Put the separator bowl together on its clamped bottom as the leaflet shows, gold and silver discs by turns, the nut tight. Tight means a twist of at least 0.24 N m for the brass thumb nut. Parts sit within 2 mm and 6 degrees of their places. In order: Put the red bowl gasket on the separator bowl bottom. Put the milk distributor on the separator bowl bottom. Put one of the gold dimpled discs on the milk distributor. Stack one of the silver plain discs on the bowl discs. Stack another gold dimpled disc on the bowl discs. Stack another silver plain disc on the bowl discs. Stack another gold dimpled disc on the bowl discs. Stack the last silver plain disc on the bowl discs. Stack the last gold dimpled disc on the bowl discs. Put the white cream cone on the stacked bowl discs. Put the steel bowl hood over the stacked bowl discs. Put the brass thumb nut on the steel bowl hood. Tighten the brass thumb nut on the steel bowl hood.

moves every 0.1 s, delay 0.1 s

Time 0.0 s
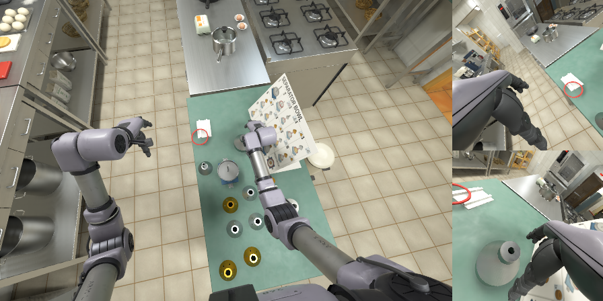C569 R533704348500600500482500598096t515488623i526605624m505606625r484606622l460602603e544646245 L430638314501600500519500402096t515512623i526395624m505394625r484394622l460398603e419639228 E489569

hold
R500495500
R500488500
R500479500
R500473500
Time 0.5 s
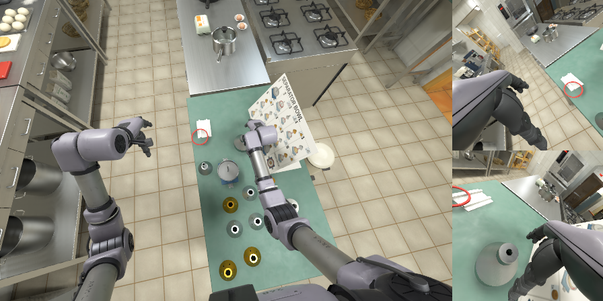C569 R533700348500600500482500598096t515488623i526605624m505606625r484606622l460602603e544646245 L430638314501600500519500402096t515512623i526395624m505394625r484394622l460398603e419639228 E489569

R500474500
R500479500
R500487500
hold
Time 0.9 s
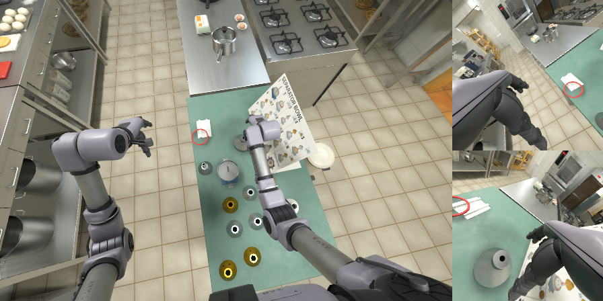C569 R533690348500600500482500598096t515488623i526605624m505606625r484606622l460602603e543646244 L430638314501600500519500402096t515512623i526395624m505394625r484394622l460398603e419639228 E489569

hold
hold
B501502500
B505508500
B509516500
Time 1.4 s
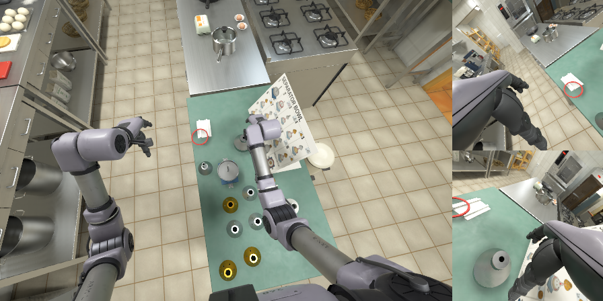C569 R533690348500600500482500598096t515488623i526605624m505606625r484606622l460602603e543646245 L430638314501600500519500402096t515512623i526395624m505394625r484394622l460398603e418639228 E489569

B514525500
B518532500
B522539500
B525545500
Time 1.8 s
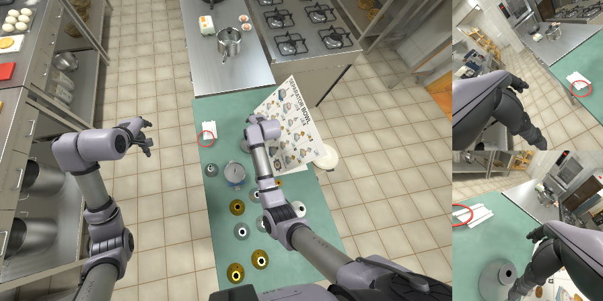C569 R528688350500600500480500598096t515488623i526605624m505606625r484606622l460602603e539644247 L425636314501600500520500402096t515512623i526395624m505394625r484394622l460398603e415638228 E489569

B529550500
B531553500
B532556500
B534560500
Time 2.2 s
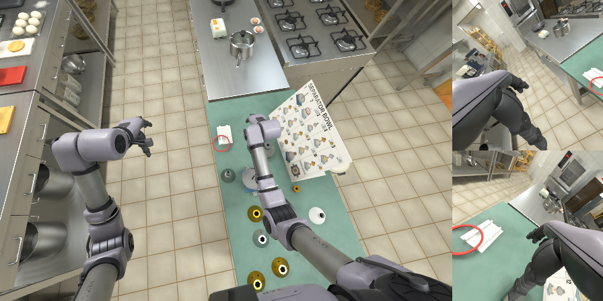C569 R531692353500600500480500598096t515488623i526605624m505606625r484606622l460602603e542648249 L428640317501600500520500402096t515512623i526395624m505394625r484394622l460398603e418641231 E489569

B534561500
B535561500
B533559500
B532556500
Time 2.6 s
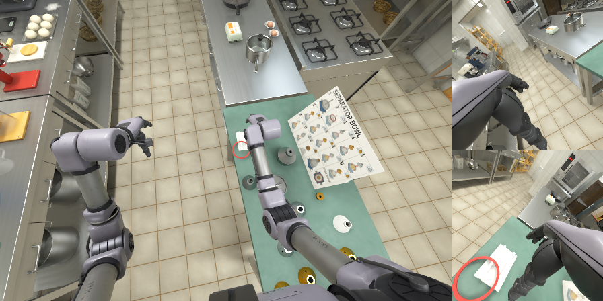C569 R530692352500600500481500598096t515488623i526605624m505606625r484606622l460602603e540648248 L427640317501600500519500402096t515512623i526395624m505394625r484394622l460398603e416642231 E489569

B530553500
B527548500
B524543500
B522537500
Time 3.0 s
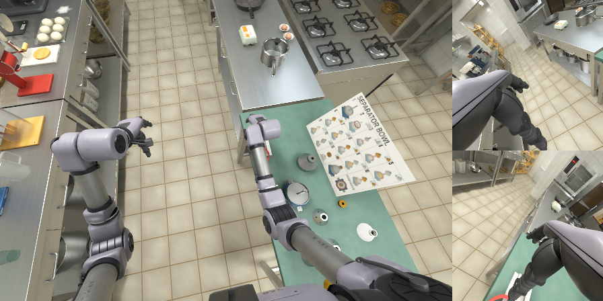C569 R532690349500600500481500598096t515488623i526605624m505606625r484606622l460602603e543646245 L430639314501600500519500402096t515512623i526395624m505394625r484394622l460398603e419640228 E489569

B517530500
B513523500
B508515500
B504507500
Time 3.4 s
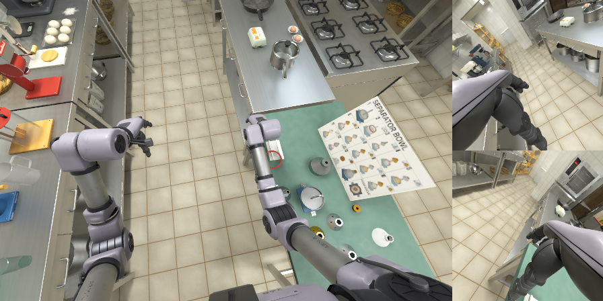C569 R531689352500600500481500598096t515488623i526605624m505606625r484606622l460602603e542645248 L428637316501600500520500402096t515512623i526395624m505394625r484394622l460398603e418639230 E489569

hold
hold
hold
hold
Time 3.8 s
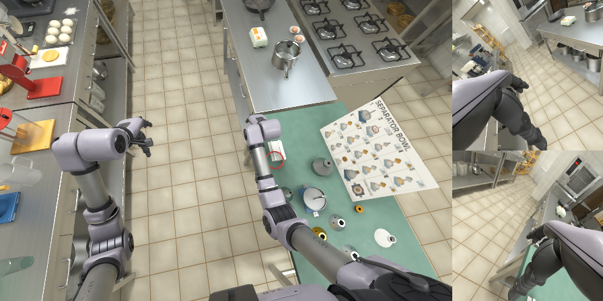C569 R533689351500600500482500598096t515488623i526605624m505606625r484606622l460602603e542645247 L430638316501600500519500402096t515512623i526395624m505394625r484394622l460398603e418639230 E489569

E499500
E486499
E458496
E425493
E402492
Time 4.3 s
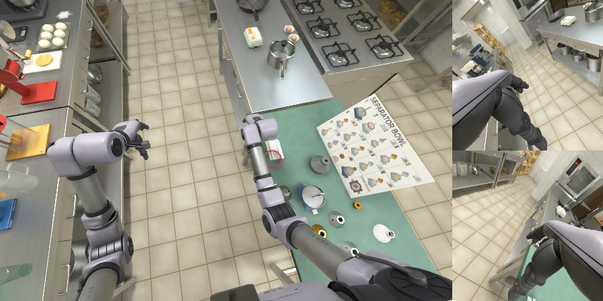C568 R527692352500600500477500597096t515488623i526605624m505606625r484606622l460602603e542648249 L426640313501600500524500403096t515512623i526395624m505394625r484394622l460398603e418641226 E486568

E396491
E413493
E445495
hold
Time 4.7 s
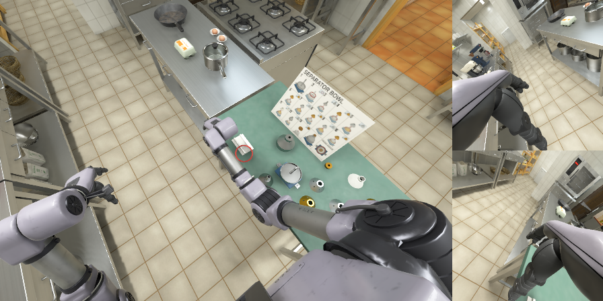C567 R480691353500600500442500582096t515488623i526605624m505606625r484606622l460602603e533647263 L402639279501600500558500419096t515512623i526395624m505394625r484394622l460398603e427640196 E462566

hold
hold
hold
hold
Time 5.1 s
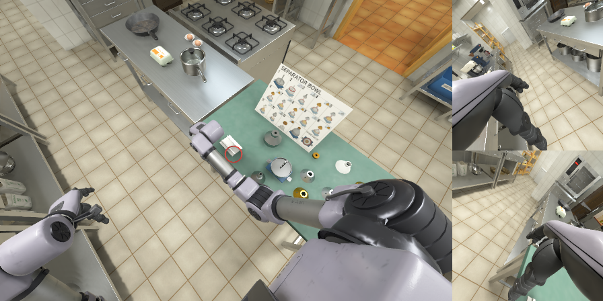C566 R465691349500600500431500573096t515488623i526605624m505606625r484606622l460602603e529647267 L397639265500600501569500428096t515512623i526395624m505394625r484394622l460398603e434641186 E457566

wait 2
Rm500491500r500498500
Rm500470494r502475500l502490504
Rm500447474r505445484l508461504
Ri500499500m500449453r504441458l512439482
Rm500469457r502461446l510448455
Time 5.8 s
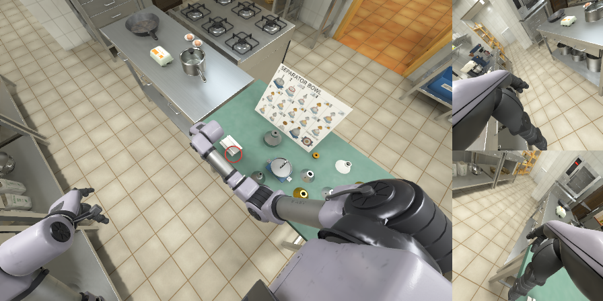C566 R464691349500600500431500573081t515488623i526605624m505563610r488565615l466576609e529647267 L397639265500600501569500428096t515512623i526395624m505394625r484394622l460398603e434641186 E457566

Rr500488463l504475457
Rm500499492r500498484
Rm500500497r500500495l500500493
R501500500t500502500i499494501m500500499l500500495
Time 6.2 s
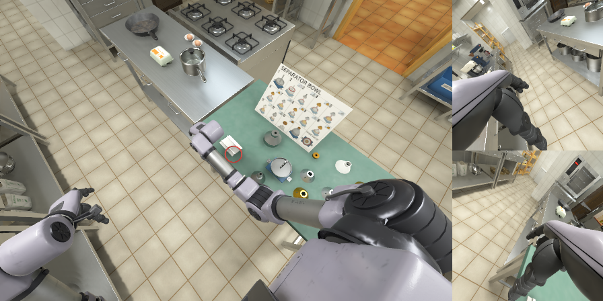C566 R464691349500600500431500573071t515488623i526604624m505544575r489540568l473538564e529647267 L397639265500600501569500428096t515512623i526395624m505394625r484394622l460398603e434641186 E457566

R503501500500502501500t500505501i499490501
R507503501500505501500t500508501i499488501
R511504501499507502500t500510501i499489500
R514505500499509503500t500511500i499490500
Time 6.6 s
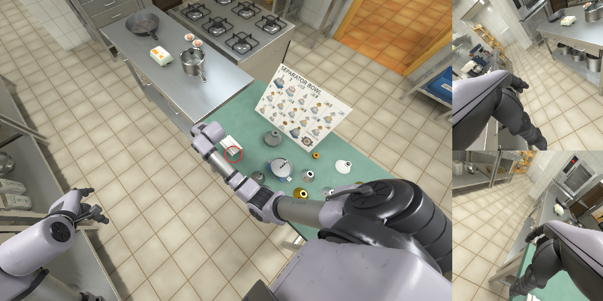C566 R466691350499600500435499576059t515494624i525593626m505544574r489540566l473537559e530647267 L397639265500600501569500428096t515512623i526395624m505394625r484394622l460398603e434641186 E457566

R517506500499511504500t500511500i499490500
R518507501499512504500t500511500i499489500
R519506502500512504500t500511500i499489500
R519506501500512503500t500511500i499489500
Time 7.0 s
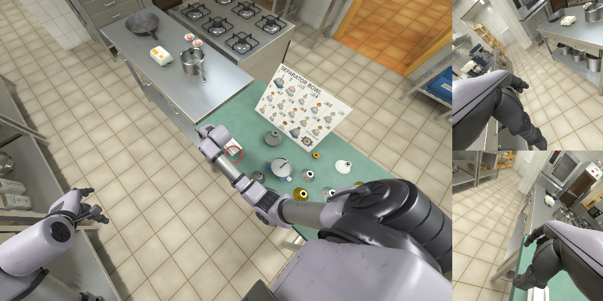C566 R473694350493600499448497586039t515508624i523580626m505544574r489540566l473537559e536650264 L397639265501600501569500428096t515512623i526395624m505394625r484394622l460398603e434641186 E457566

R519507500500512503500t500511500i499489500
R518506501500512504500t500509500i499489500
R519506501501512504500t500508500i499489500
R519506501501512504500t500509500i500495500
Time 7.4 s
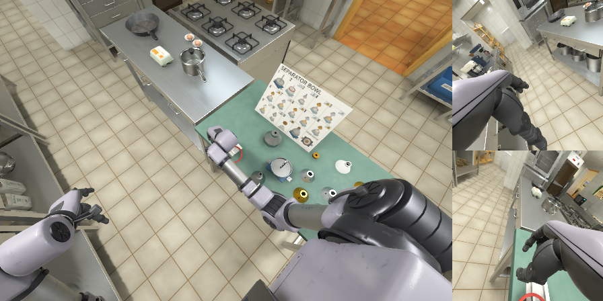C566 R481696351487599501465495594020t515520624i522566626m505544574r489540566l473537559e542652261 L397639265501600501569500428096t515512623i526395624m505394625r484394622l460398603e434641186 E457566

R518507500501512504500t500510500i500496500
R518507501501512503500t500502500i500495499
R518507500501512503500t501513496i499484494m500500498r500500498l500500499
R518506501501512504500t500501500i500501500m500499500r500499500l500500501
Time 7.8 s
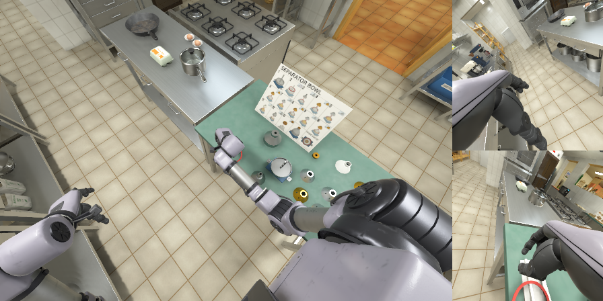C566 R489699351482598505483492598008t515528624i522559625m505544574r489540566l473537559e548653258 L397639265500600501569500428096t515512623i526395624m505394625r484394622l460398603e434641186 E457566

R519506500501512504500i500502501l500500501
R518506500502512503500t501508498i500495498m500500499r500500499l500500499
R518507500502512503500t499499501i500503501m500501500r500501500l500501500
R518507500502512503500t500502500i500501500
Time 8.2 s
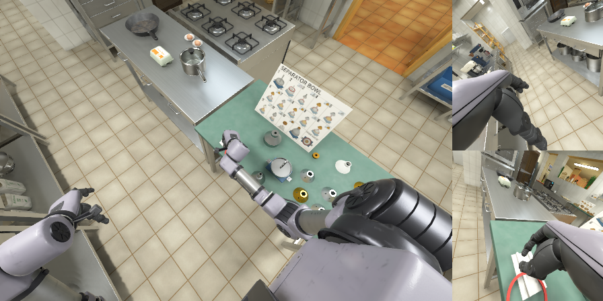C566 R497702351478597511501489599000t516535623i521553623m505543573r489540565l473537559e553654255 L397639265500600501569500428096t515512623i526395624m505394625r484394622l460398603e434641186 E457566

R519507501502512503500t499496502i501508503m500500501r500500501l500500501
R518507501502512503500
R518507500503512503500
R518506500503512503500i500501500
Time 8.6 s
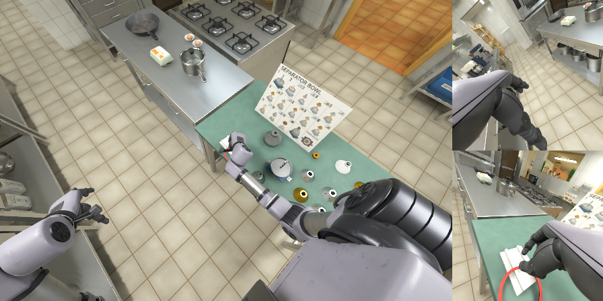C566 R505705352476595518520487597004t515532625i522560626m505544574r489540566l473538560e558654253 L397639265500600501569500428096t515512623i526395624m505394625r484394622l460398603e434641186 E457566

R515506500502511502500
R513505500502509502500
R510504500502507502500
R507503500501505501500
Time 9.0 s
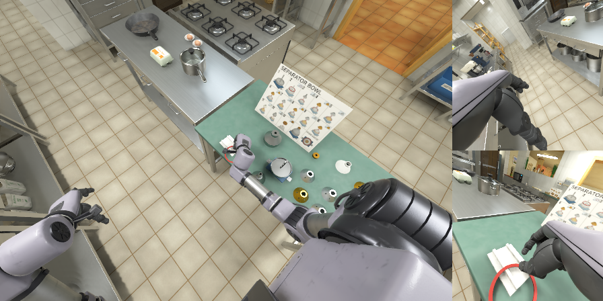C566 R511707352476594525534485593005t515532625i522560626m505544574r489540566l473538560e561654252 L397639265500600501569500428096t515512623i526395624m505394625r484394622l460398603e434641186 E457566

R503501501
hold
hold
R499501500
R497508502498497499500
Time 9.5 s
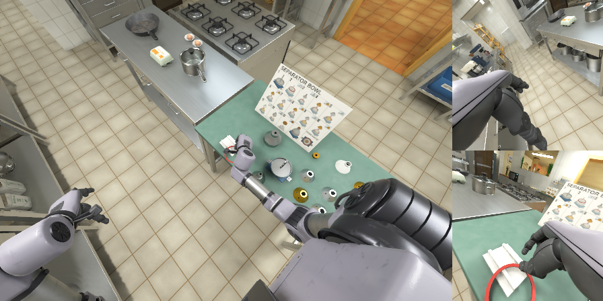C566 R512707352476594526537484591005t515532625i522560626m505544574r489540566l473538560e562654252 L397639265500600501569500428096t515512623i526395624m505394625r484394622l460398603e434641186 E457566

R495515504497495498500
R495517505497494498500
R495517504497495498500
R496515503
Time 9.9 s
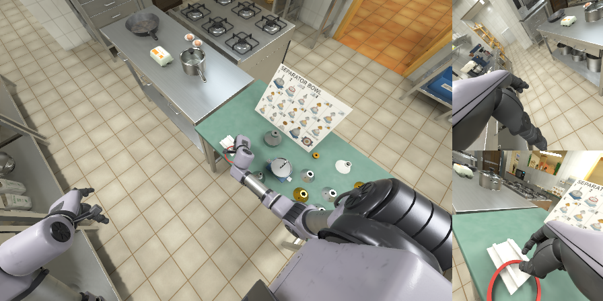C566 R511714354477595520531487594005t515532625i522560626m505544574r489540566l473538560e560654255 L397639265500600501569500428096t515512623i526395624m505394625r484394622l460398603e434641186 E457566

R497512502
R497511502
R497510502500499500500
R499506501
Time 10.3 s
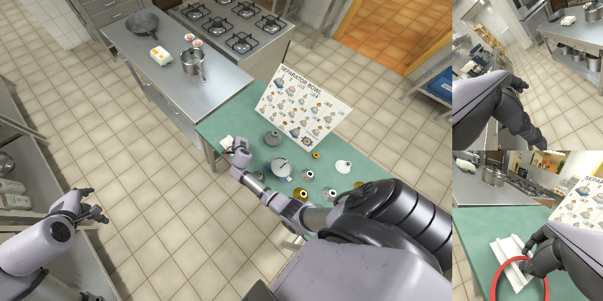C566 R509719355477595519529488595005t515532625i522560626m505544574r489540566l473538560e558654258 L397639265500600501569500428096t515512623i526395624m505394625r484394622l460398603e434641186 E457566

R500502500
hold
hold
Rt500505500i500497500
Rt500506500i500495500
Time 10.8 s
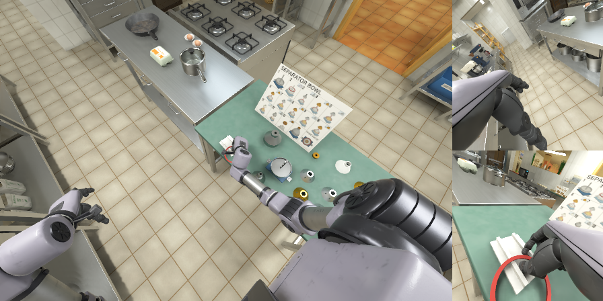C566 R509720355477595519529488595005t515532625i522560626m505544574r489540566l473538560e558654258 L397639265500600501569500428096t515512623i526395624m505394625r484394622l460398603e434641186 E457566

Rt500506500
Rt500506500i499494500
Ri499494500
Rt501504498i500496498l500500499
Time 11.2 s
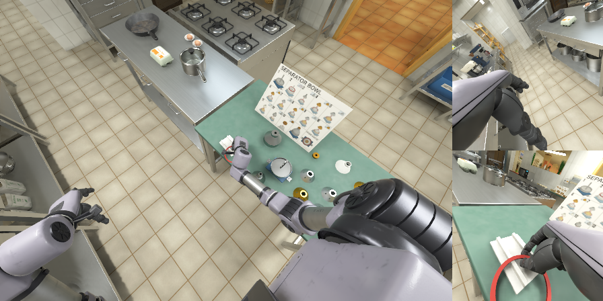C566 R509720355477595519529488595000t515538625i521556626m505544574r489540566l473538560e558654258 L397639265500600501569500428096t515512623i526395624m505394625r484394622l460398603e434641186 E457566

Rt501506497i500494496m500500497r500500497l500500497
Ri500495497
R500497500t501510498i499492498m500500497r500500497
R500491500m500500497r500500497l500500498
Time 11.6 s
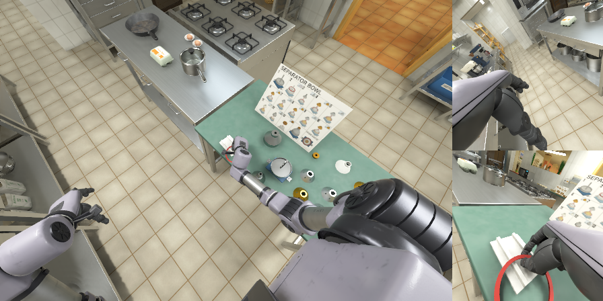C566 R509720355477595519529488595000t515539624i521555625m505544572r489540563l473538557e558654258 L397639265500600501569500428096t515512623i526395624m505394625r484394622l460398603e434641186 E457566

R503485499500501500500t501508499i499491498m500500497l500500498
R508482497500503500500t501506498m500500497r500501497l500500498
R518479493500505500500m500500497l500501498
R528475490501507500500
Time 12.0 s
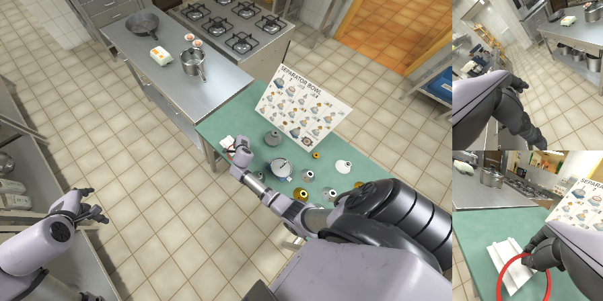C566 R511713354478595520532488594000t514543624i521552626m505544568r489541560l473538555e560654256 L397639265500600501569500428096t515512623i526395624m505394625r484394622l460398603e434641186 E457566

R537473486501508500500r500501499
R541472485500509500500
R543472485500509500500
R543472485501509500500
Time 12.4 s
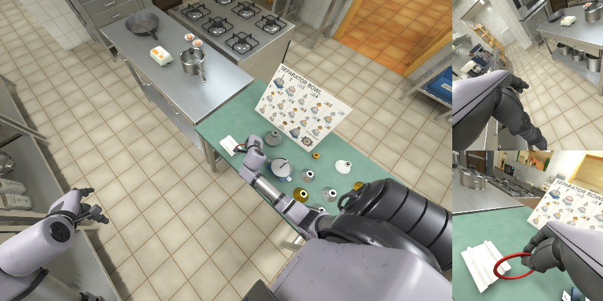C566 R527702348480595523543487590000t514542624i521551626m505544566r488542559l473539554e572653249 L397639265501600501569500428096t515512623i526395624m505394625r484394622l460398603e433641186 E457566

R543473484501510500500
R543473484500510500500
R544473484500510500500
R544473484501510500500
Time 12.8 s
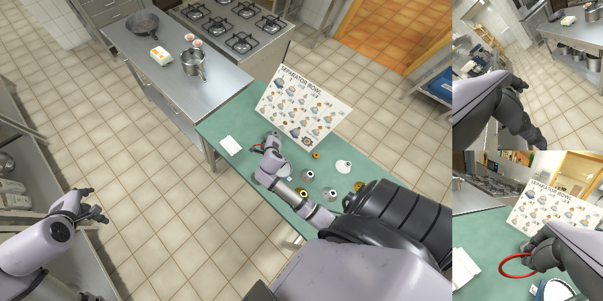C566 R546690341483595527555487583000t514543624i521551626m505544566r488542559l473539554e589648244 L397639265501600501569500428096t515512623i526395624m505394625r484394622l460398603e434641186 E457566

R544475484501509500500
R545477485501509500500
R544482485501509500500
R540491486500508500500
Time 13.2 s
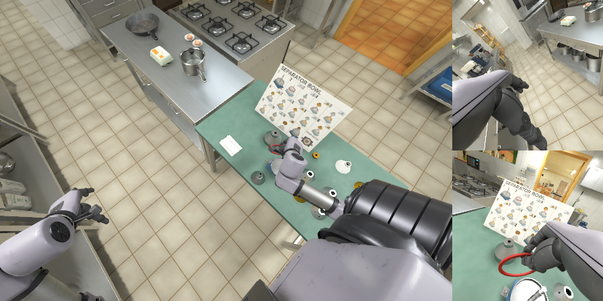C566 R565679335486594530566486574000t514543624i521551626m505544566r488542559l473539554e612636245 L397639265501600501569500428096t515512623i526395624m505394625r484394622l460398603e433641186 E457566

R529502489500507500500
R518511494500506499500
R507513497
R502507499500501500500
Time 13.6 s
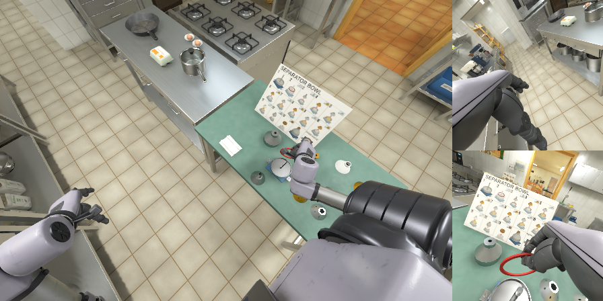C566 R576681330489594531572486568000t514543624i521551626m505544566r488542559l473539554e625623247 L397639265500600501569500428096t515512623i526395624m505394625r484394622l460398603e433641186 E457566

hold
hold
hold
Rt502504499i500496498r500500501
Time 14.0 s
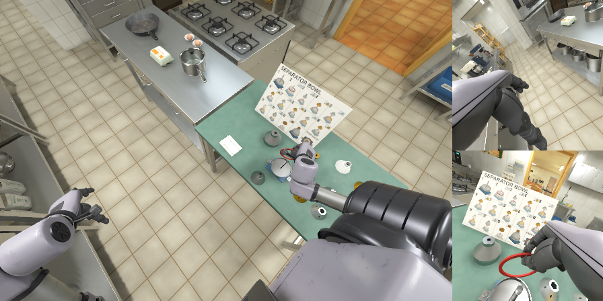C566 R576682330489594532573486567000t514543624i521551626m505544566r488542559l473539554e625624246 L397639265500600501569500428096t515512623i526395624m505394625r484394622l460398603e434641186 E457566

Rt501496500i500504500m500500503r500499503l500500502
Rt501488500i501512500m500500506r500498506l500499505
Rt500485500i501514500m500500506r500498506
Rt500488500m500500505l500499504
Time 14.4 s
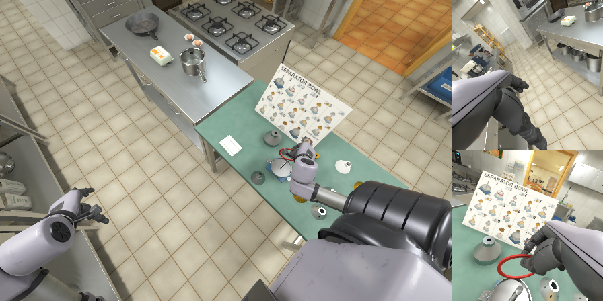C566 R576682330489594532573486567000t515536624i521558625m505544571r489540563l473538557e625624246 L397639265500600501569500428096t515512623i526395624m505394625r484394622l460398603e434641186 E457566

Rr500500502
hold
hold
hold
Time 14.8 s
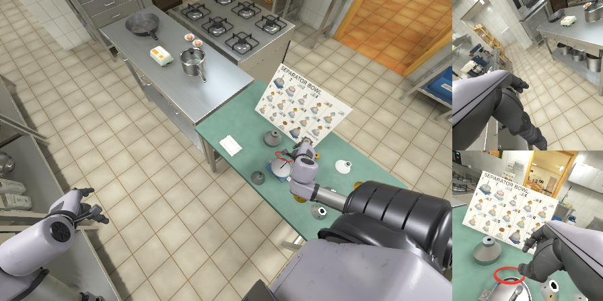C566 R576682330489594532573486567012t515527624i522566625m505544574r489540566l473537560e625624246 L397639265500600501569500428096t515512623i526395624m505394625r484394622l460398603e434641186 E457566

hold
hold
hold
hold
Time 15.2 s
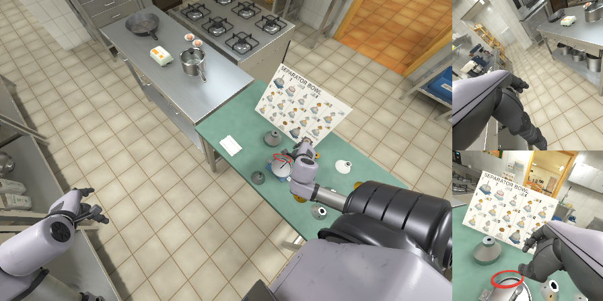C566 R576682330489594532573486567012t515527624i522566625m505544574r489540566l473537560e625624246 L397639265500600501569500428096t515512623i526395624m505394625r484394622l460398603e434641186 E457566

R500502501497502501500t500503500i500498500
R499505502493504502500t500504500i499496500
R498508503489505503500
R498510504486506504500t500501500i500498500
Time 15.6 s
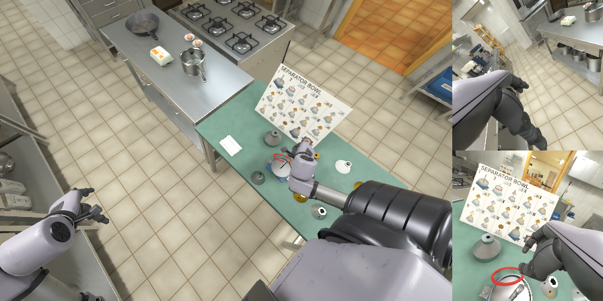C566 R576684331488596525575492565008t515530624i522563625m505544574r489540566l473537560e624624249 L397639265500600501569500428096t515512623i526395624m505394625r484394622l460398603e434641186 E457566

R499511504484507505500t501505499i500496499m500500497r500500498l500500498
R498511504484508506500t500501500i500499500m500500501r500501500l500501500
R498511503484508506500t500501500i500498500m500500501r500501500
R498511503484508507500t500502500i500496499m500500498r500500498l500501498
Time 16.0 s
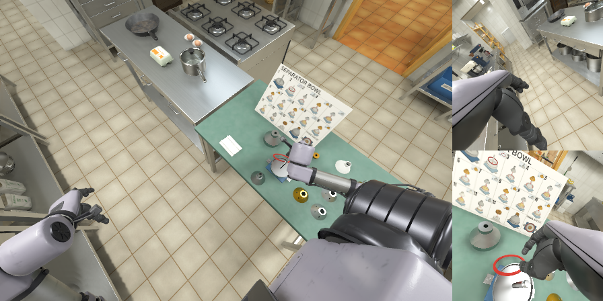C566 R575689331481598505582513556004t515533624i522560625m505543573r489540565l473538559e626622262 L397639265500600501569500428096t515512623i526395624m505394625r484394622l460398603e434641186 E457566

R500511504485507508500t500498500i500501500m500500501r500499501l500499500
R500512504485507509500t500499501m500500501
R499512503485508509500m500500502
R498512502485508509500l500500501
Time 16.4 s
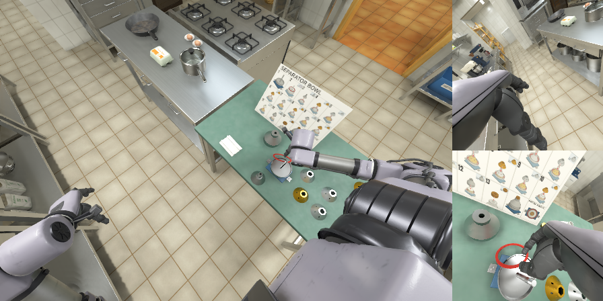C566 R574694332469594486584534542005t515532624i522561625m505543574r489540566l473537559e629613278 L397639265500600501569500428096t515512623i526395624m505394625r484394622l460398603e434641186 E457566

R499512503486507509500
R500512503488507509500
R500509502491506508500
R500506501494504506500
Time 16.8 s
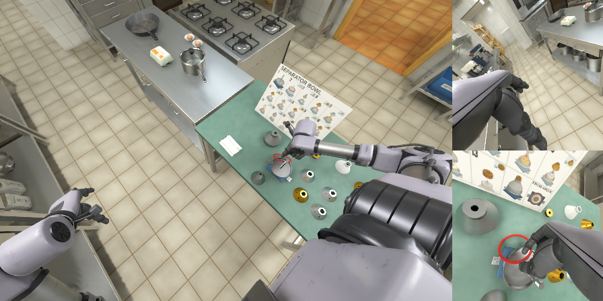C566 R573699333455585473582551524006t515532625i522561625m505543575r489540566l473537560e628608287 L397639265500600501569500428096t515512623i526395624m505394625r484394622l460398603e434641186 E457566

R500503500496502503500
hold
R500500500
hold
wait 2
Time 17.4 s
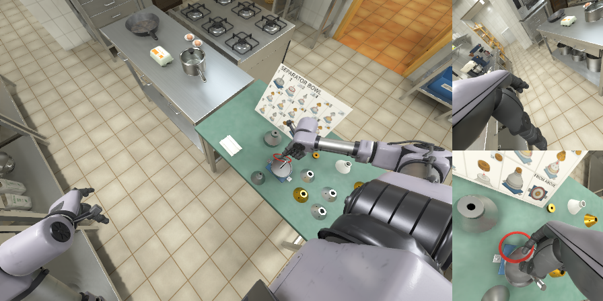C566 R573700333451582471581556519006t515532625i522561625m505543575r489540566l473537560e627607288 L397639265500600501569500428096t515512623i526395624m505394625r484394622l460398603e434641186 E457566

R497508498501499500500
R493515496502499501500
R491516494
R494513496
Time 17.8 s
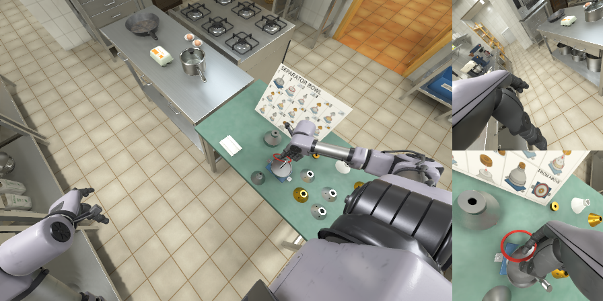C566 R571704332450582471580556521006t515532625i522561625m505543575r489540566l473537560e625613284 L397639264500600500569500428096t515512623i526395624m505394625r484394622l460398603e434641186 E457566

R494511497
R494510496
R496506497
hold
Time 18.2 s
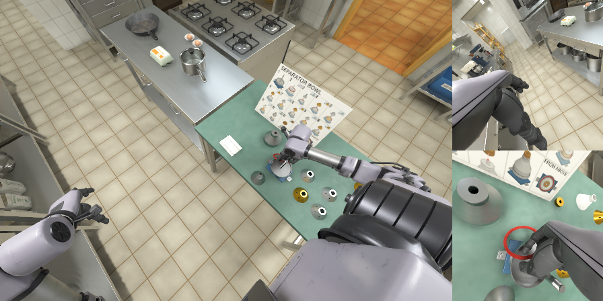C566 R569708330450582471580556521006t515532625i522561625m505543575r489540566l473537560e621623278 L397639265500600501569500428096t515512623i526395624m505394625r484394622l460398603e434641186 E457566

hold
hold
Rt500503500
Rt500506500i500497501
Rt500506500
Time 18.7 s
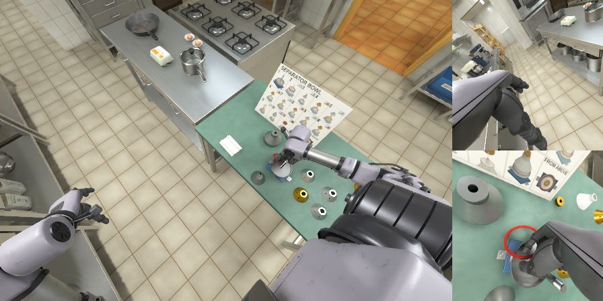C566 R569708330450582472580556521004t515533625i522561625m505543575r489540566l473537560e620623277 L397639265500600501569500428096t515512623i526395624m505394625r484394622l460398603e434641186 E457566

Rt500506500i500495500
Rt500506500i499493500
Rt500506500i499493500
Rt501504499i500497499
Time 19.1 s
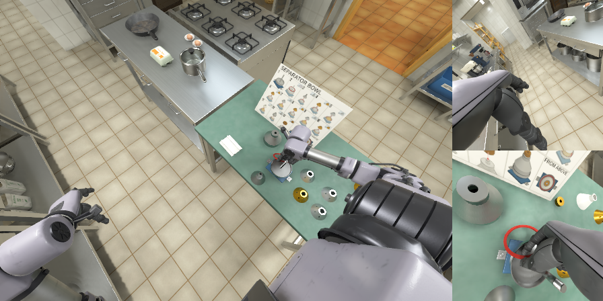C566 R569708330450582472580556521000t515539625i521557627m505543575r489540566l473537560e620623277 L397639265500600501569500428096t515512623i526395624m505394625r484394622l460398603e434641186 E457566

Rt501508497i499493496m500500498r500501498l500501498
R500499500m500500497r500500497l500500497
R500495500i500495496m500500497
R500490500t502507498m500500497r500500497l500500498
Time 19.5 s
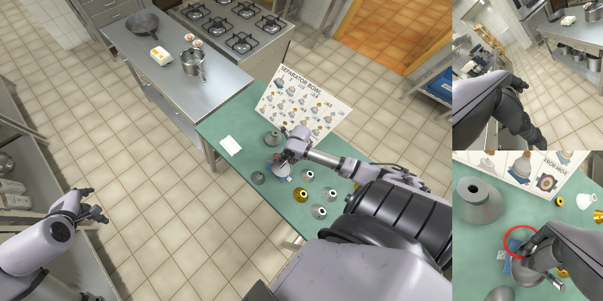C566 R569708330450582472580556521000t514540625i521556626m505544572r489540564l473538558e620623277 L397639265500600501569500428096t515512623i526395624m505394625r484394622l460398603e434641186 E457566

R500486500m500500497r500500497l500500498
R500484500
R500483500t502505498m500500497r500501498l500501498
R500484500
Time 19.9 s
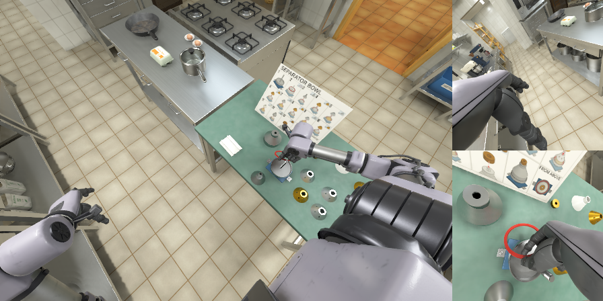C566 R569702330450582472580556521000t514541624i521557625m505544569r489540561l473537555e624616281 L397639265500600501569500428096t515512623i526395624m505394625r484394622l460398603e434641186 E457566

R500490500
Rm500500499r500501498l500501499
hold
hold
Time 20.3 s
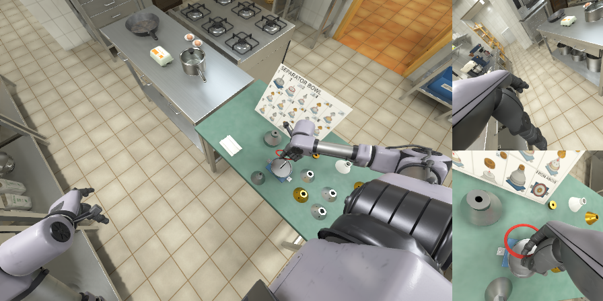C566 R569698330450582472580556521000t514540624i521557625m505544567r488541559l473539554e627609286 L397639265500600501569500428096t515512623i526395624m505394625r484394622l460398603e434641186 E457566

R500497500502497499500
R499493500504493497500
R499488500507490496500
R498485499509487496500
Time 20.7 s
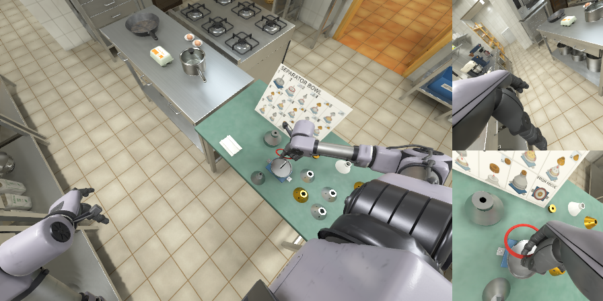C566 R569696330455585472580553529000t514540624i521557625m505544567r488542558l472539554e627608286 L397639265500600501569500428096t515512623i526395624m505394625r484394622l460398603e434641186 E457566

R499483498509485495500
R498483497509485495500
R498483497509484495500
R498484496508484495500
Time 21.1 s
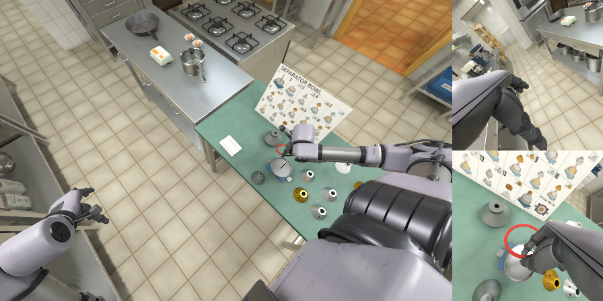C566 R568689329467591475575541552000t514540624i521557625m505544567r488542558l472539554e630602288 L397639265500600501569500428096t515512623i526395624m505394625r484394622l460398603e434641186 E457566

R497484495507484495500
R497485494507484494500
R497487492506484494500
R496488489505484495500
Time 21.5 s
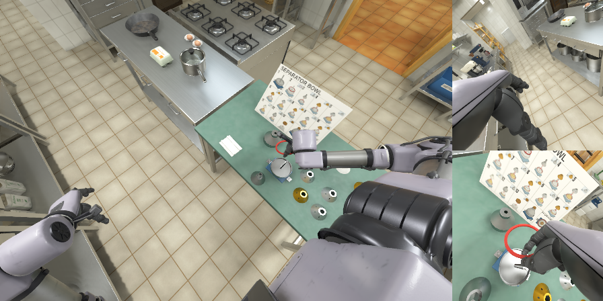C566 R568683327480596479562528573000t514540624i521557625m505544567r488542558l472539554e632598288 L397639265501600501569500428096t515512623i526395624m505394625r484394622l460398603e434641186 E457566

R497490487505485496500
R497492484505488499500
R498497483505498504500
R500499486505508509500
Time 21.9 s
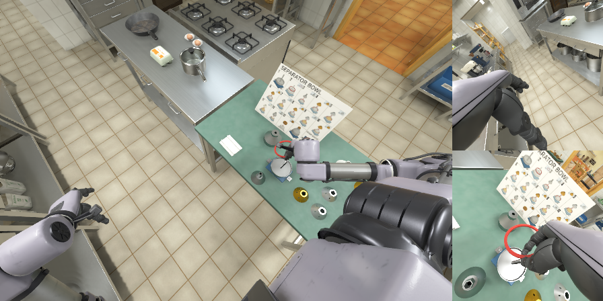C566 R567678321487598484548520586000t514540624i521557625m505544567r488542558l472539554e634602279 L397639264500600500569500428096t515512623i526395624m505394625r484394622l460398603e434641186 E457566

R500502487504513511500
R500503488503515511500
R500504488503516511500
R500504489503516510500
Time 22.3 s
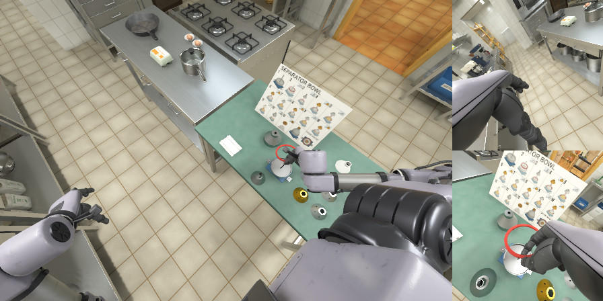C566 R566679316470595494560524576000t515540624i521557625m505544567r488542558l472539554e637599273 L397639265500600501569500428096t515512623i526395624m505394625r484394622l460398603e434641186 E457566

R500505490503515508500
R499506490503515507500
R499504492503512506500
R500503494502508504500
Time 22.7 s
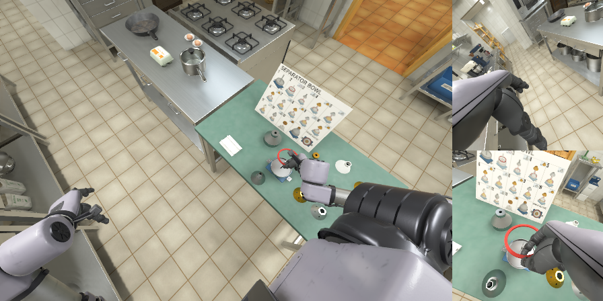C566 R565681312459591506573529562000t515540624i521557625m505544567r488542558l472539554e635610252 L397639265500600501569500428096t515512623i526395624m505394625r484394622l460398603e434641186 E457566

R500501497501504502500
hold
hold
hold
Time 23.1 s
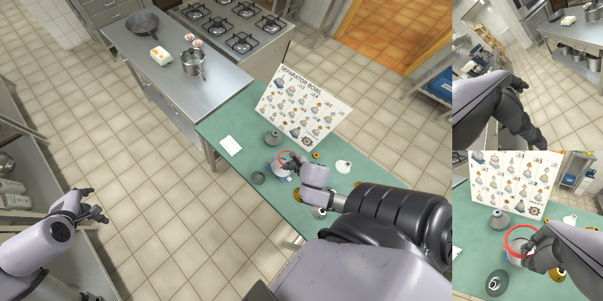C566 R565681311457590510575530559000t515540624i521557625m505544567r488542558l472539554e632613245 L397639265500600501569500428096t515512623i526395624m505394625r484394622l460398603e434641186 E457566

hold
hold
R501500501
Rt503506498
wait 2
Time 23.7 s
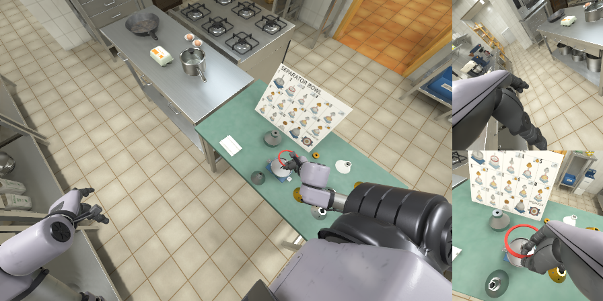C566 R566681312457590509575530559000t515540624i521557625m505544567r488542558l472539554e633613246 L397639265500600501569500428096t515512623i526395624m505394625r484394622l460398603e434641186 E457566

R499501500500503499500
R497501500500507499500
R494502499500509500500
R494503500500510500500
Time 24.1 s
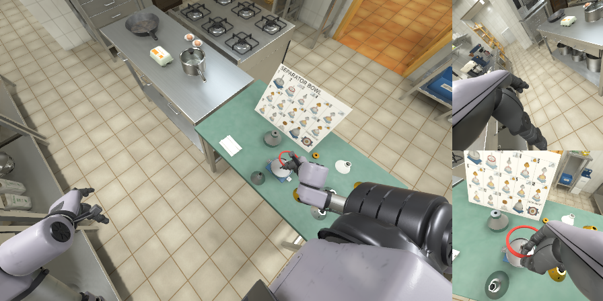C566 R565682312458590511578529555000t516540624i521557625m505544567r488542558l472539554e629617242 L397639265500600501569500428096t515512623i526395624m505394625r484394622l460398603e434641186 E457566

R496507500499508500500
R497513500499506500500
R499524500t500506499i499493498
R499535500
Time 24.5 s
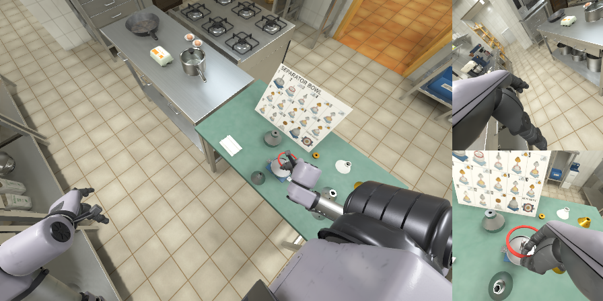C566 R563685312459590516584530545000t516540624i521557625m505544567r488542558l472539554e620627235 L397639265500600501569500428096t515512623i526395624m505394625r484394622l460398603e434641186 E457566

R500538500
R500536500
R500529500
R500520500
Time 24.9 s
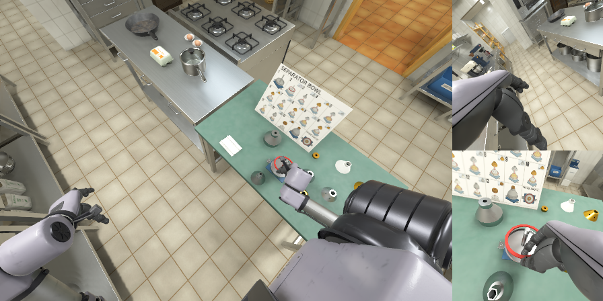C566 R563700312460590516584530544000t514540625i521556626m505544567r488542558l472539554e611633230 L397639265500600501569500428096t515512623i526395624m505394625r484394622l460398603e434641186 E457566

R501514500
R501511500
R501508501
R501506502
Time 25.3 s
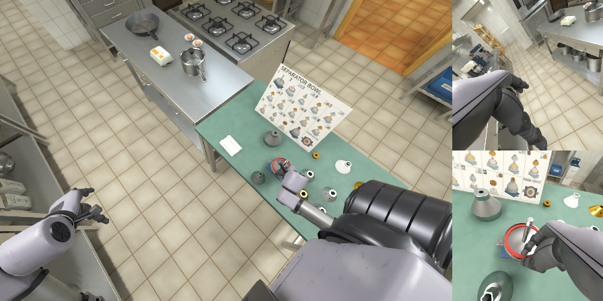C566 R563707312460590516584530545000t514540625i521556626m505544567r488542558l472539554e608635229 L397639265500600501569500428096t515512623i526395624m505394625r484394622l460398603e434641186 E457566

R502503502
R503501502
R502500502500500499500t502506498
hold
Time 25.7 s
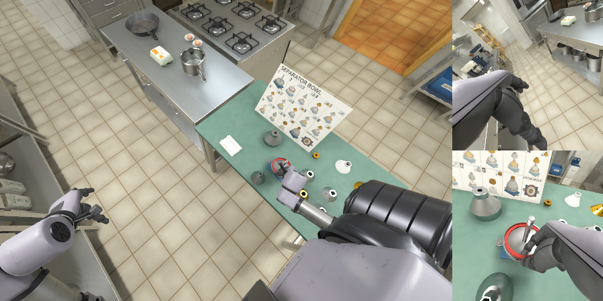C566 R564709313459590516584530544000t514540625i521556626m505544567r488542558l472539554e609635230 L397639265500600501569500428096t515512623i526395624m505394625r484394622l460398603e434641186 E457566

hold
hold
Rt501504499i500497499
Rt500501500i500501500
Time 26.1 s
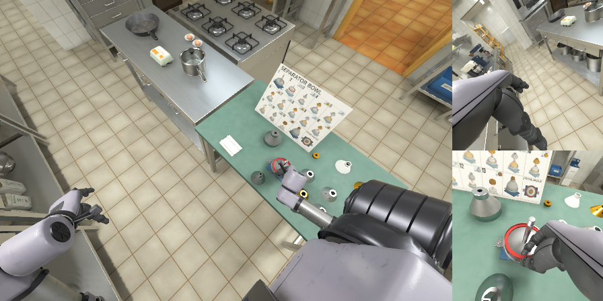C566 R564709313460590516585529545000t515540625i521556626m505544567r488542558l472539554e608635231 L397639265500600501569500428096t515512623i526395624m505394625r484394622l460398603e434641186 E457566

Rt500499500
Ri500501500
Rt500499500
Rt500499500i500501500
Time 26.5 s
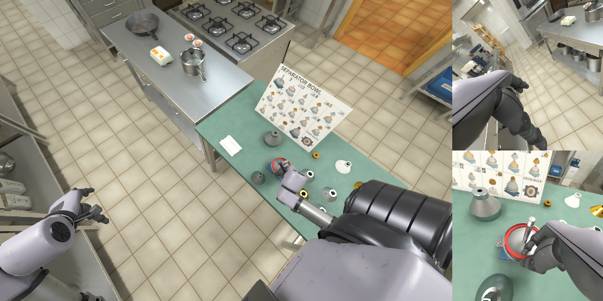C566 R564709313460590516585529544000t514538625i521558626m505544567r488542558l472539554e608635230 L397639265500600501569500428096t515512623i526395624m505394625r484394622l460398603e434641186 E457566

Rt500495500i500505500
Rt501492500i501507500m500500504r500499504l500499503
Ri501505500m500500505r500499505l500499504
Rt500496499i500501500m500500506r500499505l500499504
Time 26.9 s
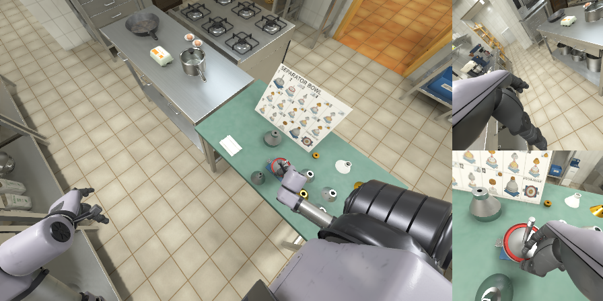C566 R564709313460590516585529544005t515533625i522563626m505543569r488541560l473539555e608635231 L397639265500600501569500428096t515512623i526395624m505394625r484394622l460398603e434641186 E457566

Rr500499504l500499503
hold
R500496499m500500501
R500489499m500500501r500500501l500500501
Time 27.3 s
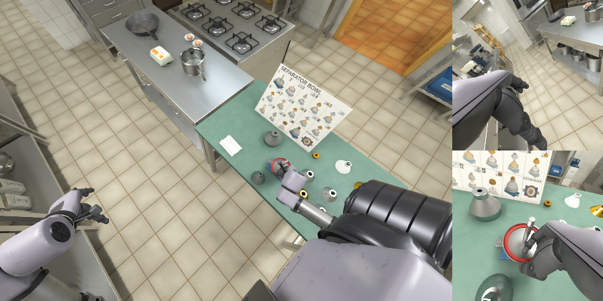C566 R564709313460590516585529544008t515530624i522563626m505543573r489540565l473538559e608635231 L397639265500600501569500428096t515512623i526395624m505394625r484394622l460398603e434641186 E457566

R500485496
R500485491
R502487482
R504490474
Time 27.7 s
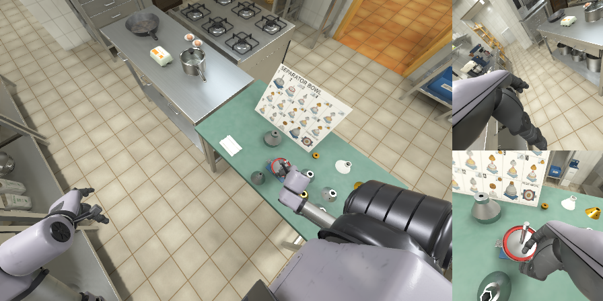C566 R564703310460590516585529545008t515530624i522563626m505543574r489540566l473538559e610633229 L397639265500600501569500428096t515512623i526395624m505394625r484394622l460398603e434641186 E457566

R505493473
R503496478
R502498487
R501499494
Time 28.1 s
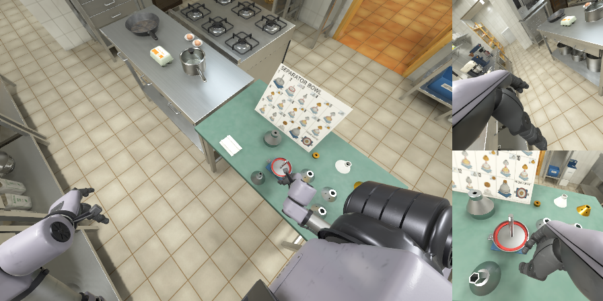C566 R566700300460590516585529544008t515530624i522563626m505543574r489540566l473538560e610629218 L397639265500600501569500428096t515512623i526395624m505394625r484394622l460398603e434641186 E457566

hold
hold
hold
B496505496
B489515488
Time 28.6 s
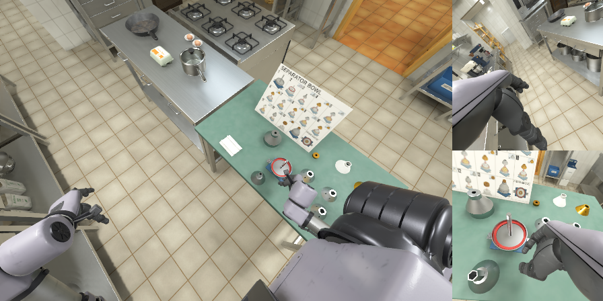C566 R566700299460590516585529544008t515530624i522563626m505543574r489540566l473538560e610628216 L397639265500600501569500428096t515512623i526395624m505394625r484394622l460398603e434641186 E457566

B482527480
B476538473
B471546468
B468550464
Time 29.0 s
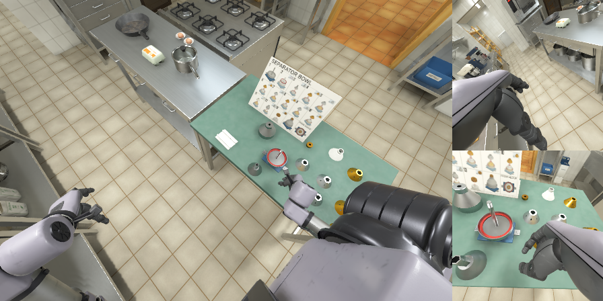C566 R568699295460590516585530543008t515530624i522563626m505543574r489540566l473538560e612627215 L399638263500600500568500427096t515512623i526395624m505394625r484394622l460398603e435639186 E457566

B467553462
B467553462
B468551463
B471546466
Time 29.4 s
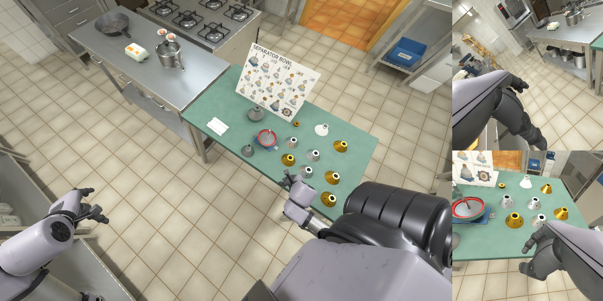C566 R568699297460590516585530544008t515530624i522563626m505543574r489540566l473538560e612627218 L399638264500600500569500427096t515512623i526395624m505394625r484394622l460398603e436640187 E457566

B475539471
B481529479
B488518487
hold
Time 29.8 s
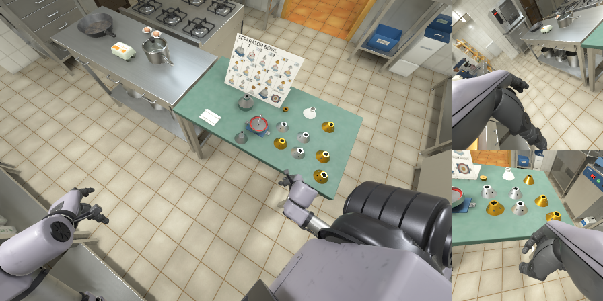C566 R571701296460590516585530544008t515530624i522563626m505543574r489540566l473538560e615629215 L402640262500600500569500428096t515512623i526395624m505394625r484394622l460398603e439642185 E457566

hold
hold
hold
hold
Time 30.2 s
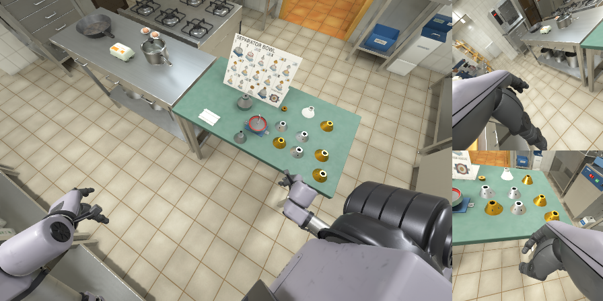C566 R571701298460590516584529545008t515530624i522563626m505543574r489540566l473538560e615629215 L402641263500600501569500428096t515512623i526395624m505394625r484394622l460398603e439642185 E457566

hold
hold
R500505500e500505500 L500505500e500505500
R500513500e500513500 L500513500e500513500
R500520500e500520500 L500521500e501520499
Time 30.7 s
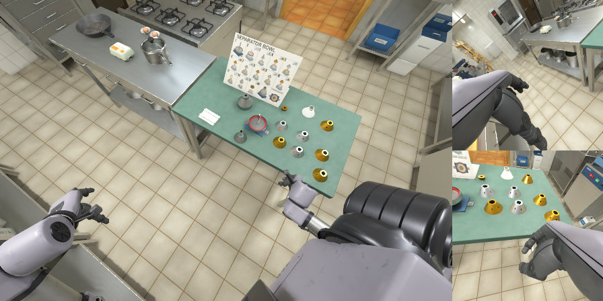C566 R570702298460590516584529545008t515530624i522563626m505543574r489540566l473538560e614629215 L402642263500600501569500428096t515512623i526395624m505394625r484394622l460398603e439642185 E457566

R500524500e499522500 L500524500e501522499
R500523500e499521500 L500523500e501522499
R500519500e501520500 L500519500e499520500
R500511500e502514500 L500511500e498514502
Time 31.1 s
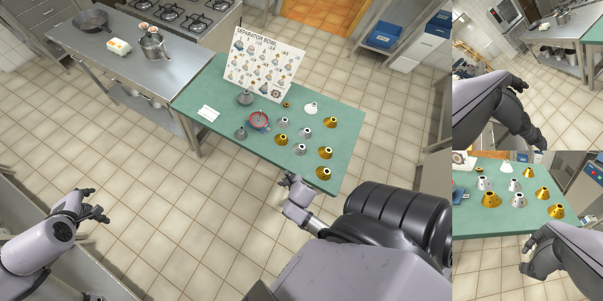C566 R569702299460590516584529545008t515530624i522563626m505543574r489540566l473538560e612628216 L400641264500600501569500428096t515512623i526395624m505394625r484394622l460398603e437640185 E457566

hold
hold
R500500500
hold
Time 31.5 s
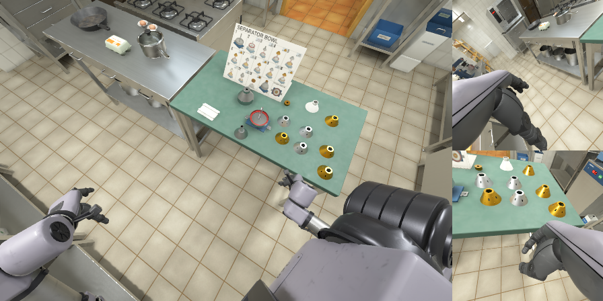C566 R568701300460590516585529544008t515530624i522563626m505543574r489540566l473538560e611629217 L399640267500600501569500427096t515512623i526395624m505394625r484394622l460398603e435642188 E457566

hold
R495498509502499500500t500496500i500504500
R489496519504498500500t501493500i501507500
R482494531506497501500t500490500i501510500
R478492538508497501500
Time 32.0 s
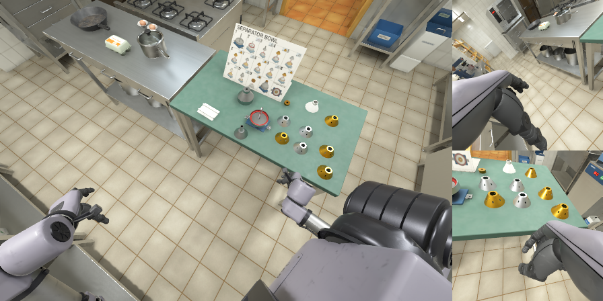C566 R566700304460590518584528546013t515527624i522566626m505543574r489540566l473538560e610631219 L399641267500600501569500427096t515512623i526395624m505394625r484394622l460398603e435642188 E457566

R476491542509496502500t500495500
R475490544509496502500
R476490544509496502500
R474490545509496502500
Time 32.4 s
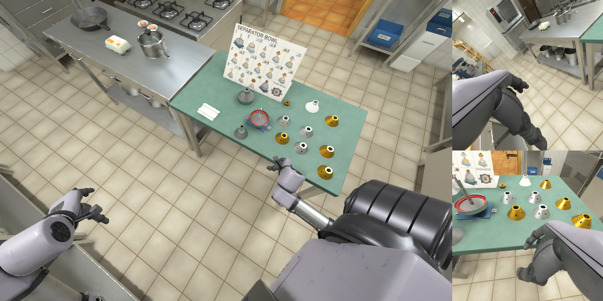C566 R556697322457586526581524554024t515520624i523573626m505543574r489540566l473538560e605640231 L399641267500600501569500427096t515512623i526395624m505394625r484394622l460398603e435642188 E457566

R475491543509496502500
R475491543509496502500
R476491543509496503500
R476490544509495503500
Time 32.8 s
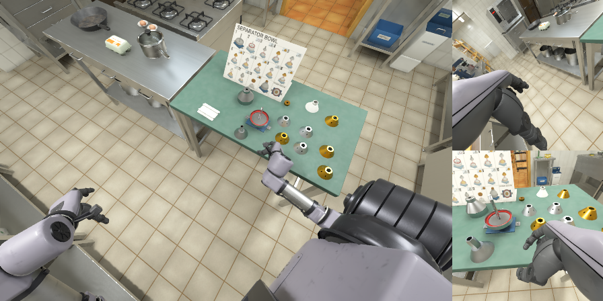C566 R544692342452581535576519562024t515519624i523573626m505543574r489540566l473538560e598646244 L399641267500600501569500427096t515512623i526395624m505394625r484394622l460398603e435642188 E457566

R477491542508496503500
R478492539508497503500
R482493531506497503500
R488495522504498502500
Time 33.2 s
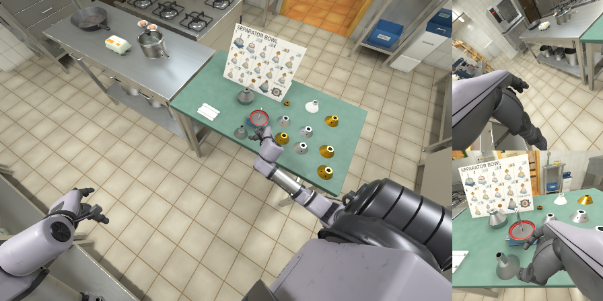C566 R534688360446574541572514568024t515519624i523573626m505543574r489540566l473538560e590650257 L399641267500600501569500427096t515512623i526395624m505394625r484394622l460398603e435642188 E457566

R495498510502499501500
R498500503
R500500500501500500500
hold
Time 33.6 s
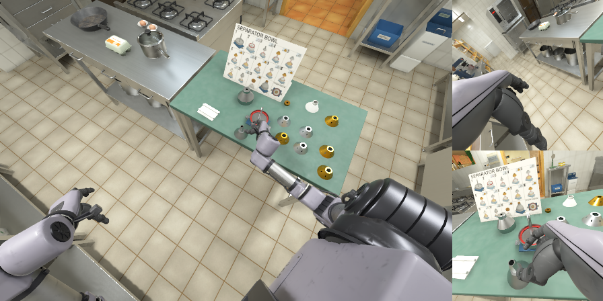C566 R531687366444571542570513571024t515519624i523573626m505543574r489540566l473538560e588651262 L399641267500600501569500427096t515512623i526395624m505394625r484394622l460398603e435642188 E457566

hold
hold
hold
R496507502
R493514505500499500500
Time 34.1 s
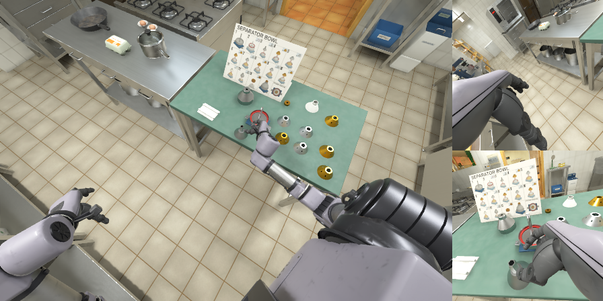C566 R531687367444571543570512571024t515519624i523573626m505543574r489540566l473538560e588651262 L399641267500600501569500427096t515512623i526395624m505394625r484394622l460398603e435642188 E457566

R490519507
R489520508499499499500
R489517508
R490513508500499500500
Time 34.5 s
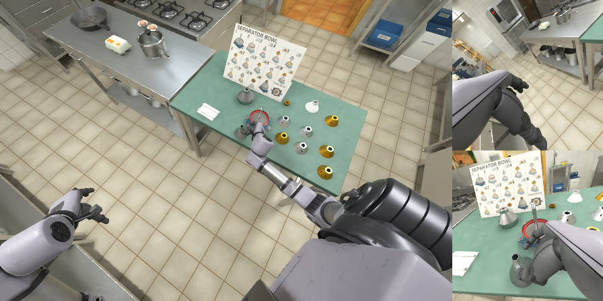C566 R526695370444572541569512571024t515519624i523573626m505543574r489540566l473538560e581652263 L399641267500600501569500427096t515512623i526395624m505394625r484394622l460398603e435642188 E457566

R492510506
R494508504
R497505502
R499501501
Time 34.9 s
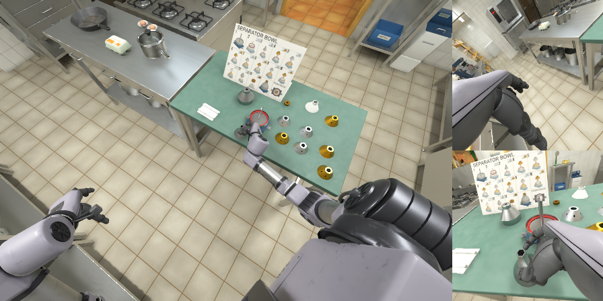C566 R523699372443571541568512572024t515519624i523573626m505543574r489540566l473538560e576653265 L399641267500600501569500427096t515512623i526395624m505394625r484394622l460398603e435642188 E457566

hold
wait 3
Rt500504500i500496500
Rt500505500i500495500
Ri500495500
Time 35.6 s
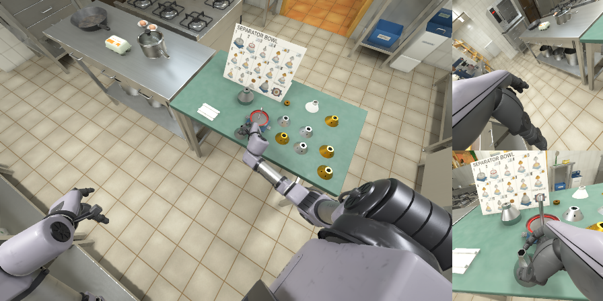C566 R523699372443571541568512572022t515521624i523571626m505543574r489540566l473538560e576653265 L399641267500600501569500427096t515512623i526395624m505394625r484394622l460398603e435642188 E457566

Rt500504500i500495500
Rt500503500i500495500
Rt500503500i500495500
Rt500503500i500495500
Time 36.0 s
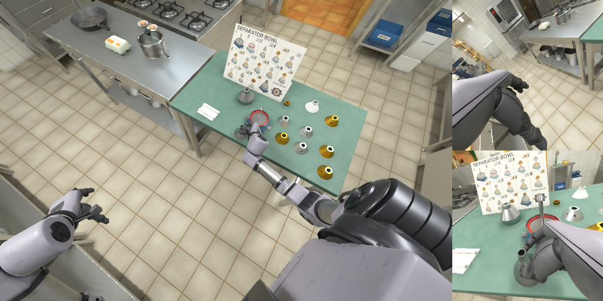C566 R523699372443571541568512572014t515526624i522565626m505543574r489540566l473538560e576653265 L399641267500600501569500427096t515512623i526395624m505394625r484394622l460398603e435642188 E457566

Rt500504500i500495500
Ri500499500
Rt500504500
Rt500501500i500497499
Rt500504499i499492498m500500499r500500499l500500499
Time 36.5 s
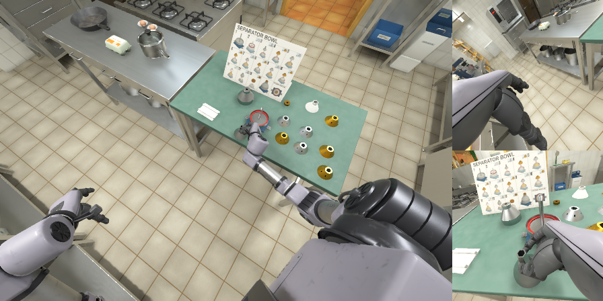C566 R523699372443571541568512572008t515529624i522562626m505543574r489540566l473538560e576653266 L399641267500600501569500427096t515512623i526395624m505394625r484394622l460398603e435642188 E457566

Rt501508498i499488497m500500497r500500497l500500497
Rt501511497i499488496
R500496500m500500497r500500497
R500490500t501512497i499489496m500500497r500500497l500500498
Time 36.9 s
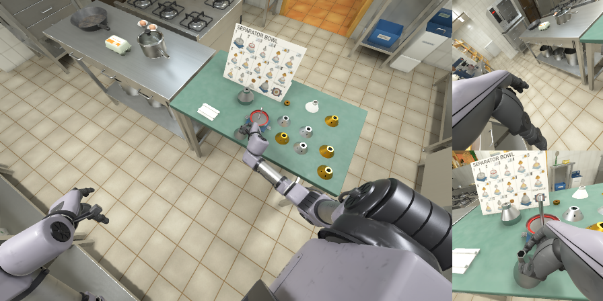C566 R523699372443571541568512572007t515530624i521559626m505544571r489540563l473538557e576653265 L399641267500600501569500427096t515512623i526395624m505394625r484394622l460398603e435642188 E457566

R500481500500502500500t502512497m500500497l500500498
R500473500500505500500t503512497m500500497r500500497l500500498
R501464501500508500500m500500497r500501497l500500498
R503456502500510500500
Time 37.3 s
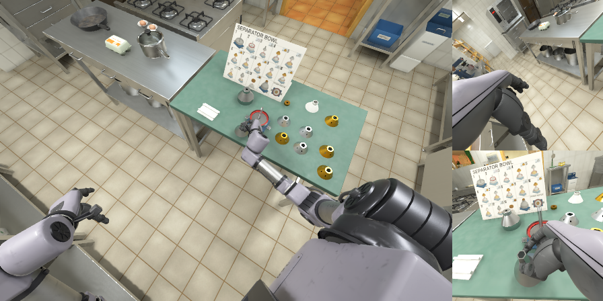C566 R523690372446572544572512568006t513530624i521559625m505544568r489540560l473538555e576653265 L399641267500600501569500427096t515512623i526395624m505394625r484394622l460398603e435642188 E457566

R506451505500511500500m500500497r500501498l500501498
R510451508500511500500
R516452512500512500500m500501497r500501498l500501498
R522457517500512500500
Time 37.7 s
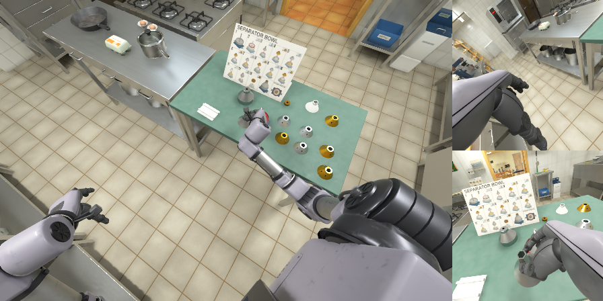C566 R527669375453571552582513556006t514530624i521559625m505544564r488541557l473538553e575652270 L399641267500600501569500427096t515512623i526395624m505394625r484394622l460398603e435642188 E457566

R528464521500512499500
R534472525500512499500t504512496r500501499l500501499
R533484525500511500500
R529498522500510500500
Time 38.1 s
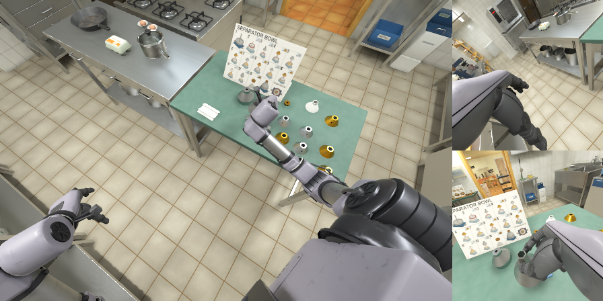C566 R540656384463571559590513541007t514530624i521559626m505545563r488542556l472539551e581647283 L399641267500600501569500427096t515512623i526395624m505394625r484394622l460398603e435642188 E457566

R521509515500508500500
R511516508500506499500
R504515502500504499500t503511497l500501500
R501507500
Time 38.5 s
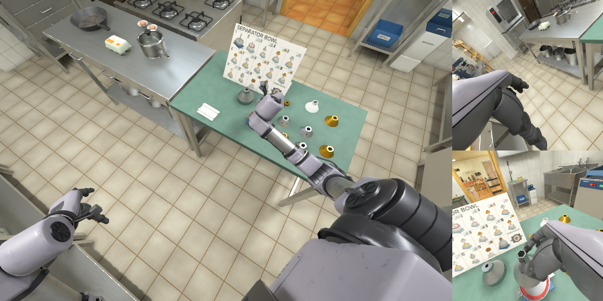C566 R548660390470572563594512531007t515530624i522559626m505545563r488543556l472540551e585644288 L399641267500600501569500427096t515512623i526395624m505394625r484394622l460398603e435642188 E457566

hold
hold
R499500500
R499503500501500500500
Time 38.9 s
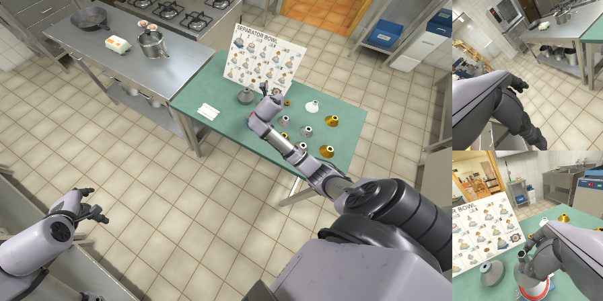C566 R548661390470572563594512530007t515530624i522559626m505545563r488543556l472541551e584644288 L399641267500600501569500427096t515512623i526395624m505394625r484394622l460398603e435642188 E457566

R500508501
R501514501501500500500
R500519501
R500520500
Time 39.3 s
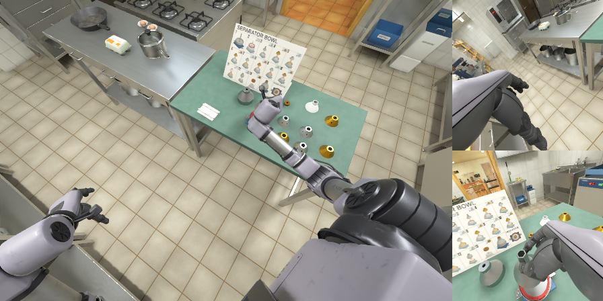C566 R548665390470571564594512531007t515530624i522559626m505545563r488543556l472541551e584645286 L399641267500600501569500427096t515512623i526395624m505394625r484394622l460398603e435642188 E457566

R500517499
R500510500
R500505500
hold
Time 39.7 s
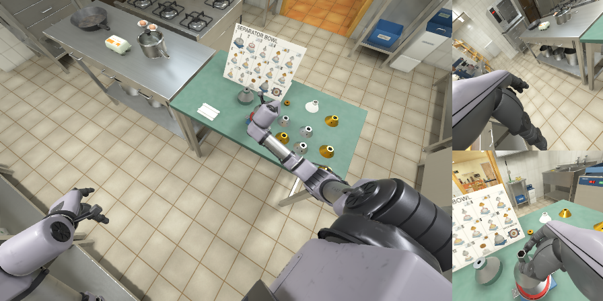C566 R548672390470571564594512531007t515530624i522559626m505545563r488543556l472541551e582647284 L399641267500600501569500427096t515512623i526395624m505394625r484394622l460398603e435642188 E457566

hold
hold
R500502500
R500504500
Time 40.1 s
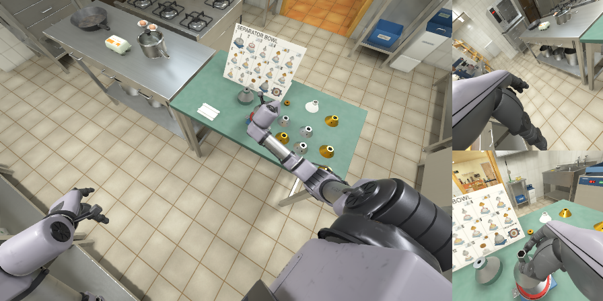C566 R548672390470571564594512531007t515530624i522559626m505545563r488543556l472541551e582647284 L399641267500600501569500427096t515512623i526395624m505394625r484394622l460398603e435642188 E457566

R501506500
R501507499
hold
hold
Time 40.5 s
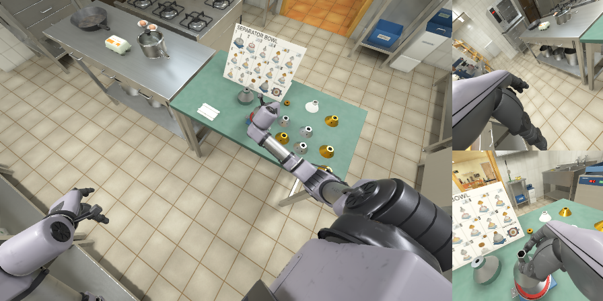C566 R548674390470571564594512531007t515530624i522559626m505545563r488543556l472541551e582647284 L399641267500600500569500427096t515512623i526395624m505394625r484394622l460398603e435642188 E457566

hold
R500500500
R500501500
R500507500
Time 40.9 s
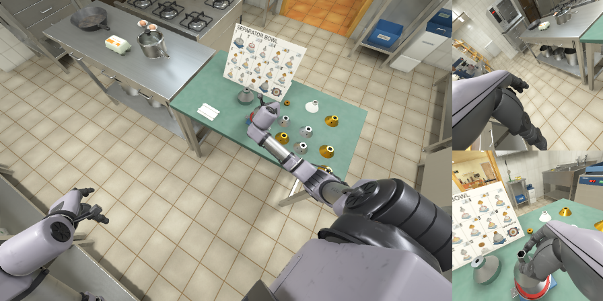C566 R548674390470571564594512531007t515530624i522559626m505545563r488543556l472541551e582647283 L399641267500600501569500427096t515512623i526395624m505394625r484394622l460398603e435642188 E457566

R500515500
R500523500
R499526500
R499522499
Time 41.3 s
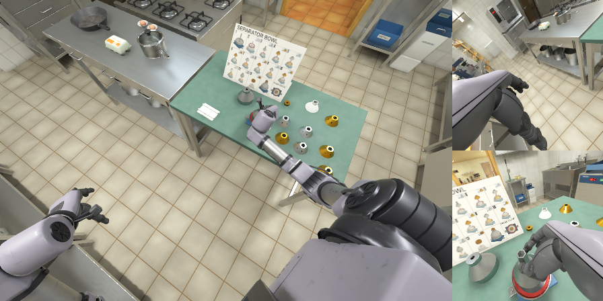C566 R548682390470571564594512531007t515530624i522559626m505545563r488543556l472541551e580648282 L399641267500600501569500427096t515512623i526395624m505394625r484394622l460398603e435642188 E457566

R500516499
R500512500
R500508500
R499504500
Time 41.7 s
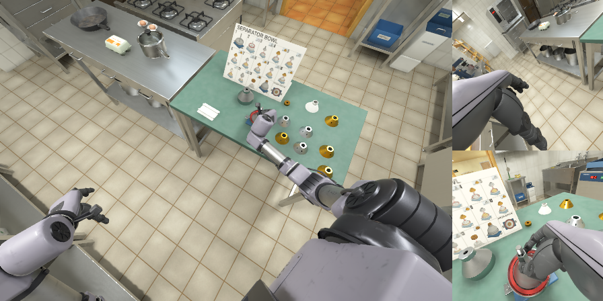C566 R548689390470571564594512531007t515530624i522559626m505545563r488543556l472541551e578649281 L399641267500600501569500427096t515512623i526395624m505394625r484394622l460398603e435642188 E457566

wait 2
Rt502508498i499490497
R500500500t501503499i500497499
Rt500499500i500501500
hold
Rt500499500
Rt500499500i500501500
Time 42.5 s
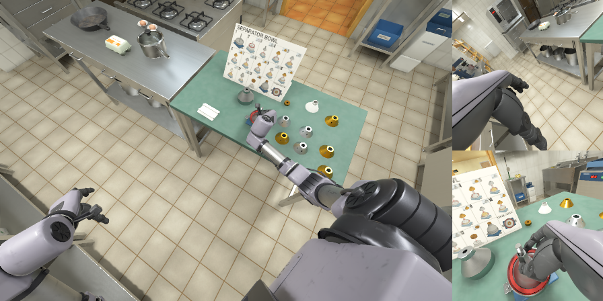C566 R548689390470571564594512531009t515529624i522562626m505545563r488543556l472541551e578649281 L399641267500600501569500427096t515512623i526395624m505394625r484394622l460398603e435642188 E457566

Rt500497500i500503500
Rt500493500i501509499m500499503r500499503l500499502
Rt500490500i501511499m500499507r500499505l501498505
Ri501509500m500498507r500499506l501497505
Rm500500506r500499506l500498506
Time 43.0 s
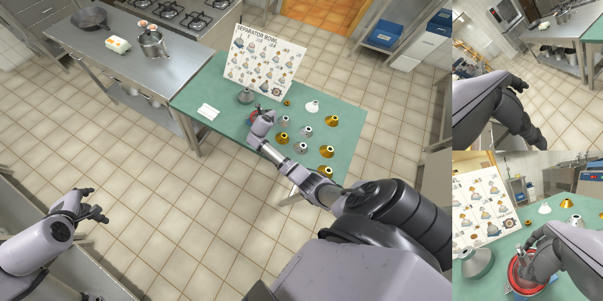C566 R548689390470571564594512531021t515521624i523571625m505543568r488542559l473539554e578649281 L399641267500600501569500427096t515512623i526395624m505394625r484394622l460398603e435642188 E457566

Rt500500501m500500505r500499505
R500499499r500499504l500500503
R502494495
R505488490
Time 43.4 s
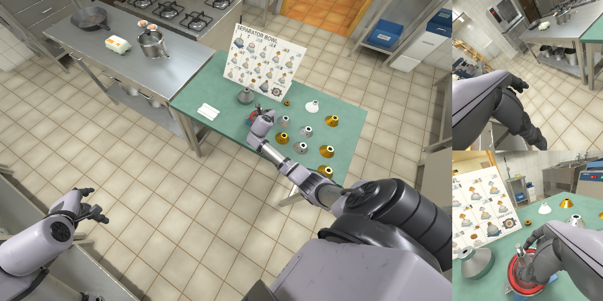C566 R548689390470571564594512531024t515519625i523574626m505543573r489540565l473537559e578649281 L399641267500600501569500427096t515512623i526395624m505394625r484394622l460398603e435642188 E457566

R506484487
R506480487
R505474489
R505470490
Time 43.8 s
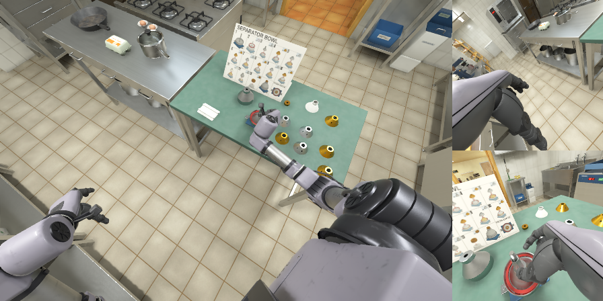C566 R550681384470571564594512531024t515520625i523574626m505543574r489540566l473538559e584648278 L399641267500600501569500427096t515512623i526395624m505394625r484394622l460398603e435642188 E457566

R504474493
R503481495
R501490497
hold
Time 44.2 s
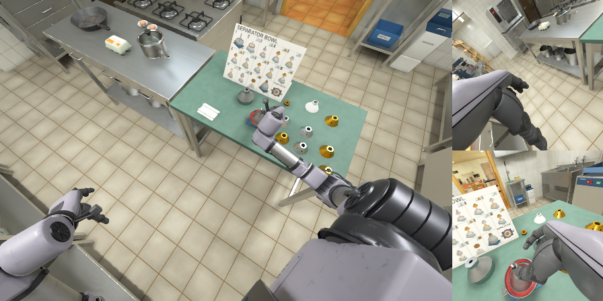C566 R552671381470571564594512531024t515520625i523574626m505543574r489540566l473538559e590646278 L399641267501600501569500427096t515512623i526395624m505394625r484394622l460398603e435642188 E457566

R500500500
hold
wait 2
R500493500
R500487500
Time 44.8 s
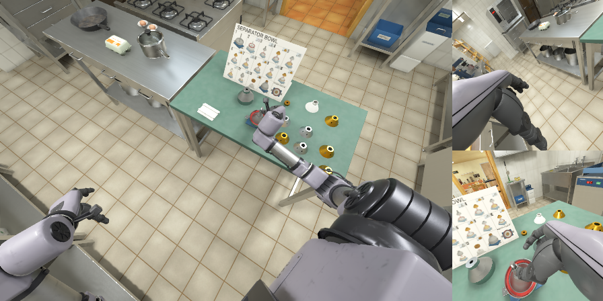C566 R552671381470571564594512531024t515520625i523574626m505543574r489540566l473538559e591646278 L399641267500600501569500427096t515512623i526395624m505394625r484394622l460398603e435642188 E457566

R500490501
hold
R500499500
hold
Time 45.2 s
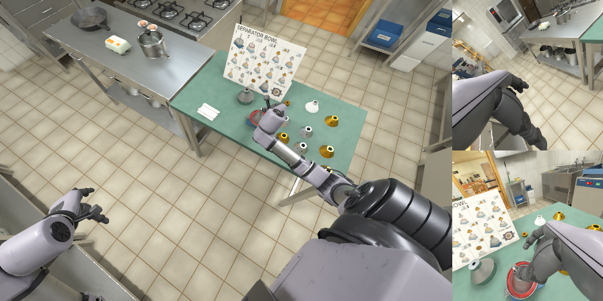C566 R552667382470571564594512531024t515520625i523574626m505543574r489540566l473538559e591645280 L399641267500600501569500427096t515512623i526395624m505394625r484394622l460398603e435642188 E457566

B500499500
B498494500
R500500500 B494486500
B490476500
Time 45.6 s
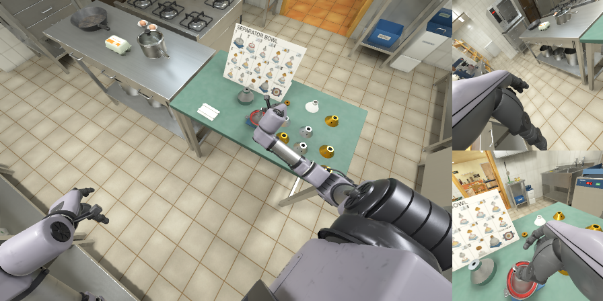C566 R552667382470571564594512531024t515520625i523574626m505543574r489540566l473538559e592645280 L399640267500600500569500427096t515512623i526395624m505394625r484394622l460398603e436642188 E457566

B485466500
B482459500
B479452500
B476446500
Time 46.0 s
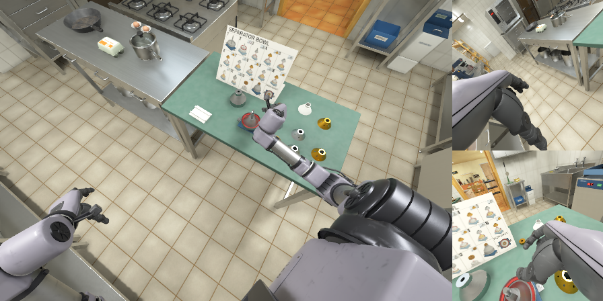C566 R552665382470571564594512531024t515520625i523574626m505543574r489540566l473538559e592644280 L400639267501600501569500428096t515512623i526395624m505394625r484394622l460398603e436640188 E457566

B474442500
B473439500
B473438500
B474440499
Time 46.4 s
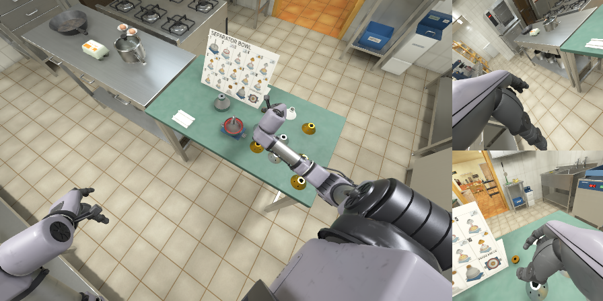C566 R551664382469571564594512532024t515520625i523574626m505543574r489540566l473538559e592642281 L400637265500600501570500429096t515512623i526395624m505394625r484394622l460398603e438639187 E457566

B474443499
B476447500
B479453500
B482459500
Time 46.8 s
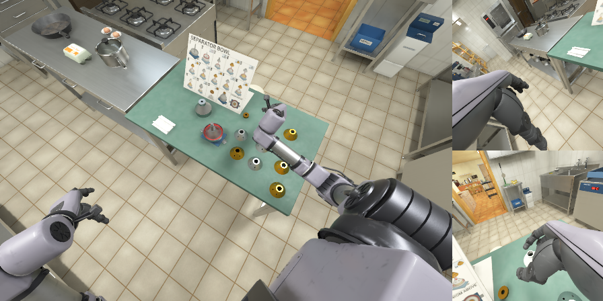C566 R557664380471571564595512530024t515520625i523574626m505543574r489540566l473538559e596642279 L404638266501600501569500427096t515512623i526395624m505394625r484394622l460398603e440639187 E457566

B486468500
B490478500
B494487500
hold
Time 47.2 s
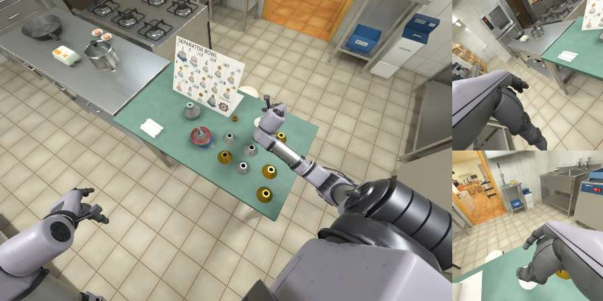C566 R551664379470571564594512531024t515520625i523574626m505543574r489540566l473538559e590643277 L398638264500600501569500427096t515512623i526395624m505394625r484394622l460398603e434639185 E457566

hold
hold
hold
L501500500
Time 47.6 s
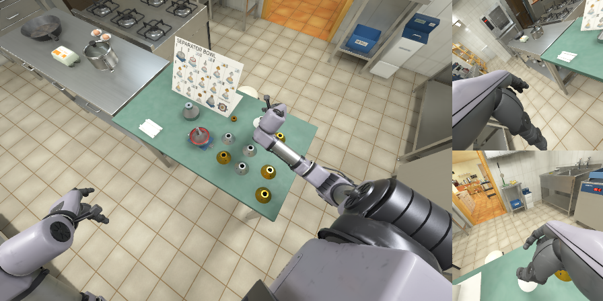C567 R550667377470571564594512531024t515520625i523574626m505543574r489540566l473538559e590646276 L398641262500600501569500428096t515512623i526395624m505394625r484394622l460398603e435642183 E457566

hold
hold
R503504498497497499500t500502500i500498500
R507508495494495498500t500505500i499495500
R512512493490492496500t500506500i499492500
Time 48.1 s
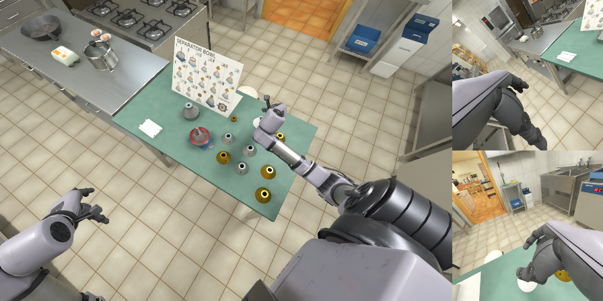C567 R551668377469572562594512532023t515520625i523574626m505543574r489540566l473538559e591645276 L398641262500600501569500428096t515512623i526395624m505394625r484394622l460398603e435642183 E457566

R514515491487489495500t500506500
R515517491486488494500t500505500i499494500
R515517490487488494500t500502500i500498500
R515518490487488493500t500505499i499494499
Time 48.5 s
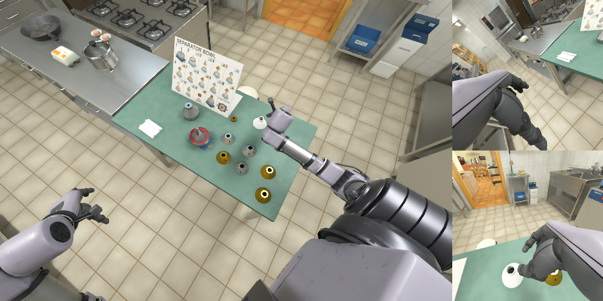C567 R556675373467583545589512544012t515527625i522566626m505543574r489540566l473538559e602639278 L398641262501600501569500428096t515512623i526395624m505394625r484394622l460398603e434642183 E457566

R515518490487488492500t500501500i500498500
R514517490487488492500t500502499i500497499
R515518490487488492500t500501500i500501500
R515518490488488491500t500501500
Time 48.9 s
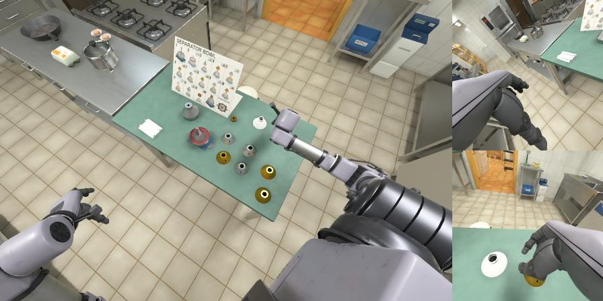C567 R563683368471593522582512557008t515530624i522562625m505543574r489540566l473538559e610633280 L398641262500600501569500428096t515512623i526395624m505394625r484394622l460398603e434642183 E457566

R514518490488488490500
R513518490488488490500
R512517491490489491500
R510514492492491492500
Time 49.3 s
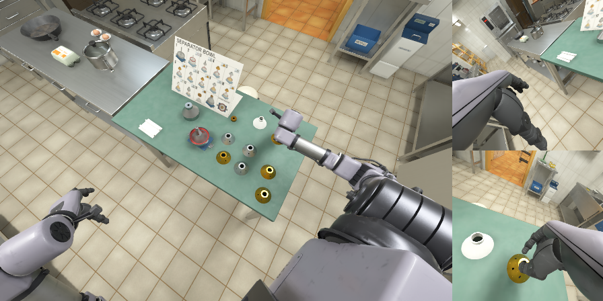C567 R569691363483599500572512569007t515531624i522562625m505543574r489540566l473538559e611632280 L398641262500600501569500428096t515512623i526395624m505394625r484394622l460398603e434642183 E457566

R507509494495494494500
R503505498
hold
R500500500500500500500
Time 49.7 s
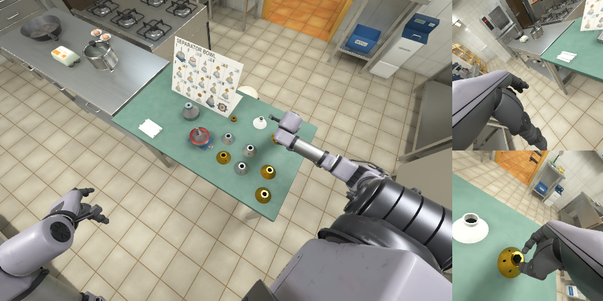C567 R573696360492599491566512574007t515531624i522562625m505543574r489540566l473538559e610634279 L398641262500600501569500428096t515512623i526395624m505394625r484394622l460398603e435642183 E457566

hold
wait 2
R499500500
hold
hold
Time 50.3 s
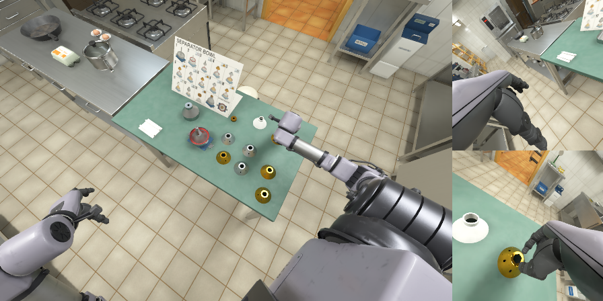C567 R573696360492599491566512574007t515531624i522562625m505543574r489540566l473538559e609634279 L398641262500600501569500428096t515512623i526395624m505394625r484394622l460398603e434642183 E457566

hold
R499509499
R499517498
R498518496
R497514496500500499500
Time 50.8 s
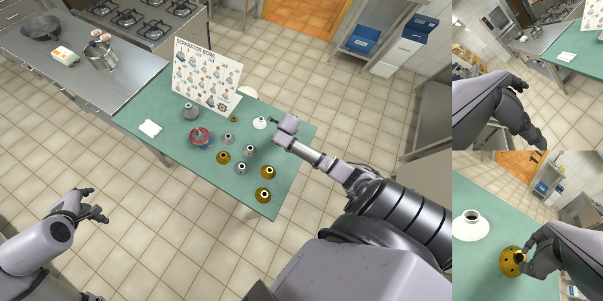C567 R572699359492599491566512574007t515531624i522562625m505543574r489540566l473538559e607636277 L398641262500600501569500428096t515512623i526395624m505394625r484394622l460398603e434642183 E457566

R496512495
R496510494500500500500
R498506496
hold
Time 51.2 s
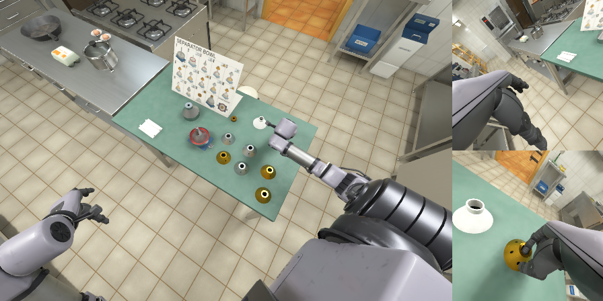C567 R571705357492599491566512574007t515531624i522562625m505543574r489540566l473538559e603640274 L398641262500600501569500428096t515512623i526395624m505394625r484394622l460398603e435642183 E457566

hold
hold
Rt500503500i500497500
Rt500505500i500496500
Ri500496500
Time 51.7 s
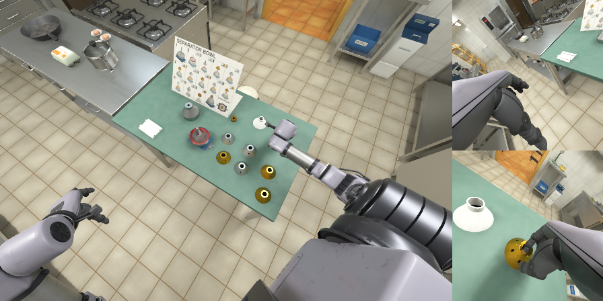C567 R571705357492599491566512574005t515532624i522561625m505543574r489540566l473538559e603640274 L398641262500600501569500428096t515512623i526395624m505394625r484394622l460398603e435642183 E457566

Rt500504500i500495500
Rt500504500i500495500
Rt500504500i500495500
Rt500501499i500498499
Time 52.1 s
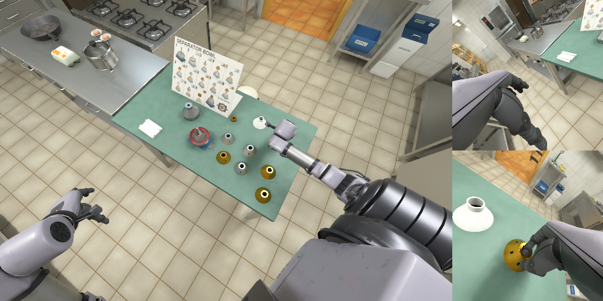C567 R571705357492599491566512574000t515536625i521557626m505543574r489540566l473538559e603640274 L398641262500600501569500428096t515512623i526395624m505394625r484394622l460398603e435642183 E457566

Rt501505498i500495497m500500499r500500499l500500499
Rt501507498i499493497m500500497r500500497l500500497
Rt501507498
R500497500m500500497r500500497
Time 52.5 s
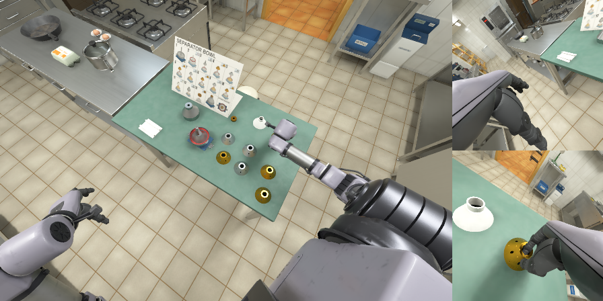C567 R571705357492599491566512574000t515538624i521555625m505543572r489540564l473538557e603640274 L398641262500600501569500428096t515512623i526395624m505394625r484394622l460398603e434642183 E457566

R500493500m500500497r500500497l500500498
R500489501m500500497l500500498
R500486501499499500500m500500497r500500497l500500498
R498483503499498500500
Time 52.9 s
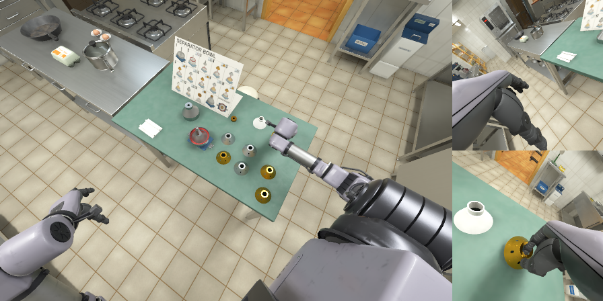C567 R571702357492599491566512574000t515538624i521555625m505543568r489540561l473538555e604639275 L398641262500600501569500428096t515512623i526395624m505394625r484394622l460398603e434642183 E457566

R494479507498497499500m500500497r500501498l500501498
R487477515497496499500
R480478524496495499500
R476481530495494499500m500501499r500501499l500501499
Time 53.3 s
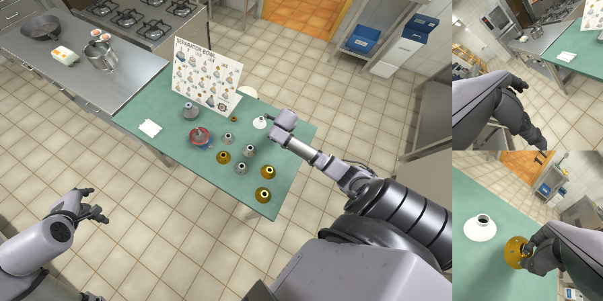C567 R567693362494599487562514577000t515538624i521555625m505543565r488541558l473538553e604637280 L398641262500600501569500428096t515512623i526395624m505394625r484394622l460398603e434642183 E457566

R473484533495493498500
R474489531496494498500
R477494526497495499500
R483500520498496499500
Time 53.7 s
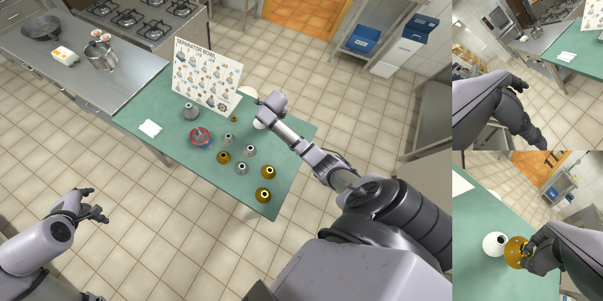C567 R556687374497598480555518581000t515538624i521555625m505544564r488542557l472539552e587640291 L398641262500600501569500428096t515512623i526395624m505394625r484394622l460398603e435642183 E457566

R490506513499497499500
R495508506
hold
R499501500
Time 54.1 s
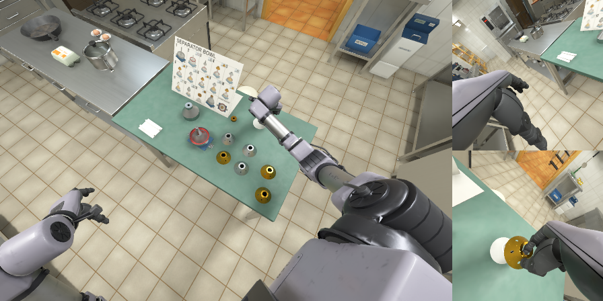C567 R552689379499597478552520583000t515538624i521555625m505544564r488542557l472539552e577640295 L398641262500600501569500428096t515512623i526395624m505394625r484394622l460398603e435642183 E457566

hold
hold
R496503505499500500500
R492507509
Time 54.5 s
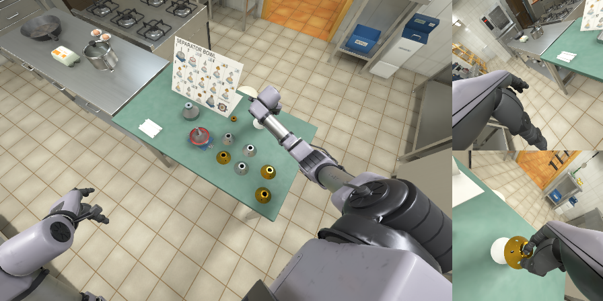C567 R552689379499598478552519583000t515538624i521555625m505544564r488542557l472539552e576641295 L398641262500600501569500428096t515512623i526395624m505394625r484394622l460398603e435642183 E457566

R490513510498500501500
R492518508498500502500
R496517505499500502500
R498513502
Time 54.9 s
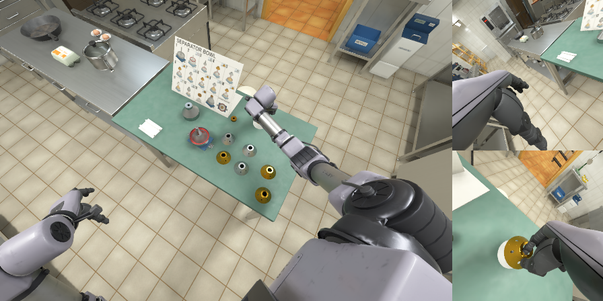C567 R548695383497597475552523582000t515538624i521555625m505544564r488542557l472539552e569640298 L398641262500600501569500428096t515512623i526395624m505394625r484394622l460398603e435642183 E457566

R499510500
R500508500500500500500
R501504500
hold
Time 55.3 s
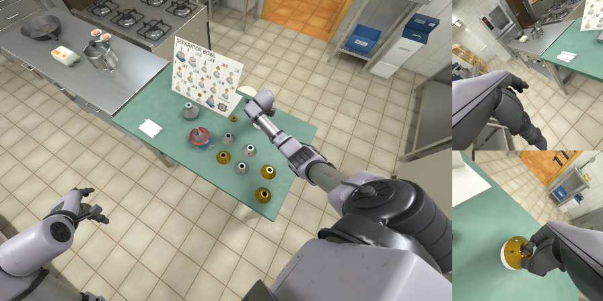C567 R548699383497597474552524582000t515538624i521555625m505544564r488542557l472539552e567640298 L398641262500600501569500428096t515512623i526395624m505394625r484394622l460398603e435642183 E457566

R500500500
hold
Rt501504499i499495498
R500501499504500500500t501501500i500498500
R499501498508500500500t500499500i500501500
R499502496509501500500
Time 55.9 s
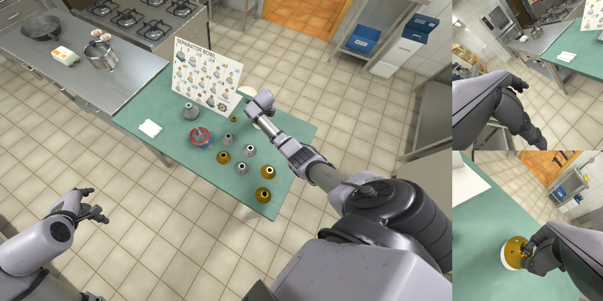C567 R548699383497597477552521583000t515538624i521555625m505544564r488542557l472539552e567641297 L398641262500600501569500428096t515512623i526395624m505394625r484394622l460398603e435642183 E457566

R499502497509501500500t500499500i500501500
R499502497509501500500i500501500
R498500497509501500500t500497500i500503500
R500494499506500500500t500494500i500506500m500499503r500499502l500499502
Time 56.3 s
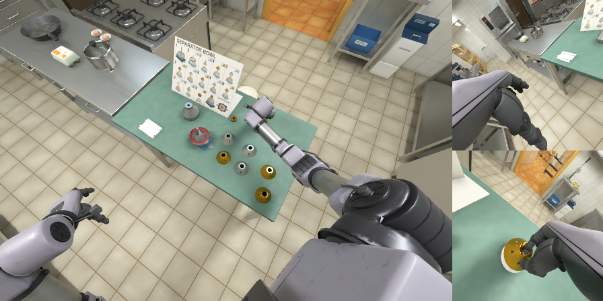C567 R548700383497599490553510584000t515536624i521557626m505544564r488542557l472539552e570644291 L398641262500600501569500428096t515512623i526395624m505394625r484394622l460398603e434642183 E457566

R501488502503500499500m500500506r500499505l500499504
R501486503503501498500m500499507r500498506l500499505
R499490501504503497500i500501500m500500506r500499505l500499505
R498494498508505495500m500500504r500499504
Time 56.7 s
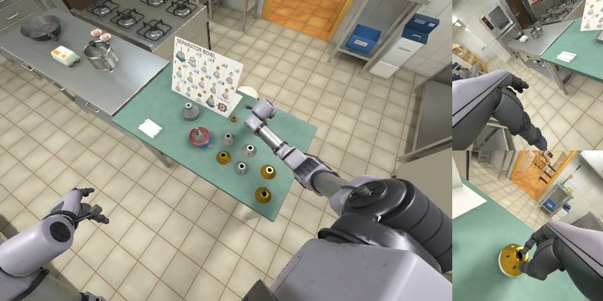C567 R548696383498600497554503584007t514531624i522563626m505544570r489541562l473538556e572645289 L398641262500600501569500428096t515512623i526395624m505394625r484394622l460398603e434642183 E457566

R496497498511506492500
R495500497513507490500l500500501
R494500498513507490500m500500501
R494500499512507490500
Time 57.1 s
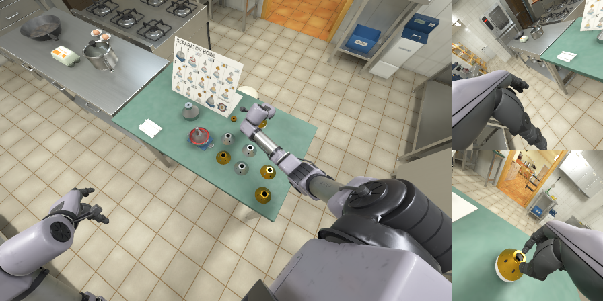C567 R547694383509599512560485578007t514531624i522563626m505544574r489540566l473537559e567648285 L398641262500600500569500428096t515512623i526395624m505394625r484394622l460398603e435642183 E457566

R494500499513507489500
R494501498512506489500
R495501498510506490500
R496501500508505492500
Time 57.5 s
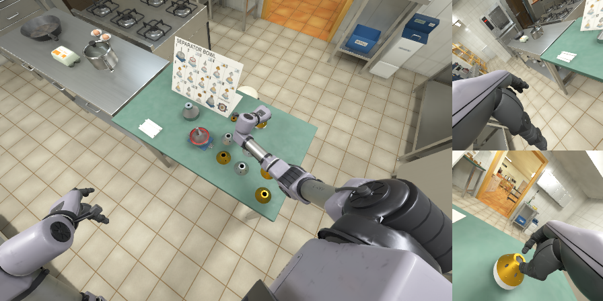C567 R545694383526592528563462567007t514531624i522563626m505543574r489540566l473538559e558649282 L398641262500600500569500428096t515512623i526395624m505394625r484394622l460398603e435642183 E457566

R497500500506504494500
R499501499503502497500
R500500500
hold
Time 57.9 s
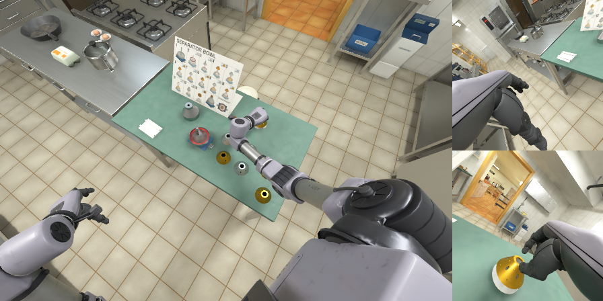C567 R544694383536587534563450560007t514531624i522563626m505543574r489540566l473538559e552648283 L398641262500600501569500428096t515512623i526395624m505394625r484394622l460398603e435642183 E457566

hold
hold
Rt500495501i501506501m500500504
Rt500483503i502520503m500505522
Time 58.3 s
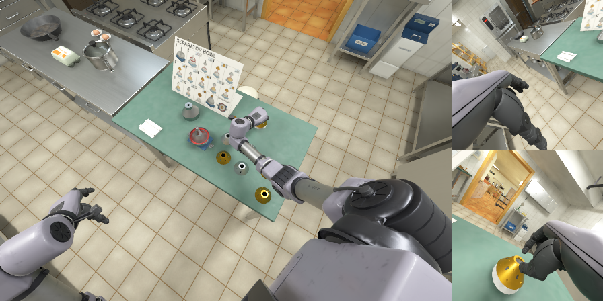C567 R544694383536587534563450560008t514530624i522563626m505543574r489540566l473538559e552648283 L398641262500600501569500428096t515512623i526395624m505394625r484394622l460398603e435642183 E457566

Rt500469501i503534501m500527543
Rt501465499i503535498m500552545
Rt501473497i502523496m500555528
Rm500535508
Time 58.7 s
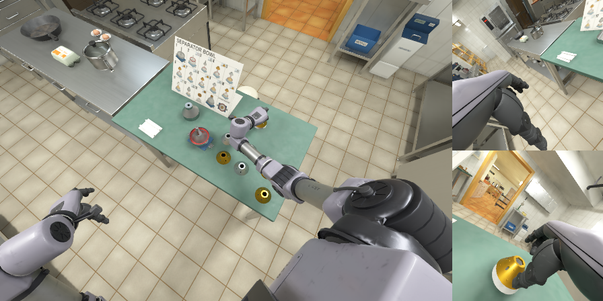C567 R544694383536587534563450560076t515498625i525599626m505579623r489540566l473538559e552648283 L398641262500600501569500428096t515512623i526395624m505394625r484394622l460398603e434642183 E457566

Rm500518500
hold
Rt500499500
hold
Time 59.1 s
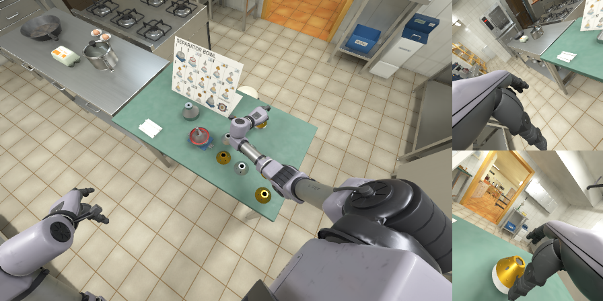C567 R544694383536587534563450560096t515488623i526605624m505606626r489540566l473538559e552648283 L398641262500600501569500428096t515512623i526395624m505394625r484394622l460398603e434642183 E457566

hold
R501504500t500503501i500495501m500497500
R501509500500500499500t500506502i499492501m500494500
R502513501t500509502i499489501m500491500
R502514502500500499500t500510501i499490500m500489500
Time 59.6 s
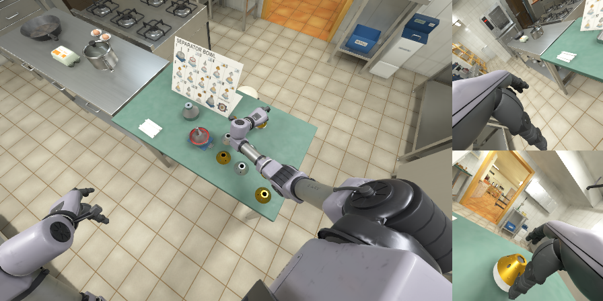C567 R545696383537587534563450560094t515491624i525598626m505602626r489540566l473538559e552648283 L398641262500600501569500428096t515512623i526395624m505394625r484394622l460398603e434642183 E457566

R503515503t500510500i500496500m500489500
R503514502t500507499i500497500m500496500
R503511502t500501500i500498500m500496500
R502509502t500499500i500501500m500500499
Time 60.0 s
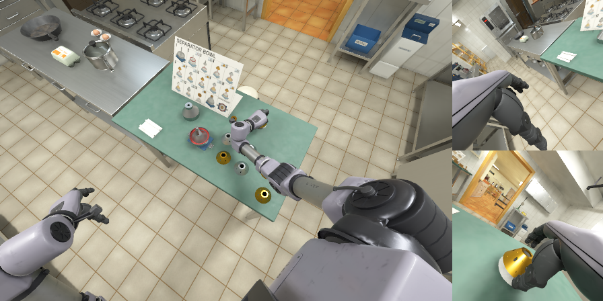C567 R546703384537586534562449560073t515503625i525591626m505592626r489540566l473538559e550647285 L398641262500600501569500428096t515512623i526395624m505394625r484394622l460398603e435642183 E457566

R501507502t500504500i500499500m500496500r500500499l500500499
R501506501t500500499m500499500r500500501l500500501
Rt500499500i500501500l500500501
Rt500503500i500498500m500498500r500501500l500500499
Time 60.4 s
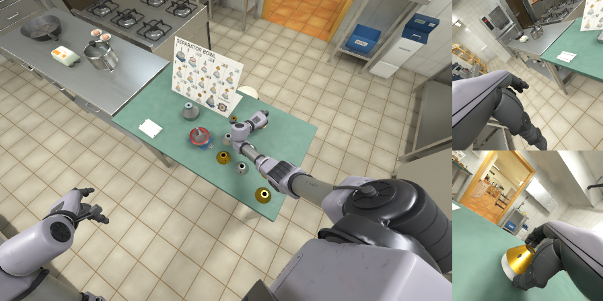C567 R546705385537586534562449560070t515505624i524590626m505589625r489540566l473537559e549646287 L398641262500600501569500428096t515512623i526395624m505394625r484394622l460398603e435642183 E457566

Rt500499500i500499500m500500499l500500499
Rm500501500l500500499
Rt499498500m500501500l500500501
Rr500499501
Rt499503500i500498500m500496500
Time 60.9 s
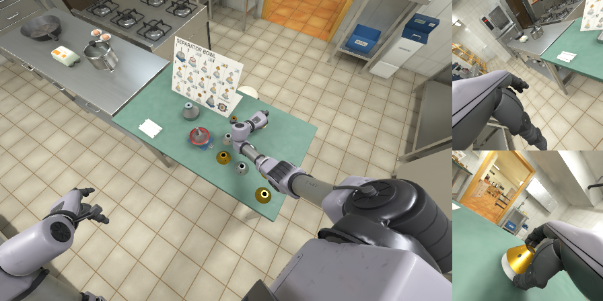C567 R546705385537586534563450560069t515506625i524590626m505590625r489541565l473537559e549646287 L398641262500600501569500428096t515512623i526395624m505394625r484394622l460398603e435642183 E457566

Rt500504500i500496500m500495500
Rm500495500
Rt500504500i500496500m500495500
Ri500496500m500495500
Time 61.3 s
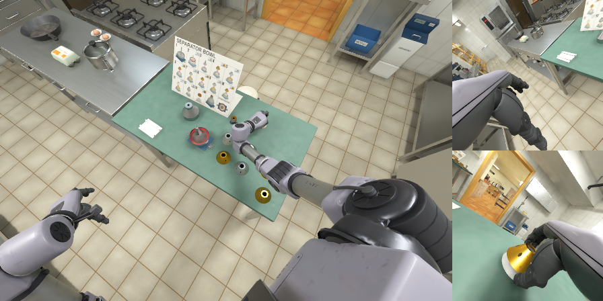C567 R546705385537586534563450560062t515509625i524586626m505585625r489540566l473538560e549646287 L398641262500600501569500428096t515512623i526395624m505394625r484394622l460398603e435642183 E457566

Rt500499500m500501500
Rt500502500i500501500m500499500r500500499
Rt500505500i500499500m500498500r500500497l500500498
hold
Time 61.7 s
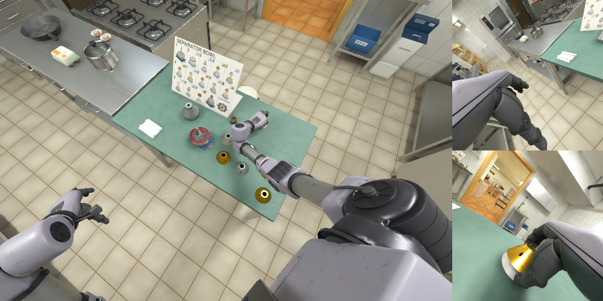C567 R546705385537586534562450560060t515509625i524585626m505584625r489540566l473538560e549646287 L398641262500600501569500428096t515512623i526395624m505394625r484394622l460398603e435642183 E457566

Rt500505500m500497500r500500497l500500497
Rt500505500i500497500m500496500r500500497
Rr500500497l500500498
R500498500m500496499l500500498
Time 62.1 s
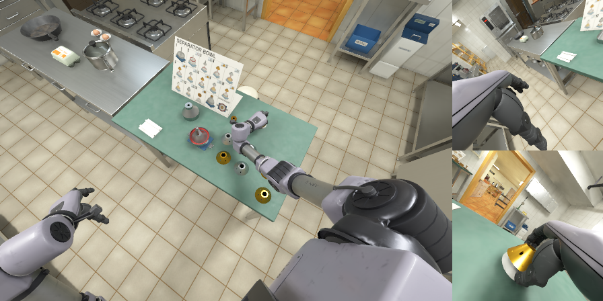C567 R546705385537586534562450560056t515512625i524584626m505582626r489540562l473538557e549646287 L398641262500600501569500428096t515512623i526395624m505394625r484394622l460398603e435642183 E457566

R500494500t501505499r500501498
R500489500l500501498
R500482500t500505500i500497500m500496500
R499479500500498500500
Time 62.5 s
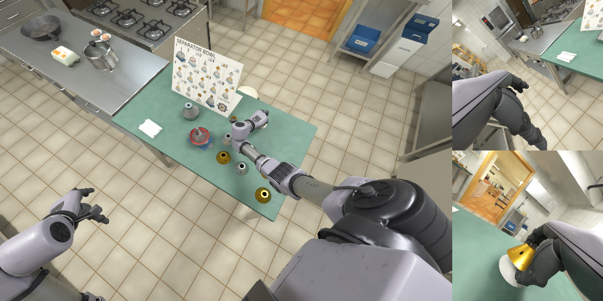C567 R546702385537586534563450560052t515514624i524583626m505581625r488541560l473538554e550647286 L398641262500600501569500428096t515512623i526395624m505394625r484394622l460398603e434642183 E457566

R496480499500496500500
R490483496500491499500
R483485493500486499500
R479487491500483500500
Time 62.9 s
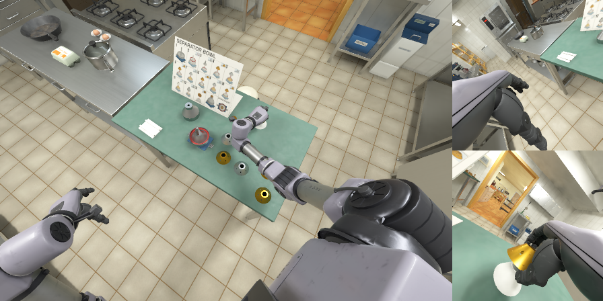C567 R543694384534586537556449566052t515514625i524582626m505580626r488541560l473538554e554649282 L398641262500600501569500428096t515512623i526395624m505394625r484394622l460398603e434642183 E457566

R476487491501482500500
R475488491501482500500
R475488490500482500500
R475488490500482501500
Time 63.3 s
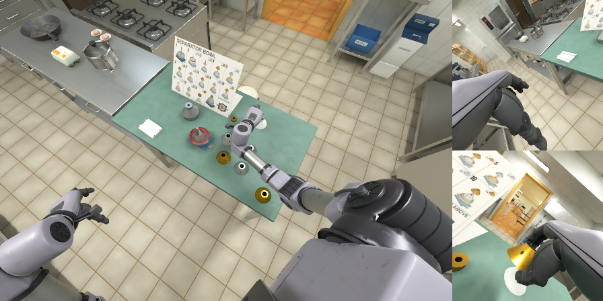C567 R532688380523586545537449578052t515514625i524582626m505580626r488541560l473538554e559652273 L398641262500600501569500428096t515512623i526395624m505394625r484394622l460398603e434642183 E457566

R475489491500482501500
R475489491500481500500
R475489491500482500500
R475490491500482501500
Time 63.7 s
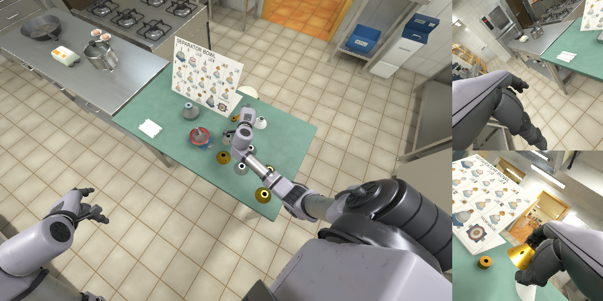C567 R521683376510586550514449585052t515514625i524582626m505580626r488541560l473538554e562654267 L398641262500600501569500428096t515512623i526395624m505394625r484394622l460398603e434642183 E457566

R475490491500482501500
R476489491500482500500
R476489491500482500500
R475489491500481501500
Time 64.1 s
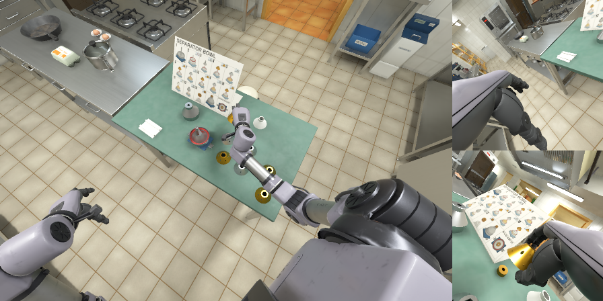C567 R510678372497586551491449586052t515514625i524582626m505580626r488541560l473538554e563654263 L398641262500600501569500428096t515512623i526395624m505394625r484394622l460398603e434642183 E457566

R474489491500481501500
R475489492500482501500
R475489492500482501500
R475489492500482500500
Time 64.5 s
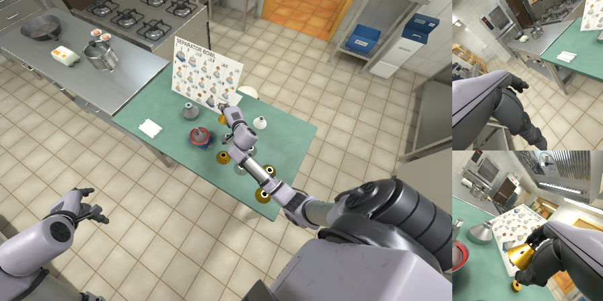C567 R498674368482586548468449580052t515514625i524582626m505580626r488541560l473538554e562655261 L398641262500600501569500428096t515512623i526395624m505394625r484394622l460398603e435642183 E457566

R475489492500482500500
R474489492500481500500
R475490492499481500500
R474491492499482500500
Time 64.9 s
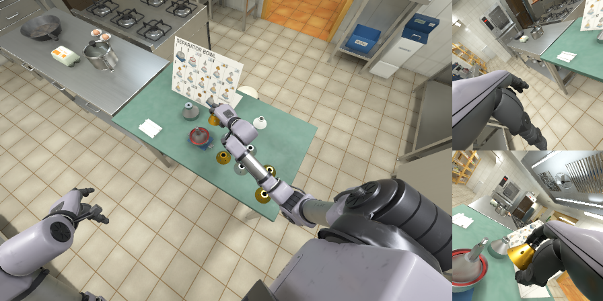C567 R486669364470586541448449568052t515514625i524582626m505580626r488541560l473538554e560655262 L398641262500600501569500428096t515512623i526395624m505394625r484394622l460398603e435642183 E457566

R473492492499481500500
R473494492500481500500
R474496492500481500500
R475502492499482500500
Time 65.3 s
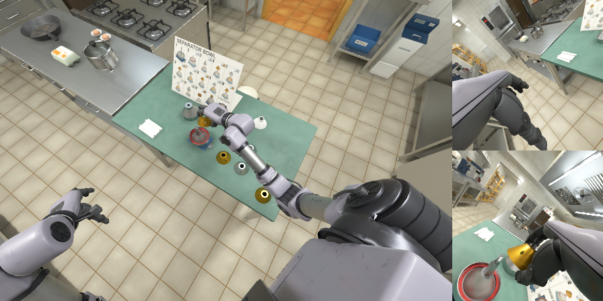C567 R474666360460586532431449552052t515514625i524582626m505580626r488541560l473538554e557653268 L398641262500600501569500428096t515512623i526395624m505394625r484394622l460398603e435642183 E457566

R477508493499482500500
R483513496499485500500
R492514498499489500500
R498511500499493500500
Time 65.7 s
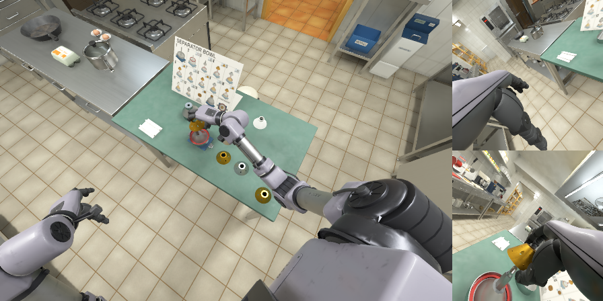C567 R465669357454586521421449534052t515514625i524582626m505580626r488541560l473538554e554651275 L398641262500600501569500428096t515512623i526395624m505394625r484394622l460398603e435642183 E457566

hold
hold
R501500500
hold
hold
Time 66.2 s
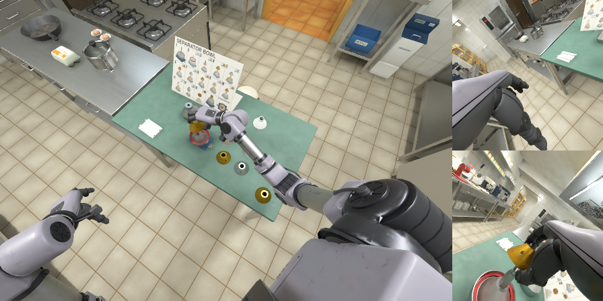C567 R465672357453586519419449531052t515514625i524582626m505580626r488541560l473538554e555651277 L398641262500600501569500428096t515512623i526395624m505394625r484394622l460398603e435642183 E457566

R500501501502500499500
R500502501504499498500
R500506501504499497500
R500512501503499498500
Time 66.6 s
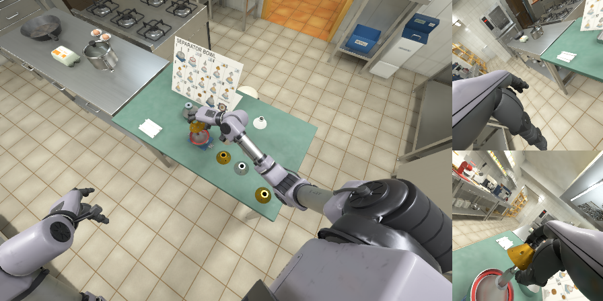C567 R465672357454586521418450528052t515514625i524582626m505580626r488541560l473538554e554651277 L398641262500600501569500428096t515512623i526395624m505394625r484394622l460398603e435642183 E457566

R500523501
R500532500501500500500
R500532500
R499526500
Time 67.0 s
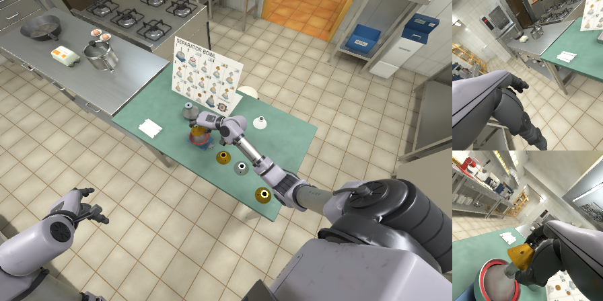C567 R465683358455586523417450527052t515514625i524582626m505580626r488541560l473538554e554651276 L398641262500600501569500428096t515512623i526395624m505394625r484394622l460398603e434642183 E457566

R499516500
R500508500
R500504500
R500502500
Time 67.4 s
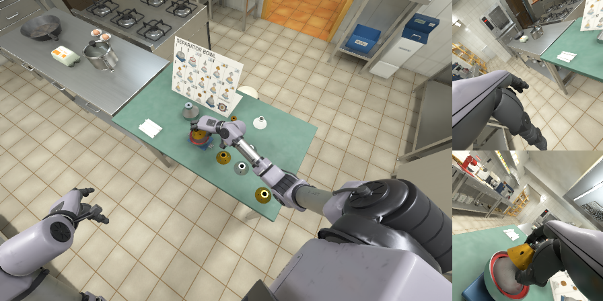C567 R465689358455586523418450527052t515514625i524582626m505580626r488541560l473538554e553651276 L398641262500600501569500428096t515512623i526395624m505394625r484394622l460398603e435642183 E457566

R501501500
R502502500
hold
R500502500
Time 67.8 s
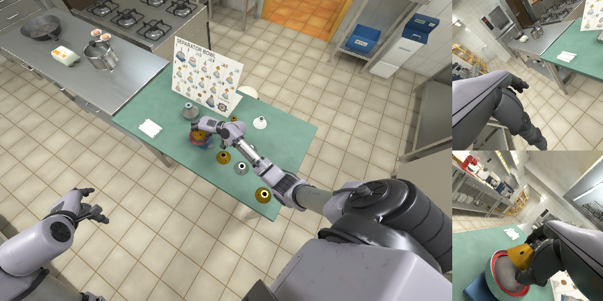C567 R465690358455586523418450527052t515514625i524582626m505580626r488541560l473538554e553651276 L398641262500600501569500428096t515512623i526395624m505394625r484394622l460398603e435642183 E457566

hold
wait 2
Rt500502500i500498500m500498500
Rt500501500i500499500m500499500
Rt500499500i500501500m500501500
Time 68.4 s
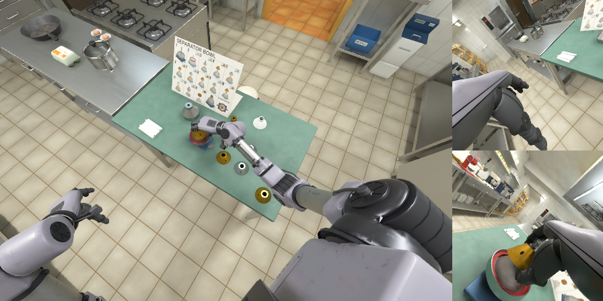C567 R465690358455586523418450527052t515514625i524582626m505581626r488541560l473538554e553651276 L398641262500600501569500428096t515512623i526395624m505394625r484394622l460398603e435642183 E457566

Rt500499500
Rt500499500i500502500m500501500
Rt500499500m500502500
Rt500494500i500505500m500505500
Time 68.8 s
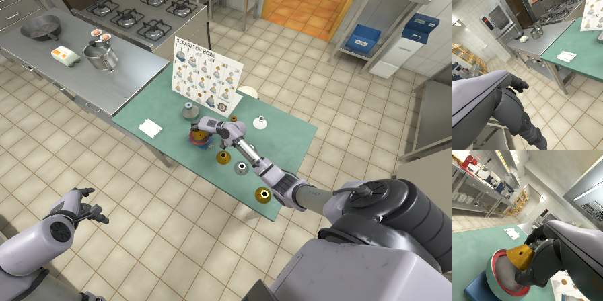C567 R465690358455586523418450527055t515512625i524583626m505582626r488541560l473538554e553651276 L398641262500600501569500428096t515512623i526395624m505394625r484394622l460398603e435642183 E457566

Rt500491500i501508500m500509500r500499503l500499503
Rt500488500i501511500m500511500r500499505l500499504
Ri501507500l500499504
Ri500502500r500500503l500500503
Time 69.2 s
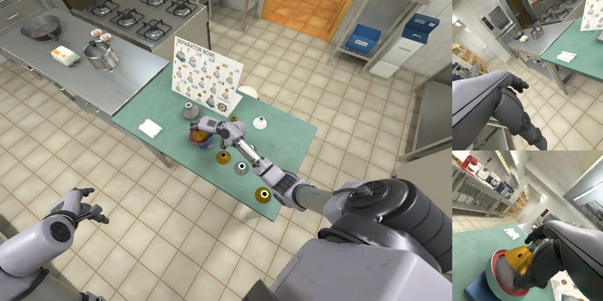C567 R465690358455586523418450527072t515504625i525592626m505590626r489540562l473538556e553651276 L398641262500600501569500428096t515512623i526395624m505394625r484394622l460398603e435642183 E457566

Rr500500502
hold
R500501500m500500499
hold
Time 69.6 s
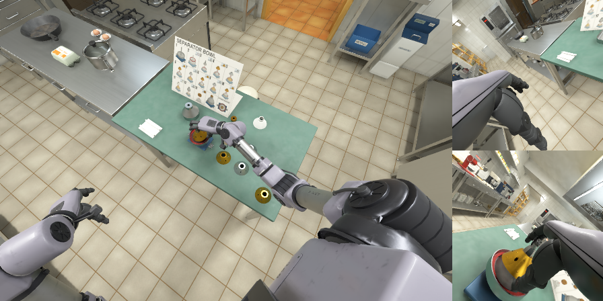C567 R465690358455586523418450527081t514499624i525594626m505594626r489540565l473538559e553651276 L398641262500600501569500428096t515512623i526395624m505394625r484394622l460398603e435642183 E457566

R500501500
R500502500
R500502500
R500502500
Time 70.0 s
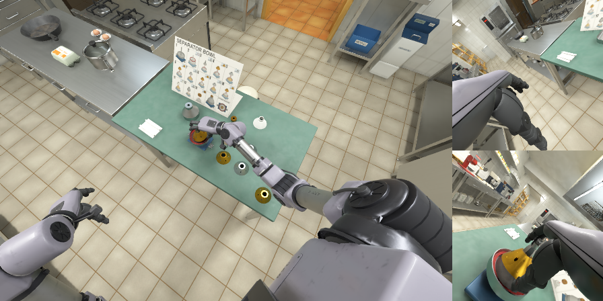C567 R465691358455586523418450527081t514498624i525594626m505594625r489540566l473538559e553651276 L398641262500600501569500428096t515512623i526395624m505394625r484394622l460398603e435642183 E457566

R500502500
R500502500
R500502500
R502497499
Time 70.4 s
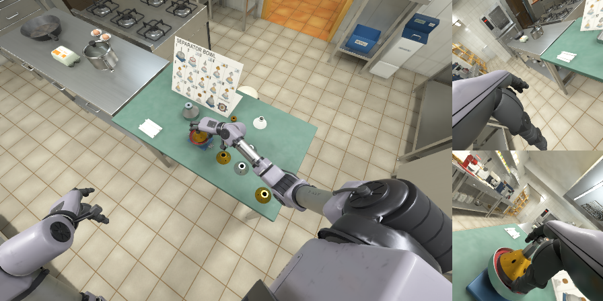C567 R465692358455586523418450527080t514499624i525594626m505594625r489540566l473538559e553651276 L398641262500600501569500428096t515512623i526395624m505394625r484394622l460398603e435642183 E457566

R504487498
R505476498
R502466500
R500464501
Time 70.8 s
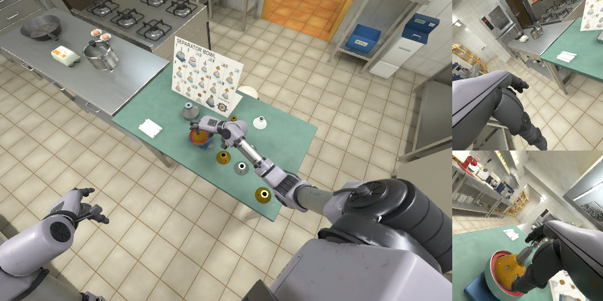C567 R467687357455586523418450527080t514499625i525594626m505594625r489540566l473538559e555651275 L398641262500600501569500428096t515512623i526395624m505394625r484394622l460398603e434642183 E457566

R500470501
R500481500
R500492500
hold
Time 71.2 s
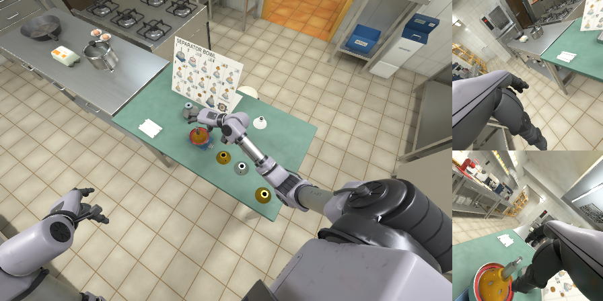C567 R467674357456587523417450527080t514499625i525594626m505594625r489540566l473538559e556651276 L398641262500600501569500428096t515512623i526395624m505394625r484394622l460398603e434642183 E457566

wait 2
Ri500501500m500499500
Rt500498500i500503500m500488499
Rt501494500i501507500m500462482
Rt501491499i501509499m500454463
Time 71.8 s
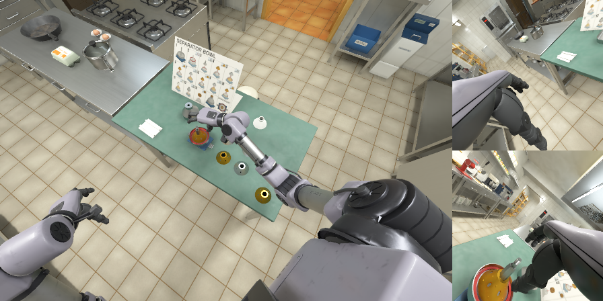C567 R467674357455586523418450527080t514498625i525595626m505591625r489540566l473538559e556651276 L398641262500600501569500428096t515512623i526395624m505394625r484394622l460398603e434642183 E457566

Rt501491499i501507499m500466456
Rm500485471
Rt500497499m500496488
Rm500499493
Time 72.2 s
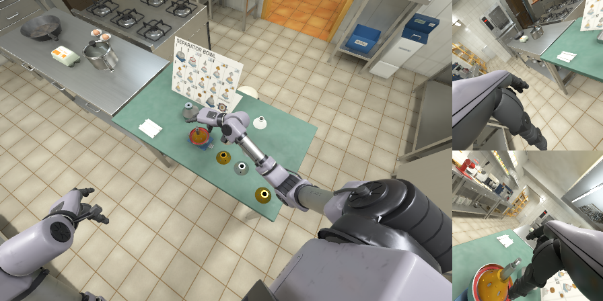C567 R467674357455586523418450527070t515489623i526603625m505545581r489540566l473538559e556651276 L398641262500600501569500428096t515512623i526395624m505394625r484394622l460398603e435642183 E457566

hold
Rt500503501i500499500
R503500499500500499500t500510502i500496501
R507501498499501498500t500513501i500494500
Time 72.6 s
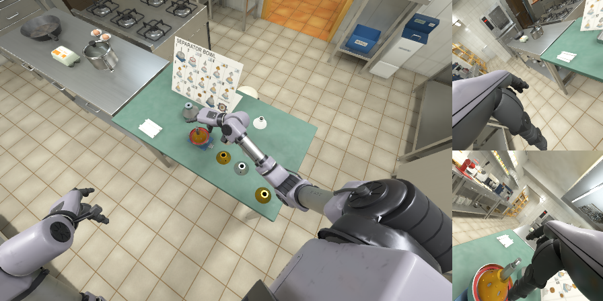C567 R467674357455586523418450527070t515488623i526602625m505544574r489540566l473538559e556651276 L398641262500600501569500428096t515512623i526395624m505394625r484394622l460398603e435642183 E457566

R512503497498502497500t499513501i499494499
R516505496498503496500t500511500i500494499
R520506495497504495500t500511500i500493499
R524506495497504493500t500512500i499492500
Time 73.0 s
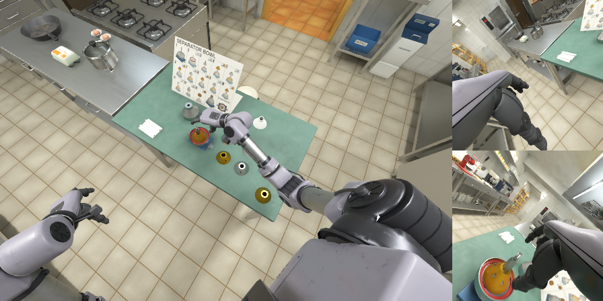C567 R472675356460589523416454530050t515503625i525593626m505544574r489540566l473538559e559652275 L398641262500600501569500428096t515512623i526395624m505394625r484394622l460398603e435642183 E457566

R527506495496504493500t500511500i499490500
R528507494496505493500t500510500i499489500
R529508494496505493500t500509500i499489500
R528507494496505493500t500507500i499489500
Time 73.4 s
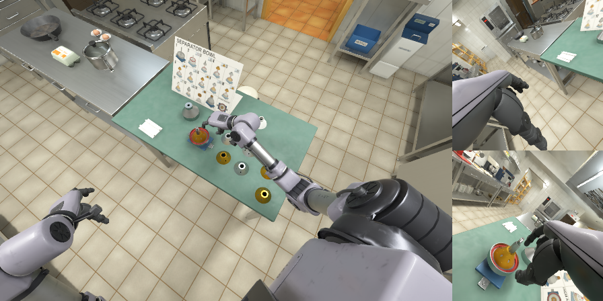C567 R483678354470593520415464538031t515516625i524582626m505544574r489540566l473538559e567652272 L398641262501600501569500428096t515512623i526395624m505394625r484394622l460398603e434642183 E457566

R527506494496505493500t500507500i499489500
R527507494495505493500t500508500i499489500
R528508494495505494500t500501499i500497499
R528507495495505494500t500505499i499494499m500500497r500501498l500500498
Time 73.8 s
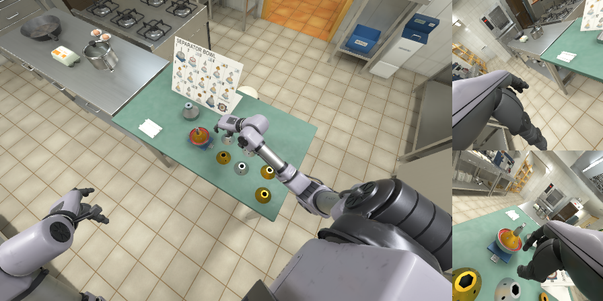C567 R496681351481597516415476546016t515525625i522568626m505544574r489540566l473538559e575652270 L398641262501600501569500428096t515512623i526395624m505394625r484394622l460398603e434642183 E457566

R528507494495504493500t500501500i500497500m500499500r500500501l500500501
R527507495495504493500t500503500m500500501r500500501l500500501
R528508495495505494500t500499500i500501500
R528508494495505494500t500505499i500495499m500500499r500500499l500500499
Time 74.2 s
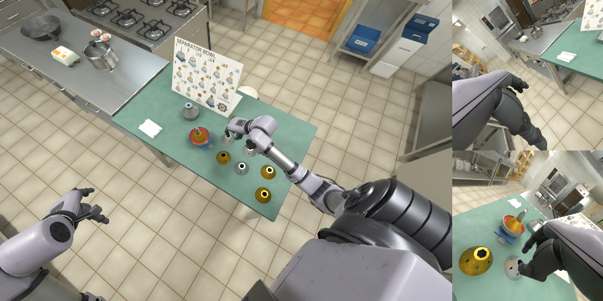C567 R508684348491599509416487553010t515528624i522563626m505543574r489540566l473538559e585649270 L398641262501600501569500428096t515512623i526395624m505394625r484394622l460398603e434642183 E457566

R528509494495505494500t500501500i500499500m500499500r500500499l500499500
R527510495494505494500i500499500m500499500l500499500
R526510495494504494500t500504499i500496499m500500498r500500499l500500499
R526510495495504494500t500499500i500501500m500501500r500500501l500501500
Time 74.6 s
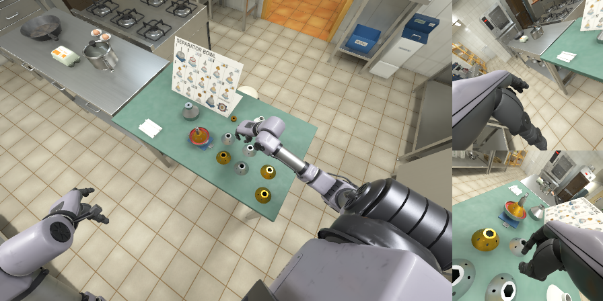C567 R521688346500600502420499560007t515530624i522561625m505543574r489540565l473537559e595645271 L398641262501600501569500428096t515512623i526395624m505394625r484394622l460398603e434642183 E457566

R523511496495504495500t500500501
R518511497496504496500
R512510498497503497500
R507509498497502498500
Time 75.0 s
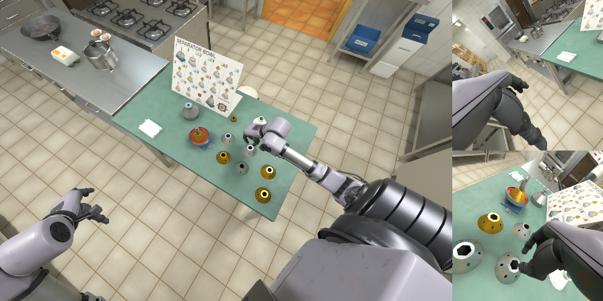C567 R531693344507600495424509565007t515530624i522562625m505544574r489540566l473538559e602642272 L398641262501600501569500428096t515512623i526395624m505394625r484394622l460398603e434642183 E457566

R503507499
hold
R500501500500500499500
hold
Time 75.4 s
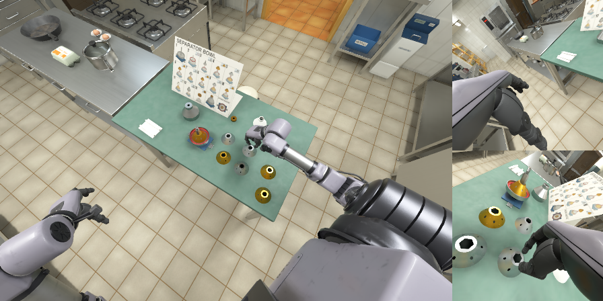C567 R533695343509599492426512566007t515531625i522562625m505544574r489540566l473538559e602642272 L398641262500600501569500428096t515512623i526395624m505394625r484394622l460398603e435642183 E457566

hold
R500501500
R500509500
R500517500500500501500
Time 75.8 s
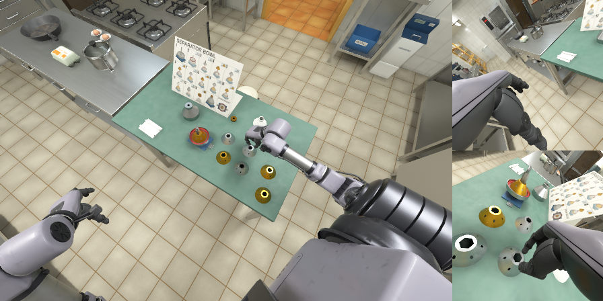C567 R533696343510599492426513566007t515531625i522562625m505544574r489540566l473538559e601642271 L398641262500600501569500428096t515512623i526395624m505394625r484394622l460398603e435642183 E457566

R501518499
R504514497
R506511496501500500500
R505510496
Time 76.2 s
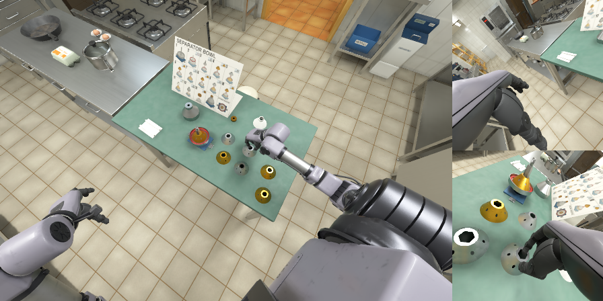C567 R534703342509599492426512566007t515531625i522561625m505544574r489540566l473538559e599644269 L398641262500600501569500428096t515512623i526395624m505394625r484394622l460398603e435642183 E457566

R503507497
hold
Ri500502501
hold
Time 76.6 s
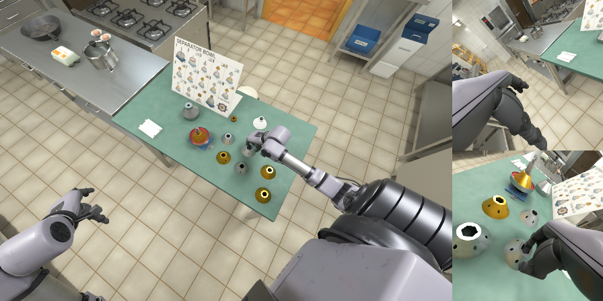C567 R535705342509599493426511566007t515531625i522562625m505544574r489540566l473538559e600644267 L398641262500600501569500428096t515512623i526395624m505394625r484394622l460398603e435642183 E457566

Rt500503500i500500501
Rt500506500i500496500
Rt500506500i500494500
Rt500506500i500494500
Rt500506500i500494500
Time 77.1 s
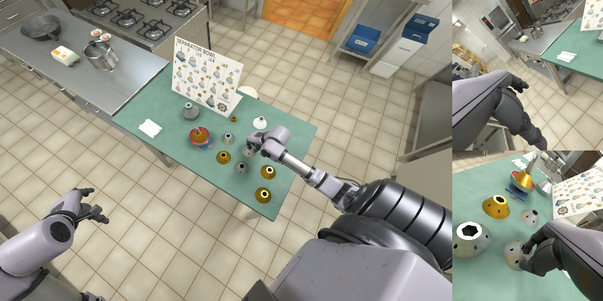C567 R535705341509599492426512566000t515536625i521558626m505544574r489540566l473538559e600644267 L398641262500600501569500428096t515512623i526395624m505394625r484394622l460398603e435642183 E457566

Rt500502499i500497499
Rt501506497i500494497m500500499r500500499l500500499
Rt501508497i499492496m500500497r500500497l500500497
R500499500
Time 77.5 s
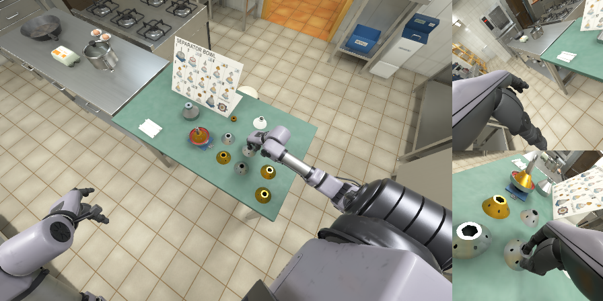C567 R535705341509599492426512566000t515538624i521556625m505544573r489540566l473538559e600644267 L398641262500600501569500428096t515512623i526395624m505394625r484394622l460398603e435642183 E457566

R500495500m500500497r500500497
R500491500m500500497r500500497l500500498
R500487501500501500500m500500497l500500498
R500486502500503500500m500500497r500500497l500500498
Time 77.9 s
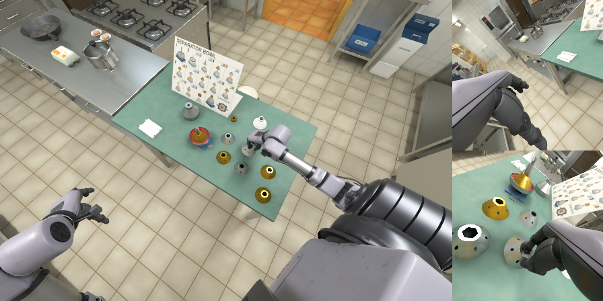C567 R535702341509599492426512566000t514539624i521555625m505544569r489540562l473538556e601643268 L398641262500600501569500428096t515512623i526395624m505394625r484394622l460398603e434642183 E457566

R503484507500506499500m500500497r500500497l500501498
R506482512500508498500
R510482521500511497500m500500497r500501498l500501498
R514482529500514497500
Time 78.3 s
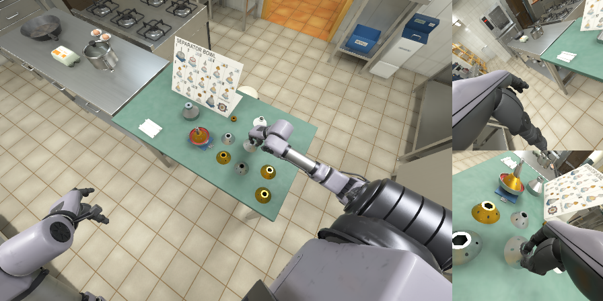C567 R537695345510599491433513573000t514539624i521555625m505544566r489540559l473539553e603641271 L398641262500600501569500428096t515512623i526395624m505394625r484394622l460398603e434642183 E457566

R517485534500516497500
R518488536500516497500r500502499
R519490538500517496500
R519492539500517496500
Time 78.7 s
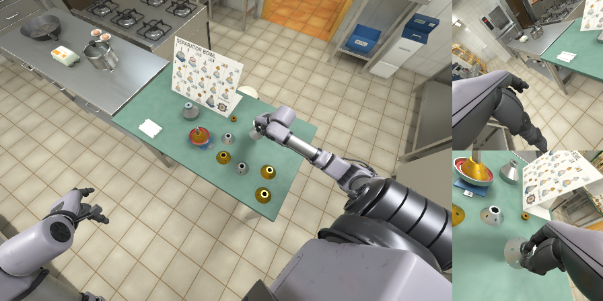C567 R544689360512599488453516587000t514539624i521555625m505544564r488542557l473539552e604636281 L398641262500600501569500428096t515512623i526395624m505394625r484394622l460398603e434642183 E457566

R519494538500516496500
R518496536500515496500
R516498532500514497500
R513502526500512498500
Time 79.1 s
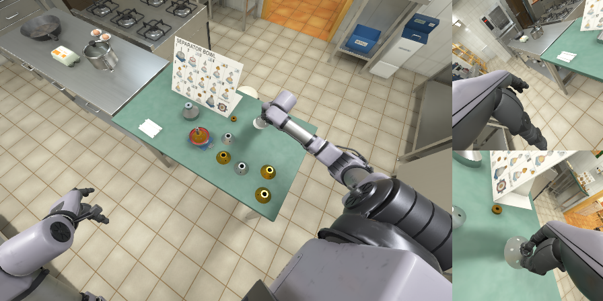C567 R552687376514598484475519595000t514539624i521555625m505544564r488543557l473539552e598635291 L398641262500600501569500428096t515512623i526395624m505394625r484394622l460398603e435642183 E457566

R509506518500509498500
R505508510500505498500
R502506504500503499500
hold
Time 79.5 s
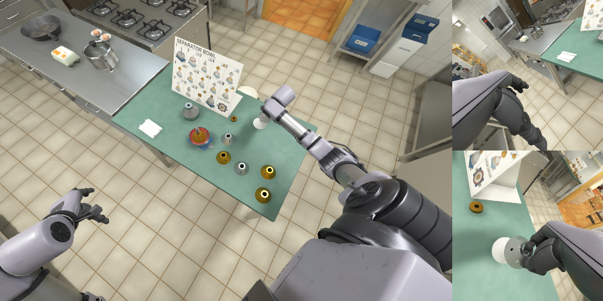C567 R556689383514597482487520597000t514539624i521555625m505544564r488543557l473539552e592635295 L398641262500600501569500428096t515512623i526395624m505394625r484394622l460398603e435642183 E457566

hold
hold
R493503501
R487507502498499500500
R486513502497499500500t503507498m500501500l500501500
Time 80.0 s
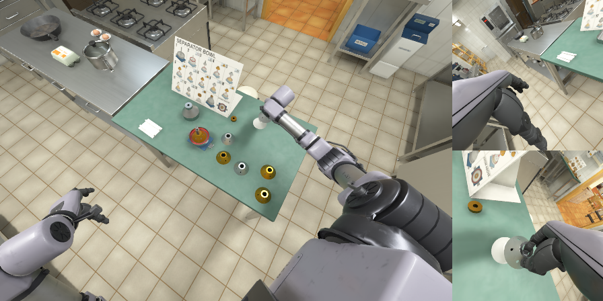C567 R555690383514597482488520597000t514539624i521555625m505544564r488543557l473539552e590636295 L398641262500600501569500428096t515512623i526395624m505394625r484394622l460398603e434642183 E457566

R490517503497500501500
R494517501
R497513501499500500500
R500510500
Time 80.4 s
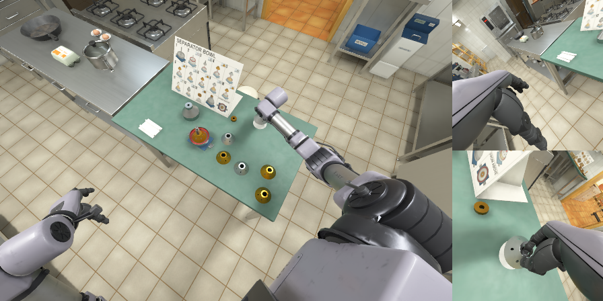C567 R550696384513597478487524596000t515539624i521555625m505545564r488543557l472540552e581639296 L398641262500600501569500428096t515512623i526395624m505394625r484394622l460398603e435642183 E457566

R500508500
R500505500
hold
R500500500
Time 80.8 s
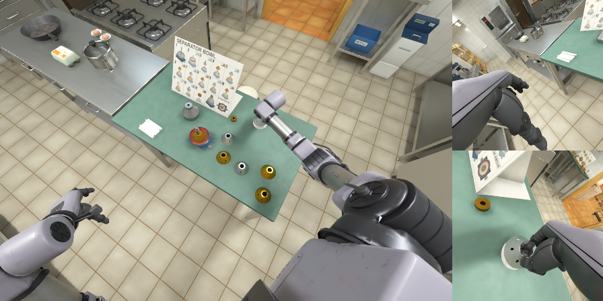C567 R550700384513597477487524596000t515539624i521555625m505545564r488543557l472540552e579639296 L398641262500600501569500428096t515512623i526395624m505394625r484394622l460398603e435642183 E457566

hold
hold
hold
R501500499503501503500t501503499i500497499
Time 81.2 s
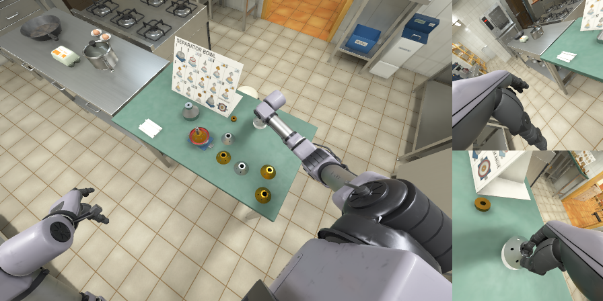C567 R550700384513597478487524596000t515539624i521555625m505545564r488543557l472540552e579639296 L398641262500600501569500428096t515512623i526395624m505394625r484394622l460398603e435642183 E457566

R501500498506501505500t500499500i500499500
R502501497508500505500i500501500
R501501497508500506500t500499500
R501501497508501506500i500501500
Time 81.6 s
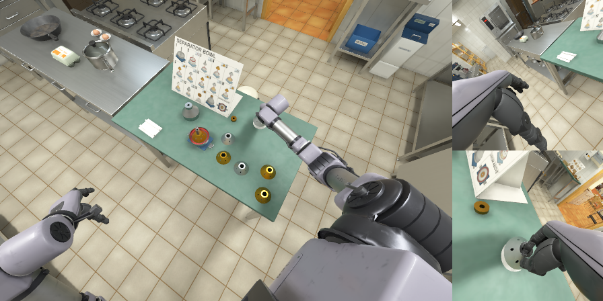C567 R550700383507599486487514598000t515537624i521557626m505545564r488543557l472540552e584640293 L398641262501600501569500428096t515512623i526395624m505394625r484394622l460398603e434642183 E457566

R502499498508501505500t500499500i500501500
R501493500t500494500i500505500
R500487503502501502500t500493500i500506500m500499505r500498504l500499503
R499487503503502501500i500506500m500500506r500498506l500498505
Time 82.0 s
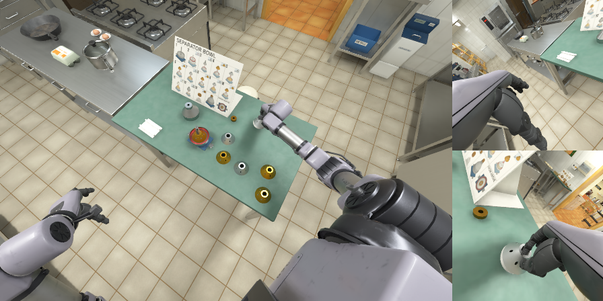C567 R550698383501600495487505599003t515534624i522560626m505545564r488543557l472540552e591640289 L398641262501600501569500428096t515512623i526395624m505394625r484394622l460398603e434642183 E457566

R500491499506503501500i500502500m500500506r500498507l501498506
R499495496510506501500m500500505r500499505
R498497496514508501500i500499500m500499504
R496499496515509500500i500499500r500500502l500500501
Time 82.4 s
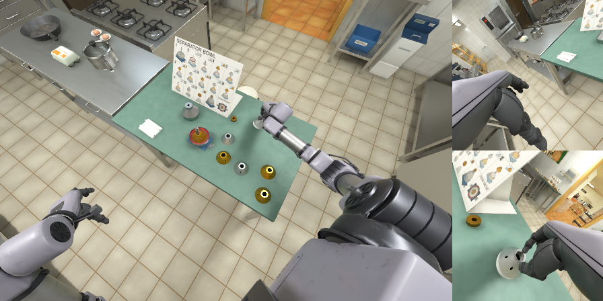C567 R550694383499600507494493600009t515530624i522563626m505544572r489540564l473538558e593640286 L398641262501600501569500428096t515512623i526395624m505394625r484394622l460398603e434642183 E457566

R496500495516510500500
R496500495517510499500m500500501
R496501495517509499500
R495502496516509499500
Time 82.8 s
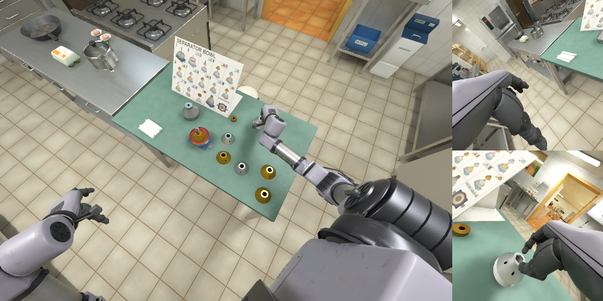C567 R549694382502595530508470595008t515530624i522563626m505543574r489540566l473538559e590645277 L398641262500600500569500428096t515512623i526395624m505394625r484394622l460398603e434642183 E457566

R496502496515509498500
R496501497512507498500
R497500498508504499500
R499500499504502499500
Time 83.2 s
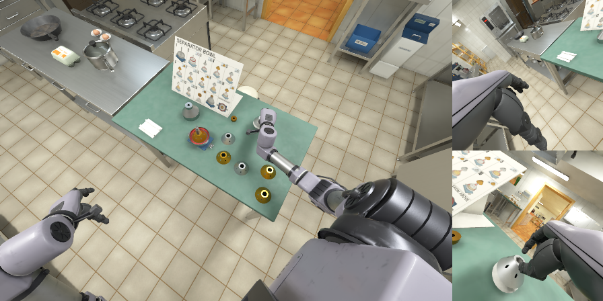C567 R547694381509588547517452586008t515530624i522563626m505544574r489540566l473538559e585649271 L398641262500600500569500428096t515512623i526395624m505394625r484394622l460398603e435642183 E457566

hold
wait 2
Rt500499501i500502501m500500501
Rt500490502i501513503m500501512
Rt500476502i502524502m500514534
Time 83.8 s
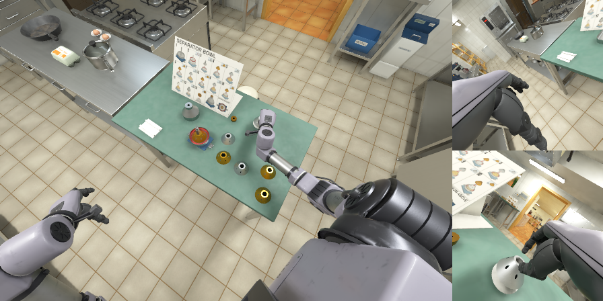C567 R547694381510587549518450585009t515529625i522564626m505543575r489540566l473538559e584650271 L398641262500600501569500428096t515512623i526395624m505394625r484394622l460398603e435642183 E457566

Rt500465499i503535499m500537546
Rt500467497i503528497m500557537
Ri502519496m500544517
Rm500526502
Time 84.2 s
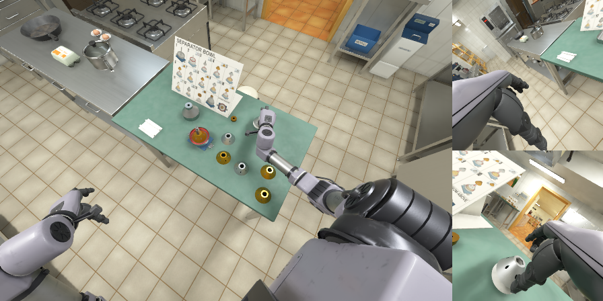C567 R547694381510587549518450585086t515493625i525601626m505587625r489540566l473538559e584650271 L398641262500600501569500428096t515512623i526395624m505394625r484394622l460398603e434642183 E457566

Rm500512499
hold
hold
hold
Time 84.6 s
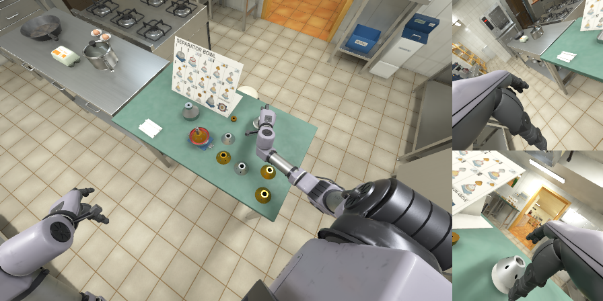C567 R547694381510587549518450585096t515488623i526603625m505606625r489540566l473538559e584650271 L398641262500600501569500428096t515512623i526395624m505394625r484394622l460398603e434642183 E457566

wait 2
R500505501501502500500t500507501i500498500m500496500
R499510502501505500500t500511501i499495500m500493500
R499514503501506499500t500513501i499492500m500490500
R500516504501505499500t500506501i499494499m500489501
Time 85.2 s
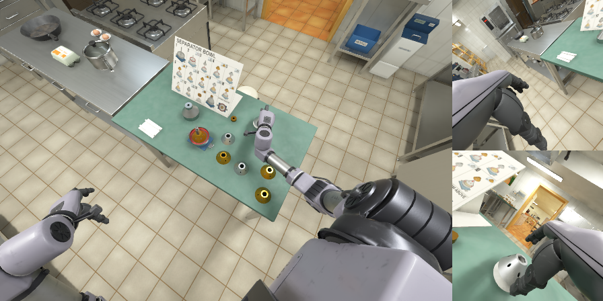C567 R547697382512586549522449583088t515496624i525597627m505601625r489540566l473538559e581650271 L398641262500600501569500428096t515512623i526395624m505394625r484394622l460398603e434642183 E457566

R501517504t500506500m500494500
R501516504500501500500i500501499m500495500
R502513504i500498500m500496500
R501509503t500502500i500499500m500498500
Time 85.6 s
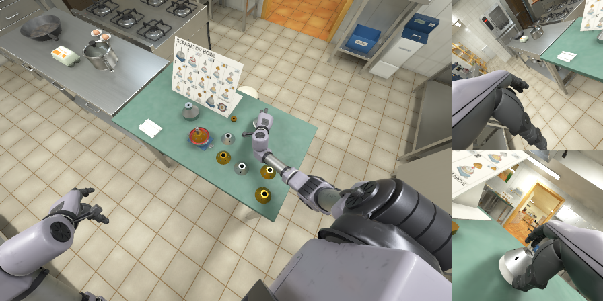C567 R548704384515586549524448582074t515504624i525593626m505592625r489540566l473538559e576651273 L398641262500600501569500428096t515512623i526395624m505394625r484394622l460398603e435642183 E457566

R501505501t500507500i500495500m500496500r500500498l500500498
R501502500t500507501i500496500m500496500r500500497
Rt500499500i500499500m500499500r500500501l500500501
Rm500501500r500500502
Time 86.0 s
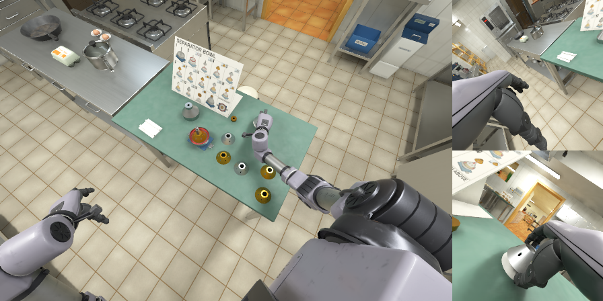C567 R548705384515586549524449582063t515509625i524588626m505587625r489540564l473538557e575651274 L398641262500600501569500428096t515512623i526395624m505394625r484394622l460398603e435642183 E457566

Rt500499500i500499500m500498500
Rt500504500i500497500m500495500
Rt500504500
Ri500496500m500495500
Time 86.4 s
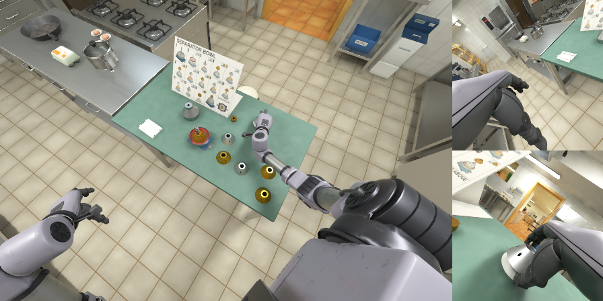C567 R548705384515586549524449582062t515509625i524587626m505585625r489540566l473538560e575651274 L398641262500600501569500428096t515512623i526395624m505394625r484394622l460398603e435642183 E457566

Rt500498500i500496500m500501500
Rm500501500
Rt500501500i500501500m500499500
Rt500507500i500499500m500496500r500500498l500500498
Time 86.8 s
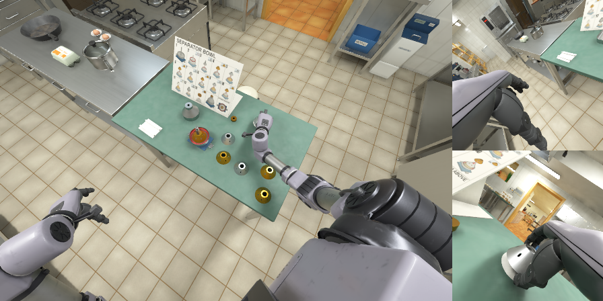C567 R548705384515586549524449582062t515507625i524584626m505585625r489540566l473538560e575651274 L398641262500600501569500428096t515512623i526395624m505394625r484394622l460398603e435642183 E457566

Rr500500497
Rl500500497
Rt500505500i500497500m500496500r500500497
R500496500r500500497l500500498
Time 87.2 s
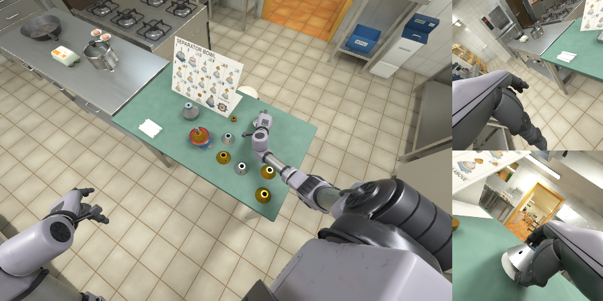C567 R548705384515586549524449582057t515512625i524584626m505583625r489540563l473538557e575651274 L398641262500600501569500428096t515512623i526395624m505394625r484394622l460398603e434642183 E457566

R500491500l500500498
R500484500t501505499i500497499m500496499r500501498
R499479500i500497499m500496499r500501498l500501498
R494477499500497500500t500505500i500497500
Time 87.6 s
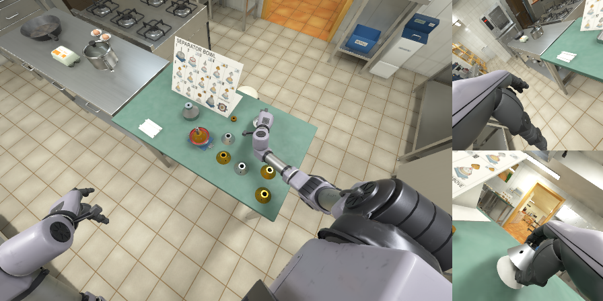C567 R548700384515586549524449582052t515514624i524582625m505581625r489541560l473538555e576650274 L398641262500600501569500428096t515512623i526395624m505394625r484394622l460398603e435642183 E457566

R488478496500492500500i500497500m500496499
R480481492500487500500
R472482490501484500500
R466483489500482500500
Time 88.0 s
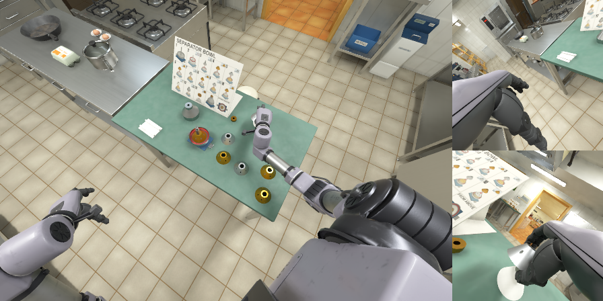C567 R541691382508586551512449585052t515514625i524582625m505580625r488541559l473539554e580650271 L398641262501600501569500428096t515512623i526395624m505394625r484394622l460398603e434642183 E457566

R464483489500481500500
R465484489500481500500
R466485489500481500500
R465485489500480501500
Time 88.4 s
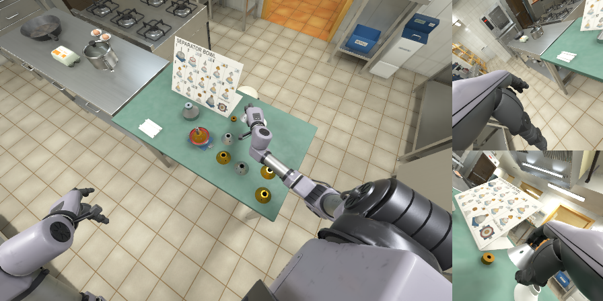C567 R525684377494586551488449585052t515514625i524582625m505580625r488541559l473539554e581651267 L398641262500600501569500428096t515512623i526395624m505394625r484394622l460398603e434642183 E457566

R465485489500480501500
R465485489500481500500
R465485489500481500500
R465485489500481500500
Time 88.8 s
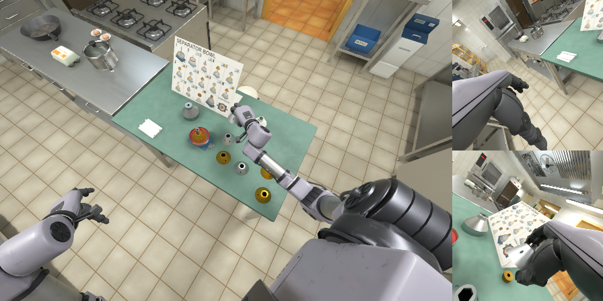C567 R509678372479586547464448578052t515514625i524582625m505580625r488541559l473539554e577652265 L398641262500600501569500428096t515512623i526395624m505394625r484394622l460398603e434642183 E457566

R465484489500481500500
R464484489499481500500
R464485489499480500500
R464486490500480500500
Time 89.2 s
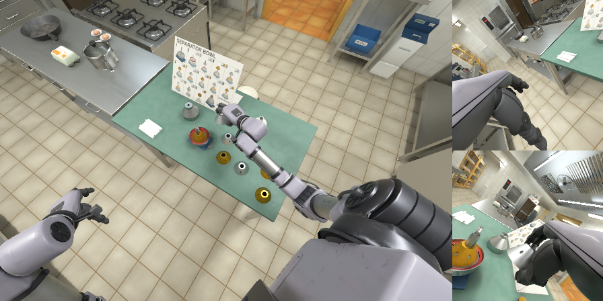C567 R493671367467586539444448565052t515514625i524582625m505580625r488541559l473539554e571653267 L398641262500600500569500428096t515512623i526395624m505394625r484394622l460398603e435642183 E457566

R465487490500481500500
R463489489499481500500
R463492489499481500500
R464499490499481500500
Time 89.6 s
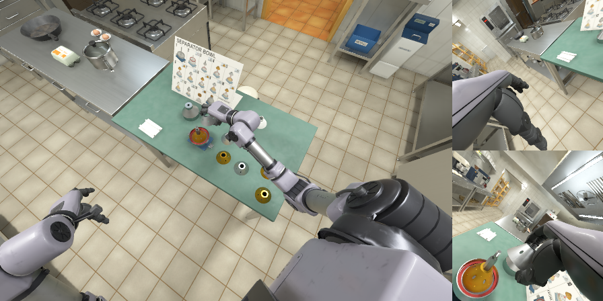C567 R477666361457586529428448546052t515514625i524582625m505580625r488541559l473539554e564652272 L398641262500600500569500428096t515512623i526395624m505394625r484394622l460398603e435642183 E457566

R468507491499482500500
R480513495499486500500
R491516498499490500500
R499511500
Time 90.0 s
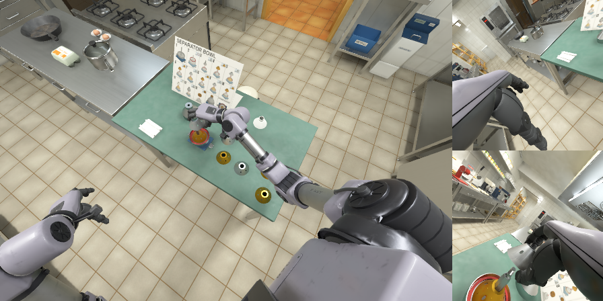C567 R465669358451586518419448529052t515514625i524582625m505580625r488541559l473539554e556650279 L398641262500600501569500428096t515512623i526395624m505394625r484394622l460398603e435642183 E457566

hold
R500501500
R500501500500499500500
hold
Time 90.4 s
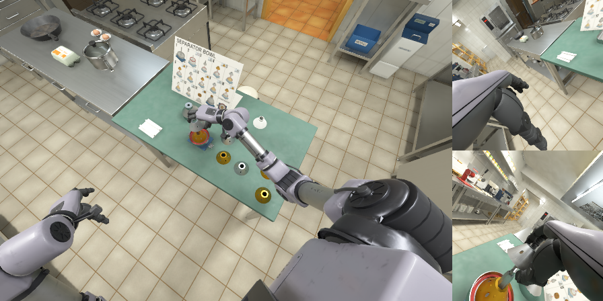C567 R465671358451586516419448527052t515514625i524582625m505580625r488541559l473539554e556650280 L398641262500600501569500428096t515512623i526395624m505394625r484394622l460398603e435642183 E457566

hold
R500502500501500497500
R500504501502500496500
R500508501502499496500
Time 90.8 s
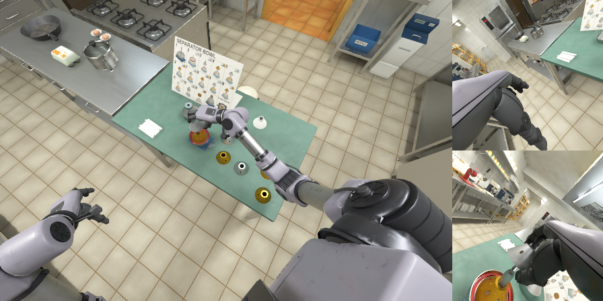C567 R465671358453587517417450525052t515514625i524582625m505580625r488541559l473539554e556650280 L398641262500600501569500428096t515512623i526395624m505394625r484394622l460398603e434642183 E457566

R501513500502499497500
R500522500501500498500
R500531500
R500532500
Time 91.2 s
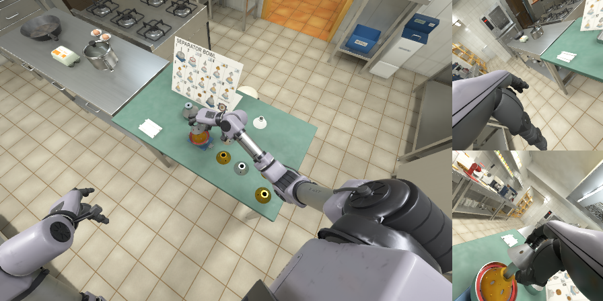C567 R465679358456588518415453524052t515514625i524582625m505580625r488541559l473539554e554650279 L398641262500600501569500428096t515512623i526395624m505394625r484394622l460398603e434642183 E457566

R500528500
R499517500
R500508500
R500504500
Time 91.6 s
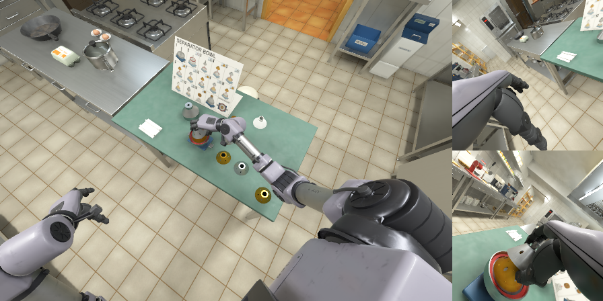C567 R465689358456588519415453524052t515514625i524582625m505580625r488541559l473539554e553650279 L398641262500600501569500428096t515512623i526395624m505394625r484394622l460398603e435642183 E457566

R501503500
hold
R501501500
R501502500
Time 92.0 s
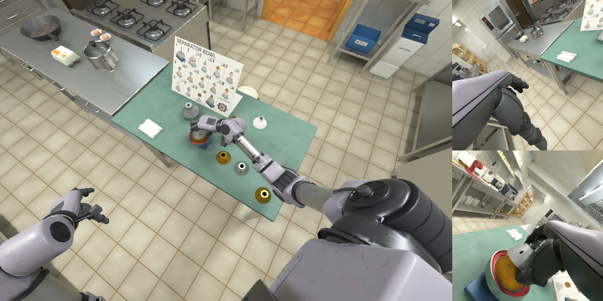C567 R465690358456588519415453524052t515514625i524582625m505580625r488541559l473539554e553650279 L398641262500600501569500428096t515512623i526395624m505394625r484394622l460398603e435642183 E457566

R501502500
R501501500
hold
hold
hold
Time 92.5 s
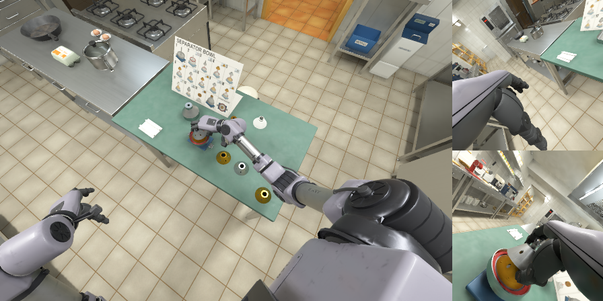C567 R466690358456588519415453524052t515514625i524582625m505580625r488541559l473539554e553650279 L398641262500600501569500428096t515512623i526395624m505394625r484394622l460398603e435642183 E457566

Rt500502500i500499500m500498500
Rt500501500i500500501m500499500
Rt500499500i500501500m500501500
Rt500499500
Rt500499500i500501500m500501500
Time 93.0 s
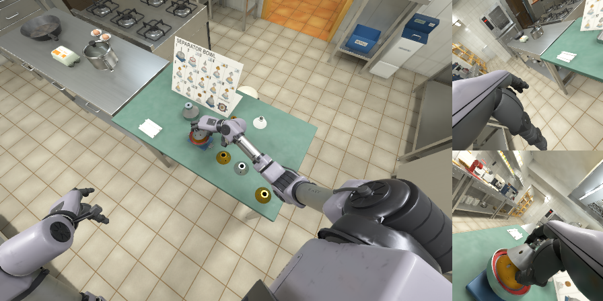C567 R466690358456588519415453524054t515513625i524583626m505582625r488541559l473539554e553650279 L398641262500600501569500428096t515512623i526395624m505394625r484394622l460398603e435642183 E457566

Rt500499500i500502500m500501500
Rt500494500i500505500m500505500
Rt500489500i501508500m500508500r500499503l500499503
Rt501486500i501510500m500511500r500499505l500499504
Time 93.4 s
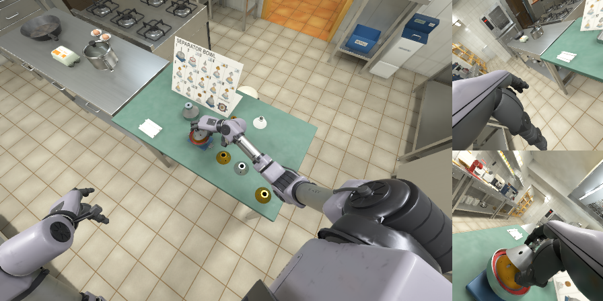C567 R466690358456588519415453524061t515509625i524586626m505585625r488541559l473539554e553650279 L398641262500600501569500428096t515512623i526395624m505394625r484394622l460398603e435642183 E457566

Rt500491500i501507500r500499505l500499504
Rt500497500i500503500r500500504l500500503
hold
R500501500
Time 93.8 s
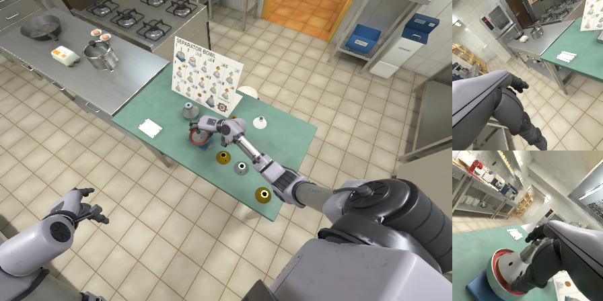C567 R466690358456588519415453524081t515499625i525595626m505594625r489540565l473538559e553650279 L398641262500600501569500428096t515512623i526395624m505394625r484394622l460398603e435642183 E457566

hold
R500501500
R500501500
R500502500
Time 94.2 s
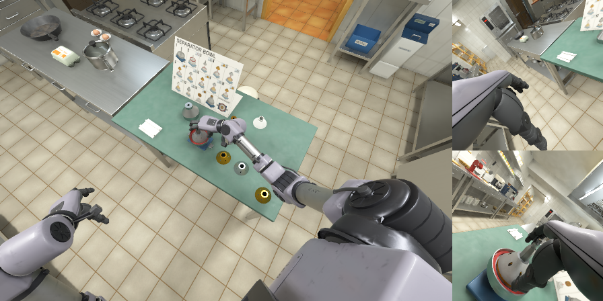C567 R466691358456588519415453524080t515499625i525594626m505594625r489540566l473538559e553650279 L398641262500600501569500428096t515512623i526395624m505394625r484394622l460398603e435642183 E457566

R500502500
R500502500
R500502500
R500502500
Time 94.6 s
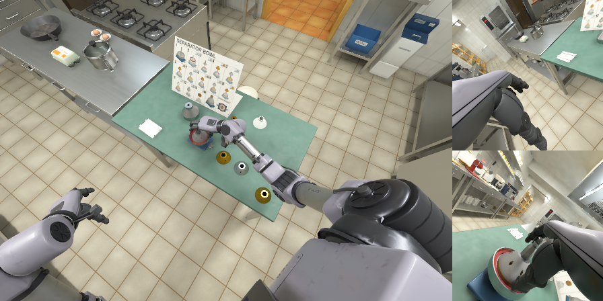C567 R466692358456588519415453524080t515499625i525594626m505594625r489540566l473538559e553650279 L398641262500600501569500428096t515512623i526395624m505394625r484394622l460398603e435642183 E457566

R500502500
R501497499
R504487499
R505476499
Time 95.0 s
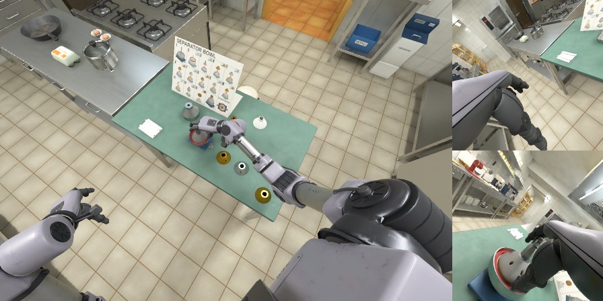C567 R466691358456588519415453524080t515499625i525594626m505594625r489540566l473538559e553650279 L398641262500600501569500428096t515512623i526395624m505394625r484394622l460398603e435642183 E457566

R503466499
R500464500
R499470500
R500480500
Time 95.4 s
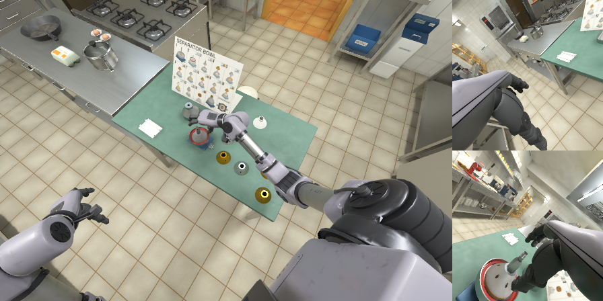C567 R467677357456588519415453524080t515499625i525594626m505594625r489540566l473538559e556650279 L398641262500600501569500428096t515512623i526395624m505394625r484394622l460398603e434642183 E457566

hold
hold
hold
Rm500499500
Rt500497500i500503500m500486497
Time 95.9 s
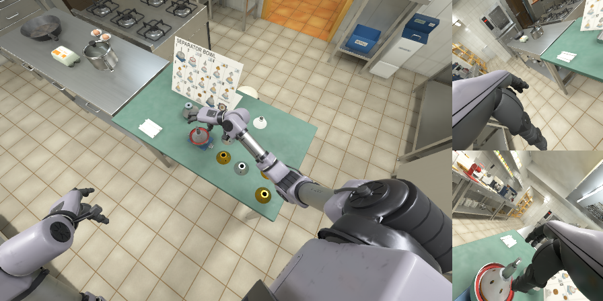C567 R467674357456588519415453524080t515499625i525594626m505594625r489540566l473538559e556650279 L398641262500600501569500428096t515512623i526395624m505394625r484394622l460398603e434642183 E457566

Rt500493499i500507500m500461481
Rt500490498i501509499m500455463
Rt501491499i501507499m500468457
Rt500494499m500486471
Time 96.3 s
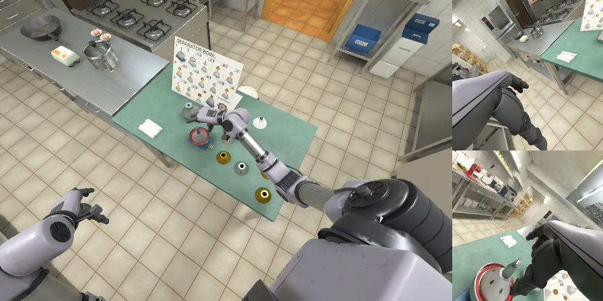C567 R467674357456588519415453524070t515492624i526603625m505551598r489540566l473538559e556650279 L398641262500600501569500428096t515512623i526395624m505394625r484394622l460398603e435642183 E457566

Rm500496488
Rm500498493
hold
R503500498t500504501i500497501
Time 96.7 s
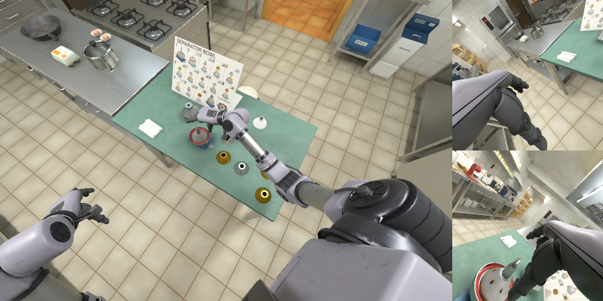C567 R467674357456588519415453524072t515488623i526605625m505543576r489540566l473538559e556650279 L398641262500600501569500428096t515512623i526395624m505394625r484394622l460398603e435642183 E457566

R508501496500502499500t500507501i499493501
R515504492499504497500t500510501i499490501
R521506488498506496500t500511500i499490500
R526507485497507495500t500511500i499490500
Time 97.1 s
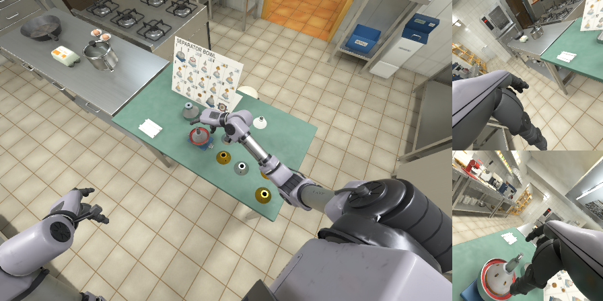C567 R472675355459589519415455528058t515496624i525596626m505543574r489540566l473538559e559651277 L398641262500600501569500428096t515512623i526395624m505394625r484394622l460398603e434642183 E457566

R530507484497508494500t500511500i499490500
R531508484497508494500t500511500i499489500
R531508483497508494500t500511500i499489500
R531508483497508494500t500511500i499489500
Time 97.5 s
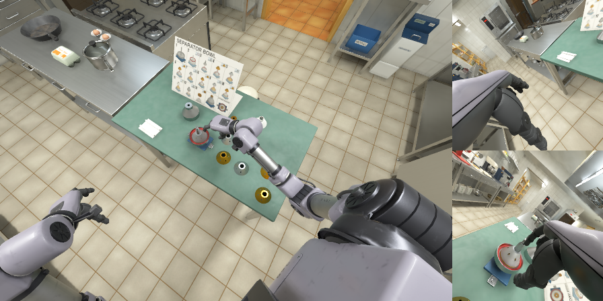C567 R485678348469593520416464540038t515510624i524583626m505543574r489540566l473538559e568653268 L398641262501600501569500428096t515512623i526395624m505394625r484394622l460398603e434642183 E457566

R532508483496509494500t500510500i499489500
R532509483496509494500t500508500i499489500
R532508483496508495500t500507500i499489500
R532508483496508495500t500508500i500494500
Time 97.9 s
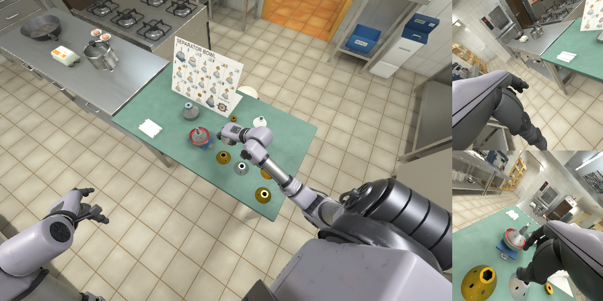C567 R499682341480596518419473552020t515521624i522569626m505543574r489540566l473538559e578653259 L398641262501600501569500428096t515512623i526395624m505394625r484394622l460398603e434642183 E457566

R532508484496508494500t500503500
R531508484495509495500t500503499i499493498m500500499r500500499l500500499
R532508484495509495500t500499500i500498500m500501500r500500501l500500501
R533509484495508495500t500503500i500499500
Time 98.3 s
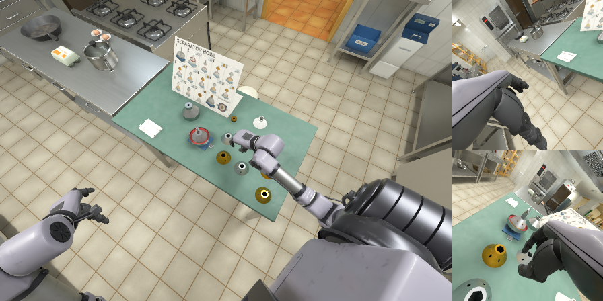C567 R514685333489598513425483564011t515526624i522562625m505543574r489540565l473538559e589651252 L398641262501600501569500428096t515512623i526395624m505394625r484394622l460398603e434642183 E457566

R532508484495508495500m500500501l500500501
R532508484495508495500t500502500
R532508483494509496500t500503500i500495499m500500499r500500499l500500499
R532509484494509496500t500501500i500501500m500500499
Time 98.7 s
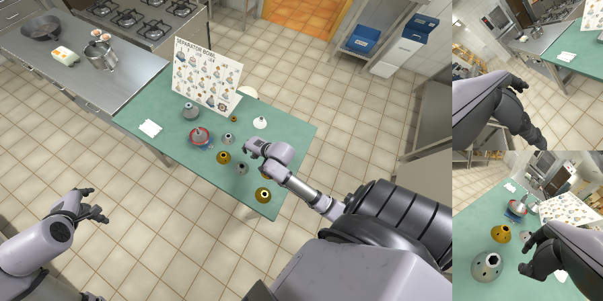C567 R528689326497600507433493574009t515528624i522563626m505543574r489540566l473538560e601645247 L398641262501600501569500428096t515512623i526395624m505394625r484394622l460398603e434642183 E457566

R532509484495508496500t500502500i500498500
R532509484494508496500i500503500m500500501
R533508484494508496500i500501500r500500501l500500501
R531507485494508497500
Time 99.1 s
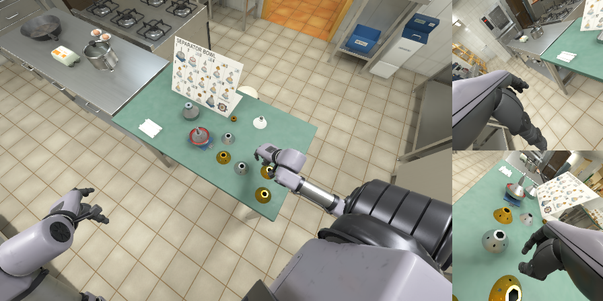C567 R542692319503600498443503582007t515530624i522562625m505544574r489540565l473538559e613637245 L398641262501600501569500428096t515512623i526395624m505394625r484394622l460398603e434642183 E457566

R527507486495507498500
R521506489496506498500
R517504492497504498500
R510502495498503499500
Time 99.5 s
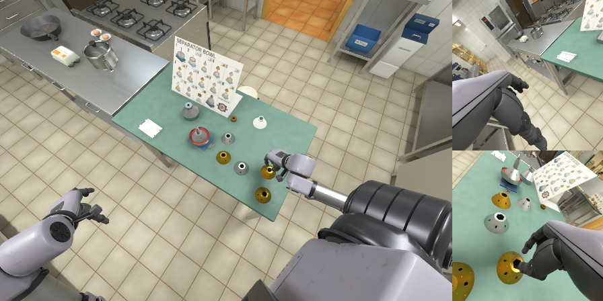C567 R553695313505599491451511587008t515530624i522563625m505544574r489540566l473538560e624627245 L398641262501600501569500428096t515512623i526395624m505394625r484394622l460398603e434642183 E457566

R504501498
hold
hold
hold
R500509499
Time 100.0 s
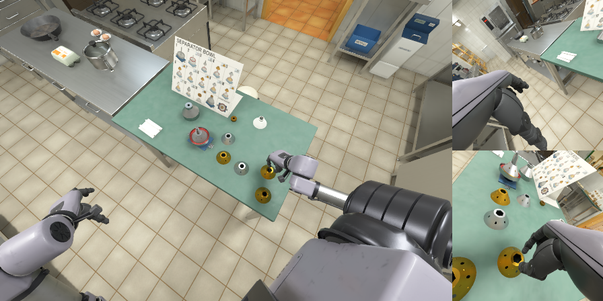C567 R555695312505599489453512587007t515531624i522563625m505544574r489540566l473538560e626625246 L398641262500600501569500428096t515512623i526395624m505394625r484394622l460398603e435642183 E457566

R501518499500499499500
R501519497
R503514496
R504511495
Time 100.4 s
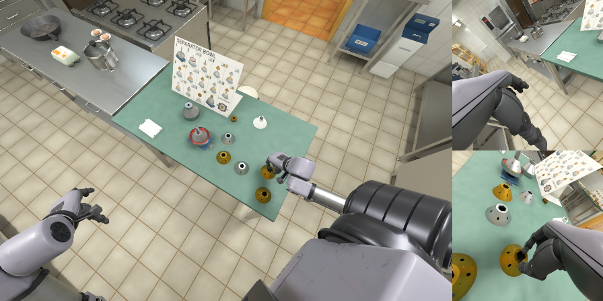C567 R555701311506599489452512587007t515531624i522563625m505544574r489540566l473538560e622629242 L398641262500600501569500428096t515512623i526395624m505394625r484394622l460398603e435642183 E457566

R504510494
R502506496
R501502499
hold
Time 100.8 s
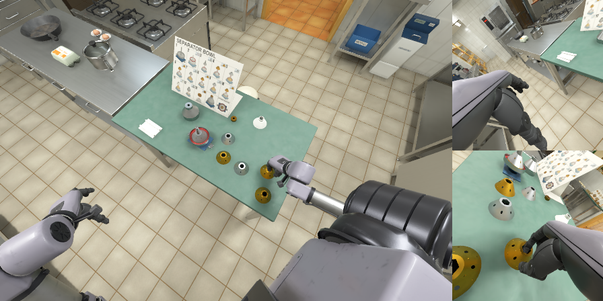C567 R557705309506599490452512587007t515531624i522562625m505544574r489540566l473538560e621629239 L398641262500600501569500428096t515512623i526395624m505394625r484394622l460398603e435642183 E457566

hold
Rt500503500
Rt500504500
Rt500504500
Rt500504500
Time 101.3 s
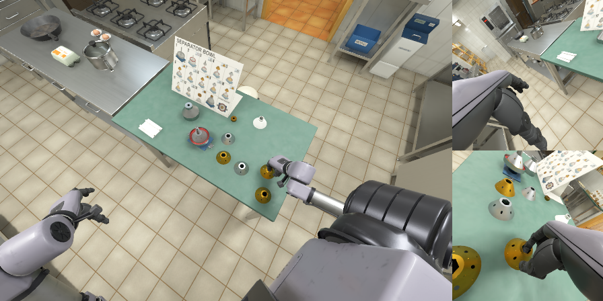C567 R557705310506599490452512587004t515533624i522561625m505544574r489540566l473538560e621629239 L398641262500600501569500428096t515512623i526395624m505394625r484394622l460398603e435642183 E457566

Rt500504500
hold
Rt499504500
Rt499504500
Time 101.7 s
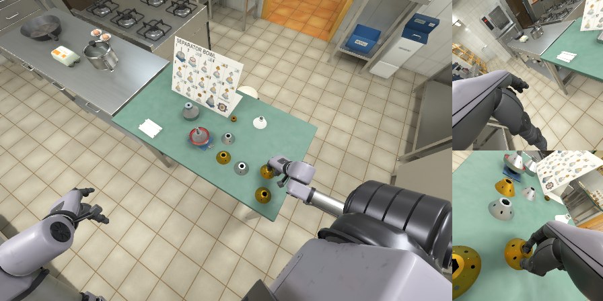C567 R557705310506599490452512587000t515537624i522561625m505544574r489540566l473538560e621629239 L398641262500600501569500428096t515512623i526395624m505394625r484394622l460398603e434642183 E457566

Rt500504500
Rt500504500
Rt501503499i500497499m500500499r500500499l500500499
Rt501505497i500494498m500500497r500500497l500500497
R500498500
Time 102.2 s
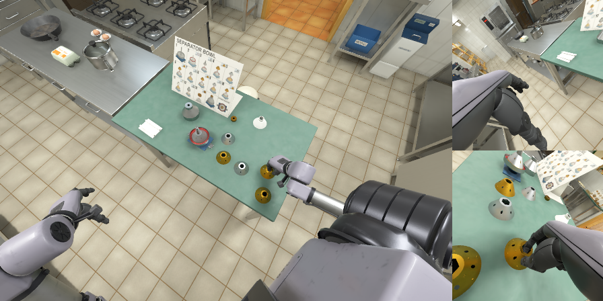C567 R557705309506599490452512587000t515541624i522561625m505544574r489540566l473538559e621629239 L398641262500600501569500428096t515512623i526395624m505394625r484394622l460398603e434642183 E457566

R500493500t501506498i500493498m500500497r500500497
R500488502500501500500t501505499m500500497r500500497l500500498
R500487505m500500497l500500498
R500488512500503499500m500500497r500500497l500500498
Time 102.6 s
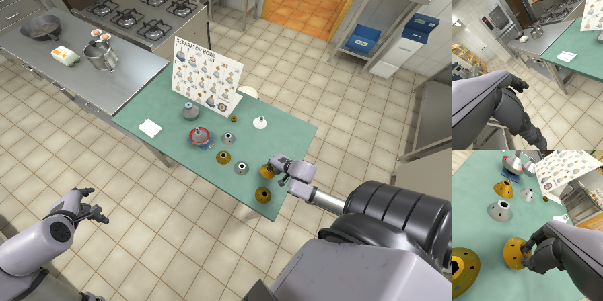C567 R557702310506599490453512587000t515542624i522560625m505544570r489540562l473538556e623628240 L398641262500600501569500428096t515512623i526395624m505394625r484394622l460398603e434642183 E457566

R500488522500505499500m500500497r500500497l500500498
R499488533500507498500
R499488542499508498500m500500497r500501498l500501498
R499489547499510498500
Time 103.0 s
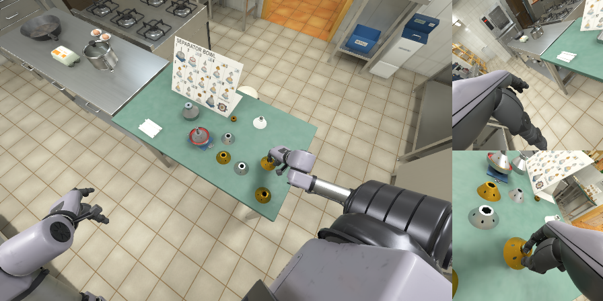C567 R557697321507599489461513591000t515542624i522560625m505544566r489540559l473538554e625626251 L398641262500600501569500428096t515512623i526395624m505394625r484394622l460398603e434642183 E457566

R500489550500510497500
R499489550500510497500
R499489551500510497500m500501500r500501499l500501499
R500490551500511497500
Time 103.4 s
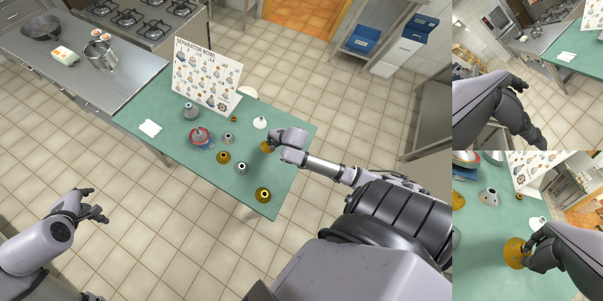C567 R557692342509599486475516596000t515542624i522560625m505544565r488541558l473539553e621627270 L398641262500600501569500428096t515512623i526395624m505394625r484394622l460398603e435642183 E457566

R500491551499511497500
R499491552499510497500
R499492550500510498500
R499496545500509498500
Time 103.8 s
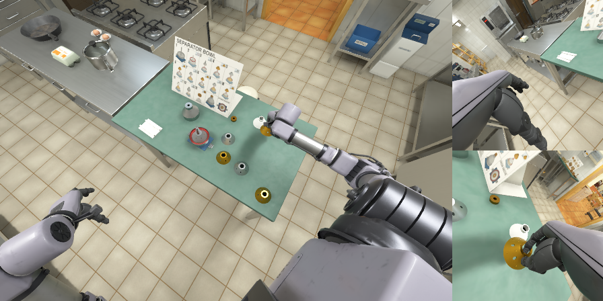C567 R556688364510598483491518598000t515542624i522560625m505545565r488542557l472540552e609632284 L398641262500600501569500428096t515512623i526395624m505394625r484394622l460398603e435642183 E457566

R499499540500508497500
R499502531500506498500
R499507520500504499500
R501508510500503499500
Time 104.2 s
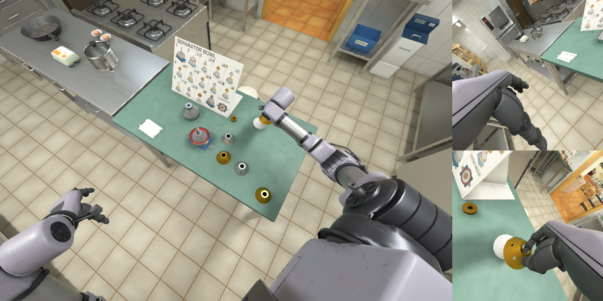C567 R556688380510597480502520598000t515542624i522560625m505545565r488542557l472540552e593636293 L398641262500600501569500428096t515512623i526395624m505394625r484394622l460398603e435642183 E457566

R500504504
hold
hold
hold
R493503500503500499500
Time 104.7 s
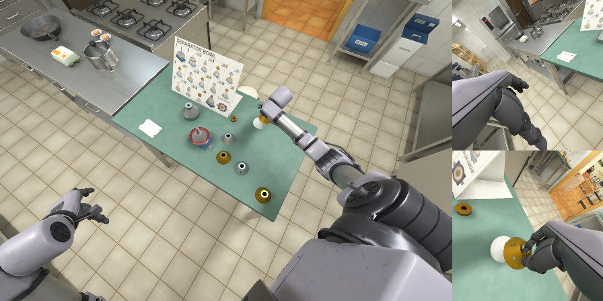C567 R556689382510597480504520598000t515542624i522560625m505545565r488542557l472540552e589637295 L398641262500600501569500428096t515512623i526395624m505394625r484394622l460398603e435642183 E457566

R487506501505500499500
R484511500505500499500
R487515501505500498500
R492515500505500499500
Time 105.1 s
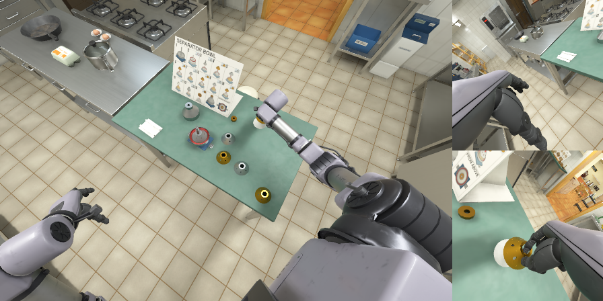C567 R552692382511598485505514599000t515542624i522560625m505545565r488542557l472540552e584640292 L398641262500600500569500428096t515512623i526395624m505394625r484394622l460398603e435642183 E457566

R496513500
R500511500502499499500
R501508501
R500504500500500500500
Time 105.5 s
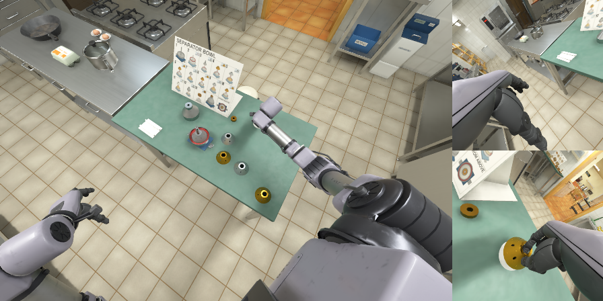C567 R550698383513599490504510599000t515542624i522560625m505545565r488542557l472540552e580643290 L398641262500600501569500428096t515512623i526395624m505394625r484394622l460398603e434642183 E457566

hold
R500500500
hold
Rt501504499i500496499
R500501500501500503500t500501500i500499500
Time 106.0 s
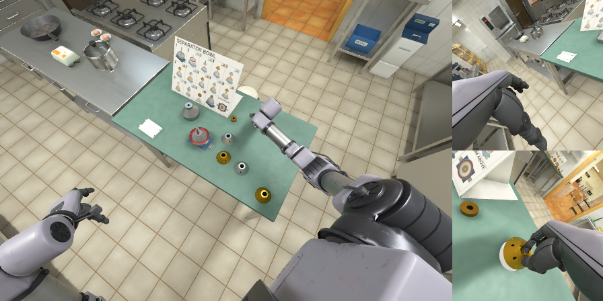C567 R550699383513599490504510599000t515542624i522560625m505545565r488542557l472540552e579643290 L398641262500600501569500428096t515512623i526395624m505394625r484394622l460398603e435642183 E457566

R500502500502501505500t500499500i500501500
R502502499502501506500
R501502500502500506500t500499500i500501500
R501502500502500506500t500498500i500501500
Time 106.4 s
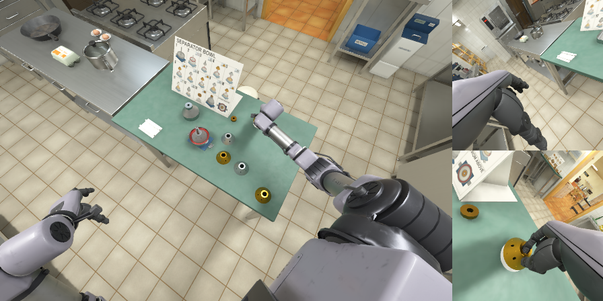C567 R550700382507599492505508600000t514540624i522561625m505545565r488542557l472540552e582643289 L398641262500600501569500428096t515512623i526395624m505394625r484394622l460398603e434642183 E457566

R501501500502501506500t500496500i500503500
R501495501
R501489503501500501500t500496500m500499502r500499502l500499502
R500487503502501500500t500494500m500499505r500499505l500499504
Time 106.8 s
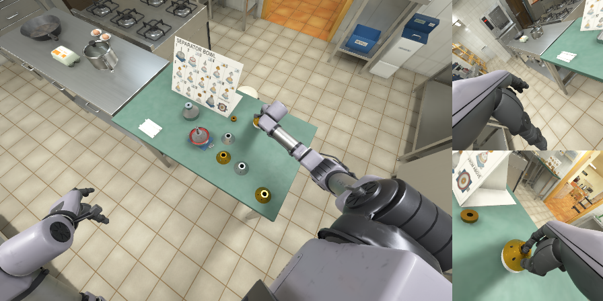C567 R550699383500600494505506600002t514537624i522563625m505545565r488542557l472540552e586642288 L398641262501600501569500428096t515512623i526395624m505394625r484394622l460398603e434642183 E457566

R500490500504503500500t501494500m500500506r500498506l500499505
R498494498508506499500m500500506r500499505l500499505
R497497497511508498500i500499500m500500505r500499504
R496499496513509498500r500500503
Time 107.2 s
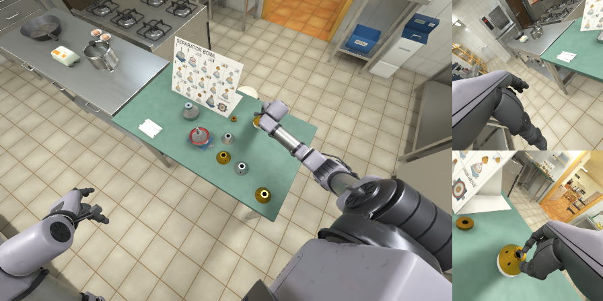C567 R550695384500600501510499600008t515531624i522564625m505544571r489540563l473538557e588642286 L398641262501600501569500428096t515512623i526395624m505394625r484394622l460398603e434642183 E457566

R496499497514510498500l500500501
R496500497514510497500i500499501r500500501
R495500497513510497500
R495501497513510496500
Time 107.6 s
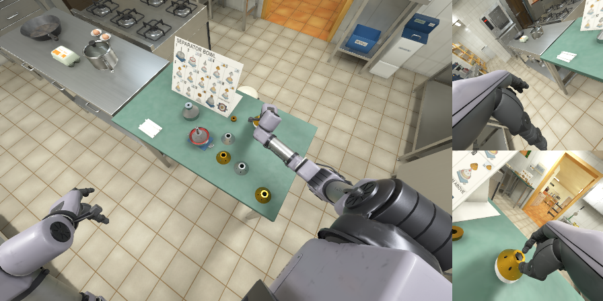C567 R548694383505598520523479595008t515531624i522563625m505544574r489540566l473538559e583647279 L398641262500600501569500428096t515512623i526395624m505394625r484394622l460398603e435642183 E457566

R495501497513510495500
R495501497513510495500
R496500498512509495500
R497500499509507496500
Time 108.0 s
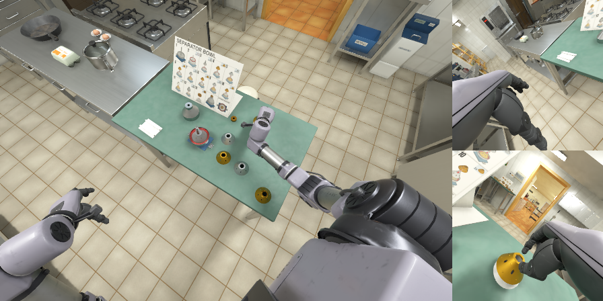C567 R547694382515592537535460585007t515531624i522562626m505544574r489540566l473538559e575650275 L398641262500600500569500428096t515512623i526395624m505394625r484394622l460398603e435642183 E457566

R497501499506505497500
hold
hold
R500499500501500500500
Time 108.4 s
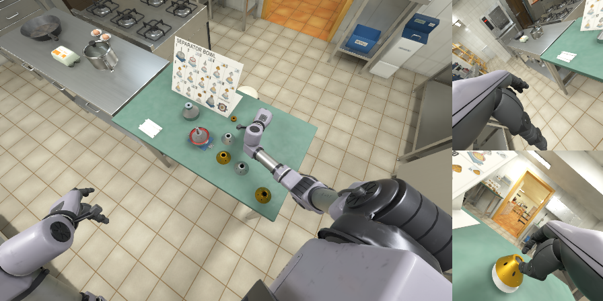C567 R546694382522587544539451578007t515531624i522562626m505544574r489540566l473538559e570651274 L398641262500600501569500428096t515512623i526395624m505394625r484394622l460398603e435642183 E457566

hold
hold
hold
Rt500495501i501507501m500500504
Rt499483503i502521503m500504523
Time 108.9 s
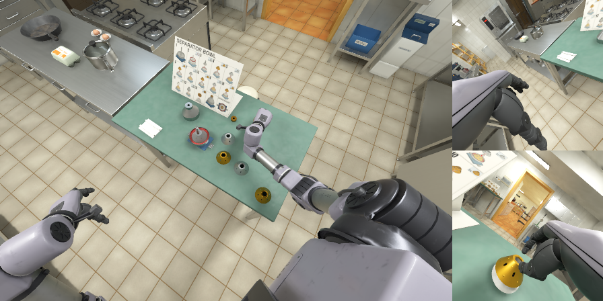C567 R546694382522586545539450577007t515531624i522562626m505544574r489540566l473538559e570651274 L398641262500600501569500428096t515512623i526395624m505394625r484394622l460398603e435642183 E457566

Rt500469501i503531501m500527543
Rt500465499i503531498m500552545
Rt500473497i502524496m500556528
Rt500485497m500535508
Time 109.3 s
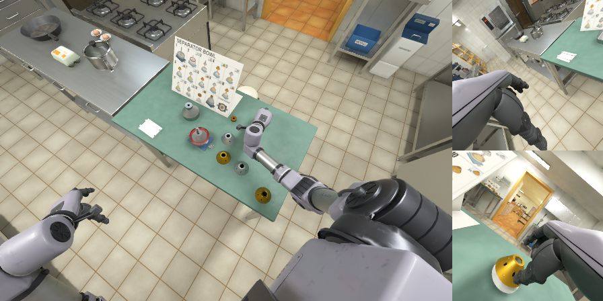C567 R546694382522587545539450577061t515503626i525592628m505567617r489540566l473538559e570651274 L398641262500600501569500428096t515512623i526395624m505394625r484394622l460398603e434642183 E457566

Rm500517499
Rm500507499
hold
hold
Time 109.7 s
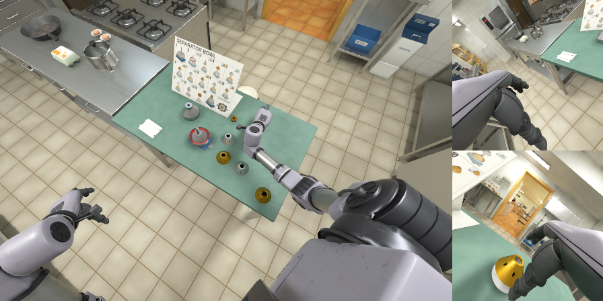C567 R546694382522587545539450577096t515488623i526604625m505605625r489540566l473538559e570651274 L398641262500600501569500428096t515512623i526395624m505394625r484394622l460398603e434642183 E457566

hold
hold
R500504502t500507501i500498500m500497500
R501509503499500500500t500510501i499494500m500494500
R501512504499500501500t500512501i499492500m500491500
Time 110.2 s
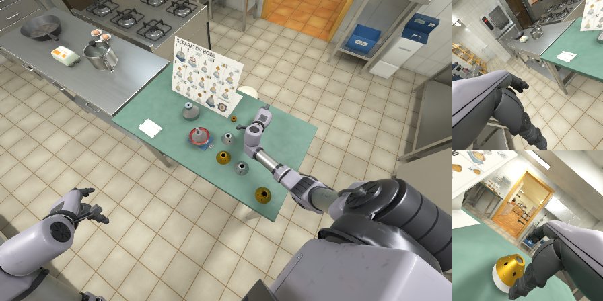C567 R546695382522587545539450577096t515492624i526602626m505605625r489540566l473538559e570651274 L398641262500600501569500428096t515512623i526395624m505394625r484394622l460398603e435642183 E457566

R501514505t500506500i499492499m500489500
R502515504t500506500m500489500
R502514503t500504500i500496500m500495500
R501512503i500498500m500499500
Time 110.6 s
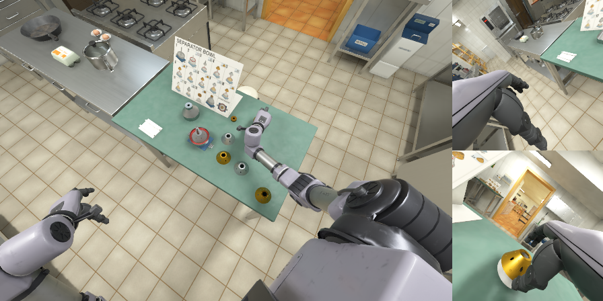C567 R547701384522587544539451578075t515502624i525593625m505592625r489540566l473538559e568651276 L398641262500600501569500428096t515512623i526395624m505394625r484394622l460398603e435642183 E457566

R501509503t500507500i500495500m500498500r500500499l500500499
R501508502t500501500i500498500m500498500r500500501l500500501
R501506501r500500501
Rm500499500r500500501l500500501
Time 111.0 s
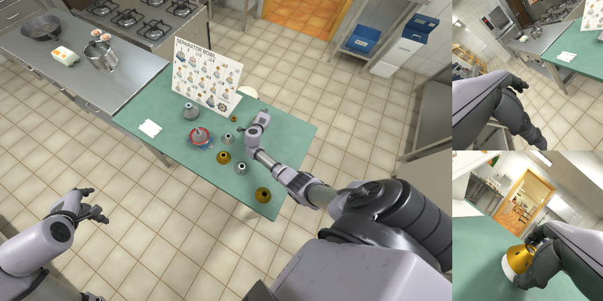C567 R547705385522587544539451578068t515506624i524589625m505590625r489540566l473538559e566651278 L398641262500600501569500428096t515512623i526395624m505394625r484394622l460398603e435642183 E457566

hold
R500501500
Rt500498500
Rt500501500i500498500m500498500
Rt500505500i499494500m500495500
Rm500495500
Rt500505500i499494500m500495500
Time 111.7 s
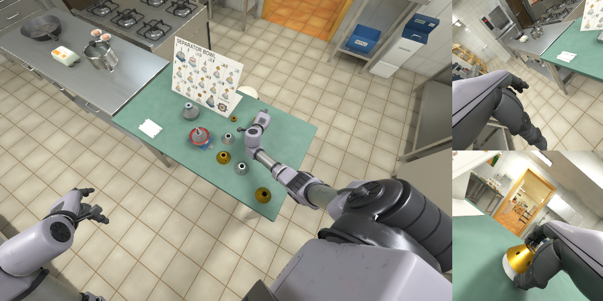C567 R547706385522587544539451578063t515508624i524586625m505587625r489540567l473538560e566650278 L398641262500600501569500428096t515512623i526395624m505394625r484394622l460398603e435642183 E457566

Rt500505500i500499500m500495500
Rt501500500i500501500m500495500
Rt500503500i500499500m500499500r500500499l500500499
Rt500505500i500497500m500499500r500500497l500500497
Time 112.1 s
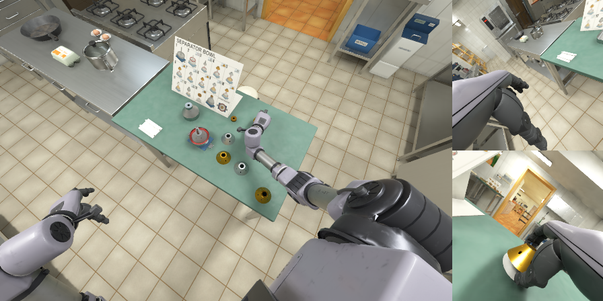C567 R547706385522587544539451578059t515510624i524584625m505583625r489540567l473538560e566650278 L398641262500600501569500428096t515512623i526395624m505394625r484394622l460398603e435642183 E457566

hold
Rt500506500i500496500m500497500r500500497
Rr500500497l500500498
Rm500496499r500500497l500500498
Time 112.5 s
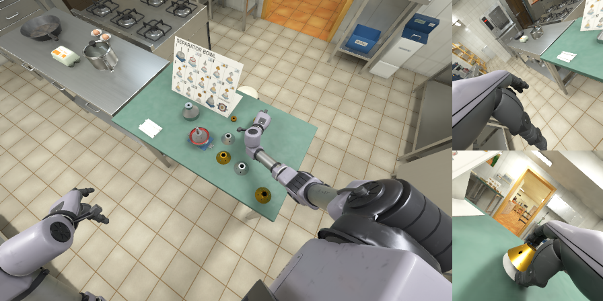C567 R547706385522587544539451578056t515512624i524582625m505583626r489540563l473538557e566650278 L398641262500600501569500428096t515512623i526395624m505394625r484394622l460398603e434642183 E457566

R500499500r500500497l500500498
R500496500r500501498l500501498
R500492500
R500485500t501506500i500497500m500497500r500501499
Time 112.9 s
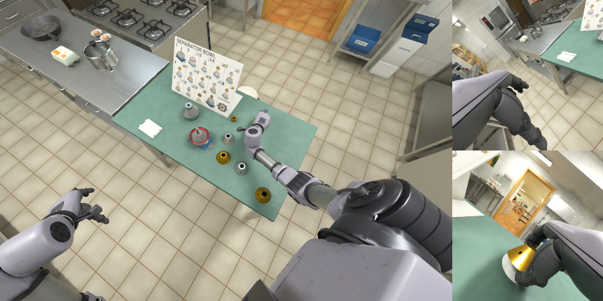C567 R547704385522587544539451578054t515513624i524581625m505582625r489541560l473538554e566651278 L398641262500600501569500428096t515512623i526395624m505394625r484394622l460398603e435642183 E457566

R500479500500499500500
R497478499500496500500
R492480497500493500500
R485483494500488500500
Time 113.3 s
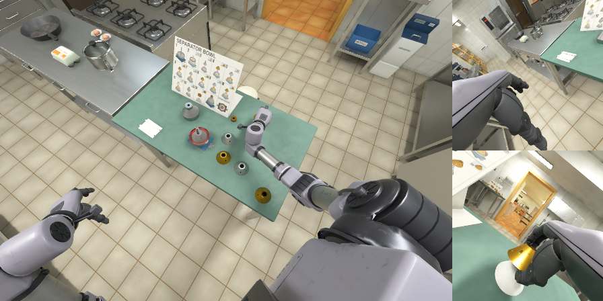C567 R546696385520587545536451579053t515514624i524581625m505582625r488541559l473539554e570651276 L398641262501600501569500428096t515512623i526395624m505394625r484394622l460398603e434642183 E457566

R478484492500483500500
R475486491500482500500
R474487491500481500500
R473487491500481500500
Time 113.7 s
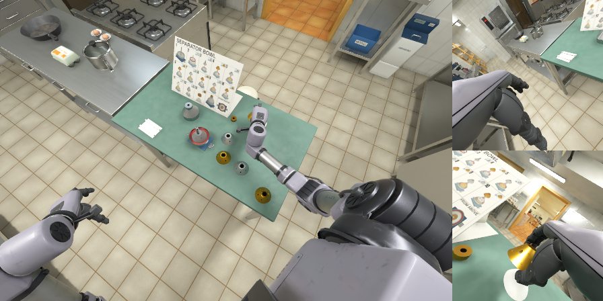C567 R536689382509587548516451586053t515514624i524581625m505582625r488541559l473539554e574651272 L398641262500600501569500428096t515512623i526395624m505394625r484394622l460398603e434642183 E457566

R474487490501481500500
R474488491501481501500t499504500i500496500m500496500
R473488490500481501500
R473488491500482500500
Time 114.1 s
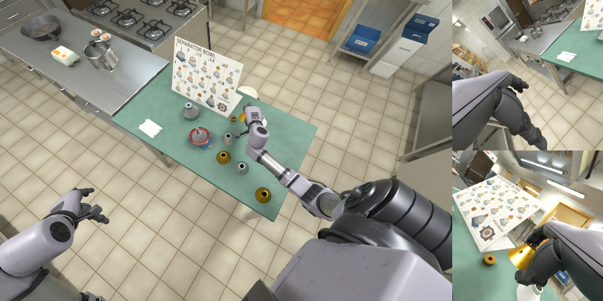C567 R524684377495587549491450586052t515514624i524581626m505582626r488541559l473539554e577652268 L398641262500600500569500428096t515512623i526395624m505394625r484394622l460398603e434642183 E457566

R473488491500481500500
R473489491500481501500
R473488491500481501500
R473488492500481500500
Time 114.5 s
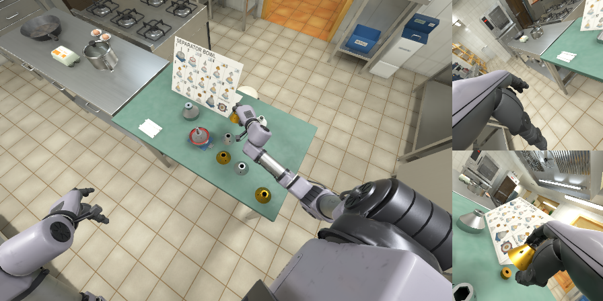C567 R512679373481587546468450581052t514514624i524581626m505582626r488541559l473539554e577652266 L398641262500600501569500428096t515512623i526395624m505394625r484394622l460398603e435642183 E457566

R473488492500481500500
R473488492500481500500
R473488491500481500500
R473488492500481501500
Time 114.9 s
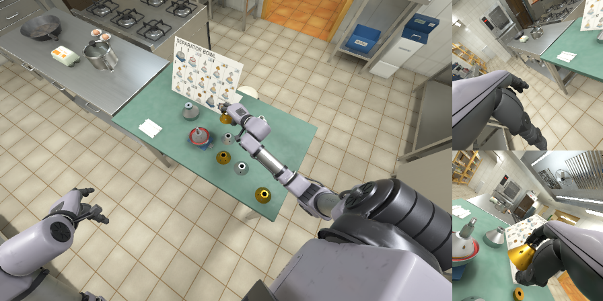C567 R499674369469587540446450568052t514514624i524581626m505582626r488541559l473539554e575652268 L398641262500600500569500428096t515512623i526395624m505394625r484394622l460398603e435642183 E457566

R473489492499481501500t501505500m500497499
R473489492499481500500
R473489492500481500500
R472490492500481500500
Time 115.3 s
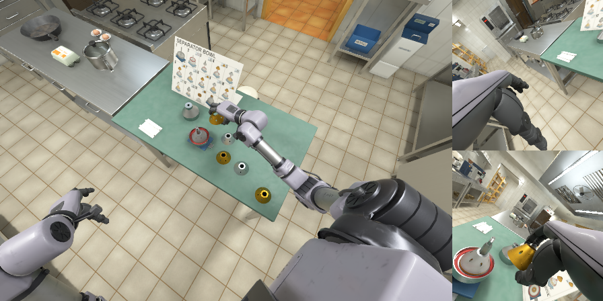C567 R487669365459586530430449551053t515514625i524581626m505582626r488541559l473539554e573651274 L398641262500600501569500428096t515512623i526395624m505394625r484394622l460398603e435642183 E457566

R471492492499480500500
R472494492499481500500
R472497492499481500500
R474504492499481500500
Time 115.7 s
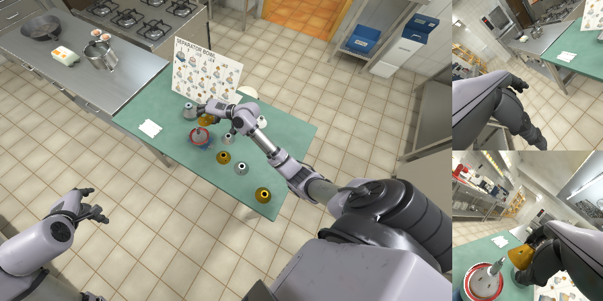C567 R474665361452586517419449529053t515514625i524581626m505582626r488541559l473539554e566649283 L398641262500600501569500428096t515512623i526395624m505394625r484394622l460398603e435642183 E457566

R476510493499482500500
R485513496499486500500
R493514498499490500500
hold
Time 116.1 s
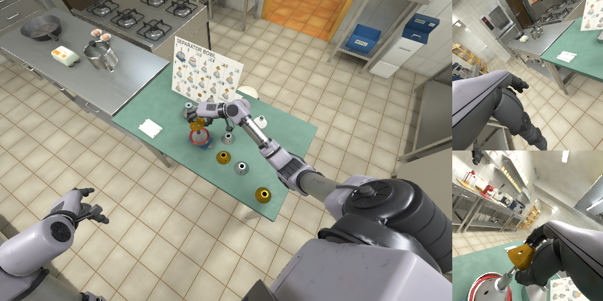C567 R465670358449586505415449509053t515514625i524581626m505582626r488541559l473539554e558646289 L398641262500600501569500428096t515512623i526395624m505394625r484394622l460398603e435642183 E457566

R501503500500499500500
hold
hold
R500503500500500498500
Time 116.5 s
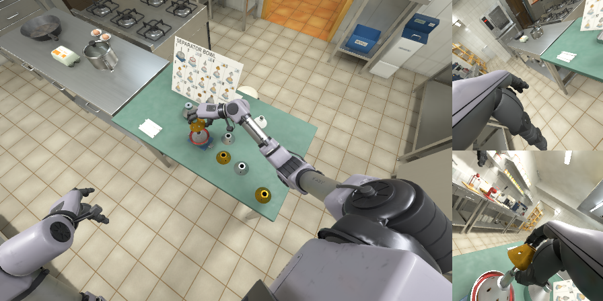C567 R465671358449586504414449507053t515514625i524581626m505582626r488541559l473539554e557645291 L398641262500600501569500428096t515512623i526395624m505394625r484394622l460398603e435642183 E457566

R500506500500500497500
R499512500
R499519500
R500526500
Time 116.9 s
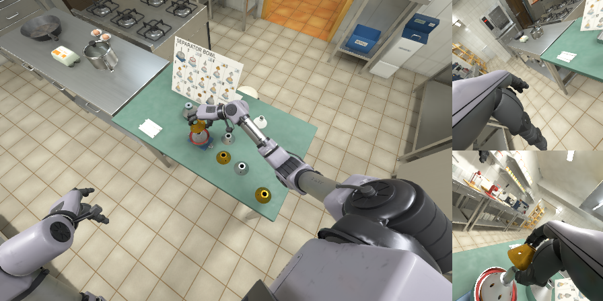C567 R465675358451587504413451507053t515514625i524581626m505582626r488541559l473539554e556645290 L398641262500600501569500428096t515512623i526395624m505394625r484394622l460398603e435642183 E457566

R500528500
R500526499
R499521500
R500513500
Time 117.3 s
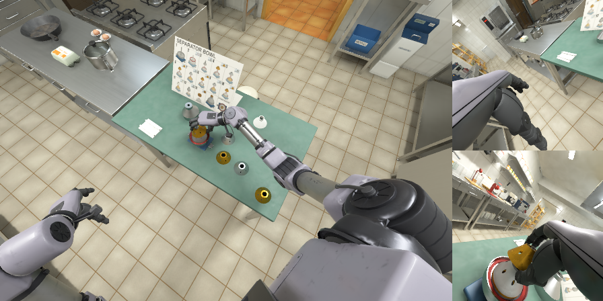C567 R465686358451587504413451507053t515514625i524581626m505582626r488541559l473539554e554645290 L398641262500600501569500428096t515512623i526395624m505394625r484394622l460398603e435642183 E457566

R500508500
R500504500
R500502501
R501501501
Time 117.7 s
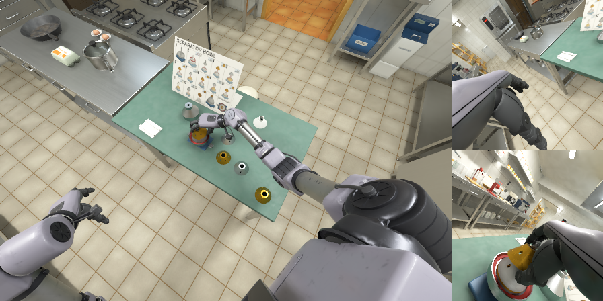C567 R465690358451587504413451507053t515514625i524581626m505582626r488541559l473539554e553645290 L398641262500600501569500428096t515512623i526395624m505394625r484394622l460398603e435642183 E457566

R502501500
R502502500
R501502500
hold
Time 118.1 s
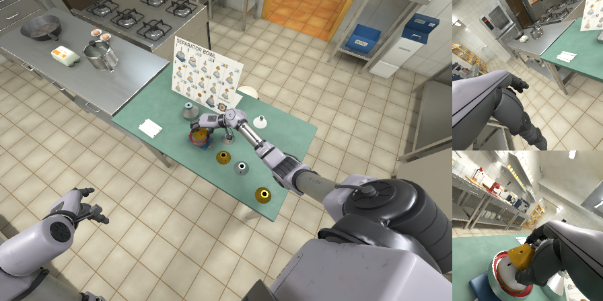C567 R465690358451587504413451507052t515514625i524581626m505582626r488541559l473539554e553645290 L398641262500600501569500428096t515512623i526395624m505394625r484394622l460398603e435642183 E457566

hold
hold
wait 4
R501501499t500502500i500498500m500498500
Rt500499500i500499500m500499500
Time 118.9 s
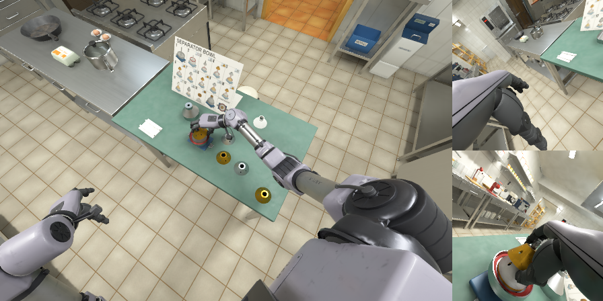C567 R466690358451587504413451507052t515514625i524581626m505582626r488541559l473539554e553645290 L398641262500600501569500428096t515512623i526395624m505394625r484394622l460398603e435642183 E457566

Ri500501500m500501500
Rt500499500
Rt500499500i500501500m500501500
Rt500498500i500502500m500501500
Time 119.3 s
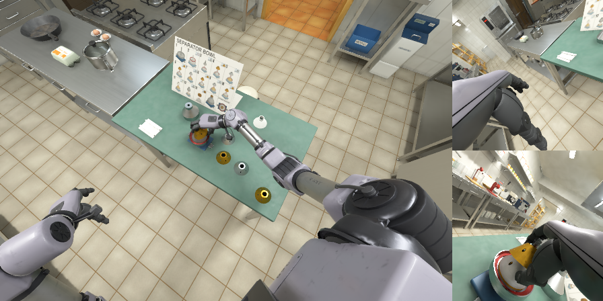C567 R466691358451587504413451507055t515513625i524582626m505584626r488541559l473539554e554645290 L398641262500600501569500428096t515512623i526395624m505394625r484394622l460398603e435642183 E457566

Rt500494500i500505500m500505500
Rt500491500i501508500m500509499r500499503l500499503
Rt500489500i501510500m500511500r500499505l500499504
Rm500507500r500499505l500499504
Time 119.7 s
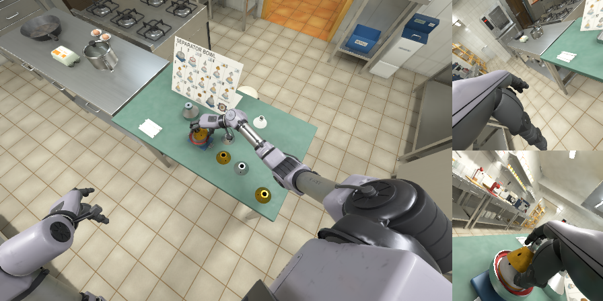C567 R466691358451587504413451507068t515506625i524589626m505590625r489541560l473538555e554645290 L398641262500600501569500428096t515512623i526395624m505394625r484394622l460398603e434642183 E457566

Rt500495500m500502500r500500504l500500503
hold
Rl500500501
hold
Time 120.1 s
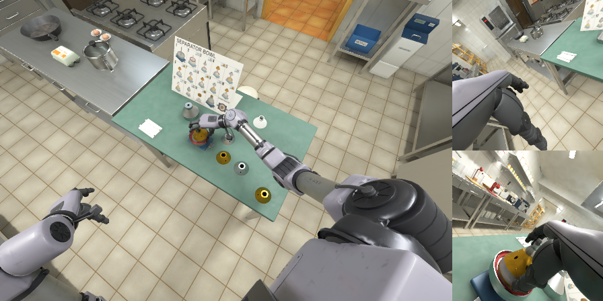C567 R466691358451587504413451507080t514499625i525594626m505594625r489540565l473538559e554645290 L398641262500600501569500428096t515512623i526395624m505394625r484394622l460398603e435642183 E457566

R500501500
R500502500
R500502500
R500502500
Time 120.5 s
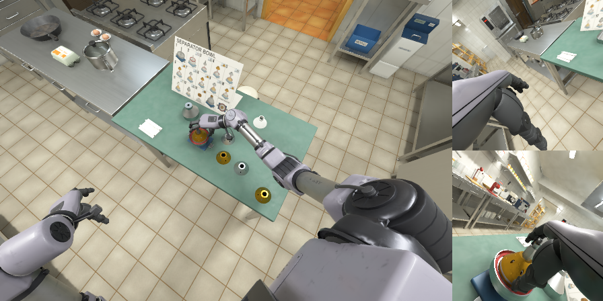C567 R466691358451587504413451507080t514499625i525594626m505594625r489540565l473538559e553645290 L398641262500600501569500428096t515512623i526395624m505394625r484394622l460398603e435642183 E457566

R500502500
R499502500
R499502500
R500502500
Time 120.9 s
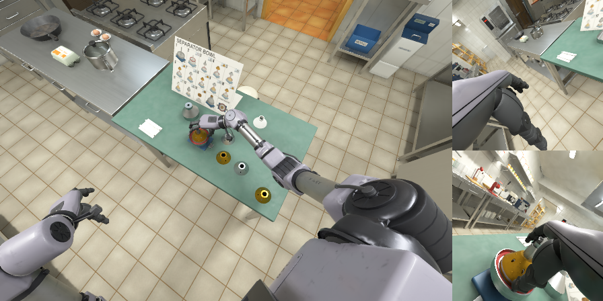C567 R466692358451587504413451507080t514499625i525594626m505594625r489540565l473538559e553645290 L398641262500600501569500428096t515512623i526395624m505394625r484394622l460398603e435642183 E457566

R502497500
R505487500
R505476500
R503466500
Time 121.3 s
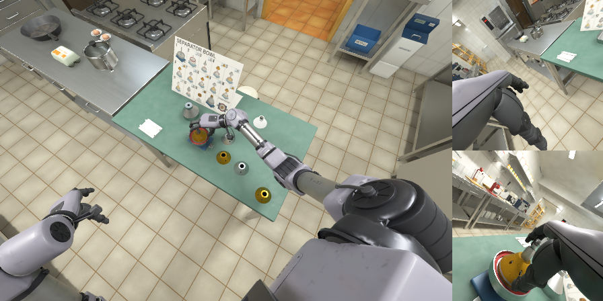C567 R467689358451587504413451507079t514500625i525594626m505594625r489540565l473538559e554645290 L398641262500600501569500428096t515512623i526395624m505394625r484394622l460398603e435642183 E457566

R500464499500499500500
R500470500
R500481500
R500491500500500500500
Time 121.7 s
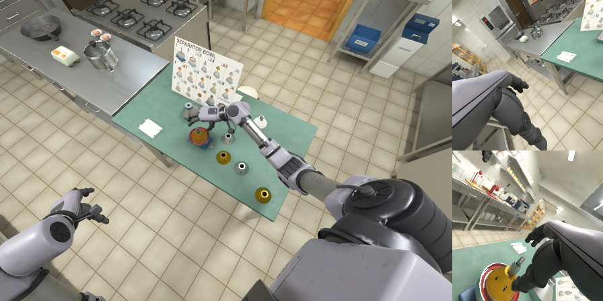C567 R467675358451587504413451507079t514500625i525594626m505594625r489540565l473538559e558645290 L398641262500600501569500428096t515512623i526395624m505394625r484394622l460398603e434642183 E457566

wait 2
Rm500499500
Rt500497500i500503500m500486497
Rt501493500i501507500m500461481
Rt501490499i501509499m500455463
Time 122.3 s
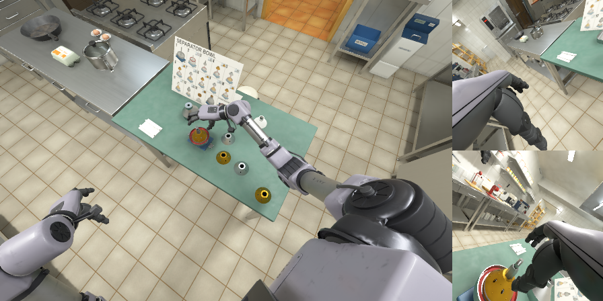C567 R467674358452587504413451507079t514499625i525595626m505591625r489540565l473538559e558645290 L398641262500600501569500428096t515512623i526395624m505394625r484394622l460398603e434642183 E457566

Rt501491498i501507499m500468457
Rm500486471
Rt500498499m500496488
Rm500498493
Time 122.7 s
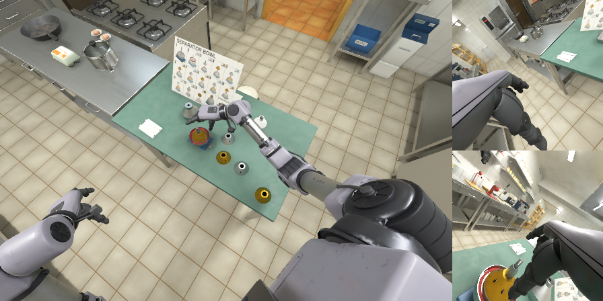C567 R467674358452587504413451507071t515488623i526605625m505545581r489540565l473538559e558645290 L398641262500600501569500428096t515512623i526395624m505394625r484394622l460398603e435642183 E457566

hold
R500498500500501499500t500508502i500497501
R501496500500502498500t499512502i499493501
R504496500500502497500t500514501i499490501
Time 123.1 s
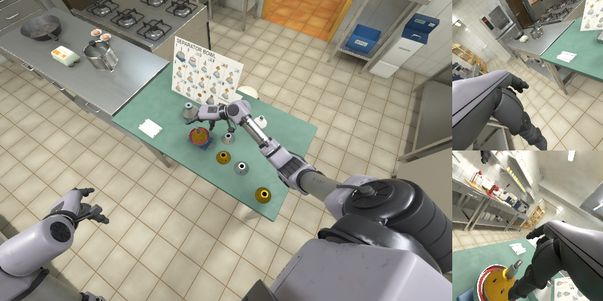C567 R467674358452588504413452507069t515489623i526604625m505543574r489540565l473538559e558645290 L398641262500600501569500428096t515512623i526395624m505394625r484394622l460398603e435642183 E457566

R508497501499503496500t500512500i499490500
R512500501499504495500t500510500i499491500
R515503501499505494500t500510500i499490500
R516506501499505493500t500511500i499489500
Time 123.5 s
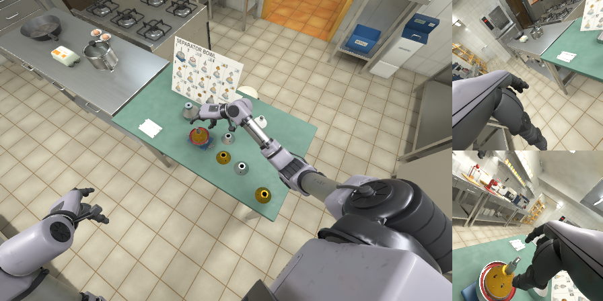C567 R471673358457590506410457512047t515505624i525592626m505543574r489540565l473538559e560646289 L398641262500600501569500428096t515512623i526395624m505394625r484394622l460398603e435642183 E457566

R516507501499505492500t500511500i499490500
R516508501499506492500t500510500i499490500
R516508502498506492500t500508500i499490500
R516510502498506492500t500507500i499489500
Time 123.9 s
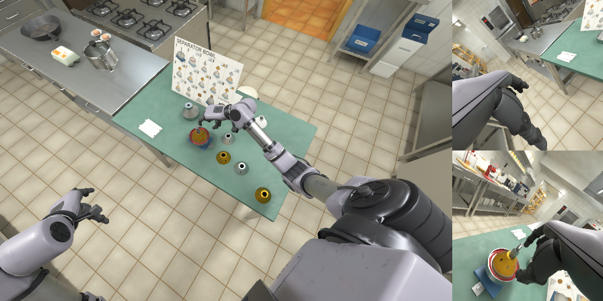C567 R478676358468594507408467520028t515518625i523579626m505543574r489540565l473538559e563647287 L398641262500600501569500428096t515512623i526395624m505394625r484394622l460398603e434642183 E457566

R516510502498506492500t500508500i499489500
R516509501498506493500t500505500i500494500
R516509502498506493500t500504500i500494500
R516510502498506492500t500501499i500497499
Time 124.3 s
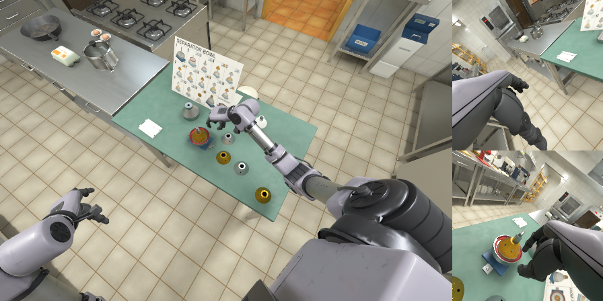C567 R486680359479598506407479529013t515527625i522566626m505543574r489540565l473538559e564648285 L398641262500600501569500428096t515512623i526395624m505394625r484394622l460398603e434642183 E457566

R515511502497506492500t500505499i499493498m500500498r500500499l500500499
R515511501497505492500t500501500i500499500m500501500r500500501l500500501
R515511502497505493500i500499500l500500501
R514511502497506493500t500504499i500496499m500500499r500500499l500500499
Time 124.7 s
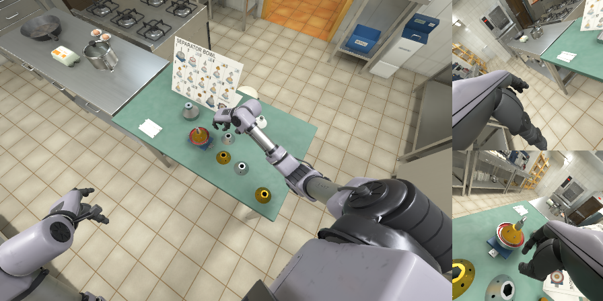C567 R493684360491600504408490538007t515530624i522561625m505543573r489540565l473538559e565648285 L398641262500600501569500428096t515512623i526395624m505394625r484394622l460398603e435642183 E457566

R514512502497506493500t500501500i500501500m500500501r500499500l500500499
R513512502497506493500
R513512502497506493500r500500501l500500501
R510512501497505494500
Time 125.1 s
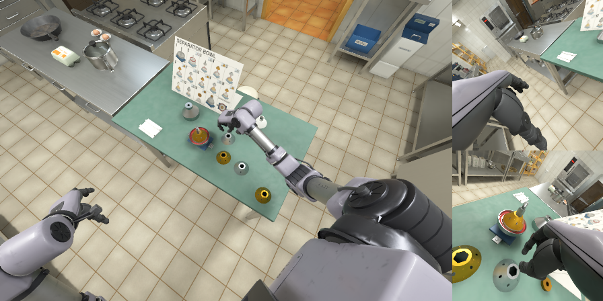C567 R499690361501600499411502546006t515531624i522561625m505544574r489540566l473538559e565648284 L398641262500600501569500428096t515512623i526395624m505394625r484394622l460398603e435642183 E457566

R507511501497504495500
R504509501498503496500
R502507500499502497500
R501505500499501498500
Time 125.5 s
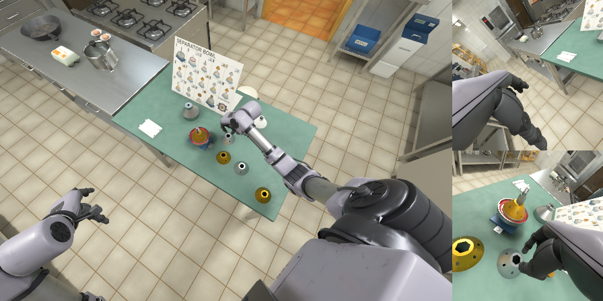C567 R503694361509599495415510551008t515530624i522562625m505544574r489540566l473538560e563648285 L398641262500600501569500428096t515512623i526395624m505394625r484394622l460398603e435642183 E457566

hold
hold
hold
hold
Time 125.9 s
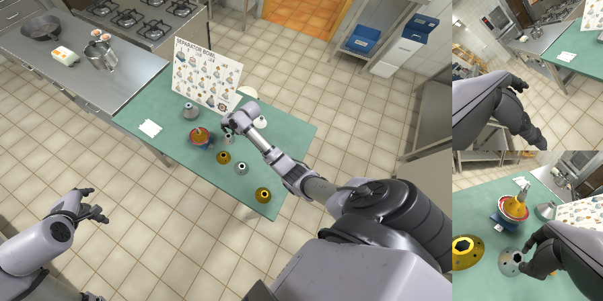C567 R503695361510599494415512552008t515530624i522562625m505544574r489540566l473538560e562648285 L398641262500600501569500428096t515512623i526395624m505394625r484394622l460398603e435642183 E457566

R500509500
R501518499
R503519498
R505515498
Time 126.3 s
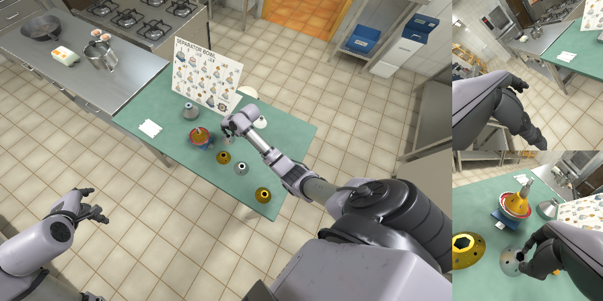C567 R504700361510599493415512552008t515530624i522562625m505544574r489540566l473538560e562648284 L398641262500600501569500428096t515512623i526395624m505394625r484394622l460398603e435642183 E457566

R506511498
R506510497
hold
R501502499
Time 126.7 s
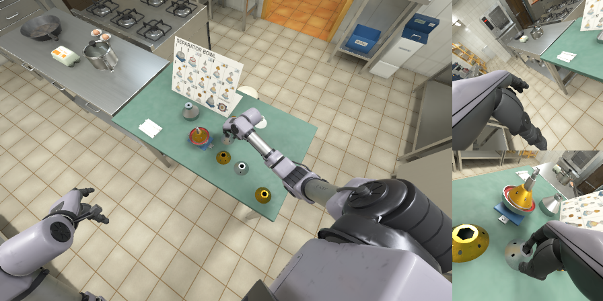C567 R506705360510599494415512552007t515530624i522562625m505544574r489540566l473538560e563649283 L398641262500600501569500428096t515512623i526395624m505394625r484394622l460398603e435642183 E457566

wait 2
Rt500504500i500501500
Rt500505500
Rt500505500
Rt500504500
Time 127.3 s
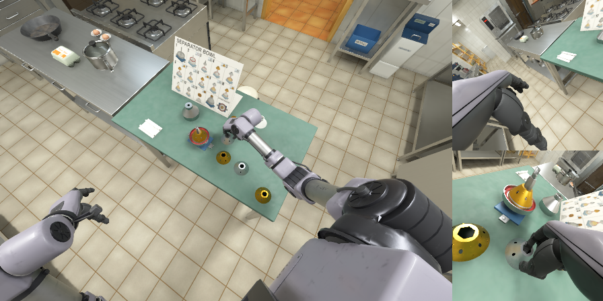C567 R506705360510599494415512552005t515533624i522562625m505544574r489540566l473538560e563649282 L398641262500600501569500428096t515512623i526395624m505394625r484394622l460398603e435642183 E457566

Rt500504500
Rt500504500
Rt500504500
Rt500504500
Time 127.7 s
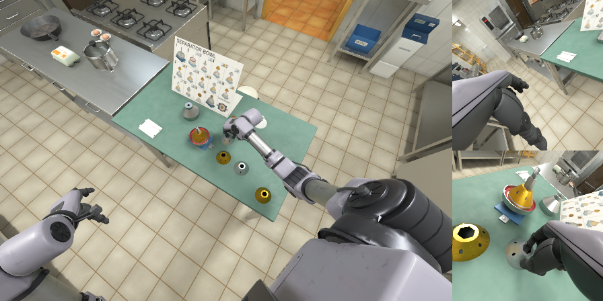C567 R506705360510599494415512552000t515538624i522562625m505544574r489540566l473538560e563649282 L398641262500600501569500428096t515512623i526395624m505394625r484394622l460398603e434642183 E457566

hold
Rt500503498i500497499m500500499r500500499l500500499
Rt501505497i500494498m500500497r500500497l500500497
hold
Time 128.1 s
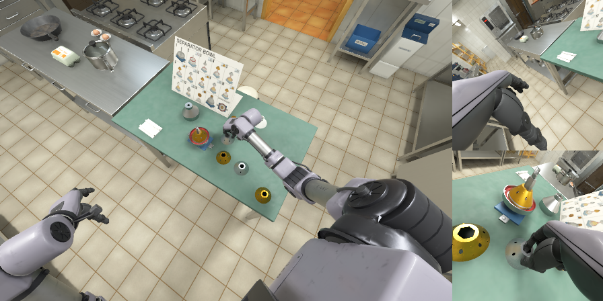C567 R506705360510599494415512552000t515541624i522562625m505544574r489540566l473538560e563649282 L398641262500600501569500428096t515512623i526395624m505394625r484394622l460398603e435642183 E457566

R500497500i499494499m500500497r500500497
R500492500t500504499m500500497r500500497l500500498
R501488501500501500500m500500497l500500498
R501487501500502500500m500500497r500500497l500500498
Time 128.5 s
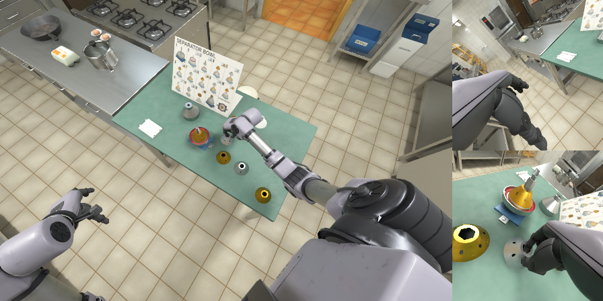C567 R506704360510599494415512552000t515542623i522560625m505544570r489540562l473538556e564649283 L398641262500600501569500428096t515512623i526395624m505394625r484394622l460398603e435642183 E457566

R504485502500505499500m500500497r500501497l500500498
R510483505500508499500
R518483509500511498500t502505499m500500497r500501498l500501498
R527484513501514498500
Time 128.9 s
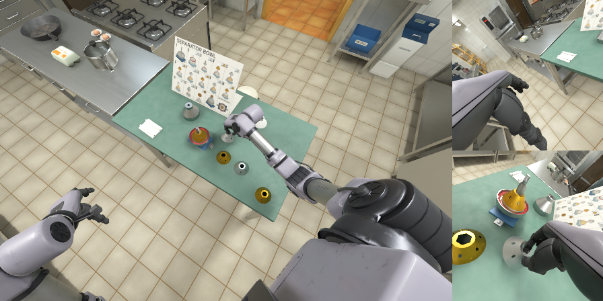C567 R508697361510599493420512558000t514542623i522560625m505544567r488541559l473538554e566648283 L398641262500600501569500428096t515512623i526395624m505394625r484394622l460398603e434642183 E457566

R532485516501516498500
R536488517500517497500i500494498r500501499l500501499
R537490518500517497500
R537491519500517497500
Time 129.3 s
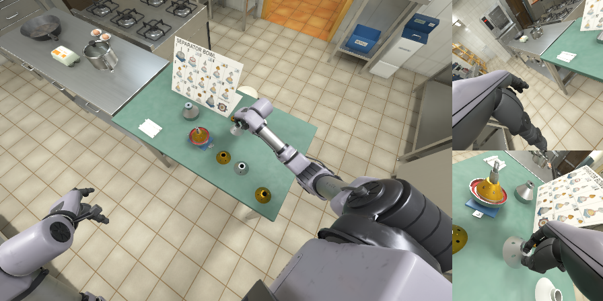C567 R521691367512599491435515575000t515542624i522560625m505544565r488542557l473539552e576646286 L398641262501600501569500428096t515512623i526395624m505394625r484394622l460398603e434642183 E457566

R537493518500517497500
R537494518500518497500
R538495518500517497500
R538496518500517497500
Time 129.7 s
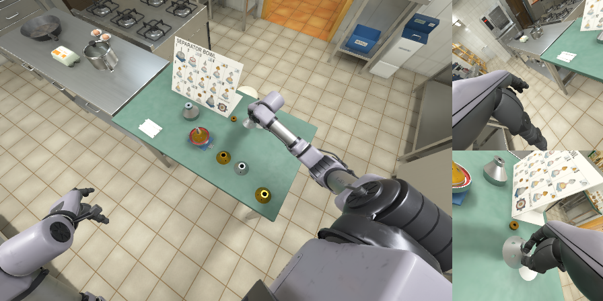C567 R537688375513598488458517589000t515542624i522560625m505544565r488542557l472539552e586640291 L398641262501600501569500428096t515512623i526395624m505394625r484394622l460398603e434642183 E457566

R535498517500516497500
R529501514499513498500
R522504511499510498500
R514507507500508498500
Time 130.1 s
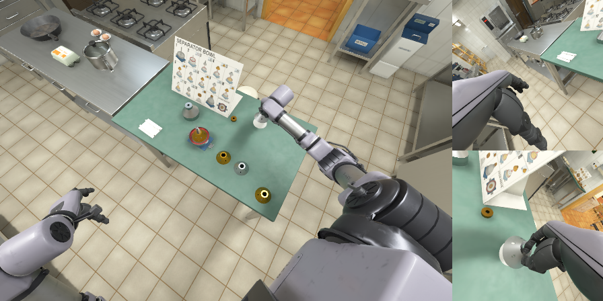C567 R552687382514598484480519596000t515542624i522560625m505544565r488542557l472539552e592635295 L398641262500600501569500428096t515512623i526395624m505394625r484394622l460398603e434642183 E457566

R507507503500505499500
hold
hold
hold
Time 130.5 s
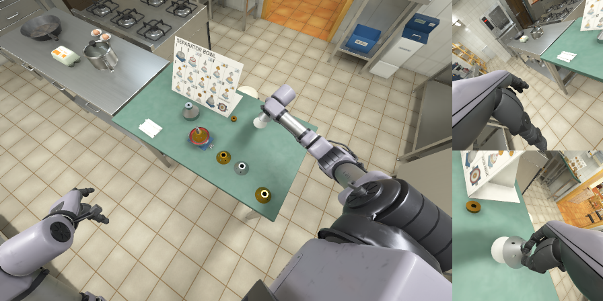C567 R557689384514597482488520597000t515542624i522560625m505544565r488542557l472539552e591635296 L398641262500600501569500428096t515512623i526395624m505394625r484394622l460398603e435642183 E457566

hold
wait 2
R499500501
hold
hold
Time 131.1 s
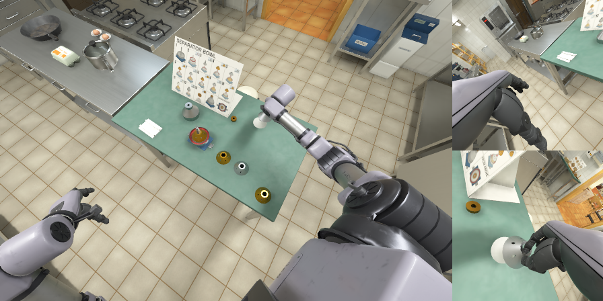C567 R556689384514597482488520597000t515542624i522560625m505544565r488542557l472539552e591635296 L398641262500600501569500428096t515512623i526395624m505394625r484394622l460398603e434642183 E457566

hold
R494502499503500498500
R489506499505500496500
R486512498505500494500
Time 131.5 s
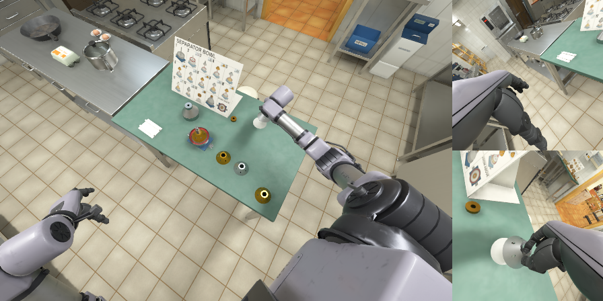C567 R555690384516598485488517598000t515542624i522560625m505544565r488542557l472539552e589636295 L398641262500600501569500428096t515512623i526395624m505394625r484394622l460398603e434642183 E457566

R488515499506500493500
R492515499506500494500
R497513499504500496500
R500511499
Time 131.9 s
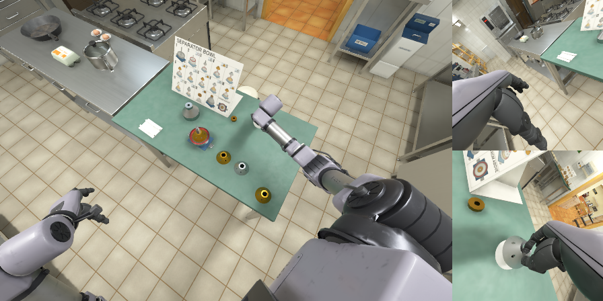C567 R551696384524597492489511599000t515542624i522560625m505544565r488542557l472539552e580642291 L398641262500600500569500428096t515512623i526395624m505394625r484394622l460398603e435642183 E457566

R500509500
R500506500
R500502500
hold
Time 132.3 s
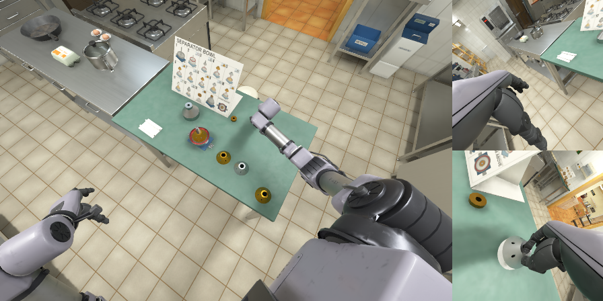C567 R551699384525597493489510599000t515542624i522560625m505544565r488542557l472539552e578643290 L398641262500600501569500428096t515512623i526395624m505394625r484394622l460398603e435642183 E457566

hold
R500500500501500504500t501502499i500497499
R501501499501500509500t500501500i500499500
R502502499501501511500t500499500i500501500
R502502500501501511500i500501500
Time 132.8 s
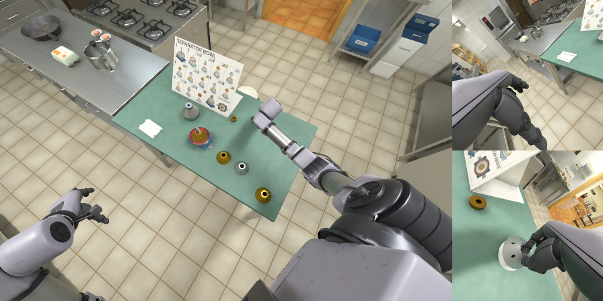C567 R551699384519598494489508599000t515542624i522560625m505544565r488542557l472539552e581643289 L398641262500600501569500428096t515512623i526395624m505394625r484394622l460398603e435642183 E457566

R501501500501501511500t500499500i500501500
R501500500501500511500t500499500i500501500
R501494501t500496500i500504500
R501488502500501502500i500503500
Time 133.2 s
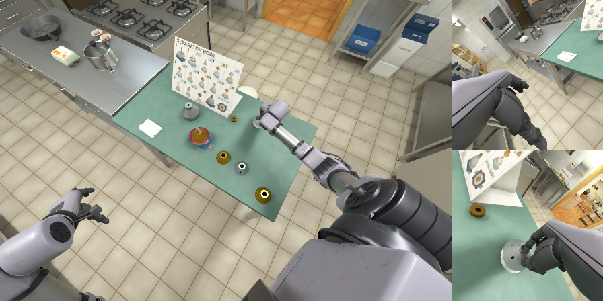C567 R551700384503600495489505599000t514540624i522562625m505544565r488542557l472539552e589641289 L398641262501600501569500428096t515512623i526395624m505394625r484394622l460398603e434642183 E457566

R499487502502503501500t500496500m500500502r500499501l500500501
R499490500505505501500t500493500m500499505r500499505l500499504
R499494497509508500500m500500506l500498505
R497497497512511500500i500499500m500500506r500499506l500499505
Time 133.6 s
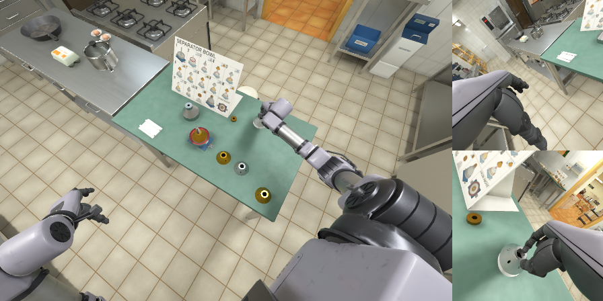C567 R551695384500600499493501600003t514536624i522564625m505544567r488542558l473539553e592640288 L398641262500600501569500428096t515512623i526395624m505394625r484394622l460398603e434642183 E457566

R495499497513513500500i500498500m500500505r500499505l500499504
R495500497513513499500t501499500
R496501496513513498500
R495501496514513498500
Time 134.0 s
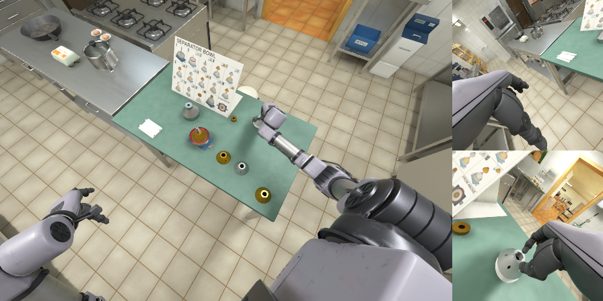C567 R549694384502599517510483598007t514531624i522563625m505543574r489540565l473538559e588645281 L398641262500600501569500428096t515512623i526395624m505394625r484394622l460398603e435642183 E457566

R495501497513513497500
R495500498513513496500
R495500498513513496500
R495501497511512496500
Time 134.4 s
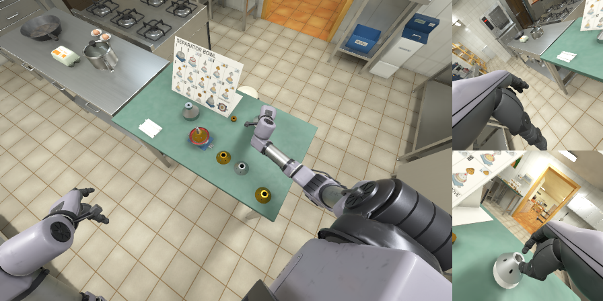C567 R548694383511593534528464589007t515531624i522563625m505543574r489540566l473537559e579649276 L398641262500600501569500428096t515512623i526395624m505394625r484394622l460398603e435642183 E457566

R496501498509510496500
R497501499507507497500
R498501499
hold
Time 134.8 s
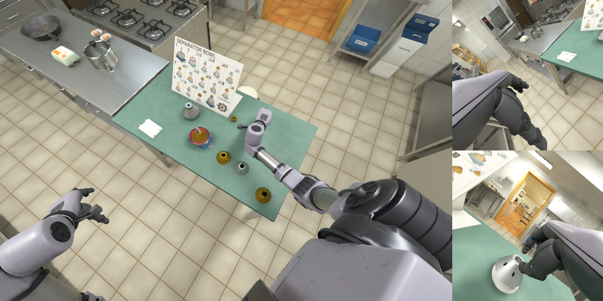C567 R546694383522587545538450578007t515531624i522563625m505543574r489540566l473537559e571651274 L398641262500600501569500428096t515512623i526395624m505394625r484394622l460398603e435642183 E457566

R500500500
hold
hold
Rt500495502i501506502m500500505
Rt499482503i502519503m500502521
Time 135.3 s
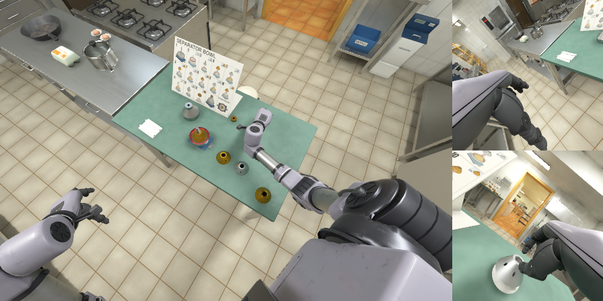C567 R546694382522586545538450578007t515531624i522563625m505543574r489540566l473537559e570651274 L398641262500600501569500428096t515512623i526395624m505394625r484394622l460398603e435642183 E457566

Rt500469501i503534501m500523542
Rt500465498i503535497m500555544
Rt500473496i502524496m500554529
Rt500485497m500538510
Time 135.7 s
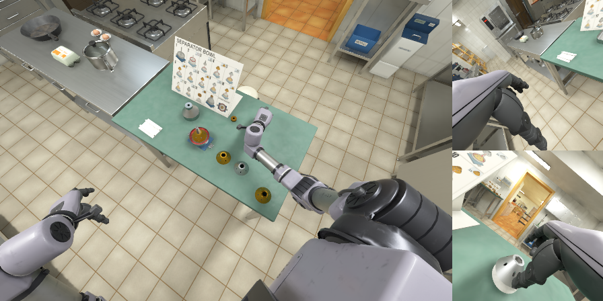C567 R546694382522586545538450578076t515497625i525599626m505577623r489540566l473537559e570651274 L398641262500600501569500428096t515512623i526395624m505394625r484394622l460398603e434642183 E457566

Rm500518500
hold
hold
R501505502t500503501i500497501m500496500
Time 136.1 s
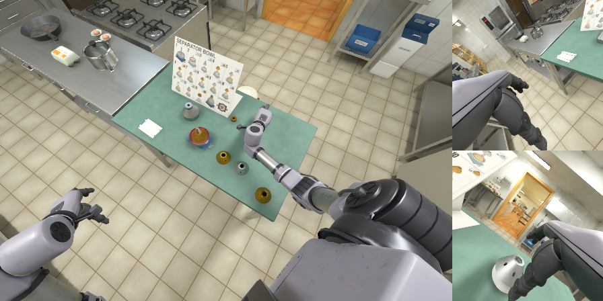C567 R546694382522586545538450578096t515488623i526605624m505605625r489540566l473537559e570651274 L398641262500600501569500428096t515512623i526395624m505394625r484394622l460398603e434642183 E457566

R501511504500501499500t500506501i499494501m500492500
R501516505t500509501i499491501m500489500
R500518505t500511501i499490500m500489500
R502517504t500511500i499490500m500495500
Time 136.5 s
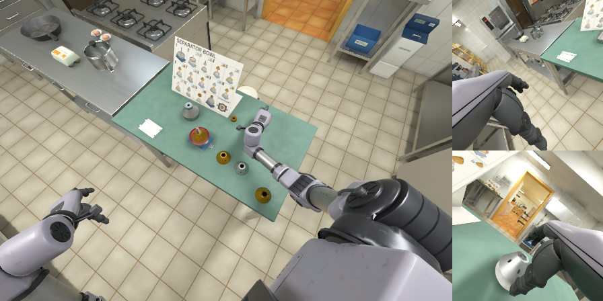C567 R547699384523586545538449577086t515495624i525597626m505596625r489540566l473537559e568651276 L398641262500600501569500428096t515512623i526395624m505394625r484394622l460398603e435642183 E457566

R502513504t500505500i500496500m500495500
R502511503t500504500i500497500
R501508502t500503500m500496500
Rt500507500i500497500m500496500r500500497l500500498
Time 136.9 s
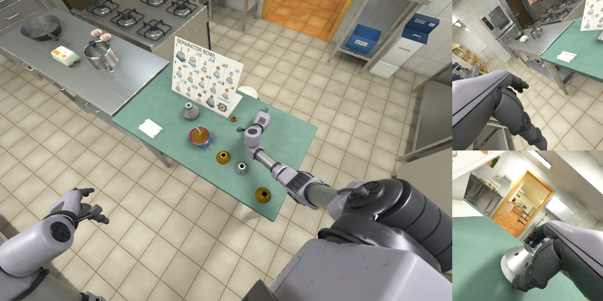C567 R547705386523586545538449577072t515503624i524590626m505590625r489540566l473537559e566650278 L398641262500600501569500428096t515512623i526395624m505394625r484394622l460398603e435642183 E457566

Rt500507500i500496500m500496500
Rt500498500i500500499m500501500r500500501l500500501
Rt500496500i500501500
Rt500501500i500499500m500498500
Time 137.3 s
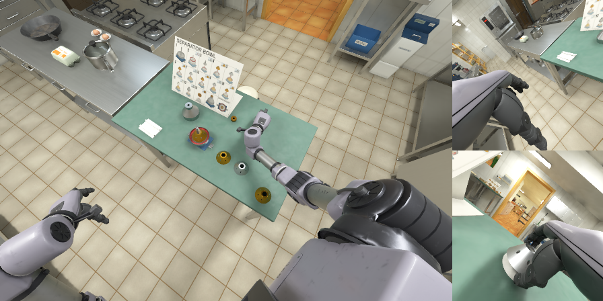C567 R547705386523586545538449577065t515507625i524588625m505588625r489540564l473537559e565650278 L398641262500600501569500428096t515512623i526395624m505394625r484394622l460398603e435642183 E457566

Rt500504500i499494500m500495500
Ri500495500
Rt500504500i500495500m500495500
Rt500503500i500499500m500499500l500500499
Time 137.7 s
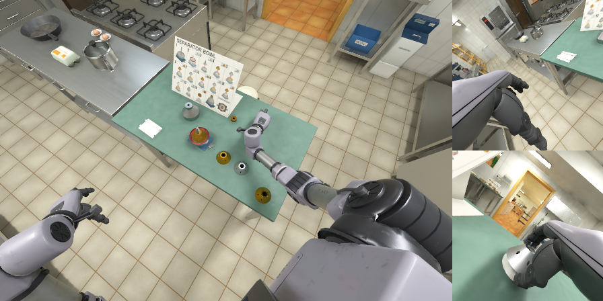C567 R547705386523586545538449577061t515508625i524585625m505585625r489540566l473537560e565650278 L398641262500600501569500428096t515512623i526395624m505394625r484394622l460398603e435642183 E457566

Rt500506500i500498500m500498500r500500497l500500498
R500501500l500500497
Rt500506500i500497500m500497500r500500497
R500499500i500496500m500496500r500500497l500500498
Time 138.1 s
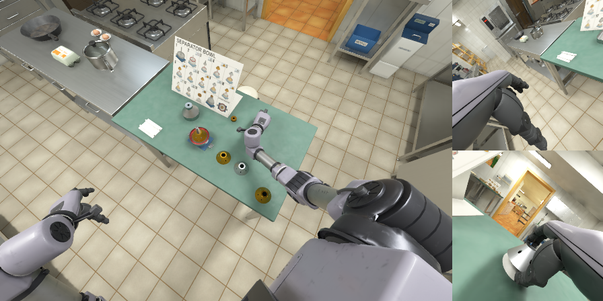C567 R547705386523586545538449577057t515512625i524583625m505584625r489540563l473537557e565650278 L398641262500600501569500428096t515512623i526395624m505394625r484394622l460398603e434642183 E457566

R500496500l500500498
R500491500r500500497l500500498
R500485500t501505499i500496500m500496499r500501498l500501498
R500480500m500496499
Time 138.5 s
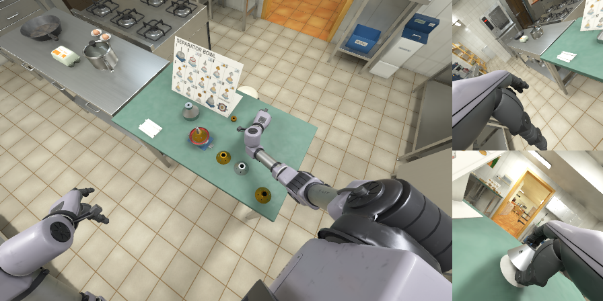C567 R547703386523586545539449577053t515513625i524581625m505582626r489540560l473537555e566650278 L398641262500600501569500428096t515512623i526395624m505394625r484394622l460398603e434642183 E457566

R497478499501497500500
R492480497501492500500
R485483494500487500500
R479485492500484499500
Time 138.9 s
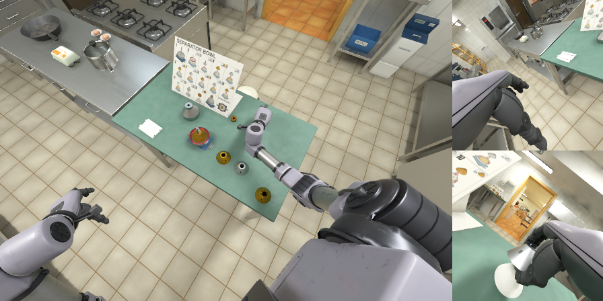C567 R545694385519586547532449580051t516514624i524580626m505581625r488541559l473538554e570651276 L398641262501600501569500428096t515512623i526395624m505394625r484394622l460398603e434642183 E457566

R475486490500482500500
R473486490500481500500t499504501l500501499
R474487491500481500500
R473487491500481501500
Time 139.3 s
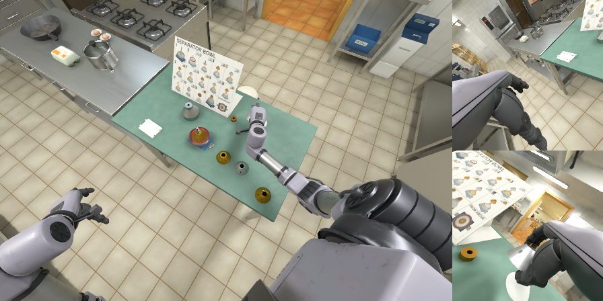C567 R533688381507586551510449585052t515514624i524581626m505581625r488541559l473539554e575652270 L398641262500600500569500428096t515512623i526395624m505394625r484394622l460398603e434642183 E457566

R473488490500481501500
R473488490500481500500
R473488490500481500500
R472488491500480501500
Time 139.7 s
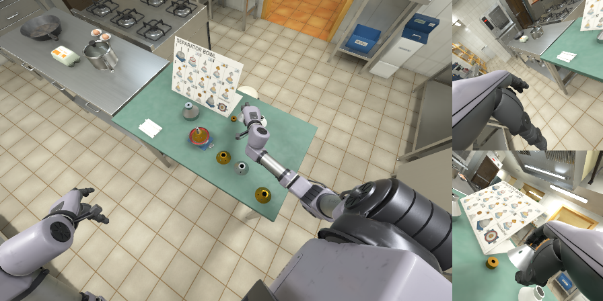C567 R521682377493586550485449585053t514513625i524581626m505581625r488541559l472539553e577652267 L398641262500600501569500428096t515512623i526395624m505394625r484394622l460398603e434642183 E457566

R473489491500481501500
R473488491500481500500
R473488491500481500500
R474489491500482500500
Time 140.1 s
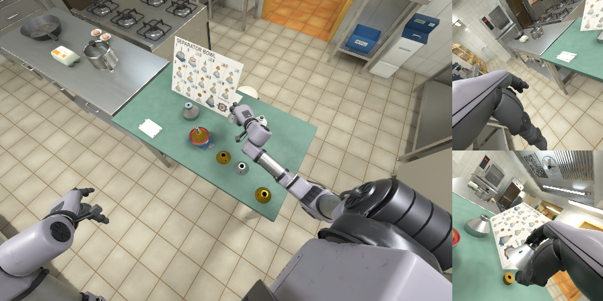C567 R509677372479586546462449577053t514513625i524581626m505581625r488541559l472539553e577652266 L398641262500600501569500428096t515512623i526395624m505394625r484394622l460398603e435642183 E457566

R473488491500482500500
R472488491500481500500
R473488492499480500500t501505500
R473488492499480500500
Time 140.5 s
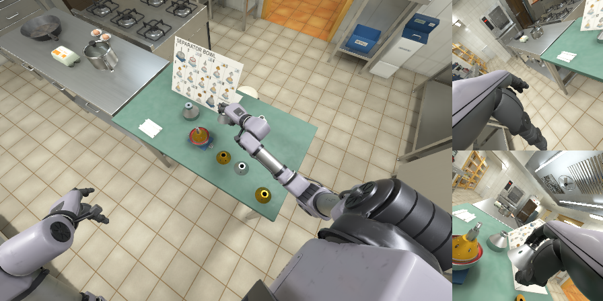C567 R496673368467586539443449564053t514513625i524581626m505581625r488541559l472539553e574652269 L398641262500600500569500428096t515512623i526395624m505394625r484394622l460398603e435642183 E457566

R472489492500481500500
R473489492500481500500
R472490491499481500500
R472491492499481500500
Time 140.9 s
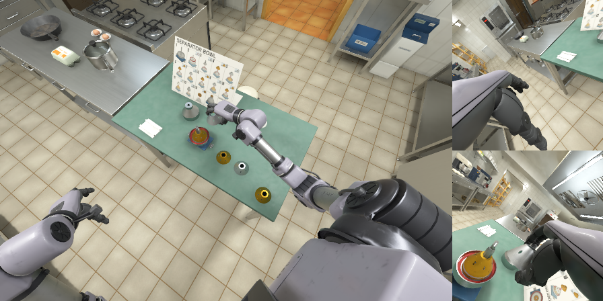C567 R484668364457586529427449545053t515513625i524581626m505581625r488541559l472539553e572651276 L398641262500600500569500428096t515512623i526395624m505394625r484394622l460398603e435642183 E457566

R471495491499480500500
R471498492499480500500
R473504493499481500500
R476510493499483500500
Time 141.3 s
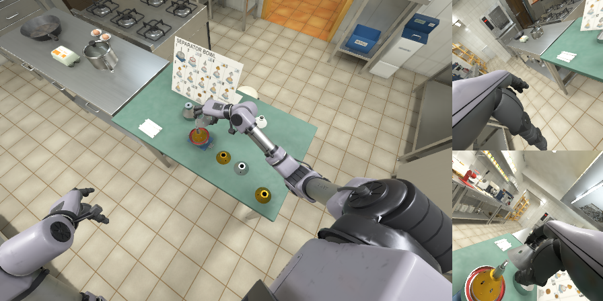C567 R471666360451586515417449523053t515513625i524581626m505581625r488541559l472539553e564648284 L398641262500600500569500428096t515512623i526395624m505394625r484394622l460398603e435642183 E457566

R485514496499486500500
R494513499499490500500
R500508500
R500503500
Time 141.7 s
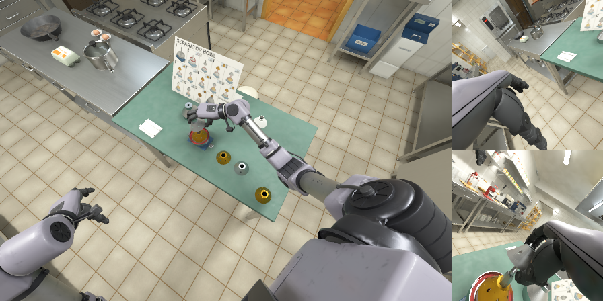C567 R465671358449586505415448508053t515513625i524581626m505581625r488541559l472539553e558645290 L398641262500600501569500428096t515512623i526395624m505394625r484394622l460398603e435642183 E457566

hold
hold
R500502501499499498500
R500506501
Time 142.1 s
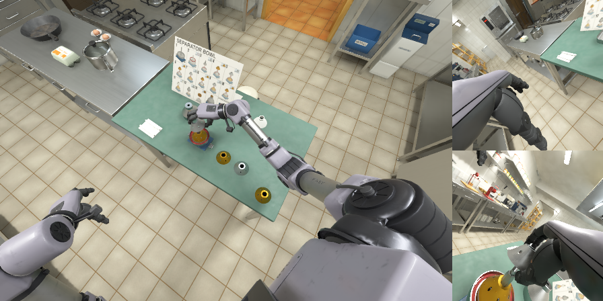C567 R465671358449586505414449508053t515513625i524581626m505581625r488541559l472539553e558645290 L398641262500600501569500428096t515512623i526395624m505394625r484394622l460398603e435642183 E457566

R499513501499500498500
R500520500
R500526500
R500527500
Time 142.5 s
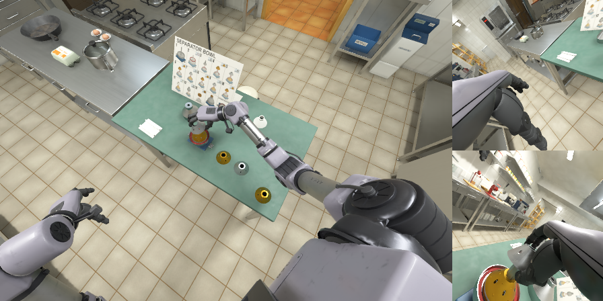C567 R465678358451587503413451508053t515513625i524581626m505581625r488541559l472539553e556645290 L398641262500600501569500428096t515512623i526395624m505394625r484394622l460398603e435642183 E457566

R500525500
R500520500
R500513500
R500507500
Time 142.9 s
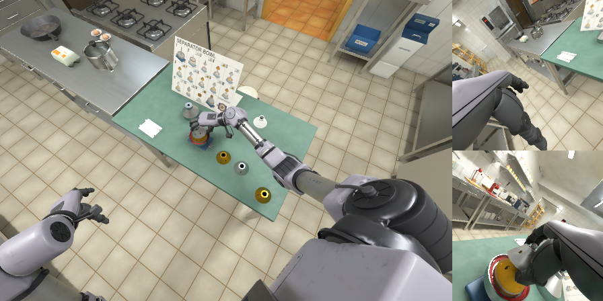C567 R465688358451587503413451508053t515513625i524581626m505581625r488541559l472539553e554645290 L398641262500600501569500428096t515512623i526395624m505394625r484394622l460398603e435642183 E457566

R500504500
R500502500
R501501500
R501501500
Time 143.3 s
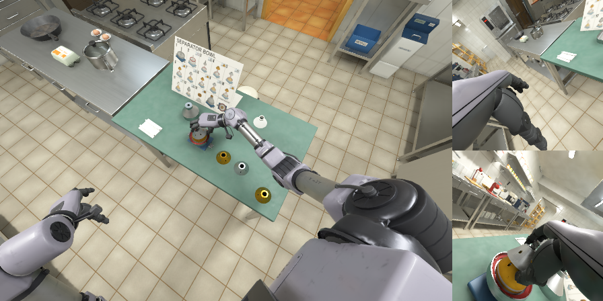C567 R465689358451587504413451508053t515513625i524581626m505581625r488541559l472539553e553645290 L398641262500600501569500428096t515512623i526395624m505394625r484394622l460398603e435642183 E457566

R501502500
R501502500
hold
hold
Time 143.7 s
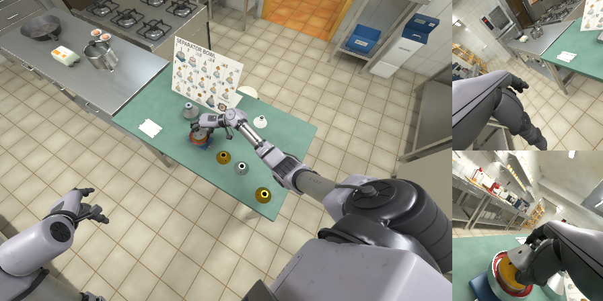C567 R466690358451587504413451508053t515513625i524581626m505581625r488541559l472539553e553645290 L398641262500600501569500428096t515512623i526395624m505394625r484394622l460398603e435642183 E457566

hold
Rt500503500i500499500m500498500
Rt500499500i500499500m500499500
Ri500501500m500501500
Rt500499500
Rt500499500i500502500m500501500
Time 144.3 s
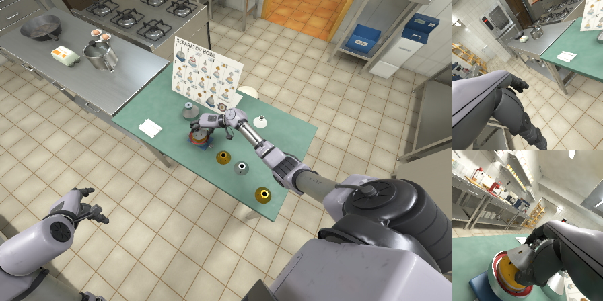C567 R466690358451587504413451508055t515512625i524581626m505582625r488541559l472539553e553645290 L398641262500600501569500428096t515512623i526395624m505394625r484394622l460398603e434642183 E457566

Rt500499500m500502500
Rt500495500i500505500m500505500
Rt500492500i501508500m500508500r500499503l500499503
Rt500489500i501510500m500510500r500499505l500499504
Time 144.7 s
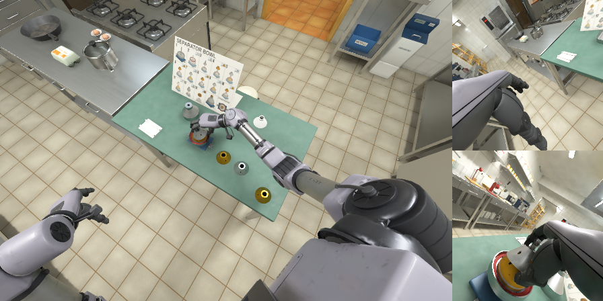C567 R466690358451587504413451508059t515510625i524584626m505585625r488541559l472539553e553645290 L398641262500600501569500428096t515512623i526395624m505394625r484394622l460398603e435642183 E457566

Rr500499505l500499504
Rr500500504l500499503
Rr500500502l500499502
R500501500i500501500
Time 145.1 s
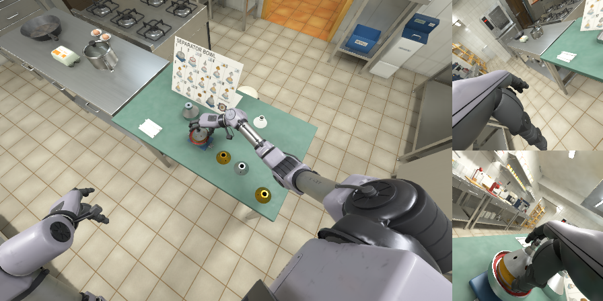C567 R466690358451587504413451508079t515499625i525593626m505594625r489540565l473538558e553645290 L398641262500600501569500428096t515512623i526395624m505394625r484394622l460398603e435642183 E457566

Rl500500501
R500501500
R500501500
R500502500
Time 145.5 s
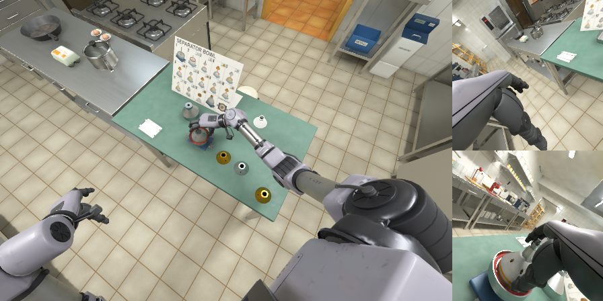C567 R466690358451587504413451508080t515499625i525594626m505594625r489540566l473538559e553645290 L398641262500600501569500428096t515512623i526395624m505394625r484394622l460398603e435642183 E457566

R500502500
R500502500
R500502500
R500502500
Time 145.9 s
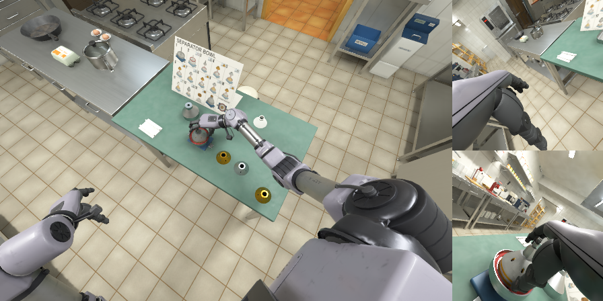C567 R466691358451587504413451508080t515499625i525594626m505594625r489540566l473538559e553645291 L398641262500600501569500428096t515512623i526395624m505394625r484394622l460398603e435642183 E457566

R500502500
R501497500
R504487499
R505476500
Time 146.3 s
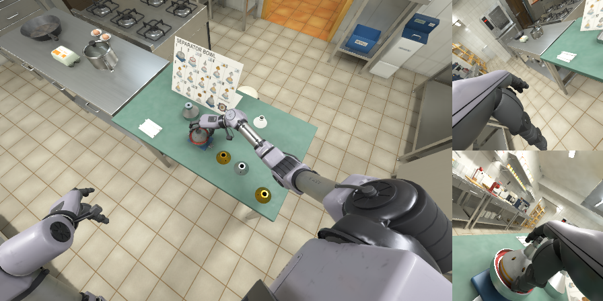C567 R466691358451587504413451508080t515499625i525594626m505594625r489540566l473538559e553645291 L398641262500600501569500428096t515512623i526395624m505394625r484394622l460398603e435642183 E457566

R503466500
R500465500
R500471500
R500481500
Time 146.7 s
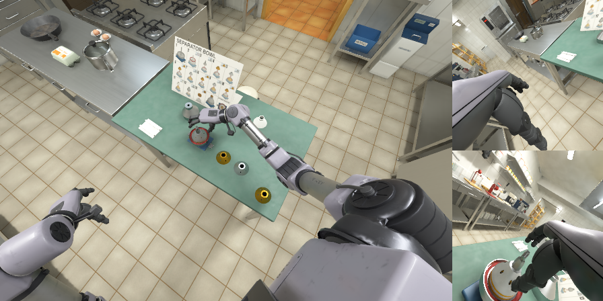C567 R467679358451587504413451508080t515499625i525594626m505594625r489540566l473538559e557645290 L398641262500600501569500428096t515512623i526395624m505394625r484394622l460398603e434642183 E457566

R500492500
hold
hold
R500500500
Rt500499500i500502500m500494499
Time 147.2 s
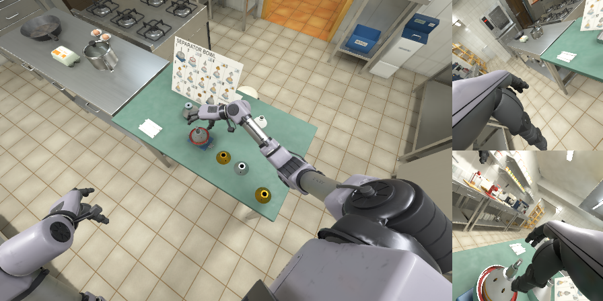C567 R467674358451587504413451508080t515499625i525594626m505594625r489540566l473538559e558645291 L398641262500600501569500428096t515512623i526395624m505394625r484394622l460398603e434642183 E457566

Rt500496500i500505500m500473491
Rt501492499i501508499m500458474
Rt501490498i501508499m500459460
Rm500476460
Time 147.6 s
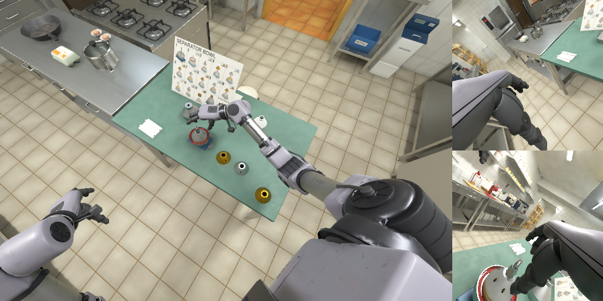C567 R467674358451587504413451508071t515493624i525601625m505559609r489540566l473538559e558645291 L398641262500600501569500428096t515512623i526395624m505394625r484394622l460398603e435642183 E457566

Rt500496499
Rm500498489
Rm500499496
hold
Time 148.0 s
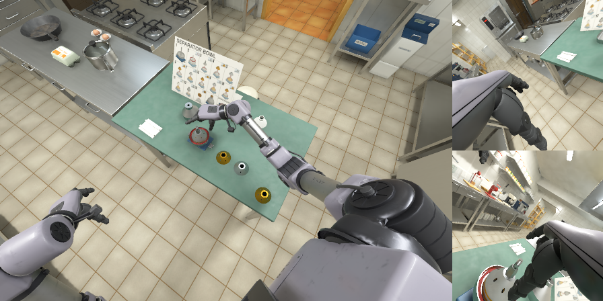C567 R467674358451587504413451508071t515488623i526605625m505544576r489540566l473538559e558645291 L398641262500600501569500428096t515512623i526395624m505394625r484394622l460398603e435642183 E457566

Rt500507501i500496501m500500499
R502501498500500499500t500511501i499492501
R504503496500500498500t500513501i499490501
R506505495500501496500t500511500i499490500
R507505494500501495500t500511500i499490500
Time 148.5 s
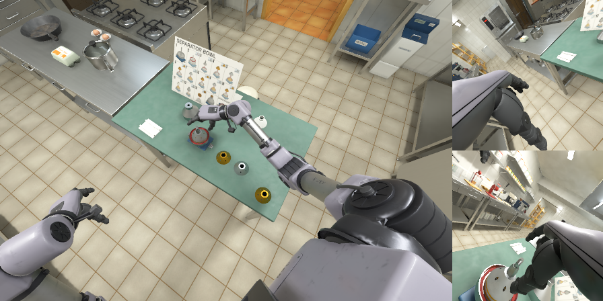C567 R468674357453588504412452508057t515498624i525597626m505544574r489540566l473538559e559645290 L398641262500600501569500428096t515512623i526395624m505394625r484394622l460398603e435642183 E457566

R508506492500501494500t500511500i499489500
R510508491499501494500t500511500i499489500
R511509490499501493500t500511500i499489500
R512509489499501492500t500511500i499489500
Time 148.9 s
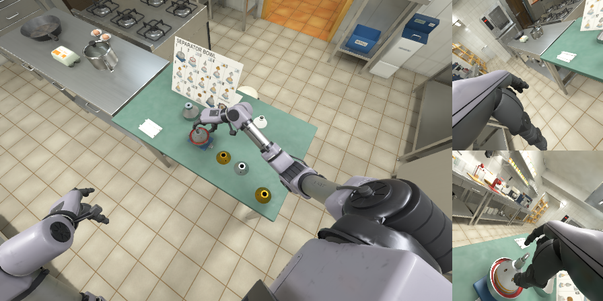C567 R472677354460591504409460510037t515511624i524583626m505544574r489540566l473538559e560647287 L398641262500600501569500428096t515512623i526395624m505394625r484394622l460398603e434642183 E457566

R512509489499502492500t500509500i499489500
R512510489499502491500t500507500i499489499
R512510489499501491500t499507500i499494500
R512509489499501492500t499508500i499494500
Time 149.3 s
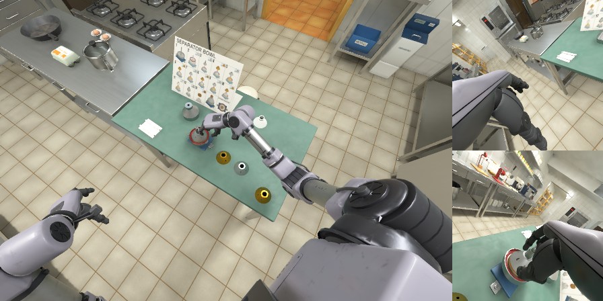C567 R478681349471596503405471512019t515523624i522570626m505544574r489540566l473538559e562649282 L398641262501600501569500428096t515512623i526395624m505394625r484394622l460398603e434642183 E457566

R512509490499502492500t500503500i500496500
R512510489499502491500t500503500
R511510489499501492500t501503499i500495499m500500499
R512509489499501492500t501505499i500494499m500500497r500500497l500500498
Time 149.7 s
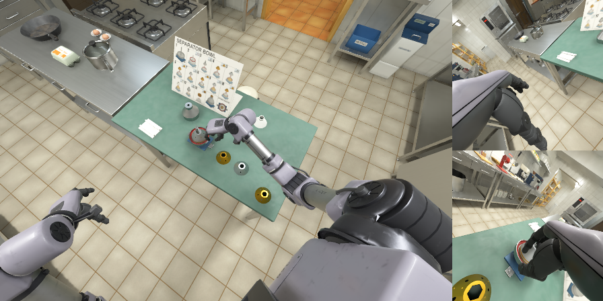C567 R483686345483599503403483515010t515528624i522564626m505544574r489540566l473538559e562651277 L398641262500600501569500428096t515512623i526395624m505394625r484394622l460398603e434642183 E457566

R513510489498501492500t500499500i500501500m500500501r500500501l500500501
R512510489498501492500t500502500i500498500m500499500r500499500l500500499
R511509490499502492500t499499501i500503501m500500502r500500502l500500501
R511509490499502491500
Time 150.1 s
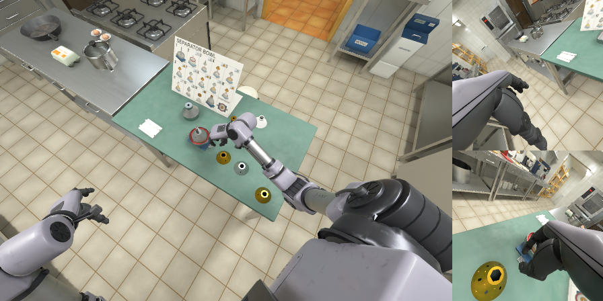C567 R489690340495600501402495517007t515531624i522561625m505543574r489540565l473538559e562652273 L398641262500600501569500428096t515512623i526395624m505394625r484394622l460398603e434642183 E457566

R511509490499501492500
R509508491499501494500
R508507493499501495500
R507505495499501495500
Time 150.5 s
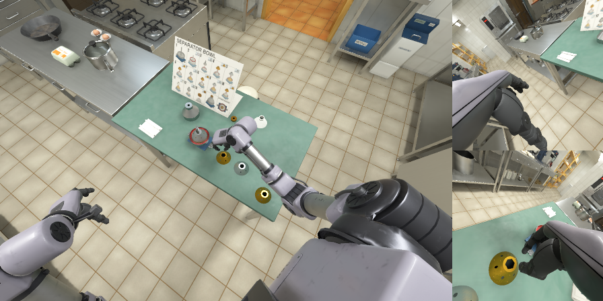C567 R494694335506600499402506519007t515531625i522562626m505544574r489540566l473538559e561653269 L398641262500600501569500428096t515512623i526395624m505394625r484394622l460398603e435642183 E457566

R505504496499500496500
R503503497
R501501498500500499500
hold
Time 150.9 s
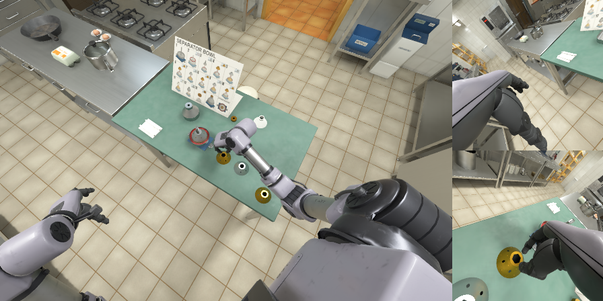C567 R497696334511599498403511519007t515531625i522562626m505544574r489540566l473538559e561654267 L398641262500600501569500428096t515512623i526395624m505394625r484394622l460398603e435642183 E457566

R500500500
hold
hold
R500501501
R499509501
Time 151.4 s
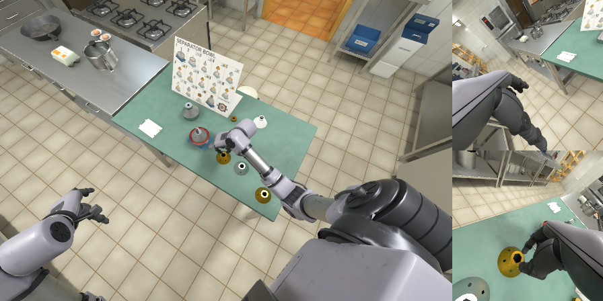C567 R497696333512599498403512520007t515531625i522562626m505544574r489540566l473538559e561654267 L398641262500600501569500428096t515512623i526395624m505394625r484394622l460398603e434642183 E457566

R499517500499500499500
R502517499
R505513500500500500500
R507512500
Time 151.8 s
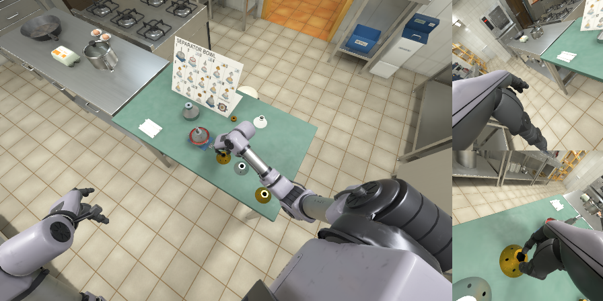C567 R497701333512599497403513520007t515531625i522562626m505544574r489540566l473538559e560654267 L398641262500600501569500428096t515512623i526395624m505394625r484394622l460398603e435642183 E457566

R507511499
R504505499
hold
hold
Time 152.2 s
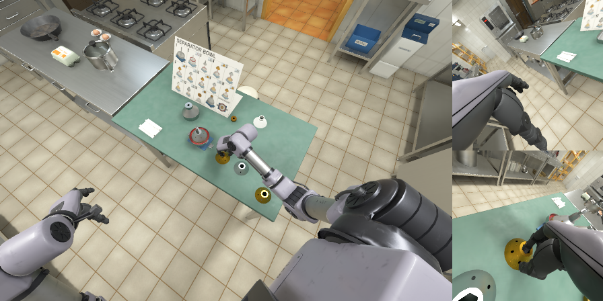C567 R499705333512599497403512520007t515531625i522562626m505544574r489540566l473538559e563654266 L398641262500600501569500428096t515512623i526395624m505394625r484394622l460398603e435642183 E457566

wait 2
Rt501505500i500496500
Rt500506500i499494500
Rt500506500
Rt500505500i499493500
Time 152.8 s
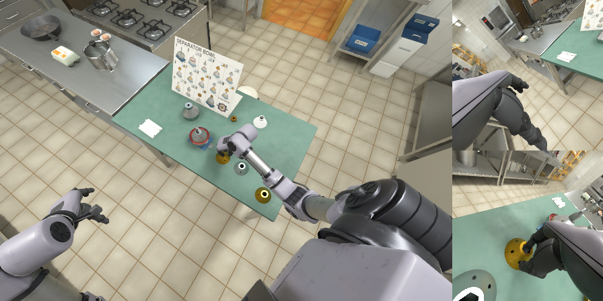C567 R499705333512599497403512520002t515534625i522559626m505544574r489540566l473538559e563654266 L398641262500600501569500428096t515512623i526395624m505394625r484394622l460398603e434642183 E457566

Rt500505500i499494500
Rt501502499i500496498
Rt501507497i500493496m500500498r500500498l500500499
R500501500m500500497r500500497l500500497
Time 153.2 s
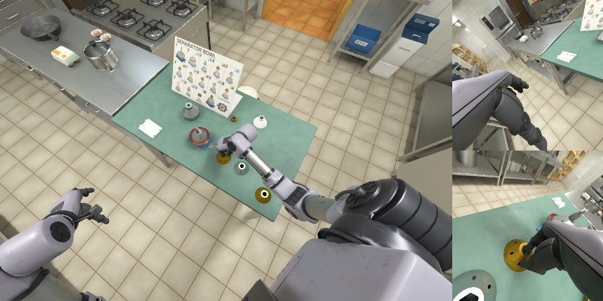C567 R499705333512599497403512520000t515537625i521556627m505544574r489540566l473538559e563654266 L398641262500600501569500428096t515512623i526395624m505394625r484394622l460398603e435642183 E457566

R500498500t501509498i499492498m500500497
R500492500m500500497r500500497
R501488501500501500500i499492498m500500497r500500497l500500498
R503488503500503500500m500500497l500500498
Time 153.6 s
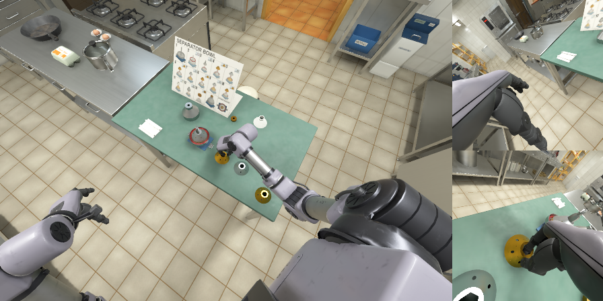C567 R499704333512599497403512520000t514539624i521554626m505544571r489540563l473538556e563654266 L398641262500600501569500428096t515512623i526395624m505394625r484394622l460398603e435642183 E457566

R507489507500505500500m500500497r500500497l500500498
R513490512500509499500m500500497r500501498l500501498
R520490518501513499500m500500497r500501498
R525490523501515499500
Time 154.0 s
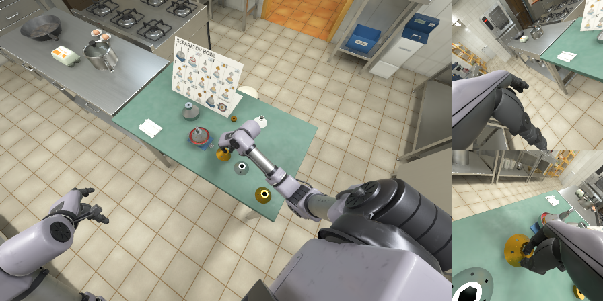C567 R503699336513599497405513528000t514539625i521553626m505544567r489540559l473538554e566653268 L398641262500600501569500428096t515512623i526395624m505394625r484394622l460398603e435642183 E457566

R528490526501517498500
R529491527501518498500m500501499r500501499l500501499
R529492527502518498500
R530492527502518498500
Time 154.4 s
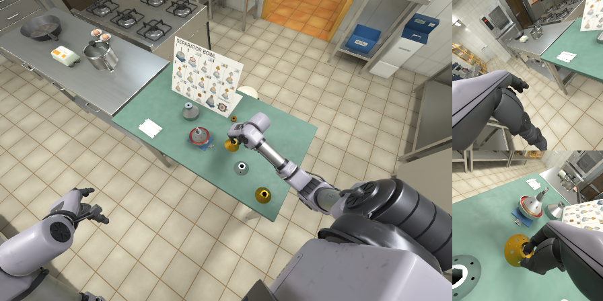C567 R514695347514599495415514551000t514539625i521553626m505544565r488541558l473539553e577650274 L398641262500600501569500428096t515512623i526395624m505394625r484394622l460398603e434642183 E457566

R531492527501518498500
R531493527500518498500
R531493528500519498500
R530493528501519498500
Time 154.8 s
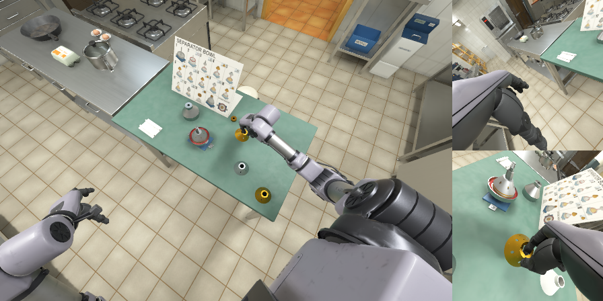C567 R527691358515599492432516572000t514539625i521553626m505545565r488542558l472539552e586645281 L398641262501600501569500428096t515512623i526395624m505394625r484394622l460398603e434642183 E457566

R530492528501518498500
R531493528500518497500
R531494528500518497500
R530495528500518498500
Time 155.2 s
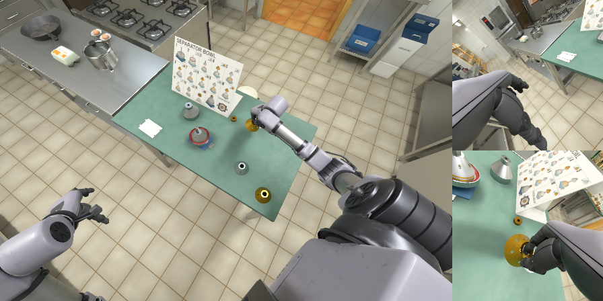C567 R541688370515598488455518587000t514539625i521553626m505545565r488542558l472539552e592639288 L398641262501600501569500428096t515512623i526395624m505394625r484394622l460398603e434642183 E457566

R528497525500517498500
R524500522500515498500
R519503517500512498500
R512507511500508499500
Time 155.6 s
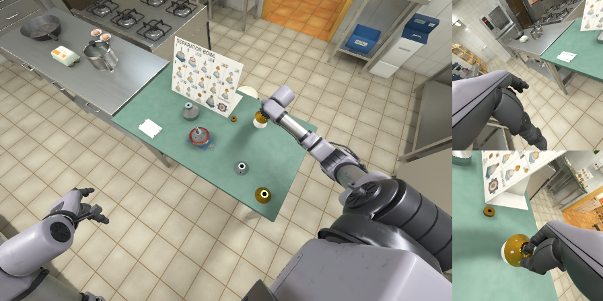C567 R553687381514598483479519596000t514539625i521553626m505545565r488542558l472539552e592635295 L398641262500600501569500428096t515512623i526395624m505394625r484394622l460398603e434642183 E457566

R506507505501505499500t502508497
hold
hold
hold
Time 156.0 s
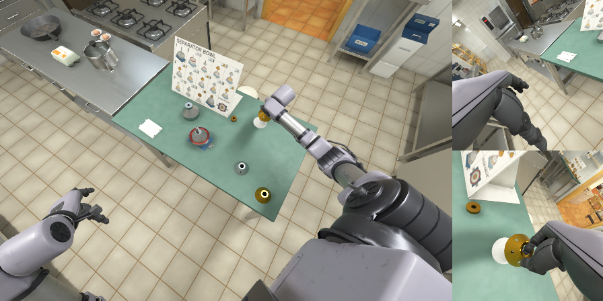C567 R556689384513598483487519597000t514539624i521553626m505545565r488542558l472539552e591635296 L398641262500600501569500428096t515512623i526395624m505394625r484394622l460398603e435642183 E457566

R496502502498500498500
R492504504496500497500
R488507504494500497500
R489510503493500496500
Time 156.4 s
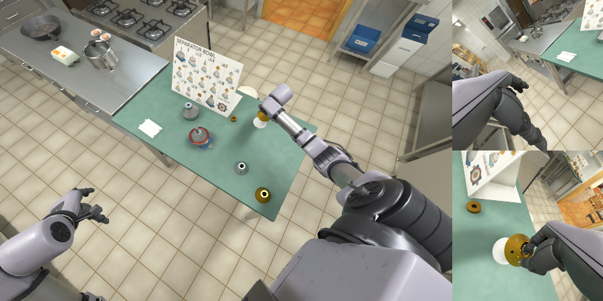C567 R554690385515597480488522597000t514539624i521553626m505545565r488542558l472539552e586636297 L398641262500600501569500428096t515512623i526395624m505394625r484394622l460398603e434642183 E457566

R491512503493501495500
R493514502493501495500
R496512501495500497500
R499510500497500498500
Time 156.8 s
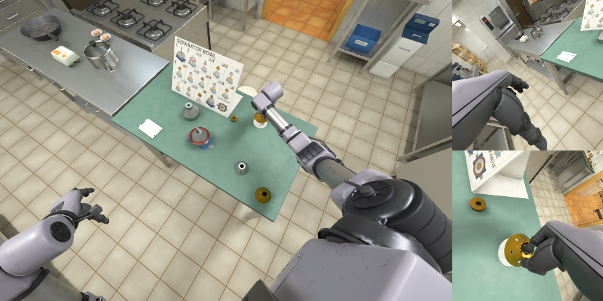C567 R551695386521593470491533594000t514539624i521553626m505545565r488542558l472539552e572637301 L398641262500600501569500428096t515512623i526395624m505394625r484394622l460398603e435642183 E457566

R500508500
R500507500
R500505500
hold
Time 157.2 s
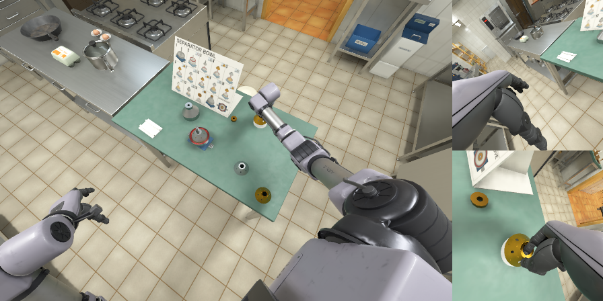C567 R550699386522592467491536593000t514539624i521553626m505545565r488542558l472539552e568637302 L398641262500600501569500428096t515512623i526395624m505394625r484394622l460398603e435642183 E457566

hold
hold
R502500499505501504500t502505499i500494498
R503501497511501508500t501502499i500498499
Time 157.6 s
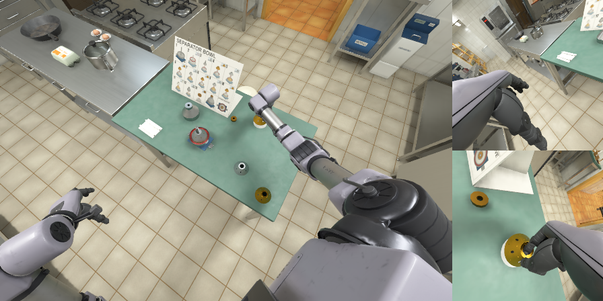C567 R550699386522592468491535593000t514539624i521553626m505545565r488542558l472539552e568637302 L398641262500600501569500428096t515512623i526395624m505394625r484394622l460398603e435642183 E457566

R504501495513502509500t500499500i500501500
R502501495513502510500
R502501496513502511500t500499500i500501500
R502500495512501510500t500499500
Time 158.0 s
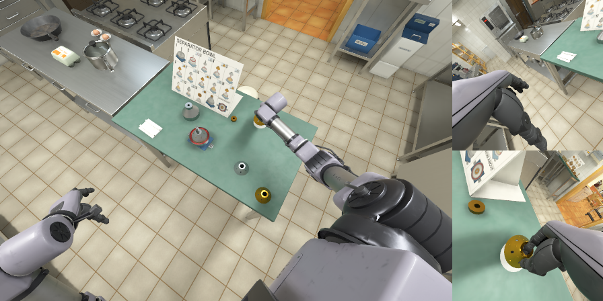C567 R551700385508599486490515598000t514537624i521555626m505545565r488542558l472539552e581640294 L398641262501600501569500428096t515512623i526395624m505394625r484394622l460398603e434642183 E457566

R501494498508501506500t500497500i500503500
R500488502t501493500i501507499m500499503r500499502l500499502
R499487503503501501500t501491500i501509499m500499505r500499505l500499504
R500489501505502501500t501494500i501506499m500499507r500498506l500499505
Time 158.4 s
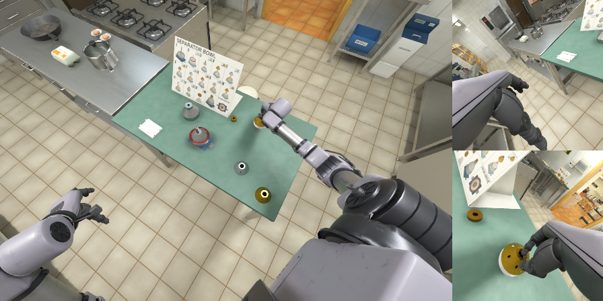C567 R551697385501600496491504599004t514533624i522560626m505544566r488542559l473539553e590640290 L398641262500600501569500428096t515512623i526395624m505394625r484394622l460398603e434642183 E457566

R500494497510504501500t500499500i500502500m500500506r500499505l500499504
R499497496514505500500i500499500m500500504r500499504l500499503
R497500495516506500500
R497500495516506500500m500500501
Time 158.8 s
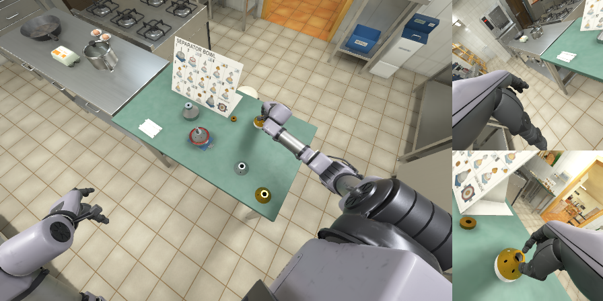C567 R551694384500599512497488599009t515530624i522563625m505543573r489540565l473538558e593641285 L398641262501600501569500428096t515512623i526395624m505394625r484394622l460398603e434642183 E457566

R497500495516506500500m500500501l500500501
R497501495517506500500
R496502495517505500500
R496502495515505499500
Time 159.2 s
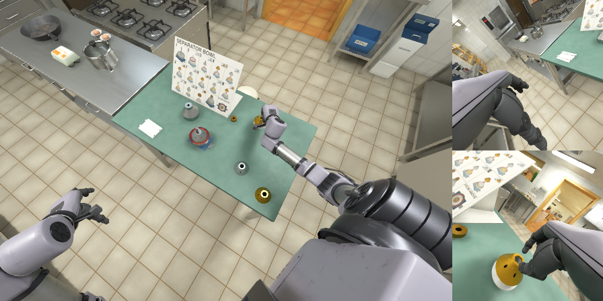C567 R549693383502594535505465593008t515530624i522563625m505543574r489540566l473537560e591645276 L398641262500600501569500428096t515512623i526395624m505394625r484394622l460398603e434642183 E457566

R497502497512504499500
R497501498509503499500
hold
hold
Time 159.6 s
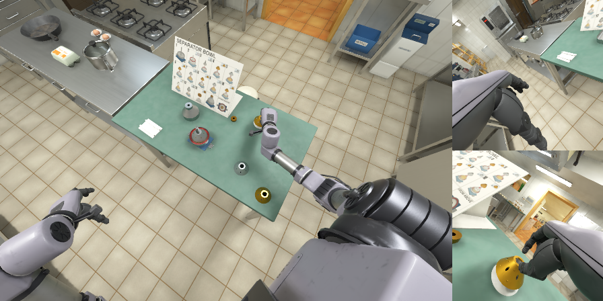C567 R548694382506587549510450586008t515530624i522563625m505543574r489540566l473537560e588648272 L398641262500600501569500428096t515512623i526395624m505394625r484394622l460398603e435642183 E457566

hold
hold
Rt500496501i501506502m500500504
Rt500483502i502518503m500504522
Rt500469501i503534501m500527543
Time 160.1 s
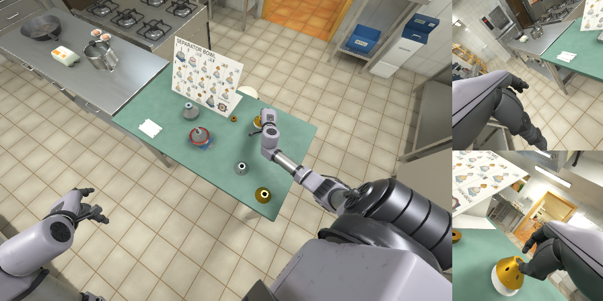C567 R548694383506587550510450586009t515529625i522564626m505543575r489540566l473537560e588648272 L398641262500600501569500428096t515512623i526395624m505394625r484394622l460398603e435642183 E457566

Rt500464498i503535497m500552545
Rt500473496m500553528
Ri501511497m500538508
Rm500518500
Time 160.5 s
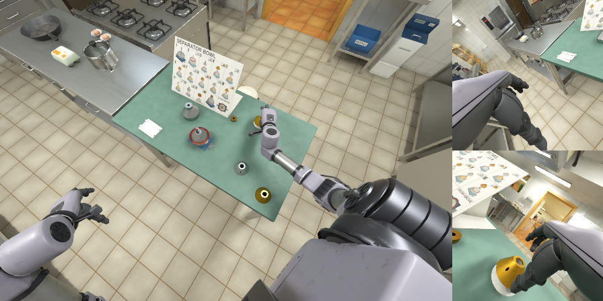C567 R548694383506587549510450586087t515493624i526602625m505588625r489540566l473537560e588648272 L398641262500600501569500428096t515512623i526395624m505394625r484394622l460398603e434642183 E457566

hold
hold
Rm500501500
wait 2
R500507501500504500500t500509502i499494501m500497500
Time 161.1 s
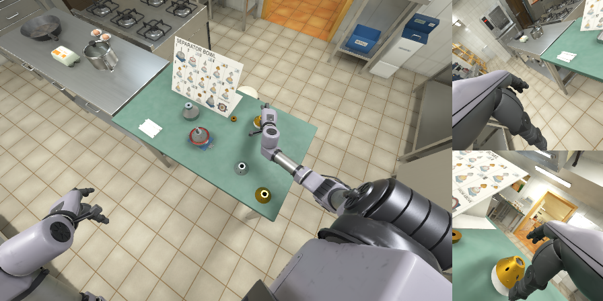C567 R548694383506587550510450586096t515488622i526606624m505606625r489540566l473537560e588648272 L398641262500600501569500428096t515512623i526395624m505394625r484394622l460398603e434642183 E457566

R499515502501507500500t500512502i499491501m500494500
R499520504501506500500i499489501m500491500
R501522505500504500500t500506500i499490500m500490500
R502519506t500505500i500495500m500489500
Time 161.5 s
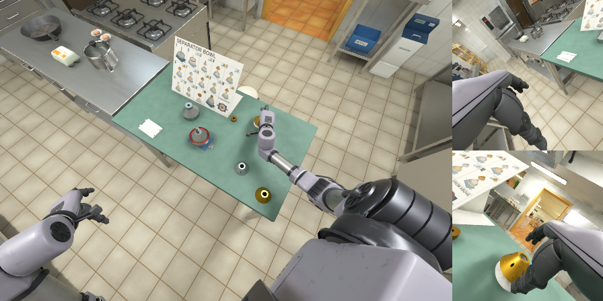C567 R548699384509586550516449585085t515498624i525597625m505600625r489540566l473537560e582649273 L398641262500600500569500428096t515512623i526395624m505394625r484394622l460398603e435642183 E457566

R501514504t500504500i500496500m500495500
R500507502i500499500m500499500
Rt500506500i500496500m500499500r500500499l500500499
Rt501508500i500496500m500497500r500500497l500500497
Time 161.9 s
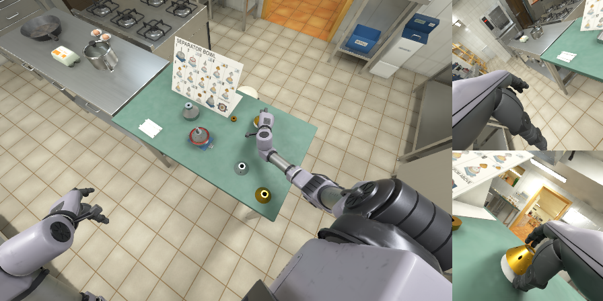C567 R549705385510586549517450585072t515504624i524590625m505592625r489540566l473537560e579650275 L398641262500600501569500428096t515512623i526395624m505394625r484394622l460398603e435642183 E457566

Ri500496500
Rt500497500i500501500m500499500r500500501l500500501
Rt500499500i500499500m500499500
Rm500496500
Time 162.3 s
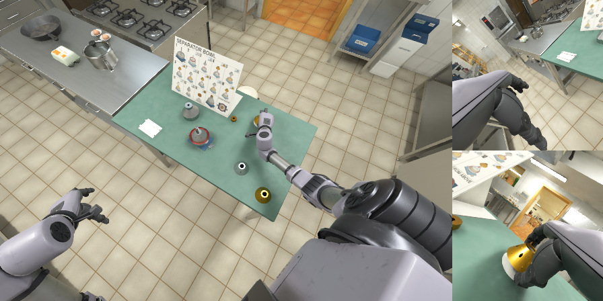C567 R549705385510586549517450585064t515509624i524587625m505589625r489540564l473537557e579650275 L398641262500600501569500428096t515512623i526395624m505394625r484394622l460398603e435642183 E457566

Rt500499500i500499500m500495500
Rt500499500i500501500m500495500
Ri500501500m500495500
Rm500495500
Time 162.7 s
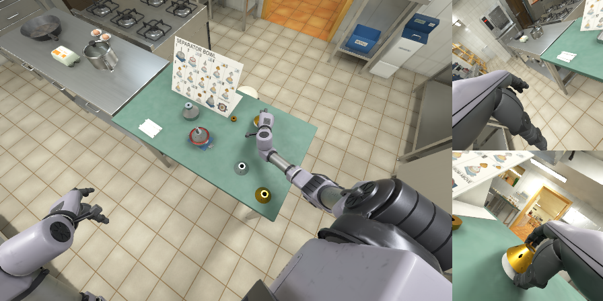C567 R549705385510586549517450585064t515507624i524587625m505585625r489540566l473538559e579650275 L398641262500600501569500428096t515512623i526395624m505394625r484394622l460398603e435642183 E457566

Rt500502500i500499500m500499500
Rt500507500i500497500m500499500r500500499l500500499
Rr500500497l500500497
Ri500496500m500497499
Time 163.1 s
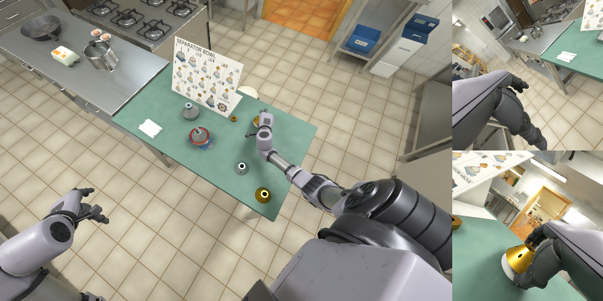C567 R549705385510586549517450585062t515508624i524587625m505583625r489540566l473538559e579650275 L398641262500600501569500428096t515512623i526395624m505394625r484394622l460398603e434642183 E457566

Rt500504500i500496500m500495499r500500497
R500496500t500505500r500500497l500500498
R500492500i500497500
R500485500t500506500m500497500r500501498l500501498
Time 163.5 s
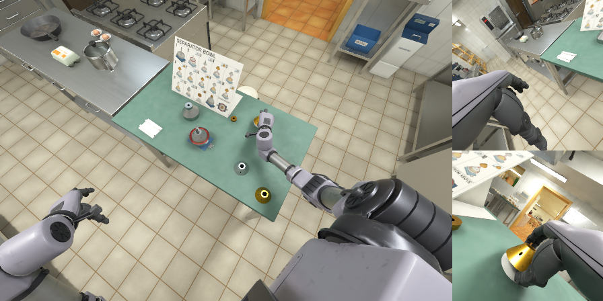C567 R549705385510586549517450585055t515512624i524583625m505581625r489540562l473538556e579650275 L398641262500600501569500428096t515512623i526395624m505394625r484394622l460398603e435642183 E457566

R499480500i500497500m500496500
R495478498500497500500r500501499l500501499
R489478496500494500500i500496500r500501499l500501499
R479479492500489499500
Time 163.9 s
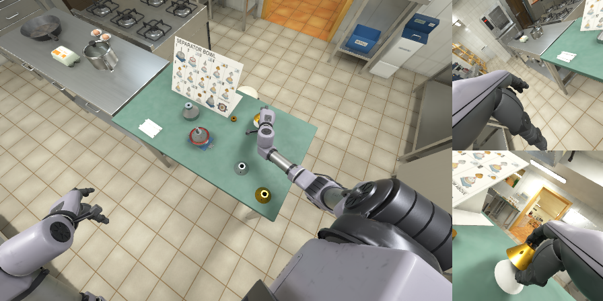C567 R548697385509586549516450585052t515514625i524582625m505580625r488541560l473538554e582649274 L398641262500600501569500428096t515512623i526395624m505394625r484394622l460398603e434642183 E457566

R468479490501484500500
R462481487500482500500
R460482486500481500500
R460483487500481500500
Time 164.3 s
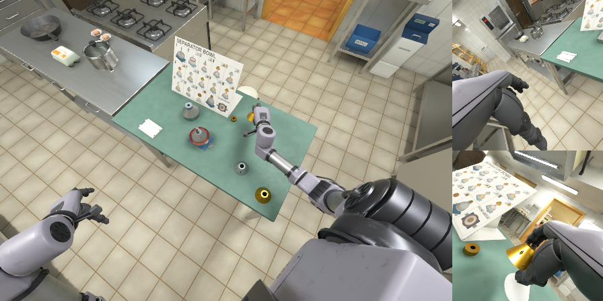C567 R535688381499586550497450586052t515514625i524582626m505580625r488542559l473539554e584650270 L398641262500600501569500428096t515512623i526395624m505394625r484394622l460398603e434642183 E457566

R461483487500481501500
R460483487500481501500
R459483487500481500500
R460483487500481500500
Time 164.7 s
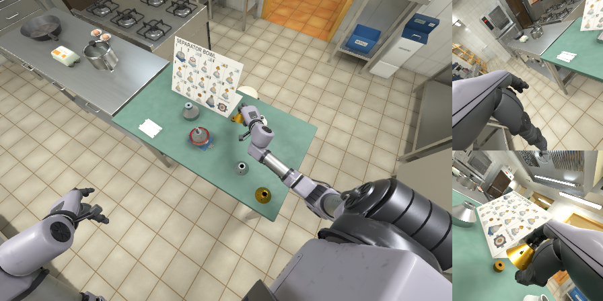C567 R517681375485586548473450582052t515514625i524582626m505580625r488542559l473539554e580651267 L398641262500600500569500428096t515512623i526395624m505394625r484394622l460398603e435642183 E457566

R460483487500481501500
R460484487500481500500
R459483487500481500500
R460484488500481500500
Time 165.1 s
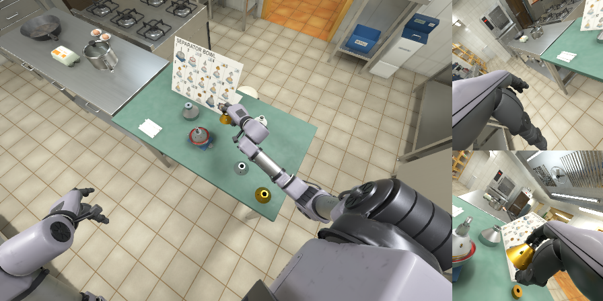C567 R499674369472586542451449571052t515514625i524582626m505580625r488542559l473539554e572653266 L398641262500600500569500428096t515512623i526395624m505394625r484394622l460398603e435642183 E457566

R460485487499481500500
R459487487499481500500
R459490487500481500500
R462497488499482500500
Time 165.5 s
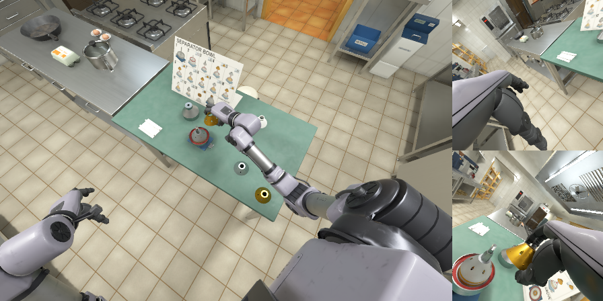C567 R481667363461586533434449555052t515514625i524582626m505579625r488542559l473539554e562653270 L398641262500600500569500428096t515512623i526395624m505394625r484394622l460398603e435642183 E457566

R464504489499483500500
R475512493499486500500
R488517497499490500500
R498512500499495500500
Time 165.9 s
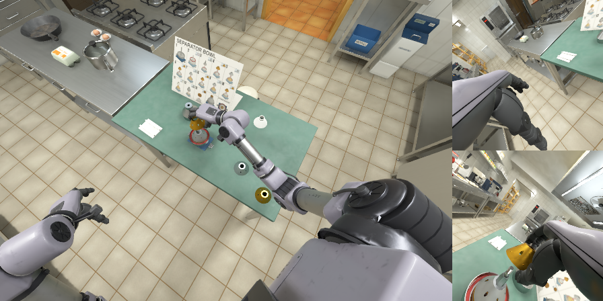C567 R466668358454586523423449537052t515514625i524582626m505579625r488542559l473539554e553652274 L398641262500600500569500428096t515512623i526395624m505394625r484394622l460398603e435642183 E457566

R500505500
hold
R500501500500500500500
hold
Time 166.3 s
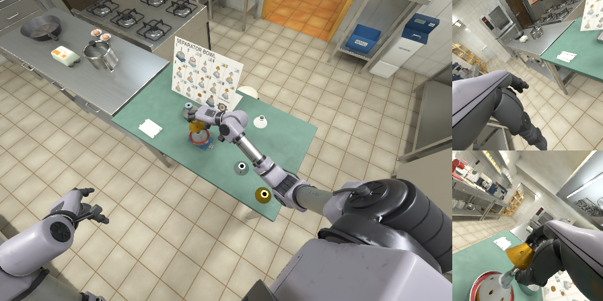C567 R465671357453586520421449534052t515514625i524582626m505579625r488542559l473539554e554651276 L398641262500600501569500428096t515512623i526395624m505394625r484394622l460398603e435642183 E457566

hold
R501501500502499499500
R502503501504499498500
R501507501504499498500
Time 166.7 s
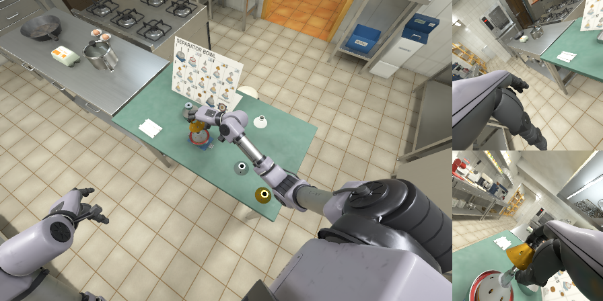C567 R465671358454586522420449532052t515514625i524582626m505579625r488542559l473539554e554651276 L398641262500600501569500428096t515512623i526395624m505394625r484394622l460398603e435642183 E457566

R500513500503499499500
R500522500
R500531500
R500531500
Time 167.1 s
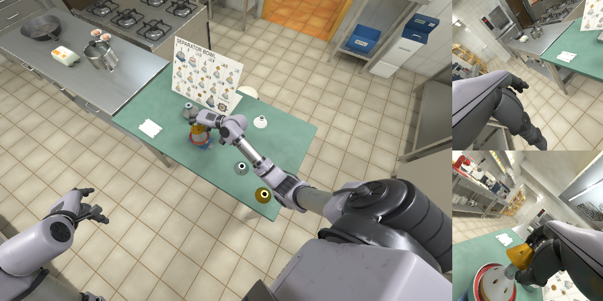C567 R465679358455586524419449530052t515514625i524582626m505579625r488542559l473539554e554651275 L398641262500600501569500428096t515512623i526395624m505394625r484394622l460398603e435642183 E457566

R500526500
R500517501
R500509501
R500504500
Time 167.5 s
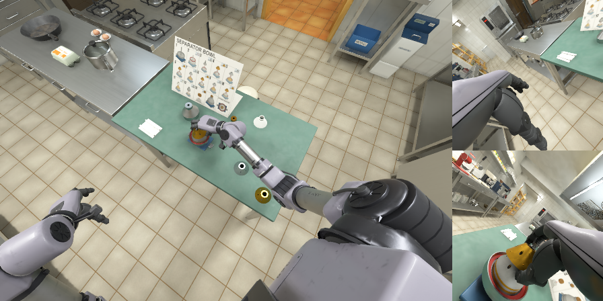C567 R465689358455586524419449530052t515514625i524582626m505579625r488542559l473539554e553651275 L398641262500600501569500428096t515512623i526395624m505394625r484394622l460398603e435642183 E457566

hold
R500502499
R501502500
R501502500
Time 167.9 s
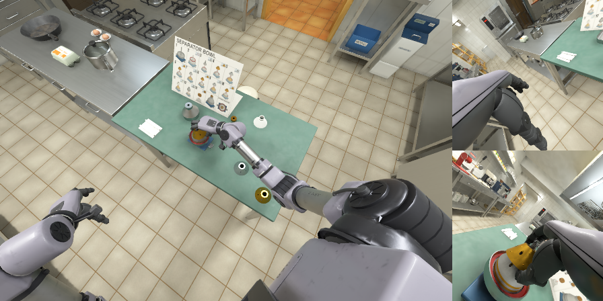C567 R465690358455586524419449530052t515514625i524582626m505579625r488542559l473539554e553651275 L398641262500600501569500428096t515512623i526395624m505394625r484394622l460398603e435642183 E457566

R501501500
hold
hold
R500501500i500498500
Rt500501500i500499500m500499500
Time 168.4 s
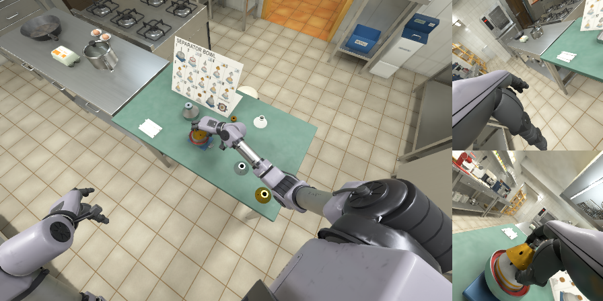C567 R466690358455586524419449530052t515514625i524582626m505579625r488542559l473539554e553651275 L398641262500600501569500428096t515512623i526395624m505394625r484394622l460398603e435642183 E457566

Rt500499500i500501500m500501500
hold
Rt500499500i500501500m500501500
Rt500499500i500501500m500501500
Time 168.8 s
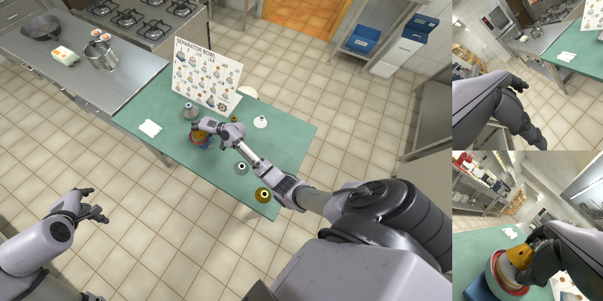C567 R466690358455586525419449530054t515513624i524583626m505581626r488542559l473539554e553651275 L398641262500600501569500428096t515512623i526395624m505394625r484394622l460398603e435642183 E457566

Rt500497500i500503500m500503500
Rt500493500i501506500m500507500r500499502l500499501
Rt500490500i501509500m500510500r500499504l500499503
Rt500490500i501509500m500510500r500499505l500499504
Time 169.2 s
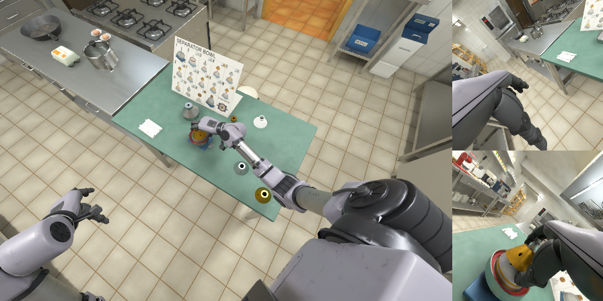C567 R466690358455586524419449530064t515508625i524587626m505586626r488541560l473539554e553651275 L398641262500600501569500428096t515512623i526395624m505394625r484394622l460398603e435642183 E457566

Ri500505500r500499504l500499504
Rr500500503
Rr500500502l500500502
Rl500500501
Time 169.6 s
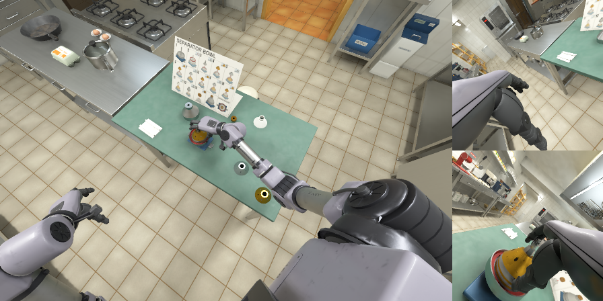C567 R466690358455586524419449530080t515499624i525594626m505594626r489540565l473538558e553651275 L398641262500600501569500428096t515512623i526395624m505394625r484394622l460398603e435642183 E457566

R500501500
hold
R500501500
R500502500
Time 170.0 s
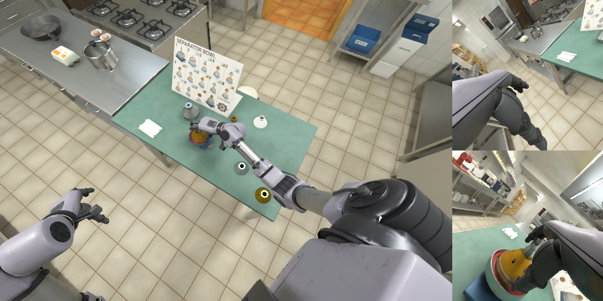C567 R466691358455586525419449530079t515499624i525594626m505594626r489540566l473538559e553651275 L398641262500600501569500428096t515512623i526395624m505394625r484394622l460398603e435642183 E457566

R500502500
R500502500
R500502500
R500502500
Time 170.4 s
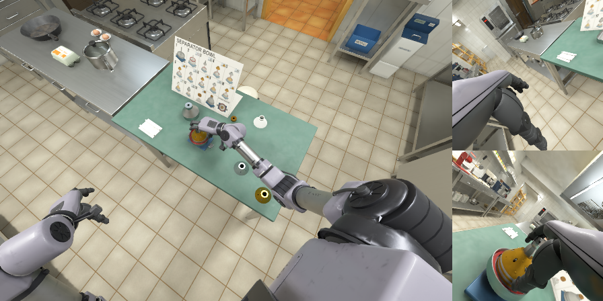C567 R466692358455586525419449530079t515499624i525594626m505594626r489540566l473538559e553651275 L398641262500600501569500428096t515512623i526395624m505394625r484394622l460398603e435642183 E457566

hold
R503493499
R505483498
R504472499
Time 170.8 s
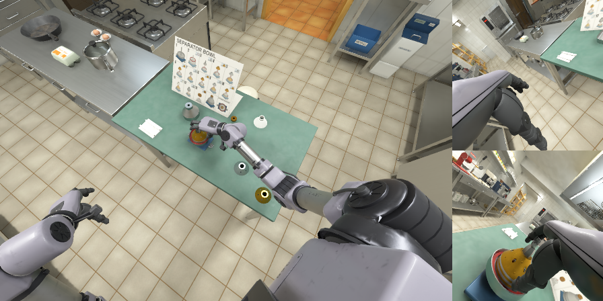C567 R466690358455586524419449530079t515499624i525594626m505594626r489540566l473538559e554651275 L398641262500600501569500428096t515512623i526395624m505394625r484394622l460398603e435642183 E457566

R501464500
R500467500
R500475500
R500485500
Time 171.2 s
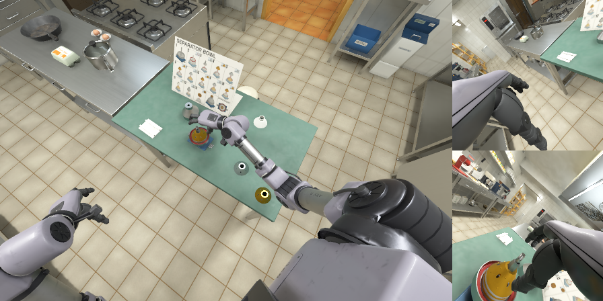C567 R467676357455586525419449530079t515499624i525594626m505594626r489540566l473538559e556652274 L398641262500600501569500428096t515512623i526395624m505394625r484394622l460398603e435642183 E457566

hold
hold
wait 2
Rt500497500i500503500m500490499
Rt501493500i501507500m500467485
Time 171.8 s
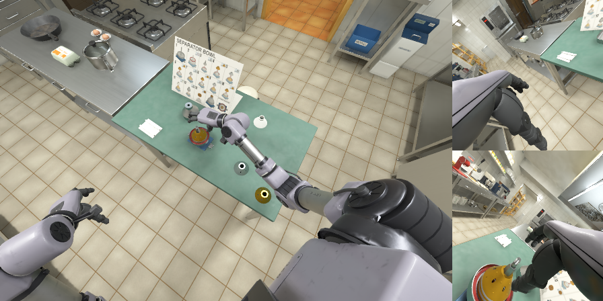C567 R467674358455586525419449530079t515499624i525594626m505594626r489540566l473538559e556652275 L398641262500600501569500428096t515512623i526395624m505394625r484394622l460398603e434642183 E457566

Rt501490499i501509499m500453462
Rt501492498i501507499m500463454
Rm500483465
hold
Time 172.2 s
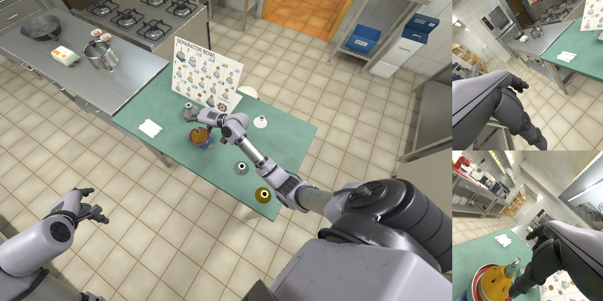C567 R467674358455586525419449530070t515490624i526603625m505547591r489540566l473538559e556652275 L398641262500600501569500428096t515512623i526395624m505394625r484394622l460398603e435642183 E457566

Rm500499495
Rm500500498
hold
R501501498500500499500t500510502i500497501
R505502496499501498500t499513502i499494501
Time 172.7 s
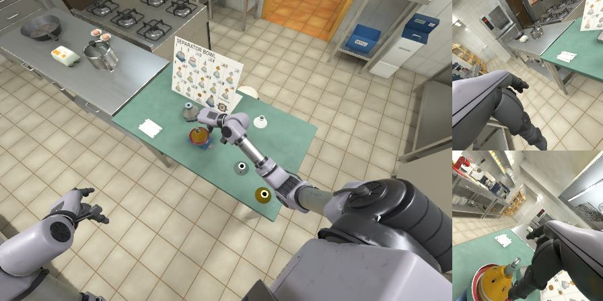C567 R467674358455586525419449530071t515488623i526605625m505544574r489540566l473538559e556652275 L398641262500600501569500428096t515512623i526395624m505394625r484394622l460398603e435642183 E457566

R509503493498502497500t499515501i499491501
R512505490498502496500t500513500i499490500
R515506488498503495500t500511500i499490500
R519508486497504494500t500511500i499490500
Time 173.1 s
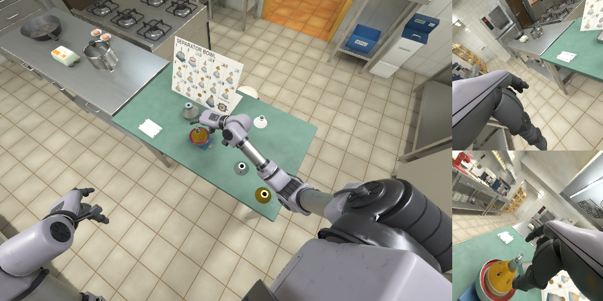C567 R471675355459588524418453532050t515504624i525595626m505544574r489540566l473538559e558652272 L398641262500600501569500428096t515512623i526395624m505394625r484394622l460398603e434642183 E457566

R521508484496504493500t500511500i499489500
R521509483496504493500t500511500i499490500
R521509483495505493500t500510500i499490500
R521509484495505493500t500507500i499490500
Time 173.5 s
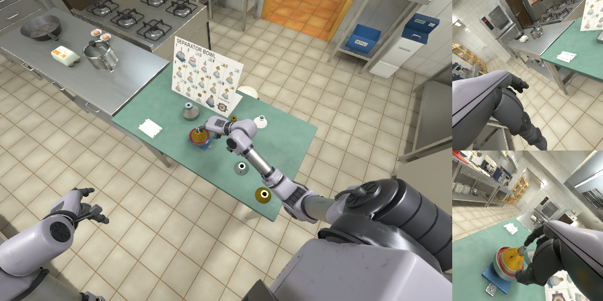C567 R480679348469593521416463540030t515517624i524582626m505544574r489540566l473538559e563654265 L398641262501600501569500428096t515512623i526395624m505394625r484394622l460398603e434642183 E457566

R522509484495504493500t500507500i499489500
R522509483496504493500t500508500i499489500
R522509483495504493500t500503500i499494500
R522509483495504493500t500503500i499494500
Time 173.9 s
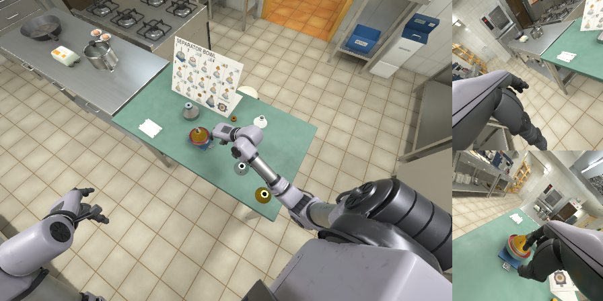C567 R490683341480596517416474548015t515527625i522569626m505544574r489540566l473538559e567655258 L398641262501600501569500428096t515512623i526395624m505394625r484394622l460398603e434642183 E457566

R521509485495504493500t500502499i499495499
R521509484495505493500t500505499i499493498m500500497r500500497l500500498
R521509484495505494500t500501500i500499500m500499500r500500501l500500501
R522509484494504494500m500500501r500500501l500500501
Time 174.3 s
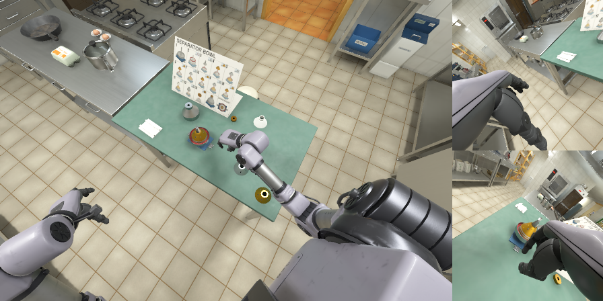C567 R499687333491599510417486555007t515531624i522561625m505544574r489540565l473538559e572655252 L398641262501600501569500428096t515512623i526395624m505394625r484394622l460398603e434642183 E457566

R523509484494504494500l500500501
R522509484495504494500
R521510484495504494500
R521509484494504494500
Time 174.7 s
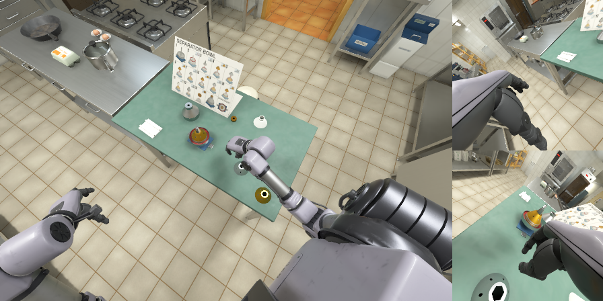C567 R509691326499600503420498561008t515530624i522562626m505544574r489540566l473538560e578654247 L398641262501600501569500428096t515512623i526395624m505394625r484394622l460398603e434642183 E457566

R519507487495504495500
R516507488495503495500
R513506491496502496500
R509504494498502498500
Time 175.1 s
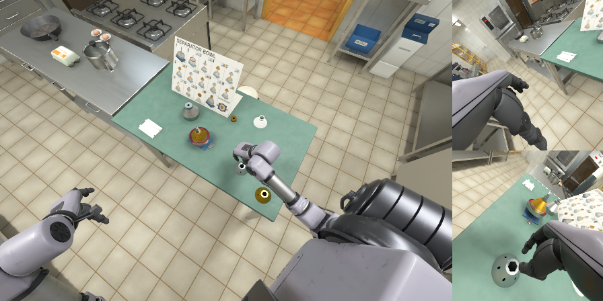C567 R518694320507600495424509565008t515530624i522562626m505544575r489540566l473538559e582653244 L398641262501600501569500428096t515512623i526395624m505394625r484394622l460398603e434642183 E457566

R506502496499501498500
hold
hold
R500500500
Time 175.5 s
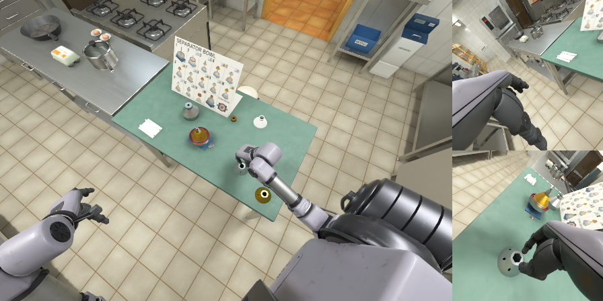C567 R521695318510599492426512566008t515530624i522562626m505544575r489540566l473538559e584652243 L398641262500600501569500428096t515512623i526395624m505394625r484394622l460398603e434642183 E457566

hold
hold
R500510500499500501500
R500518500
R502519498
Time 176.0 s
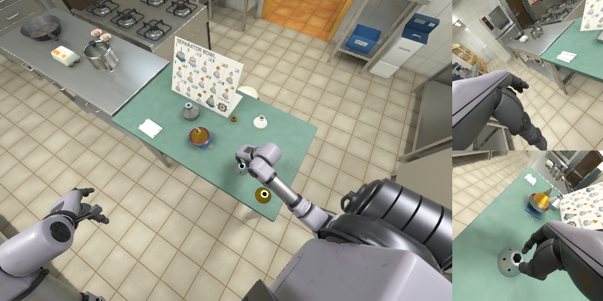C567 R521697318509599492425512566008t515530624i522562626m505544575r489540566l473538559e584652243 L398641262500600501569500428096t515512623i526395624m505394625r484394622l460398603e435642183 E457566

R503514497
R505512496
R505510496
R504506497
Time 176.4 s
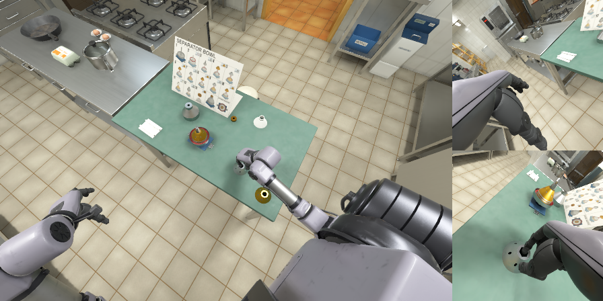C567 R522704317509599492425512565008t515530624i522562626m505544575r489540566l473538559e585652241 L398641262500600501569500428096t515512623i526395624m505394625r484394622l460398603e435642183 E457566

R501502499
hold
hold
hold
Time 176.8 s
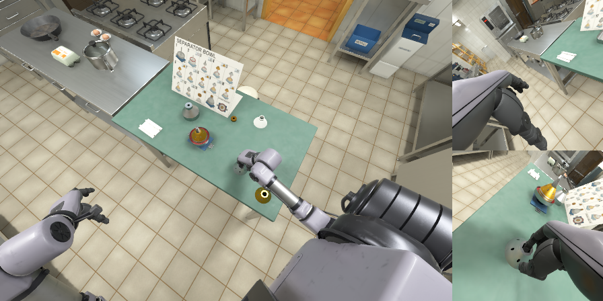C567 R523705316509599492425512566008t515530624i522562626m505544575r489540566l473538559e585651240 L398641262500600501569500428096t515512623i526395624m505394625r484394622l460398603e434642183 E457566

Rt500503500i500497500
Rt500505500i499494500
Rt500505500
Rt500505500i499493499
Rt500504500i499493500
Rt500505500
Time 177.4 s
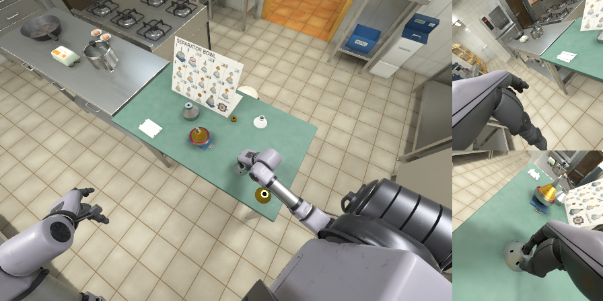C567 R523705316509599492425512566000t515535624i521556626m505544575r489540566l473538559e585651240 L398641262500600501569500428096t515512623i526395624m505394625r484394622l460398603e435642183 E457566

Rt501503499i500496498m500500499r500500499
Rt501507497i499493496m500500497r500500497l500500498
R500499500
R500494500t501510497i499491497m500500497r500500497l500500497
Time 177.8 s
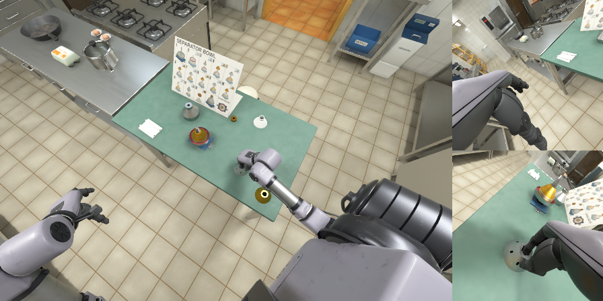C567 R523705316509599492425512566000t515536625i521554626m505544573r489540565l473538559e585651240 L398641262500600501569500428096t515512623i526395624m505394625r484394622l460398603e435642183 E457566

R501489501500501500500m500500497r500500497
R502487504500502500500m500500497l500500498
R505486510500503500500t502507498m500500497r500500497l500500498
R509487519500506499500
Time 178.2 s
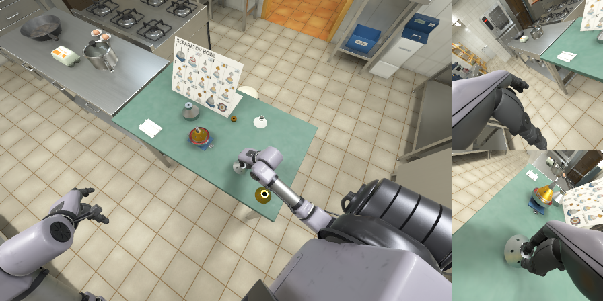C567 R523701316509599492426512567000t514538624i521553626m505544569r489540561l473538556e586651241 L398641262500600501569500428096t515512623i526395624m505394625r484394622l460398603e435642183 E457566

R514488529500509498500m500500497r500501497l500500498
R518489538501511498500
R522488544501512497500
R524489545500513497500t503508498m500501498r500501499l500501499
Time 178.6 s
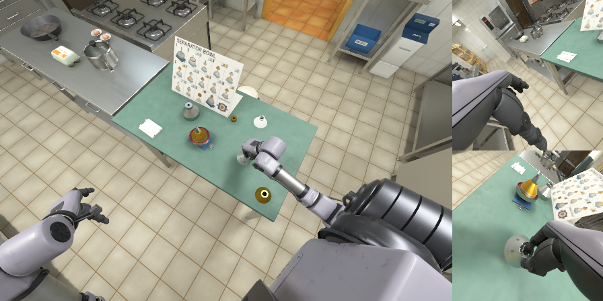C567 R529696328510599491435513575000t514538624i521553626m505544566r488541558l473538554e593649254 L398641262500600501569500428096t515512623i526395624m505394625r484394622l460398603e435642183 E457566

R524489548501514497500
R524490548501514497500
R523490547500513498500
R524490547500513498500t502507498l500501499
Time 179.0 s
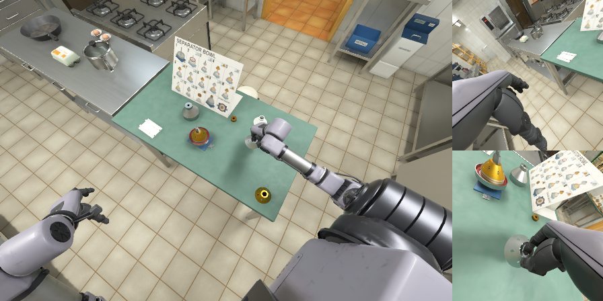C567 R539692348512599489452516586000t514538624i521553626m505545564r488542557l473539553e601642272 L398641262500600501569500428096t515512623i526395624m505394625r484394622l460398603e434642183 E457566

R524490547500514497500
R523492546500514497500
R522493545500513497500
R520497540500511497500
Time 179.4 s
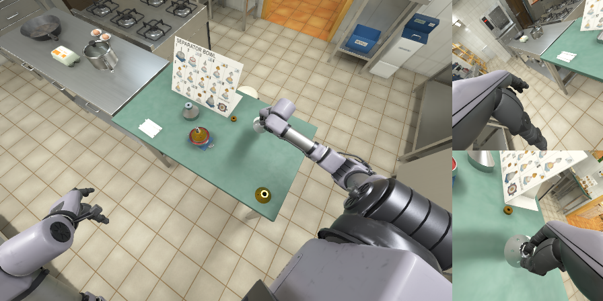C567 R549688369512598485472518594000t514538624i521553626m505545564r488542557l472539552e600636287 L398641262500600501569500428096t515512623i526395624m505394625r484394622l460398603e435642183 E457566

R516501532500509498500
R510506521500506498500
R506508513501504498500
R502506505501502499500
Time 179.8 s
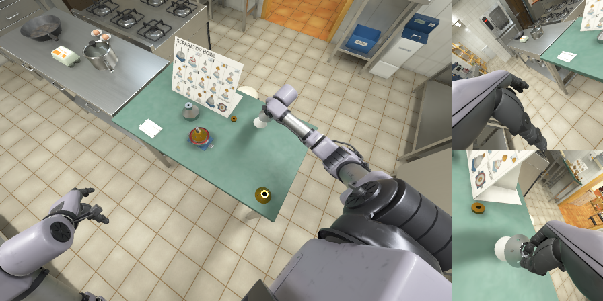C567 R557687383513598482486520597000t514538624i521553626m505545564r488542557l472539552e594634296 L398641262500600501569500428096t515512623i526395624m505394625r484394622l460398603e435642183 E457566

hold
hold
hold
R494503502498500499500
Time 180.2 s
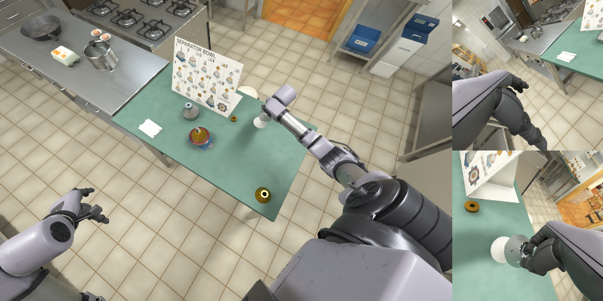C567 R557689384513598483488519597000t514538624i521553626m505545564r488542557l472539552e592635296 L398641262500600501569500428096t515512623i526395624m505394625r484394622l460398603e435642183 E457566

R488507505495500498500
R484512506492500497500
R486516505491500496500
R491517503493500496500
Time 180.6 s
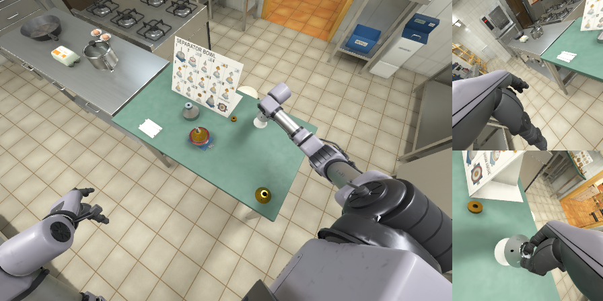C567 R553692385516596476488526596000t514538624i521553626m505545564r488542557l472539552e582637299 L398641262500600500569500428096t515512623i526395624m505394625r484394622l460398603e435642183 E457566

R496515501495499497500
R499512500
R500509500
hold
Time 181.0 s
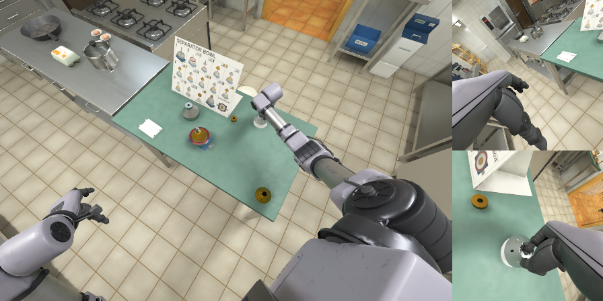C567 R551698386520593468489535593000t514538624i521553626m505545564r488542557l472539552e571637302 L398641262500600501569500428096t515512623i526395624m505394625r484394622l460398603e435642183 E457566

R500502500
hold
hold
R500500498505501504500t502506499i499494498
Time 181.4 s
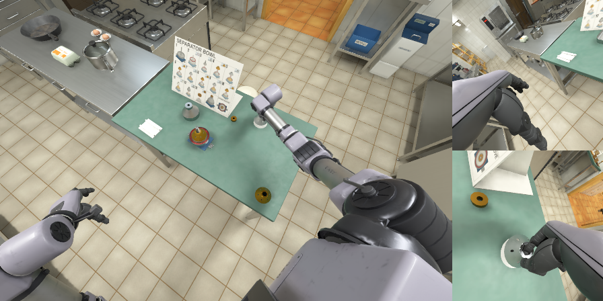C567 R551700386520593468489534593000t514538624i521553626m505545564r488542557l472539552e571637302 L398641262500600501569500428096t515512623i526395624m505394625r484394622l460398603e435642183 E457566

R501500497510502507500t501502499i500498499
R503501495512502508500t500499500i500501500
R502500495512501509500
R501500495512501509500t500499500
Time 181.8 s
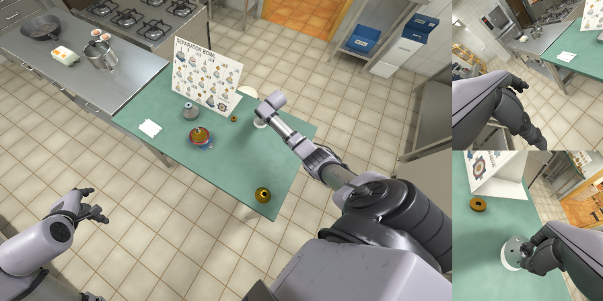C567 R551700385510598481488520597000t514537624i521554626m505545564r488542557l472539552e579639296 L398641262501600501569500428096t515512623i526395624m505394625r484394622l460398603e434642183 E457566

R502500496512501509500t500499500i500500499
R501494499507501506500t500497500i500502500
R500487502503501502500t501493500i501508500m500499503r500499503l500499502
R499486503504502500500t501491500i501510500m500499505r500499505l500499504
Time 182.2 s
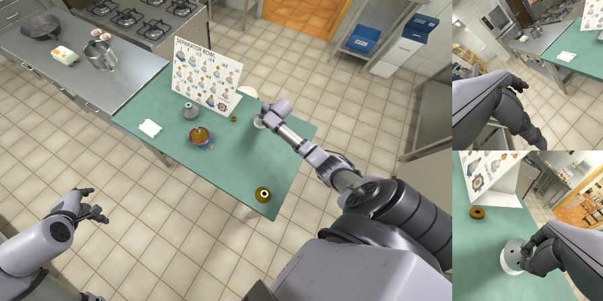C567 R551698384500600494488506599001t514535624i521556626m505545564r488542557l472539552e590640290 L398641262501600501569500428096t515512623i526395624m505394625r484394622l460398603e434642183 E457566

R500490500506503500500t501495500m500499507r500499505l500499505
R499495496510506501500t500499500i500502500m500500506r500499505l500499505
R498497496514508501500t500502500m500500505r500499504
R497499495515509501500i500498500
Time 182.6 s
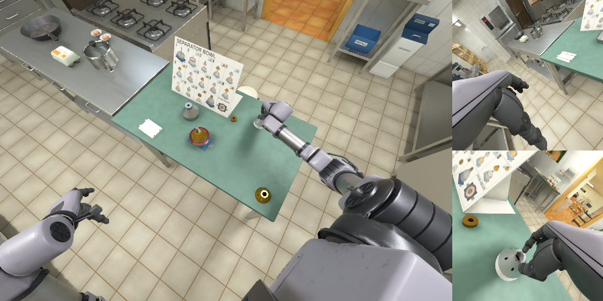C567 R551694385500600506495494600010t515529624i522564626m505544572r489540564l473538558e593640287 L398641262501600501569500428096t515512623i526395624m505394625r484394622l460398603e434642183 E457566

R496500495516509500500l500500501
R496501495517509499500r500500501
R496501495516509499500
R496501496516509498500
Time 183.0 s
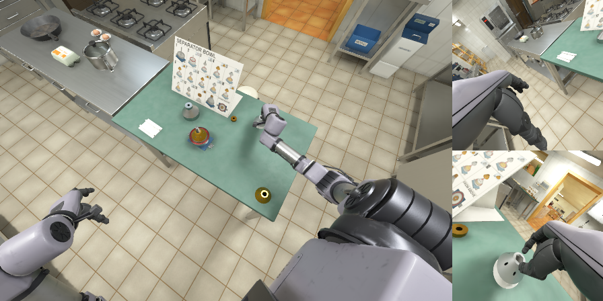C567 R549694384502595530508470595008t515530624i522563626m505544574r489540566l473538559e590645278 L398641262500600501569500428096t515512623i526395624m505394625r484394622l460398603e435642183 E457566

R496501497515508498500
R496501497512506498500
R497501498508505498500
R499501499
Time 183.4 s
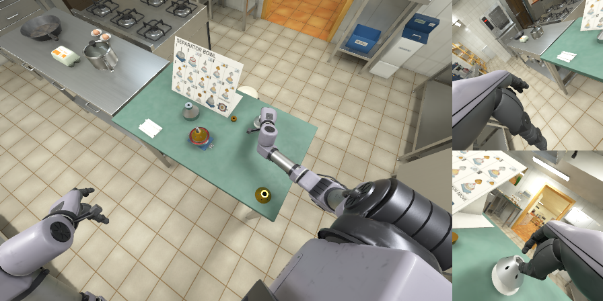C567 R548694383509588547517452586008t515530624i522563626m505544574r489540566l473538559e585649272 L398641262500600500569500428096t515512623i526395624m505394625r484394622l460398603e435642183 E457566

hold
R501501500501500500500
hold
hold
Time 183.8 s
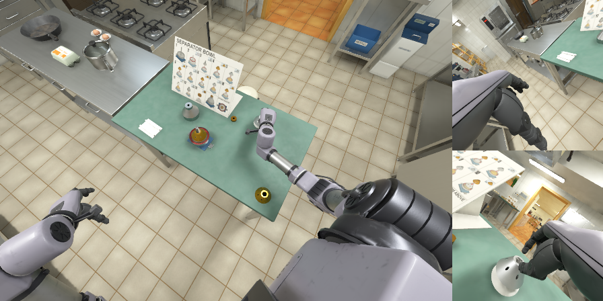C567 R548694383510587549518450585008t515530624i522563626m505544574r489540566l473538559e583649272 L398641262500600501569500428096t515512623i526395624m505394625r484394622l460398603e435642183 E457566

hold
Rt500496501i501506502m500500505
Rt500483502i502520503m500504522
Rt500469501i503532501m500527543
Rt501466499i503532498m500552545
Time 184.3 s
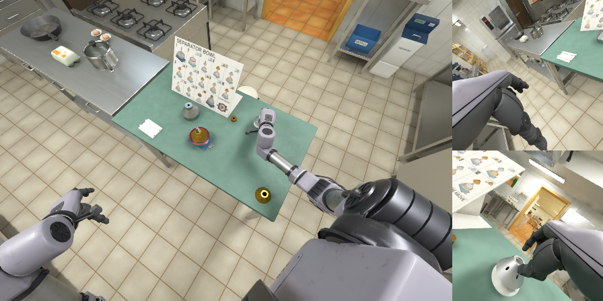C567 R548694383510587549518450585024t515521626i523576628m505544588r489540566l473538559e583649272 L398641262500600501569500428096t515512623i526395624m505394625r484394622l460398603e435642183 E457566

Rt500473497i502524496m500556528
Rt500485497m500535508
Rm500517499
Rm500507499
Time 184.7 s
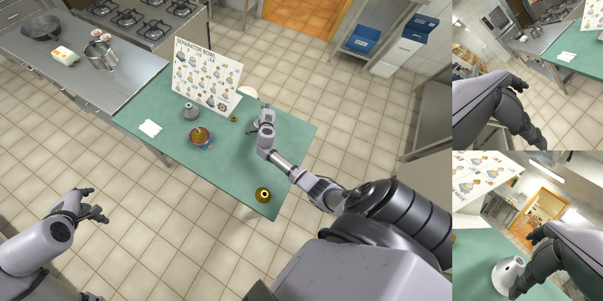C567 R548694383510587549518450585096t515489623i526604625m505601626r489540566l473538559e583649272 L398641262500600501569500428096t515512623i526395624m505394625r484394622l460398603e434642183 E457566

hold
R500502500500501500500t500504501i500497500m500494500
R499507501500503500500t500508501i499493500m500489500
R499512502500505500500t500511501i499491500m500487500
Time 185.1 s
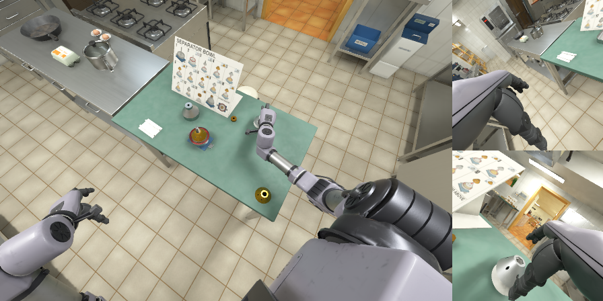C567 R548695383511587549519450584096t515490624i525601626m505602625r489540566l473538559e583649272 L398641262500600501569500428096t515512623i526395624m505394625r484394622l460398603e434642183 E457566

R499515504500506500500t500511500i499492499m500489500
R501516504500504500500t500505500i500498499m500495500
R501516505500502500500t500505500i500497500m500497500
R501514504t500504500m500498500
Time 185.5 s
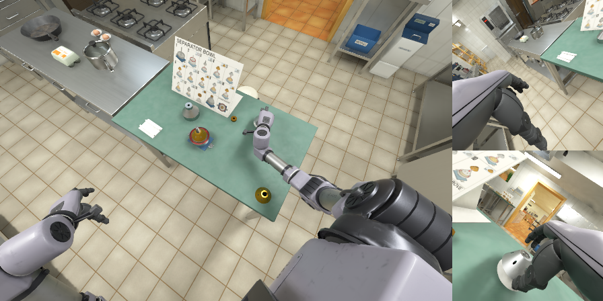C567 R548701384514587548524450583075t515501624i525593625m505590625r489540566l473538559e577650274 L398641262500600501569500428096t515512623i526395624m505394625r484394622l460398603e435642183 E457566

R500511503t500509500i500496500m500496500r500500498l500500498
R501508501t500501500i500498500m500499500r500501500l500500501
Rm500501500r500500501l500500501
Rr500500501
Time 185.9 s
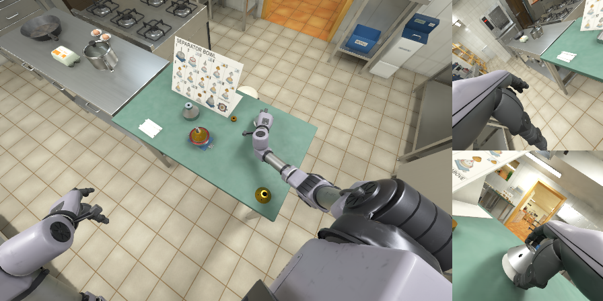C567 R548705385514587548525450583067t515507624i524589625m505588625r489540565l473538559e575650275 L398641262500600501569500428096t515512623i526395624m505394625r484394622l460398603e435642183 E457566

Rt500497500
hold
Rt500503500i500496500m500496500
Rt500505500i500495500m500495500
Ri500495500m500495500
Rt500505500i500495500m500495500
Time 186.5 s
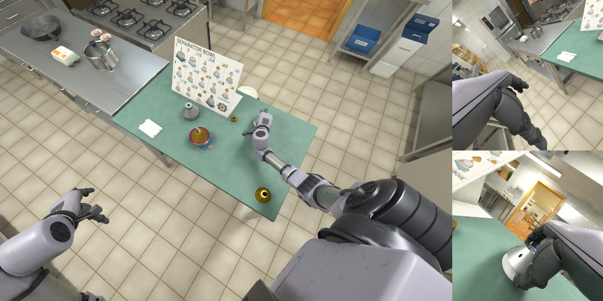C567 R548705385514587548525450583064t515507624i524586625m505587625r489540566l473538560e575650275 L398641262500600501569500428096t515512623i526395624m505394625r484394622l460398603e435642183 E457566

Rt500499500i500499500m500500501
Rt500505500i500498500m500499500r500500499l500500499
Rt500506500m500498500r500500497l500500497
Rt500507500i500497500m500497499
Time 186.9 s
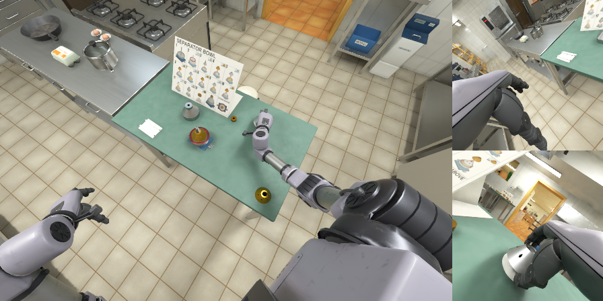C567 R548705385514587548525450583062t515508624i524585625m505585626r489540566l473538560e575650275 L398641262500600501569500428096t515512623i526395624m505394625r484394622l460398603e434642183 E457566

Ri500496500m500496499r500500497
Rt500505500i500496500m500496500r500500497l500500498
R500498500l500500498
R500494500m500497500r500501497l500500498
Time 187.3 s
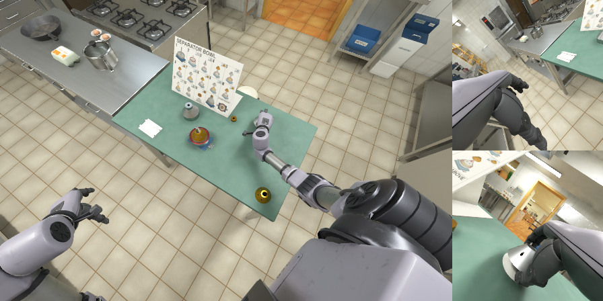C567 R548705385514587548525450583056t515512624i524583625m505583625r489540562l473538557e575650275 L398641262500600501569500428096t515512623i526395624m505394625r484394622l460398603e435642183 E457566

R500488500t501505500i500496500l500501498
R500482500t501505500i500496500m500497500
R498480500500499500500
R495479498500496500500
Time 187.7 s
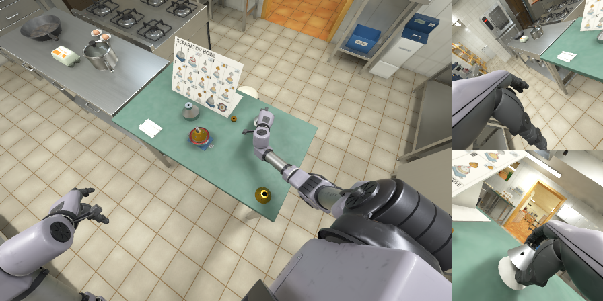C567 R548700385514587548525450583053t515514625i524582625m505582625r488541559l473539554e577650275 L398641262500600501569500428096t515512623i526395624m505394625r484394622l460398603e434642183 E457566

R487480495500492500500
R477480492500487500500
R468482489500484500500
R465483488501483500500
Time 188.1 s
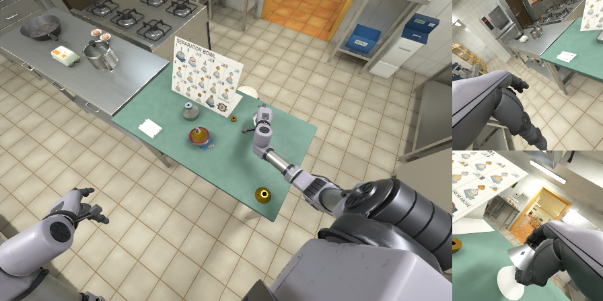C567 R542691383508587549514450585052t515514625i524581626m505581626r488541559l473539554e580650272 L398641262501600501569500428096t515512623i526395624m505394625r484394622l460398603e434642183 E457566

R464483487501482500500
R464484488500481500500
R464485488500482500500
R463484487500482500500t499505500m500497499
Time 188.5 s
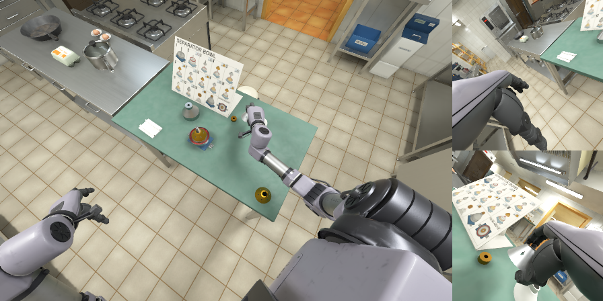C567 R527684378496586550492450586052t515514625i524581626m505581626r488541559l473539554e580651268 L398641262500600500569500428096t515512623i526395624m505394625r484394622l460398603e434642183 E457566

R463484487500482501500
R463484488500481501500
R464485489500482500500
R463484488500482500500
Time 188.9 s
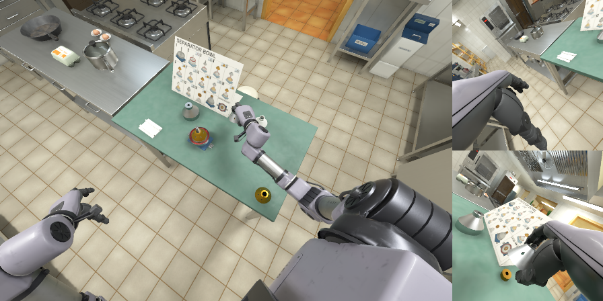C567 R510678372482586547469449581052t514514625i524581626m505581626r488541559l473539554e575653265 L398641262500600500569500428096t515512623i526395624m505394625r484394622l460398603e435642183 E457566

R463485488500482500500
R463485488500481500500
R463485488500481500500
R463485488499481500500
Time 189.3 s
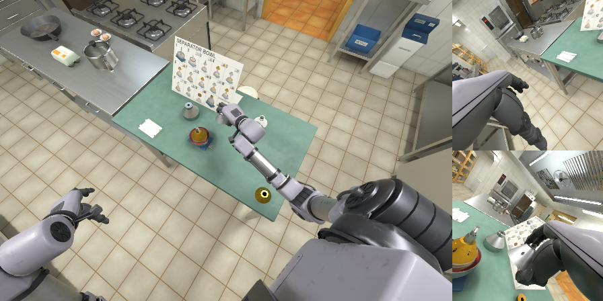C567 R494671367470586541449449569052t514514625i524581626m505581625r488541559l473539554e567654266 L398641262500600500569500428096t515512623i526395624m505394625r484394622l460398603e435642183 E457566

R462488488499481500500
R462490488499481501500t501504499
R463496488499482501500
R466503490500484500500
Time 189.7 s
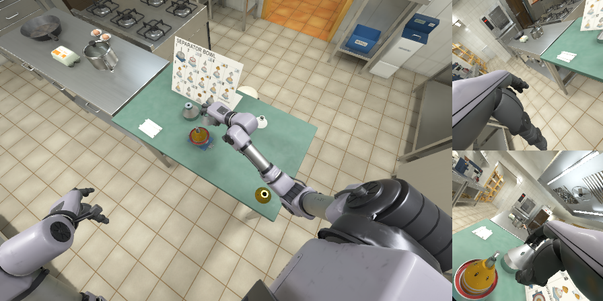C567 R477666361460586531432449552052t514514625i524581626m505581625r488541559l473539554e559653270 L398641262500600500569500428096t515512623i526395624m505394625r484394622l460398603e435642183 E457566

R474510492500486500500
R486515496499489500500
R496514499499493500500
hold
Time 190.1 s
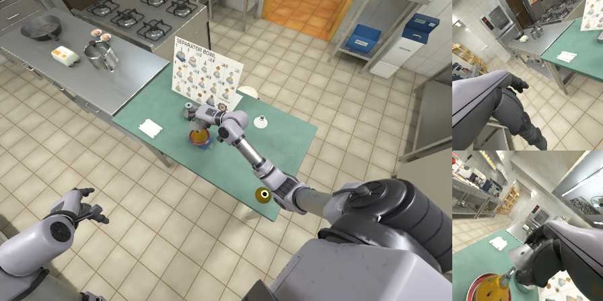C567 R465669357454586523423449537051t515515624i524581626m505581625r488541559l473539554e553652274 L398641262500600501569500428096t515512623i526395624m505394625r484394622l460398603e435642183 E457566

R500502500
hold
hold
hold
R501503500501499498500
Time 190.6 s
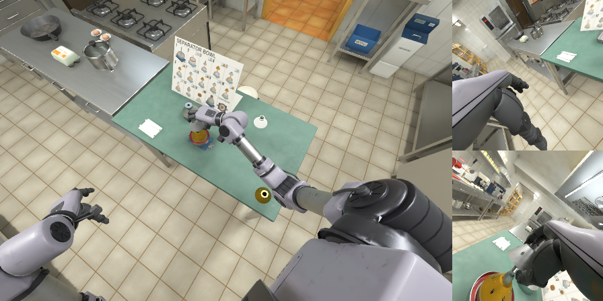C567 R465671357453586521422449536051t515515624i524581626m505581625r488541559l473539554e554651275 L398641262500600501569500428096t515512623i526395624m505394625r484394622l460398603e435642183 E457566

R501507500502499497500
R500513500
R500519500
R500524500
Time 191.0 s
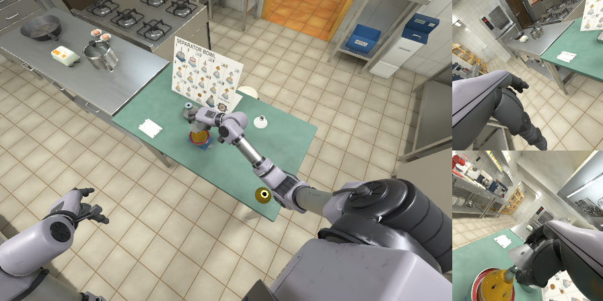C567 R465674357455587522420450534051t515515624i524581626m505581625r488541559l473539554e553651275 L398641262500600501569500428096t515512623i526395624m505394625r484394622l460398603e435642183 E457566

R500526500
R500525500
R500520500
R500513500
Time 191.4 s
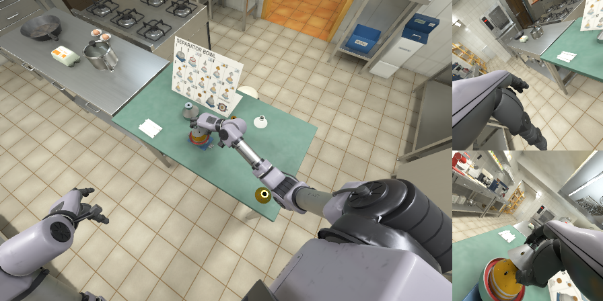C567 R465684357455587522420450534051t515515624i524581626m505581625r488541559l473539554e553652274 L398641262500600501569500428096t515512623i526395624m505394625r484394622l460398603e435642183 E457566

R500508500
R500505500
R500504500
hold
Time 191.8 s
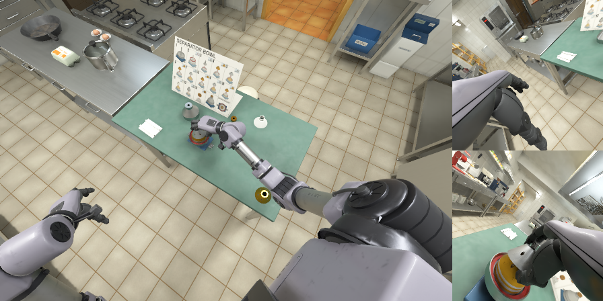C567 R465689357455587522420450534051t515515624i524581626m505581625r488541559l473539554e553652274 L398641262500600501569500428096t515512623i526395624m505394625r484394622l460398603e435642183 E457566

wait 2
Rt500502500i500498500m500498500
Rt500501500i500500501m500499500
Rt500499500i500501500m500501500
Rt500499500
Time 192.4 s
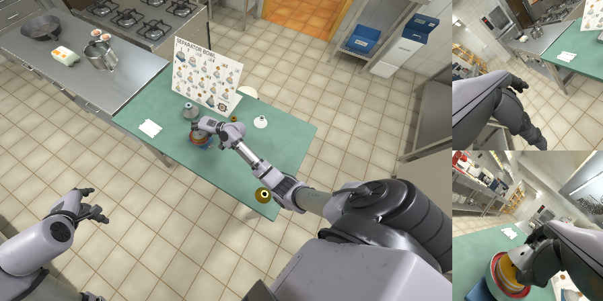C567 R465689357455587522420450534052t515514624i524582626m505581626r488541559l473539554e553652274 L398641262500600501569500428096t515512623i526395624m505394625r484394622l460398603e435642183 E457566

R501500500t500498500i500501499m500501500
Ri500502500m500502500
Rt500494500i500505500m500505500
R500500500t500491500i501508500m500508500r500499503l500499503
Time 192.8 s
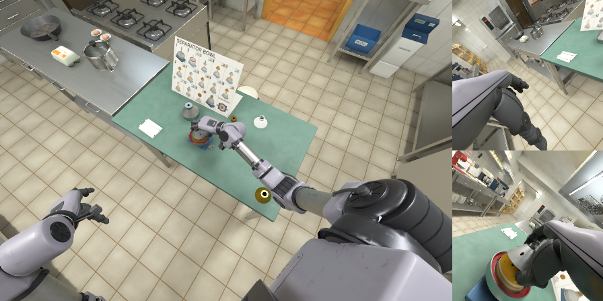C567 R465689357455587522420450534055t515513624i524583625m505583626r488541559l473539554e553652274 L398641262500600501569500428096t515512623i526395624m505394625r484394622l460398603e435642183 E457566

Rt500490501i501508500m500508500r500499505l500499504
Rr500499505l500499504
Rr500500504l500500503
hold
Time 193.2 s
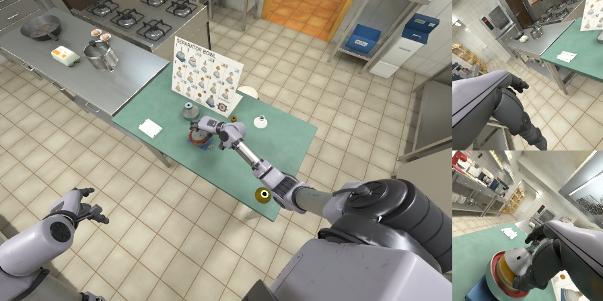C567 R465689357455587522420450534075t514502624i525592626m505592626r489540564l473538557e553652274 L398641262500600501569500428096t515512623i526395624m505394625r484394622l460398603e435642183 E457566

hold
R501501499
R502502499
R503502499499500499500
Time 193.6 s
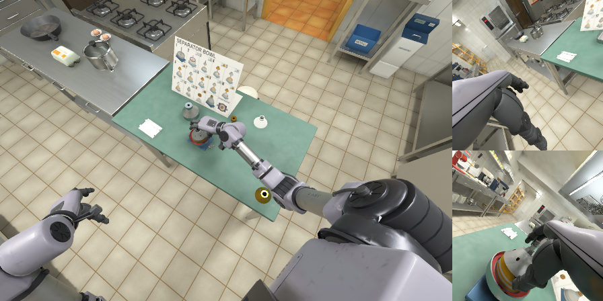C567 R466689357455587522420450534076t514501625i525592626m505592626r489540566l473538559e553652274 L398641262500600501569500428096t515512623i526395624m505394625r484394622l460398603e435642183 E457566

R503501499499500497500
R503501499498500496500
R503501498498500495500
R503499498498500494500
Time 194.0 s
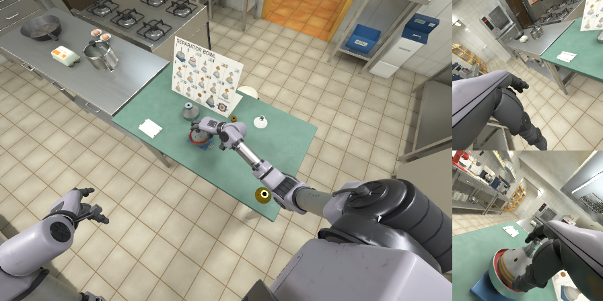C567 R467690357458589521419454535076t514501625i525592626m505592626r489540566l473538559e553652274 L398641262500600501569500428096t515512623i526395624m505394625r484394622l460398603e435642183 E457566

R502498499497500495500
R501499499497500495500
hold
R500500499
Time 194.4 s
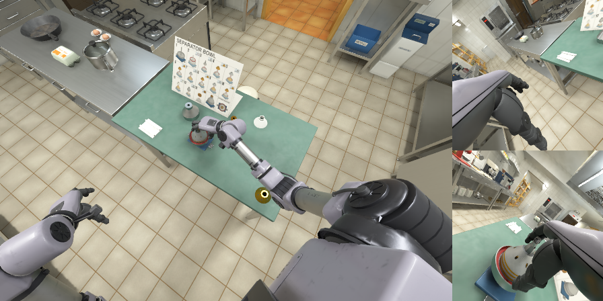C567 R468690356465592517415461537076t514501625i525592626m505592626r489540566l473538559e552651274 L398641262500600501569500428096t515512623i526395624m505394625r484394622l460398603e435642183 E457566

R500495500500500499500
R500487500
R499478500
R500470500
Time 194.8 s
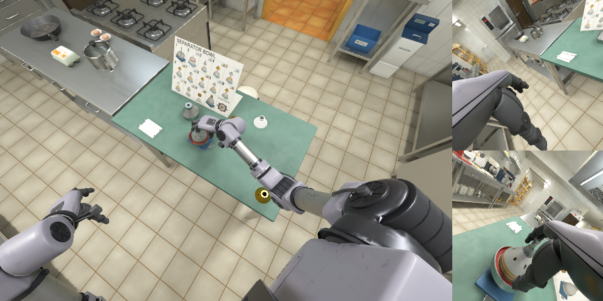C567 R468687356467593517415463537076t514501625i525592626m505592626r489540566l473538559e551651274 L398641262500600501569500428096t515512623i526395624m505394625r484394622l460398603e434642183 E457566

R500469501
R500475501
R500483500
hold
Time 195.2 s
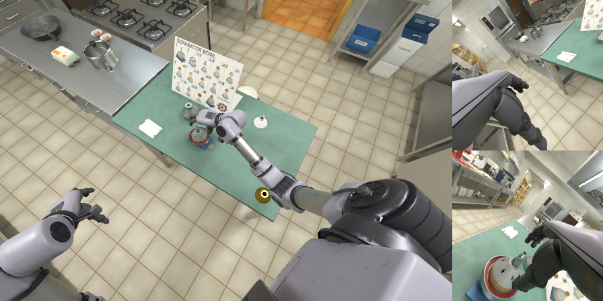C567 R468676356467593517415463537076t514501625i525592626m505592626r489540566l473538559e551651275 L398641262500600501569500428096t515512623i526395624m505394625r484394622l460398603e434642183 E457566

hold
hold
Rm500499500
Rt500497500i500504500m500487497
Rt501492500i501508500m500465482
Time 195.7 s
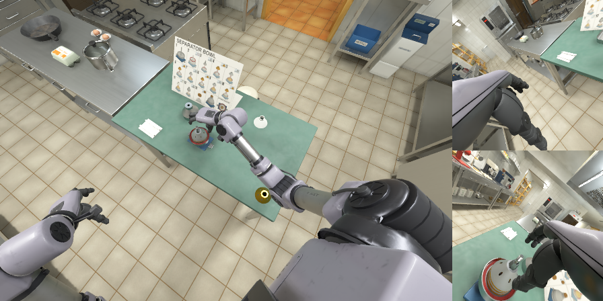C567 R468674356467593517415463537076t514501625i525592626m505592626r489540566l473538559e551651275 L398641262500600501569500428096t515512623i526395624m505394625r484394622l460398603e434642183 E457566

Rt501488499i501511499m500457463
Rt501490498i501508499m500467454
hold
hold
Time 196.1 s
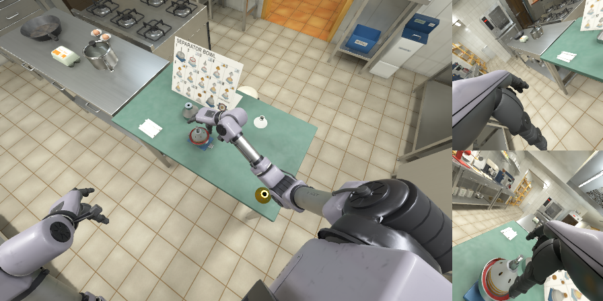C567 R468674356467593517415463537070t515490624i526604625m505547590r489540566l473538559e551651275 L398641262500600501569500428096t515512623i526395624m505394625r484394622l460398603e435642183 E457566

Rm500499496
hold
R502500497500501500500t500508502i500497501m500500499
R508502492499502499500t499512501i499494501
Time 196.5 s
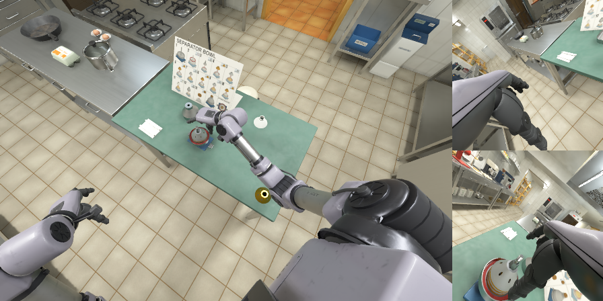C567 R468674356467593517415463537071t515488623i526605625m505543575r489540566l473538559e551651275 L398641262500600501569500428096t515512623i526395624m505394625r484394622l460398603e435642183 E457566

R515505485498503497500t499514501i499491501
R522507479498504496500t500512500i499490500
R526508474498504496500t500510500i499490500
R529509471497505495500t500511500i499490500
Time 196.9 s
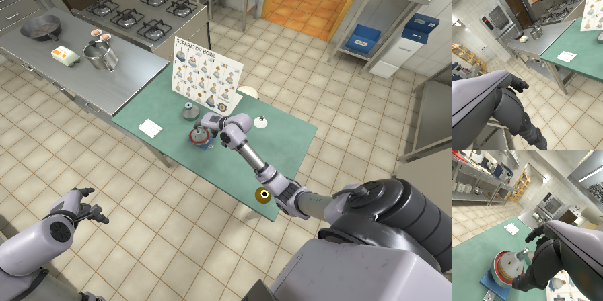C567 R476676349472594517415467542049t515504624i525593626m505543574r489540566l473538559e555653269 L398641262500600501569500428096t515512623i526395624m505394625r484394622l460398603e434642183 E457566

R530509471496506495500t500511500i499489500
R529508472497506495500t500512500i499490500
R530509471497505495500t500510500i499490500
R530509471496505495500t500508500i499490500
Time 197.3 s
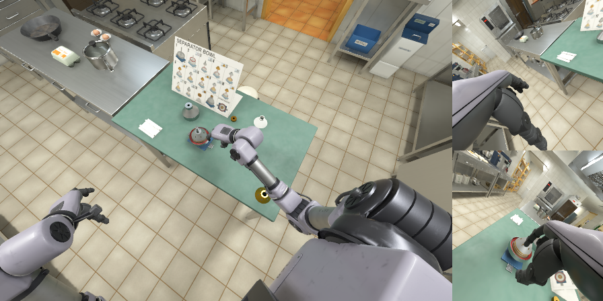C567 R489679336480597515417475550029t515517624i523580626m505543574r489540566l473538559e565655256 L398641262501600501569500428096t515512623i526395624m505394625r484394622l460398603e434642183 E457566

R530509472496505495500t500507500i499489500
R530509471496506495500t500508500i499489500
R530509470496506495500t500503500i499494500
R530509471496505495500t500504500i499494500
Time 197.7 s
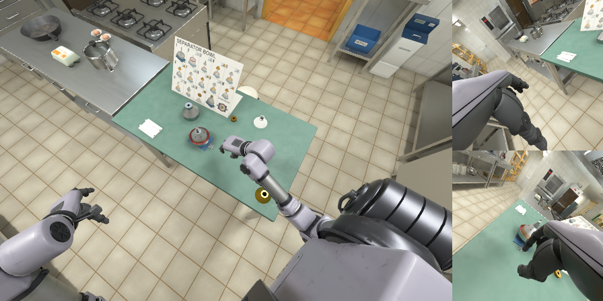C567 R503683323488599510420484558014t515526625i522567626m505543574r489540566l473538559e574654243 L398641262501600501569500428096t515512623i526395624m505394625r484394622l460398603e434642183 E457566

R530509471496505495500t500501499i500496499
R530509471496506496500t500506499i499492498m500500498r500500498l500500499
R530509471496506496500t500502500i500499500m500500501r500500501l500500501
R530509472496505496500t500502500i500498500m500500499r500499500l500499500
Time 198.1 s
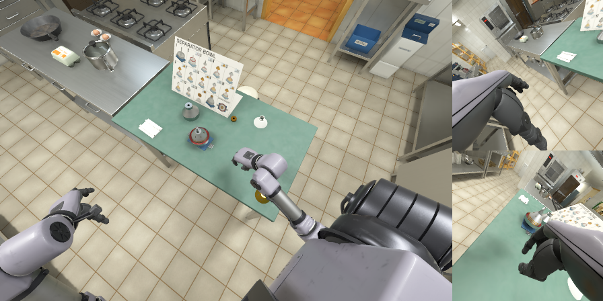C567 R516687310495600505425492566007t515530624i522560625m505544573r489540565l473538559e582650228 L398641262501600501569500428096t515512623i526395624m505394625r484394622l460398603e434642183 E457566

R529509473495505496500t501503499i500497499m500500498r500500498l500500498
R530509471495506495500t500499500i500502500m500500501r500500501l500500501
R530509471496506496500t500499501m500500501r500500501l500500501
R531510471495505496500
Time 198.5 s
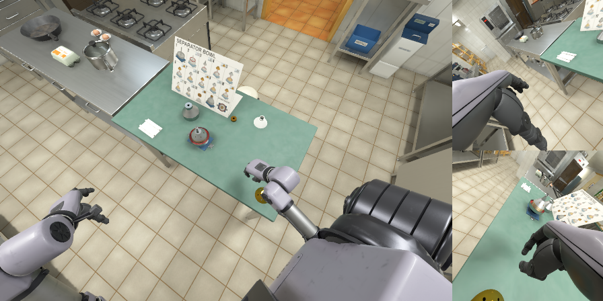C567 R529691298501600499431501572005t515532624i522560625m505543573r489540565l473538559e590643216 L398641262501600501569500428096t515512623i526395624m505394625r484394622l460398603e434642183 E457566

R530509473495505496500
R528508475496505496500
R522507478497504497500
R516505484497503498500
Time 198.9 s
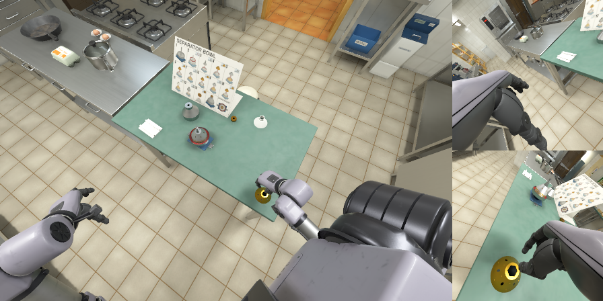C567 R542695286506600493436510577008t515530625i522563625m505543574r489540566l473537560e598634206 L398641262501600501569500428096t515512623i526395624m505394625r484394622l460398603e434642183 E457566

R510503491498502499500
R504501497
hold
hold
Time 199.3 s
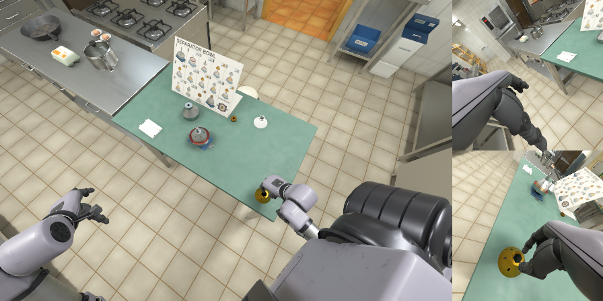C567 R546696283507599490438512578008t515530625i522563625m505543574r489540566l473537560e601629202 L398641262500600501569500428096t515512623i526395624m505394625r484394622l460398603e434642183 E457566

R500509501
R500518500
R502518498
R504513496
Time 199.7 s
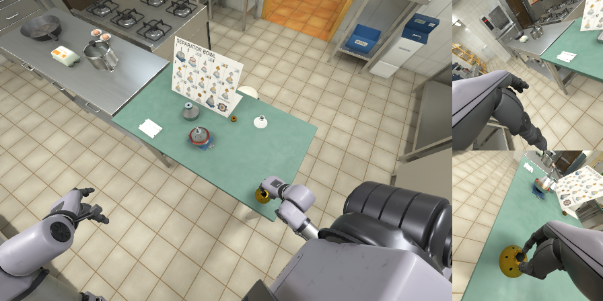C567 R546700283507599490438512578008t515530625i522563625m505543574r489540566l473537560e601630203 L398641262500600501569500428096t515512623i526395624m505394625r484394622l460398603e434642183 E457566

R505511495
R506512494
hold
hold
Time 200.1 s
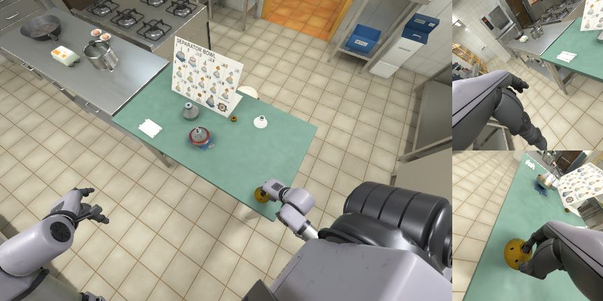C567 R548705281507599490438512578007t515530625i522562625m505543574r489540566l473537560e601629203 L398641262500600501569500428096t515512623i526395624m505394625r484394622l460398603e435642183 E457566

R500501500
hold
Rt500503499i500500501
Rt500507499i500501500
Rt500506500
hold
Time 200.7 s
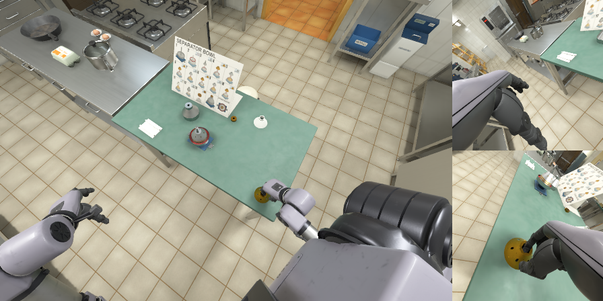C567 R548705281507599490438512578005t515533624i522562626m505543574r489540566l473537560e602629203 L398641262500600501569500428096t515512623i526395624m505394625r484394622l460398603e435642183 E457566

Rt500503500
Rt500505500
Rt500505500i500501500
Rt500504500
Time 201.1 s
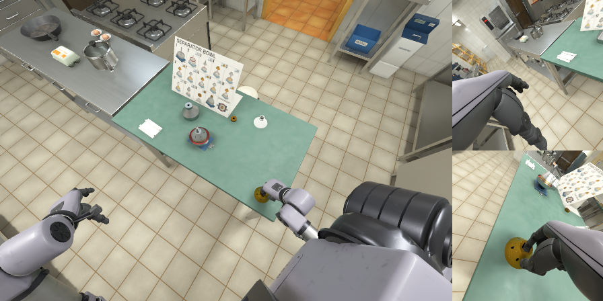C567 R548705281507599490438512578000t515538624i522563625m505543574r489540566l473537560e602629203 L398641262500600501569500428096t515512623i526395624m505394625r484394622l460398603e435642183 E457566

Rt500501499i500498500
Rt500504498i499494499m500500498r500501498l500500498
R499499500t500505498i499493498m500500497r500500497
R500494500t501506498i500493498m500500497l500500497
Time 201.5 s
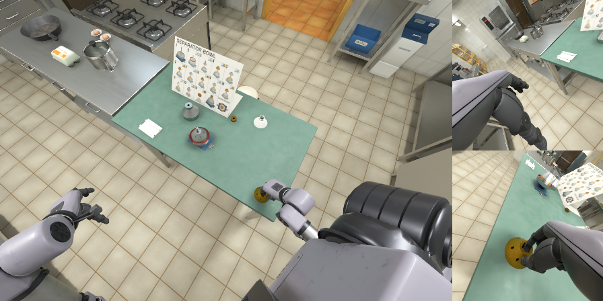C567 R548705281507599490438512578000t515542624i522562625m505544574r489540566l473537559e602629203 L398641262500600501569500428096t515512623i526395624m505394625r484394622l460398603e435642183 E457566

R500489501t501504499i500496499m500500497r500500497
R500487505500501499500t501503499i500497499m500500497r500500497l500500498
R501487510500502499500m500500497l500500498
R501489521500504499500m500500497r500501498l500501498
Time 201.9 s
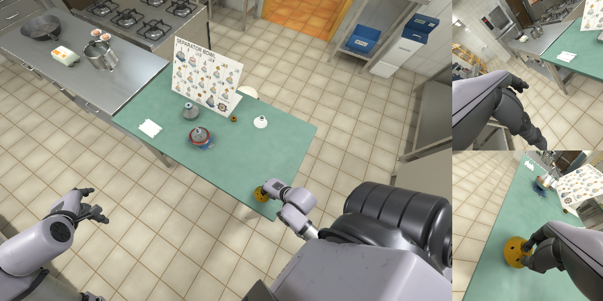C567 R548701282508599490439512578000t515543624i522561625m505544570r489540562l473537556e602629203 L398641262500600501569500428096t515512623i526395624m505394625r484394622l460398603e434642183 E457566

R503490531500507499500t501502499i500498499m500500499
R503490542500509499500
R504490550501509498500
R505491553501510497500t501502500
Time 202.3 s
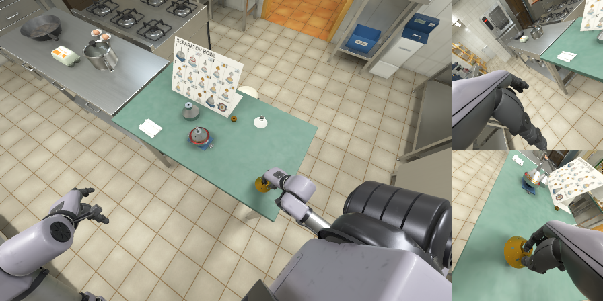C567 R549697294508599489447513584000t515543623i522561625m505544567r488541560l473538554e610633218 L398641262500600500569500428096t515512623i526395624m505394625r484394622l460398603e435642183 E457566

R505492553500510498500
R504492555500511498500
R505492555500511497500t501503499i500496499
R504492553500510498500t501504499i500495499m500500499
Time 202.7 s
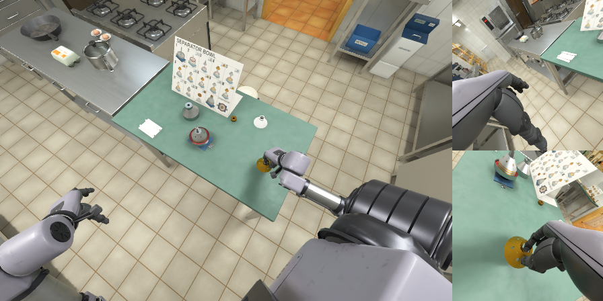C567 R551693318509599488461515591000t515543624i522562625m505544567r488541560l473538554e618634247 L398641262500600501569500428096t515512623i526395624m505394625r484394622l460398603e435642183 E457566

R505492554500510498500i500494499r500500499l500501499
R505492554500510498500t501505498m500501498r500501498
R504493554500510498500l500501498
R504493555500511497500t501506498i499494498m500501498
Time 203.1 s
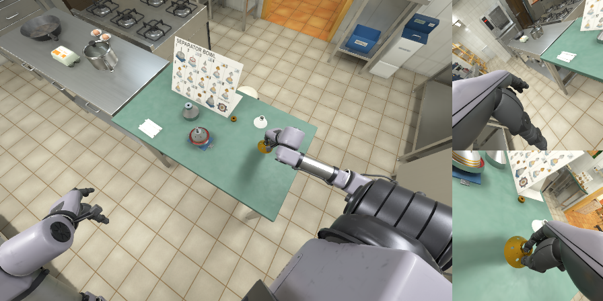C567 R553690341510598485475517595000t515543624i522561625m505544566r488541559l473539554e616632270 L398641262500600501569500428096t515512623i526395624m505394625r484394622l460398603e435642183 E457566

R504493555500511497500
R504494553500510498500
R505495552500510498500
R504498546500509498500
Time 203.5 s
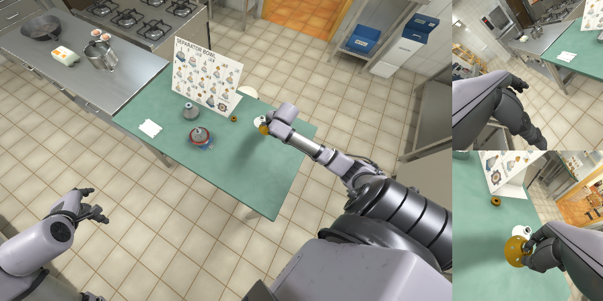C567 R555687365511598482492518598000t515543624i522560625m505545565r488542558l472539552e605634285 L398641262500600501569500428096t515512623i526395624m505394625r484394622l460398603e435642183 E457566

R502502539500507498500
R501507527500505498500
R501510517501504499500
R500507507
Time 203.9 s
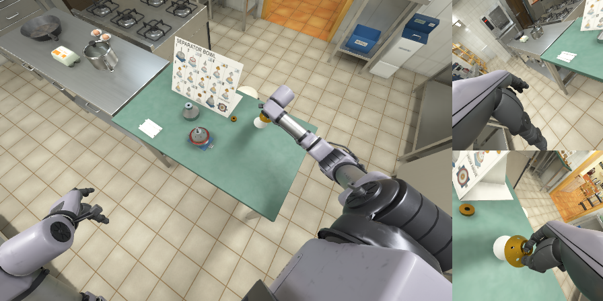C567 R556687382510597480503520598000t515544624i522560625m505545564r488542558l472539552e590636295 L398641262500600501569500428096t515512623i526395624m505394625r484394622l460398603e435642183 E457566

R500503501
hold
hold
R493503499
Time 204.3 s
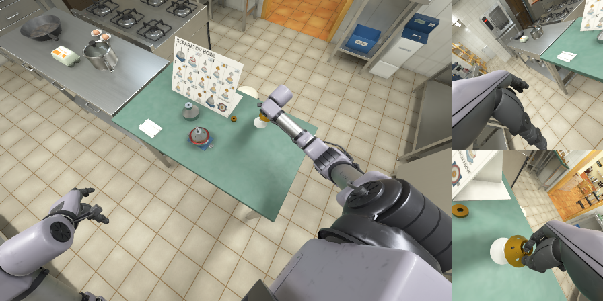C567 R556689384510598481505519598000t515544624i522560625m505545564r488542558l472539552e588637296 L398641262500600501569500428096t515512623i526395624m505394625r484394622l460398603e435642183 E457566

R488507500500500499500
R487513500
R489517500
R494516499
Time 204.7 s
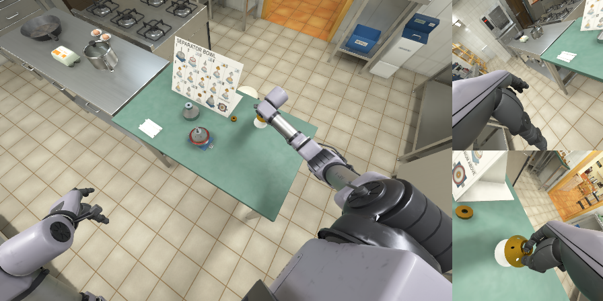C567 R553692384511597481505519598000t515544624i522560625m505545564r488542558l472539552e582639295 L398641262500600501569500428096t515512623i526395624m505394625r484394622l460398603e435642183 E457566

R498512500501500500500
R500509500
R500508500
hold
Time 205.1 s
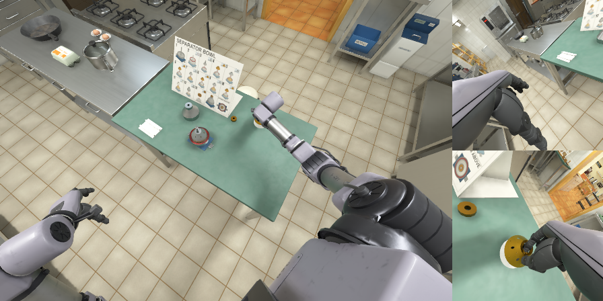C567 R551698383511598481505518598000t515544624i522560625m505545564r488542558l472539552e579641294 L398641262500600501569500428096t515512623i526395624m505394625r484394622l460398603e435642183 E457566

hold
hold
R501501500503500502500t501503499i500497499
R501502500505500504500t501500500i500499500
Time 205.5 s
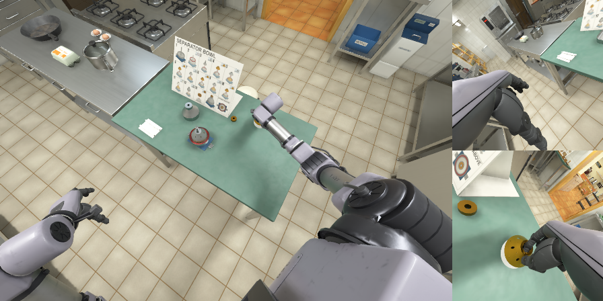C567 R551699383511598481505518598000t515544624i522560625m505545564r488542558l472539552e578641294 L398641262500600501569500428096t515512623i526395624m505394625r484394622l460398603e435642183 E457566

R501503499506501505500t500499500i500501500
R500502500506501505500t500499500
R501502500506501505500t500499500i500501500
R501500500506500505500t500499500i500501500
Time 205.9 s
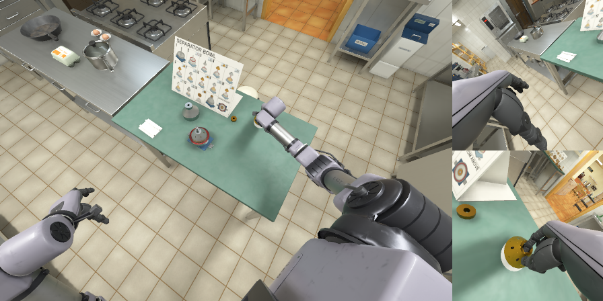C567 R551700384505599489505511599000t515542624i522562626m505545564r488542558l472539552e583642291 L398641262500600501569500428096t515512623i526395624m505394625r484394622l460398603e434642183 E457566

R501494501504500503500t500495500i500504500
R500489502i500504500
R499487502502501500500t500494500m500499502r500499502l500499502
R499489500504503500500t500493500i500501500m500499505r500499505l500499504
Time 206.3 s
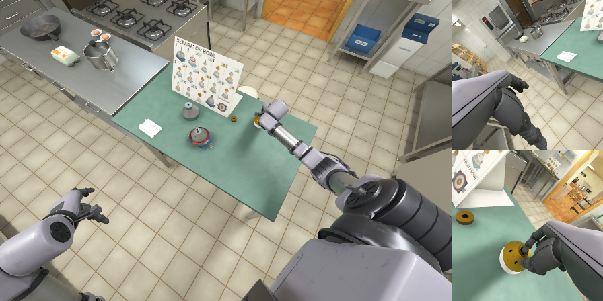C567 R551698384500600495505505600002t515538624i522565626m505545564r488542558l472539552e587641289 L398641262501600501569500428096t515512623i526395624m505394625r484394622l460398603e434642183 E457566

R499494498508506500500i500498500m500499507r500499505l500499505
R498497498511508499500t501496501m500500506r500499505l500499504
R496499497513509498500i500497500m500500505r500499504l500499503
R496500497514510497500t500499500
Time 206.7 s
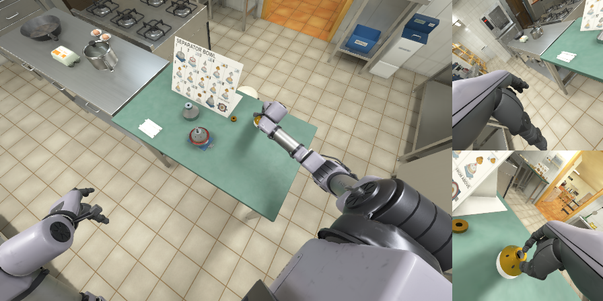C567 R550694385501600506513494599007t515532624i522565626m505544571r489541563l473538557e587643286 L398641262500600501569500428096t515512623i526395624m505394625r484394622l460398603e434642183 E457566

R496501496513510497500t500499500i500498500
R496500497513510497500l500500501
R495500497514510496500
R495501497513509495500
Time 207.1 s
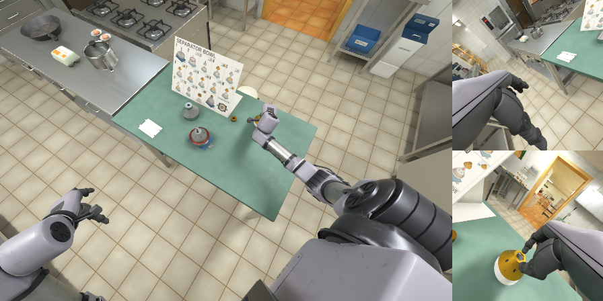C567 R549694384508597525527474593007t515531624i522563626m505544574r489540566l473537559e581648279 L398641262500600501569500428096t515512623i526395624m505394625r484394622l460398603e435642183 E457566

R495501497512509495500
R496501498511509496500
R496501498509507496500
R497501499507504497500
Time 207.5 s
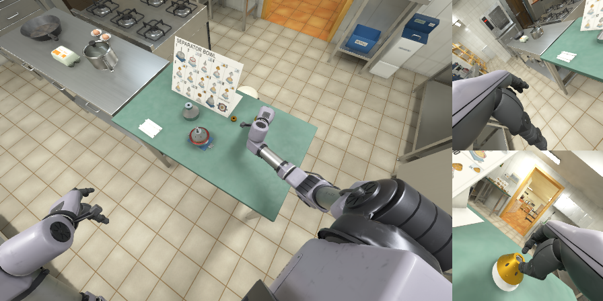C567 R548694383518590540537456582008t515530624i522563626m505544574r489540566l473537560e573651275 L398641262500600501569500428096t515512623i526395624m505394625r484394622l460398603e435642183 E457566

hold
hold
R500499500
hold
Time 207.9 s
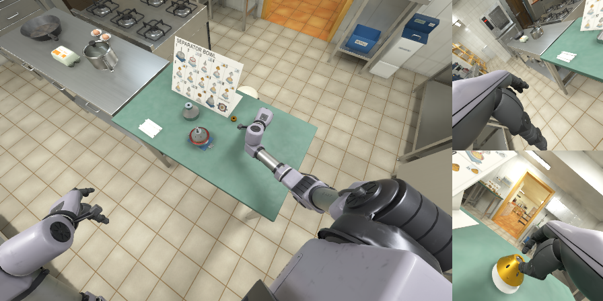C567 R547694383522587545538450578008t515530624i522563626m505544574r489540566l473537560e571651275 L398641262500600501569500428096t515512623i526395624m505394625r484394622l460398603e435642183 E457566

hold
Rt500495501i501507502m500500505
Rt499483502i502520503m500504522
R500500500500501500500t500468501i503534501m500527543
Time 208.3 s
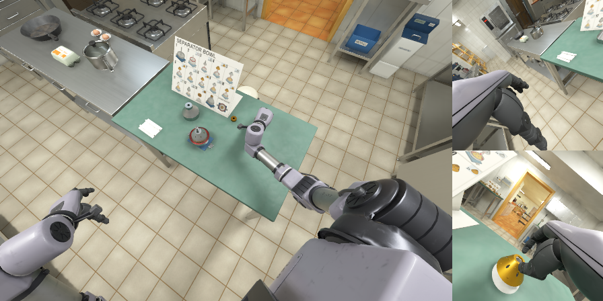C567 R547694383522587545538450578012t515528625i522566627m505543577r489540566l473537560e571651275 L398641262500600501569500428096t515512623i526395624m505394625r484394622l460398603e435642183 E457566

Rt500466499i503534497m500552545
Rt501473497i502523496m500553528
Rm500538508
Rt500494498m500518499
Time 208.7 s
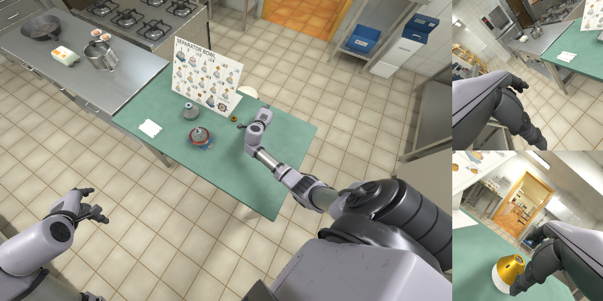C567 R547694383522587545539450577092t515492624i526603625m505594626r489540566l473537560e570651275 L398641262500600501569500428096t515512623i526395624m505394625r484394622l460398603e435642183 E457566

Rm500508499
Ri500501500
hold
hold
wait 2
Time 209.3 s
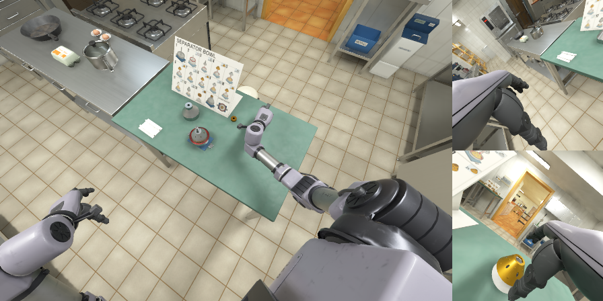C567 R547694383522587545539450577096t515488623i526605625m505606625r489540566l473537560e570651275 L398641262500600501569500428096t515512623i526395624m505394625r484394622l460398603e435642183 E457566

R502506502t500508502i500497501m500497501
R503511505499500501500t500511501i499494500m500493500
R503515506t500513501i499491500m500490500
R503517506t500507500i499490500m500489500
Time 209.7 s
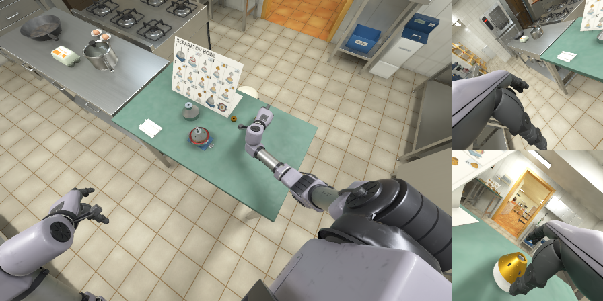C567 R548697385522587544539451578089t515497624i525599626m505601625r489540566l473537560e570651276 L398641262500600501569500428096t515512623i526395624m505394625r484394622l460398603e435642183 E457566

R503517504t500504500i500496500m500494500
R502514504t500503500i500495500m500495500
R501511503i500499500m500499500
R501508502t500507500i500497500m500497500r500500499l500500499
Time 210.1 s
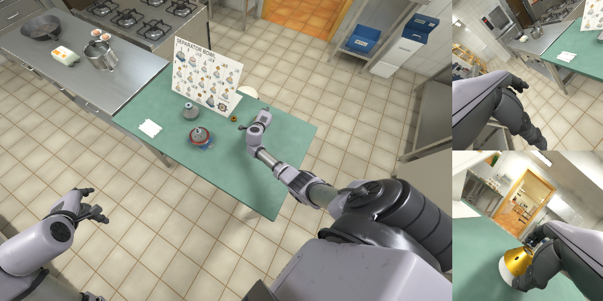C567 R549704387522587544539451578074t515503624i525591625m505593625r489540566l473537560e568650278 L398641262500600501569500428096t515512623i526395624m505394625r484394622l460398603e435642183 E457566

R500504501t500501500i500499500m500499500r500500501l500501500
Rt500502500r500500501l500501500
Rt500498500i500499500m500498500r500500501l500500501
hold
Rt500502500i500499500
Rt500505500i500495500m500496500
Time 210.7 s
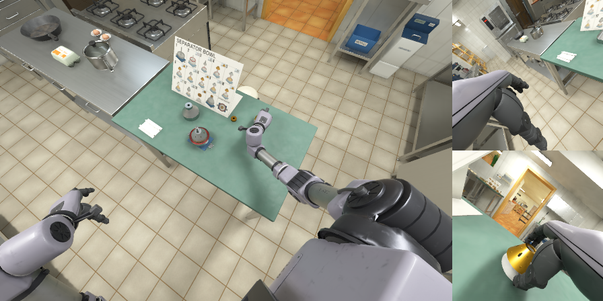C567 R549705387522587544539451578069t515506624i524589625m505590625r489540567l473538560e567650279 L398641262500600501569500428096t515512623i526395624m505394625r484394622l460398603e435642183 E457566

Rm500495500
Rt500505500i500495500m500495500
Rt500505500i500501500m500495500
Rt499500500i500499500m500499500
Rt500504500i500498500m500498500r500500498l500500499
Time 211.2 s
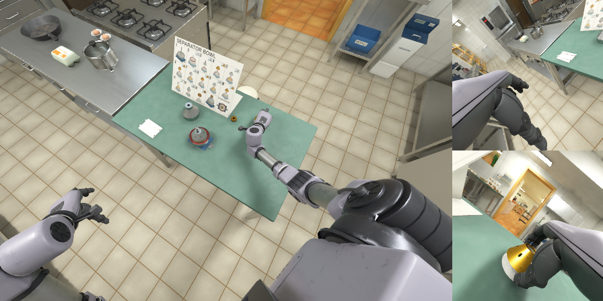C567 R549705387522587544539451578061t515509624i524586625m505585625r489540567l473538560e567650279 L398641262500600501569500428096t515512623i526395624m505394625r484394622l460398603e435642183 E457566

Rt500505500i500497500r500500497l500500497
Rt500506500i500496500m500497500
Rt500505500r500500497
R500499500t500505500i500496500m500496500r500500497l500500498
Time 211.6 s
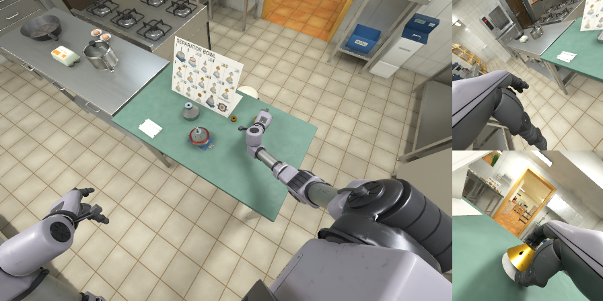C567 R549705387522587544539451578056t515513624i524585625m505583625r489540564l473538558e567650279 L398641262500600501569500428096t515512623i526395624m505394625r484394622l460398603e434642183 E457566

R500496500i500496500l500500498
R500492500r500501497l500500498
R500486500t501505500i500496500l500501498
R500480500500499500500m500497499
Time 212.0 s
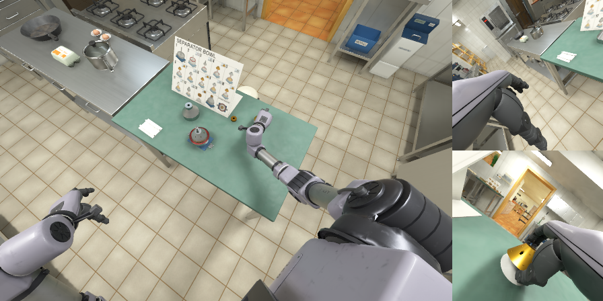C567 R549704387522587544539451578053t515514624i524583626m505581626r489540561l473538555e567650279 L398641262500600501569500428096t515512623i526395624m505394625r484394622l460398603e434642183 E457566

R497479500500497500500
R492481500500494500500
R483483500500489500500
R475485499500485500500
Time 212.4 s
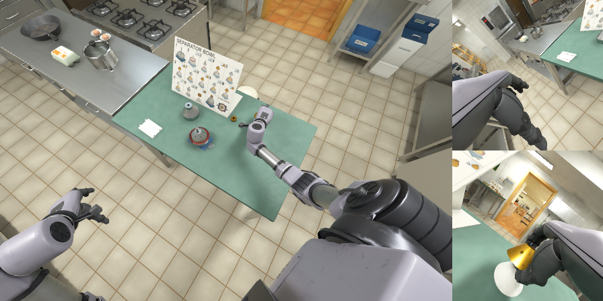C567 R547695387519587545536451580052t515514625i524582626m505581625r488541559l473539554e571650277 L398641262501600501569500428096t515512623i526395624m505394625r484394622l460398603e434642183 E457566

R470487499500483500500
R468489499500482500500
R467489499501482500500
R468489498501482500500t499505500i500496500l500500499
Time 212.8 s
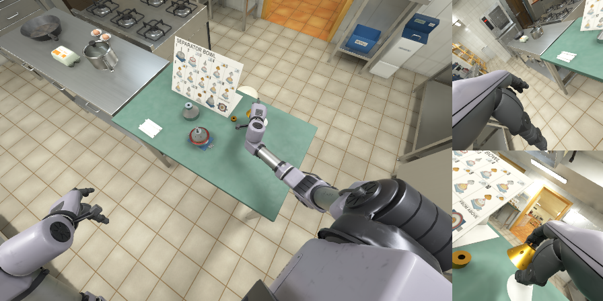C567 R534689387508587548515451586052t515514625i524582626m505581625r488541559l473539554e572651275 L398641262500600501569500428096t515512623i526395624m505394625r484394622l460398603e434642183 E457566

R467490498500482501500
R468490498500482501500
R467489497500481501500
R467489496500481500500
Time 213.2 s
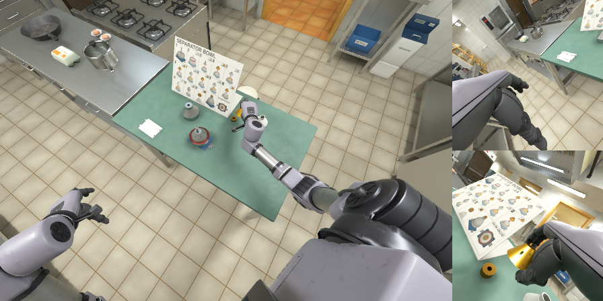C567 R520685386495587549492451587052t514514625i524582626m505581625r488541559l473539553e570651274 L398641262500600501569500428096t515512623i526395624m505394625r484394622l460398603e435642183 E457566

R468489494501482500500
R469489492501482501500
R470490490500482501500
R470490489500482500500
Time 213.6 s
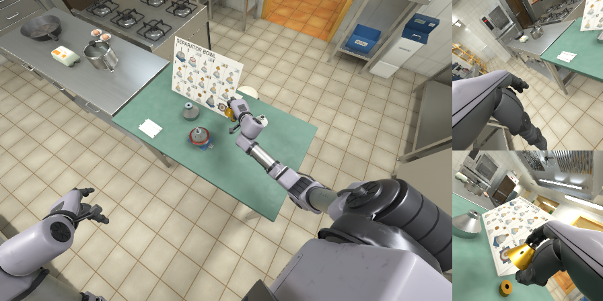C567 R505680383482586547469450581052t514514625i524582626m505581625r488541559l473539553e567652274 L398641262500600500569500428096t515512623i526395624m505394625r484394622l460398603e435642183 E457566

R470489487500482500500t501505500
R471489485500482500500
R472489483500481500500
R474490482499481500500
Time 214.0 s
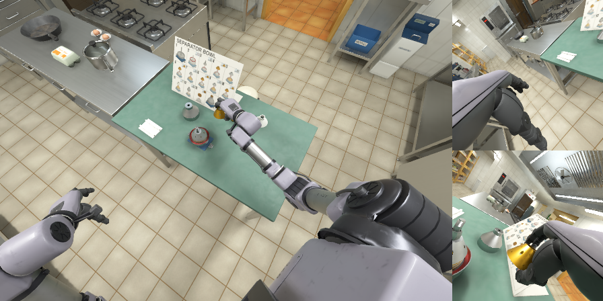C567 R492676377470586541448449569052t515515625i524582626m505581625r488541559l473539553e564652274 L398641262500600500569500428096t515512623i526395624m505394625r484394622l460398603e435642183 E457566

R474490481499482501500
R474489480500482501500
R474491480500482500500
R475492480499481500500
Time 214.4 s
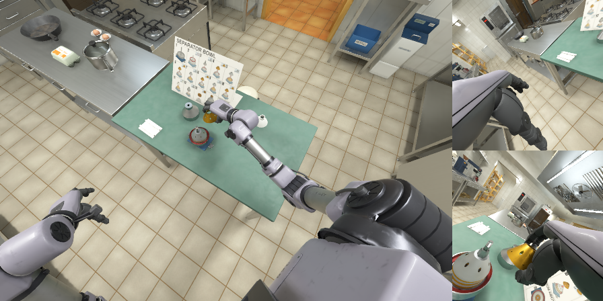C567 R479671368459586531432449553052t515515625i524582626m505581625r488541559l473539553e562651276 L398641262500600500569500428096t515512623i526395624m505394625r484394622l460398603e435642183 E457566

R475494481499482500500
R477498482500483500500
R483504486499487500500
R490507492499491500500
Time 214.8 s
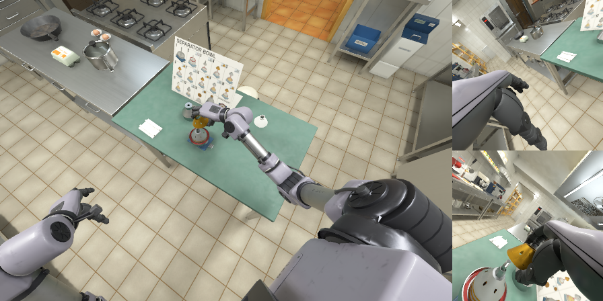C567 R468669360453586520421449533052t515515625i524582626m505581625r488541559l473539553e558650279 L398641262500600501569500428096t515512623i526395624m505394625r484394622l460398603e435642183 E457566

R496506497499495500500
hold
hold
R500505500501500499500
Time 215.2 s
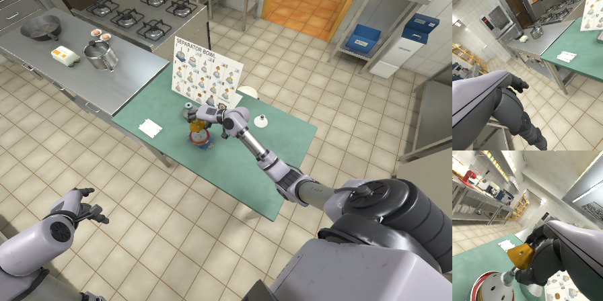C567 R465670357451586515418449526052t515515625i524582626m505581625r488541559l473539553e557650280 L398641262500600501569500428096t515512623i526395624m505394625r484394622l460398603e435642183 E457566

R500512501502500498500
R500522501
R500528501
R500530500
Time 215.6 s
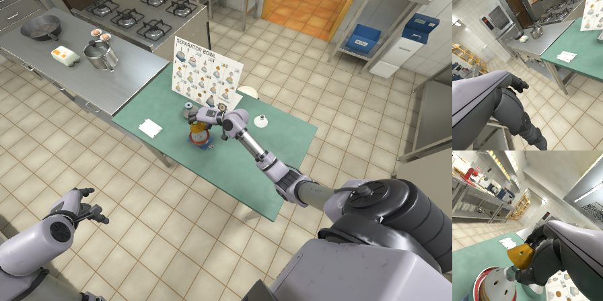C567 R465675358452586517417450525052t515515625i524582626m505581625r488541559l473539553e556650280 L398641262500600501569500428096t515512623i526395624m505394625r484394622l460398603e435642183 E457566

R499526500
R500518500
R500510500
R501506500
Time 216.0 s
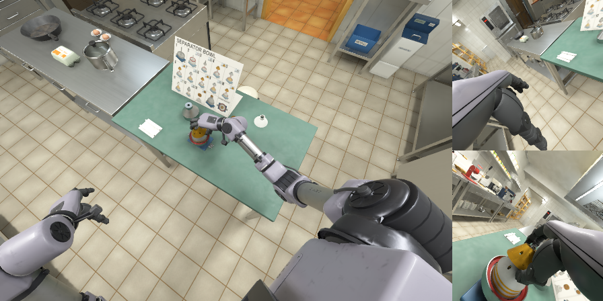C567 R465686358452586517417450525052t515515625i524582626m505581625r488541559l473539553e555650280 L398641262500600501569500428096t515512623i526395624m505394625r484394622l460398603e435642183 E457566

R500503500
R500502500
hold
hold
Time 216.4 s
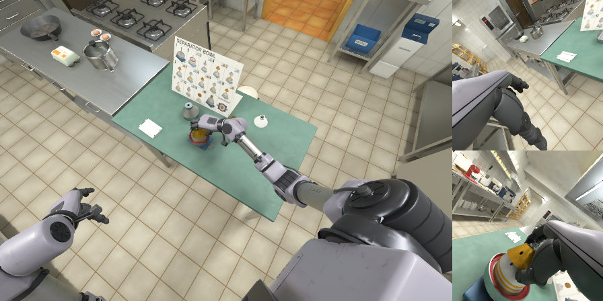C567 R465688358453586517417450525052t515515625i524582626m505581625r488541559l473539553e555650280 L398641262500600501569500428096t515512623i526395624m505394625r484394622l460398603e435642183 E457566

hold
Rt501502500i500498500m500499500
R501500500t499500500i500499500m500499500
Rt500499500i500501500m500501500
hold
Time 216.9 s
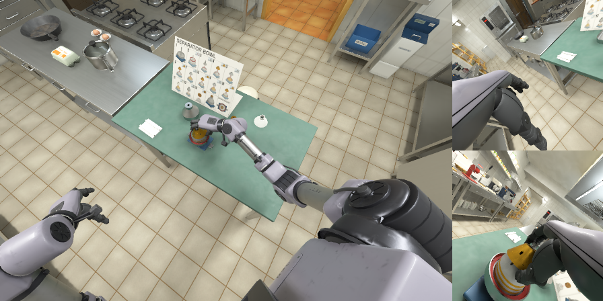C567 R465688358453586517417450525053t515514625i524583626m505582625r488541559l473539553e555650280 L398641262500600501569500428096t515512623i526395624m505394625r484394622l460398603e435642183 E457566

Rt500499500i500502500m500502500
Rt500499500
Rt500494500i500505500m500505500
Rt500490500i501508500m500508500r500499503l500499503
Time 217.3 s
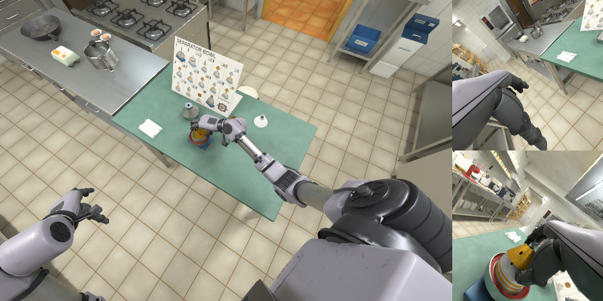C567 R466688358453586517417450525056t515512625i524584626m505583625r488541559l473539553e555650280 L398641262500600501569500428096t515512623i526395624m505394625r484394622l460398603e435642183 E457566

Rt500490500i501508500m500508500r500499505l500499505
Rr500499505
Ri500501500r500500504l500500503
Rl500500502
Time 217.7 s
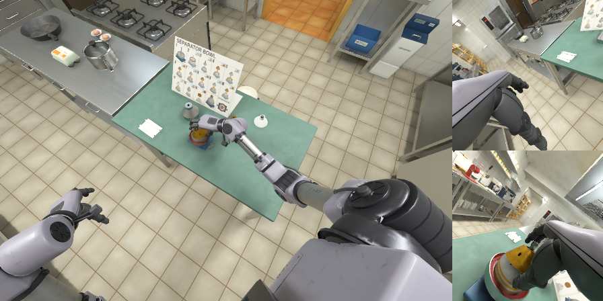C567 R466688358453586517417450525075t514502625i525593626m505592625r489540564l473538557e555650280 L398641262500600501569500428096t515512623i526395624m505394625r484394622l460398603e435642183 E457566

R500501499
R501502499
R502502499500500499500
R503502500
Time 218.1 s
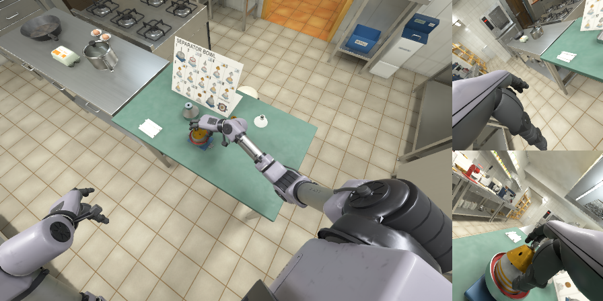C567 R466689357453586517417450525076t514501625i525593626m505592625r489540566l473538559e555650279 L398641262500600501569500428096t515512623i526395624m505394625r484394622l460398603e435642183 E457566

R503502499500500498500
R504502499499500496500
R503501499498500495500
R502500500498500494500
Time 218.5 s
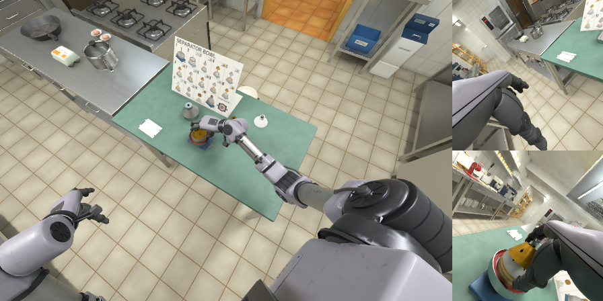C567 R467690357456588516416453526076t514501625i525593626m505592625r489540566l473538559e555650279 L398641262500600501569500428096t515512623i526395624m505394625r484394622l460398603e434642183 E457566

R502500500498500494500
R502500499498500495500
R501500499499500496500
hold
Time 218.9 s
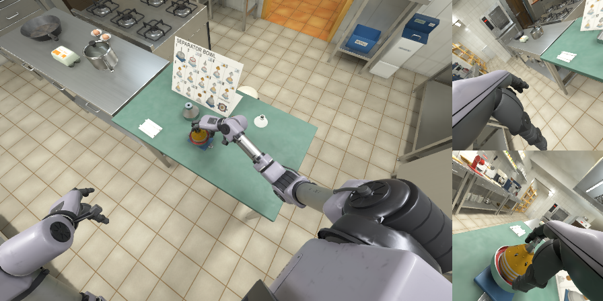C567 R469690357463592513412461527076t514501625i525593626m505592625r489540566l473538559e553650279 L398641262500600501569500428096t515512623i526395624m505394625r484394622l460398603e435642183 E457566

R500496500
R500488500
R500478500
R499470500
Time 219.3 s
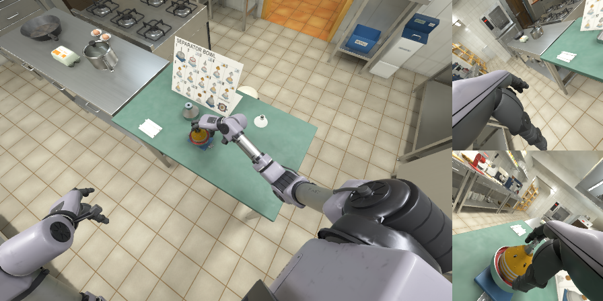C567 R469688357465593513411462527076t514501625i525593626m505592625r489540566l473538559e553650279 L398641262500600501569500428096t515512623i526395624m505394625r484394622l460398603e435642183 E457566

R500469501
R500474500
R500483500
hold
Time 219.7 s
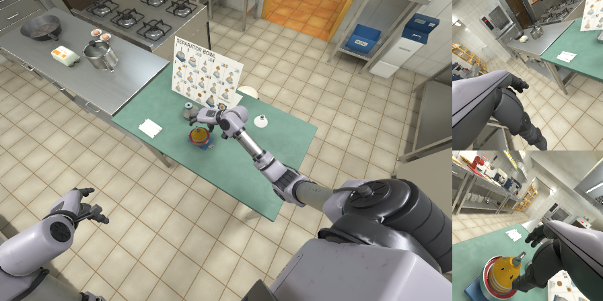C567 R469675357465593514411462527076t514501625i525593626m505592625r489540566l473538559e554650280 L398641262500600501569500428096t515512623i526395624m505394625r484394622l460398603e435642183 E457566

hold
hold
R500499500m500499500
Rt500497500i500503500m500486497
Rt501492500i501508500m500464482
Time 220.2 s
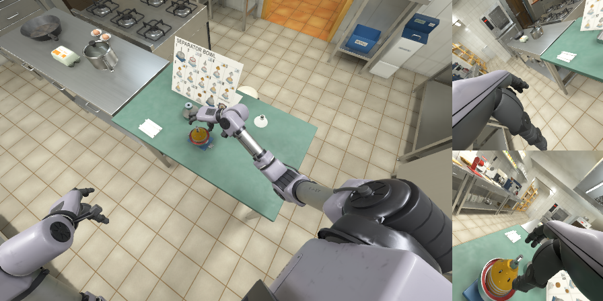C567 R469674357465593513411462527076t514501625i525593626m505592625r489540566l473538559e554649280 L398641262500600501569500428096t515512623i526395624m505394625r484394622l460398603e434642183 E457566

Rt501489499i501511499m500457463
Rt501490498i501508499m500468454
hold
Rt500497499m500496485
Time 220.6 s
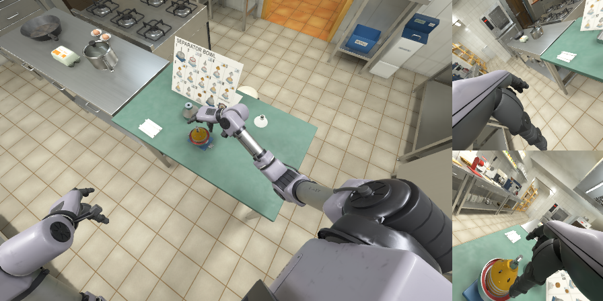C567 R469673357465593513411462527070t515491624i526604625m505547590r489540566l473538559e554649280 L398641262500600501569500428096t515512623i526395624m505394625r484394622l460398603e435642183 E457566

Rm500499496
hold
hold
R505501502498503500500t500508502i500497501
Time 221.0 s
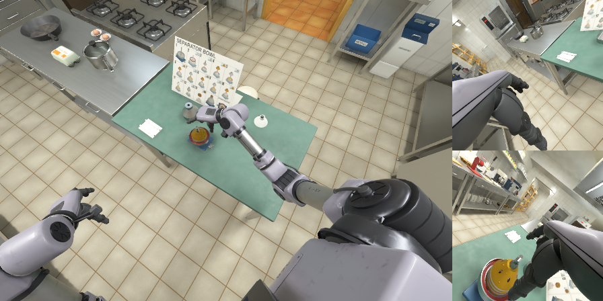C567 R469673357465593513411462527071t515488623i526604625m505544575r489540566l473538559e554649280 L398641262500600501569500428096t515512623i526395624m505394625r484394622l460398603e435642183 E457566

R511502503496508500500t500512502i499493501
R518504505495512499500t500514501i499490501
R523505506493515499500t500512500i499490500
R525505507492517499500t500509499i499491499
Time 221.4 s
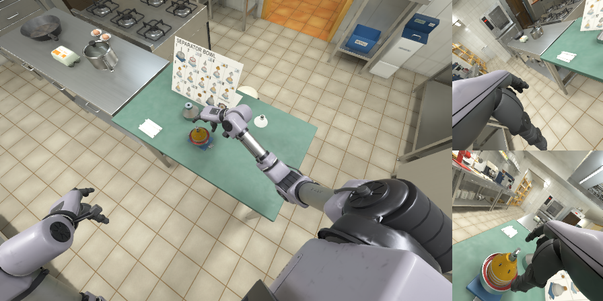C567 R474675358467594512416465541054t515501625i525595626m505544575r489540566l473538559e556650279 L398641262500600501569500428096t515512623i526395624m505394625r484394622l460398603e435642183 E457566

R526505507492517500500t500509500i499490500
R526505507493517501500t500507500i499490500
R526505508493517501500t500506500i499489500
R526506507492517501500i500496500
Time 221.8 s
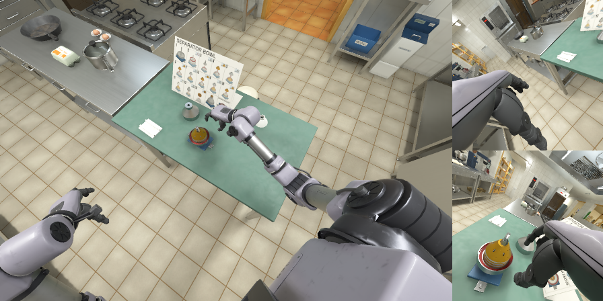C567 R486677361469595509429471565037t515511624i524583626m505544575r489540566l473538559e564651277 L398641262501600501569500428096t515512623i526395624m505394625r484394622l460398603e434642183 E457566

R525505507493517502500t500502500i500496500
R526505507493517503500i500497500
R526505507493517503500t500502500i500497500
R526505508493517503500t500501500i500497500
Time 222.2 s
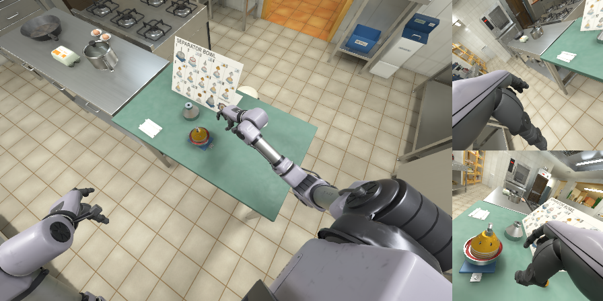C567 R497679364467594506450477583032t516514624i523577626m505544575r489540566l473538559e572650276 L398641262501600501569500428096t515512623i526395624m505394625r484394622l460398603e434642183 E457566

R526506507494517504500t500506499i500494499m500500497r500500498l500500498
R527506507494517505500t499502500i500501500m500500499r500500501l500500501
R527506506494517505500i500502500r500500501l500500501
R526505507494517505500m500500502r500500501l500500501
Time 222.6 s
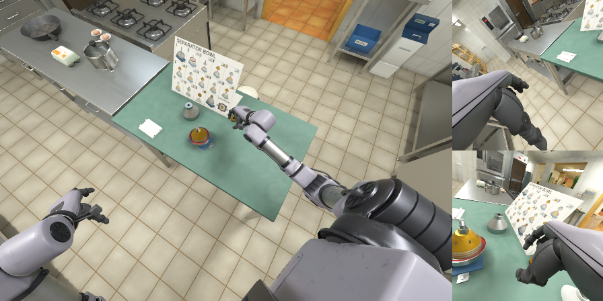C567 R508681368463593506474484595027t515517624i523574625m505544573r489540566l473538559e580649276 L398641262501600501569500428096t515512623i526395624m505394625r484394622l460398603e434642183 E457566

R526505507495518506500m500500501
R527505507495518506500
R527506506495517506500
R527506506496517506500
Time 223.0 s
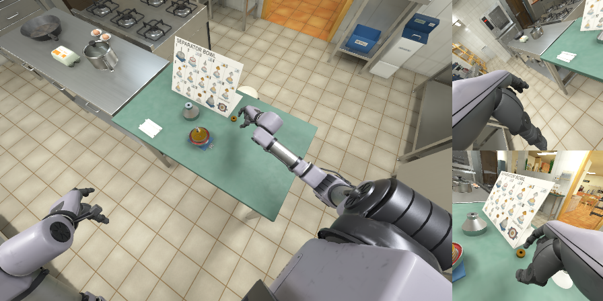C567 R519683371456590509500491600029t515516624i523576626m505544574r489540566l473538560e588647275 L398641262501600501569500428096t515512623i526395624m505394625r484394622l460398603e434642183 E457566

R527506506497518507500
R527506506498517508500
R526506506498517508500
R526505506498517507500
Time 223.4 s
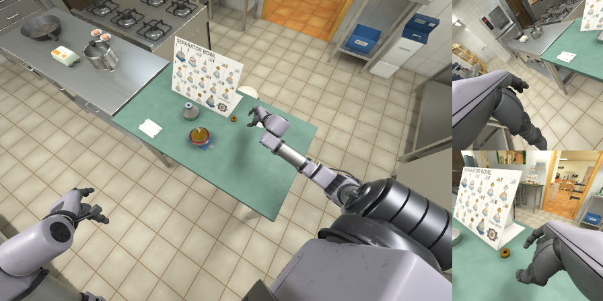C567 R531686374450585517526496596029t515516624i523576626m505544574r489540566l473538559e596644275 L398641262501600501569500428096t515512623i526395624m505394625r484394622l460398603e434642183 E457566

R526505506498517507500
R527506506499518508500
R526506505500517508500
R526506505500517508500
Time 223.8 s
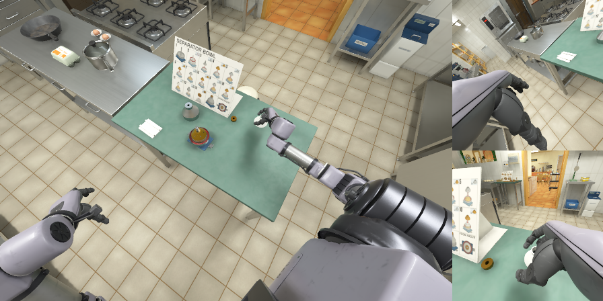C567 R542688377446579528550503586029t515516624i523576626m505544574r489540566l473538559e601641274 L398641262501600501569500428096t515512623i526395624m505394625r484394622l460398603e434642183 E457566

R526506506501518508500
R525506506501517507500
R523506504502516507500
R518504504502513506500
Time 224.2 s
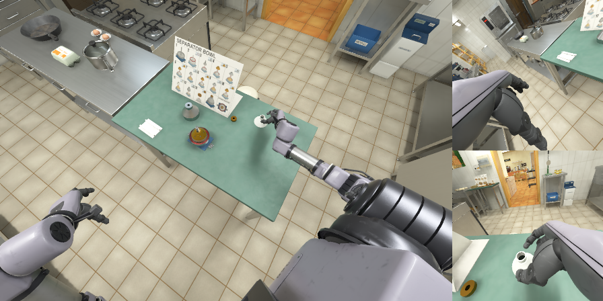C567 R553690380446573543569509571029t515516624i523576626m505544574r489540566l473538559e605639274 L398641262500600501569500428096t515512623i526395624m505394625r484394622l460398603e434642183 E457566

R513503503501509504500
hold
R502500500
hold
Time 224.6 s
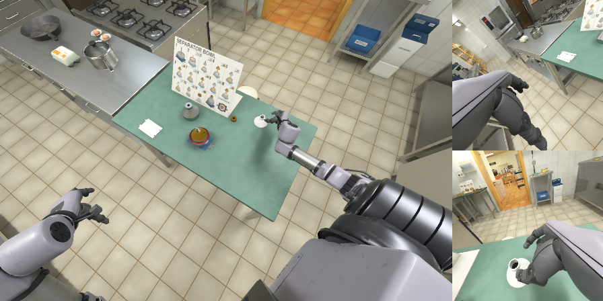C567 R558691381448569550576512564029t515516624i523576626m505544574r489540566l473538559e606639273 L398641262500600501569500428096t515512623i526395624m505394625r484394622l460398603e434642183 E457566

hold
R498507504
R495514508500501499500
R491518510
R490519511
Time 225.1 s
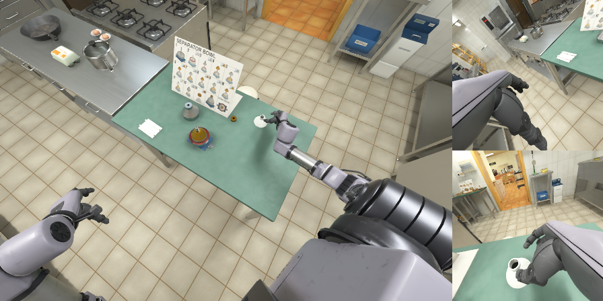C567 R557694382448570550577512563029t515516624i523576626m505544574r489540566l473538559e602641274 L398641262500600501569500428096t515512623i526395624m505394625r484394622l460398603e434642183 E457566

R491516510
R491513509
R492510507
R494507505
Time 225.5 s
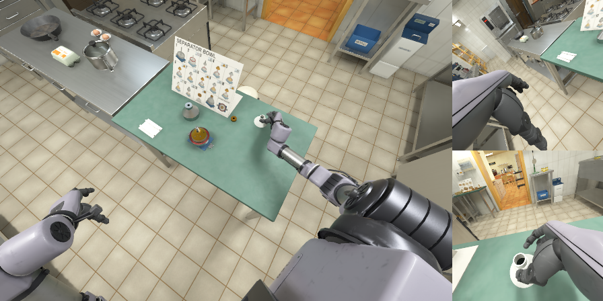C567 R553701387449570550577511563029t515516624i523576626m505544574r489540566l473538559e592645276 L398641262500600501569500428096t515512623i526395624m505394625r484394622l460398603e435642183 E457566

R497504503
hold
hold
hold
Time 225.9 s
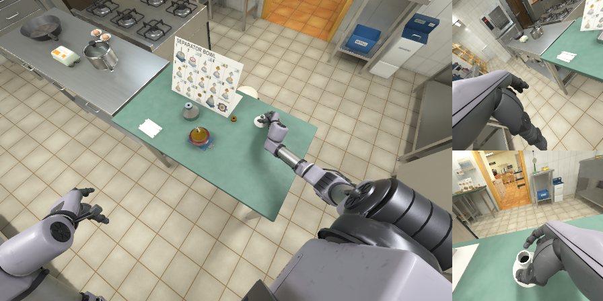C567 R551703388449570550577511563029t515516624i523576626m505544574r489540566l473538559e589646277 L398641262500600501569500428096t515512623i526395624m505394625r484394622l460398603e435642183 E457566

hold
Rt500502500i500498500
Rt500505500i499495500
hold
Rt500505500i499495500
Rt500504500i499495500
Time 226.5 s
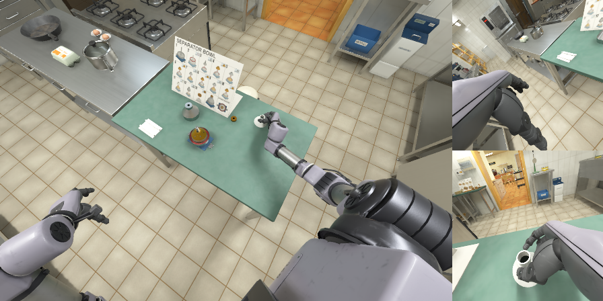C567 R551703388449570550577511563022t515521624i523572626m505544574r489540566l473538559e589646277 L398641262500600501569500428096t515512623i526395624m505394625r484394622l460398603e435642183 E457566

Rt500504500i499495500
Rt500504500i499495500
Rt500504500i499495500
Rt500501500i500498500
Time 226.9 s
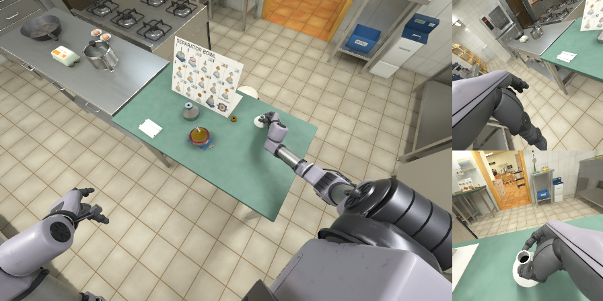C567 R551703388449570550577511563016t515524625i522567626m505544574r489540566l473538559e589646277 L398641262500600501569500428096t515512623i526395624m505394625r484394622l460398603e434642183 E457566

Rt501505499i500494498m500500499r500500499l500500499
Rt501510498i499491497m500500497r500500497l500500497
Rt501512497i499489496
R500499500i499490497m500500497r500500497
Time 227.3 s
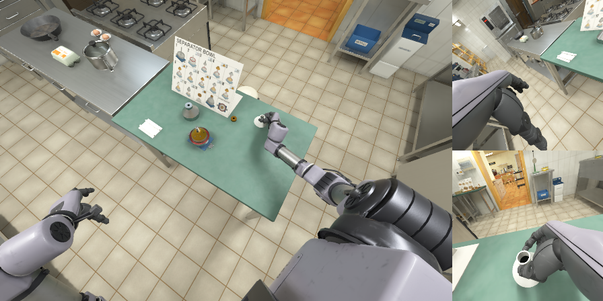C567 R551703388449570550577511563014t515525624i522565625m505544572r489540564l473538558e589646277 L398641262500600501569500428096t515512623i526395624m505394625r484394622l460398603e434642183 E457566

R500492500t502512497i499489497m500500497r500500497l500500498
R499485499500499500500m500500497l500500498
R489480497500495500500i499488497m500500497r500500497l500500498
R478479494500491500500m500500497r500501497l500500498
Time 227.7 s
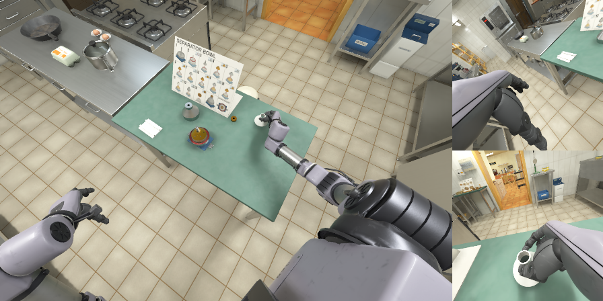C567 R551699388448570549576511564013t514526624i522566626m505544569r489540561l473538555e591645277 L398641262501600501569500428096t515512623i526395624m505394625r484394622l460398603e435642183 E457566

R466477490500488500500
R459475487500486500500m500500497r500501497l500501498
R456476486500484500500
R455476486500484500500
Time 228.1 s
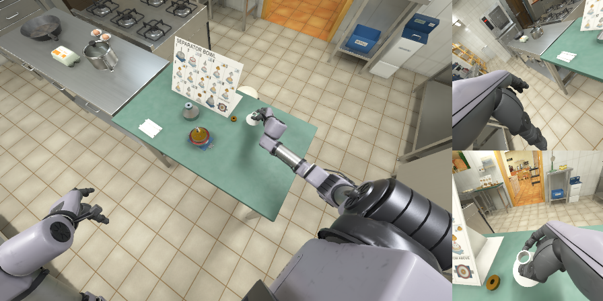C567 R535689383440570539563511577013t514526624i522566626m505544565r488541557l473538553e591646275 L398641262500600500569500428096t515512623i526395624m505394625r484394622l460398603e435642183 E457566

R454476486500484500500m500501498r500501499l500501499
R454477486500484501500
R454477486500484501500
R453476486500484500500r500501500l500501499
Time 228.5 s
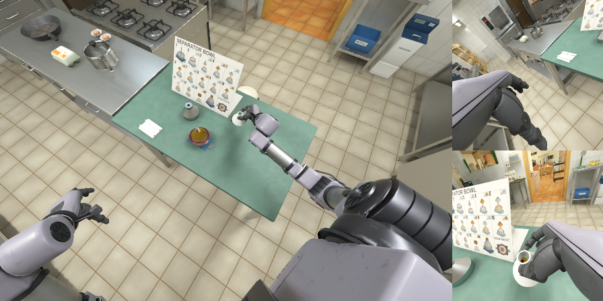C567 R515679376433570524543511589014t514526624i522566626m505545563r488542556l472539552e584648274 L398641262500600500569500428096t515512623i526395624m505394625r484394622l460398603e435642183 E457566

R453476486500483500500
R454477486500484500500
R454477486500484500500
R454478486499484500500
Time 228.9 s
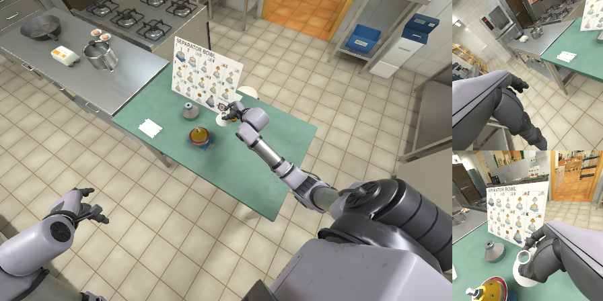C567 R495669369429570508521511597014t514526624i522566626m505545563r488543556l472540551e572651275 L398641262500600500569500428096t515512623i526395624m505394625r484394622l460398603e435642183 E457566

R452479486499484500500
R451482486500484500500
R455491486500485500500
R461499488500487500500
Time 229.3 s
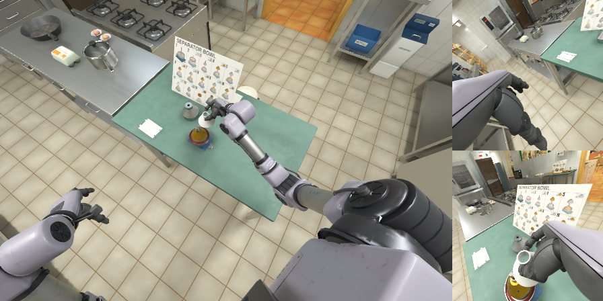C567 R474660362429570491498511599014t514526624i522566626m505545563r488543556l472540551e555651277 L398641262500600500569500428096t515512623i526395624m505394625r484394622l460398603e435642183 E457566

R473509492500490500500
R486514496500493501500
R496511499500496501500
hold
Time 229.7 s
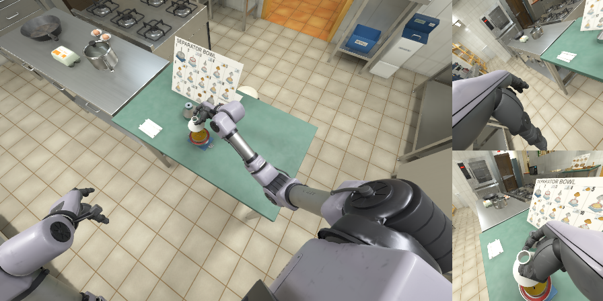C567 R464664359431570481484511598014t514526624i522566626m505545563r488543556l472540551e546650277 L398641262500600501569500428096t515512623i526395624m505394625r484394622l460398603e435642183 E457566

hold
hold
R500508500
R499517500t504511498
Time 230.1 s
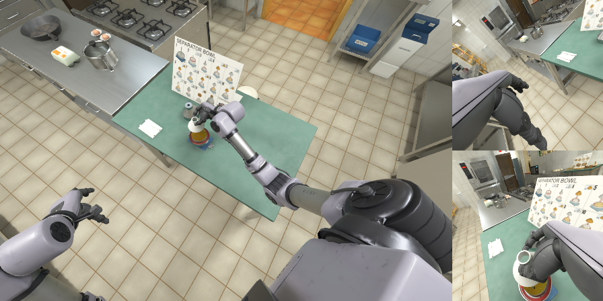C567 R464665359431570481484511598014t514526624i522566626m505545563r488543556l472540551e546650277 L398641262500600501569500428096t515512623i526395624m505394625r484394622l460398603e435642183 E457566

R499526500499500499500
R500530500
R500529500
R500525499
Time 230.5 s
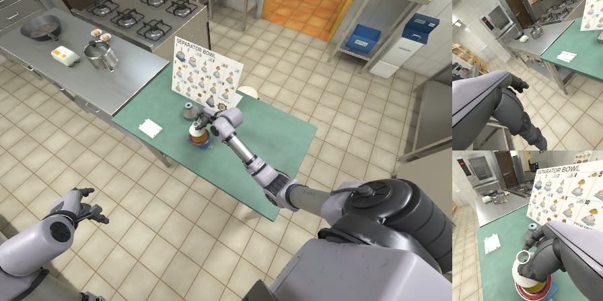C567 R464676359432570480484512598014t515526624i522565626m505545563r488543556l472540551e546650276 L398641262500600501569500428096t515512623i526395624m505394625r484394622l460398603e435642183 E457566

R500518500
R501513500
R501510500
R500508500
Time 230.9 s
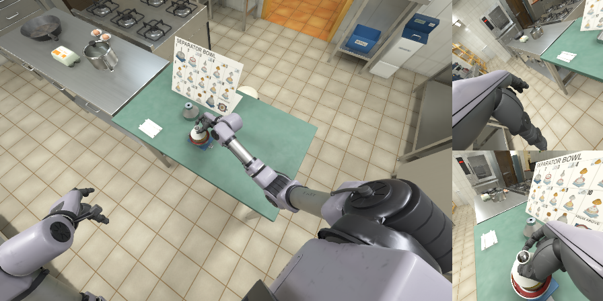C567 R464684359431570480484512598014t515526624i522565626m505545563r488543556l472540551e546650275 L398641262500600501569500428096t515512623i526395624m505394625r484394622l460398603e435642183 E457566

R499504500
hold
hold
Rt501506499i500494498
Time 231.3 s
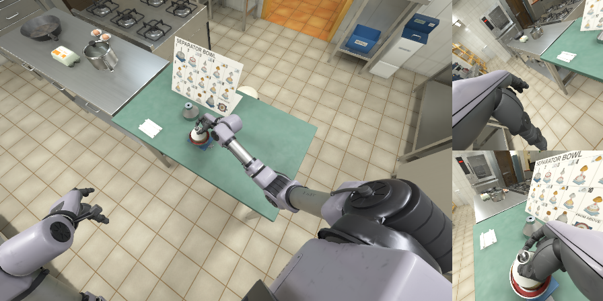C567 R464685359431570481484511598014t515525624i522565626m505545563r488543556l472540551e546650275 L398641262500600501569500428096t515512623i526395624m505394625r484394622l460398603e434642183 E457566

Rt499500500i500499500
Rt500499500i500501500
hold
Rt501499500i500501500
R500501500i500501500
Rt500495500i500505500m500500501
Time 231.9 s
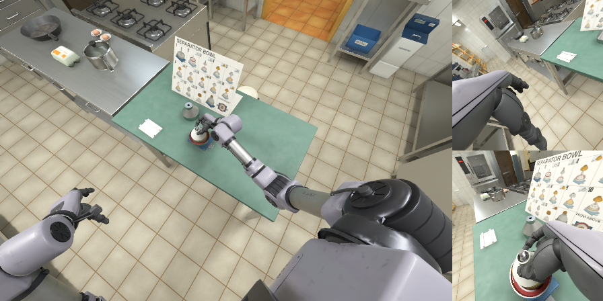C567 R464685359432570481484512598018t515523625i522567626m505545563r488543556l472540551e546650275 L398641262500600501569500428096t515512623i526395624m505394625r484394622l460398603e434642183 E457566

Rt500493500i501510500m500499505r500498504l500499504
Rt500493500m500500506r500497506l501497505
Rt500496500i501505500m500500506r500497507l501498506
Rm500500506r500499506l500499504
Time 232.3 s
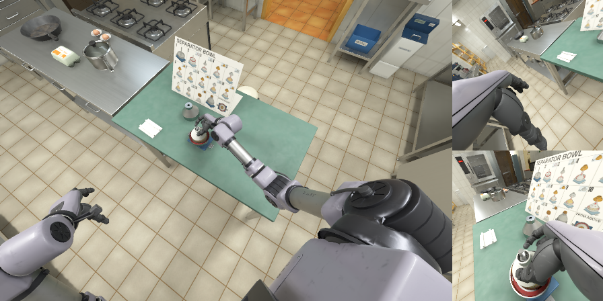C567 R464686359431570481484512598029t516517625i523577626m505544568r489541561l473538555e546650275 L398641262500600501569500428096t515512623i526395624m505394625r484394622l460398603e434642183 E457566

Rm500499505l500500503
R504496501l500500502
R510489503r500500501
R516482504m500500501r500500501l500500501
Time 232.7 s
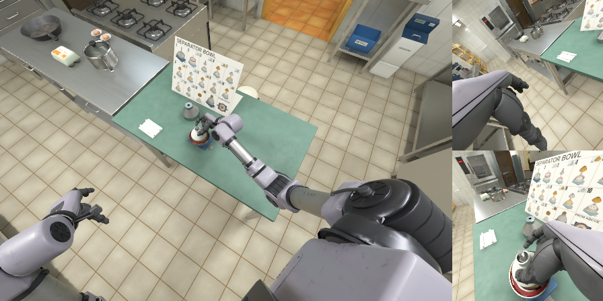C567 R465684359431570481484512598029t515516625i523577626m505543574r489540565l473538559e546650275 L398641262500600501569500428096t515512623i526395624m505394625r484394622l460398603e435642183 E457566

R517475505
R516473505
R512476504
R508483502
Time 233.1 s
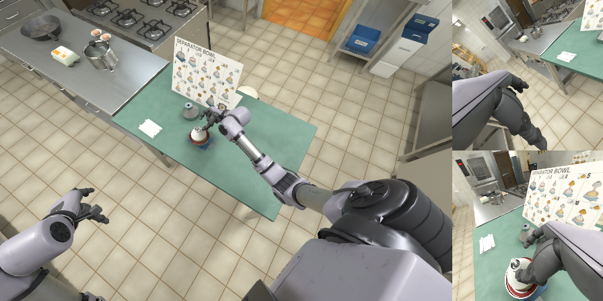C567 R472674361431570481484511598029t515516625i523577626m505543574r489540566l473538559e553650278 L398641262501600501569500428096t515512623i526395624m505394625r484394622l460398603e434642183 E457566

hold
hold
hold
R500492500
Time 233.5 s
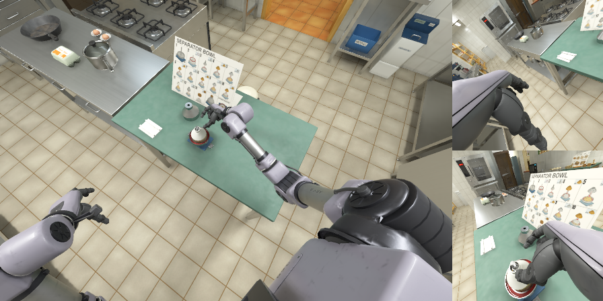C567 R474671361432570481484512598029t515516625i523577626m505543574r489540566l473538559e556650279 L398641262500600501569500428096t515512623i526395624m505394625r484394622l460398603e434642183 E457566

R500484500
R500482500
R500484500
R500491500
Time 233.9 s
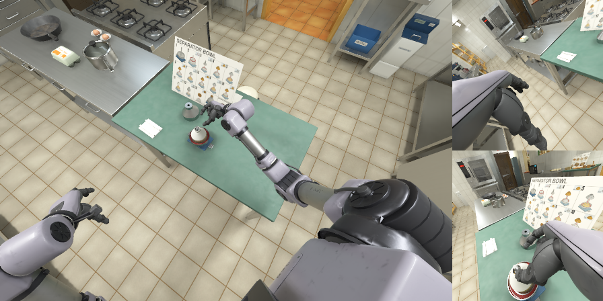C567 R474665361432570481484511598029t515516625i523577626m505543574r489540566l473538559e556650280 L398641262500600501569500428096t515512623i526395624m505394625r484394622l460398603e435642183 E457566

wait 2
R500500500
hold
B502501505
B507501518
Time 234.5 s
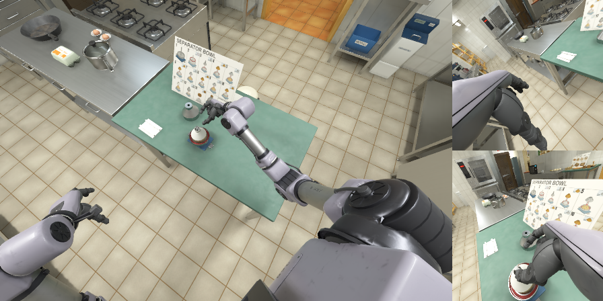C567 R474663362431570481484511598029t515516625i523577626m505543574r489540566l473538559e556649281 L398641262500600501569500428096t515512623i526395624m505394625r484394622l460398603e435642183 E457566

B513502536
B518503551
B521503560
B522503560
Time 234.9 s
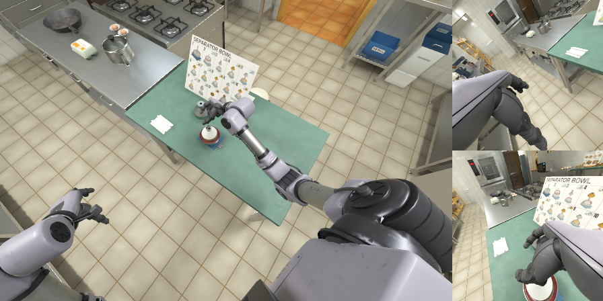C566 R471660364432570479482511598029t515516625i523577626m505543574r489540566l473538559e554646285 L397637263500600501571500429096t515512623i526395624m505394625r484394622l460398603e435639185 E457566

B519503553
B514502540
B507501521
hold
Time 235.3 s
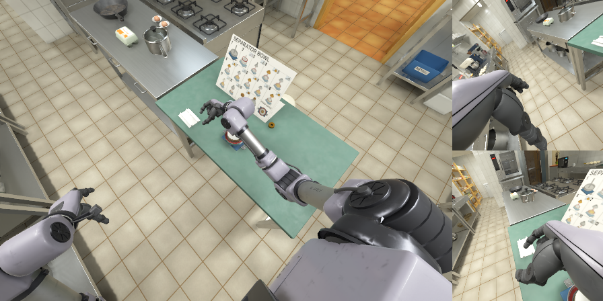C566 R469663362432570480483511598029t515516625i523577626m505543574r489540566l473538559e552649281 L394640262500600501570500428096t515512623i526395624m505394625r484394622l460398603e431642183 E457566

hold
hold
hold
R501500501
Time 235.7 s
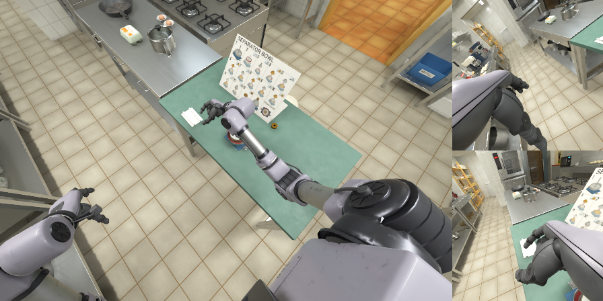C566 R472663362431570481485512598029t515516625i523577626m505543574r489540566l473538559e553649281 L395641263501600501569500427096t515512623i526395624m505394625r484394622l460398603e432642184 E457566

R508503507500502500500t499497500i500503500
R516507514500504500500t500495500i501504500
R526510522500506501500t500496500
R534512529500508501500
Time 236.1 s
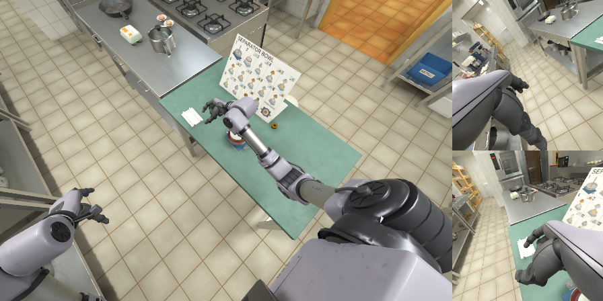C566 R475664365431570483487512598033t515514625i523579626m505543574r489540566l473538559e556649282 L395640263500600501569500427096t515512623i526395624m505394625r484394622l460398603e432642184 E457566

R537514533500509501500
R538515533501510501500
R538515532501510501500
R538515533501510501500
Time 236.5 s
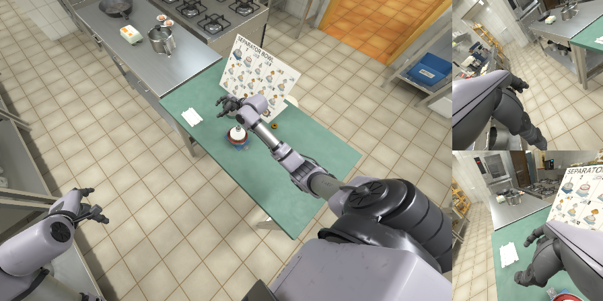C566 R490670379428569492499511599035t515512625i524581626m505543574r489540566l473538559e568645288 L395640263500600501569500427096t515512623i526395624m505394625r484394622l460398603e431642184 E457566

R537514534501510501500
R537514532501509501500
R536514531500509501500
R534513530500509501500
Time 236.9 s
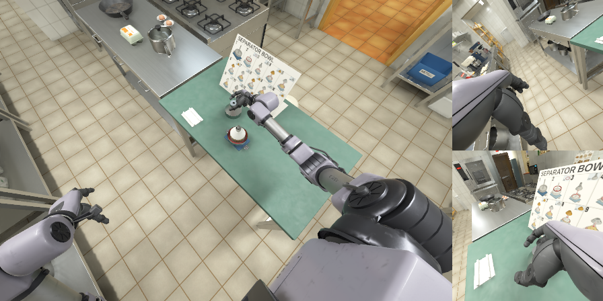C566 R507676393426568502513511599035t515512625i524581626m505543574r489540566l473538559e575641294 L395640263500600501569500427096t515512623i526395624m505394625r484394622l460398603e432642184 E457566

R526510524501507500500
R519508516501505500500
R509504507
hold
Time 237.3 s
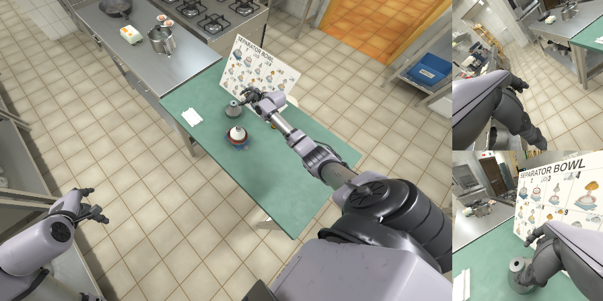C566 R519681404426567510523510597035t515512625i524581626m505543574r489540566l473538559e576638298 L395641263500600501569500427096t515512623i526395624m505394625r484394622l460398603e432642184 E457566

hold
R499501500500501500500
hold
R500500500
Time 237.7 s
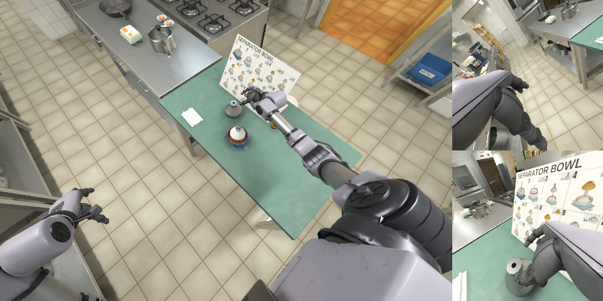C566 R519681405426567511524510597035t515512625i524581626m505543574r489540566l473538559e576638298 L395641263500600501569500427096t515512623i526395624m505394625r484394622l460398603e432642184 E457566

hold
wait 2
R501500500
hold
hold
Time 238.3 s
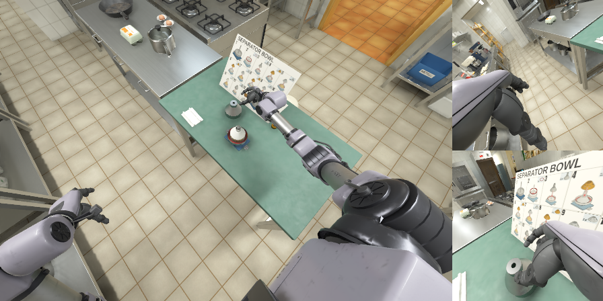C566 R519681405426567511524510596035t515512625i524581626m505543574r489540566l473538559e576638298 L395640263500600501569500427096t515512623i526395624m505394625r484394622l460398603e432642184 E457566

hold
R495507501
R491514501500500499500
R486518501
R485518502
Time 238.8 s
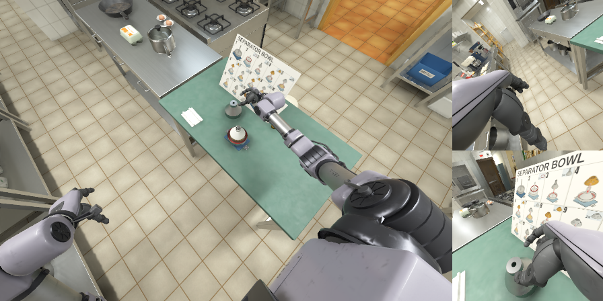C566 R518684405427567511524510597035t515512625i524581626m505543574r489540566l473538559e573638298 L395641263500600501569500427096t515512623i526395624m505394625r484394622l460398603e432642184 E457566

R485516502
R487513502
R490510502
R492507501
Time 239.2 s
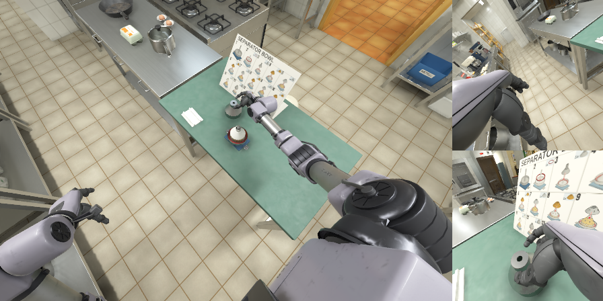C566 R512691406427567511524510597035t515512625i524581626m505543574r489540566l473538559e564639300 L395640263500600500569500427096t515512623i526395624m505394625r484394622l460398603e432642184 E457566

hold
R499501500
hold
hold
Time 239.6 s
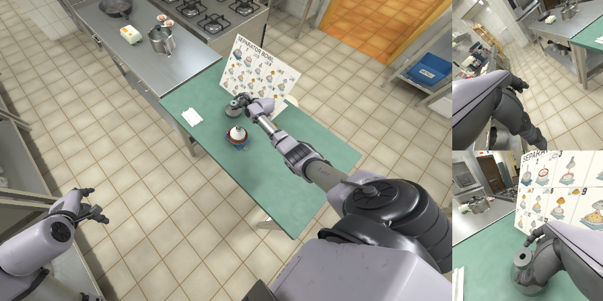C566 R510693406427567511524510597035t515512625i524581626m505543574r489540566l473538559e561638300 L395641263500600501569500427096t515512623i526395624m505394625r484394622l460398603e432642184 E457566

Rt500503500i500498500
Rt500506500i500495500
hold
Rt500504500i500494500
Rt500504500i500494500
Rt500504500i500494500
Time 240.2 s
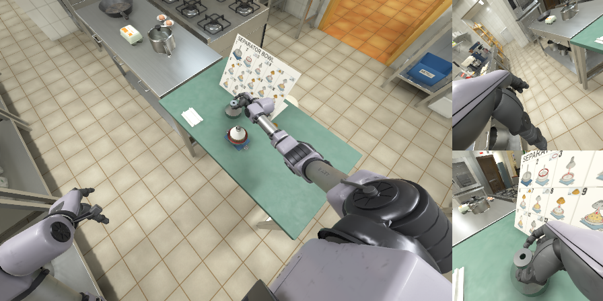C566 R509693406427567511524510596027t515517625i523576626m505543574r489540566l473538559e561638300 L395640263500600501569500427096t515512623i526395624m505394625r484394622l460398603e432642184 E457566

Rt500504500i500497500
Ri500495499
Rt500510498i499488497m500500498r500500498l500500498
Rt501518496i498481495m500500497r500500497
R500499500t501520495i498479494m500500497l500500497
R500494500t502521495i498478494m500500497r500500497
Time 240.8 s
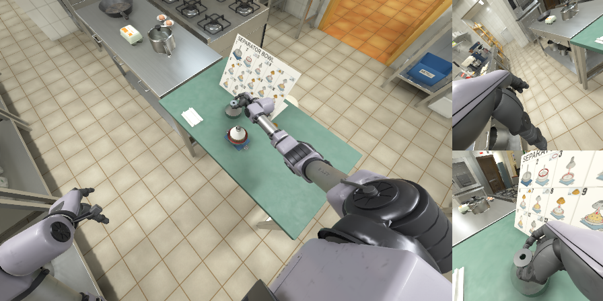C566 R509693406427567511524510596022t515520625i523572626m505544573r489540564l473538558e561638300 L395640263500600501569500427096t515512623i526395624m505394625r484394622l460398603e432642184 E457566

R500486500m500500497r500500497l500500498
R499477499m500500497l500500498
R499470495t506520495m500500497r500500497l500500498
R498463489
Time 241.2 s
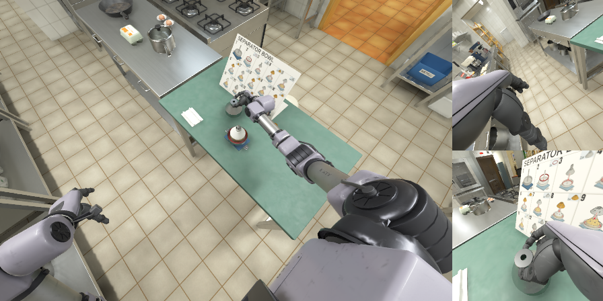C566 R509688406427567511524510596021t512521624i523571626m505544569r489540561l473538556e563639299 L395640263500600501569500427096t515512623i526395624m505394625r484394622l460398603e432642184 E457566

R496458483t507520495i498478493m500500497r500501497l500501498
R497456477
R499460471m500500497r500501498l500501498
R502464466
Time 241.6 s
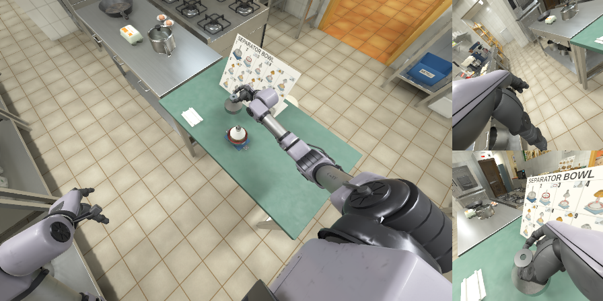C566 R508671399427568512525510596021t514521624i523571626m505544566r488541558l473538553e573640295 L395640263501600501569500427096t515512623i526395624m505394625r484394622l460398603e431642184 E457566

R504467462
R506470460m500501499r500501499l500501499
R507473459
R508476457
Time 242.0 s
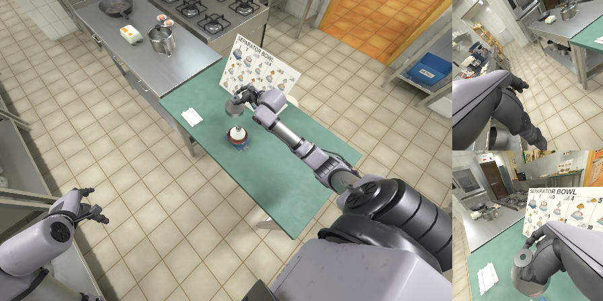C566 R510657383427568512525510596021t514521624i523571626m505544564r488542556l473539552e588640288 L395640263501600501569500427096t515512623i526395624m505394625r484394622l460398603e431642184 E457566

R508481457
R507492462
R506502470
R503511480
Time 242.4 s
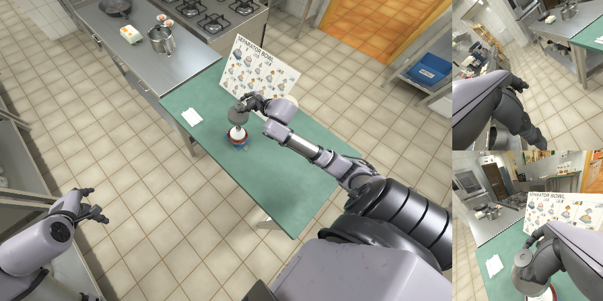C566 R513650365427568512525510596022t514521624i523571626m505545563r488542556l472540551e602635282 L395641263501600501569500427096t515512623i526395624m505394625r484394622l460398603e431642184 E457566

R501515491
R500510497
hold
R501500501
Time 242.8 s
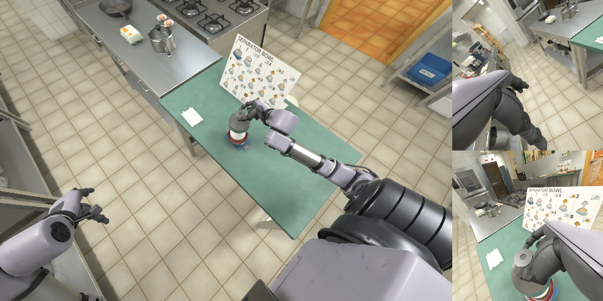C566 R514655359427567511524510596022t514521624i523571626m505545563r488542556l472540551e604636276 L395640263500600500569500427096t515512623i526395624m505394625r484394622l460398603e432642184 E457566

hold
R500500500
R500504501499500499500
R501510501498500498500
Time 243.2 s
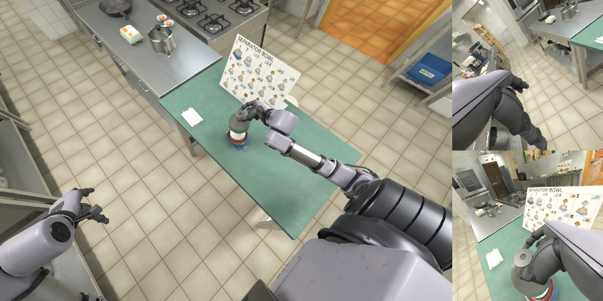C566 R514655360427567511524510597022t514521624i523571626m505545563r488542556l472540551e604636276 L395640263500600501569500427096t515512623i526395624m505394625r484394622l460398603e432642184 E457566

R501522501
R500533501t506521495r500501500l500501499
R500538500
R500536500
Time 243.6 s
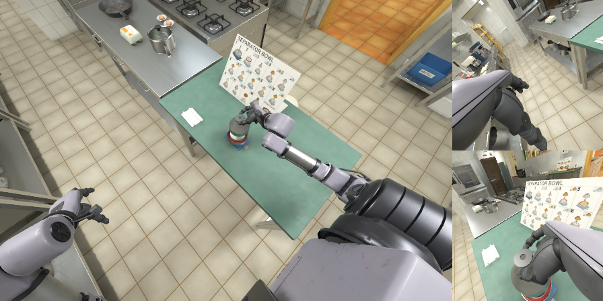C566 R514665360428569510524511596022t514521624i523571626m505545563r488543556l472540551e600641272 L395641263500600500569500427096t515512623i526395624m505394625r484394622l460398603e432642184 E457566

R501528500
R500520500
R500509500
R500502501
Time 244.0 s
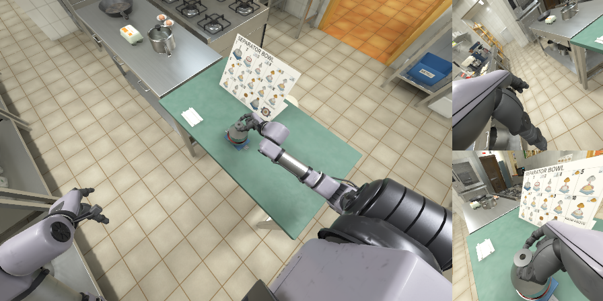C566 R514678360428569510524511596022t515521624i523571626m505545563r488543556l472541550e594645267 L395640263500600500569500427096t515512623i526395624m505394625r484394622l460398603e432642184 E457566

hold
hold
hold
R500501500
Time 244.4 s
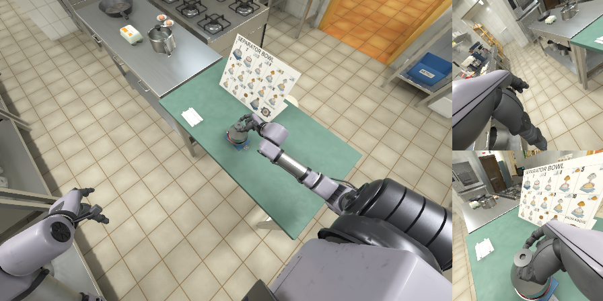C566 R514678360428569510524511596022t515521624i523571626m505545563r488543556l472541550e594645266 L395640263500600501569500427096t515512623i526395624m505394625r484394622l460398603e432642184 E457566

R500503500
R501505500
R501505500
R500505500
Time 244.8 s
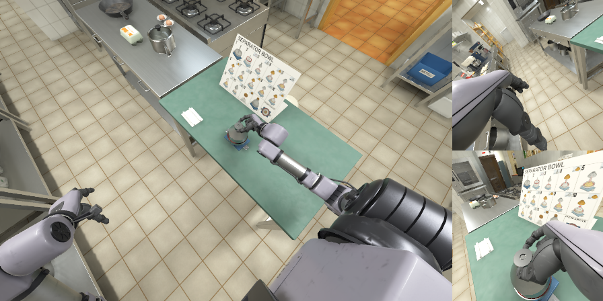C566 R514680360428569510524511596022t515521624i523571626m505545563r488543556l472541550e593646266 L395640263500600501569500427096t515512623i526395624m505394625r484394622l460398603e432642184 E457566

R500505500
R500503500
hold
hold
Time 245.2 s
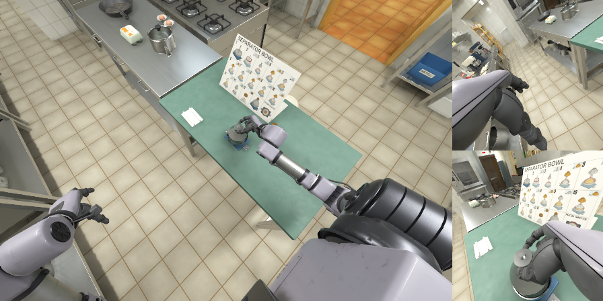C566 R514682360428569510524511596022t515521624i523571626m505545563r488543556l472541550e592646265 L395640263500600501569500427096t515512623i526395624m505394625r484394622l460398603e432642184 E457566

R500501501t503514497i499485496
Rt501503500i500497500
Rt500499500i500501500
hold
Ri500501500
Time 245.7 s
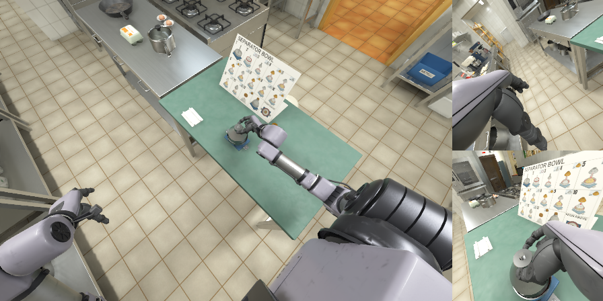C566 R514682360428569510524511596025t515518625i523572626m505545563r488543556l472541550e592646265 L395641263500600501569500427096t515512623i526395624m505394625r484394622l460398603e432642184 E457566

Rt500501500i500501500
Rt500498500i500504500
Rt501494500i501508500m500499504r500498504l500498503
Rt501491500i501509500m500500506r500497506l500499504
Rt500494500m500500506r500497507l500499504
Rt499498500i500502500m500500506r500499505l500499505
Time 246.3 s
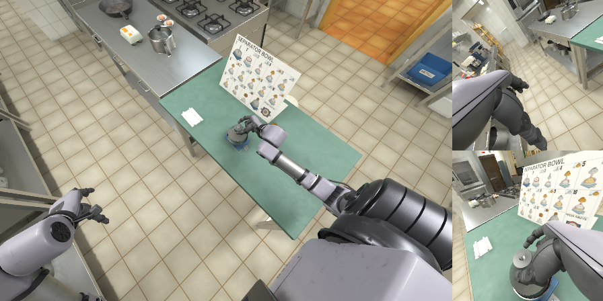C566 R514682360428569510524511596034t516512625i523579626m505544566r488541559l472539553e592646265 L395641263500600501569500427096t515512623i526395624m505394625r484394622l460398603e432642184 E457566

Rt499501500m500499505r500500504l500499504
R502498499l500499504
R508492499t500501500m500500502r500500502
R514486498
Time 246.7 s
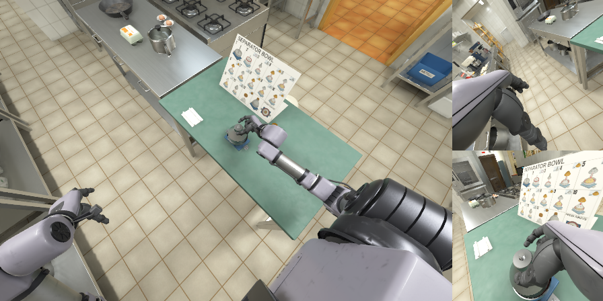C566 R514682360428569510524511596037t515511625i524581626m505543573r489540565l473538558e593646265 L395640263500600501569500427096t515512623i526395624m505394625r484394622l460398603e432642184 E457566

R518481498
R518479498
R515480498
R510484499
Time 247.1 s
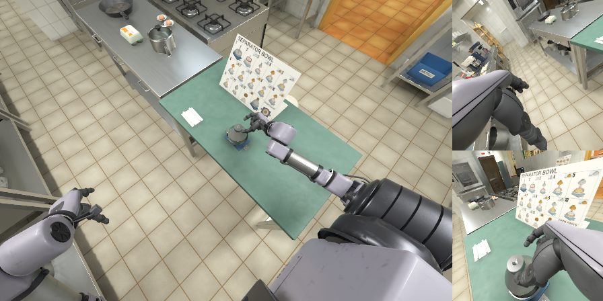C566 R521674359428569510525511596037t515511625i524581626m505544574r489540566l473538559e605638269 L395640263501600501569500427096t515512623i526395624m505394625r484394622l460398603e431642184 E457566

R504492499
hold
hold
hold
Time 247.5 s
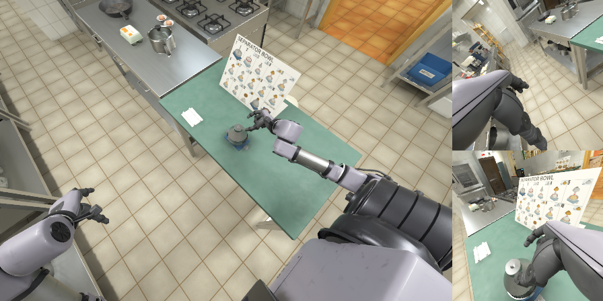C566 R524670358428569510524511596037t515511625i524581626m505544574r489540566l473538559e611633272 L395641263500600501569500427096t515512623i526395624m505394625r484394622l460398603e431642184 E457566

Ri500501500
Rt500497500i500505500m500500507
Rt500489501i501513501m500504525
Rt500481500i502517500m500528545
Rt500481498i502516499m500552542
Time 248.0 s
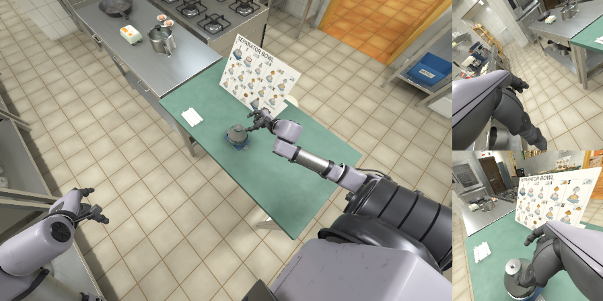C566 R524670358428569510524511596043t515507625i524587627m505543583r489540566l473538559e611633272 L395640263500600501569500427096t515512623i526395624m505394625r484394622l460398603e432642184 E457566

Ri501511497m500553525
Rt500494498i501507498m500537507
Rm500518500
hold
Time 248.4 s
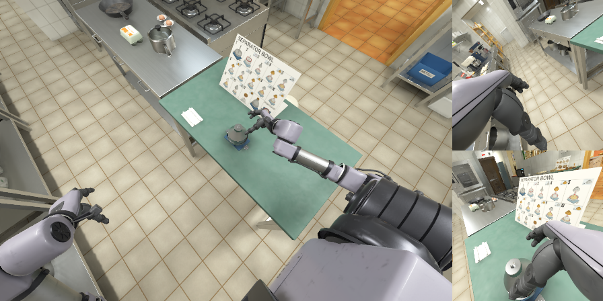C566 R524670358428569510524511596096t515489623i526604625m505599626r489540566l473538559e611633272 L395640263500600501569500427096t515512623i526395624m505394625r484394622l460398603e432642184 E457566

hold
R505503502499503497500t500509502i499494501m500496500
R510505505499506494500t500513502i499491501m500492500
R514508507499509492500t500515501i499489500m500489500
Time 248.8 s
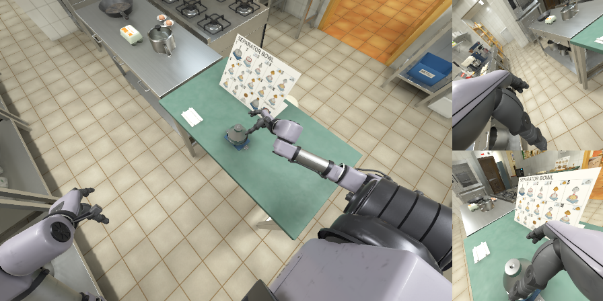C566 R525671359429570511526511596096t515489623i526605625m505605625r489540566l473538559e611633272 L395641263500600501569500427096t515512623i526395624m505394625r484394622l460398603e432642184 E457566

R518512508498511490500t500513500i499490500m500489500
R520514510497513488500t500511500i499490500m500489500
R520513511496513488500i499489500m500489500
R520513511496513488500t500507500i499489500m500489500
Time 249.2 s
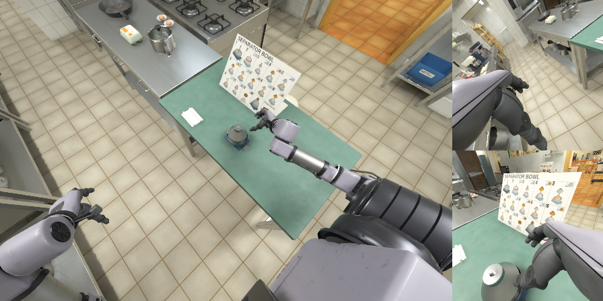C566 R533676363442580519542509590069t515507624i524590625m505591625r489540566l473538559e607636271 L395641263500600501569500427096t515512623i526395624m505394625r484394622l460398603e432642184 E457566

R520513511495513488500t500506500i500499500m500499500
R521514511494514489500t501512499i500499500m500499500r500500498l500500499
R521514512494514489500t501500500i500497500m500498500r500500501l500499500
R521514512494514489500t500501500i500497500m500497500r500500501
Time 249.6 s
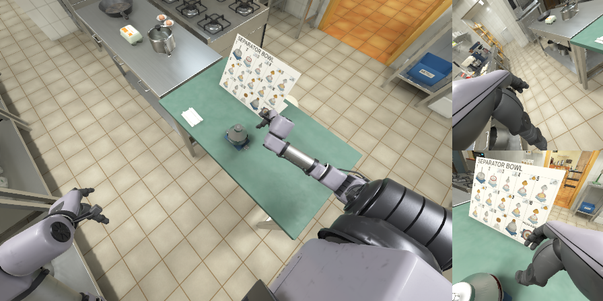C566 R542682368460589522560507580053t515516624i524584625m505585625r489540566l473538559e599641273 L395640263500600501569500427096t515512623i526395624m505394625r484394622l460398603e432642184 E457566

R520513512493513489500t500507499i499493500m500493499r500500499l500500499
R520513512492513490500t499498500i500499500m500497500r500500499l500500501
R520513513492513490500r500499500l500500501
R521514513492513490500r500500501
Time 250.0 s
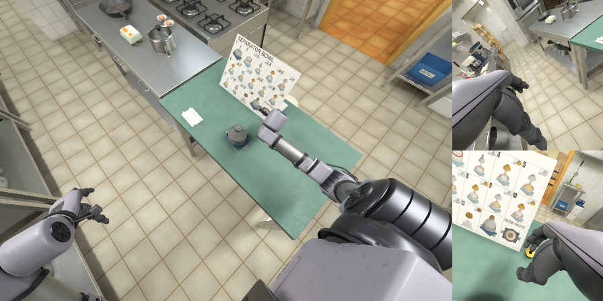C566 R552688373479596518576505565042t515521624i523578625m505579625r489540565l473538558e589643279 L395640263500600501569500427096t515512623i526395624m505394625r484394622l460398603e432642184 E457566

R521514513491514491500t500497500
R520513512491513492500
R519513512491512493500
R515510509493509494500
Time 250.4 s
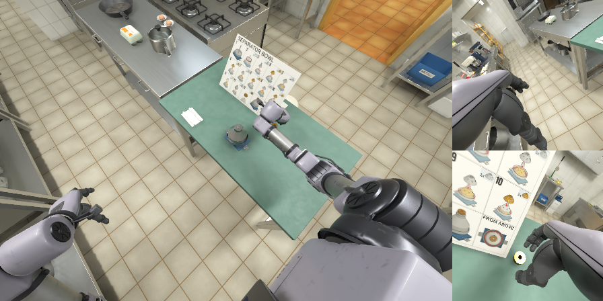C566 R562694378494600507587502548050t515514624i523579625m505579625r489540566l473537560e579643288 L395640263500600501569500427096t515512623i526395624m505394625r484394622l460398603e432642184 E457566

R510506506495506496500
R505504503498503498500
hold
hold
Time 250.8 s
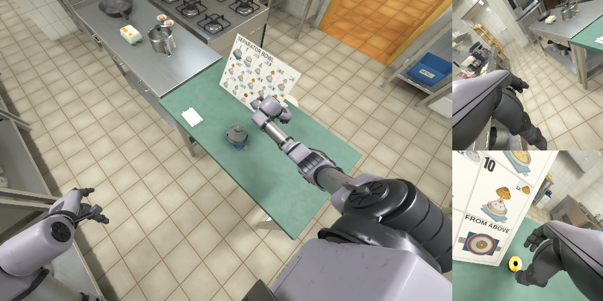C566 R567697380500600500592500539050t515514624i523579625m505579625r489540566l473537560e573641294 L395640263500600501569500427096t515512623i526395624m505394625r484394622l460398603e432642184 E457566

hold
R500509500
R499518499
R499522499
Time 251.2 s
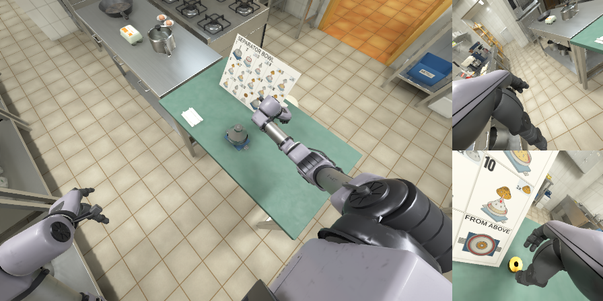C566 R567699380500600500592500539050t515514624i523579625m505579625r489540566l473537560e572642293 L395641263500600501569500427096t515512623i526395624m505394625r484394622l460398603e432642184 E457566

R499520500
R500517500
R500513500
R500507500
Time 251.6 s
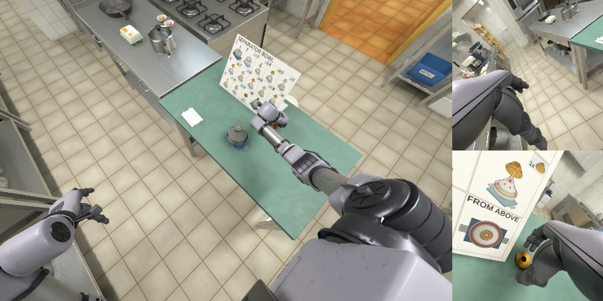C566 R566708380500600500592500539050t515514624i523579625m505579625r489540566l473537560e568642293 L395640263500600501569500427096t515512623i526395624m505394625r484394622l460398603e432642184 E457566

hold
hold
Rt500502500i500498500m500499500
Rt500505500i500495500m500495500
hold
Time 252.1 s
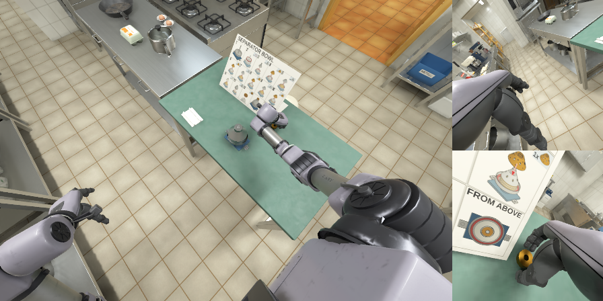C566 R566709380500600500592500539049t515515624i523578625m505579625r489540566l473537560e567642293 L395640263500600501569500427096t515512623i526395624m505394625r484394622l460398603e432642184 E457566

Rt500505500i500495500m500495500
Rt500504500i500495500m500495500
Rt500504500i500495500m500495500
Rt500504500i500495500m500495500
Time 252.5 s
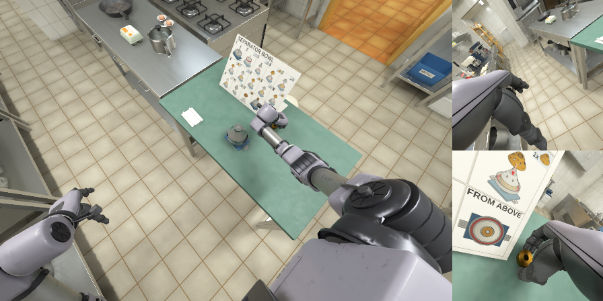C566 R566709380500600500592500539036t515521624i523572625m505572625r489540566l473537560e567642293 L395640263500600501569500427096t515512623i526395624m505394625r484394622l460398603e432642184 E457566

Rt500504500i500495500m500495500
Rt500504500i500499500m500495500
Rt500501500i500499500m500499500
Rt501506499i500497499m500498499r500500499l500500499
Rt501512497i499494498m500496498r500500497l500500497
R500499500t502515496i499492498m500494497
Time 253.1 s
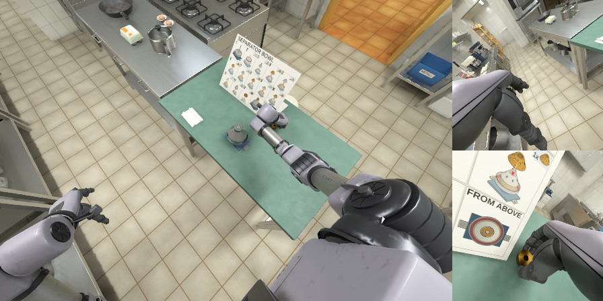C566 R566709380500600500592500539030t515523624i522569625m505568625r489540566l473537559e567642293 L395640263500600501569500427096t515512623i526395624m505394625r484394622l460398603e432642184 E457566

R500493500m500494498r500500497
R500487500500499500500t501514497i499492499m500493498r500500497l500500498
R498485499500495500500i499491498l500500498
R494486498500490500500r500500497l500500498
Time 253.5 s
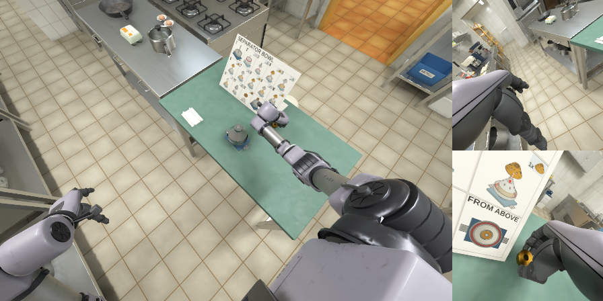C566 R566706380500600500591500541029t515524624i522569626m505567625r489540561l473537556e569642293 L395640263500600501569500427096t515512623i526395624m505394625r484394622l460398603e432642184 E457566

R489486496500486500500r500501497l500500498
R486485495500483500500
R485485494500482500500i499493498r500501497l500501498
R484485494500482500500
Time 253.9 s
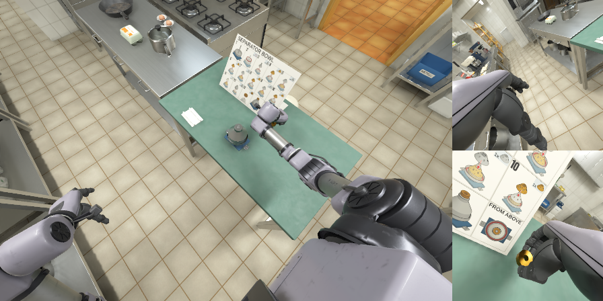C566 R561699378500600500580499560029t514524624i522568625m505567625r488541558l473537554e574644289 L395640263500600501569500427096t515512623i526395624m505394625r484394622l460398603e432642184 E457566

R484486494500482500500
R483486494499481500500r500501499l500501498
R483486494499481500500
R483486494500482500500
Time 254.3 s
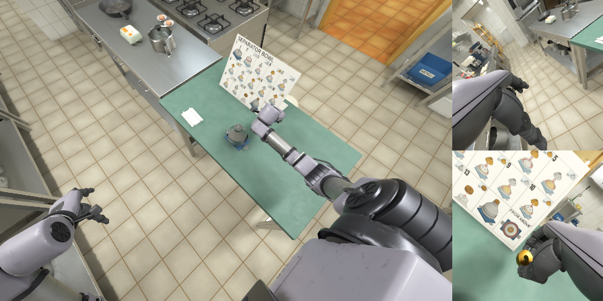C566 R554693376501600500560500580029t514524624i522568625m505567625r488542556l473539552e579645284 L395640263500600501569500427096t515512623i526395624m505394625r484394622l460398603e432642184 E457566

R483486494500482501500
R483486494500481501500r500501500l500501500
R484486494500481500500
R483486494500482500500
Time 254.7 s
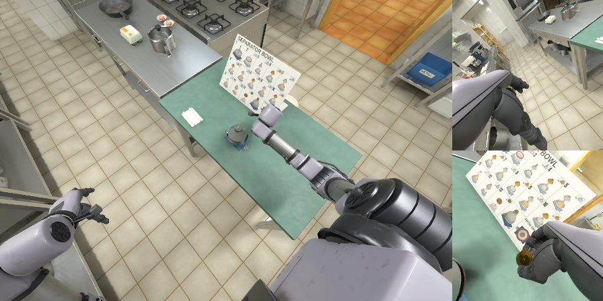C566 R547687373501600500536499593029t514524624i522568625m505567625r488543556l472540551e583645281 L395640263500600501569500427096t515512623i526395624m505394625r484394622l460398603e432642184 E457566

R483486494500482501500
R483486494499481501500
R483486493499481500500
R483486493500481500500
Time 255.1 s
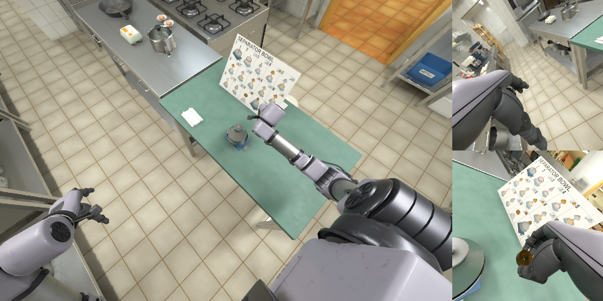C566 R539681370501600500509500600029t514524624i522568625m505567625r488543556l472540551e587644281 L395641263501600501569500427096t515512623i526395624m505394625r484394622l460398603e432642184 E457566

R483486494500482501500
R483487494500482501500
R482487494500482500500
R483487494499482500500
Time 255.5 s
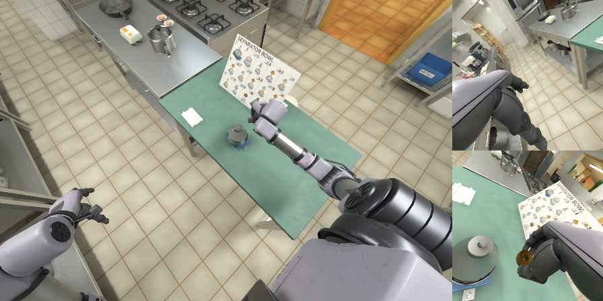C566 R532676367501600501481499598029t514524624i522568625m505567625r488543556l472540551e589642281 L395640263500600501569500427096t515512623i526395624m505394625r484394622l460398603e432642184 E457566

R482486494499481500500
R482487494500481500500
R482489493500482501500
R481490493500482501500
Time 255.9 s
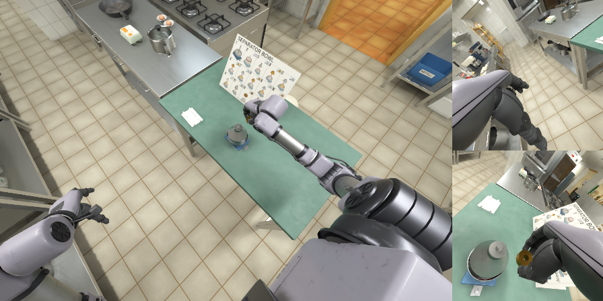C566 R524670364501600501455500589029t514524624i522568625m505567625r488543556l472540551e589641284 L395640263500600501569500427096t515512623i526395624m505394625r484394622l460398603e432642184 E457566

R481491493500481500500
R480494493499481500500
R481500493499482500500
R484506494500484501500
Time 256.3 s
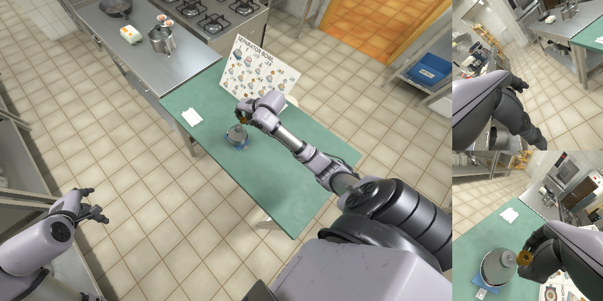C566 R516667361501600500432500573029t514524624i522568625m505567625r488543556l472540551e587641287 L395640263500600500569500427096t515512623i526395624m505394625r484394622l460398603e432642184 E457566

R490510496500487501500
R497509499500491500500
R500505500
hold
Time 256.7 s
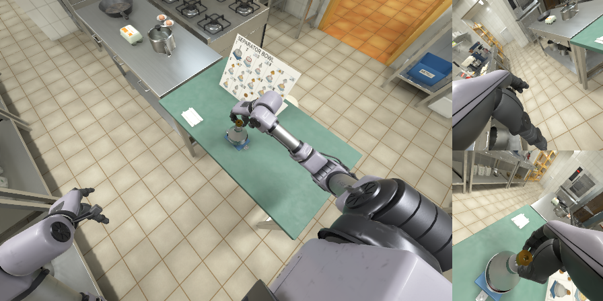C566 R512671360501600501420500561029t514524624i522568625m505567625r488543556l472540551e584642287 L395640263500600501569500427096t515512623i526395624m505394625r484394622l460398603e432642184 E457566

R500500500499500501500
hold
R500499501500500500500
R500500500
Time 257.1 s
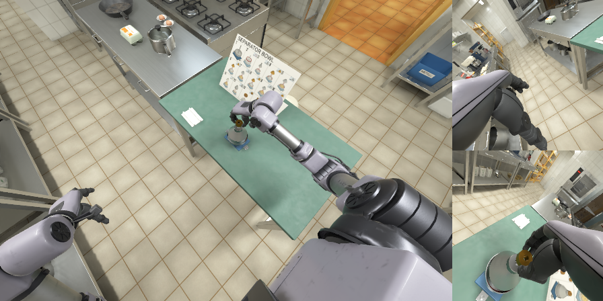C566 R512671360500600500420500560029t514524624i522568625m505567625r488543556l472540551e585641287 L395640263500600501569500427096t515512623i526395624m505394625r484394622l460398603e432642184 E457566

R500504500
R500508500
R500506499
hold
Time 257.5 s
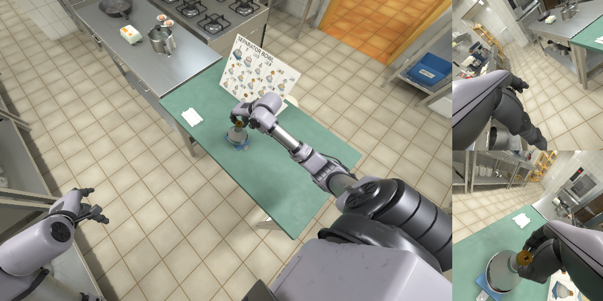C566 R512673360500600500420500560029t514524624i522568625m505567625r488543556l472540551e584642287 L395640263500600501569500427096t515512623i526395624m505394625r484394622l460398603e432642184 E457566

hold
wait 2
R499501501
R499502501
R499502500
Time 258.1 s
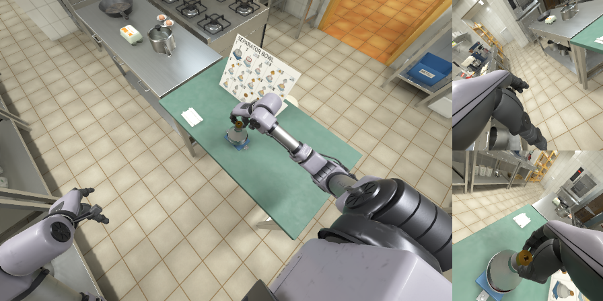C566 R512674360500600500420500560029t514524624i522568625m505567625r488543556l472540551e584642286 L395641263500600501569500427096t515512623i526395624m505394625r484394622l460398603e432642184 E457566

R500502500t503515497
R500503500
R500503500
R500502500
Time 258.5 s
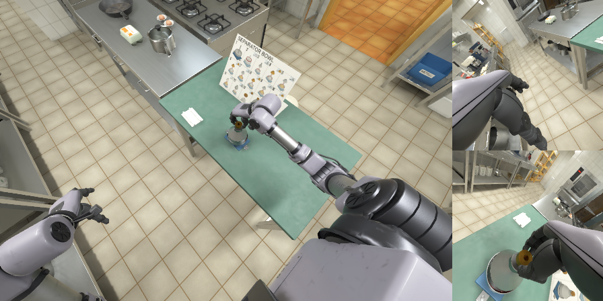C566 R512675360500600500420500560029t515524624i522568625m505567625r488543556l472540551e583643286 L395640263500600501569500427096t515512623i526395624m505394625r484394622l460398603e432642184 E457566

R500502500
hold
R500500500
hold
Rt501515497
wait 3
R500500500500515500500
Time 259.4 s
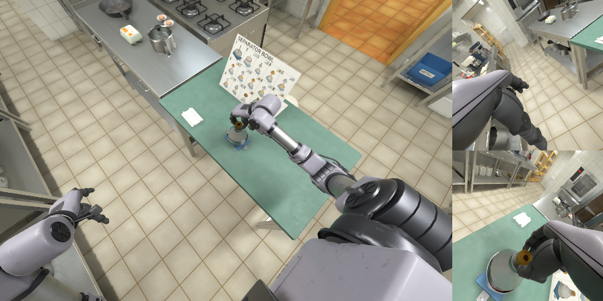C566 R512675360500600500420500560028t515524625i522568625m505567625r488543556l472540551e583643286 L395641263500600501569500427096t515512623i526395624m505394625r484394622l460398603e432642184 E457566

R500500500500531500500
R499500500500537500500
R500500500501538500500
R500500500501538499500
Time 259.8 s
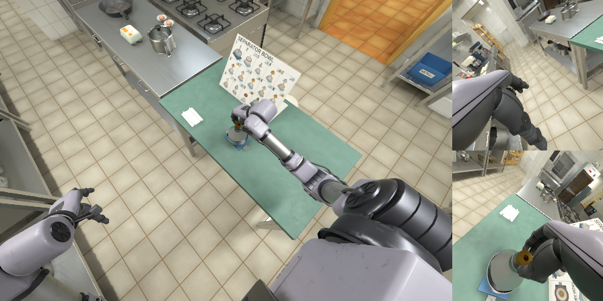C566 R512675360500600500446500584028t515524625i522568625m505567625r488543556l472540551e575648279 L395641263500600500569500427096t515512623i526395624m505394625r484394622l460398603e432642184 E457566

R499500500500538499500
R499500500500538499500
R500500500501535499500
R500499500501522500500
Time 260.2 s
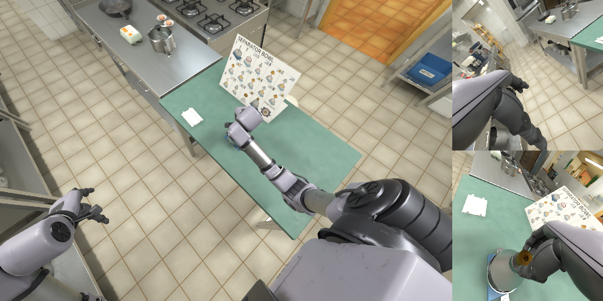C566 R512675360500600500499500600028t514524625i522568625m505567625r488543556l472540551e557652272 L395641263500600501569500427096t515512623i526395624m505394625r484394622l460398603e432642184 E457566

R500498500500509500500
hold
R499498501
hold
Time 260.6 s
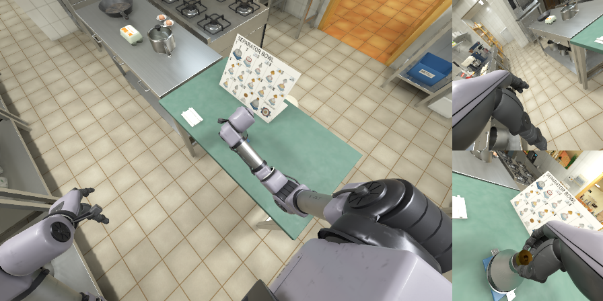C566 R512675360500600500520500598028t515524625i522569625m505567625r488543556l472540551e551652271 L395640263500600501569500427096t515512623i526395624m505394625r484394622l460398603e432642184 E457566

hold
Rt501511497i500494499m500495498
Rt500504499i500498499m500498499
Rt500499500i500501500m500501500
hold
Ri500501500m500501500
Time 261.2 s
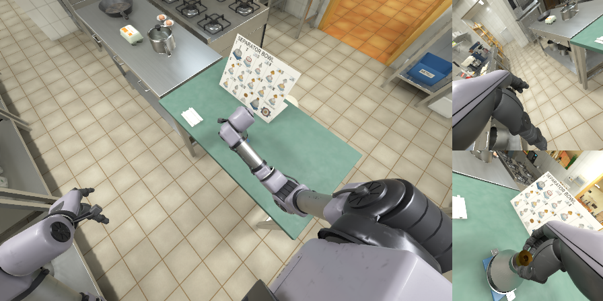C566 R512675360500600500519500598031t514522625i522569625m505568625r488543556l472540551e551652272 L395640263500600501569500427096t515512623i526395624m505394625r484394622l460398603e432642184 E457566

Rt501500500i500501500m500501500
Rt501498500i500503500m500503500
Rt501494500i501507500m500507500r500499503l500499502
Rt501490499i501510500m500510500r500498506l500499504
Rt500493500i501507500r500497507l500499504
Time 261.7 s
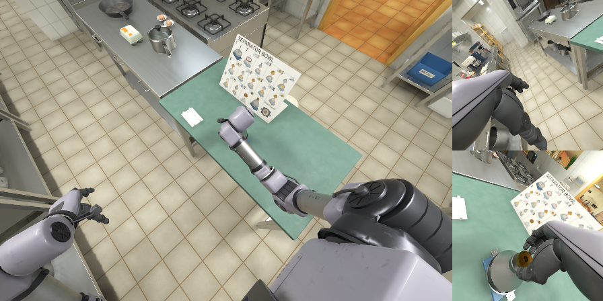C566 R512674360500600500519500598040t515519625i523575625m505574626r488543557l472539552e551652272 L395641263500600501569500427096t515512623i526395624m505394625r484394622l460398603e432642184 E457566

Rt500497500i500503500r500498506l500499505
Rr500499504l500499504
R500500502t500501500l500499504
R495501512500498499500r500500502
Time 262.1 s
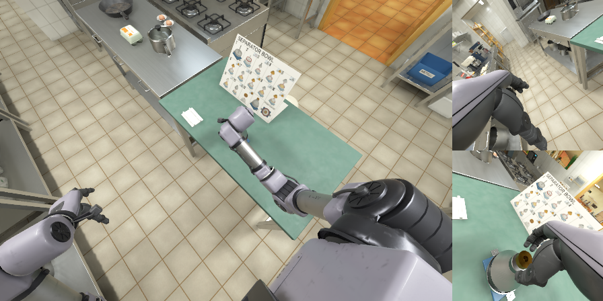C566 R512674360500600500519500598051t515513625i523579625m505580626r489540565l473538558e551652272 L395641263500600501569500427096t515512623i526395624m505394625r484394622l460398603e432642184 E457566

R490502523500496499500r500500501
R491501525500496500500
R497500524501496500500t500505500
R508499521501495500500t500509500
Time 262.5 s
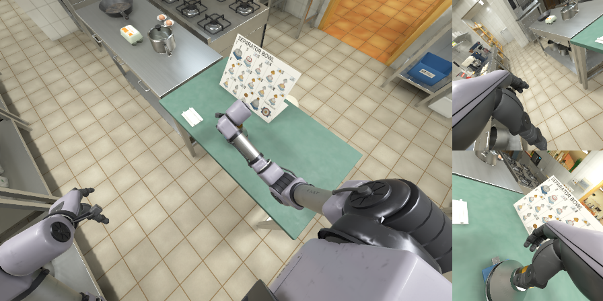C566 R509675368500600500515500599058t516507625i523579625m505580626r489540566l473538560e549650278 L395640263500600500569500427096t515512623i526395624m505394625r484394622l460398603e432642184 E457566

R517499516501495500500t497510499
R523500505500495500500t495508499
R522501493500495500500t494503499
R513501483500496500500t497500500
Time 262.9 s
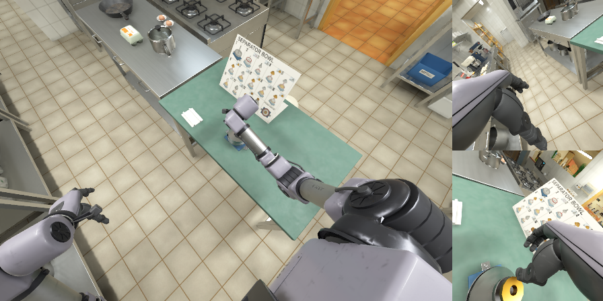C566 R515675373500600500508500600046t515519624i523579625m505580626r489540566l473538560e555648283 L395641263501600501569500427096t515512623i526395624m505394625r484394622l460398603e432642184 E457566

R504501479500496500500t498498500
R494501481500495500500t499494501
R486502484500495500500t501491501
R479502491499496500500t504491501
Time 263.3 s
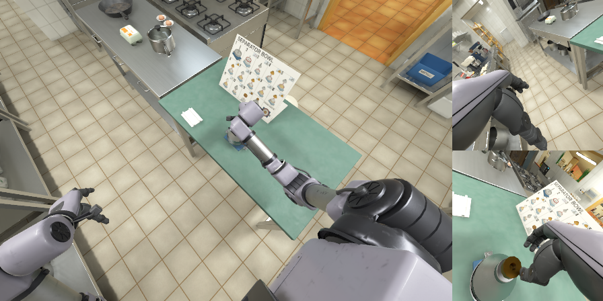C566 R516675366501600501501499600044t510520623i523579625m505580626r489540566l473538560e561650277 L395641263501600501569500427096t515512623i526395624m505394625r484394622l460398603e431642184 E457566

R477501499499496500500t506494501
R479500509500496501500t509499501
R484499517501496501500t508505501
R495499522501496500500t505509500
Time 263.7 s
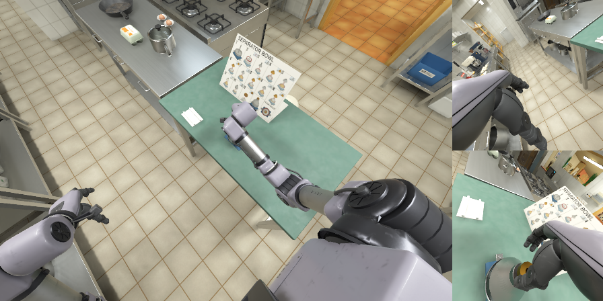C566 R508676366500600500495500600060t515504624i523579625m505580626r489540566l473538560e554651277 L395640263500600500569500427096t515512623i526395624m505394625r484394622l460398603e432642184 E457566

R505499522501496500500t502512500
R515499516500496500500t498512500
R522500506500496500500t497509500
R522501494500495500500t495503500
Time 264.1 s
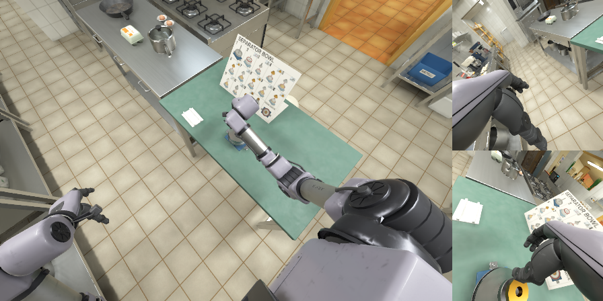C566 R510675374500600500489500599047t522518624i523579625m505580626r489540566l473538560e556648283 L395640263500600501569500427096t515512623i526395624m505394625r484394622l460398603e432642184 E457566

R515501484500495500500t494499500
R504502480500496499500t494494500
R495502479500496500500t495490501
R486502482499495500500t499487501
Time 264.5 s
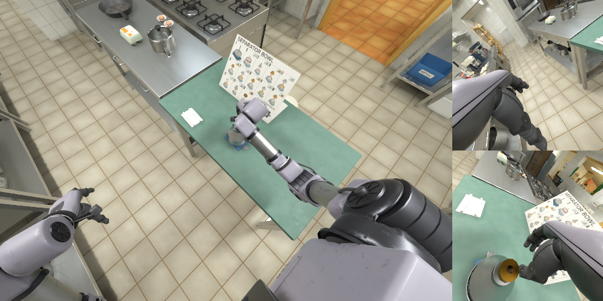C566 R515675368501600501482499598039t512525623i523579625m505580626r489540566l473538560e565649280 L395641263501600501569500427096t515512623i526395624m505394625r484394622l460398603e431642184 E457566

R480502489499496501500t503487501
R476501498500496501500t506492501
R478499507500496500500t509500501
R484499516500496500500t508505501
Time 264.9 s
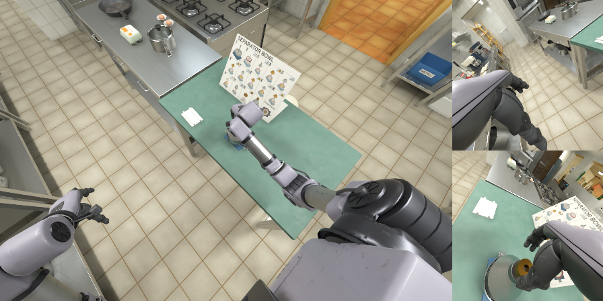C566 R508676364501600500475500597060t510504624i523579625m505580626r489540566l473538560e560651277 L395641263500600500569500427096t515512623i526395624m505394625r484394622l460398603e432642184 E457566

R492499522500496501500t506510500
R504499522501496500500t502513500
R515498518501496500500t498514500
R522499507500495500500t497510499
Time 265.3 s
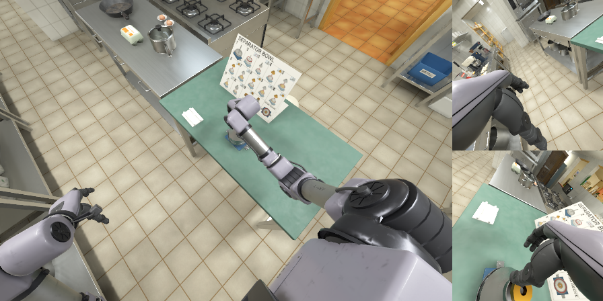C566 R506676372500600500470500595052t524513624i523579625m505580626r489540566l473538560e557648282 L395640263500600501569500427096t515512623i526395624m505394625r484394622l460398603e432642184 E457566

R523501496500495500500t495503500
R515502485500495500500t494499500
R505502479500496500500t493494501
R496503478500496500500t495489501
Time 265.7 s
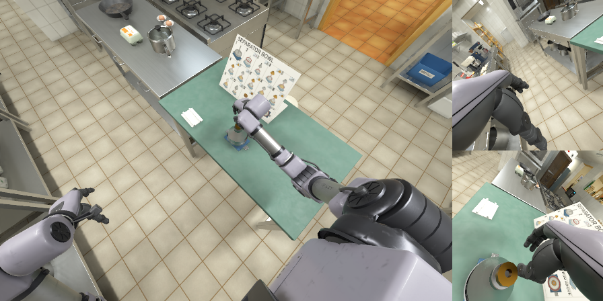C566 R514675370501600501464499593038t515527623i523579625m505580626r489540566l473538560e568647283 L395640263501600501569500427096t515512623i526395624m505394625r484394622l460398603e431642184 E457566

R488503481499496500500t499486501
R480502488499496501500t503485501
R475501495500496501500t506492501
R477500506500496500500t509500501
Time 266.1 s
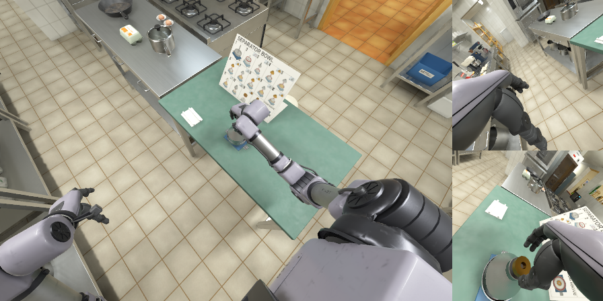C566 R509676364501600500458500591058t507506623i523579625m505580626r489540566l473538560e567649279 L395641263500600500569500427096t515512623i526395624m505394625r484394622l460398603e431642184 E457566

R483499515500496500500t509506501
R492498522500496501500t507511501
R503498523501496500500t502514500
R515499517501495500500t498514500
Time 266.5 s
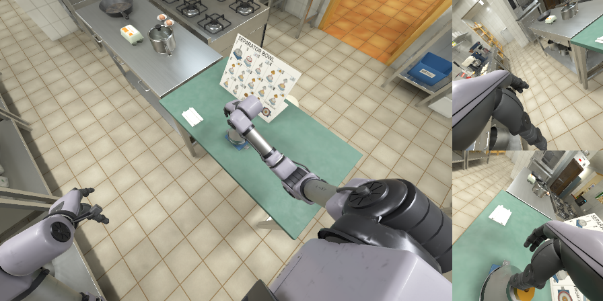C566 R503676369500600500452500588058t523506624i523579625m505580626r489540566l473538560e560648282 L395640263500600500569500427096t515512623i526395624m505394625r484394622l460398603e432642184 E457566

R522500509500495500500t496509500
R522501496500495500500t495502500
R516502485500495499500t493497500
R507502479500496499500t492492501
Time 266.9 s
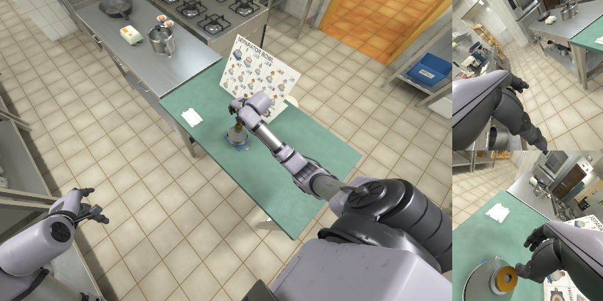C566 R511676371500600501447499585037t519527623i523579625m505580626r489540566l473538560e569646286 L395640263501600501569500427096t515512623i526395624m505394625r484394622l460398603e432642184 E457566

R498502478499496500500t495485502
R489503480499495501500t499482502
R482504484499496501500t503483501
R476503493499496501500t510491501
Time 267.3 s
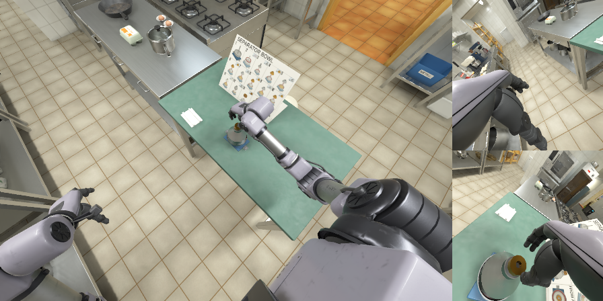C566 R510676364501600501441500581053t505511624i523579625m505580626r489540566l473538560e573647282 L396641263501600501569500427096t515512623i526395624m505394625r484394622l460398603e431642184 E457566

R476500505500496501500t510500501
R483498515500496500500t509506501
R491499521500496500500t505511501
R503499522501496500500t500515500
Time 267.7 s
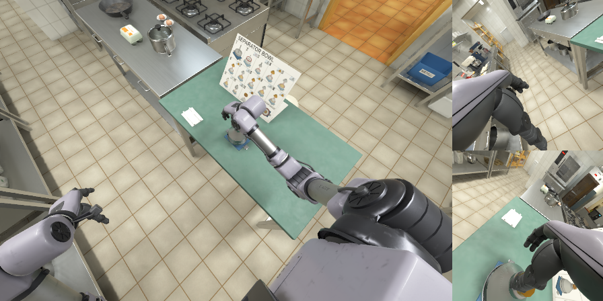C566 R502677366501600500436501577064t520501624i523579625m505580626r489540566l473538560e564648283 L395640263500600500569500427096t515512623i526395624m505394625r484394622l460398603e432642184 E457566

R514499520501496500500t498514500
R522500509501495499500t493510500
R524500497500495499500t493501500
R517502486500495500500t492496500
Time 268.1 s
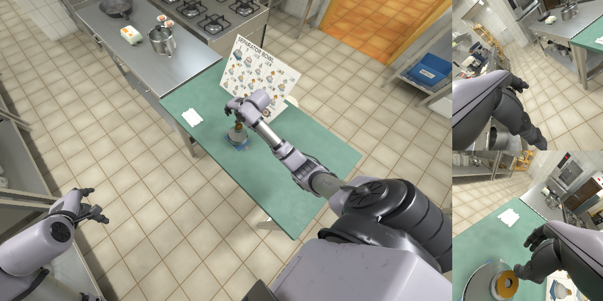C566 R507676371501600501432500573040t522525623i523579625m505580626r489540566l473538560e568645288 L395640263500600501569500427096t515512623i526395624m505394625r484394622l460398603e432642184 E457566

R510502480500495500500t490487501
R502502479499495499500t491478503
R495502479499495499500t493468505
R488501482498495499500t495461505
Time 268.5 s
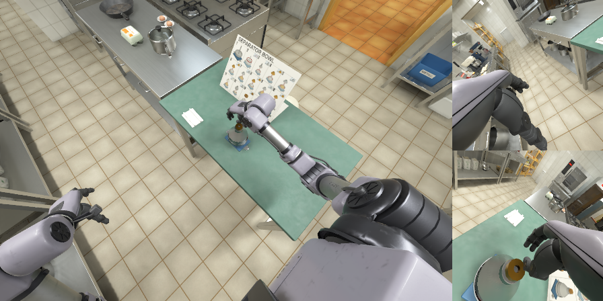C566 R509676366500600502427499568023t510542618i523579625m505580626r489540566l473538560e576645285 L395640263500600501569500427096t515512623i526395624m505394625r484394622l460398603e432642184 E457566

R484501485498496500500t503455505
R482501492498497500500t510451503
R484502500498497499500t517453501
R492502506497497499500t522456499
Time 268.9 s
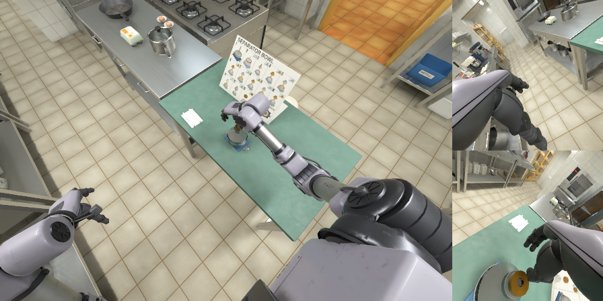C566 R502676365500600503422498562041t497523622i523579625m505580626r489540566l473538560e569647285 L395640263500600501569500427096t515512623i526395624m505394625r484394622l460398603e432642184 E457566

R502503509497498500500t525466499
R513503506498499499500t524471498
R521504499499499499500t518477497
R523505490499498499500t513481497
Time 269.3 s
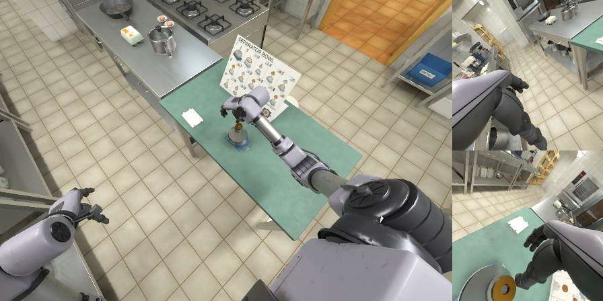C566 R503675371500600502418499557053t516511625i523579625m505580626r489540566l473538560e568644291 L395640263500600501569500427096t515512623i526395624m505394625r484394622l460398603e432642184 E457566

R521505481498497499500t509483496
R514506475498497499500t507481497
R508505472498497498500t507476499
R510504472t509472501
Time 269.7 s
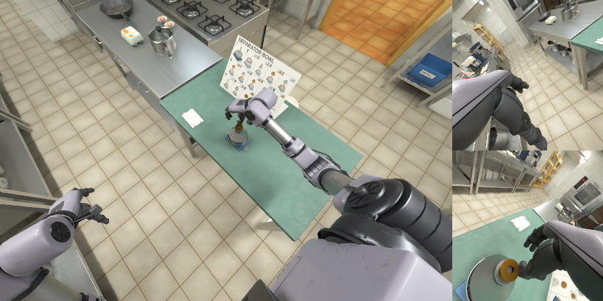C566 R508676367499600503415498552031t515533620i523579625m505580626r489540566l473538560e577642290 L395640263500600501569500427096t515512623i526395624m505394625r484394622l460398603e432642183 E457566

R514502474496500499500t513468502
R514501478t514465504
Rt514464504
Rt508489501
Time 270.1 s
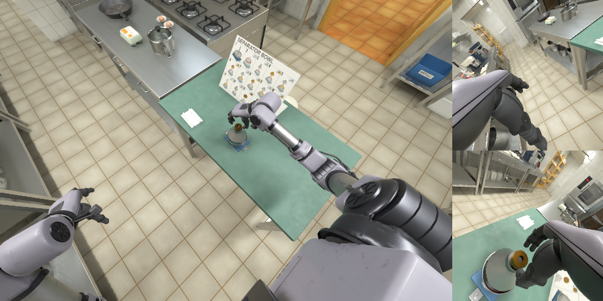C566 R513677360501600501414500551055t521510622i523579625m505580626r489540566l473538560e584641288 L396641262501600501569500427096t515512623i526395624m505394625r484394622l460398603e431642184 E457566

R498498502t495506502
Rt492500503i500499500m500499500
R500501500t493503502
R499500502t496504501
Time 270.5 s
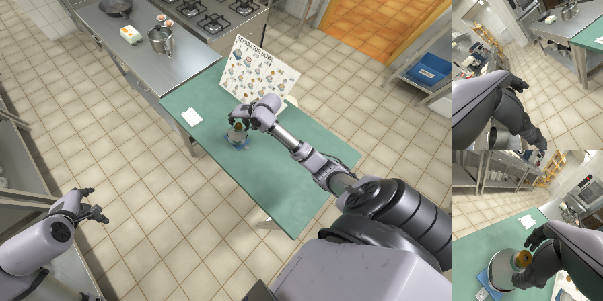C566 R512677360501600500414500552057t517507624i523579625m505579626r489540566l473538560e584642287 L395641263500600501569500427096t515512623i526395624m505394625r484394622l460398603e432642184 E457566

R499499503t499504500
R500500502t499504500
R500500501t500505500
Rt500503500i500499500m500498500
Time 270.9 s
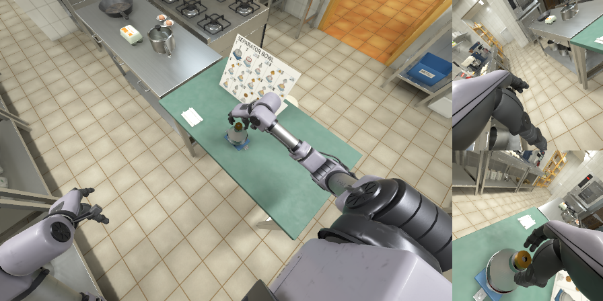C566 R512676361501600500414500552053t515511625i523579625m505579626r489540566l473538560e584642288 L395641263500600501569500427096t515512623i526395624m505394625r484394622l460398603e432642184 E457566

Rt501510499i500494500m500494499r500500498l500500498
Rt500501500i500500501m500500499r500500501l500499500
Ri500499500m500499500r500500501l500500501
Rt499501500i500498500m500497500r500500501l500500501
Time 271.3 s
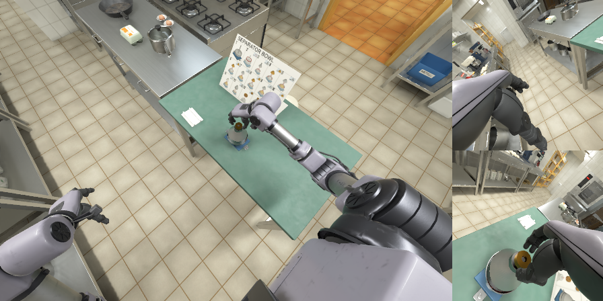C566 R512676361501600500414500552044t515517624i523576626m505576625r489540566l473537559e584642288 L395641263500600501569500427096t515512623i526395624m505394625r484394622l460398603e432642184 E457566

Rt500505500i499494500
Rm500495500
Rt500505500i499494500m500496500
Rt500499500i499493500m500496501
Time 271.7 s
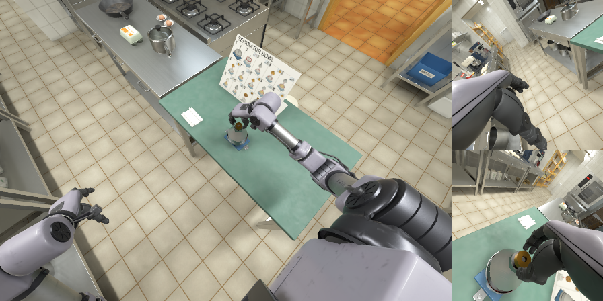C566 R512676361501600500414500552036t515520625i523571626m505572625r489540566l473537560e584642288 L395641263500600501569500427096t515512623i526395624m505394625r484394622l460398603e432642184 E457566

Rt500499500i499493500m500496501
Ri499494500m500495500
Ri500499500m500494500
Ri500500499m500494500
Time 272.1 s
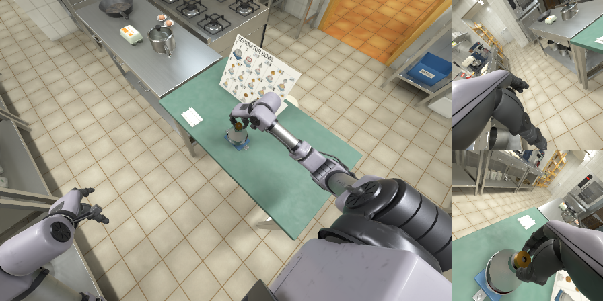C566 R512676361500600500414500552032t515519625i522566626m505566626r489540566l473537560e584642288 L395640263500600501569500427096t515512623i526395624m505394625r484394622l460398603e432642184 E457566

Rm500494500
Rt501512498i499491498m500495498r500500499l500500499
Rt502526494i499484496m500489494r500500497l500500498
Rt503537487i498479493m500483491l500500497
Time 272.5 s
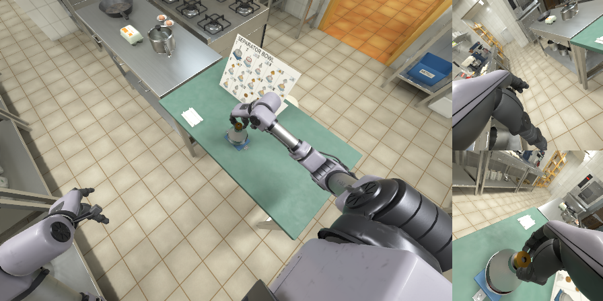C566 R512676361500600500414500552029t515520624i522565626m505563626r489540566l473537559e584642288 L395640263500600501569500427096t515512623i526395624m505394625r484394622l460398603e432642184 E457566

Rt504537487i498479492m500483491r500500497
Rt504537486i498477492m500482491r500500497l500500498
Rl500500498
R500500500500506500500r500500497l500500498
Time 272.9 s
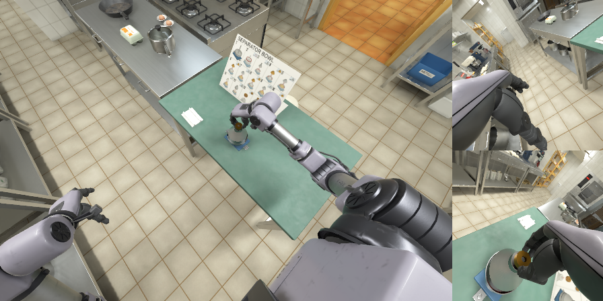C566 R512676361500600500414500552026t514522624i522565626m505562625r489540562l473537556e584642288 L395640263500600501569500427096t515512623i526395624m505394625r484394622l460398603e432642184 E457566

R501500500500514500500t505536487m500483492r500500497l500500498
R501500500500518500500
R501500500500519500500r500501497l500501498
R501500500500519500500t510537486l500501498
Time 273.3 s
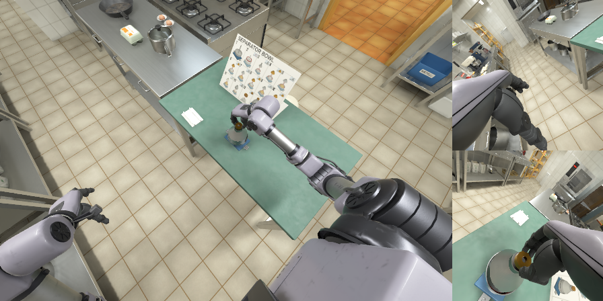C566 R512676361500600500427500568026t510522624i522564626m505563625r489540558l473538554e582644285 L395640263500600501569500427096t515512623i526395624m505394625r484394622l460398603e432642184 E457566

R502500501500518499500
R502500500500515499500t514536486r500501499l500501499
R502500500501511499500
R501500500500500500500t516536487i498477491r500502499l500501499
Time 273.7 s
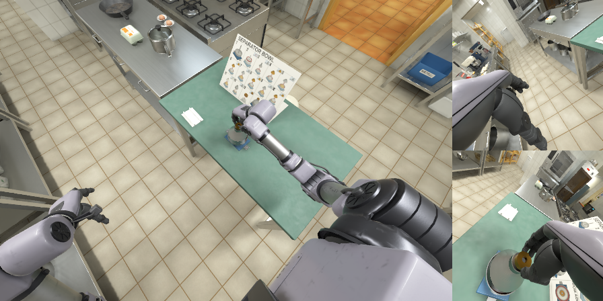C566 R512676361500600500444500583025t508523624i522565626m505562625r488541556l473539552e576647280 L395640263500600501569500427096t515512623i526395624m505394625r484394622l460398603e432642184 E457566

hold
Ri498475490m500486493l500501499
hold
hold
R497500497499505500500
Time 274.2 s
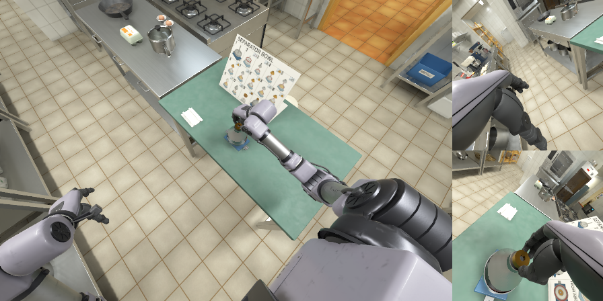C566 R513676361500600500442500582024t512523624i522565626m505559624r488543555l472540551e577647280 L395641263501600501569500427096t515512623i526395624m505394625r484394622l460398603e431642184 E457566

R497500497499510500500
R497500497500512501500m500488495
R497500497500513501500
R497500496499513501500t514536486m500490495
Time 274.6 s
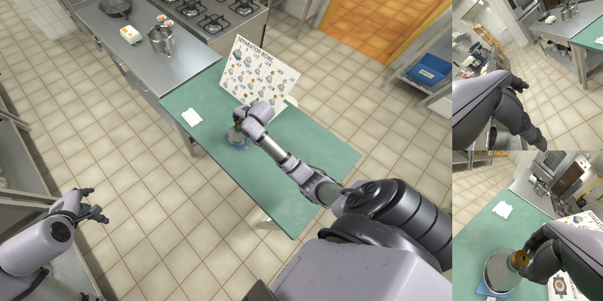C566 R513676361500600500452500588023t511524624i522565626m505558624r488543555l472540551e574649278 L395641263500600501569500427096t515512623i526395624m505394625r484394622l460398603e431642184 E457566

R497500496499512500500
R497500497499508500500
Rt516534486i498473489m500491496
hold
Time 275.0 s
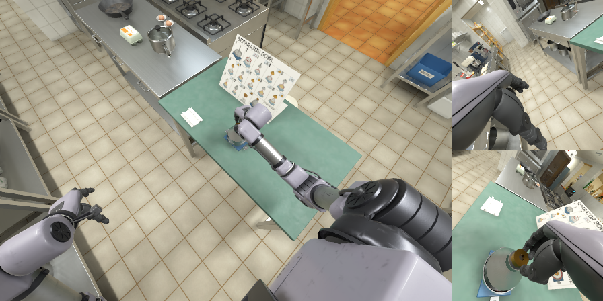C566 R514676361501600500466500594019t512526623i522565626m505556623r488543555l472540551e569650276 L396641263501600501569500427096t515512623i526395624m505394625r484394622l460398603e431642184 E457566

Ri498472488m500500501
R492499496500502501500
R492499496500506502500
R492500496499511502500
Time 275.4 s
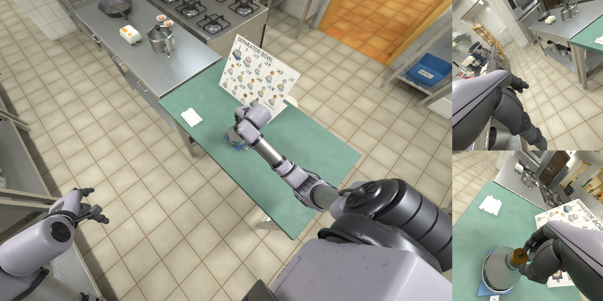C566 R514676361501600501468500595017t513527623i522566626m505553622r488543555l472540551e569650275 L396641263501600501569500427096t515512623i526395624m505394625r484394622l460398603e431642184 E457566

R493499496499514501500t506531488i498476491m500492495
R492499496499515501500
R492499496499515501500
R493499495499513501500
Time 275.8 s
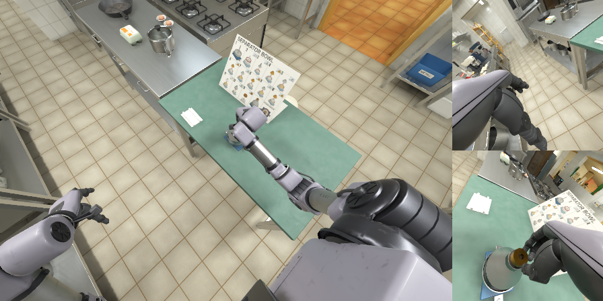C566 R514676361501600501486500599014t508531622i522566626m505554622r488543555l472540551e563652273 L395641263501600501569500427096t515512623i526395624m505394625r484394622l460398603e431642184 E457566

R493500496499508502500t511531487i498471490m500487494
R493500496
hold
Rt512520491m500486492
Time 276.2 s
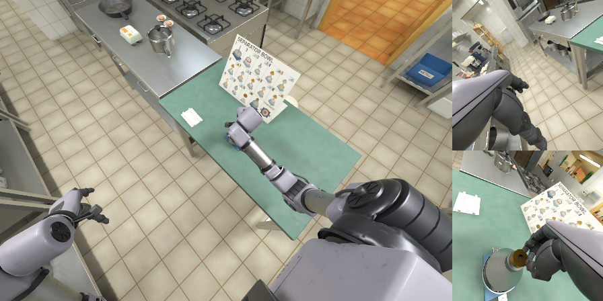C566 R514676361500600500498500600003t506541619i522565627m505554624r488543555l472540551e560652272 L396641263501600501569500427096t515512623i526395624m505394625r484394622l460398603e431642184 E457566

R498501498500500500500
hold
hold
Rt511524490i497470489m500487494
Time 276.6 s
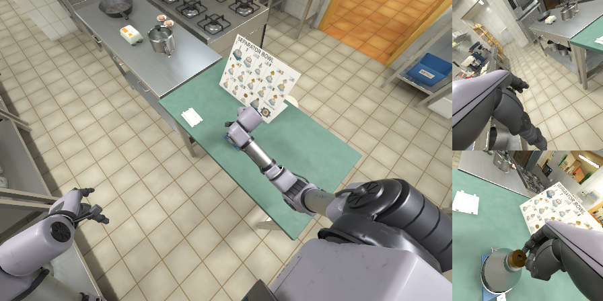C566 R515676361502600501499499600001t507540620i522563627m505550622r488543555l472540551e560652272 L395641263501600501569500427096t515512623i526395624m505394625r484394622l460398603e431642184 E457566

hold
R499501499500500500500
Rt511527488i497469488m500486492
Rt510525487
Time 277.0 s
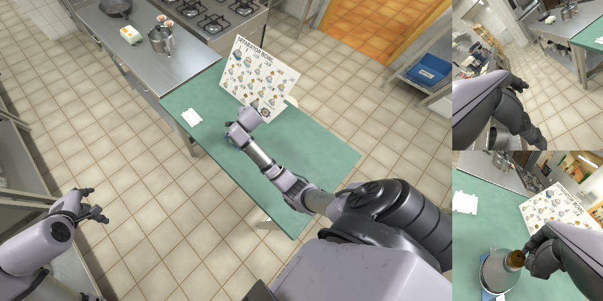C566 R516675362502600502500498600000t509542620i521559627m505550624r488543555l472540551e560652273 L395641263501600501569500427096t515512623i526395624m505394625r484394622l460398603e431642184 E457566

Ri498473489
hold
Rt508521488i498476490m500484491
R496502494t507512493i498482493m500492495r500499502l500499501
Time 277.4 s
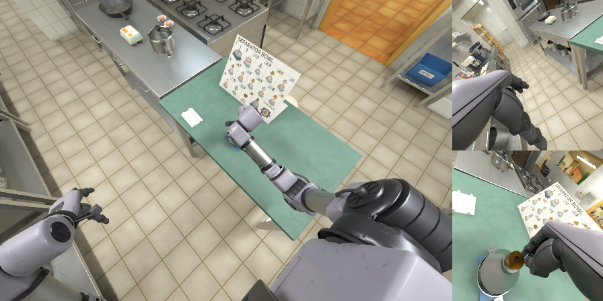C566 R516675362502600502500498600000t511545620i521556627m505551625r488543555l472540551e560652273 L395641263501600501569500427096t515512623i526395624m505394625r484394622l460398603e431642184 E457566

Rt504491501i500503500m500511501r500498506l500499504
Rt504471504i502517500m500526503r500499507l501497506
Rt504467504i502520499m500529502r500498508l501497506
Rt506466504i502519498m500519501r500499505l500499505
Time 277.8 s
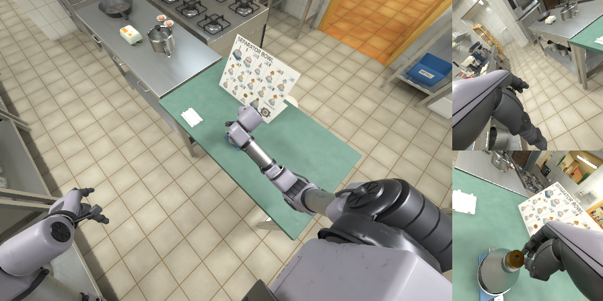C566 R516675362502600502500498600016t511535620i522565627m505568627r488541562l473538555e560652273 L395641263501600501569500427096t515512623i526395624m505394625r484394622l460398603e431642184 E457566

Rt506475501i501510498m500507499r500499503
Rt502494501
Rt499503501m500499499r500500501
R497501498499497501500t498508501
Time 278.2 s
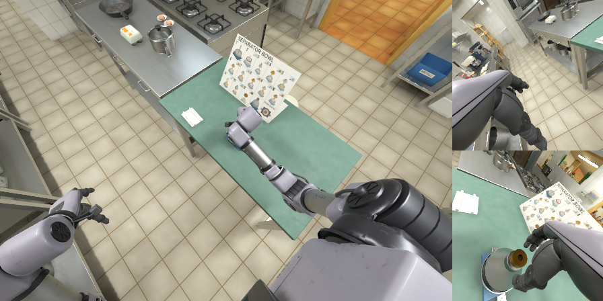C566 R515676361502600501499499600058t517507624i523579625m505580627r489540566l473538559e560652272 L395641263500600501569500427096t515512623i526395624m505394625r484394622l460398603e432642184 E457566

R493502496499492502500i500499500
R494502496499488502500t500503500
R497501498500485501500t500502500
R499500500500483500500m500499499
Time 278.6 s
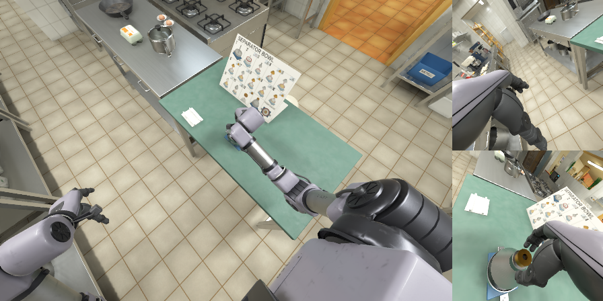C566 R513676360500600500486500599050t515514624i523578625m505579626r489540566l473538559e562652272 L395640263500600501569500427096t515512623i526395624m505394625r484394622l460398603e432642184 E457566

R499500500500483500500
R499500500500483501500
R499500499500482501500
R499500499500482500500
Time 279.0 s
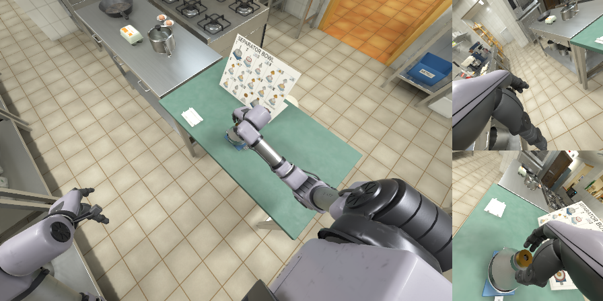C566 R512677360500600500461500592049t515515624i523578625m505578625r489540566l473538559e569651275 L395640263500600501569500427096t515512623i526395624m505394625r484394622l460398603e432642184 E457566

R499500500500483500500
R499500500500483501500
R500501500500482501500
R500501500500482501500
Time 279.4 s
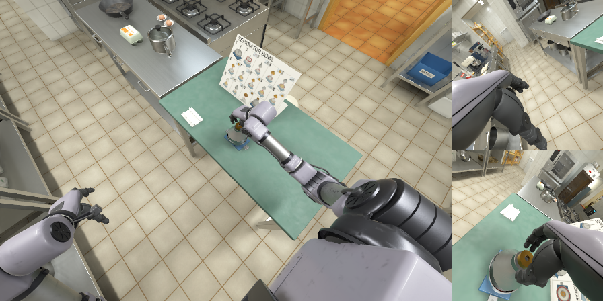C566 R512677359500600500438499579048t515515624i523578625m505578625r489540566l473538559e577648279 L395640263500600501569500427096t515512623i526395624m505394625r484394622l460398603e432642184 E457566

R499501499499482500500
R499500499499483500500
R499500500500482501500
R500500500500483501500
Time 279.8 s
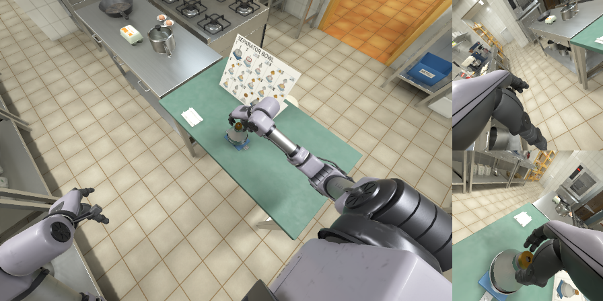C566 R511677359500600500419500559048t515515624i523578625m505578625r489540566l473538559e582644284 L395640263500600501569500427096t515512623i526395624m505394625r484394622l460398603e432642184 E457566

R499500500500483500500
R499500500500482500500
R499500500500482501500
R500500500500482500500
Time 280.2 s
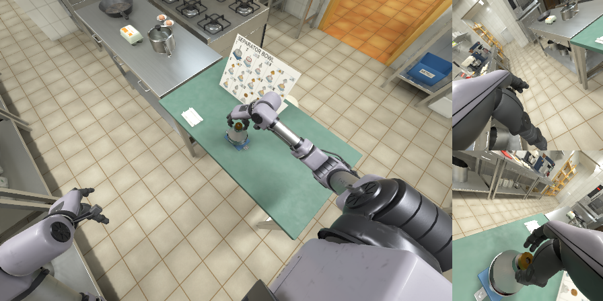C566 R511677359499600500407499536048t515515624i523578625m505578625r489540566l473538559e585640289 L395640263500600501569500427096t515512623i526395624m505394625r484394622l460398603e432642184 E457566

R499500500500482500500
R498500500499483500500
R499501499499484500500
R499501499500487500500
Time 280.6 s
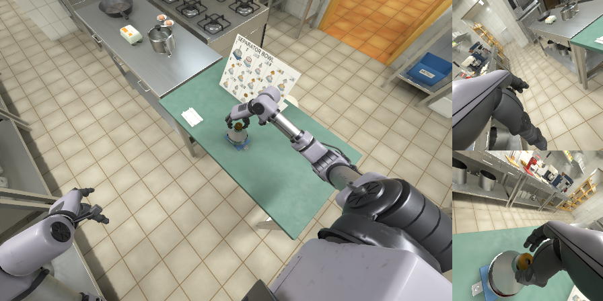C566 R511677359499600499401499510048t515515624i523578625m505578625r489540566l473538559e584638294 L395641263500600501569500427096t515512623i526395624m505394625r484394622l460398603e432642184 E457566

R500500500500491500500
R500500500500494500500
hold
hold
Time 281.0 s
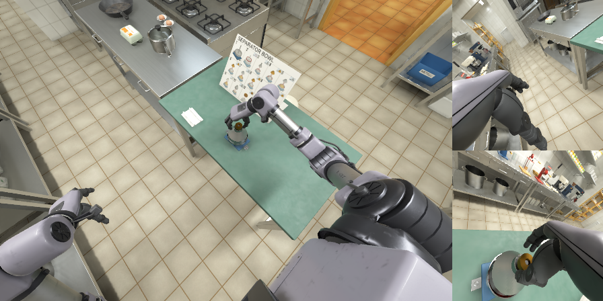C566 R510677359499600500400499498048t515515624i523578625m505578625r489540566l473538559e582637297 L395640263500600501569500427096t515512623i526395624m505394625r484394622l460398603e432642184 E457566

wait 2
Rt500503500i500497500m500498500
Rt500505500i500495500m500495500
hold
Rt500499500i500495500m500495500
Ri500495500m500496500
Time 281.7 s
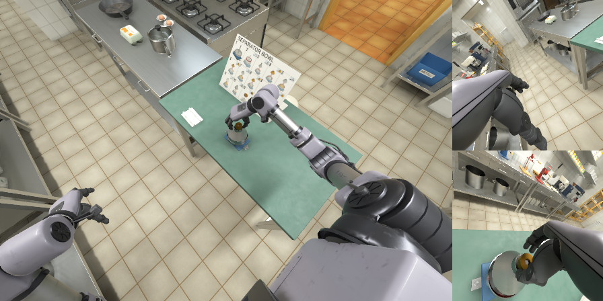C566 R511677359499600500400499498042t515517624i523574625m505574625r489540566l473538559e582637297 L395641263500600501569500427096t515512623i526395624m505394625r484394622l460398603e432642184 E457566

Ri500495500m500496500
Ri500495500m500496500
Ri500495500m500496500
Ri500495500m500496500
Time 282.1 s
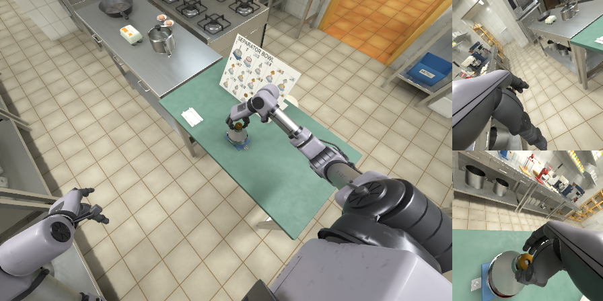C566 R510677359499600500400499498039t515515624i522568625m505569625r489540566l473538559e582637297 L395640263500600501569500427096t515512623i526395624m505394625r484394622l460398603e432642184 E457566

Ri500495500m500496500
Ri500495500m500496500
Ri500495500m500496500
Ri500495500m500496500
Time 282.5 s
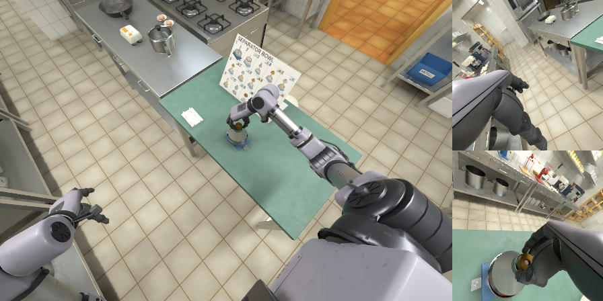C566 R510677359499600500400499498033t515515624i522562625m505565625r489540566l473538559e582637297 L395640263500600501569500427096t515512623i526395624m505394625r484394622l460398603e432642184 E457566

Ri499495500m500501500
Rt500513499i500495498m500496498r500500499
Rt502527494i499489495m500489495r500500497l500500498
Rt502533492i499486494m500486494
Rt502526494i499487495m500488495r500500497l500500497
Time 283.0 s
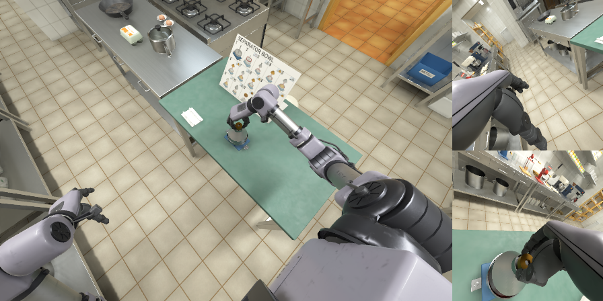C566 R510677358499600500400499498028t515518624i521559625m505563625r489540565l473538559e582637297 L395641263500600501569500427096t515512623i526395624m505394625r484394622l460398603e432642184 E457566

Rt501527494i499486495m500486495r500500497
Rt502530492i499484494m500485494l500500498
R500500501500503500500t502529492i499485494m500486494r500500497l500500498
R500500501500510500500t502532490i499484493m500484493r500500497l500500498
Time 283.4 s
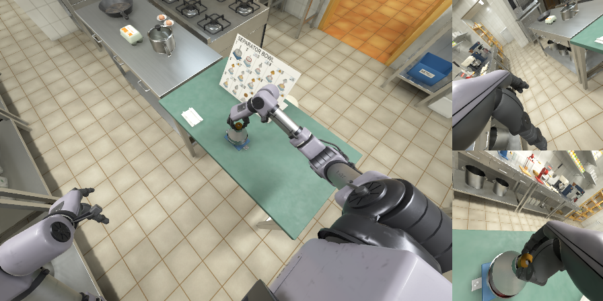C566 R510677358499600500400499498026t516519624i521558625m505562625r489540561l473538556e582637297 L395640263500600501569500427096t515512623i526395624m505394625r484394622l460398603e432642184 E457566

R499500502500516500500t502536488i499482492m500483492l500501498
R499500502500519500500t503537487m500482491r500501497l500501498
R499499503500519500500l500501498
R500499504500519500500t506537487l500501498
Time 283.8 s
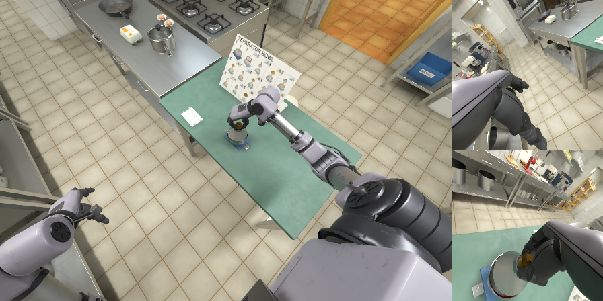C566 R510677358499600499402500519025t513519624i521557625m505562625r488541558l473538553e584638293 L395641263500600500569500427096t515512623i526395624m505394625r484394622l460398603e432642184 E457566

R500499505501519500500t508537487i499484493m500481491r500501499
R500499506501519500500
R501499506501518500500t511538487i499486494r500502499l500501499
R502499506501513499500
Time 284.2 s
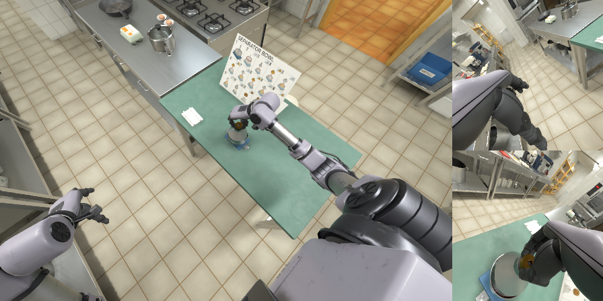C566 R510678358499600499410499544024t509519624i521554624m505562625r488542556l472539551e583642288 L395640262500600500569500427096t515512623i526395624m505394625r484394622l460398603e432642184 E457566

R503499507501509499500t504534488i499490495
R504499507501507499500t497528489i499487495m500475488
R506499506501507499500t496520492i499486495m500481492
R507499506501507499500m500481492
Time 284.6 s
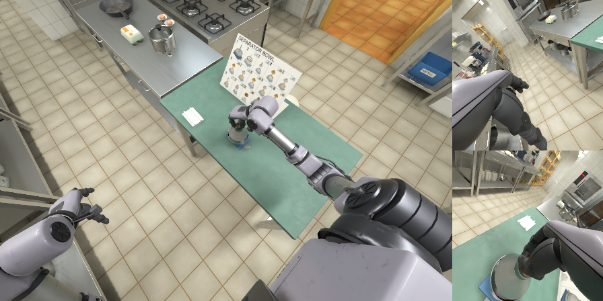C566 R509678359498600499418499557000t523539620i521549622m505559624r488543556l472540551e581644285 L395640263500600500569500427096t515512623i526395624m505394625r484394622l460398603e432642184 E457566

R507499506500509498500t497523490i499485494m500479491
R508500506500513498500t497525488i499483493m500478489
R508500507501517498500m500477489
R510501506501519497500t497525488i498481491m500478489
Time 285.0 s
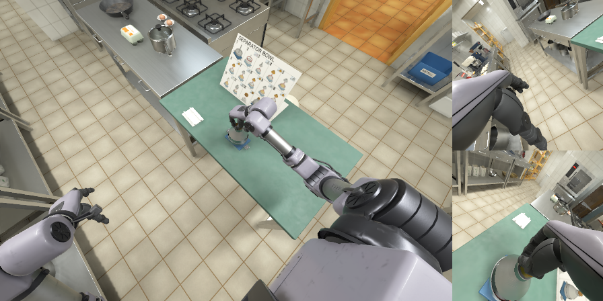C566 R508677359497600499426499568000t523540621i521548624m505556626r488543556l472540551e578646283 L395640263500600500569500427096t515512623i526395624m505394625r484394622l460398603e432642184 E457566

R510501505500520497500m500478488
R511502503500520497500i498479490m500478488
R512502503500520497500
R512502502500520497500t498523488m500477487
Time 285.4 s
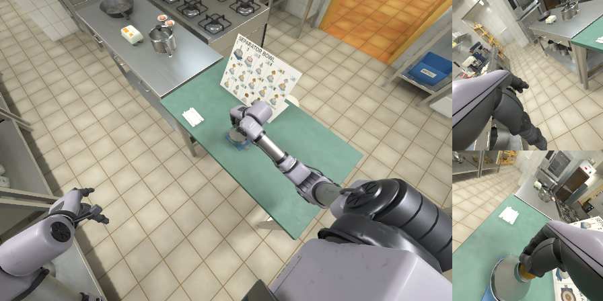C566 R508677361497600500447499585000t522543620i521550626m505555627r488543556l472540551e571649278 L395640263500600501569500427096t515512623i526395624m505394625r484394622l460398603e432642184 E457566

R512503501499520497500
R512503500499519497500m500476487
R512503500499519497500
R512504498499520498500
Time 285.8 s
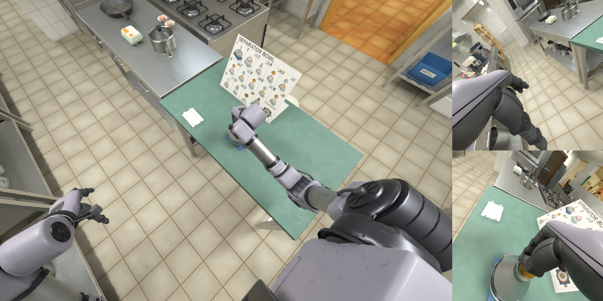C566 R508677362497600500473499596000t523542621i521550625m505555627r488543556l472540551e563651275 L395640263500600501569500427096t515512623i526395624m505394625r484394622l460398603e432642184 E457566

R512504497499518497500
R512504496499513497500
R512505495499510497500
R512505495498508497500
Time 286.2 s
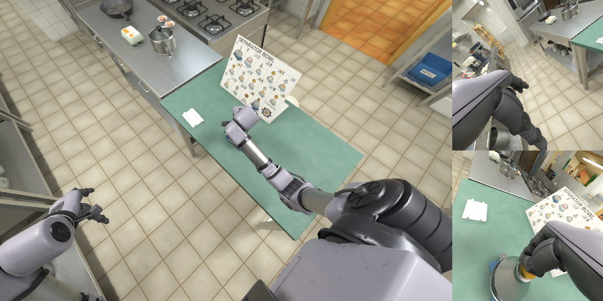C566 R508676363497600501496499600000t522543621i521550626m505555628r488543556l472540551e557652273 L395640263500600501569500427096t515512623i526395624m505394625r484394622l460398603e432642184 E457566

R511505494498507497500t498524488m500476486
R510505494498507498500
R510505494498509498500
R510505494498514498500
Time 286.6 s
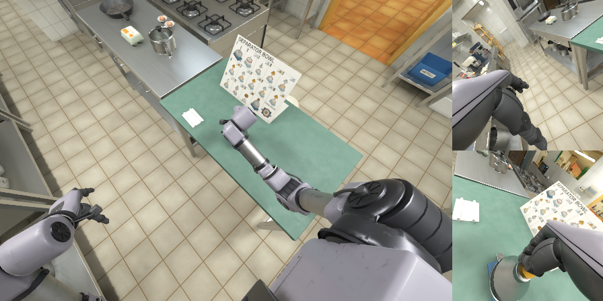C566 R509676363497600501506499600000t523543621i521550626m505555628r488543556l472540551e554652273 L395640263500600501569500427096t515512623i526395624m505394625r484394622l460398603e432642184 E457566

R510505494498518497500t497525487
R510506494498519498500
R509506493498520498500
R509506492498520498500
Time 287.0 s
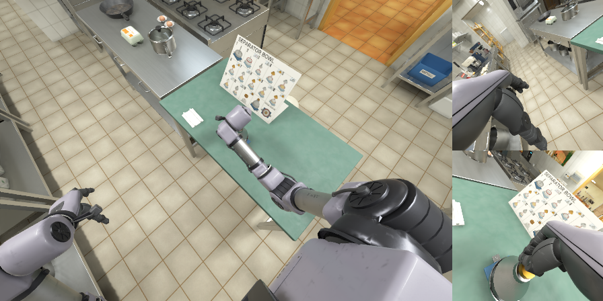C566 R510676364497600501528499596000t523543621i521551626m505555628r488543556l472540551e549651273 L395640263500600501569500427096t515512623i526395624m505394625r484394622l460398603e432642184 E457566

R508506491497518498500
R508506490497513498500
R507506490497509498500
R506506490498508498500
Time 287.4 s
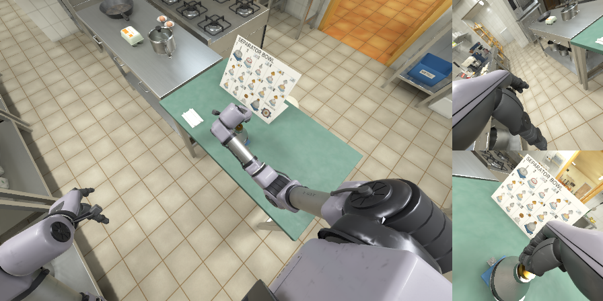C566 R511676364498600502550500587000t523543621i521551626m505555628r488543556l472540551e543650275 L395640263500600501569500427096t515512623i526395624m505394625r484394622l460398603e432642184 E457566

R506506490498507498500
R506506490497507499500
R506506490497509499500m500475485
R506506490497514499500
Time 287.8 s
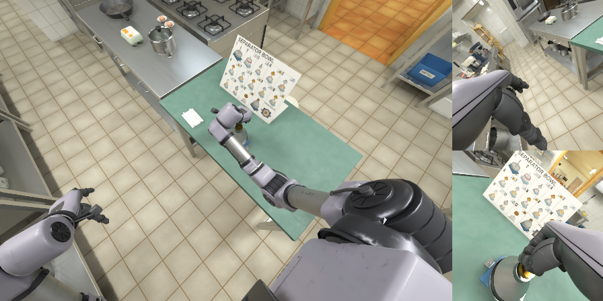C566 R511676364498600502558500582000t523543621i521551626m505555628r488543556l472540551e541649276 L395640263500600501569500427096t515512623i526395624m505394625r484394622l460398603e432642184 E457566

R504507489497518499500
R504507489497519499500
R504507488497519499500
R503506488497520499500
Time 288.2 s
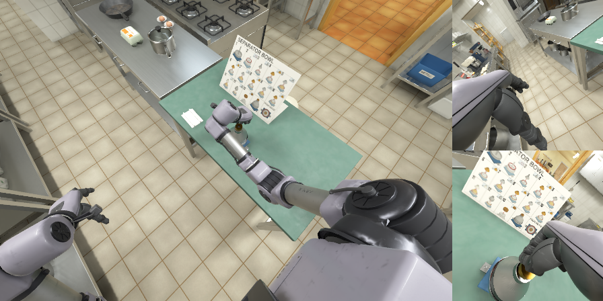C566 R512676365498600502575500567000t522544621i521551626m505554628r488543556l472540551e537647279 L395640263500600501569500427096t515512623i526395624m505394625r484394622l460398603e432642184 E457566

R502506487497520499500
R502506487497520500500
R499507488497517500500
R498507489497509500500
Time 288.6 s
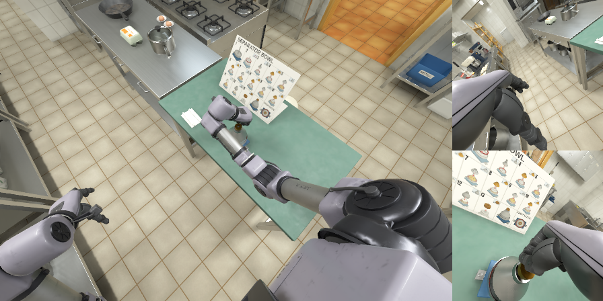C566 R514676364499600502590500543000t523544621i521551626m505553628r488543556l472540551e533644283 L395641263500600501569500427096t515512623i526395624m505394625r484394622l460398603e431642184 E457566

hold
hold
R499502496500500500500
hold
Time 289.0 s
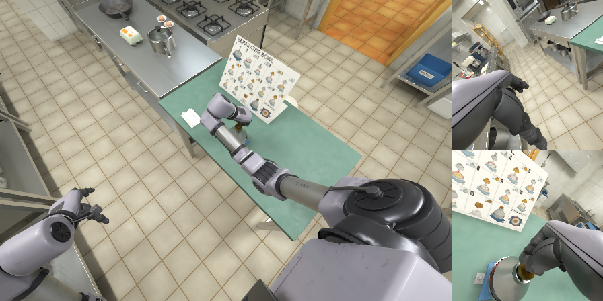C566 R514676364499600502593500536000t522544621i521551626m505553627r488543556l472540551e532643285 L395641263501600501569500427096t515512623i526395624m505394625r484394622l460398603e431642184 E457566

hold
hold
R499501498500500500500
hold
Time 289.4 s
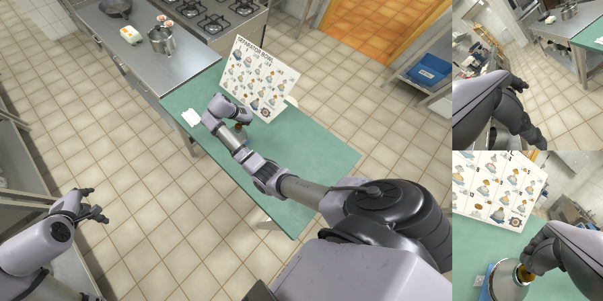C566 R515676365500600504593499536000t521544621i521552626m505550626r488543556l472540551e533643285 L395641263501600501569500427096t515512623i526395624m505394625r484394622l460398603e431642184 E457566

Rm500482488
Rt500522487i498477489
Ri498478489
Rt499519488i498481491m500486490r500499501
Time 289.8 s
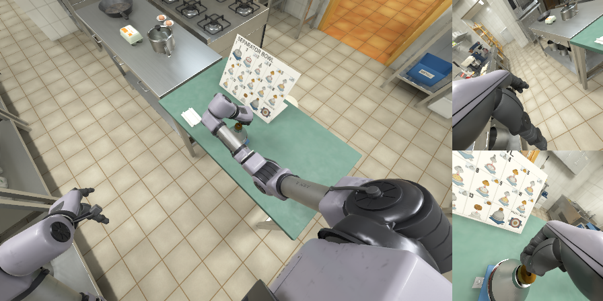C566 R516676365500600504593498536000t520544621i521552626m505547625r488543556l472540551e533643285 L395641263501600501569500427096t515512623i526395624m505394625r484394622l460398603e431642184 E457566

Rt497502496i500498499m500501497r500498504l500499503
Rt496478502i502518502m500521502r500498507l501497506
Rt496467503i503528501m500527501r500500507l500499505
Rt497465505m500524500r500499506l500499505
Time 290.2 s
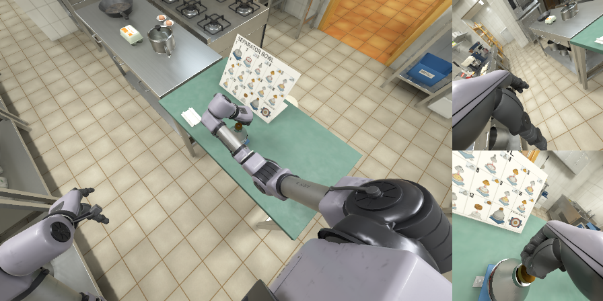C566 R515676365500600504593498536000t518544618i521555627m505552624r488541559l473539553e533643285 L395640263500600501569500427096t515512623i526395624m505394625r484394622l460398603e431642184 E457566

Rt496466505i501514499m500515499r500499504l500500504
Rt496468505i500504499
Rt496468504i500500499
R497507496t497473502
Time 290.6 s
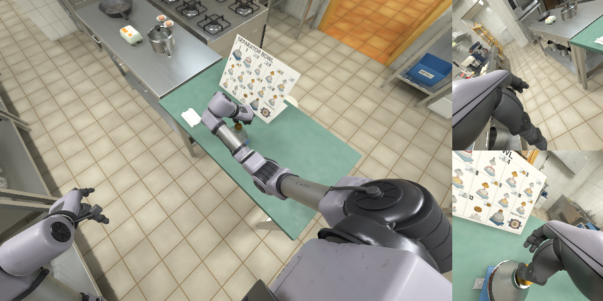C566 R515674366500600505593498536039t516524621i523580627m505578625r489540566l473538559e533643285 L395641263500600501569500427096t515512623i526395624m505394625r484394622l460398603e431642184 E457566

Rt497474501
R496510493498498500500t497476500
R496507490497495500500t500501500i500499499
R496504491496491500500t502515500
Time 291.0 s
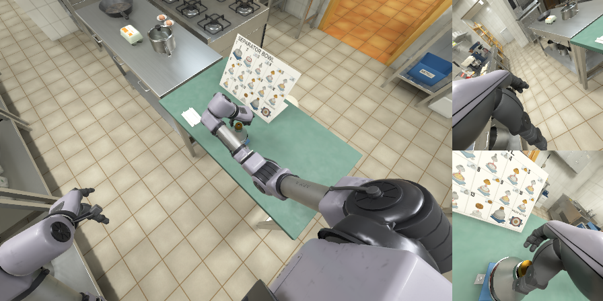C566 R514676364499600503593500537066t513498624i523580626m505578625r489540566l473538560e533643285 L395641263500600500569500427096t515512623i526395624m505394625r484394622l460398603e432642184 E457566

R496503494498487500500t502518501
R498502496499483500500
R500500498500482501500
R500500499500481501500
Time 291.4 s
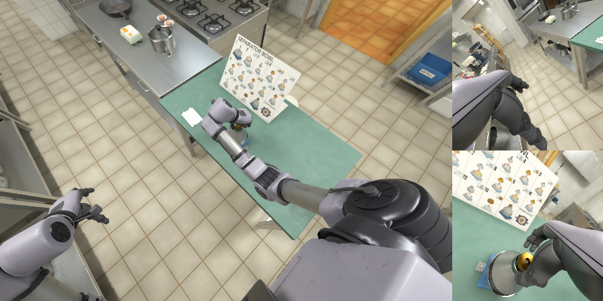C566 R513678361499600499585501553050t515513624i523578625m505578625r489540566l473538560e535646280 L395640263500600501569500427096t515512623i526395624m505394625r484394622l460398603e432642184 E457566

R500500499500481500500
R500500499500481500500
R500500499500481501500
R500500499500482501500
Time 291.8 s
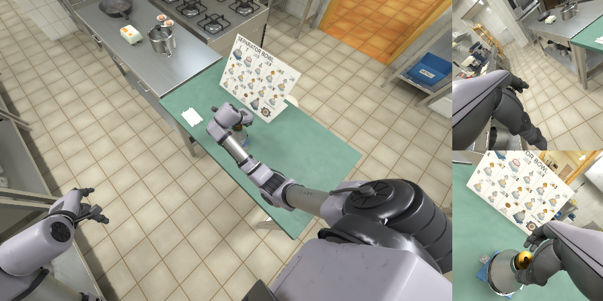C566 R513678361499600499566502575048t515515625i523579625m505578625r489540566l473538560e540649276 L395640263500600501569500427096t515512623i526395624m505394625r484394622l460398603e432642184 E457566

R499500499500482501500
R499501499500481501500
R500500499500481500500
R500500499500481500500
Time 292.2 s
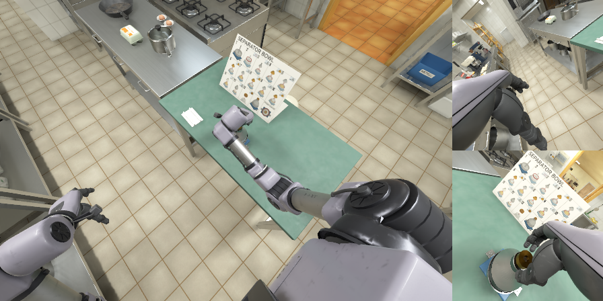C566 R512678360498600498543502590048t515515625i523579625m505578625r489540566l473538560e546651273 L395640263500600501569500427096t515512623i526395624m505394625r484394622l460398603e431642184 E457566

R500500499500482501500
R500500499500482501500
R500501498500481501500
R499500499500481501500
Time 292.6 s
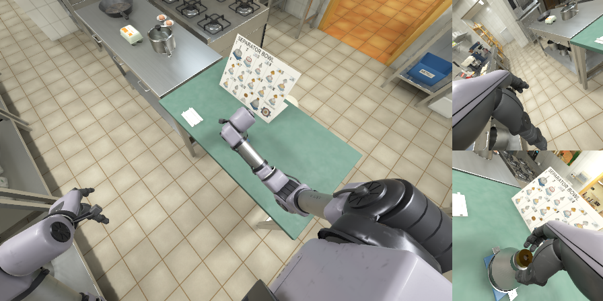C566 R513678360499600498516503599048t515515625i523579625m505578625r489540566l473538560e553652272 L395640263501600501569500427096t515512623i526395624m505394625r484394622l460398603e431642184 E457566

R500500499500482501500
R500500499500482501500
R500500499500481500500
R499500499500481501500
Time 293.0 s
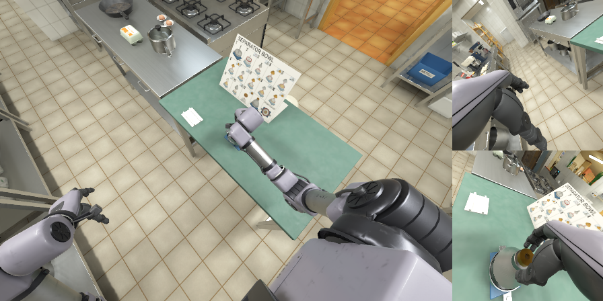C566 R512678359499600497488503599048t515515625i523579625m505578625r489540566l473538560e562652272 L395640263501600501569500427096t515512623i526395624m505394625r484394622l460398603e431642184 E457566

R499500499500481501500
R500501499500481501500
R500500499500482501500
R500500499500482501500
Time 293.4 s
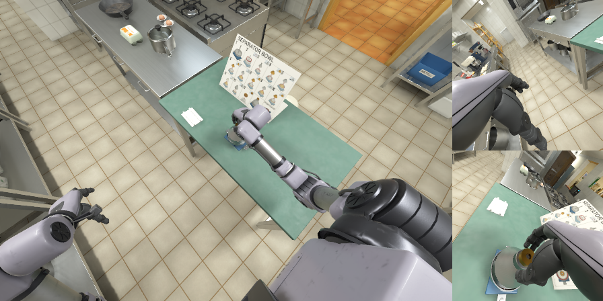C566 R512678359499600497460502592048t515515625i523579625m505578625r489540566l473538560e570650276 L395640263501600501569500427096t515512623i526395624m505394625r484394622l460398603e431642184 E457566

R499500499500481501500
R500500499500482501500
R500500499500482500500
R500500499500481500500
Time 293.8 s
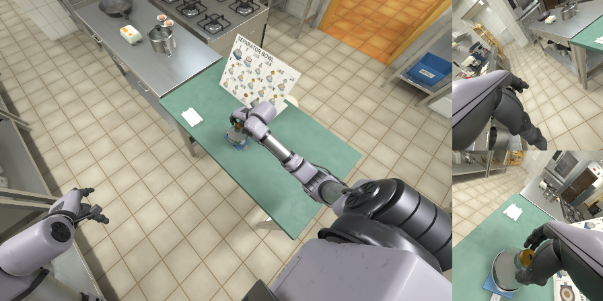C566 R512678358499600497437502577048t515515625i523579625m505578625r489540566l473538560e578647280 L395640263500600501569500427096t515512623i526395624m505394625r484394622l460398603e432642184 E457566

R499500499500481501500
R500500499500481501500
R500500499500482501500
R499500500500482501500
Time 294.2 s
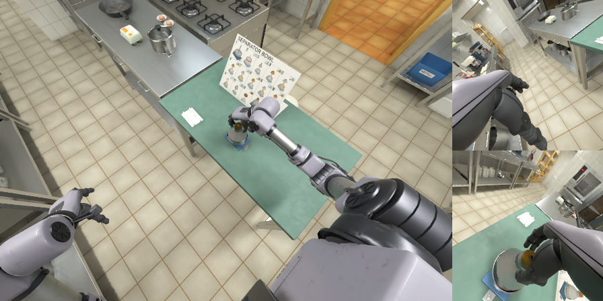C566 R512678358500600497417501556048t515515625i523579625m505578625r489540566l473538560e584643285 L395641263500600501569500427096t515512623i526395624m505394625r484394622l460398603e432642184 E457566

R499500499500482501500
R499500499499482500500
R500500499499481500500
R499499499500482501500
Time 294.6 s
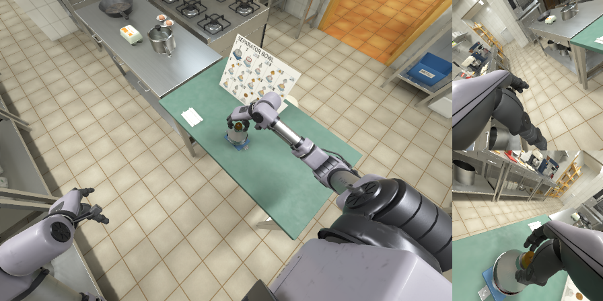C566 R511678357500600497405501532048t515515625i523579625m505578625r489540566l473538560e585640290 L395641263500600501569500427096t515512623i526395624m505394625r484394622l460398603e432642184 E457566

R500500499500482501500
R500500499500484501500
R499500500500488500500
R500500500500492500500
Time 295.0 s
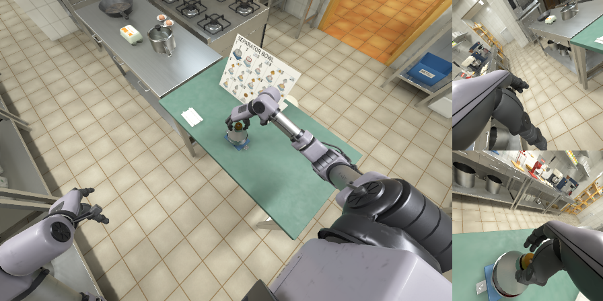C566 R511678357499600497400499505048t515515625i523579625m505578625r489540566l473538560e584637295 L395640263500600501569500427096t515512623i526395624m505394625r484394622l460398603e432642184 E457566

hold
hold
hold
hold
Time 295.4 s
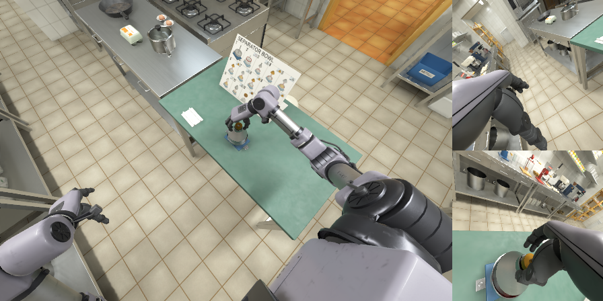C566 R511678357499600497400499498048t515515625i523579625m505578625r489540566l473538560e583637296 L395640263500600501569500427096t515512623i526395624m505394625r484394622l460398603e432642184 E457566

Rt500501500i500497500m500498500
Rt500503500i500495500m500495500
Rt500504500
Rt500504500i500495500m500495500
Rt500505500i500495500m500495500
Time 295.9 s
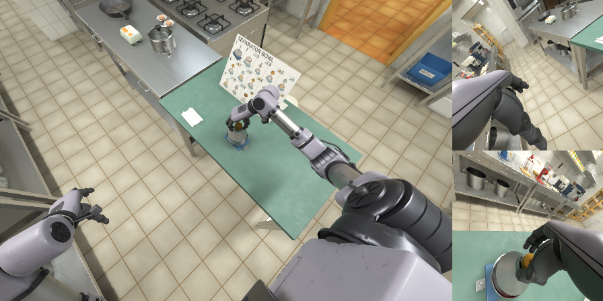C566 R511678357499600497400499498041t515518625i523574625m505574625r489540566l473538560e583637296 L395640263500600501569500427096t515512623i526395624m505394625r484394622l460398603e432642184 E457566

Rt500505500i500495500m500495500
Rt500505500i500495500m500495500
Rt500500499i500495500m500495500
Rt500499500i500495500m500495500
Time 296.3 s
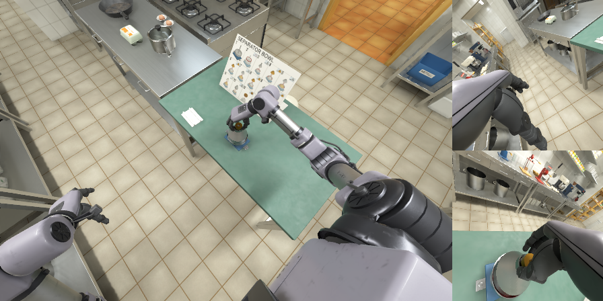C566 R511678357500600497400499498031t515522625i522568625m505568625r489540566l473538560e583637296 L395641263500600501569500427096t515512623i526395624m505394625r484394622l460398603e432642184 E457566

Ri500495500m500501500
Ri500495500
Ri500495500
Ri500495500
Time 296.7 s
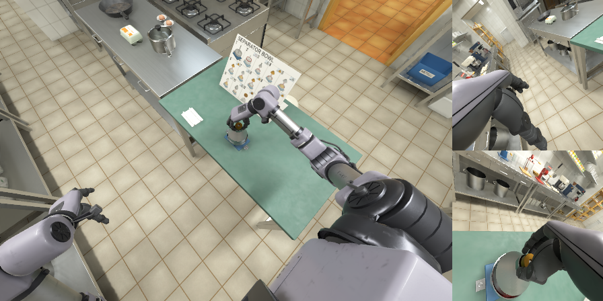C566 R511678357499600497400499498030t515520625i522562625m505568625r489540566l473538560e583637296 L395641263500600501569500427096t515512623i526395624m505394625r484394622l460398603e432642184 E457566

Ri500495500
Ri499495500
Ri499494500
Rt500503500i500496500
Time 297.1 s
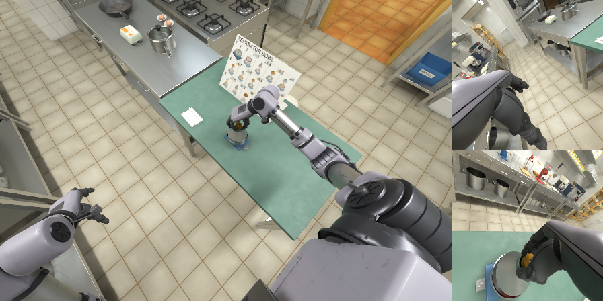C566 R511678357499600497400499498028t515520625i521558626m505569625r489540566l473538560e583637296 L395640263500600501569500427096t515512623i526395624m505394625r484394622l460398603e432642184 E457566

Rt501515497i499493497m500494498r500500499l500500499
Rt502528492i499487494m500488496r500500497l500500497
Rt504539485i499481490m500483493
Rt503536486r500500497
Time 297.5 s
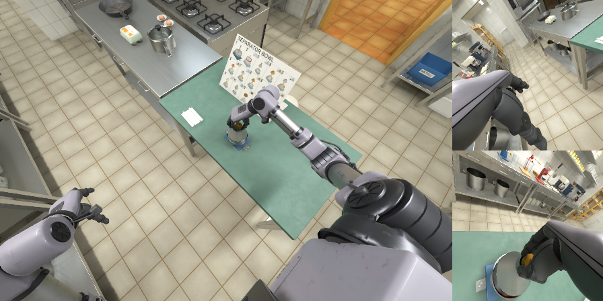C566 R511678357499600497400499498022t515524624i521556626m505566624r489540564l473538558e583637296 L395641263500600501569500427096t515512623i526395624m505394625r484394622l460398603e432642184 E457566

Rt503536486i498480491m500483493r500500497l500500498
R500500502500503499500t503535486l500500498
R499500504501510499500i499484493r500500497l500500498
R499500505501516499500r500501497l500500498
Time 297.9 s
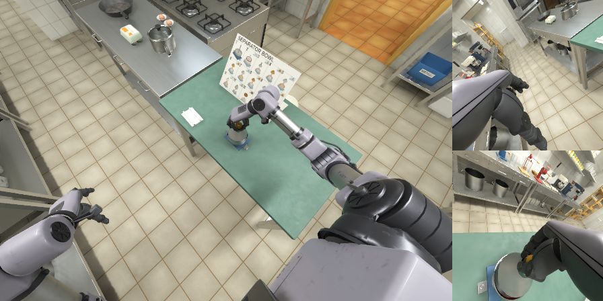C566 R511678356499600496400499502013t519530624i521551624m505565624r489540561l473538555e583637296 L395640263500600500569500427096t515512623i526395624m505394625r484394622l460398603e432642184 E457566

R500500506501518499500
R501499507501519499500t498521490r500501498l500501498
R502499507501520498500r500501498l500501498
R502500507501520498500
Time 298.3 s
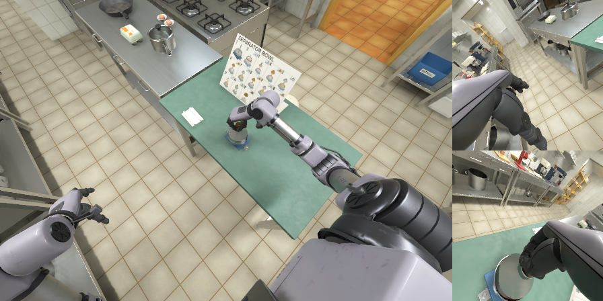C566 R509678356498600496404500528001t520540621i521549624m505563624r488542558l473538553e584639292 L395640263500600500569500427096t515512623i526395624m505394625r484394622l460398603e432642184 E457566

R503500506501519498500m500487494r500501499l500501499
R504500506501519498500r500501499l500501499
R504501505501514498500
R505501503l500501499
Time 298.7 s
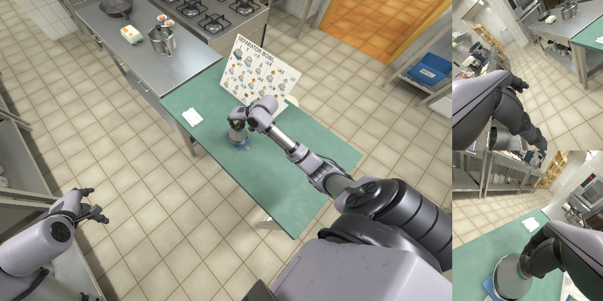C566 R508678357499600497415501553000t520542620i521551624m505562624r488543556l472540551e581643286 L395640263500600500569500427096t515512623i526395624m505394625r484394622l460398603e432642184 E457566

Rt499518491
hold
R502500501500500500500
hold
hold
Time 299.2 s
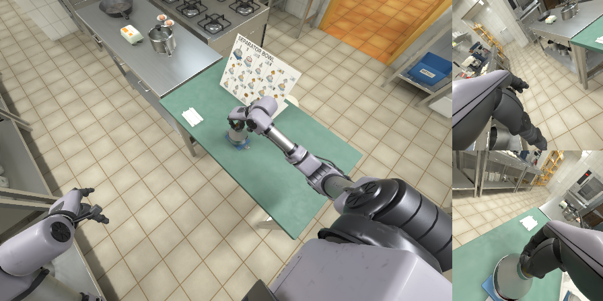C566 R508678357498600497416500554000t520542620i521551624m505562624r488543556l472540551e580644285 L395640263500600501569500427096t515512623i526395624m505394625r484394622l460398603e432642184 E457566

hold
hold
R501500500500500500500
hold
hold
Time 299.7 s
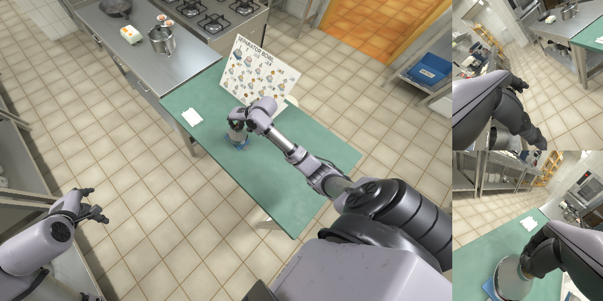C566 R507678357497600497416500554000t520542620i521551624m505560623r488543556l472540551e580644285 L395640263500600501569500427096t515512623i526395624m505394625r484394622l460398603e432642184 E457566

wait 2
Rt499512494i499492495m500494496r500499501l500499501
Rt497495501i501509501m500505500r500499505l500499504
Rt496477504i502524502m500516502r500497509l501498508
Rt496474504i502522502m500518503
Rt495472503i502520501r500499505l500499505
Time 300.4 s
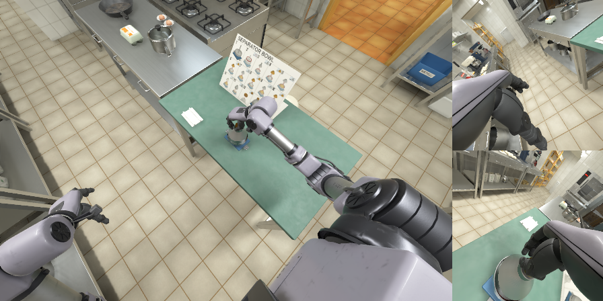C566 R508678357498600497416500554019t519533622i522565626m505569624r489541562l473538556e580644285 L395640263500600501569500427096t515512623i526395624m505394625r484394622l460398603e432642184 E457566

Rt496478501r500500503
Rt498493500i500504500
Rt500502500r500500501
hold
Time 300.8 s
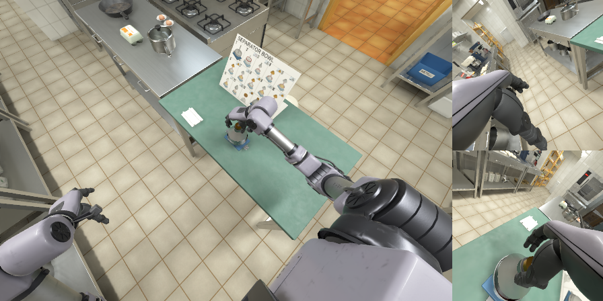C566 R508678357498600497416500554053t514510624i523579626m505578626r489540566l473538559e580644285 L395640263500600501569500427096t515512623i526395624m505394625r484394622l460398603e432642184 E457566

Rt501504500
R501499501500497499500
R503499502500493499500
R504499503501489499500
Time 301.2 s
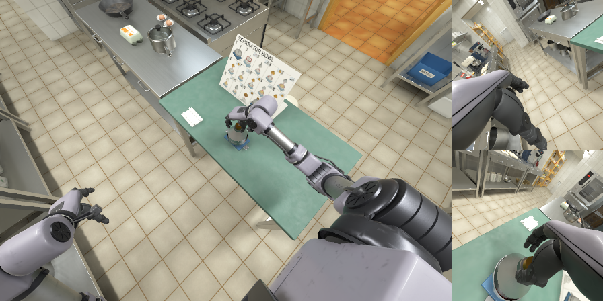C566 R508678357499600497414501552048t515515624i523578626m505578626r489540566l473538559e580644285 L395640263500600501569500427096t515512623i526395624m505394625r484394622l460398603e432642184 E457566

R504499502501485500500
R504499502501482500500
R504498503501481500500
R504498502500481500500
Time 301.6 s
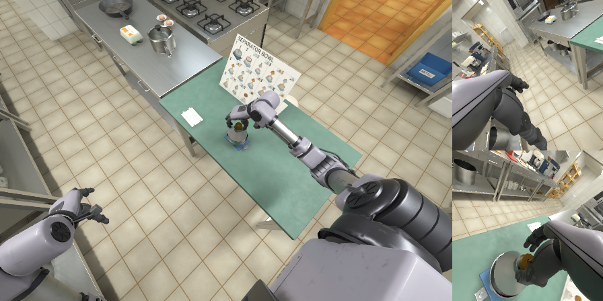C566 R510678359500600499405501530048t515515624i523578626m505578626r489540566l473538559e583640290 L395640263500600501569500427096t515512623i526395624m505394625r484394622l460398603e432642184 E457566

R504498502500481500500
R504499503501481500500
R504499503501482500500
R503499501500485500500
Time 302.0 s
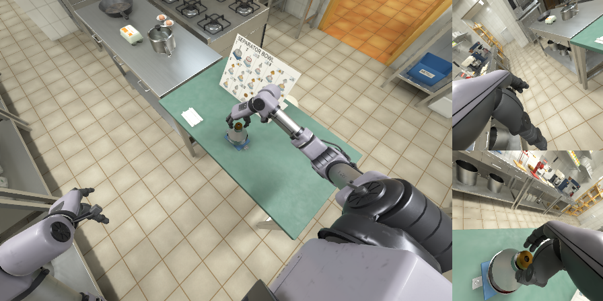C566 R512677360500600500400500502048t515515624i523578626m505578626r489540566l473538559e583637296 L395640263500600501569500427096t515512623i526395624m505394625r484394622l460398603e432642184 E457566

R502499501500489500500
R502500501500494500500
R501499501500498500500
hold
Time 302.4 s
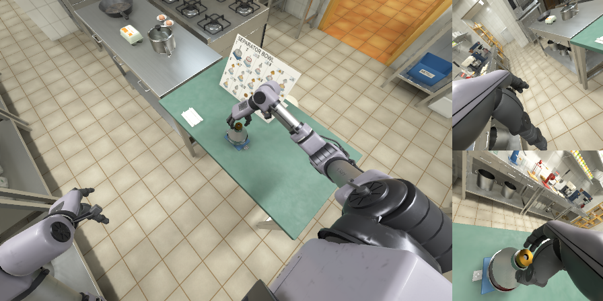C566 R513677360500600500401500488048t515515624i523578626m505578626r489540566l473538559e582635299 L395640263500600501569500427096t515512623i526395624m505394625r484394622l460398603e432642184 E457566

R500500500
Ri500498499m500499499
Rt500504500i500495499m500495499
Rt500505500i499494500m500495500
hold
Rt500504500i500496500m500496500
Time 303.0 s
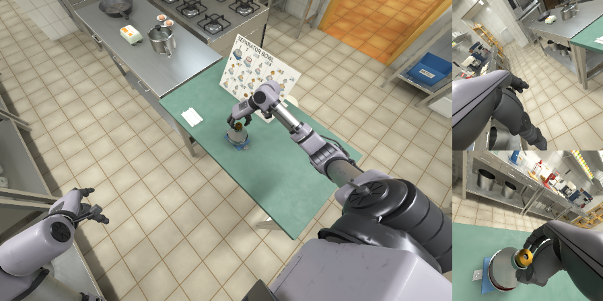C566 R513677360500600500401500488042t515518624i523574625m505575625r489540566l473538559e582635300 L395640263500600501569500427096t515512623i526395624m505394625r484394622l460398603e432642184 E457566

Rt500503500i500499500m500495500
Rt500503500m500495500
Rt500504500m500498500
Rt500504500m500501500
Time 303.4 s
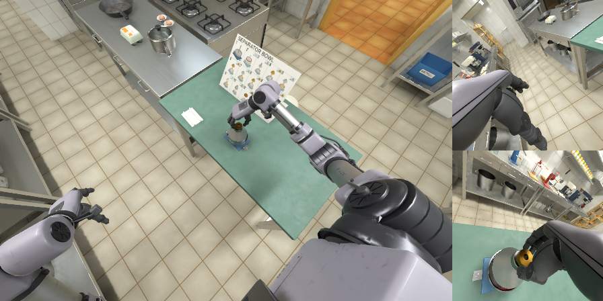C566 R513677360500600500401500488034t515522624i523573626m505570626r489540566l473538559e582635300 L395640263500600501569500427096t515512623i526395624m505394625r484394622l460398603e432642184 E457566

Rt500504500
Rt500504500
Rt500504500
Rt500507499i500494499m500495499r500500499
Rt502520494i499487497m500488496r500500497l500500498
Rt503532487i498481495m500482493
Rt504534485i498481494r500500497l500500497
Rt504534485i498480494m500482493r500500497
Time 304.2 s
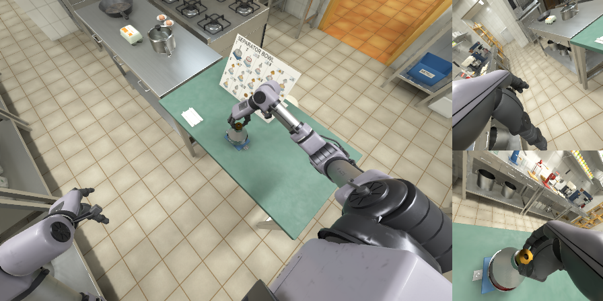C566 R513677360500600500401500488027t515528624i523571625m505570625r489540564l473538558e582635300 L395640263500600501569500427096t515512623i526395624m505394625r484394622l460398603e432642184 E457566

R500500500500505500500t504533486l500500498
R500500500500513500500r500500497l500500498
R500500500500518500500r500500497l500500498
R500500500500519500500
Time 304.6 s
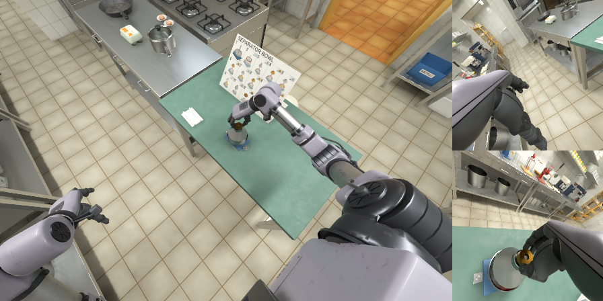C566 R513677360500600500400500500027t512528624i523570625m505570625r489540560l473538555e583635298 L395640263500600501569500427096t515512623i526395624m505394625r484394622l460398603e432642184 E457566

R500500501501519500500t509534486r500501497l500501498
R500500501501519500500
R501500500500516500500
R500500500500510500500t513534485r500501499l500501498
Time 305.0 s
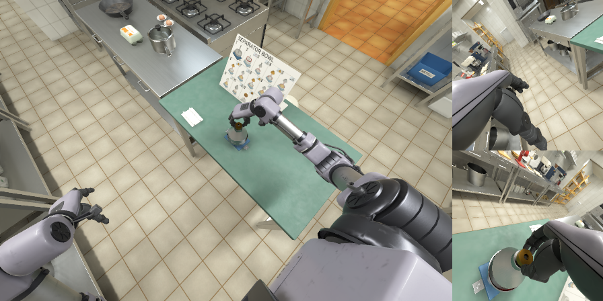C566 R513677360500600500404500527026t509529624i523570625m505569625r488541557l473539553e587637293 L395640263500600501569500427096t515512623i526395624m505394625r484394622l460398603e432642184 E457566

R500500499500508499500
R500500499500507499500
R500500499500507500500t515534485r500501499l500501499
R501500498500507500500
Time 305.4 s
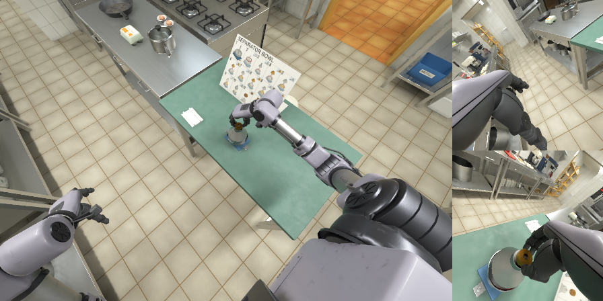C566 R513677360501600500407501537025t509529623i523570625m505568625r488542556l472540551e586639291 L395640263500600501569500427096t515512623i526395624m505394625r484394622l460398603e432642184 E457566

R500500500500498500500
hold
R500500499t516535485i498480494m500485494
hold
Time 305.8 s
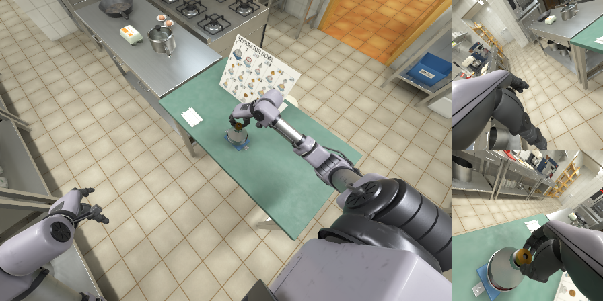C566 R513677360500600500407500535025t511529624i523570625m505567625r488543555l472540551e586639291 L395640263500600501569500427096t515512623i526395624m505394625r484394622l460398603e432642184 E457566

hold
R500500499500500500500
hold
Rt515535484
hold
Rt511524492i499486497m500491497
Rt502506499i500497500m500498500
Rt500499500i500501500m500501500
hold
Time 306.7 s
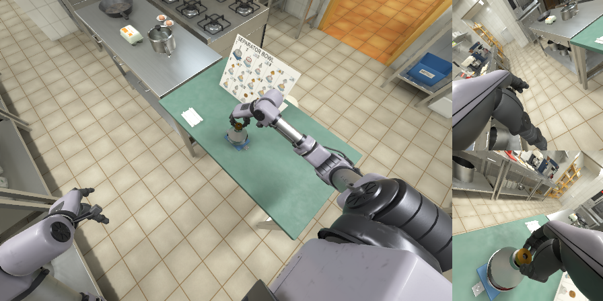C566 R513677360500600501406500534027t512528624i523571626m505568625r488543555l472540551e587638291 L395640263500600501569500427096t515512623i526395624m505394625r484394622l460398603e432642184 E457566

R500501499t501500500
Rt501500500i500501500m500501500
Rt501497500i500503500m500503500
Rt503490500i501508500m500508500r500498504l500499503
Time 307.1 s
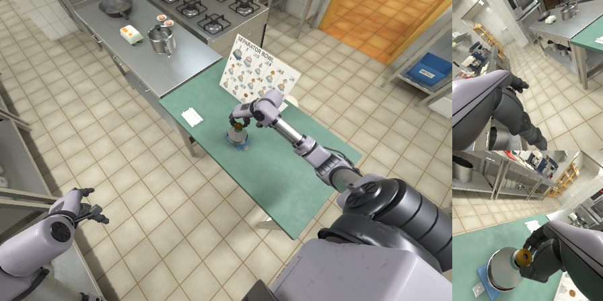C566 R513677360500600500406500535031t511526624i523573626m505570625r488543555l472540551e587639291 L395640263500600501569500427096t515512623i526395624m505394625r484394622l460398603e432642184 E457566

Rt504486500i501510500m500512500r500499505l501497505
Rt503490500r500499505l501497505
Ri500503500m500504500r500499506l500499505
Rr500499505l500500504
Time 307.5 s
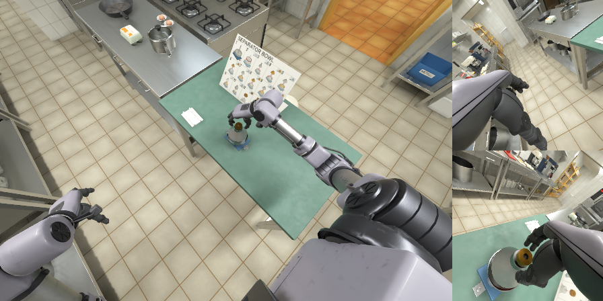C566 R513677360500600500407500535054t515513624i524583626m505581625r488541560l473537556e587639291 L395640263500600501569500427096t515512623i526395624m505394625r484394622l460398603e432642184 E457566

R500497500i500498500r500499504
R500490500500501500500i500497500r500500502
R500481500
R500473500t500501500r500500501
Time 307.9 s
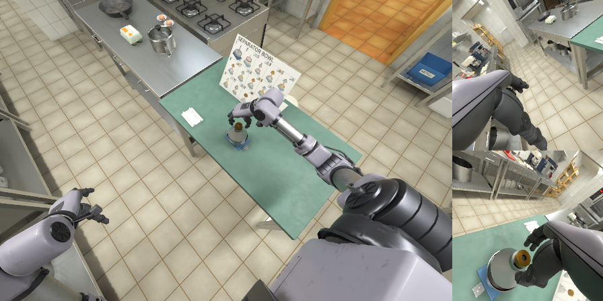C566 R513674360500600500407500536053t515513624i524581626m505581625r489540565l473538559e587638291 L395640263500600501569500427096t515512623i526395624m505394625r484394622l460398603e432642184 E457566

R499467500
R499464500
R500466500
R500472500
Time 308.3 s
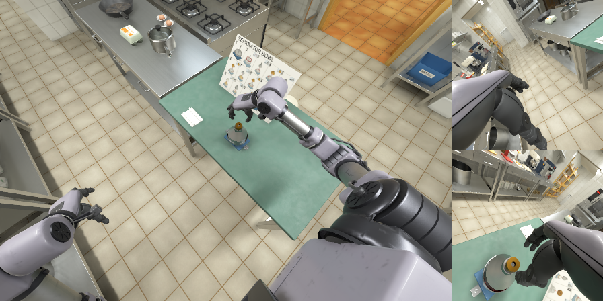C566 R513660360500600501407500536052t515513624i524580626m505581625r489540566l473538559e591633297 L395640263500600501569500427096t515512623i526395624m505394625r484394622l460398603e432642184 E457566

R500482500
R500491500
hold
hold
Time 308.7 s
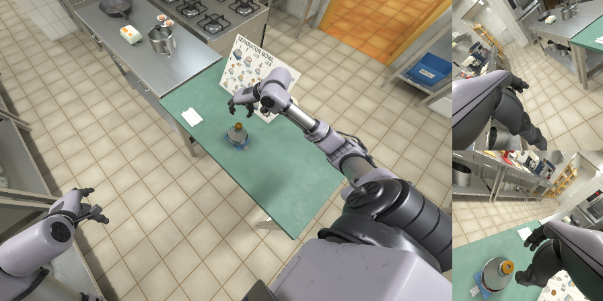C566 R513653360501600501407500536052t515513624i524580626m505581625r489540566l473538559e593629300 L395640263500600501569500427096t515512623i526395624m505394625r484394622l460398603e432642184 E457566

hold
hold
hold
hold
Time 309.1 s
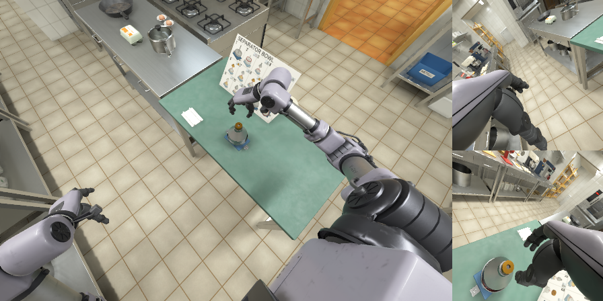C566 R513653360500600500407500536052t515513624i524580626m505581625r489540566l473538559e593628301 L395640263500600501569500427096t515512623i526395624m505394625r484394622l460398603e432642184 E457566

hold
hold
hold
hold
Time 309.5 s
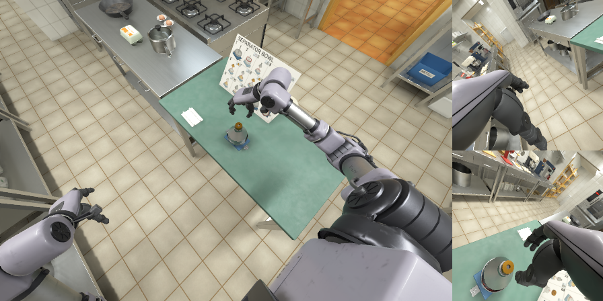C566 R513653360500600500407500536052t515513624i524580626m505581625r489540566l473538559e593628301 L395640263500600501569500427096t515512623i526395624m505394625r484394622l460398603e432642184 E457566

done
